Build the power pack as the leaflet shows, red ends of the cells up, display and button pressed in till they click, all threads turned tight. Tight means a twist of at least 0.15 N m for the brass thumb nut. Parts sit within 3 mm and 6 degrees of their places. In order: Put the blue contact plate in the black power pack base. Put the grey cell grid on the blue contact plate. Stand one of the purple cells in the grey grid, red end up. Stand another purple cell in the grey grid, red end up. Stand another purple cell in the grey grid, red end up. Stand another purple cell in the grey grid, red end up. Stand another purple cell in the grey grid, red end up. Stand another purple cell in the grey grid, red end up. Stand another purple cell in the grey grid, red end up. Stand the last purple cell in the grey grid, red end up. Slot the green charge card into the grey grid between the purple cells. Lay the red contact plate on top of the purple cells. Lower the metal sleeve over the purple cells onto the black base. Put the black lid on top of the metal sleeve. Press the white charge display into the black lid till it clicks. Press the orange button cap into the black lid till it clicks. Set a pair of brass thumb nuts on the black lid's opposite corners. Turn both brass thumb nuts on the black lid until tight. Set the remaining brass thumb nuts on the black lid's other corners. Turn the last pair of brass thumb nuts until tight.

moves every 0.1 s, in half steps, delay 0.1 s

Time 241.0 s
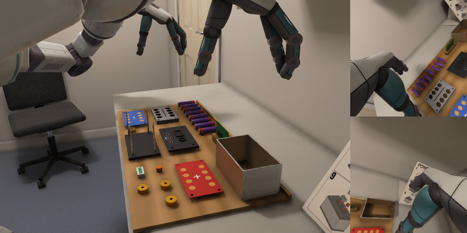C522 R526527372500600500599500484119t521486652i530630654m506630655e451506277 L487538497500600500401499516119t521513652i530370654m506370654e391553558

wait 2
R501500498 L503500497 B499500501
R502500494 L505500495 B499500502
R502500492500502500500 L508500494500502500500 B498500503
R503500488 L510500493 B498499504
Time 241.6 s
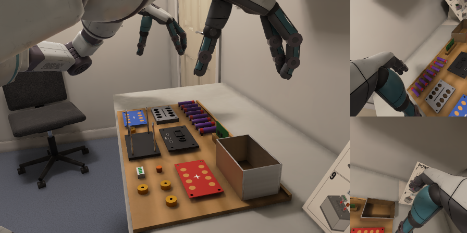C522 R526527372500600500599500484119t521486652i530630654m506630655e451506277 L487538497499600500401499515119t521513652i530370654m506370654e391552558

R506500487500502500500 L513500491500502500500 B497499504
R506500485500502500500 L514498487 B496499505
R507500483 L517500486500502500500 B495499506
R506500481500504500500 L519500485500504500500 B495499508
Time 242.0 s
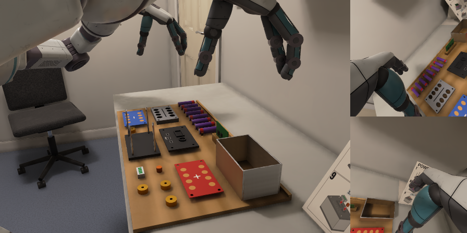C522 R526528372499600500599501484119t521486652i530630654m506630655e451506277 L487538496499600501401499515119t521513652i530370654m506370654e389548560

R507500477 L522500484498504499500 B495499508
R510500476500504500500 L525498481499504497500 B495499509
R510500474500504500500 L528500479501504498500 B494499509
R511500474500504500500 L528500478500504500500 B493499510
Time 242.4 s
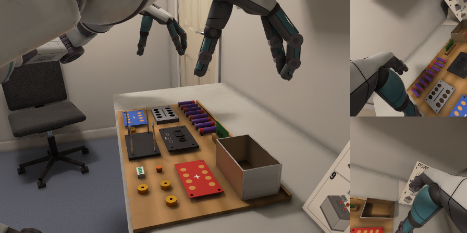C522 R527528372499600500599501484119t521486652i530630654m506630655e450507277 L487538496499600501401499516119t521514652i530370654m506370654e384540562

R509500472500504500500 L528500478498504499500 B492498511
R510498470500504500500 L529498476498504499500 B492498512
R511498468500506500500e490494486 L533500473499504497500 B492498512
R512500466498506499500 L535500472499506497500 B492498512
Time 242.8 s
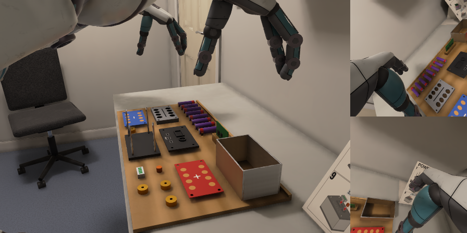C522 R526527372499600500599501484119t521486652i530630654m506630655e449508278 L487538496499600501401499516119t521514652i530370654m506370654e376525565

R513500464498506499500 L536502473498506499500 B492498513
R514500464500504500500 L537500471500506500500 B491498514
R515500463501506498500 L538500470 B491498514
R513500462501506498500 L538498470499506497500 B490498514
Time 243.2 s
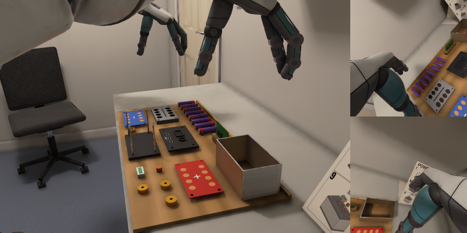C522 R526527372499600500599501484119t521486652i530630654m506630655e448507279 L487538497499600501401498516119t521514652i530370654m506370654e368504564

R514500462500506500500 L539500469498506499500 B490498514
R514500462500506500500 L539500469498506499500 B490498514
R514500463500506500500e488498482 L541500468498506499500 B491498514
R516502461500506500500e486496478 L541500468499506497500 B491498515
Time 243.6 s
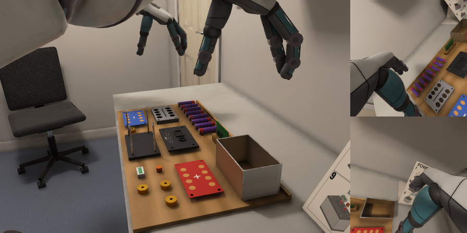C522 R526527372500600500599500483119t521486652i530630654m506630655e446508280 L487538496499600501401499516119t521514652i530370654m506370654e364487560

R516500461500506500500 L540500470499506497500 B490498515
R514500462500506500500 L539500470498506499500 B490498514
R511498463500506500500 L537500469498506499500 B490498514
R514500462 L539500468500506500500 B491498514
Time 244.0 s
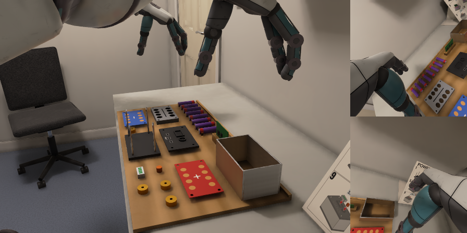C522 R526527371499600500599501483119t521486652i530630654m506630655e445508280 L487538496499600500401499516119t521514652i530370654m506370654e362477556

R515502463500504500500 L540500471 B491498514
R514502465500506500500 L537502472500504500500 B491498514
R513500464498506499500 L536502472499506497500 B491498514
R512498466498506499500e492498486 L535500474499506497500 B491498513
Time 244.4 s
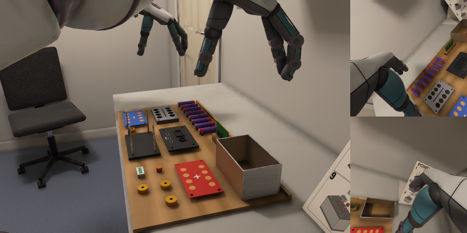C522 R526528372499600500599501484119t521486652i530630654m506630655e444509281 L487538496499600501401499516119t521514652i530370654m506370654e361470552

R512498468500506500500e490494485 L533498475498504499500 B492498512
R513500470500504500500 L531500474500504500500 B492498512
R513500470500504500500 L533500476500504500500 B492499511
R510504471500504500500 L530504478500504500500 B493499511
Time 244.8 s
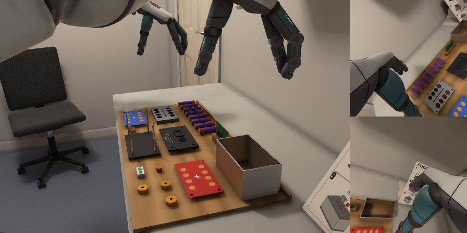C522 R526527372499600500599501484119t521486652i530630654m506630655e443508282 L487538496499600501401499516119t521514652i530370654m506370654e359466548

R510500473501504498500 L528498482499504497500 B494499510
R510500476500504500500 L524500480499504497500 B494498510
R510500478500504500500 L525500480500504500500 B494498508
R506500480500504500500 L521500483500504500500 B494499508
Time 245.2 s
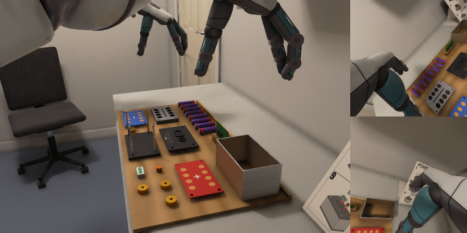C522 R527528372499600500599501484119t521486652i530630654m506630655e442509283 L487538496500600500401500516119t521514652i530370654m506370654e358464546

R506500480 L519498486 B495499507
R506500484500502500500 L517502489500502500500 B496499506
R506500487500502500500 L514500490 B497499505
R506504487 L512500489500502500500 B497500504
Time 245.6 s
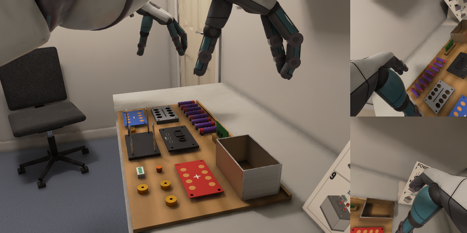C522 R526527371500600500599501484119t521486652i530630654m506630655e441510283 L487538496499600501401499516119t521514652i530370654m506370654e358463543

R504502491500502500500 L510500492 B498500504
R502498494 L507500497 B498500503
L504500498
hold
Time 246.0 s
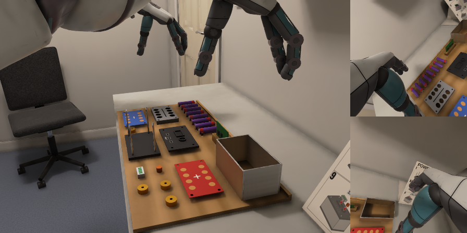C522 R526527372499600500599501484119t521486652i530630654m506630655e441510284 L487538496499600500401499516119t521514652i530370654m506370654e357462543

hold
hold
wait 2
R500500500 L500502500
R500502500e498498499 Le503496500
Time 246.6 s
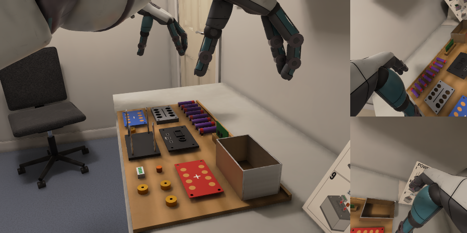C522 R526527372499600500599501484119t521486652i530630654m506630655e441510284 L487538496499600501401499516119t521514652i530370654m506370654e358462542

Re497494498 Le503490500
R500502500e495488497 Le504482498
Re495484497 L500502500e504478498
Re493480495 Le507474497
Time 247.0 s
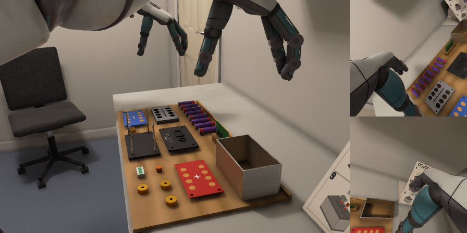C522 R526528372499600500599501484119t521486652i530630654m506630655e440509283 L487538496499600501401499516119t521514652i530370654m506370654e358460542

Re493480495 Le507472497
Re493480495 Le507472497
Re493480495 Le508474499
Re493478495 Le508470499
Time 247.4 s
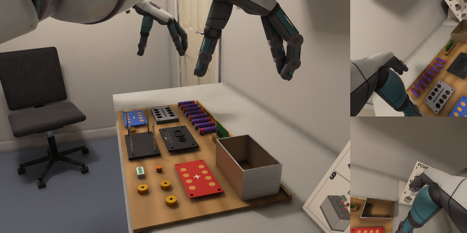C522 R526528372499600500599501484119t521486652i530630654m506630655e439504282 L487539496499600500401499516119t521514652i530370654m506370654e359455542

Re493474495 L498500499e509466497
Re493474495 Le508468496
R501500498e495478497 L500500500e508474496
Re495484497 Le507478497
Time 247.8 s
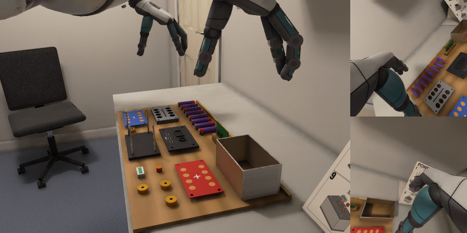C522 R526528372499600500599501484119t521486652i530630654m506630655e438499282 L487538496499600501401499516119t521514652i530370654m506370654e361448541

R500498500e497486498 L500498500e506484499
Le504488498
hold
hold
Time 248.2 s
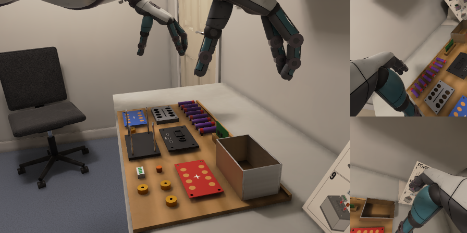C522 R526528372499600500599501484119t521486652i530630654m506630655e437496281 L487538496499600501401499516119t521514652i530370654m506370654e362445541

hold
E491500
E468500
E437500
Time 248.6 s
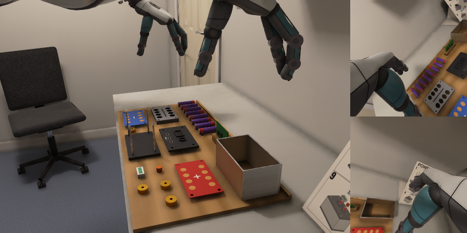C522 R526528372499600500599501484119t521486652i530630654m506630655e437496281 L487538496499600501401499516119t521514652i530370654m506370654e362444541

E414500
E411500
E432500
hold
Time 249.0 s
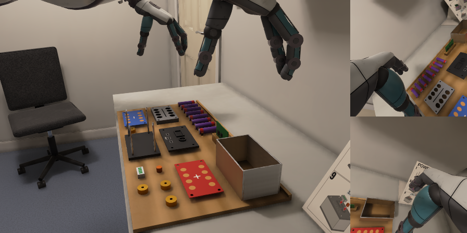C522 R526528372499600500599501484119t521486652i530630654m506630655e437496281 L487538496499600501401499516119t521514652i530370654m506370654e362444541

hold
hold
hold
hold
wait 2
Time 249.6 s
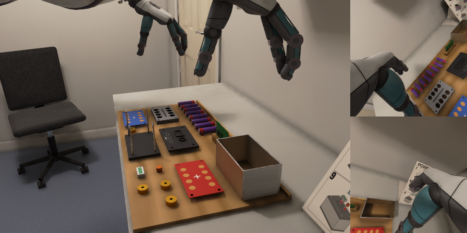C522 R526528372499600500599501484119t521486652i530630654m506630655e437496281 L487538496499600501401499516119t521514652i530370654m506370654e362444541

hold
L500498502
L497498506498498500500
L494496509
L492496513498496502500
L489494516498494502500e485492504
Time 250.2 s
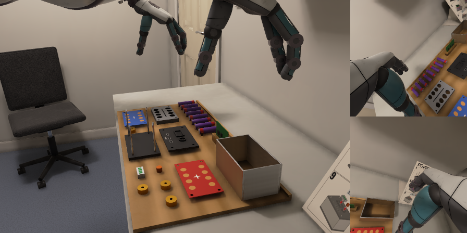C522 R526528372499600500599501484119t521486652i530630654m506630655e437496281 L487538497499600500401499515119t521514652i530370654m506370654e361445541

L487492518496494501500e481490503
L484490522496492501500
L481490525496492501500
L479488527496490501500e468494511
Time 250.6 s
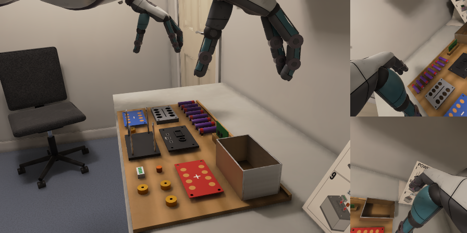C522 R526528372499600501599501484119t521486652i530630654m506630655e437496281 L483536501498600497400499509119t521514652i530370654m506370654e357444542

L476488530494490501500e466492508
L474488530492488501500e464494510
L472488532491488503500e461496512
L470488531489488502500e459498513
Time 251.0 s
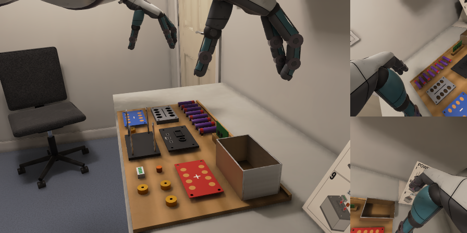C522 R526528372499600501599501484119t521486652i530630654m506630655e437496281 L478534507499600491400499501119t521514652i530370654m506370654e350443545

R500500500 L466488533489486502500e455498513
L464490532487486502500e453502514
L464490532487486502500e451506516
L462492530486484502500e451506514
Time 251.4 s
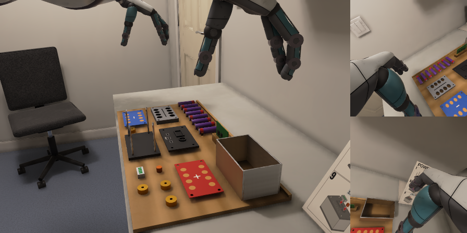C522 R526527372499600501599501484119t521486652i530630654m506630655e437496281 L471531514499598483400498492119t521514652i530370654m506370654e341443548

L461492528483484503500e449510515
L459492525483484503500e447512515
L459496523481484503500e447516515
L460498519479484502500e447518515
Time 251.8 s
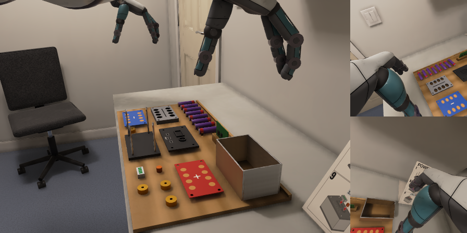C522 R526527372499600501599501484119t521486652i530630654m506630655e437496281 L463530519501596471402495480119t521514652i530370654m506370654e330445551

L458498517479486502500e449522515
L459498513479486502500e449526515
L460502509477486502500e449530515
L462506508477488502500e451532514
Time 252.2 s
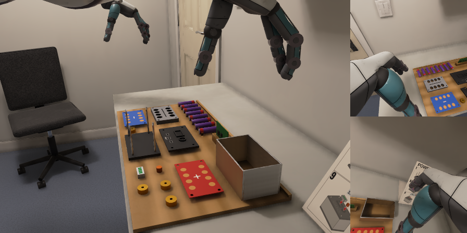C522 R526527372499600501599501484119t521486652i530630654m506630655e437496281 L454529521504590457405490471119t521514652i530370654m506370654e318450554

L464508508479488502500e455538514
L464512506481490505500e457544515
L466516506485492504500e461548516
L468522509487494504500e465550514
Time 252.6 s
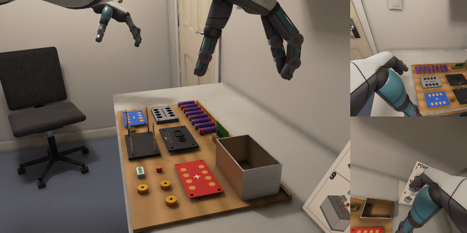C522 R526527372499600501599501484119t521486652i530630654m506630655e437496281 L447531522507583444408484465119t521514652i530370654m506370654e308457557

L472524509491496503500e467554515
L474530510495498505500e473558514
L478532510e480560513
L480538509501500504500e486562512
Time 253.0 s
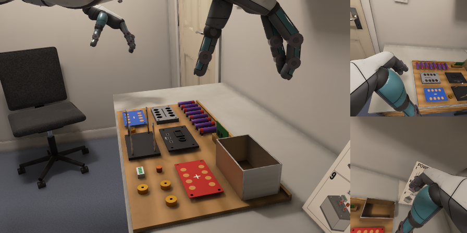C522 R526527372499600501599501484119t521486652i530630654m506630655e437496281 L441536524507580440409480463119t521514652i530370654m506370654e301469560

L485540505503502505500e488562512
L489542504505502505500e494566511
L494542501507504505500e500564510
L497542495508504503500e509562508
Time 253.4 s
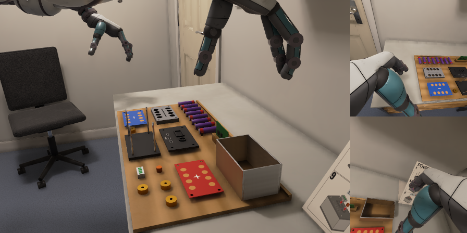C522 R526527372499600501599501484119t521486652i530630654m506630655e437496281 L438545525504581442410478464119t521514652i530370654m506370654e298482563

L501540492508504503500e513560506
L506538487508506503500e517560507
L511536484508506503500
L516532480510506504500
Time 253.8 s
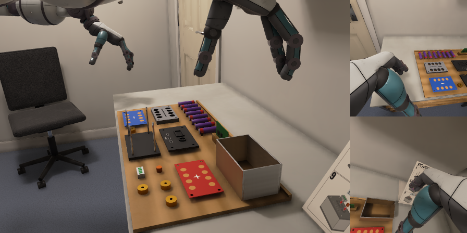C522 R526527372499600500599501484119t521486652i530630654m506630655e437496281 L438553523500584446409478466119t521514652i530370654m506370654e300494564

L516532476510506504500e534554504
L521528475510506502500e536546502
L525522474512506500500e540536501
L526520470512508500500e543540499
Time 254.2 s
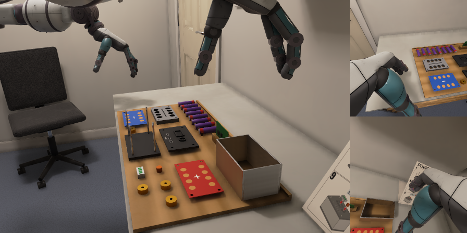C522 R526527372499600500599501484119t521486652i530630654m506630655e437496281 L442560519496587452408478468119t521514652i530370654m506370654e307505565

L528514468512508500500e543532499
L527516470512506500500e545530498
L529510471514506500500e549528496
L530506469514506498500e547522496
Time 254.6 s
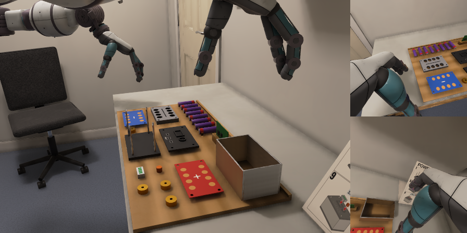C522 R526528372499600500599501484119t521486652i530630654m506630655e437496281 L448563513493591460406481471119t521514652i530370654m506370654e316512565

L532502469514506498500e547516496
L531500471514506498500e550514494
L531498471514506498500e550510494
L529496473515506496500e546506494
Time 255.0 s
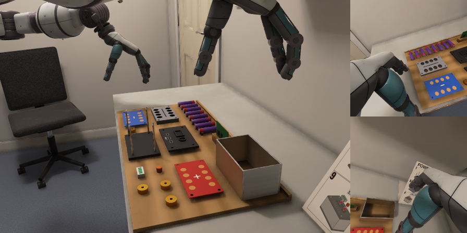C522 R526527372499600500599501484119t521486652i530630654m506630655e437496281 L454564507493595470405484473119t521514652i530370654m506370654e326516564

L529492473515506496500e541502495
L529490475515504496500e544500493
L526490476513504496500e544498491
L524490478513504496500e538498492
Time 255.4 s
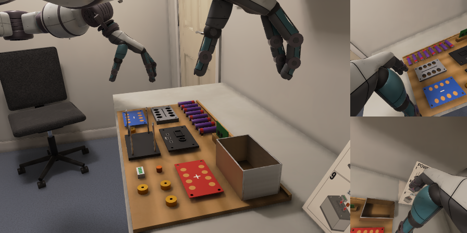C522 R526527372499600500599501484119t521486652i530630654m506630655e437496281 L460562502494598480404489475119t521514652i530370654m506370654e336517562

L524488480513504496500e540496491
L522486479513502496500e534494494
L521486481511502496500e532492493
L519486483511502496500e530492493
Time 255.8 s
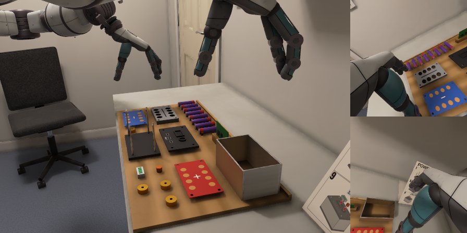C522 R526527372499600500599501484119t521486652i530630654m506630655e437496281 L466560498496599489403494477119t521514652i530370654m506370654e344516561

L517488485509502497500e528496493
L515488486509502497500e523494494
L514490490509502497500e521490496
L512490490507502497500
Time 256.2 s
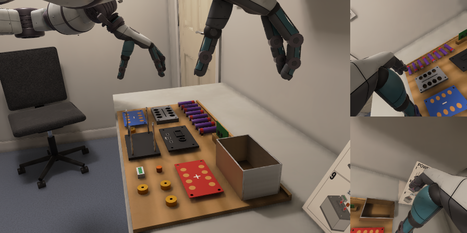C522 R526527372499600500599501484119t521486652i530630654m506630655e437496281 L469557496498600495403497478119t521514652i530370654m506370654e350514559

L510492492505502497500
L507492493505502497500
L505496497
L503498496502500500500
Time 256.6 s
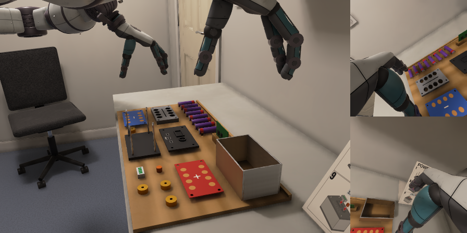C522 R526527372499600500599501484119t521486652i530630654m506630655e437496281 L471555494500600499402500479119t521514652i530370654m506370654e353513558

hold
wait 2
Rm500499500
Ri498500500m500485501
Ri495500500m500447484
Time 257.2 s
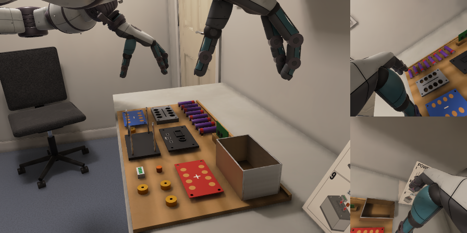C522 R526527372499600500599501484119t521486652i530630654m506630655e437496281 L471555494500600500402500479119t521514652i530370654m506370654e354514558

Ri493500499m502430455
Ri494500499m503445446
Rm502476459
hold
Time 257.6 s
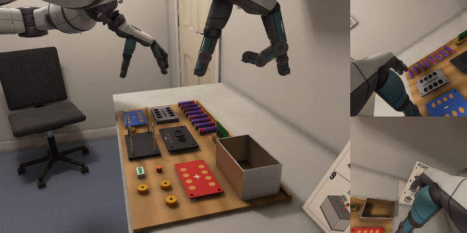C522 R526527372499600500599501484088t521486652i523629653m507560615e437496281 L471555494500600500402500479119t521514652i530370654m506370654e354514558

Rm500498492
Rm500500494
hold
hold
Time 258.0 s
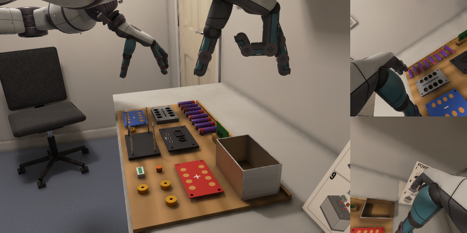C522 R526527372499600500599501484085t521486652i522629653m508554595e437496281 L471555494500600500402500479119t521514652i530370654m506370654e354514558

hold
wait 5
R488512498500494500500t500502500i499491502 L497506493t500499500i500501500m500502500
R472528495500488500500t500505501i499488502 L494514489t500495501i500505501m500505500e500498500
R453548490500482500500t500508501i500486501 L491518484t500492501i500508501m500508500
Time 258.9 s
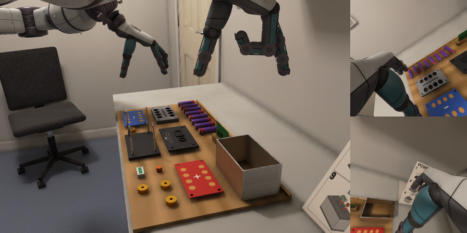C522 R526528372499600500599501485084t522487652i522628653m508555593e436497280 L471556494500600500402500479119t521513652i530371654m506370654e354514558

R441560488500478500500t500509501i500488500 L489516482t500490501i500510501m500510500
R431572486500474500500t500510500i500489500 L486524477t500490500i500510500m500511500
R427572487500472500500t500511500i500490500e452530437 L484532473t500489500i500510500m500511500
R431570488500472500500t500511500i500489500e453526443 L483536469t500489500i500510500m500511500
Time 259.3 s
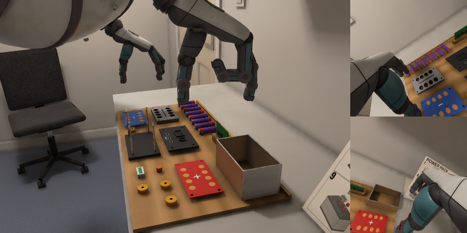C522 R514540369500600500600500500065t522497653i521610654m508555593e430503270 L469560490500600500402500479100t522502653i530383655m506381654e354514558

R439562489502474500500t500511500i500489500e458522452 L483536469t500489500i500510500m500511500
R453548492502480502500t500511500i500489500e466516462 L483536469t500494500i500509500m500505500
R467534494500488502500t500511500i501489500 L483534471t500496500i500504500m500505500
R484516497500494500500t500511500i501489500 L485532471t500501500i500499500m500501500
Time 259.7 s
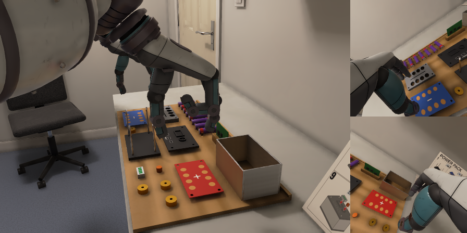C522 R501553367501600500598500518044t522511653i521597654m508554593e421508260 L465567483500600500402500479075t522490653i530395655m506394654e355518557

Rt500511500i501489500 L484532473t500492500i500504500m500504500
Rt500510500i500496500 L489528480t500499500i500501500m500501500
Rt500510500i500496500 L494522489t500497500m500501500
Rt500510500 L495520493t500501500i500499500m500501500
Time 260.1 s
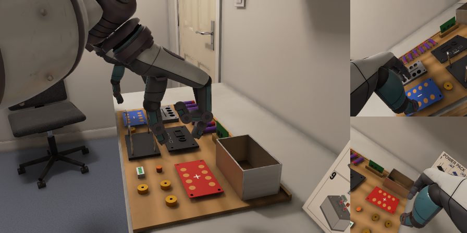C522 R499555367501600500598499521025t522524653i523585655m508554592e419508258 L462574478500600500402500479068t522486653i530398655m506397654e356521556

Rt500505499i501491499m500500499 L497516495500500498500
Rt500499500i500499500m500500501 L498510498
Rt499500500i500500501
Rt500503500i500498500m500500501
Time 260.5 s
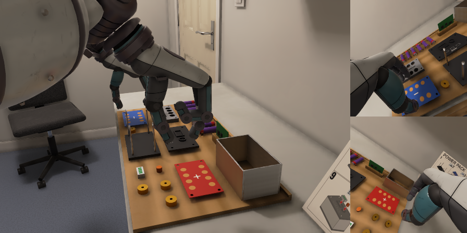C522 R499555367501600500598500521015t522531653i523580654m508554592e420508258 L462577477501600500402501479068t522486653i530397655m506398655e356523556

Rt501516497i502484496m500500497
Rt500502500i500501500m501500500 L500502500
Rm500500501 L500516500e502498498
L498532498500498502500
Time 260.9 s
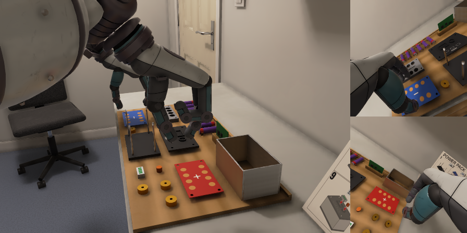C522 R499555367500600500598500521003t522540652i524572653m508554591e420508258 L462577477501600500402501479068t522486653i530397655m506398655e356523556

L498540498
L498540498
L500532500
L500520500
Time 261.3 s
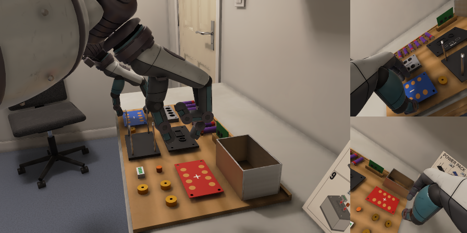C522 R499555367500600500598500521014t521534653i523582655m508554593e420508258 L461585476500600500402500478068t522486653i530397655m506398655e356525555

L498510500
hold
hold
hold
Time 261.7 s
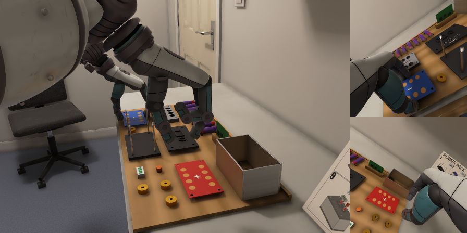C522 R499555367501600500598500521014t521534653i523582655m508554593e420508258 L461587476500600500402500478068t522486653i530397655m506398655e356526555

Lt500497500i500503500m500504500
Lt500493500i500506500m500507500
Lt500490500i500510500m500510500
Lt500501500i500511500m500499500
L500502500t500498500i500502500m500501500
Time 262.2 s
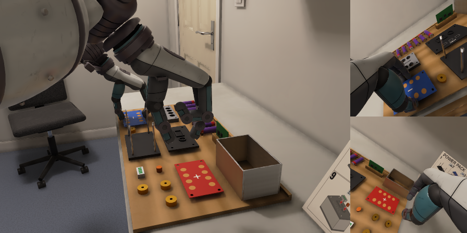C522 R499555367501600500598500521014t521534653i523582655m508554593e420508258 L461587476500600500402500478056t522481653i530404655m506404655e356526555

Lt500493499i500503499m500503499
Lt500490499i500502499m500506499
L500502500t500490499i500504499m500505499
Lt500491499
L500500500t500490499i500504500m500505500
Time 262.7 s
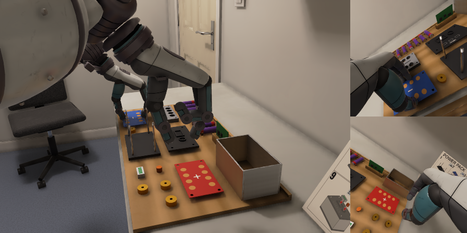C522 R499555367501600500598500521014t521534653i523582655m508554593e420508258 L461587476500600500402500478052t521479653i530408654m506405654e356526555

L500498500t501489498i500505499m500505499
hold
L502498500
hold
L500498500
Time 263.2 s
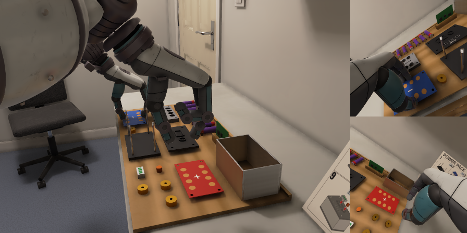C522 R499555367500600500598500521014t521534653i523582655m508554593e420508258 L461587476500600500402500478052t522479653i530408654m506405655e356526555

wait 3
L500486500
L500470500
L500444500e504476503
L500426498e508468503
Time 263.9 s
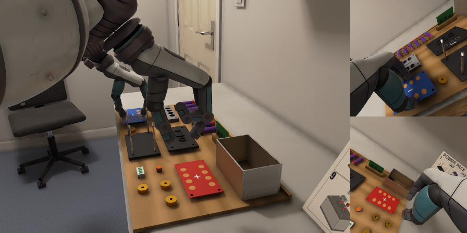C522 R499555367500600500598500521014t521534653i523582655m508554593e420508258 L461583477500600500402500478052t522479653i530408654m506405655e356525555

L501410492e514466500
L503410480e528474493
R500500500 L510426453e552482481
L517454428e575494468
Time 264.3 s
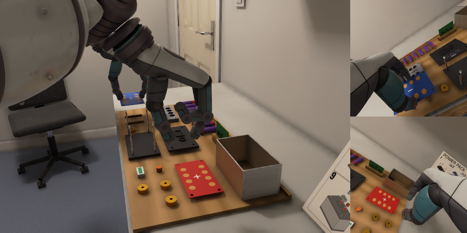C522 R499555367501600500598499521014t521534653i523582655m508554593e420508258 L462566475500600500402500478052t522479653i530408654m506405655e358519556

L522478410e587506456
L523494404e590514449
L521504402e589516444
L519508402e586518440
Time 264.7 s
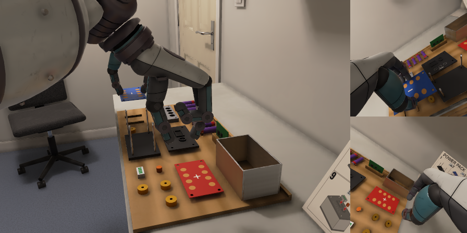C522 R499555367501600500598500521014t521534653i523582655m508554593e420508258 L466560458500600500402500478052t522479653i530408654m506405655e375519547

L521506404500502500500e580514437
L520506410e571512439
L514508431
L508508455
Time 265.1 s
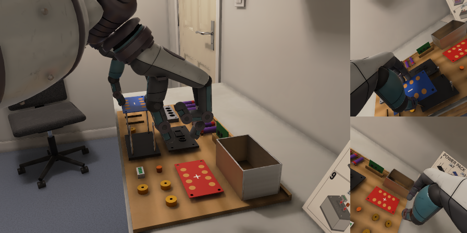C522 R499555367500600500598500521014t521534653i523582655m508554593e419508258 L470561438500600500402500479052t522479653i530408654m506405655e392522535

L504506478
hold
hold
hold
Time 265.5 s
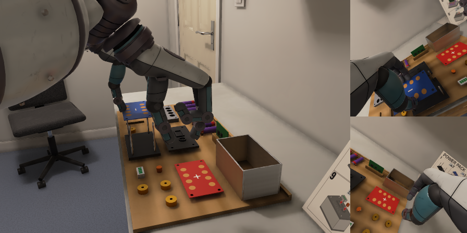C522 R499555367500600500598500521014t521534653i523582655m508554593e420508258 L471563432500600500402500479052t522479653i530408654m506405655e396524530

L505502493
L509506483
L510508479502502500500
L507508481
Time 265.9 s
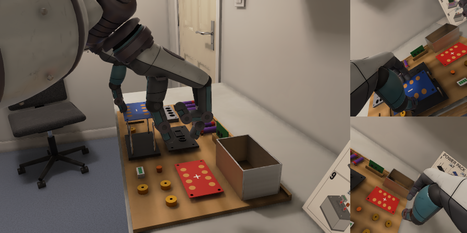C522 R499555367501600500598500521014t521534653i523582655m508554593e419508258 L472563430500600500402500479052t522479653i530408654m506405655e397524529

L506506489
L503506496
L502504502
L502504502
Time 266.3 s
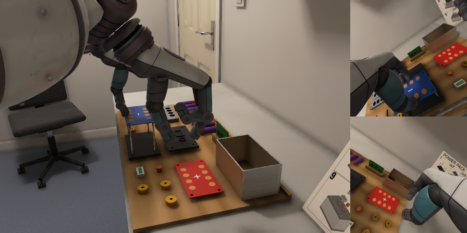C522 R499555367500600500598500521014t521534653i523582655m508554593e419508258 L473565428500600501402500480052t522479653i530408654m506405655e399525526

L502506500
L500506500
hold
hold
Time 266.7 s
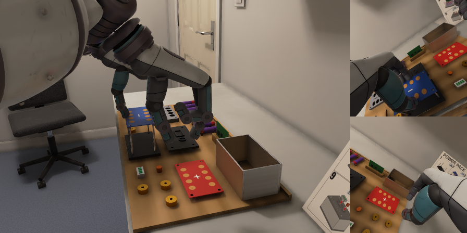C522 R499555367501600500598500521014t521534653i523582655m508554593e419508258 L473566428500600501402500480052t522479653i530408654m506405654e399526527

L500500500
hold
L500504500
L500518500
L500532500e495510503
L500542500e493514503
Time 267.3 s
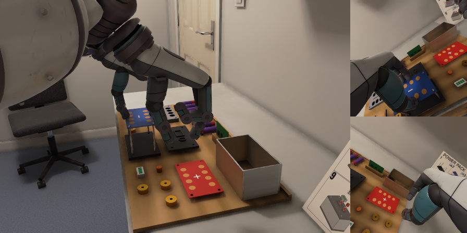C522 R499555367501600500598500521014t521534653i523582655m508554593e419508258 L473567428500600501402500480052t522479653i530408654m506405654e399527527

L500544500e494518501
L500544500e492522501
L500546500e492522501
L500544500
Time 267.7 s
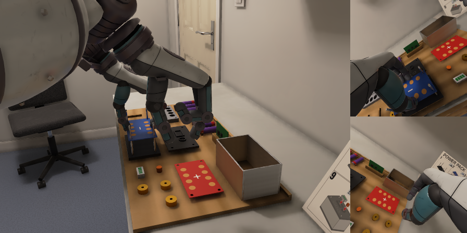C522 R499555367500600500598500521014t521534653i523582655m508554593e419508258 L473576428499600501402500480052t522479653i530408654m506405654e398530527

L500540500
L500532500
L500522500
L500512500
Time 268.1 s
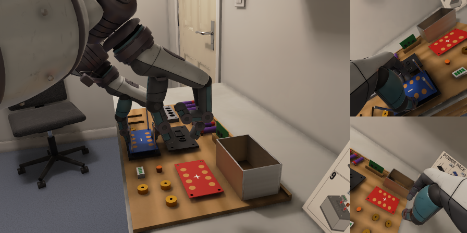C522 R499555367500600500598500521014t521534653i523582655m508554593e419508258 L473585428499600501402500480052t522479653i530408654m506405654e396535526

hold
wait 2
L500498500t500491499i500503500m500503499
Lt500501500i500494501m500495500
Lt500511501i500485501m500487500
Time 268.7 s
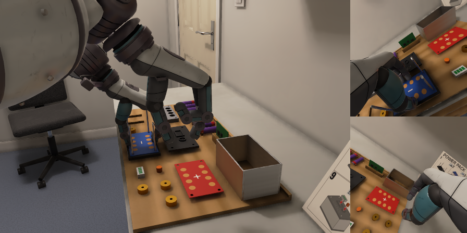C522 R499555367500600500598500521014t521534653i523582655m508554593e419508258 L473586428500600501402500480052t522479653i530408654m506405654e396535526

L500496500t500516500i500482500m500485500
L500480500t500514500
L500460500e505480505
L500438500e509466506
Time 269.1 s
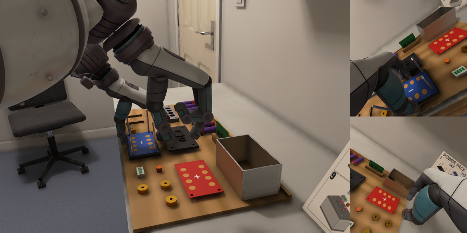C522 R499555367500600500598500521014t521534653i523582655m508554593e419508258 L473585428500600501402500480080t521492653i530392655m506391654e396535526

L500422500e511462504
L500414500e514458500
L500414500500500500500e514456500
L503410507e509454506
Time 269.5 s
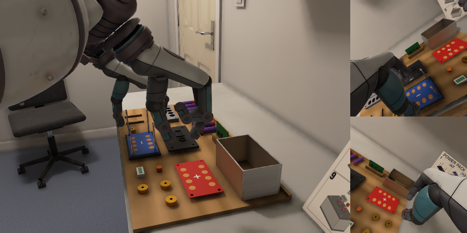C522 R499555367500600500598500521014t521534653i523582655m508554593e419508258 L473570428500600501402500480084t521494653i530390654m506390654e398527527

L505418519e503458509
L513460553e477476528
L520512583e449498550
L527540604e436510556
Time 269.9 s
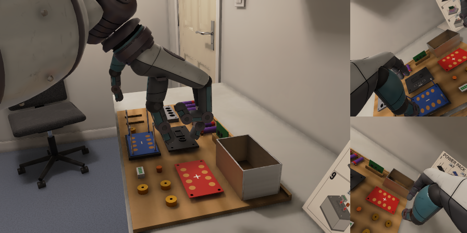C522 R499555367500600500598500521014t521534653i523582655m508554593e419508258 L475554432500600501402500480084t521494653i530390654m506390654e398519530

L526544606e434512552
L525544602e435510548
L525542600e438508542
L525542600e443508537
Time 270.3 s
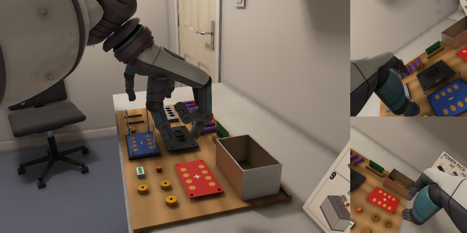C522 R499555367501600500598499521014t521534653i523582655m508554593e419508258 L480563454499600501402500480084t521494653i530390654m506390654e385521541

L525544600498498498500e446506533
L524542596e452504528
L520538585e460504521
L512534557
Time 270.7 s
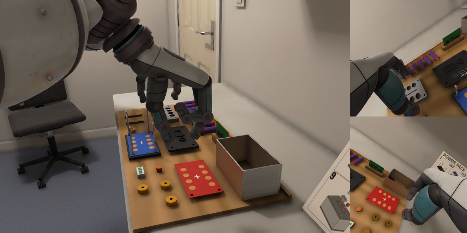C522 R499555367501600500598499521014t521534653i523582655m508554593e419508258 L485572475500600500402500479084t521494653i530390654m506390654e374522547

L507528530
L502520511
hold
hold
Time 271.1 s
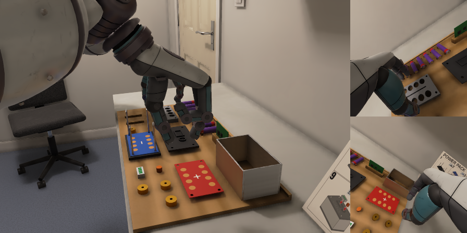C522 R499555367500600500598500521014t521534653i523582655m508554593e419508258 L487578483500600500402500479084t521494653i530390654m506390654e369524549

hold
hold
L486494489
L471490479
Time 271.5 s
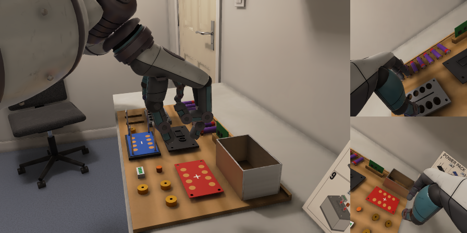C522 R499555367501600500598500521014t521534653i523582655m508554593e419508258 L487578483500600500402500479084t521494653i530390654m506390654e369524549

L469498478
L476508484
L487510492
hold
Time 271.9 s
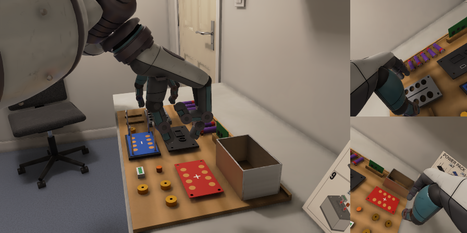C522 R499555367501600500598499521014t521534653i523582655m508554593e419508258 L481578479501600500402501479084t521494653i530390654m506390654e368525550

hold
hold
L501514494502498502500
L504528490
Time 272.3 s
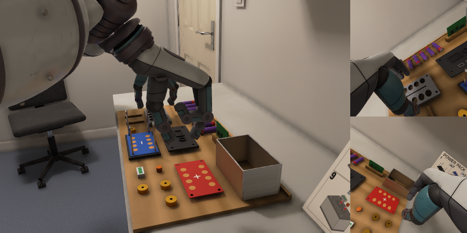C522 R499555367500600500598500521014t521534653i523582655m508554593e419508258 L481578479500600500402500479084t521494653i530390654m506390654e367525550

L503536492e507510495
L502532498e500506500
L500526500
L498520500
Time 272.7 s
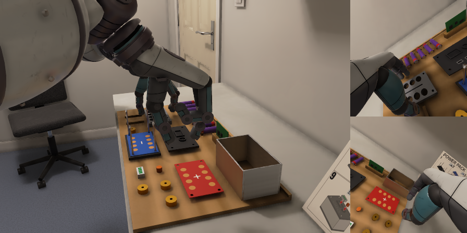C522 R499555367500600500598500521014t521534653i523582655m508554593e420508258 L481585477499600501402500478084t521494653i530390654m506390654e369527549

L498518500
L500516500
L500510500
L500504500
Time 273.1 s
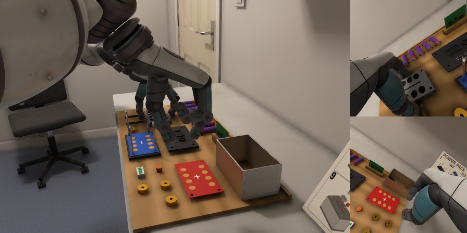C522 R499555367501600500598500521014t521534653i523582655m508554593e419508258 L481589477499600501402500478084t521494653i530390654m506390654e369529549

hold
hold
Lt500495500i500504500m500504500
Lt500493500i500506500m500505500
hold
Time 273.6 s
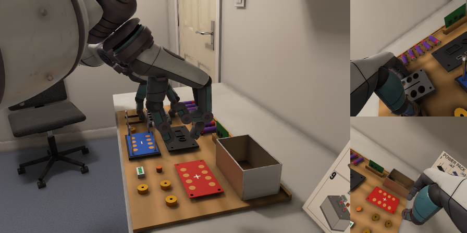C522 R499555367501600500598500521014t521534653i523582655m508554593e419508258 L481589477500600501402500478081t522492653i530392654m506391654e369529549

Lt500495500i500506500m500505500
Lt500496500i500505500m500505500
Lt500501500i500501500m500505500
Lt499500500m500500501
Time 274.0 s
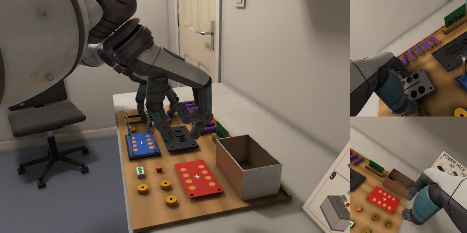C522 R499555367501600500598500521014t521534653i523582655m508554593e419508258 L481589477500600501402500478072t521488653i530397654m506396654e369529549

Lt500495500i500503500m500501500
Lt500489500i500506500m500501500
Lt501486500i500508500m500503500
hold
Li500509499m500504499
Lt501488499
hold
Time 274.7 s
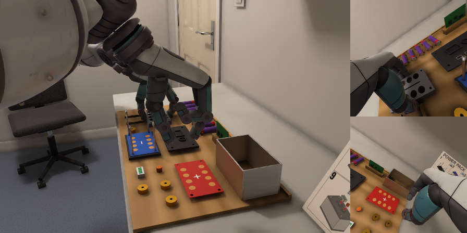C522 R499555367501600500598500521014t521534653i523582655m508554593e419508258 L481589477500600501402500478069t521487654i530397654m506396654e369529549

Li500508500m500504500
L500496500
L500484500
L500464500
L500442500
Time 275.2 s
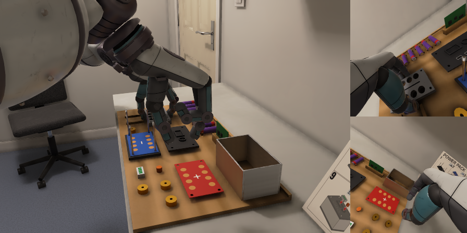C522 R499555367500600500598500521014t521534653i523582655m508554593e420508258 L481588477499600501402500478069t521487653i530397655m506396654e369528549

L500426500e503468507
L500414498e507460505
L498410487e514464500
L495416469e523472494
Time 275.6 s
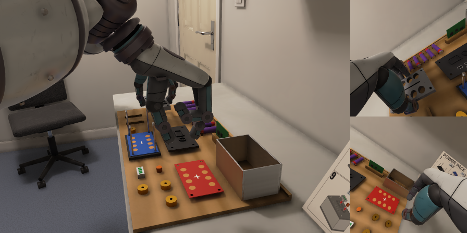C522 R499555367501600500598500521014t521534653i523582655m508554593e419508258 L481574477500600501402500478069t521487653i530397655m506396654e370523550

L491434448e535480484
L486460427e543492477
L483484412e550502470
L483500410e553508465
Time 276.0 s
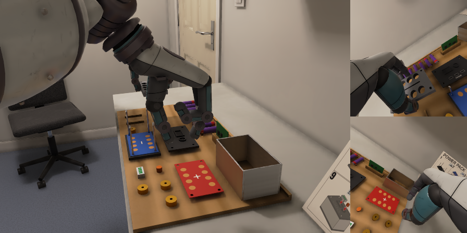C522 R499555367501600500598500521014t521534653i523582655m508554593e419508258 L479560467500600500402500478069t521487653i530397655m506396654e376518547

L483506410e554512461
L482508407e556512457
L481508409e557510453
L483506412
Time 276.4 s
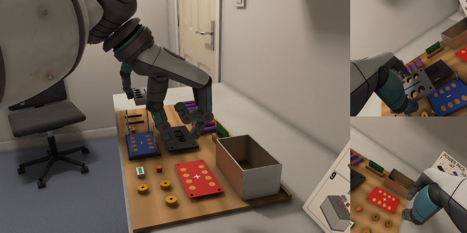C522 R499555367500600500598500521014t521534653i523582655m508554593e420508258 L476560448500600500402500478069t521487653i530397655m506396654e387521539

L484506426
L489512447
L495508473
L498504489
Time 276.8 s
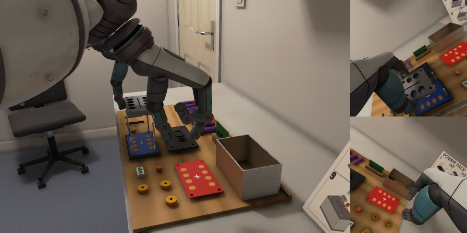C522 R499555367500600500598500521014t521534653i523582655m508554593e420508258 L473562433500600501402500478069t522487653i530397655m506396654e396523530

hold
hold
R500500500
L499502496
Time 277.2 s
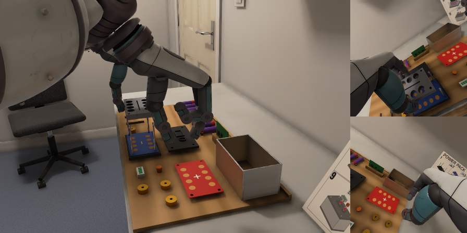C522 R499555367501600500598500521014t521534653i523582655m508554593e420508258 L472563432500600501402500478069t522487653i530397655m506396654e397524529

L500504488
L499506480
L502506478
L501506482
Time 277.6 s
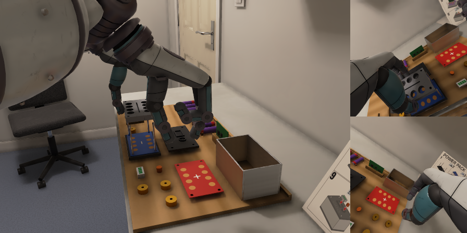C522 R499555367500600500598500521014t521534653i523582655m508554593e420508258 L472564429500600501402500478069t522487653i530397655m506396654e399525528

L501506492
L502506500
L502506502
Le500494502
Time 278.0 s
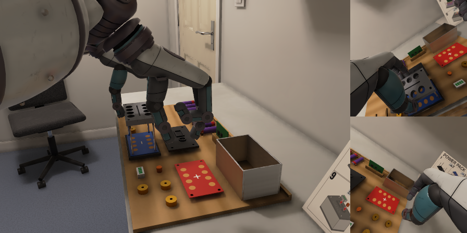C522 R499555367500600500598500521014t521534653i523582655m508554593e420508258 L473565427500600501402500478069t522487653i530397655m506396654e400526526

L500504500
L500504500
hold
hold
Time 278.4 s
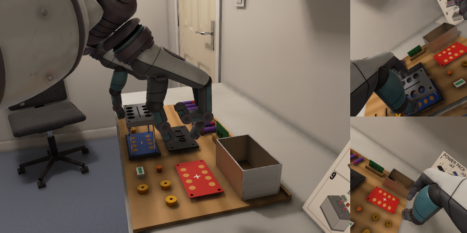C522 R499555367500600500598500521014t521534653i523582655m508554593e420508258 L473566427500600501402500478069t522487653i530397655m506396655e400525526

hold
L500516500
L500532500
L500544500
L500542500
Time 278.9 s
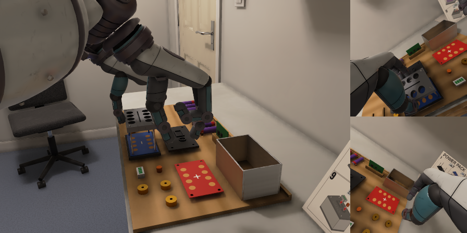C522 R499555367501600500598500521014t521534653i523582655m508554593e420508258 L473570427500600501402500478069t522487653i530397655m506396655e399527526

L500544500e494518499
L500544500e494516499
L500542500e494516499
L498538500
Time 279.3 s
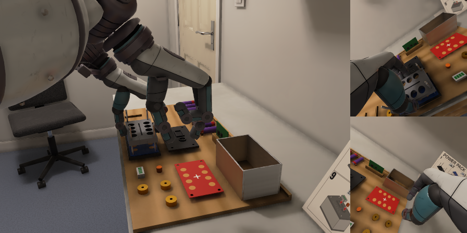C522 R499555367501600500598500521014t521534653i523582655m508554593e420508258 L473580427499600501402500478069t522487653i530397655m506396655e398531526

L498530500
L500522502500498500500
L500510500
L500504500
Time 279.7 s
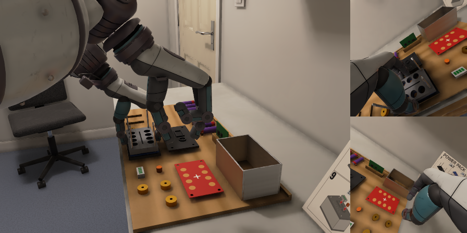C522 R499555367500600500598500521014t521534653i523582655m508554593e420508258 L473585427500600501403500477069t522487653i530397655m506396655e397535526

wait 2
Lt500494500i500504500m500502500
Lt501500500i500501500m500501500
Lt500501500i500499500m500499500
hold
Lt500501500i500499500m500498500
Li500498500m500498500
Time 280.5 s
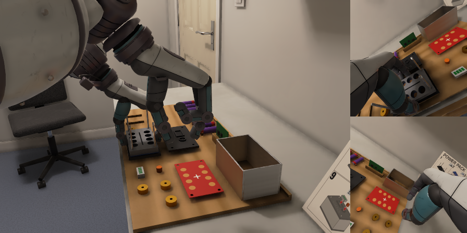C522 R499555367501600500598500521014t521534653i523582655m508554593e420508258 L473586427500600501403500477073t522489653i530396655m506395655e397535526

Lt500505500i500495500m500495500
Lt500505500i500495500
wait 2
L500490500
L500474500
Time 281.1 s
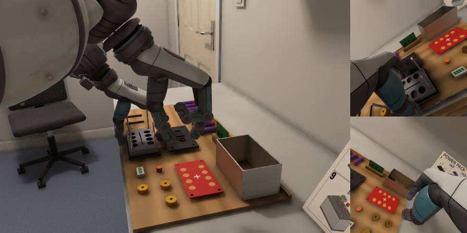C522 R499555367500600500598500521014t521534653i523582655m508554593e420508258 L473586427500600501403500477083t522494653i530391655m506390655e397535526

L500454500
L500436500e512464502
L500426500e514458502
L500424500e514460500
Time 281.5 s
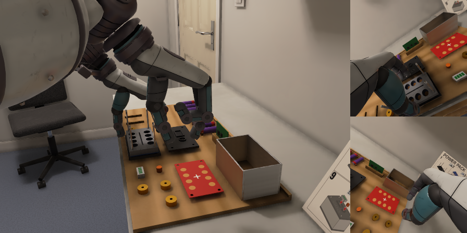C522 R499555367500600500598500521014t521534653i523582655m508554593e420508258 L473577427500600501403500477083t522494653i530390655m506390655e398531526

L500436500e513466496
L502448500e509474497
L500470500
L500486500
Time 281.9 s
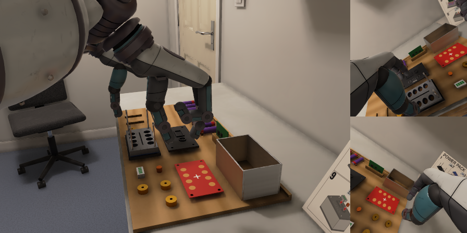C522 R499555367501600500598500521014t521534653i523582655m508554593e420508258 L473563427500600501403500477083t522494653i530390655m506390655e400524526

hold
hold
hold
Li500499500m500501500
Lt500505501i498494501m500516496
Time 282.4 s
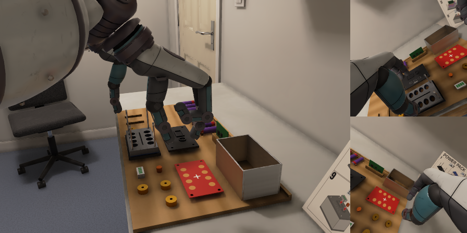C522 R499555367500600500598500521014t521534653i523582655m508554593e419508258 L473562427500600501403500477083t522494653i530390655m506390655e400523526

Lt500512500i495487500m501542476
Lt500517499i493483498m502550454
Lt500515498i494487498m502536450
hold
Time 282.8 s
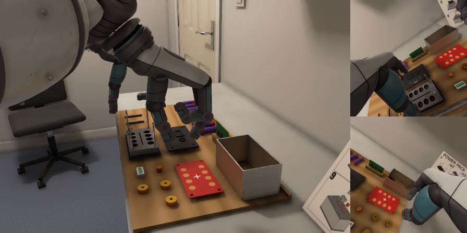C522 R499555367501600500598500521014t521534653i523582655m508554593e419508258 L473562427500600501403500477082t522509653i524375654m507438620e400523526

Lm501504486
Lm500501492
hold
Lm500500496
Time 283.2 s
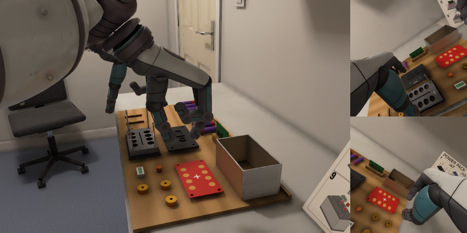C522 R499555367501600500598500521014t521534653i523582655m508554593e419508258 L473562427500600501403500477085t522514652i522372653m508446595e400523526

hold
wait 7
L500480500t499494501i499502500
L503462505t499490501i499505501
L513462529t500488501i500507501
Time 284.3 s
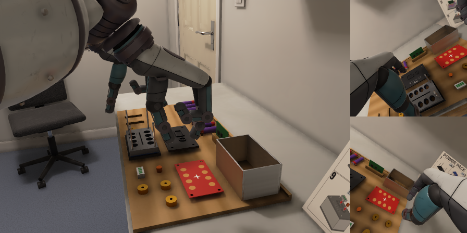C522 R499555367500600500598500521014t521534653i523582655m508554593e420508258 L473560427500600501403500477083t522513652i522373654m508446593e401523526

L524480559t500489501i500506500
L534502583500502500500t500489500i500506498e455488547
L540520596t500489500i500503498e449496548
L543528601t500489500e445502547
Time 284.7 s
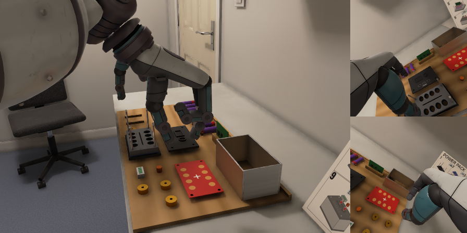C522 R499555367501600500598499521014t521534653i523582655m508554593e419508258 L477556438499600501402500478062t521498653i522386657m508446593e396520532

L544528599t500495500i500502499e448504542
L542528599t500496500i500504500e451504538
L542532599i500505500e453506535
L541530601498500498500i500505500e459506527
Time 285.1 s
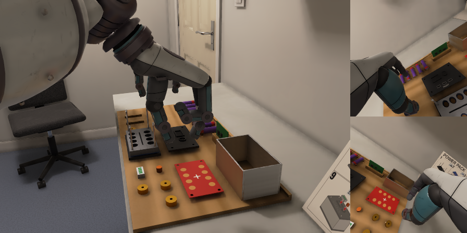C522 R499555367501600500598499521014t521534653i523582655m508554593e419508258 L486562459499600501402499478051t521489653i522390655m508446593e385520540

L541528601i500504500e463502524
L542530599t500498500i500501500
L544530599t500494500i500505500m500500498
L544530599500502498500t499500500i500501500m501500500
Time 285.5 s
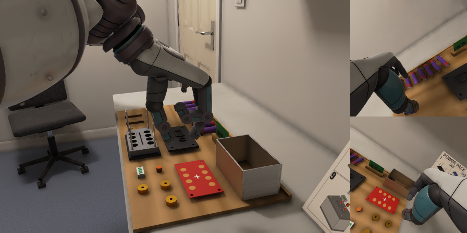C522 R499555367501600500598499521014t521534653i523582655m508554593e420508258 L495568480499600500402499479047t521487653i522395655m508446593e378521545

L542528599t500496500i500505500m500500499e482500511
L538528594t500503500i500499500m500500501
L535524581
L525526555
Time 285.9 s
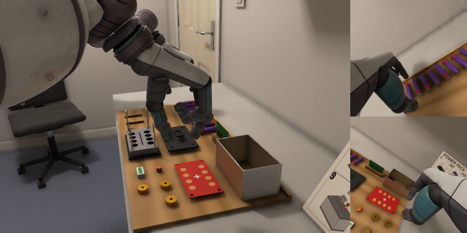C522 R499555367501600500598499521014t521534653i523582655m508554593e420508258 L503574500499600500402499480042t521484653i522399655m509446592e375522547

L513526529
L504518511
hold
hold
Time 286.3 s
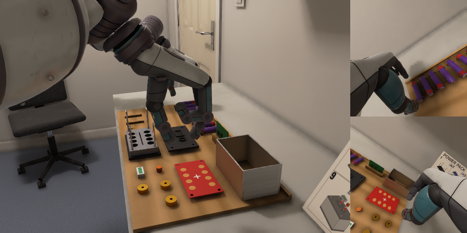C522 R499555367500600500598500521014t521534653i523582655m508554593e420508258 L507579508500600500402500480045t521487653i522397655m509446593e374523547

L500500498500500500500
L500504498
L501514496
L501528494
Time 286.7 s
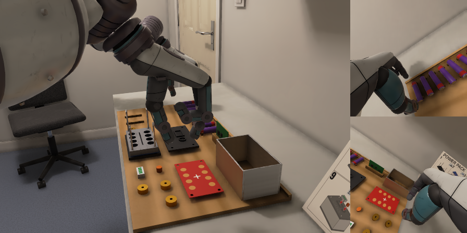C522 R499555367501600500598500521014t521534653i523582655m508554593e420508258 L507579508500600500402500480045t521487653i522397655m509446593e374524547

L501534494
L499534494500498500500e503508496
L495524495
L491516494
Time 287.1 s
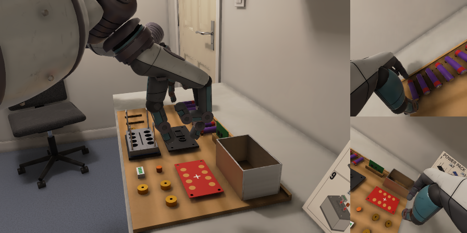C522 R499555367500600500598500521014t521534653i523582655m508554593e420508258 L507585507500600500402500479045t521487653i522397655m509446593e375526546

L490512498
L496512499
L500508500
hold
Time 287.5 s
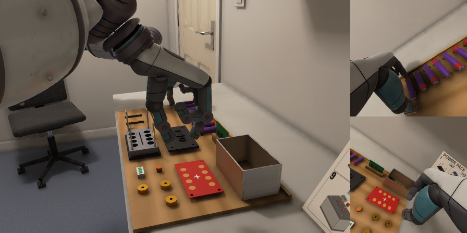C522 R499555367501600500598500521014t521534653i523582655m508554593e420508258 L505588506500600500402500479045t521487653i522397655m509446593e373527547

hold
L498500500
Lt500498500i500501500
Lt500495500i500505500
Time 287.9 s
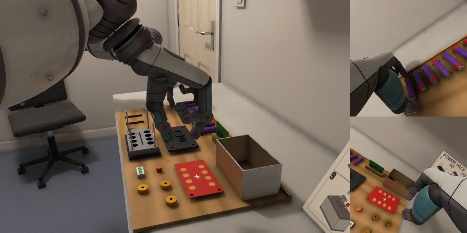C522 R499555367500600500598500521014t521534653i523582655m508554593e420508258 L505588506500600500402500479045t521487653i522397655m509446593e374527546

hold
Lt500495500i500505500
Lt500501500i500501500
Lt500497500i500504500m500500499
Lt500493499i500507499m500500496
Lt501490499i501509499
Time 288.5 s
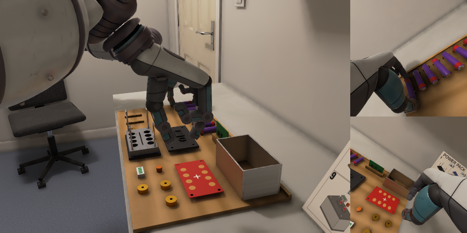C522 R499555367501600500598500521014t521534653i523582655m508554593e420508258 L505588506500600500402500479040t521484653i522401655m509446592e373527546

Lm500500496
Lt500490499i501510499m500500496
Lm500500496
Lm500500496
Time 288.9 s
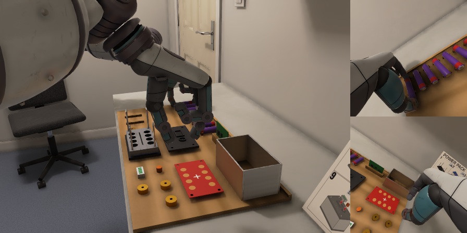C522 R499555367500600500598500521014t521534653i523582655m508554593e420508258 L505589506500600500402500479038t521482653i522402654m509445587e373527546

Lm500500496
R499500504502500500500 L500496500
R497496520506500503500 L500480500m500500496
R493494539511500504500 L500460498498502500500
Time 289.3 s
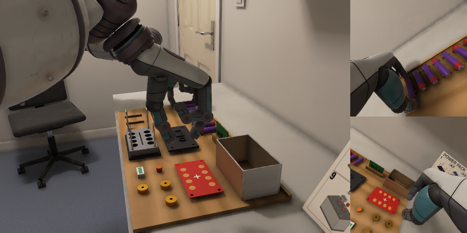C522 R499555368500600501598500521014t521534653i523582655m508554593e420508258 L505588506500600500402500479038t521482653i521402654m509445582e373527546

R489490565520500503500 L496442489497510495500
R483488584528500505500 L488436478493520491500m500499498
R481484596532500505500e523514528 L480446466489532484500e459484525
R481484598531500507500e523514530 L473464455485542479500e450490528
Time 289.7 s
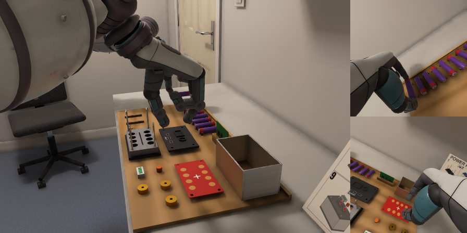C522 R496553383497599516598500521014t521534653i523582655m508554593e423511263 L504576503504600497401504488039t521482653i521402654m509445579e371524549

R483484599533500508500e524520535 L470476450484546477500
R483486599533500508500e522528534 L472476449484548477500
R483488599533500506500e522530536 L472476449482548477500
R483486599532500505500e523532541 L474476449482548477500
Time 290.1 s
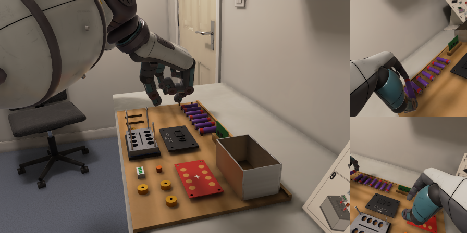C522 R492549405491592538598501521014t521534653i523582655m508554593e428515270 L499570492517597484404520520039t521482653i521402654m509444579e362523553

R481488598532500505500e523536545 L474476451482546477500
R481488600533500506500e520540546 L474478451482546477500
R483488597533500506500e518542546 L476478449481548479500
R485490589530500505500e516542545 L476480449483548479500
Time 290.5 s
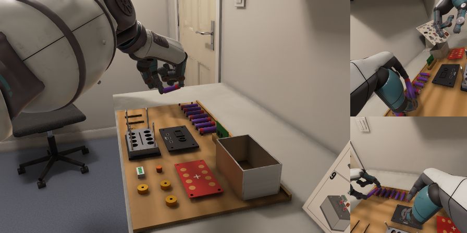C522 R488546426488581558598500521014t521534653i523582655m508554593e433522279 L494565480525591466421539547039t521482653i521402654m509444579e356526555

R488494569524500504500e512536539 L478480450484548477500
R492494547518500503500 L479478448482548477500
R496498524 L477478447482548477500
L477478447481548479500
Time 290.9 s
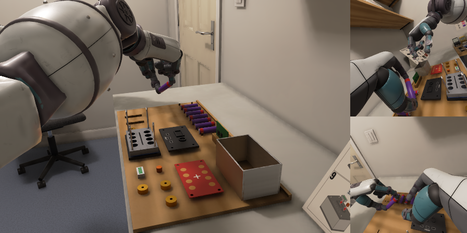C522 R486544440485571569598500521014t521534653i523582655m508554593e436529287 L489560469524582448448556564039t521482653i521402654m509444579e358537551

R500498500 L480480450483546479500
L483482456487540481500
L488488465490532486500
L492492476493522491500
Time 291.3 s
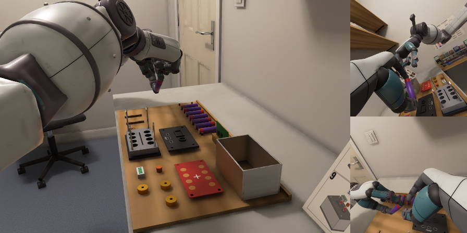C522 R486544440485571569598500521014t521534653i523582655m508554593e436529288 L484555459518573434478568570039t521482653i521402654m509444579e365548543

L496496487494512497500
hold
hold
R501506508
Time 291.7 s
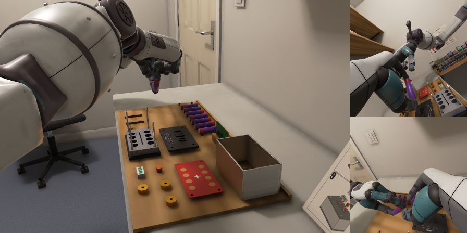C522 R486544440485571569598500521014t521534653i523582655m508554593e436529288 L484554456515571431485571569039t521482653i521402654m509444579e369551539

R501512516
R501516520
R499518520
R497522520
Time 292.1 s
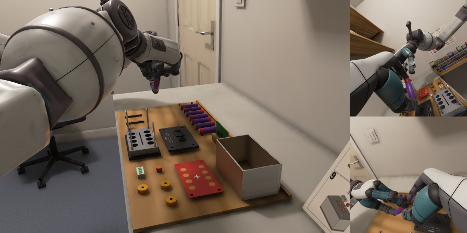C522 R486546443485571569598500521014t521534653i523582655m508554593e437531290 L484554456515571431485571569039t521482653i521402654m509444579e369551539

R494522521
R495520519500500500500
R497518518
R498512510
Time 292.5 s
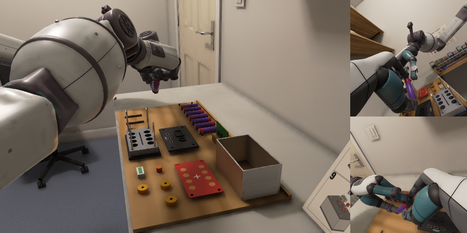C522 R485550448485571569598500521014t521534653i523582655m508554593e438534294 L484554456515571431485571569039t521482653i521402654m509444579e369551539

hold
hold
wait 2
Rt500503500i500496500
Rt500505500i500495500
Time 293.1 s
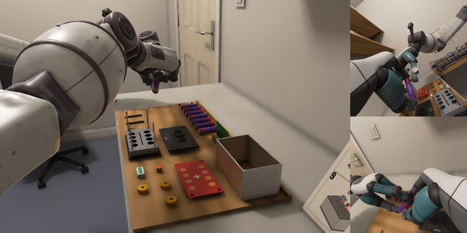C522 R485551448485571569598500521014t521534653i523582655m508554593e438535295 L484554456515571431485571569039t521482653i521402654m509444579e369551539

Ri500494500
Rt500504500i501494500
Rt500504500i501494500
Ri501494500
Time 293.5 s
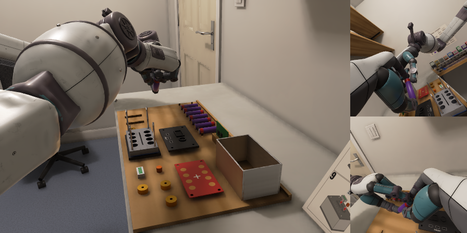C522 R485551448485571569598500521006t521539653i524576655m508554593e438535295 L484554456515571431485571569039t521482653i521402654m509444579e369551539

Rt500501500i500497499m500500499
Rt501506498i501492497m500500497
Rt501511497i502488496m500499496
Rt501512496i502487496m500500496
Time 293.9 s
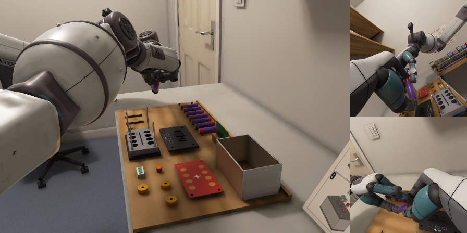C522 R485551448485571569598500521004t521540653i524574655m508554592e438535295 L484554456515571431485571569039t521482653i521402654m509444579e369551539

Rt501513497i502487496m500500496
Rm501500496
Ri502487496m501500496
Rm500500496
hold
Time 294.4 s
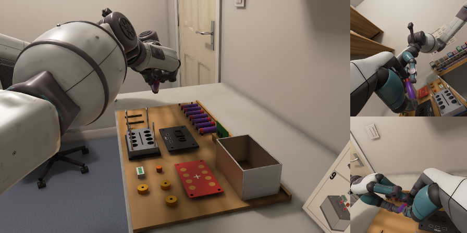C522 R485551448485571569598500521003t521541653i524573655m509554586e438535295 L484554456515571431485571569039t521483653i521402654m509444579e369551539

Rm500500496 Lt500495500i501505500
Lt500501500i500501500
Rm500500496 Li500499500
hold
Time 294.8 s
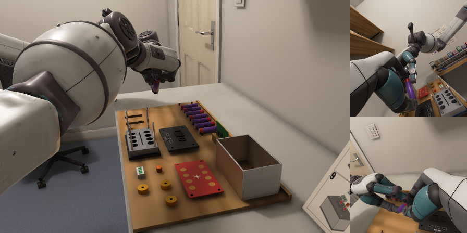C522 R485551448485571569598500521003t521541653i524573655m509554581e438535295 L484554456515570431485571569040t521483653i522402654m509444579e369551539

Rm500501498 Lt500501500i500499500
Li500499500
Lt500504500i500496500
Lt500503500
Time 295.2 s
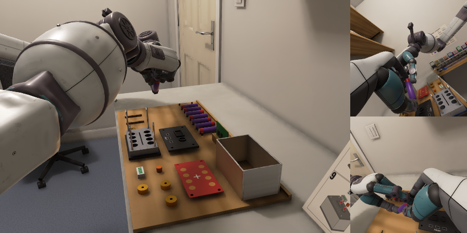C522 R485551448485571569598500521003t521541653i524573655m509555579e438535295 L484554456515570431485571569042t521485653i521400654m509444579e369551539

Lt500502500i500498500m500501503
Lm500500507
Lm500500507
Lm500500508
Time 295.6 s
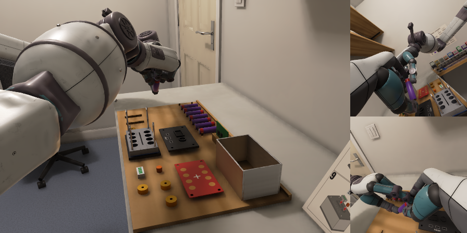C522 R485551448485571569598500521003t521541653i524573655m509555579e438535295 L484554456515571431485571569046t521488653i521397654m509445581e369551539

L499492508m500500507e499488508
L494478521m500501506
L494468535502496500500
L498468546505490505500m500500502
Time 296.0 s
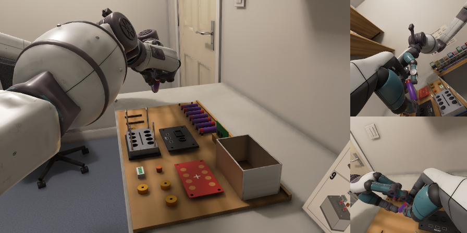C522 R485551448485571569598500521003t521541653i524573655m509555579e438535295 L483552458515570431485571569046t521488653i521397654m509445591e369549541

R499498496496498499500 L506482548508478512500m500500501
R496498485487494496500e506470491 L517504544511464518500
R495498473477488490500e509452485 L526520539512454522500
R490494462470484487500 L530524538514450523500
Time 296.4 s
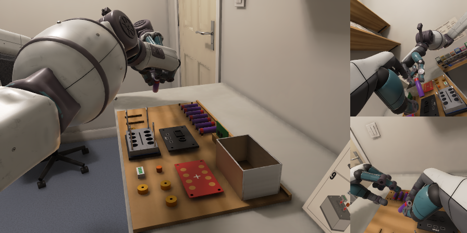C522 R484552447485574566597500523003t521541653i524573655m509555579e438533294 L485549468519576437469565569046t521488653i521397654m509446593e363543546

R490496454464482486500t503512496 L530526538516450523500e470438535
R490494452460480483500 L530526536518448523500e478430531
R490496454460478483500 L530526538518448523500e488432524
R488496453460480483500 L530528538516448523500
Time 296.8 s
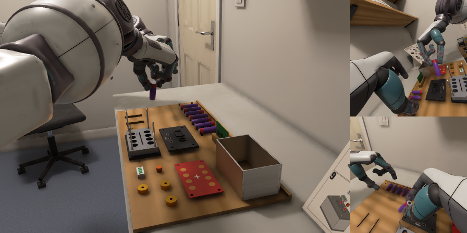C522 R483552437487589544593496535003t521541653i524573655m509555579e440521291 L491555476524586454435549558046t521488653i521397654m509446593e357531553

R488500453460480485500 L532528538516448525500
R488502453460480485500 L534528536518448525500
R489514458464482486500 L536528537520448524500
R490530464470484487500e502478502 L536528539520448524500
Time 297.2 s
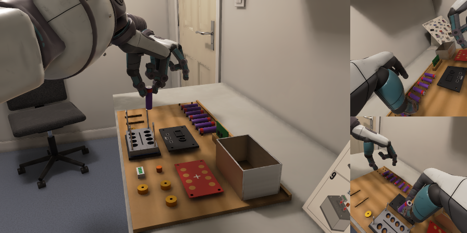C522 R480552426494598517587497550003t522540653i524573655m509555579e441511290 L498561485520594473411529534046t521488653i521397654m509446593e360521555

R494548477477490492500e502494502 L536528539518448523500
R498560489489494496500e500512502 L538528539518448523500
R498564498e498526500 L536536537518450523500
R500556498 L535540532519456521500
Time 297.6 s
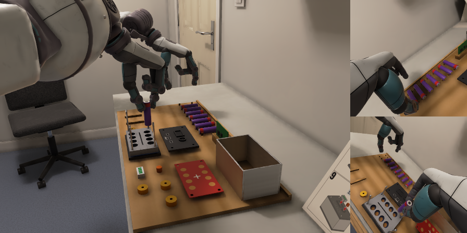C522 R479561420500600500582500557003t522540653i524573655m509555579e441510290 L504568494510599489401510501046t521488653i521397654m509446593e369518551

R500534500 L525546523515468517500
R500516500 L512546512509484508500
L501538504
R498498502
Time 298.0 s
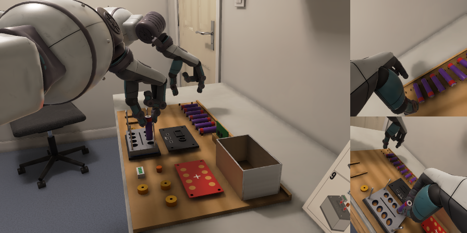C522 R479569420500600500582500557003t522540653i524573655m509555579e440514290 L509576500500600499402499479046t521488653i521397654m509446593e379520545

L498504498
hold
hold
hold
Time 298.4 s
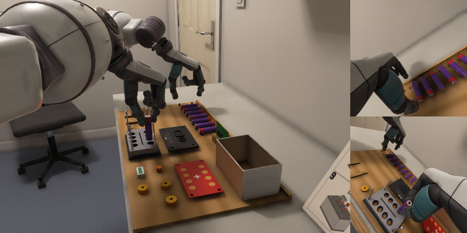C522 R479569420500600500582500557003t522540653i524573655m509555579e440514290 L509579500500600500402500479046t521488653i521397654m509446593e379521545

R500506498 L500514498500498500500
R499512496502502498500 L501528494
R501514496 L502536490e507508493
R500512498502500498500 L502532490500498500500
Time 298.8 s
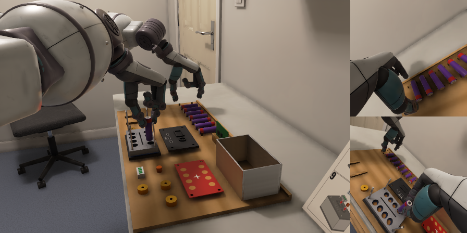C522 R479570419500600501582499557003t522540653i524573655m509555579e440515289 L509582499500600500403500478046t521488653i521397654m509446593e379523544

R502510498 L495522495
R502510498 L488518498
R502506500 L490512498
R500506502 L496512499
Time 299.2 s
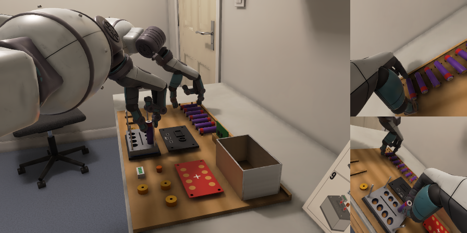C522 R479573419501600502582498557003t522540653i524573655m509555579e439517288 L508587498500600500403500477046t521488653i521397654m509446593e379524544

L500508500
hold
hold
hold
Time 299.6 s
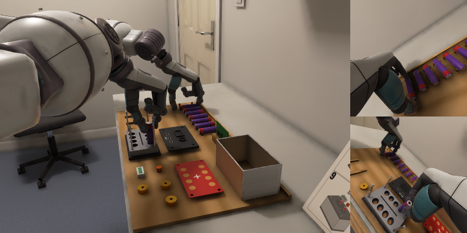C522 R479573419501600502582498557003t522540653i524573655m509555579e439517288 L508589498500600500403500477046t521488653i521397654m509446593e379525544

R498504500 Lt500496500i500504500
R500510500t502510497i502489496 L500500500t500495500i500505500
R500514498i502489497 Lt500495500i500505500
R500512500i502490497 Lt500495500i500505500
Lt500498500i500502500
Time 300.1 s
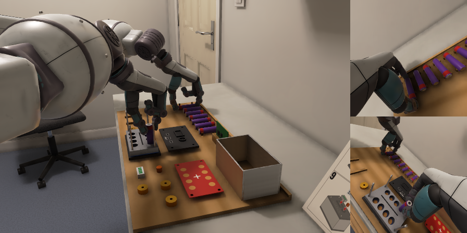C522 R479575419501600502582498557004t522540653i524573655m509555579e439518288 L508589498500600500403500477041t521484653i521401654m509446593e379525544

R500502500t502509498i501490497 Lt501495500i501505500m500500498
Lt501491499i501509499m500501496
hold
Lt500490499i501510499m500500496
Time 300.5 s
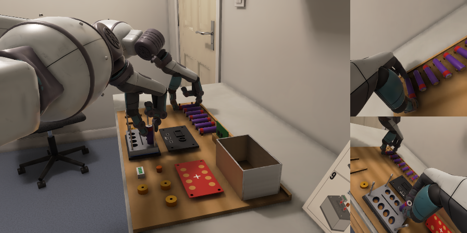C522 R479576419501600502582498557004t522540653i524573655m509555579e439518288 L507589498500600500403500477039t522483653i522402655m509446591e379525544

Lm500500496
Lm500500496
Lm500500496
Rt501507498i501493498 L500496500
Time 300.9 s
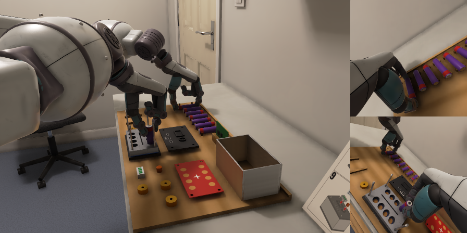C522 R479576419501600502582498557004t522540653i524573655m509555579e439518288 L507589498500600500403500477038t521483653i521402654m509446586e379525544

Rt500502499i500498499 L500480500m500500496
Rt500499500i500501500 L500460498
L495444491495492503500m500499497
R500498500t500499500i500501500 L489440482491480507500e513474498
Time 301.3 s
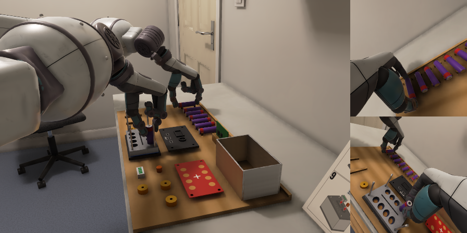C522 R479576419501600502582498557005t521539653i524574655m509555579e439518288 L508585498500600500403500477038t521483653i521402654m509446581e379524544

R500482500i500501500 L485448471486468512500
R500460500t501497500i500503500e503476496 L480462464481460515500m500499498
R502438502504502501500e503466494 L477472459477456516500
R503428509510504504500t500499500m500500502e503468496 L475474459477454516500
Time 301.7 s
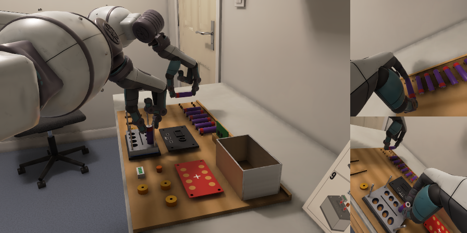C522 R479572419501600502582498557008t521537653i524575655m509555579e439517288 L504574492495599489410490458039t521483653i521402654m509445580e381520543

R507434517519510509500i500502500 L475476457477452516500
R514448525528516513500t499502500i499502500m500499509 L475476457477452516500
R517464529534518516500m500499506 L475478457477454516500
R517470529536518516500m500499509 L473478457477454518500
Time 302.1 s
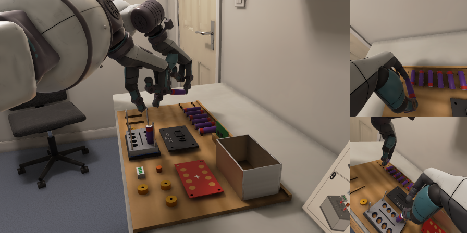C522 R480559423496599514586496551010t521536653i524579655m509555582e439513288 L499569482492595470431473433039t521483653i521402654m509444578e385520540

R515470529536518516500m500500506 L473476457477454518500e517498487
R513470531536518516500m499500506 L473476459477454516500e514496490
R513470531536518516500e494528499 L471476458477454516500
R513474531536518514500e494532501 L471478456477454518500
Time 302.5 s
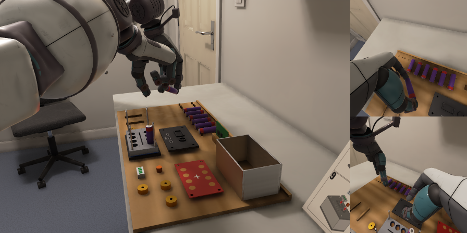C522 R483552431488591540593496538009t521537653i523579655m509554591e438519287 L494563473496587452459454421039t521483653i521402654m509444578e388520538

R513474531536516514500e492534499 L473476457477454518500
R509478528534516514500e493536503 L471480456477454518500
R508482522527514511500 L473480459477458516500
R505486517519510507500 L474482463480462513500
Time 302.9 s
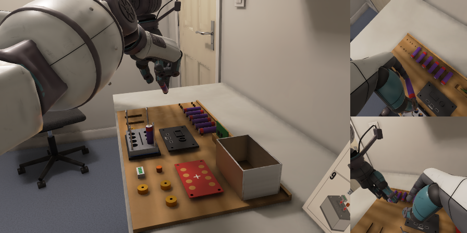C522 R486546438485577562597499525009t521537653i523579655m508554593e437525287 L488558463505578438492438422039t521483653i521402654m509444578e389522537

R503492509 L480486472484470511500
L487490481488480508500
L493496491
hold
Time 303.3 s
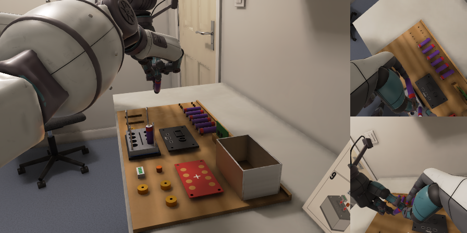C522 R487543440485571569598500521009t521537653i523579655m508554593e437528288 L484555457515571431514430430039t521483653i521402654m509444578e389524537

L500500500500500502500
hold
hold
R499506508t500498500i500501499
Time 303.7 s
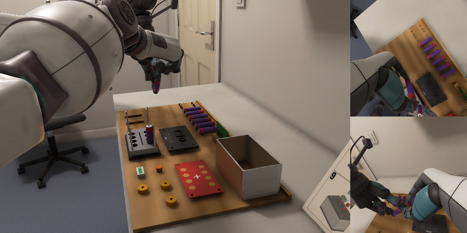C522 R487543440485571569598500521009t521537653i523579655m508554593e437528288 L484555456515571431515429431039t521483653i521402654m509444578e389524536

R498512514t501496500i500503499
R497518520i500503500
R497520520t500498500
R497522520
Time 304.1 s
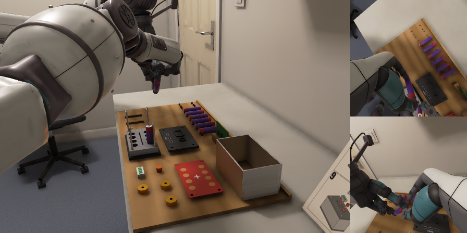C522 R486546443485571569598500521013t522534653i523581654m508554593e437530290 L484555456515571431515429431039t521483653i521402654m509444578e389524536

R495522517
R495520517
R497516516
R498508510
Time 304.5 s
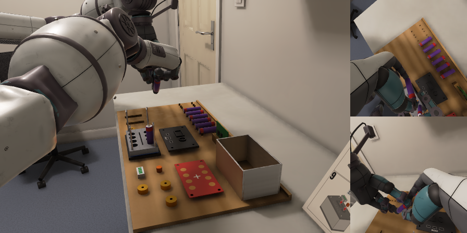C522 R485550447485571569598500521014t521534653i523582655m508554593e438533293 L484555456515571431515430431039t521483653i521402654m509444578e389524536

R499502504
hold
hold
Rt500503500i500496500
Rt500505500i500495500
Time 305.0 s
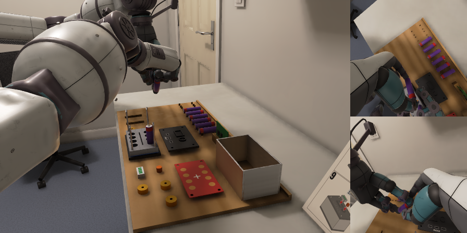C522 R485551448485571569598500521014t521534653i523582655m508554593e438534294 L484555456515571431515429431039t521483653i521402654m509444578e389524536

Ri500495500
Rt500504500i500494500
Rt500503500i501495500 Lt502490499
Rt500503500i501494500
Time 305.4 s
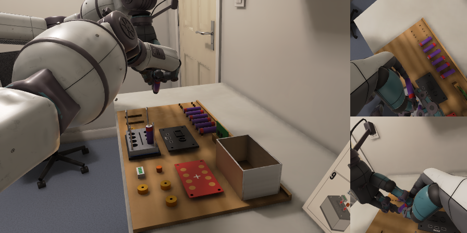C522 R485551448485571569598500521006t521539653i523577655m508554593e438534294 L484555456515571431515429431039t521483653i521402654m509444578e389524536

Rt500501500i500497499
Rt500506498i501492497m501500498
Rt501511497i502488496m501499496
Rt501512496i502487496
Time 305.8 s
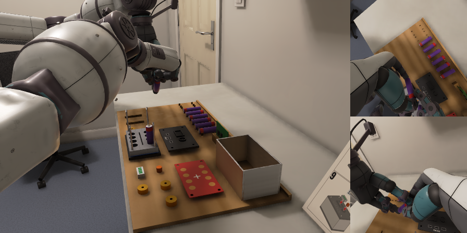C522 R485551448485571569598500521004t521540653i524574655m509554592e438534294 L484555456515571431515429431039t522483653i521402654m509444578e389524536

Rt501512497i502487496m500500496
Rm500500496
Rm500500496
Rm500500496
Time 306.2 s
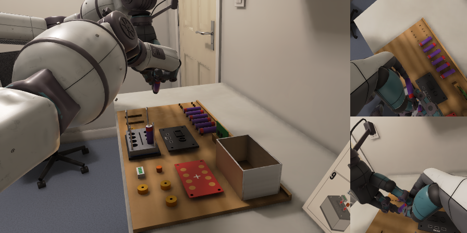C522 R485551448485571569598500521003t521541653i524574655m509554587e438534294 L484555456515571431515429431039t522483653i521402654m509444578e389524536

hold
Rm500500496 Lt500495500i500505500
Lt501500500i500501500
Rm500500497 Lt500501500i500499500
Rm500501498
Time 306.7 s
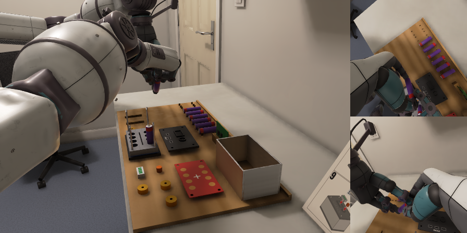C522 R485551448485571569598500521003t521541653i524573655m509554582e438534294 L484555456515571431515429431040t522483653i521402654m509444578e389524536

Lt500501500i500499500
Rm500502498 Lt500501500i500499500
Lt500504500i500496500
Lt500503500i500497500
R500500500 Lm500501504
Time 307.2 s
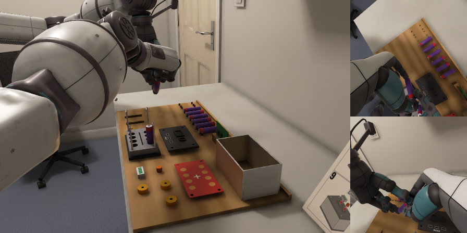C522 R485551448485571569598500521004t521541653i524573655m509556579e438534294 L484555456515571431515429431043t522486653i521399654m509444578e389524536

Lm500502508
Lm500501511
Lm500501509
L499492508m500499506
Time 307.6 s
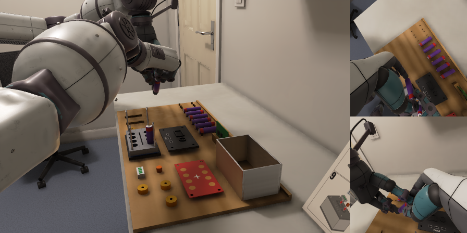C522 R485551448485571569598500521004t521541653i524573655m509556578e438534294 L484555456515571431515429431046t522488653i521397654m509446586e389524536

L494478521m500499503
L496468536502504498500m500499502
L500468545505510495500
R499500496494498497500 L511482542512522492500
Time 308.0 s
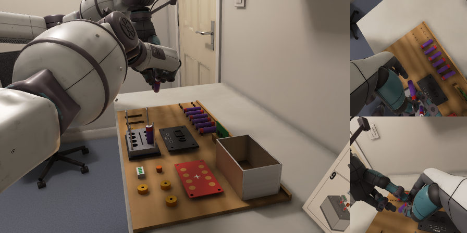C522 R485551448485571569598500521004t521541653i524573655m509556578e438534294 L483551460514571431514430430046t522488653i521397654m509445592e387523538

R496500487487494496500e507470495 L524504535518536489500
R494498479477490492500e510454492 L535520530523546486500
R491498470470484487500e512444492 L538526529525548484500
R487496467464482484500t503512497 L538528529525550482500
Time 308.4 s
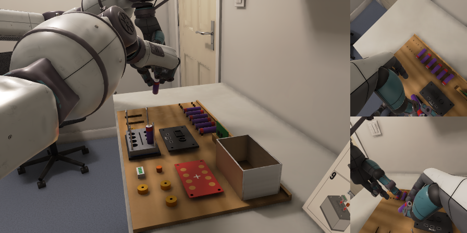C522 R484551445485577562597499525004t521541653i524573655m509556578e439529294 L487551468504578437492438422046t522488653i521397654m509445593e388520539

R486496465462480485500 L536528527525550482500e502492500
R486494465462480485500 L536526527525550482500e500490502
R486496465460480485500 L536528527525550482500e495496503
R486500465460480485500 L536528527525550482500e493500505
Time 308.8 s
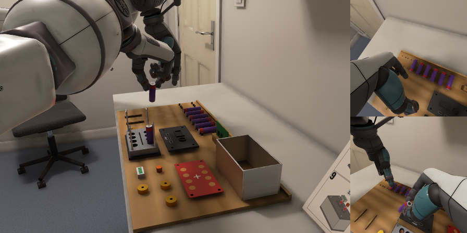C522 R482551437488592538592496539004t522541653i524573655m509556578e441518293 L494557475493588453457455422046t522488653i521397654m509445593e389518538

R485504467460480483500 L536528527524550480500e491502507
R485516469464482486500 L534530526524550480500e488504508
R486530473469484489500 L534530528526550480500e486504510
R491548480477488492500 L532530528525548482500e486504510
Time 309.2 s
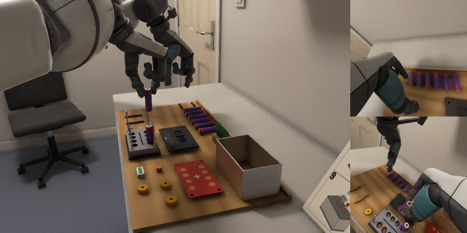C522 R479553429496599511585498552004t522541653i524573655m509556578e443508294 L501563482490596473426474438046t522488653i521397654m509445593e388518539

R498560489 L532528528523548482500e484506511
R500562498 L530534526521548481500e484508511
R500554500498500500500 L528542523521544483500
R500536500 L520546516514532488500
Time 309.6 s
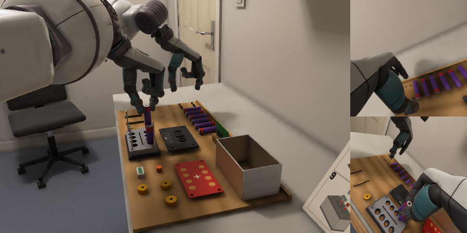C522 R478565425500600501582500557004t522541653i524573655m509556578e443511295 L508569489495600493407493465046t522488653i521397654m509445593e385519541

R500516500 L509548508505516493500
L502538502501504496500
L500518500
L500504500
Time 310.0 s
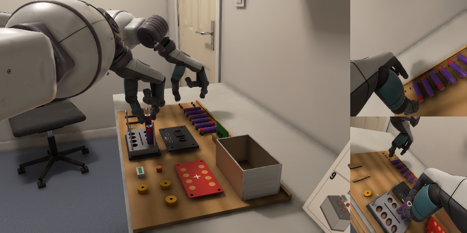C522 R478570425500600500582500557004t522541653i524573655m509556578e443513295 L511578491499600500402499479046t522488653i521397654m509445593e384522541

hold
hold
R496506499 L501514496
R496510499502500500500 L501528492500498500500
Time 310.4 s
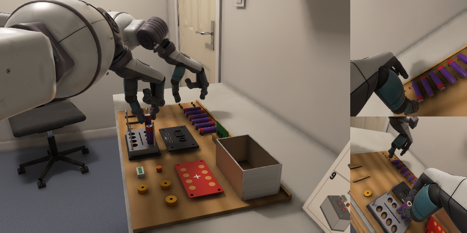C522 R478569425500600500582500557004t522541653i524573655m509556578e443513295 L511579491500600500402500479046t522488653i521397654m509445593e383523541

R498512500 L500536490
R502508498 L499532492500498500500
R502508498 L493524493
R500508500 L490516496
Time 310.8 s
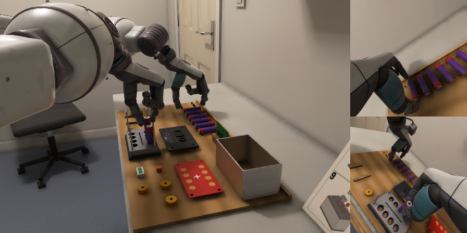C522 R477571425500600501582500557004t522541653i524573655m509556578e442515294 L511585490500600500402500478046t522488653i521397654m509445593e384526540

L492512497
L496512499
L498508500e502494500
L500504500e500494502
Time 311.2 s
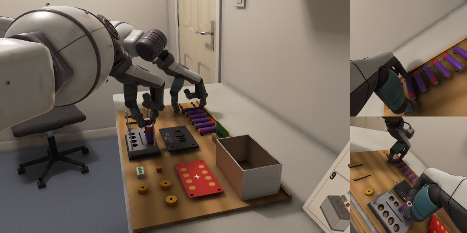C522 R477572425500600501582500557004t522541653i524573655m509556578e442516294 L510588489500600500403500478046t522488653i521397654m509445593e383527540

hold
R500500500
Rt501511496i502488496 Lt499498500i500502500
R500506500t501510497i502489497 Lt499494500i500505500
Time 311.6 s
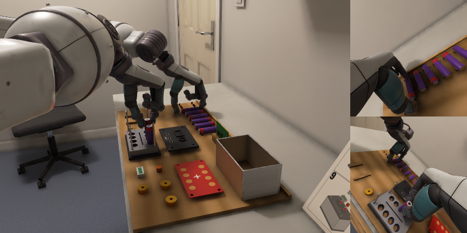C522 R477573425500600501582500557004t522541653i524573655m509556578e442516294 L509589489500600500403500478046t522488653i521397654m509445593e383527540

R500510500 Li500505500
R500514500i502490497 Lt500495500i500505500
R500510500t501509498i501490497 Lt501500500i500501500
R500506500 Lt501496500i501504500m500500499
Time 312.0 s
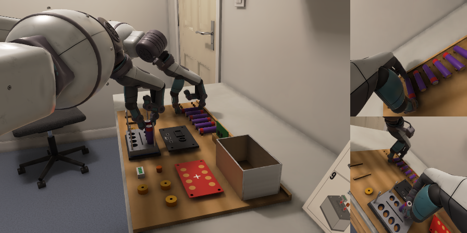C522 R478574425500600501582500557004t522541653i524573655m509556578e442517294 L510589489500600500403500478040t521484653i521401654m509445593e383527540

R500502500i501491497 Lt500492500i501508500m500501496
Lt500490499i501509499
Lt500491499m500500496
Lt500490499i501510499m500500496
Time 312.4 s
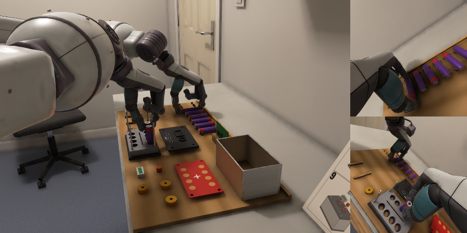C522 R478575425500600501582500557004t522540653i524573655m509556578e442517295 L509589489500600500403500478039t521483653i521402655m509446589e383527540

Lm500500496
Lt501490499m500500496
hold
Rt501507498i501493498 L500496500m500500496
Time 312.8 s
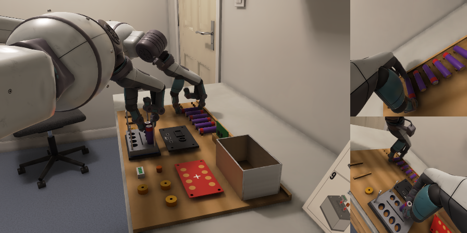C522 R478575425500600501582500557004t522540653i524573655m509556578e442517295 L509589489500600500403500478038t521483653i521402654m509446585e383527540

Rt500502499i500498499 L500480500
Rt500499500i500501500 L498460500500498500500m500500496
L495444493495490503500
R500498500t500499500i500501500 L488440486491480507500m500499498
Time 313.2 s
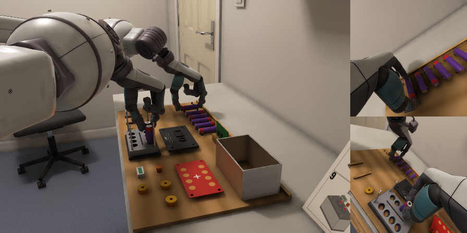C522 R478575425500600501582500557005t521539653i524574655m509556578e442517295 L509585489500600500403500477038t521482653i521402654m509446581e383525541

R500480500t500499500i500501500e502482500 L481448479486468512500e515480495
R500460500t500498500i499502500 L478462472481460515500e516486491
R502438502504502501500i500502500 L475472469477456516500e519492487
R505430505510506504500i499503500m500498503 L473476467477454516500e519496487
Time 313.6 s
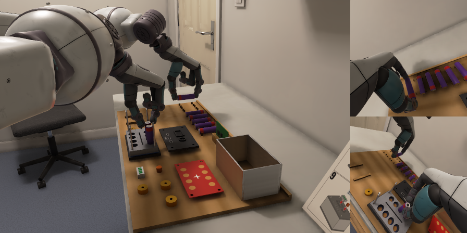C522 R478571425500600501582500557008t521538653i524576655m509556578e443514294 L506574484495599489410491458039t521482653i521402654m509445579e385522540

R510436510519510509500t501500500i500502500m500499505 L473476469477454516500
R514452515528514513500m500499510 L471478467477454516500
R519462518534516516500 L473476467477452516500
R517468519536518516500m500500504 L471478467477452518500
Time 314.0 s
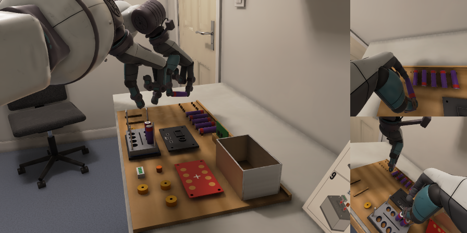C522 R479558428495599513586498551009t522537653i523579655m509554584e442512292 L500569477492595469430473434039t521482653i521402654m509445579e388522538

R517472519538518515500m499500503 L471478469477454518500
R517474521538518515500m499500503e487530483 L469478468477454518500e509500493
R517474521536518514500 L469478466477454518500
R515474521536518514500m500500503 L469476466477454516500
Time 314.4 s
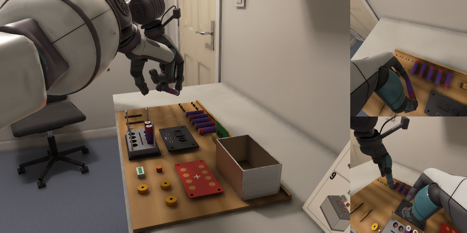C522 R483552433487591539592496538009t522537653i524579655m508554590e440518289 L494564469496587451459454421039t521482653i521402654m509445579e390523536

R513476519536518514500 L469480466477454516500
R513478519534516514500 L469478466477454516500
R511482516527514511500 L471480469479458517500
R508488512519510507500 L473482471479464515500e498506500
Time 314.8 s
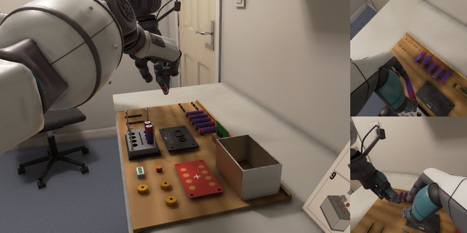C522 R485546438485577562597499526009t522537653i524579655m508554593e437525288 L488558462506578438492438422039t521482653i521402654m509445579e390525536

R503492507 L479486478484472511500
R500498502504502501500 L484490485488480508500
L493496491493490505500
hold
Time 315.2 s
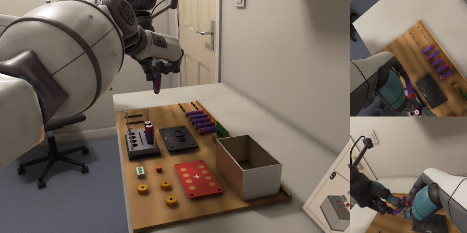C522 R486543440485571569598500521009t522537653i524579655m508554593e437528288 L484555457515571432513430430039t521482653i521402654m509445579e389527536

hold
hold
R499506506t499498500i499502500 L498500500
R498514512500502498500t499497500i499504500e503502509
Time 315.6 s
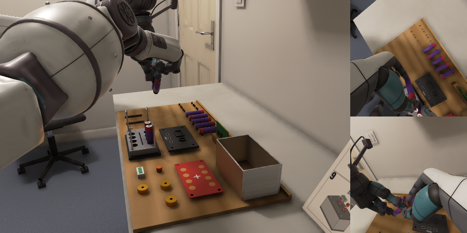C522 R487544440485570569598500521009t522537653i524579655m508554593e437529288 L484555456515571431515429431039t521482653i521402654m509445579e389527536

R497520518e504506513
R497518520t500498500i500502500e505510515
R497522520
R497522520
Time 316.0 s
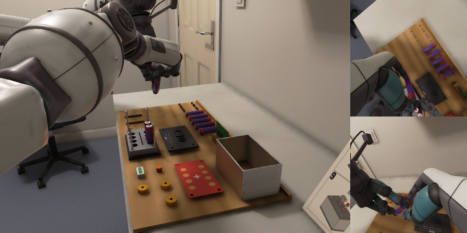C522 R486547444486570570598499520014t521534653i523582655m508554593e437530290 L484555456515571431515429431039t521482653i521402654m509445579e389527536

R497520518
R497516516
R498510510
hold
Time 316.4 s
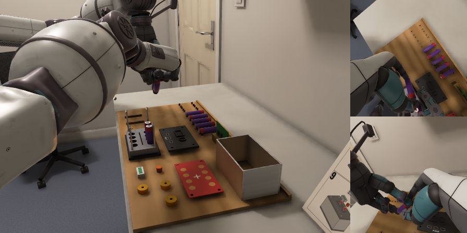C522 R485551447486570570598499520014t521534653i523582655m508554593e438533293 L484555456515571431515429431039t521482653i521402654m509445579e389527536

hold
hold
Rt500503500i500496500
Rt500505500i500494500
hold
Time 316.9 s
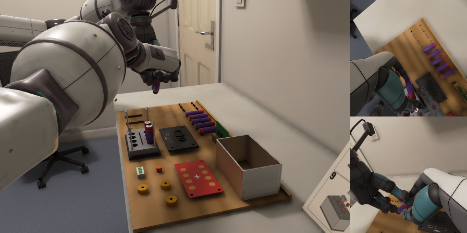C522 R485551448486570570598499520012t521535653i523580655m508554593e438534294 L484555456515571431515429431039t521482653i521402654m509445579e389527536

Rt500504500i501494500
Rt500503500i501494500
Rt500499500i501494500
Rt500501500i500497499
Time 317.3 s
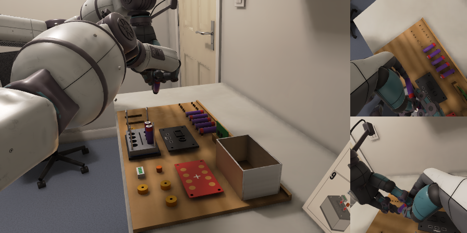C522 R485551448486570570598499520005t521539653i524574656m508554593e438534294 L484555456515571431515429431039t521482653i521402654m509445579e389527536

Rt501507498i501493497m500500498
Rt501513497i502490496m500499496
Rt501514496i502488496
Rm500500496
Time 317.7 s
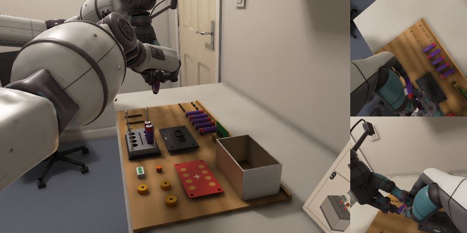C522 R485551448486571570598499520003t521540653i524573655m508554590e438534294 L484555456515571431515429431039t521482653i521402654m509445579e389527536

Ri502488496m500500496
Rm500500496
Rm500500496
hold
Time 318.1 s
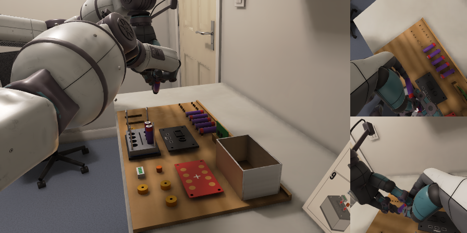C522 R485551448486571570598499520003t521540653i525573655m508554585e438534294 L484555456515571431515429431039t521482653i521402654m509445579e389527536

Rt502512497m500500496 Lt500495500i501505500
Lt500501500i500501500
Rm500500497 Li500499500
Rm500501498
Lt500501500i500499500
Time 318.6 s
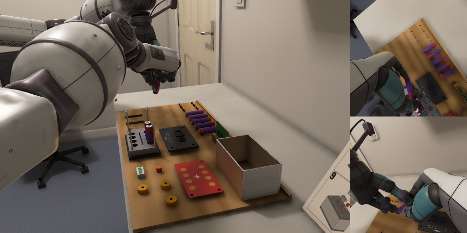C522 R485551448486571570598499520003t521540653i525573655m509554581e438534294 L484555456515571431515429431041t521484653i521401654m509445579e389527536

Rm500502498 Li500499500
Lt500504500i500496500
Lt500503500
Li500498500m500501503
Lm500500507
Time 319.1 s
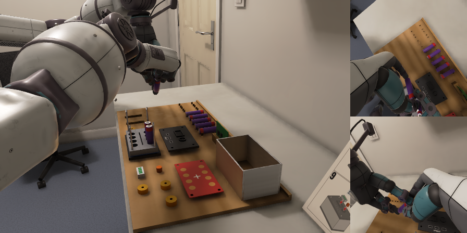C522 R485551448486571570598499520004t521540653i525573655m509556578e438534294 L484555456515571431515429431045t521487653i521397654m509445579e389527536

Lm500501510
Lm500501509
L499492508m500500507
L496478522
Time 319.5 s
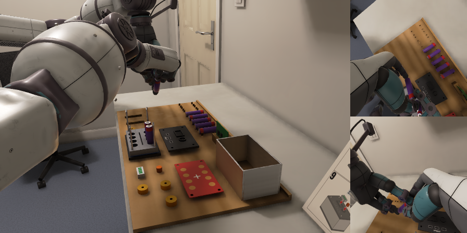C522 R485551448486571570598499520004t521540653i525573655m509556578e438534294 L484555456515571431515429431046t521487653i521397654m509446588e389527536

L496468536502504498500m500499502
L501468543507512497500m500500501
R498500498494498499500 L513482541512524492500
R495500491487494496500 L527504529518538489500
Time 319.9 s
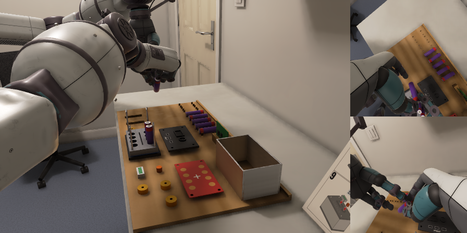C522 R485551448486570570598499520004t521540653i525573655m509556578e438534294 L483549463513572432511430429046t521487653i521397654m509446592e387524538

R493498484477488490500 L537522521523546486500
R487496480470484487500 L540526517525548484500e514486492
R486494477464482486500t503512496i501488496 L540526517525548482500e509486495
R484494475462480485500 L537526519525550482500e507488497
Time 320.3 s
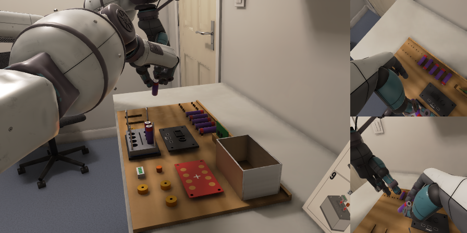C522 R484552444487581558596496528004t521540653i525573655m509556578e440527294 L490552468500580441482442421046t521487653i521397654m509446593e389521537

R482496477460480485500 L538528517525550482500
R482496477460480485500 L538528517526550480500
R482500477460480485500e514444515 L538530515526550480500
R484504477462480485500e513444519 L536530516523550482500
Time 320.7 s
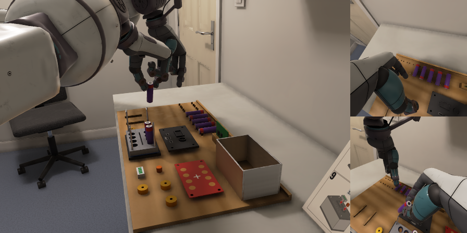C522 R480552438490594532591495542004t522540652i524573655m509556578e443515296 L497558473491590458447460425046t521488653i521397654m509446593e391520536

R483514479464482486500 L534528516523550482500
R485530481468484488500 L534528516524550480500
R488548486475488492500 L536530516524550480500
R495560493487494496500 L536532516523550482500e491502507
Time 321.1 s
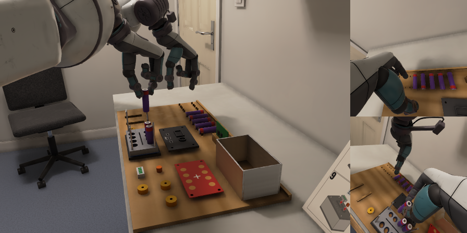C522 R477555432498600506584499554004t522540652i524573655m509556578e445507299 L504564477490597478419479445046t521488653i521397654m509446593e390520536

R498562498 L532536516523546484500e488502508
R500552500 L528540515521542483500e488508508
R500536500 L519548509514530488500
R500516502 L509548506507516493500
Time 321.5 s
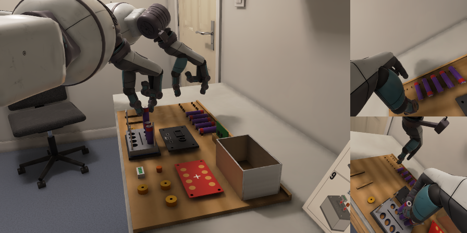C522 R477567431500600500582500557004t522540652i524573655m509556578e445512300 L511572482497600497404496473046t521488653i521397654m509446593e389521537

L502538500
L500520500
hold
hold
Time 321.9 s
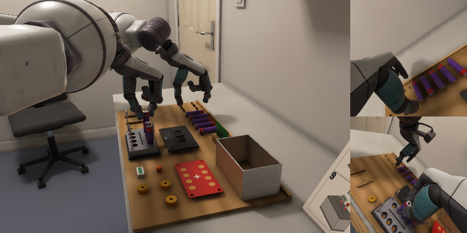C522 R476569431500600500582500557004t522540652i524573655m509556578e445513300 L513579482499600501402499480046t521488653i521397654m509446593e388525537

hold
R500506498502500498500 L501514496
R498512498505500497500 L503526492498498498500
R500514498 L504534490
R502510498 L501532492
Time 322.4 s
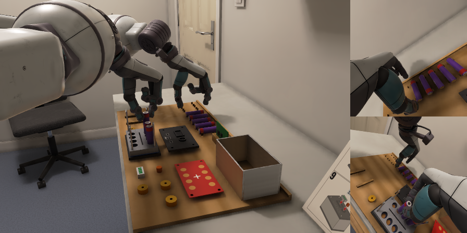C522 R476571431501600501582498557004t522540652i524573655m509556578e444514299 L513582482500600500402500479046t521488653i521397654m509446593e388526537

R502508500 L493526493
R500508500e500496500 L489516496
L490510498
L496512499
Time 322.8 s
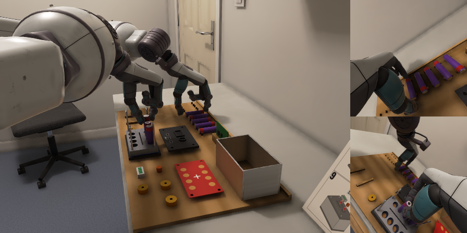C522 R477573431501600502582498557004t522540652i524573655m509556578e444515299 L512587480500600500402500479046t521488653i521397654m509446593e388529536

hold
L500504500
hold
L500500500
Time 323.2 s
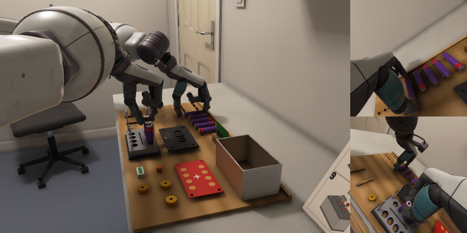C522 R477573431501600502582498557004t522540652i524573655m509556578e444515299 L512589480500600500402500479046t521488653i521397654m509446593e387529536

R500500500 Lt500498500i500502500
R500506500t502511498i501489497 Lt500495500i500505500
R500510500t502510498i501490497 Li500505500
R500512500 Lt500495500i500505500
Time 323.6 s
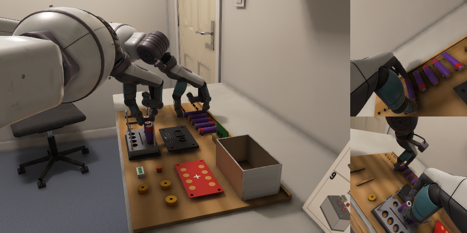C522 R477574431501600502582498557004t522540653i524573655m509556578e444515299 L512589480500600500402500479042t521485653i521400655m509446593e387530536

R500510500t502509498 Lt500501500i500501500
Ri501491497 Lt500497500i501504500m500500499
Lt500493500i501507500m500500496
R500502500 Lt500490499i501509499
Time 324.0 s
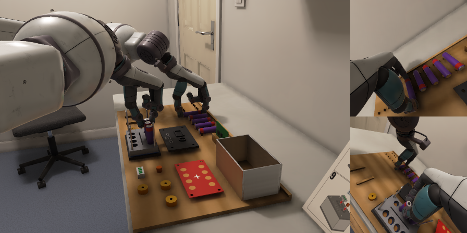C522 R477575431501600502582498557004t522540653i524573655m509556578e444516299 L512589480500600500402500479040t521484653i521402655m509446592e387529536

Lm500500496
Lt501489499i501510499m500500496
Lm500500496
Lt501490499m500500496
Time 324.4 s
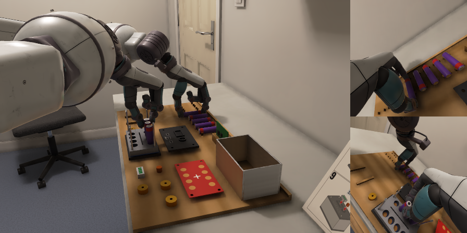C522 R477575431501600502582498557004t522540653i524573655m509556578e444516299 L512589480500600500402500479038t521483653i521402654m509446586e387530536

Lm500500496
Rt501507498i501493498 L500496500
Rt500502499i500498499 L500480500m500500496e504484503
Rt500499500i500501500 L498460500500502500500
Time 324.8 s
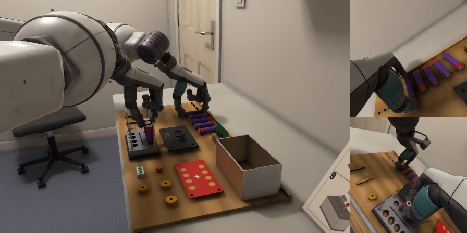C522 R477575431501600502582498557004t522540653i524573655m509556578e444516299 L512588480500600500402500479038t521483653i521402654m509446582e387529536

L492442497497510495500
R500498500t500499500i500501500 L484438489493520491500m500498498
R498482502t500499500i500501500 L476448484489532484500
R500462502t500497500i499502500 L469464480487540480500
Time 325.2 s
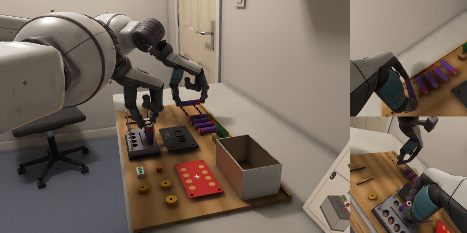C522 R477575431501600502582498557007t522538653i524575655m509556578e444516299 L510577478505600497401505489039t521483653i521402654m509445579e385525540

R502440502504502503500 L465474480483546479500e436496542
R506428503509504506500t500499500i499503500m500500502 L465474478484548477500e439494538
R511434504519510509500t500501500i500502500m500496505 L465476478482548477500e444496533
R517452507528514513500m500499506 L466478476482548477500
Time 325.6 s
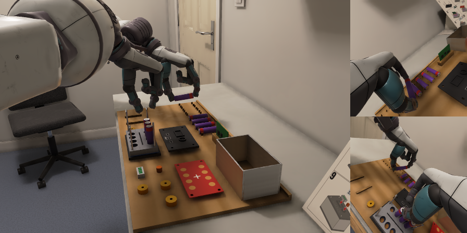C522 R477562432499600507584497555010t521536653i523578655m509556579e444512298 L503570473518597484404521520039t522483653i521402654m509444578e373524548

R521464508532516516500i500501500m500499509e488516476 L469478480483546479500
R519472509532516516500m500501507e488520478 L473478481483544479500
R519474509532516514500m500501505e486524477 L475480481483542479500e476544500
R519476509534516514500m500500503e486528477 L475480481483542479500e482570489
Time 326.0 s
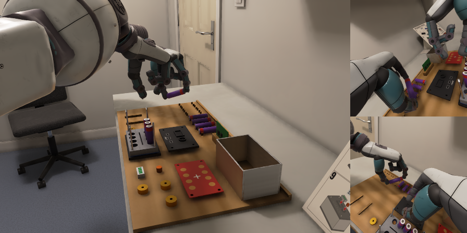C522 R481554434490595529590496544009t522537653i523579655m509554589e442514294 L497565468524591467420538546039t522483653i521402654m509444578e364525552

R519474509534518514500m500500503 L471482479483546479500
R519474509534518516500 L471480479483548479500
R519474509534518514500m500500502 L471478479483548479500
R516476511534516514500 L472478477482548477500
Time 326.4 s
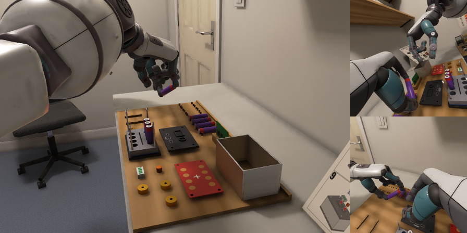C522 R484548438486584552595497531009t522537653i523579655m509554592e440520290 L491561463524583450445554563039t522483653i521402654m509444578e362538549

R513480508530514513500 L474480477484546477500
R509486506523510510500 L477482480485542481500e532538465
R505492505513506504500 L483486483488536486500e534524469
L486490487492528490500e526516476
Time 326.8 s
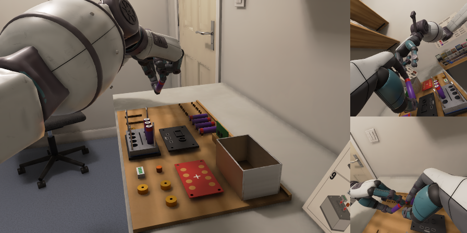C522 R487544440485572568598500522009t522537653i523579655m509554593e437527288 L486556458519573435475568569039t522483653i521402654m509444578e366549542

R500500502502502500500 L492496490495516495500
R500500500 L496498497496508497500
L498500498
hold
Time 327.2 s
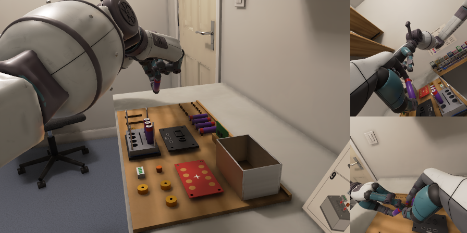C522 R487543440485571569598500521009t522537653i523579655m509554593e437528288 L484555456515570431486571569039t522483653i521402654m509444578e369552539

hold
R499504504t500497500i500503500
R496508511
R493514519498502498500t500497500e506504513
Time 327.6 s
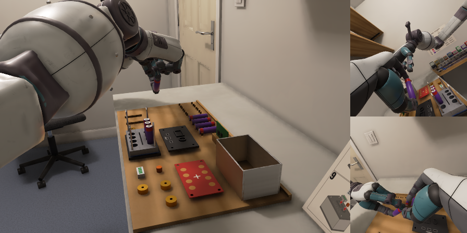C522 R487544441485571569598500521011t521536653i523580655m509554593e437528288 L484555456515570430486571569039t522483653i521402654m509444578e370552538

R494516521
R494518521i499501500
R497522520
R497522520
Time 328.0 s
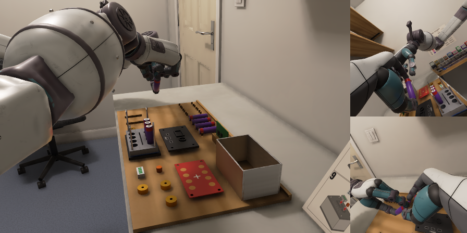C522 R486548445487571569598499520014t521534653i523582655m509554593e438530291 L484555456515570430486571569039t522483653i521402654m509444578e370552538

R497518518
R496514513
hold
hold
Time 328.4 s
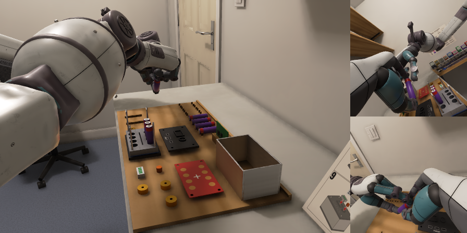C522 R485551448487571569598499520014t521534653i523582655m509554593e439532294 L484555456515570430486571569039t522483653i521402654m509444578e370552538

hold
Ri500499500
Rt500504500i501495500
Rt500505500i501494500
Ri501494500
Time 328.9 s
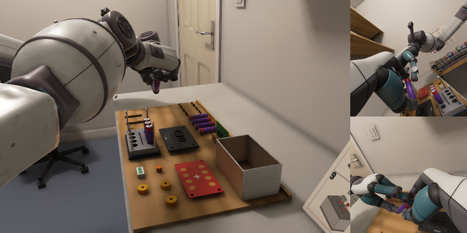C522 R485551448487571569598499520011t521535653i523580655m509554593e438533295 L484555456515570430486571569039t522483653i521402654m509444578e370552538

Rt500504500i501494500
Rt500504500i501494500
Ri500499500
Rt500502499i500496498
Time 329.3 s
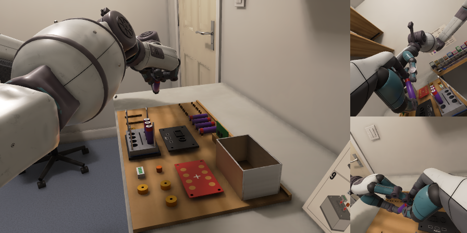C522 R485551448487571569598499520005t521539653i524574656m509554593e439533295 L484555456515570430486571569039t522483653i521402654m509444578e370552538

Rt501507498i501491497m500500497
Rt501511496i502486495m500499496
Rt501512497
Ri502487496m500500496
Rt501512497m500500496
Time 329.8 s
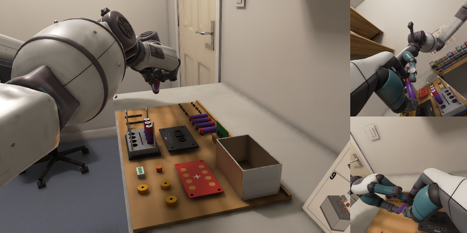C522 R485551448487571569598499520003t521540653i524573655m509553589e439533295 L484555456515570430486571569039t522483653i521402654m509444578e370552538

Rm500500496
Rm500500496
Li501509499
Rm500500496 Lt500496500i500504500
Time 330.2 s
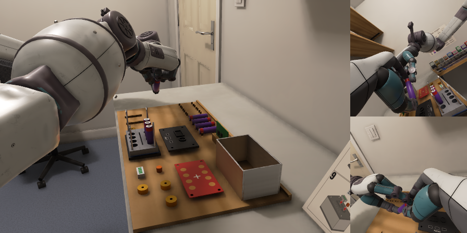C522 R485551448487571569598499520003t521540653i524573655m509554584e439533295 L484555456515570430486571569039t522483653i521402654m509444578e370552538

Lt500501500i500500501
Rm500501497 Li500499500
Lt500501500
R500500500 Lt500501500i500499499
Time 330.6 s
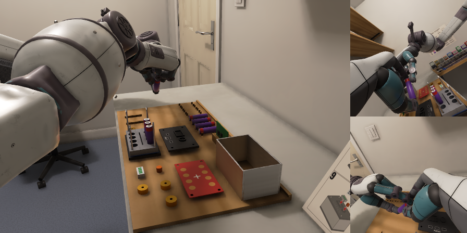C522 R485551448487571569598499520003t521540653i524573655m509555580e439533295 L484555456515570430486571569042t522484653i521401655m509444578e370552538

Rm500501498 Lt500502500i500499500
Lt500504500i500496500
Lt500503500i500497500
Lm500501506
Lm500501507
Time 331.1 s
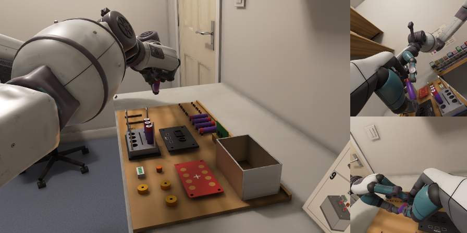C522 R485551448487571569598499520004t521540653i524573655m509556578e439533295 L484555456515570430486571569047t522487653i521398654m509444578e370552538

Lm500500507
Lt500499500m500500507
L498490510m500500507
L496476524m500501506
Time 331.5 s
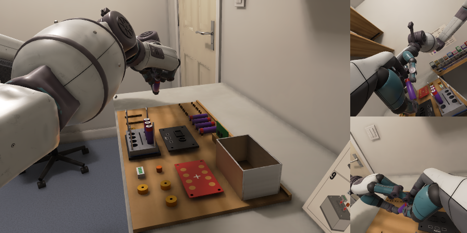C522 R485551448487571569598499520004t521540653i524573655m509556578e439533295 L484555456515570430486571569047t522488653i521397654m509444587e370552538

L496468536502494502500
L499470538505486507500
R498500498494496499500 L511484532508474514500e472464534
R495498495487492496500 L525504519511462518500e470460533
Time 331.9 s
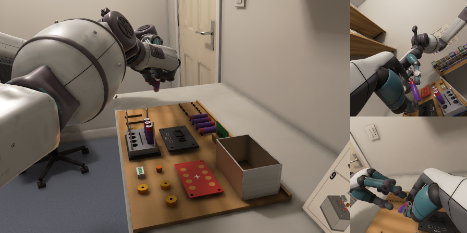C522 R485551448487571569598499520004t521540653i524573655m509556578e439533295 L484549463516572432481570569046t522487653i521397654m509445592e367548542

R490496490477488490500 L533522510514454523500e472456534
R484496487470484487500 L535526506516450523500
R482498485464482486500e518440511 L535528506516450523500
R484494485462482485500e519436518 L535524506516450523500
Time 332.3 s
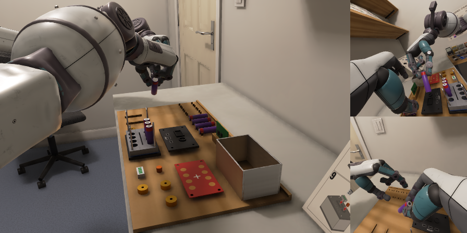C522 R483551446486581557596497528004t521540653i524573655m509556578e441526295 L490553466523581446450557565046t522487653i521397654m509446592e362539548

R482496487464482486500e517440517 L535524506516450523500
R482502487466482488500 L534526504515452521500
R484500487464482486500 L534524504515454519500
R482502487464482486500 L536526504517454521500
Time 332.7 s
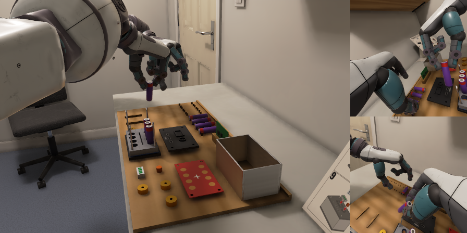C522 R479552442490594533591495542004t521540653i524573655m509556578e444514298 L498559468523590463422540548046t522487653i521397654m509446592e364526552

R482510489464482486500 L538526505518452523500
R484526487468484488500 L541528507518450523500
R488542490473486489500e508482524 L543526508518448523500
R493556495483492493500 L544528506518448523500
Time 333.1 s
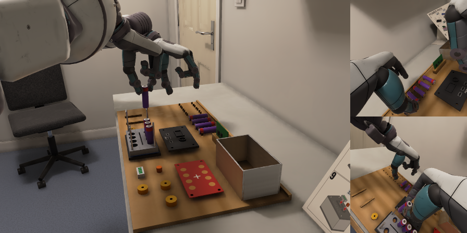C522 R476554438497600508584498553004t521540653i524573655m509556578e447507304 L505564471517597480405521522046t522487653i521397654m509446592e373521548

R496562497 L544530506520450524500
R498558498 L540540505519454521500
R500544498 L534546504515462519500
R500524500 L520548503510478510500
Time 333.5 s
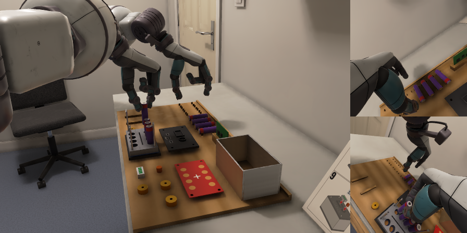C522 R475566437500600500582500557004t521540653i524573655m509556578e447510306 L513571473504600495401504488046t522487653i521397654m509446592e388522538

L506542501506490503500
L498526502504498501500
L498508500502500500500
L500502498
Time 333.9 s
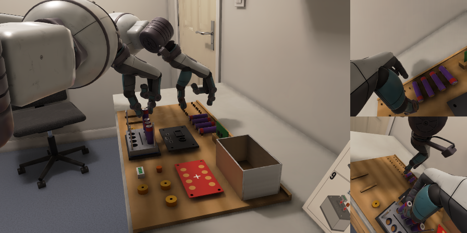C522 R475569437500600500582500557004t521540653i524573655m509556578e447512306 L515579474500600500402500478046t522487653i521397654m509446592e393524533

hold
hold
L500502500
R498506502 L501514496
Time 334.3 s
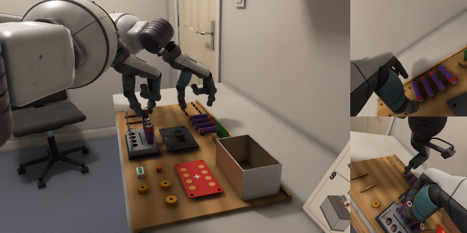C522 R475569437500600500583500556004t521540653i524573655m509556578e447512306 L515579474500600500402500478046t522487653i521397654m509446592e393525533

R498510502502500498500e500500500 L501526492
R500512502 L500534490e503510494
R502510500 L497530491500498500500
R502508500 L493522495
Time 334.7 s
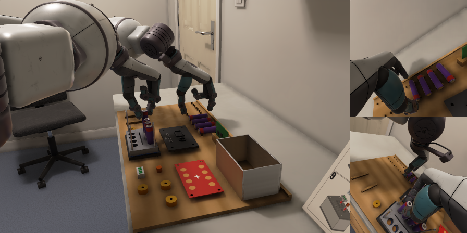C522 R475571437501600501583499556004t521540653i524573655m509556578e447512305 L515584472500600500402500478046t522487653i521397654m509446592e394526532

R500508500 L489516496
L492512499
R498502500 L496512499
hold
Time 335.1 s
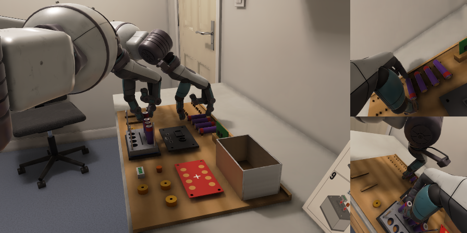C522 R475572437501600501583499556004t521540653i524573655m509556578e447513306 L514588471500600500403500478046t522487653i521397654m509446592e393528532

Rt503512496i502488496 L500504500
hold
R500500500
R500502500 Lt500498500i500502500
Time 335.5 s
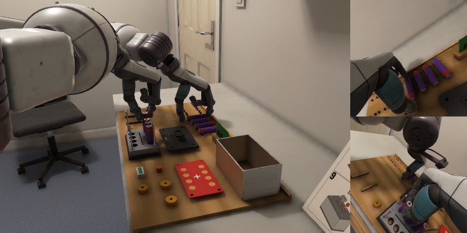C522 R475573437501600501583499556004t522540653i524573655m509556578e447513305 L513589471500600500403500478046t522487653i521397654m509446592e393529532

R500506500t501511497i501489497 Lt500495500i500506500
R500510500t501510497i501490497
R500512500t501510498 Lt500495500i500505500
R500512500 Lt499499500i500501500
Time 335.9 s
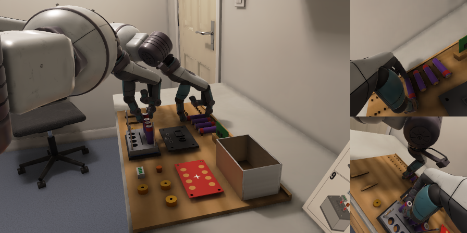C522 R475574437501600501583499556004t522540653i524573655m509556578e447514305 L513589471500600500403500478041t522484653i521401654m509446592e393529532

Rt502509498i502491497 Lt500496500i501504500m500500499
Lt500492500i501508500m500501496
Lt501491499i501509499
Lt501490499i501510499m500500496
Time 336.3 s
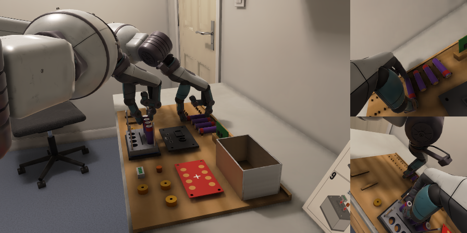C522 R475575437501600501583499556004t522540653i524573655m509556578e446515305 L513589471500600500403500478039t521483653i522402655m509446591e393529532

Li501510499m500500496
Lm500500496
Lm500500496
hold
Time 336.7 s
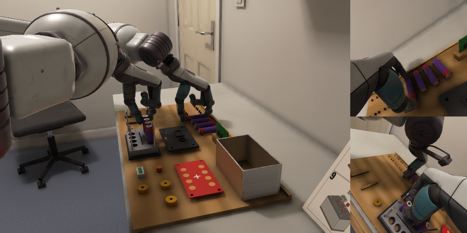C522 R475575437501600501583499556004t522540653i525573655m509556578e446515305 L513589471500600500403500478038t522483653i522402654m509446586e393529532

Lt500490499m500500496
Rt501507498i501494498 L500496500
Rt500502499i500498499 L500480500
Rt500499500i500501500 L500460500m500499498
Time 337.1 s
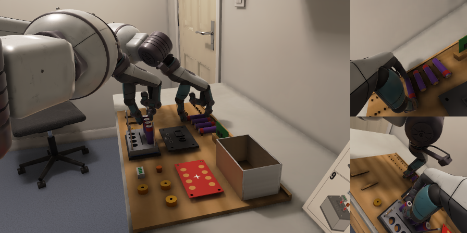C522 R475575437501600501583499556004t522540653i525573655m509556578e446515305 L513589471500600500403500478038t522483653i522402654m509446581e393529532

L494444497495490503500e503474505
R500498500t500499500 L487440496489480506500e506472503
R500482500t500499500i500501500 L479448490484468511500
R500460500t500498500i499502500 L473462489481460515500
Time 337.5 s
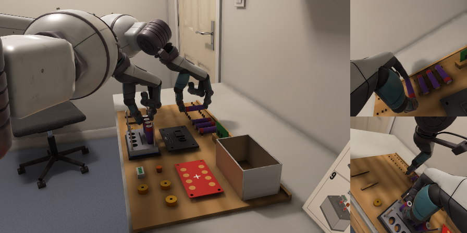C522 R475575437501600501583499556006t522538653i525575655m509556578e446515305 L512578471498600496404497471039t522483653i522402654m509445579e393524533

R502438500504502501500i500502500 L472472487479456517500
R506430499510504504500i499503500m500499504e500468490 L469474489477454516500
R514436500519510509500t500501500m500500505 L468476486477452516500
R520448499528514513500t500501500m500501508 L468476488477452516500e505498497
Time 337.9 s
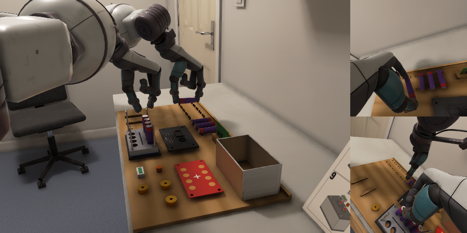C522 R476564437500600504583498555009t522537653i524577655m509556579e447510304 L506571468492597479418482445039t522483653i522402654m509445579e394524532

R522464500536516516500m500499505 L468478486477454516500e502498498
R523470498536518516500m500500503 L468478488477454518500e502500498
R522472500536518516500m500498505 L466478486477454518500
R520472501536518516500m500498505 L468476488477454518500
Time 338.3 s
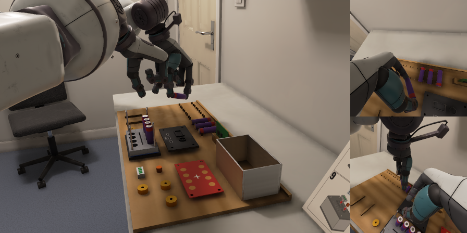C522 R480555438491596527589496545009t522538653i524579655m509555586e444513297 L499566464493591460444463426039t522483653i522402654m509445579e394524532

R520474501536518516500m500499505 L466478488477454518500
R520474499536518516500 L466478488477454516500
R520476499536518514500m500501502e482532477 L466478488477454516500
R518478501534516514500 L466478486477454518500
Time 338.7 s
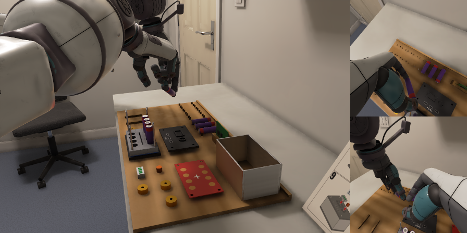C522 R484548440485585551595497532008t522538653i524579655m509553592e440521291 L492561460500583444475445420039t522483653i522402654m509445579e393526532

R514482500527512511500 L466480486479458517500e488506508
R510490502519508507500 L470484487481462515500
R506494501510506504500 L477486492484470511500
L485490495488480508500
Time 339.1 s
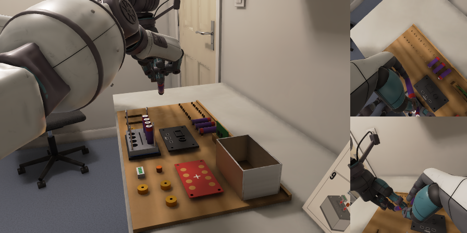C522 R487544441485572568597500523008t522538653i524579655m509554593e437526288 L486556457511574433506433426039t522483653i522402654m509445579e390528534

hold
hold
L500502500500500502500
hold
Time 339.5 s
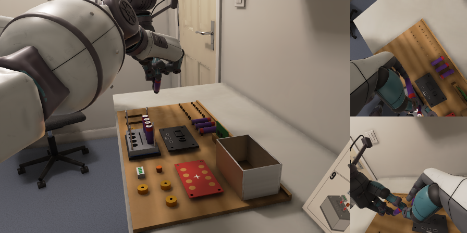C522 R487544441485571569598500521008t522538653i524579655m509554593e437526288 L484555456515571431514429431039t522483653i522402654m509445579e389529535

hold
R497506508t500498500i500502500
R496512513502500498500t500496500i500504500
R497518518
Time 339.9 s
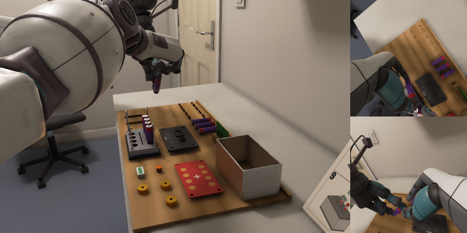C522 R487544441485571569598500521009t522537653i524579655m509554593e437527288 L484555456515571431515429431039t522483653i522402654m509445579e389529535

R497520518i499502500 Lt502490499m500499499
R497520520
R495520519
R495518519
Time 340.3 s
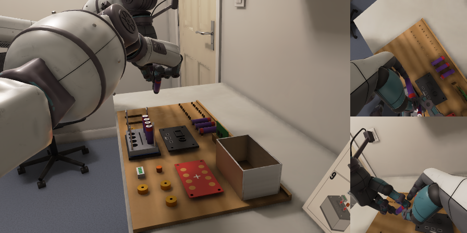C522 R486548445485570569598499521014t521534653i523582655m509554593e438530291 L484555456515571431515429431039t523482653i522402654m509444579e389529535

R497518516e504506513
R498512510
hold
hold
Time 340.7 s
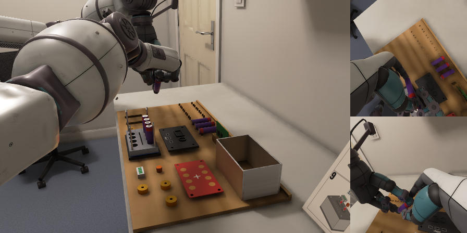C522 R485551448485571569598499521014t521534653i523582655m509554593e438532294 L484555456515571431515429431039t523482653i522402654m509444578e389529535

hold
Rt500503500i501496500
Rt500505500i501495500 Lt500490499
Ri501495500
Rt500504500i500495500
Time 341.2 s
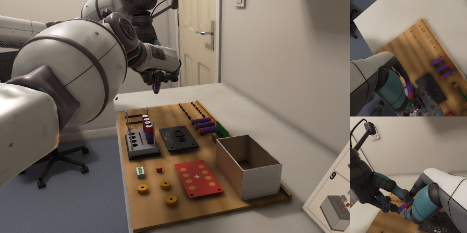C522 R485551448486570569598499521010t522536653i524579655m509554593e438532294 L484555456515571431515429431039t523482653i522402654m509444578e389529535

Rt500503500i500495500
Rt500503500i500497500
Rt500504500i500500499
R500500500t500503499i501494498m500500499
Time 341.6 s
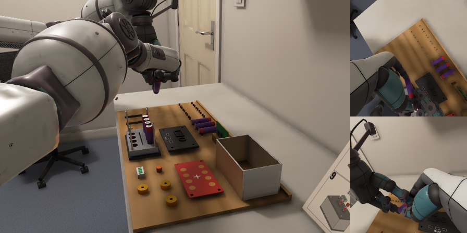C522 R485551448486570569598499521005t522540653i524576655m509554593e438532294 L484555456515571431515429431039t522482653i521402654m509444578e389529535

Rt501507498i502489497m500500496
Rt501511496i502485496
Rm500500496
Rm500500496
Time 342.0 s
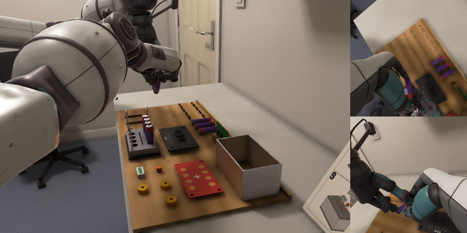C522 R485551448486570569598499521003t522541653i524574655m509554590e438532294 L484555456515571431515429431039t522482653i521402654m509444578e389529535

Rt501512497m500500496 L500500500
Rm500500496
Rm500500496
Lt500495500i500505500
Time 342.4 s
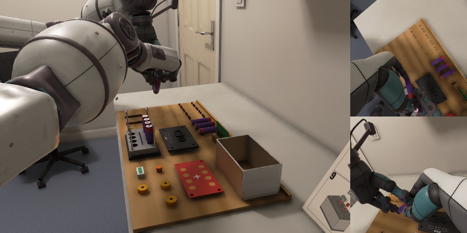C522 R485551448486570569598499521003t521541653i524574655m509554585e438532294 L484555456515571431515429431039t522482653i521402654m509444578e389529535

Rm500500496 Lt500501500i500501500
Li500499500
hold
Rm500501498 Lt500501500i500499500
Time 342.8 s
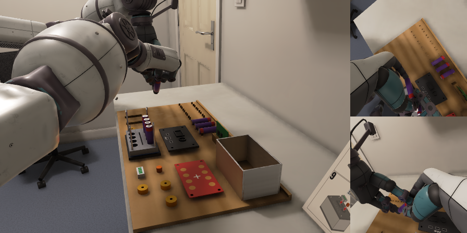C522 R485551448486570569598499521003t521541653i524574655m509554581e438532294 L484555456515571431515429431041t522484653i521401655m509444578e389529535

Li500499500
Lt500504500i500496500
Lt500503500
Li500498500m500501504
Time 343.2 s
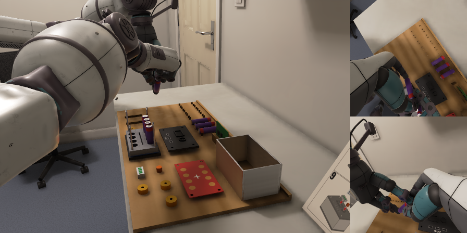C522 R485551448486570569598499521003t521541653i524574655m509555579e438532294 L484555456515571431515429431045t522486653i521398654m509444578e389529535

Lm500500507
Lm500500507
Lm500500508
L499492508m500501506
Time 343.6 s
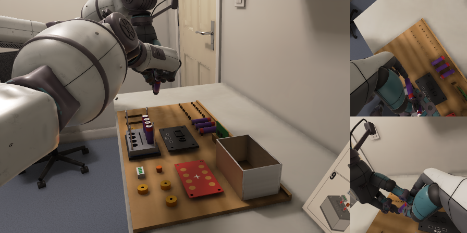C522 R485551448486571569598499521003t521541653i524574655m509555579e438532294 L484555456515571431515429431046t522487653i521397654m509444585e389529535

L494478521m500501506
L496468534502504498500
L502468537505512495500e493468515
R497498493494498499500 L516482527512524492500m500500501e502454511
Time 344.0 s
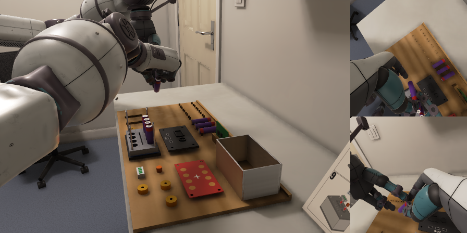C522 R485551448486570569598499521003t521541653i524574655m509555579e438532294 L484550461514571431513430430046t522487653i521397654m509446592e388527536

R491498482487494496500 L530504513518538489500e514458498
R483496467477490490500 L540520501523546486500e522476488
R475498455470484487500t503512496 L543528497525550484500e523488484
R470496450464480486500 L543528497525550482500
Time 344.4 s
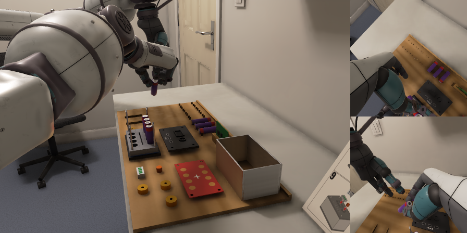C522 R483552443486579560596497526003t521541653i524574655m509555579e439528292 L489552464502579439487440421046t522487653i521397654m509446593e390520536

R468496450460480485500 L543526495525550482500
R466496449458480483500 L541528497526548480500
R468498450458480483500 L541528495524548480500
R466498449460480485500e502442490 L541528495523550482500
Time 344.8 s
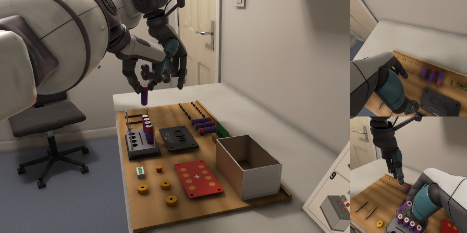C522 R476551431490593535591495541003t522541653i524574655m509555579e439516288 L498558465492589456451458423046t522487653i521397654m509446593e395519533

R466500447460480485500e501444492 L541528495525550482500e510510488
R470510452462482485500e501458494 L539528495526550480500
R474532463468484488500e502480500 L538532494523550482500
R484550475477488494500e502500502 L539528495523550482500
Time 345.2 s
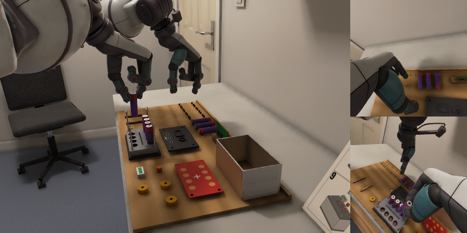C522 R470554420498600508585497553003t522541653i524574655m509555579e439507285 L506564464490597476422477441046t522487653i521397654m509446593e397520530

R492564488488494498500e500520502 L539530495523550482500
R499564496e498528500 L538536494521548481500
R500554500 L533542498519542483500
R500538500 L521548498514530488500
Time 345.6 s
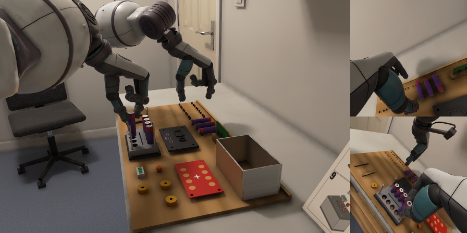C522 R469566417500600500582500557003t522541653i524574655m509555579e439509286 L515571465496600495405494470046t522487653i521397654m509446593e398520529

L511546498507516493500
L502538498501504496500
L500520500498500498500
R498500500
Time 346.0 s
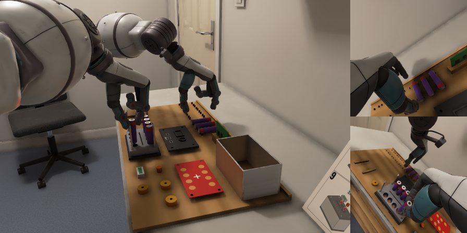C522 R469569417500600500582500557003t522541653i524574655m509555579e439512286 L517579465499600500402499480046t522487653i521397654m509446593e398525528

L500500500
hold
hold
R498506502502500498500 L501514496
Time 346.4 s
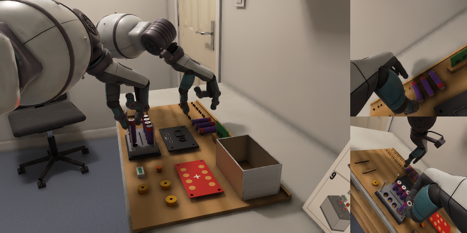C522 R468569417500600500582500557003t522541653i524574655m509555579e439512286 L517579465500600500402500480046t522487653i521397654m509446593e398525529

R496512501503500496500 L501528492500498500500
R498514500503500496500 L500536490500496500500e503512492
R502510498 L499532492
R502508500 L495522495
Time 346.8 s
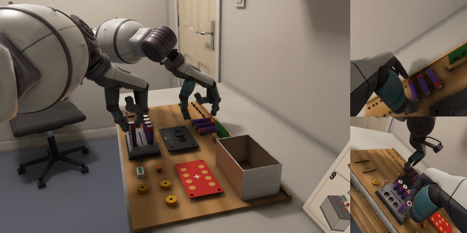C522 R468571417502600502582497557003t522541653i524574655m509555579e438514285 L517585463500600500402500478046t522487653i521397654m509446593e398527527

R500508500 L490516496
L490512496
L494514497
hold
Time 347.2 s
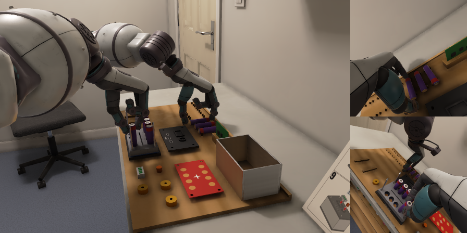C522 R468573417502600502582497557003t522541653i524574655m509555579e438515285 L515588463500600500402500478046t522487653i521397654m509446593e397529527

hold
hold
hold
R500506500t502511497i502489497 Lt499496500i500504500
R500510500t502510498i502490497 Lt499495500i500505500
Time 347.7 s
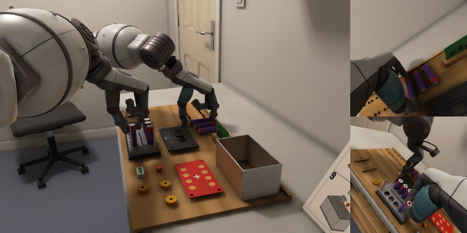C522 R468573417502600502582497557003t522541653i524574655m509555579e438515285 L515589462500600500402500478046t522487653i521397654m509446593e397529527

R500512500 Li500505500
R500510500t502509498i501490497 Lt500496500i500505500
R500508500i501491497 Lt500499500i500502500
Lt501495500i501505500m500500498
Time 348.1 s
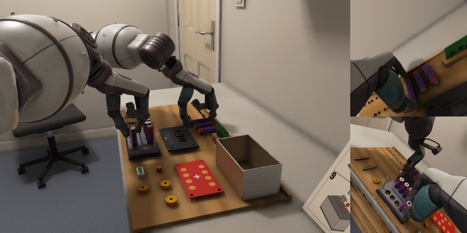C522 R468575417502600502582497557004t522541653i524574655m509555579e438516285 L516589462500600500402500478040t521484653i521401655m509446593e397529527

Lt501491499i502508499m500501496
Li502509499
Lt501490499i501510499m500500496
Lm500500496
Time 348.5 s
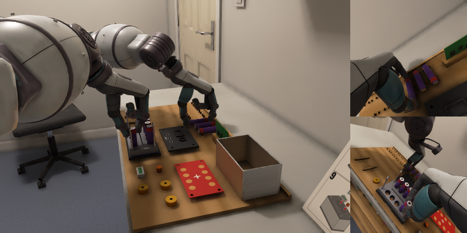C522 R468575417502600502582497557004t522541653i524574655m509555579e438516285 L515589462500600500402500478038t521483653i522402654m509446589e397529527

Lm500500496
Lt500490499m500500496
hold
Lm500500496
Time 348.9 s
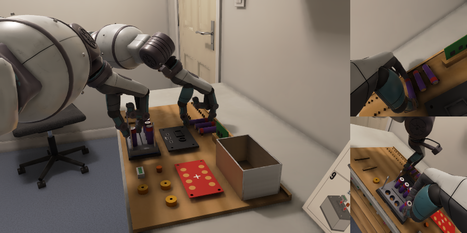C522 R468575417502600502582497557004t522541653i524574655m509555579e438516285 L515589462500600500402500478038t522483653i522402654m509446584e397529527

Rt501506498i501494498 L500498500
Rt500502499i500498499 L500480500m500500497
Rt500499500i500501500 L500460500m500499498
L492442501497510495500e488474520
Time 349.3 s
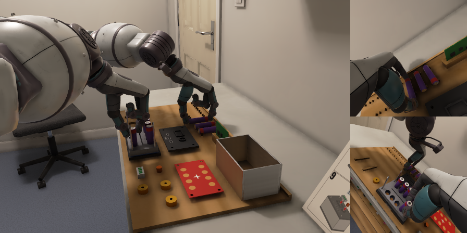C522 R468575417502600502582497557005t522540653i524574655m509555579e438516285 L515586462500600500402500478038t521483653i521402654m509446580e397529527

R500498500t500499500i500501500 L482440499494520489500e469476537
R500480500t500499500 L471446501489532482500m500499499
R500458502t500498500i499502500e504472501 L466462498485542479500
R503438505502502500500i500502500e506464503 L462472499485546479500
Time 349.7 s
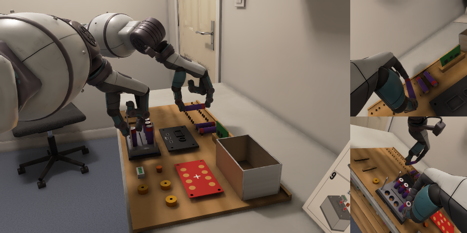C522 R468573417502600502582497557007t522538653i524576655m509555579e438516285 L512575462509599494400508495039t521483653i521402654m509445579e392525534

R507428509508504503500i500502500m500500502e504464501 L462474497483548479500
R519436520519510509500m500496505 L462476497482548477500
R530450527528514515500i500501500m500499509 L464478498482548477500
R533468530532516516500m500500505 L465480500483544479500
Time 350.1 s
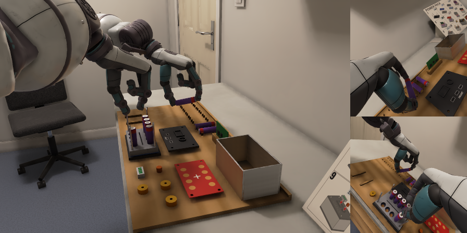C522 R471559420498599511585496552008t522537653i524578655m509553582e438510285 L504569460520596479407525527039t521483653i521402654m509444579e378525545

R531474530532516514500m500500504 L469480501485542481500
R527478529530514513500m500500503 L471482501485540481500
R527476529530514513500 L474480499485538481500e469548503
R527478529530514513500m499500503 L473482501485538481500
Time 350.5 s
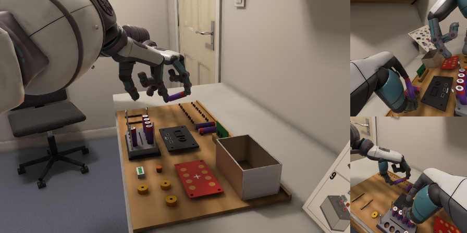C522 R477553428490594533591495542008t522537653i524579655m509553588e438514284 L498565459525590464424541550039t521483653i521402654m509444579e368525550

R529476531532516514500m499500503e499522506 L472482499485542481500
R531476534534518514500 L470480499483546479500
R531474534534518514500m500501502 L468478498482548477500
R529478531532516514500m500501502 L468480496482548477500
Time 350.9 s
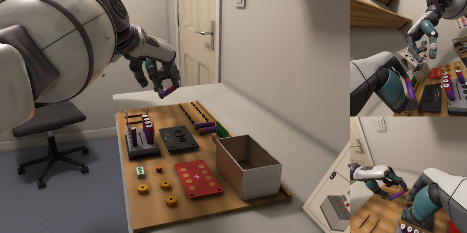C522 R483547435486582555596497529008t522537653i524579655m508553591e438519286 L492560458524582448449556565039t521483653i521402654m509444579e364539548

R522482526527512511500 L472480497485546479500
R515488517519508507500 L476484498487542483500e527530470
R509494508510504504500 L480488497490532488500
R504498503 L486492498493522493500
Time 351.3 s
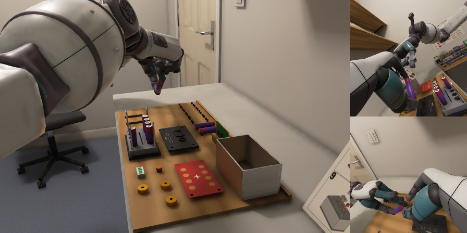C522 R487543441485571569598500522009t522537653i524579655m508554593e437525288 L486556457518573434479569569039t521483653i521402654m509444579e367549542

hold
L498498500498504500500
hold
hold
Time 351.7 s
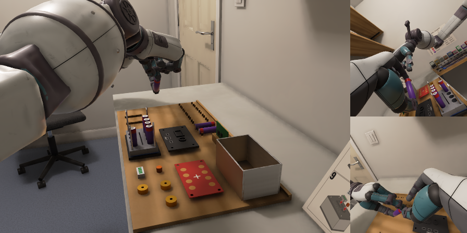C522 R487543441485571569598500522009t522537653i524579655m508554593e437526288 L484555456515571431485571569039t521483653i521402654m509444579e369550539

R497508506500502500500t499497500i499503500
R494514511i499504500
R493518517
R495518519
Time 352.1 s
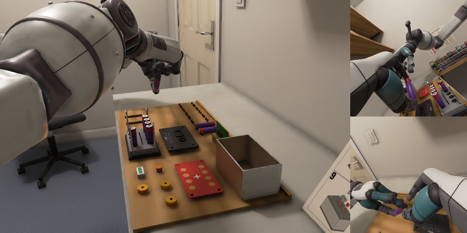C522 R486545443485571569598500521013t521535653i523581655m508554593e438527289 L484555456515571431485571569039t521483653i521402654m509444579e369551539

R495522519t500499500
R495522519e505508515
R497520520
R497516516
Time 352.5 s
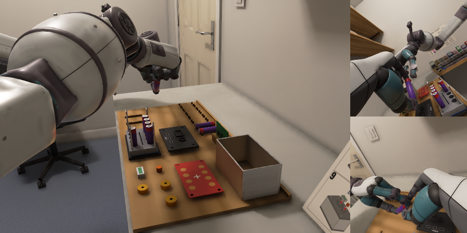C522 R485549447485571569598500521014t521534653i523582655m508554593e438530292 L484555456515571431485571569039t521483653i521402654m509444579e370551539

R496512510
hold
hold
hold
Rt500503500i500497500
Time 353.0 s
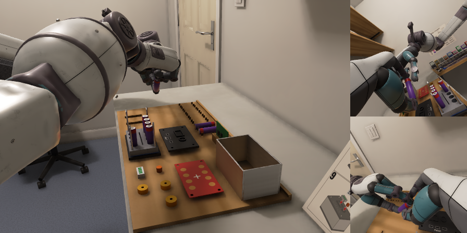C522 R485551448485571569598500521014t521534653i523582655m508554593e439531294 L484555456515571431485571569039t521483653i521402654m509444579e370551539

Rt500504500i500495500
Rt500504500
Rt500504500i501495500
Rt500503500i501495500
Rt500503500i501495500
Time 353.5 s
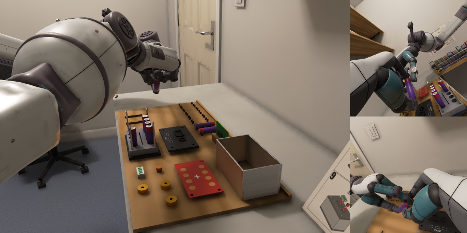C522 R485551448485571569598500521007t521538653i523577655m508554593e439531294 L484555456515571431485571569039t521483653i521402654m509444579e369551539

Rt500504500i500499500
Rt500503499i500496498m500500499
Rt501508498i501491497m500500496
Rt501511497i502487496
Rm500500496
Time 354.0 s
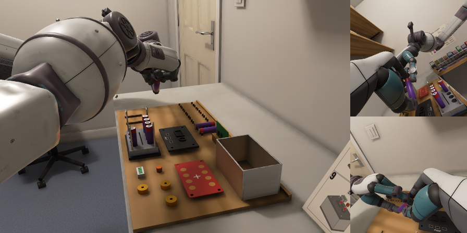C522 R485551448485571569598500521004t521540653i524574655m508554592e439531294 L484555456515571431485571569039t521483653i521402654m509444579e369551539

Rt501512496i502488496m500500496
Rm500500496
Rm500500496
Rm500500496
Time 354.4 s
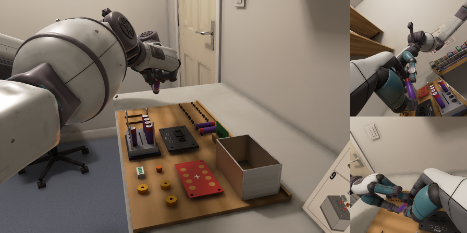C522 R485551448485571569598500521003t521541653i524574655m508555586e439531294 L484555456515571431485571569039t521483653i521402654m509444579e369551539

Lt501495500i501505500
Rm500500496 Lt499500500i500501500
Lt500501500i500499500
Rt502512497m500501497
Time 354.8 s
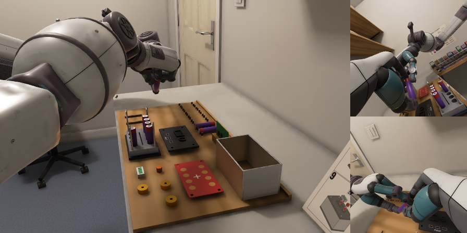C522 R485551448486571569598500521003t521541653i524573654m508555582e439531294 L484555456515571431485571569040t522483653i522402655m509444579e369551539

Lt500501500i500499500
Lt500501500i500499500
Lt500504500i500496500
hold
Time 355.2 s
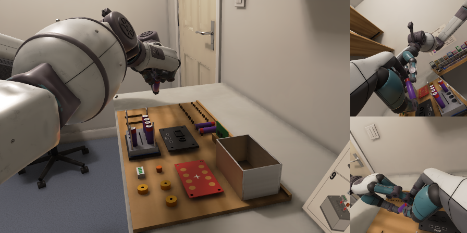C522 R485551448485571569598500521003t521541653i524573654m508556579e439531294 L484555456515571431485571569042t522485653i521400654m509444579e369551539

Lt500502500i500498500m500501503
Lm500501507
Lm500500507
Lm500500508
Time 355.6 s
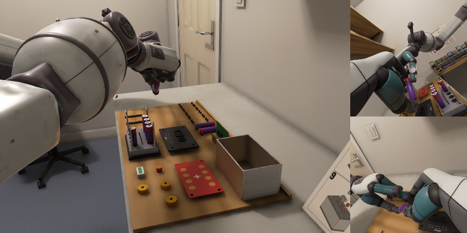C522 R485551448485571569598500521003t521541653i524573654m508556579e439531294 L484555456515571431485571569046t522488653i521397654m509445583e369551539

L499492508m500500507
L496478522m500501506
L496468532502496502500
L500470535505488505500
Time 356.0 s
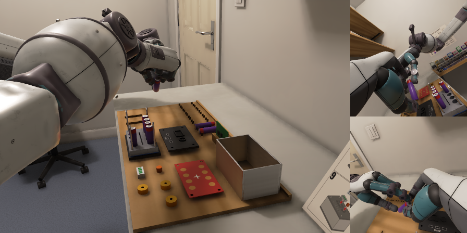C522 R485551448485571569598500521003t521541653i524573654m508556579e439531294 L484552459515571431485571569046t522487653i521397654m509446592e369550540

R497498495494498497500 L512482524508476512500e477466528
R490498486487494494500 L526502504511464518500e477460528
R482496475477488490500 L536520492514454523500e481456527
R474498465469484489500 L539526486516450523500e487450526
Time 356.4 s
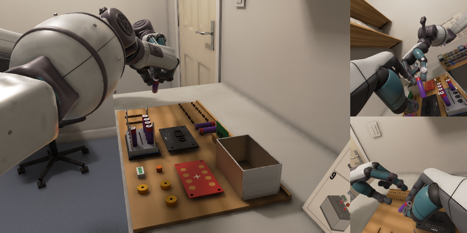C522 R483551447486575564597498524003t521541653i524573654m508556579e439529294 L487550463520577439464563569046t522487653i521397654m509446592e365543545

R468496460464482486500 L539526484516450523500e498442522
R468496462464482486500 L539524486515452521500e509434518
R470496464464482486500 L537522488515454519500e518432511
R471500467466482488500 L535522488515456519500
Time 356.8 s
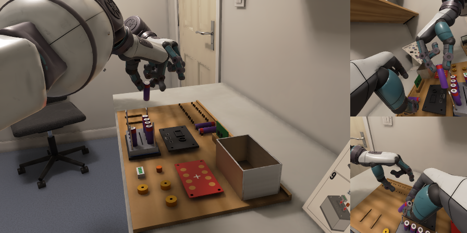C522 R477551437488590542593496536003t521541653i524573654m508556579e440518291 L496556461524587456433547557046t522487653i521397654m509446592e365532549

R473498467468484488500 L535520486513458519500
R471500467468484488500 L537522486515458519500
R470502464466482486500 L539524486517456521500
R471512467466482486500 L543526487517454521500
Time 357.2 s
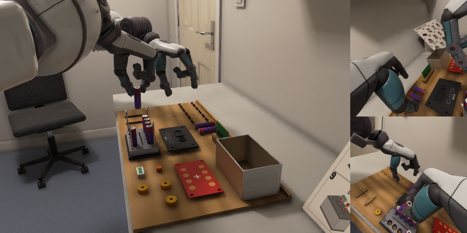C522 R471552429493598519588497548003t521541653i524573654m508556579e441510290 L503561459521594472413531537046t522487653i521397654m509446592e372522548

R475532469469486489500e505476507 L547528488519450521500
R483548481479490492500e503494505 L549528486518448523500
R492562490e500518502 L549528484518448523500
R499562496496498499500e499528504 L547532486519452521500
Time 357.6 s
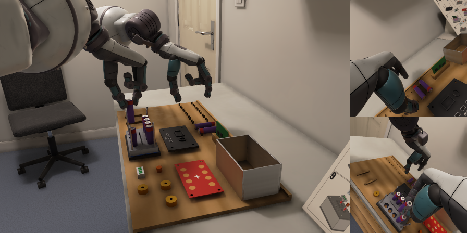C522 R467559423500600501583500556003t521541653i524573654m508556579e442505291 L512567458511599488401512507046t522487653i521397654m509446592e387521539

R500556498e498530500 L541540487519456521500
R500536500e498520500 L528546491513468517500
R498516502 L515546495509484508500
L502538500
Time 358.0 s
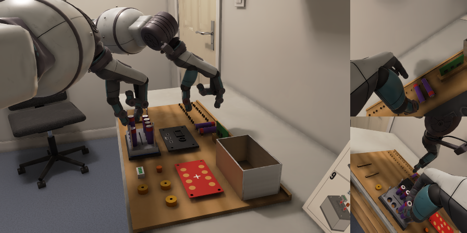C522 R467569422500600500582500557003t521541653i524573654m508556579e442511292 L519576456500600499402499481046t522487653i521397654m509446592e402521525

L498518500
hold
hold
hold
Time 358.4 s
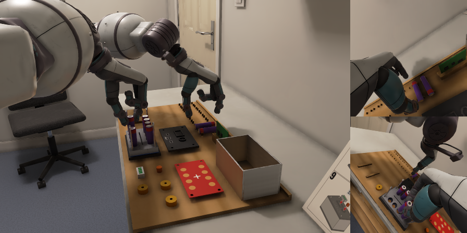C522 R467569423500600500582500557003t521541653i524573654m508556579e442511292 L519579456500600500402500480046t522487653i521397654m509446592e402523524

hold
R498506500 L502514498
R496512499502500498500 L503528494500498500500
R500514500 L501536492
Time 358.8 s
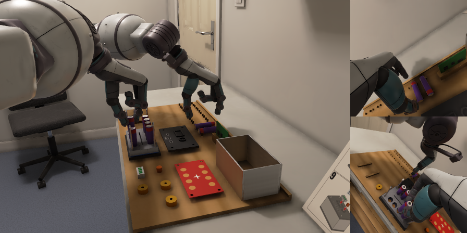C522 R467570423500600500582500557003t521541653i524573654m508556579e442511292 L519581456500600500402500480046t522487653i521397654m509446592e403523523

R504510501 L499532492e501510496
R502508500 L495522493
R498508500 L489514496
L490512496
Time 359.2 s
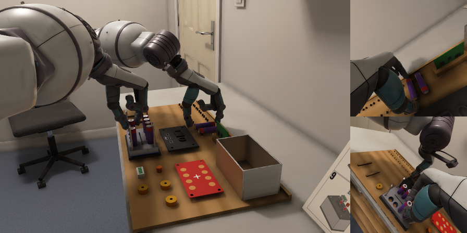C522 R467572423501600501582499557003t521541653i524573654m508556579e441513291 L519587454500600500402500479046t522487653i521397654m509446592e403526522

R500502500 L496512499
L500510500
hold
hold
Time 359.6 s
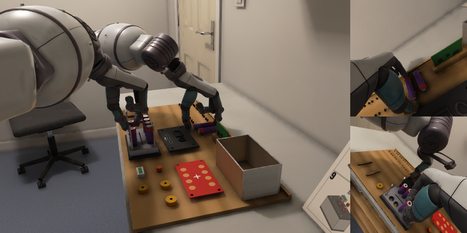C522 R467573423501600501582499557003t521541653i524573654m508556579e441514291 L518589454500600500402500479045t522487653i521397654m509446592e402527523

hold
R500504500t503511497i501490497m500500499 Lt500496500i500504500
R500510500 Lt500495500i500505500
R500514500t503510498i501491498 Lt500495500i500505500
R500512500 Lt500496500i500505500
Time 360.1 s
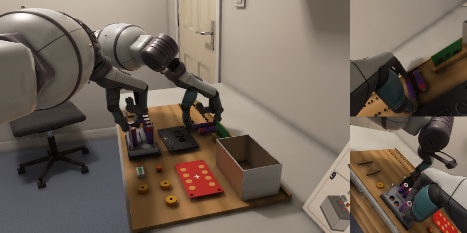C522 R467574423501600501582499557004t522541653i524574655m509556579e441514291 L518589454500600500402500479041t522484653i521400654m509446592e402528523

Lt500499500i500502500
Rt501509497 Lt500496500i501505500m500500499
Lt500492499i501508499m500501496
Lt500491499i501509499
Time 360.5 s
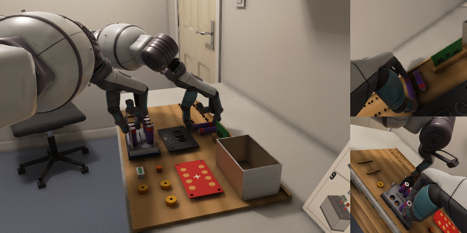C522 R467575423501600501582499557004t522541653i524574655m509556578e441515291 L518589454500600500402500479040t522484653i521401655m509446592e402528523

Lt500490499i501510499m500500496
Lm500500496
Lt501490499m500500496
Lm500500496
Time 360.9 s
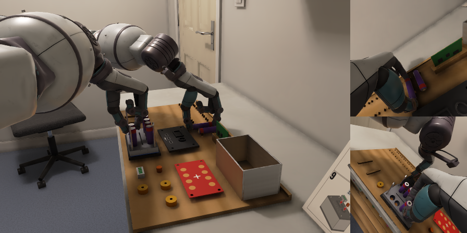C522 R467575423501600501582499557004t522541653i524574655m509556578e441515291 L518589454500600500402500479038t521483653i521402654m509446586e402528523

Rt501506498i501494498 L500496500
Rt500502499i500498499 L500480500m500500496
Rt500499500i500501500 L498460500
L492442501497508495500e486474524
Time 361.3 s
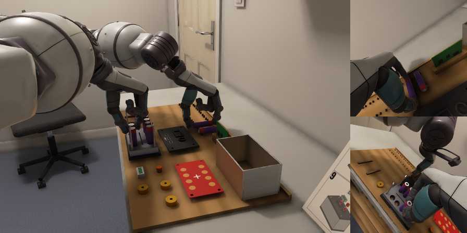C522 R467575423501600501582499557005t522540653i524574655m509556578e441515291 L518586454500600500402500479038t522482653i521402654m509446582e402527523

R500498500i500501500 L481438503493520491500m500499498e468476541
R500480500t500499500i500501500 L470448507489532484500e445486559
R500460502t500498500i499502500 L462464508485542479500
R504438503504502503500t500497500i499502500e503464496 L460472507484546477500m500498499
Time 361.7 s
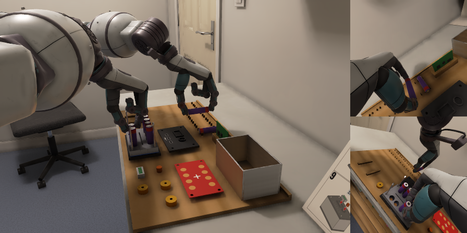C522 R467573423501600501582499557007t522539653i524576655m509556578e441515291 L514575454508600494400508495038t522482653i521402654m509446580e397523530

R509428506509504506500t500499500i499503500m500500502e501464496 L460474507484548477500
R522434512519510509500i500502500m500496505e497480491 L460476507484548477500
R529452519528514513500m500500507 L460478507483548479500
R533466522532516514500m500498507 L464480506483544479500
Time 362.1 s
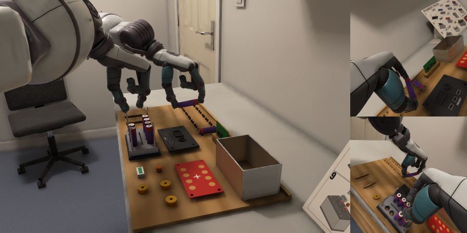C522 R470559425496599510585498552009t522537653i523579655m509553582e441509290 L506570455520596480407525527039t522482653i521402654m509444579e382523542

R533474522530516513500m500501509 L468478507483540481500
R529478519528514513500 L470482507485538481500
R528480517529514511500m500502504 L472482507485536483500e466542508
R528478517529514511500m500501502 L475484506487536483500e470572497
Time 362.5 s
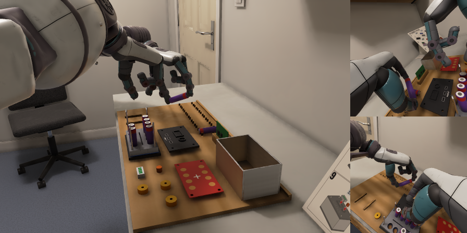C522 R476553431489594532591496542009t522537653i523579655m509554591e440513288 L499565455525590465423541549039t522482653i521402654m509444579e372523549

R529478519531516511500 L472484507487540481500e473582489
R532476524532516514500 L468480507485544479500e481586480
R532478524534516514500 L466480508483546479500e488584474
R532476524534516514500 L466480506481548479500e499572469
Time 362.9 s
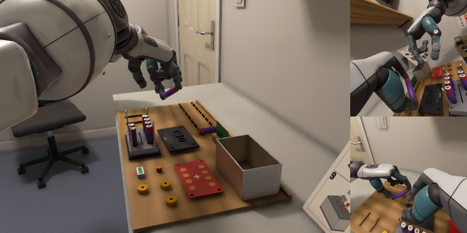C522 R482548436485584553595497531009t522537653i523579655m509555592e438519287 L493560456525583450446555564039t522482653i521402654m509444579e366537547

R527480519529514511500 L468480507483546479500
R520484514521512508500 L471480505485542479500
R509492508513508504500 L477484504489534484500
L484490501492526490500
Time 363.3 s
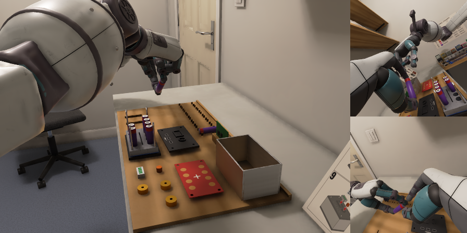C522 R487543440485572568598500521009t522537653i523579655m509555592e437525288 L486556457519573435476568569039t522482653i521402654m509444579e367549542

R500500502 L490496500495516495500
L496500499
R500500500
hold
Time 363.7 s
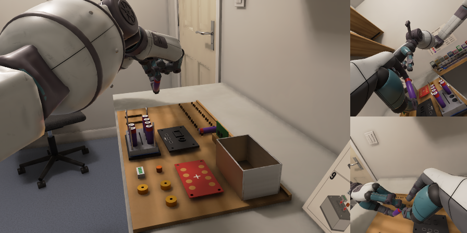C522 R487543441486571569598500521009t522537653i523579655m509555592e437526288 L484555457516570431485571569039t522482653i521402654m509444579e369552539

Rt500499501i500501500
R499504506t500497501i500503500
R496510511498498502500t500497500
R495516517i499502500e507500516
R497518520e506504513
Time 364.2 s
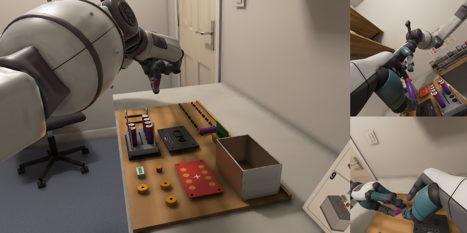C522 R487544442485571569598500521013t521535653i524581655m509555592e438526289 L484555456515571431485571569039t522482653i521402654m509444579e369552539

R496520522e505510515
R495522519
R495520519
R495518517
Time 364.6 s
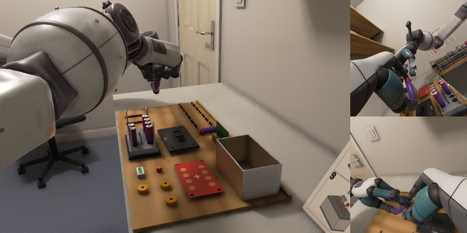C522 R486548446484571568598501522014t521534653i523582655m509555592e439528292 L484555457515571431485571569039t522482653i521402654m509444579e369552539

R498512512
R499506506
hold
hold
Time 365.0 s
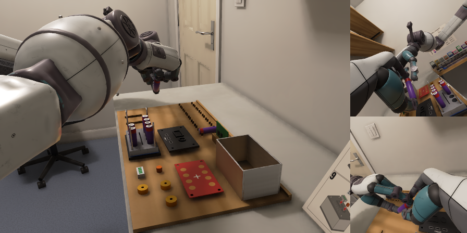C522 R485551449484571568598501522014t521534653i523582655m509555592e439530294 L484555457515571431485571569039t522482653i521402654m509444579e369552539

Ri500498499
Rt500504501i501494500
Rt500505500
hold
Rt500505500i501494500
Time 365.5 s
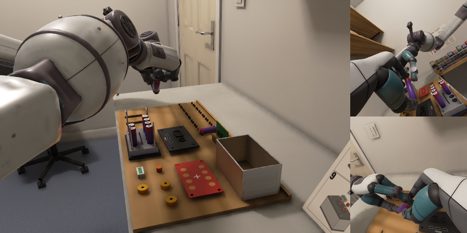C522 R485551449484571568598501521009t521537654i524577655m509555592e439530294 L484555457515571431485571569039t522482653i521402654m509444579e369552539

Rt500504500i501494500
Rt500499500i500498500
Rt500504498i500494498m500500499
Rt501510497i501490496m500499496
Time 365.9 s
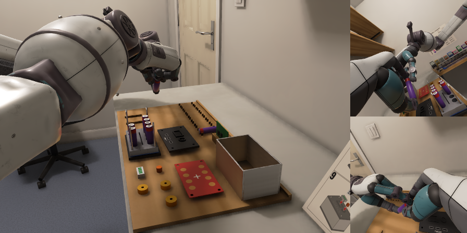C522 R485551449485571568598501521006t521538654i524574656m509555592e439530294 L484555457515571431485571569039t522483653i522402654m509444579e369552539

Rt501513496i502487495
Rm500500496
Rt501513497m500500496
Rm500500496
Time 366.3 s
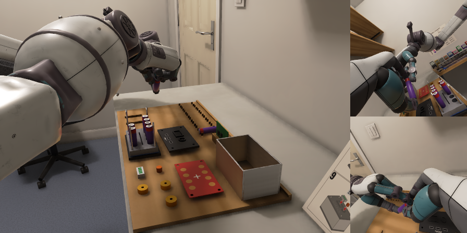C522 R485551449485571568598501521003t521540653i524573655m509554588e439530294 L484555456515571431485571569039t522482653i522402654m509444579e369552539

Ri502487496m500500496
Rm500500496
Lt500491500i501509500
Rm500500496 Lt500496500i500504500
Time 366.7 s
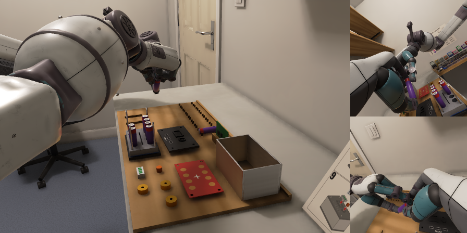C522 R485551449484571568598501521003t521541653i524573655m509554583e439530294 L484555457515571431485571569039t522482653i522402654m509444579e369552539

Lt500501500i500500499
Li500499500
Rm500501498 Lt500501500
Li500499500
Lt500502500i500498500
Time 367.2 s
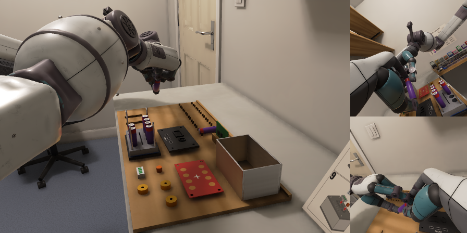C522 R485551449484571568598501521003t521541653i524573655m509555579e439530294 L484555456515571431485571569042t522484653i521400654m509444579e369552539

Lt500503500i500496500
Li500497500
Lm500501506
Lm500500507
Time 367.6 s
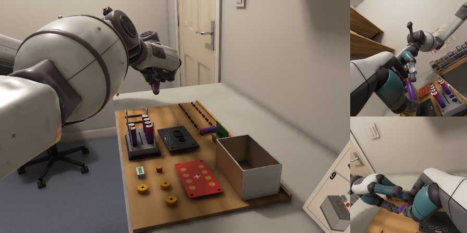C522 R485551449484571568598501521003t521541653i524573655m509555578e439530294 L484555457515571431485571569046t522487653i521397654m509444579e369552539

Lm500500507
Lm500500507
L498488510m500501506
L496474526m500501505
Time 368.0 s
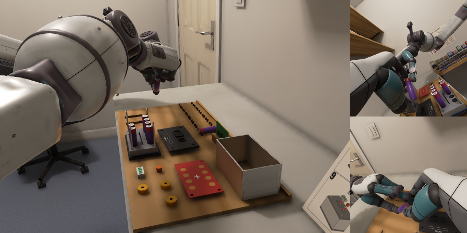C522 R485551449484571568598501521003t521541653i524573655m509555578e439530294 L484555457515571431485571569046t522487653i521397654m509445588e369552539

L497466532502494502500m500501503e488472520
L503470529505486507500
R493498495494496497500 L516486513510474514500
R486500487487492494500 L530510493513462520500
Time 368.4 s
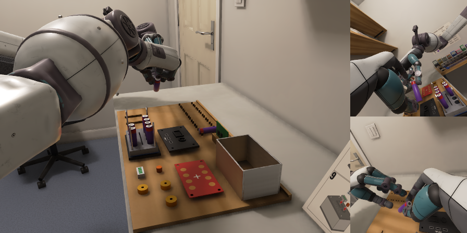C522 R485551449484572568598501522003t521541653i524573655m509555578e439530294 L485549463517573434478569569046t522487653i521397654m509446592e367547542

R479496478475488490500t503512496i502487496 L538522480514452523500
R472496473468484486500 L543526475516448523500
R468494472466482484500e511440496 L541524477514450523500e506434523
R468496474466482486500 L536522478515454521500
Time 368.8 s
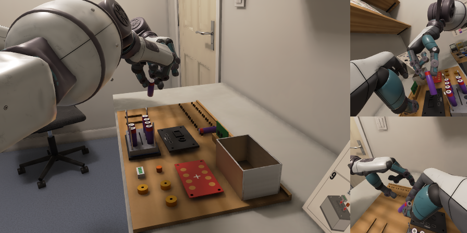C522 R480551443485584553595497531003t521541653i524573655m509555578e440523293 L493554459523583449445554563046t522487653i521397654m509446592e365539547

R470498474466484486500 L536522480515456519500
R470498476468484486500 L534520478513460517500
R472498477469484489500 L534520480513460517500
R470500474468484488500 L536522478515458519500
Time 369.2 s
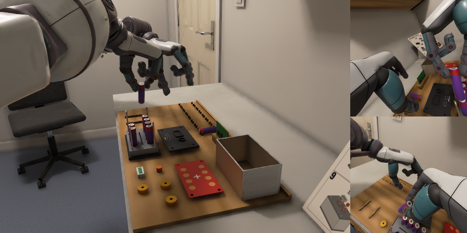C522 R474551437490595531590496543003t522540653i524573655m509555578e442513293 L500559456523590464421539547046t522487653i521397654m509446592e370526548

R468504472466484486500e508452512 L543524477517454521500
R468518474466484486500 L547526474516450523500
R472534477470484487500 L551526474518448523500
R480552484479488492500 L551530474518448523500
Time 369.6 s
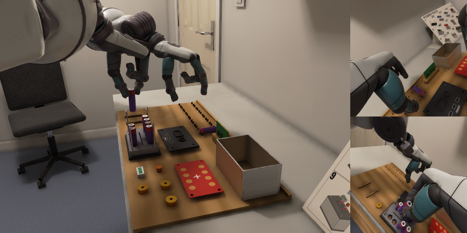C522 R467554430497600507584498554003t522540653i524573655m509555578e444505295 L509564452517597480405521521046t522487653i521397654m509446592e382523542

R491560492 L551530474520448524500
R498560500496500499500e501526504 L547536476518452523500
R500554500e500524502 L542540479517458519500
R500534502500500500500e500514502 L527546484514470515500
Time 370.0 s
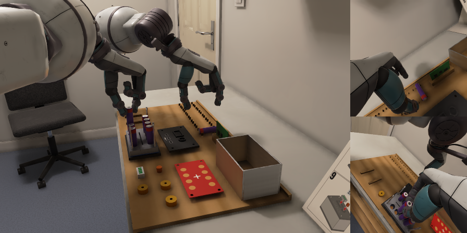C522 R466566428500600500582500557003t522540653i524573655m509555578e444508297 L518571448504600495401503488046t522487653i521397654m509446592e400523526

R500514500 L514546492
L502536498504494501500
hold
hold
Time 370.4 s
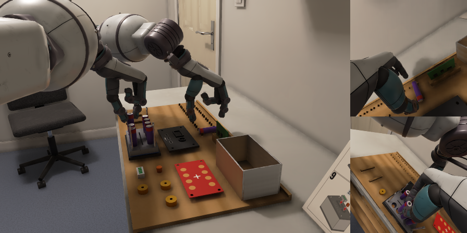C522 R466569429500600500582500557003t522540653i524573655m509555578e444510297 L521579447500600500402500478046t522487653i521397654m509446592e407525518

hold
R500502500 L500504500
R498506500502500498500 L503516496
R496512501 L503528494e503506492
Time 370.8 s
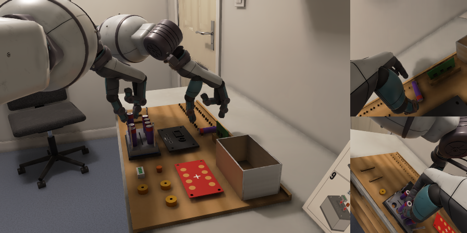C522 R466569429500600500582500557003t522540653i524573655m509555578e444510297 L521580447500600500402500478046t522487653i521397654m509446592e407526518

R498512500502500498500 L502534490
R502508500 L499530492
R502508500 L493526493
R500508500 L490516496
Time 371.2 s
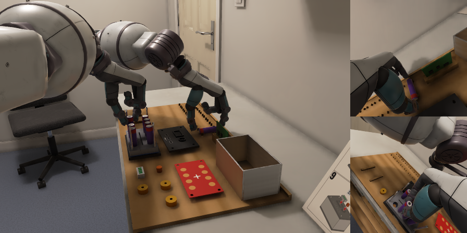C522 R466572429501600502582498557003t522540653i524573655m509555578e444512296 L521586445500600500402500478046t522487653i521397654m509446592e407528516

L492512499
L496512499
L498508500
hold
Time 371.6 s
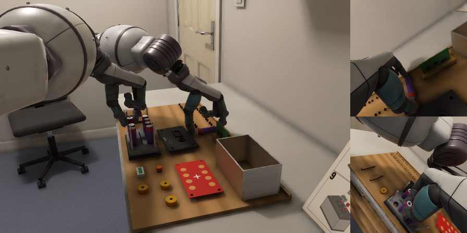C522 R466573429501600502582498557003t522540653i524573655m509555578e444512296 L520589445500600500402500478046t522487653i521396654m509446592e407530516

hold
R500506500t502511497i502488496 Lt500496500i500504500
R500512500t502510498i502489497 Lt500495500i500506500
R500514500
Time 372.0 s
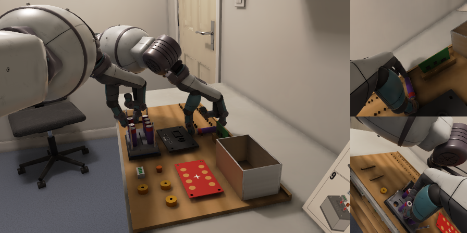C522 R466573429501600502582498557003t522540653i524573655m509555578e444513296 L519589445500600500402500478044t522486653i521398654m509446592e407530516

R500510500t502510498i502490497 Lt499496500i500505500
R500506500i501490497 Lt499500500i500501500
Rt502509498 Lt500496500i501504500m500500499
Lt501493499i501508500m500500496
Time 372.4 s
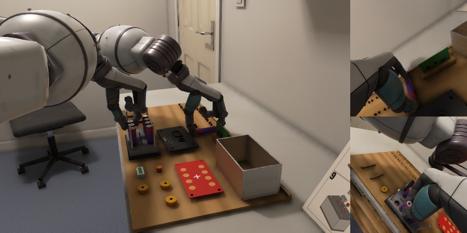C522 R466575429501600502582498557004t522540653i524573655m509555578e443514296 L519589445500600500402500478040t521484653i521401654m509446592e407530516

Lt501491499i501509500
Lm500500496
Lt500490499i501510499m500500496
Lm500500496
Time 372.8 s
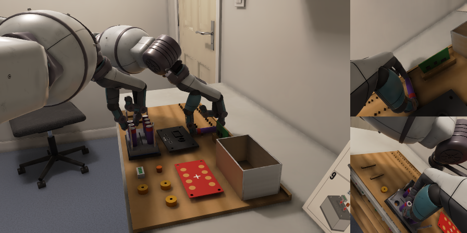C522 R466575429501600502582498557004t522540653i524573655m509555578e443514296 L519589445500600500402500478038t522482653i521402655m509446588e407530517

Li501511499m500500496
hold
Li501510499m500500496
hold
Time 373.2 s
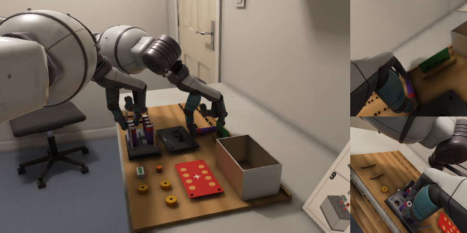C522 R466575429501600502582498557004t522540653i524573655m509555578e443514296 L519589445500600500402500478038t521482653i521402655m509446583e407530517

hold
Lt501491499m500499498
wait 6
Rt501505499i501495499 L500482500
Rt500501500i500499500 L500460500500498502500
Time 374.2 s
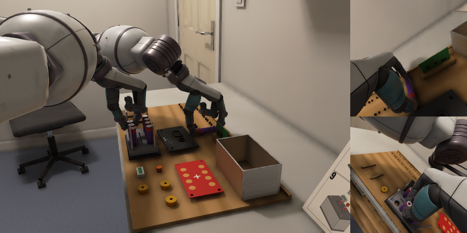C522 R466575429501600502582498557004t522540653i524573655m509555578e443514296 L519589445500600500402500478039t522482653i521402654m509445579e407530517

Rt500499500i500501500 L493440503495490503500e505468507
R500498500t500499500 L485438505491480507500
R500482500t500499500i500501500 L476448512486470512500
R500460500t500499500 L469462515479460515500
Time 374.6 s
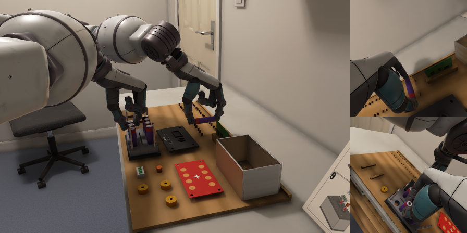C522 R466575429501600501582498557006t522538653i524575655m509555578e443514296 L518579445498600497404498471039t522483653i521402654m509445579e407525518

R504438503504502501500t500497500i499503500e502464498 L464472518477454516500
R509428506510504504500i499504500m500500502 L462476518477454516500
R523434508519510509500t500499500m500499506 L461476516477454516500e492498511
R533452510528514515500t500501500m500499510 L460476517479454519500
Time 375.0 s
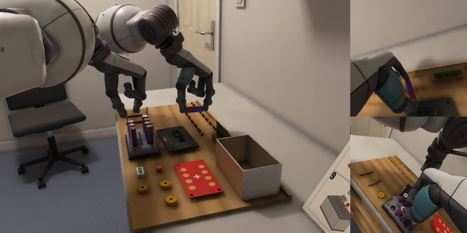C522 R466564429500600505583497556010t521536654i523577655m509555579e444508296 L511572448493598479418482445039t522483653i521402654m509445579e405525520

R541466511534518516500m500500507 L462476518479454519500
R540472513536518516500m500500503 L463478516477454518500
R538472515536518516500m500500503 L461478516477452516500
R536472514536518514500m500500503e487528480 L458476517477452516500e481506517
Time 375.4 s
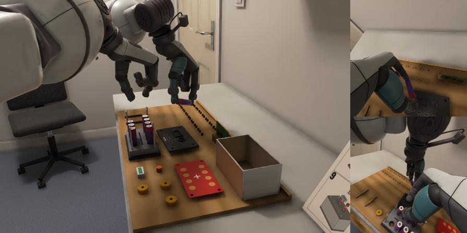C522 R474555433491596527589496545010t521537654i523579656m509555587e441512291 L502566451492591460443463426039t522482653i521402654m509445579e402526523

R536474514536518514500e487528481 L458476517477454516500e480504519
R536474514538518515500m500500503e488532486 L458476517477454518500e478508521
R536476514536518516500 L458478517477454518500e476512520
R534478514532516514500m500500502 L459478515477454518500
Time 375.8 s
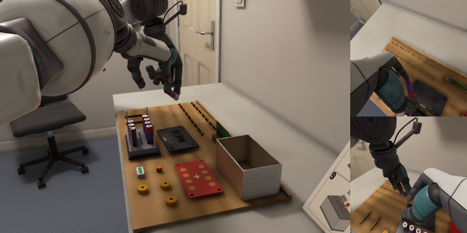C522 R481548437486584552595497532010t521537654i523579656m509554591e439518288 L494561453500583444475446420039t522482653i521402654m509445579e397528528

R527482511527514511500i500502500 L461478514479458517500
R519490509519510507500i499505501 L464484510481464515500
R509496506511506504500 L473486505486472510500
Ri500501500 L481492505488480508500
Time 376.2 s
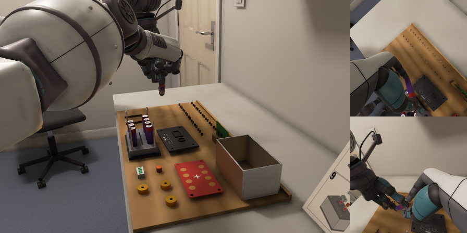C522 R486544440485572568598500522009t521537654i523578655m509554592e437524287 L487556456511574433506433426038t522482653i521401654m509445579e392531532

L491496503
L498498502498498502500
L500500500
hold
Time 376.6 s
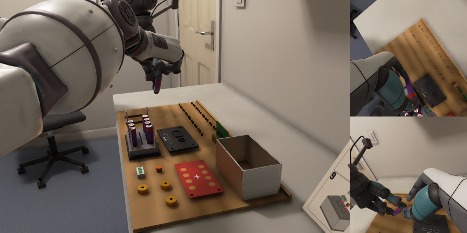C522 R487544440485570569598500521009t521537654i523579655m509554592e437525287 L484555456515571431515429431038t522482653i521401654m509445579e390532533

R500500502t500499500i500501500
R501504508498498500500t500497500i499504500
R500510514
R499516518
R499520520
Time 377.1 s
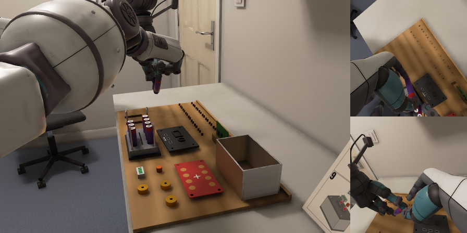C522 R487545442485571569598500522013t521535654i523582655m509554592e438525289 L484555456515571431515429431038t522482653i521401654m509445579e390532533

R496522522
R496522522
R495518519
R495516517
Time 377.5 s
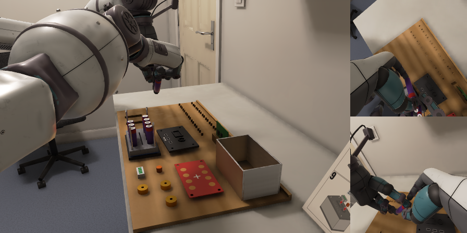C522 R486549446485571569598500522014t521534654i523583655m509554592e439528292 L484555456515571431515429431038t522482653i521401654m509445579e390532533

hold
R499504504
R500500500
hold
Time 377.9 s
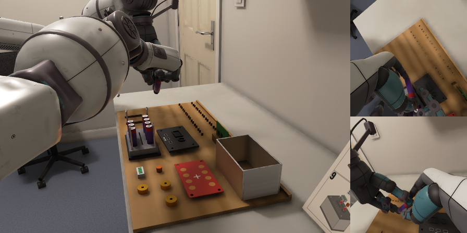C522 R486551449485571569598500522014t521534654i523583655m509554592e439530294 L484555456515571431515429431038t522482653i521401654m509445579e390532533

Rt500504500i500497500
Rt500507500i501494500
Ri501494500
Rt500506500i501494500
Rt500500499i501494500
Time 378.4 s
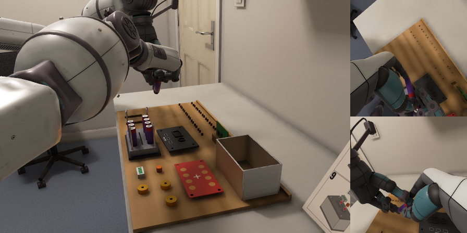C522 R486551449485571569598500522007t521539654i523578655m509554592e439530294 L484555456515571431515429431038t522482653i521401654m509445579e390532533

Ri500494500
Rt500505499i500496499
Rt501512497i501493497m500500497
Rt502517496i502489496m500499496
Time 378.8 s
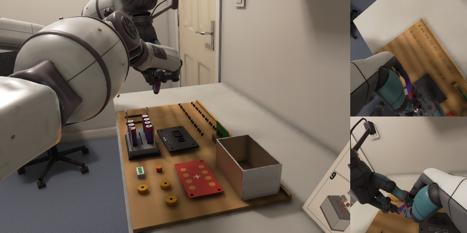C522 R486551448485571569598500522005t521539653i524574656m509554592e439530294 L484555456515571431515429431038t522482653i521401654m509445579e390532533

Ri502488496
Rm500500496
Ri502487496m500500496
Rt502513496m500500496
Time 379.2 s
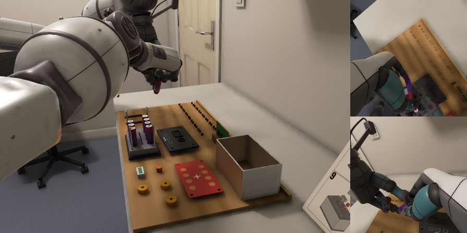C522 R486551449485571569598500522002t521542653i524574655m509554588e439530294 L484555456515571431515429431038t522482653i521401654m509445579e390532533

Rm500500496
hold
Rm500500496 Lt499494500i501508500m500500499
Lt500498500i500503500m500500499
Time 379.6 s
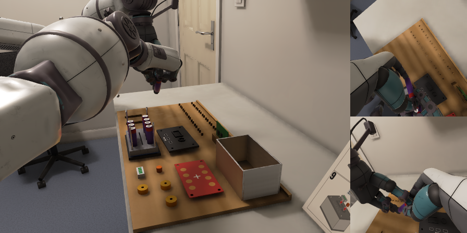C522 R486551448485571569598500522002t521542653i524574655m509554583e439530294 L484555456515571431515429431038t522482653i521401654m509445579e390532533

Rm500501497 Lt500501500i500499500m500500501
Lm500500501
Li500499500
Lt500501500i500499500
Lt500503500i500497500
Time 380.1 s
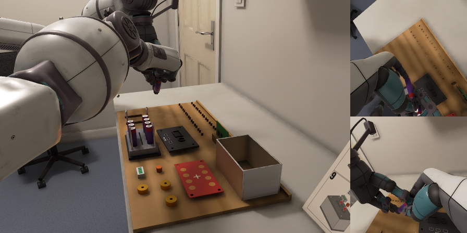C522 R486551448485571569598500522003t521542653i524574655m509555579e439530294 L484555456515571431515429431041t523484653i521400654m509445580e390532533

Lt500504500i500496500
Li500498500m500500502
Lt499502500m500501507
Lm500500507
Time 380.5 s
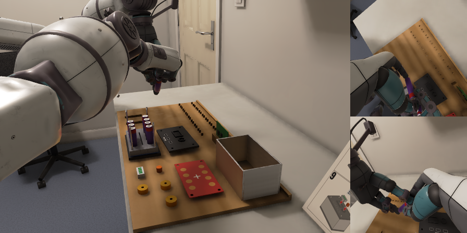C522 R486551448485571569598500522003t521542653i524574655m509555579e439530294 L484555456515571431515429431046t523487653i521396655m509445581e390532533

Lt499500500m500500508
L500498502m500500507
L498486514e493472515
L495472528e487452526
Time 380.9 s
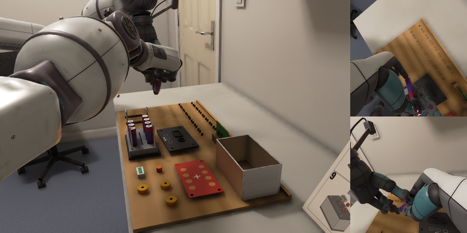C522 R486551448485571569598500522003t521542653i524574655m509555579e439530294 L484555457514571431515429431046t522487653i521396654m509446591e390532533

L491462541504506499500m500500501e483454528
R498498500498500500500 L488466545507514497500e482468523
R493498495490496496500 L491480541514526492500
R483498491483490493500e509464497 L492496535519538487500
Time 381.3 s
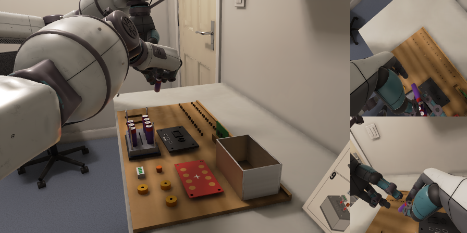C522 R485551448485572568598500522003t521542653i524574655m509555579e439530294 L482548465511573432509432428046t522487653i521397654m509446592e387523539

R472498485473486489500e512448500 L491506531523546486500
R465496482466484486500 L491506531523548484500
R461494481462482483500 L489506531523548484500
R461496481460480483500 L488508532523546484500
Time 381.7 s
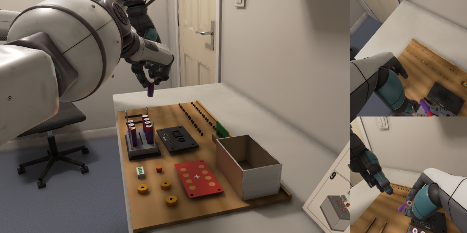C522 R480552444486585551595497532003t521542653i524574655m509555579e441521294 L480549472499582443476445420046t522487653i521397654m509446593e383520542

R461498481460480483500 L489508531523546484500
R459498481460480485500e515440521 L489508529523548484500
R458500483460480485500e516440527 L487508528523548484500
R458506483462480485500e514448527 L487508530523548484500
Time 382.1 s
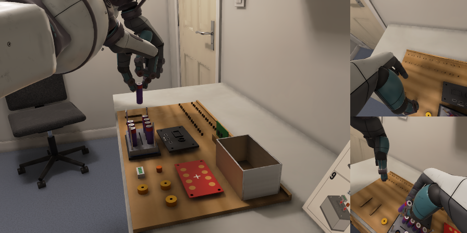C522 R472552439492597524589496546003t521542653i524574655m509555579e444510297 L477551479491591460444462426046t522487653i521397654m509446593e377519546

R464524484466482486500 L487508530523548484500
R472540487471486489500 L487508528523548484500
R483556493483492493500 L487510528523546484500
R492562497492496497500e502520511 L487510530523546484500
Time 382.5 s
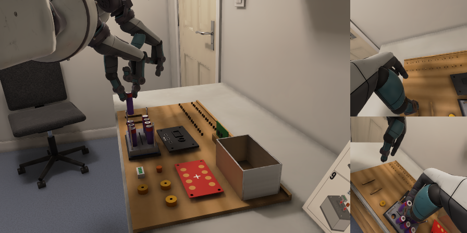C522 R465558435500600502583499556003t521542653i524574655m509555579e446503302 L474553486491598480418481446046t522487653i521397654m509446593e368517551

R498558500 L487508528521544485500
R500544500 L488506524519540487500
R500526500 L489504518514530488500
R500510500 L492504513510520492500
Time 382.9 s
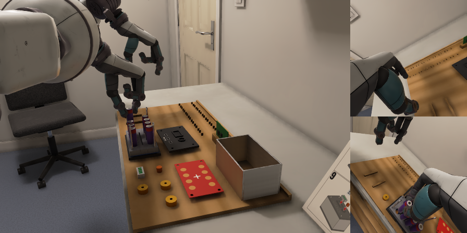C522 R465569434500600500582500557003t521542653i524574655m509555579e446508303 L472555493497600497404497473046t522487653i521397654m509446593e358517556

L497502508505510497500
hold
hold
R498506500502500500500 L500500500498500500500
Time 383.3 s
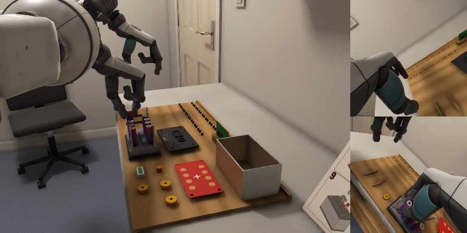C522 R465569434500600500582500557003t521542653i524574655m509555579e446509303 L472555494499600501402500479046t522487653i521397654m509446593e354517557

R494510499504502501500
R496512497
R500508498
R502510498
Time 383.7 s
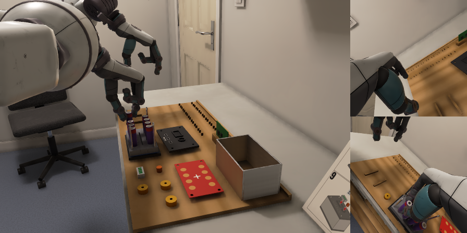C522 R464571434500600502583499556003t521542653i524574655m509555579e446511302 L471555494500600500402500479046t522487653i521397654m509446593e354517558

R500508500
R500506500
hold
hold
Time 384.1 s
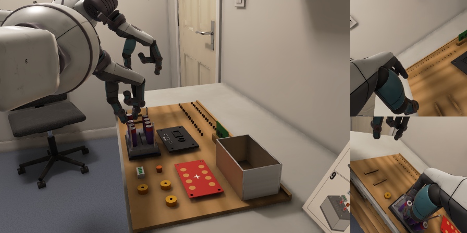C522 R464573434500600502583499556003t521542653i524574655m509555579e446512302 L472555494500600500402500479046t522487653i521397654m509446593e354517558

hold
R500504500
R500510500
R500514500
R500512500
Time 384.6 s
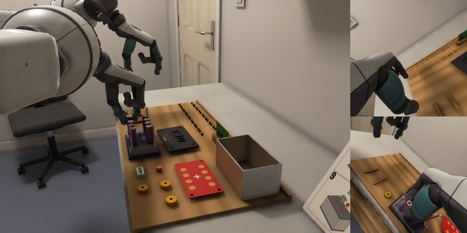C522 R464574434500600502583499556003t521542653i524574655m509555579e446513302 L471555494500600500402500479046t522487653i521397654m509446593e354517558

hold
hold
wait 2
Rt501506499i501493498
Rt501500500i500499500
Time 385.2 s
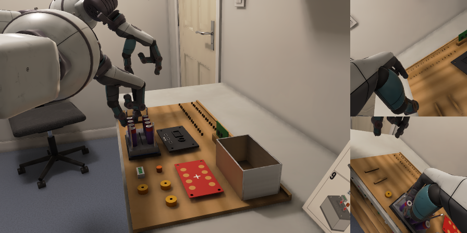C522 R464575434500600502583499556003t521542653i524574655m509555579e446514302 L471555494500600500402500479046t522487653i521397654m509446593e354517558

Rt500499500i500501500
hold
Rt500500499i500501500
Rt500499500i500501500
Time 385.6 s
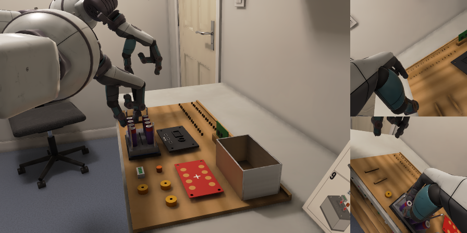C522 R464575434500600502583499556005t521540653i524576655m509555579e446514302 L471555494500600500402500479046t522487653i521397654m509446593e354517558

Rt500497500i499503500
hold
Rm500500502
Rm500499506
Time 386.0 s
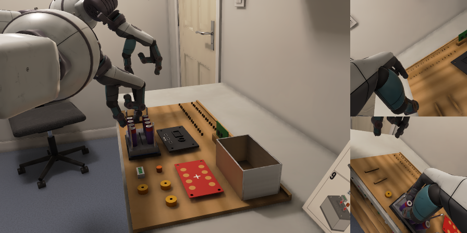C522 R464575434500600502583499556009t521537653i523579655m509555579e446514302 L471555494500600500402500479046t522487653i521397654m509446593e354517558

R500492500m500499505
R500478500m500500509e502480500
R500460500e502470500
R500444500m499500506e502466500
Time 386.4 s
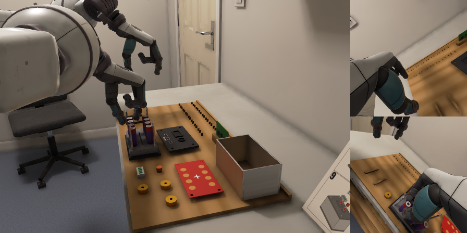C522 R464572434500600502583499556009t521537653i523579655m509554588e446512302 L472555494500600500402500479046t522487653i521397654m509446593e354517558

R500446500m499500503e502470500
R500456500m500500502e502476500
R500472500e502482502
Rm500500501
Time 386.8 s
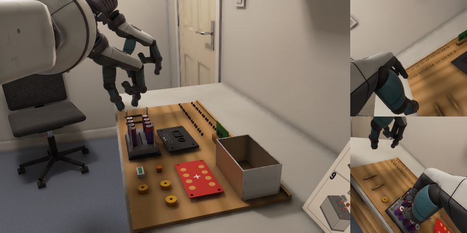C522 R464562434500600502583499556009t521537653i523579655m509554592e446506302 L471555494500600500402500479046t522487653i521397654m509446593e354516558

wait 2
Lt500501500i500499500
Lt500506501i500492501
Lt500516501i500483500
Lt500521500i500478499
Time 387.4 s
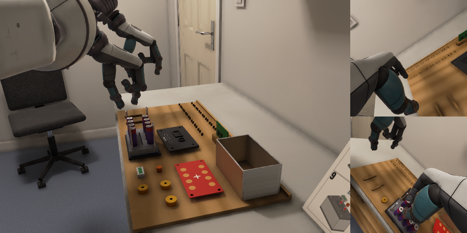C522 R464561434500600502583499556009t521537653i523579655m508554593e446505302 L472555494500600500402500479049t522489653i521394655m509446593e354516558

Lt500520498i501483498
Li501490498
hold
hold
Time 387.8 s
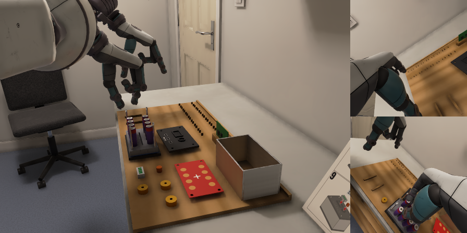C522 R464561434500600502583499556009t521537653i523579655m508554593e446505302 L472555494500600500402500479084t522512652i522371653m509446593e354516558

hold
R502480500t501497500i500502499 Lt500497501i500504501
R506464499500496500500t500494500i499506499 Lt500493502i500507502
R534466492500482500500t500491500i499509499 Lt500490501i499509501
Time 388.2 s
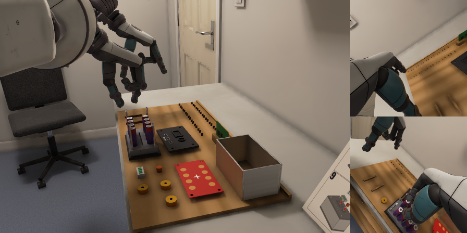C522 R464559434500600502582499557011t521536653i523580655m508554593e446504302 L472555494500600500402500479082t522513652i522374654m509446593e354516558

R562486484500466500500t500489500i499511500 Lt500489501i499507500
R589506477500452500500t500489500i499511500e486498465 Lt500489500i500507499
R600518475500446500500t500489500i499511500e489498472 Lt500490499i500505498
R602522473500446500500t500488500i499511500e495496485 Lt500490500i500505499
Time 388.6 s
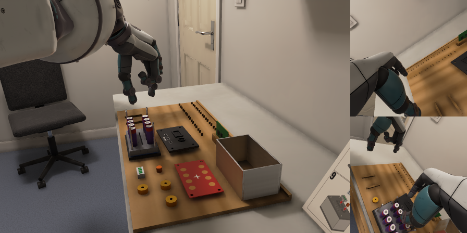C522 R478557431500600501565499576030t521523653i522593655m508554593e444502297 L471555494500600500402500479062t522499654i522387655m509446593e354516558

R597520476500448500500t500488500i499511500e500508500 Lt500491499i500506499
R595518478500448500500t500488500i500511500e504522513 Lt500491495i500509497
R593520478500450500500t500489500i500511500e511534532 Lt501489487i501511491
R594522476500450500500e514540545 Lt502490483i502510486
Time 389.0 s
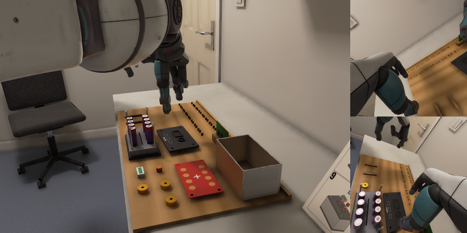C522 R498561426499600500531500595051t521509653i521607655m508554593e444504297 L471555494500600500402500479045t522486651i522397653m509446593e354516558

R598522474500448500500e518540562 Lt502493487i503509484
R595522478500448500500i500501500e522530581 Lt501494491i502509489
R587520481498452498500 Lt500492496i501509495
R568518485498460498500 Lt500492498i501509499
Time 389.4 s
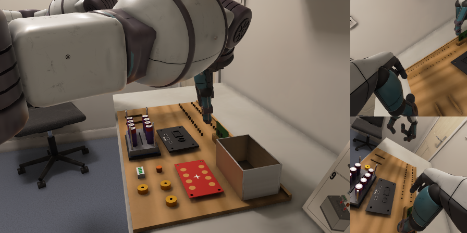C522 R518565421499600501495499600059t521503653i521612655m508554593e448512309 L472555494500600500402500479028t524476634i525410636m509446593e354516558

R542522489498474498500 Lt500491500i501505500
R521522494496488497500 Lt500501501i500500499
R509512497 Lt500502499i500504499m500500499
R502502500498500500500 Lt500502499i500502500m500500501
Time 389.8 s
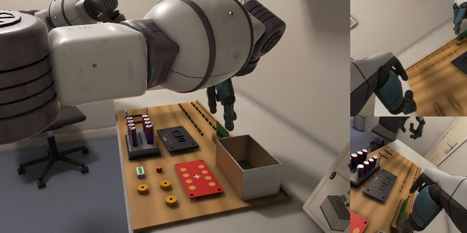C522 R526569419499600501479499598060t521503653i521612655m508554593e451515322 L472555494500600500402500479018t524469634i525415635m509446593e354516558

Lt500497499
Lt500496500m500500501
R502506502 Lt501500500i500501500
R505518505500498498500 Lt500499499i500503499m500500498
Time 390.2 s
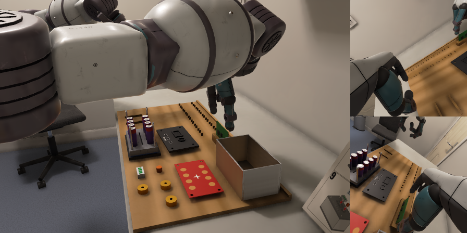C522 R526569419499600500479500598060t521503653i521612655m508554593e451515323 L471555494500600500402500479015t524468633i526418635m509446593e354516558

R507528507 Lt500499500i500499500m500500499
R505532507 Li500501500
R503530505498500500500 Lt500499501i500498501m500500501
R500526500 Lt500499500
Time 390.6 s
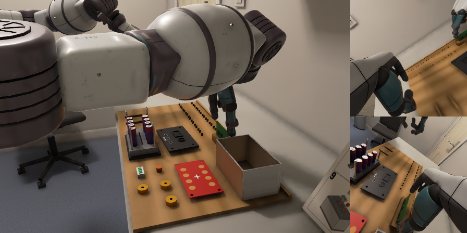C522 R527575420500600500478500598060t521503653i521612655m508554593e451517326 L472555494500600500402500479014t524467633i526419635m509446592e354516558

R500520500
hold
hold
hold
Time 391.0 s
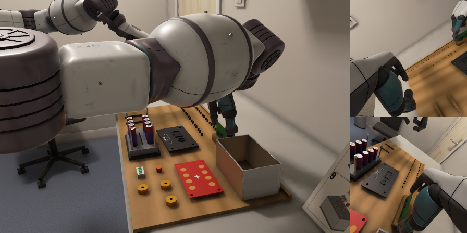C522 R527578421500600500478500598060t521503653i521612655m508554593e450519327 L472555494500600500402500479014t524466633i526418635m509446593e354516558

hold
Rt500503500i500497500
Rt500505500i500495500
Ri500495500
Rt500505500i500495500
Rt500505500i500495500
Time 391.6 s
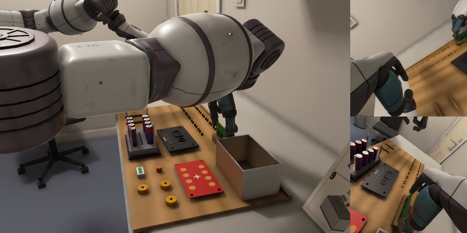C522 R527578421500600500478501598054t521507653i521608655m508554593e451519327 L472555494500600500402500479014t524466633i526418635m509446593e354516558

Rt501500500i500495500
Rt500502500i500497500
Rt500506500i501494500m500500497
Rt500508500m500499496
Rt500509500i501493500
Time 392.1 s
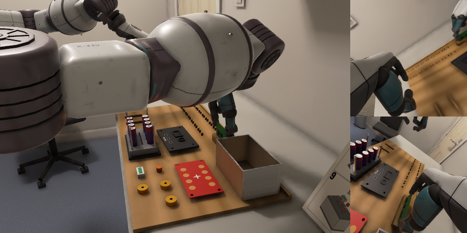C522 R527578421500600500478501598051t521508653i521605654m508554592e451519327 L472555494500600500402500479014t524466633i526418635m509446593e354516558

Rt501509500i501492500m500500496
Rm500500496
Rm500500496
R500494500i500492500m500500496
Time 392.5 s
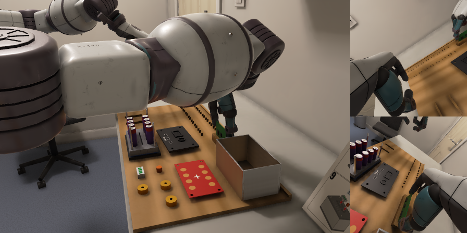C522 R527578421500600500478501598050t521509653i522605655m508554587e450519327 L472555494500600500402500479014t524466633i526418635m509446593e354516558

R500478500e501484496
R500456500m500500496e503472494
R500438500e503466494
R498430500m500501497e503466494
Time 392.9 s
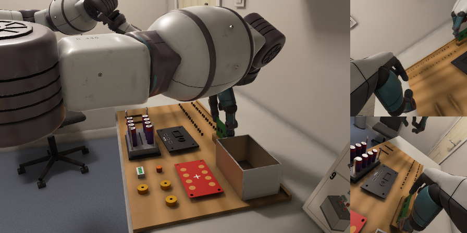C522 R527573420500600500478500598050t521509653i521605654m508554582e451516326 L472555494500600500402500479014t524466633i526418635m509446593e354516558

R494420501e503462492
R481424503e501466484
R458436507t500508500m500501499e496472465
R436458507e492482450
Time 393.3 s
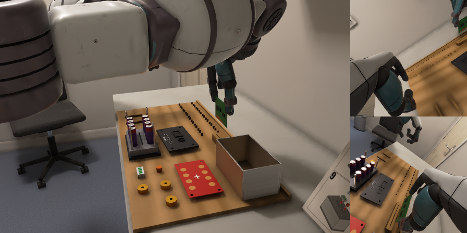C522 R526558421501600500478501598050t522509653i521605654m508555580e451509324 L472555494500600500402500479014t524466633i526418635m509446593e354516558

R421480509e490492443
R415492510
R413500509
R413500511
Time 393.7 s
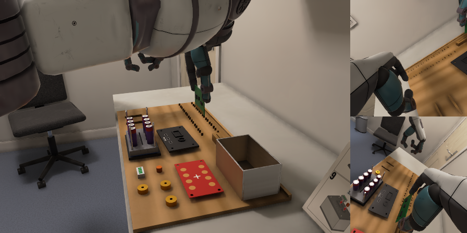C522 R510552423501600499478501598051t521509653i521605654m508556579e449506313 L471555494500600500402500479014t524466633i526418635m509446593e354516558

R413500511e487500457
R413500511e487496459
R413500511e489496468
R413502509e489500470
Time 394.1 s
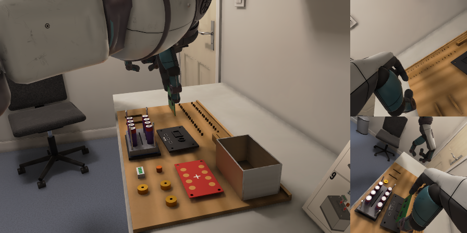C522 R492552425501600499478501598051t521509653i521605654m508556579e447506303 L472555494500600500402500479014t524466633i526418635m509446593e354516558

R417502510e492498476
R430504508e493498481
R450514506
R473524503
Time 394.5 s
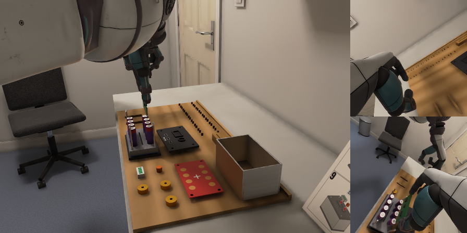C522 R475553427501600499478501598051t521509653i521605654m508556579e445506298 L471555494500600500402500479014t524466633i526418635m509446593e354516558

R487532502
R498526500
hold
hold
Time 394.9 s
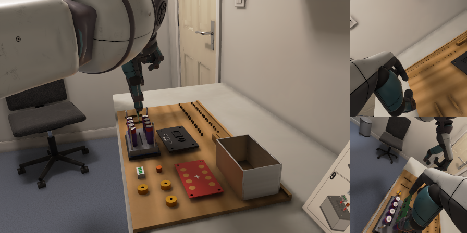C522 R471558427500600499478501598051t521509653i521605654m508556579e444509297 L472555494500600500402500479014t524466633i526418635m509446593e354516558

R500500500
hold
hold
R502516502498500500500
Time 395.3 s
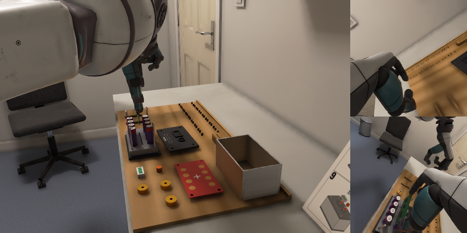C522 R471558427500600499478501598051t521509653i521605654m508556579e444509297 L471555494500600500402500479014t524466633i526418635m509446593e354516558

R502534502496500499500
R502546502494500499500
R502544502494500499500t499508500i501492500e503508509
R502538502494500499500e503504509
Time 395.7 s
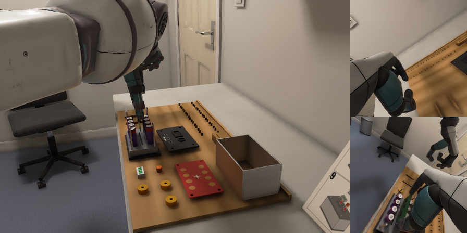C522 R472564427500600497478503598051t521509653i521605654m508556579e444511298 L471555494500600500402500479014t524466633i526418635m509446593e354516558

R500532502e503504509
R500524502496500499500e503506509
R498518502
R500510502
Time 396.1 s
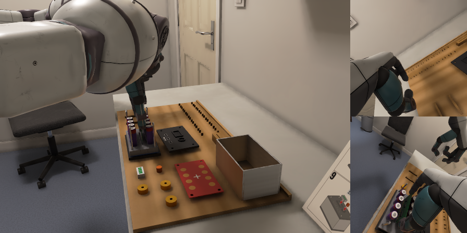C522 R472571428501600494478506597051t520509653i521605654m508556579e445512300 L471555494500600500402500479014t524466633i526418635m509446593e354516558

R500508502
R500506502502500500500
R500504500504500501500
R500504498508500501500
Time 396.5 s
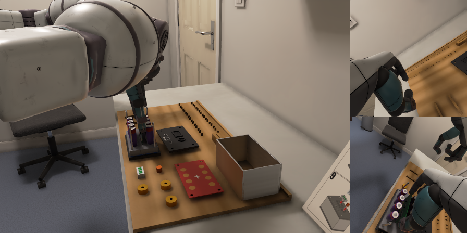C522 R472573428501600493478507597051t520509653i521605654m508556579e445514301 L471555494500600500402500479014t524466633i526418635m509446593e354516558

R501504496508500501500
hold
R500500500502500500500
hold
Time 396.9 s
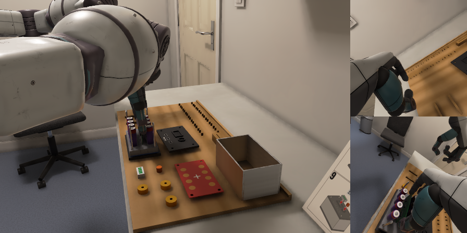C522 R472574428500600498478502598051t520509653i521605654m508556579e444516299 L472555494500600500402500479014t524466633i526418635m509446593e354516558

hold
R500506500
R500510500
R500512500
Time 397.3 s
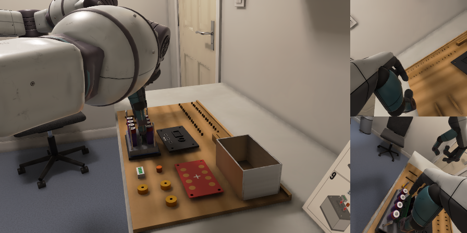C522 R472574428500600498478502598051t520509653i521605655m508556579e444516298 L471555494500600500402500479014t524466633i526418635m509446593e354516558

R500508500
hold
R500502500
Rt502509500
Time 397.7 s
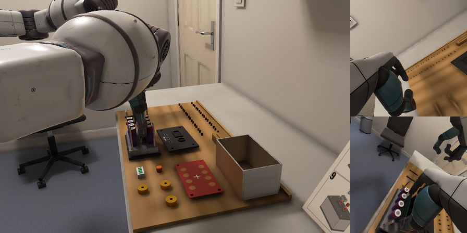C522 R472576428500600498478502598051t520509653i521605654m508556579e444517298 L471555494500600500402500479014t524466633i526418635m509446593e354516558

hold
Rt501506500i500495500
Rt499502500i500498500
Rt499500500i500501500
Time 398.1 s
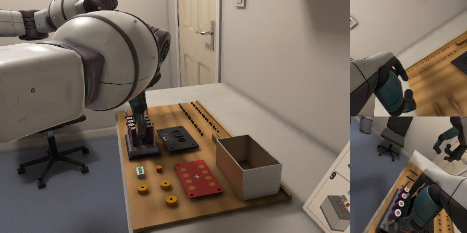C522 R472576428500600498478502598051t521509653i521605654m508556579e444517298 L471555494500600500402500479014t524466633i526418635m509446593e354516558

Rt499500500
Rt499499500i500501500
Rt500499500i500501500
Rt500497500i500503500
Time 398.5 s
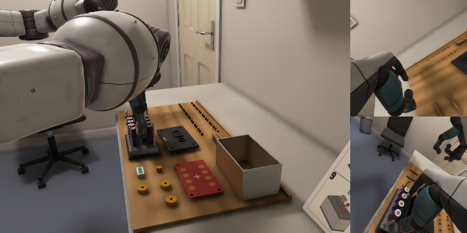C522 R472576428500600498478502598054t520507653i521606654m508556579e444517298 L471555494500600500402500479014t524466633i526418635m509446593e354516558

Rt500496500i500504500
hold
Rt500499500i500502500m500499506
R500498500t501501500m500500507
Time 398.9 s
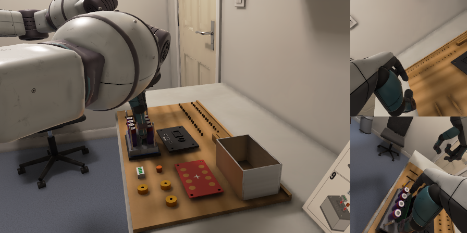C522 R472576428500600498478502598059t520503653i521610654m508556579e444517298 L471555494500600500402500479014t524466633i526418635m509446593e354516558

R500484500m500500507
R500468500m500500507
R500452500t500501500m500499506e504472501
R500446500m500499505e503466496
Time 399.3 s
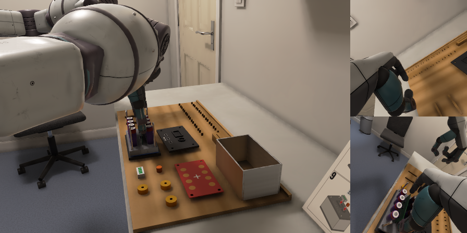C522 R472572428500600498478502598058t521504653i521610654m508555589e444516298 L472555494500600500402500479014t524466633i526418635m509446593e354516558

R500450500m500500503
R500464500
R500482500
hold
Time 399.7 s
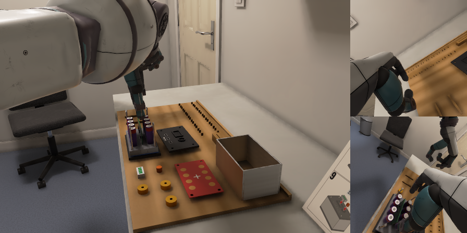C522 R472563428500600498478502598057t521505653i521610654m508554593e444510298 L471555494500600500402500479014t524466633i526418635m509446593e354516558

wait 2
Rt500498500i501503500m500500505
Rt500493501i504510501m499504525
Rt500486500i507512501m498530551
Rt500485499i507511500m498558553
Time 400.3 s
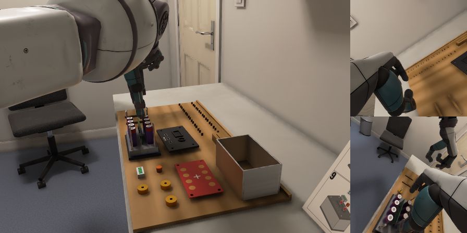C522 R472562428500600498478502598062t521502653i522614655m508554601e445510298 L471555494500600500402500479014t524466633i526418635m509446593e354516558

Rt501489498i505510498m499569535
hold
Rm500524501
Rt500499500
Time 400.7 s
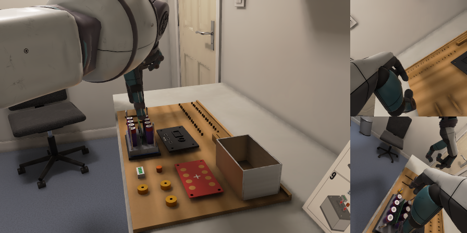C522 R472562428500600498478502598118t522487652i529629654m506622655e445510298 L472555494500600500402500479014t524466633i526418635m509446593e354516558

hold
hold
hold
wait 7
R506498489500510500500t500505501i500496501
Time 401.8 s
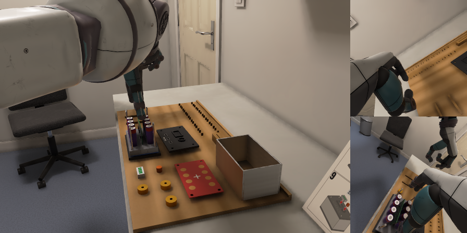C522 R472562428500600498478502598119t522486652i530630653m506630655e445510298 L472555494500600500402500479014t524466633i526418635m509446593e354516558

R514498478500524500500t500508501i500492501m500496500
R523496459498538500500t500511501i500490501m500493500
R528496446498552502500t500511500i500490500m500490500e476472441
R539492430498568502500t500511500i500490500m500489500
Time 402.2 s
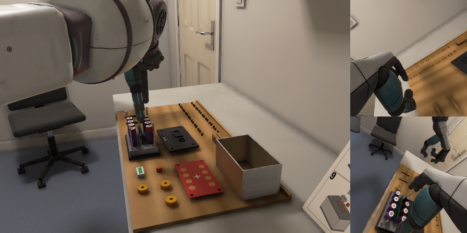C522 R474562424499600497493503600109t522494653i530622655m506626655e443509293 L472555494500600500402500479014t524466633i526418635m509446593e354516558

R545492418498580500500t499511500i500490500m500489500
R550490411498588500500t499511500i500489500m500489500
R551492407498592500500i500490500m500489500e464476441
R553492408498592500500t500505500i500495500m500490500e471478456
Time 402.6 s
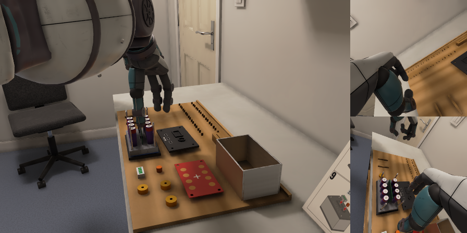C522 R483561407496600497547505588083t521508653i530609655m506613655e435503278 L471555494500600500402500479014t524466633i526418635m509446593e354516558

R550492411498588500500t500503500i500497500m500495500e477484468
R544496420496578501500t501500500m499500500e487490481
R538500435496564501500t500504500i500496500m499500500e493494491
R526522456496544499500t500501500i500499500m500498500e500506500
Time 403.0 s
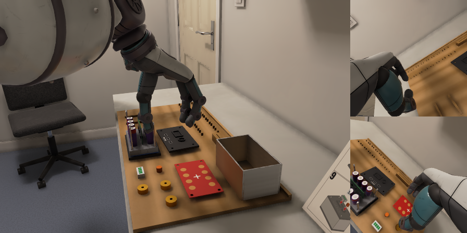C522 R493559389493600499590506544070t521513653i530603655m506604655e430499270 L471555494500600500402500479014t524466633i526418635m509446593e354516558

R517544472496528499500t500502500i500499500m500498500e502516502
R506564487496514499500t500499500i500501500m500498500e503524505
R503568496m500499500e505526509
R500564500
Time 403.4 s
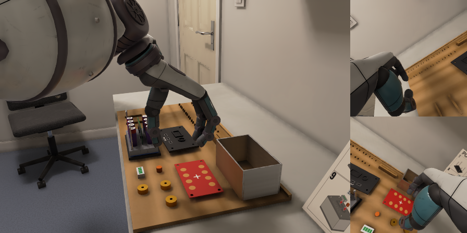C522 R497567382493600499598507521067t521514653i530601655m506603655e430502270 L472555494500600500402500479014t524466633i526418635m509446593e354516558

R500550500
R500528500
hold
L500500500
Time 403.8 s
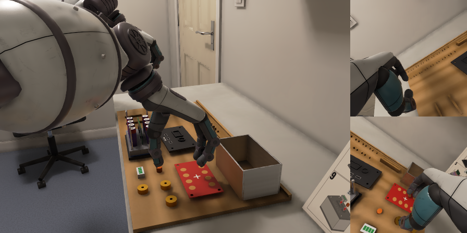C522 R497577382493600498598507521068t521514653i530602655m506602655e430507271 L472555494500600500402500479014t524466633i526418635m509446593e354516558

R498500500
hold
hold
R504518503
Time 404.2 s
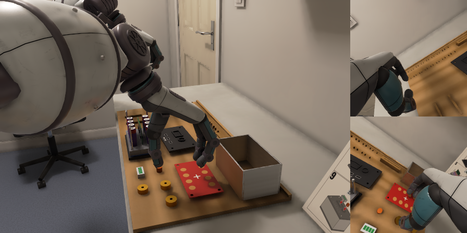C522 R497577382493600498598507521068t521514653i530602655m506602655e430507271 L472555494500600500402500479014t524466633i526418635m509446593e354516558

R505536505
R505542505
R504534503e503510505
R500522500
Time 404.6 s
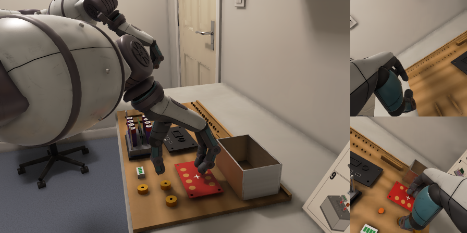C522 R498583383493600498598507521068t521514653i530602655m506602655e431510272 L472555494500600500402500479014t524466633i526418635m509446593e354516558

R494514499
R489508496
R485506495
R487502496
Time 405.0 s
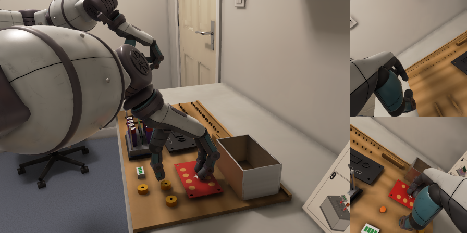C522 R497586383494600499598506521069t521514653i529603655m506602655e430510272 L471555494500600500402500479014t524466633i526418635m509446593e354516558

R492498499
R504494503i501499500
R515492509500500498500
R524496514501500494500
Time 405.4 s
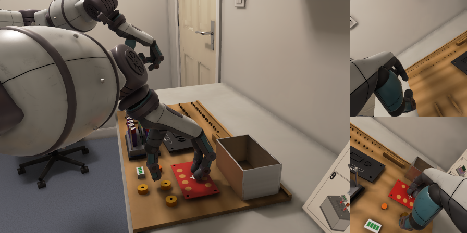C522 R496585382494600499598506521068t521514653i530602655m506602655e430510271 L472555494500600500402500479014t524466633i526418635m509446593e354517558

R526502517501500492500
R526504517501500492500i499500500
R524502514503500494500e509502516
R515502509e505498507
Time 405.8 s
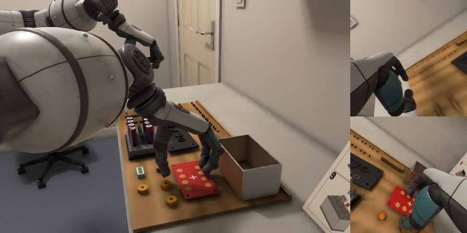C522 R501585385498600499598502521068t521514653i530602655m506602655e432512274 L472555494500600500402500479014t524466633i526418635m509446593e354517558

R506500503500500498500
R500502500
hold
hold
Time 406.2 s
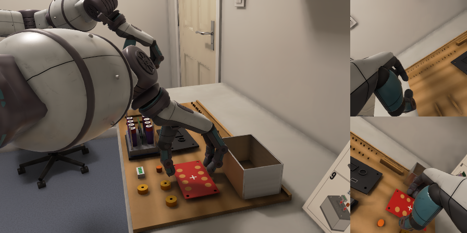C522 R503585387500600500598500521068t521514653i529602655m506602655e433511275 L472555494500600500402500479014t524466633i526418635m509446593e354516558

R502504500500498500500
R504510501
R504512499
R502512500
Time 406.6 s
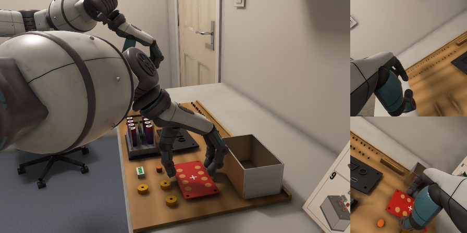C522 R504586387500600500598500522068t521514653i529602655m506602655e433512275 L471555494500600500402500479014t524466633i526418635m509446593e354516558

R502508500
hold
hold
R500500500
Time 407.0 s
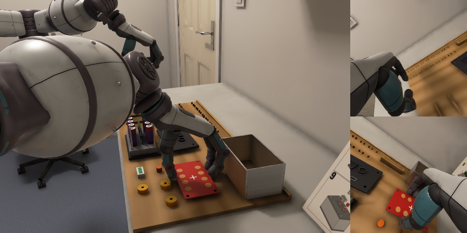C522 R504588387500600500598500522068t521514653i529602655m506602655e433513276 L472555494500600500402500479014t524466633i526418635m509446593e354516558

Rt500502500i500498500m500498500
Rt500505500i500495500m500495500
Rt500509500i500491500m500491500
Rt500502500i500499500m500499500
Rt500505500i500498500
Rt500507499i500497499m500498499
Rt501508499i500495499
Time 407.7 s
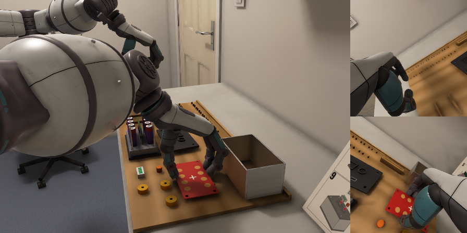C522 R504587387500600500598500522060t521518653i529598655m506599655e433512276 L471555494500600500402500479014t524466633i526418635m509446593e354516558

R500502500t501506500i500496500
Rt501505500i500497500m500497500
R500502500t500505500i500496500
R500500500t500506500m500497500
Rt500507499i500495499
R498500500t500507499
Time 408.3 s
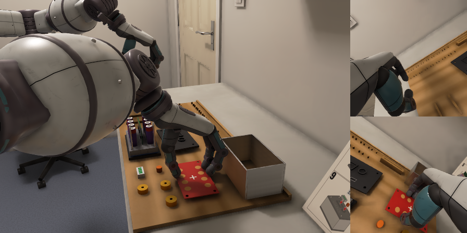C522 R504587387500600500598500522052t521523653i529593654m506596655e433512276 L472555494500600500402500479014t524466633i526418635m509446593e354516558

Rt501508499i500496500m500496499
R500498500t501509499
hold
hold
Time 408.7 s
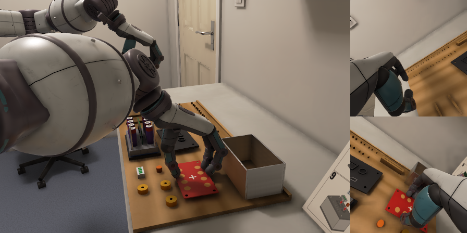C522 R504587387500600500598500522051t522523653i529593655m506596655e433512276 L472555494500600500402500479014t524466633i526418635m509446593e354516558

hold
R500488500
R500472500
R500448500e499474494
R500430500e499464494
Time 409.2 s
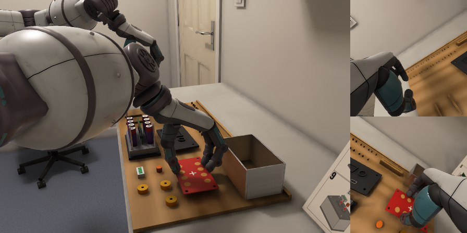C522 R504583387500600500598500522051t522523653i529593655m506596655e433511275 L472555494500600500402500479014t524466633i526418635m509446593e354516558

R497414504e499458494
R490412510e504460503
R477426528e508466510
R461444548e516474523
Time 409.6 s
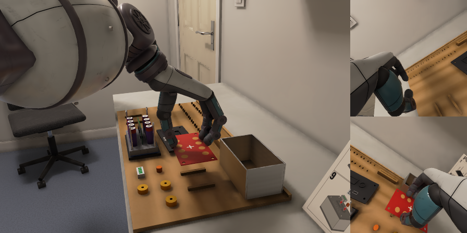C522 R502566388500600500598500522051t522523653i529593655m506596655e433504275 L472555494500600500402500479014t524466633i526418635m509446593e354516558

R450468564e522486534
R443490573e528496548
R440504575e528500548
R441506573e529502554
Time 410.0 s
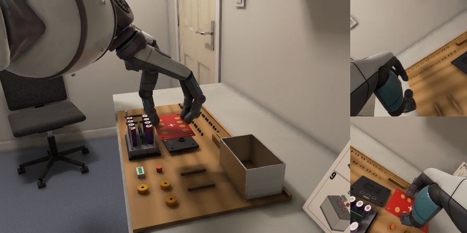C522 R492560402500600500598500522051t522523653i529593655m506596655e437500281 L472555494500600500402500479014t524466633i526418635m509446593e354516558

R441504573e529502558
R441504573e528504560
R443506573502500500500e526504559
R446508568e524506561
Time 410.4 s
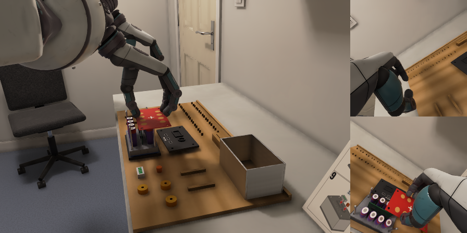C522 R479561417500600500598500522051t522523653i529593655m506596655e443501293 L472555494500600500402500479014t524466633i526418635m509446593e354516558

R459506552e518504548
R474508532
R487508514
hold
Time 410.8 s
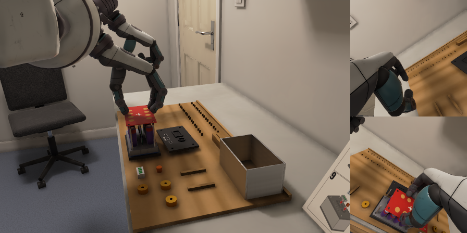C522 R472563426500600501598500522051t522523653i529593655m506596655e447502303 L472555494500600500402500479014t524466633i526418635m509446593e354517558

hold
hold
R501502508
R499504518502498502500
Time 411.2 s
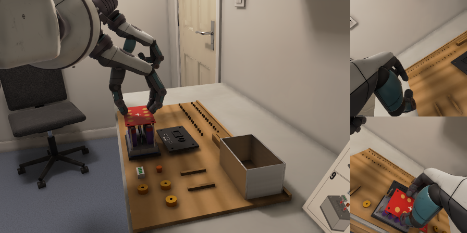C522 R472563426500600501598500522051t522523653i529593655m506596655e447502304 L472555494500600500402500479014t524466633i526418635m509446593e354517558

R498506522
R499506518
R500506510500498500500
R501506504
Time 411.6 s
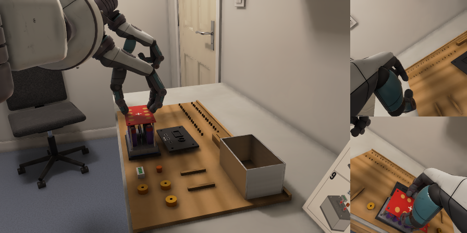C522 R471564430499600501597501523051t522523653i529593655m506596655e448504307 L472555494500600500402500479014t524466633i526418635m509446593e354517558

R502506500
R500506500
R500506500
R500506500
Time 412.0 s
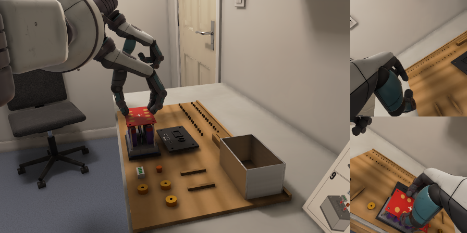C522 R471566431499600501597501523051t522523653i529593655m505596654e448504308 L472555494500600500402500479014t524466633i526418635m509446593e354517558

hold
hold
hold
R500508500
R500516500e500502500
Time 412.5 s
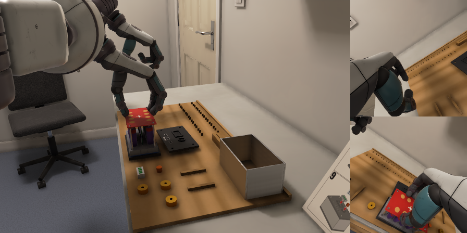C522 R472566431499600501597501523051t522523653i529593655m505596654e448505308 L472555494500600500402500479014t524466633i526418635m509446593e354517558

R500518500
R500512500
hold
hold
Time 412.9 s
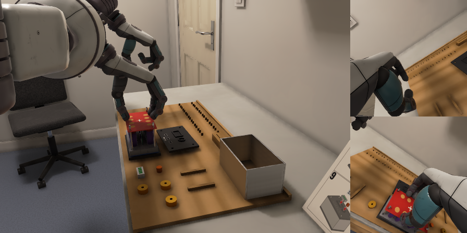C522 R471570431499600501597501523051t522523653i529593655m505596654e448506308 L472555494500600500402500479014t524466633i526418635m509446593e354517558

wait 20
Rt500505499i500499499m500499499
Rt500493501i500509501m500508501
R500498500t500481500i500520500m500517500
R500494500t500477500i500522500m500519500
R500480500t500482499i500515499
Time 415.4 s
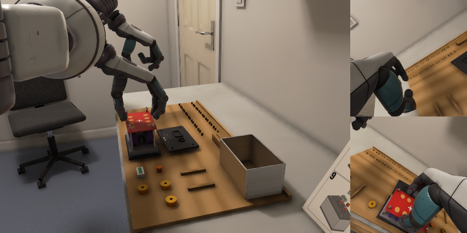C522 R471569431499600501597501523075t522512654i529606655m505608655e448506308 L472555494500600500402500479014t524466633i526418635m509446593e354517558

R505464497
R521456485t500497500
R539460472e492474474
R565480452500502500500e486482455
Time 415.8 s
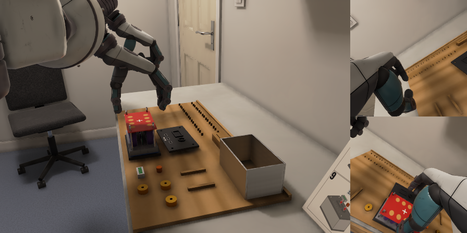C522 R474562429499600501597501523097t522499653i529616654m505616654e448503306 L471555494500600500402500479014t524466633i526418635m509446593e354517558

R584498439e482494450
R591508433e481504448
R591508433e480506450
R593506433e483504460
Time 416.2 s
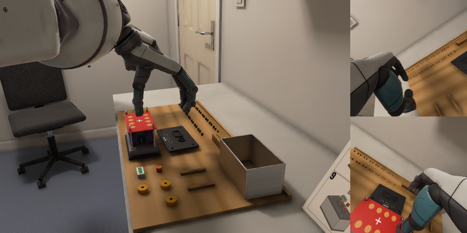C522 R491561416499600501597501523097t522499653i529616654m505616654e445501297 L472555494500600500402500479014t524466633i526418635m509446593e354517558

R591508433498502498500e484502465
R591508433e487504471
R593508433e490504478
R593508433e490504478
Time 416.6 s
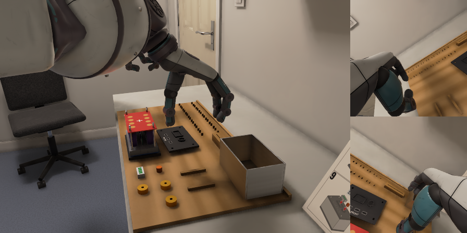C522 R510563402499600500598501522097t522499653i529616654m505616654e441501290 L471555494500600500402500479014t524466633i526418635m509446593e354516558

R591506435500502498500e491504482
R584506437e495506491
R575506444e497506495
R554514461e498508498
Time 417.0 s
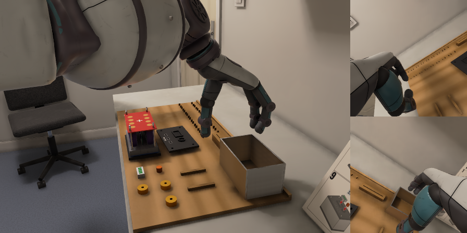C522 R529564389499600500598501521097t522499653i529616654m505616654e440502287 L472555494500600500402500479014t524466633i526418635m509446593e354516558

R530520479
R509518493
hold
hold
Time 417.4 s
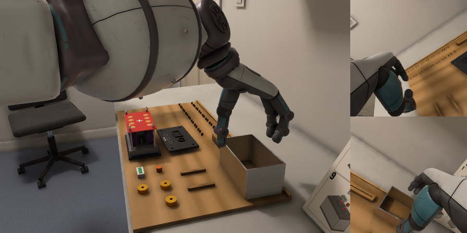C522 R535567385499600500598501521097t522499653i529616654m505616654e440504286 L472555494500600500402500479014t524466633i526418635m509446593e354516558

R500500500
R502504500
R504516501498502500500
R508528503
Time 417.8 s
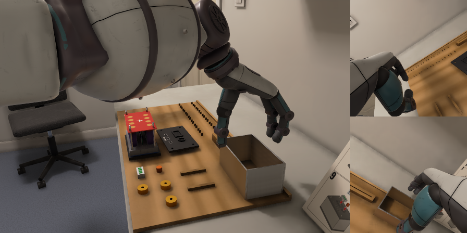C522 R535568385500600500598500521097t522499653i529616654m505616654e440504286 L472555494500600500402500479014t524466633i526418635m509446593e354516558

R508534503500502500500
R504532501
R500526498
R498520498
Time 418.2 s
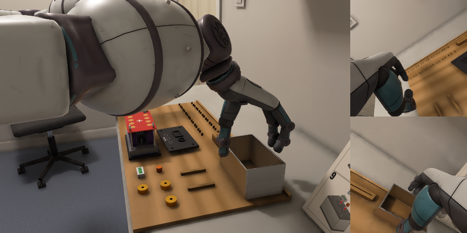C522 R536574385500600500598500520097t522499653i529616654m505616654e440507288 L472555494500600500402500479014t524466633i526418635m509446593e354516558

R500516500
R500516500e502500502
hold
R500502500
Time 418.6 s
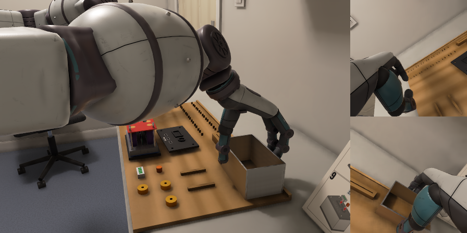C522 R536578385500600500598500520097t522499653i529616654m505616654e440509288 L472555494500600500402500479014t524466633i526418635m509446593e354516558

hold
R500500500
Rt500502500i500498500m500498500
Rt500505500i500494500m500495500
hold
Rt500505500i500494500m500495500
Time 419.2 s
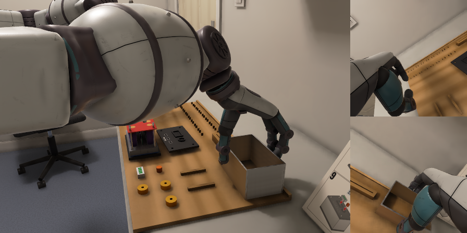C522 R536578385500600500598500520093t522501653i529614654m505614654e440509288 L472555494500600500402500479014t524466633i526418635m509446593e354516558

Rt500505500i500494500m500495500
Ri500494500m500495500
Rt500504500i500499500m500495500
Rt500501500i500499500m501500500
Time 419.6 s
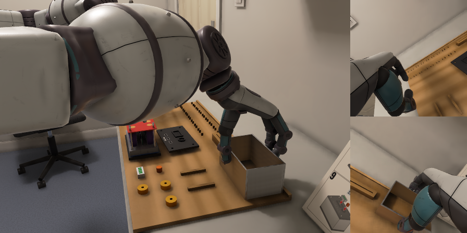C522 R536578385500600500598500520081t522506653i529608654m506608654e440509288 L472555494500600500402500479014t524466633i526418635m509446593e354516558

Rt500506500i500496500m500499500
Rt500510500i500493500m500498500
Rt500513500i500491500m500496500
hold
Rt500513500i500490500m500495500
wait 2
R498486500
R495472503
R477458516
R452450532
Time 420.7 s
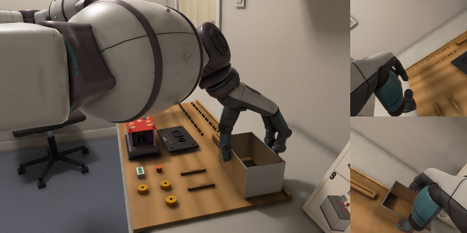C522 R535576385500600500598500520079t521507653i529606654m506607655e440508288 L472555494500600500402500479014t524466633i526418635m509446593e354516558

R436446544
R431446549e503470505
R428448550e503468505
R428446550e506470511
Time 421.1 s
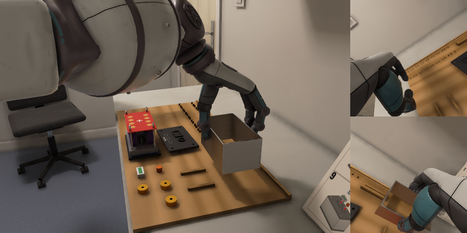C522 R524565393500600500598500520079t521507653i529606654m506607655e440503287 L472555494500600500402500479014t524466633i526418635m509446593e354516558

R427448548e505474509
R427446548500498502500e506472513
R427448548e509472520
R428446550t502513500i500491500e510470524
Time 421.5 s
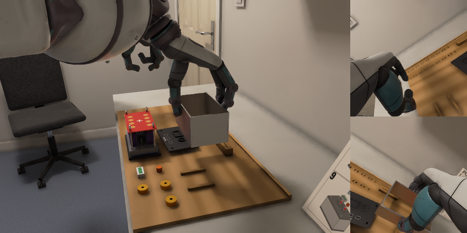C522 R509555403500600500598500520079t521507653i529606654m506607655e441498289 L472555494500600500402500479014t524466633i526418635m509446593e354516558

R428446552e511470528
R428444552e511468528
R426450550500498502500e512470535
R429448549e512470537
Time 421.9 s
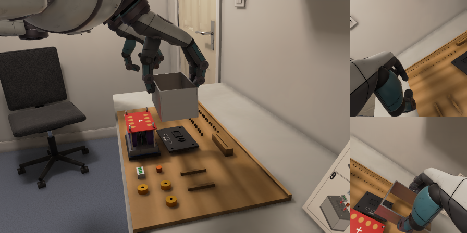C522 R494544413500600500598500520079t522507653i530606654m506607655e443492294 L472555494500600500402500479014t524466633i526418635m509446593e354516558

R429448549e512468539
R431458547e512470539
R445478537
R461504528
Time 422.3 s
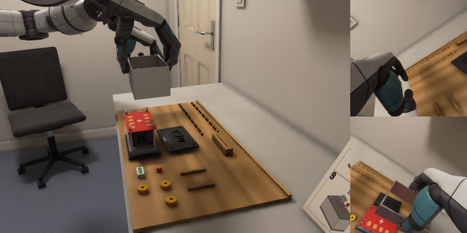C522 R479534423500600500598500521079t522507653i530606654m506607655e445485302 L472555494500600500402500479014t524466633i526418635m509446593e354516558

R477518518
R486530510
R493534503
R498536502
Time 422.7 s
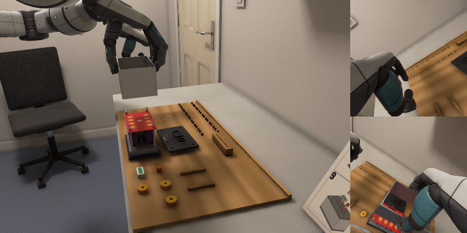C522 R473537428500600500598500521079t523507653i530606654m506607655e447487306 L472555494500600500402500479014t524466633i526418635m509446593e354517558

R500536500e501512496
R500536500t500514500m500496499
R500534500
R498536500
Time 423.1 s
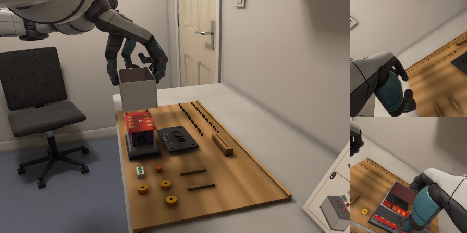C522 R472544428500600500598500521079t523507653i530606654m506607655e447490306 L472555494500600500402500479014t524466633i526418635m509446593e354516558

R500534500
R500528500
R500516500
hold
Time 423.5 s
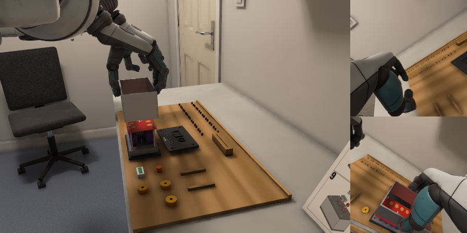C522 R472552428500600500598500521079t522507653i530606654m506607654e448494306 L472555494500600500402500479014t524466633i526418635m509446593e354517558

hold
R498512500500498500500
R498524500
R498526498
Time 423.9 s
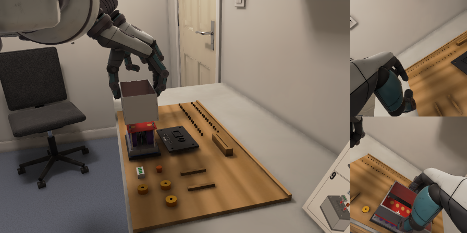C522 R472553428500600500598500522079t522507653i530606654m506607654e448496306 L472555494500600500402500479014t524466633i526418635m509446593e354516558

R500518498e500502502
R498512500
R498508500
R500508500
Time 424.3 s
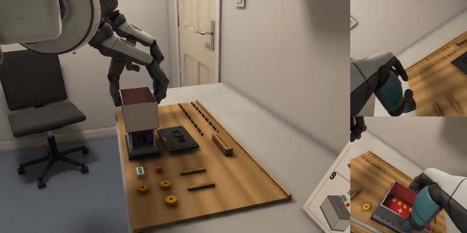C522 R472558428500600500598500522079t522507653i530606654m506607654e448497306 L472555494500600500402500479014t524466633i526418635m509446593e354516558

R502506500
R500502500
hold
hold
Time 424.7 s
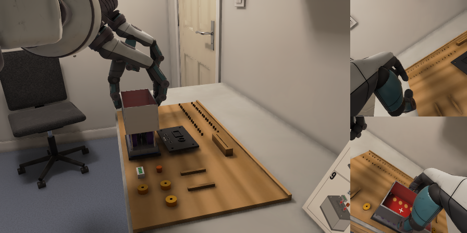C522 R472559428500600500598500522079t522507653i530606654m506607654e448498306 L472555494500600500402500479014t524466633i526418635m509446593e354516558

hold
R500516500
R500532500t499514500
R500542500
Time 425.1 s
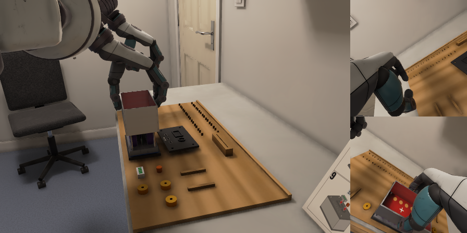C522 R472561428500600500598500522079t522507653i530606654m506607654e448499306 L471555494500600500402500479014t524466633i526418635m509446593e354516558

R500540500
R500536500e500514500
R500526500
R500514500500500498500
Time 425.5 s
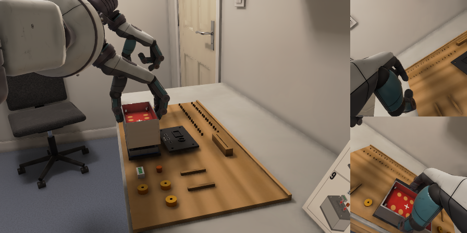C522 R472569428500600500598500522079t521507653i530606654m506607654e448504306 L472555494500600500402500479014t524466633i526418635m509446593e354516558

R498512500
R500510500
R500508500
R500504500
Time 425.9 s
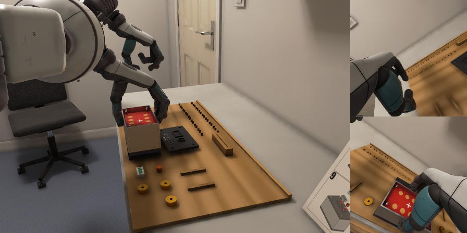C522 R472572428500600500598500522079t521507653i530606654m506607654e448505306 L472555494500600500402500479014t524466633i526418635m509446593e354516558

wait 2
Rt501513500
R500500500
R500506500
R500512500
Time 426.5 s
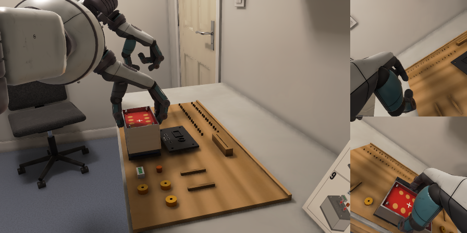C522 R472573428500600500598500522079t521507653i530606654m506607654e448506306 L472555494500600500402500479014t524466633i526418635m509446593e354516558

R500514500
R500510500
R500506500
hold
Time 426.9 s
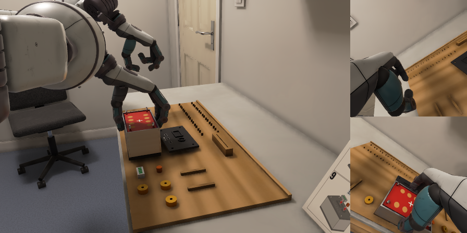C522 R472575428500600500598500522079t521507653i530606654m506607654e447507306 L472555494500600500402500479014t524466633i526418635m509446593e354516558

hold
Rt501510500i500494500m500497500
Rt500503500i500498500m500499500
Rt500499500i500501500m500501500
hold
Rt500499500i500501500m500501500
Ri500501500m500501500
Rt500497500i500503500m500503500
Rt500494500i500507500m500506500
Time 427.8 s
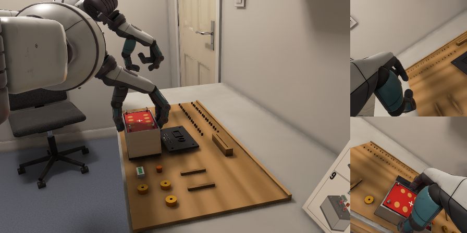C522 R472575428500600500598500522084t521505653i530608654m506609654e447508306 L472555494500600500402500479014t524466633i526418635m509446593e354516558

Rt500496500i500505500m500505500
Rt500499500i500503500
R500498500
R500478500
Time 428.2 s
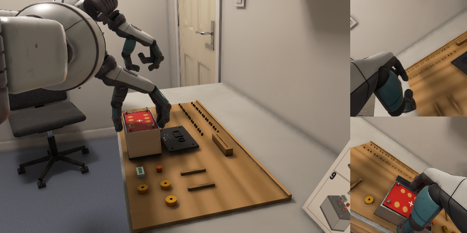C522 R472575428500600500598500522093t521501653i530614655m506614654e447508306 L472555494500600500402500479014t524466633i526418635m509446593e354516558

R502454500e501472496
R516436503e502458500
R535432508e503458507
R570452516e505472517
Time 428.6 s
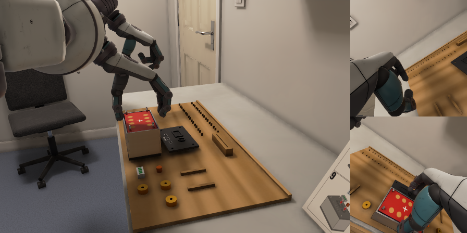C522 R474566428500600500598500522092t521501653i530614655m506614654e448503306 L471555494500600500402500479014t524466633i526418635m509446593e354516558

R602476522e507486528
R616494522e510498536
R612500521500502500500e510504538
R586520517e508514534
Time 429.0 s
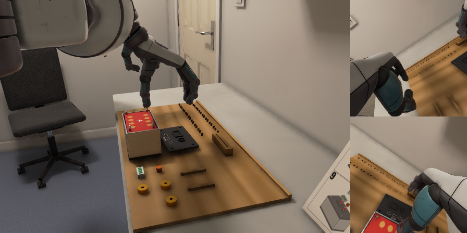C522 R495561432499600499598501522092t521501653i530614655m506614654e449499311 L472555494500600500402500479014t524466633i526418635m509446593e354516558

R559542512e504524521
R530562505e502536513
R512568502e499536504
R502564500e499534504
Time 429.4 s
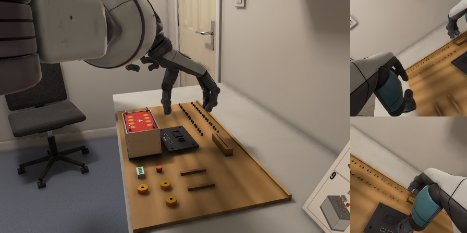C522 R506569435499600499598501521093t521501653i530614655m506614654e450503317 L472555494500600500402500479014t524466633i526418635m509446593e354516558

R498552500e498526498
R500526500
hold
hold
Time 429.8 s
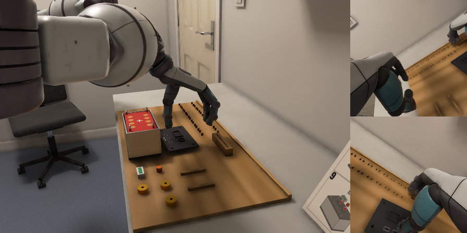C522 R506578435500600500598500521093t521501653i530614655m506614654e450508317 L472555494500600500402500479014t524466633i526418635m509446593e354516558

hold
R496520499500494500500t500502500i500498500m500498500
R494536499500488500500t500505500i500495500m500495500
R494540499500488500500t500505500i500495500
R500526500t500505500i500495500m500495500
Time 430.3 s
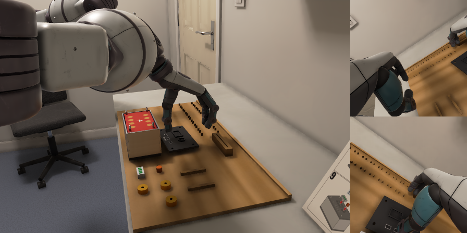C522 R505582434500600500597500525089t521503653i530612655m506612654e450510317 L471555494500600500402500479014t524466633i526418635m509446593e354516558

R508514503i500498500m500499500
R517506505t500507500i500496500m500498500
R521502506t500501500i500499500m500499500
R521500506t500505500i500497500m500498500e502494511
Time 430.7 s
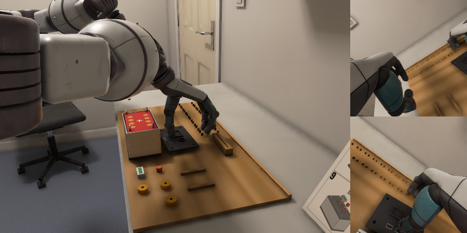C522 R506585435500600500596500528080t521508653i530607654m506608654e450513317 L471555494500600500402500479014t524466633i526418635m509446593e354516558

R515496505t500500501i500501500m500499500
R504490503t500501500
R482492497
R467494492
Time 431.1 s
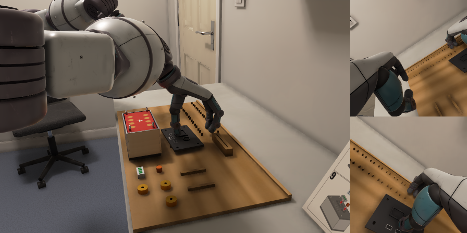C522 R509585436500600500596501528077t521509654i530606655m506607654e450512319 L472555494500600500402500479014t524466633i526418635m509446593e354516558

R457498491
R461500493e497496483
R476502496500500500500
R492500499
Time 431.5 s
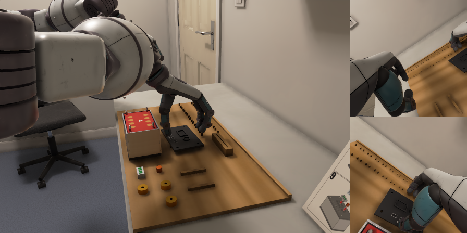C522 R501584434500600500596500528077t521509653i530607654m506607654e449512315 L472555494500600500402500479014t524466633i526418635m509446593e354516558

hold
hold
R496504499
R494510499
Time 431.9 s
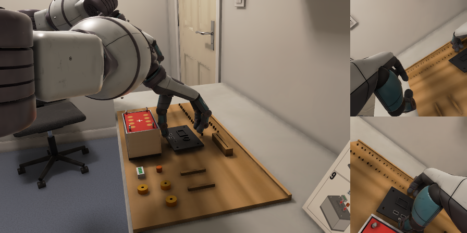C522 R501584434500600500596500528077t521509653i530607654m506607654e449511314 L472555494500600500402500479014t524466633i526418635m509446593e354516558

R494514499
R498512500
hold
R500502500
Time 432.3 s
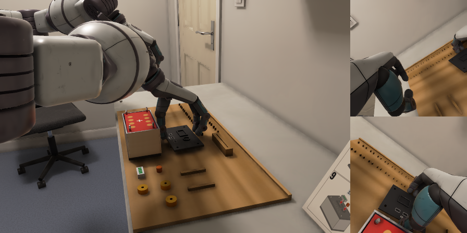C522 R499586434500600500596500528077t521509653i530607654m506607654e449513314 L472555494500600500402500479014t524466633i526418635m509446593e354516558

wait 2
Rt500504500i500496500m500496500
Rt500507500i500493500m500493500
Rt500504500i500489500m500495500
Ri500499500m500501500
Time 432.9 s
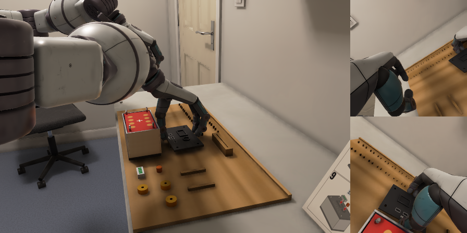C522 R500586434500600500596500528074t521510653i530605654m506605655e449513314 L472555494500600500402500479014t524466633i526418635m509446593e354516558

Rt500508500i500497500m500498500
Rt500509500i500498500m500497500
Rt501509500i500496500
R502502500t501509500i500495500m500495500
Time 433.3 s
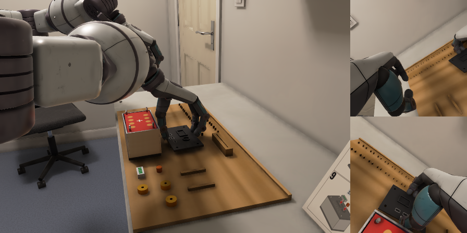C522 R499586434500600500596500528066t521515653i530601655m506603655e449513314 L471555494500600500402500479014t524466633i526418635m509446593e354516558

Rt501509499i500494499m500495499
R500502500t501510499i500494499m500494499
R500500500t501511499
hold
R500498500
hold
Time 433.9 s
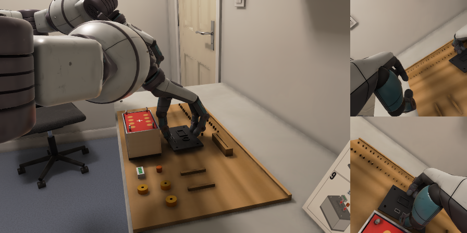C522 R500586434500600500596500528060t522518653i530597654m506601655e449513314 L472555494500600500402500479014t524466633i526418635m509446593e354516558

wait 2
R500486500
R500468500
R500444500e503466496
R498426500e503456496
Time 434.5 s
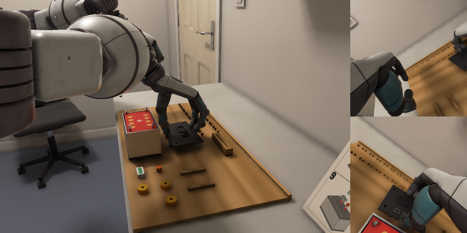C522 R500581434500600500596500528060t522518653i530597654m506601655e449511314 L472555494500600500402500479014t524466633i526418635m509446593e354516558

R494410497e501450494
R485410495e499452492
R457428491500504502500e497462483
R429454486500506502500e495474481
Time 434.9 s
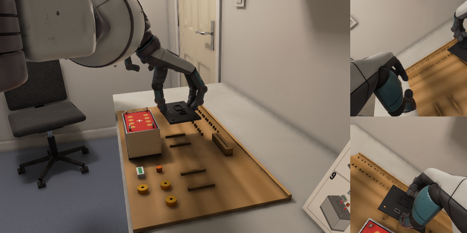C522 R497564433500600500596499527060t522518653i529597654m506601655e449502312 L472555494500600500402500479014t524466633i526418635m509446593e354516558

R414482481500506500500e494488479
R414498481500506500500e494496479
R432512484500506502500e496504487
R457514492
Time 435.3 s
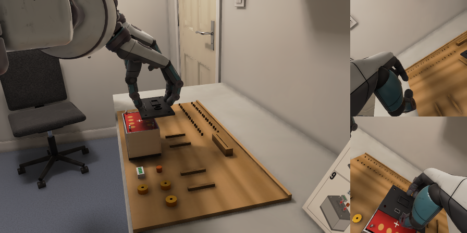C522 R480560429501600501597499523060t522518653i529597654m506601655e448499307 L471555494500600500402500479014t524466633i526418635m509446593e354516558

R478512496
hold
hold
hold
R492502499498500500500
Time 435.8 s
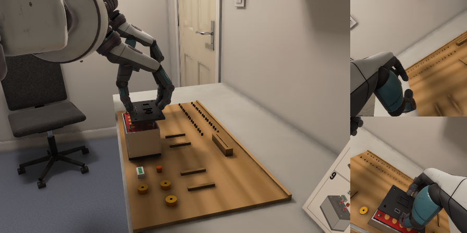C522 R476562429500600500598500522060t522518653i529597654m506601655e448500306 L472555494500600500402500479014t524466633i526418635m509446593e354516558

R482506499
R478508498
R480508497
R490506496
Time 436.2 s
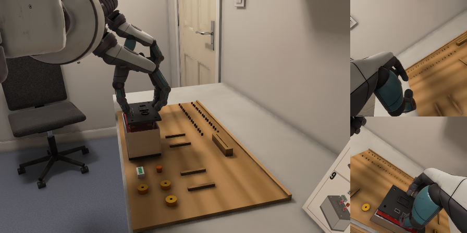C522 R473563428500600500598500522060t522518653i530597654m506601655e448500306 L472555494500600500402500479014t524466633i526418635m509446593e354516558

R496506499498500500500
R500506500
R500506500500500500500
R500506500
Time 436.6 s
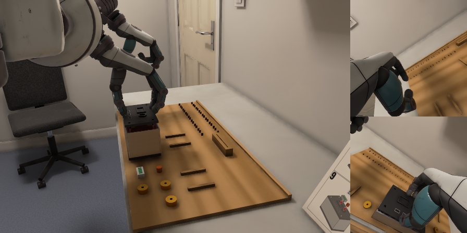C522 R472564428501600499598500522060t522518653i530597654m506601655e448501307 L472555494500600500402500479014t524466633i526418635m509446593e354516558

R500506500
hold
hold
hold
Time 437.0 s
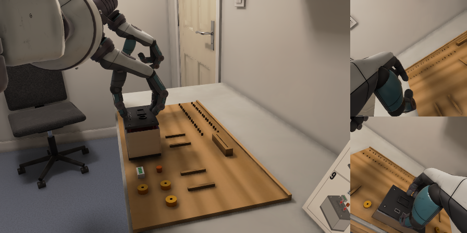C522 R472565428500600499598500522060t522518653i530597654m506601655e448502306 L472555494500600500402500479014t524466633i526418635m509446593e354516558

R500504500
R500510500
R500514500e500502500
R500510500e500500500
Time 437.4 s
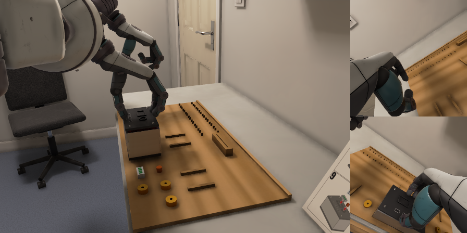C522 R472567428500600499598500522060t522518653i530597654m506601655e448502306 L472555494500600500402500479014t524466633i526418635m509446593e354516558

R500504500e500498498
hold
hold
hold
R500502500
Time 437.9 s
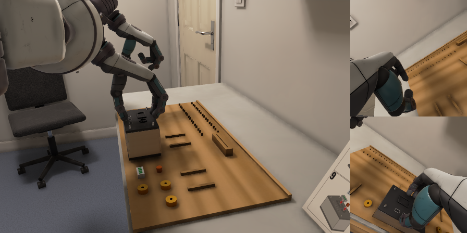C522 R472568428500600499598500522060t522518653i529597654m506601655e448502306 L472555494500600500402500479014t524466633i526418635m509446593e354516558

Rt500507499i500497500m500497499
Rt500499500i500503501m500501500
Rt500494500i500507500m500504500
Rt500492500i500508500
Rt500491500i500507500
Rt500493500i500502500
hold
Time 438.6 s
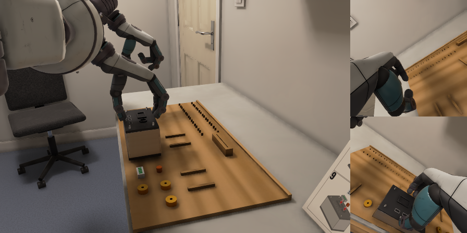C522 R472568428500600499598500522072t521512653i530605655m506604655e448502307 L472555494500600500402500479014t524466633i526418635m509446593e354516558

R500498500t500499500
R500486500t500502500
R500474500
R500468500t500502500
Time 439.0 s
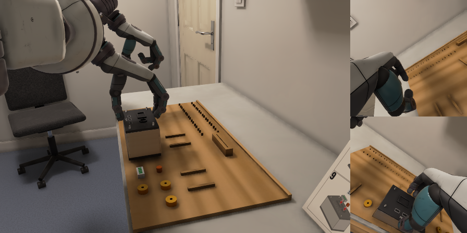C522 R472567428500600499598500522075t521509653i530605655m506605655e448502307 L472555494500600500402500479014t524466633i526418635m509446593e354516558

R500472502
R500484500
R500496500
hold
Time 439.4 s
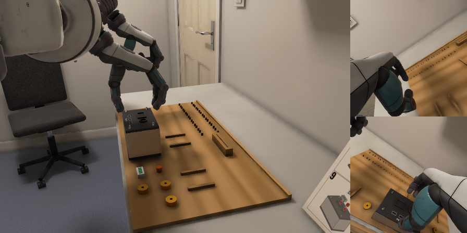C522 R472562428500600499598500522074t522511653i530605655m506605655e448500306 L471555494500600500402500479014t524466633i526418635m509446593e354516558

hold
Ri500501500m500499500
Rt500495501i498507501m500487497
Rt499486501i495516501m501464477
Rt500479499i493520499m502456455
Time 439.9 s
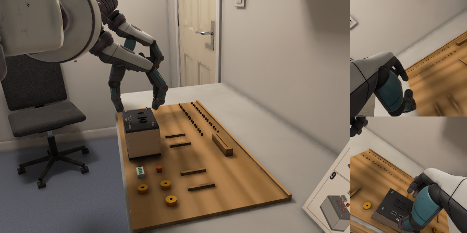C522 R472562428500600499598500522075t521508654i529610655m506597653e448500306 L472555494500600500402500479014t524466633i526418635m509446593e354516558

Rt500481498i494516497m502466451
Rm502485466
hold
Rm501498492
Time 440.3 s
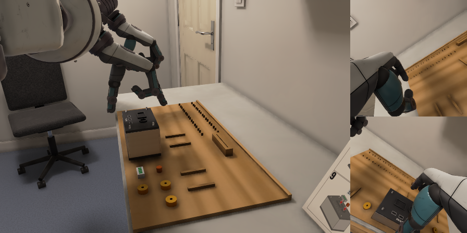C522 R472562428500600499598500522083t521487652i522627654m508555600e448500306 L472555494500600500402500479014t524466633i526418635m509446593e354516558

Rm500500494
hold
hold
hold
hold
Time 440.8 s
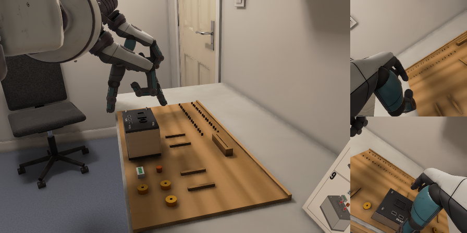C522 R472562428500600499598500522084t521486652i522627654m508555593e448500306 L472555494500600500402500479014t524466633i526418635m509446593e354516558

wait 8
R501500496500490500500t500505501i500499500
R501500492500478500500t500510502i500496501e491494472
R500502486500466500500t500513502i500493501e485494457
R501502482500454500500t500513501i500493500e480498442
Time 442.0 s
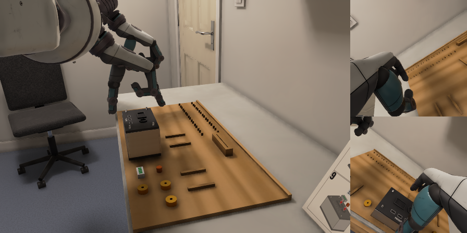C522 R472562427501600499595500532075t521493653i522621655m508555593e447499304 L472555494500600500402500479014t524466633i526418635m509446593e354516558

R500504478500440500500t500512500i500493499e474502430
R502502474502430500500t500510499e468494425
R503502472502428502500t500509499i499495499e469480434
R503502472502428502500t500508495i499493499e473482447
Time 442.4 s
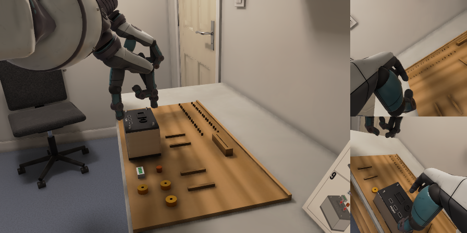C522 R472563422501600499572500569055t521508653i522612655m508555593e442498291 L472555494500600500402500479014t524466633i526418635m509446593e354517558

R500504476502430502500t501510488i499491496e479494458
R502504476502434502500t502511483i501490490e485506471
R504504476502436502500t502507488i503490486e491516482
R504502478502436502500t501506491i503491484e495528491
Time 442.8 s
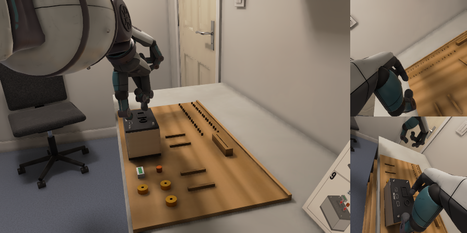C522 R472563417502600499531500595035t523521639i522599648m508555593e438496283 L472555494500600500402500479014t524466633i526418635m509446593e354517558

R500506478499434504500t501507496i503491490e500562500
R502502476500432502500t500508497i501491495
R501508474499426504500t500508499i501490499
R501506472500420502500t500506500i501495500
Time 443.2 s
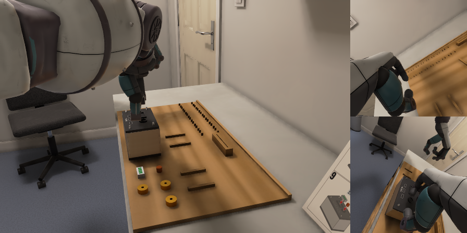C522 R473564412502600500483500599021t524529633i525587635m508555593e438506283 L472555494500600500402500479014t524466633i526418635m509446593e354516558

R499506471498414502500i500495500e525522553
R501506470498410502500t501500500i500497500e528510560
R501504472497408504500t500500499e529504566
R499506469495410503500t500502500i500499500e527502566
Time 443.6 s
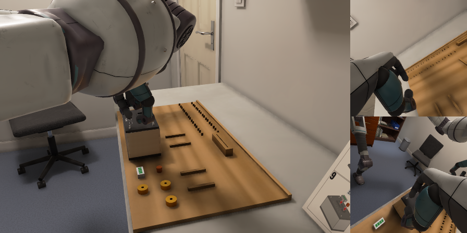C522 R473565406501600502429500570014t524533634i526581635m508555593e441511291 L472555494500600500402500479014t524466633i526418635m509446593e354516558

R501504472496412501500t500500499i500498499e527496568
R501504472496414499500t500499500i500500501e524494563
R501508474496422499500t500499500i500499500e519494554
R500516478494434499500t500503499i500498499m500500499e515486543
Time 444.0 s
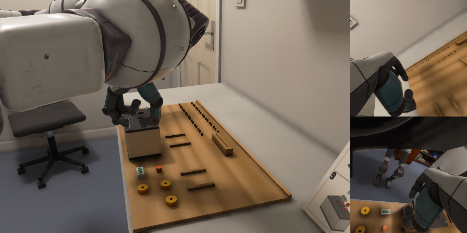C522 R473566400500600502401500515014t524534633i526580635m508555593e446511302 L472555494500600500402500479014t524466633i526418635m509446593e354516558

R499530484494448501500t500502500i500501499m500499500e512476535
R500544488496460501500i500501500e509476528
R499558492498476500500m500500501e505494517
R501562496e502514511
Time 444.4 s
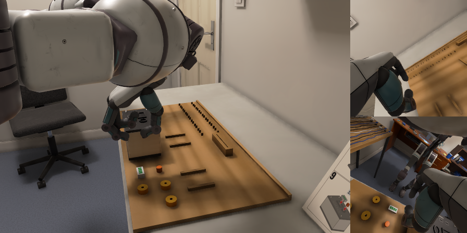C522 R473573396499600501402500481011t524535633i526581635m508554593e448508309 L472555494500600500402500479014t524466633i526418635m509446593e354516558

R500560498498498500500e501524508
R500548500e499522506
R500528500
hold
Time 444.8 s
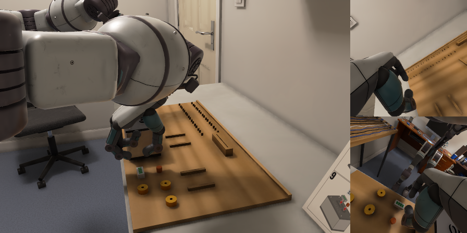C522 R473585396500600500402499479012t524535633i526581635m508554593e449511311 L472555494500600500402500479014t524466633i526418635m509446593e354516558

hold
hold
R502510490
R501520482
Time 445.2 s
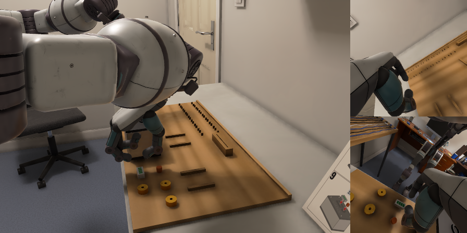C522 R473585396500600500402500479012t524535633i526581635m508554593e448512311 L472555494500600500402500479014t524466633i526418635m509446593e354516558

R501526482
R502524488
R501522494
R500518498
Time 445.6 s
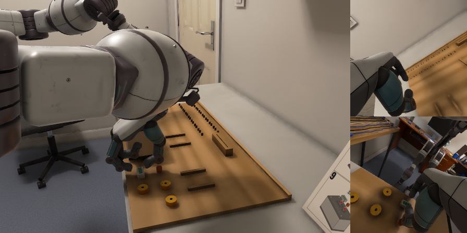C522 R473590392500600500402500479012t524535633i526581635m508554593e448514309 L472555494500600500402500479014t524466633i526418635m509446593e354516558

R500510500
R500504500
hold
hold
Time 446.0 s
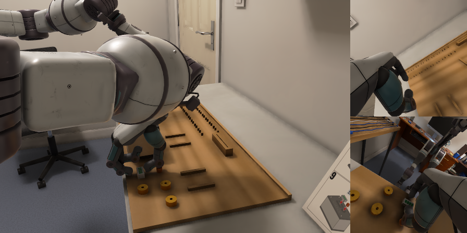C522 R473592392500600500402500479012t524536633i526581635m508554593e447516309 L472555494500600500402500479014t524466633i526418635m509446593e354516558

Rt500503500i500497500
Rt500505500i501495500
hold
Ri501495500
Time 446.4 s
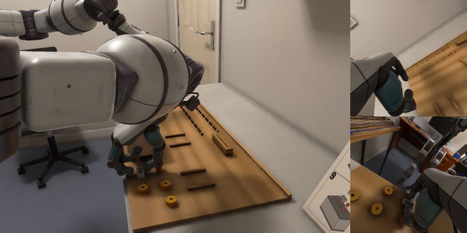C522 R473592392500600500402500479007t524538633i527577635m508554593e447516309 L472555494500600500402500479014t524466633i526418635m509446593e354516558

Ri500495500
Rt500502500i500495500
Rt500503500i500495500
Rt500499500i500499500
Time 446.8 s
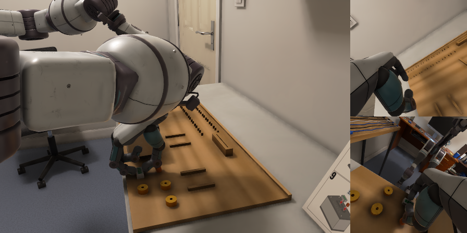C522 R473592392500600500402500479002t524540633i527572635m508554593e447516309 L472555494500600500402500479014t524466633i526418635m509446593e354516558

Rt500501499i500498499m500500499
Rt500503498m500500496
Rt501504499i501496499
Rm500500496
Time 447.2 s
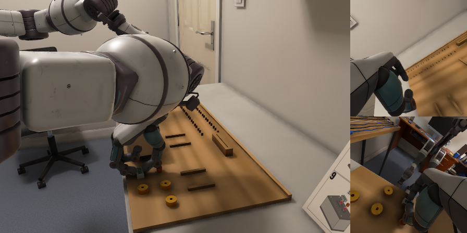C522 R473592392500600500402500479002t524540633i527572635m508555591e447516309 L472555494500600500402500479014t524466633i526418635m509446593e354516558

Rt501505499i501496498m500500496
Ri501495497m500500496
Rt501507498i501494497m500500496
R500490500m500500497
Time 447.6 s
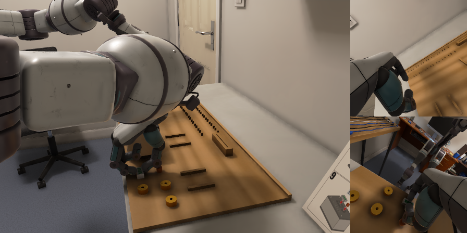C522 R473592392500600500402500479002t524541633i527571636m509555586e447516309 L472555494500600500402500479014t524466633i526418635m509446593e354516558

R500470500t501508497i501493497e501478494
R500442500i501492496e503464494
R500416500t501509496e503456494
R500400512i502491496e502454498
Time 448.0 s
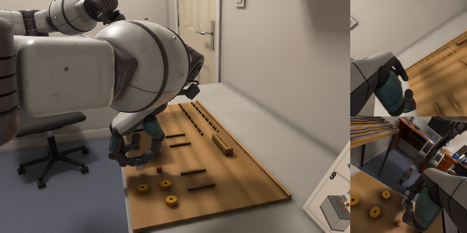C522 R473584392500600500402500479002t524541634i527571636m509555584e448512308 L472555494500600500402500479014t524466633i526418635m509446593e354516558

R499398528e509436520
R498420559t501511495i502490495m500500499e515432551
R499450589e519454578
R497484609t501512495i501489494e519488599
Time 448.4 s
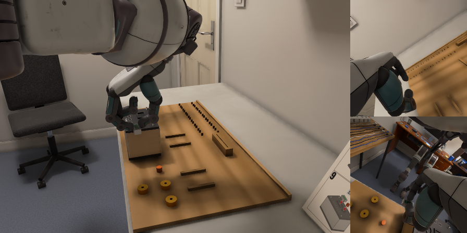C522 R473565400500600500402500479001t524541634i528571636m509555583e449499312 L471555494500600500402500479014t524466633i526418635m509446593e354516558

R498502615e515506602
R497508609t502513494i502488493m500501498e511508601
R497510597e506512592
R497512575t503514493i503487492e502512569
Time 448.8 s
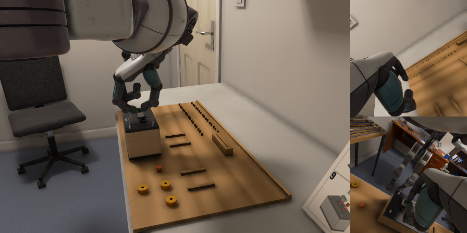C522 R472565423499600499402499479002t524541634i527571636m509555582e453499333 L472555494500600500402500479014t524466633i526418635m509446593e354516558

R498516546e499510540
R501516520t503515493i502485492m500500499e499506518
R501508504
hold
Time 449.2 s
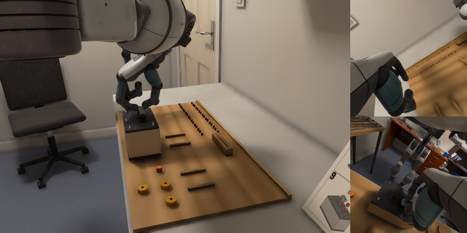C522 R472568432500600499402500479001t525542634i531571637m509556580e453500344 L472555494500600500402500479014t524466633i526418635m509446593e354516558

hold
R500500502i498486491m500500499
hold
hold
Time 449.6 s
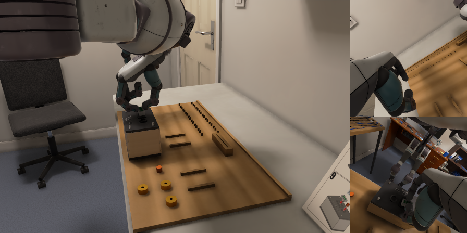C522 R472568432500600500402500479002t524541634i527571637m509556580e453501344 L472555494500600500402500479014t524466633i526418635m509446593e354516558

hold
hold
R502500500496506499500
R502500500494512497500
R502502500496510497500
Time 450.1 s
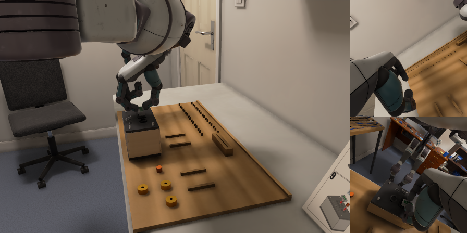C522 R472568432500600499402500480002t524541635i527570637m509556579e453501344 L472555494500600500402500479014t524466633i526418635m509446593e354516558

R500504498
R498504500498502500500
R498504502
R498504502500500500500
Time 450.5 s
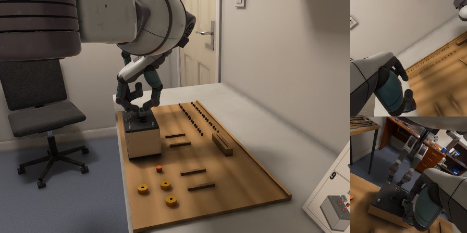C522 R472568432501600496401501485002t524541635i527570636m509556579e453501344 L472555494500600500402500479014t524466633i526418635m509446593e354516558

R500506500
Rt503517491
hold
hold
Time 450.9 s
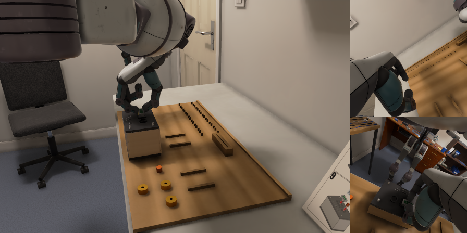C522 R472569432501600496401501485002t524541635i527570636m509556579e453501344 L472555494500600500402500479014t524466633i526418635m509446593e354516558

hold
R500508500
R500514500
R500518500
R500522500
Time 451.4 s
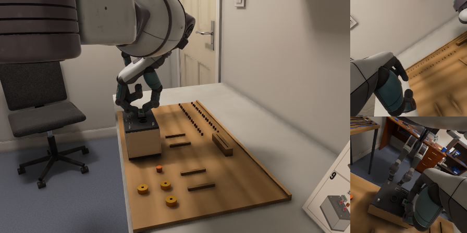C522 R472569432502600496401501485002t524541634i527571636m509556579e453502344 L471555494500600500402500479014t524466633i526418635m509446593e354516558

hold
Rt502516493
R502514500
R502506500
R502500500e501492504
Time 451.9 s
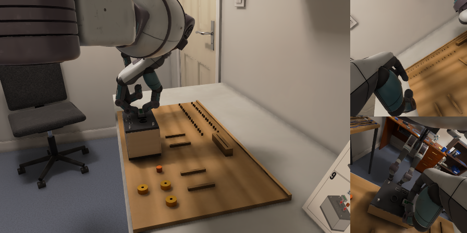C522 R472570432502600497401501485003t524540634i527571635m509556579e453502344 L471555494500600500402500479014t524466633i526418635m509446593e354516558

R502496500
R500496500
hold
hold
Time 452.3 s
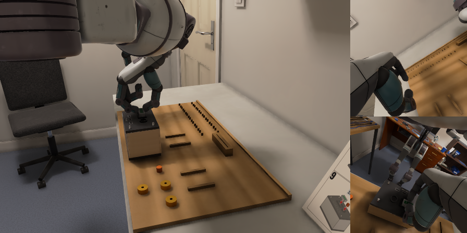C522 R472569432501600496401501485002t524540634i527570636m509556579e453501344 L472555494500600500402500479014t524466633i526418635m509446593e354516558

hold
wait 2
R500494500
R500488500498502500500
R500488500496504499500
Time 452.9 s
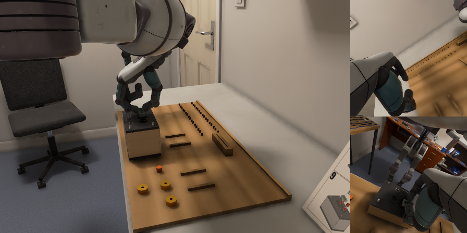C522 R472569432501600496401501485002t524540634i527570636m509556579e453501344 L472555494500600500402500479014t524466633i526418635m509446593e354516558

R500494500494506499500
hold
hold
hold
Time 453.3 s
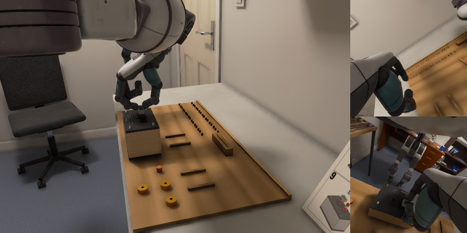C522 R472567432502600493401501488002t524540634i527570636m509556579e453500345 L472555494500600500402500479014t524466633i526418635m509446593e354516558

hold
hold
R500500498
hold
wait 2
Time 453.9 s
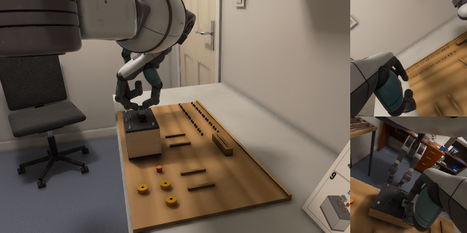C522 R472567432502600493401501488002t524540634i527570636m509556579e453500345 L472555494500600500402500479014t524466633i526418635m509446593e354516558

R500502502498502500500
R502506502496504501500
R500506502
R500506502498502500500
R498504500
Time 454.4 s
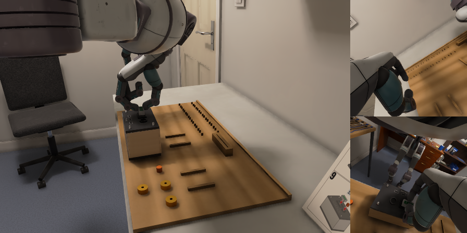C522 R472568432501600491401500490002t524540634i527570636m509556579e453500346 L472555494500600500402500479014t524466633i526418635m509446593e354516558

R498504500
R500504500
R502506500
hold
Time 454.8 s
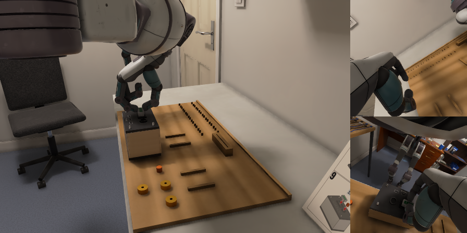C522 R472569432501600491400501490002t524540634i527570636m509556579e453501346 L472555494500600500402500479014t524466633i526418635m509446593e354516558

hold
hold
R500506500
R500510500
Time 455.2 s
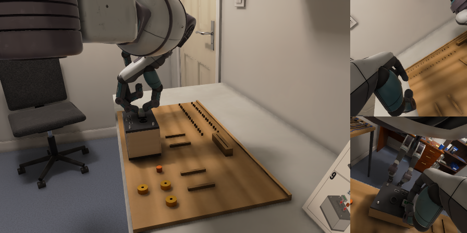C522 R472569432501600491400501490002t523540634i527570636m509556579e453501346 L472555494500600500402500479014t524466633i526418635m509446593e354516558

R500514500
R500516500
R500520498
R500522498e500504500
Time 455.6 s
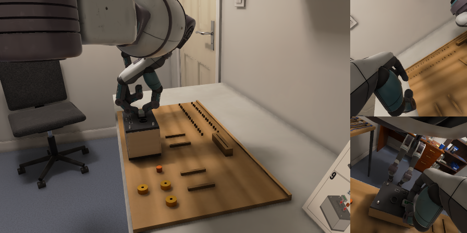C522 R472570432502600491400501490002t523540634i527570636m509556579e453502346 L471555494500600500402500479014t524466633i526418635m509446593e354516558

R500522500
R500520500
R502512500
R502502498
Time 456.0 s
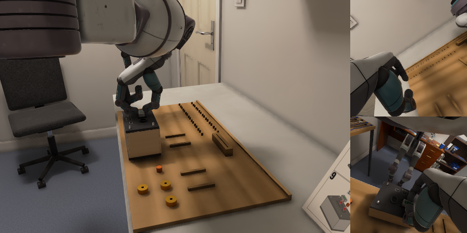C522 R472570432502600491400501490003t523540633i527570635m509556579e453501346 L471555494500600500402500479014t524466633i526418635m509446593e354516558

R500496498
R500490500
R500490500
hold
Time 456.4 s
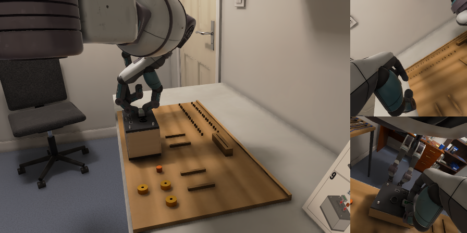C522 R472569432502600491400501490002t523541634i527571636m509556579e453501346 L472555494500600500402500479014t524466633i526418635m509446593e354516558

hold
hold
R500496500t502512495i502489494
R500488500t501504498i501496498
R500470498500504500500t500499500i500501500
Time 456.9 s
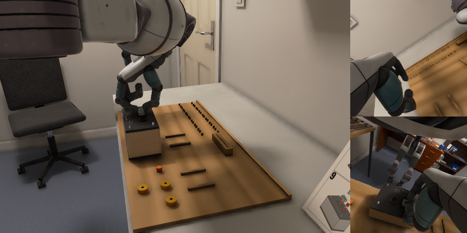C522 R472568432501600491400501490002t523541634i527571636m509556579e453501346 L472555494500600500402500479014t524466633i526418635m509446593e354516558

R503458494500510500500e499472484
R509466483500528498500t500498500
R513484470502544498500t500497500i499504500m500499503
R518500454502562498500t500495499i499508499m500500507e496506404
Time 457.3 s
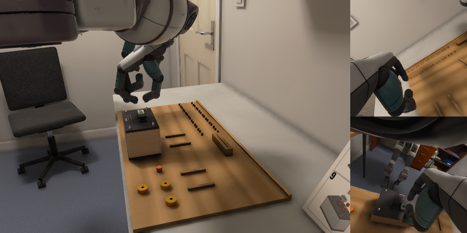C522 R473562430502600491400502504004t524539634i527572636m509556579e453496342 L471555494500600500402500479014t524466633i526418635m509446593e354516558

R524502445504574499500i499508499m500500507e490502383
R527502440504584499500t500498500m500500508e482500369
R527498438507588497500t501501500m500500507e473498361
R527500438507590497500m500499506e463492360
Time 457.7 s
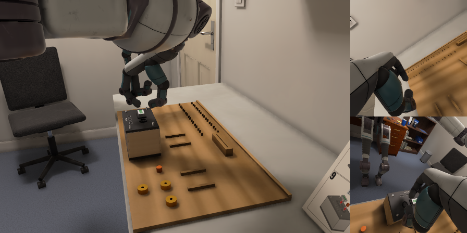C522 R478562419499600492416503555011t523535633i526580635m509555588e451497320 L472555494500600500402500479014t524466633i526418635m509446593e354517558

R525500435507592497500e457488365
R525502435507592497500e448484367
R525504437507590495500e446480381
R524504441505584495500e446476399
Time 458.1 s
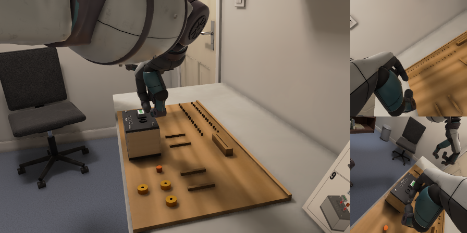C522 R483562406498600496467503594010t524537633i526580635m509554593e443493293 L472555494500600500402500479014t524466633i526418635m509446593e354516558

R521506447505576495500e450470416
R516518456505564497500e458476436
R512534464505552497500e471484456
R510546475503538496500
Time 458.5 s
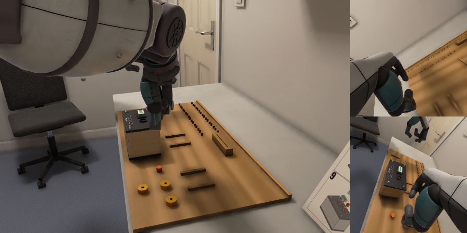C522 R487565396498600499518502598010t524537633i526580635m509554593e433488276 L471555494500600500402500479014t524466633i526418635m509446593e354517558

R507560483502524498500
R503568492500512498500
R500568498e507522507
R498560500e507520507
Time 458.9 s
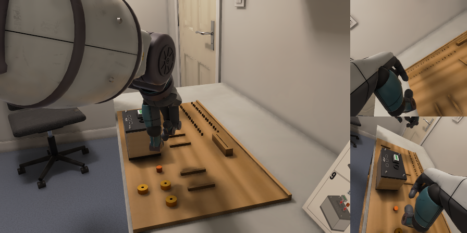C522 R489577393499600500533500594010t524537633i526580635m509554593e431489273 L472555494500600500402500479014t524466633i526418635m509446593e354517558

R500544500e504516503
R498528498e502512500
R502506500e502502502
hold
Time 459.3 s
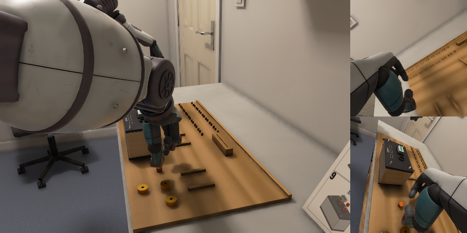C522 R489585393500600500533500594010t524537633i526580635m509554593e432493274 L472555494500600500402500479014t524466633i526418635m509446593e354517558

hold
R491514503
R487522506502500500500
R487528506
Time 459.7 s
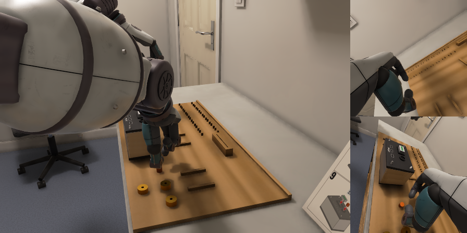C522 R488586394500600500533500594010t524537633i526580635m509554593e432493274 L472555494500600500402500479014t524466633i526418635m509446593e354516558

R491524505
R495520503
R498516502e503502505
R500512500
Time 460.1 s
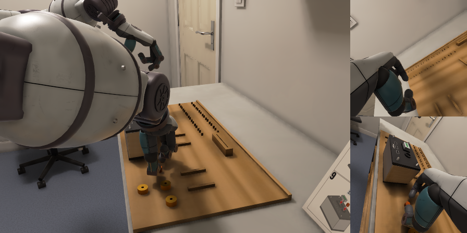C522 R486591395500600500533500594010t524537633i526580635m509554593e433496275 L472555494500600500402500479014t524466633i526418635m509446593e354516558

hold
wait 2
Rt500503500i500497500
Rt500504500i501495500
hold
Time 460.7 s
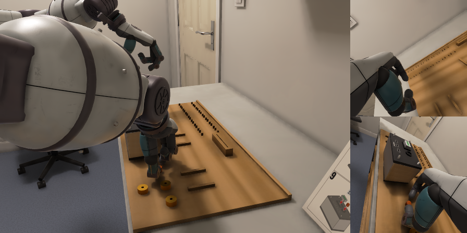C522 R486592395500600501533500594009t524537633i526580635m509554593e433496275 L472555494500600500402500479014t524466633i526418635m509446593e354517558

Rt500503500i501495500
Ri500495500
Rt500502500i500495500
Rt499503500i500495500
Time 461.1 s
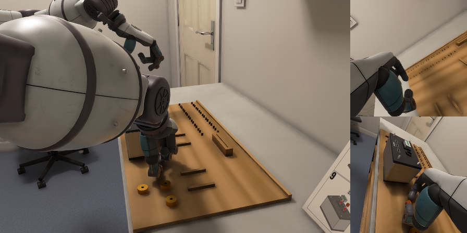C522 R486592395500600501533500594002t525541633i527573635m509554593e433496275 L472555494500600500402500479014t524466633i526418635m509446593e354517558

Rt500499500i500499500
Rt500502498i500498498m500500499
Rm500500497
Rt501505498i501496498m500499496
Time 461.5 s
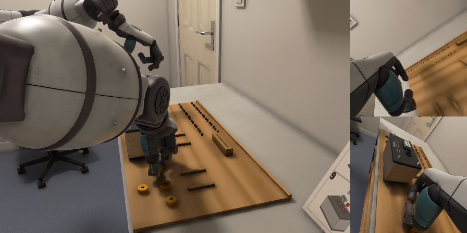C522 R486592395500600501533500594001t524541633i527571635m509554593e433496275 L472555494500600500402500479014t524466633i526418635m509446593e354517558

Rt500504499m500500496
R500500500m500500496
hold
Rt501504499i501496498m500500497
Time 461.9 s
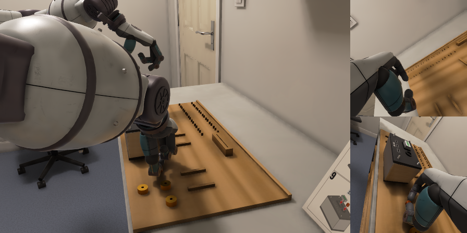C522 R486592395500600500533500594000t524543633i527570635m509554588e433496275 L472555494500600500402500479014t524466633i526418635m509446593e354517558

R500488500t501505498i501495498m500501497
R500466500
R500436502500502500500t501506498i500494498m500501498e492468490
R497408506500504500500t501507497i501493497e490452490
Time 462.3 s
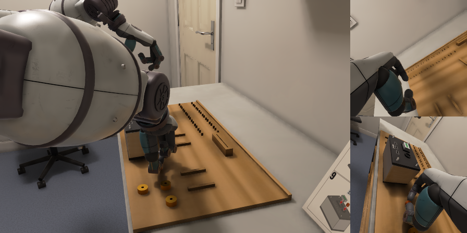C522 R486589395500600501533500594000t524543633i528570635m509555584e433495274 L472555494500600500402500479014t524466633i526418635m509446593e354517558

R493406519500514500500t501508497m500500498e494446499
R485430538500530502500t502509497i502492496m500500498
R481450551500540502500t501509496i501491495m500500498e512470524
R478468557498546500500t501510496m500500498e520510526
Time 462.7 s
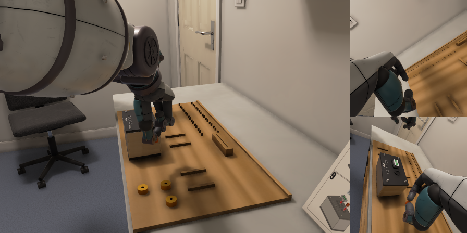C522 R485572398500600501543499590000t524543633i528570636m509555582e431484274 L471555494500600500402500479014t524466633i526418635m509446593e354516558

R475478563500550500500t502510495i502490495e526540535 Le500498500
R476484567500554498500e535552547
R477488565500554498500m500501499
R477490561500548498500
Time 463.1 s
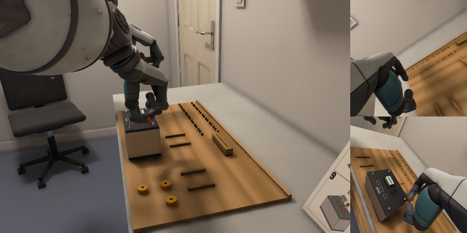C522 R480566411499600500572500569000t524543634i528570636m509555580e437490282 L472555494500600500402500479014t524466633i526418635m509446593e354516558

R482496546500534498500
R487512526500520500500
R494512511500510500500
hold
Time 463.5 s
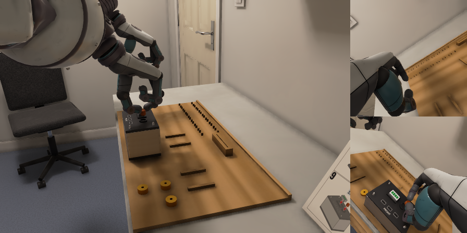C522 R476566421500600501588500548000t525543634i528570636m509556579e442492293 L471555494500600500402500479014t524466633i526418635m509446593e354517558

hold
R500500500
hold
R498508500
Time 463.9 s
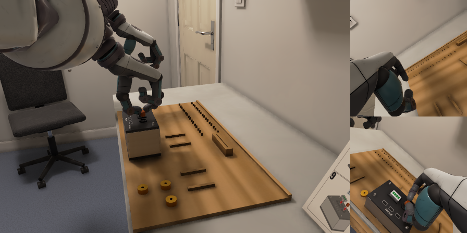C522 R476567421500600501588500547000t525543634i528570636m509556579e443493294 L472555494500600500402500479014t524466633i526418635m509446593e354517558

R496514497498502500500
R496514497
R500508500
R502506500
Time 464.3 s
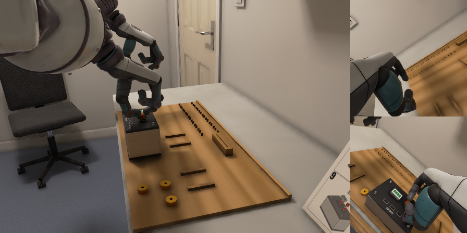C522 R476569421500600500589500546000t525543634i528570636m509556579e443494294 L472555494500600500402500479014t524466633i526418635m509446593e354517558

R502506500
hold
R500504500
hold
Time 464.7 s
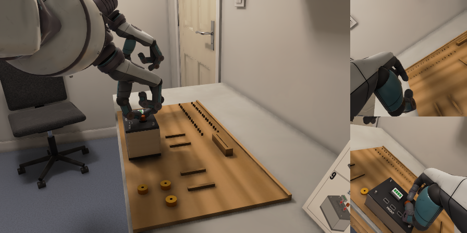C522 R476570421500600500589500546000t525543634i528570636m509556579e443495294 L472555494500600500402500479014t524466633i526418635m509446593e354517558

hold
R500508500
R500514500
R500518500
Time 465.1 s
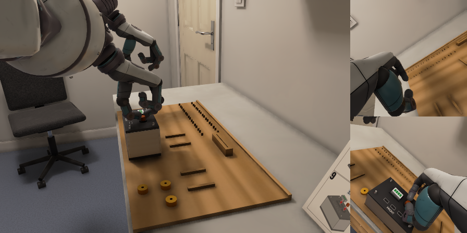C522 R476570421500600500589500546000t525543633i528570636m509556579e443495294 L472555494500600500402500479014t524466633i526418635m509446593e354517558

R500520500e501506504
R500522500e501504504
R500520500
R500512500
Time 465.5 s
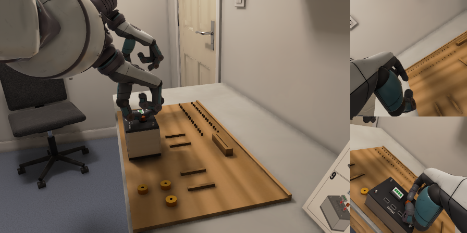C522 R476571421501600501589499546000t525543632i528570636m509556579e443495294 L471555494500600500402500479014t524466633i526418635m509446593e354516558

R500506500
R500500500
R498494500
hold
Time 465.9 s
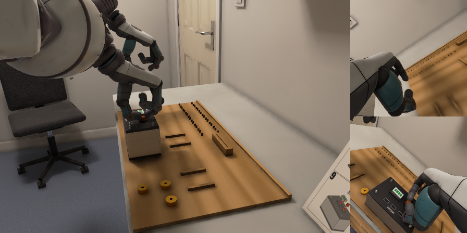C522 R476570421500600500589500546000t525543633i528570636m509556579e443495294 L472555494500600500402500479014t524466633i526418635m509446593e354516558

R500496500
hold
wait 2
R500494500t500505498i500495497 L496512485
R500488498t501500500i500499500 L491524468
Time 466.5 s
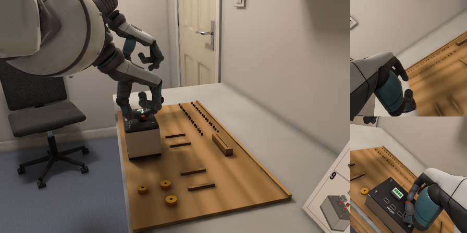C522 R476570421500600500589500546000t525543633i528570636m509556579e443494294 L472555494500600500402500479014t524466633i526418635m509446593e354516558

R502472490500498500500t500499500i500501500 L487540449
R502460476500496500500e485474469 L485550434500502500500
R504476442500492500500t500498500i500504500m500499502e470482440 L481558422
R508502408500488500500t500495500i499507500m500499506e453496411 L480560417
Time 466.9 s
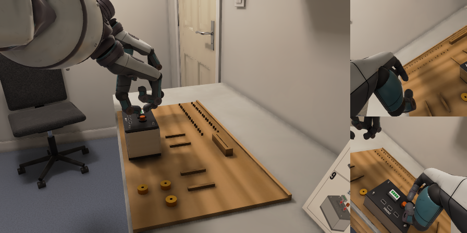C522 R476565419500600500588500547001t525542633i528570636m509556579e442492291 L469563485500600500402500480014t524466633i526418635m509446593e357520556

R510522384500484500500t499492500i498509499m500498509e438510392 L479564413
R513520378500484500500t500492500i498509499m500499509e430510390 L480560415500502500500
R511524378500484502500t500495500m500500507e425514396 L481558422
R510522384500484502500t500499500e423514405 L483554434
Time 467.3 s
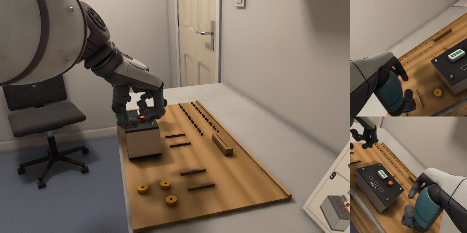C522 R478567397501600500583499556011t524535633i527580635m509554588e430492271 L465575467500600500402500480014t524466633i526418635m509446593e364528551

R507530400500486502500m500500502e432514423 L489546459
R506540420500488502500m500500501e448516446 L495538483
R504554452m500500501e472520473 L500522498
R504562478e493520493 L502508502
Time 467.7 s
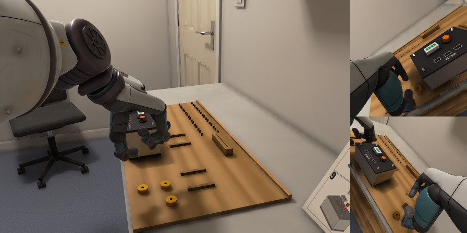C522 R479573376500600500576500564014t524534633i526582635m509554592e416495255 L462585458500600500402500481014t524466633i526418635m509446593e368535547

R503560494500498500500
R500550500
R500526500
R498510500
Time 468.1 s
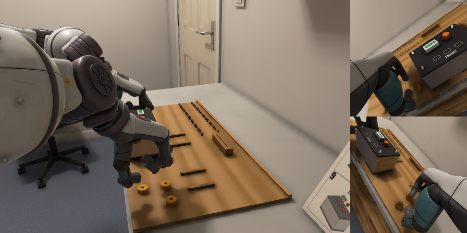C522 R480585373500600500575500566014t524534633i526583635m509554593e415500254 L463586458500600500402500481014t524466633i526418635m509446593e368535547

hold
hold
R495510507 L502512490
R489522514500502500500 L501520480
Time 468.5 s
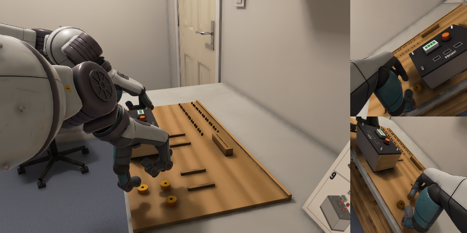C522 R480586373500600500575500566014t524534633i526583635m509554593e416500254 L463586458500600500402500481014t524466633i526418635m509446593e368535547

R490526512 L501526480
R495524507 L502524486
R497520504 L499522494
R498518502 L498518498
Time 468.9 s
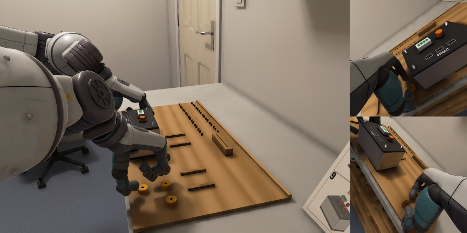C522 R478590375500600500576500565014t524534633i526583635m509554593e417503255 L463591454500600500402500481014t524466633i526418635m509446593e370538545

R500510500
L500504500
hold
hold
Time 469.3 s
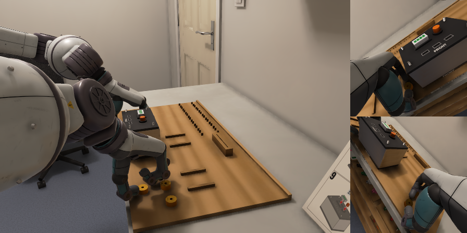C522 R478593375500600500576500565014t524534633i526583635m509554593e417504256 L463593454500600500402500481014t524466633i526418635m509446593e370539544

Rt500503500i500497500 Lt500497500i500504500
Rt500505500i500495500 Lt500495500i500505500
Li501505500
Ri501495500 Li501505500
Rt500499500i501495500 Lt500503500i500501500
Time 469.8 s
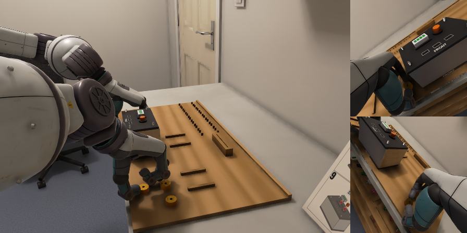C522 R478593375500600500576500565008t524538633i526578635m509554593e417504256 L463593454500600500402500481008t524462633i526422636m509446593e370539544

Rt500498499i500499499 Lt500501499i500502498m500500499
Rt500501498i500497498m500500497 Lt500497498i500504497m500500496
Rt501505497i501496497m500499496 Lt501494498i501506497
Rt500503499i500498499 Lm500500496
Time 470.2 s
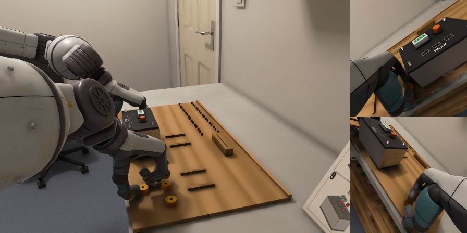C522 R478593375500600500576500565008t524537633i526576635m509554592e417504256 L463593454500600500402500481008t524463633i527424634m509446592e370539544

Rt500503500i500498500m500500496 Lt501494498i501506498m500500496
Rm500500496 Lm500500496
Lt500494498i501507498m500500496
Ri501497499m500501498 Lm500500496
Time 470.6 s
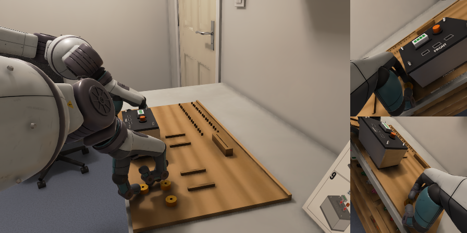C522 R478593375500600500576500565006t524538632i527576635m509554587e417504256 L463593454500600500402500481007t525462632i527425635m509445586e370539544

R500492502 L502490500t500494498m500500496
R501474504500498500500 L500470500
R506456523500490500500t501504499i500497499e514472513 L499442494500504500500m500499497e511470506
R513448553500478500500i500496499e535464534 L497416483500512500500e517460505
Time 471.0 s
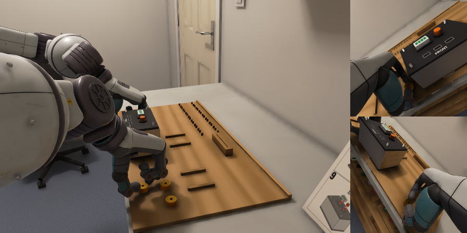C522 R478591376500600500576500566006t524538633i527575635m509555585e417503256 L463591454500600500402500481006t524462633i527425635m509445581e370538544

R519446578500468500500t501505499m500500499e550462553 L499404473500516500500e524458500
R523448589498464500500t501506498i501495498m500500498 L499410471500516500500e525462496
R525446592500462500500t501507498i501494498m500500497 L499430473500514500500
R524444594500460500500i501493497m500500497 L499462482500510502500
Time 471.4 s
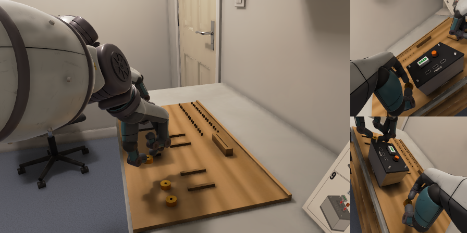C522 R482580390500600500561500579006t524539633i527575636m509555584e426496266 L463572449500600500400500490007t524462633i527425635m509444579e374530545

R523448587500462502500 L500488490500506502500
R521452581500468500500t501508497i502492496m500501498 L501496496
R516470560502476500500
R510490538502484500500e520502536
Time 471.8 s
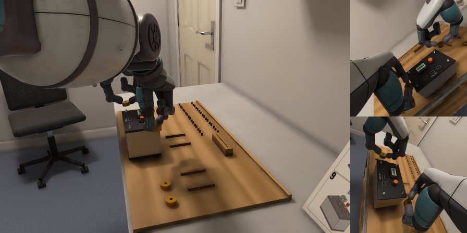C522 R487569408500600499538501593006t524539634i526575636m509555581e436491281 L462568447500600500400500495007t524462633i527425635m509444579e377528544

R505502517
R503502505500498500500
R500500500i501492496m500500499
hold
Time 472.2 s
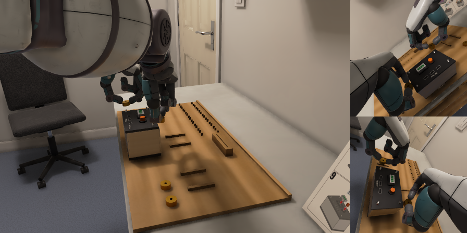C522 R488568413500600499531501595006t525539634i527575636m509556580e439492286 L462567447500600500400500495007t524462633i527425635m509444579e377528544

hold
R490500500502500498500 L501502492497500504500
R479500502505500497500 L501504482497500508500
R475500502507500495500 L500506476499502508500
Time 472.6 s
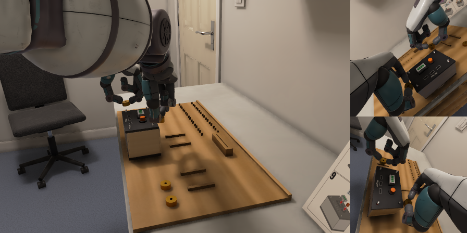C522 R487568413500600500530500595006t525539634i527575636m509556579e439492285 L462568446499600499400499495007t524462633i527425635m509444579e377529544

R480500501 L502506478499502508500
R487502502502500498500 L502506486
R495504503 L503506496
R502506502 L502506502
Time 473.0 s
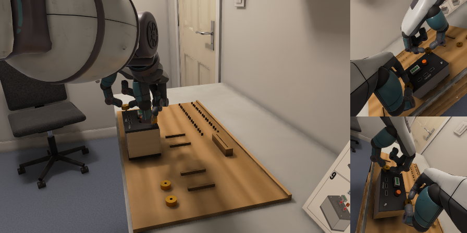C522 R483568414503600503530496595006t525539634i527575636m509556579e437492282 L463569442493600498400493496007t524462633i527425635m509444579e381530541

R502506502 L500506502
R500506500 L500506500
R500506500 L500506500
R500504500
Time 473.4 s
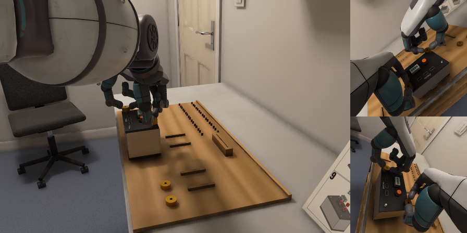C522 R483569414503600503530496595006t525539634i527575636m509556579e438493283 L463570442493600498400493496007t524462633i527426635m509444579e381530541

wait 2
Rt500504498i500496498 L500502500t501497499i501503498
Rt500501500i500499500 Lt499500500i500501500
R500502500t500499500i500501500 Lt500501500i500499500
hold
Rt500498500i500502500 Lt500502500i500498500
Rt500498500i500502500 Lt500502500
R500500500t500496500i500504500 Lt500504500i499497500
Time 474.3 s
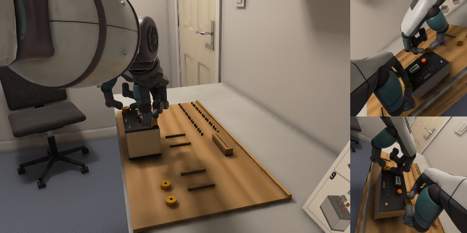C522 R483570414503600503530496595008t524537634i527576636m509556579e438494283 L463571442493600498400493496009t524463632i527424635m509444579e381531541

Rt500498500i499504500m500499506 Lt500503500
Rt500500499m500498509 Lt500500501i499497500m500501505
Rt500501500m500498509 Lt500498501i500498500m500500507
Rm500500507 Lm500500507
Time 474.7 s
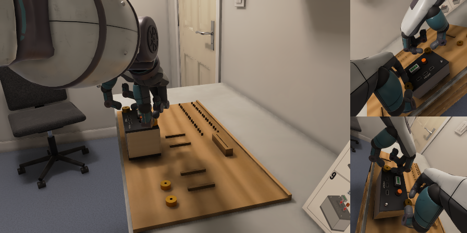C522 R483570414503600503530496595011t524536633i526580636m509554586e438494283 L463571442494600498400493496012t524465633i526421636m509445582e380531541

Ri500500499m500500505 Lm500500507
R500496500500488500500 L500494500500512500500m500501506
R500490500498466500500m500500502e505508507 L500486498500532498500m500501505e485482516
R498488500498446500500e508540512 L500484498499552496500e474476524
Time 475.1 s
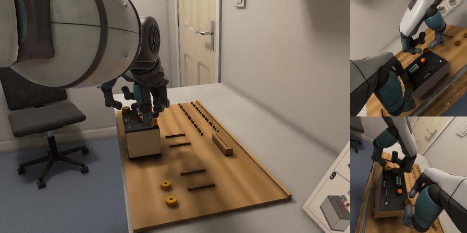C522 R483569414503600503524496597011t524536634i526580635m509554592e438494283 L463570442493600498400493502011t524464633i526420636m509446591e380530541

R498494502500436500500e514566525 L500490498499564496500
R498502500500430500500 L502498500497570495500e472476523
R500502500498426500500 L502500498497574495500
R500500502498422500500 L502500500497578495500
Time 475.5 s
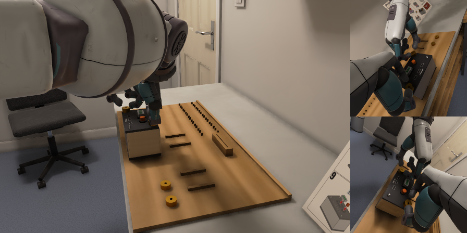C522 R483568414503600504478497597011t524536634i526580635m509554593e440504287 L463568441496600501412496547011t524464633i526420636m509446592e375526546

R497502504496420501500e531522576 L500500498495578495500e500494500
R495502505494410499500 L503500496495572495500
R495502505494400499500i500502501e536496608 L505498495496560497500
R495504505494396499500e533484613 L505498497498536500500i499497500
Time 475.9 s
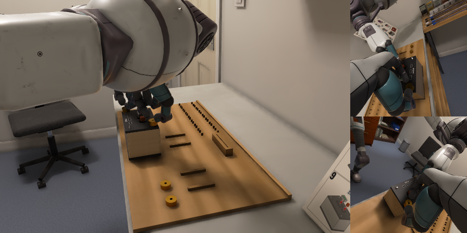C522 R482568414501600505426497567010t524536634i526579635m509554593e446509301 L463568441501600500448500585010t524464633i526422635m509446592e374524547

R497500504492396497500e529472615
R495498503492396497500e522474609
R495496503492396497500e517458602 L498500500500500500500i500501500
R495500503492394497500e510416595 Li500501500
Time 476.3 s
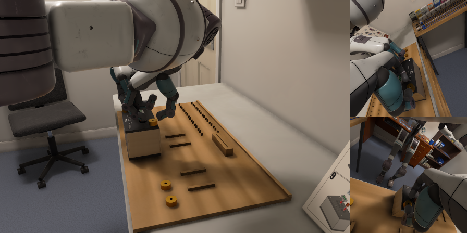C522 R481568415499600504400500498011t524536634i526580636m509554593e451506322 L463568441500600500457500590011t524464633i526419635m509446592e376524546

R498498502492398497500e504400584
R498496502494414497500e499412567
R498498500494434497500e496444544
R500498498496462497500
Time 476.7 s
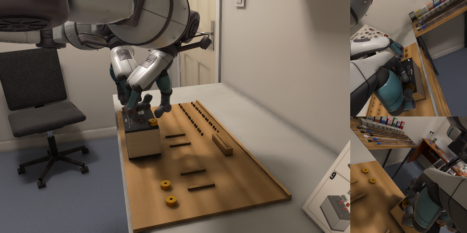C522 R481568415499600502422500437011t524536634i526580636m509554593e452490338 L463568441500600500457500590011t524464633i526420635m509446592e376524546

hold
hold
hold
R500500500 L500502502
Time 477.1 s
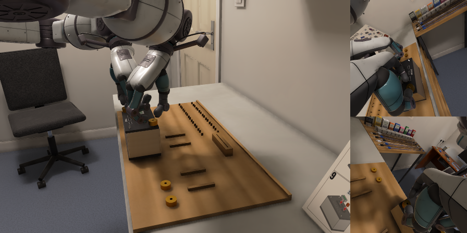C522 R481568414500600501430500429011t524536634i526580636m509554593e452487341 L463568441500600500457500590011t524464633i526420635m509446592e376524545

R502502498498500500500 L500504502
R502510498 L500510500
R502516498 L500514500
R500512500 L500512500
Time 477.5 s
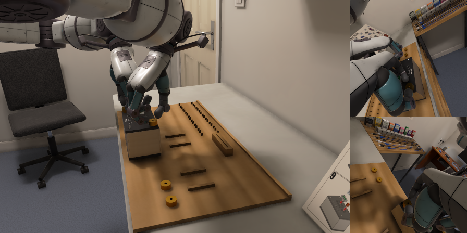C522 R481569414500600500430500429011t524536634i526580636m509554593e452487342 L463570441500600500457500590011t524464633i526420635m509446592e376525546

hold
hold
hold
Rt500504500i500496500 L500498498500502502500t500497500i500503500
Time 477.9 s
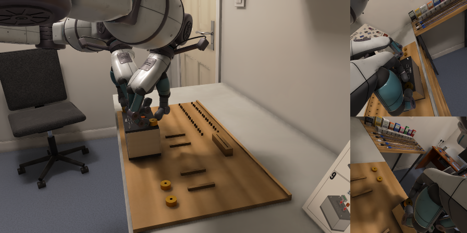C522 R481570414500600500430500429011t524536634i526580636m509554593e452488342 L463571441500600500457500590011t524464633i526420635m509446592e376525545

Rt500505500i500495500 Lt500496500i500505500
R500500498500502500500t500500499i501495500 L500500498500502500500t500496500
R498500498500504500500t500499499i501495500 L500500500500504500500t500501500i501505500
R498502498500508500500t500500499i500499499 L500500498500508500500i500501500
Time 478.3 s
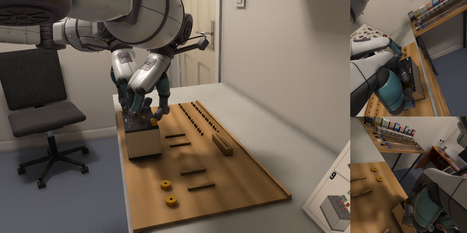C522 R481570414500600500429500429008t524537634i527576636m509554593e452488342 L463570441500600499458500591007t524462634i526424636m509446592e376525545

R500502500500518500500t500504498i500498498m500500498 L500500498500516500500t500499499i500502499m500500499
R502502502502544500500m500500496e500504486 L500502498502544500500t501496498i501503498m500500497
R504500503502572500500t501505499i500498499 L500502498502572500500m500501496e545520465
R506500499499592504500m500500496 L499502496500590500500i501504499m500500496
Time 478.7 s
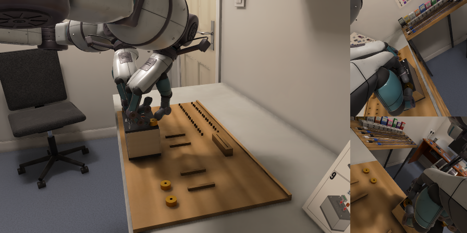C522 R481570415501600500415500447007t523537633i527574634m509554590e452489340 L463570441500600500480500598006t524462633i527425635m509446591e379526543

R506502499500602512500m500500496e500530443 L499502496500602500500t500497499m500500496
R508502499501608516500e495530424 L499502496502610500500
R509504497504612515500i500498499m500500497e489518401 L497504495502612500500m500499497
R507504495507614509500t502504499i500497499e479512373 L496504497504612501500i500504498
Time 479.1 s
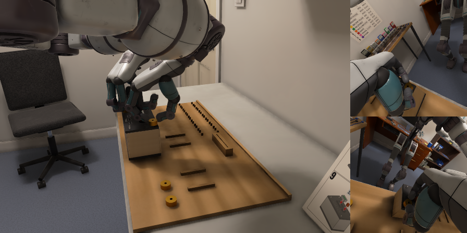C522 R482570415493600500402494517006t523539633i527575635m509554586e452493330 L463570440501600499551500586006t524462633i527425636m509446586e393530532

R505502495508614503500i501496499m500501497e469498361 L496504497504612501500e579446430
R503502492506612501500e461484361 L497504495504612501500e575394440
R503502494504612501500t502504499i501495498m500500497e455466374 L496504497504612501500e569362443
R501502494504602499500t502505499i501494498m500501497e458448403 L496504499504602501500e557368443
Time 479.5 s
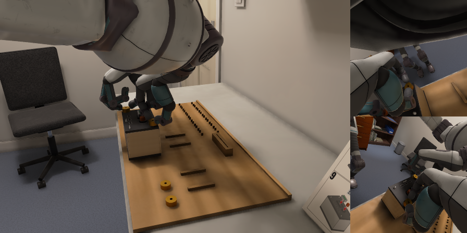C522 R483570415495600506445492583006t524539632i527575635m509555582e447492305 L462570440501600498597500523007t525463633i527425635m509445585e408519519

R501500496500584498500 L496504499504584501500e536388454
R500502500494570497500 L498504502504570501500e528400454
R500502502492560497500 L498504502504560501500e519418463
R498502500496538497500 L498504502502536500500e510452477
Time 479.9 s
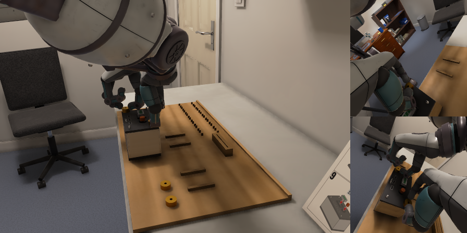C522 R483570414500600504500496600006t524538633i527574635m509556580e441476293 L461570440500600499594500465007t525463633i527425635m509445585e416495509

hold
L500506500502502500500
hold
hold
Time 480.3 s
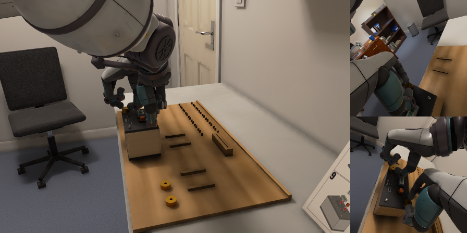C522 R484570414501600504512496599006t524538633i527574635m509556580e439467295 L461570440499600500589501455007t525463633i527426635m509445585e418488506

R498500500500494500500t501504499i500497499m500500499 L498504500500494498500t499497500i500502500
R496500499502484500500t500501500i500499500 L498502498500484498500t500499500i500501500
R496500499506464501500t500499500i500501500m500500501 L498502498500464500500t500501500i500499500e494506511
R498500498508444501500m500500501 L500502498500442502500
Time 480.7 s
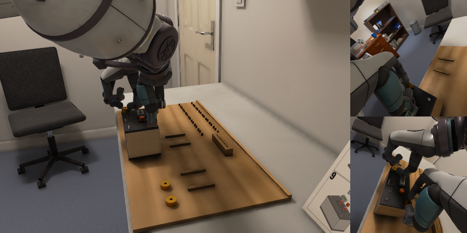C522 R483570414500600504504496600007t524538633i527575636m509556579e439470294 L461570440500600500593500462007t525463633i527426635m509445585e417489507

R502500498510432502500t500498500i500501500e519602505 L502500498500430502500t500501500i500498500e485508526
R502500502506416501500i500501500e531582546 L504500503500416500500t501501500i500498500
R499500506502400502500t500497500i500502499e541560590 L504498503500400500500t501502500
R497502508500390502500t500499500e544542619 L503500505500390500500t500501500i499497500m500500503
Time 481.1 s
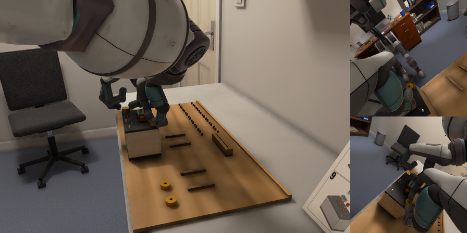C522 R483569414496600509452490587010t524536634i526577636m509556580e443489295 L461570439500600501599500515010t525464633i527424635m509445585e414490512

R497500508498386502500m500500501e539522637 L503500505498386500500t499499500i499497500m500501505e437506580
R495500505494386497500i500502500m500499506e532502642 L503500505496386499500m500501506
R493496505493388491500t500501500m500500507 L504496503496386499500m500500505
R491500503492390486500m500500507e513478610 L501498504496388499500e416486577
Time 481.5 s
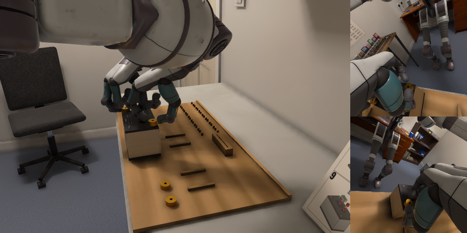C522 R482569415492600505404491525011t524536633i527580635m509555584e451495319 L462570440500600502558499582010t524464633i526421635m509446590e403490527

R492500501495390483500i499500500m500499506e507472587 L499498504496390499500
R496498499496402487500m500499505e503472565 L500498502496402497500m500500501
R496500499497418493500 L500500502496418497500
R500504498496426497500e500482536 L500502500496428497500e457448523
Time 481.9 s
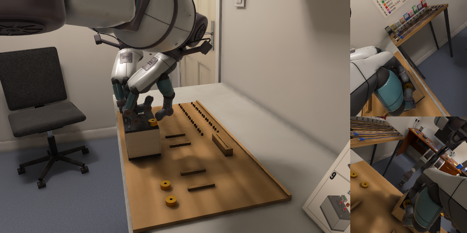C522 R481570414500600501411500455011t524536634i526580635m509554591e452491336 L463570440499600501488499599010t524464633i526420635m509446592e388484539

R500504498496444497500 L500502500496444497500
R500502500496472497500t500501500 L498500500498472498500
R498502500498492500500
hold
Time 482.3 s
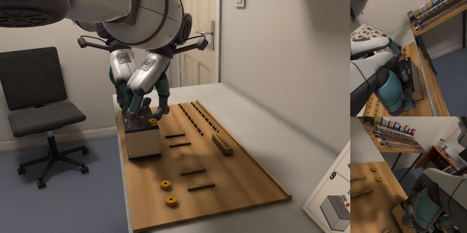C522 R481570414500600501430501429011t524536633i526580635m509555592e452489340 L462570440499600500458500591010t524464633i526420635m509446592e382476542

hold
hold
R502502500t501500500i500498500m500500501 L504500501t500499500i500501500
Rt500499500i500495500 L506502501t500495500i501504500
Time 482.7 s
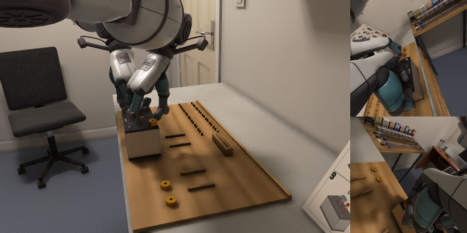C522 R481570414500600500430500429011t524536633i526580635m509555592e452489341 L463570440500600500458500591010t524464633i526420635m509446592e382476542

R502502500498502500500 L506502501
R500502500500504500500i501495500 L504500501500504500500t500501500i501504500
R500500500500508500500i500495500 L502500498500508500500i500504501
R502500498500516500500t500501499i500499499 L500502498500516500500t500500499i499500500
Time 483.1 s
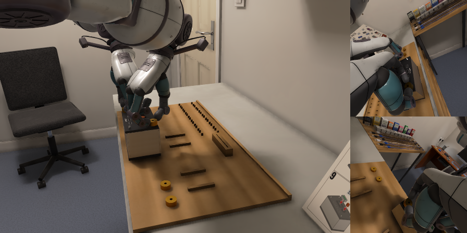C522 R481570414500600500428500430009t524535633i527575635m509555593e452489341 L463570441500600500459500591007t525463633i527424635m509446593e382477542

R504500501500540500500t501504499i501498499m500500498e500506488 L500502498500538500500t500497499i500501499m500500499e514540498
R504502503500562500500t501505499i501498498m500499496 L500502500500562500500t500495499m500500496e528548489
R504502503502578502500t501504499i500498499 L500502498500578500500i501503499
R506502501501592508500t501504499i500497499m500500496e500524451 L499502496500592500500m500500496e558546457
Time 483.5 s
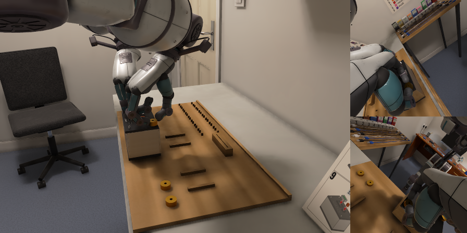C522 R481570415501600499410500457007t524537633i527574635m509554590e452490339 L463570441501600500491500600006t525461633i527424635m509446590e385483541

R508502499502604514500m500500496e497526437 L497504493500604502500m500500496e577536442
R508502499504610515500e491522411 L497504493502612502500e584522427
R509502497506612511500m500500497e483516385 L497504495502612500500m500500497e583512419
R507502495507612507500e476504372 L494504497502612500500
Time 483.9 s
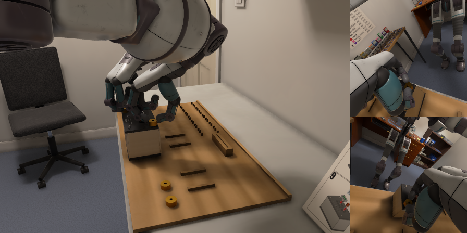C522 R482570415493600501405493529006t524538632i527575635m509554586e452494326 L463570440501600499561500579006t524462633i527425635m509446586e399491531

R505502495506612503500 L494504497504612501500
R505502495504614501500e456476367 L494504499504612501500e563496420
R503502494504610499500e455454385 L494506499504608501500e549486429
R501500496503592496500 L494504499504594501500
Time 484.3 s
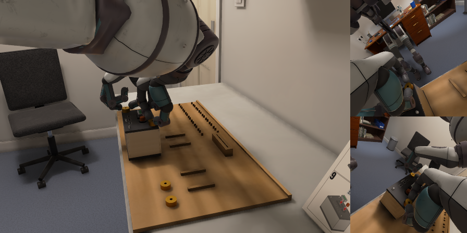C522 R483570415495600506455492589006t524538632i527575635m509554584e446492301 L462570440501600498599500512007t524462633i527425635m509446584e412492516

R500500498496576497500e472414465 L494504501504578501500e526484458
R502502500492568497500 L496506501504568499500
R500502500494546497500 L496506501504546499500
hold
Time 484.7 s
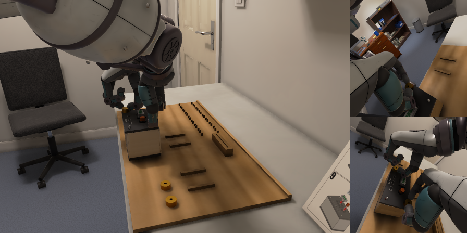C522 R483570414500600503507497600006t524538633i527574635m509554584e440474293 L461570440500600499591499459007t525463633i527426635m509446584e417489507

L500506500502504500500t500496499
hold
R500502500500500500500
Rt500502500 L498504500
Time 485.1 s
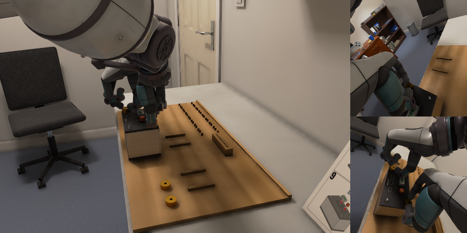C522 R483570414501600503511497599006t524538633i527574635m509554584e439469294 L461570440500600499589500455007t525463633i527426635m509446584e417489507

R498502500500496498500t500501500i500499500 L498504500502496500500t500498500i500501500
R498500500502488498500t500499500i500501500 L500502500502488500500t500501500i500499500
R498500500504466501500e507564483 L500502498500466500500e494504509
R500500498508444501500i500501500 L500502498500444500500t500501500i500498500
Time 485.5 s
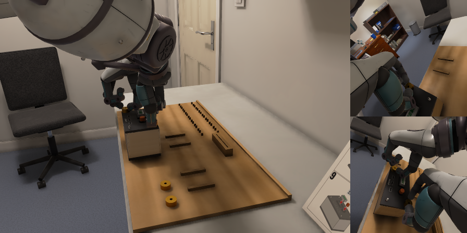C522 R483570414501600504505496600006t524538633i527575635m509554584e439471293 L461570440500600500592500461007t525463633i527426635m509446584e418489506

R500498498510430502500t500498500i499503500m500500501e520602503 L502500500500430500500t500501500e483506528
R502500500508416503500t500497500e529580544 L504500501500416500500t501502500i500498500
R499500506502400502500t500499500i500502499 L506498503500400500500t501502500
R497502508500390502500e544544619 L505500505498390502500t500501500i499497500m500500503e451516571
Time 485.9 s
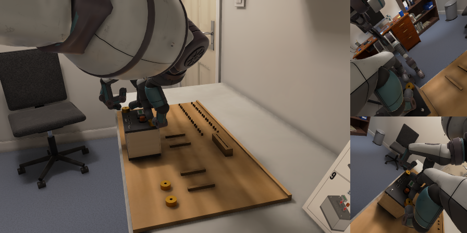C522 R483570414496600509453490588010t524535633i526578636m509554585e443489294 L461570439500600501599499513010t525465633i527424635m509446584e414490512

R497500508498388502500i500502500m500500503e541522637 L507498505496386501500t499498500i499497500m500500505e437502580
R495498507494386497500m500500505e533504640 L506498503496386499500m500500506e429496583
R491498505491386492500m500500506e523490634 L502496502498388500500m500500505
R491498503492388486500e515478614 L502496502498388500500
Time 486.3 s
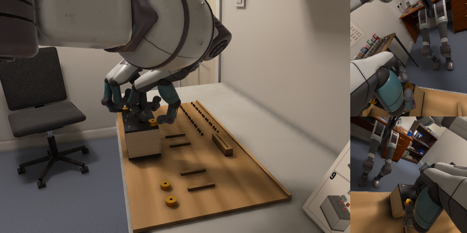C522 R482570415493600505404492527011t524536633i526580635m509554589e451496318 L463570440499600502559499581011t524464633i526421635m509446590e403491526

R494498501496390485500m500500503e506474584 L502496502496390497500m500500502
R494500499498402487500 L501500504496402497500
R496500499497418493500e502482549 L500500502496418497500
R500502498494428497500 L500502500496428497500
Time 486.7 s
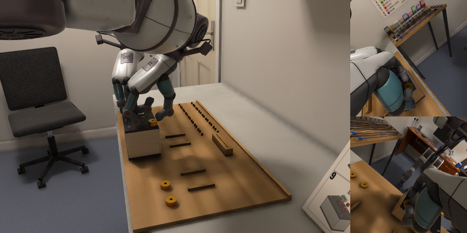C522 R481570414500600502410501456011t524536633i526580635m509554592e453492335 L463570441499600501489498599010t524464633i526421635m509446592e388485539

R500502498496440499500e499482530 L502502500496440497500e472446507
R500502500496466499500t500501501 L500502500498466498500
hold
hold
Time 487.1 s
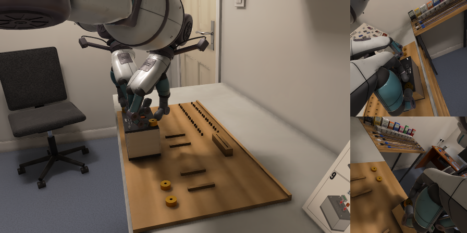C522 R481570414500600500430500429011t524536633i526580635m509554592e452489341 L463570441500600500457500590010t524464633i526420635m509446592e383476541

Lt500499501
Rt500499500i500497500 Lt500500501i500502501
R500500498i500495500 L500502500i500504501
R500502498502500500500 L502502500500502500500t500501500
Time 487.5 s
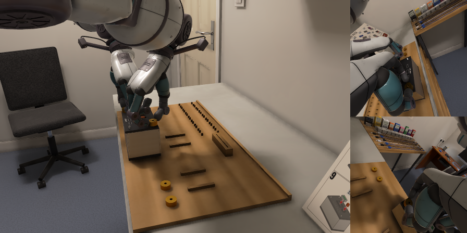C522 R481570414500600499430500429010t524536633i526579635m509554592e452489341 L463570441500600500457500590010t524464633i526421635m509446592e382475542

R500502498502502500500i501495500 Li500505500
R502500500500506500500i501495500 L500502500498504500500i501505500
R502500500500510500500i500499500 L500500500498510500500t500499499i500501499
R502500502500522500500t501503499i500499499 L500500502500522500500t500496499i500501499m500500499
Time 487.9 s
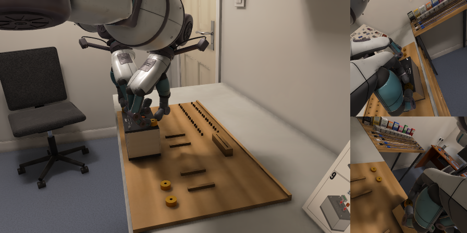C522 R481570414500600500428500431008t524535633i527574636m509554592e452490341 L463571440500600500459500591009t524465633i527426636m509446592e382477542

R502502502500544500500t501505498i500497497m500500497e500510486 L500502500500546500500t501494498i501504497m500500496
R502502502500564500500t501506498i501495497m500499496 L500502498500564500500t501496499i501503498
R504502501501578504500t500503499i500498499e500516464 L498504498500578500500i501504498m500500496e548546472
R506502501500594510500t500503499i500497499m500500496 L499504496502594500500t500498500m500500496
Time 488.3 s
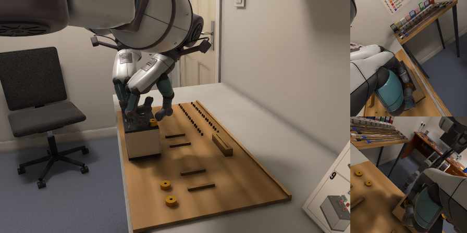C522 R481570415501600499408500460006t524537633i527574635m509554589e453492338 L463571440501600500493500600006t525462632i527425635m509446589e385485541

R508502499501606516500m500500496e496526432 L497504495502606500500e578528436
R509504497504612515500t501503500e490522405 L497504495502610502500m500500497
R509504495506612511500m500501498e482514381 L494504497502612502500
R507502495507612505500e472504367 L494504497502612500500e575506418
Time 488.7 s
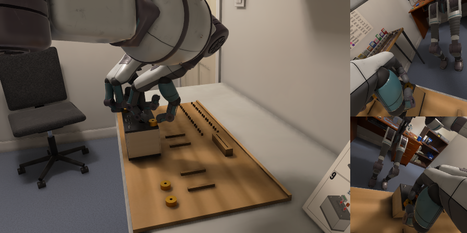C522 R482570415493600501406493534006t523538632i527575635m509553585e452495325 L462570440501600499563500577006t524462633i527425635m509446585e399491530

R505502495506612501500e463490364 L494504499504612501500e567500420
R503502494504612501500e456472370 L494506499504612501500e558492423
R503502494504606499500 L494506499504606501500t500496499i500503499
R501502496500588498500e465434431 L496506499504588501500t500496499e533488449
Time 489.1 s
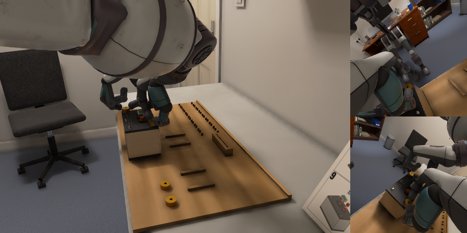C522 R483570415496600507459492591006t524538633i527575635m509555585e445492300 L461570440500600498600500508007t525464633i527426635m509446584e412492515

R500502498496574497500 L496506499504574499500
R500504500492564497500i501495498m500500499e481390507 L496506499504564499500e515484470
R498502500496540497500 L496506499504542501500
Ri501496499
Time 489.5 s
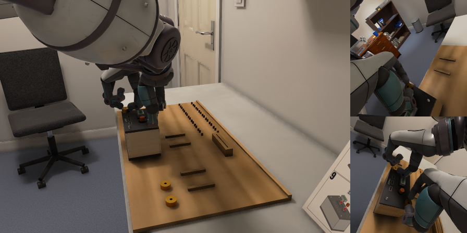C522 R483570415500600503509497600006t524537633i527574635m509555584e440474293 L461570440500600499591500459007t526463633i527426635m509446584e417489508

R500504498500502500500
hold
Rt501504498m500500499 L498506498500500498500
Ri500496498m500501498
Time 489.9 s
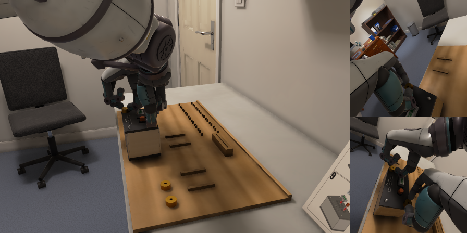C522 R483570414500600504511496599006t524537633i527574635m509555584e439470293 L461570440499600500590500456007t525463633i527426635m509446584e417489506

Rt501505498i500495498m500501497
Lm500499498
Rt501504499i501496499 Lt499497499
R498502498500494500500t500501500i500499500m500500501 L498504498502494500500t499499500i500501500m500501500
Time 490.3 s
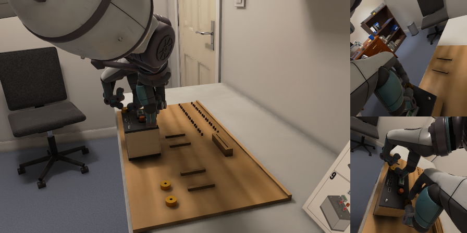C522 R483570414501600504511496599007t524537633i527574635m509556581e439470293 L461570440500600499590500455007t526463633i527426635m509445583e417488507

R498502498502484500500t500499500i500501500 L500502498502484500500t500501500i500499500m500501501
R498502498504462499500 L503502496500462500500e494508511
R498500498508442501500t500498500e514596490 L503502496500442500500t500501500i500498500m500500501e496506510
R500500498510428502500t500498500i500501499 L502500498500428500500t500502500
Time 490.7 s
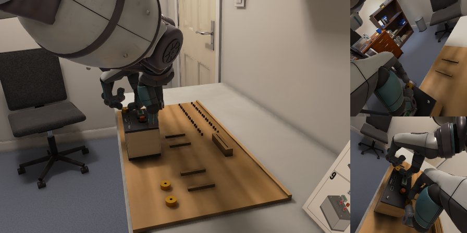C522 R483570414500600506493494600008t524537633i527575635m509556582e440478291 L461570439500600500596500473008t525464633i527426635m509446584e417489507

R502500500506412503500t500497500i500502499e532578552 L504498501500412500500t500503500i499498500e470512545
R499502504502398502500t500499500e542554597 L506500503498396500500t500501500i499496500m500500503e459514562
R497500508500390502500e543534625 L507498505498390502500t499499500m500500505e449508574
R495502507498386502500t500501500m500500501e539520639 L505498505498388502500t499497500m500500506e435506582
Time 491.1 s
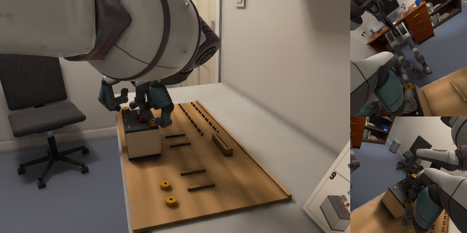C522 R483570414494599509434490574012t524535633i526578635m509556582e446494300 L462570439500600501593499537012t525466633i526422635m509446586e412491516

R495500505494386497500i499502500m500499505e532500642 L504498503498386500500i500499500m500500505e425498582
R493498505492386490500t500501500m500499508 L504498503496386499500e419488583
R493496503493388484500i500502501m500499508 L503496505496388497500m500500502
R492498501497392483500m500500506e507476578 L501498504496392497500e417474567
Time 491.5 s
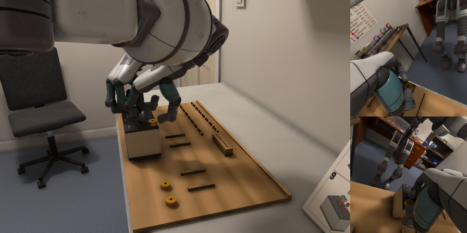C522 R482570415494600502400494504011t524536633i526579635m509554588e452496325 L463571440499600502538499593010t524464633i526421635m509446592e398490531

R496500497498406487500e502470557 L502498502496404497500
R498502498497420493500 L502500500496420497500
R500504498496428497500 L502502500496430497500
R500504500496444499500e499486526 L500502500496446497500e474452508
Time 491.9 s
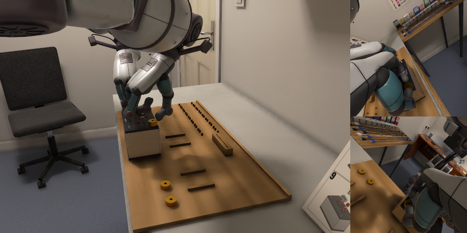C522 R481570414500600502418501443011t524536633i526580635m509554592e453492337 L463571441499600501474499597010t524464633i526421635m509446592e385483541

Rt501501500 L500500500498472498500
R498500500496492497500
Lt500499501
R500500500t500501500
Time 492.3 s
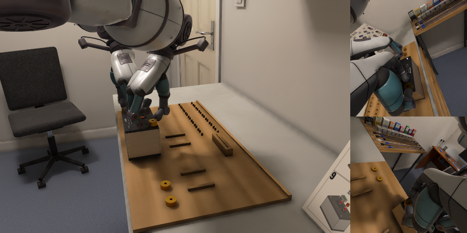C522 R481571414500600500430500429011t524536633i526580635m509554592e453490340 L463571441500600500457500590010t524464633i526421635m509446592e382476542

Rt500499500i500496500 Lt500501500i500503500
Ri500495500 L498500500t500501500i500504501
R500500500500502500500i500495500 L498500500500502500500i500504501
R500500500500504500500i501495500 Li501505500
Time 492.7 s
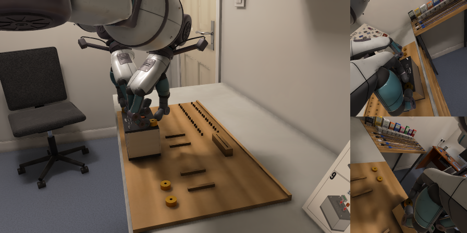C522 R481570414501600500430500429010t524535633i526576636m509554592e453490341 L463571441500600500457500590009t524465633i526423636m509446592e382476542

R502500500500506500500i501495500 L500502500500506500500i500503500
R502500500500510500500t500502500i500499499 L500500500498510500500t500497499i500502498
R502500500500526500500t500504499i500497498m500500498 L500500500498526500500t501495498i501503497m500500497
R502500502502550500500t501506498i501496497m500499496e501512482 L500502500500550500500t501494498i501505497m500501496e521546494
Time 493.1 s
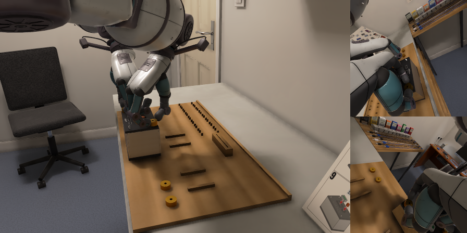C522 R481570414501600500425500433009t524535633i527574636m509554592e453490340 L463570440500600499463501593008t524464633i527425635m509446592e382478542

R504502503502568502500t500503498i500497498 L500502498502568500500t500498499i500503499
R506502501501582506500t500504499i500497499m500500496e500518464 L501504496502582500500m500500496e550546468
R506504501500596512500i501496499m500500496 L498504498500596500500m500500496e565540452
R508504499502606514500t501504499i501495498m500500496 L498504498500606502500
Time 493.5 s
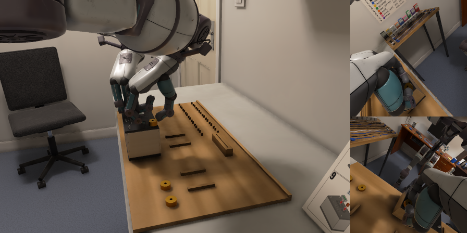C522 R481570415499600499402498479006t524537632i527574635m509554587e453493335 L463570440501600500514500599006t525463632i527425635m509447587e388488539

R509504497504610515500t501505499i501494498m500500496e489524401 L497504495502612502500m500499497e582520423
R509504495506612511500e480512379 L497506495502612500500t500497500i501505498e582506415
R507502495505612505500m500500496e470498367 L494504497504612501500t500496500i501506498m500499497
R505502495504612501500e461486363 L494506497504612501500t500495499m500499497e567496416
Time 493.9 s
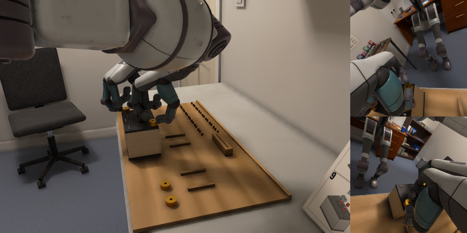C522 R482570415492600504417491554006t524538632i527575636m509554583e451496317 L462570440501600498580500560007t525463632i527426635m509446584e403492526

R505504495504612499500e455470372 L494506497504612501500m500499497
R503502494504602499500m500501498 L494506497504602501500m500499497
R501502496500586498500e466434437 L494506497504586499500e533488449
R500504498494574497500 L496506499504574499500
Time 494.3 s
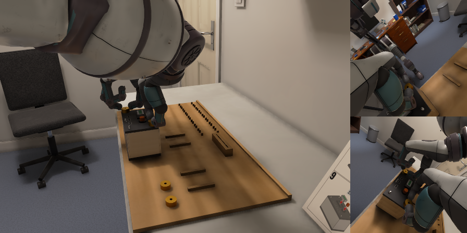C522 R483570415497600508477492597006t524538633i527574636m509555580e443490294 L461570440500600498599500489008t526463633i527427635m509444580e414491512

R500502500492560497500e483394507 L496506499504560499500e515486472
R500502500496534497500 L498506500504534501500
L498506498502512500500
hold
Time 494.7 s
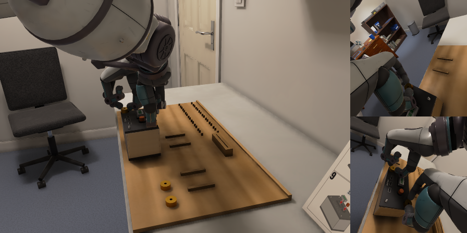C522 R483570415501600503511497599007t523537633i527573636m509555579e439472293 L460570440500600499590500456008t526463633i527427635m509444579e417489507

hold
R500504498500500500500
R500504498500498500500t501504499i501496499 Lt499496499i501503499
R498502498500492500500t500501500i500499500 L499504496502494500500t500499500i500501500
R499502496502480500500t500499500i500501500 L499504496502482500500t500501500i500499500
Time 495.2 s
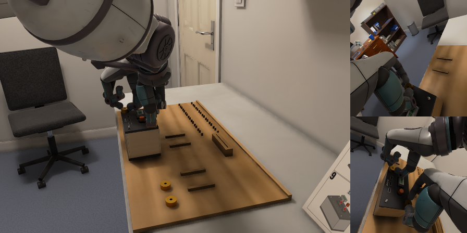C522 R483570415500600504511496599007t524537633i527573636m509555579e439472293 L461570440500600499590500456008t526463633i527427635m509444579e417489507

R499502496506458501500e509576483 L501502496500458500500e494504511
R498500498510438502500t500498500i500501500 L503502496500438500500t500502500i500498500
R500500500510426502500t500498500i500501499e523592522 L504500499500424500500e483510529
R500502502506410503500t500496500i500503499e533568565 L504500501500408500500t500502500i500497500
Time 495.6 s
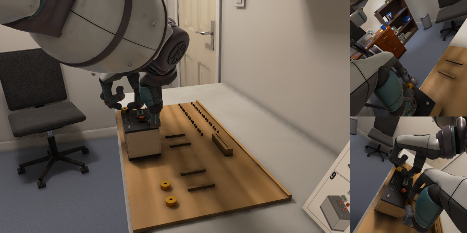C522 R483570414499600507484493598008t524536633i527575636m509555579e441485291 L460570439500600500598500481009t526465633i527425635m509444579e416490509

R499502504500394502500t500498500i500502499 L506498503500394502500i499497500m500501502
R497500506498388500500e543534627 L505498505498388502500t499500500i499496500m500501507e446510576
R495502507496386499500t500502500i499502500m500499505e537516636 L505502505498386502500t498498500m500500507
R495500505495386495500m500499508e531496639 L504498503498386500500t499497500m500500508
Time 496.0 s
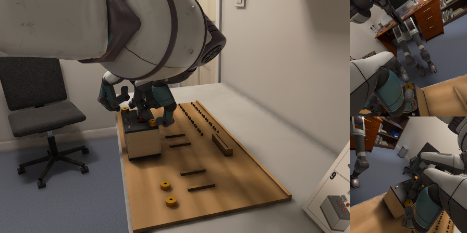C522 R482570414493599508424490564013t524534633i526578635m509555579e448497307 L461570439500600501587500549012t526466633i526422635m509445582e408492520

R493498503493386491500m500498509 L504496503496386499500t499498500m499500507
R492498501494390487500t501501500m499500508e511476601 L503496505496388497500e416482577
R492498501495394485500t501501500m499501506e505466578 L501498504496394497500m500500503
R496498499496406489500e502472559 L502498500496408497500m500500502
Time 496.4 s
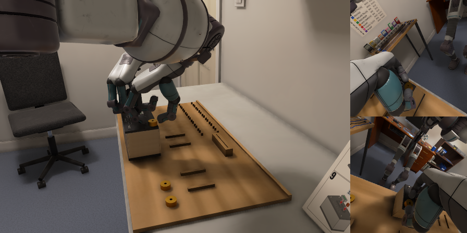C522 R481570415496600502401496490011t524535633i526580635m509553589e452496330 L463571440499600502525499597011t524464633i526420635m508446591e393490535

R496502497497420495500t500501500 L500502500496422499500
R500504498496430497500e500484533 L502502500496430499500e465444516
R500504500498452498500 L502502500498450498500
R500500500498478500500
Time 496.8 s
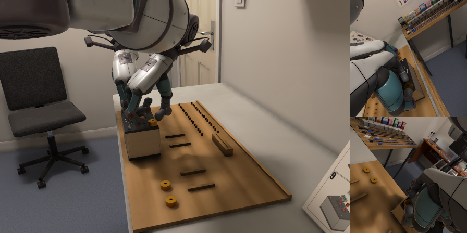C522 R481570414500600501423500436011t524536633i526580635m508554592e453492339 L463571440499600500466499594011t524464633i526420635m508446593e383480542

R500500500498494500500 L498500500
hold
hold
hold
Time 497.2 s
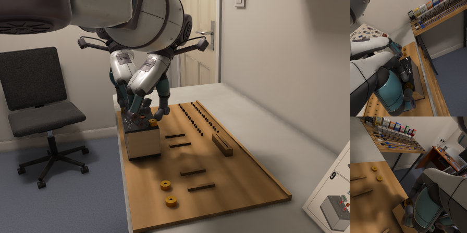C522 R481570414500600500430500429011t524536633i526580635m508554592e453491340 L463571440500600500457500590011t524464633i526420635m508446593e382476542

R498500498t500502500i500497500m500500501e500490502 Lt500498500i500503500
Rt500504500i501495500e499480506 Lt500496500i501505500
R500498500500502500500t500499500i501495500 L500500500500502500500t500499500i501505500
R500498500500504500500t500499500i501495500e499484506 L502500500500504500500t500501500i501505500
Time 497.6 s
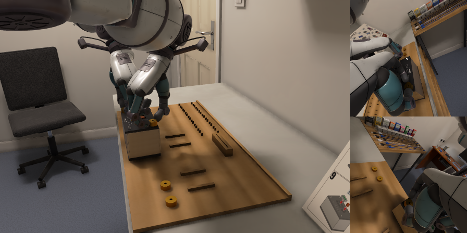C522 R481571414500600500430500429009t524536633i526578636m508554593e452489341 L463571440500600500457500590009t524463633i526422635m508446593e382476542

R500502498500508500500i500498500e499488504 L502502498500508500500t500500499i500501499
R500500500500516500500t501503499i500499499m500500499e499496496 L500500498500516500500t500497499i500502498m500500498
R502502500500538500500t501505498i500498498m500500497 L498502498500538500500i500502498m500501496
R502502502500560500500m501499496e502516478 L500502498500560500500t500495499i500503499
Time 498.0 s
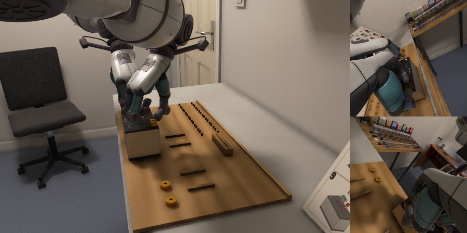C522 R481570414501600500425500433008t524536633i527575636m508554593e452487341 L463571440500600500463500593008t524464633i527425635m508446593e383478542

R504502501502574502500i500498499m501500496e500514464 L500504498500574500500m500500496
R504502501501590508500m500500496 L499504496500588500500t500497499m500500496e555544463
R506502499502604514500m500500496 L497504495500602502500e573536444
R509502497503610517500i500498500m500500497 L497506495502610502500m500499497e581524429
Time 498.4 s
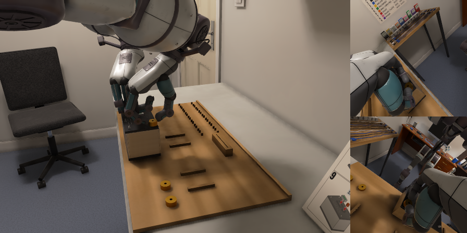C522 R481570415499600499402499479006t524537632i527574634m509554588e452490335 L463570440501600500513500599006t524461633i526424635m508446587e390489538

R509502495506612513500t501504500m500500497 L497506495502612500500e583512419
R505502495505612507500 L494504497504612501500
R503502494506612503500i501496499 L494504497504612501500m500500498e572498415
R503502494506612501500t501502500 L494506497504612501500
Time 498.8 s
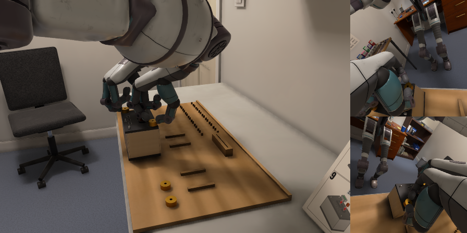C522 R482570415492600503417492555006t523539632i527575635m509554584e450493315 L462570439501600498580500560007t524462632i527425635m508445584e405492524

R503502494504610499500e452466378 L494506499504610499500e553488426
R501502496500594498500e463442419 L494506499504594499500t500496499i500503499m500500498
R498502498496578497500 L496506499504578499500
R500502500492568497500e478390500 L496506501504570501500e520488465
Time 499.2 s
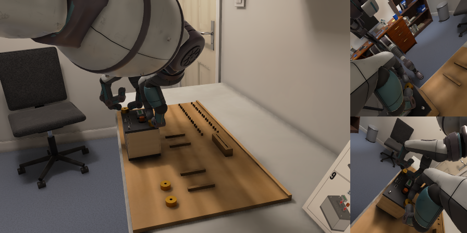C522 R483570415497600507477493597006t524539633i527575636m509554584e442485294 L461570439501600498599499489007t525463632i527426635m508445582e415491511

R498502500494548497500 L496506501504550501500
Ri500497499 Lt500495499m500500499
hold
hold
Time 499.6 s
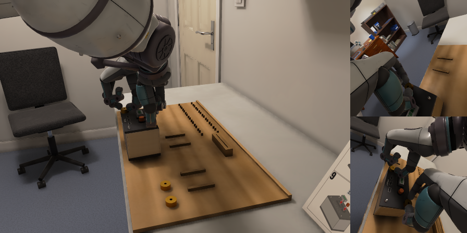C522 R483570414500600503511497599006t523538633i527574635m509554584e439468294 L460570440500600499590500455007t525463633i527426635m508445581e417489507

R498502500502494500500t501502499i500498499 L500504498502494500500t500497499
R496500499502486500500t500501500i500499500 L498502498500486500500t500499500i500501500
R498500498506464501500t500499500i500501500e509574481 L501502496500462500500t500501500i500499500
R498500498508440499500 L503500496500440500500
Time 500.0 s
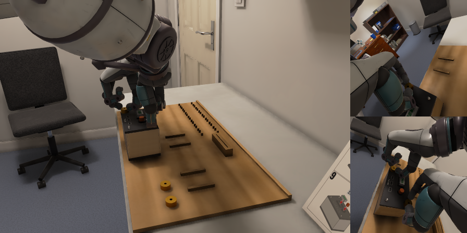C522 R483570414500600504507496600006t524538633i527574635m509554584e439472293 L460570439500600499591500459007t525463633i527426635m508445580e417489507

R500500498510428502500t500498500i500501500e521600510 L504500499502428500500t500501500i500498500e483506528
R502500502506414503500t500498500i500501499e532578552 L504500501500414500500t500502500i500498500
R499500506502398502500t500497500i500502499e542556595 L504498501498398500500t500503500e459508558
R497502508500388502500t500498500e544536623 L503500505498388502500t500501500i499496500m500501506
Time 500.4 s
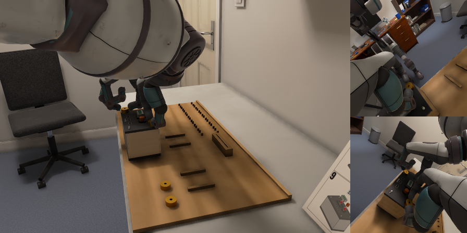C522 R483570414497600509459490590009t523536633i526577636m509554584e443490295 L461570438501600501600499508009t525464633i527424635m508445580e414491512

R497500508498386502500t501500500m500500501e539520637 L505498505498386502500t500499500m500501508e436506578
R495500505494386497500i500502500m500500505e531506637 L506500503498386500500t500497500m500501509e425500582
R493500503492388490500m500500507e521490627 L506498503496386499500m500500507e418492585
R491498503495390485500t500501500m500500506e512478604 L501496504496388499500m500499504
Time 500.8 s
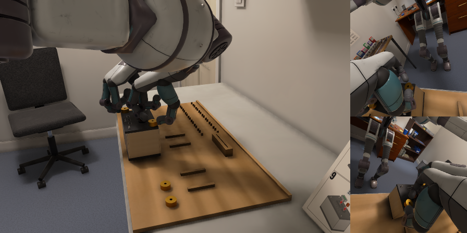C522 R482570415492600505406490533011t524535633i526579635m509554585e451496320 L462571439500600502564499577011t525465633i526421635m508446588e402491527

R492498501497392483500m500500504e506472580 L501496504496392499500
R496498499496404487500e502472561 L502498502496406497500m500499501
R498500498495420493500 L500500500496422497500m500500501
R500504498496430497500m500500501e500482536 L500504502496430497500
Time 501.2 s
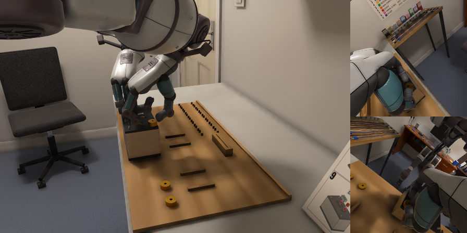C522 R481570415500600502408500460011t524536633i526580635m509554592e452491336 L463570440499600501493499600010t525463633i526420635m508446592e388485540

R500504498496446499500 L500504502498446498500
R500502500496470499500 L500502500498472498500t500500501
Rt500501500
R500500500
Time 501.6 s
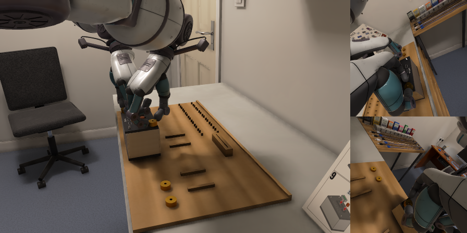C522 R481570414500600500429500429011t524536633i526580635m509554593e452489340 L463571440500600500458500591010t524464633i526420635m509446593e382477542

hold
Rt500499500i500497500 Lt500501500i501503500
Ri500495500 Li501505500
R502502498500502500500
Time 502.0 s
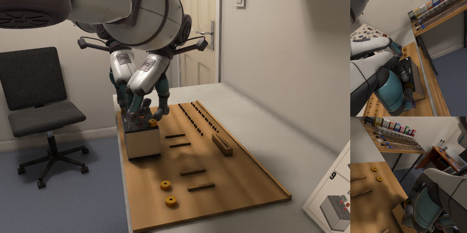C522 R481570414500600500430500429010t524536633i526580635m509554593e452489341 L463571440500600500457500590010t524464633i526421635m509446593e382477542

Ri501495500 L500502500500502500500i500505500
R500500500500506500500i501495500 L500500500500506500500i500505500
R500500502500510500500i500500501 L500500500500510500500t500499500i499500500
R502500502500524500500t500503499i500499499 L500502500500524500500t500497499i500501499m500500499e506520501
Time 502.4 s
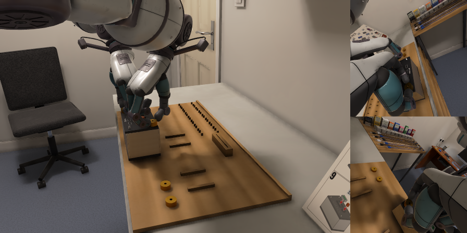C522 R481570414500600500429500430009t524535633i527574636m509554593e452489341 L463571440500600500459500591009t524465633i527426636m509446593e382478542

R502502502500548500500t500505499i500498498m500500497 L500502500500548500500t500495499i500503498m500501496
R502502502502566500500t500504499m500499496e501512472 L500502498500566500500i501504498e533550485
R506502501501580504500t500504499i500497499 L500504498500580500500t500498499i501503498m500500496
R506502501500594510500m500500496e499524449 L498504498502594500500t500497499i501504498m500500496e565540452
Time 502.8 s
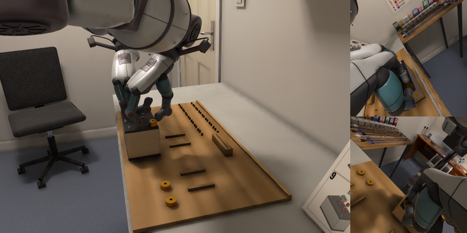C522 R481570414501600499411500455007t524537633i527574635m509554590e453491338 L463571440501600500488500599007t525463633i527425635m509446590e386485541

R508504499501606516500i501496499e496526430 L499504496502606500500m500500496e578526434
R509504497504612515500t502504499m500500496e490520405 L497504495502610500500m500500497
R507504495507612509500i501495498m500500496e481516377 L496504497502612502500
R505504495505612505500e471502365 L494504497504612503500
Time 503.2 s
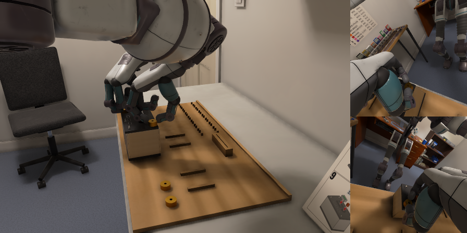C522 R482570415493600501404493526006t524538632i527574635m509554586e452495324 L462571439502600499557500582006t525462632i527425635m509446585e399492530

R505504495506612503500t501505499i501494497m500500497e462486366 L494504497504612501500
R503502494504612499500m500501497 L494504499504612499500
R503502494502604498500e455452395 L494504499504604499500e546490435
R501502496500588498500 L496504499506588501500
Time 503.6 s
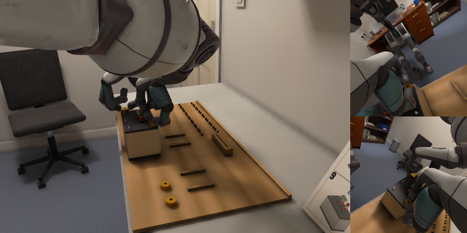C522 R483570415495600506451492587006t524538632i527574635m509554582e445491299 L461570439501600498599499516007t525463633i527426635m509446585e412492515

R500502498496574497500t501504499m500501498e474408475 L496504501504574501500e523486461
R500502500494562497500 L496506501504562499500
R498502500496536497500 L496504499504538499500
hold
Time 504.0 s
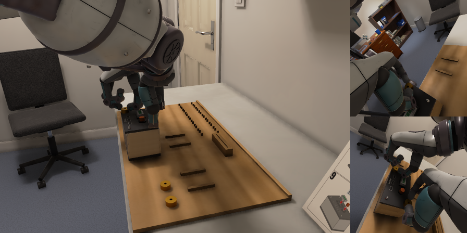C522 R483570414500600504506496600007t524538633i527574635m509555579e440473293 L460570440500600499592499461007t526463633i527426635m509446585e417490508

R500504498500502500500i500495498 L500506498502502500500
hold
hold
hold
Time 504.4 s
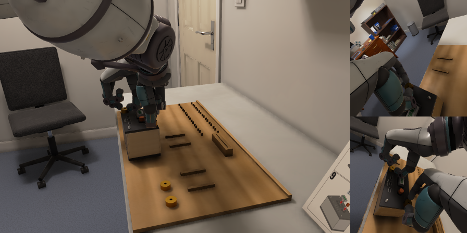C522 R483570414500600504512496599007t524537633i527574635m509555579e439470294 L460570440500600499590500456007t526463633i527426635m509446585e417489507

R498502498500494498500t501504499i501496498 L498504498500494500500t498498500i500502500
R498500498502484498500t500501500i500499500 L500502498500484500500t500499500i500501500
R500500498504462501500t500499500i500501500e509572483 L502502498502462500500t500501500i500499500e494500509
R500500498508440501500 L502502498502442500500
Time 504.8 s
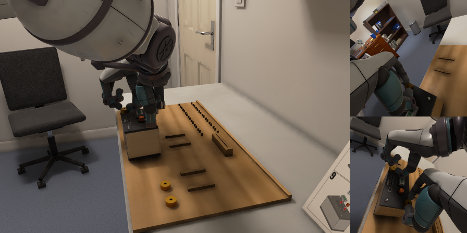C522 R483570414501600504507496600007t524537633i527574635m509555579e439473292 L460570439500600499592500460007t525463633i527426635m509446585e417490507

R500500498510428502500t500498500i500501500e520598512 L504500499500428500500t501502500i500498500e483510529
R500500500506414503500t500498500i500501500e532576552 L506500501500412500500e472510542
R499502504502398502500t500497500i500501499e542554597 L506498503500396500500t501502500i500498500
R497502508500388502500t500498500 L503498505498388500500t499500500i499497500m500500502
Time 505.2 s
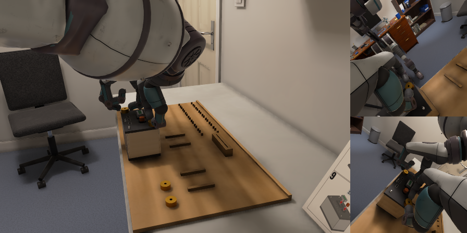C522 R483570414497600509459491591010t524536633i526578637m509555579e443491295 L461570439500600501600500508010t526465633i527424635m509446585e414491512

R497502508498386502500t499500500e539522639 L505500505496386499500t499499500i499496500m500500505e435508584
R495502505494386497500t500501500i500502500m500499503e531500639 L506500503496386499500t498498500m500500506e429498581
R493498503492386490500t500502500m500500507 L506498503496386499500m500500505
R492496501493388484500m500500507e512476606 L502496502496388499500m500499503e418482577
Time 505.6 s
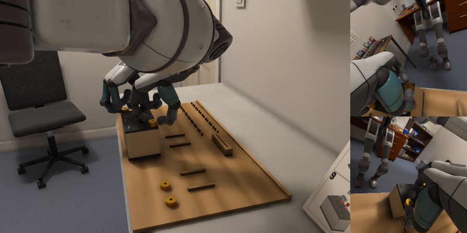C522 R482570415492600505406490533011t524535633i526578635m509555579e451497320 L462571439500600502564499577011t525465633i526421635m509446589e402492527

R492498501497392483500m500500508e506468580 L499498504496392499500m500499502
R496498499498406489500m500500507e502472559 L502496502496406497500
R498502498497420495500m500499506 L502500502496420497500m500500501
R500504498496430497500e500484536 L502504500496430497500e460452519
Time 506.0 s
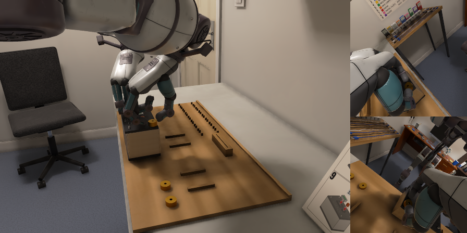C522 R481570414499600502408500460010t524536633i526579635m509555589e453492335 L463571440499600501494499600011t524464633i526420635m509445592e388485540

R500504500496444497500 L502502500496446499500
R498500500496470497500 L500498500498470498500
L498500500t500499501
hold
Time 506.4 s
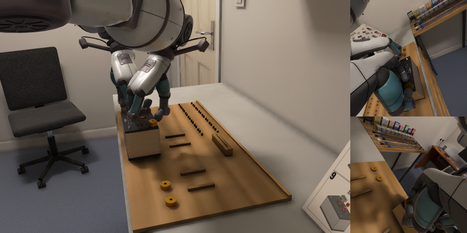C522 R481571414500600500430500429010t524536633i526579635m509554592e453490340 L463571440500600500457500590011t524464633i526420635m509446593e382477542

hold
R502500500i500497500 L502500500t500501500i500503500
R502502500500502500500i500495500 L502500500500502500500i500504501
Ri500495500 Li500504501
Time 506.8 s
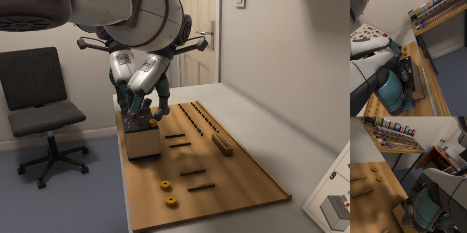C522 R481570414501600500430500429009t524536633i526578636m509554592e453490341 L463571440500600500457500590010t524464633i526421635m509446593e382477542

R500500500500504502500i501495500 L500500500500504500500i500505500
R500500500500508500500t500501500i500499499 L500500500500508500500i501506500
R500502500500516500500t501503499i501498498m500500498 L500500500500516500500i500501499
R502502502500538500500t501506498i501496497m500499496e500506488 L498502500500538500500t501497499i501502498m500500499e516536499
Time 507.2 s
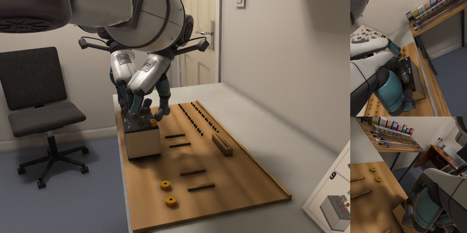C522 R481571414501600500427500432008t524536633i527575636m509554592e453491340 L463571440501600500461500592009t524465633i527426636m509446593e382478542

R504502503500560500500t501504499i501497499 L498502498500560500500t501495498i501504497m500500496
R504502501502574502500m500500496e500514465 L500502498500574502500t501494498i501506497e542550479
R504502501501590508500m500500496 L498502498500588502500t500497499i500504498m500500496
R508502499500604514500i500497499e496528438 L499504496500602500500m500500496e572536446
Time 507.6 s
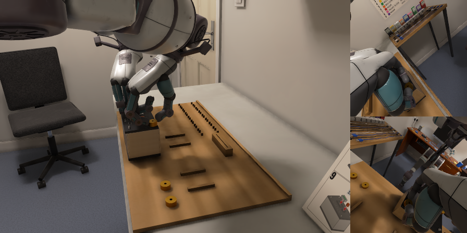C522 R481570415500600499405500470006t524538633i527575635m509553588e453492336 L463571440501600500504500600006t525462632i527425635m509446589e387487540

R509504497503610517500m500501497e492524415 L496504497502610500500t500497499i501505498m500500496e581522431
R509504497506612513500e485516390 L496504497502612500500i501506498m500500496e583510419
R507504495507612507500e474508368 L496504497504612503500t500496499m500500496
R505502495506612503500e465494362 L494504499504612501500e569498419
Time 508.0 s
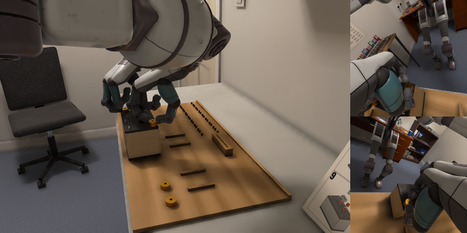C522 R482570415492600503412491546006t524538632i527575635m509554584e451496321 L462571439501600498574500567006t524462632i527425635m509446584e402492528

R505502495504612501500 L494504501504612501500i501506498m500500496e560490421
R505502495504610499500 L496506501504608501500
R503502496500594498500e461440420 L496506501504594499500e538490444
R500502498496578497500 L496506501504578499500t501495499m500499498
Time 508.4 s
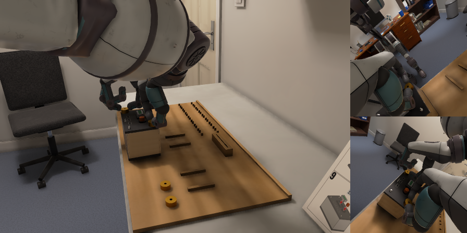C522 R483570415497600507470492595006t525539632i527575635m509555584e444491296 L461570439500600498600500496007t524463633i527426635m509445580e414492513

R500502502492568497500e480392497 L498506502504568499500e520476467
R500502500494548497500 L498506502504548499500e513470474
R500502500498522498500
Rt500505499i500497499
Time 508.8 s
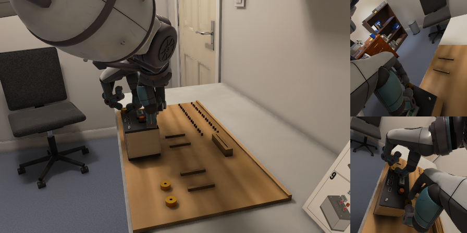C522 R483570414500600503511497599006t524538633i527574635m509555584e439472293 L460570439500600499590499456007t525463633i527427635m509444578e417487507

Rt501505499m500500499 L500506500502500500500
Ri501496499m500501497
Rt501505498 Li501504498
R500502498502496500500t500502499i500498499m500500499 L500506498502496500500t500498499i501502499
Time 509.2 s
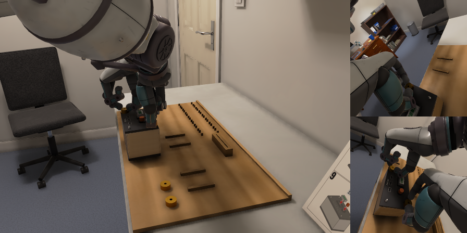C522 R483570414501600503511497599006t524538633i527574635m509555582e439471293 L460570439500600499590500455007t525463633i527427635m509444578e417487506

R498502498502490500500t499500500i499500500m500499502 L502504498502490500500t500501500i499500500
R498502498504470501500t500499500i500501500 L502502498500470500500i500499500
R500500498508446501500t500498500i500501500e514594490 L504502499500446500500t500502500e488508520
R502500498510432502500t500498500i500502500 L504500499500430500500i500498500
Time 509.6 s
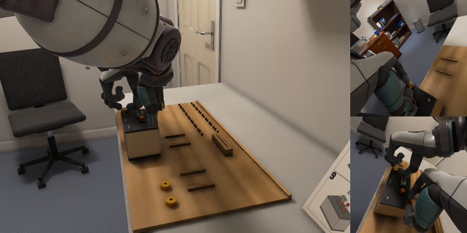C522 R483570414500600506496494600007t524538633i527575635m509554583e440477291 L460570439500600499595500469008t525464633i527426635m509444578e417488507

R502500500508418501500t500497500i500502499e527582541 L506500499500416500500t500503500i499497500e475508540
R499500504502402502500t500498500i500503499m500500501 L506500501500402500500t500502500i499497500e462508556
R497500508500390502500t500499500i500501499e544540619 L506500503500392500500t500500501m500500501e452508569
R495502507498386502500t500501500m500500501e541526637 L505500505498386502500t500498501i500497500m500501507e442506579
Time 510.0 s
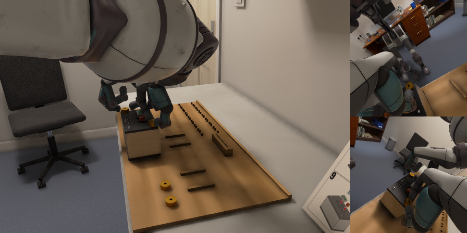C522 R483570414495599509439490578011t524535633i526579635m509554584e445494298 L461570439500600501595499531013t525467633i526423635m509444578e413489514

R495500505494386497500i499501500m500500504e535508640 L505498505496386501500t500497501m500502509e429498583
R493500505493388493500m500500506e525492634 L504498503496386499500t500498500m500502509
R493498503494388487500t500501500m500500507 L502498502498388500500m500500507
R494496501495390485500e505470586 L501494504498390498500m500499505e418474573
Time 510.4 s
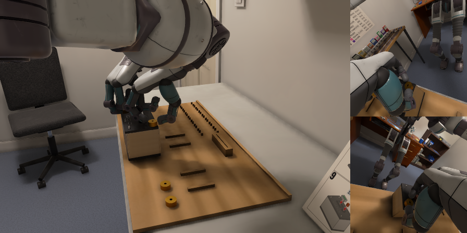C522 R482570415493600503401493510011t524536633i526580635m509554589e452497324 L463571439499600502543499590010t525464634i526420635m509447588e400489529

R494498499496400487500 L501498504496400497500m500499504e428462554
R496498497495414493500m500500501 L502500502494414497500
R499504496497424495500e499480538 L500504500496426497500e456446521
R502504498496440497500 L500502500498440498500
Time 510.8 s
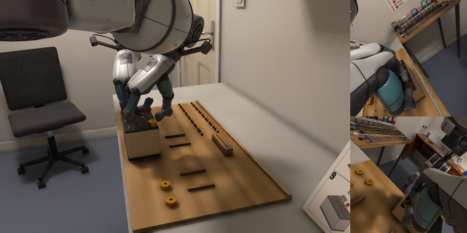C522 R481570414499600501416500445010t524536633i526580635m509554592e453493337 L463571440499600500477499597011t525464633i526420635m509446593e386481540

R500500500498466500500 L500498500498466498500
L498500500
Lt499499500
R502502500498500498500
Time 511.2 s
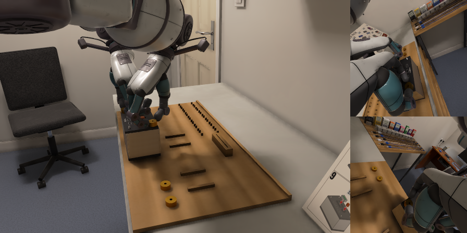C522 R481571414499600500430500429010t524536633i526580635m509554592e453491340 L463571440500600500457500590011t525464633i526420635m509446593e383474541

hold
R500500500
Rt500502500i500498500m500500501 Lt500501500i500503500
R498500500t500504500i500496500 L500500498i500505500
R498500500500502500500t500499500 Li500505500
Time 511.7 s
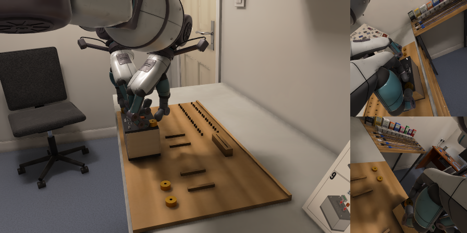C522 R481571414500600500430500429010t524536633i526580635m509554592e453491340 L463571440500600500457500590010t524464634i526421635m509446593e383474541

Rt500499500i500496500 L500502498500502500500i500505500
R500500500500506500500i500496501 L500502500500506500500i500505500
R500500500500510500500i500496500 L500500500500510500500t500498499i500501499
R500502500500522500500t500501500i500500499 L500500500500522500500t501496498i501502498m500500498e508522499
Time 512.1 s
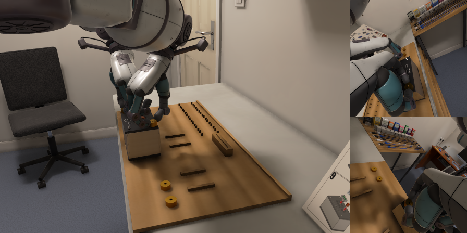C522 R481571414500600500428500430008t524536633i527575635m509554593e453491340 L463571440500600500459500591009t524465634i527426636m509446593e383474541

R502502502500546500500t500503499i500499498m500500498e500510486 L498502498500546500500t501494498i501504497m500501496
R504502503500566500500t501504499i501498499m500500496 L500502498500566500500t501496499i501503498
R506502501501582504500t501504499e499518459 L498504498500582500500t500497500i500503499m500500496e547556474
R506502501500596512500m500500496 L499504496502596500500m500500496
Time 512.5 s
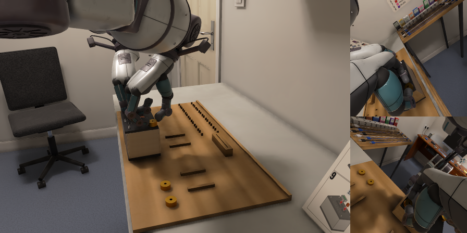C522 R481571414501600499411500454007t524537633i527574634m509554591e453493337 L463571440501600500488500599006t525463633i527426635m509446590e386483540

R508502499501608516500t501504499i500497499m500500496e496526430 L499504496502606502500e576536436
R509504497504612515500m500500496e488520403 L496506497502610502500m500499497e582522425
R507504495507612509500i500496499e480512379 L496506497502612500500e581510421
R505502495507612505500m500500498e471502365 L496506497502612500500i501504498e576504416
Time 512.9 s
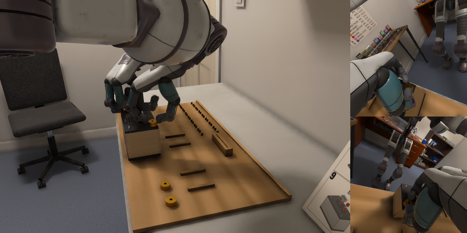C522 R482570415493600500404493526006t524538632i527575635m509554586e452497324 L462570439501600499557500582006t525462633i527425635m509446585e400490529

R505502495506612501500 L496506499504612501500e567496416
R505502495504612499500 L496506499504612501500
R503502494502604498500e457456395 L496506501504604501500e547488431
R501502496500586498500e467432435 L496506501504586501500
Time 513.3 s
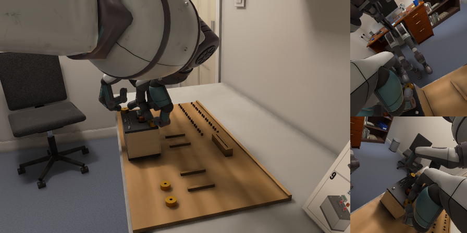C522 R483570415495600506452492587006t524538633i527575636m509554584e445493299 L461570439501600498599500515007t525463633i527426635m509445584e413490514

R500502498496574497500 L498506502504574499500
R500502500492562497500e483396505 L498506502504562499500
R500502500496538497500 L498506502504538499500
hold
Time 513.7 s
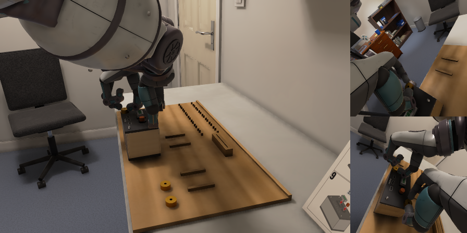C522 R483570414500600504506496600006t524538633i527574635m509554584e440476292 L460570439500600499592499461007t525463633i527426635m509445584e417488507

hold
L500506498
Rt501504499i501496498m500501498 Li500503499
R500502498500496500500t500502500i500498499m500500499 L500506500500496500500t499499500i500501500
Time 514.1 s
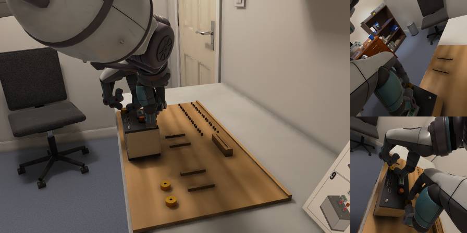C522 R483570414501600504512496599006t524537633i527574635m509554584e439472292 L460570439500600500589500455007t525463633i527426635m509445584e418487506

R498500498502490500500t500499500i500501500m500500501 L500504498500490500500t500501500i501500500
R498500498504472501500m500499501 L502502498502472500500i500499500e497504506
R498500498506448501500i500501500m500500501e512586492 L502502498502448500500t500501500e499502504
R500500498510434502500t500498500i500501500 L504500499500432500500t500501500i499498500
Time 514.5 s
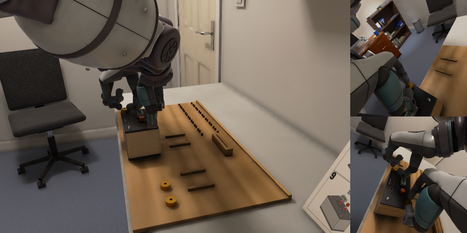C522 R483570414500600505498495600007t524537633i527575636m509554584e440478291 L460570439500600500595500468008t525464633i527426635m509445584e417488507

R502500500508420503500t500497500i500501500e527584541 L506500501498420500500t500502500i499498500
R499502504504404503500i500502499e539562582 L506500503498404500500i500496500m500500502
R497500508500392502500t500499500 L506498503498392502500t500500501i500496500m500501505e452510569
R497502506498388502500t500501500i500501499e543528635 L505500505498386502500t500498500m500501506
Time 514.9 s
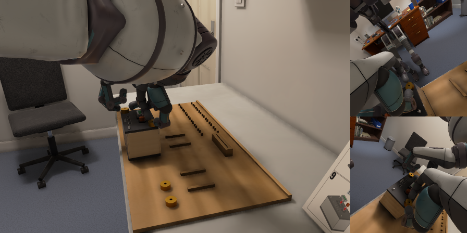C522 R482570414495599509440489580011t524534633i526577635m509554584e445494297 L461571439500600501596499529012t525466633i527423635m509445585e413489514

R497498506496386497500t500502500i499503500m500500504e536506642 L506496503498386500500t499498500m500500505
R493500505493386493500m500500506 L504498503498386500500i499499501m500500504
R491498503492388486500m500500507e516480617 L501498504496388499500e419488583
R494500501495390485500e508468593 L501498506496390499500
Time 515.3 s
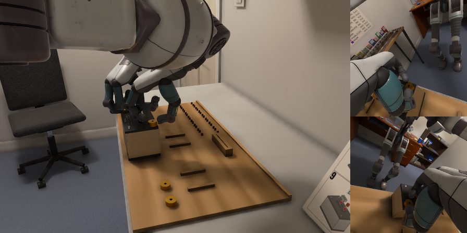C522 R481570415493600503401493512011t524536633i526580635m509554589e451498323 L462571439499600502545499589011t524464633i526420635m509446592e400489529

R496498499496400485500 L501496504496398497500
R496500497497414491500m500500501 L500500502496414497500e440460540
R498502498497426495500e501480541 L500502500496426497500
R500504498496436497500e500470536 L502502500498438498500
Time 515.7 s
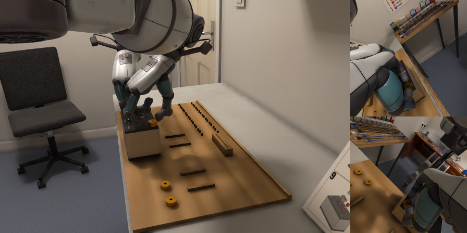C522 R481570414499600502415500447011t524536633i526581635m509554592e453494336 L463571440499600501479499598011t524464633i526420636m509446593e387482540

R500502500496462497500 L500500500498462498500
hold
R502500500498498500500t501501500 L500502500
hold
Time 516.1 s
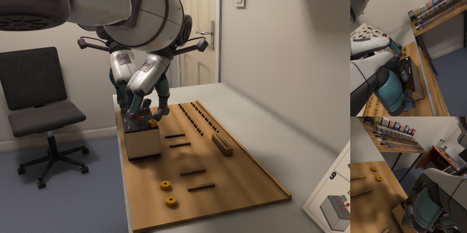C522 R481571414500600500430500429011t524536633i526581635m509554592e452490340 L463571440500600500457500590011t524464633i526420636m509446593e383473540

hold
Rt500499500i500498500 Li500503500
R500500500500502498500i501495500 Li501505500
L500500500500502500500t500501500i501506499
R500500500500504500500i501495500 L500500500500504500500i501506499
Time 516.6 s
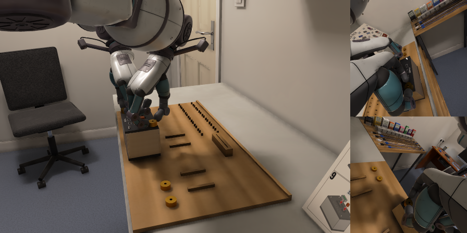C522 R481571414500600500429500429010t524536633i526579635m509554592e453490341 L463571440500600500457500590010t524464633i526422636m509446593e383473541

R500500500500508500500i500495500 L500500500500508500500i500505500
R502500500500516500500i500499500e500500498 L500500500500516500500t500498500i500501500
R502500500500538500500t500503500i500499499 L498500500500538500500t500496499i500502498m500500497
R502500502500560500500t501505499i501497498m500500496e501510482 L498502500500560500500t501494498i501504497m500501496e524554492
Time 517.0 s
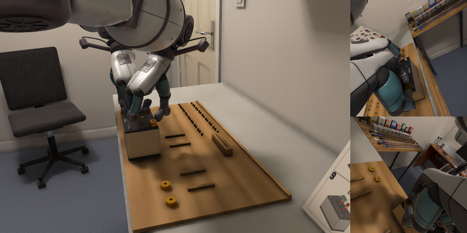C522 R481571414500600500425500434009t524535633i527574636m509554592e452490340 L463571440500600500463500593008t524465633i527426636m509446593e383476541

R504502503500574502500i501496498 L500502498500574500500t501496499
R506502501501588508500t500502499i500498499m500500496e500522455 L500504498500588500500t500499500i500503499m500500496e555546461
R508504499502602514500t500503499i500497499m500500496e497528437 L498504498502602500500m500500496
R508504499503610517500m500500496e492522415 L496504497502610500500i501504498m500500496
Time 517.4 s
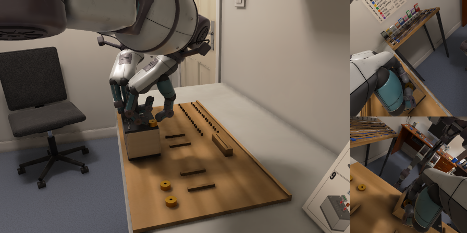C522 R481570415499600499402499479006t524537633i527574635m509554588e453493334 L462571440501600500513500599006t525462632i527425635m509447588e390487538

R509502497506612513500i501496499e485518388 L496506497502612502500t500497499i501506498m500500496
R507502495505612507500e474506370 L496504499502612502500e579508416
R505504495506614503500e465490362 L496504499504612501500t500496499i501506498m500499497
R505502495504614501500 L496506499504612499500t500495499i501506498
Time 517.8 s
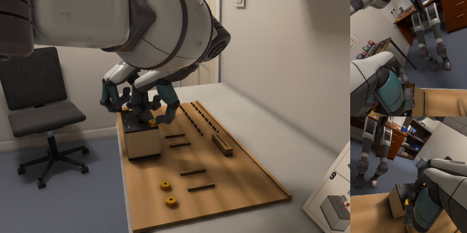C522 R482570415492600504417492554006t524538632i527575635m509554585e450495314 L461571439501600498580500560006t524463632i527426635m509446583e406491523

R503502494504610499500m500501498e455462383 L496506501504608499500m500499498e549488429
R503502496502592498500 L496506501504594501500m500499498
R500502498496576497500e472418463 L498506502506576501500
R500504500492568497500t501504499i500495497m500500498 L498506502504568501500e520486465
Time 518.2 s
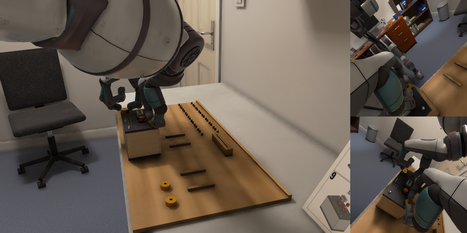C522 R483570415498600507477492597006t524538633i527574636m509555583e442487293 L460570439501600498599499489007t524463633i527427635m509445581e415489511

R500502500494548497500m500500498 L498506502502550498500
R500502500498522498500t501506499i501494498m500500497 L498506500502524498500t500494498m500499499
Rt501507498
hold
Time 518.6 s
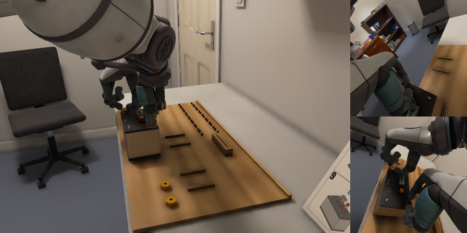C522 R483570414501600503511497599007t524537633i527574635m509555581e439470294 L460570440500600499590499455007t525463633i527427635m509445580e417487506

R500504498500500500500
R498502498500496500500t500503499i500497499 L500506498502496500500t500497499i500502499
R498502498502490500500t500499500i500499500 L502504498502490500500t500501500i500501500
R498502498504472501500i500501500 L502502498502472500500i500499500
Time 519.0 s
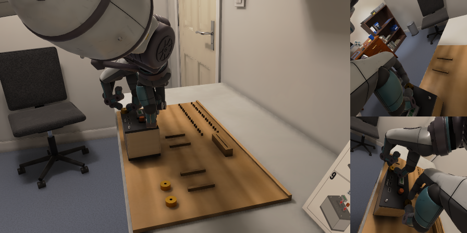C522 R483570414501600504511496599006t524538633i527574635m509555580e439470294 L460570440500600500590500456008t525463633i527427635m509444579e418487506

R498500498508450501500t500498500e513590484 L502502498500448500500e491506517
R500500498510434502500t500498500i500502499 L504500499500432500500t500502500i500498500
R502500500508420501500t500497500i500501499e526586535 L506500499500420500500t500502500i499498500e477510537
R500502502502402502500i500502499e536564575 L506500501498404500500t500502500i499497500
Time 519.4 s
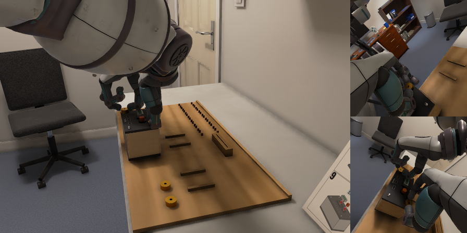C522 R483570414499600508479492598009t524536633i527576636m509555580e441486291 L461570439500600500599500486009t524464633i527425635m509444579e416488509

R499500506500390502500t500499500i500501499e543542615 L506498503498392500500i500498500e454510569
R497500508498388502500 L505498505498386500500t500499500i500498500m500501502e440508579
R495498507496388499500t500501500i500501500m500500502 L506498503496386499500t500498500i500497500m500501506e431498581
R493500503493386493500i499502500m500499507 L504500503496386499500m500502509
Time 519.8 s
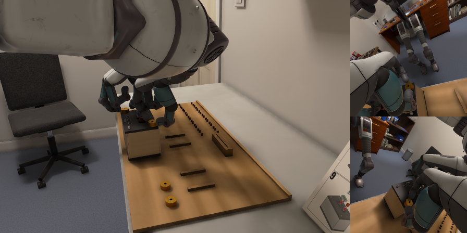C522 R482570415493599508419490558012t524534633i527578635m509555580e449496310 L462570439500600502583499556012t524466633i526423635m509444579e407490521

R493498503492388486500t500502500m500498509e516482617 L503498505496388499500t500498500m500501509e417488581
R494498501495390483500m500499509e509470591 L501498504496390499500m500500507e418474573
R494498499496398487500m500500506 L501496504496398497500m500500505
R496500497495414493500m500501504e501478553 L500498502496414497500e440458540
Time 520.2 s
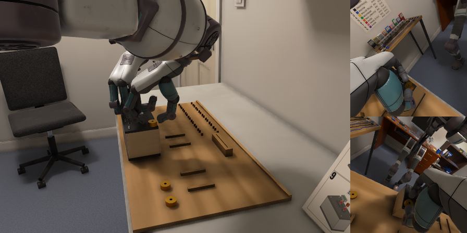C522 R481570415497600502402498483010t524536633i526580635m509553588e452494332 L463571440499600502517498599011t524464633i526420635m509446590e392486536

R500504498497426495500 L500502500496426497500
R500504498496436497500e499480530 L502504500496438497500e470436507
R500502498496462499500 L500502500498462498500
Lt500500501
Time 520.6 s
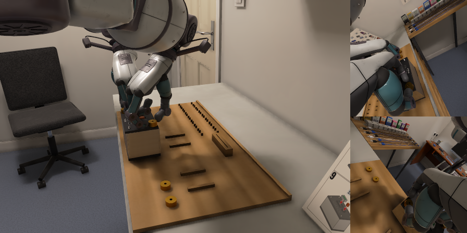C522 R481571414500600501426500433010t524536633i526580635m509554592e453491339 L463571440499600500462499593010t524463633i526420635m509446593e384476541

R500500500498498498500t501500500
hold
hold
R500502500i500498500 L498502500t500501500i500502500
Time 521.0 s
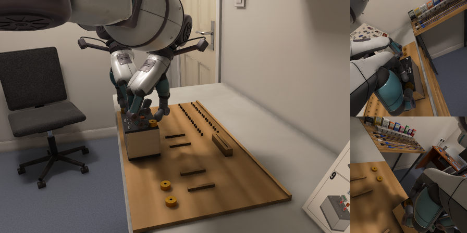C522 R481571414500600500430500429011t524536633i526580635m509554592e452490340 L463571440500600500457500590010t524464633i526420635m509446593e383473540

Ri501496501 Li500505500
R500502500500502500500 L498502498498502500500
R500500500500504500500t500499500i501495500 L500500498498504500500i501505500
R500500500500508500500i500495500 L500500500500508500500i501505500
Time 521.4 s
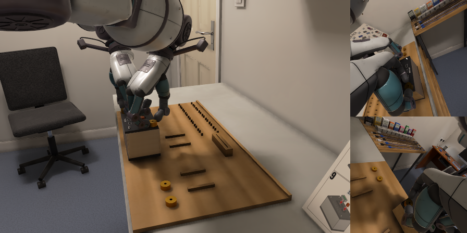C522 R481571414501600500429500429009t525536633i527577636m509554592e453490341 L463571440500600500457500590009t524465633i526424636m509446593e383473541

R500500500500516500500i500495500 L500500500500516500500t500499500i500501500
R502502502502538500500t500502500i500499499e500506488 L500502500500538500500t500497499i500502498m500500499
R504502503502560500500t500505499i501498498m500500497 L500502500500560500500t500495498i500503497m500500496
R504502503500574502500t500507498i501496497m500499496 L500502498500574500500t500494498i501505497e540556481
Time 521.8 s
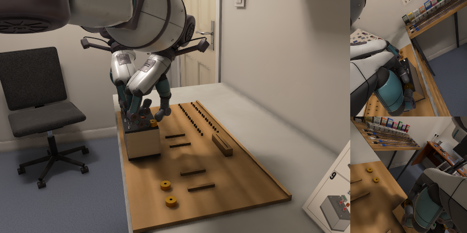C522 R481571414501600500420501440008t524535633i527573636m509554592e453491339 L463571440500600500471500596008t524464633i527425636m509446592e384479541

R506504501498590510500t500504498i500497498e499526457 L499504496500588500500t500498499i500503499m500500496
R508502501501602516500t501502499i500498499m500500496e496528440 L499504496502602500500t500499500m500500496e575536444
R508502499504610515500m500500496e493526413 L496504497502610500500m500500496e581526429
R509502497506612511500e485518388 L496504497502612500500e580516423
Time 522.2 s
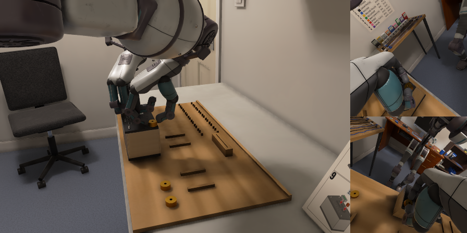C522 R481571415496600499400496498006t524537632i527574635m509554588e452495331 L462571439501600499532500595006t524462632i527425635m509446587e394489535

R507502495507612507500m500501498e474506370 L496504497504612501500e579504416
R505502495506612503500 L496504499504612501500
R505502495504612501500e458478367 L496504499504612501500e561494419
R503502494504610499500e455456383 L496506501504608501500e551486426
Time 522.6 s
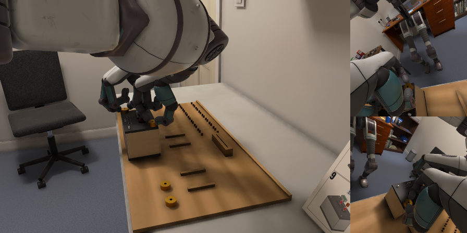C522 R482571415493600505429492570006t524538632i527575635m509555584e448496307 L461571439501600498590500543007t525463633i527426635m509446585e408491520

R501502496502596498500t500501500 L496506501506594499500
R500502498496578497500e473420459 L496504501506578499500e528488456
R500502500492568497500 L496506501504570499500
R500502500494548497500t501502500i501496499e485406514 L498506502502550500500e510486477
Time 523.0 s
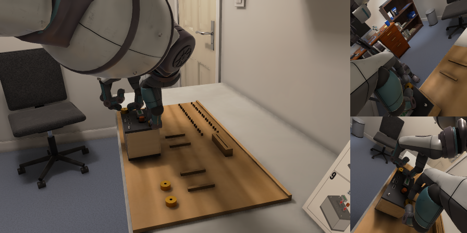C522 R483571415498600506490494599007t524538632i527575635m509555584e441483292 L460571439500600499597499476007t525463633i527426635m509446585e416489509

hold
Rt500504499
R500504498500500500500t501504499
hold
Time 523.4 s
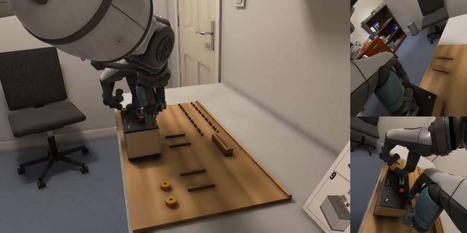C522 R483571414501600503511496599007t524537633i527574635m509555584e439471293 L460571439500600499590500455007t525463633i527426635m509446585e417487506

hold
R500502500500496500500t500501500i500498500 L498504500502496498500t499499500i500501500
R500502498502490500500t500499500i500500499 L500502498502490500500t500501500i500499500
R498500498504470501500i500501500 L502502498500470500500
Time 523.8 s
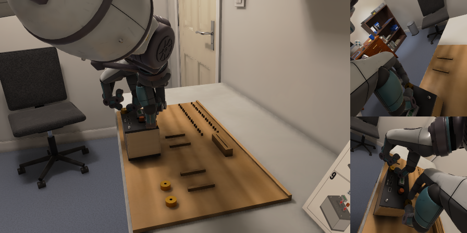C522 R483570414501600503510497599007t524537633i527574635m509555584e439471293 L460571439500600499590500456007t525463633i527426635m509446585e417487506

R498500498508446501500t500499500e513592486 L502502498500446500500t500501500
R500500498510432502500t500498500i500501500 L502500500500430500500t500501500i500499500e483508529
R502500500508418501500t500497500i500502500 L504500501500418500500t500502500i499498500
R499500504504402503500t500498500e539566582 L506498501500402500500t501502500i500498500e464510553
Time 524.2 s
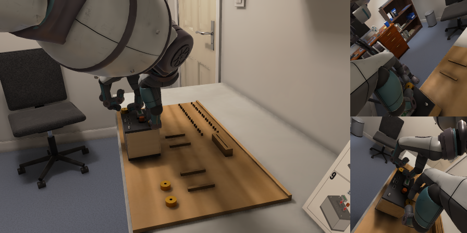C522 R483570414498600508478492597009t524536633i527576636m509555584e441487291 L460571439500600500599500488009t525465633i527425635m509446585e416489509

R497502506500390502500t500501500i500501499 L506500501498390502500t500501500i500496500m500500503e452508567
R497500508498386502500t500501500i500500499 L507498505498386502500t500499500m500500505
R495500507494386497500t500501500i499502500m500500504e535508640 L503498507496386499500t499497500i499497500m500500506e426502585
R493500505493386493500t500501500m500499506e525486634 L504498503496386499500m500500505e419492583
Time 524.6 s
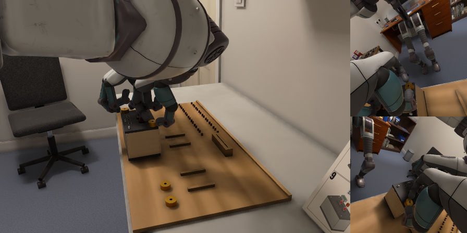C522 R482570414492599507418490556011t524535633i527578635m509555584e449498311 L462571439500600501581499558012t525466633i527421635m509446587e407491522

R491496503494388487500m500500506 L504496503496388499500
R492498501495390485500m500500504e507474588 L501498504496390499500e421474571
R496498499496400487500m500500503e503468567 L501498504496400497500
R498500498497416493500 L500500502496418497500m500500501
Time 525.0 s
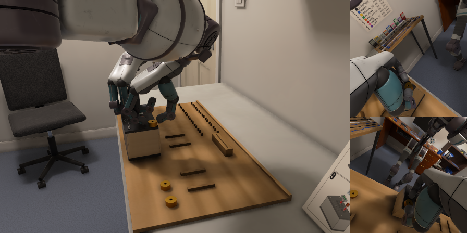C522 R481571415497600502402498481010t524536633i526580635m509554591e452495332 L463571440499600501515499599010t524464633i526420635m509446592e392487537

R498502498496428497500 L500502500496430497500
R500504498496438497500e499484528 L502504500498440498500e470442509
R500502500496462497500 L500502500498462498500
Lt500500501
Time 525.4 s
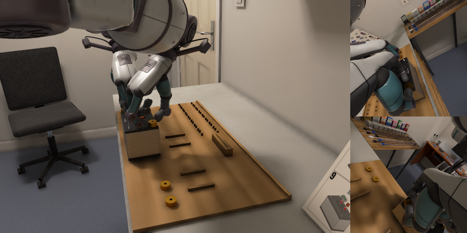C522 R481571414500600501426500433010t524536633i526580635m509554593e453492339 L463571440499600500463499593010t524464633i526420635m509446593e383477541

Lt500500501
L502500500
R500500500500500500500
hold
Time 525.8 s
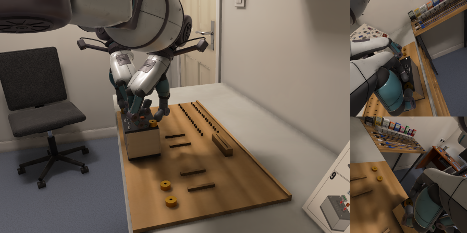C522 R481571414500600500430500429010t524536633i526580635m509554593e453491340 L463571440500600500457500590011t524464633i526420635m509446593e382474541

Ri500496500 Lt500501500i501503500
Rt500499500i501495500 L502500500i501505500
R500500500500502500500i501495500 L502500500500502500500
Ri501495500 Li500505500
R500500500500506500500t500501500i500499500 L500500500500506500500i500504501
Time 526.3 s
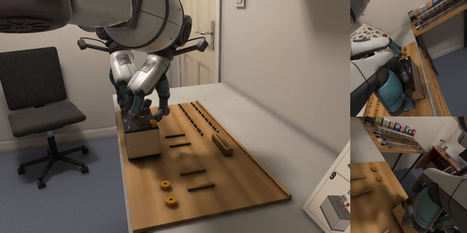C522 R481571414500600500430500429009t524535633i527575635m509554593e453491340 L463571440500600500458500591009t524465633i527424635m509446593e382475541

R500500502500512500500t500503499i500498498m500500499 L500500500500512500500t500499500i500501500
R502502502500530500500t500505499i500497498m500500496 L500502500500528500500t500496499i500501499m500500498
R502502502502552500500t500503499i500498498e501510482 L498502500500552500500t501494498i501503497m500501496e521548494
R504502503502568502500t500503499i500497499m500500496 L500502498500568500500t500495498
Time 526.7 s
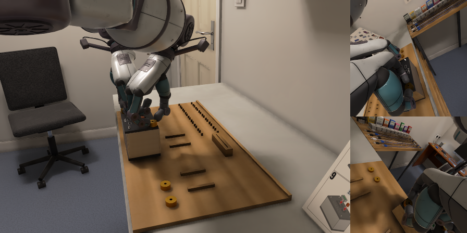C522 R481571414501600500422500437007t524537633i527574635m509554591e453492339 L463571440501600500467500594008t524464633i527425636m509446593e383479542

R506502501501582506500m500500496e499518461 L499502496500584500500t500499499i501503498m500500496e554550471
R506502501500598512500m500500496 L499504496502598502500m500500496
R508502499501608516500t501503500i501496499m500500496e495526424 L496504497502608502500i500503499e577530432
R509504497504612515500t501504499i501495498m500500497e487520400 L496504497502612502500t500498500i500504499m500499497e584516423
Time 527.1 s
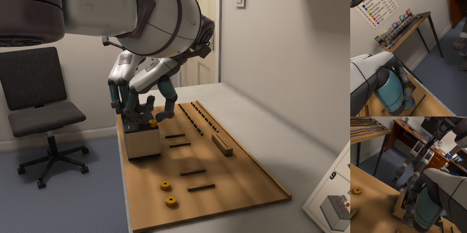C522 R481570415497600499401497490006t523538632i527574635m509554586e452495332 L462571440501600500525500597006t524462632i527425635m509447587e393489536

R507504495505612509500t501505499i501494498m500500497e478510379 L496504497502612500500t500497500i500505499m500499497e579506418
R507504495505612505500m500501497e469500365 L496504499504612501500m500499497e571502417
R505502495506612501500m500501497 L496504499504612501500t500495499i501506498m500500497e565496418
R505502495506612499500e455470372 L496506501504612501500m500499497e556490422
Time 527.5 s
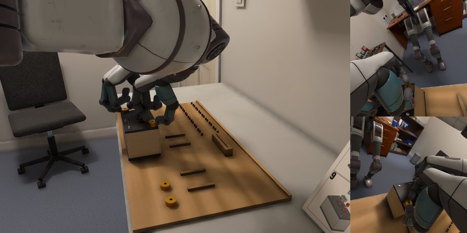C522 R482570415493600505424491564006t523538632i527574635m509555582e449496310 L461571439501600498587500550006t524462633i527426635m509446583e408491521

R503502494502600498500 L496506501504600501500m500499497
R501502496498584498500m500501498e469430444 L498506502504584499500e531490453
R500504500494572499500 L498506502504572499500
R500502500494558499500e484400507 L498506502504558499500e515486474
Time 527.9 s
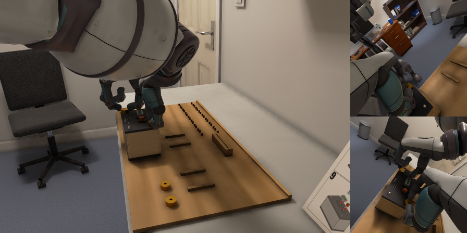C522 R483571415498600507485493599006t524538633i527574635m509556580e441486292 L461571439500600498598500481007t524463633i527426635m509445580e416490509

R500502500496532497500 L498506500502532500500
hold
L500506500502502500500
hold
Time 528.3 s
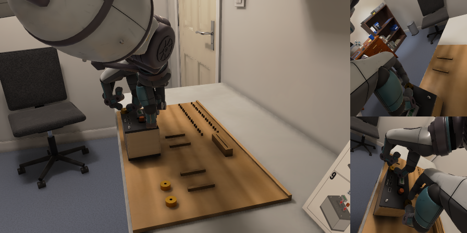C522 R483570415501600503511497599007t523537633i527573635m509556578e439472293 L460571440500600499590500455007t525463633i527426635m509445580e417488506

hold
R498502498502494500500t501503499i501497499 L500504498500494500500t500496499i500503499m500500499
R498500498502484500500t500501500i500499500 L500502498500484500500t500499500i500501500m500500499
R498500498504464501500t500499500i500501500 L502502498502462500500t500501500i500499500m500500501e494502509
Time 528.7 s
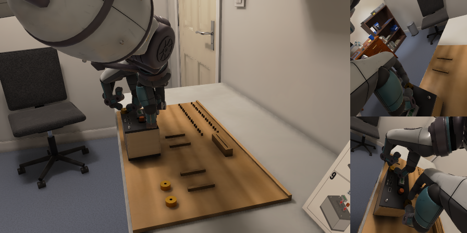C522 R483570414501600504510496599007t523537633i527574635m509556578e439473292 L460571440500600499590500456007t524463633i527426635m509445580e418488506

R498500500508442501500 L502502498502440500500m500500501
R500500498510428502500t500498500i500501499e520598514 L504500499500428500500t501502500i500498500e483512529
R502502500508412503500t500498500i500501500e531578554 L506500499500412500500i500498500e470512545
R499502504502398502500t500497500i500502499 L506498501498396500500t500503500i499497500e461510558
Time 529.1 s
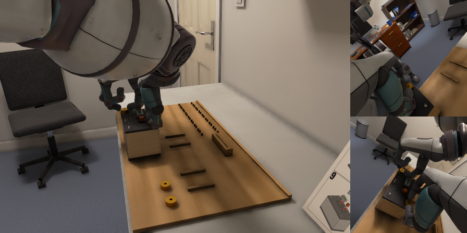C522 R483570414498600509473491596009t523537633i526576636m509556578e442490291 L461571439500600500600500491009t524464633i527425635m509445580e416490510

R497500508498390502500t500498500e543534625 L506500503498388502500t500501500m500500501e449508572
R497500508496388499500t500499500i500501499e539520637 L503500505498386502500t499499500i499497500m500501506
R495498505495386495500t500501500i499503500m500499506e531500639 L503498505498386500500t500497500m500502509e428498587
R493500503493388491500t501502500m500499507e522486628 L504498503496386499500i500498500m500501509e419492583
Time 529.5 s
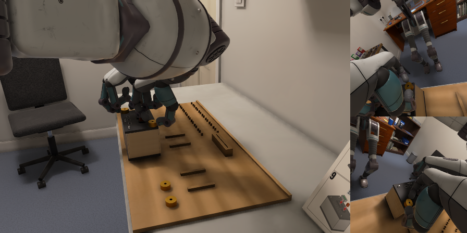C522 R482570415492599507415490551012t523534633i526578635m509556578e450498313 L462571439500600502578499563012t525466633i526422635m509445582e406491523

R493498503492390486500m500500507 L504496503496388497500m500500507
R494498501495392483500m499500507e506468582 L501496504496392497500e419470567
R496500499496404487500m499500507 L502498502496406497500
R498498498497422493500m500499506e500476545 L500500502496420497500e448454530
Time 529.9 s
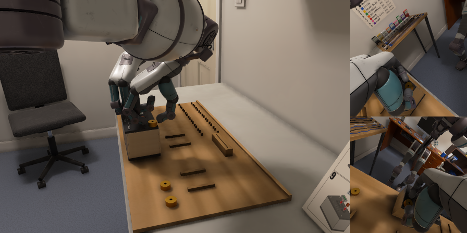C522 R481571415498600502403498475012t524536633i526580635m509555587e453495333 L463571440499600502510498599010t524464633i526420635m509446592e391486537

R499504496496432497500m500500502e500478535 L500504500496430497500
R500502498496446497500m500500501e499468530 L502502500496446497500m500500501
R500500500496470497500m500500501 L500500500498470500500
Lt500500501
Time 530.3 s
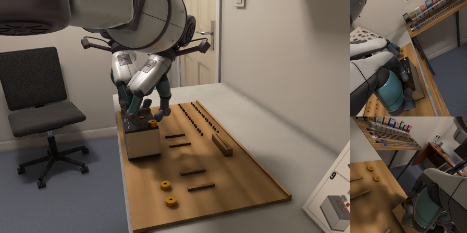C522 R481571414500600501427500432011t524536633i526581635m508555592e453490340 L463571440500600500461499592010t524464633i526420635m509446592e383476541

hold
hold
hold
Ri500499500 L500500500500500498500i500501500
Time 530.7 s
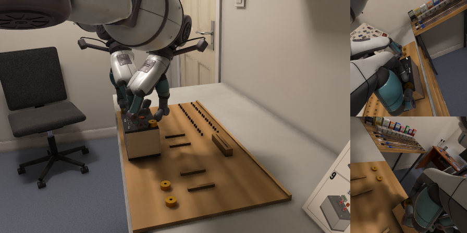C522 R481571414500600500430500429011t524536633i526581635m509555593e452489341 L463571440499600500457500590011t524464634i526420635m509446593e383474541

R500502498t500504500i501495500 L500500500500502498500i501505500
R500502498500502500500
R500502500500504500500t500499500i501495500 L500500498500504500500i501505500
R500502500500508502500i500495500 L500500498500508500500i500502500
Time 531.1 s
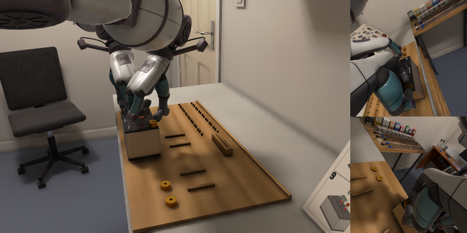C522 R481571414500600500430500429008t524537633i527577635m509555593e452489341 L463571440500600500458500591009t524464634i527424635m509446593e383475541

R500502500500516502500t500499500i500499500 L500500498498516500500t500498499i500501499m500500499
R502502500500538500500t500503499i500499499m500500499e500506488 L500502500500538500500t500496498i500502498m500500497
R504502503502560500500i500499499m500499496 L500502500500560500500m500501496e526554492
R506502501502574502500t501505499i501497499 L500502498500574500500t500496499i500504499m500500496
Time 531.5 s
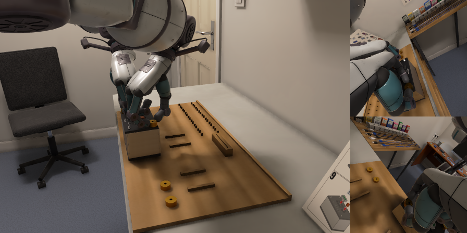C522 R481571414500600500420500440008t524536633i527575635m509555593e453490340 L463571440501600500471500596008t524464633i527425635m509446592e384480542

R506502499501590508500m500500496e500524453 L499502496500588500500m500500496e557546461
R506502501500604514500m500500496 L497504495502602500500t500498500m500500496
R508502499501610516500e491524411 L497504495502610500500m500500497e582524425
R509504497506612513500m500500497e485514390 L496504497504612503500m500499498e583512419
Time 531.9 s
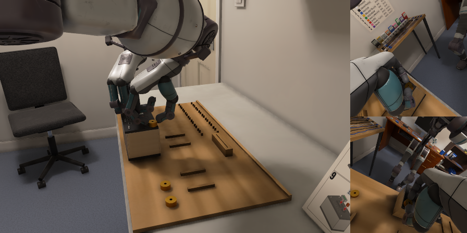C522 R481571415496600499400496498006t524538633i527574635m509554588e452495331 L462571439502600499532500595006t524462633i527425635m509446587e394490535

R507502495505612507500e476502370 L496504497504612501500e578504412
R505502495506612503500e465492362 L494506499504612501500e572498415
R503502494506612501500 L494506501504612501500
R503502494504610499500e455460383 L496506501504610501500e551490428
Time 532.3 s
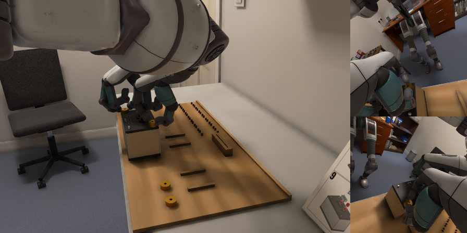C522 R482571415493600505429491570006t524538633i527575636m509554585e448494308 L461571439502600498590499543007t524463633i527426635m509445585e409491520

R503502496500596498500 L496506501504596501500
R500502498496578497500e472414463 L498506502504578499500e526484458
R500502502492568497500i500496498 L497506504504568499500
R500502502494548497500 L498506502504548501500
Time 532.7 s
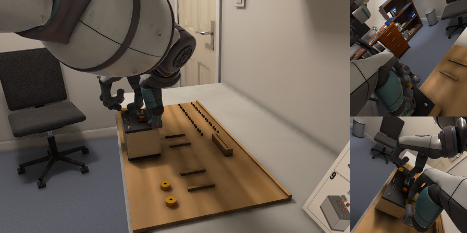C522 R483571414498600506490494599006t524538633i527575635m509554585e441482292 L460571439501600498597499476007t525463633i527426635m509445585e416489509

R500502500498522498500 L500506500504522501500
L500506500502506500500
hold
hold
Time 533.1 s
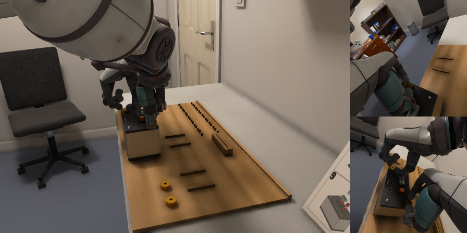C522 R483571414500600503511497599006t524537633i527574635m509554585e439470294 L460571439500600499590499455007t525463633i527426635m509445585e417488506

R500502500500496500500t500501500i500499500 L500504500502496500500t499499500i500501500
R498500500502490500500t500499500i500501500 L500504500502490500500t500501500i500499500e500494498
R498500500504470501500 L502502500500470500500
R498500498508448499500t500499500e513596484 L502500498500446500500
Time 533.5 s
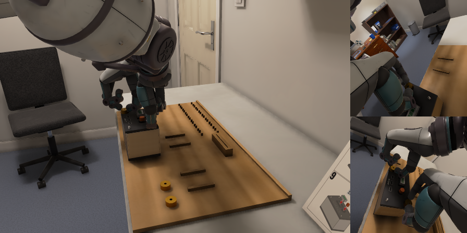C522 R483571414500600504508496600006t524537633i527574635m509554585e439472293 L460571439500600500591500458007t525463633i527426635m509445585e417488506

R500500498510434502500t500497500i499504500m500500502e516596501 L504500501500430500500t501501500i500498500
R502500500508420503500t500498500i499504500m500500503 L504500499500418500500t500503500i499497500e477510537
R501500504504404503500t500499500e539564580 L506498501498402502500t500503500e462512554
R497502508500392502500t500501500i500502500m500500503e543546613 L506498503498390502500t499501500i499496500m500500503e452508567
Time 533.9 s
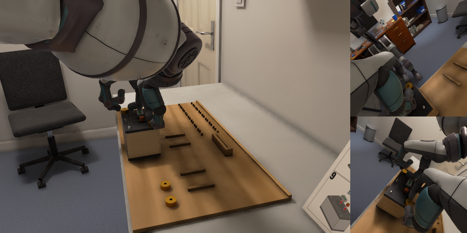C522 R483570414497600509464490593011t524535633i526578635m509554586e443490294 L461571439501600501600499503010t525465633i527424635m509445585e414490512

R497502508498388502500m500500504e542524635 L505500505498386500500t500498500m500501505
R495500507496388497500m500500504e535508638 L503498505496386499500m500500506
R493498505493390493500m500500503e526494632 L503496505496388499500t500498500m500500505
R491500503494390487500e515486610 L503498505496388499500
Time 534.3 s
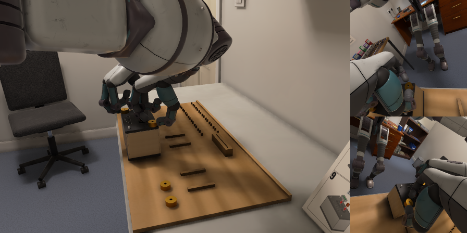C522 R482571415492599506409490540011t524536633i526580635m509554591e450497317 L462571439500600502568499573012t525465633i526420635m509446589e403490526

R494500501495392483500m500500501e509474591 L504496503496390499500t499499500
R496504499496416487500 L502498502496400499500
R498500500495458493500 L500500502496418497500e443462539
R500502498496488497500 L500504502496430497500
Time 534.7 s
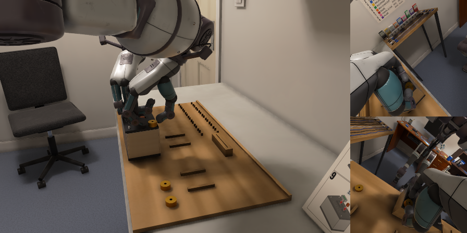C522 R481571415499600502404499470011t524536633i526580635m509554592e453494334 L463571440499600502498498600011t524464633i526420635m509446592e389485539

Rt501501500 L502502500496438497500m500500501e470442509
L500500500498462498500
hold
hold
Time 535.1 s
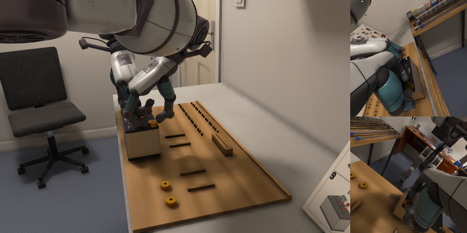C522 R481571414500600500406500465011t524536633i526580635m509554592e453493335 L463571440500600500458500591011t524464633i526420635m509446593e383475541

hold
Rt500500501i500498500 Lt500499500i500502500
R500500500t500499500i500495500 L500500498t500496500i500505500
R500500502500502500500 L500500498500502500500
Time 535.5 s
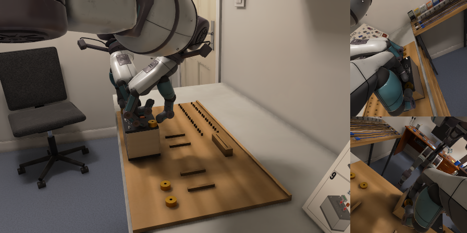C522 R481571414500600500406500465010t524536633i526580635m509554592e453493335 L463571440500600500457500590011t524464633i526420635m509446593e382475541

R500500502500504500500i501495500 L500500498500504500500t500501500i500505500
R500500500500508500500i501495500 L502502498498508500500i501505500
R502500500500516500500t500501500i500499500e499498492 L500502498500516500500t501499499i500501499m500500499
R504500501499538506500t500504499i500498499m500500498 L500502500500538500500t501495498i501501498m500500497
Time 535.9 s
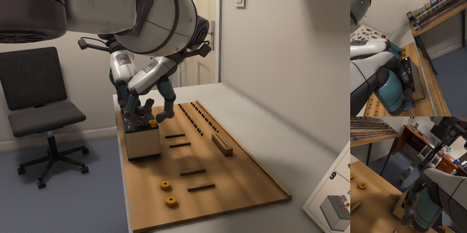C522 R481571415500600500405500468009t524535633i527575636m509554592e453493335 L463571440501600500460501592008t524464633i527425636m509446593e383476541

R506500501500560510500t500506498i500497497m500499496e499514469 L500500500500560500500m500501496e526554492
R508504499500572514500t500504498i500498498 L500502498500574500500t500495499i500502499m500500496
R507504497502586513500t501504499i501497499m500500496e493516426 L499504496502588500500t500498500i500504499m500500496e556544459
R507504495505602509500m500500496 L497504495502602500500m500500496e573536444
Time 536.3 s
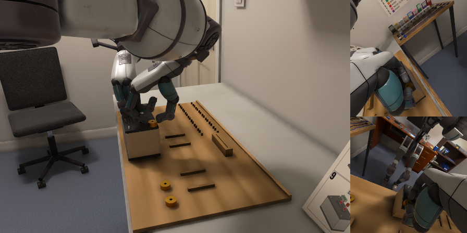C522 R481571415494600500400494505006t524538632i527574635m509553589e452495330 L463571440501600500497500600006t525461632i527424634m509446589e387486540

R505502495505610505500i501495499m500500496e474502370 L497504495502610500500t500497500i501505499m500500496e581526429
R505502493506610503500m500500496e464492366 L496504497502604502500t500497499m500500496e577516428
R503504494504610501500e458478369 L496504497502568502500m500500496
R503504494504608499500m500501497e455460385 L498506500
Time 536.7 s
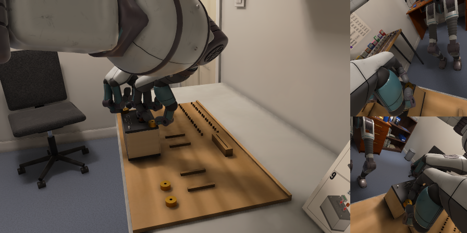C522 R482571415493600506431491571005t523538632i527574635m509553584e448495307 L462571439501600499565500576006t525462633i527425635m509446584e401491528

R501502496500592498500
R500502498496576497500e472418463 Lt499496499i500502499m500499501
R500504500492568499500t502506499i501494498m500501498
R500504502494548497500
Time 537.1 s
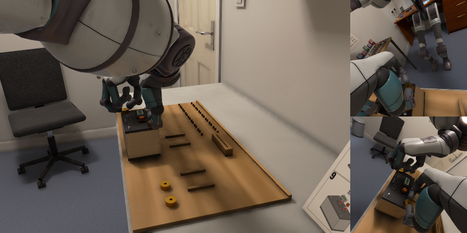C522 R483571415499600506490494599006t523537633i527574635m509554582e441482292 L462571439501600499573500568006t525463633i527426635m509446582e404492525

hold
R498504500
hold
R498504500i500496498m500501499 Lt499497499m500500501
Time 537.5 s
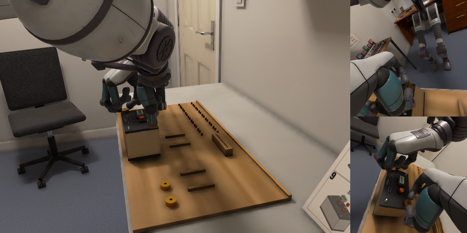C522 R483571414501600503511497599006t522537633i527573635m509555580e439471293 L462571439500600499573500568007t525462633i527425634m509445583e404491525

R496502499500496500500t502503499i500498499m500500499 L500502500502496500500t499499500i500501500
R496500497502490500500t500499500i501500500m500499500e500518490 L500500498502490500500t500501500i500499500m500500499
R496500497504484501500i500501500m500499501 L502500498500462500500m500500499
R498500498504478501500t500498500 L504500501500428500500t500501500e448492552
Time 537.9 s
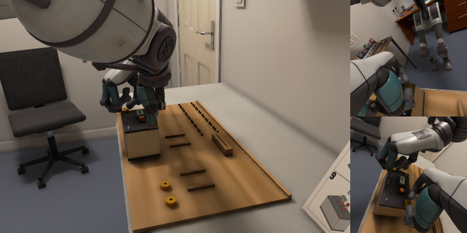C522 R483570414501600504508496600007t522537633i527573636m509555579e439473292 L462571439500600500571500570007t524463633i527425634m509445583e404491526

R498500500504474501500t500498500i500501500 L501498504500406500500t500501500i500498500
R498500500504474501500t500497500i500502499 L501496504498400500500t500503500i499497500
R500504500498482500500t500495500i499507500m500500502e505528497 L499502504496428499500t500504500i499495500m500500502e445478545
R502506502488492498500t501497500i499507500m500499507e509480528 L500506502496466499500t500502500i499495500m500501506
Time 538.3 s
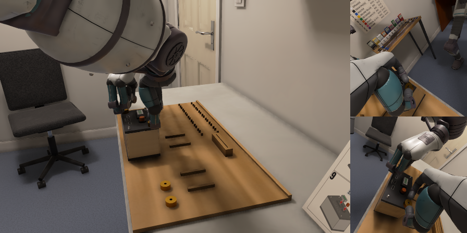C522 R482570414499600507490493599009t522535633i527575635m509555580e440483290 L462571439500600501519499598010t525464633i527423634m509445583e392489536

R501508504486498498500t502500500m500500507 L500508500m500500507
R501504504i499502500m500500508 L502508500m500500507
Rt501502500m500500506 Li500499501
Rm500500505 Lm500500503
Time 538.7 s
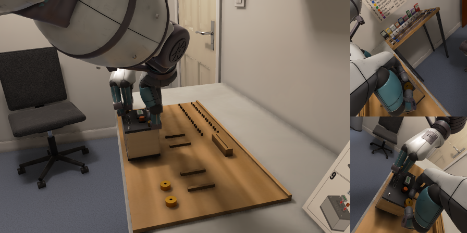C522 R483572414500600500487500599014t524533633i526582635m509554588e442480295 L462572440500600500504500600014t524466633i526418635m509445590e389487539

R500500498
hold
Ri500499500 Li500501500
Rt500504500i500496500 Lt500496501i501504500
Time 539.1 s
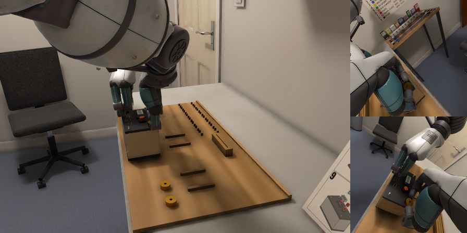C522 R483572414501600500487500599014t524534633i526582635m509554592e442480294 L462572439500600500504500600014t524466633i526418635m509445592e389487539

R498500500i501495500 Li501505500
Rt501504500i501495500 Lt500496500i501505500
Rt501498500i501495500 Lt500502500i500505500
Rt501499499i500499499 L500502498i500505500
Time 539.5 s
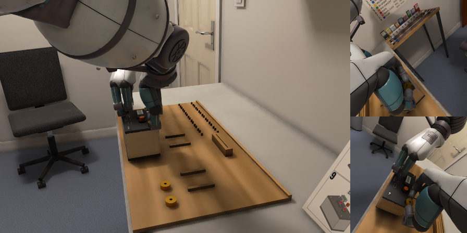C522 R483572414501600500487500599009t524537634i526577636m509554592e442479294 L462572440500600500504500600010t524464634i527422635m509445593e389487539

R500502502t501506497i501493497m500500498 Li500502500
R500504500t501515494i502488493m500499496 L500504500t500495498i500504498m500500499
R500506500t501515494i502487493 L500506502t501487495i502509495m500500496
R500506500500504500500t501511497i502490496m500500496 L500506500500504500500t502481492i503515492
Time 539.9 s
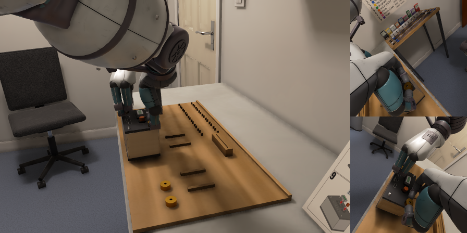C522 R483572414500600500487500599007t524537632i527575635m509554591e442480295 L462572439500600500504500600010t524466633i527426635m509445592e389487539

R500506500500506502500t501509497i502492497m500500496 L500506500500508500500t502482492i503515492m500500496
R500506500500514502500t501511497i502490496m500500496 L500506500500514500500t502481493i503516492m500500496
R500506500500522500500t502513495i502488494m500500496 L500506498500522500500m500500496
R500506500500528500500t502514494i502486493m500500496e491458503 L500506498500528500500m500500496
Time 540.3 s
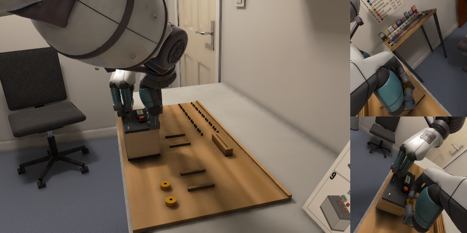C522 R483572414500600500492500600006t524538632i527575635m509554586e441478294 L462573439500600499510501600007t525463633i527426635m509445587e390488538

R500506500500528500500t503516493i503485492m500500496 L500506498502530500500t501482492m500500496
R500506498500528500500t504518493i503484492m500500497 L498506498502530500500e524504480
R500506498500530500500m500501497e492460509 L500506498502530500500i503517491m500500496
R500506500500530500500e493466507 L500506498502530500500
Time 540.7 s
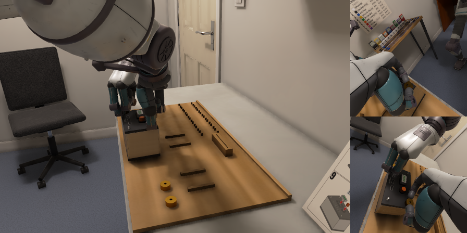C522 R483572414500600500512500599006t522538632i529574635m509554581e440469295 L462573439500600499529501596007t527463633i527426635m509445582e394491535

R498506500500530500500m500502499e494464513 L498506498502530500500
R500506500500522500500 L498506500502522500500t498482492m500499498
L500506500
L500506500500504500500
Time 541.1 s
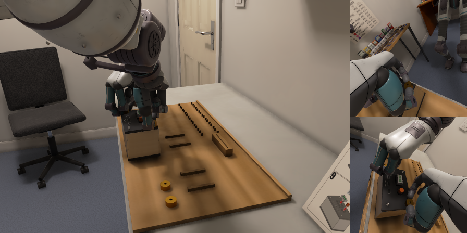C522 R483572414500600501531499595006t521538633i530574635m509556579e438462297 L462573439500600499546500589007t527463633i528426635m509445579e398492531

hold
Rt507517492i500484491
hold
R500506498498508500500e499494504 L500506500502508500500
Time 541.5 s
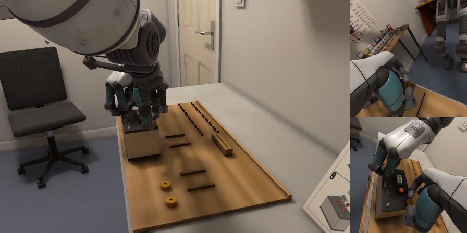C522 R482572414500600501532499595007t521538633i529574635m509556579e438462298 L462573439500600499547501588007t527462633i528426635m509444578e398492531

R502506498498518500500e498484510 L500506498502518500500
R502506498500524500500e496480510 L500506498502524498500
R502506498500524500500e497488504 L500506500500526498500
R502506498500526500500e501506496 L500506500500526500500
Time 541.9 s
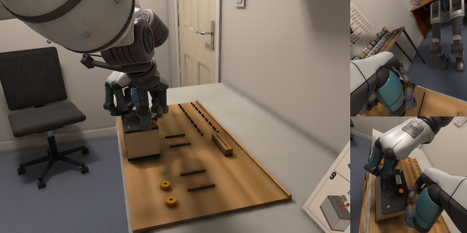C522 R482572414500600500540500591007t521538632i527574635m509556579e438460299 L462573439500600499555500583007t527463633i528426635m509444578e400492529

R502506498500526500500t508518492e503524484 L500508498502526500500
R502506498500520500500 L500508498502520500500
hold
hold
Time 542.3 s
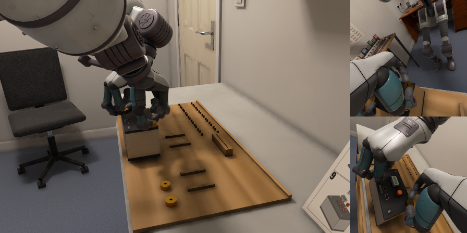C522 R482572414500600500554500584007t521538632i527574635m509556579e438462297 L462573439500600499568500574007t527463633i528426635m509444578e403492526

R502506498500510500500e503528484 L500508500502512500500
R502506498500520500500e504548474 L500508498502522500500
R503506496500526500500 L500508498502526500500
R503506496500528500500 L500508498500526498500
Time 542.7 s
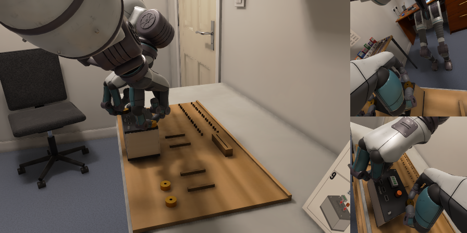C522 R482572414500600500560500580007t521538632i527574635m509556579e438467294 L462573438500600499573500569007t527463633i528426635m509444578e405493524

R502506498500528500500 L500508500500526498500e518498479
R500506500500524500500 L500508498502526500500
R500506500500516500500 L502508498502518500500
hold
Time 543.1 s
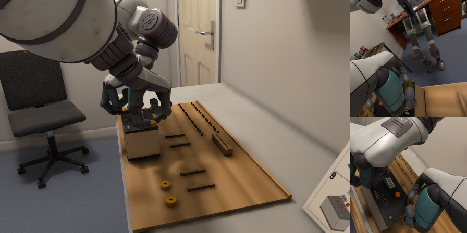C522 R482572413500600500573500569007t522538632i527574635m509556579e439470293 L462572438500600499583500555007t527463633i528426635m509444578e408492521

hold
R500506500500512500500
R500506500500522500500
R500506500500526502500
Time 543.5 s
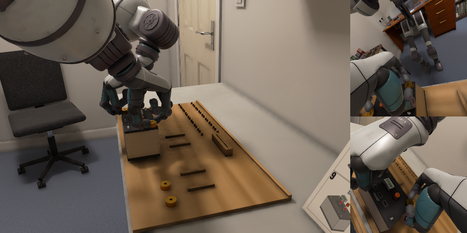C522 R482572413501600500576499565007t521538632i527574635m509556579e439471293 L462573438500600500585500553007t525462633i529426635m509444578e408493520

R500506500500526502500e506502511
R500506500498526500500
R500506502498524500500t509518493
R500506502500516500500
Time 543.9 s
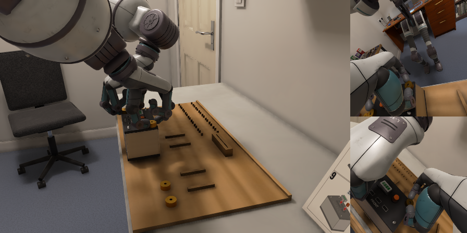C522 R482572413500600500586500551007t521538632i527574635m509556579e440472295 L462573438500600500585500553007t525462633i529426635m509444578e409492520

R500506502500508500500
hold
hold
R498496502500496500500t505509497i501492497 L499496504500496500500t500491497i500509496
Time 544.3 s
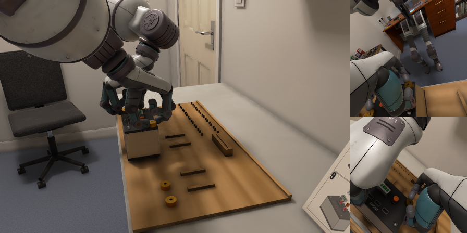C522 R482572413500600500589500545007t520538632i527574635m509556579e441472296 L462573438500600500585500553007t525462633i529426635m509444578e408492520

R498486500500488500500t501500500i500499500 L497488506500488500500t501500500i500501500
R500486502500468498500t500499500i500501500e489484484 L497486504500472500500t500501500i500499500
R500492502498448500500e487468492 L498490502500458500500
R500498502498438500500t499499499i500502500e488460500 L500494502498452500500t500501499i500499499
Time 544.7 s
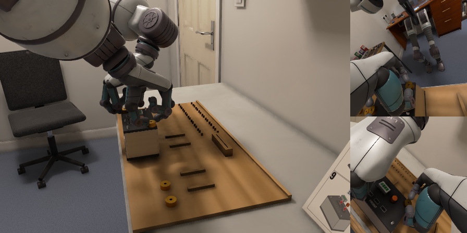C522 R482571413500600500583500555007t522537633i527573635m509556579e439471294 L462571439500600500579500561008t524464634i528425636m509444578e406492523

R502500502500440500500t500498500i500503500m500500501 L500500502498454500500i500498500e465492537
R502500502502448500500t500496500i499507500m500499503 L502502502498460500500t501506501i500495500m500500501
R504500501502454500500t502497500m500498508 L502500500498464500500t501505500i499494500m500501506
R504500499502456502500t502499500m500498509e504544478 L500500500498464500500t500502500i498495500m500501507
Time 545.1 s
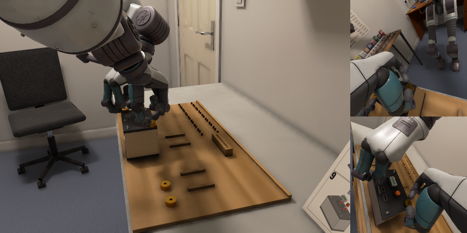C522 R482570414501600499554500584011t521535633i527578635m509556580e437464294 L462571439500600500556500583011t524465633i528423635m509444578e400490529

R502500500502456502500t503501500m500499509e508586465 L502498500500464500500t500498499m500500507
R500502500504454501500t502501501m500500506e508622455 L502500500500462500500m499500508
R500500498508450499500 L502500500498460500500m499500507
R501502496510446502500 L500500502498458498500t500499500
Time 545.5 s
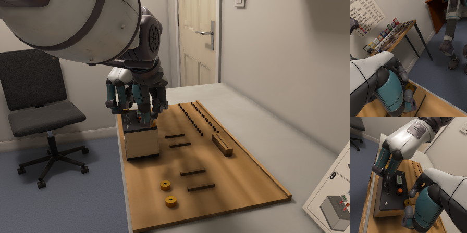C522 R482570414501600501524499597013t524534633i526582635m509554591e439478289 L462571439500600500532500595015t525467633i526418635m509445587e395490534

R500502500510446502500 L499500504498458498500m500500503e470482523
R500506502502462500500m500500501 L500502502498470500500
R502510502490482500500 L500506502
R501508504486496500500 L500508500
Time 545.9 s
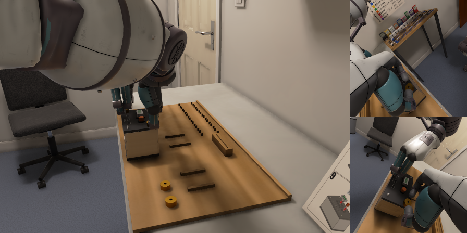C522 R482570414500600506489494599013t524534633i526582635m509554592e440495287 L462571439500600500505500600014t525466633i526418635m508445593e389487539

R500506502 L500510500
Lt499500501
R500502498
hold
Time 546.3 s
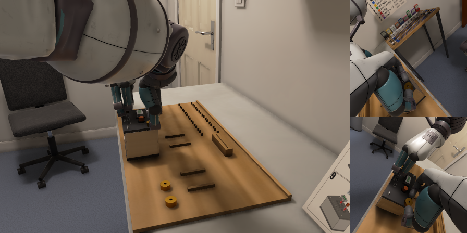C522 R482572414500600500487500599013t524534633i526582635m509554593e441493290 L462572440500600499504501600014t524466633i526418635m508445593e389487539

hold
R497502504 L500502502
R495502503t500504500i500496501 L499502504i500504500
R496500501t500505500 Li500505500
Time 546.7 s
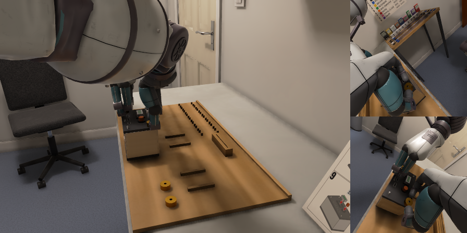C522 R482572414500600500487500599013t524534633i526582635m509554593e441493290 L462572440500600499505501600014t524466633i526418635m508445593e389487539

Ri501495500
R500500500t500498500i501494500 L500500500i500505500
R500502502i501494499 L500502500i501505500
R500504502t500501498i500497498 L500504500
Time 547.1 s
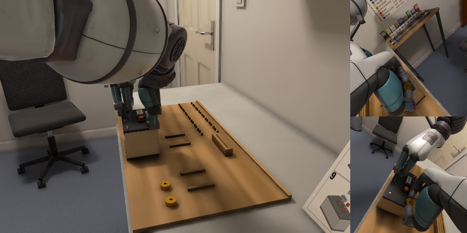C522 R482572414500600500487500599008t524537634i526577636m509554593e441493290 L462572440500600499505501600011t524466634i526423635m508445593e389488539

R500506500t501510496i501493496m500500497 L500504500t501499500i500500499
R500506498500504500500t501512495i501493496m500499496 L500504500500504500500t501492497i501506497m500500498
R500504498500508500500t501508497i501495497 L500506500500508500500t502485494i502512494m500501496
R500504500500516500500t502509497i501493497m500500496 L500504500500516500500t502481492i503516492
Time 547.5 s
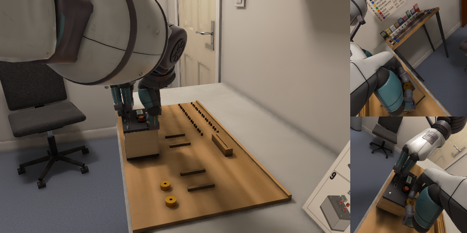C522 R482572415500600500488500599007t523537632i527574634m509554590e441493290 L462573440500600499506501600009t524465633i527426635m508445593e389488539

R500504500500524500500t502511497i501491496m500500496 L500504500500524500500m500500496
R500504500500528500500t503513495i502489495m500500496e493468493 L502504498502530500500t502482493i503517492m500500496e523506482
R500504500500528500500t503514494i502488494m500500496 L500504498502528500500m500500496
R500502500500518500500t504516493i503486493m500500496 L500504498502518500500m500500496
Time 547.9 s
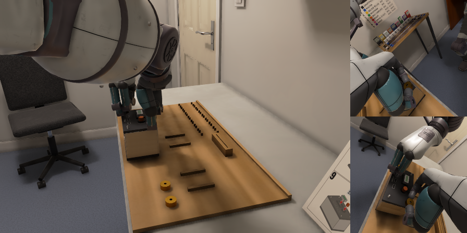C522 R482573414500600500503500600006t522537632i527575634m509553586e440490289 L462573440500600499521501598007t525463633i527426634m508446587e392490537

Rt505517493i503485493m500500496
Rm500501497 L500504500t499482492i503517491m500500496
Rm500501498
R500504500500502498500 L500504500500502498500m500500496
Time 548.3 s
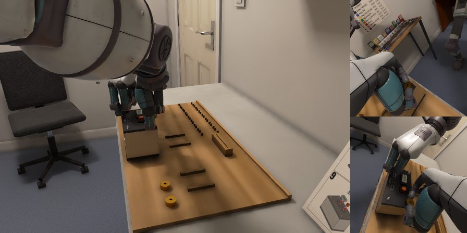C522 R482572414500600500511500599006t522538632i528575634m509554581e440487288 L463573440500600499528501596007t527463633i527427635m508446583e394491535

R500504500500510500500m500502498 L500504500500510498500
R500504500500520500500 L500504500502520500500m500499498
R500504500498524500500 L500506500502526500500
R500504500498524500500e497458506 L498506500502526500500e519502483
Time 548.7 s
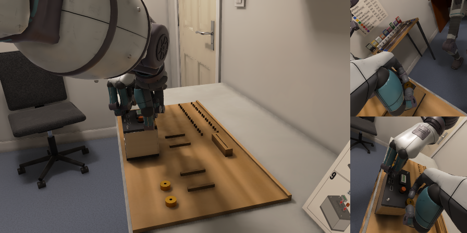C522 R482572414500600501518499598007t522538632i528574634m509556579e439485288 L462573440501600499534501594007t527463633i527426635m508445579e395491534

R500504500500526500500 L498504500502526500500
R500504500500524500500 L498506500502524500500
R502504498500516500500 L500506500500516500500
hold
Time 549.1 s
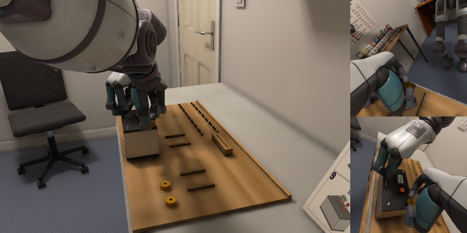C522 R481572414500600501534499594007t521538632i528575635m509556578e439478289 L462573439500600499549500587007t528463633i527426635m508445579e398492531

L500506500502504500500t496482492m500499500
hold
Rt506513495i501489494 Lt497487494i503514493
Rt502504498i500496498 Lt499495498i501505498m500501500
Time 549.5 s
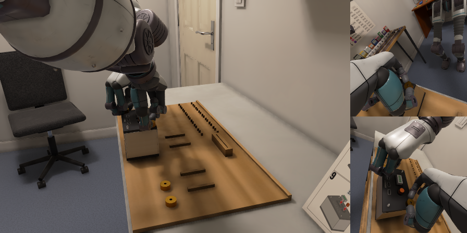C522 R481572414500600501536499593007t521538632i528575635m509556578e439478289 L462573439500600499552501586007t528463633i527426635m508444579e399493531

Rt500499500i500501500 Lt504501500i500500501m500501500
Li499499500
Rt500498500i500501500 Lt502501500
Ri500501500 Lt501501500i500498500
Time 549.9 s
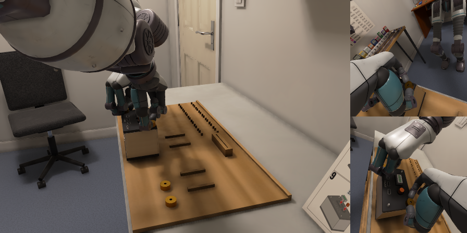C522 R482573414500600501536499593009t520537632i528576635m509556578e439478289 L463572439500600500552500585008t527464633i527426635m508445579e399492530

Rt500496500i500503500 Lt501504500i499496500
Rt500495500i500505500 Lt500506500i499492500m500501504
Rt500496500 L498504502t499505501i499491501m500500507
Rt500500501i499504501 Lt497504501i499492501m500500507
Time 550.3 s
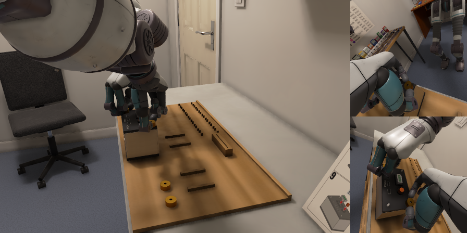C522 R482573414500600500537500593015t520532632i528579634m509556578e439478289 L462573439500600500553500585015t528468632i526420634m508446581e399492530

R500498500t500503500 L500500502t496501501i499496501m500500511
R500480498 L502482502t498499500i500501500m500500508e495484503
R504462490500504500500e490478490 L502462498500498500500t499493498i501508498m500500503e496476501
R509460459498514500500t502500500m500499506e477470468 L510452479500488500500t501487496i502514495m500500496e503474496
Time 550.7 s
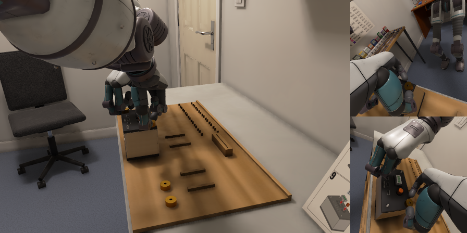C522 R482570414500600500537500593014t520534632i527582635m509556578e438477288 L462571440500600500552500585017t524469633i526416635m508446592e399491530

R515466425500524500500t502500501i499500500m500499507e463474443 L520458457500474500500t502484495i503515494e510476492
R518480396500532500500t503500501m500500507e450486424 L535480429500456500500t500502502i499495502m500500503e516480476
R526480385500536500500m500500507e443492417 L549494407500442500500m500500503e526478468
R527482381500538500500m500500506e439502416 L555500396500436500500e535472461
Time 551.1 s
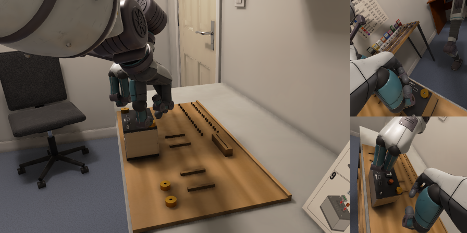C522 R485564397500600500554500584014t523534633i526582635m509555586e431472278 L468564429500600500531500595003t525459631i527425633m509446590e401486528

R526482383500538500500m500499506e438526414 L557498394498434500500m500500501e537458450
R524480382498538500500e437532418 L557498392498432498500e537440437
R524482382498538500500e437522428 L557498392498432498500e538422423
R524480384500536500500e440512439 L553500395498434498500m500500501e538404401
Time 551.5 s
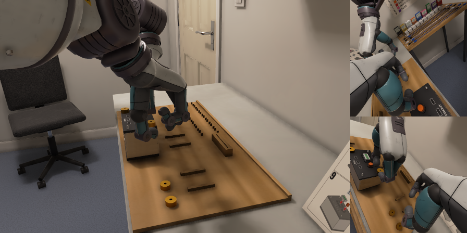C522 R490560373500600500575500567013t523534633i526582635m509554592e418476260 L480564407499600501484499599013t524465633i526418635m508446592e409477516

R524482386500536500500e441510445 L552504401499436496500
R524482384498538500500e444512450 L545514414499444496500e531400369
R526480383498538500500e445530452 L539526428499454496500e525428379
R523482388498536500500e449536457 L526546454498468498500e524472411
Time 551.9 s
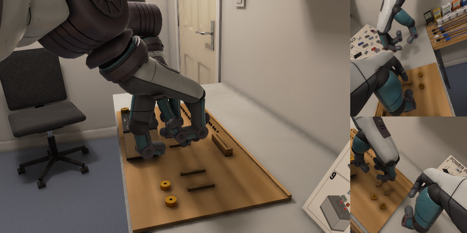C522 R495556348500600501590499544013t524534633i526582635m509554593e405479248 L490565388499600500444499583013t524465633i526418635m508446593e417458492

R522486396498534500500e453526465 L517558472499482496500e522504445
R520486420498526500500 L508568489500492498500e522538479
R513490447498518500500 L502570498e520556503
R507494473498510500500 L502562502e518566515
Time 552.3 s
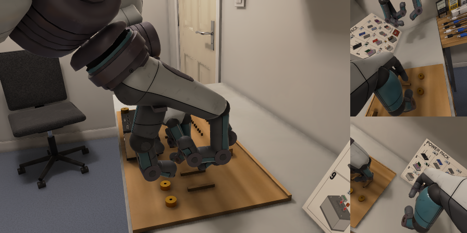C522 R500553329500600501597500524013t523534633i526582635m509554593e395485240 L493577382499600500435499576013t524465633i526418635m508446593e422459481

L502548500498500498500e510558522
L500530500e505538515
hold
hold
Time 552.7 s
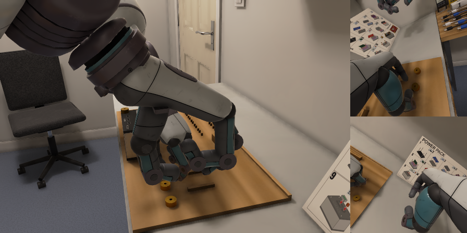C522 R500553327500600500598500521013t524534633i526582635m509554593e394485239 L493586382500600499435500576013t524465633i526418635m508446593e425471484

hold
L497512493e503520505
L495522485e507540509
L494528487e508538503
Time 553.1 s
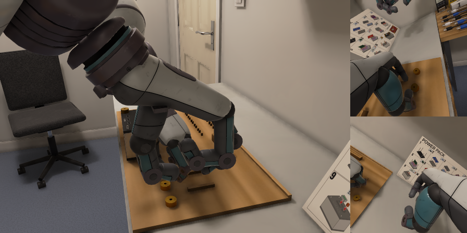C522 R500553327500600500598500521013t524534633i526582635m509554593e394485239 L493587381500600500435501576013t524465633i526418635m508446593e425472484

L497522491e507524495
L497524495e504524503
L500516498e503526507
Le501518508
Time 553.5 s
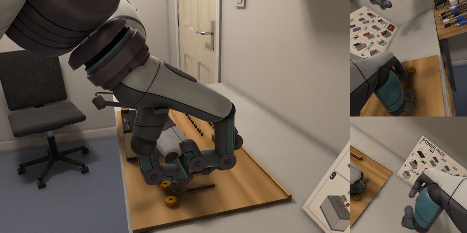C522 R500553327500600500598499521013t524534633i526582635m509554593e394485239 L492592379500600500435500576013t524465633i526418635m508446593e426479485

hold
hold
hold
Lt500499500i500501500
Lt500495500i501505500
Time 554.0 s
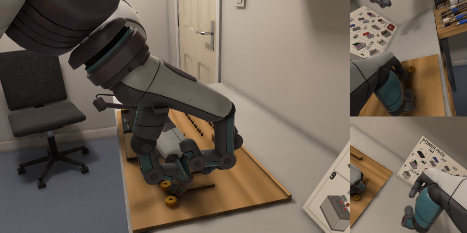C522 R500553327500600500598500521013t524534633i526582635m509554593e394485239 L492593380500600499435501576013t524465633i526418635m508446593e426481486

hold
Li501505500
L500500500502500500500t500503500i499500500
Lt500501499i500502499m500500499
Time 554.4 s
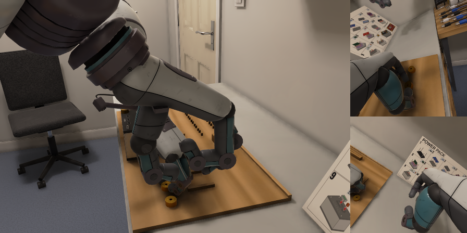C522 R500553327500600500598500521013t524534633i526582635m509554593e394485239 L492593380500600499435501576007t525462634i527422635m508446593e426481486

Lt500498498i500504498m500500496
Lt500494497i501507497
Lm500500496
Lt501494498i501506498m500500496
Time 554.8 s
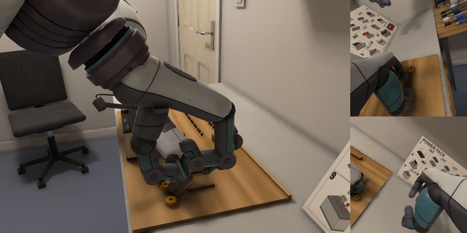C522 R500553327500600500598500521013t524534633i526582635m509554593e394485239 L492593380500600500435500576007t524462632i527424634m509446590e426481485

Lm500500496
Lm500500496
Lt501493498m500500496
R500502502 L500498500m500500496
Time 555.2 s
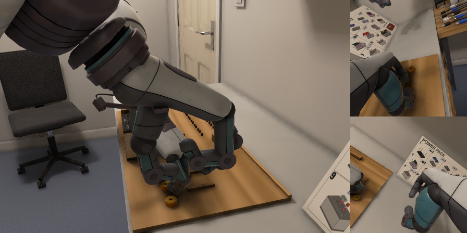C522 R500553327500600500598500521013t524534633i526582635m509554593e394485239 L492593380500600500435500576006t524462632i527425634m509446585e426481485

R498512514500494500500 L500480500i501506498m500500496
R497524530500488500500 L500454500
R493540550500480500500 L500424500m500499498e485454514
R491554565500474500500 L499402506e481444517
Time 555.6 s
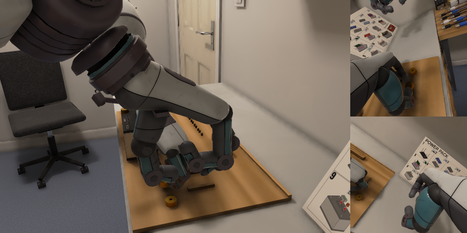C522 R500555330500600500597500525013t524534633i526582635m509554593e395485240 L492589380500600500435500576006t524461633i527425635m509446580e426478486

R489564575500470500500 L496392522e470438535
R488566579500468500500 L492402545500500500500e462450554
R488566583500466500500 L487428577e454468575
R488568583500466500500 L482458602e448486590
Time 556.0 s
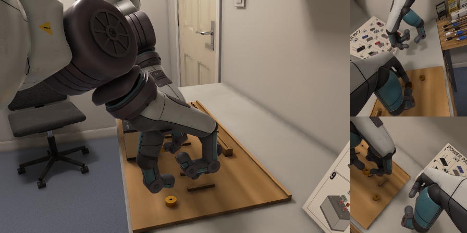C522 R498567344500600500590500544013t524534633i526582635m509554593e404486245 L491568384501600500435500576006t524461633i527425635m509445579e420467493

R489566577502470500500 L482484617500498502500e445500594
R491558565502474500500 L483492619e441506593
R493548539502484500500 L481496619e437512593
R497538516502492500500 L479496618e434516590
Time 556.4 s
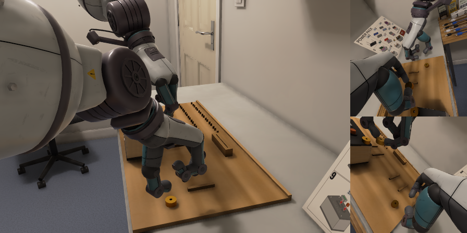C522 R495581360500600499578500563013t524534633i526582635m509554593e415488254 L488562407501600500434501575006t524461633i527425635m509445579e408465512

R500520502 L479496618e430520587
R498508500 L479498618502498500500e429524581
L481498619e428524575
L481496619e425528572
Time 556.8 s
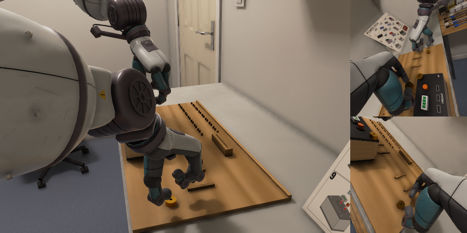C522 R495586362500600500575500566013t524534633i526582635m509554593e417490256 L483561431501600500434501575006t524461633i527425635m509445579e394469530

L482496613500498502500e428526563
L482498602e434526553
L486496579e451518536
L491498553e468512523
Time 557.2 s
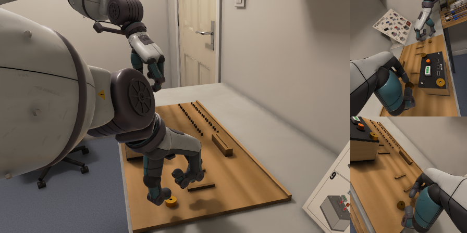C522 R495586362500600500575500566013t524534633i526582635m509554593e417490256 L479560455501600500433501574006t524461633i527425635m509445579e378474544

L498498526
hold
hold
hold
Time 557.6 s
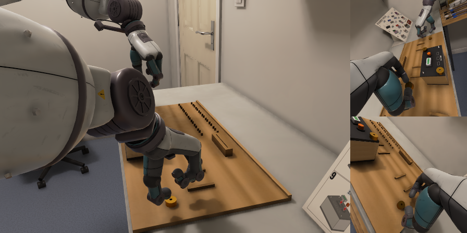C522 R495586362500600500575500566013t524534633i526582635m509554593e417490256 L478560462501600500433500574006t524461633i527425635m509445579e374476547

R495510505
R490520512
R490526512
R495524507
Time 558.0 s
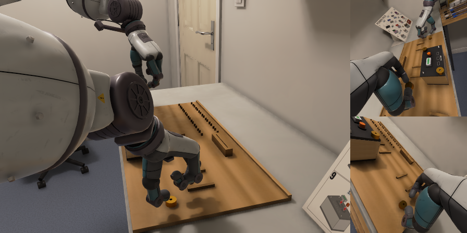C522 R494588363500600500575500566013t524534633i526582635m509554593e417491256 L478560462500600500433500574006t524461633i527425635m509445579e374476547

R498522502
R500516500
R500510500
R498504500
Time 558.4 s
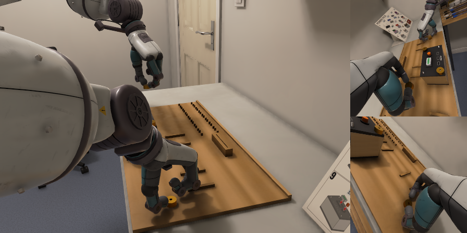C522 R493592364500600500575500566013t524534633i526582635m509554593e418493257 L478560462500600500433500574006t524461633i527425635m509445579e374476547

hold
hold
Rt501501500i500499500
Rt500505500i500495500
hold
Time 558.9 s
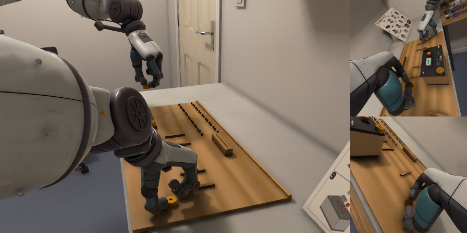C522 R493593364500600500575500566013t524535633i526581635m509554593e418494257 L478560462500600500433500574006t524461633i527425635m509445579e374476547

Rt500504500i500495500
Rt500499500i500495500
Rt501499499i501498499
Rt501502498i501497498m500500496
Rt501504498
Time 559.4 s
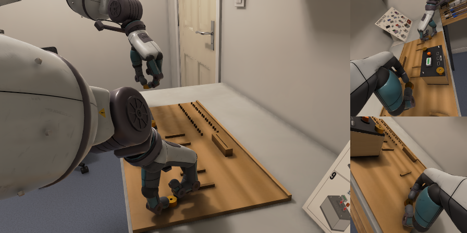C522 R493593364500600500575500566008t524537633i526576636m509554593e418494257 L478560462500600500433500574006t524461633i527425635m509445579e374476547

Rt500502499i500499499m500500496
Rt500503500i500497500m500500496
hold
hold
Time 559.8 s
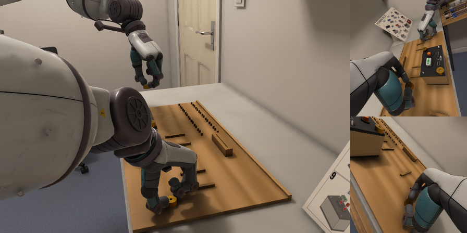C522 R493593364500600500575500566007t524538632i527576635m509555588e418494257 L478560462500600500433500574006t524461633i527425635m509445579e374476547

Rt500504499
R500498500i501496498 L501502496
R499480504498502500500 L505508481
R493460515e502476502 L509514461
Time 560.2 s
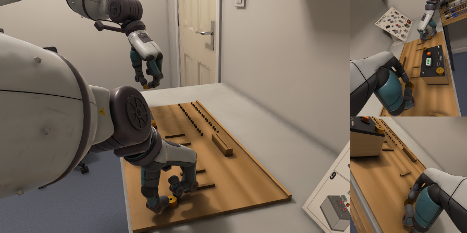C522 R493592364500600500576500566006t524538633i527575635m509555586e418494257 L478560461500600500432500574006t524461633i527425635m509445579e374476547

R478448545500506500500e510476512 L512522443e544488469
R461448574500510500500t501505499i500496499m500500498e522480524 L513526435
R451446595500512500500e534482538 L513522447e532492477
R446452598500512500500t501506498i501494498m500500497e540484548 L505530472e525502482
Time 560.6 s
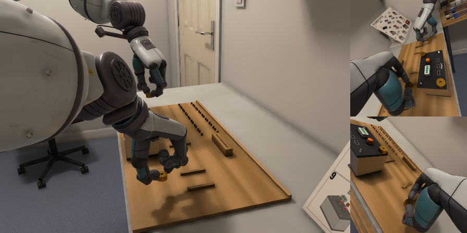C522 R487582375500600500579500561006t524539633i527575635m509555585e420489259 L481565449500600500433500574006t525461633i527425635m509445579e382474541

R448446603500512500500t501507497i501493497m500501497e543478556 L502514490e512500492
R446448600500512500500e546474563 L500506498500500500500
R449452593500510500500t501508497i502492496m500501497e545474569
R457458582500508500500e540478564
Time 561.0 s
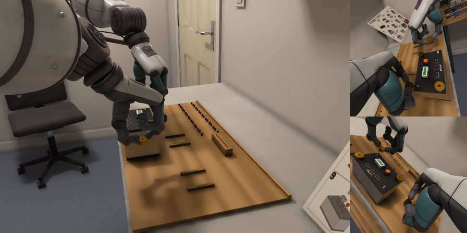C522 R476571396500600500584500554006t524539633i526575636m509555581e429485271 L481568447500600501433500574006t525461633i527425635m509445579e386475539

R472476558500506500500e529488546
R482496533500504500500e518496527
R492504513
hold
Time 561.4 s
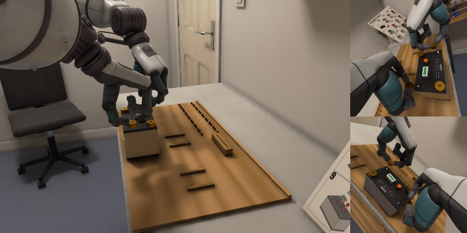C522 R471567406500600500586500551006t524539633i527575636m509556580e435482281 L481568447500600500433500574006t525461633i527425635m509445579e386475539

hold
hold
R493500507502502498500 L490502496502500500500
R485500514503502496500 L483504491506502501500
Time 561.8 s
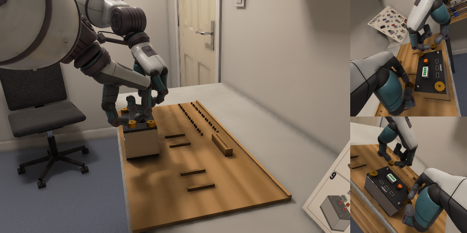C522 R471567406500600500586500550006t524539633i527575636m509556580e436482281 L481568447500600501433500574006t524461633i527425635m509445579e386475539

R481502517503502494500 L478504486506502501500
R483502517 L480504486506502503500
R490504510500502498500 L489504492
R497506504 L498504498
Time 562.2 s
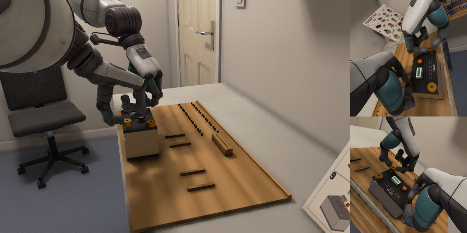C522 R467568410503600502587496549006t524539633i527575636m509556580e437484283 L477568445499600505434496575006t525461633i527425635m509445579e386473538

R502508500 L500506500
R502506500 L500506500
R500504500 L500506500
R500506500 L500506500e503492496
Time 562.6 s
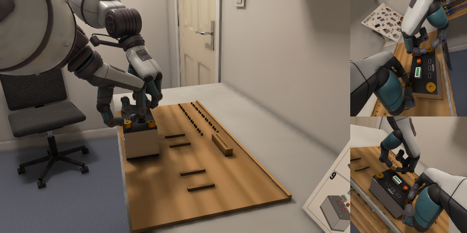C522 R467569410503600501587496549006t524539634i527575636m509556580e438485284 L477570445499600505434496575006t525461633i527425635m509445579e387473537

Le503494496
hold
hold
hold
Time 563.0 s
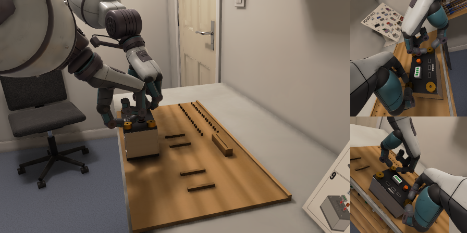C522 R467570410503600501587496549006t524539634i527575636m509556580e438485284 L477570445499600505434496575006t524461633i527425635m509445579e387473537

Rt501506497i500494497m500500499 Lt501495499i501505498
Rt500502499i500498499 Lt500498499i500502499
Rt500499500i500501500m500500501 Lt500501500i500499500
Rm500500501 L500502500
Rt500499500i500502500 Lt500502500i500499500
Rt500498500i500504500m500499502 Lt500502500i500499500
Rt500497500i499505500m500499507 Lt500503500i499497500
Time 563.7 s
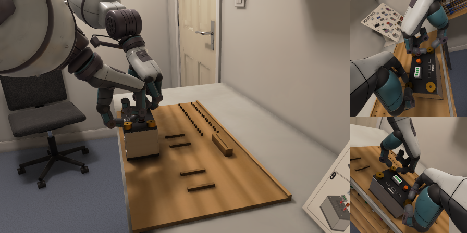C522 R467570410503600501587496549007t524538634i527576636m509556580e438485284 L477570445499600505434496575007t524462633i526423635m509445579e387473537

Rt500499500m500500507
Ri499501500m500500508 Lt500501500i500498500
Rm500500506 Li500499500m500501506
Rm500499505 Lm500500507
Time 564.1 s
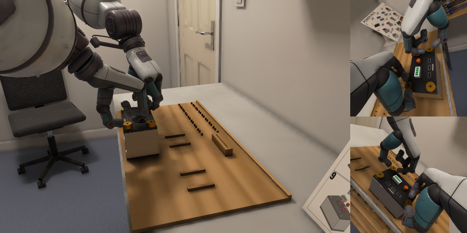C522 R467570410503600501587496549011t524536634i526580636m509555587e438485284 L477570445499600505434496575011t524464633i526421635m509445579e387473537

Lm500500507
R500500500500494500500 L500498500500502500500t500499501m500500507
R500494500500472500500e487488481 L500490500496516497500m500501506e500502500
R500490500498448500500 L498484500490528496500m500500505e486542522
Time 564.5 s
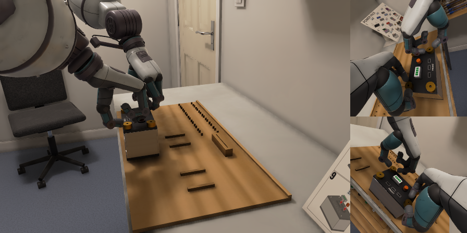C522 R467570410503600501587496550010t524536634i526580636m509554592e437485284 L477570445499600505434496575011t524464633i526420635m509445588e387473537

R500490498500438500500 L498486500489528496500e483556528
R498498502500440500500e484466485 L498498502492522497500
R500498500500444500500e489458496 L502498500492520497500
R498500500500446502500 L500502498494518499500
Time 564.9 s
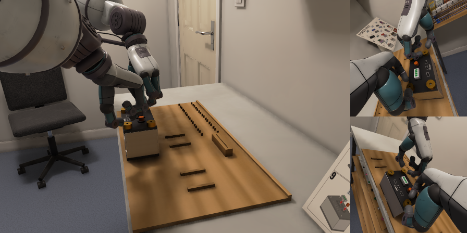C522 R467568410503600502561497579010t524536634i526580636m509554592e434479279 L477568444502600499449502586010t524463634i526420635m509445593e385480541

R502500498500448502500 L500502500494512499500
R502498500500450502500 L500500500498506500500
R502500502502452502500e507538497
R500500502502452502500e508578487
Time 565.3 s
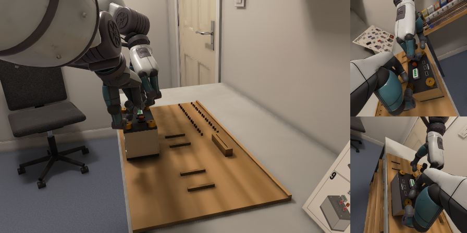C522 R467568410502600502527498596010t524536634i526580636m509554592e433475280 L477568444503600495457505590010t524463634i526420635m509445593e384486542

R500502498500450502500e511596494
R500502498500442502500e515596507
R500502502500432502500
R497502504498424502500
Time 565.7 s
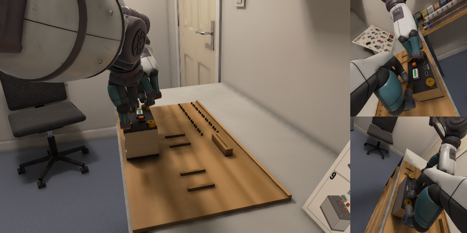C522 R467568410501600503490497599010t524536634i526580636m509554592e436492279 L477568444503600496457505590010t524463634i526420635m509445593e385486542

R499498504498412502500e537534569
R497502504498400502500
R497502504496390499500e546516608 L500500500
R495504505496386499500e545506617
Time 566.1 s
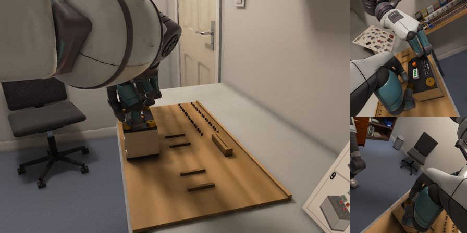C522 R467568410500600503434497575010t524536634i526580636m509554592e442501291 L477568444503600496457505590010t524463634i526420635m509445593e385485542

R497498506496384499500e540486623
R497500506494384497500e532476619
R497498504494384497500e525474612
R495500503494384497500e517454600
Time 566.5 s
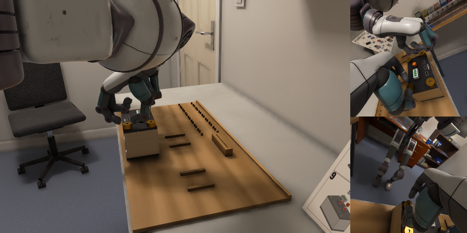C522 R466568411499600503400499502010t524536634i526580636m509554592e450500314 L477568444502600496457505590010t524463634i526420635m509445593e385485542

R497498504495398495500e509424587
R497498504495418495500e502412571 L500498500
R498498500494450497500e498436546
R500498498496478497500
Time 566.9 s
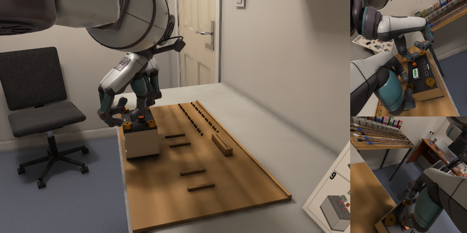C522 R465568412499600502423500436010t524536634i526580636m509554592e452488330 L477568444502600496457505590010t524463634i526420635m509445593e385486542

hold
hold
hold
hold
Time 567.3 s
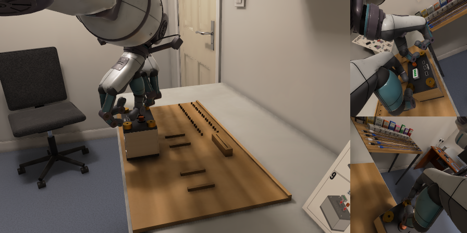C522 R466568411500600501430500429010t524536634i526580636m509554592e452485333 L477568444502600496457505590010t524463634i526420635m509445593e385485542

hold
R500500502
hold
hold
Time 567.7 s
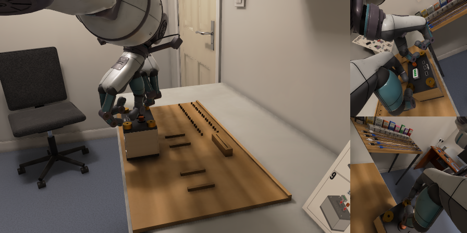C522 R465568411500600500430500429010t524536634i526580636m509554592e452485333 L477568444502600496457505590010t524463634i526420635m509445593e385485542

hold
R498502498 L500502500
R497504495 L500504498
R499510496 L500510498
R500514498 L500514500
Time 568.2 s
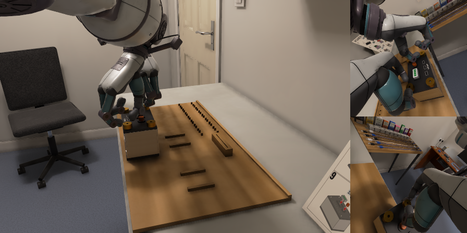C522 R465568411500600500430500429010t524536634i526580636m509554592e452485333 L477568444502600496457505590010t524463634i526420635m509445593e385486542

L500512500
R500504500
hold
hold
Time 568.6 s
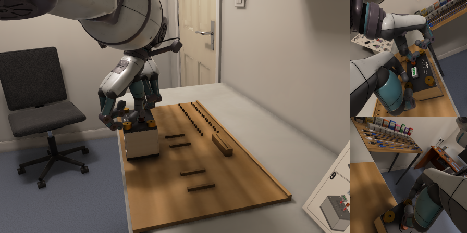C522 R465570411500600500430500429010t524536633i526580636m509554592e452486333 L477570444502600496457505590010t524463634i526420635m509445593e385487542

R500502500498502500500t500499500i500498499 Lt500501500i500502500
R500504500i501494500 L498500500498502500500i501505500
R500504500500502500500
R500502500500504500500i500495500 L500502500500504500500i500505500
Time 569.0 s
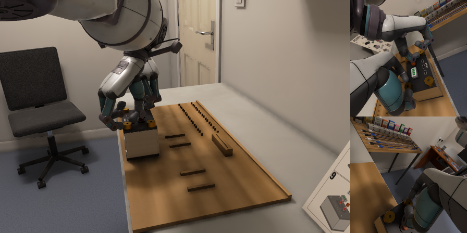C522 R465571411500600500429500429009t524535633i526576636m509554592e452486333 L477570444503600495458506590009t524464634i527423635m509445593e385487542

R500500500500508500500 L500500500500508500500t500499499i500501499
R500500500500516500500t500503500i500498499 L500500500498516500500t500497499i500502499m500500499
R502500500500540500500t501505499i501497498m500500497e499502484 L500500500494540499500t500496498i500502498m500500496e516540493
R502500502500564500500t501507498i501495497m500499496 L502502500492564499500t500496499i500503499
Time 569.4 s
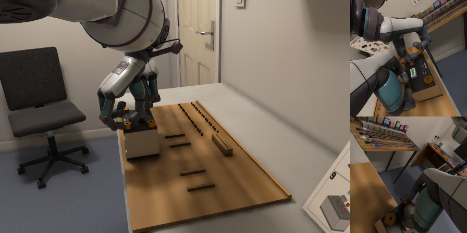C522 R465570411500600500423500436008t523535633i527574636m509554592e452487332 L477570444502600494466507594007t524463633i527425635m509445592e385489542

R504502501502580500500e496510453 L502504498494580499500m500500496e554554461
R506502499502594500500i500496499m500500496e492510432 L501504496498594502500i501505498m500500496
R506502499502606500500t501504499i500497499m500500496e486508414 L499504496500606502500t500497500m500500496
R507502497504612501500m500500496e481504401 L499504494502612502500i501507497m500500496e597516399
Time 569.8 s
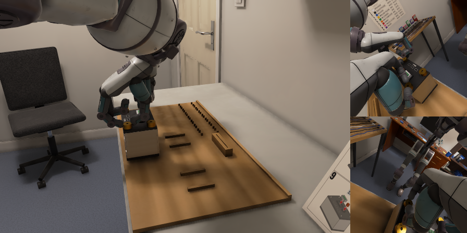C522 R466570412501600499400501492006t523537633i527574635m509554587e451488324 L476570443498599489526511596006t524461632i526424635m509445587e395499535

R507502497504612501500t502504499i501496499m500500497e474496392 L497504493504612499500t501496499m500500496e591502394
R507500495504612501500e466488391 L495506495507612493500m500500496e581488398
R505500495504612501500t502505498i501495498m500501498e462478394 L493506495510612490500m500500496
R505500495504608499500 L492506497510608488500
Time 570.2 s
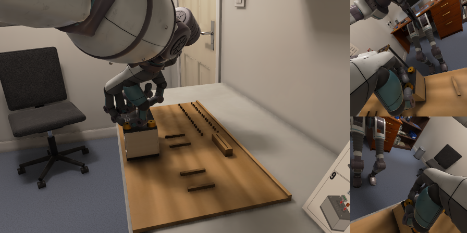C522 R467570412500600498425502566006t523538633i527574636m509554584e446486305 L476570443495600494587507548006t524462633i527425635m509445582e412501516

R503502494506602499500i501493497m500501497e459450422 L494506499508602489500m500499498e534464443
R503500496506588499500 L496506501505588493500e524446453
R501500496504574499500 L496506501505576497500e519456463
R501502496502568498500m500501498 L498506502502568498500e516452464
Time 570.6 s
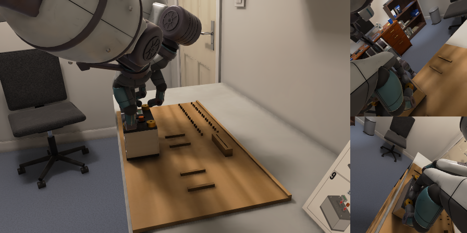C522 R467570411500600498484501599006t524538632i527574636m509555581e439475291 L475570443500600499598500482007t525463633i527426634m509444579e419493504

R501502496502548498500 L498506502502548500500e508456475
R498500498502522498500 L498504500502522500500
R500502498 L500506500502506500500
hold
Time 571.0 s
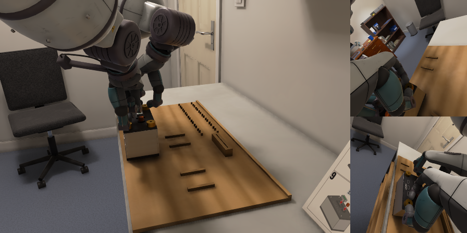C522 R468570411500600499512501599007t524538632i527574636m509556579e435459293 L474570443500600499590500455007t525463633i527426635m509444579e421486499

Rt501504499i501494497 Li500504499
R500502500500494500500t500502500i500497499e502518490 L500504500500496500500t499497499i500502499
R500500500500488500500t499500500i500501500e505542481 L500504500500488500500t500501500i500499500
R500500500500470500500t500499500 L500502498502468500500
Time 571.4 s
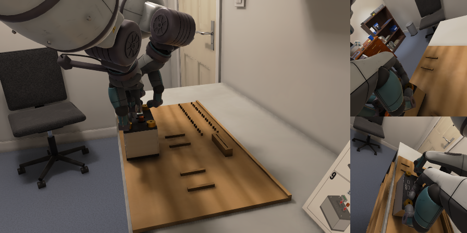C522 R467570411500600499509501600007t524538633i527574636m509556579e435460292 L474570443500600499590500457007t525463633i527426634m509444579e421486500

R500500500500448500500i500501500 L500500498502446500500e494506513
R500500502500432500500t500498500i500501500e523598496 L502500498500432500500t500501500i500498500
R500500502500420500500t500497500i500502500e528582523 L504500501499420504500t501503500i500498500
R497500504500406502500i500502500e535568553 L506498503498406510500
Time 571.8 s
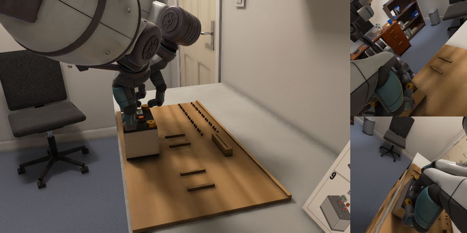C522 R467570411501600500471501596009t524536632i526577636m509556579e438477289 L475570442500600500600500494010t525464633i527425634m509444579e420487502

R495502505498394502500t500499500i500502499 L507500505496394513500t500501500i499497500m500501505
R497500506498390502500t500501500 L507498505492388513500t499498500i499497500m500502509e452526579
R495502503498388502500i499502499m500499506 L505500507490386510500t499497500m500502509e435516594
R495500503496388501500m500498509 L503498507493386505500m500500507e419496602
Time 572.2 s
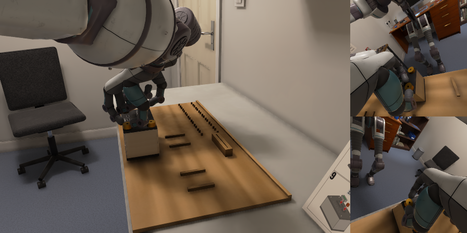C522 R467570412501600501413500550012t524535632i526579635m509556579e446490302 L476570443493600496576508564011t525465633i526421635m509446585e414492513

R493498503496388499500t501501501i500501500m500498509 L499496504496388499500m500499505
R494500501496388499500m500500507e518484605 L497496504496388497500m500499504e401480601
R496502499494396499500m500501505e513474591 L499498504498394498500e407464579
R498500500494410497500 L499498504500408498500e430440551
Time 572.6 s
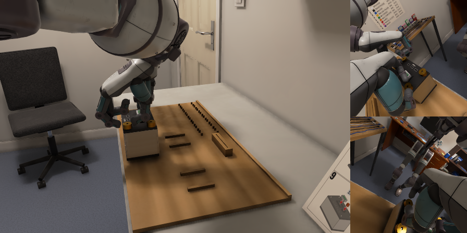C522 R466570411499600502404500472010t525536633i526580635m509554590e451491322 L476570443498600492507508599010t525464633i526421635m509446592e397489532

R498504498496420497500 L498502500504420499500
R501504496496440497500e502484537 L498500498504440499500i500499500
R500502498496470497500m500500501 L499500496502470498500
hold
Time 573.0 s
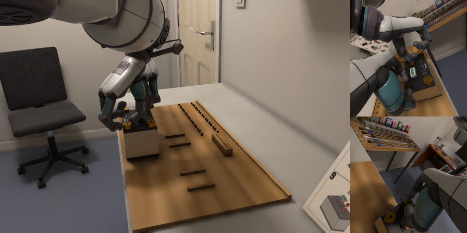C522 R465571411500600501429500430011t525536633i526580635m509555592e452488332 L476571444501600495458505591011t525464633i526420635m509445593e388475537

R500502500498498500500
R500502500t499501500
hold
Rt499499500i500497500 Lt499497500i500503500
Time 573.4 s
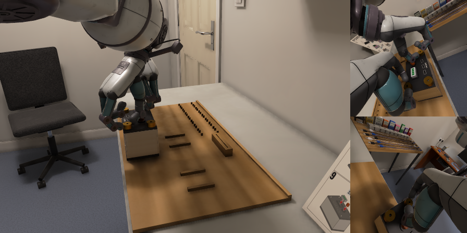C522 R465571411500600500430500429011t524536633i526580635m509555593e452487333 L476571444502600495457505590011t525464633i526420635m509445593e387474537

R500500498t500499500i500495500 L502500502t499496501i500504501
R500500498500502500500 L504500503
R500500500500504500500i500495500 L504500501500502500500t500502500i500504500
R500500500500506500500i501495500 L502500500498506500500t500501499i500501499
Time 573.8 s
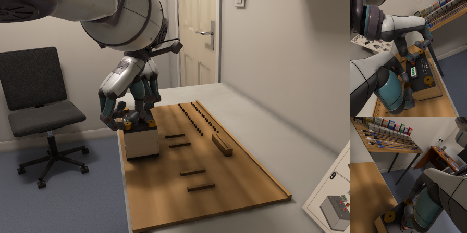C522 R465570411500600500429500429010t524535634i526576635m509555593e452487333 L477570444502600495457505590007t524461634i526423636m509445593e387474538

R500502500500510500500t500502499i500499499 L502500500498510500500t500498498i500502498m500500499
R502502500500528500500t500505498i500498498m500500497 L500502500496528499500i500502498m500501496e507544505
R504502503500556500500t501507497i501496497m500499496 L500502498494558499500t500497499i500503499e523566496
R504502503500580500500t501506498i501496498 L500504498492580499500t500497499m500500496
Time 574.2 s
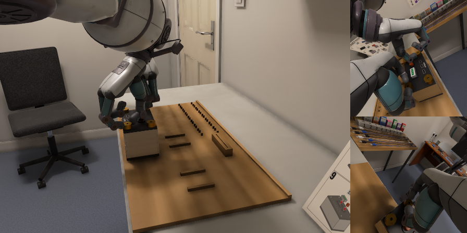C522 R465570411500600499419500441008t524536633i527574635m509555591e452487332 L477570444502600493472507596006t524461632i527424635m509446590e388479538

R504504501502596500500t501503499i501497499m500500496e493516436 L501504496494594501500t500497499i500504499m500500496e565564454
R506502499504604501500t501503500m500500496 L501504496498604502500i501505498m500500496
R506502499504610501500m500500496e482504406 L499504494502610500500t500497500i501506498m500500496e596526405
R507504497504612501500i500497499m500500497 L497504493504612501500t500496499m500500496e593512394
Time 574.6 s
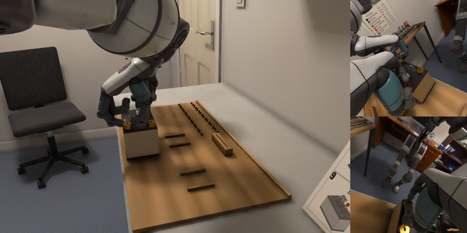C522 R466570412501600499400501506006t524538632i527574635m509554586e451489320 L476570443497599489539511591005t524460632i526423635m509446585e399492530

R507502497504612501500e470490393 L495504493507612495500m500500496e583496395
R507502497504612501500e464484394 L493506495510612490500i501506497m500500497e565484408
R507502497504610501500e460470402 L492506497510610488500t501495499m500499497e548478423
R505502497504604499500 L492506499508604489500e535478439
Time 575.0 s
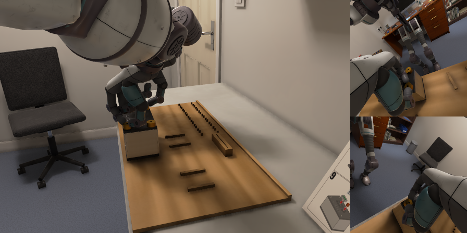C522 R467570412500600498435502576006t524538633i527575635m509554584e445486301 L475570443497600496593504535006t524462633i527425635m509446581e415492512

R503502496506592499500 L494506499505592493500e524478453
R503502496506578499500 L494506501505578497500
R502502498504568499500e475412494 L496506501504568499500e512482476
R500502498502556498500 L496506501504556501500t499495498i500502499m500499500
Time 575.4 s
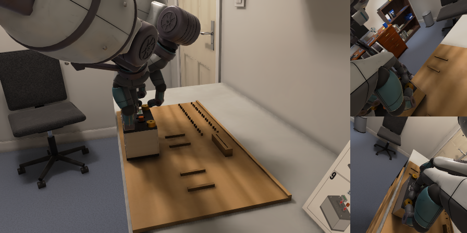C522 R468570411500600499492501600006t524538633i527575635m509554584e438475289 L475570443500600499597500474007t525463633i527426634m509445579e420488502

R500502500502530498500 L496506501502532500500t499496499i500501500m500500501
L498506500m500500503
R500504498500502500500t501504499i500497499
Lt499495499m500500503
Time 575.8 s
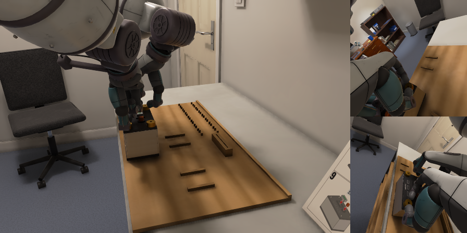C522 R468570411500600500512500599006t524537633i527574635m509554584e435462291 L475570443500600499590500455007t525462633i527426634m509445581e421486500

hold
R500504500500496500500t500502500i500498500 Lt499497499
R500502500500492500500t500501500i500499500 L498504500502494500500t500499500i500501500m500500499
R498502500500480500500t500499500i500501500 L500502500502478500500t500501500i500499500
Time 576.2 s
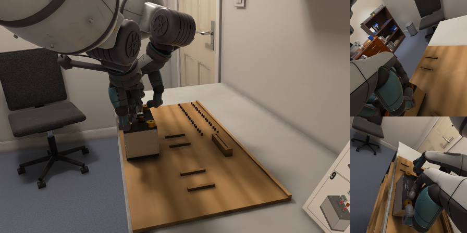C522 R468570411500600500510500599006t524538633i527574635m509554584e435462291 L475570443500600499590500456007t525462633i527426635m509445583e421486500

R498500500500456500500e514576480 L500502498500456500500e496506510
R500500500500438500500t500498500i500502500 L502500498500438500500t500501500i500498500
R500500502500428500500t500498500e525586510 L504500501500426502500t501502500i500498500
R497502504500414500500t500498500i500502500e532572540 L504500503499412506500t500502500i499497500m500500501e481518537
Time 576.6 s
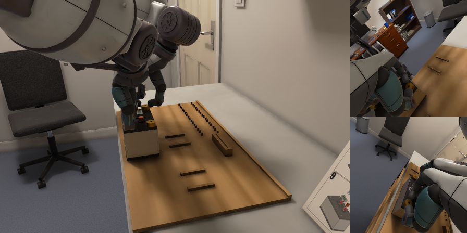C522 R467570411500600500478500597008t524536633i527576635m509554584e438475288 L475570442500600500599500488009t525464633i527424635m509445582e420488501

R497502504498400502500t500499500 L506500503498400510500t499500500i499497500m500501506
R497500504498390502500t500501500e541544588 L508498503494392513500m500500507e460518564
R495502503498388502500i499502500m500500502e541524605 L507502505490388512500m500500507e445516582
R495500503498386502500m500500504 L505498507491386507500m500500505e428510599
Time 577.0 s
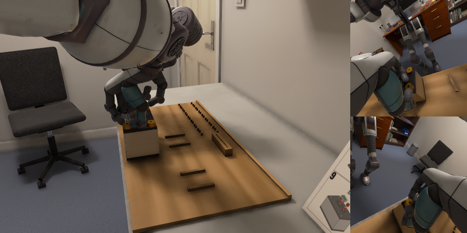C522 R467570411501600501419500558010t524536633i527578635m509554584e445488299 L476570442494600497583507556011t525464633i526421635m509445588e415492511

R493498503496386501500e529504611 L501498506495386503500t500499500i500499500e410500606
R492500501496386499500i500501500m500500504e522496605 L499496506496386501500m500500502e403482603
R496498499496390499500m500500504e516488596 L499496504496388499500
R496500497494404499500m500500504 L500498502500402498500m500500501
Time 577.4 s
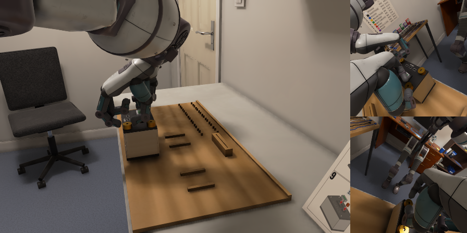C522 R466570411500600502402500482010t524536633i526580635m509554589e451490319 L477570443497600491516509598010t525464633i526420635m509446592e400491530

R496504497494418497500e506490558 L498502500504418499500e445440537
R498504498496428497500m499500502 L500502498506428499500
R500504498498452500500 L500500498502452498500
Rt500500501 L498500500500480498500
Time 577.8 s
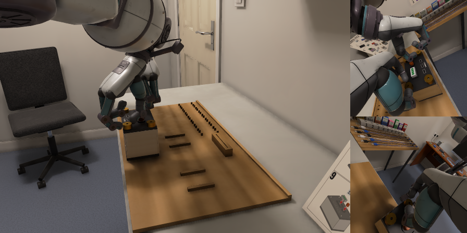C522 R465570411500600501427500432010t524536633i526580635m509554592e452488331 L477570444501600495461505592010t525463633i526420635m509446593e388478538

hold
Rt501501501
Rt501500500i500498500 Li500501500
Ri500495500 Lt499496500i500504500
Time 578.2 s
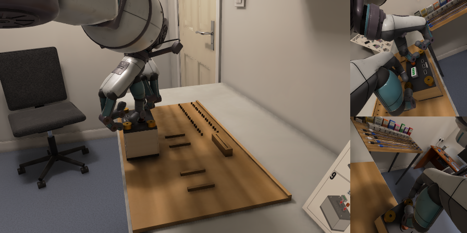C522 R465571411500600500430500429010t524536634i526580635m508554593e452488332 L477571444502600495457505590010t524464633i526420635m509446593e387475538

L502500498
R500502502498502500500i501495500 L502502500498502500500t500499500i501504500
R500502502498504500500i501495500 L502502500498504500500t500502500i500504501
R500502500500508500500t500501499i500499499e500496500 L502502500498508498500i500504501
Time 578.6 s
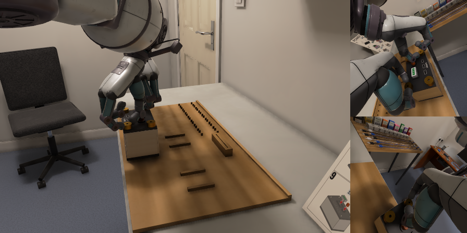C522 R465571411500600499429500430009t524536633i527575636m508554593e452488333 L477570444502600494458506590007t524462633i527424635m509446593e387476538

R502500500500514500500t500503499i500498498m500500498e499496494 L500500498498514498500t500499499i500501499e504516501
R502500502500538500500t500506498i500496497m501499496 L500502500496538499500t500496498i500501498m500500497
R504500503500564500500i501495498e498510467 L500502500494564499500m500501496e528574491
R506502501502582500500i501496499m500500496 L502506500494582499500t500495499i500503499e550572470
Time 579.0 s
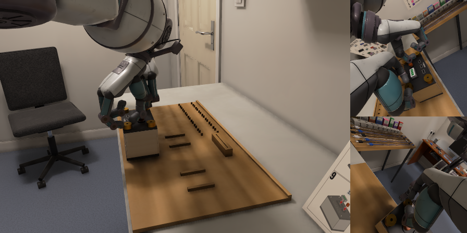C522 R465570411501600499417500445007t524537633i527573634m509554590e452489331 L477570444502600492476508597006t524462632i527425635m509446591e388481539

R506502499502596500500t501504499i500498500m500500496e492510432 L501504496496598499500i501505499m500500496e573550442
R506504499502608500500m500500496e486510414 L499504494500608502500m500500496
R507504497504612501500m500500497e481504401 L499506494502612502500t501496499i501506497m500500496
R507502497504612501500m500501498 L497506493504612501500i501506497m500500496
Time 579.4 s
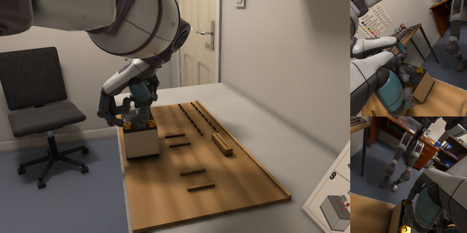C522 R466570412501600498401501512006t523537633i527574635m509553585e451490319 L476570443497599490545511589005t524461633i527424635m509446586e401492529

R507502497504612501500e468494391 L495506495509612493500m500500496e576496400
R507502497504610499500e462478394 L493508495510610488500
R505502495504606499500e458464401 L492506497510606488500m500499497
R503502494506602499500e459454420 L494506499508602489500
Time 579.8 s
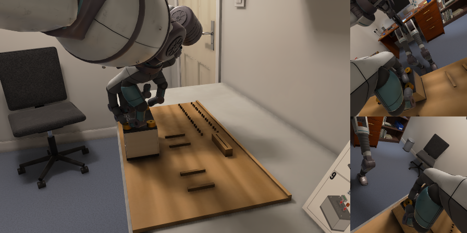C522 R467570412501600497439503579006t523538633i527574635m509554584e445487300 L475570443498600496595503530006t525462633i527425634m509446582e415492510

R503502496506588499500 L496506501505588495500
R500502498504572499500e471432469 L496506501502574498500t500493498i501504499m500499498
R500504498502564498500e476408500 L498508502502566500500e510486475
R500502500502550498500 L498508502502550498500
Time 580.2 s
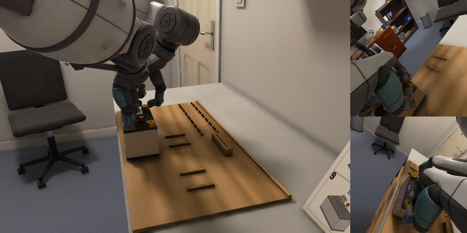C522 R468570411500600498495502600006t523538632i527574635m509554584e438475289 L475570443500600498596499471007t525463633i527426634m509445579e420489502

R500502500 L498506500502526498500
Rt502503500
hold
hold
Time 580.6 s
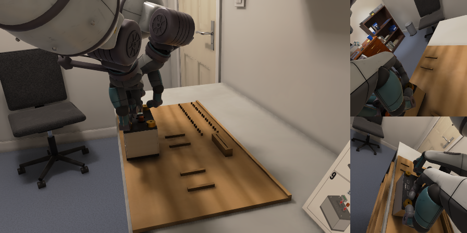C522 R468570411500600499511501599006t523537633i527574635m509554584e436464290 L474570443500600499589499455007t525462633i527426634m509444579e421486500

R498502500500496498500t501501500i500499500 L500506500502494500500t500497499i500502499
R498502502500486500500t499500500i500499500 L502504500502484500500t500501500i500501500
R498502502500464500500t500499500i500501500e513566486 L502504500500462500500i500499500
R500502500500442500500 L502502500500442500500
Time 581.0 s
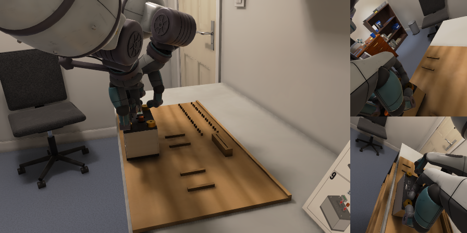C522 R467570411500600499504501600007t523537633i527574635m509554584e436466289 L475570443500600500593500462007t525463633i527426634m509444579e421487500

R500500500500430500500t500498500i500502500e523586506 L504500501500432502500t501501500i500498500e488512524
R498500502500418502500 L506500501497418506500t501502500i500498500
R497500504498404502500t500498500i500502500e538560559 L506500501496402510500t500502500i500497500m500500502e476518543
R497502504498394502500t500500499e542546586 L505500505494392513500t499500500i499497500m500501507
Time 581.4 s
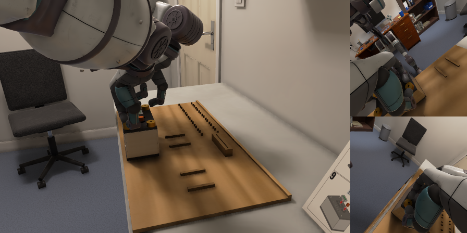C522 R467570411501600500452500588010t523535633i527576635m509554584e440483290 L475570443499600500599501515010t525465633i527424634m509444579e419490504

R495502505498388502500t500501500e539526600 L507498505491388515500i499497501
R493502503498386502500i499503500m500500503e536518608 L505500507490388510500m500500507
R495498503496386499500t501501501m500500505e531504613 L505498507493386503500m500500507
R494500499494388499500m500500506e524500606 L499498506496386499500t500499500m500500507
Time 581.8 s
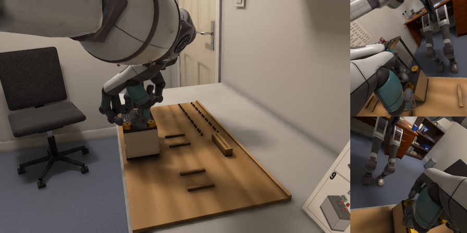C522 R466570412501600502404500527010t523536633i526579635m509554585e448490308 L476570443494600493559509580011t524464633i526420635m509445587e410493518

R494498499494388499500m500500505e517488600 L499494504496386499500e402474597
R496500499496398499500m500500504 L499496504498398498500
R498500500496412499500t500501500e507486564 L500498502502414498500e437446548
R499506496496424499500 L498506500504424499500e460428519
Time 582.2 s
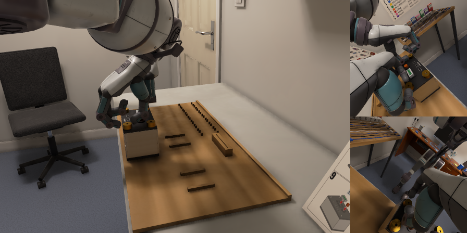C522 R465570412500600502411501454011t524536633i526580635m509554592e452490326 L477570444500600492487508599010t525463633i526420635m509445592e392487536

R501502496496446499500 L500502498504444499500
R500502498496474499500 L498500498500474498500
hold
R502502500498498498500
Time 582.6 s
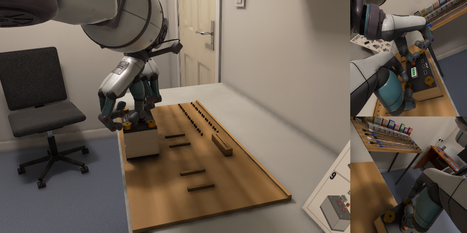C522 R465571411500600500430500429011t524536633i526580635m509554592e452488332 L477571444502600495457505590010t524464633i526420635m509445593e387476538

hold
Rt500499500i500499500m500500501
R498500500i500496500 L500498500t500497500i500504500
Ri501495500 Lt500499500i501505500
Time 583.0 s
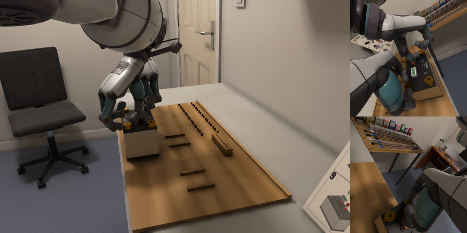C522 R465571411501600500430500429010t524536633i526580635m509554593e452488333 L477571444503600495458506590010t524464633i526420635m509445593e387476538

R500500500500502500500i501495500 Lt500501500
R500500500500504500500i501495500 L500500500500502500500i501505500
R500502500500506500500i500498500 L500500500500506500500t500499499i500501499
R500502500500510500500t500502499i500498499m500500499 L500500500498512500500t500496499i500503498m500500498
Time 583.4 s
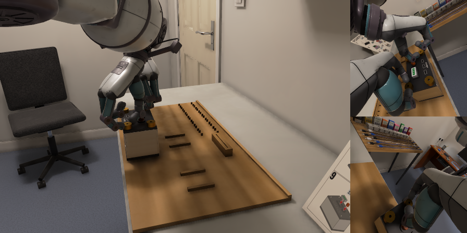C522 R465571411501600499429500430009t524535633i527574636m509554593e452488332 L477570444503600495458506591008t524464633i527425636m509445593e387476538

R502500500500530500500t500505499i500497498m500500497 L500502500496530499500i500502498m500501496e508544503
R504500503502558500500t501506498i501496497m500499496e499512471 L500500500494558499500t500496499i500503499
R504502503502578502500m500500496e497512459 L500502498494578499500m500500496
R506502501502592502500t501506498i501496498m500500496e494510440 L501504496496592499500t500497499i501505498m500500496e563558450
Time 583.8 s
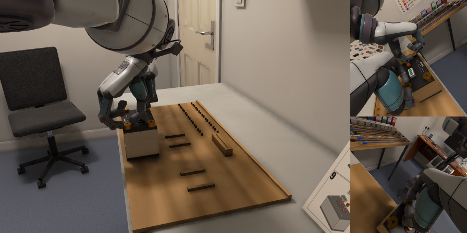C522 R465571411501600500412501453006t524537633i527574635m509554590e452490330 L477570444502600491487509599006t524461633i526424635m509446589e389485538

R506502499502604500500t501504499i501496499m500500496e489508421 L499504496498604502500t500496499i501506498m500500496e584540423
R506500499502610500500i500496499m500500496 L499504496500610502500t500495499i501507497m500500496
R507500497504612501500e474502392 L497504495502612500500m500500496e591516398
R507502497504612501500e468492391 L495506495507612495500m500500496e581494398
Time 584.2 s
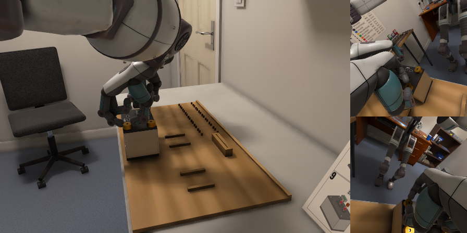C522 R466571412501600498403501525006t524537633i527574635m509554585e450491316 L476570443495599490557511582006t524461633i526425636m509446584e404494526

R507500497504612499500e464480394 L493506495512612490500i501506497m500500497
R505500497504608499500e460472402 L492506497512608488500
R505500495506604499500e458458414 L492506499508604489500t501494498m500499498
R503500496506590499500 L494506501505590493500
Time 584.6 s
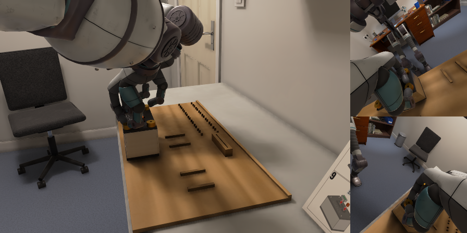C522 R467571412500600497450502587006t524538633i527575635m509554584e443486296 L475570443498600498598502517006t524462633i527426635m509446580e417492508

R503500496506572499500e470438462 L496504501503574496500
R500502498504562499500 L498506502502564498500e512488476
R500502498502556498500 L498506502502556498500
R500502498502536498500 L498504500504536499500
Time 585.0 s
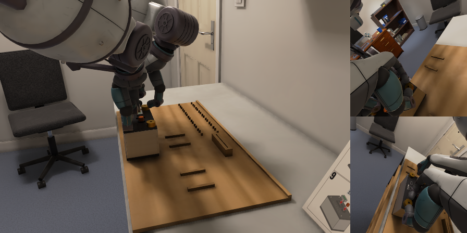C522 R468570411500600499501501600006t524537633i527574635m509554584e437473288 L474570443500600499594500465007t525463633i527426634m509445579e420489502

hold
Rm500501500
hold
Rt501503499i501497499 Lt500495498i501503499
R498502500500494498500t500501500i500499500m500499500 L500504500500494500500t500498500i500501500
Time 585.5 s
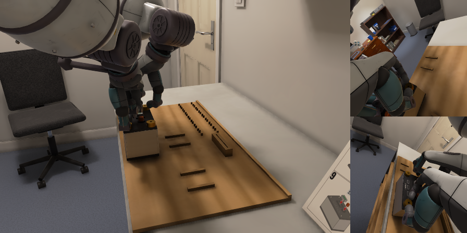C522 R468570411500600500511500599007t524537633i527574635m509555584e436465290 L474570443500600500590500456007t525463633i527426634m509445579e421488500

R498500500498484500500t500499500i500501500m500499500 L500502498500486500500t500501500i500499500
R498500500498462500500 L502502498500462500500e499504504
R498500500500442500500t500498500i500501500 L502500498500440500500t500502500
R500500500500428500500t500498500i500501500e523586508 L504500501500428502500i500498500e490512523
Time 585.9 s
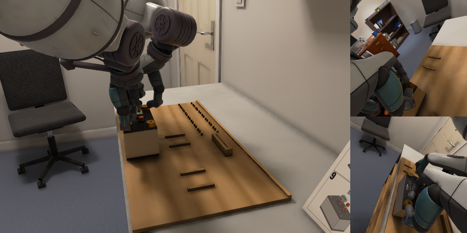C522 R467570411500600499498501600007t524537633i527575635m509554584e437471288 L474570443500600500594500467008t525463633i527426634m509445579e421488501

R500500502500414502500t500497500i500502500 L506500501499416506500t500502500i499496500m500501503
R497500504498402502500t500499500i500502499e537558565 L508498503498402510500t499500500i499496501m500500507e474520546
R495502503498394502500t500501500e541540588 L507498505494392513500m500501509e463520563
R495500505498390502500e539522602 L507498505492388513500i500498501m500500508e448520580
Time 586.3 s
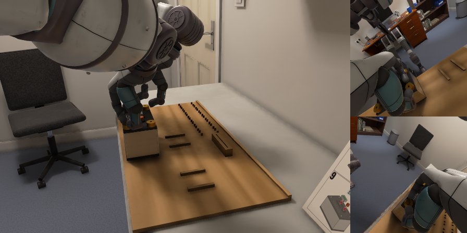C522 R467570411501600500442500582011t524534633i527577635m509554584e442488293 L475570442497600500597503526011t525465633i526422635m509446582e418492507

R493502505498388502500i499502500m500500504e538514610 L505500507490386508500t500499500i500499500m500500506e428516597
R493500503496386499500m500500506 L503498507493386503500m500500504e415500605
R496498501494386499500m500500507 L501496506496386499500m500500503e403482605
R496498499494388499500 L499494506496388497500
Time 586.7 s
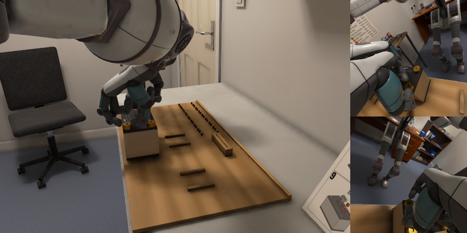C522 R466570411500600502401500516010t524536633i526580635m509554587e449491313 L476570443494600493548509587010t524464633i526420635m509446591e405493524

R496500499496400499500e511492579 L497498504498400498500e418460575
R496504499496416497500m500501501 L498502502502414498500
R501504496496426497500e504484545 L500502498506424499500e463418516
R501502496496448497500t501501500 L500500498504448499500
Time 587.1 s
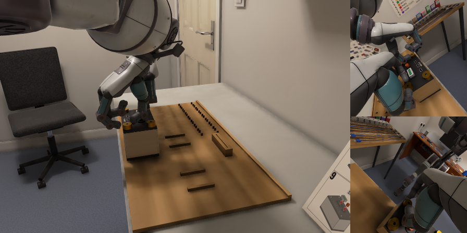C522 R465570411499600501415500447011t524536633i526580635m509554592e452490328 L477571444500600493479507598010t524464633i526420635m509446592e390485538

R500500500496476497500t501501501m500500501 L500498498500476498500
hold
hold
R500502500 L500500500
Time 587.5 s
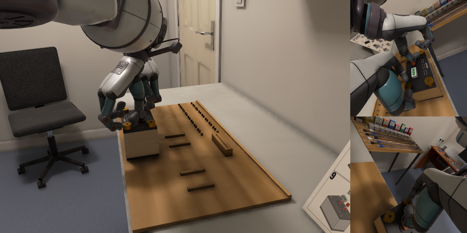C522 R465570411500600500430500429011t525536633i526580635m509554593e452489332 L477570444502600495457505590011t524464634i526420635m509446592e387476538

Rt500501500
Rt499499500i500498500 Li500502500
R500502498i501495501 Li500505500
L500500500500502500500
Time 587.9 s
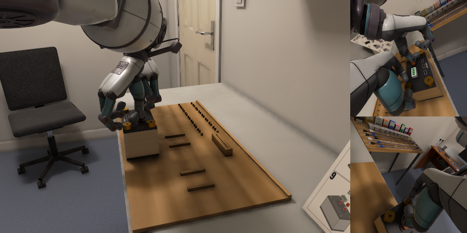C522 R465571411500600500430500429011t525536633i526580635m509554593e452488332 L477570444502600495457505590010t524464634i526421635m509446592e387476538

R498502498500502500500i501495500 Li501505500
R498502500500504500500i500494500 L500500500500504500500i500502500
R500502500500510500500 L500500500498508498500t500498499i500502499
R502502500500520500500t501502499i500499499 L498502500496520497500t500496498i500503498m500500497
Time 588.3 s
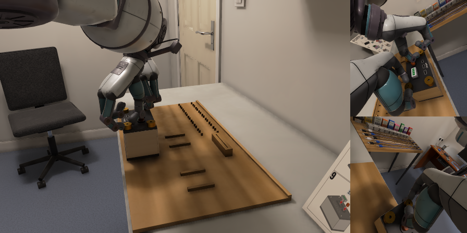C522 R465571411501600500429500430009t524535633i527574636m509554593e452489332 L477570444502600495458506591008t524464634i527425636m509446592e387477538

R502502502500546500500t501504499i501498498m500500498e499506482 L498502500496546499500m500501496e518558501
R504502503500568502500t501505498i501497497m500499496 L500502500494568499500t501496499i501503499
R506502501502584502500t500504499e495512448 L502504498494584501500i501505498m500500496e553566465
R506502499502598500500m500500496 L501504496498598502500t500497500i501506498m500500496e576544436
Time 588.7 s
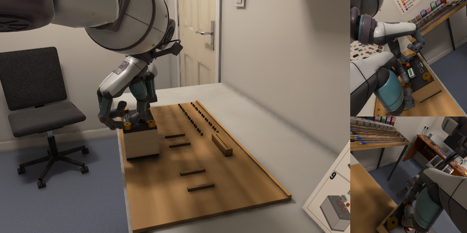C522 R465571411501600499411500454007t524536633i527573635m509554591e452490328 L476570444502600492487509599006t524462632i526425636m509446589e390487538

R507502497502608500500i500497499m500500496 L499504494500608502500t500497499i501507497m500500496
R507502497504612501500e479508399 L499504494502612502500t500496499m500500496e592518400
R507502497504612501500t502502499m500501497e470500389 L497506495504612499500t500495499i501507497m500500496e587504397
R507500497504612501500e466488391 L495506495510612492500m500500496e574486401
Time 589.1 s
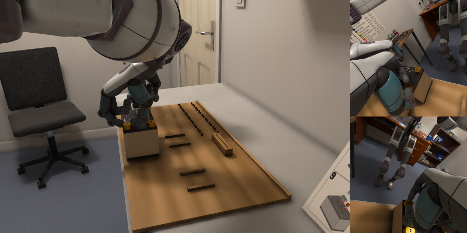C522 R466571412501600498403501526006t523537633i527574635m509554586e449491313 L476570443495599490557511582006t524462633i526425636m509446584e406495523

R507500497504610499500 L493506495512610488500
R505502495504606499500t501503499i501495498m500500498e458466405 L492506497510606488500m500499498e545478429
R505500495506598499500m500500497e460448424 L494506499508598491500e532476445
R503500496506582499500t501505499i501493497m500500496 L496506499505582495500
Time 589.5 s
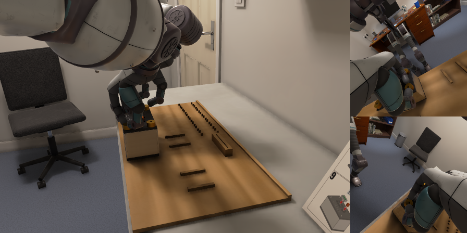C522 R467571412500600497450502586007t524537632i527574635m509555584e442486294 L475570443499600498598501518006t525463634i527427635m509446580e417492507

R503500496504568499500e473436471 L496506499502568498500m500499499e515486470
R502502498502562498500 L498506500502562500500
R500500498502546498500m500501498e483422507 L498506500502548500500
R500500498502522498500 L498506498502524500500
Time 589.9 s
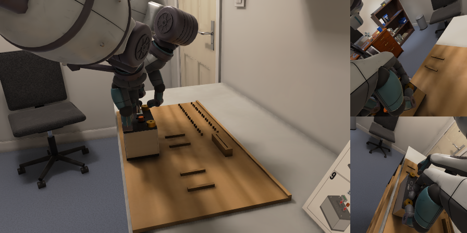C522 R468571411500600499501501600007t524537633i527574635m509555580e437472288 L474570443500600499594499466007t525463634i527427635m509445579e420488501

hold
L498506498502502500500
Rt501504499i501495498m500500501
hold
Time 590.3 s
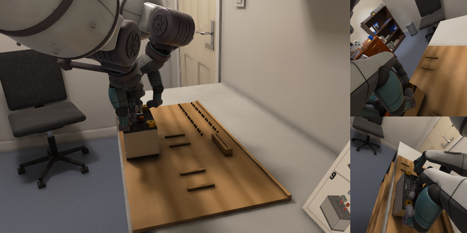C522 R468571411500600499511501599007t523537633i527574636m509556579e436466289 L474570443500600499590500456007t526463634i527427635m509444579e421488501

R500502498500498500500t501502500i501497499 L500506498502496500500t499496499i500503499
R500500498502492500500t500500499i500499500m500500499 L500504498502490500500t500499500i500501500
R498500498500476500500t500499500i500501500m500500499 L501502496500476500500t500501500i500499500
R498500500500452500500t500499500e514572488 L503502496500452500500e496504510
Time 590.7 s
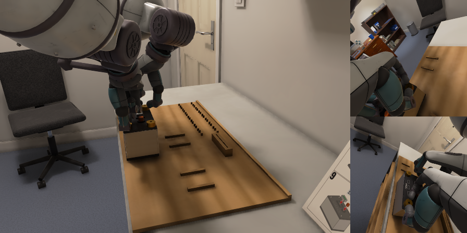C522 R467570411500600500508500600007t523537633i527574636m509556579e436468288 L474570443500600500591500458007t525463634i527427635m509444579e421488500

R500500502500436500500t500498500i500501499 L504502499500436500500t500502500i500498500
R500500502500426502500t500498500e525576521 L504500501500424502500t500502500
R498500502498412502500t500497500i500502499e532564548 L504500501499410508500t500503500i499497500e481524537
R497500504498398502500t500499500e540550574 L508498503496398511500t500501500i499496500m500501503e471522550
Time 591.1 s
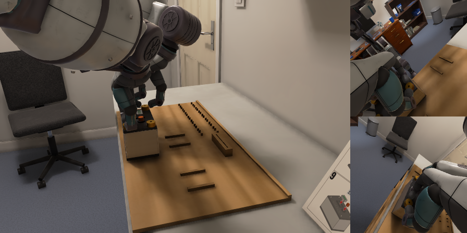C522 R467570411501600500467500595010t523536633i526577636m509556579e439483288 L475570442500600501600500498010t525465634i527425635m509444579e419490504

R497502504498392502500t500501500e540536594 L507498505492392513500t499499500i499496500m500500507e457522570
R495502503498388502500i499502500m500499503e538522606 L507500507490388512500m500500507e440516587
R493500503496388501500m500499506e533512611 L503498507491386507500t499498500m500500508e423510602
R493498503496388499500m500499507e528500610 L501496506494386501500m500500507e411494606
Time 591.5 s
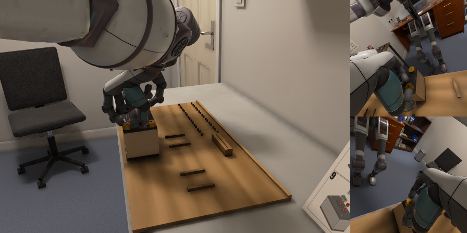C522 R466571411501600501411500546011t523536633i526578635m509556579e447491305 L476570442493600495574508567012t525465634i526421636m509445585e411494516

R494500501494388499500m500500507e522490607 L499496506496386497500m500501506
R496498499494392499500t501500501m500500507 L501496504496392497500
R496502499494408499500m500500506e508486570 L498500502500408498500e428458563
R498504498496422497500 L500502500502422498500
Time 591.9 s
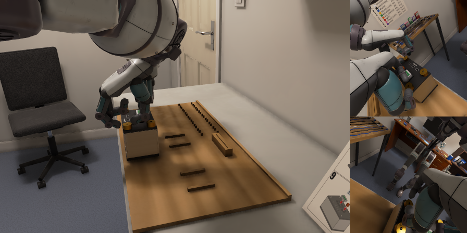C522 R465570411500600502405500469011t524536633i526580635m509555588e451491324 L477570444499600492503508600010t524464634i526420636m509446592e394490535

R501504496496432497500t500501500 L500500498504432499500e470420509
R500504498496458497500 L498502498502456498500
hold
Lt500499499
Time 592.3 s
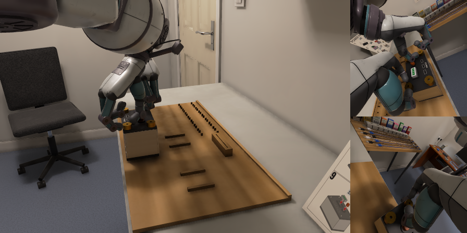C522 R465571411499600501429500429011t524535633i526580635m509555592e452489331 L477570444502600495458505591010t524464634i526420636m509446593e387477538

Rt499502500
Rt499500500i500498500m500500501 Lt500501500i500502500
Ri501495500 Lt500501500i501505500
R500502502 L502500502500502500500i501505500
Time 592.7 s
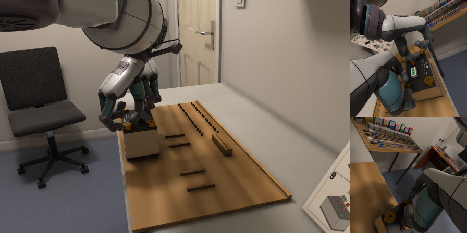C522 R465571411500600500430500429011t525536633i526580635m509555592e452489332 L477571444503600495457506590010t524464633i526421636m509446593e387476539

Ri501495500 Li501505500
R500502502500504500500i501495500 L502500502500504500500i500505500
R500502500500508500500t500501500i500499500 L500500500500508500500t500498499i500501499
R502502500500516500500t500504499i500498498m500500498 L500502502498516500500t500496499i500503498m500500498
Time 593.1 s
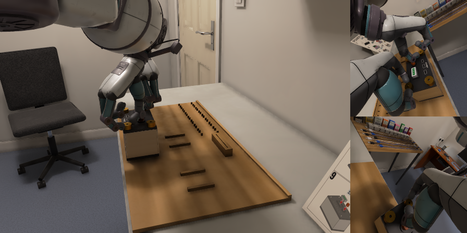C522 R465571411500600500429500430009t524535633i527574636m509555593e452489332 L477570444503600495459506591008t524464633i527425636m509446593e387477539

R502502502500540500500m500499496e499504484 L500502502496540499500m500500496
R504502503500566500500 L500502502494564499500t500496499i500504498e528570489
R504502503500582500500m500500496 L500504500494580501500i501505498m500500496
R506502501502596500500m500500496e493514436 L501504496496594501500t500499500m500500496e571552443
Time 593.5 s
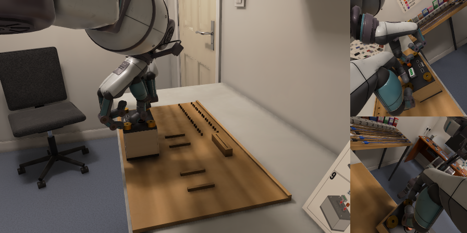C522 R465571411501600500413500451007t523536633i527574634m509554589e452490329 L477570444502600492484508598006t524461632i526425636m509446589e389487538

R504504499502606500500t501503499i500497499 L499506496498606502500t500498500m500500496e589534418
R506502499502612500500i500497500m500500497 L499504496500612500500t501498499i501506497m500500496
R506502499504612501500e474500394 L497504495504614499500t501496499i501506498m500500497e589510396
R507502497504612501500 L494506497509612493500i501507497m500500497e579488398
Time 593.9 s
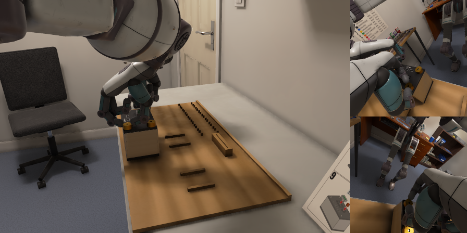C522 R466571412501600498402502522007t523537633i527574635m509554585e450492314 L476570443496599490553511584006t524462633i527425636m509446584e405495525

R505502497504612501500 L494506497512610490500m500499497
R505502495504608499500e459472399 L494506499510608488500e548478425
R505502497506600499500t502504499i501496498m500501499e459456420 L494506501506602489500
R503502496506584499500t502503500 L496506501505586495500t501494498i501505499m500499498
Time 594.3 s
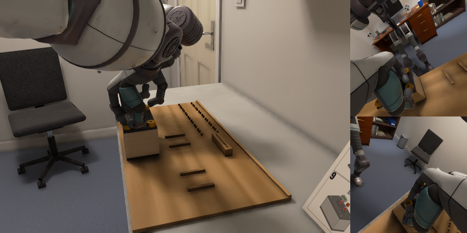C522 R467571412500600497447502585006t523537632i527574635m509554584e443487294 L475570443498600498598502521007t524463633i527426635m509445581e417493507

R502502498504570499500e473436469 L498506502504570499500
R502504498502562498500i500496499 L500506502502562498500e512488478
R500502498502552498500 L500506502502552498500
R500502500502530498500 L500506502502530500500
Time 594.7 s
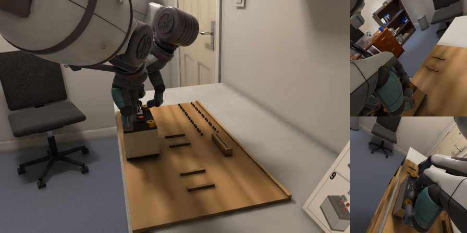C522 R468571411500600499498501600007t524537633i527574635m509555583e437473288 L474570443500600499595500467007t524463633i527427635m509444579e420489501

R500504500
Rm500499501
hold
R500504500500498500500t500502500i500498499 L502506500500498500500t500496498i500502499
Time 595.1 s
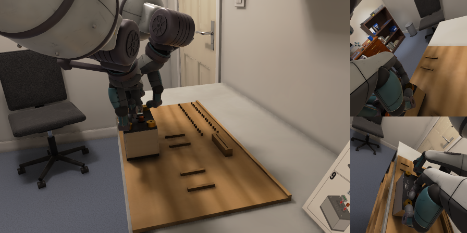C522 R468570411500600499511501599007t524537633i527574636m509555583e436467289 L474570443500600500589500455007t524463633i527427635m509444579e421488500

R500502500500492500500t500501500i500499500m500501499 L502504500500492500500t500499500i500501500
R500502500500480500500t500499500i500501500e506534491 L504504501500478500500t500501500i500499500
R500502500500458500500 L504502501500456500500
R500502500500438500500t500498500i500502500e518582499 L504500499500438500500t501502500i500498500e491512519
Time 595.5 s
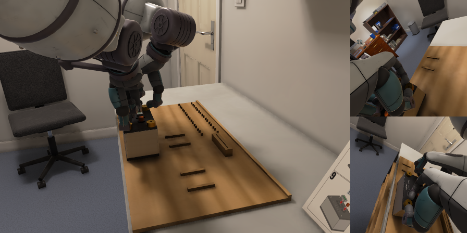C522 R467570411501600499505501600007t524537633i527574636m509555583e436470288 L474570443500600500592500462007t524463633i527427635m509444579e421489501

R500502500500426502500t500498500 L504500499500428502500t500502500i499497500m500501502
R498500502500414502500t500497500i500503500e531564544 L506498501499414506500t500503500i499495500m500501504e482512533
R495502503498400502500t500499500 L506500503496400510500t500501500m500501506
R495500505498392502500e541536592 L508498503494392513500t500499500i500497500m500500507e460520564
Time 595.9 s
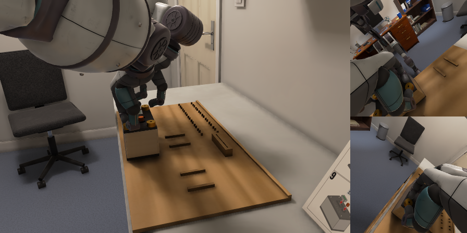C522 R467570411501600500455500589011t524535633i526577636m509555583e441486290 L475570443499600500599501511011t524465633i526423635m509445581e418492505

R495500505498388502500t500501500 L507500507490388512500t500498500m500500507e445516582
R495500503496388499500t500501500i499502500m500499504 L505496507491386507500t500498500m500500507e426506599
R494500501496388499500t500501500m500499506 L501496506493386503500
R494500499494388499500t500501500m500500507e522494605 L499496504496386499500m499500503e403486603
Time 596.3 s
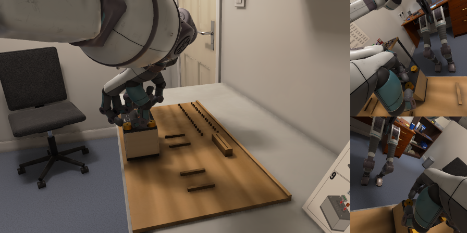C522 R466570412501600502405500531011t524535633i526579636m509555584e448492309 L476570443494600494562509578011t524464633i526420635m509445589e408494520

R496500499494390499500m500500505 L499496504496390497500
R498498500494404499500m500500504e511486577 L499496504498404498500m500500501e420456563
R496504497494420499500e506488558 L498500502502420498500
R498504498496430497500 L500502498506430499500
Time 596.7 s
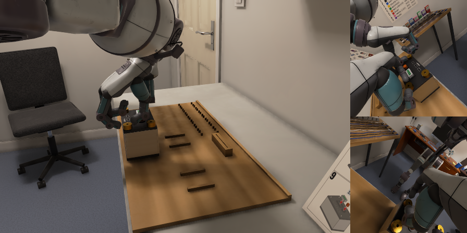C522 R465570411500600501410500457011t524536633i526580636m509554591e452492326 L477570444500600492491508599011t524464633i526420635m508445592e391489537

R500502498496452497500e501486529 L501500496504452499500
R500502498496478497500 L498500498500478498500
R500502500 L500500502
Rt500502500
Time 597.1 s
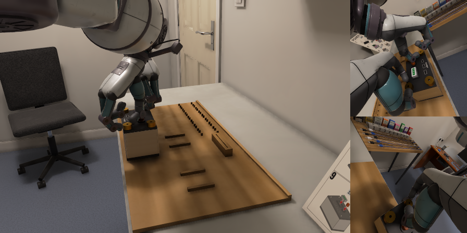C522 R465571411500600500430500429011t524535633i526580636m509554593e452489332 L477570444502600496457505590011t524464633i526420635m509445593e387477539

hold
hold
Rt499499500i500496499 L498500498t500498500i500502500
R500502498500502502500i501494499 L498502500500502500500t500495500i500505500
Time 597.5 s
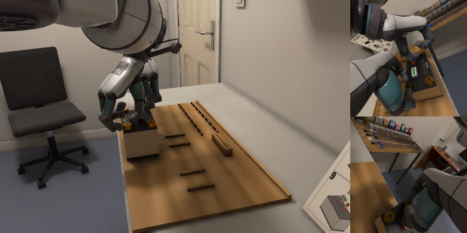C522 R465571411501600500430500429011t525536633i526580636m509554593e452489332 L477570444502600495457505590010t524464633i526420635m509445593e387477539

hold
R500502500500504500500i501495500 L500500500500504500500t500501500i500505501
R500502500500508500500i500496500 L500500498498508500500t500501499i500501499
R502502500500516500500t500501500i499500500 L500502498498516500500t500498498i500502498m500500498
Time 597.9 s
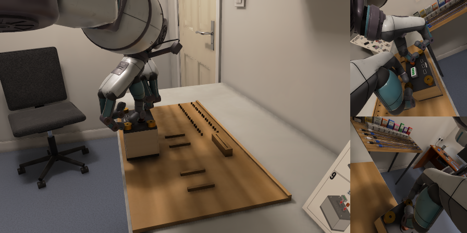C522 R465571411500600500428500430009t524535633i527574635m509554593e452490332 L476570444502600495459505591007t524462634i526424636m509445593e386478539

R504502503500540500500t501504499i500499499m500500498e499506484 L500502500496540499500m500501496
R504502503500564500500m500500496 L502500500494564499500t500496499i500502499e528570489
R506502501500582500500t501504499i501497499e496512455 L502502498492580499500i500503499m500500496e548566470
R506502499502596500500m500500496e491510435 L501504496496594501500t501497499i501505498m500500496e573546442
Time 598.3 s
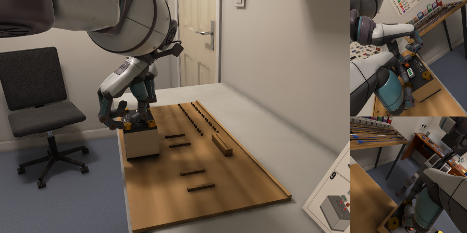C522 R465571412501600499410500457007t524537633i527574635m509554590e452491329 L476570444501600491491509599005t524461632i526424635m509446589e389488539

R506500499502606500500m500500496 L499504494500606502500t500496499m500500496
R507502497504612503500e480508403 L499504492502612500500i501506498m500500496e596524401
R507502497504612501500i500496498m500500497 L497504493504612499500m500500496e591504394
R507502497504612501500 L495504493509612495500m500500496
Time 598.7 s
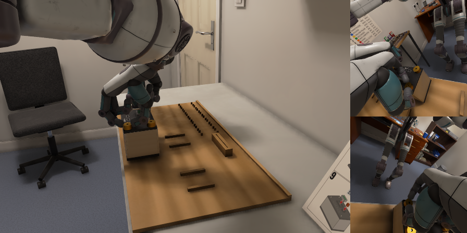C522 R466571412501600498405501531007t524537632i527575635m509555586e450492314 L476570443495599491562510578006t524461633i527424635m509446584e405496525

R507502497504612501500e462484394 L493506495512612490500m500500497e562480409
R507502497504608501500 L492506497510608488500e545476429
R505500497504602499500 L492506499506600489500t501494498m500499498e534474443
R503500496506586499500t501504499i501495498m500500498 L496506499505586495500e524478455
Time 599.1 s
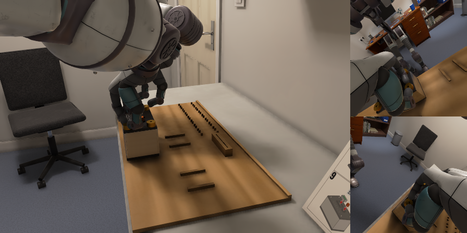C522 R467571412500600497454502589007t524537632i527574635m509555584e443487295 L475570443499600498599501512006t524463633i527426634m509446580e417493508

R503500496506570499500 L496506499504570499500
R502502498504562499500i501495498m500501497e478426488 L496506499504562499500
R502502498502552498500 L498506500502552498500
R500500500500528498500 L498506500502530500500
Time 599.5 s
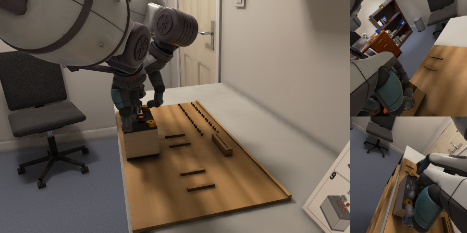C522 R468571411499600499503501600007t524537632i527574635m509555581e437474287 L474570443500600500593500463007t525463633i527426634m509445579e420490502

Rt501503500m500500501
hold
hold
R500500500500494500500t500502500i500498499 L500504498500494498500t499496499i500502500
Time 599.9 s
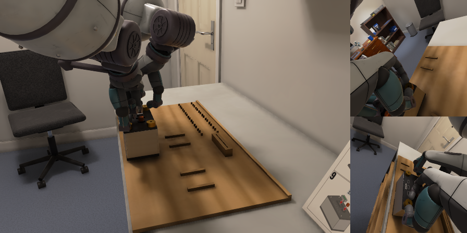C522 R468571411500600499511501599007t524537633i527574635m509555582e436468289 L474570443500600500589500455007t525463633i527426634m509445579e421489500

R498500500500486500500t500501500i500499500m500500499 L500502498500484500500t500499500i500501500
R498500500500464500500t500500499i500501500 L502502498500464500500t500501500i500499500e497506508
R500500500500444500500t500499500i500501500 L502502498500444500500
R500500500500432500500t500498500i500501500e522580512 L502500498500430500500t501502500i500498500e488510524
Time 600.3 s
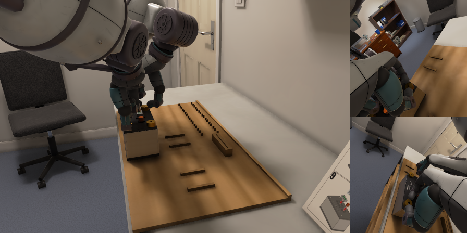C522 R467570411500600499493501600008t524537633i527575635m509555581e437474287 L474570443500600500596500472007t525463633i527426634m509445579e421490501

R500500502500418502500t500498500i500501500e528568535 L506498501499416504500
R495502503500402502500t500498500i500502500e537556565 L506498503498402510500t500503500i499497500m500500501
R495504503500392502500t500499500i500502499 L506502503494394513500t499500500i499497500m500501507e465526559
R497500504498390502500t500501500 L507500505492390513500i500497501m500502509
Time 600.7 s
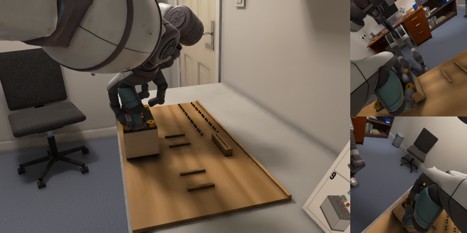C522 R467571411501600501436500577011t524535633i527577635m509555581e442488293 L475570442496600500594504533011t526465633i526423635m509445580e418493507

R495498503496388501500i500501500m500500501e536516610 L507498507490386508500t499498500i500498501m500501509e433510594
R493500503496388499500i499502500m500499506e531504611 L503500507493386503500m500500507e415500605
R494498501496388499500m500499508e524494608 L499496506496386499500m500499505e404490607
R494498499496388499500m500499508e517492598 L497496506496386499500e399480600
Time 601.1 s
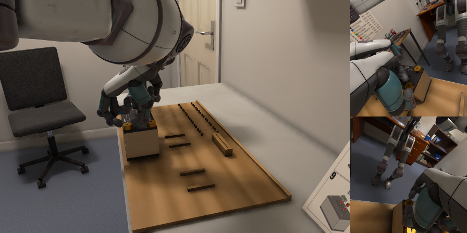C522 R466571412500600502400500508010t524536633i526579635m509555584e449493313 L476571443495600493542508590010t525464633i526421635m509446591e405495524

R496500499496398499500m500500506e512486583 L499496504498398498500e414460574
R498502500494414497500 L500500502500414498500
R501504496494424497500e504486547 L500504498504424499500e460426521
R501504496496444499500 L500504498504444499500
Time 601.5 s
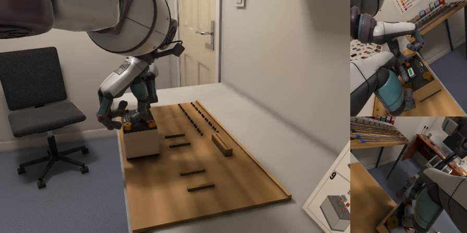C522 R465571411500600501418500443011t524536633i526580635m509554592e452491328 L477571444501600494475506597010t525463633i526420635m509446593e389487538

Rt501501501 L498498498502472498500
Rt500501501
R500502502498498498500
L502500500
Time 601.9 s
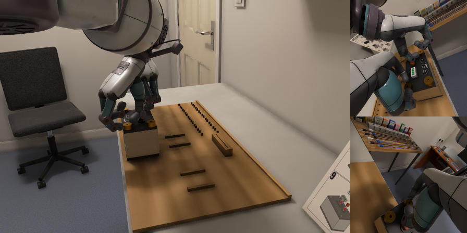C522 R465571411499600500430500429011t525536633i526580635m509554592e452490332 L476571444502600496457505590010t524464633i526420635m509446593e387478539

hold
hold
Rt499500500i500498500m500500501 Lt500498500i500502500
R500504498498502500500t499499500i500496501 L500500500498502500500t499500500i500505500
hold
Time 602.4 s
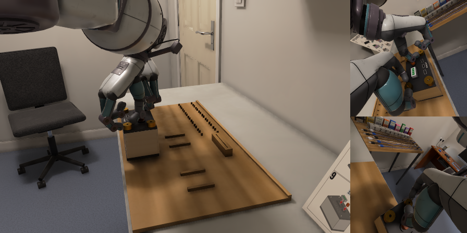C522 R465571411500600500430500429010t525536633i526579635m509554592e452490332 L477571444502600496457505590009t524463633i526421636m509446593e387478539

R500502500500504500500i501495500 L500500500500504500500i501505500
R500502500500508500500i501494500 L500500500500508498500i500505500
R500502500500516500500i501494500 L500502500498516500500t500499499i500501499
R502502500498540500500t500502499i500499499e498502486 L500502502494540499500t501497499i501502498m500500498
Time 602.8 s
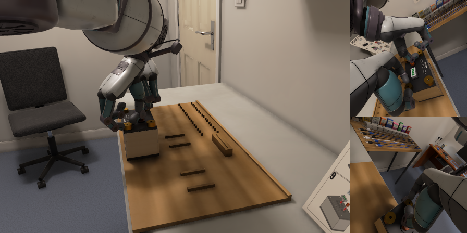C522 R465571411500600500427500432008t524535633i527574636m509554593e452490331 L477570444503600495462506592007t524464633i527426636m509446593e387479539

R504504503500564502500t501505498i500498497m500500498 L502502502492564499500t501496499m500500496
R506504503500582502500m500499496e495512457 L502502500494580499500t501496499i501504498e548566470
R506504501502596500500e493508436 L501504496498594502500t500496499i500506498m500500496e574542438
R506500499502606500500i500497499m500500496 L499504494500606502500m500500496
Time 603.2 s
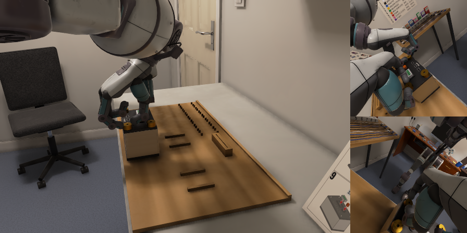C522 R466571412501600499404500473007t524537632i527574635m509554590e452492326 L476570444500599490508510599006t524461633i527424635m509446589e392492537

R507500497502612500500t501502500m500500496e481508401 L499504494502612500500m500500496e594520401
R507502497502614500500e474498394 L499506496504612499500t501495498i502507497m500500496e589506396
R507500497504614501500m500501497e466488391 L497506495509612493500i501506497m500500496e579486398
R507502497506612501500 L495506495512610490500
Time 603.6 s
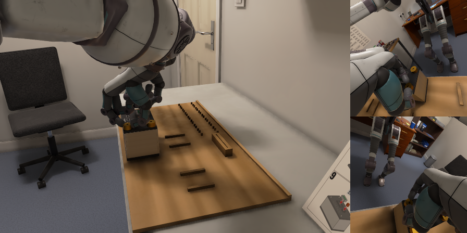C522 R467571412501600497413502550007t524537633i527575635m509554586e448492309 L476570443494600492576509564006t524462633i527425636m509446584e409496520

R505500497506608499500e458470401 L494506497510606488500m500500496e545476429
R505502497504600499500 L494506499506600489500
R503500496504584499500e465444445 L496504501505586493500e521478459
R502500498504570499500 L498504500505570497500i501505499m500499499
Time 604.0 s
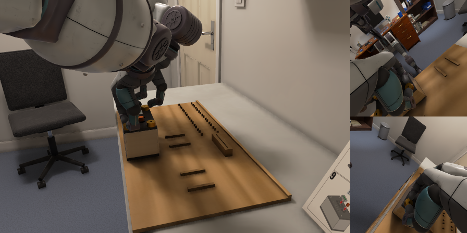C522 R467571412500600498469502595007t524537633i527574635m509555584e441485291 L474570443500600498600500496007t525463633i527427634m509446580e418493506

R502500498504562499500e478424486 L498506500504562499500e512478476
R500502498504552499500 L498506500502552500500e510470475
R500500498502530498500 L498506500502530500500
L500506498
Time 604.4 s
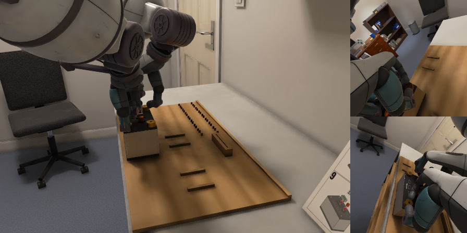C522 R468571411500600499510501600007t524537633i527574635m509555584e436471288 L474570443500600499590500457007t525463633i527427635m509445579e421488501

Rt501504499i500496499
hold
R500502500500498500500t501502499i501498499 L500506498500498498500t499496498i500503499
R500502500500492500500t500501500i500500499 L502504498500492498500t500499500i500501500
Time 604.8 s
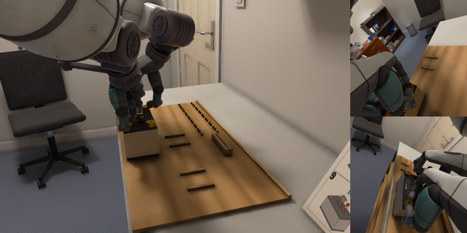C522 R468571411500600500511500599007t524537633i527574635m509555584e436468288 L474570443500600500589500455007t525463633i527427635m509445579e421487500

R498500500500480500500t500499500i500501500 L502502498500480500500t500501500i500499500
R498500500500458500500 L505502497502456500500e497510508
R500500500500440500500t500498500i500501500 L505500497502438500500t501502500i500498500
R500500500500428502500t500498500i500501500e523576518 L504500499500428502500t500502500i500498500e488510524
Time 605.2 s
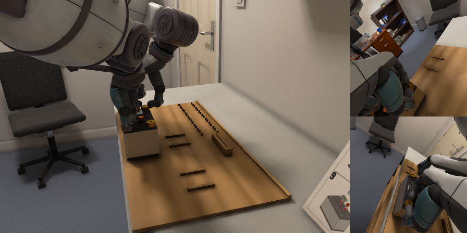C522 R467571411500600499490501599009t524536633i527575635m509555584e437476286 L474570443500600500597500476008t525464633i527426635m509445579e421488501

R500500502500414502500t500498500i500502500e532562548 L506498501497414506500t500503500i500497500
R497500504498400502500t500499500i500501499 L508498503496400510500t500501500i500496500m500501503
R495502503498392502500t500501500e541538592 L507500505494390513500t499499500i499496500m500500507e460528568
R495502503498388502500 L507500507492388513500t499498500m500502509e445522584
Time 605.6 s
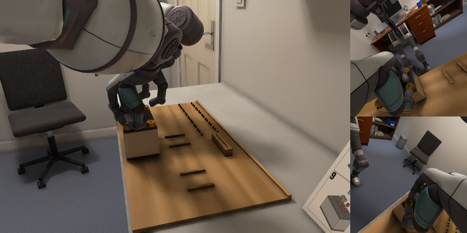C522 R467570411501600500432500573012t524534633i526577635m509555584e443490294 L475570442496600499592504538012t525466633i527422635m509445580e417491507

R495500503498388500500t500502500i499502500m500500503e535508612 L503498507490386508500t499498500m500501509e426510601
R493500503496388499500m500500504 L501498506493386503500m500500507e413494605
R494496501494388499500i500502501m500500505 L501496506496386499500
R494498499494390499500m500500505e516490596 L499496504498390498500e405470593
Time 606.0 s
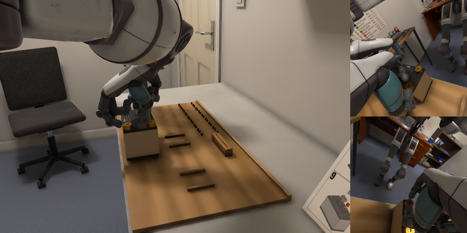C522 R466571411500600502400500501011t524536633i526579635m509555588e450493314 L477570443495600492536509593011t524464633i526420635m509446591e404493525

R498502500496404499500 L497498504500402498500m500500501
R498502498496418499500t500501500e506484558 L498498500502416498500e443436539
R499504496496428497500 L500504498504428499500
R498502498496454497500 L500500498504454499500
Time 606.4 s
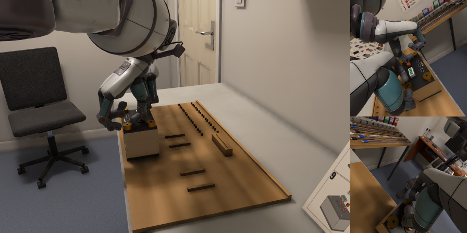C522 R465571411499600501420500440011t524535633i526580635m509555592e452492328 L477571444501600494471506595011t524464633i526420635m509446592e389484538

R498504500496482497500 L498500500500480498500
Rt500502500 L500500500
hold
Rt499501500i500498500m500500501 Lt500499500i500501501
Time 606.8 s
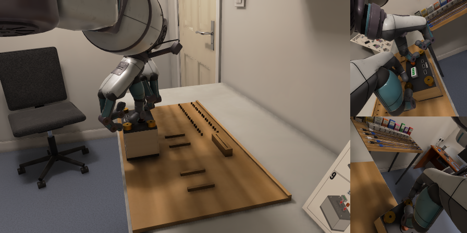C522 R465571411500600500430500429011t525536633i526580635m509555592e452491331 L477571444502600495457505590011t524464633i526420635m509446592e387476538

Rt499500500i500495500e499486506 L500500500500502498500t500496500i500504501
R500504500e500478514 L500500502i500505500
R502504502t499500500i500495500e499476516 L500500502500502500500t500501500i501506500
R500504502498504500500i500495500e500482514 L500502500500504500500i501506500
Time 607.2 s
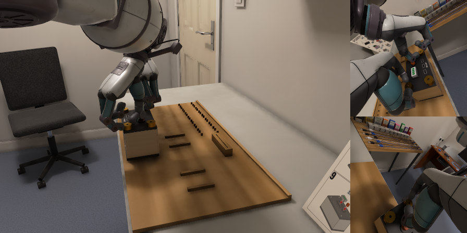C522 R465571411500600500429500429009t525536633i526575636m509555592e452488332 L477571444503600495458506590007t524462634i526423636m509446592e387477539

R502504500498508500500i500498500e499488506 L500502500500508500500t500500499i500502499
R502504502498514500500t499502500i500499499 L500502502498514500500t500496498i500503497m500500498
R502504502500538500500t501504499i501498498m500500497 L500502502496538499500m500501496e510554504
R504504503500566500500t501504499m500499496 L500502500494564499500t501496499i501504498e528568489
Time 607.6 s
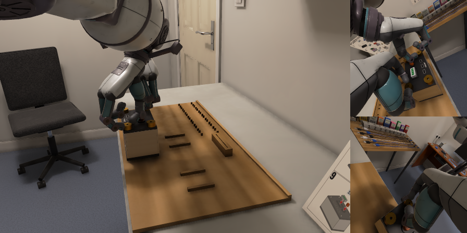C522 R465571411501600500424500435008t524536633i527574636m509555592e452486333 L476570444503600494466507594006t524462633i527425635m509446591e387479539

R506504503500584502500t501505499i501496499 L500504498494582499500t501497499m500500496
R506502501500596500500t501504499m500500496 L501504496496596501500t500497500i501506498m500500496e571550443
R506504499502608500500m500500496 L499504496498606502500t500496499m500500496
R508502499502612500500e481516397 L499504496502612502500i501507497m500500496e594518401
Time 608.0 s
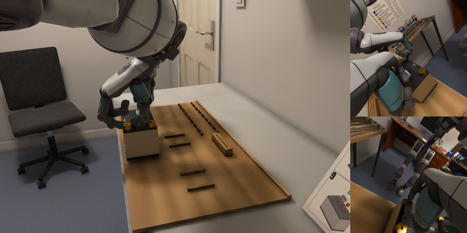C522 R466571412501600498400501491007t524537633i527574635m509554587e451489324 L476570443499599490526510596005t524461632i526424636m509446586e396492534

R509502497504612501500m500500498e475500396 L499504496504612499500m500500496
R507502497504614499500e466488391 L497504495509612493500m500500496e579488398
R507502497504612499500t501504499i500495498m500501498e460480390 L495504495512610488500
R507500497504608499500e461468408 L494504497510608488500m500499498
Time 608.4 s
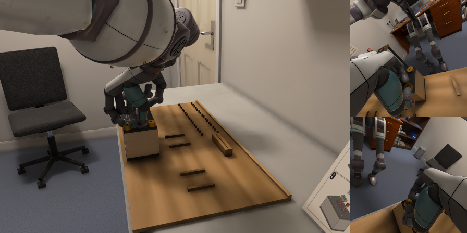C522 R467571412501600497425502566007t524537633i527574636m509554585e447489304 L475570443496600495588506548005t524461633i527425635m509446581e413494515

R505502497506602499500t502505499m500501497e460450424 L494506499508602489500
R503502496506588499500 L496506501505586495500
R503500496504574499500i501494498m500500497 L498504502504572499500t500494498i501505499m500499499
R502502498502566498500e476410500 L498504502504566499500e511484473
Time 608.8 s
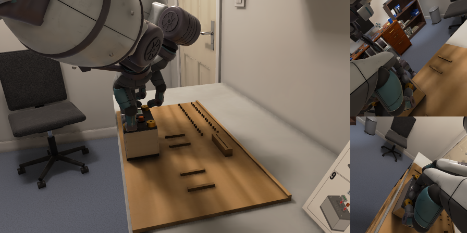C522 R468571412500600498483502598007t524537633i527574636m509555582e439478290 L475570443500600499598499483006t525462633i527426635m509445580e419490503

R500502500502550498500 L498504500502550498500
R498502500502526498500i501496498 L500504500502526498500
R500502500t501504499i500497499m500500501
Rm500500502
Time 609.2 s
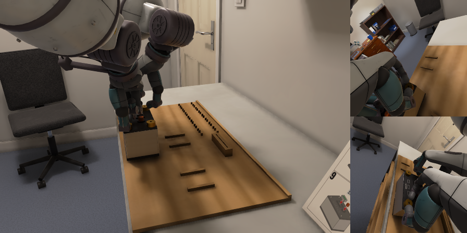C522 R468571411500600499512501599007t524537633i527573636m509555580e436464291 L474570443501600500589499455007t525462633i527426635m509445579e421488500

hold
R500502500502496500500t501502499i500498499 L500504500500496500500t500497499i500502499
R498502500500492500500t499500500i500500499m500500499 L502504500500490500500t500501500i500501500
R498500500500476500500t500499500e506540487 L502502498500476500500i500499500
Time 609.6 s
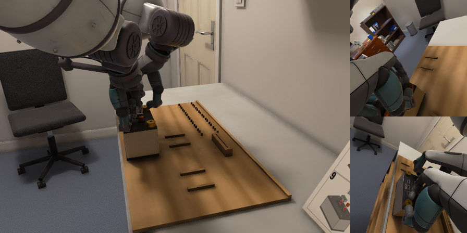C522 R468571411500600499510501600008t524537633i527574636m509555582e436465290 L474570443500600500590500457007t525463633i527426635m509445579e421487500

R498500502500452500500i500501500 L502500498500452500500i500499500e496508510
R500500500500436500500t501498500i500501500m500500499 L504500499500436500500t500502500i500498500
R500500500500426502500t500498500i500502500e526580517 L506500501500424502500t500502500i500497500m500500501e487512526
R500500502500412502500t500497500i500503500 L506500501499410508500i499495500m500501507
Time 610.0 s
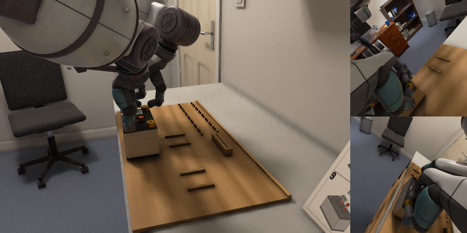C522 R467571411501600499474501597010t524535633i526576636m509555580e438478288 L475570443501600500600499490009t525464633i527424635m509445579e420489502

R497500504498398502500t500499500e538554574 L506498503496398511500t499500500m500501508e471522552
R495502503498392502500t500501500e540536594 L505500505492392513500m500501509e457522570
R495500505498390502500e538518606 L507498507490388510500m500500507e440514587
R495500503496388501500t500502500i499501500m500499503 L503498507491386507500t500499500e424506600
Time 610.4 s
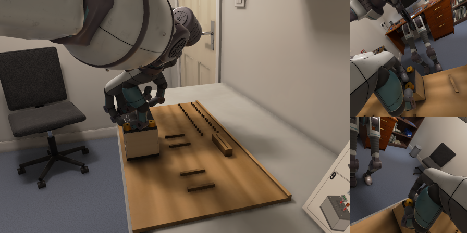C522 R467571411501600501416500555012t524534633i526578636m509555580e445489300 L476570443494600497580507559011t524464633i526420635m509446588e415493512

R494500501494386499500i499502500m500500507 L501498506494386501500m500500503
R494498499494388499500t500502500m500499509e520494605 L499496506496386499500e401486605
R496498499494392499500m499500508 L499496506496392497500e406470587
R498500500494406499500 L498498502500406498500
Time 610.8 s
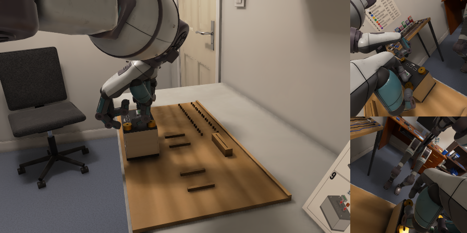C522 R466571411500600501403500478011t524535633i526580636m509554588e451491320 L477570444498600492512508599010t524463633i526420635m509446592e398492531

R498504498496420499500e505486554 L498502500502420498500e447438535
R501504496496434497500m500500501 L500502498504432499500
R500502498496460497500 L500500498502458498500
R498504500
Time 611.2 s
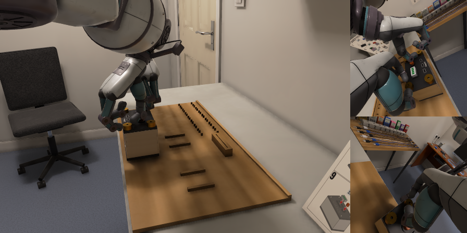C522 R465571411500600501428500431011t526536633i526580636m508554591e452489331 L477571444502600495460505591010t524463633i526420635m509446592e388480539

L500500502500498498500
Rt498502499
hold
Rt498500500i500497500m500500502 Lt500499500i500502500
Ri501494500 Lt500496500i501505500
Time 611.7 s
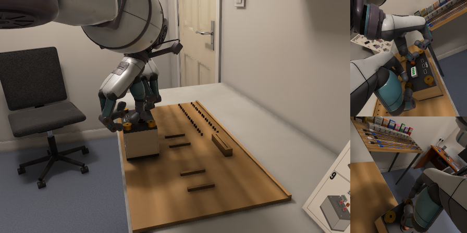C522 R465571411500600500430500429011t526536633i526580636m508554591e452488332 L477571444503600495457505590010t524463633i526420635m509446592e387477539

R497506504 L500502500500502500500
R497506504498502500500i501494500 Lt500501500i501505500
R498506502498504500500t498500500i500494500 L500500500498504500500i499500500
R500506502498508500500t498502499i500498498m500500499 L500500500498508500500t500499499i500501499
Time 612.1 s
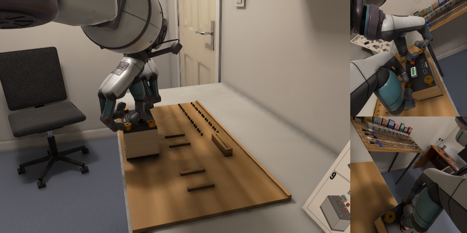C522 R465571411500600500429500430008t526536633i527574636m508554593e452489332 L477571444503600495458505591007t524463634i527424635m509446592e387477539

R499506504498516500500t499504499i501498498m500500497 L500502500496518499500t500496498i500502498m500500497e504526503
R501506504498542500500m500499496e498504486 L500502500496544499500m500501496
R504506503498566500500t500504499i501496499m500500496 L502502500494566499500i500503499
R506506501500584500500t500504499i500497499m500500496e496510455 L502502498494582499500m500500496e550568468
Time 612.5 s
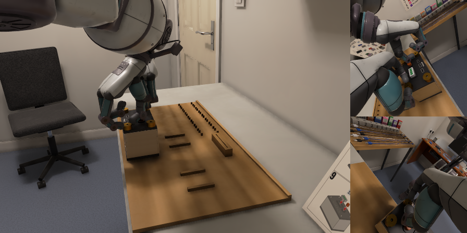C522 R465571411501600500416500446007t525536633i527574635m508554590e452489331 L476571444502600492480508598005t524461632i526424635m509447589e388483539

R506504501500596500500 L501504496496596499500t501497499i501505498m500500496e573552442
R506504499502608500500m500500497e486508416 L499504494500606500500i501506498m500500496e589534418
R506504499502612500500 L499504494502612502500t501496499m500500496e595516399
R507502497502614500500m500501497 L497504493506612501500m500500496
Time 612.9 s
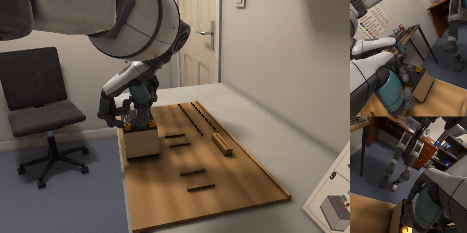C522 R466571412501600498401501513006t524537633i527574635m508554586e451491319 L476571443497599490547511588005t524461632i526424635m509447585e401495529

R507504497504614499500e467494389 L495504495509612493500i501506497e576490400
R507504497504612499500e462478394 L493504495512610488500m500499497
R505502497504608499500e461462410 L492504497510606488500
R503502496504600499500t502505499i501495499m500500499 L494504499508600489500
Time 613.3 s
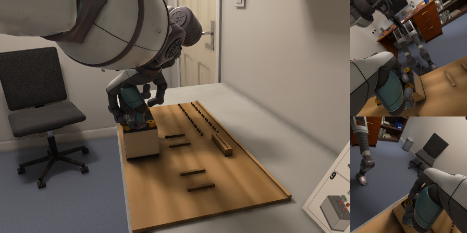C522 R467571412500600497440502580007t524537633i527574635m508555584e445488299 L475570443498600497596503528006t525462633i527426635m509446580e416493510

R503502496504586499500e467440447 L496504501505586495500t499494498m500498499e521484461
R500502498504572499500i501495498m500500497 L498504502505572497500
R500502500504566499500e476406500 L498504502502564498500e510482475
R500502500504550499500 L498504500502548500500
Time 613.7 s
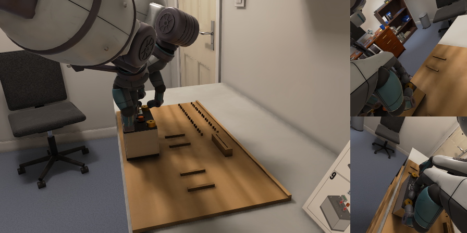C522 R468571412500600498495502600007t524537633i527574635m508555582e438476289 L474570443501600499595499470007t525462633i527426634m509444579e420490502

R498502500502524498500m500501498 L498504500502524500500
Rt502504499i500497499m500501499
Rm500500501
Rm500499503 Li501504499
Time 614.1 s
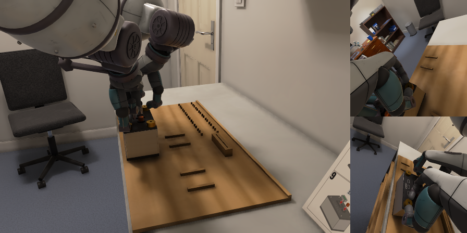C522 R468571411500600499511501599007t524537633i527573635m508556580e436465290 L474570443500600499589500455007t525462633i527426634m509444579e421488500

R498502502500498500500t501502500i500499500m500500501 L500504500502496498500t499497499i500502499
R498502500500492500500t499500500i501500500m500501499 L500502500502490500500t500501500i500500499
R498502500500474500500t500499500i500501500m500501498 L500502500500474500500i500499500
R498500502500452500500 L502500498500452500500e494510513
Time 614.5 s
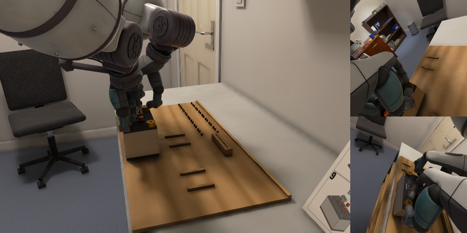C522 R468571411500600499506501600008t524537633i527574636m508556581e436467290 L474570443500600500591500460008t525463633i527426634m509444579e421488500

R498500502500438500500t501498500i500501500 L504500501500436500500t500501500i499498501
R498500502500428500500t500498500i500501499e525572523 L504500501500426502500t500502500i499498500e485512528
R498500502498412502500t500497500i500502499 L506500503499410508500t500501500i500496500m500501506
R497500504498398502500t500499500i500502499e541550578 L506496503496398511500t500499500i500497500m500500507e471518550
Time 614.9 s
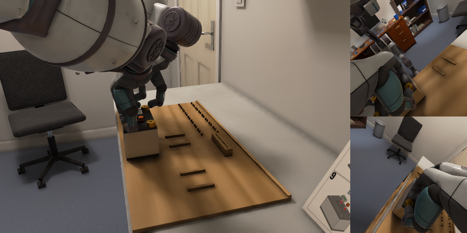C522 R467571411501600500460501592011t524534633i527576635m508556580e440482289 L475570443500600500600500506011t525465633i526423634m509444579e419491504

R497502504498392502500t500501500 L507500505492390513500m500500507
R497500506498390502500t500503500i499503500m500499505e538520606 L507498505490388510500t499499500i499499501m500500507e440516587
R495500503496388501500m500498508e535506614 L503498507491386507500m500501506e424504598
R494498501494388501500m500498509 L501496506494386501500m499501505
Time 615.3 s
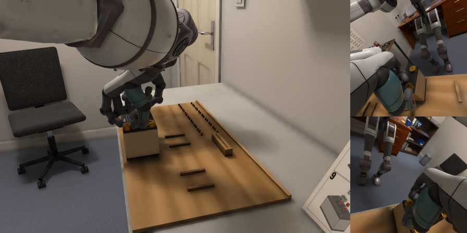C522 R466571412501600501407500537012t524535633i526579635m508555582e447492305 L476571443494600494567509574011t524464633i526421635m509445589e411495517

R494498499494388499500m500500507e520496605 L499496506496386499500e401486605
R494500499494392499500e514486592 L499498506496392497500e406468585
R496502499494408499500t500501500 L499498504500408498500i500499500m500500501
R498504498494422497500m500500501e505482556 L500500500502422498500e447442534
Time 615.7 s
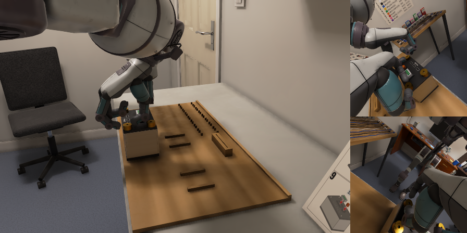C522 R465571411500600501408500460012t524535633i526580635m508554591e451491324 L476571444500600492495508600010t524464633i526420635m508445592e394490535

R501506496496434497500 L500504498504432499500
R500502498496458497500t499502500 L498500498504456499500
R498504502496482499500
Rt496502500
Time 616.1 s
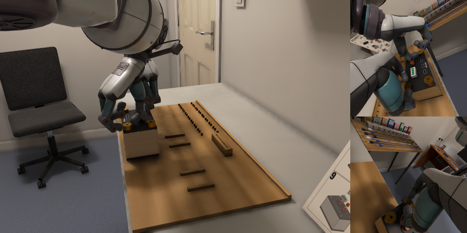C522 R465571410500600500429500429012t527535633i526580635m508554591e452489331 L476571444502600496457505590011t524464633i526420635m508445593e387478539

hold
L502502502
Rt495502499
Rt494502499
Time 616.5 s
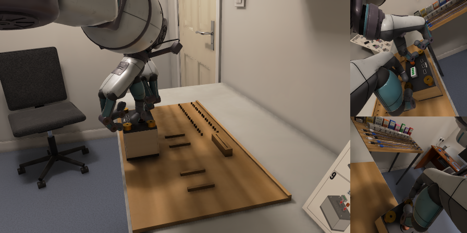C522 R465571411500600500430500429011t527536634i526580635m508554591e452489332 L476571444502600496457505590011t524464633i526420635m508445593e387478539

Rt494502499 L502500502
Rt494502499
hold
Rt494501500
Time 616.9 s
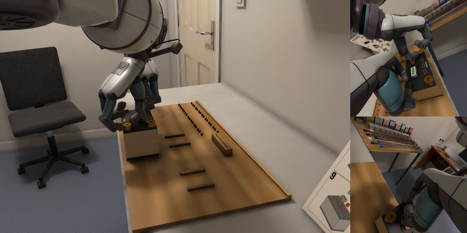C522 R466571411500600500430500429010t525537633i526580635m508554591e452489332 L477571444503600496457505590011t524464633i526420635m508445593e387478539

hold
hold
hold
Rt498500500
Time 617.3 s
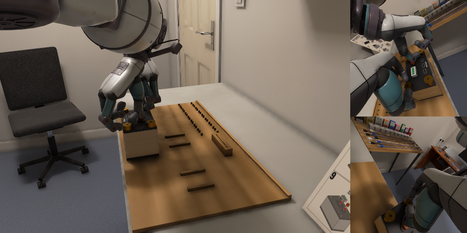C522 R465571411500600500430500429010t522537633i526580635m508554591e452489332 L476571444503600496457505590011t524464633i526420635m508445593e386478539

R498506500498500500500t501499500i500497500m500500502 Lt500497500i500503500
Rt502499500i500496500 L500500498t500495500i500505500
R498506500498502500500i500496500 L498500498498502500500
Ri501495500 Lt500502500i500505500
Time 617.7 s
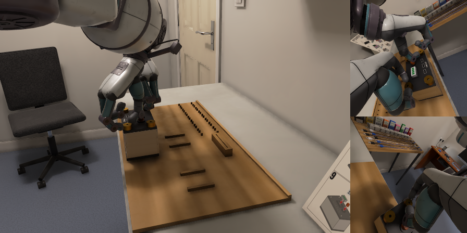C522 R465571411500600500430500429009t523536633i526577635m508554593e452489332 L476571444503600496457505590007t524462633i526423635m508445593e387478539

R500506500498506500500i501496500 L500502500498506500500i500502500
R500506498498512500500i501496500 L502500498498510500500t501500499i500502499m500500499
R502506498500528500500i499500500e499502492 L500502500496528499500t501497499i501503498m500500497e506536501
R504506501500554500500t502503500i500499499m500500498 L500502500496554499500m500501496
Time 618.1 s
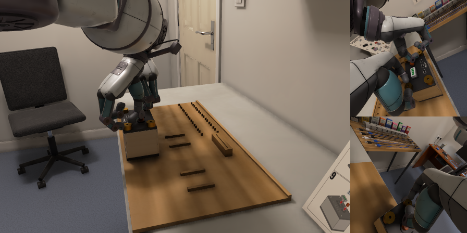C522 R465571411500600500426500433008t523536633i527573635m508554593e452489332 L476571444503600494463507593007t524463633i527425635m508445592e386480540

R504508501500574500500t502504499i500498499m500500496e498516465 L502502500494572499500t500496499m500500496e538570480
R506506499500590502500e495514446 L502504498494586499500i500504498m500500496e560560456
R507504497500604500500m500500496 L501504496498600500500t500496499i501505498m500500496e581542431
R507504497500612500500m500500496e484508408 L499504494502610500500i501506498m500500496e595524407
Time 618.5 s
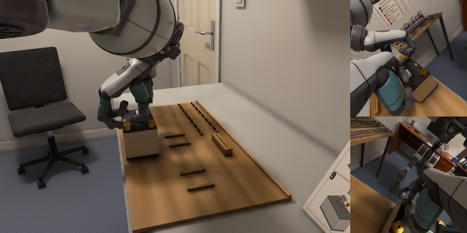C522 R465571412501600499402500481007t523537632i527574635m508554590e452491325 L476571444500599489517511598006t524461632i526424635m508446587e393492536

R507504495502612500500t502504499i501497498m500500496e477504397 L499504494504612501500i501507497m500500496e595512395
R507504495504612501500i501496498m500500496e469496387 L497504493507612497500t501496499m500500496e585500395
R505504495504614499500e461486386 L495506493512612492500m500500496e567486406
R503504494504612499500m500500496e458474393 L493506495512608488500e553476420
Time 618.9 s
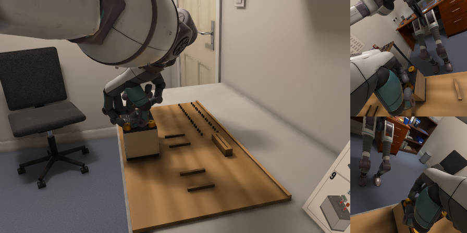C522 R467571412500600498418502557006t523538632i527574635m509554584e448491307 L475570443495600493583508556006t524462633i527425635m508446582e411496517

R501504494504606499500 L492506497508604487500t500494498m500499498e540476436
R501502494504594499500t502504499m500500497 L494504499506594491500e526480454
R499502496504578499500m500501497 L496504499505578495500
R498502498504566499500e475432477 L498506500504564499500e515486472
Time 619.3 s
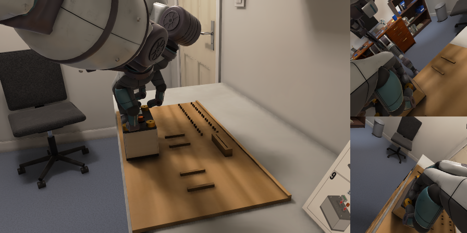C522 R468571412500600497475503597006t523538632i527574635m509555581e440482291 L474570443500600498599499489007t525463633i527426634m508445580e419491505

R498504500504560499500 L498506500504558499500
R498504500502542498500e486426512 L498506500504542499500
L498504498
R498504502
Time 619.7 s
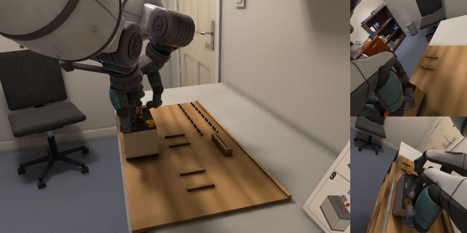C522 R468571411500600499510501599007t522537632i527574635m509555579e436468289 L474570443500600499589500455007t525463633i527426634m508445580e421489501

hold
L500506498500500500500i501504499m500499499
hold
Lt499494498
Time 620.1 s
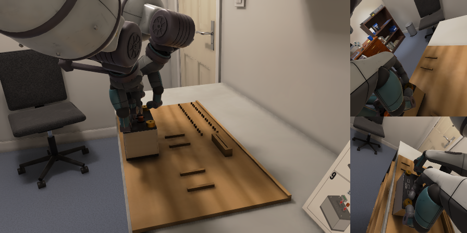C522 R468571411500600499510501599007t522537632i527574635m509555579e436466290 L474570443500600499589500455007t525463633i527426634m508444579e421489501

R496502501502496500500t501502500i500498500 L498504498500496498500t500498499i500502500m500501500
R492502501502490500500t500499500i500501500 L498502498500488498500t500501500i499500500m500501501
R492502501500470500500 L498502498500468500500i499499500e499502504
R493500503498448500500t501499500e516576493 L500502498500446500500t500501500i500498500
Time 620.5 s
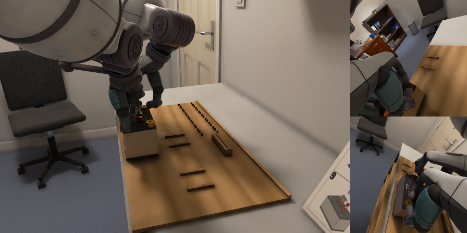C522 R467571411500600499505501600008t522537632i527575635m509555579e436469288 L474570443500600499592500460008t525464633i527426634m508445579e421489501

R500500502500434500500t501499500i500501500e521578508 L502500500502432500500t500501500i500498500
R501500504500422502500t501498500i500502500 L504500503499420504500t500502500i500498500
R497502504498406502500t500498500e533562554 L506500503499404508500e476526545
R497500504498396502500t499500500e541546582 L508500503496394511500e466522557
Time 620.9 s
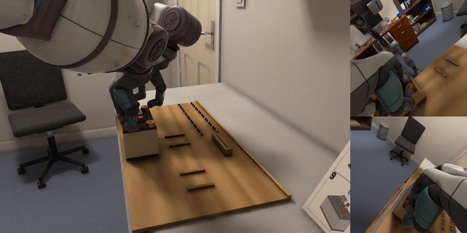C522 R466571411501600500455501589010t523535632i527576635m509555579e440484289 L474570442499600500599501511011t525465633i527424634m508445580e419491505

R497500504498390502500t500502500i499503500m500499506e540528598 L507498505491388515500t500499500i499498500m500501505e453520573
R495500503496388501500t501502500m500498509 L505498507490386510500t500498500i500497500m500500507e436514590
R493500503496388501500m500498509 L505498507493386505500i500498501m500500507
R493498503496388501500t501501501m500500506e526498608 L501498506496386499500m500500507e407492604
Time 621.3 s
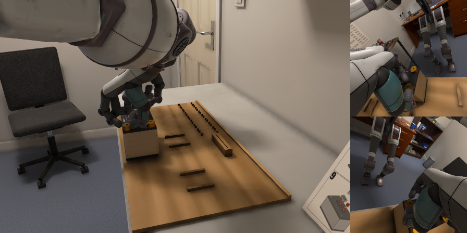C522 R466571411501600501405500530010t523536633i526579635m509554586e448491307 L475570443494600494562509578011t525465633i526421634m508445585e410495518

R494502499494388499500 L499498506496386499500m500501506e399480600
R494502499494396499500m500501502 L499496504496394497500i499499500e409466582
R496504499494412499500e507490564 L498500502500410498500m500500502
R498506498494424497500 L500502500506422499500m500500501
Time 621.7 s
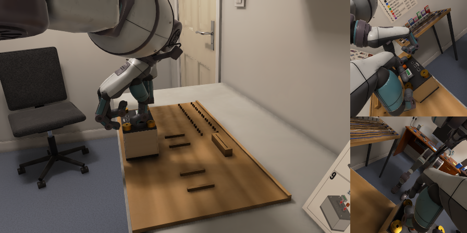C522 R465571411499600501410500456011t524535633i526580635m509554590e452491325 L476571444500600492490508599010t525464633i526420635m508446592e392491537

R501504496496440497500e502484537 L502498498504440499500
R496506497496468499500 L496504497502468498500
R498506502t497503499
R499508504496498499500
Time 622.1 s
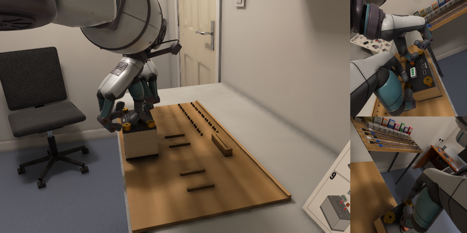C522 R465571410500600500430500429012t526535634i526580635m509554590e452489331 L476571443502600496458505590011t525464633i526420635m508446592e387478539

Rt496503499
Rt497500500i500497501m500500502 L502498502t499497500i500503500
R498510502i500496501 L504498503498500500500t500495500i501505500
R497510504496500499500i501495500m500500502
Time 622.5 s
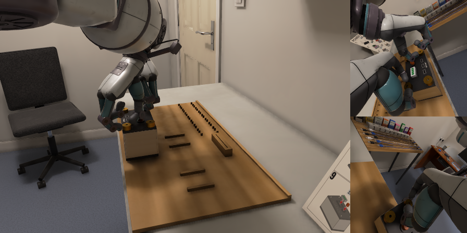C522 R465571411500600500430500429010t526536633i526579636m509554591e452489332 L476571444503600495458505590009t524463633i526421635m508446592e386478539

R499510504496502499500t498500500i501494500 L503500505498502500500t500501500i501505500
R499510504498504500500i501494500 L502502502500506500500i500501500
R499510504498508502500i500499500 L502502502498510500500t500499499i500502499m500500499
R501508504498524502500t498503499i500499498m500500499 L500504500496524499500t500497499i500503498m500500497
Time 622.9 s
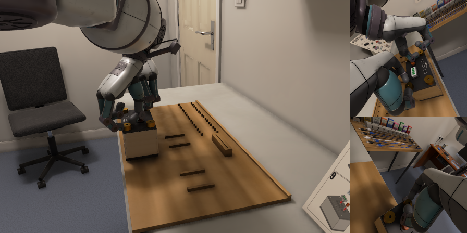C522 R464571411501600501428501431008t526536633i527573636m509554593e452489331 L476570444503600495460506592007t524462633i527424636m508446592e386480540

R503508505498550502500t498504499i500498498m500500497e500510486 L502504502494550499500m500500496e517558493
R504508503498570500500m500499496e498514467 L502504500494570499500t500496499i501505498m500500496
R504508501498588500500t500503500m500500496e494510450 L500502498496586499500m500500496
R506506501500602500500m500500496e491510434 L499502496498600500500t500496499i501507498m500500496
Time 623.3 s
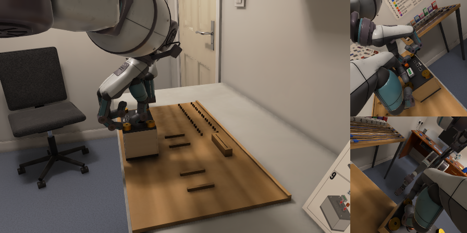C522 R465571412501600499407501462006t524537632i527574635m509554589e452491328 L476571444501599490497510599005t524460633i526423636m508446588e390490538

R506506501502610500500m500500497 L499504496500610500500i501507497m500500496
R506506501502612500500m500500497e481508401 L497504495502612500500m500500496e595516397
R506506499504614501500e473494398 L495506495507612497500m500500496
R506504499504614501500 L492506497512612492500t502496498m500500496
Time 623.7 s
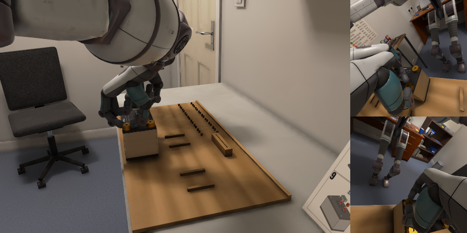C522 R466572412501600498407502538007t524537633i527574635m509554585e449492312 L476570443495599491568510573005t523460633i526424636m508446583e406497523

R505504497504612499500t502504499i501496499m500501498e461478396 L492506499512610488500m500499497e555480418
R505506497504606499500e460460412 L494506501508606487500e540474436
R502504498504596499500m500501497 L495504503506594491500
R502504498504578499500e469444454 L497504504505578495500e518480465
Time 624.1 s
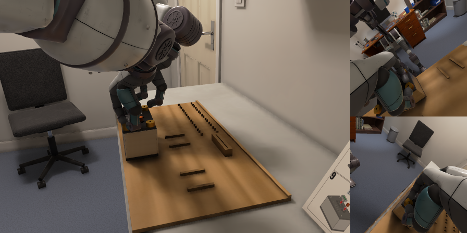C522 R467572412500600497460503592007t524537632i527574635m509555583e442486294 L474570443500600497600501505006t524462633i527425635m508445579e417493507

R500504498504566499500t502505499i501495498m500500497 L499504504504564499500
R500504500504560499500e480416501 L499504504504560499500
R500504500502544498500 L499504504502544498500
R498504502502522498500i500495498m500501498 L500504502
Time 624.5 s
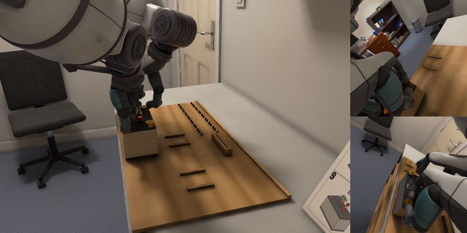C522 R467572411500600498505502600007t525537632i527574635m509555580e437472289 L474570443500600499591500459006t525462633i527425635m508445579e420490502

hold
L502504500502500500500
hold
Li501504499m500499499
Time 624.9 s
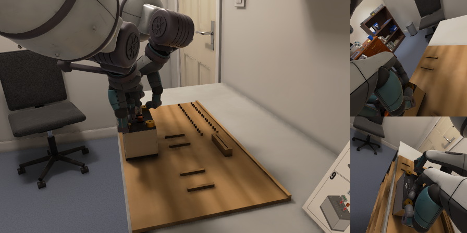C522 R467572411500600499511501599007t525537632i527574635m509556579e436467290 L474570443500600500590500455006t525462633i527425635m508445579e421490501

L502504502500496500500t500497499i500502500
L501502504500490500500t500501500i500500499m500501500
L502500502500462500500i500499500m500501501e494504511
L504500501500424500500e488508522
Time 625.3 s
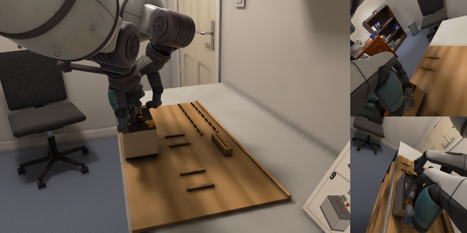C522 R467572411501600499510501599007t525537632i527574635m509556579e436467290 L474570443500600500592500460007t525462633i527426634m508445579e421490501

L506498501499396504500t501501500i500498500
L508498503498388510500t500502500i499498500e471524550
L508500503494386513500i499496500m500501504e463526563
L508498503492386513500t499500500m500500507e448520578
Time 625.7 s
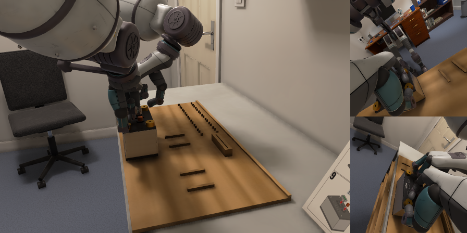C522 R467572411501600499510501599007t525537633i527574635m509556579e436467290 L475570443497600499595503530009t525464633i526423635m508445580e417493507

L507498507490386510500m500501509e431514594
L505498507491386505500m500500508e415500603
L503498507494384501500m500500506
L501496506496386499500e400480598
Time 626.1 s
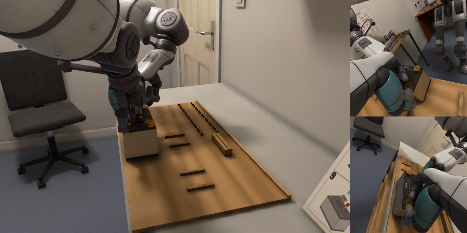C522 R467572411501600499510501599007t525537633i527574635m509556579e436466290 L476571443495600492543509590010t524464633i526420635m508446590e405495524

L499498504498396500500m500500502
L500500502500412498500e435448550
L500502500504422499500
L500500500504440499500
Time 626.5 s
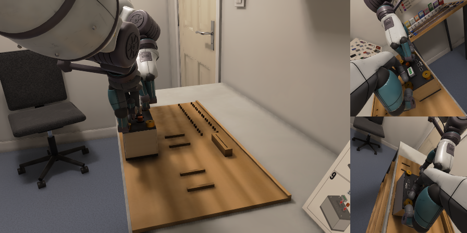C522 R467571411500600499510501599007t525537633i527573635m509556579e436467289 L476571444501600493476507597010t524463633i526420635m508446592e389488539

L498500500500470500500
hold
R500506502
hold
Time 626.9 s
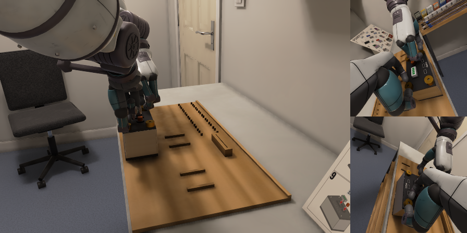C522 R467572411500600499510501599007t525537633i527573635m509556579e436466290 L476571444502600495457505590010t524463633i526420635m508446592e386480540

hold
L500502498t500497500i500503500
Lt500495500i501504501
L500502500500502500500
L500500500500504498500t500501500i501505500
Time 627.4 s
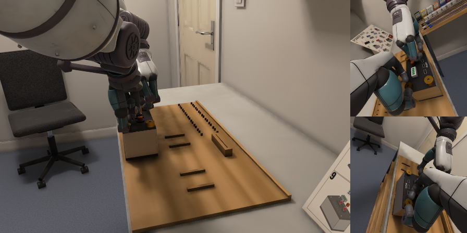C522 R467572411500600499510501599007t525537633i527573635m509556579e436466290 L476571444502600495457506590007t524462633i526422635m508446592e386480540

L500502498498508498500t500501499i500501499
L500502498498516500500t500498498i500503498m500500499e504520501
L502502500494538499500m500500497
L502502500492562499500t500496499i500503499m500500496e526564488
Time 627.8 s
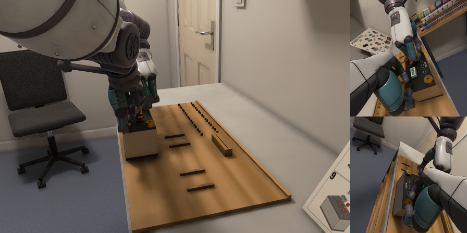C522 R467572411501600499510501599007t525537633i527574635m509556579e436466290 L476571444503600494463507593007t524462633i527425635m508446592e386482540

L502504500494574499500m500500496
L503502496498580500500t500496499i501504498m500500496
L501504496500580502500t500496499i501505498m500500496e569532441
L501504496502578502500t500495499i501506498m500500496
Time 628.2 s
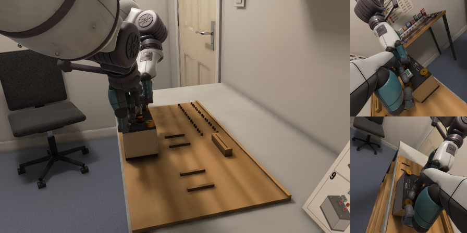C522 R467572411501600499510501599007t525537633i527573635m509556579e436466290 L476571444500599489511511599005t525461633i526424635m509446587e394494536

L498504498502552502500m500500496e549506452
L500502498502522502500m500500496
Lm500500496
Lm500499497
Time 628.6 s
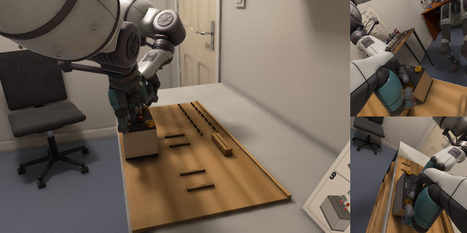C522 R467572411501600499510501599007t525537632i527574635m509556579e436467290 L476571443496599490547511588005t525461633i526425636m509446582e403496527

Rt502504499i501497499 Lt499496498i501504497
R498502502500496500500t501502500i500499500 L500500502500496500500t500498499i501502499m500500501
R496500501500488500500t500499500i500501500 L500498502500486500500t500501500i500499500m500501502
R495500503500468500500 L500498502500458500500e463490536
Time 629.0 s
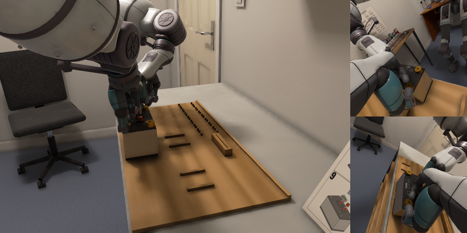C522 R467571411501600499509501600008t525537633i527574635m509556579e436467289 L476571443496599490546511588006t525461633i527425636m509445580e403496527

R495500503500446500500t500499500 L499498504500430500500t500502500i499499500
R497500504500436502500t500499500i500501500 L499498506500418500500i499498500e431470561
R500502502500436502500t500497500i500503500 L499500504502418500500t500504500i500495500m500500504
R502502502500440502500t500494501i499505500 L502496502504422499500t499504500i499494500m500500507e449442536
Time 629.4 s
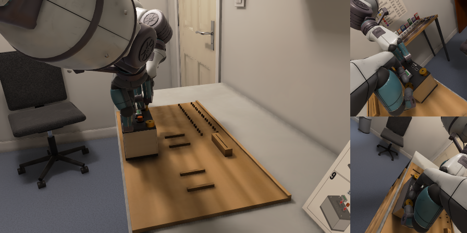C522 R466571412501600499476501597010t525536633i527575635m509556579e439481288 L476571444499600491506509599007t525463633i526423636m509446581e393493536

R500504502498444502500t500496500m500499502e522532538 L498498500506428499500t499502500m500500508
R500500502498454502500t499500500i499504500m500499507 L498496500504440501500m500499507e477420502
R498498502498462500500t499503500 L498498500504452501500
R500498502498468500500i500502500m500500507 L500498500504458501500m500499503
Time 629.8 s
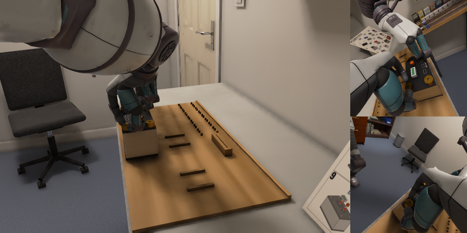C522 R466572412500600500440500580016t525531633i526580635m509555581e443489295 L476571444501600495456505590013t524466633i526418636m509446590e386479540

R500500500498470500500t500502500m500500507 L500500498504460503500e509396457
R500502500498470502500m500500506 L500500498504460503500m500500501e520378432
R500502500498470502500m500499505 L500500500506460503500e523372417
R498502502498472500500 L498502502504466503500e516410434
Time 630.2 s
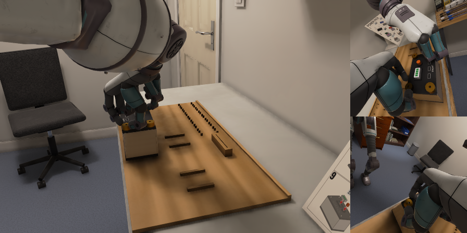C522 R466571412500600500423501564014t524534633i526582635m509555590e445491300 L476570444501600498432502573014t524466633i526417636m509445593e388458531

R500498500498476500500 L498500502502470500500e506456467
R500500502498478500500 L497500504502472500500e497502504
R499500504500480500500 L500498502502472500500e493536529
R498502502500480500500 L502500502500472500500e489554543
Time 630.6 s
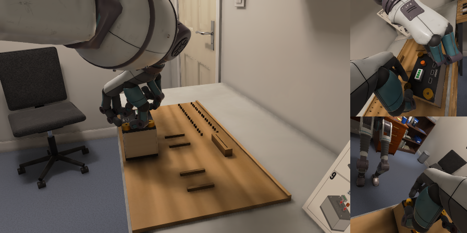C522 R466571412500600499413501549014t524534633i526582635m509554593e447492306 L476570444500600500417500555014t524465633i526417636m509445593e389448524

R500500500498478500500 L500500502500472498500e489556541
R500500500498478500500 L500498500500472498500e492556535
R498500500498478500500 L500500500500472500500e497554528
R498504500498484502500 L500504500500480500500e498544522
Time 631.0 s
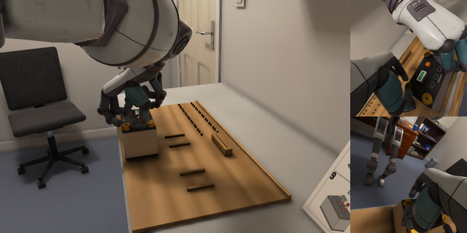C522 R466571412501600499406501535014t524534633i526582635m509554593e449492310 L476570445500600500407500537014t524465633i526417636m509445593e387459532

R500508500 L500508502e500536514
R500510500 L500510500e500528510
R500508500 L500508500500500500500e498528512
L500504500e499520508
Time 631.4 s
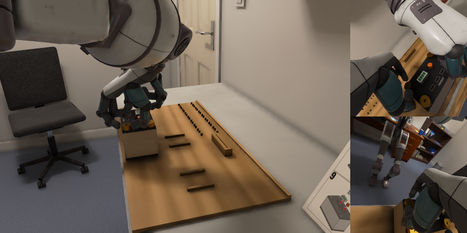C522 R465573412500600499404500528013t524534633i526582635m509554593e449493312 L476572445500600500404500528014t524466633i526417636m509445593e387466535

hold
Rt500500501
hold
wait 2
Ri500498500 L502500500t500498500i500503499e499510504
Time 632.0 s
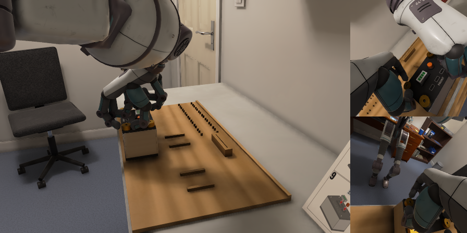C522 R465573412500600499404501528013t524534633i526582635m509554593e449493312 L476572445500600500404500528014t524465633i526417636m509445593e387469536

Ri501495500 Lt500495500i501506499e496518510
Lt500496500e496522510
R498504498i501495500 Lt500501500i501505500
Rt500504499i500497498 L502502500i500504501e499512504
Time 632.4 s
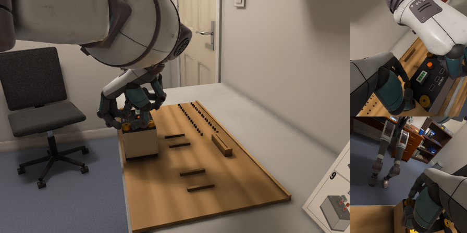C522 R465573412500600498404501528012t524534633i527579636m509554593e449493312 L476572445500600500404500528009t524463633i526423635m509445593e386472537

R500506498t501511496i501491495m500500497 Lt500499499i500502499e499510504
R502508500t502517493i502485491m500499496 L502506500t501490496i501508496m500500497
R500508500500502500500t503518493i503483491 L500506500t502483493i503513492m500501496
R502508500500504500500m500500496 L500506500500504500500t502482492i503514492
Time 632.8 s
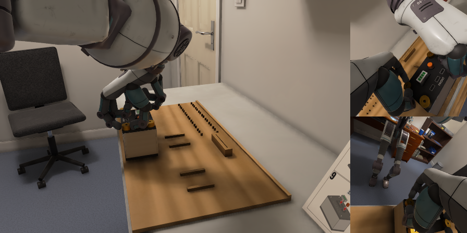C522 R465573412500600499404501528009t523536632i526578635m509553590e449493312 L476572445500600500404500528007t524463632i527425634m509445591e386474538

R502510500500510500500m500500496 L502506500500508500500t502482493i503516492m500500496
R502510500500518498500m500500496 L502506500500518500500m500500496
R502510500500526498500m500500496e494498475 L502506498500524500500m500500496e495506507
R504510501502530500500e493496472 L502506498500528500500m500500496e494518509
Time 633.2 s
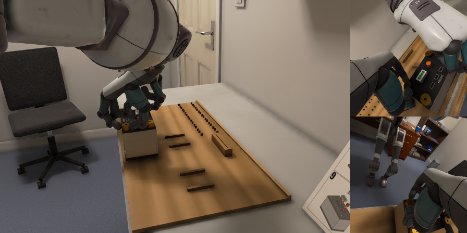C522 R465573412501600499406501535009t522536632i526579635m509553585e449494310 L476572445501600500407501537006t525462632i527425635m509446586e386474539

R504510503502532500500m500500496 L502506498500530500500
R504510503500532498500 L502506498500530502500m500500496
R506510503500532498500i503482491m500501497 L502506498500530502500
R505510505500532498500 L502506498500530500500m500499497
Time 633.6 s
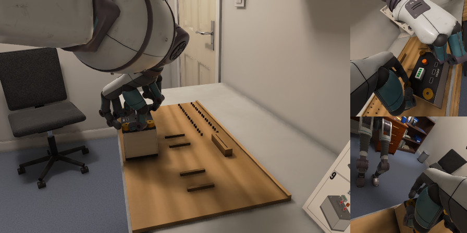C522 R465573411500600499416501553010t521536632i526579635m509553581e447493305 L476572445501600500416501555006t526462633i527425635m509446582e385475540

R507510505500530500500e490494474 L502506498500528500500
R507510505500522500500t507518493m500502499 L502506498500518500500
hold
Rt506518493m500501499
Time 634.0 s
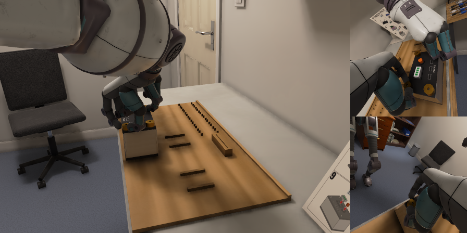C522 R465573411500600499425500566011t520536632i527579635m509555579e445492300 L476572445501600500425501566006t527462633i527425635m509445580e385475540

R507510507500504498500
L502506498500504500500
L502506498500512500500
L502506498500522500500
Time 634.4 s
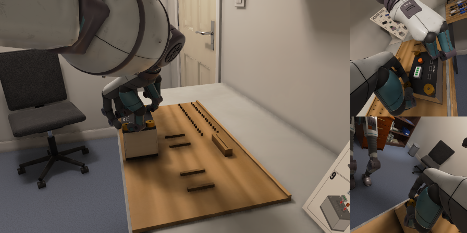C522 R465573411500600499425500566011t520536632i527579635m509556578e445492299 L476572445501600500426501568006t527462633i527425635m509445580e385476540

L502506498500526502500
L502506498500526502500e506524501
L502506498500526500500
L502506498500524500500
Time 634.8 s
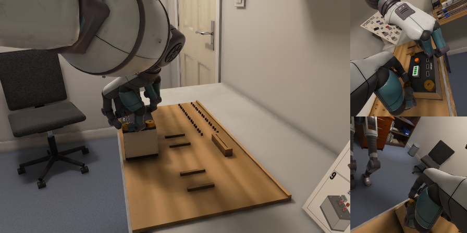C522 R465573411500600499425500566011t519536632i527579635m509556578e445492299 L476572445500600500438500579006t527462633i527425635m509445580e385479540

L502506500498516500500t498483492i504517490m500499499
hold
hold
R507510505
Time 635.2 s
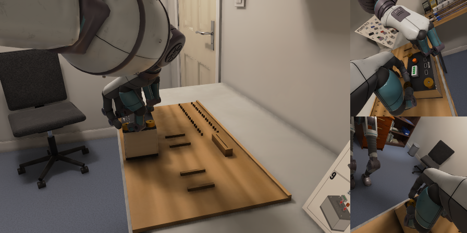C522 R465573411500600499425500566011t520536632i527579635m509556578e445492299 L477572445501600499445501584007t527462633i531425635m509444579e385483541

L502506498500504500500
L502506500500512500500
L504506501500520502500e509518495
L504506501502524502500
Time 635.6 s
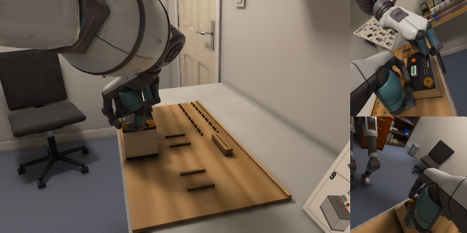C522 R465573411500600499425500566011t519536632i527579635m509556578e445492300 L476572445501600499449501586007t527461633i532425635m509444579e385484541

L504506499502526500500
L506506499500526500500
L504506501500524502500
L504506501500516502500
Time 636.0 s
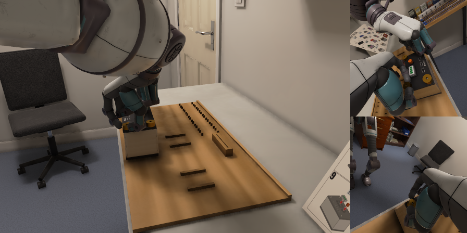C522 R465573412500600499425500566011t519536632i526579635m509556578e445492300 L477572445501600500465501594006t528461633i531425635m509444579e387488540

hold
hold
L502506500500504500500
hold
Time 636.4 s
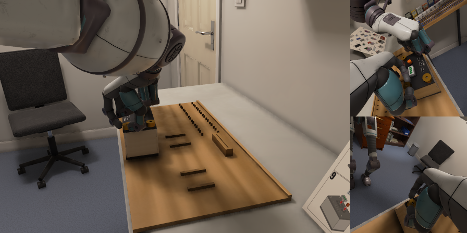C522 R465573412500600499425500566010t519537632i526579635m509556578e445492300 L477572445501600499468501595006t528462633i531425635m509444579e388490540

hold
R505498505500498500500t505513496i502486494 L502496502494496499500t498487495i499514492
R505490507500490500500t502505499i501495498 L503486505489488496500t499496499i499505498
R505488509498484498500t500499500i500501500 L504486503492472499500t500501500i500500499e480472513
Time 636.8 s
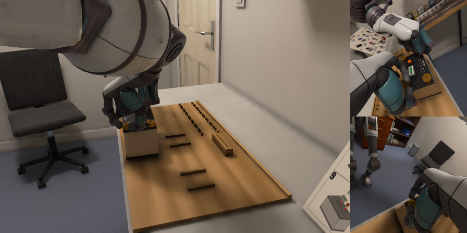C522 R465573412500600500424500565010t519537632i526578635m509556578e445492300 L477572445501600497466503594006t527461633i531425635m509444579e387491540

R499490506498480498500 L500486500502456502500t501501500i500499500e490436498
R496494501500478498500t499497500i500504501e508498524 L496492497508448503500i501498500
R496498499500478500500 L496498497506448503500t501502500
R500498502500480500500i500501500 L500498500502452502500t500504500i500495500m500501502e500444486
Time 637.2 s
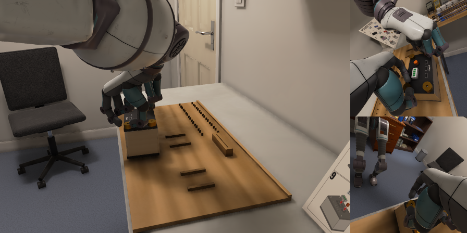C522 R465571413501600500415501552012t520535632i527580635m509556578e447492304 L478570445501600499439502579008t528462633i531424635m509444579e385481541

R500506500498480500500t501500500i499502500m500499504 L497506504502452502500t498504500i498494500m500501507e496486499
R502502502498478500500t502500501m500498508 L497504504502450502500t497502500i497495500e492524513
R500500502498476500500m500499507 L498502502502446500500t497500500i496497500m500500507e493556519
R498500500498474502500t502500500 L499500504502440500500i497499500m500500507e497578520
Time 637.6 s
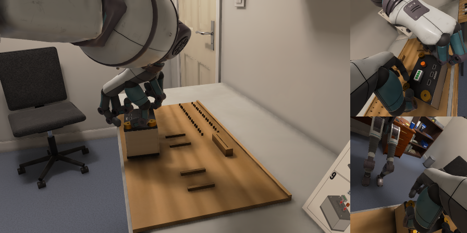C522 R465571413501600499408501539013t521535633i526582635m509554584e448492308 L477571445499600499415500553014t526466633i529419635m509445585e384476540

R498502500500480500500 L502500502500452498500i497500500m500501506
R500508502500490500500 L502506502500476498500t499500500m500501505e501534504
R500510500 L500510500i499500500
R498508500 L498510500m500500501
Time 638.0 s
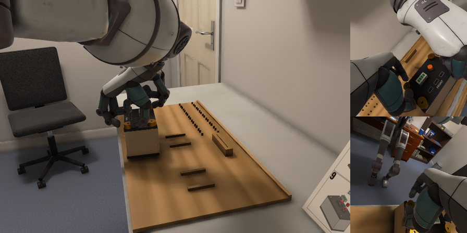C522 R465572413501600500404501528013t523535632i526582635m509555586e449493312 L477571446500600499404500528013t525465633i526418635m509446592e384487543

R498504500t500501501
R498504500
Rt499501501
L500502500
Rt501500500m500500504
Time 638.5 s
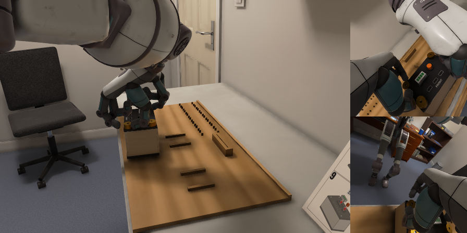C522 R465572413501600499404501528014t523534633i526582635m509555586e449493312 L477572446500600500404500528013t524465633i526418635m509446593e384488543

R501502504i501496500m500500507 L504500503t500497500i501504500
R504502511i501495500 L509500506t500496500i501505500
R504502511 L510500504
Ri500495500 Lt500497500i500505500
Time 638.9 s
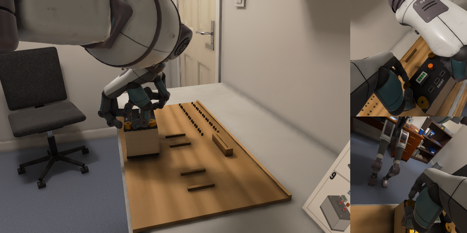C522 R466573414501600499404501528012t524534633i527578635m509554593e449494313 L478572446500600500404500528008t524463633i527422635m509446593e384488542

Ri500495500 Lt499503500i500505500
R500504500t500504499i500496498m500500499 L502502502t500502500i500501500
R502506502t501512496i502490494m500500496 L502506502t500494497i501506496m500500498
R502508502t502518493i503484491 Lt501486495i502512493m500501496
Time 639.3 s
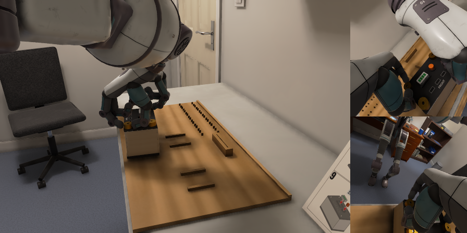C522 R466573414501600499404501528011t524535633i526577636m509555592e450494314 L479572446500600500404500528009t524465633i526424636m509446593e384488542

R502508500500504500500t502518493i504483490m500500496 L502506500500502500500t502482492i503516491
R502508500500508500500t502518493i504482490m500500496e499498496 L502504500500506500500t502484493m500500496
R502508500500514500500m500500496e497494491 L502504500500514500500t502483493i503517492m500500496
R502508500500522500500m500500496 L502504500500522500500m500500496
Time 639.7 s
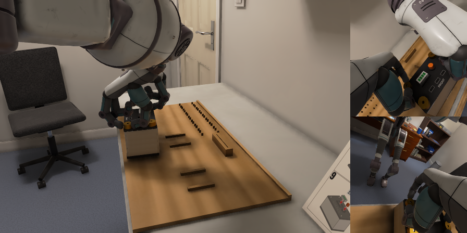C522 R466573414500600499405500531008t524537632i529576635m509555587e450494313 L479572446500600500405501531006t525462632i527425634m509446588e384488542

R500508500500528500500m500500496 L502504500500526500500m500500496
R502508500500530498500 L502506500500528500500m500500496
R502508502500524498500t505517494m500500496 L502506500500522500500
R502508502 L502506500500512500500m500500497
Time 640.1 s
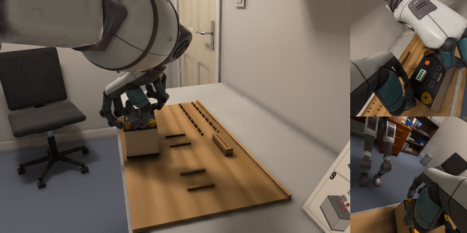C522 R466573414500600499412501547008t521537632i530577635m509555582e448493309 L479572446501600500412501548006t527462632i527425635m509446583e384487543

hold
Rm500501498 Lm500499498
hold
L502506500500508500500
Rt508517493 L502506500500518500500t498483493m500498499
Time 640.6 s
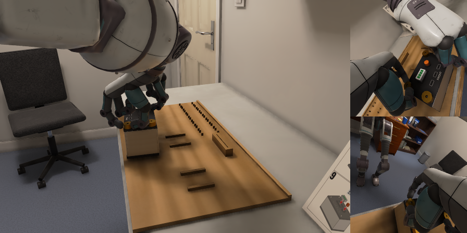C522 R466573414500600499413500549009t520537632i530577635m509556579e448494307 L479572446501600500413501550006t527462633i527425635m509446580e383487543

L502506500500524500500e502496498
L502506500500524500500
L502506500500526500500
L502506500500526502500
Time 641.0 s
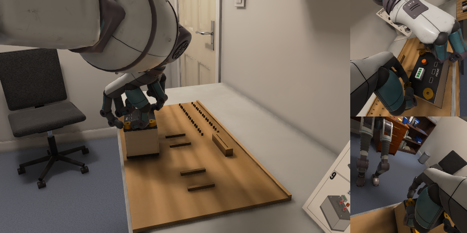C522 R466573414500600499413500549009t521537632i530577635m509556579e448494307 L479572446501600500421501561007t528462633i527425635m509444579e384487543

L502506500498520502500
Rt509517493i500482490
hold
hold
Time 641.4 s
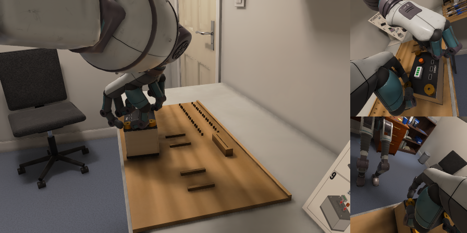C522 R466573414500600499413500549009t521537632i530577635m509556579e448494307 L479572446501600499429501571007t527462633i526425635m509444579e384488543

R503506505t508517494 L500504500t498484493
R501498504498498500500t504508498i500491496e501490506 L500496500500496500500t499492497i502508496
R501488506498492500500t499500500i501500500e504486515 L498488498500486500500t501500500i500501500
R501488506500484498500t499499500e505490519 L498486500500468500500t501501500i500499500e495500503
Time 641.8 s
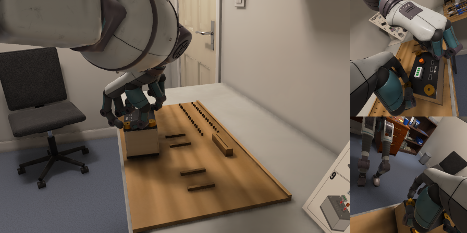C522 R466573414500600499412500547009t523537633i529577636m509556579e448493308 L479572446501600499428501569007t526462633i527425636m509444579e384488543

R499490504500480498500i500501499e501494508 L496492501500452502500t501501500e495512505
R498496502500476498500t500498500e506500523 L498498502500442500500t500502500i500498500
R500502500498476500500t501497500i499505500m500499504 L500502502502440500500t500502500i500498500
R502504500498484500500i498505500m500499506 L500504500502460500500t500504500i499495500
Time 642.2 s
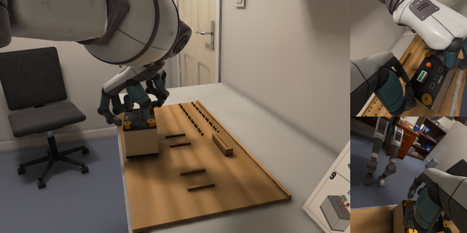C522 R466571415501600500406501533011t522535632i529578635m509556579e449492311 L479570446500600499408501540009t527463633i527423636m509444579e383488544

R500510500t502500501i498504500m500498509 L500510500t499503500i499494499m500501506
R500506500500498500500i497501500m500499509 L500508500t498501500m500502509
R500504500m500500506 L500506500500500498500i500498500m500502509
Ri499500500 Lm500500507
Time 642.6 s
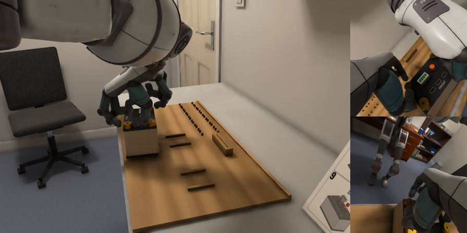C522 R466572414501600499404501528014t524534633i527582635m509553589e450493314 L479572447500600500404500529014t526466633i526417635m509446586e384489543

R500504500 L500502500m500500505
Lm500500504
hold
Rt501502500i500498500m500500502 Lt499499501i500501500
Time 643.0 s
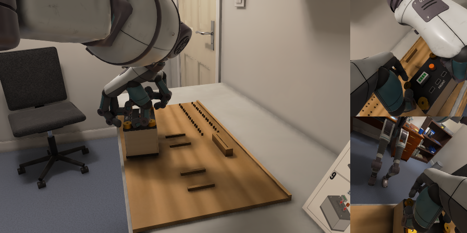C522 R466572414501600499404501528014t524534633i526582635m509554591e450493314 L479572447501600500404501529013t525466633i526417635m509446592e384490543

Rt500505500i500495500 Lt499496501i500505500
Ri500495500 L502500500
R500502502t500499500i501495500 Li501505500
Ri501495500 Lt500502500i501505500
Ri501495500 Lt500502499i501505500
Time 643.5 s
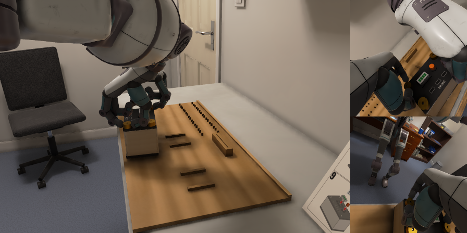C522 R466572414501600499404501528009t524537634i526577636m509554592e450493314 L479572447501600500404501529009t524463634i526422635m509446593e384490543

R500504500i500498500 Lt500499498i500502499
R502506500t500507497i501495497m500500499 Lt501491496i501508495m500500497
R502508498t501514494i502489494m500500496 L500502500t502484494i503514492m500501496
R502508500500504500500t502520492i503484491 Lt502483493i503516491
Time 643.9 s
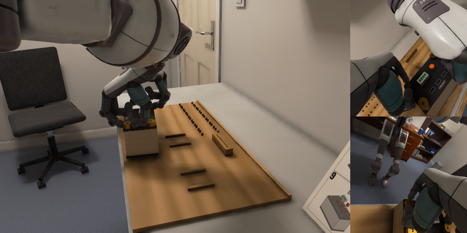C522 R466573415501600499404501528008t525536633i527574635m509554592e450493314 L479572447501600500404501528006t524462632i527425635m509446591e384490543

R502508500500508500500m500500496 Lt502483493i503517491m500500496
R502508498500516500500i503484492m500500496e496500485 Lt502483493m500500496
R502508498500524500500m500500496e494496477 Lm500500496
R502508498500528500500m500500496e493496472 Lm500500496
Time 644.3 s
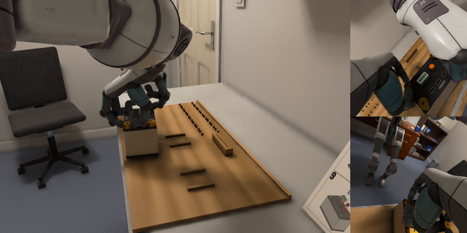C522 R466573415500600499407501536007t524537632i529574634m509554586e449494313 L479572447501600500404501528005t524462633i527425635m509446586e384490543

R501508496500528500500e493498472
R501508496500520498500m500500496 Lm500500496
hold
R500508498 Lm500499497
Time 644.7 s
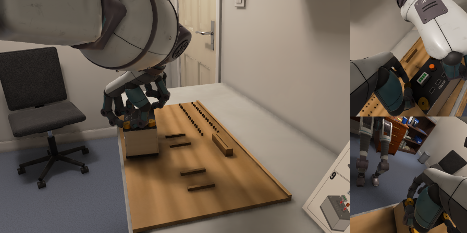C522 R466573415500600499413501550006t522537633i530574634m509554582e448493308 L479572446501600500404501529005t524462633i527425635m509446582e384490543

Rm500501498
hold
R500508498500510500500 Lt502483492m500499499
R502508498500518500500t506518492m500501499
R502508498500524498500
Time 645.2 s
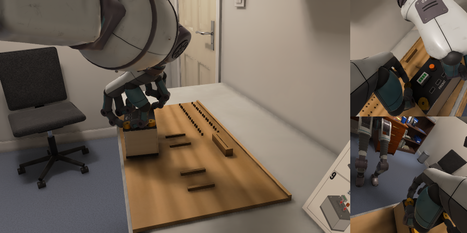C522 R466573415500600499415500552007t522537633i530574634m509555579e448493307 L479572446501600500404501529006t524462633i527425635m509445579e384490543

R502508498500526498500
R500508498500526498500e492494476
R502508498500524498500e492488478
R500508498500516498500e495494485
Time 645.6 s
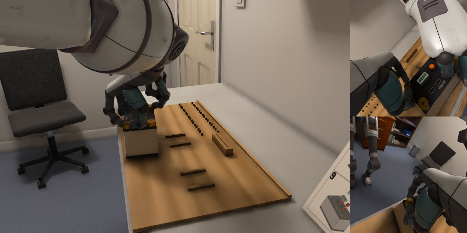C522 R466573415500600499425500566007t522537632i531574634m509556579e446492303 L479572446501600500404501529006t524462633i527425635m509445579e384490543

hold
Rt508518492
hold
R502508498498504498500
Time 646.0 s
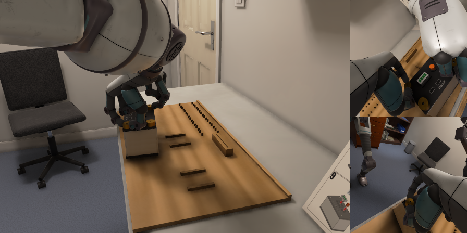C522 R466573415500600500429500570007t522537632i531574634m509556579e446491301 L479572446501600500404501529006t524461633i527425635m509445579e384490543

R502508498498512498500
R502508498498520498500
R502508498500524498500
R502508498500524498500
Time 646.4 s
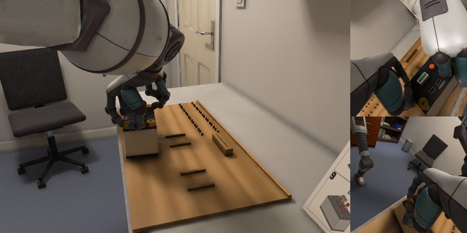C522 R466573414500600499434501575007t524537633i531574634m509556579e445491299 L479572446501600500404501529006t524461633i527425635m509445579e384490543

R504508499500526498500e493486484
R504506501500526500500
R504506501500518500500t507518492i499484492
R504506501498508498500
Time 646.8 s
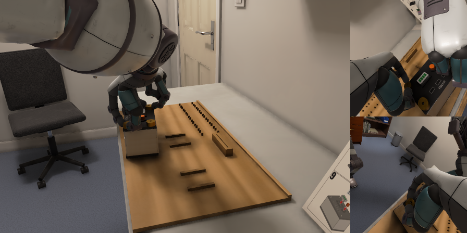C522 R466573414500600499447500585007t524537632i531574634m509556579e443489295 L479572447501600500404501528006t524461633i527425635m509445579e384490543

hold
Ri502485493
R506508501
R506508501500512498500
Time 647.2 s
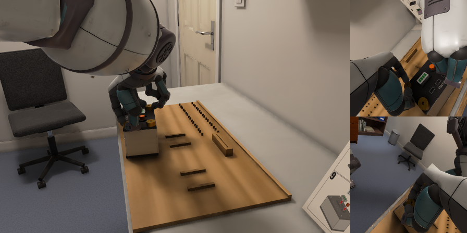C522 R466573414500600499449501586008t525537633i527574634m509556579e443488295 L479572447501600500404501528006t524461633i527425635m509445579e384490543

R508508501500520498500
R508508499500526500500
R508508499500528500500e493480491
R508508499498528498500
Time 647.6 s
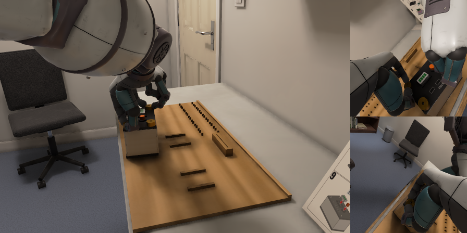C522 R466573414500600499458500591008t526537633i527574634m509556579e442487293 L479572447501600500404501528006t524461633i527425635m509445579e384490543

R508508499498526498500
R508508499500518498500
hold
hold
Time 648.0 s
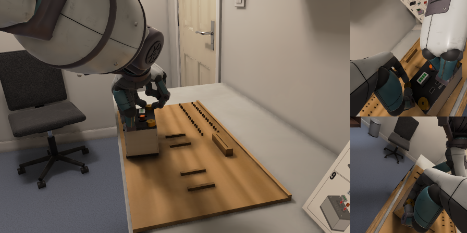C522 R466573414500600500472501596008t526537633i527574634m509556579e441483291 L479572447501600500404501528006t524461633i527425635m509445579e384490543

R508508499498514500500
R508508499498522500500
R508508499498526500500
R509508497498528498500e493460503
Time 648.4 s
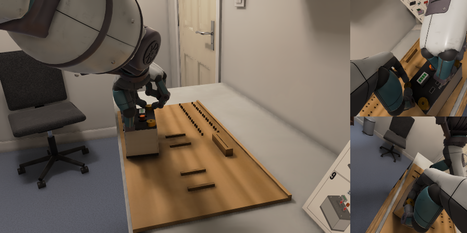C522 R467573414500600500479500598008t526537633i527574634m509556579e440482290 L479572447501600500404501528006t524461633i527425635m509445579e384490543

R508508499500528498500e493456505
R509508497500526500500e495462507
R509508497498518500500e497474506
hold
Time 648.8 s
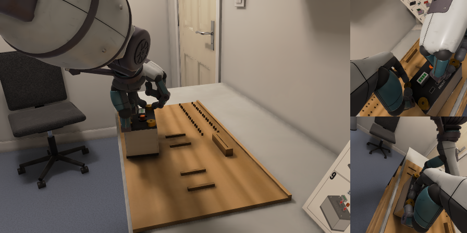C522 R467573414500600500496500600008t526537633i527574634m509556579e438475289 L479572447501600500404501528006t524461633i527425635m509445579e384490543

hold
hold
R511508498498514500500
R511508498498524500500e497474508
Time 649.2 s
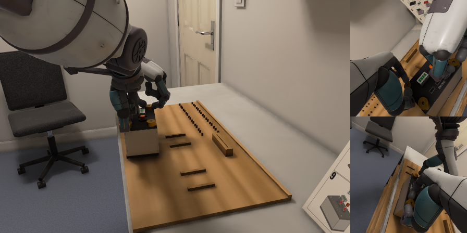C522 R467573414500600500499500600008t527537633i527574634m509556579e438474290 L479572447501600500404501528006t524461633i527425635m509445579e384490543

R511508498498528500500e495476503
R511508498498528500500e496490497
R513508496498528500500e497494495
R513508496500526500500e497500493
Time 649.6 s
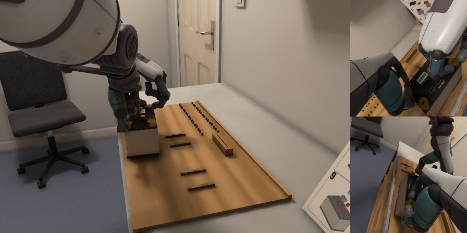C522 R467573414500600499514501599008t525536633i527574634m509556579e437470290 L479572447501600500404501528006t524461633i527425635m509445579e384490543

R513508496500518500500e498498498
Re500500500
hold
hold
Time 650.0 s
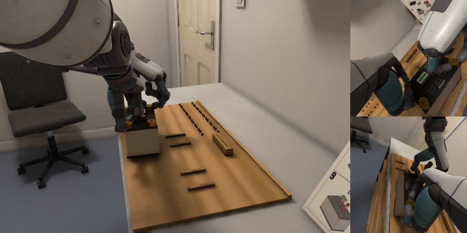C522 R467573414500600500525500597008t527536633i527574634m509556579e437470289 L479572447501600500404501528006t524461633i527425635m509445579e384490543

R506498499498496500500t501510496i501492497
R504490501498488500500t499500500i500499500
R504490503500472500500t500499500i500501500e505550485
R502492502500458500500t500499500e509578483
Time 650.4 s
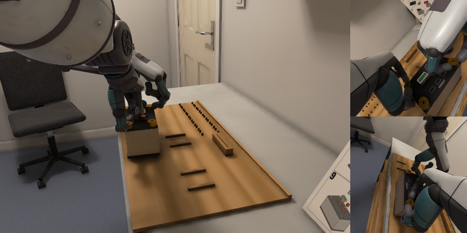C522 R468572414501600499521501598008t527536633i527574635m509556579e437471288 L479572447501600500404501528006t524461633i527425635m509445579e384490543

R502496500500450502500t500499499i500502499e511576494
R502500502500444502500i500502500
R499502504500432502500t499496500i499504500m500500501
R499500504498422502500t498498500i499506500m500499506e527552545
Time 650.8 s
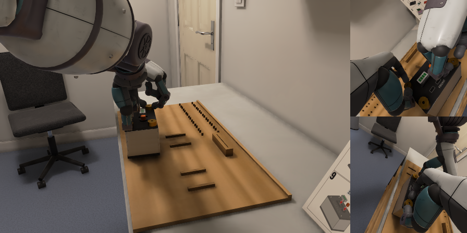C522 R468571414501600499487501599011t527535633i527576634m509556579e439486287 L479572447501600500404501528006t524461633i527425635m509445579e384490543

R500502502500434502500t498500500i499505500m500500507
R499504504500466502500m500500507
R500510500498490502500t499502500i500501501m500500507
R500506500i500501501m500499506
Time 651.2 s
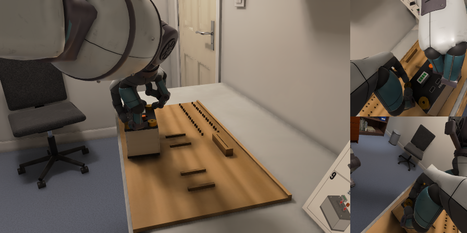C522 R467572415501600500447501585015t525533633i526581634m509556585e443495294 L479572447501600500404501528006t524461633i527425635m509445579e384490543

R502506500m500499505
hold
hold
Ri500499500m500500501
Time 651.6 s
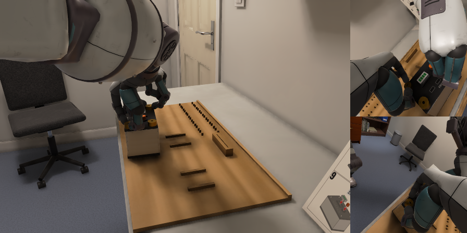C522 R467572415500600499447501584014t525534633i526582635m509554592e443495294 L479572447501600500404501528006t524461633i527425635m509445579e384490543

Rt499500500i500496500
hold
Ri500496501
Ri500496501
Ri500496501
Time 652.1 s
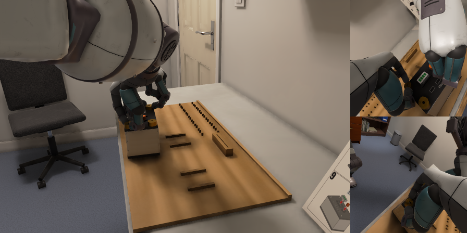C522 R467572415500600499447501585012t524534633i526577635m509554593e443495295 L479572447501600500404501528006t524461633i527425635m509445579e384490543

Ri500496501
Ri500496500
Rt500501500i500500501
R500504498t501508497i501495497m500500498
Rt501515495i502489494m500499496
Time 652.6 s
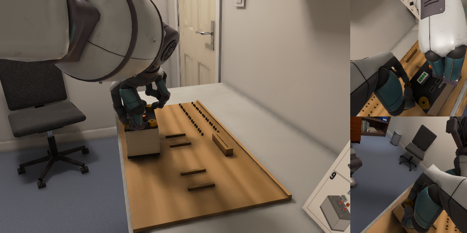C522 R467572415500600499447501585010t524534633i527573635m509554593e443495295 L479572447501600500404501528006t524461633i527425635m509445579e384490543

Rt502519492i503484491
Rm500500496
Rt502518492i504482491m500500496
Rm500500496
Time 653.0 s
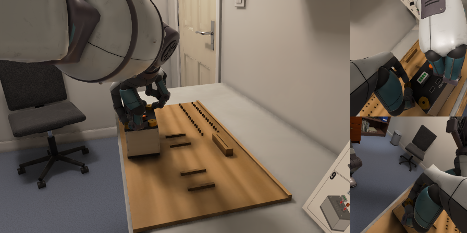C522 R467572415500600499447501585007t524536633i527573635m509554588e443495294 L479572447501600500404501528006t524461633i527425635m509445579e384490543

R500504500m500500496
R500506500
R500508500m500500496
R500510500500502500500
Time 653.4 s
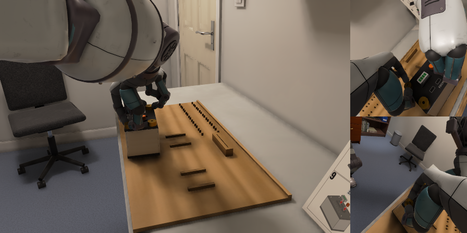C522 R467572415500600499447501585007t524536633i527573635m509554584e443495294 L479572447501600500404501528006t524461633i527425635m509445579e384490543

R500512500500504500500m500500497
R500512500498508500500m500501498
R500512498498518500500
R502512498500526498500m500502498e493486484
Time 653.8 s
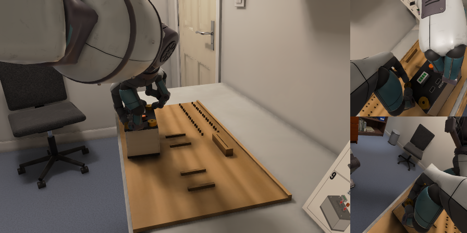C522 R467572415500600499450501587007t524536633i527573635m509555580e443495294 L479572447501600500404501528006t524461633i527425635m509445579e384490543

R502512498500528498500e491480482
R502510498498528498500
R502510500498518500500
hold
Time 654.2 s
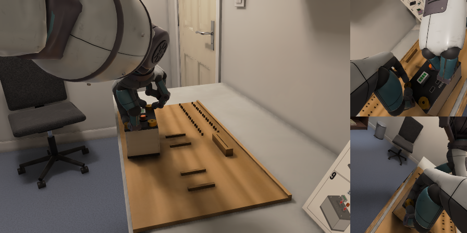C522 R467572414500600499467501594008t521537633i527573635m509556578e441492290 L479572447501600500404501528006t524461633i527425635m509445579e384490543

hold
R502512500500512498500
R502512500500522498500
R502510498498526498500
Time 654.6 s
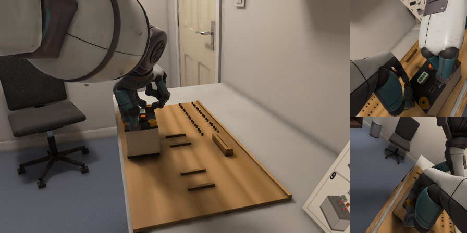C522 R467572414500600500472500596007t520537633i527573635m509556578e441491289 L479572447501600500404501528006t524461633i527425635m509445579e384490543

R502510498498526500500t508518492i503483490
R502510500498526500500e495474495
R502510500500524498500e496472499
R500510500500516498500
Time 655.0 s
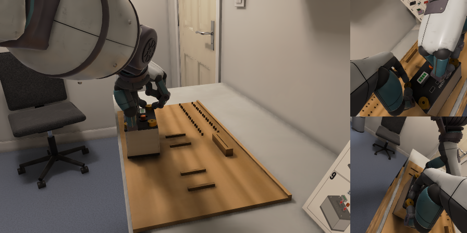C522 R468573414500600499489501599007t519537633i528573635m509556578e439487287 L479572447501600500404501528006t524461633i527425635m509445579e384490543

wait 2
Rt508514495i502487494 Lt501487494i503514493
Rt503505498i501495498 Lt500496498i501505498
Rt500499500i499500500 Lt500501500i499500500
Ri499501500 Li499499500
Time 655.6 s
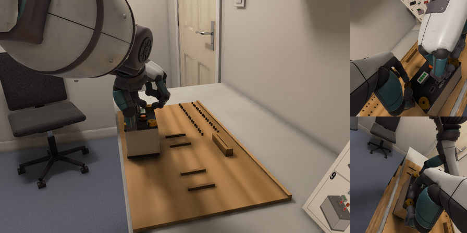C522 R468573414500600500493500600007t518537633i528573635m509556578e439485287 L479572447501600500404501528006t524461633i527425635m509445579e384490543

Rt501498500 Lt500501500i500499500
Ri500502501 Lt500501500i500499500
Rt501497500i500504501 Lt500503500i500497500
Rt503493500i498512501m500499504 Lt500508501i499492499m500501504
Rt505490502i497516502m500498509 Lt500509500i499490499m500501508
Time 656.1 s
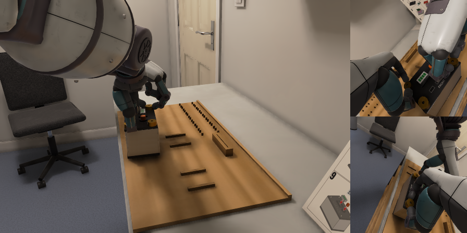C522 R468573414500600499494501600010t518534633i528573633m509556578e439485287 L479572447501600500404501529010t524464633i526422636m509445579e384490543

Rt506494501i497517503m500498509 Lt500504500i499494499m500502509
R500504500t504500500i497513503m500499509 L502496500m500500508
R500488500498502500500t502504499i498509502m500500506 L502480502t500498500i500501500m500500506
R503470496498504500500i498507503 L500462510500498500500m500499504
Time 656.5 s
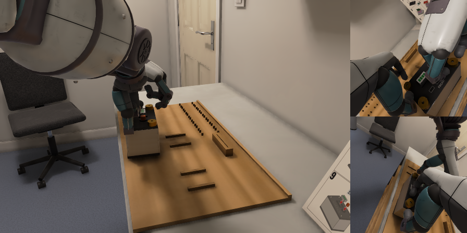C522 R467573414500600500494500600024t523527634i525587634m509554588e439485286 L479572446501600500404501529020t524471633i525414635m509447588e384490543

R513460482500516500500t500503500i499501501m500501502 L494452537500490500500
R525462464500532500500i501494500e475456469 L487458563500482500500m500500501e453480526
R536466443500548500500i501492499e464444459 L489474549500484500500
R541468438500554498500e461442459 L497490520
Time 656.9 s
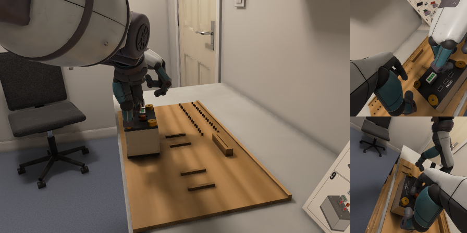C522 R470566410500600499506501600022t524531633i524592636m509555592e436479283 L478563454501600500402501522019t524469633i525414635m509446592e378487546

R530482456500538498500e472460473
R513494482
hold
hold
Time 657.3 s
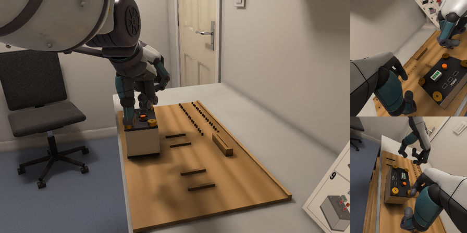C522 R476562401500600500532500595019t524531633i525586635m509555592e430471277 L478562456501600500402501519019t524469633i525415635m509446593e377486547

hold
hold
R500502498 L498500498
R500502498 L498500498
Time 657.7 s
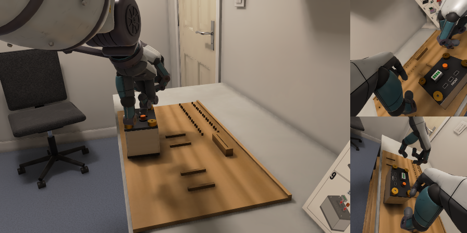C522 R476562402501600499532501595019t524531633i525586635m509555592e430471277 L478562456501600500402501519019t524469633i525415635m509446593e377486547

hold
hold
R506496489500510500500t500496500i499503500 L497494518500494500500t500502500i499498500
R516490476500520500500t500493500i499507500 L495486540500488500500t500506500i499494500
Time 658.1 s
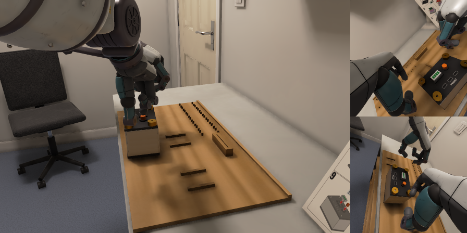C522 R476562401501600499532501595019t524531633i525586635m509555592e430471277 L477562456501600500402501519019t524469633i525414635m509446593e377486547

R525482460500534500500t499490506i498509505e479500470 L491474565500482502500t500509504i499491504
R534476447500546500500t497489512i498507509e473508459 L486468583500476502500t497510510i497490509
R545470431500558500500t497489516i497510515e467496458 L483464597502470500500t496510515i498493513
R552466422500568500500t499493512i499504511e466490462 L485462601502470500500t498508515i498495513
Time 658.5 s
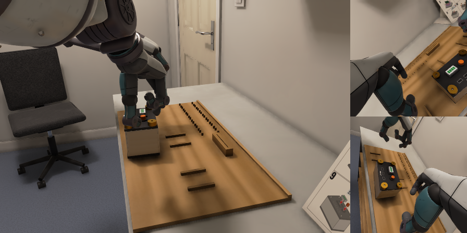C522 R482558392500600499557501582036t522519642i523596643m509555592e426471271 L475557470500600499400500504034t522479640i523404642m509446593e368485552

R555462418500572498500i499502507e470512460 L485464597500470500500t500505509
R554466420500572498500i500502503 L489468587500472502500i499496505
R549470429500562498500 L493476566502480502500
R541474442498550498500 L494482544502486500500
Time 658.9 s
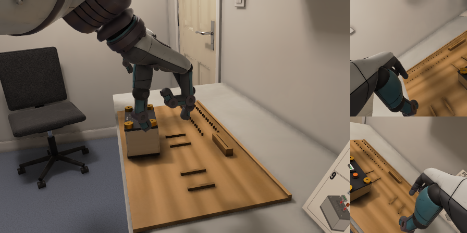C522 R493551375500600501590500544043t522514651i521602653m509555592e419472263 L472549490500600499401500483044t521486652i521398653m509446593e356485557

R528482458496536499500t500498501 L498490524t500502500
R519488473498524500500 L499496508502498500500
R510496488498512500500e501492504
Re501492504
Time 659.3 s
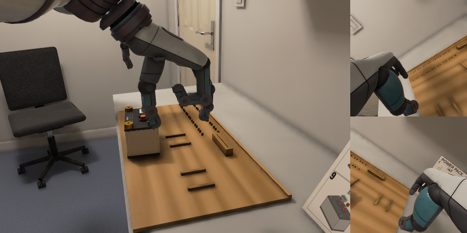C522 R499547367500600500598500522046t522513652i522603653m509555592e418472261 L471548494500600500402500479046t521487652i521397654m509446593e352485558

R500500500 Le502494498
hold
hold
hold
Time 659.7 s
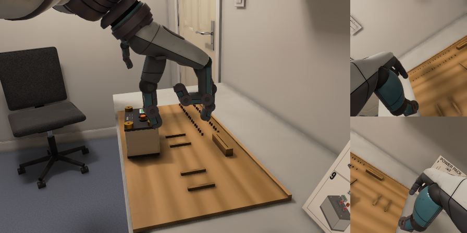C522 R499547367500600500598500521046t522513652i522603653m509555592e418470262 L471547494500600500402500479046t521488652i521397654m509446593e353484558

hold
L502500502
L502500502
R502500502
hold
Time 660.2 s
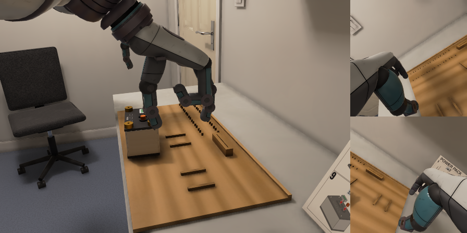C522 R499547367500600499598500522046t522513652i522603653m509555592e418470262 L472548494500600500402500479046t521488652i521397654m509446593e353484558

R500500500
hold
hold
hold
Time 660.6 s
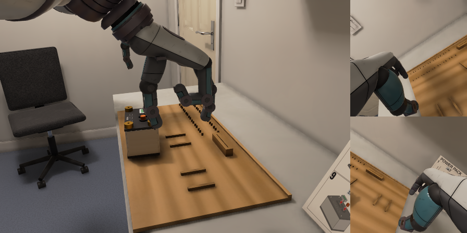C522 R499547367500600499598500522046t522513652i522603653m509555592e418470262 L472548494500600500402500479046t521488652i521397654m509446593e353484558

hold
hold
hold
hold
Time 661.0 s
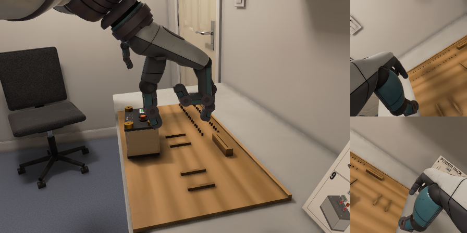C522 R499547367500600499598500522046t522513652i522603653m509555592e418470262 L472548494500600500402500479046t521488652i521397654m509446593e353484558

done
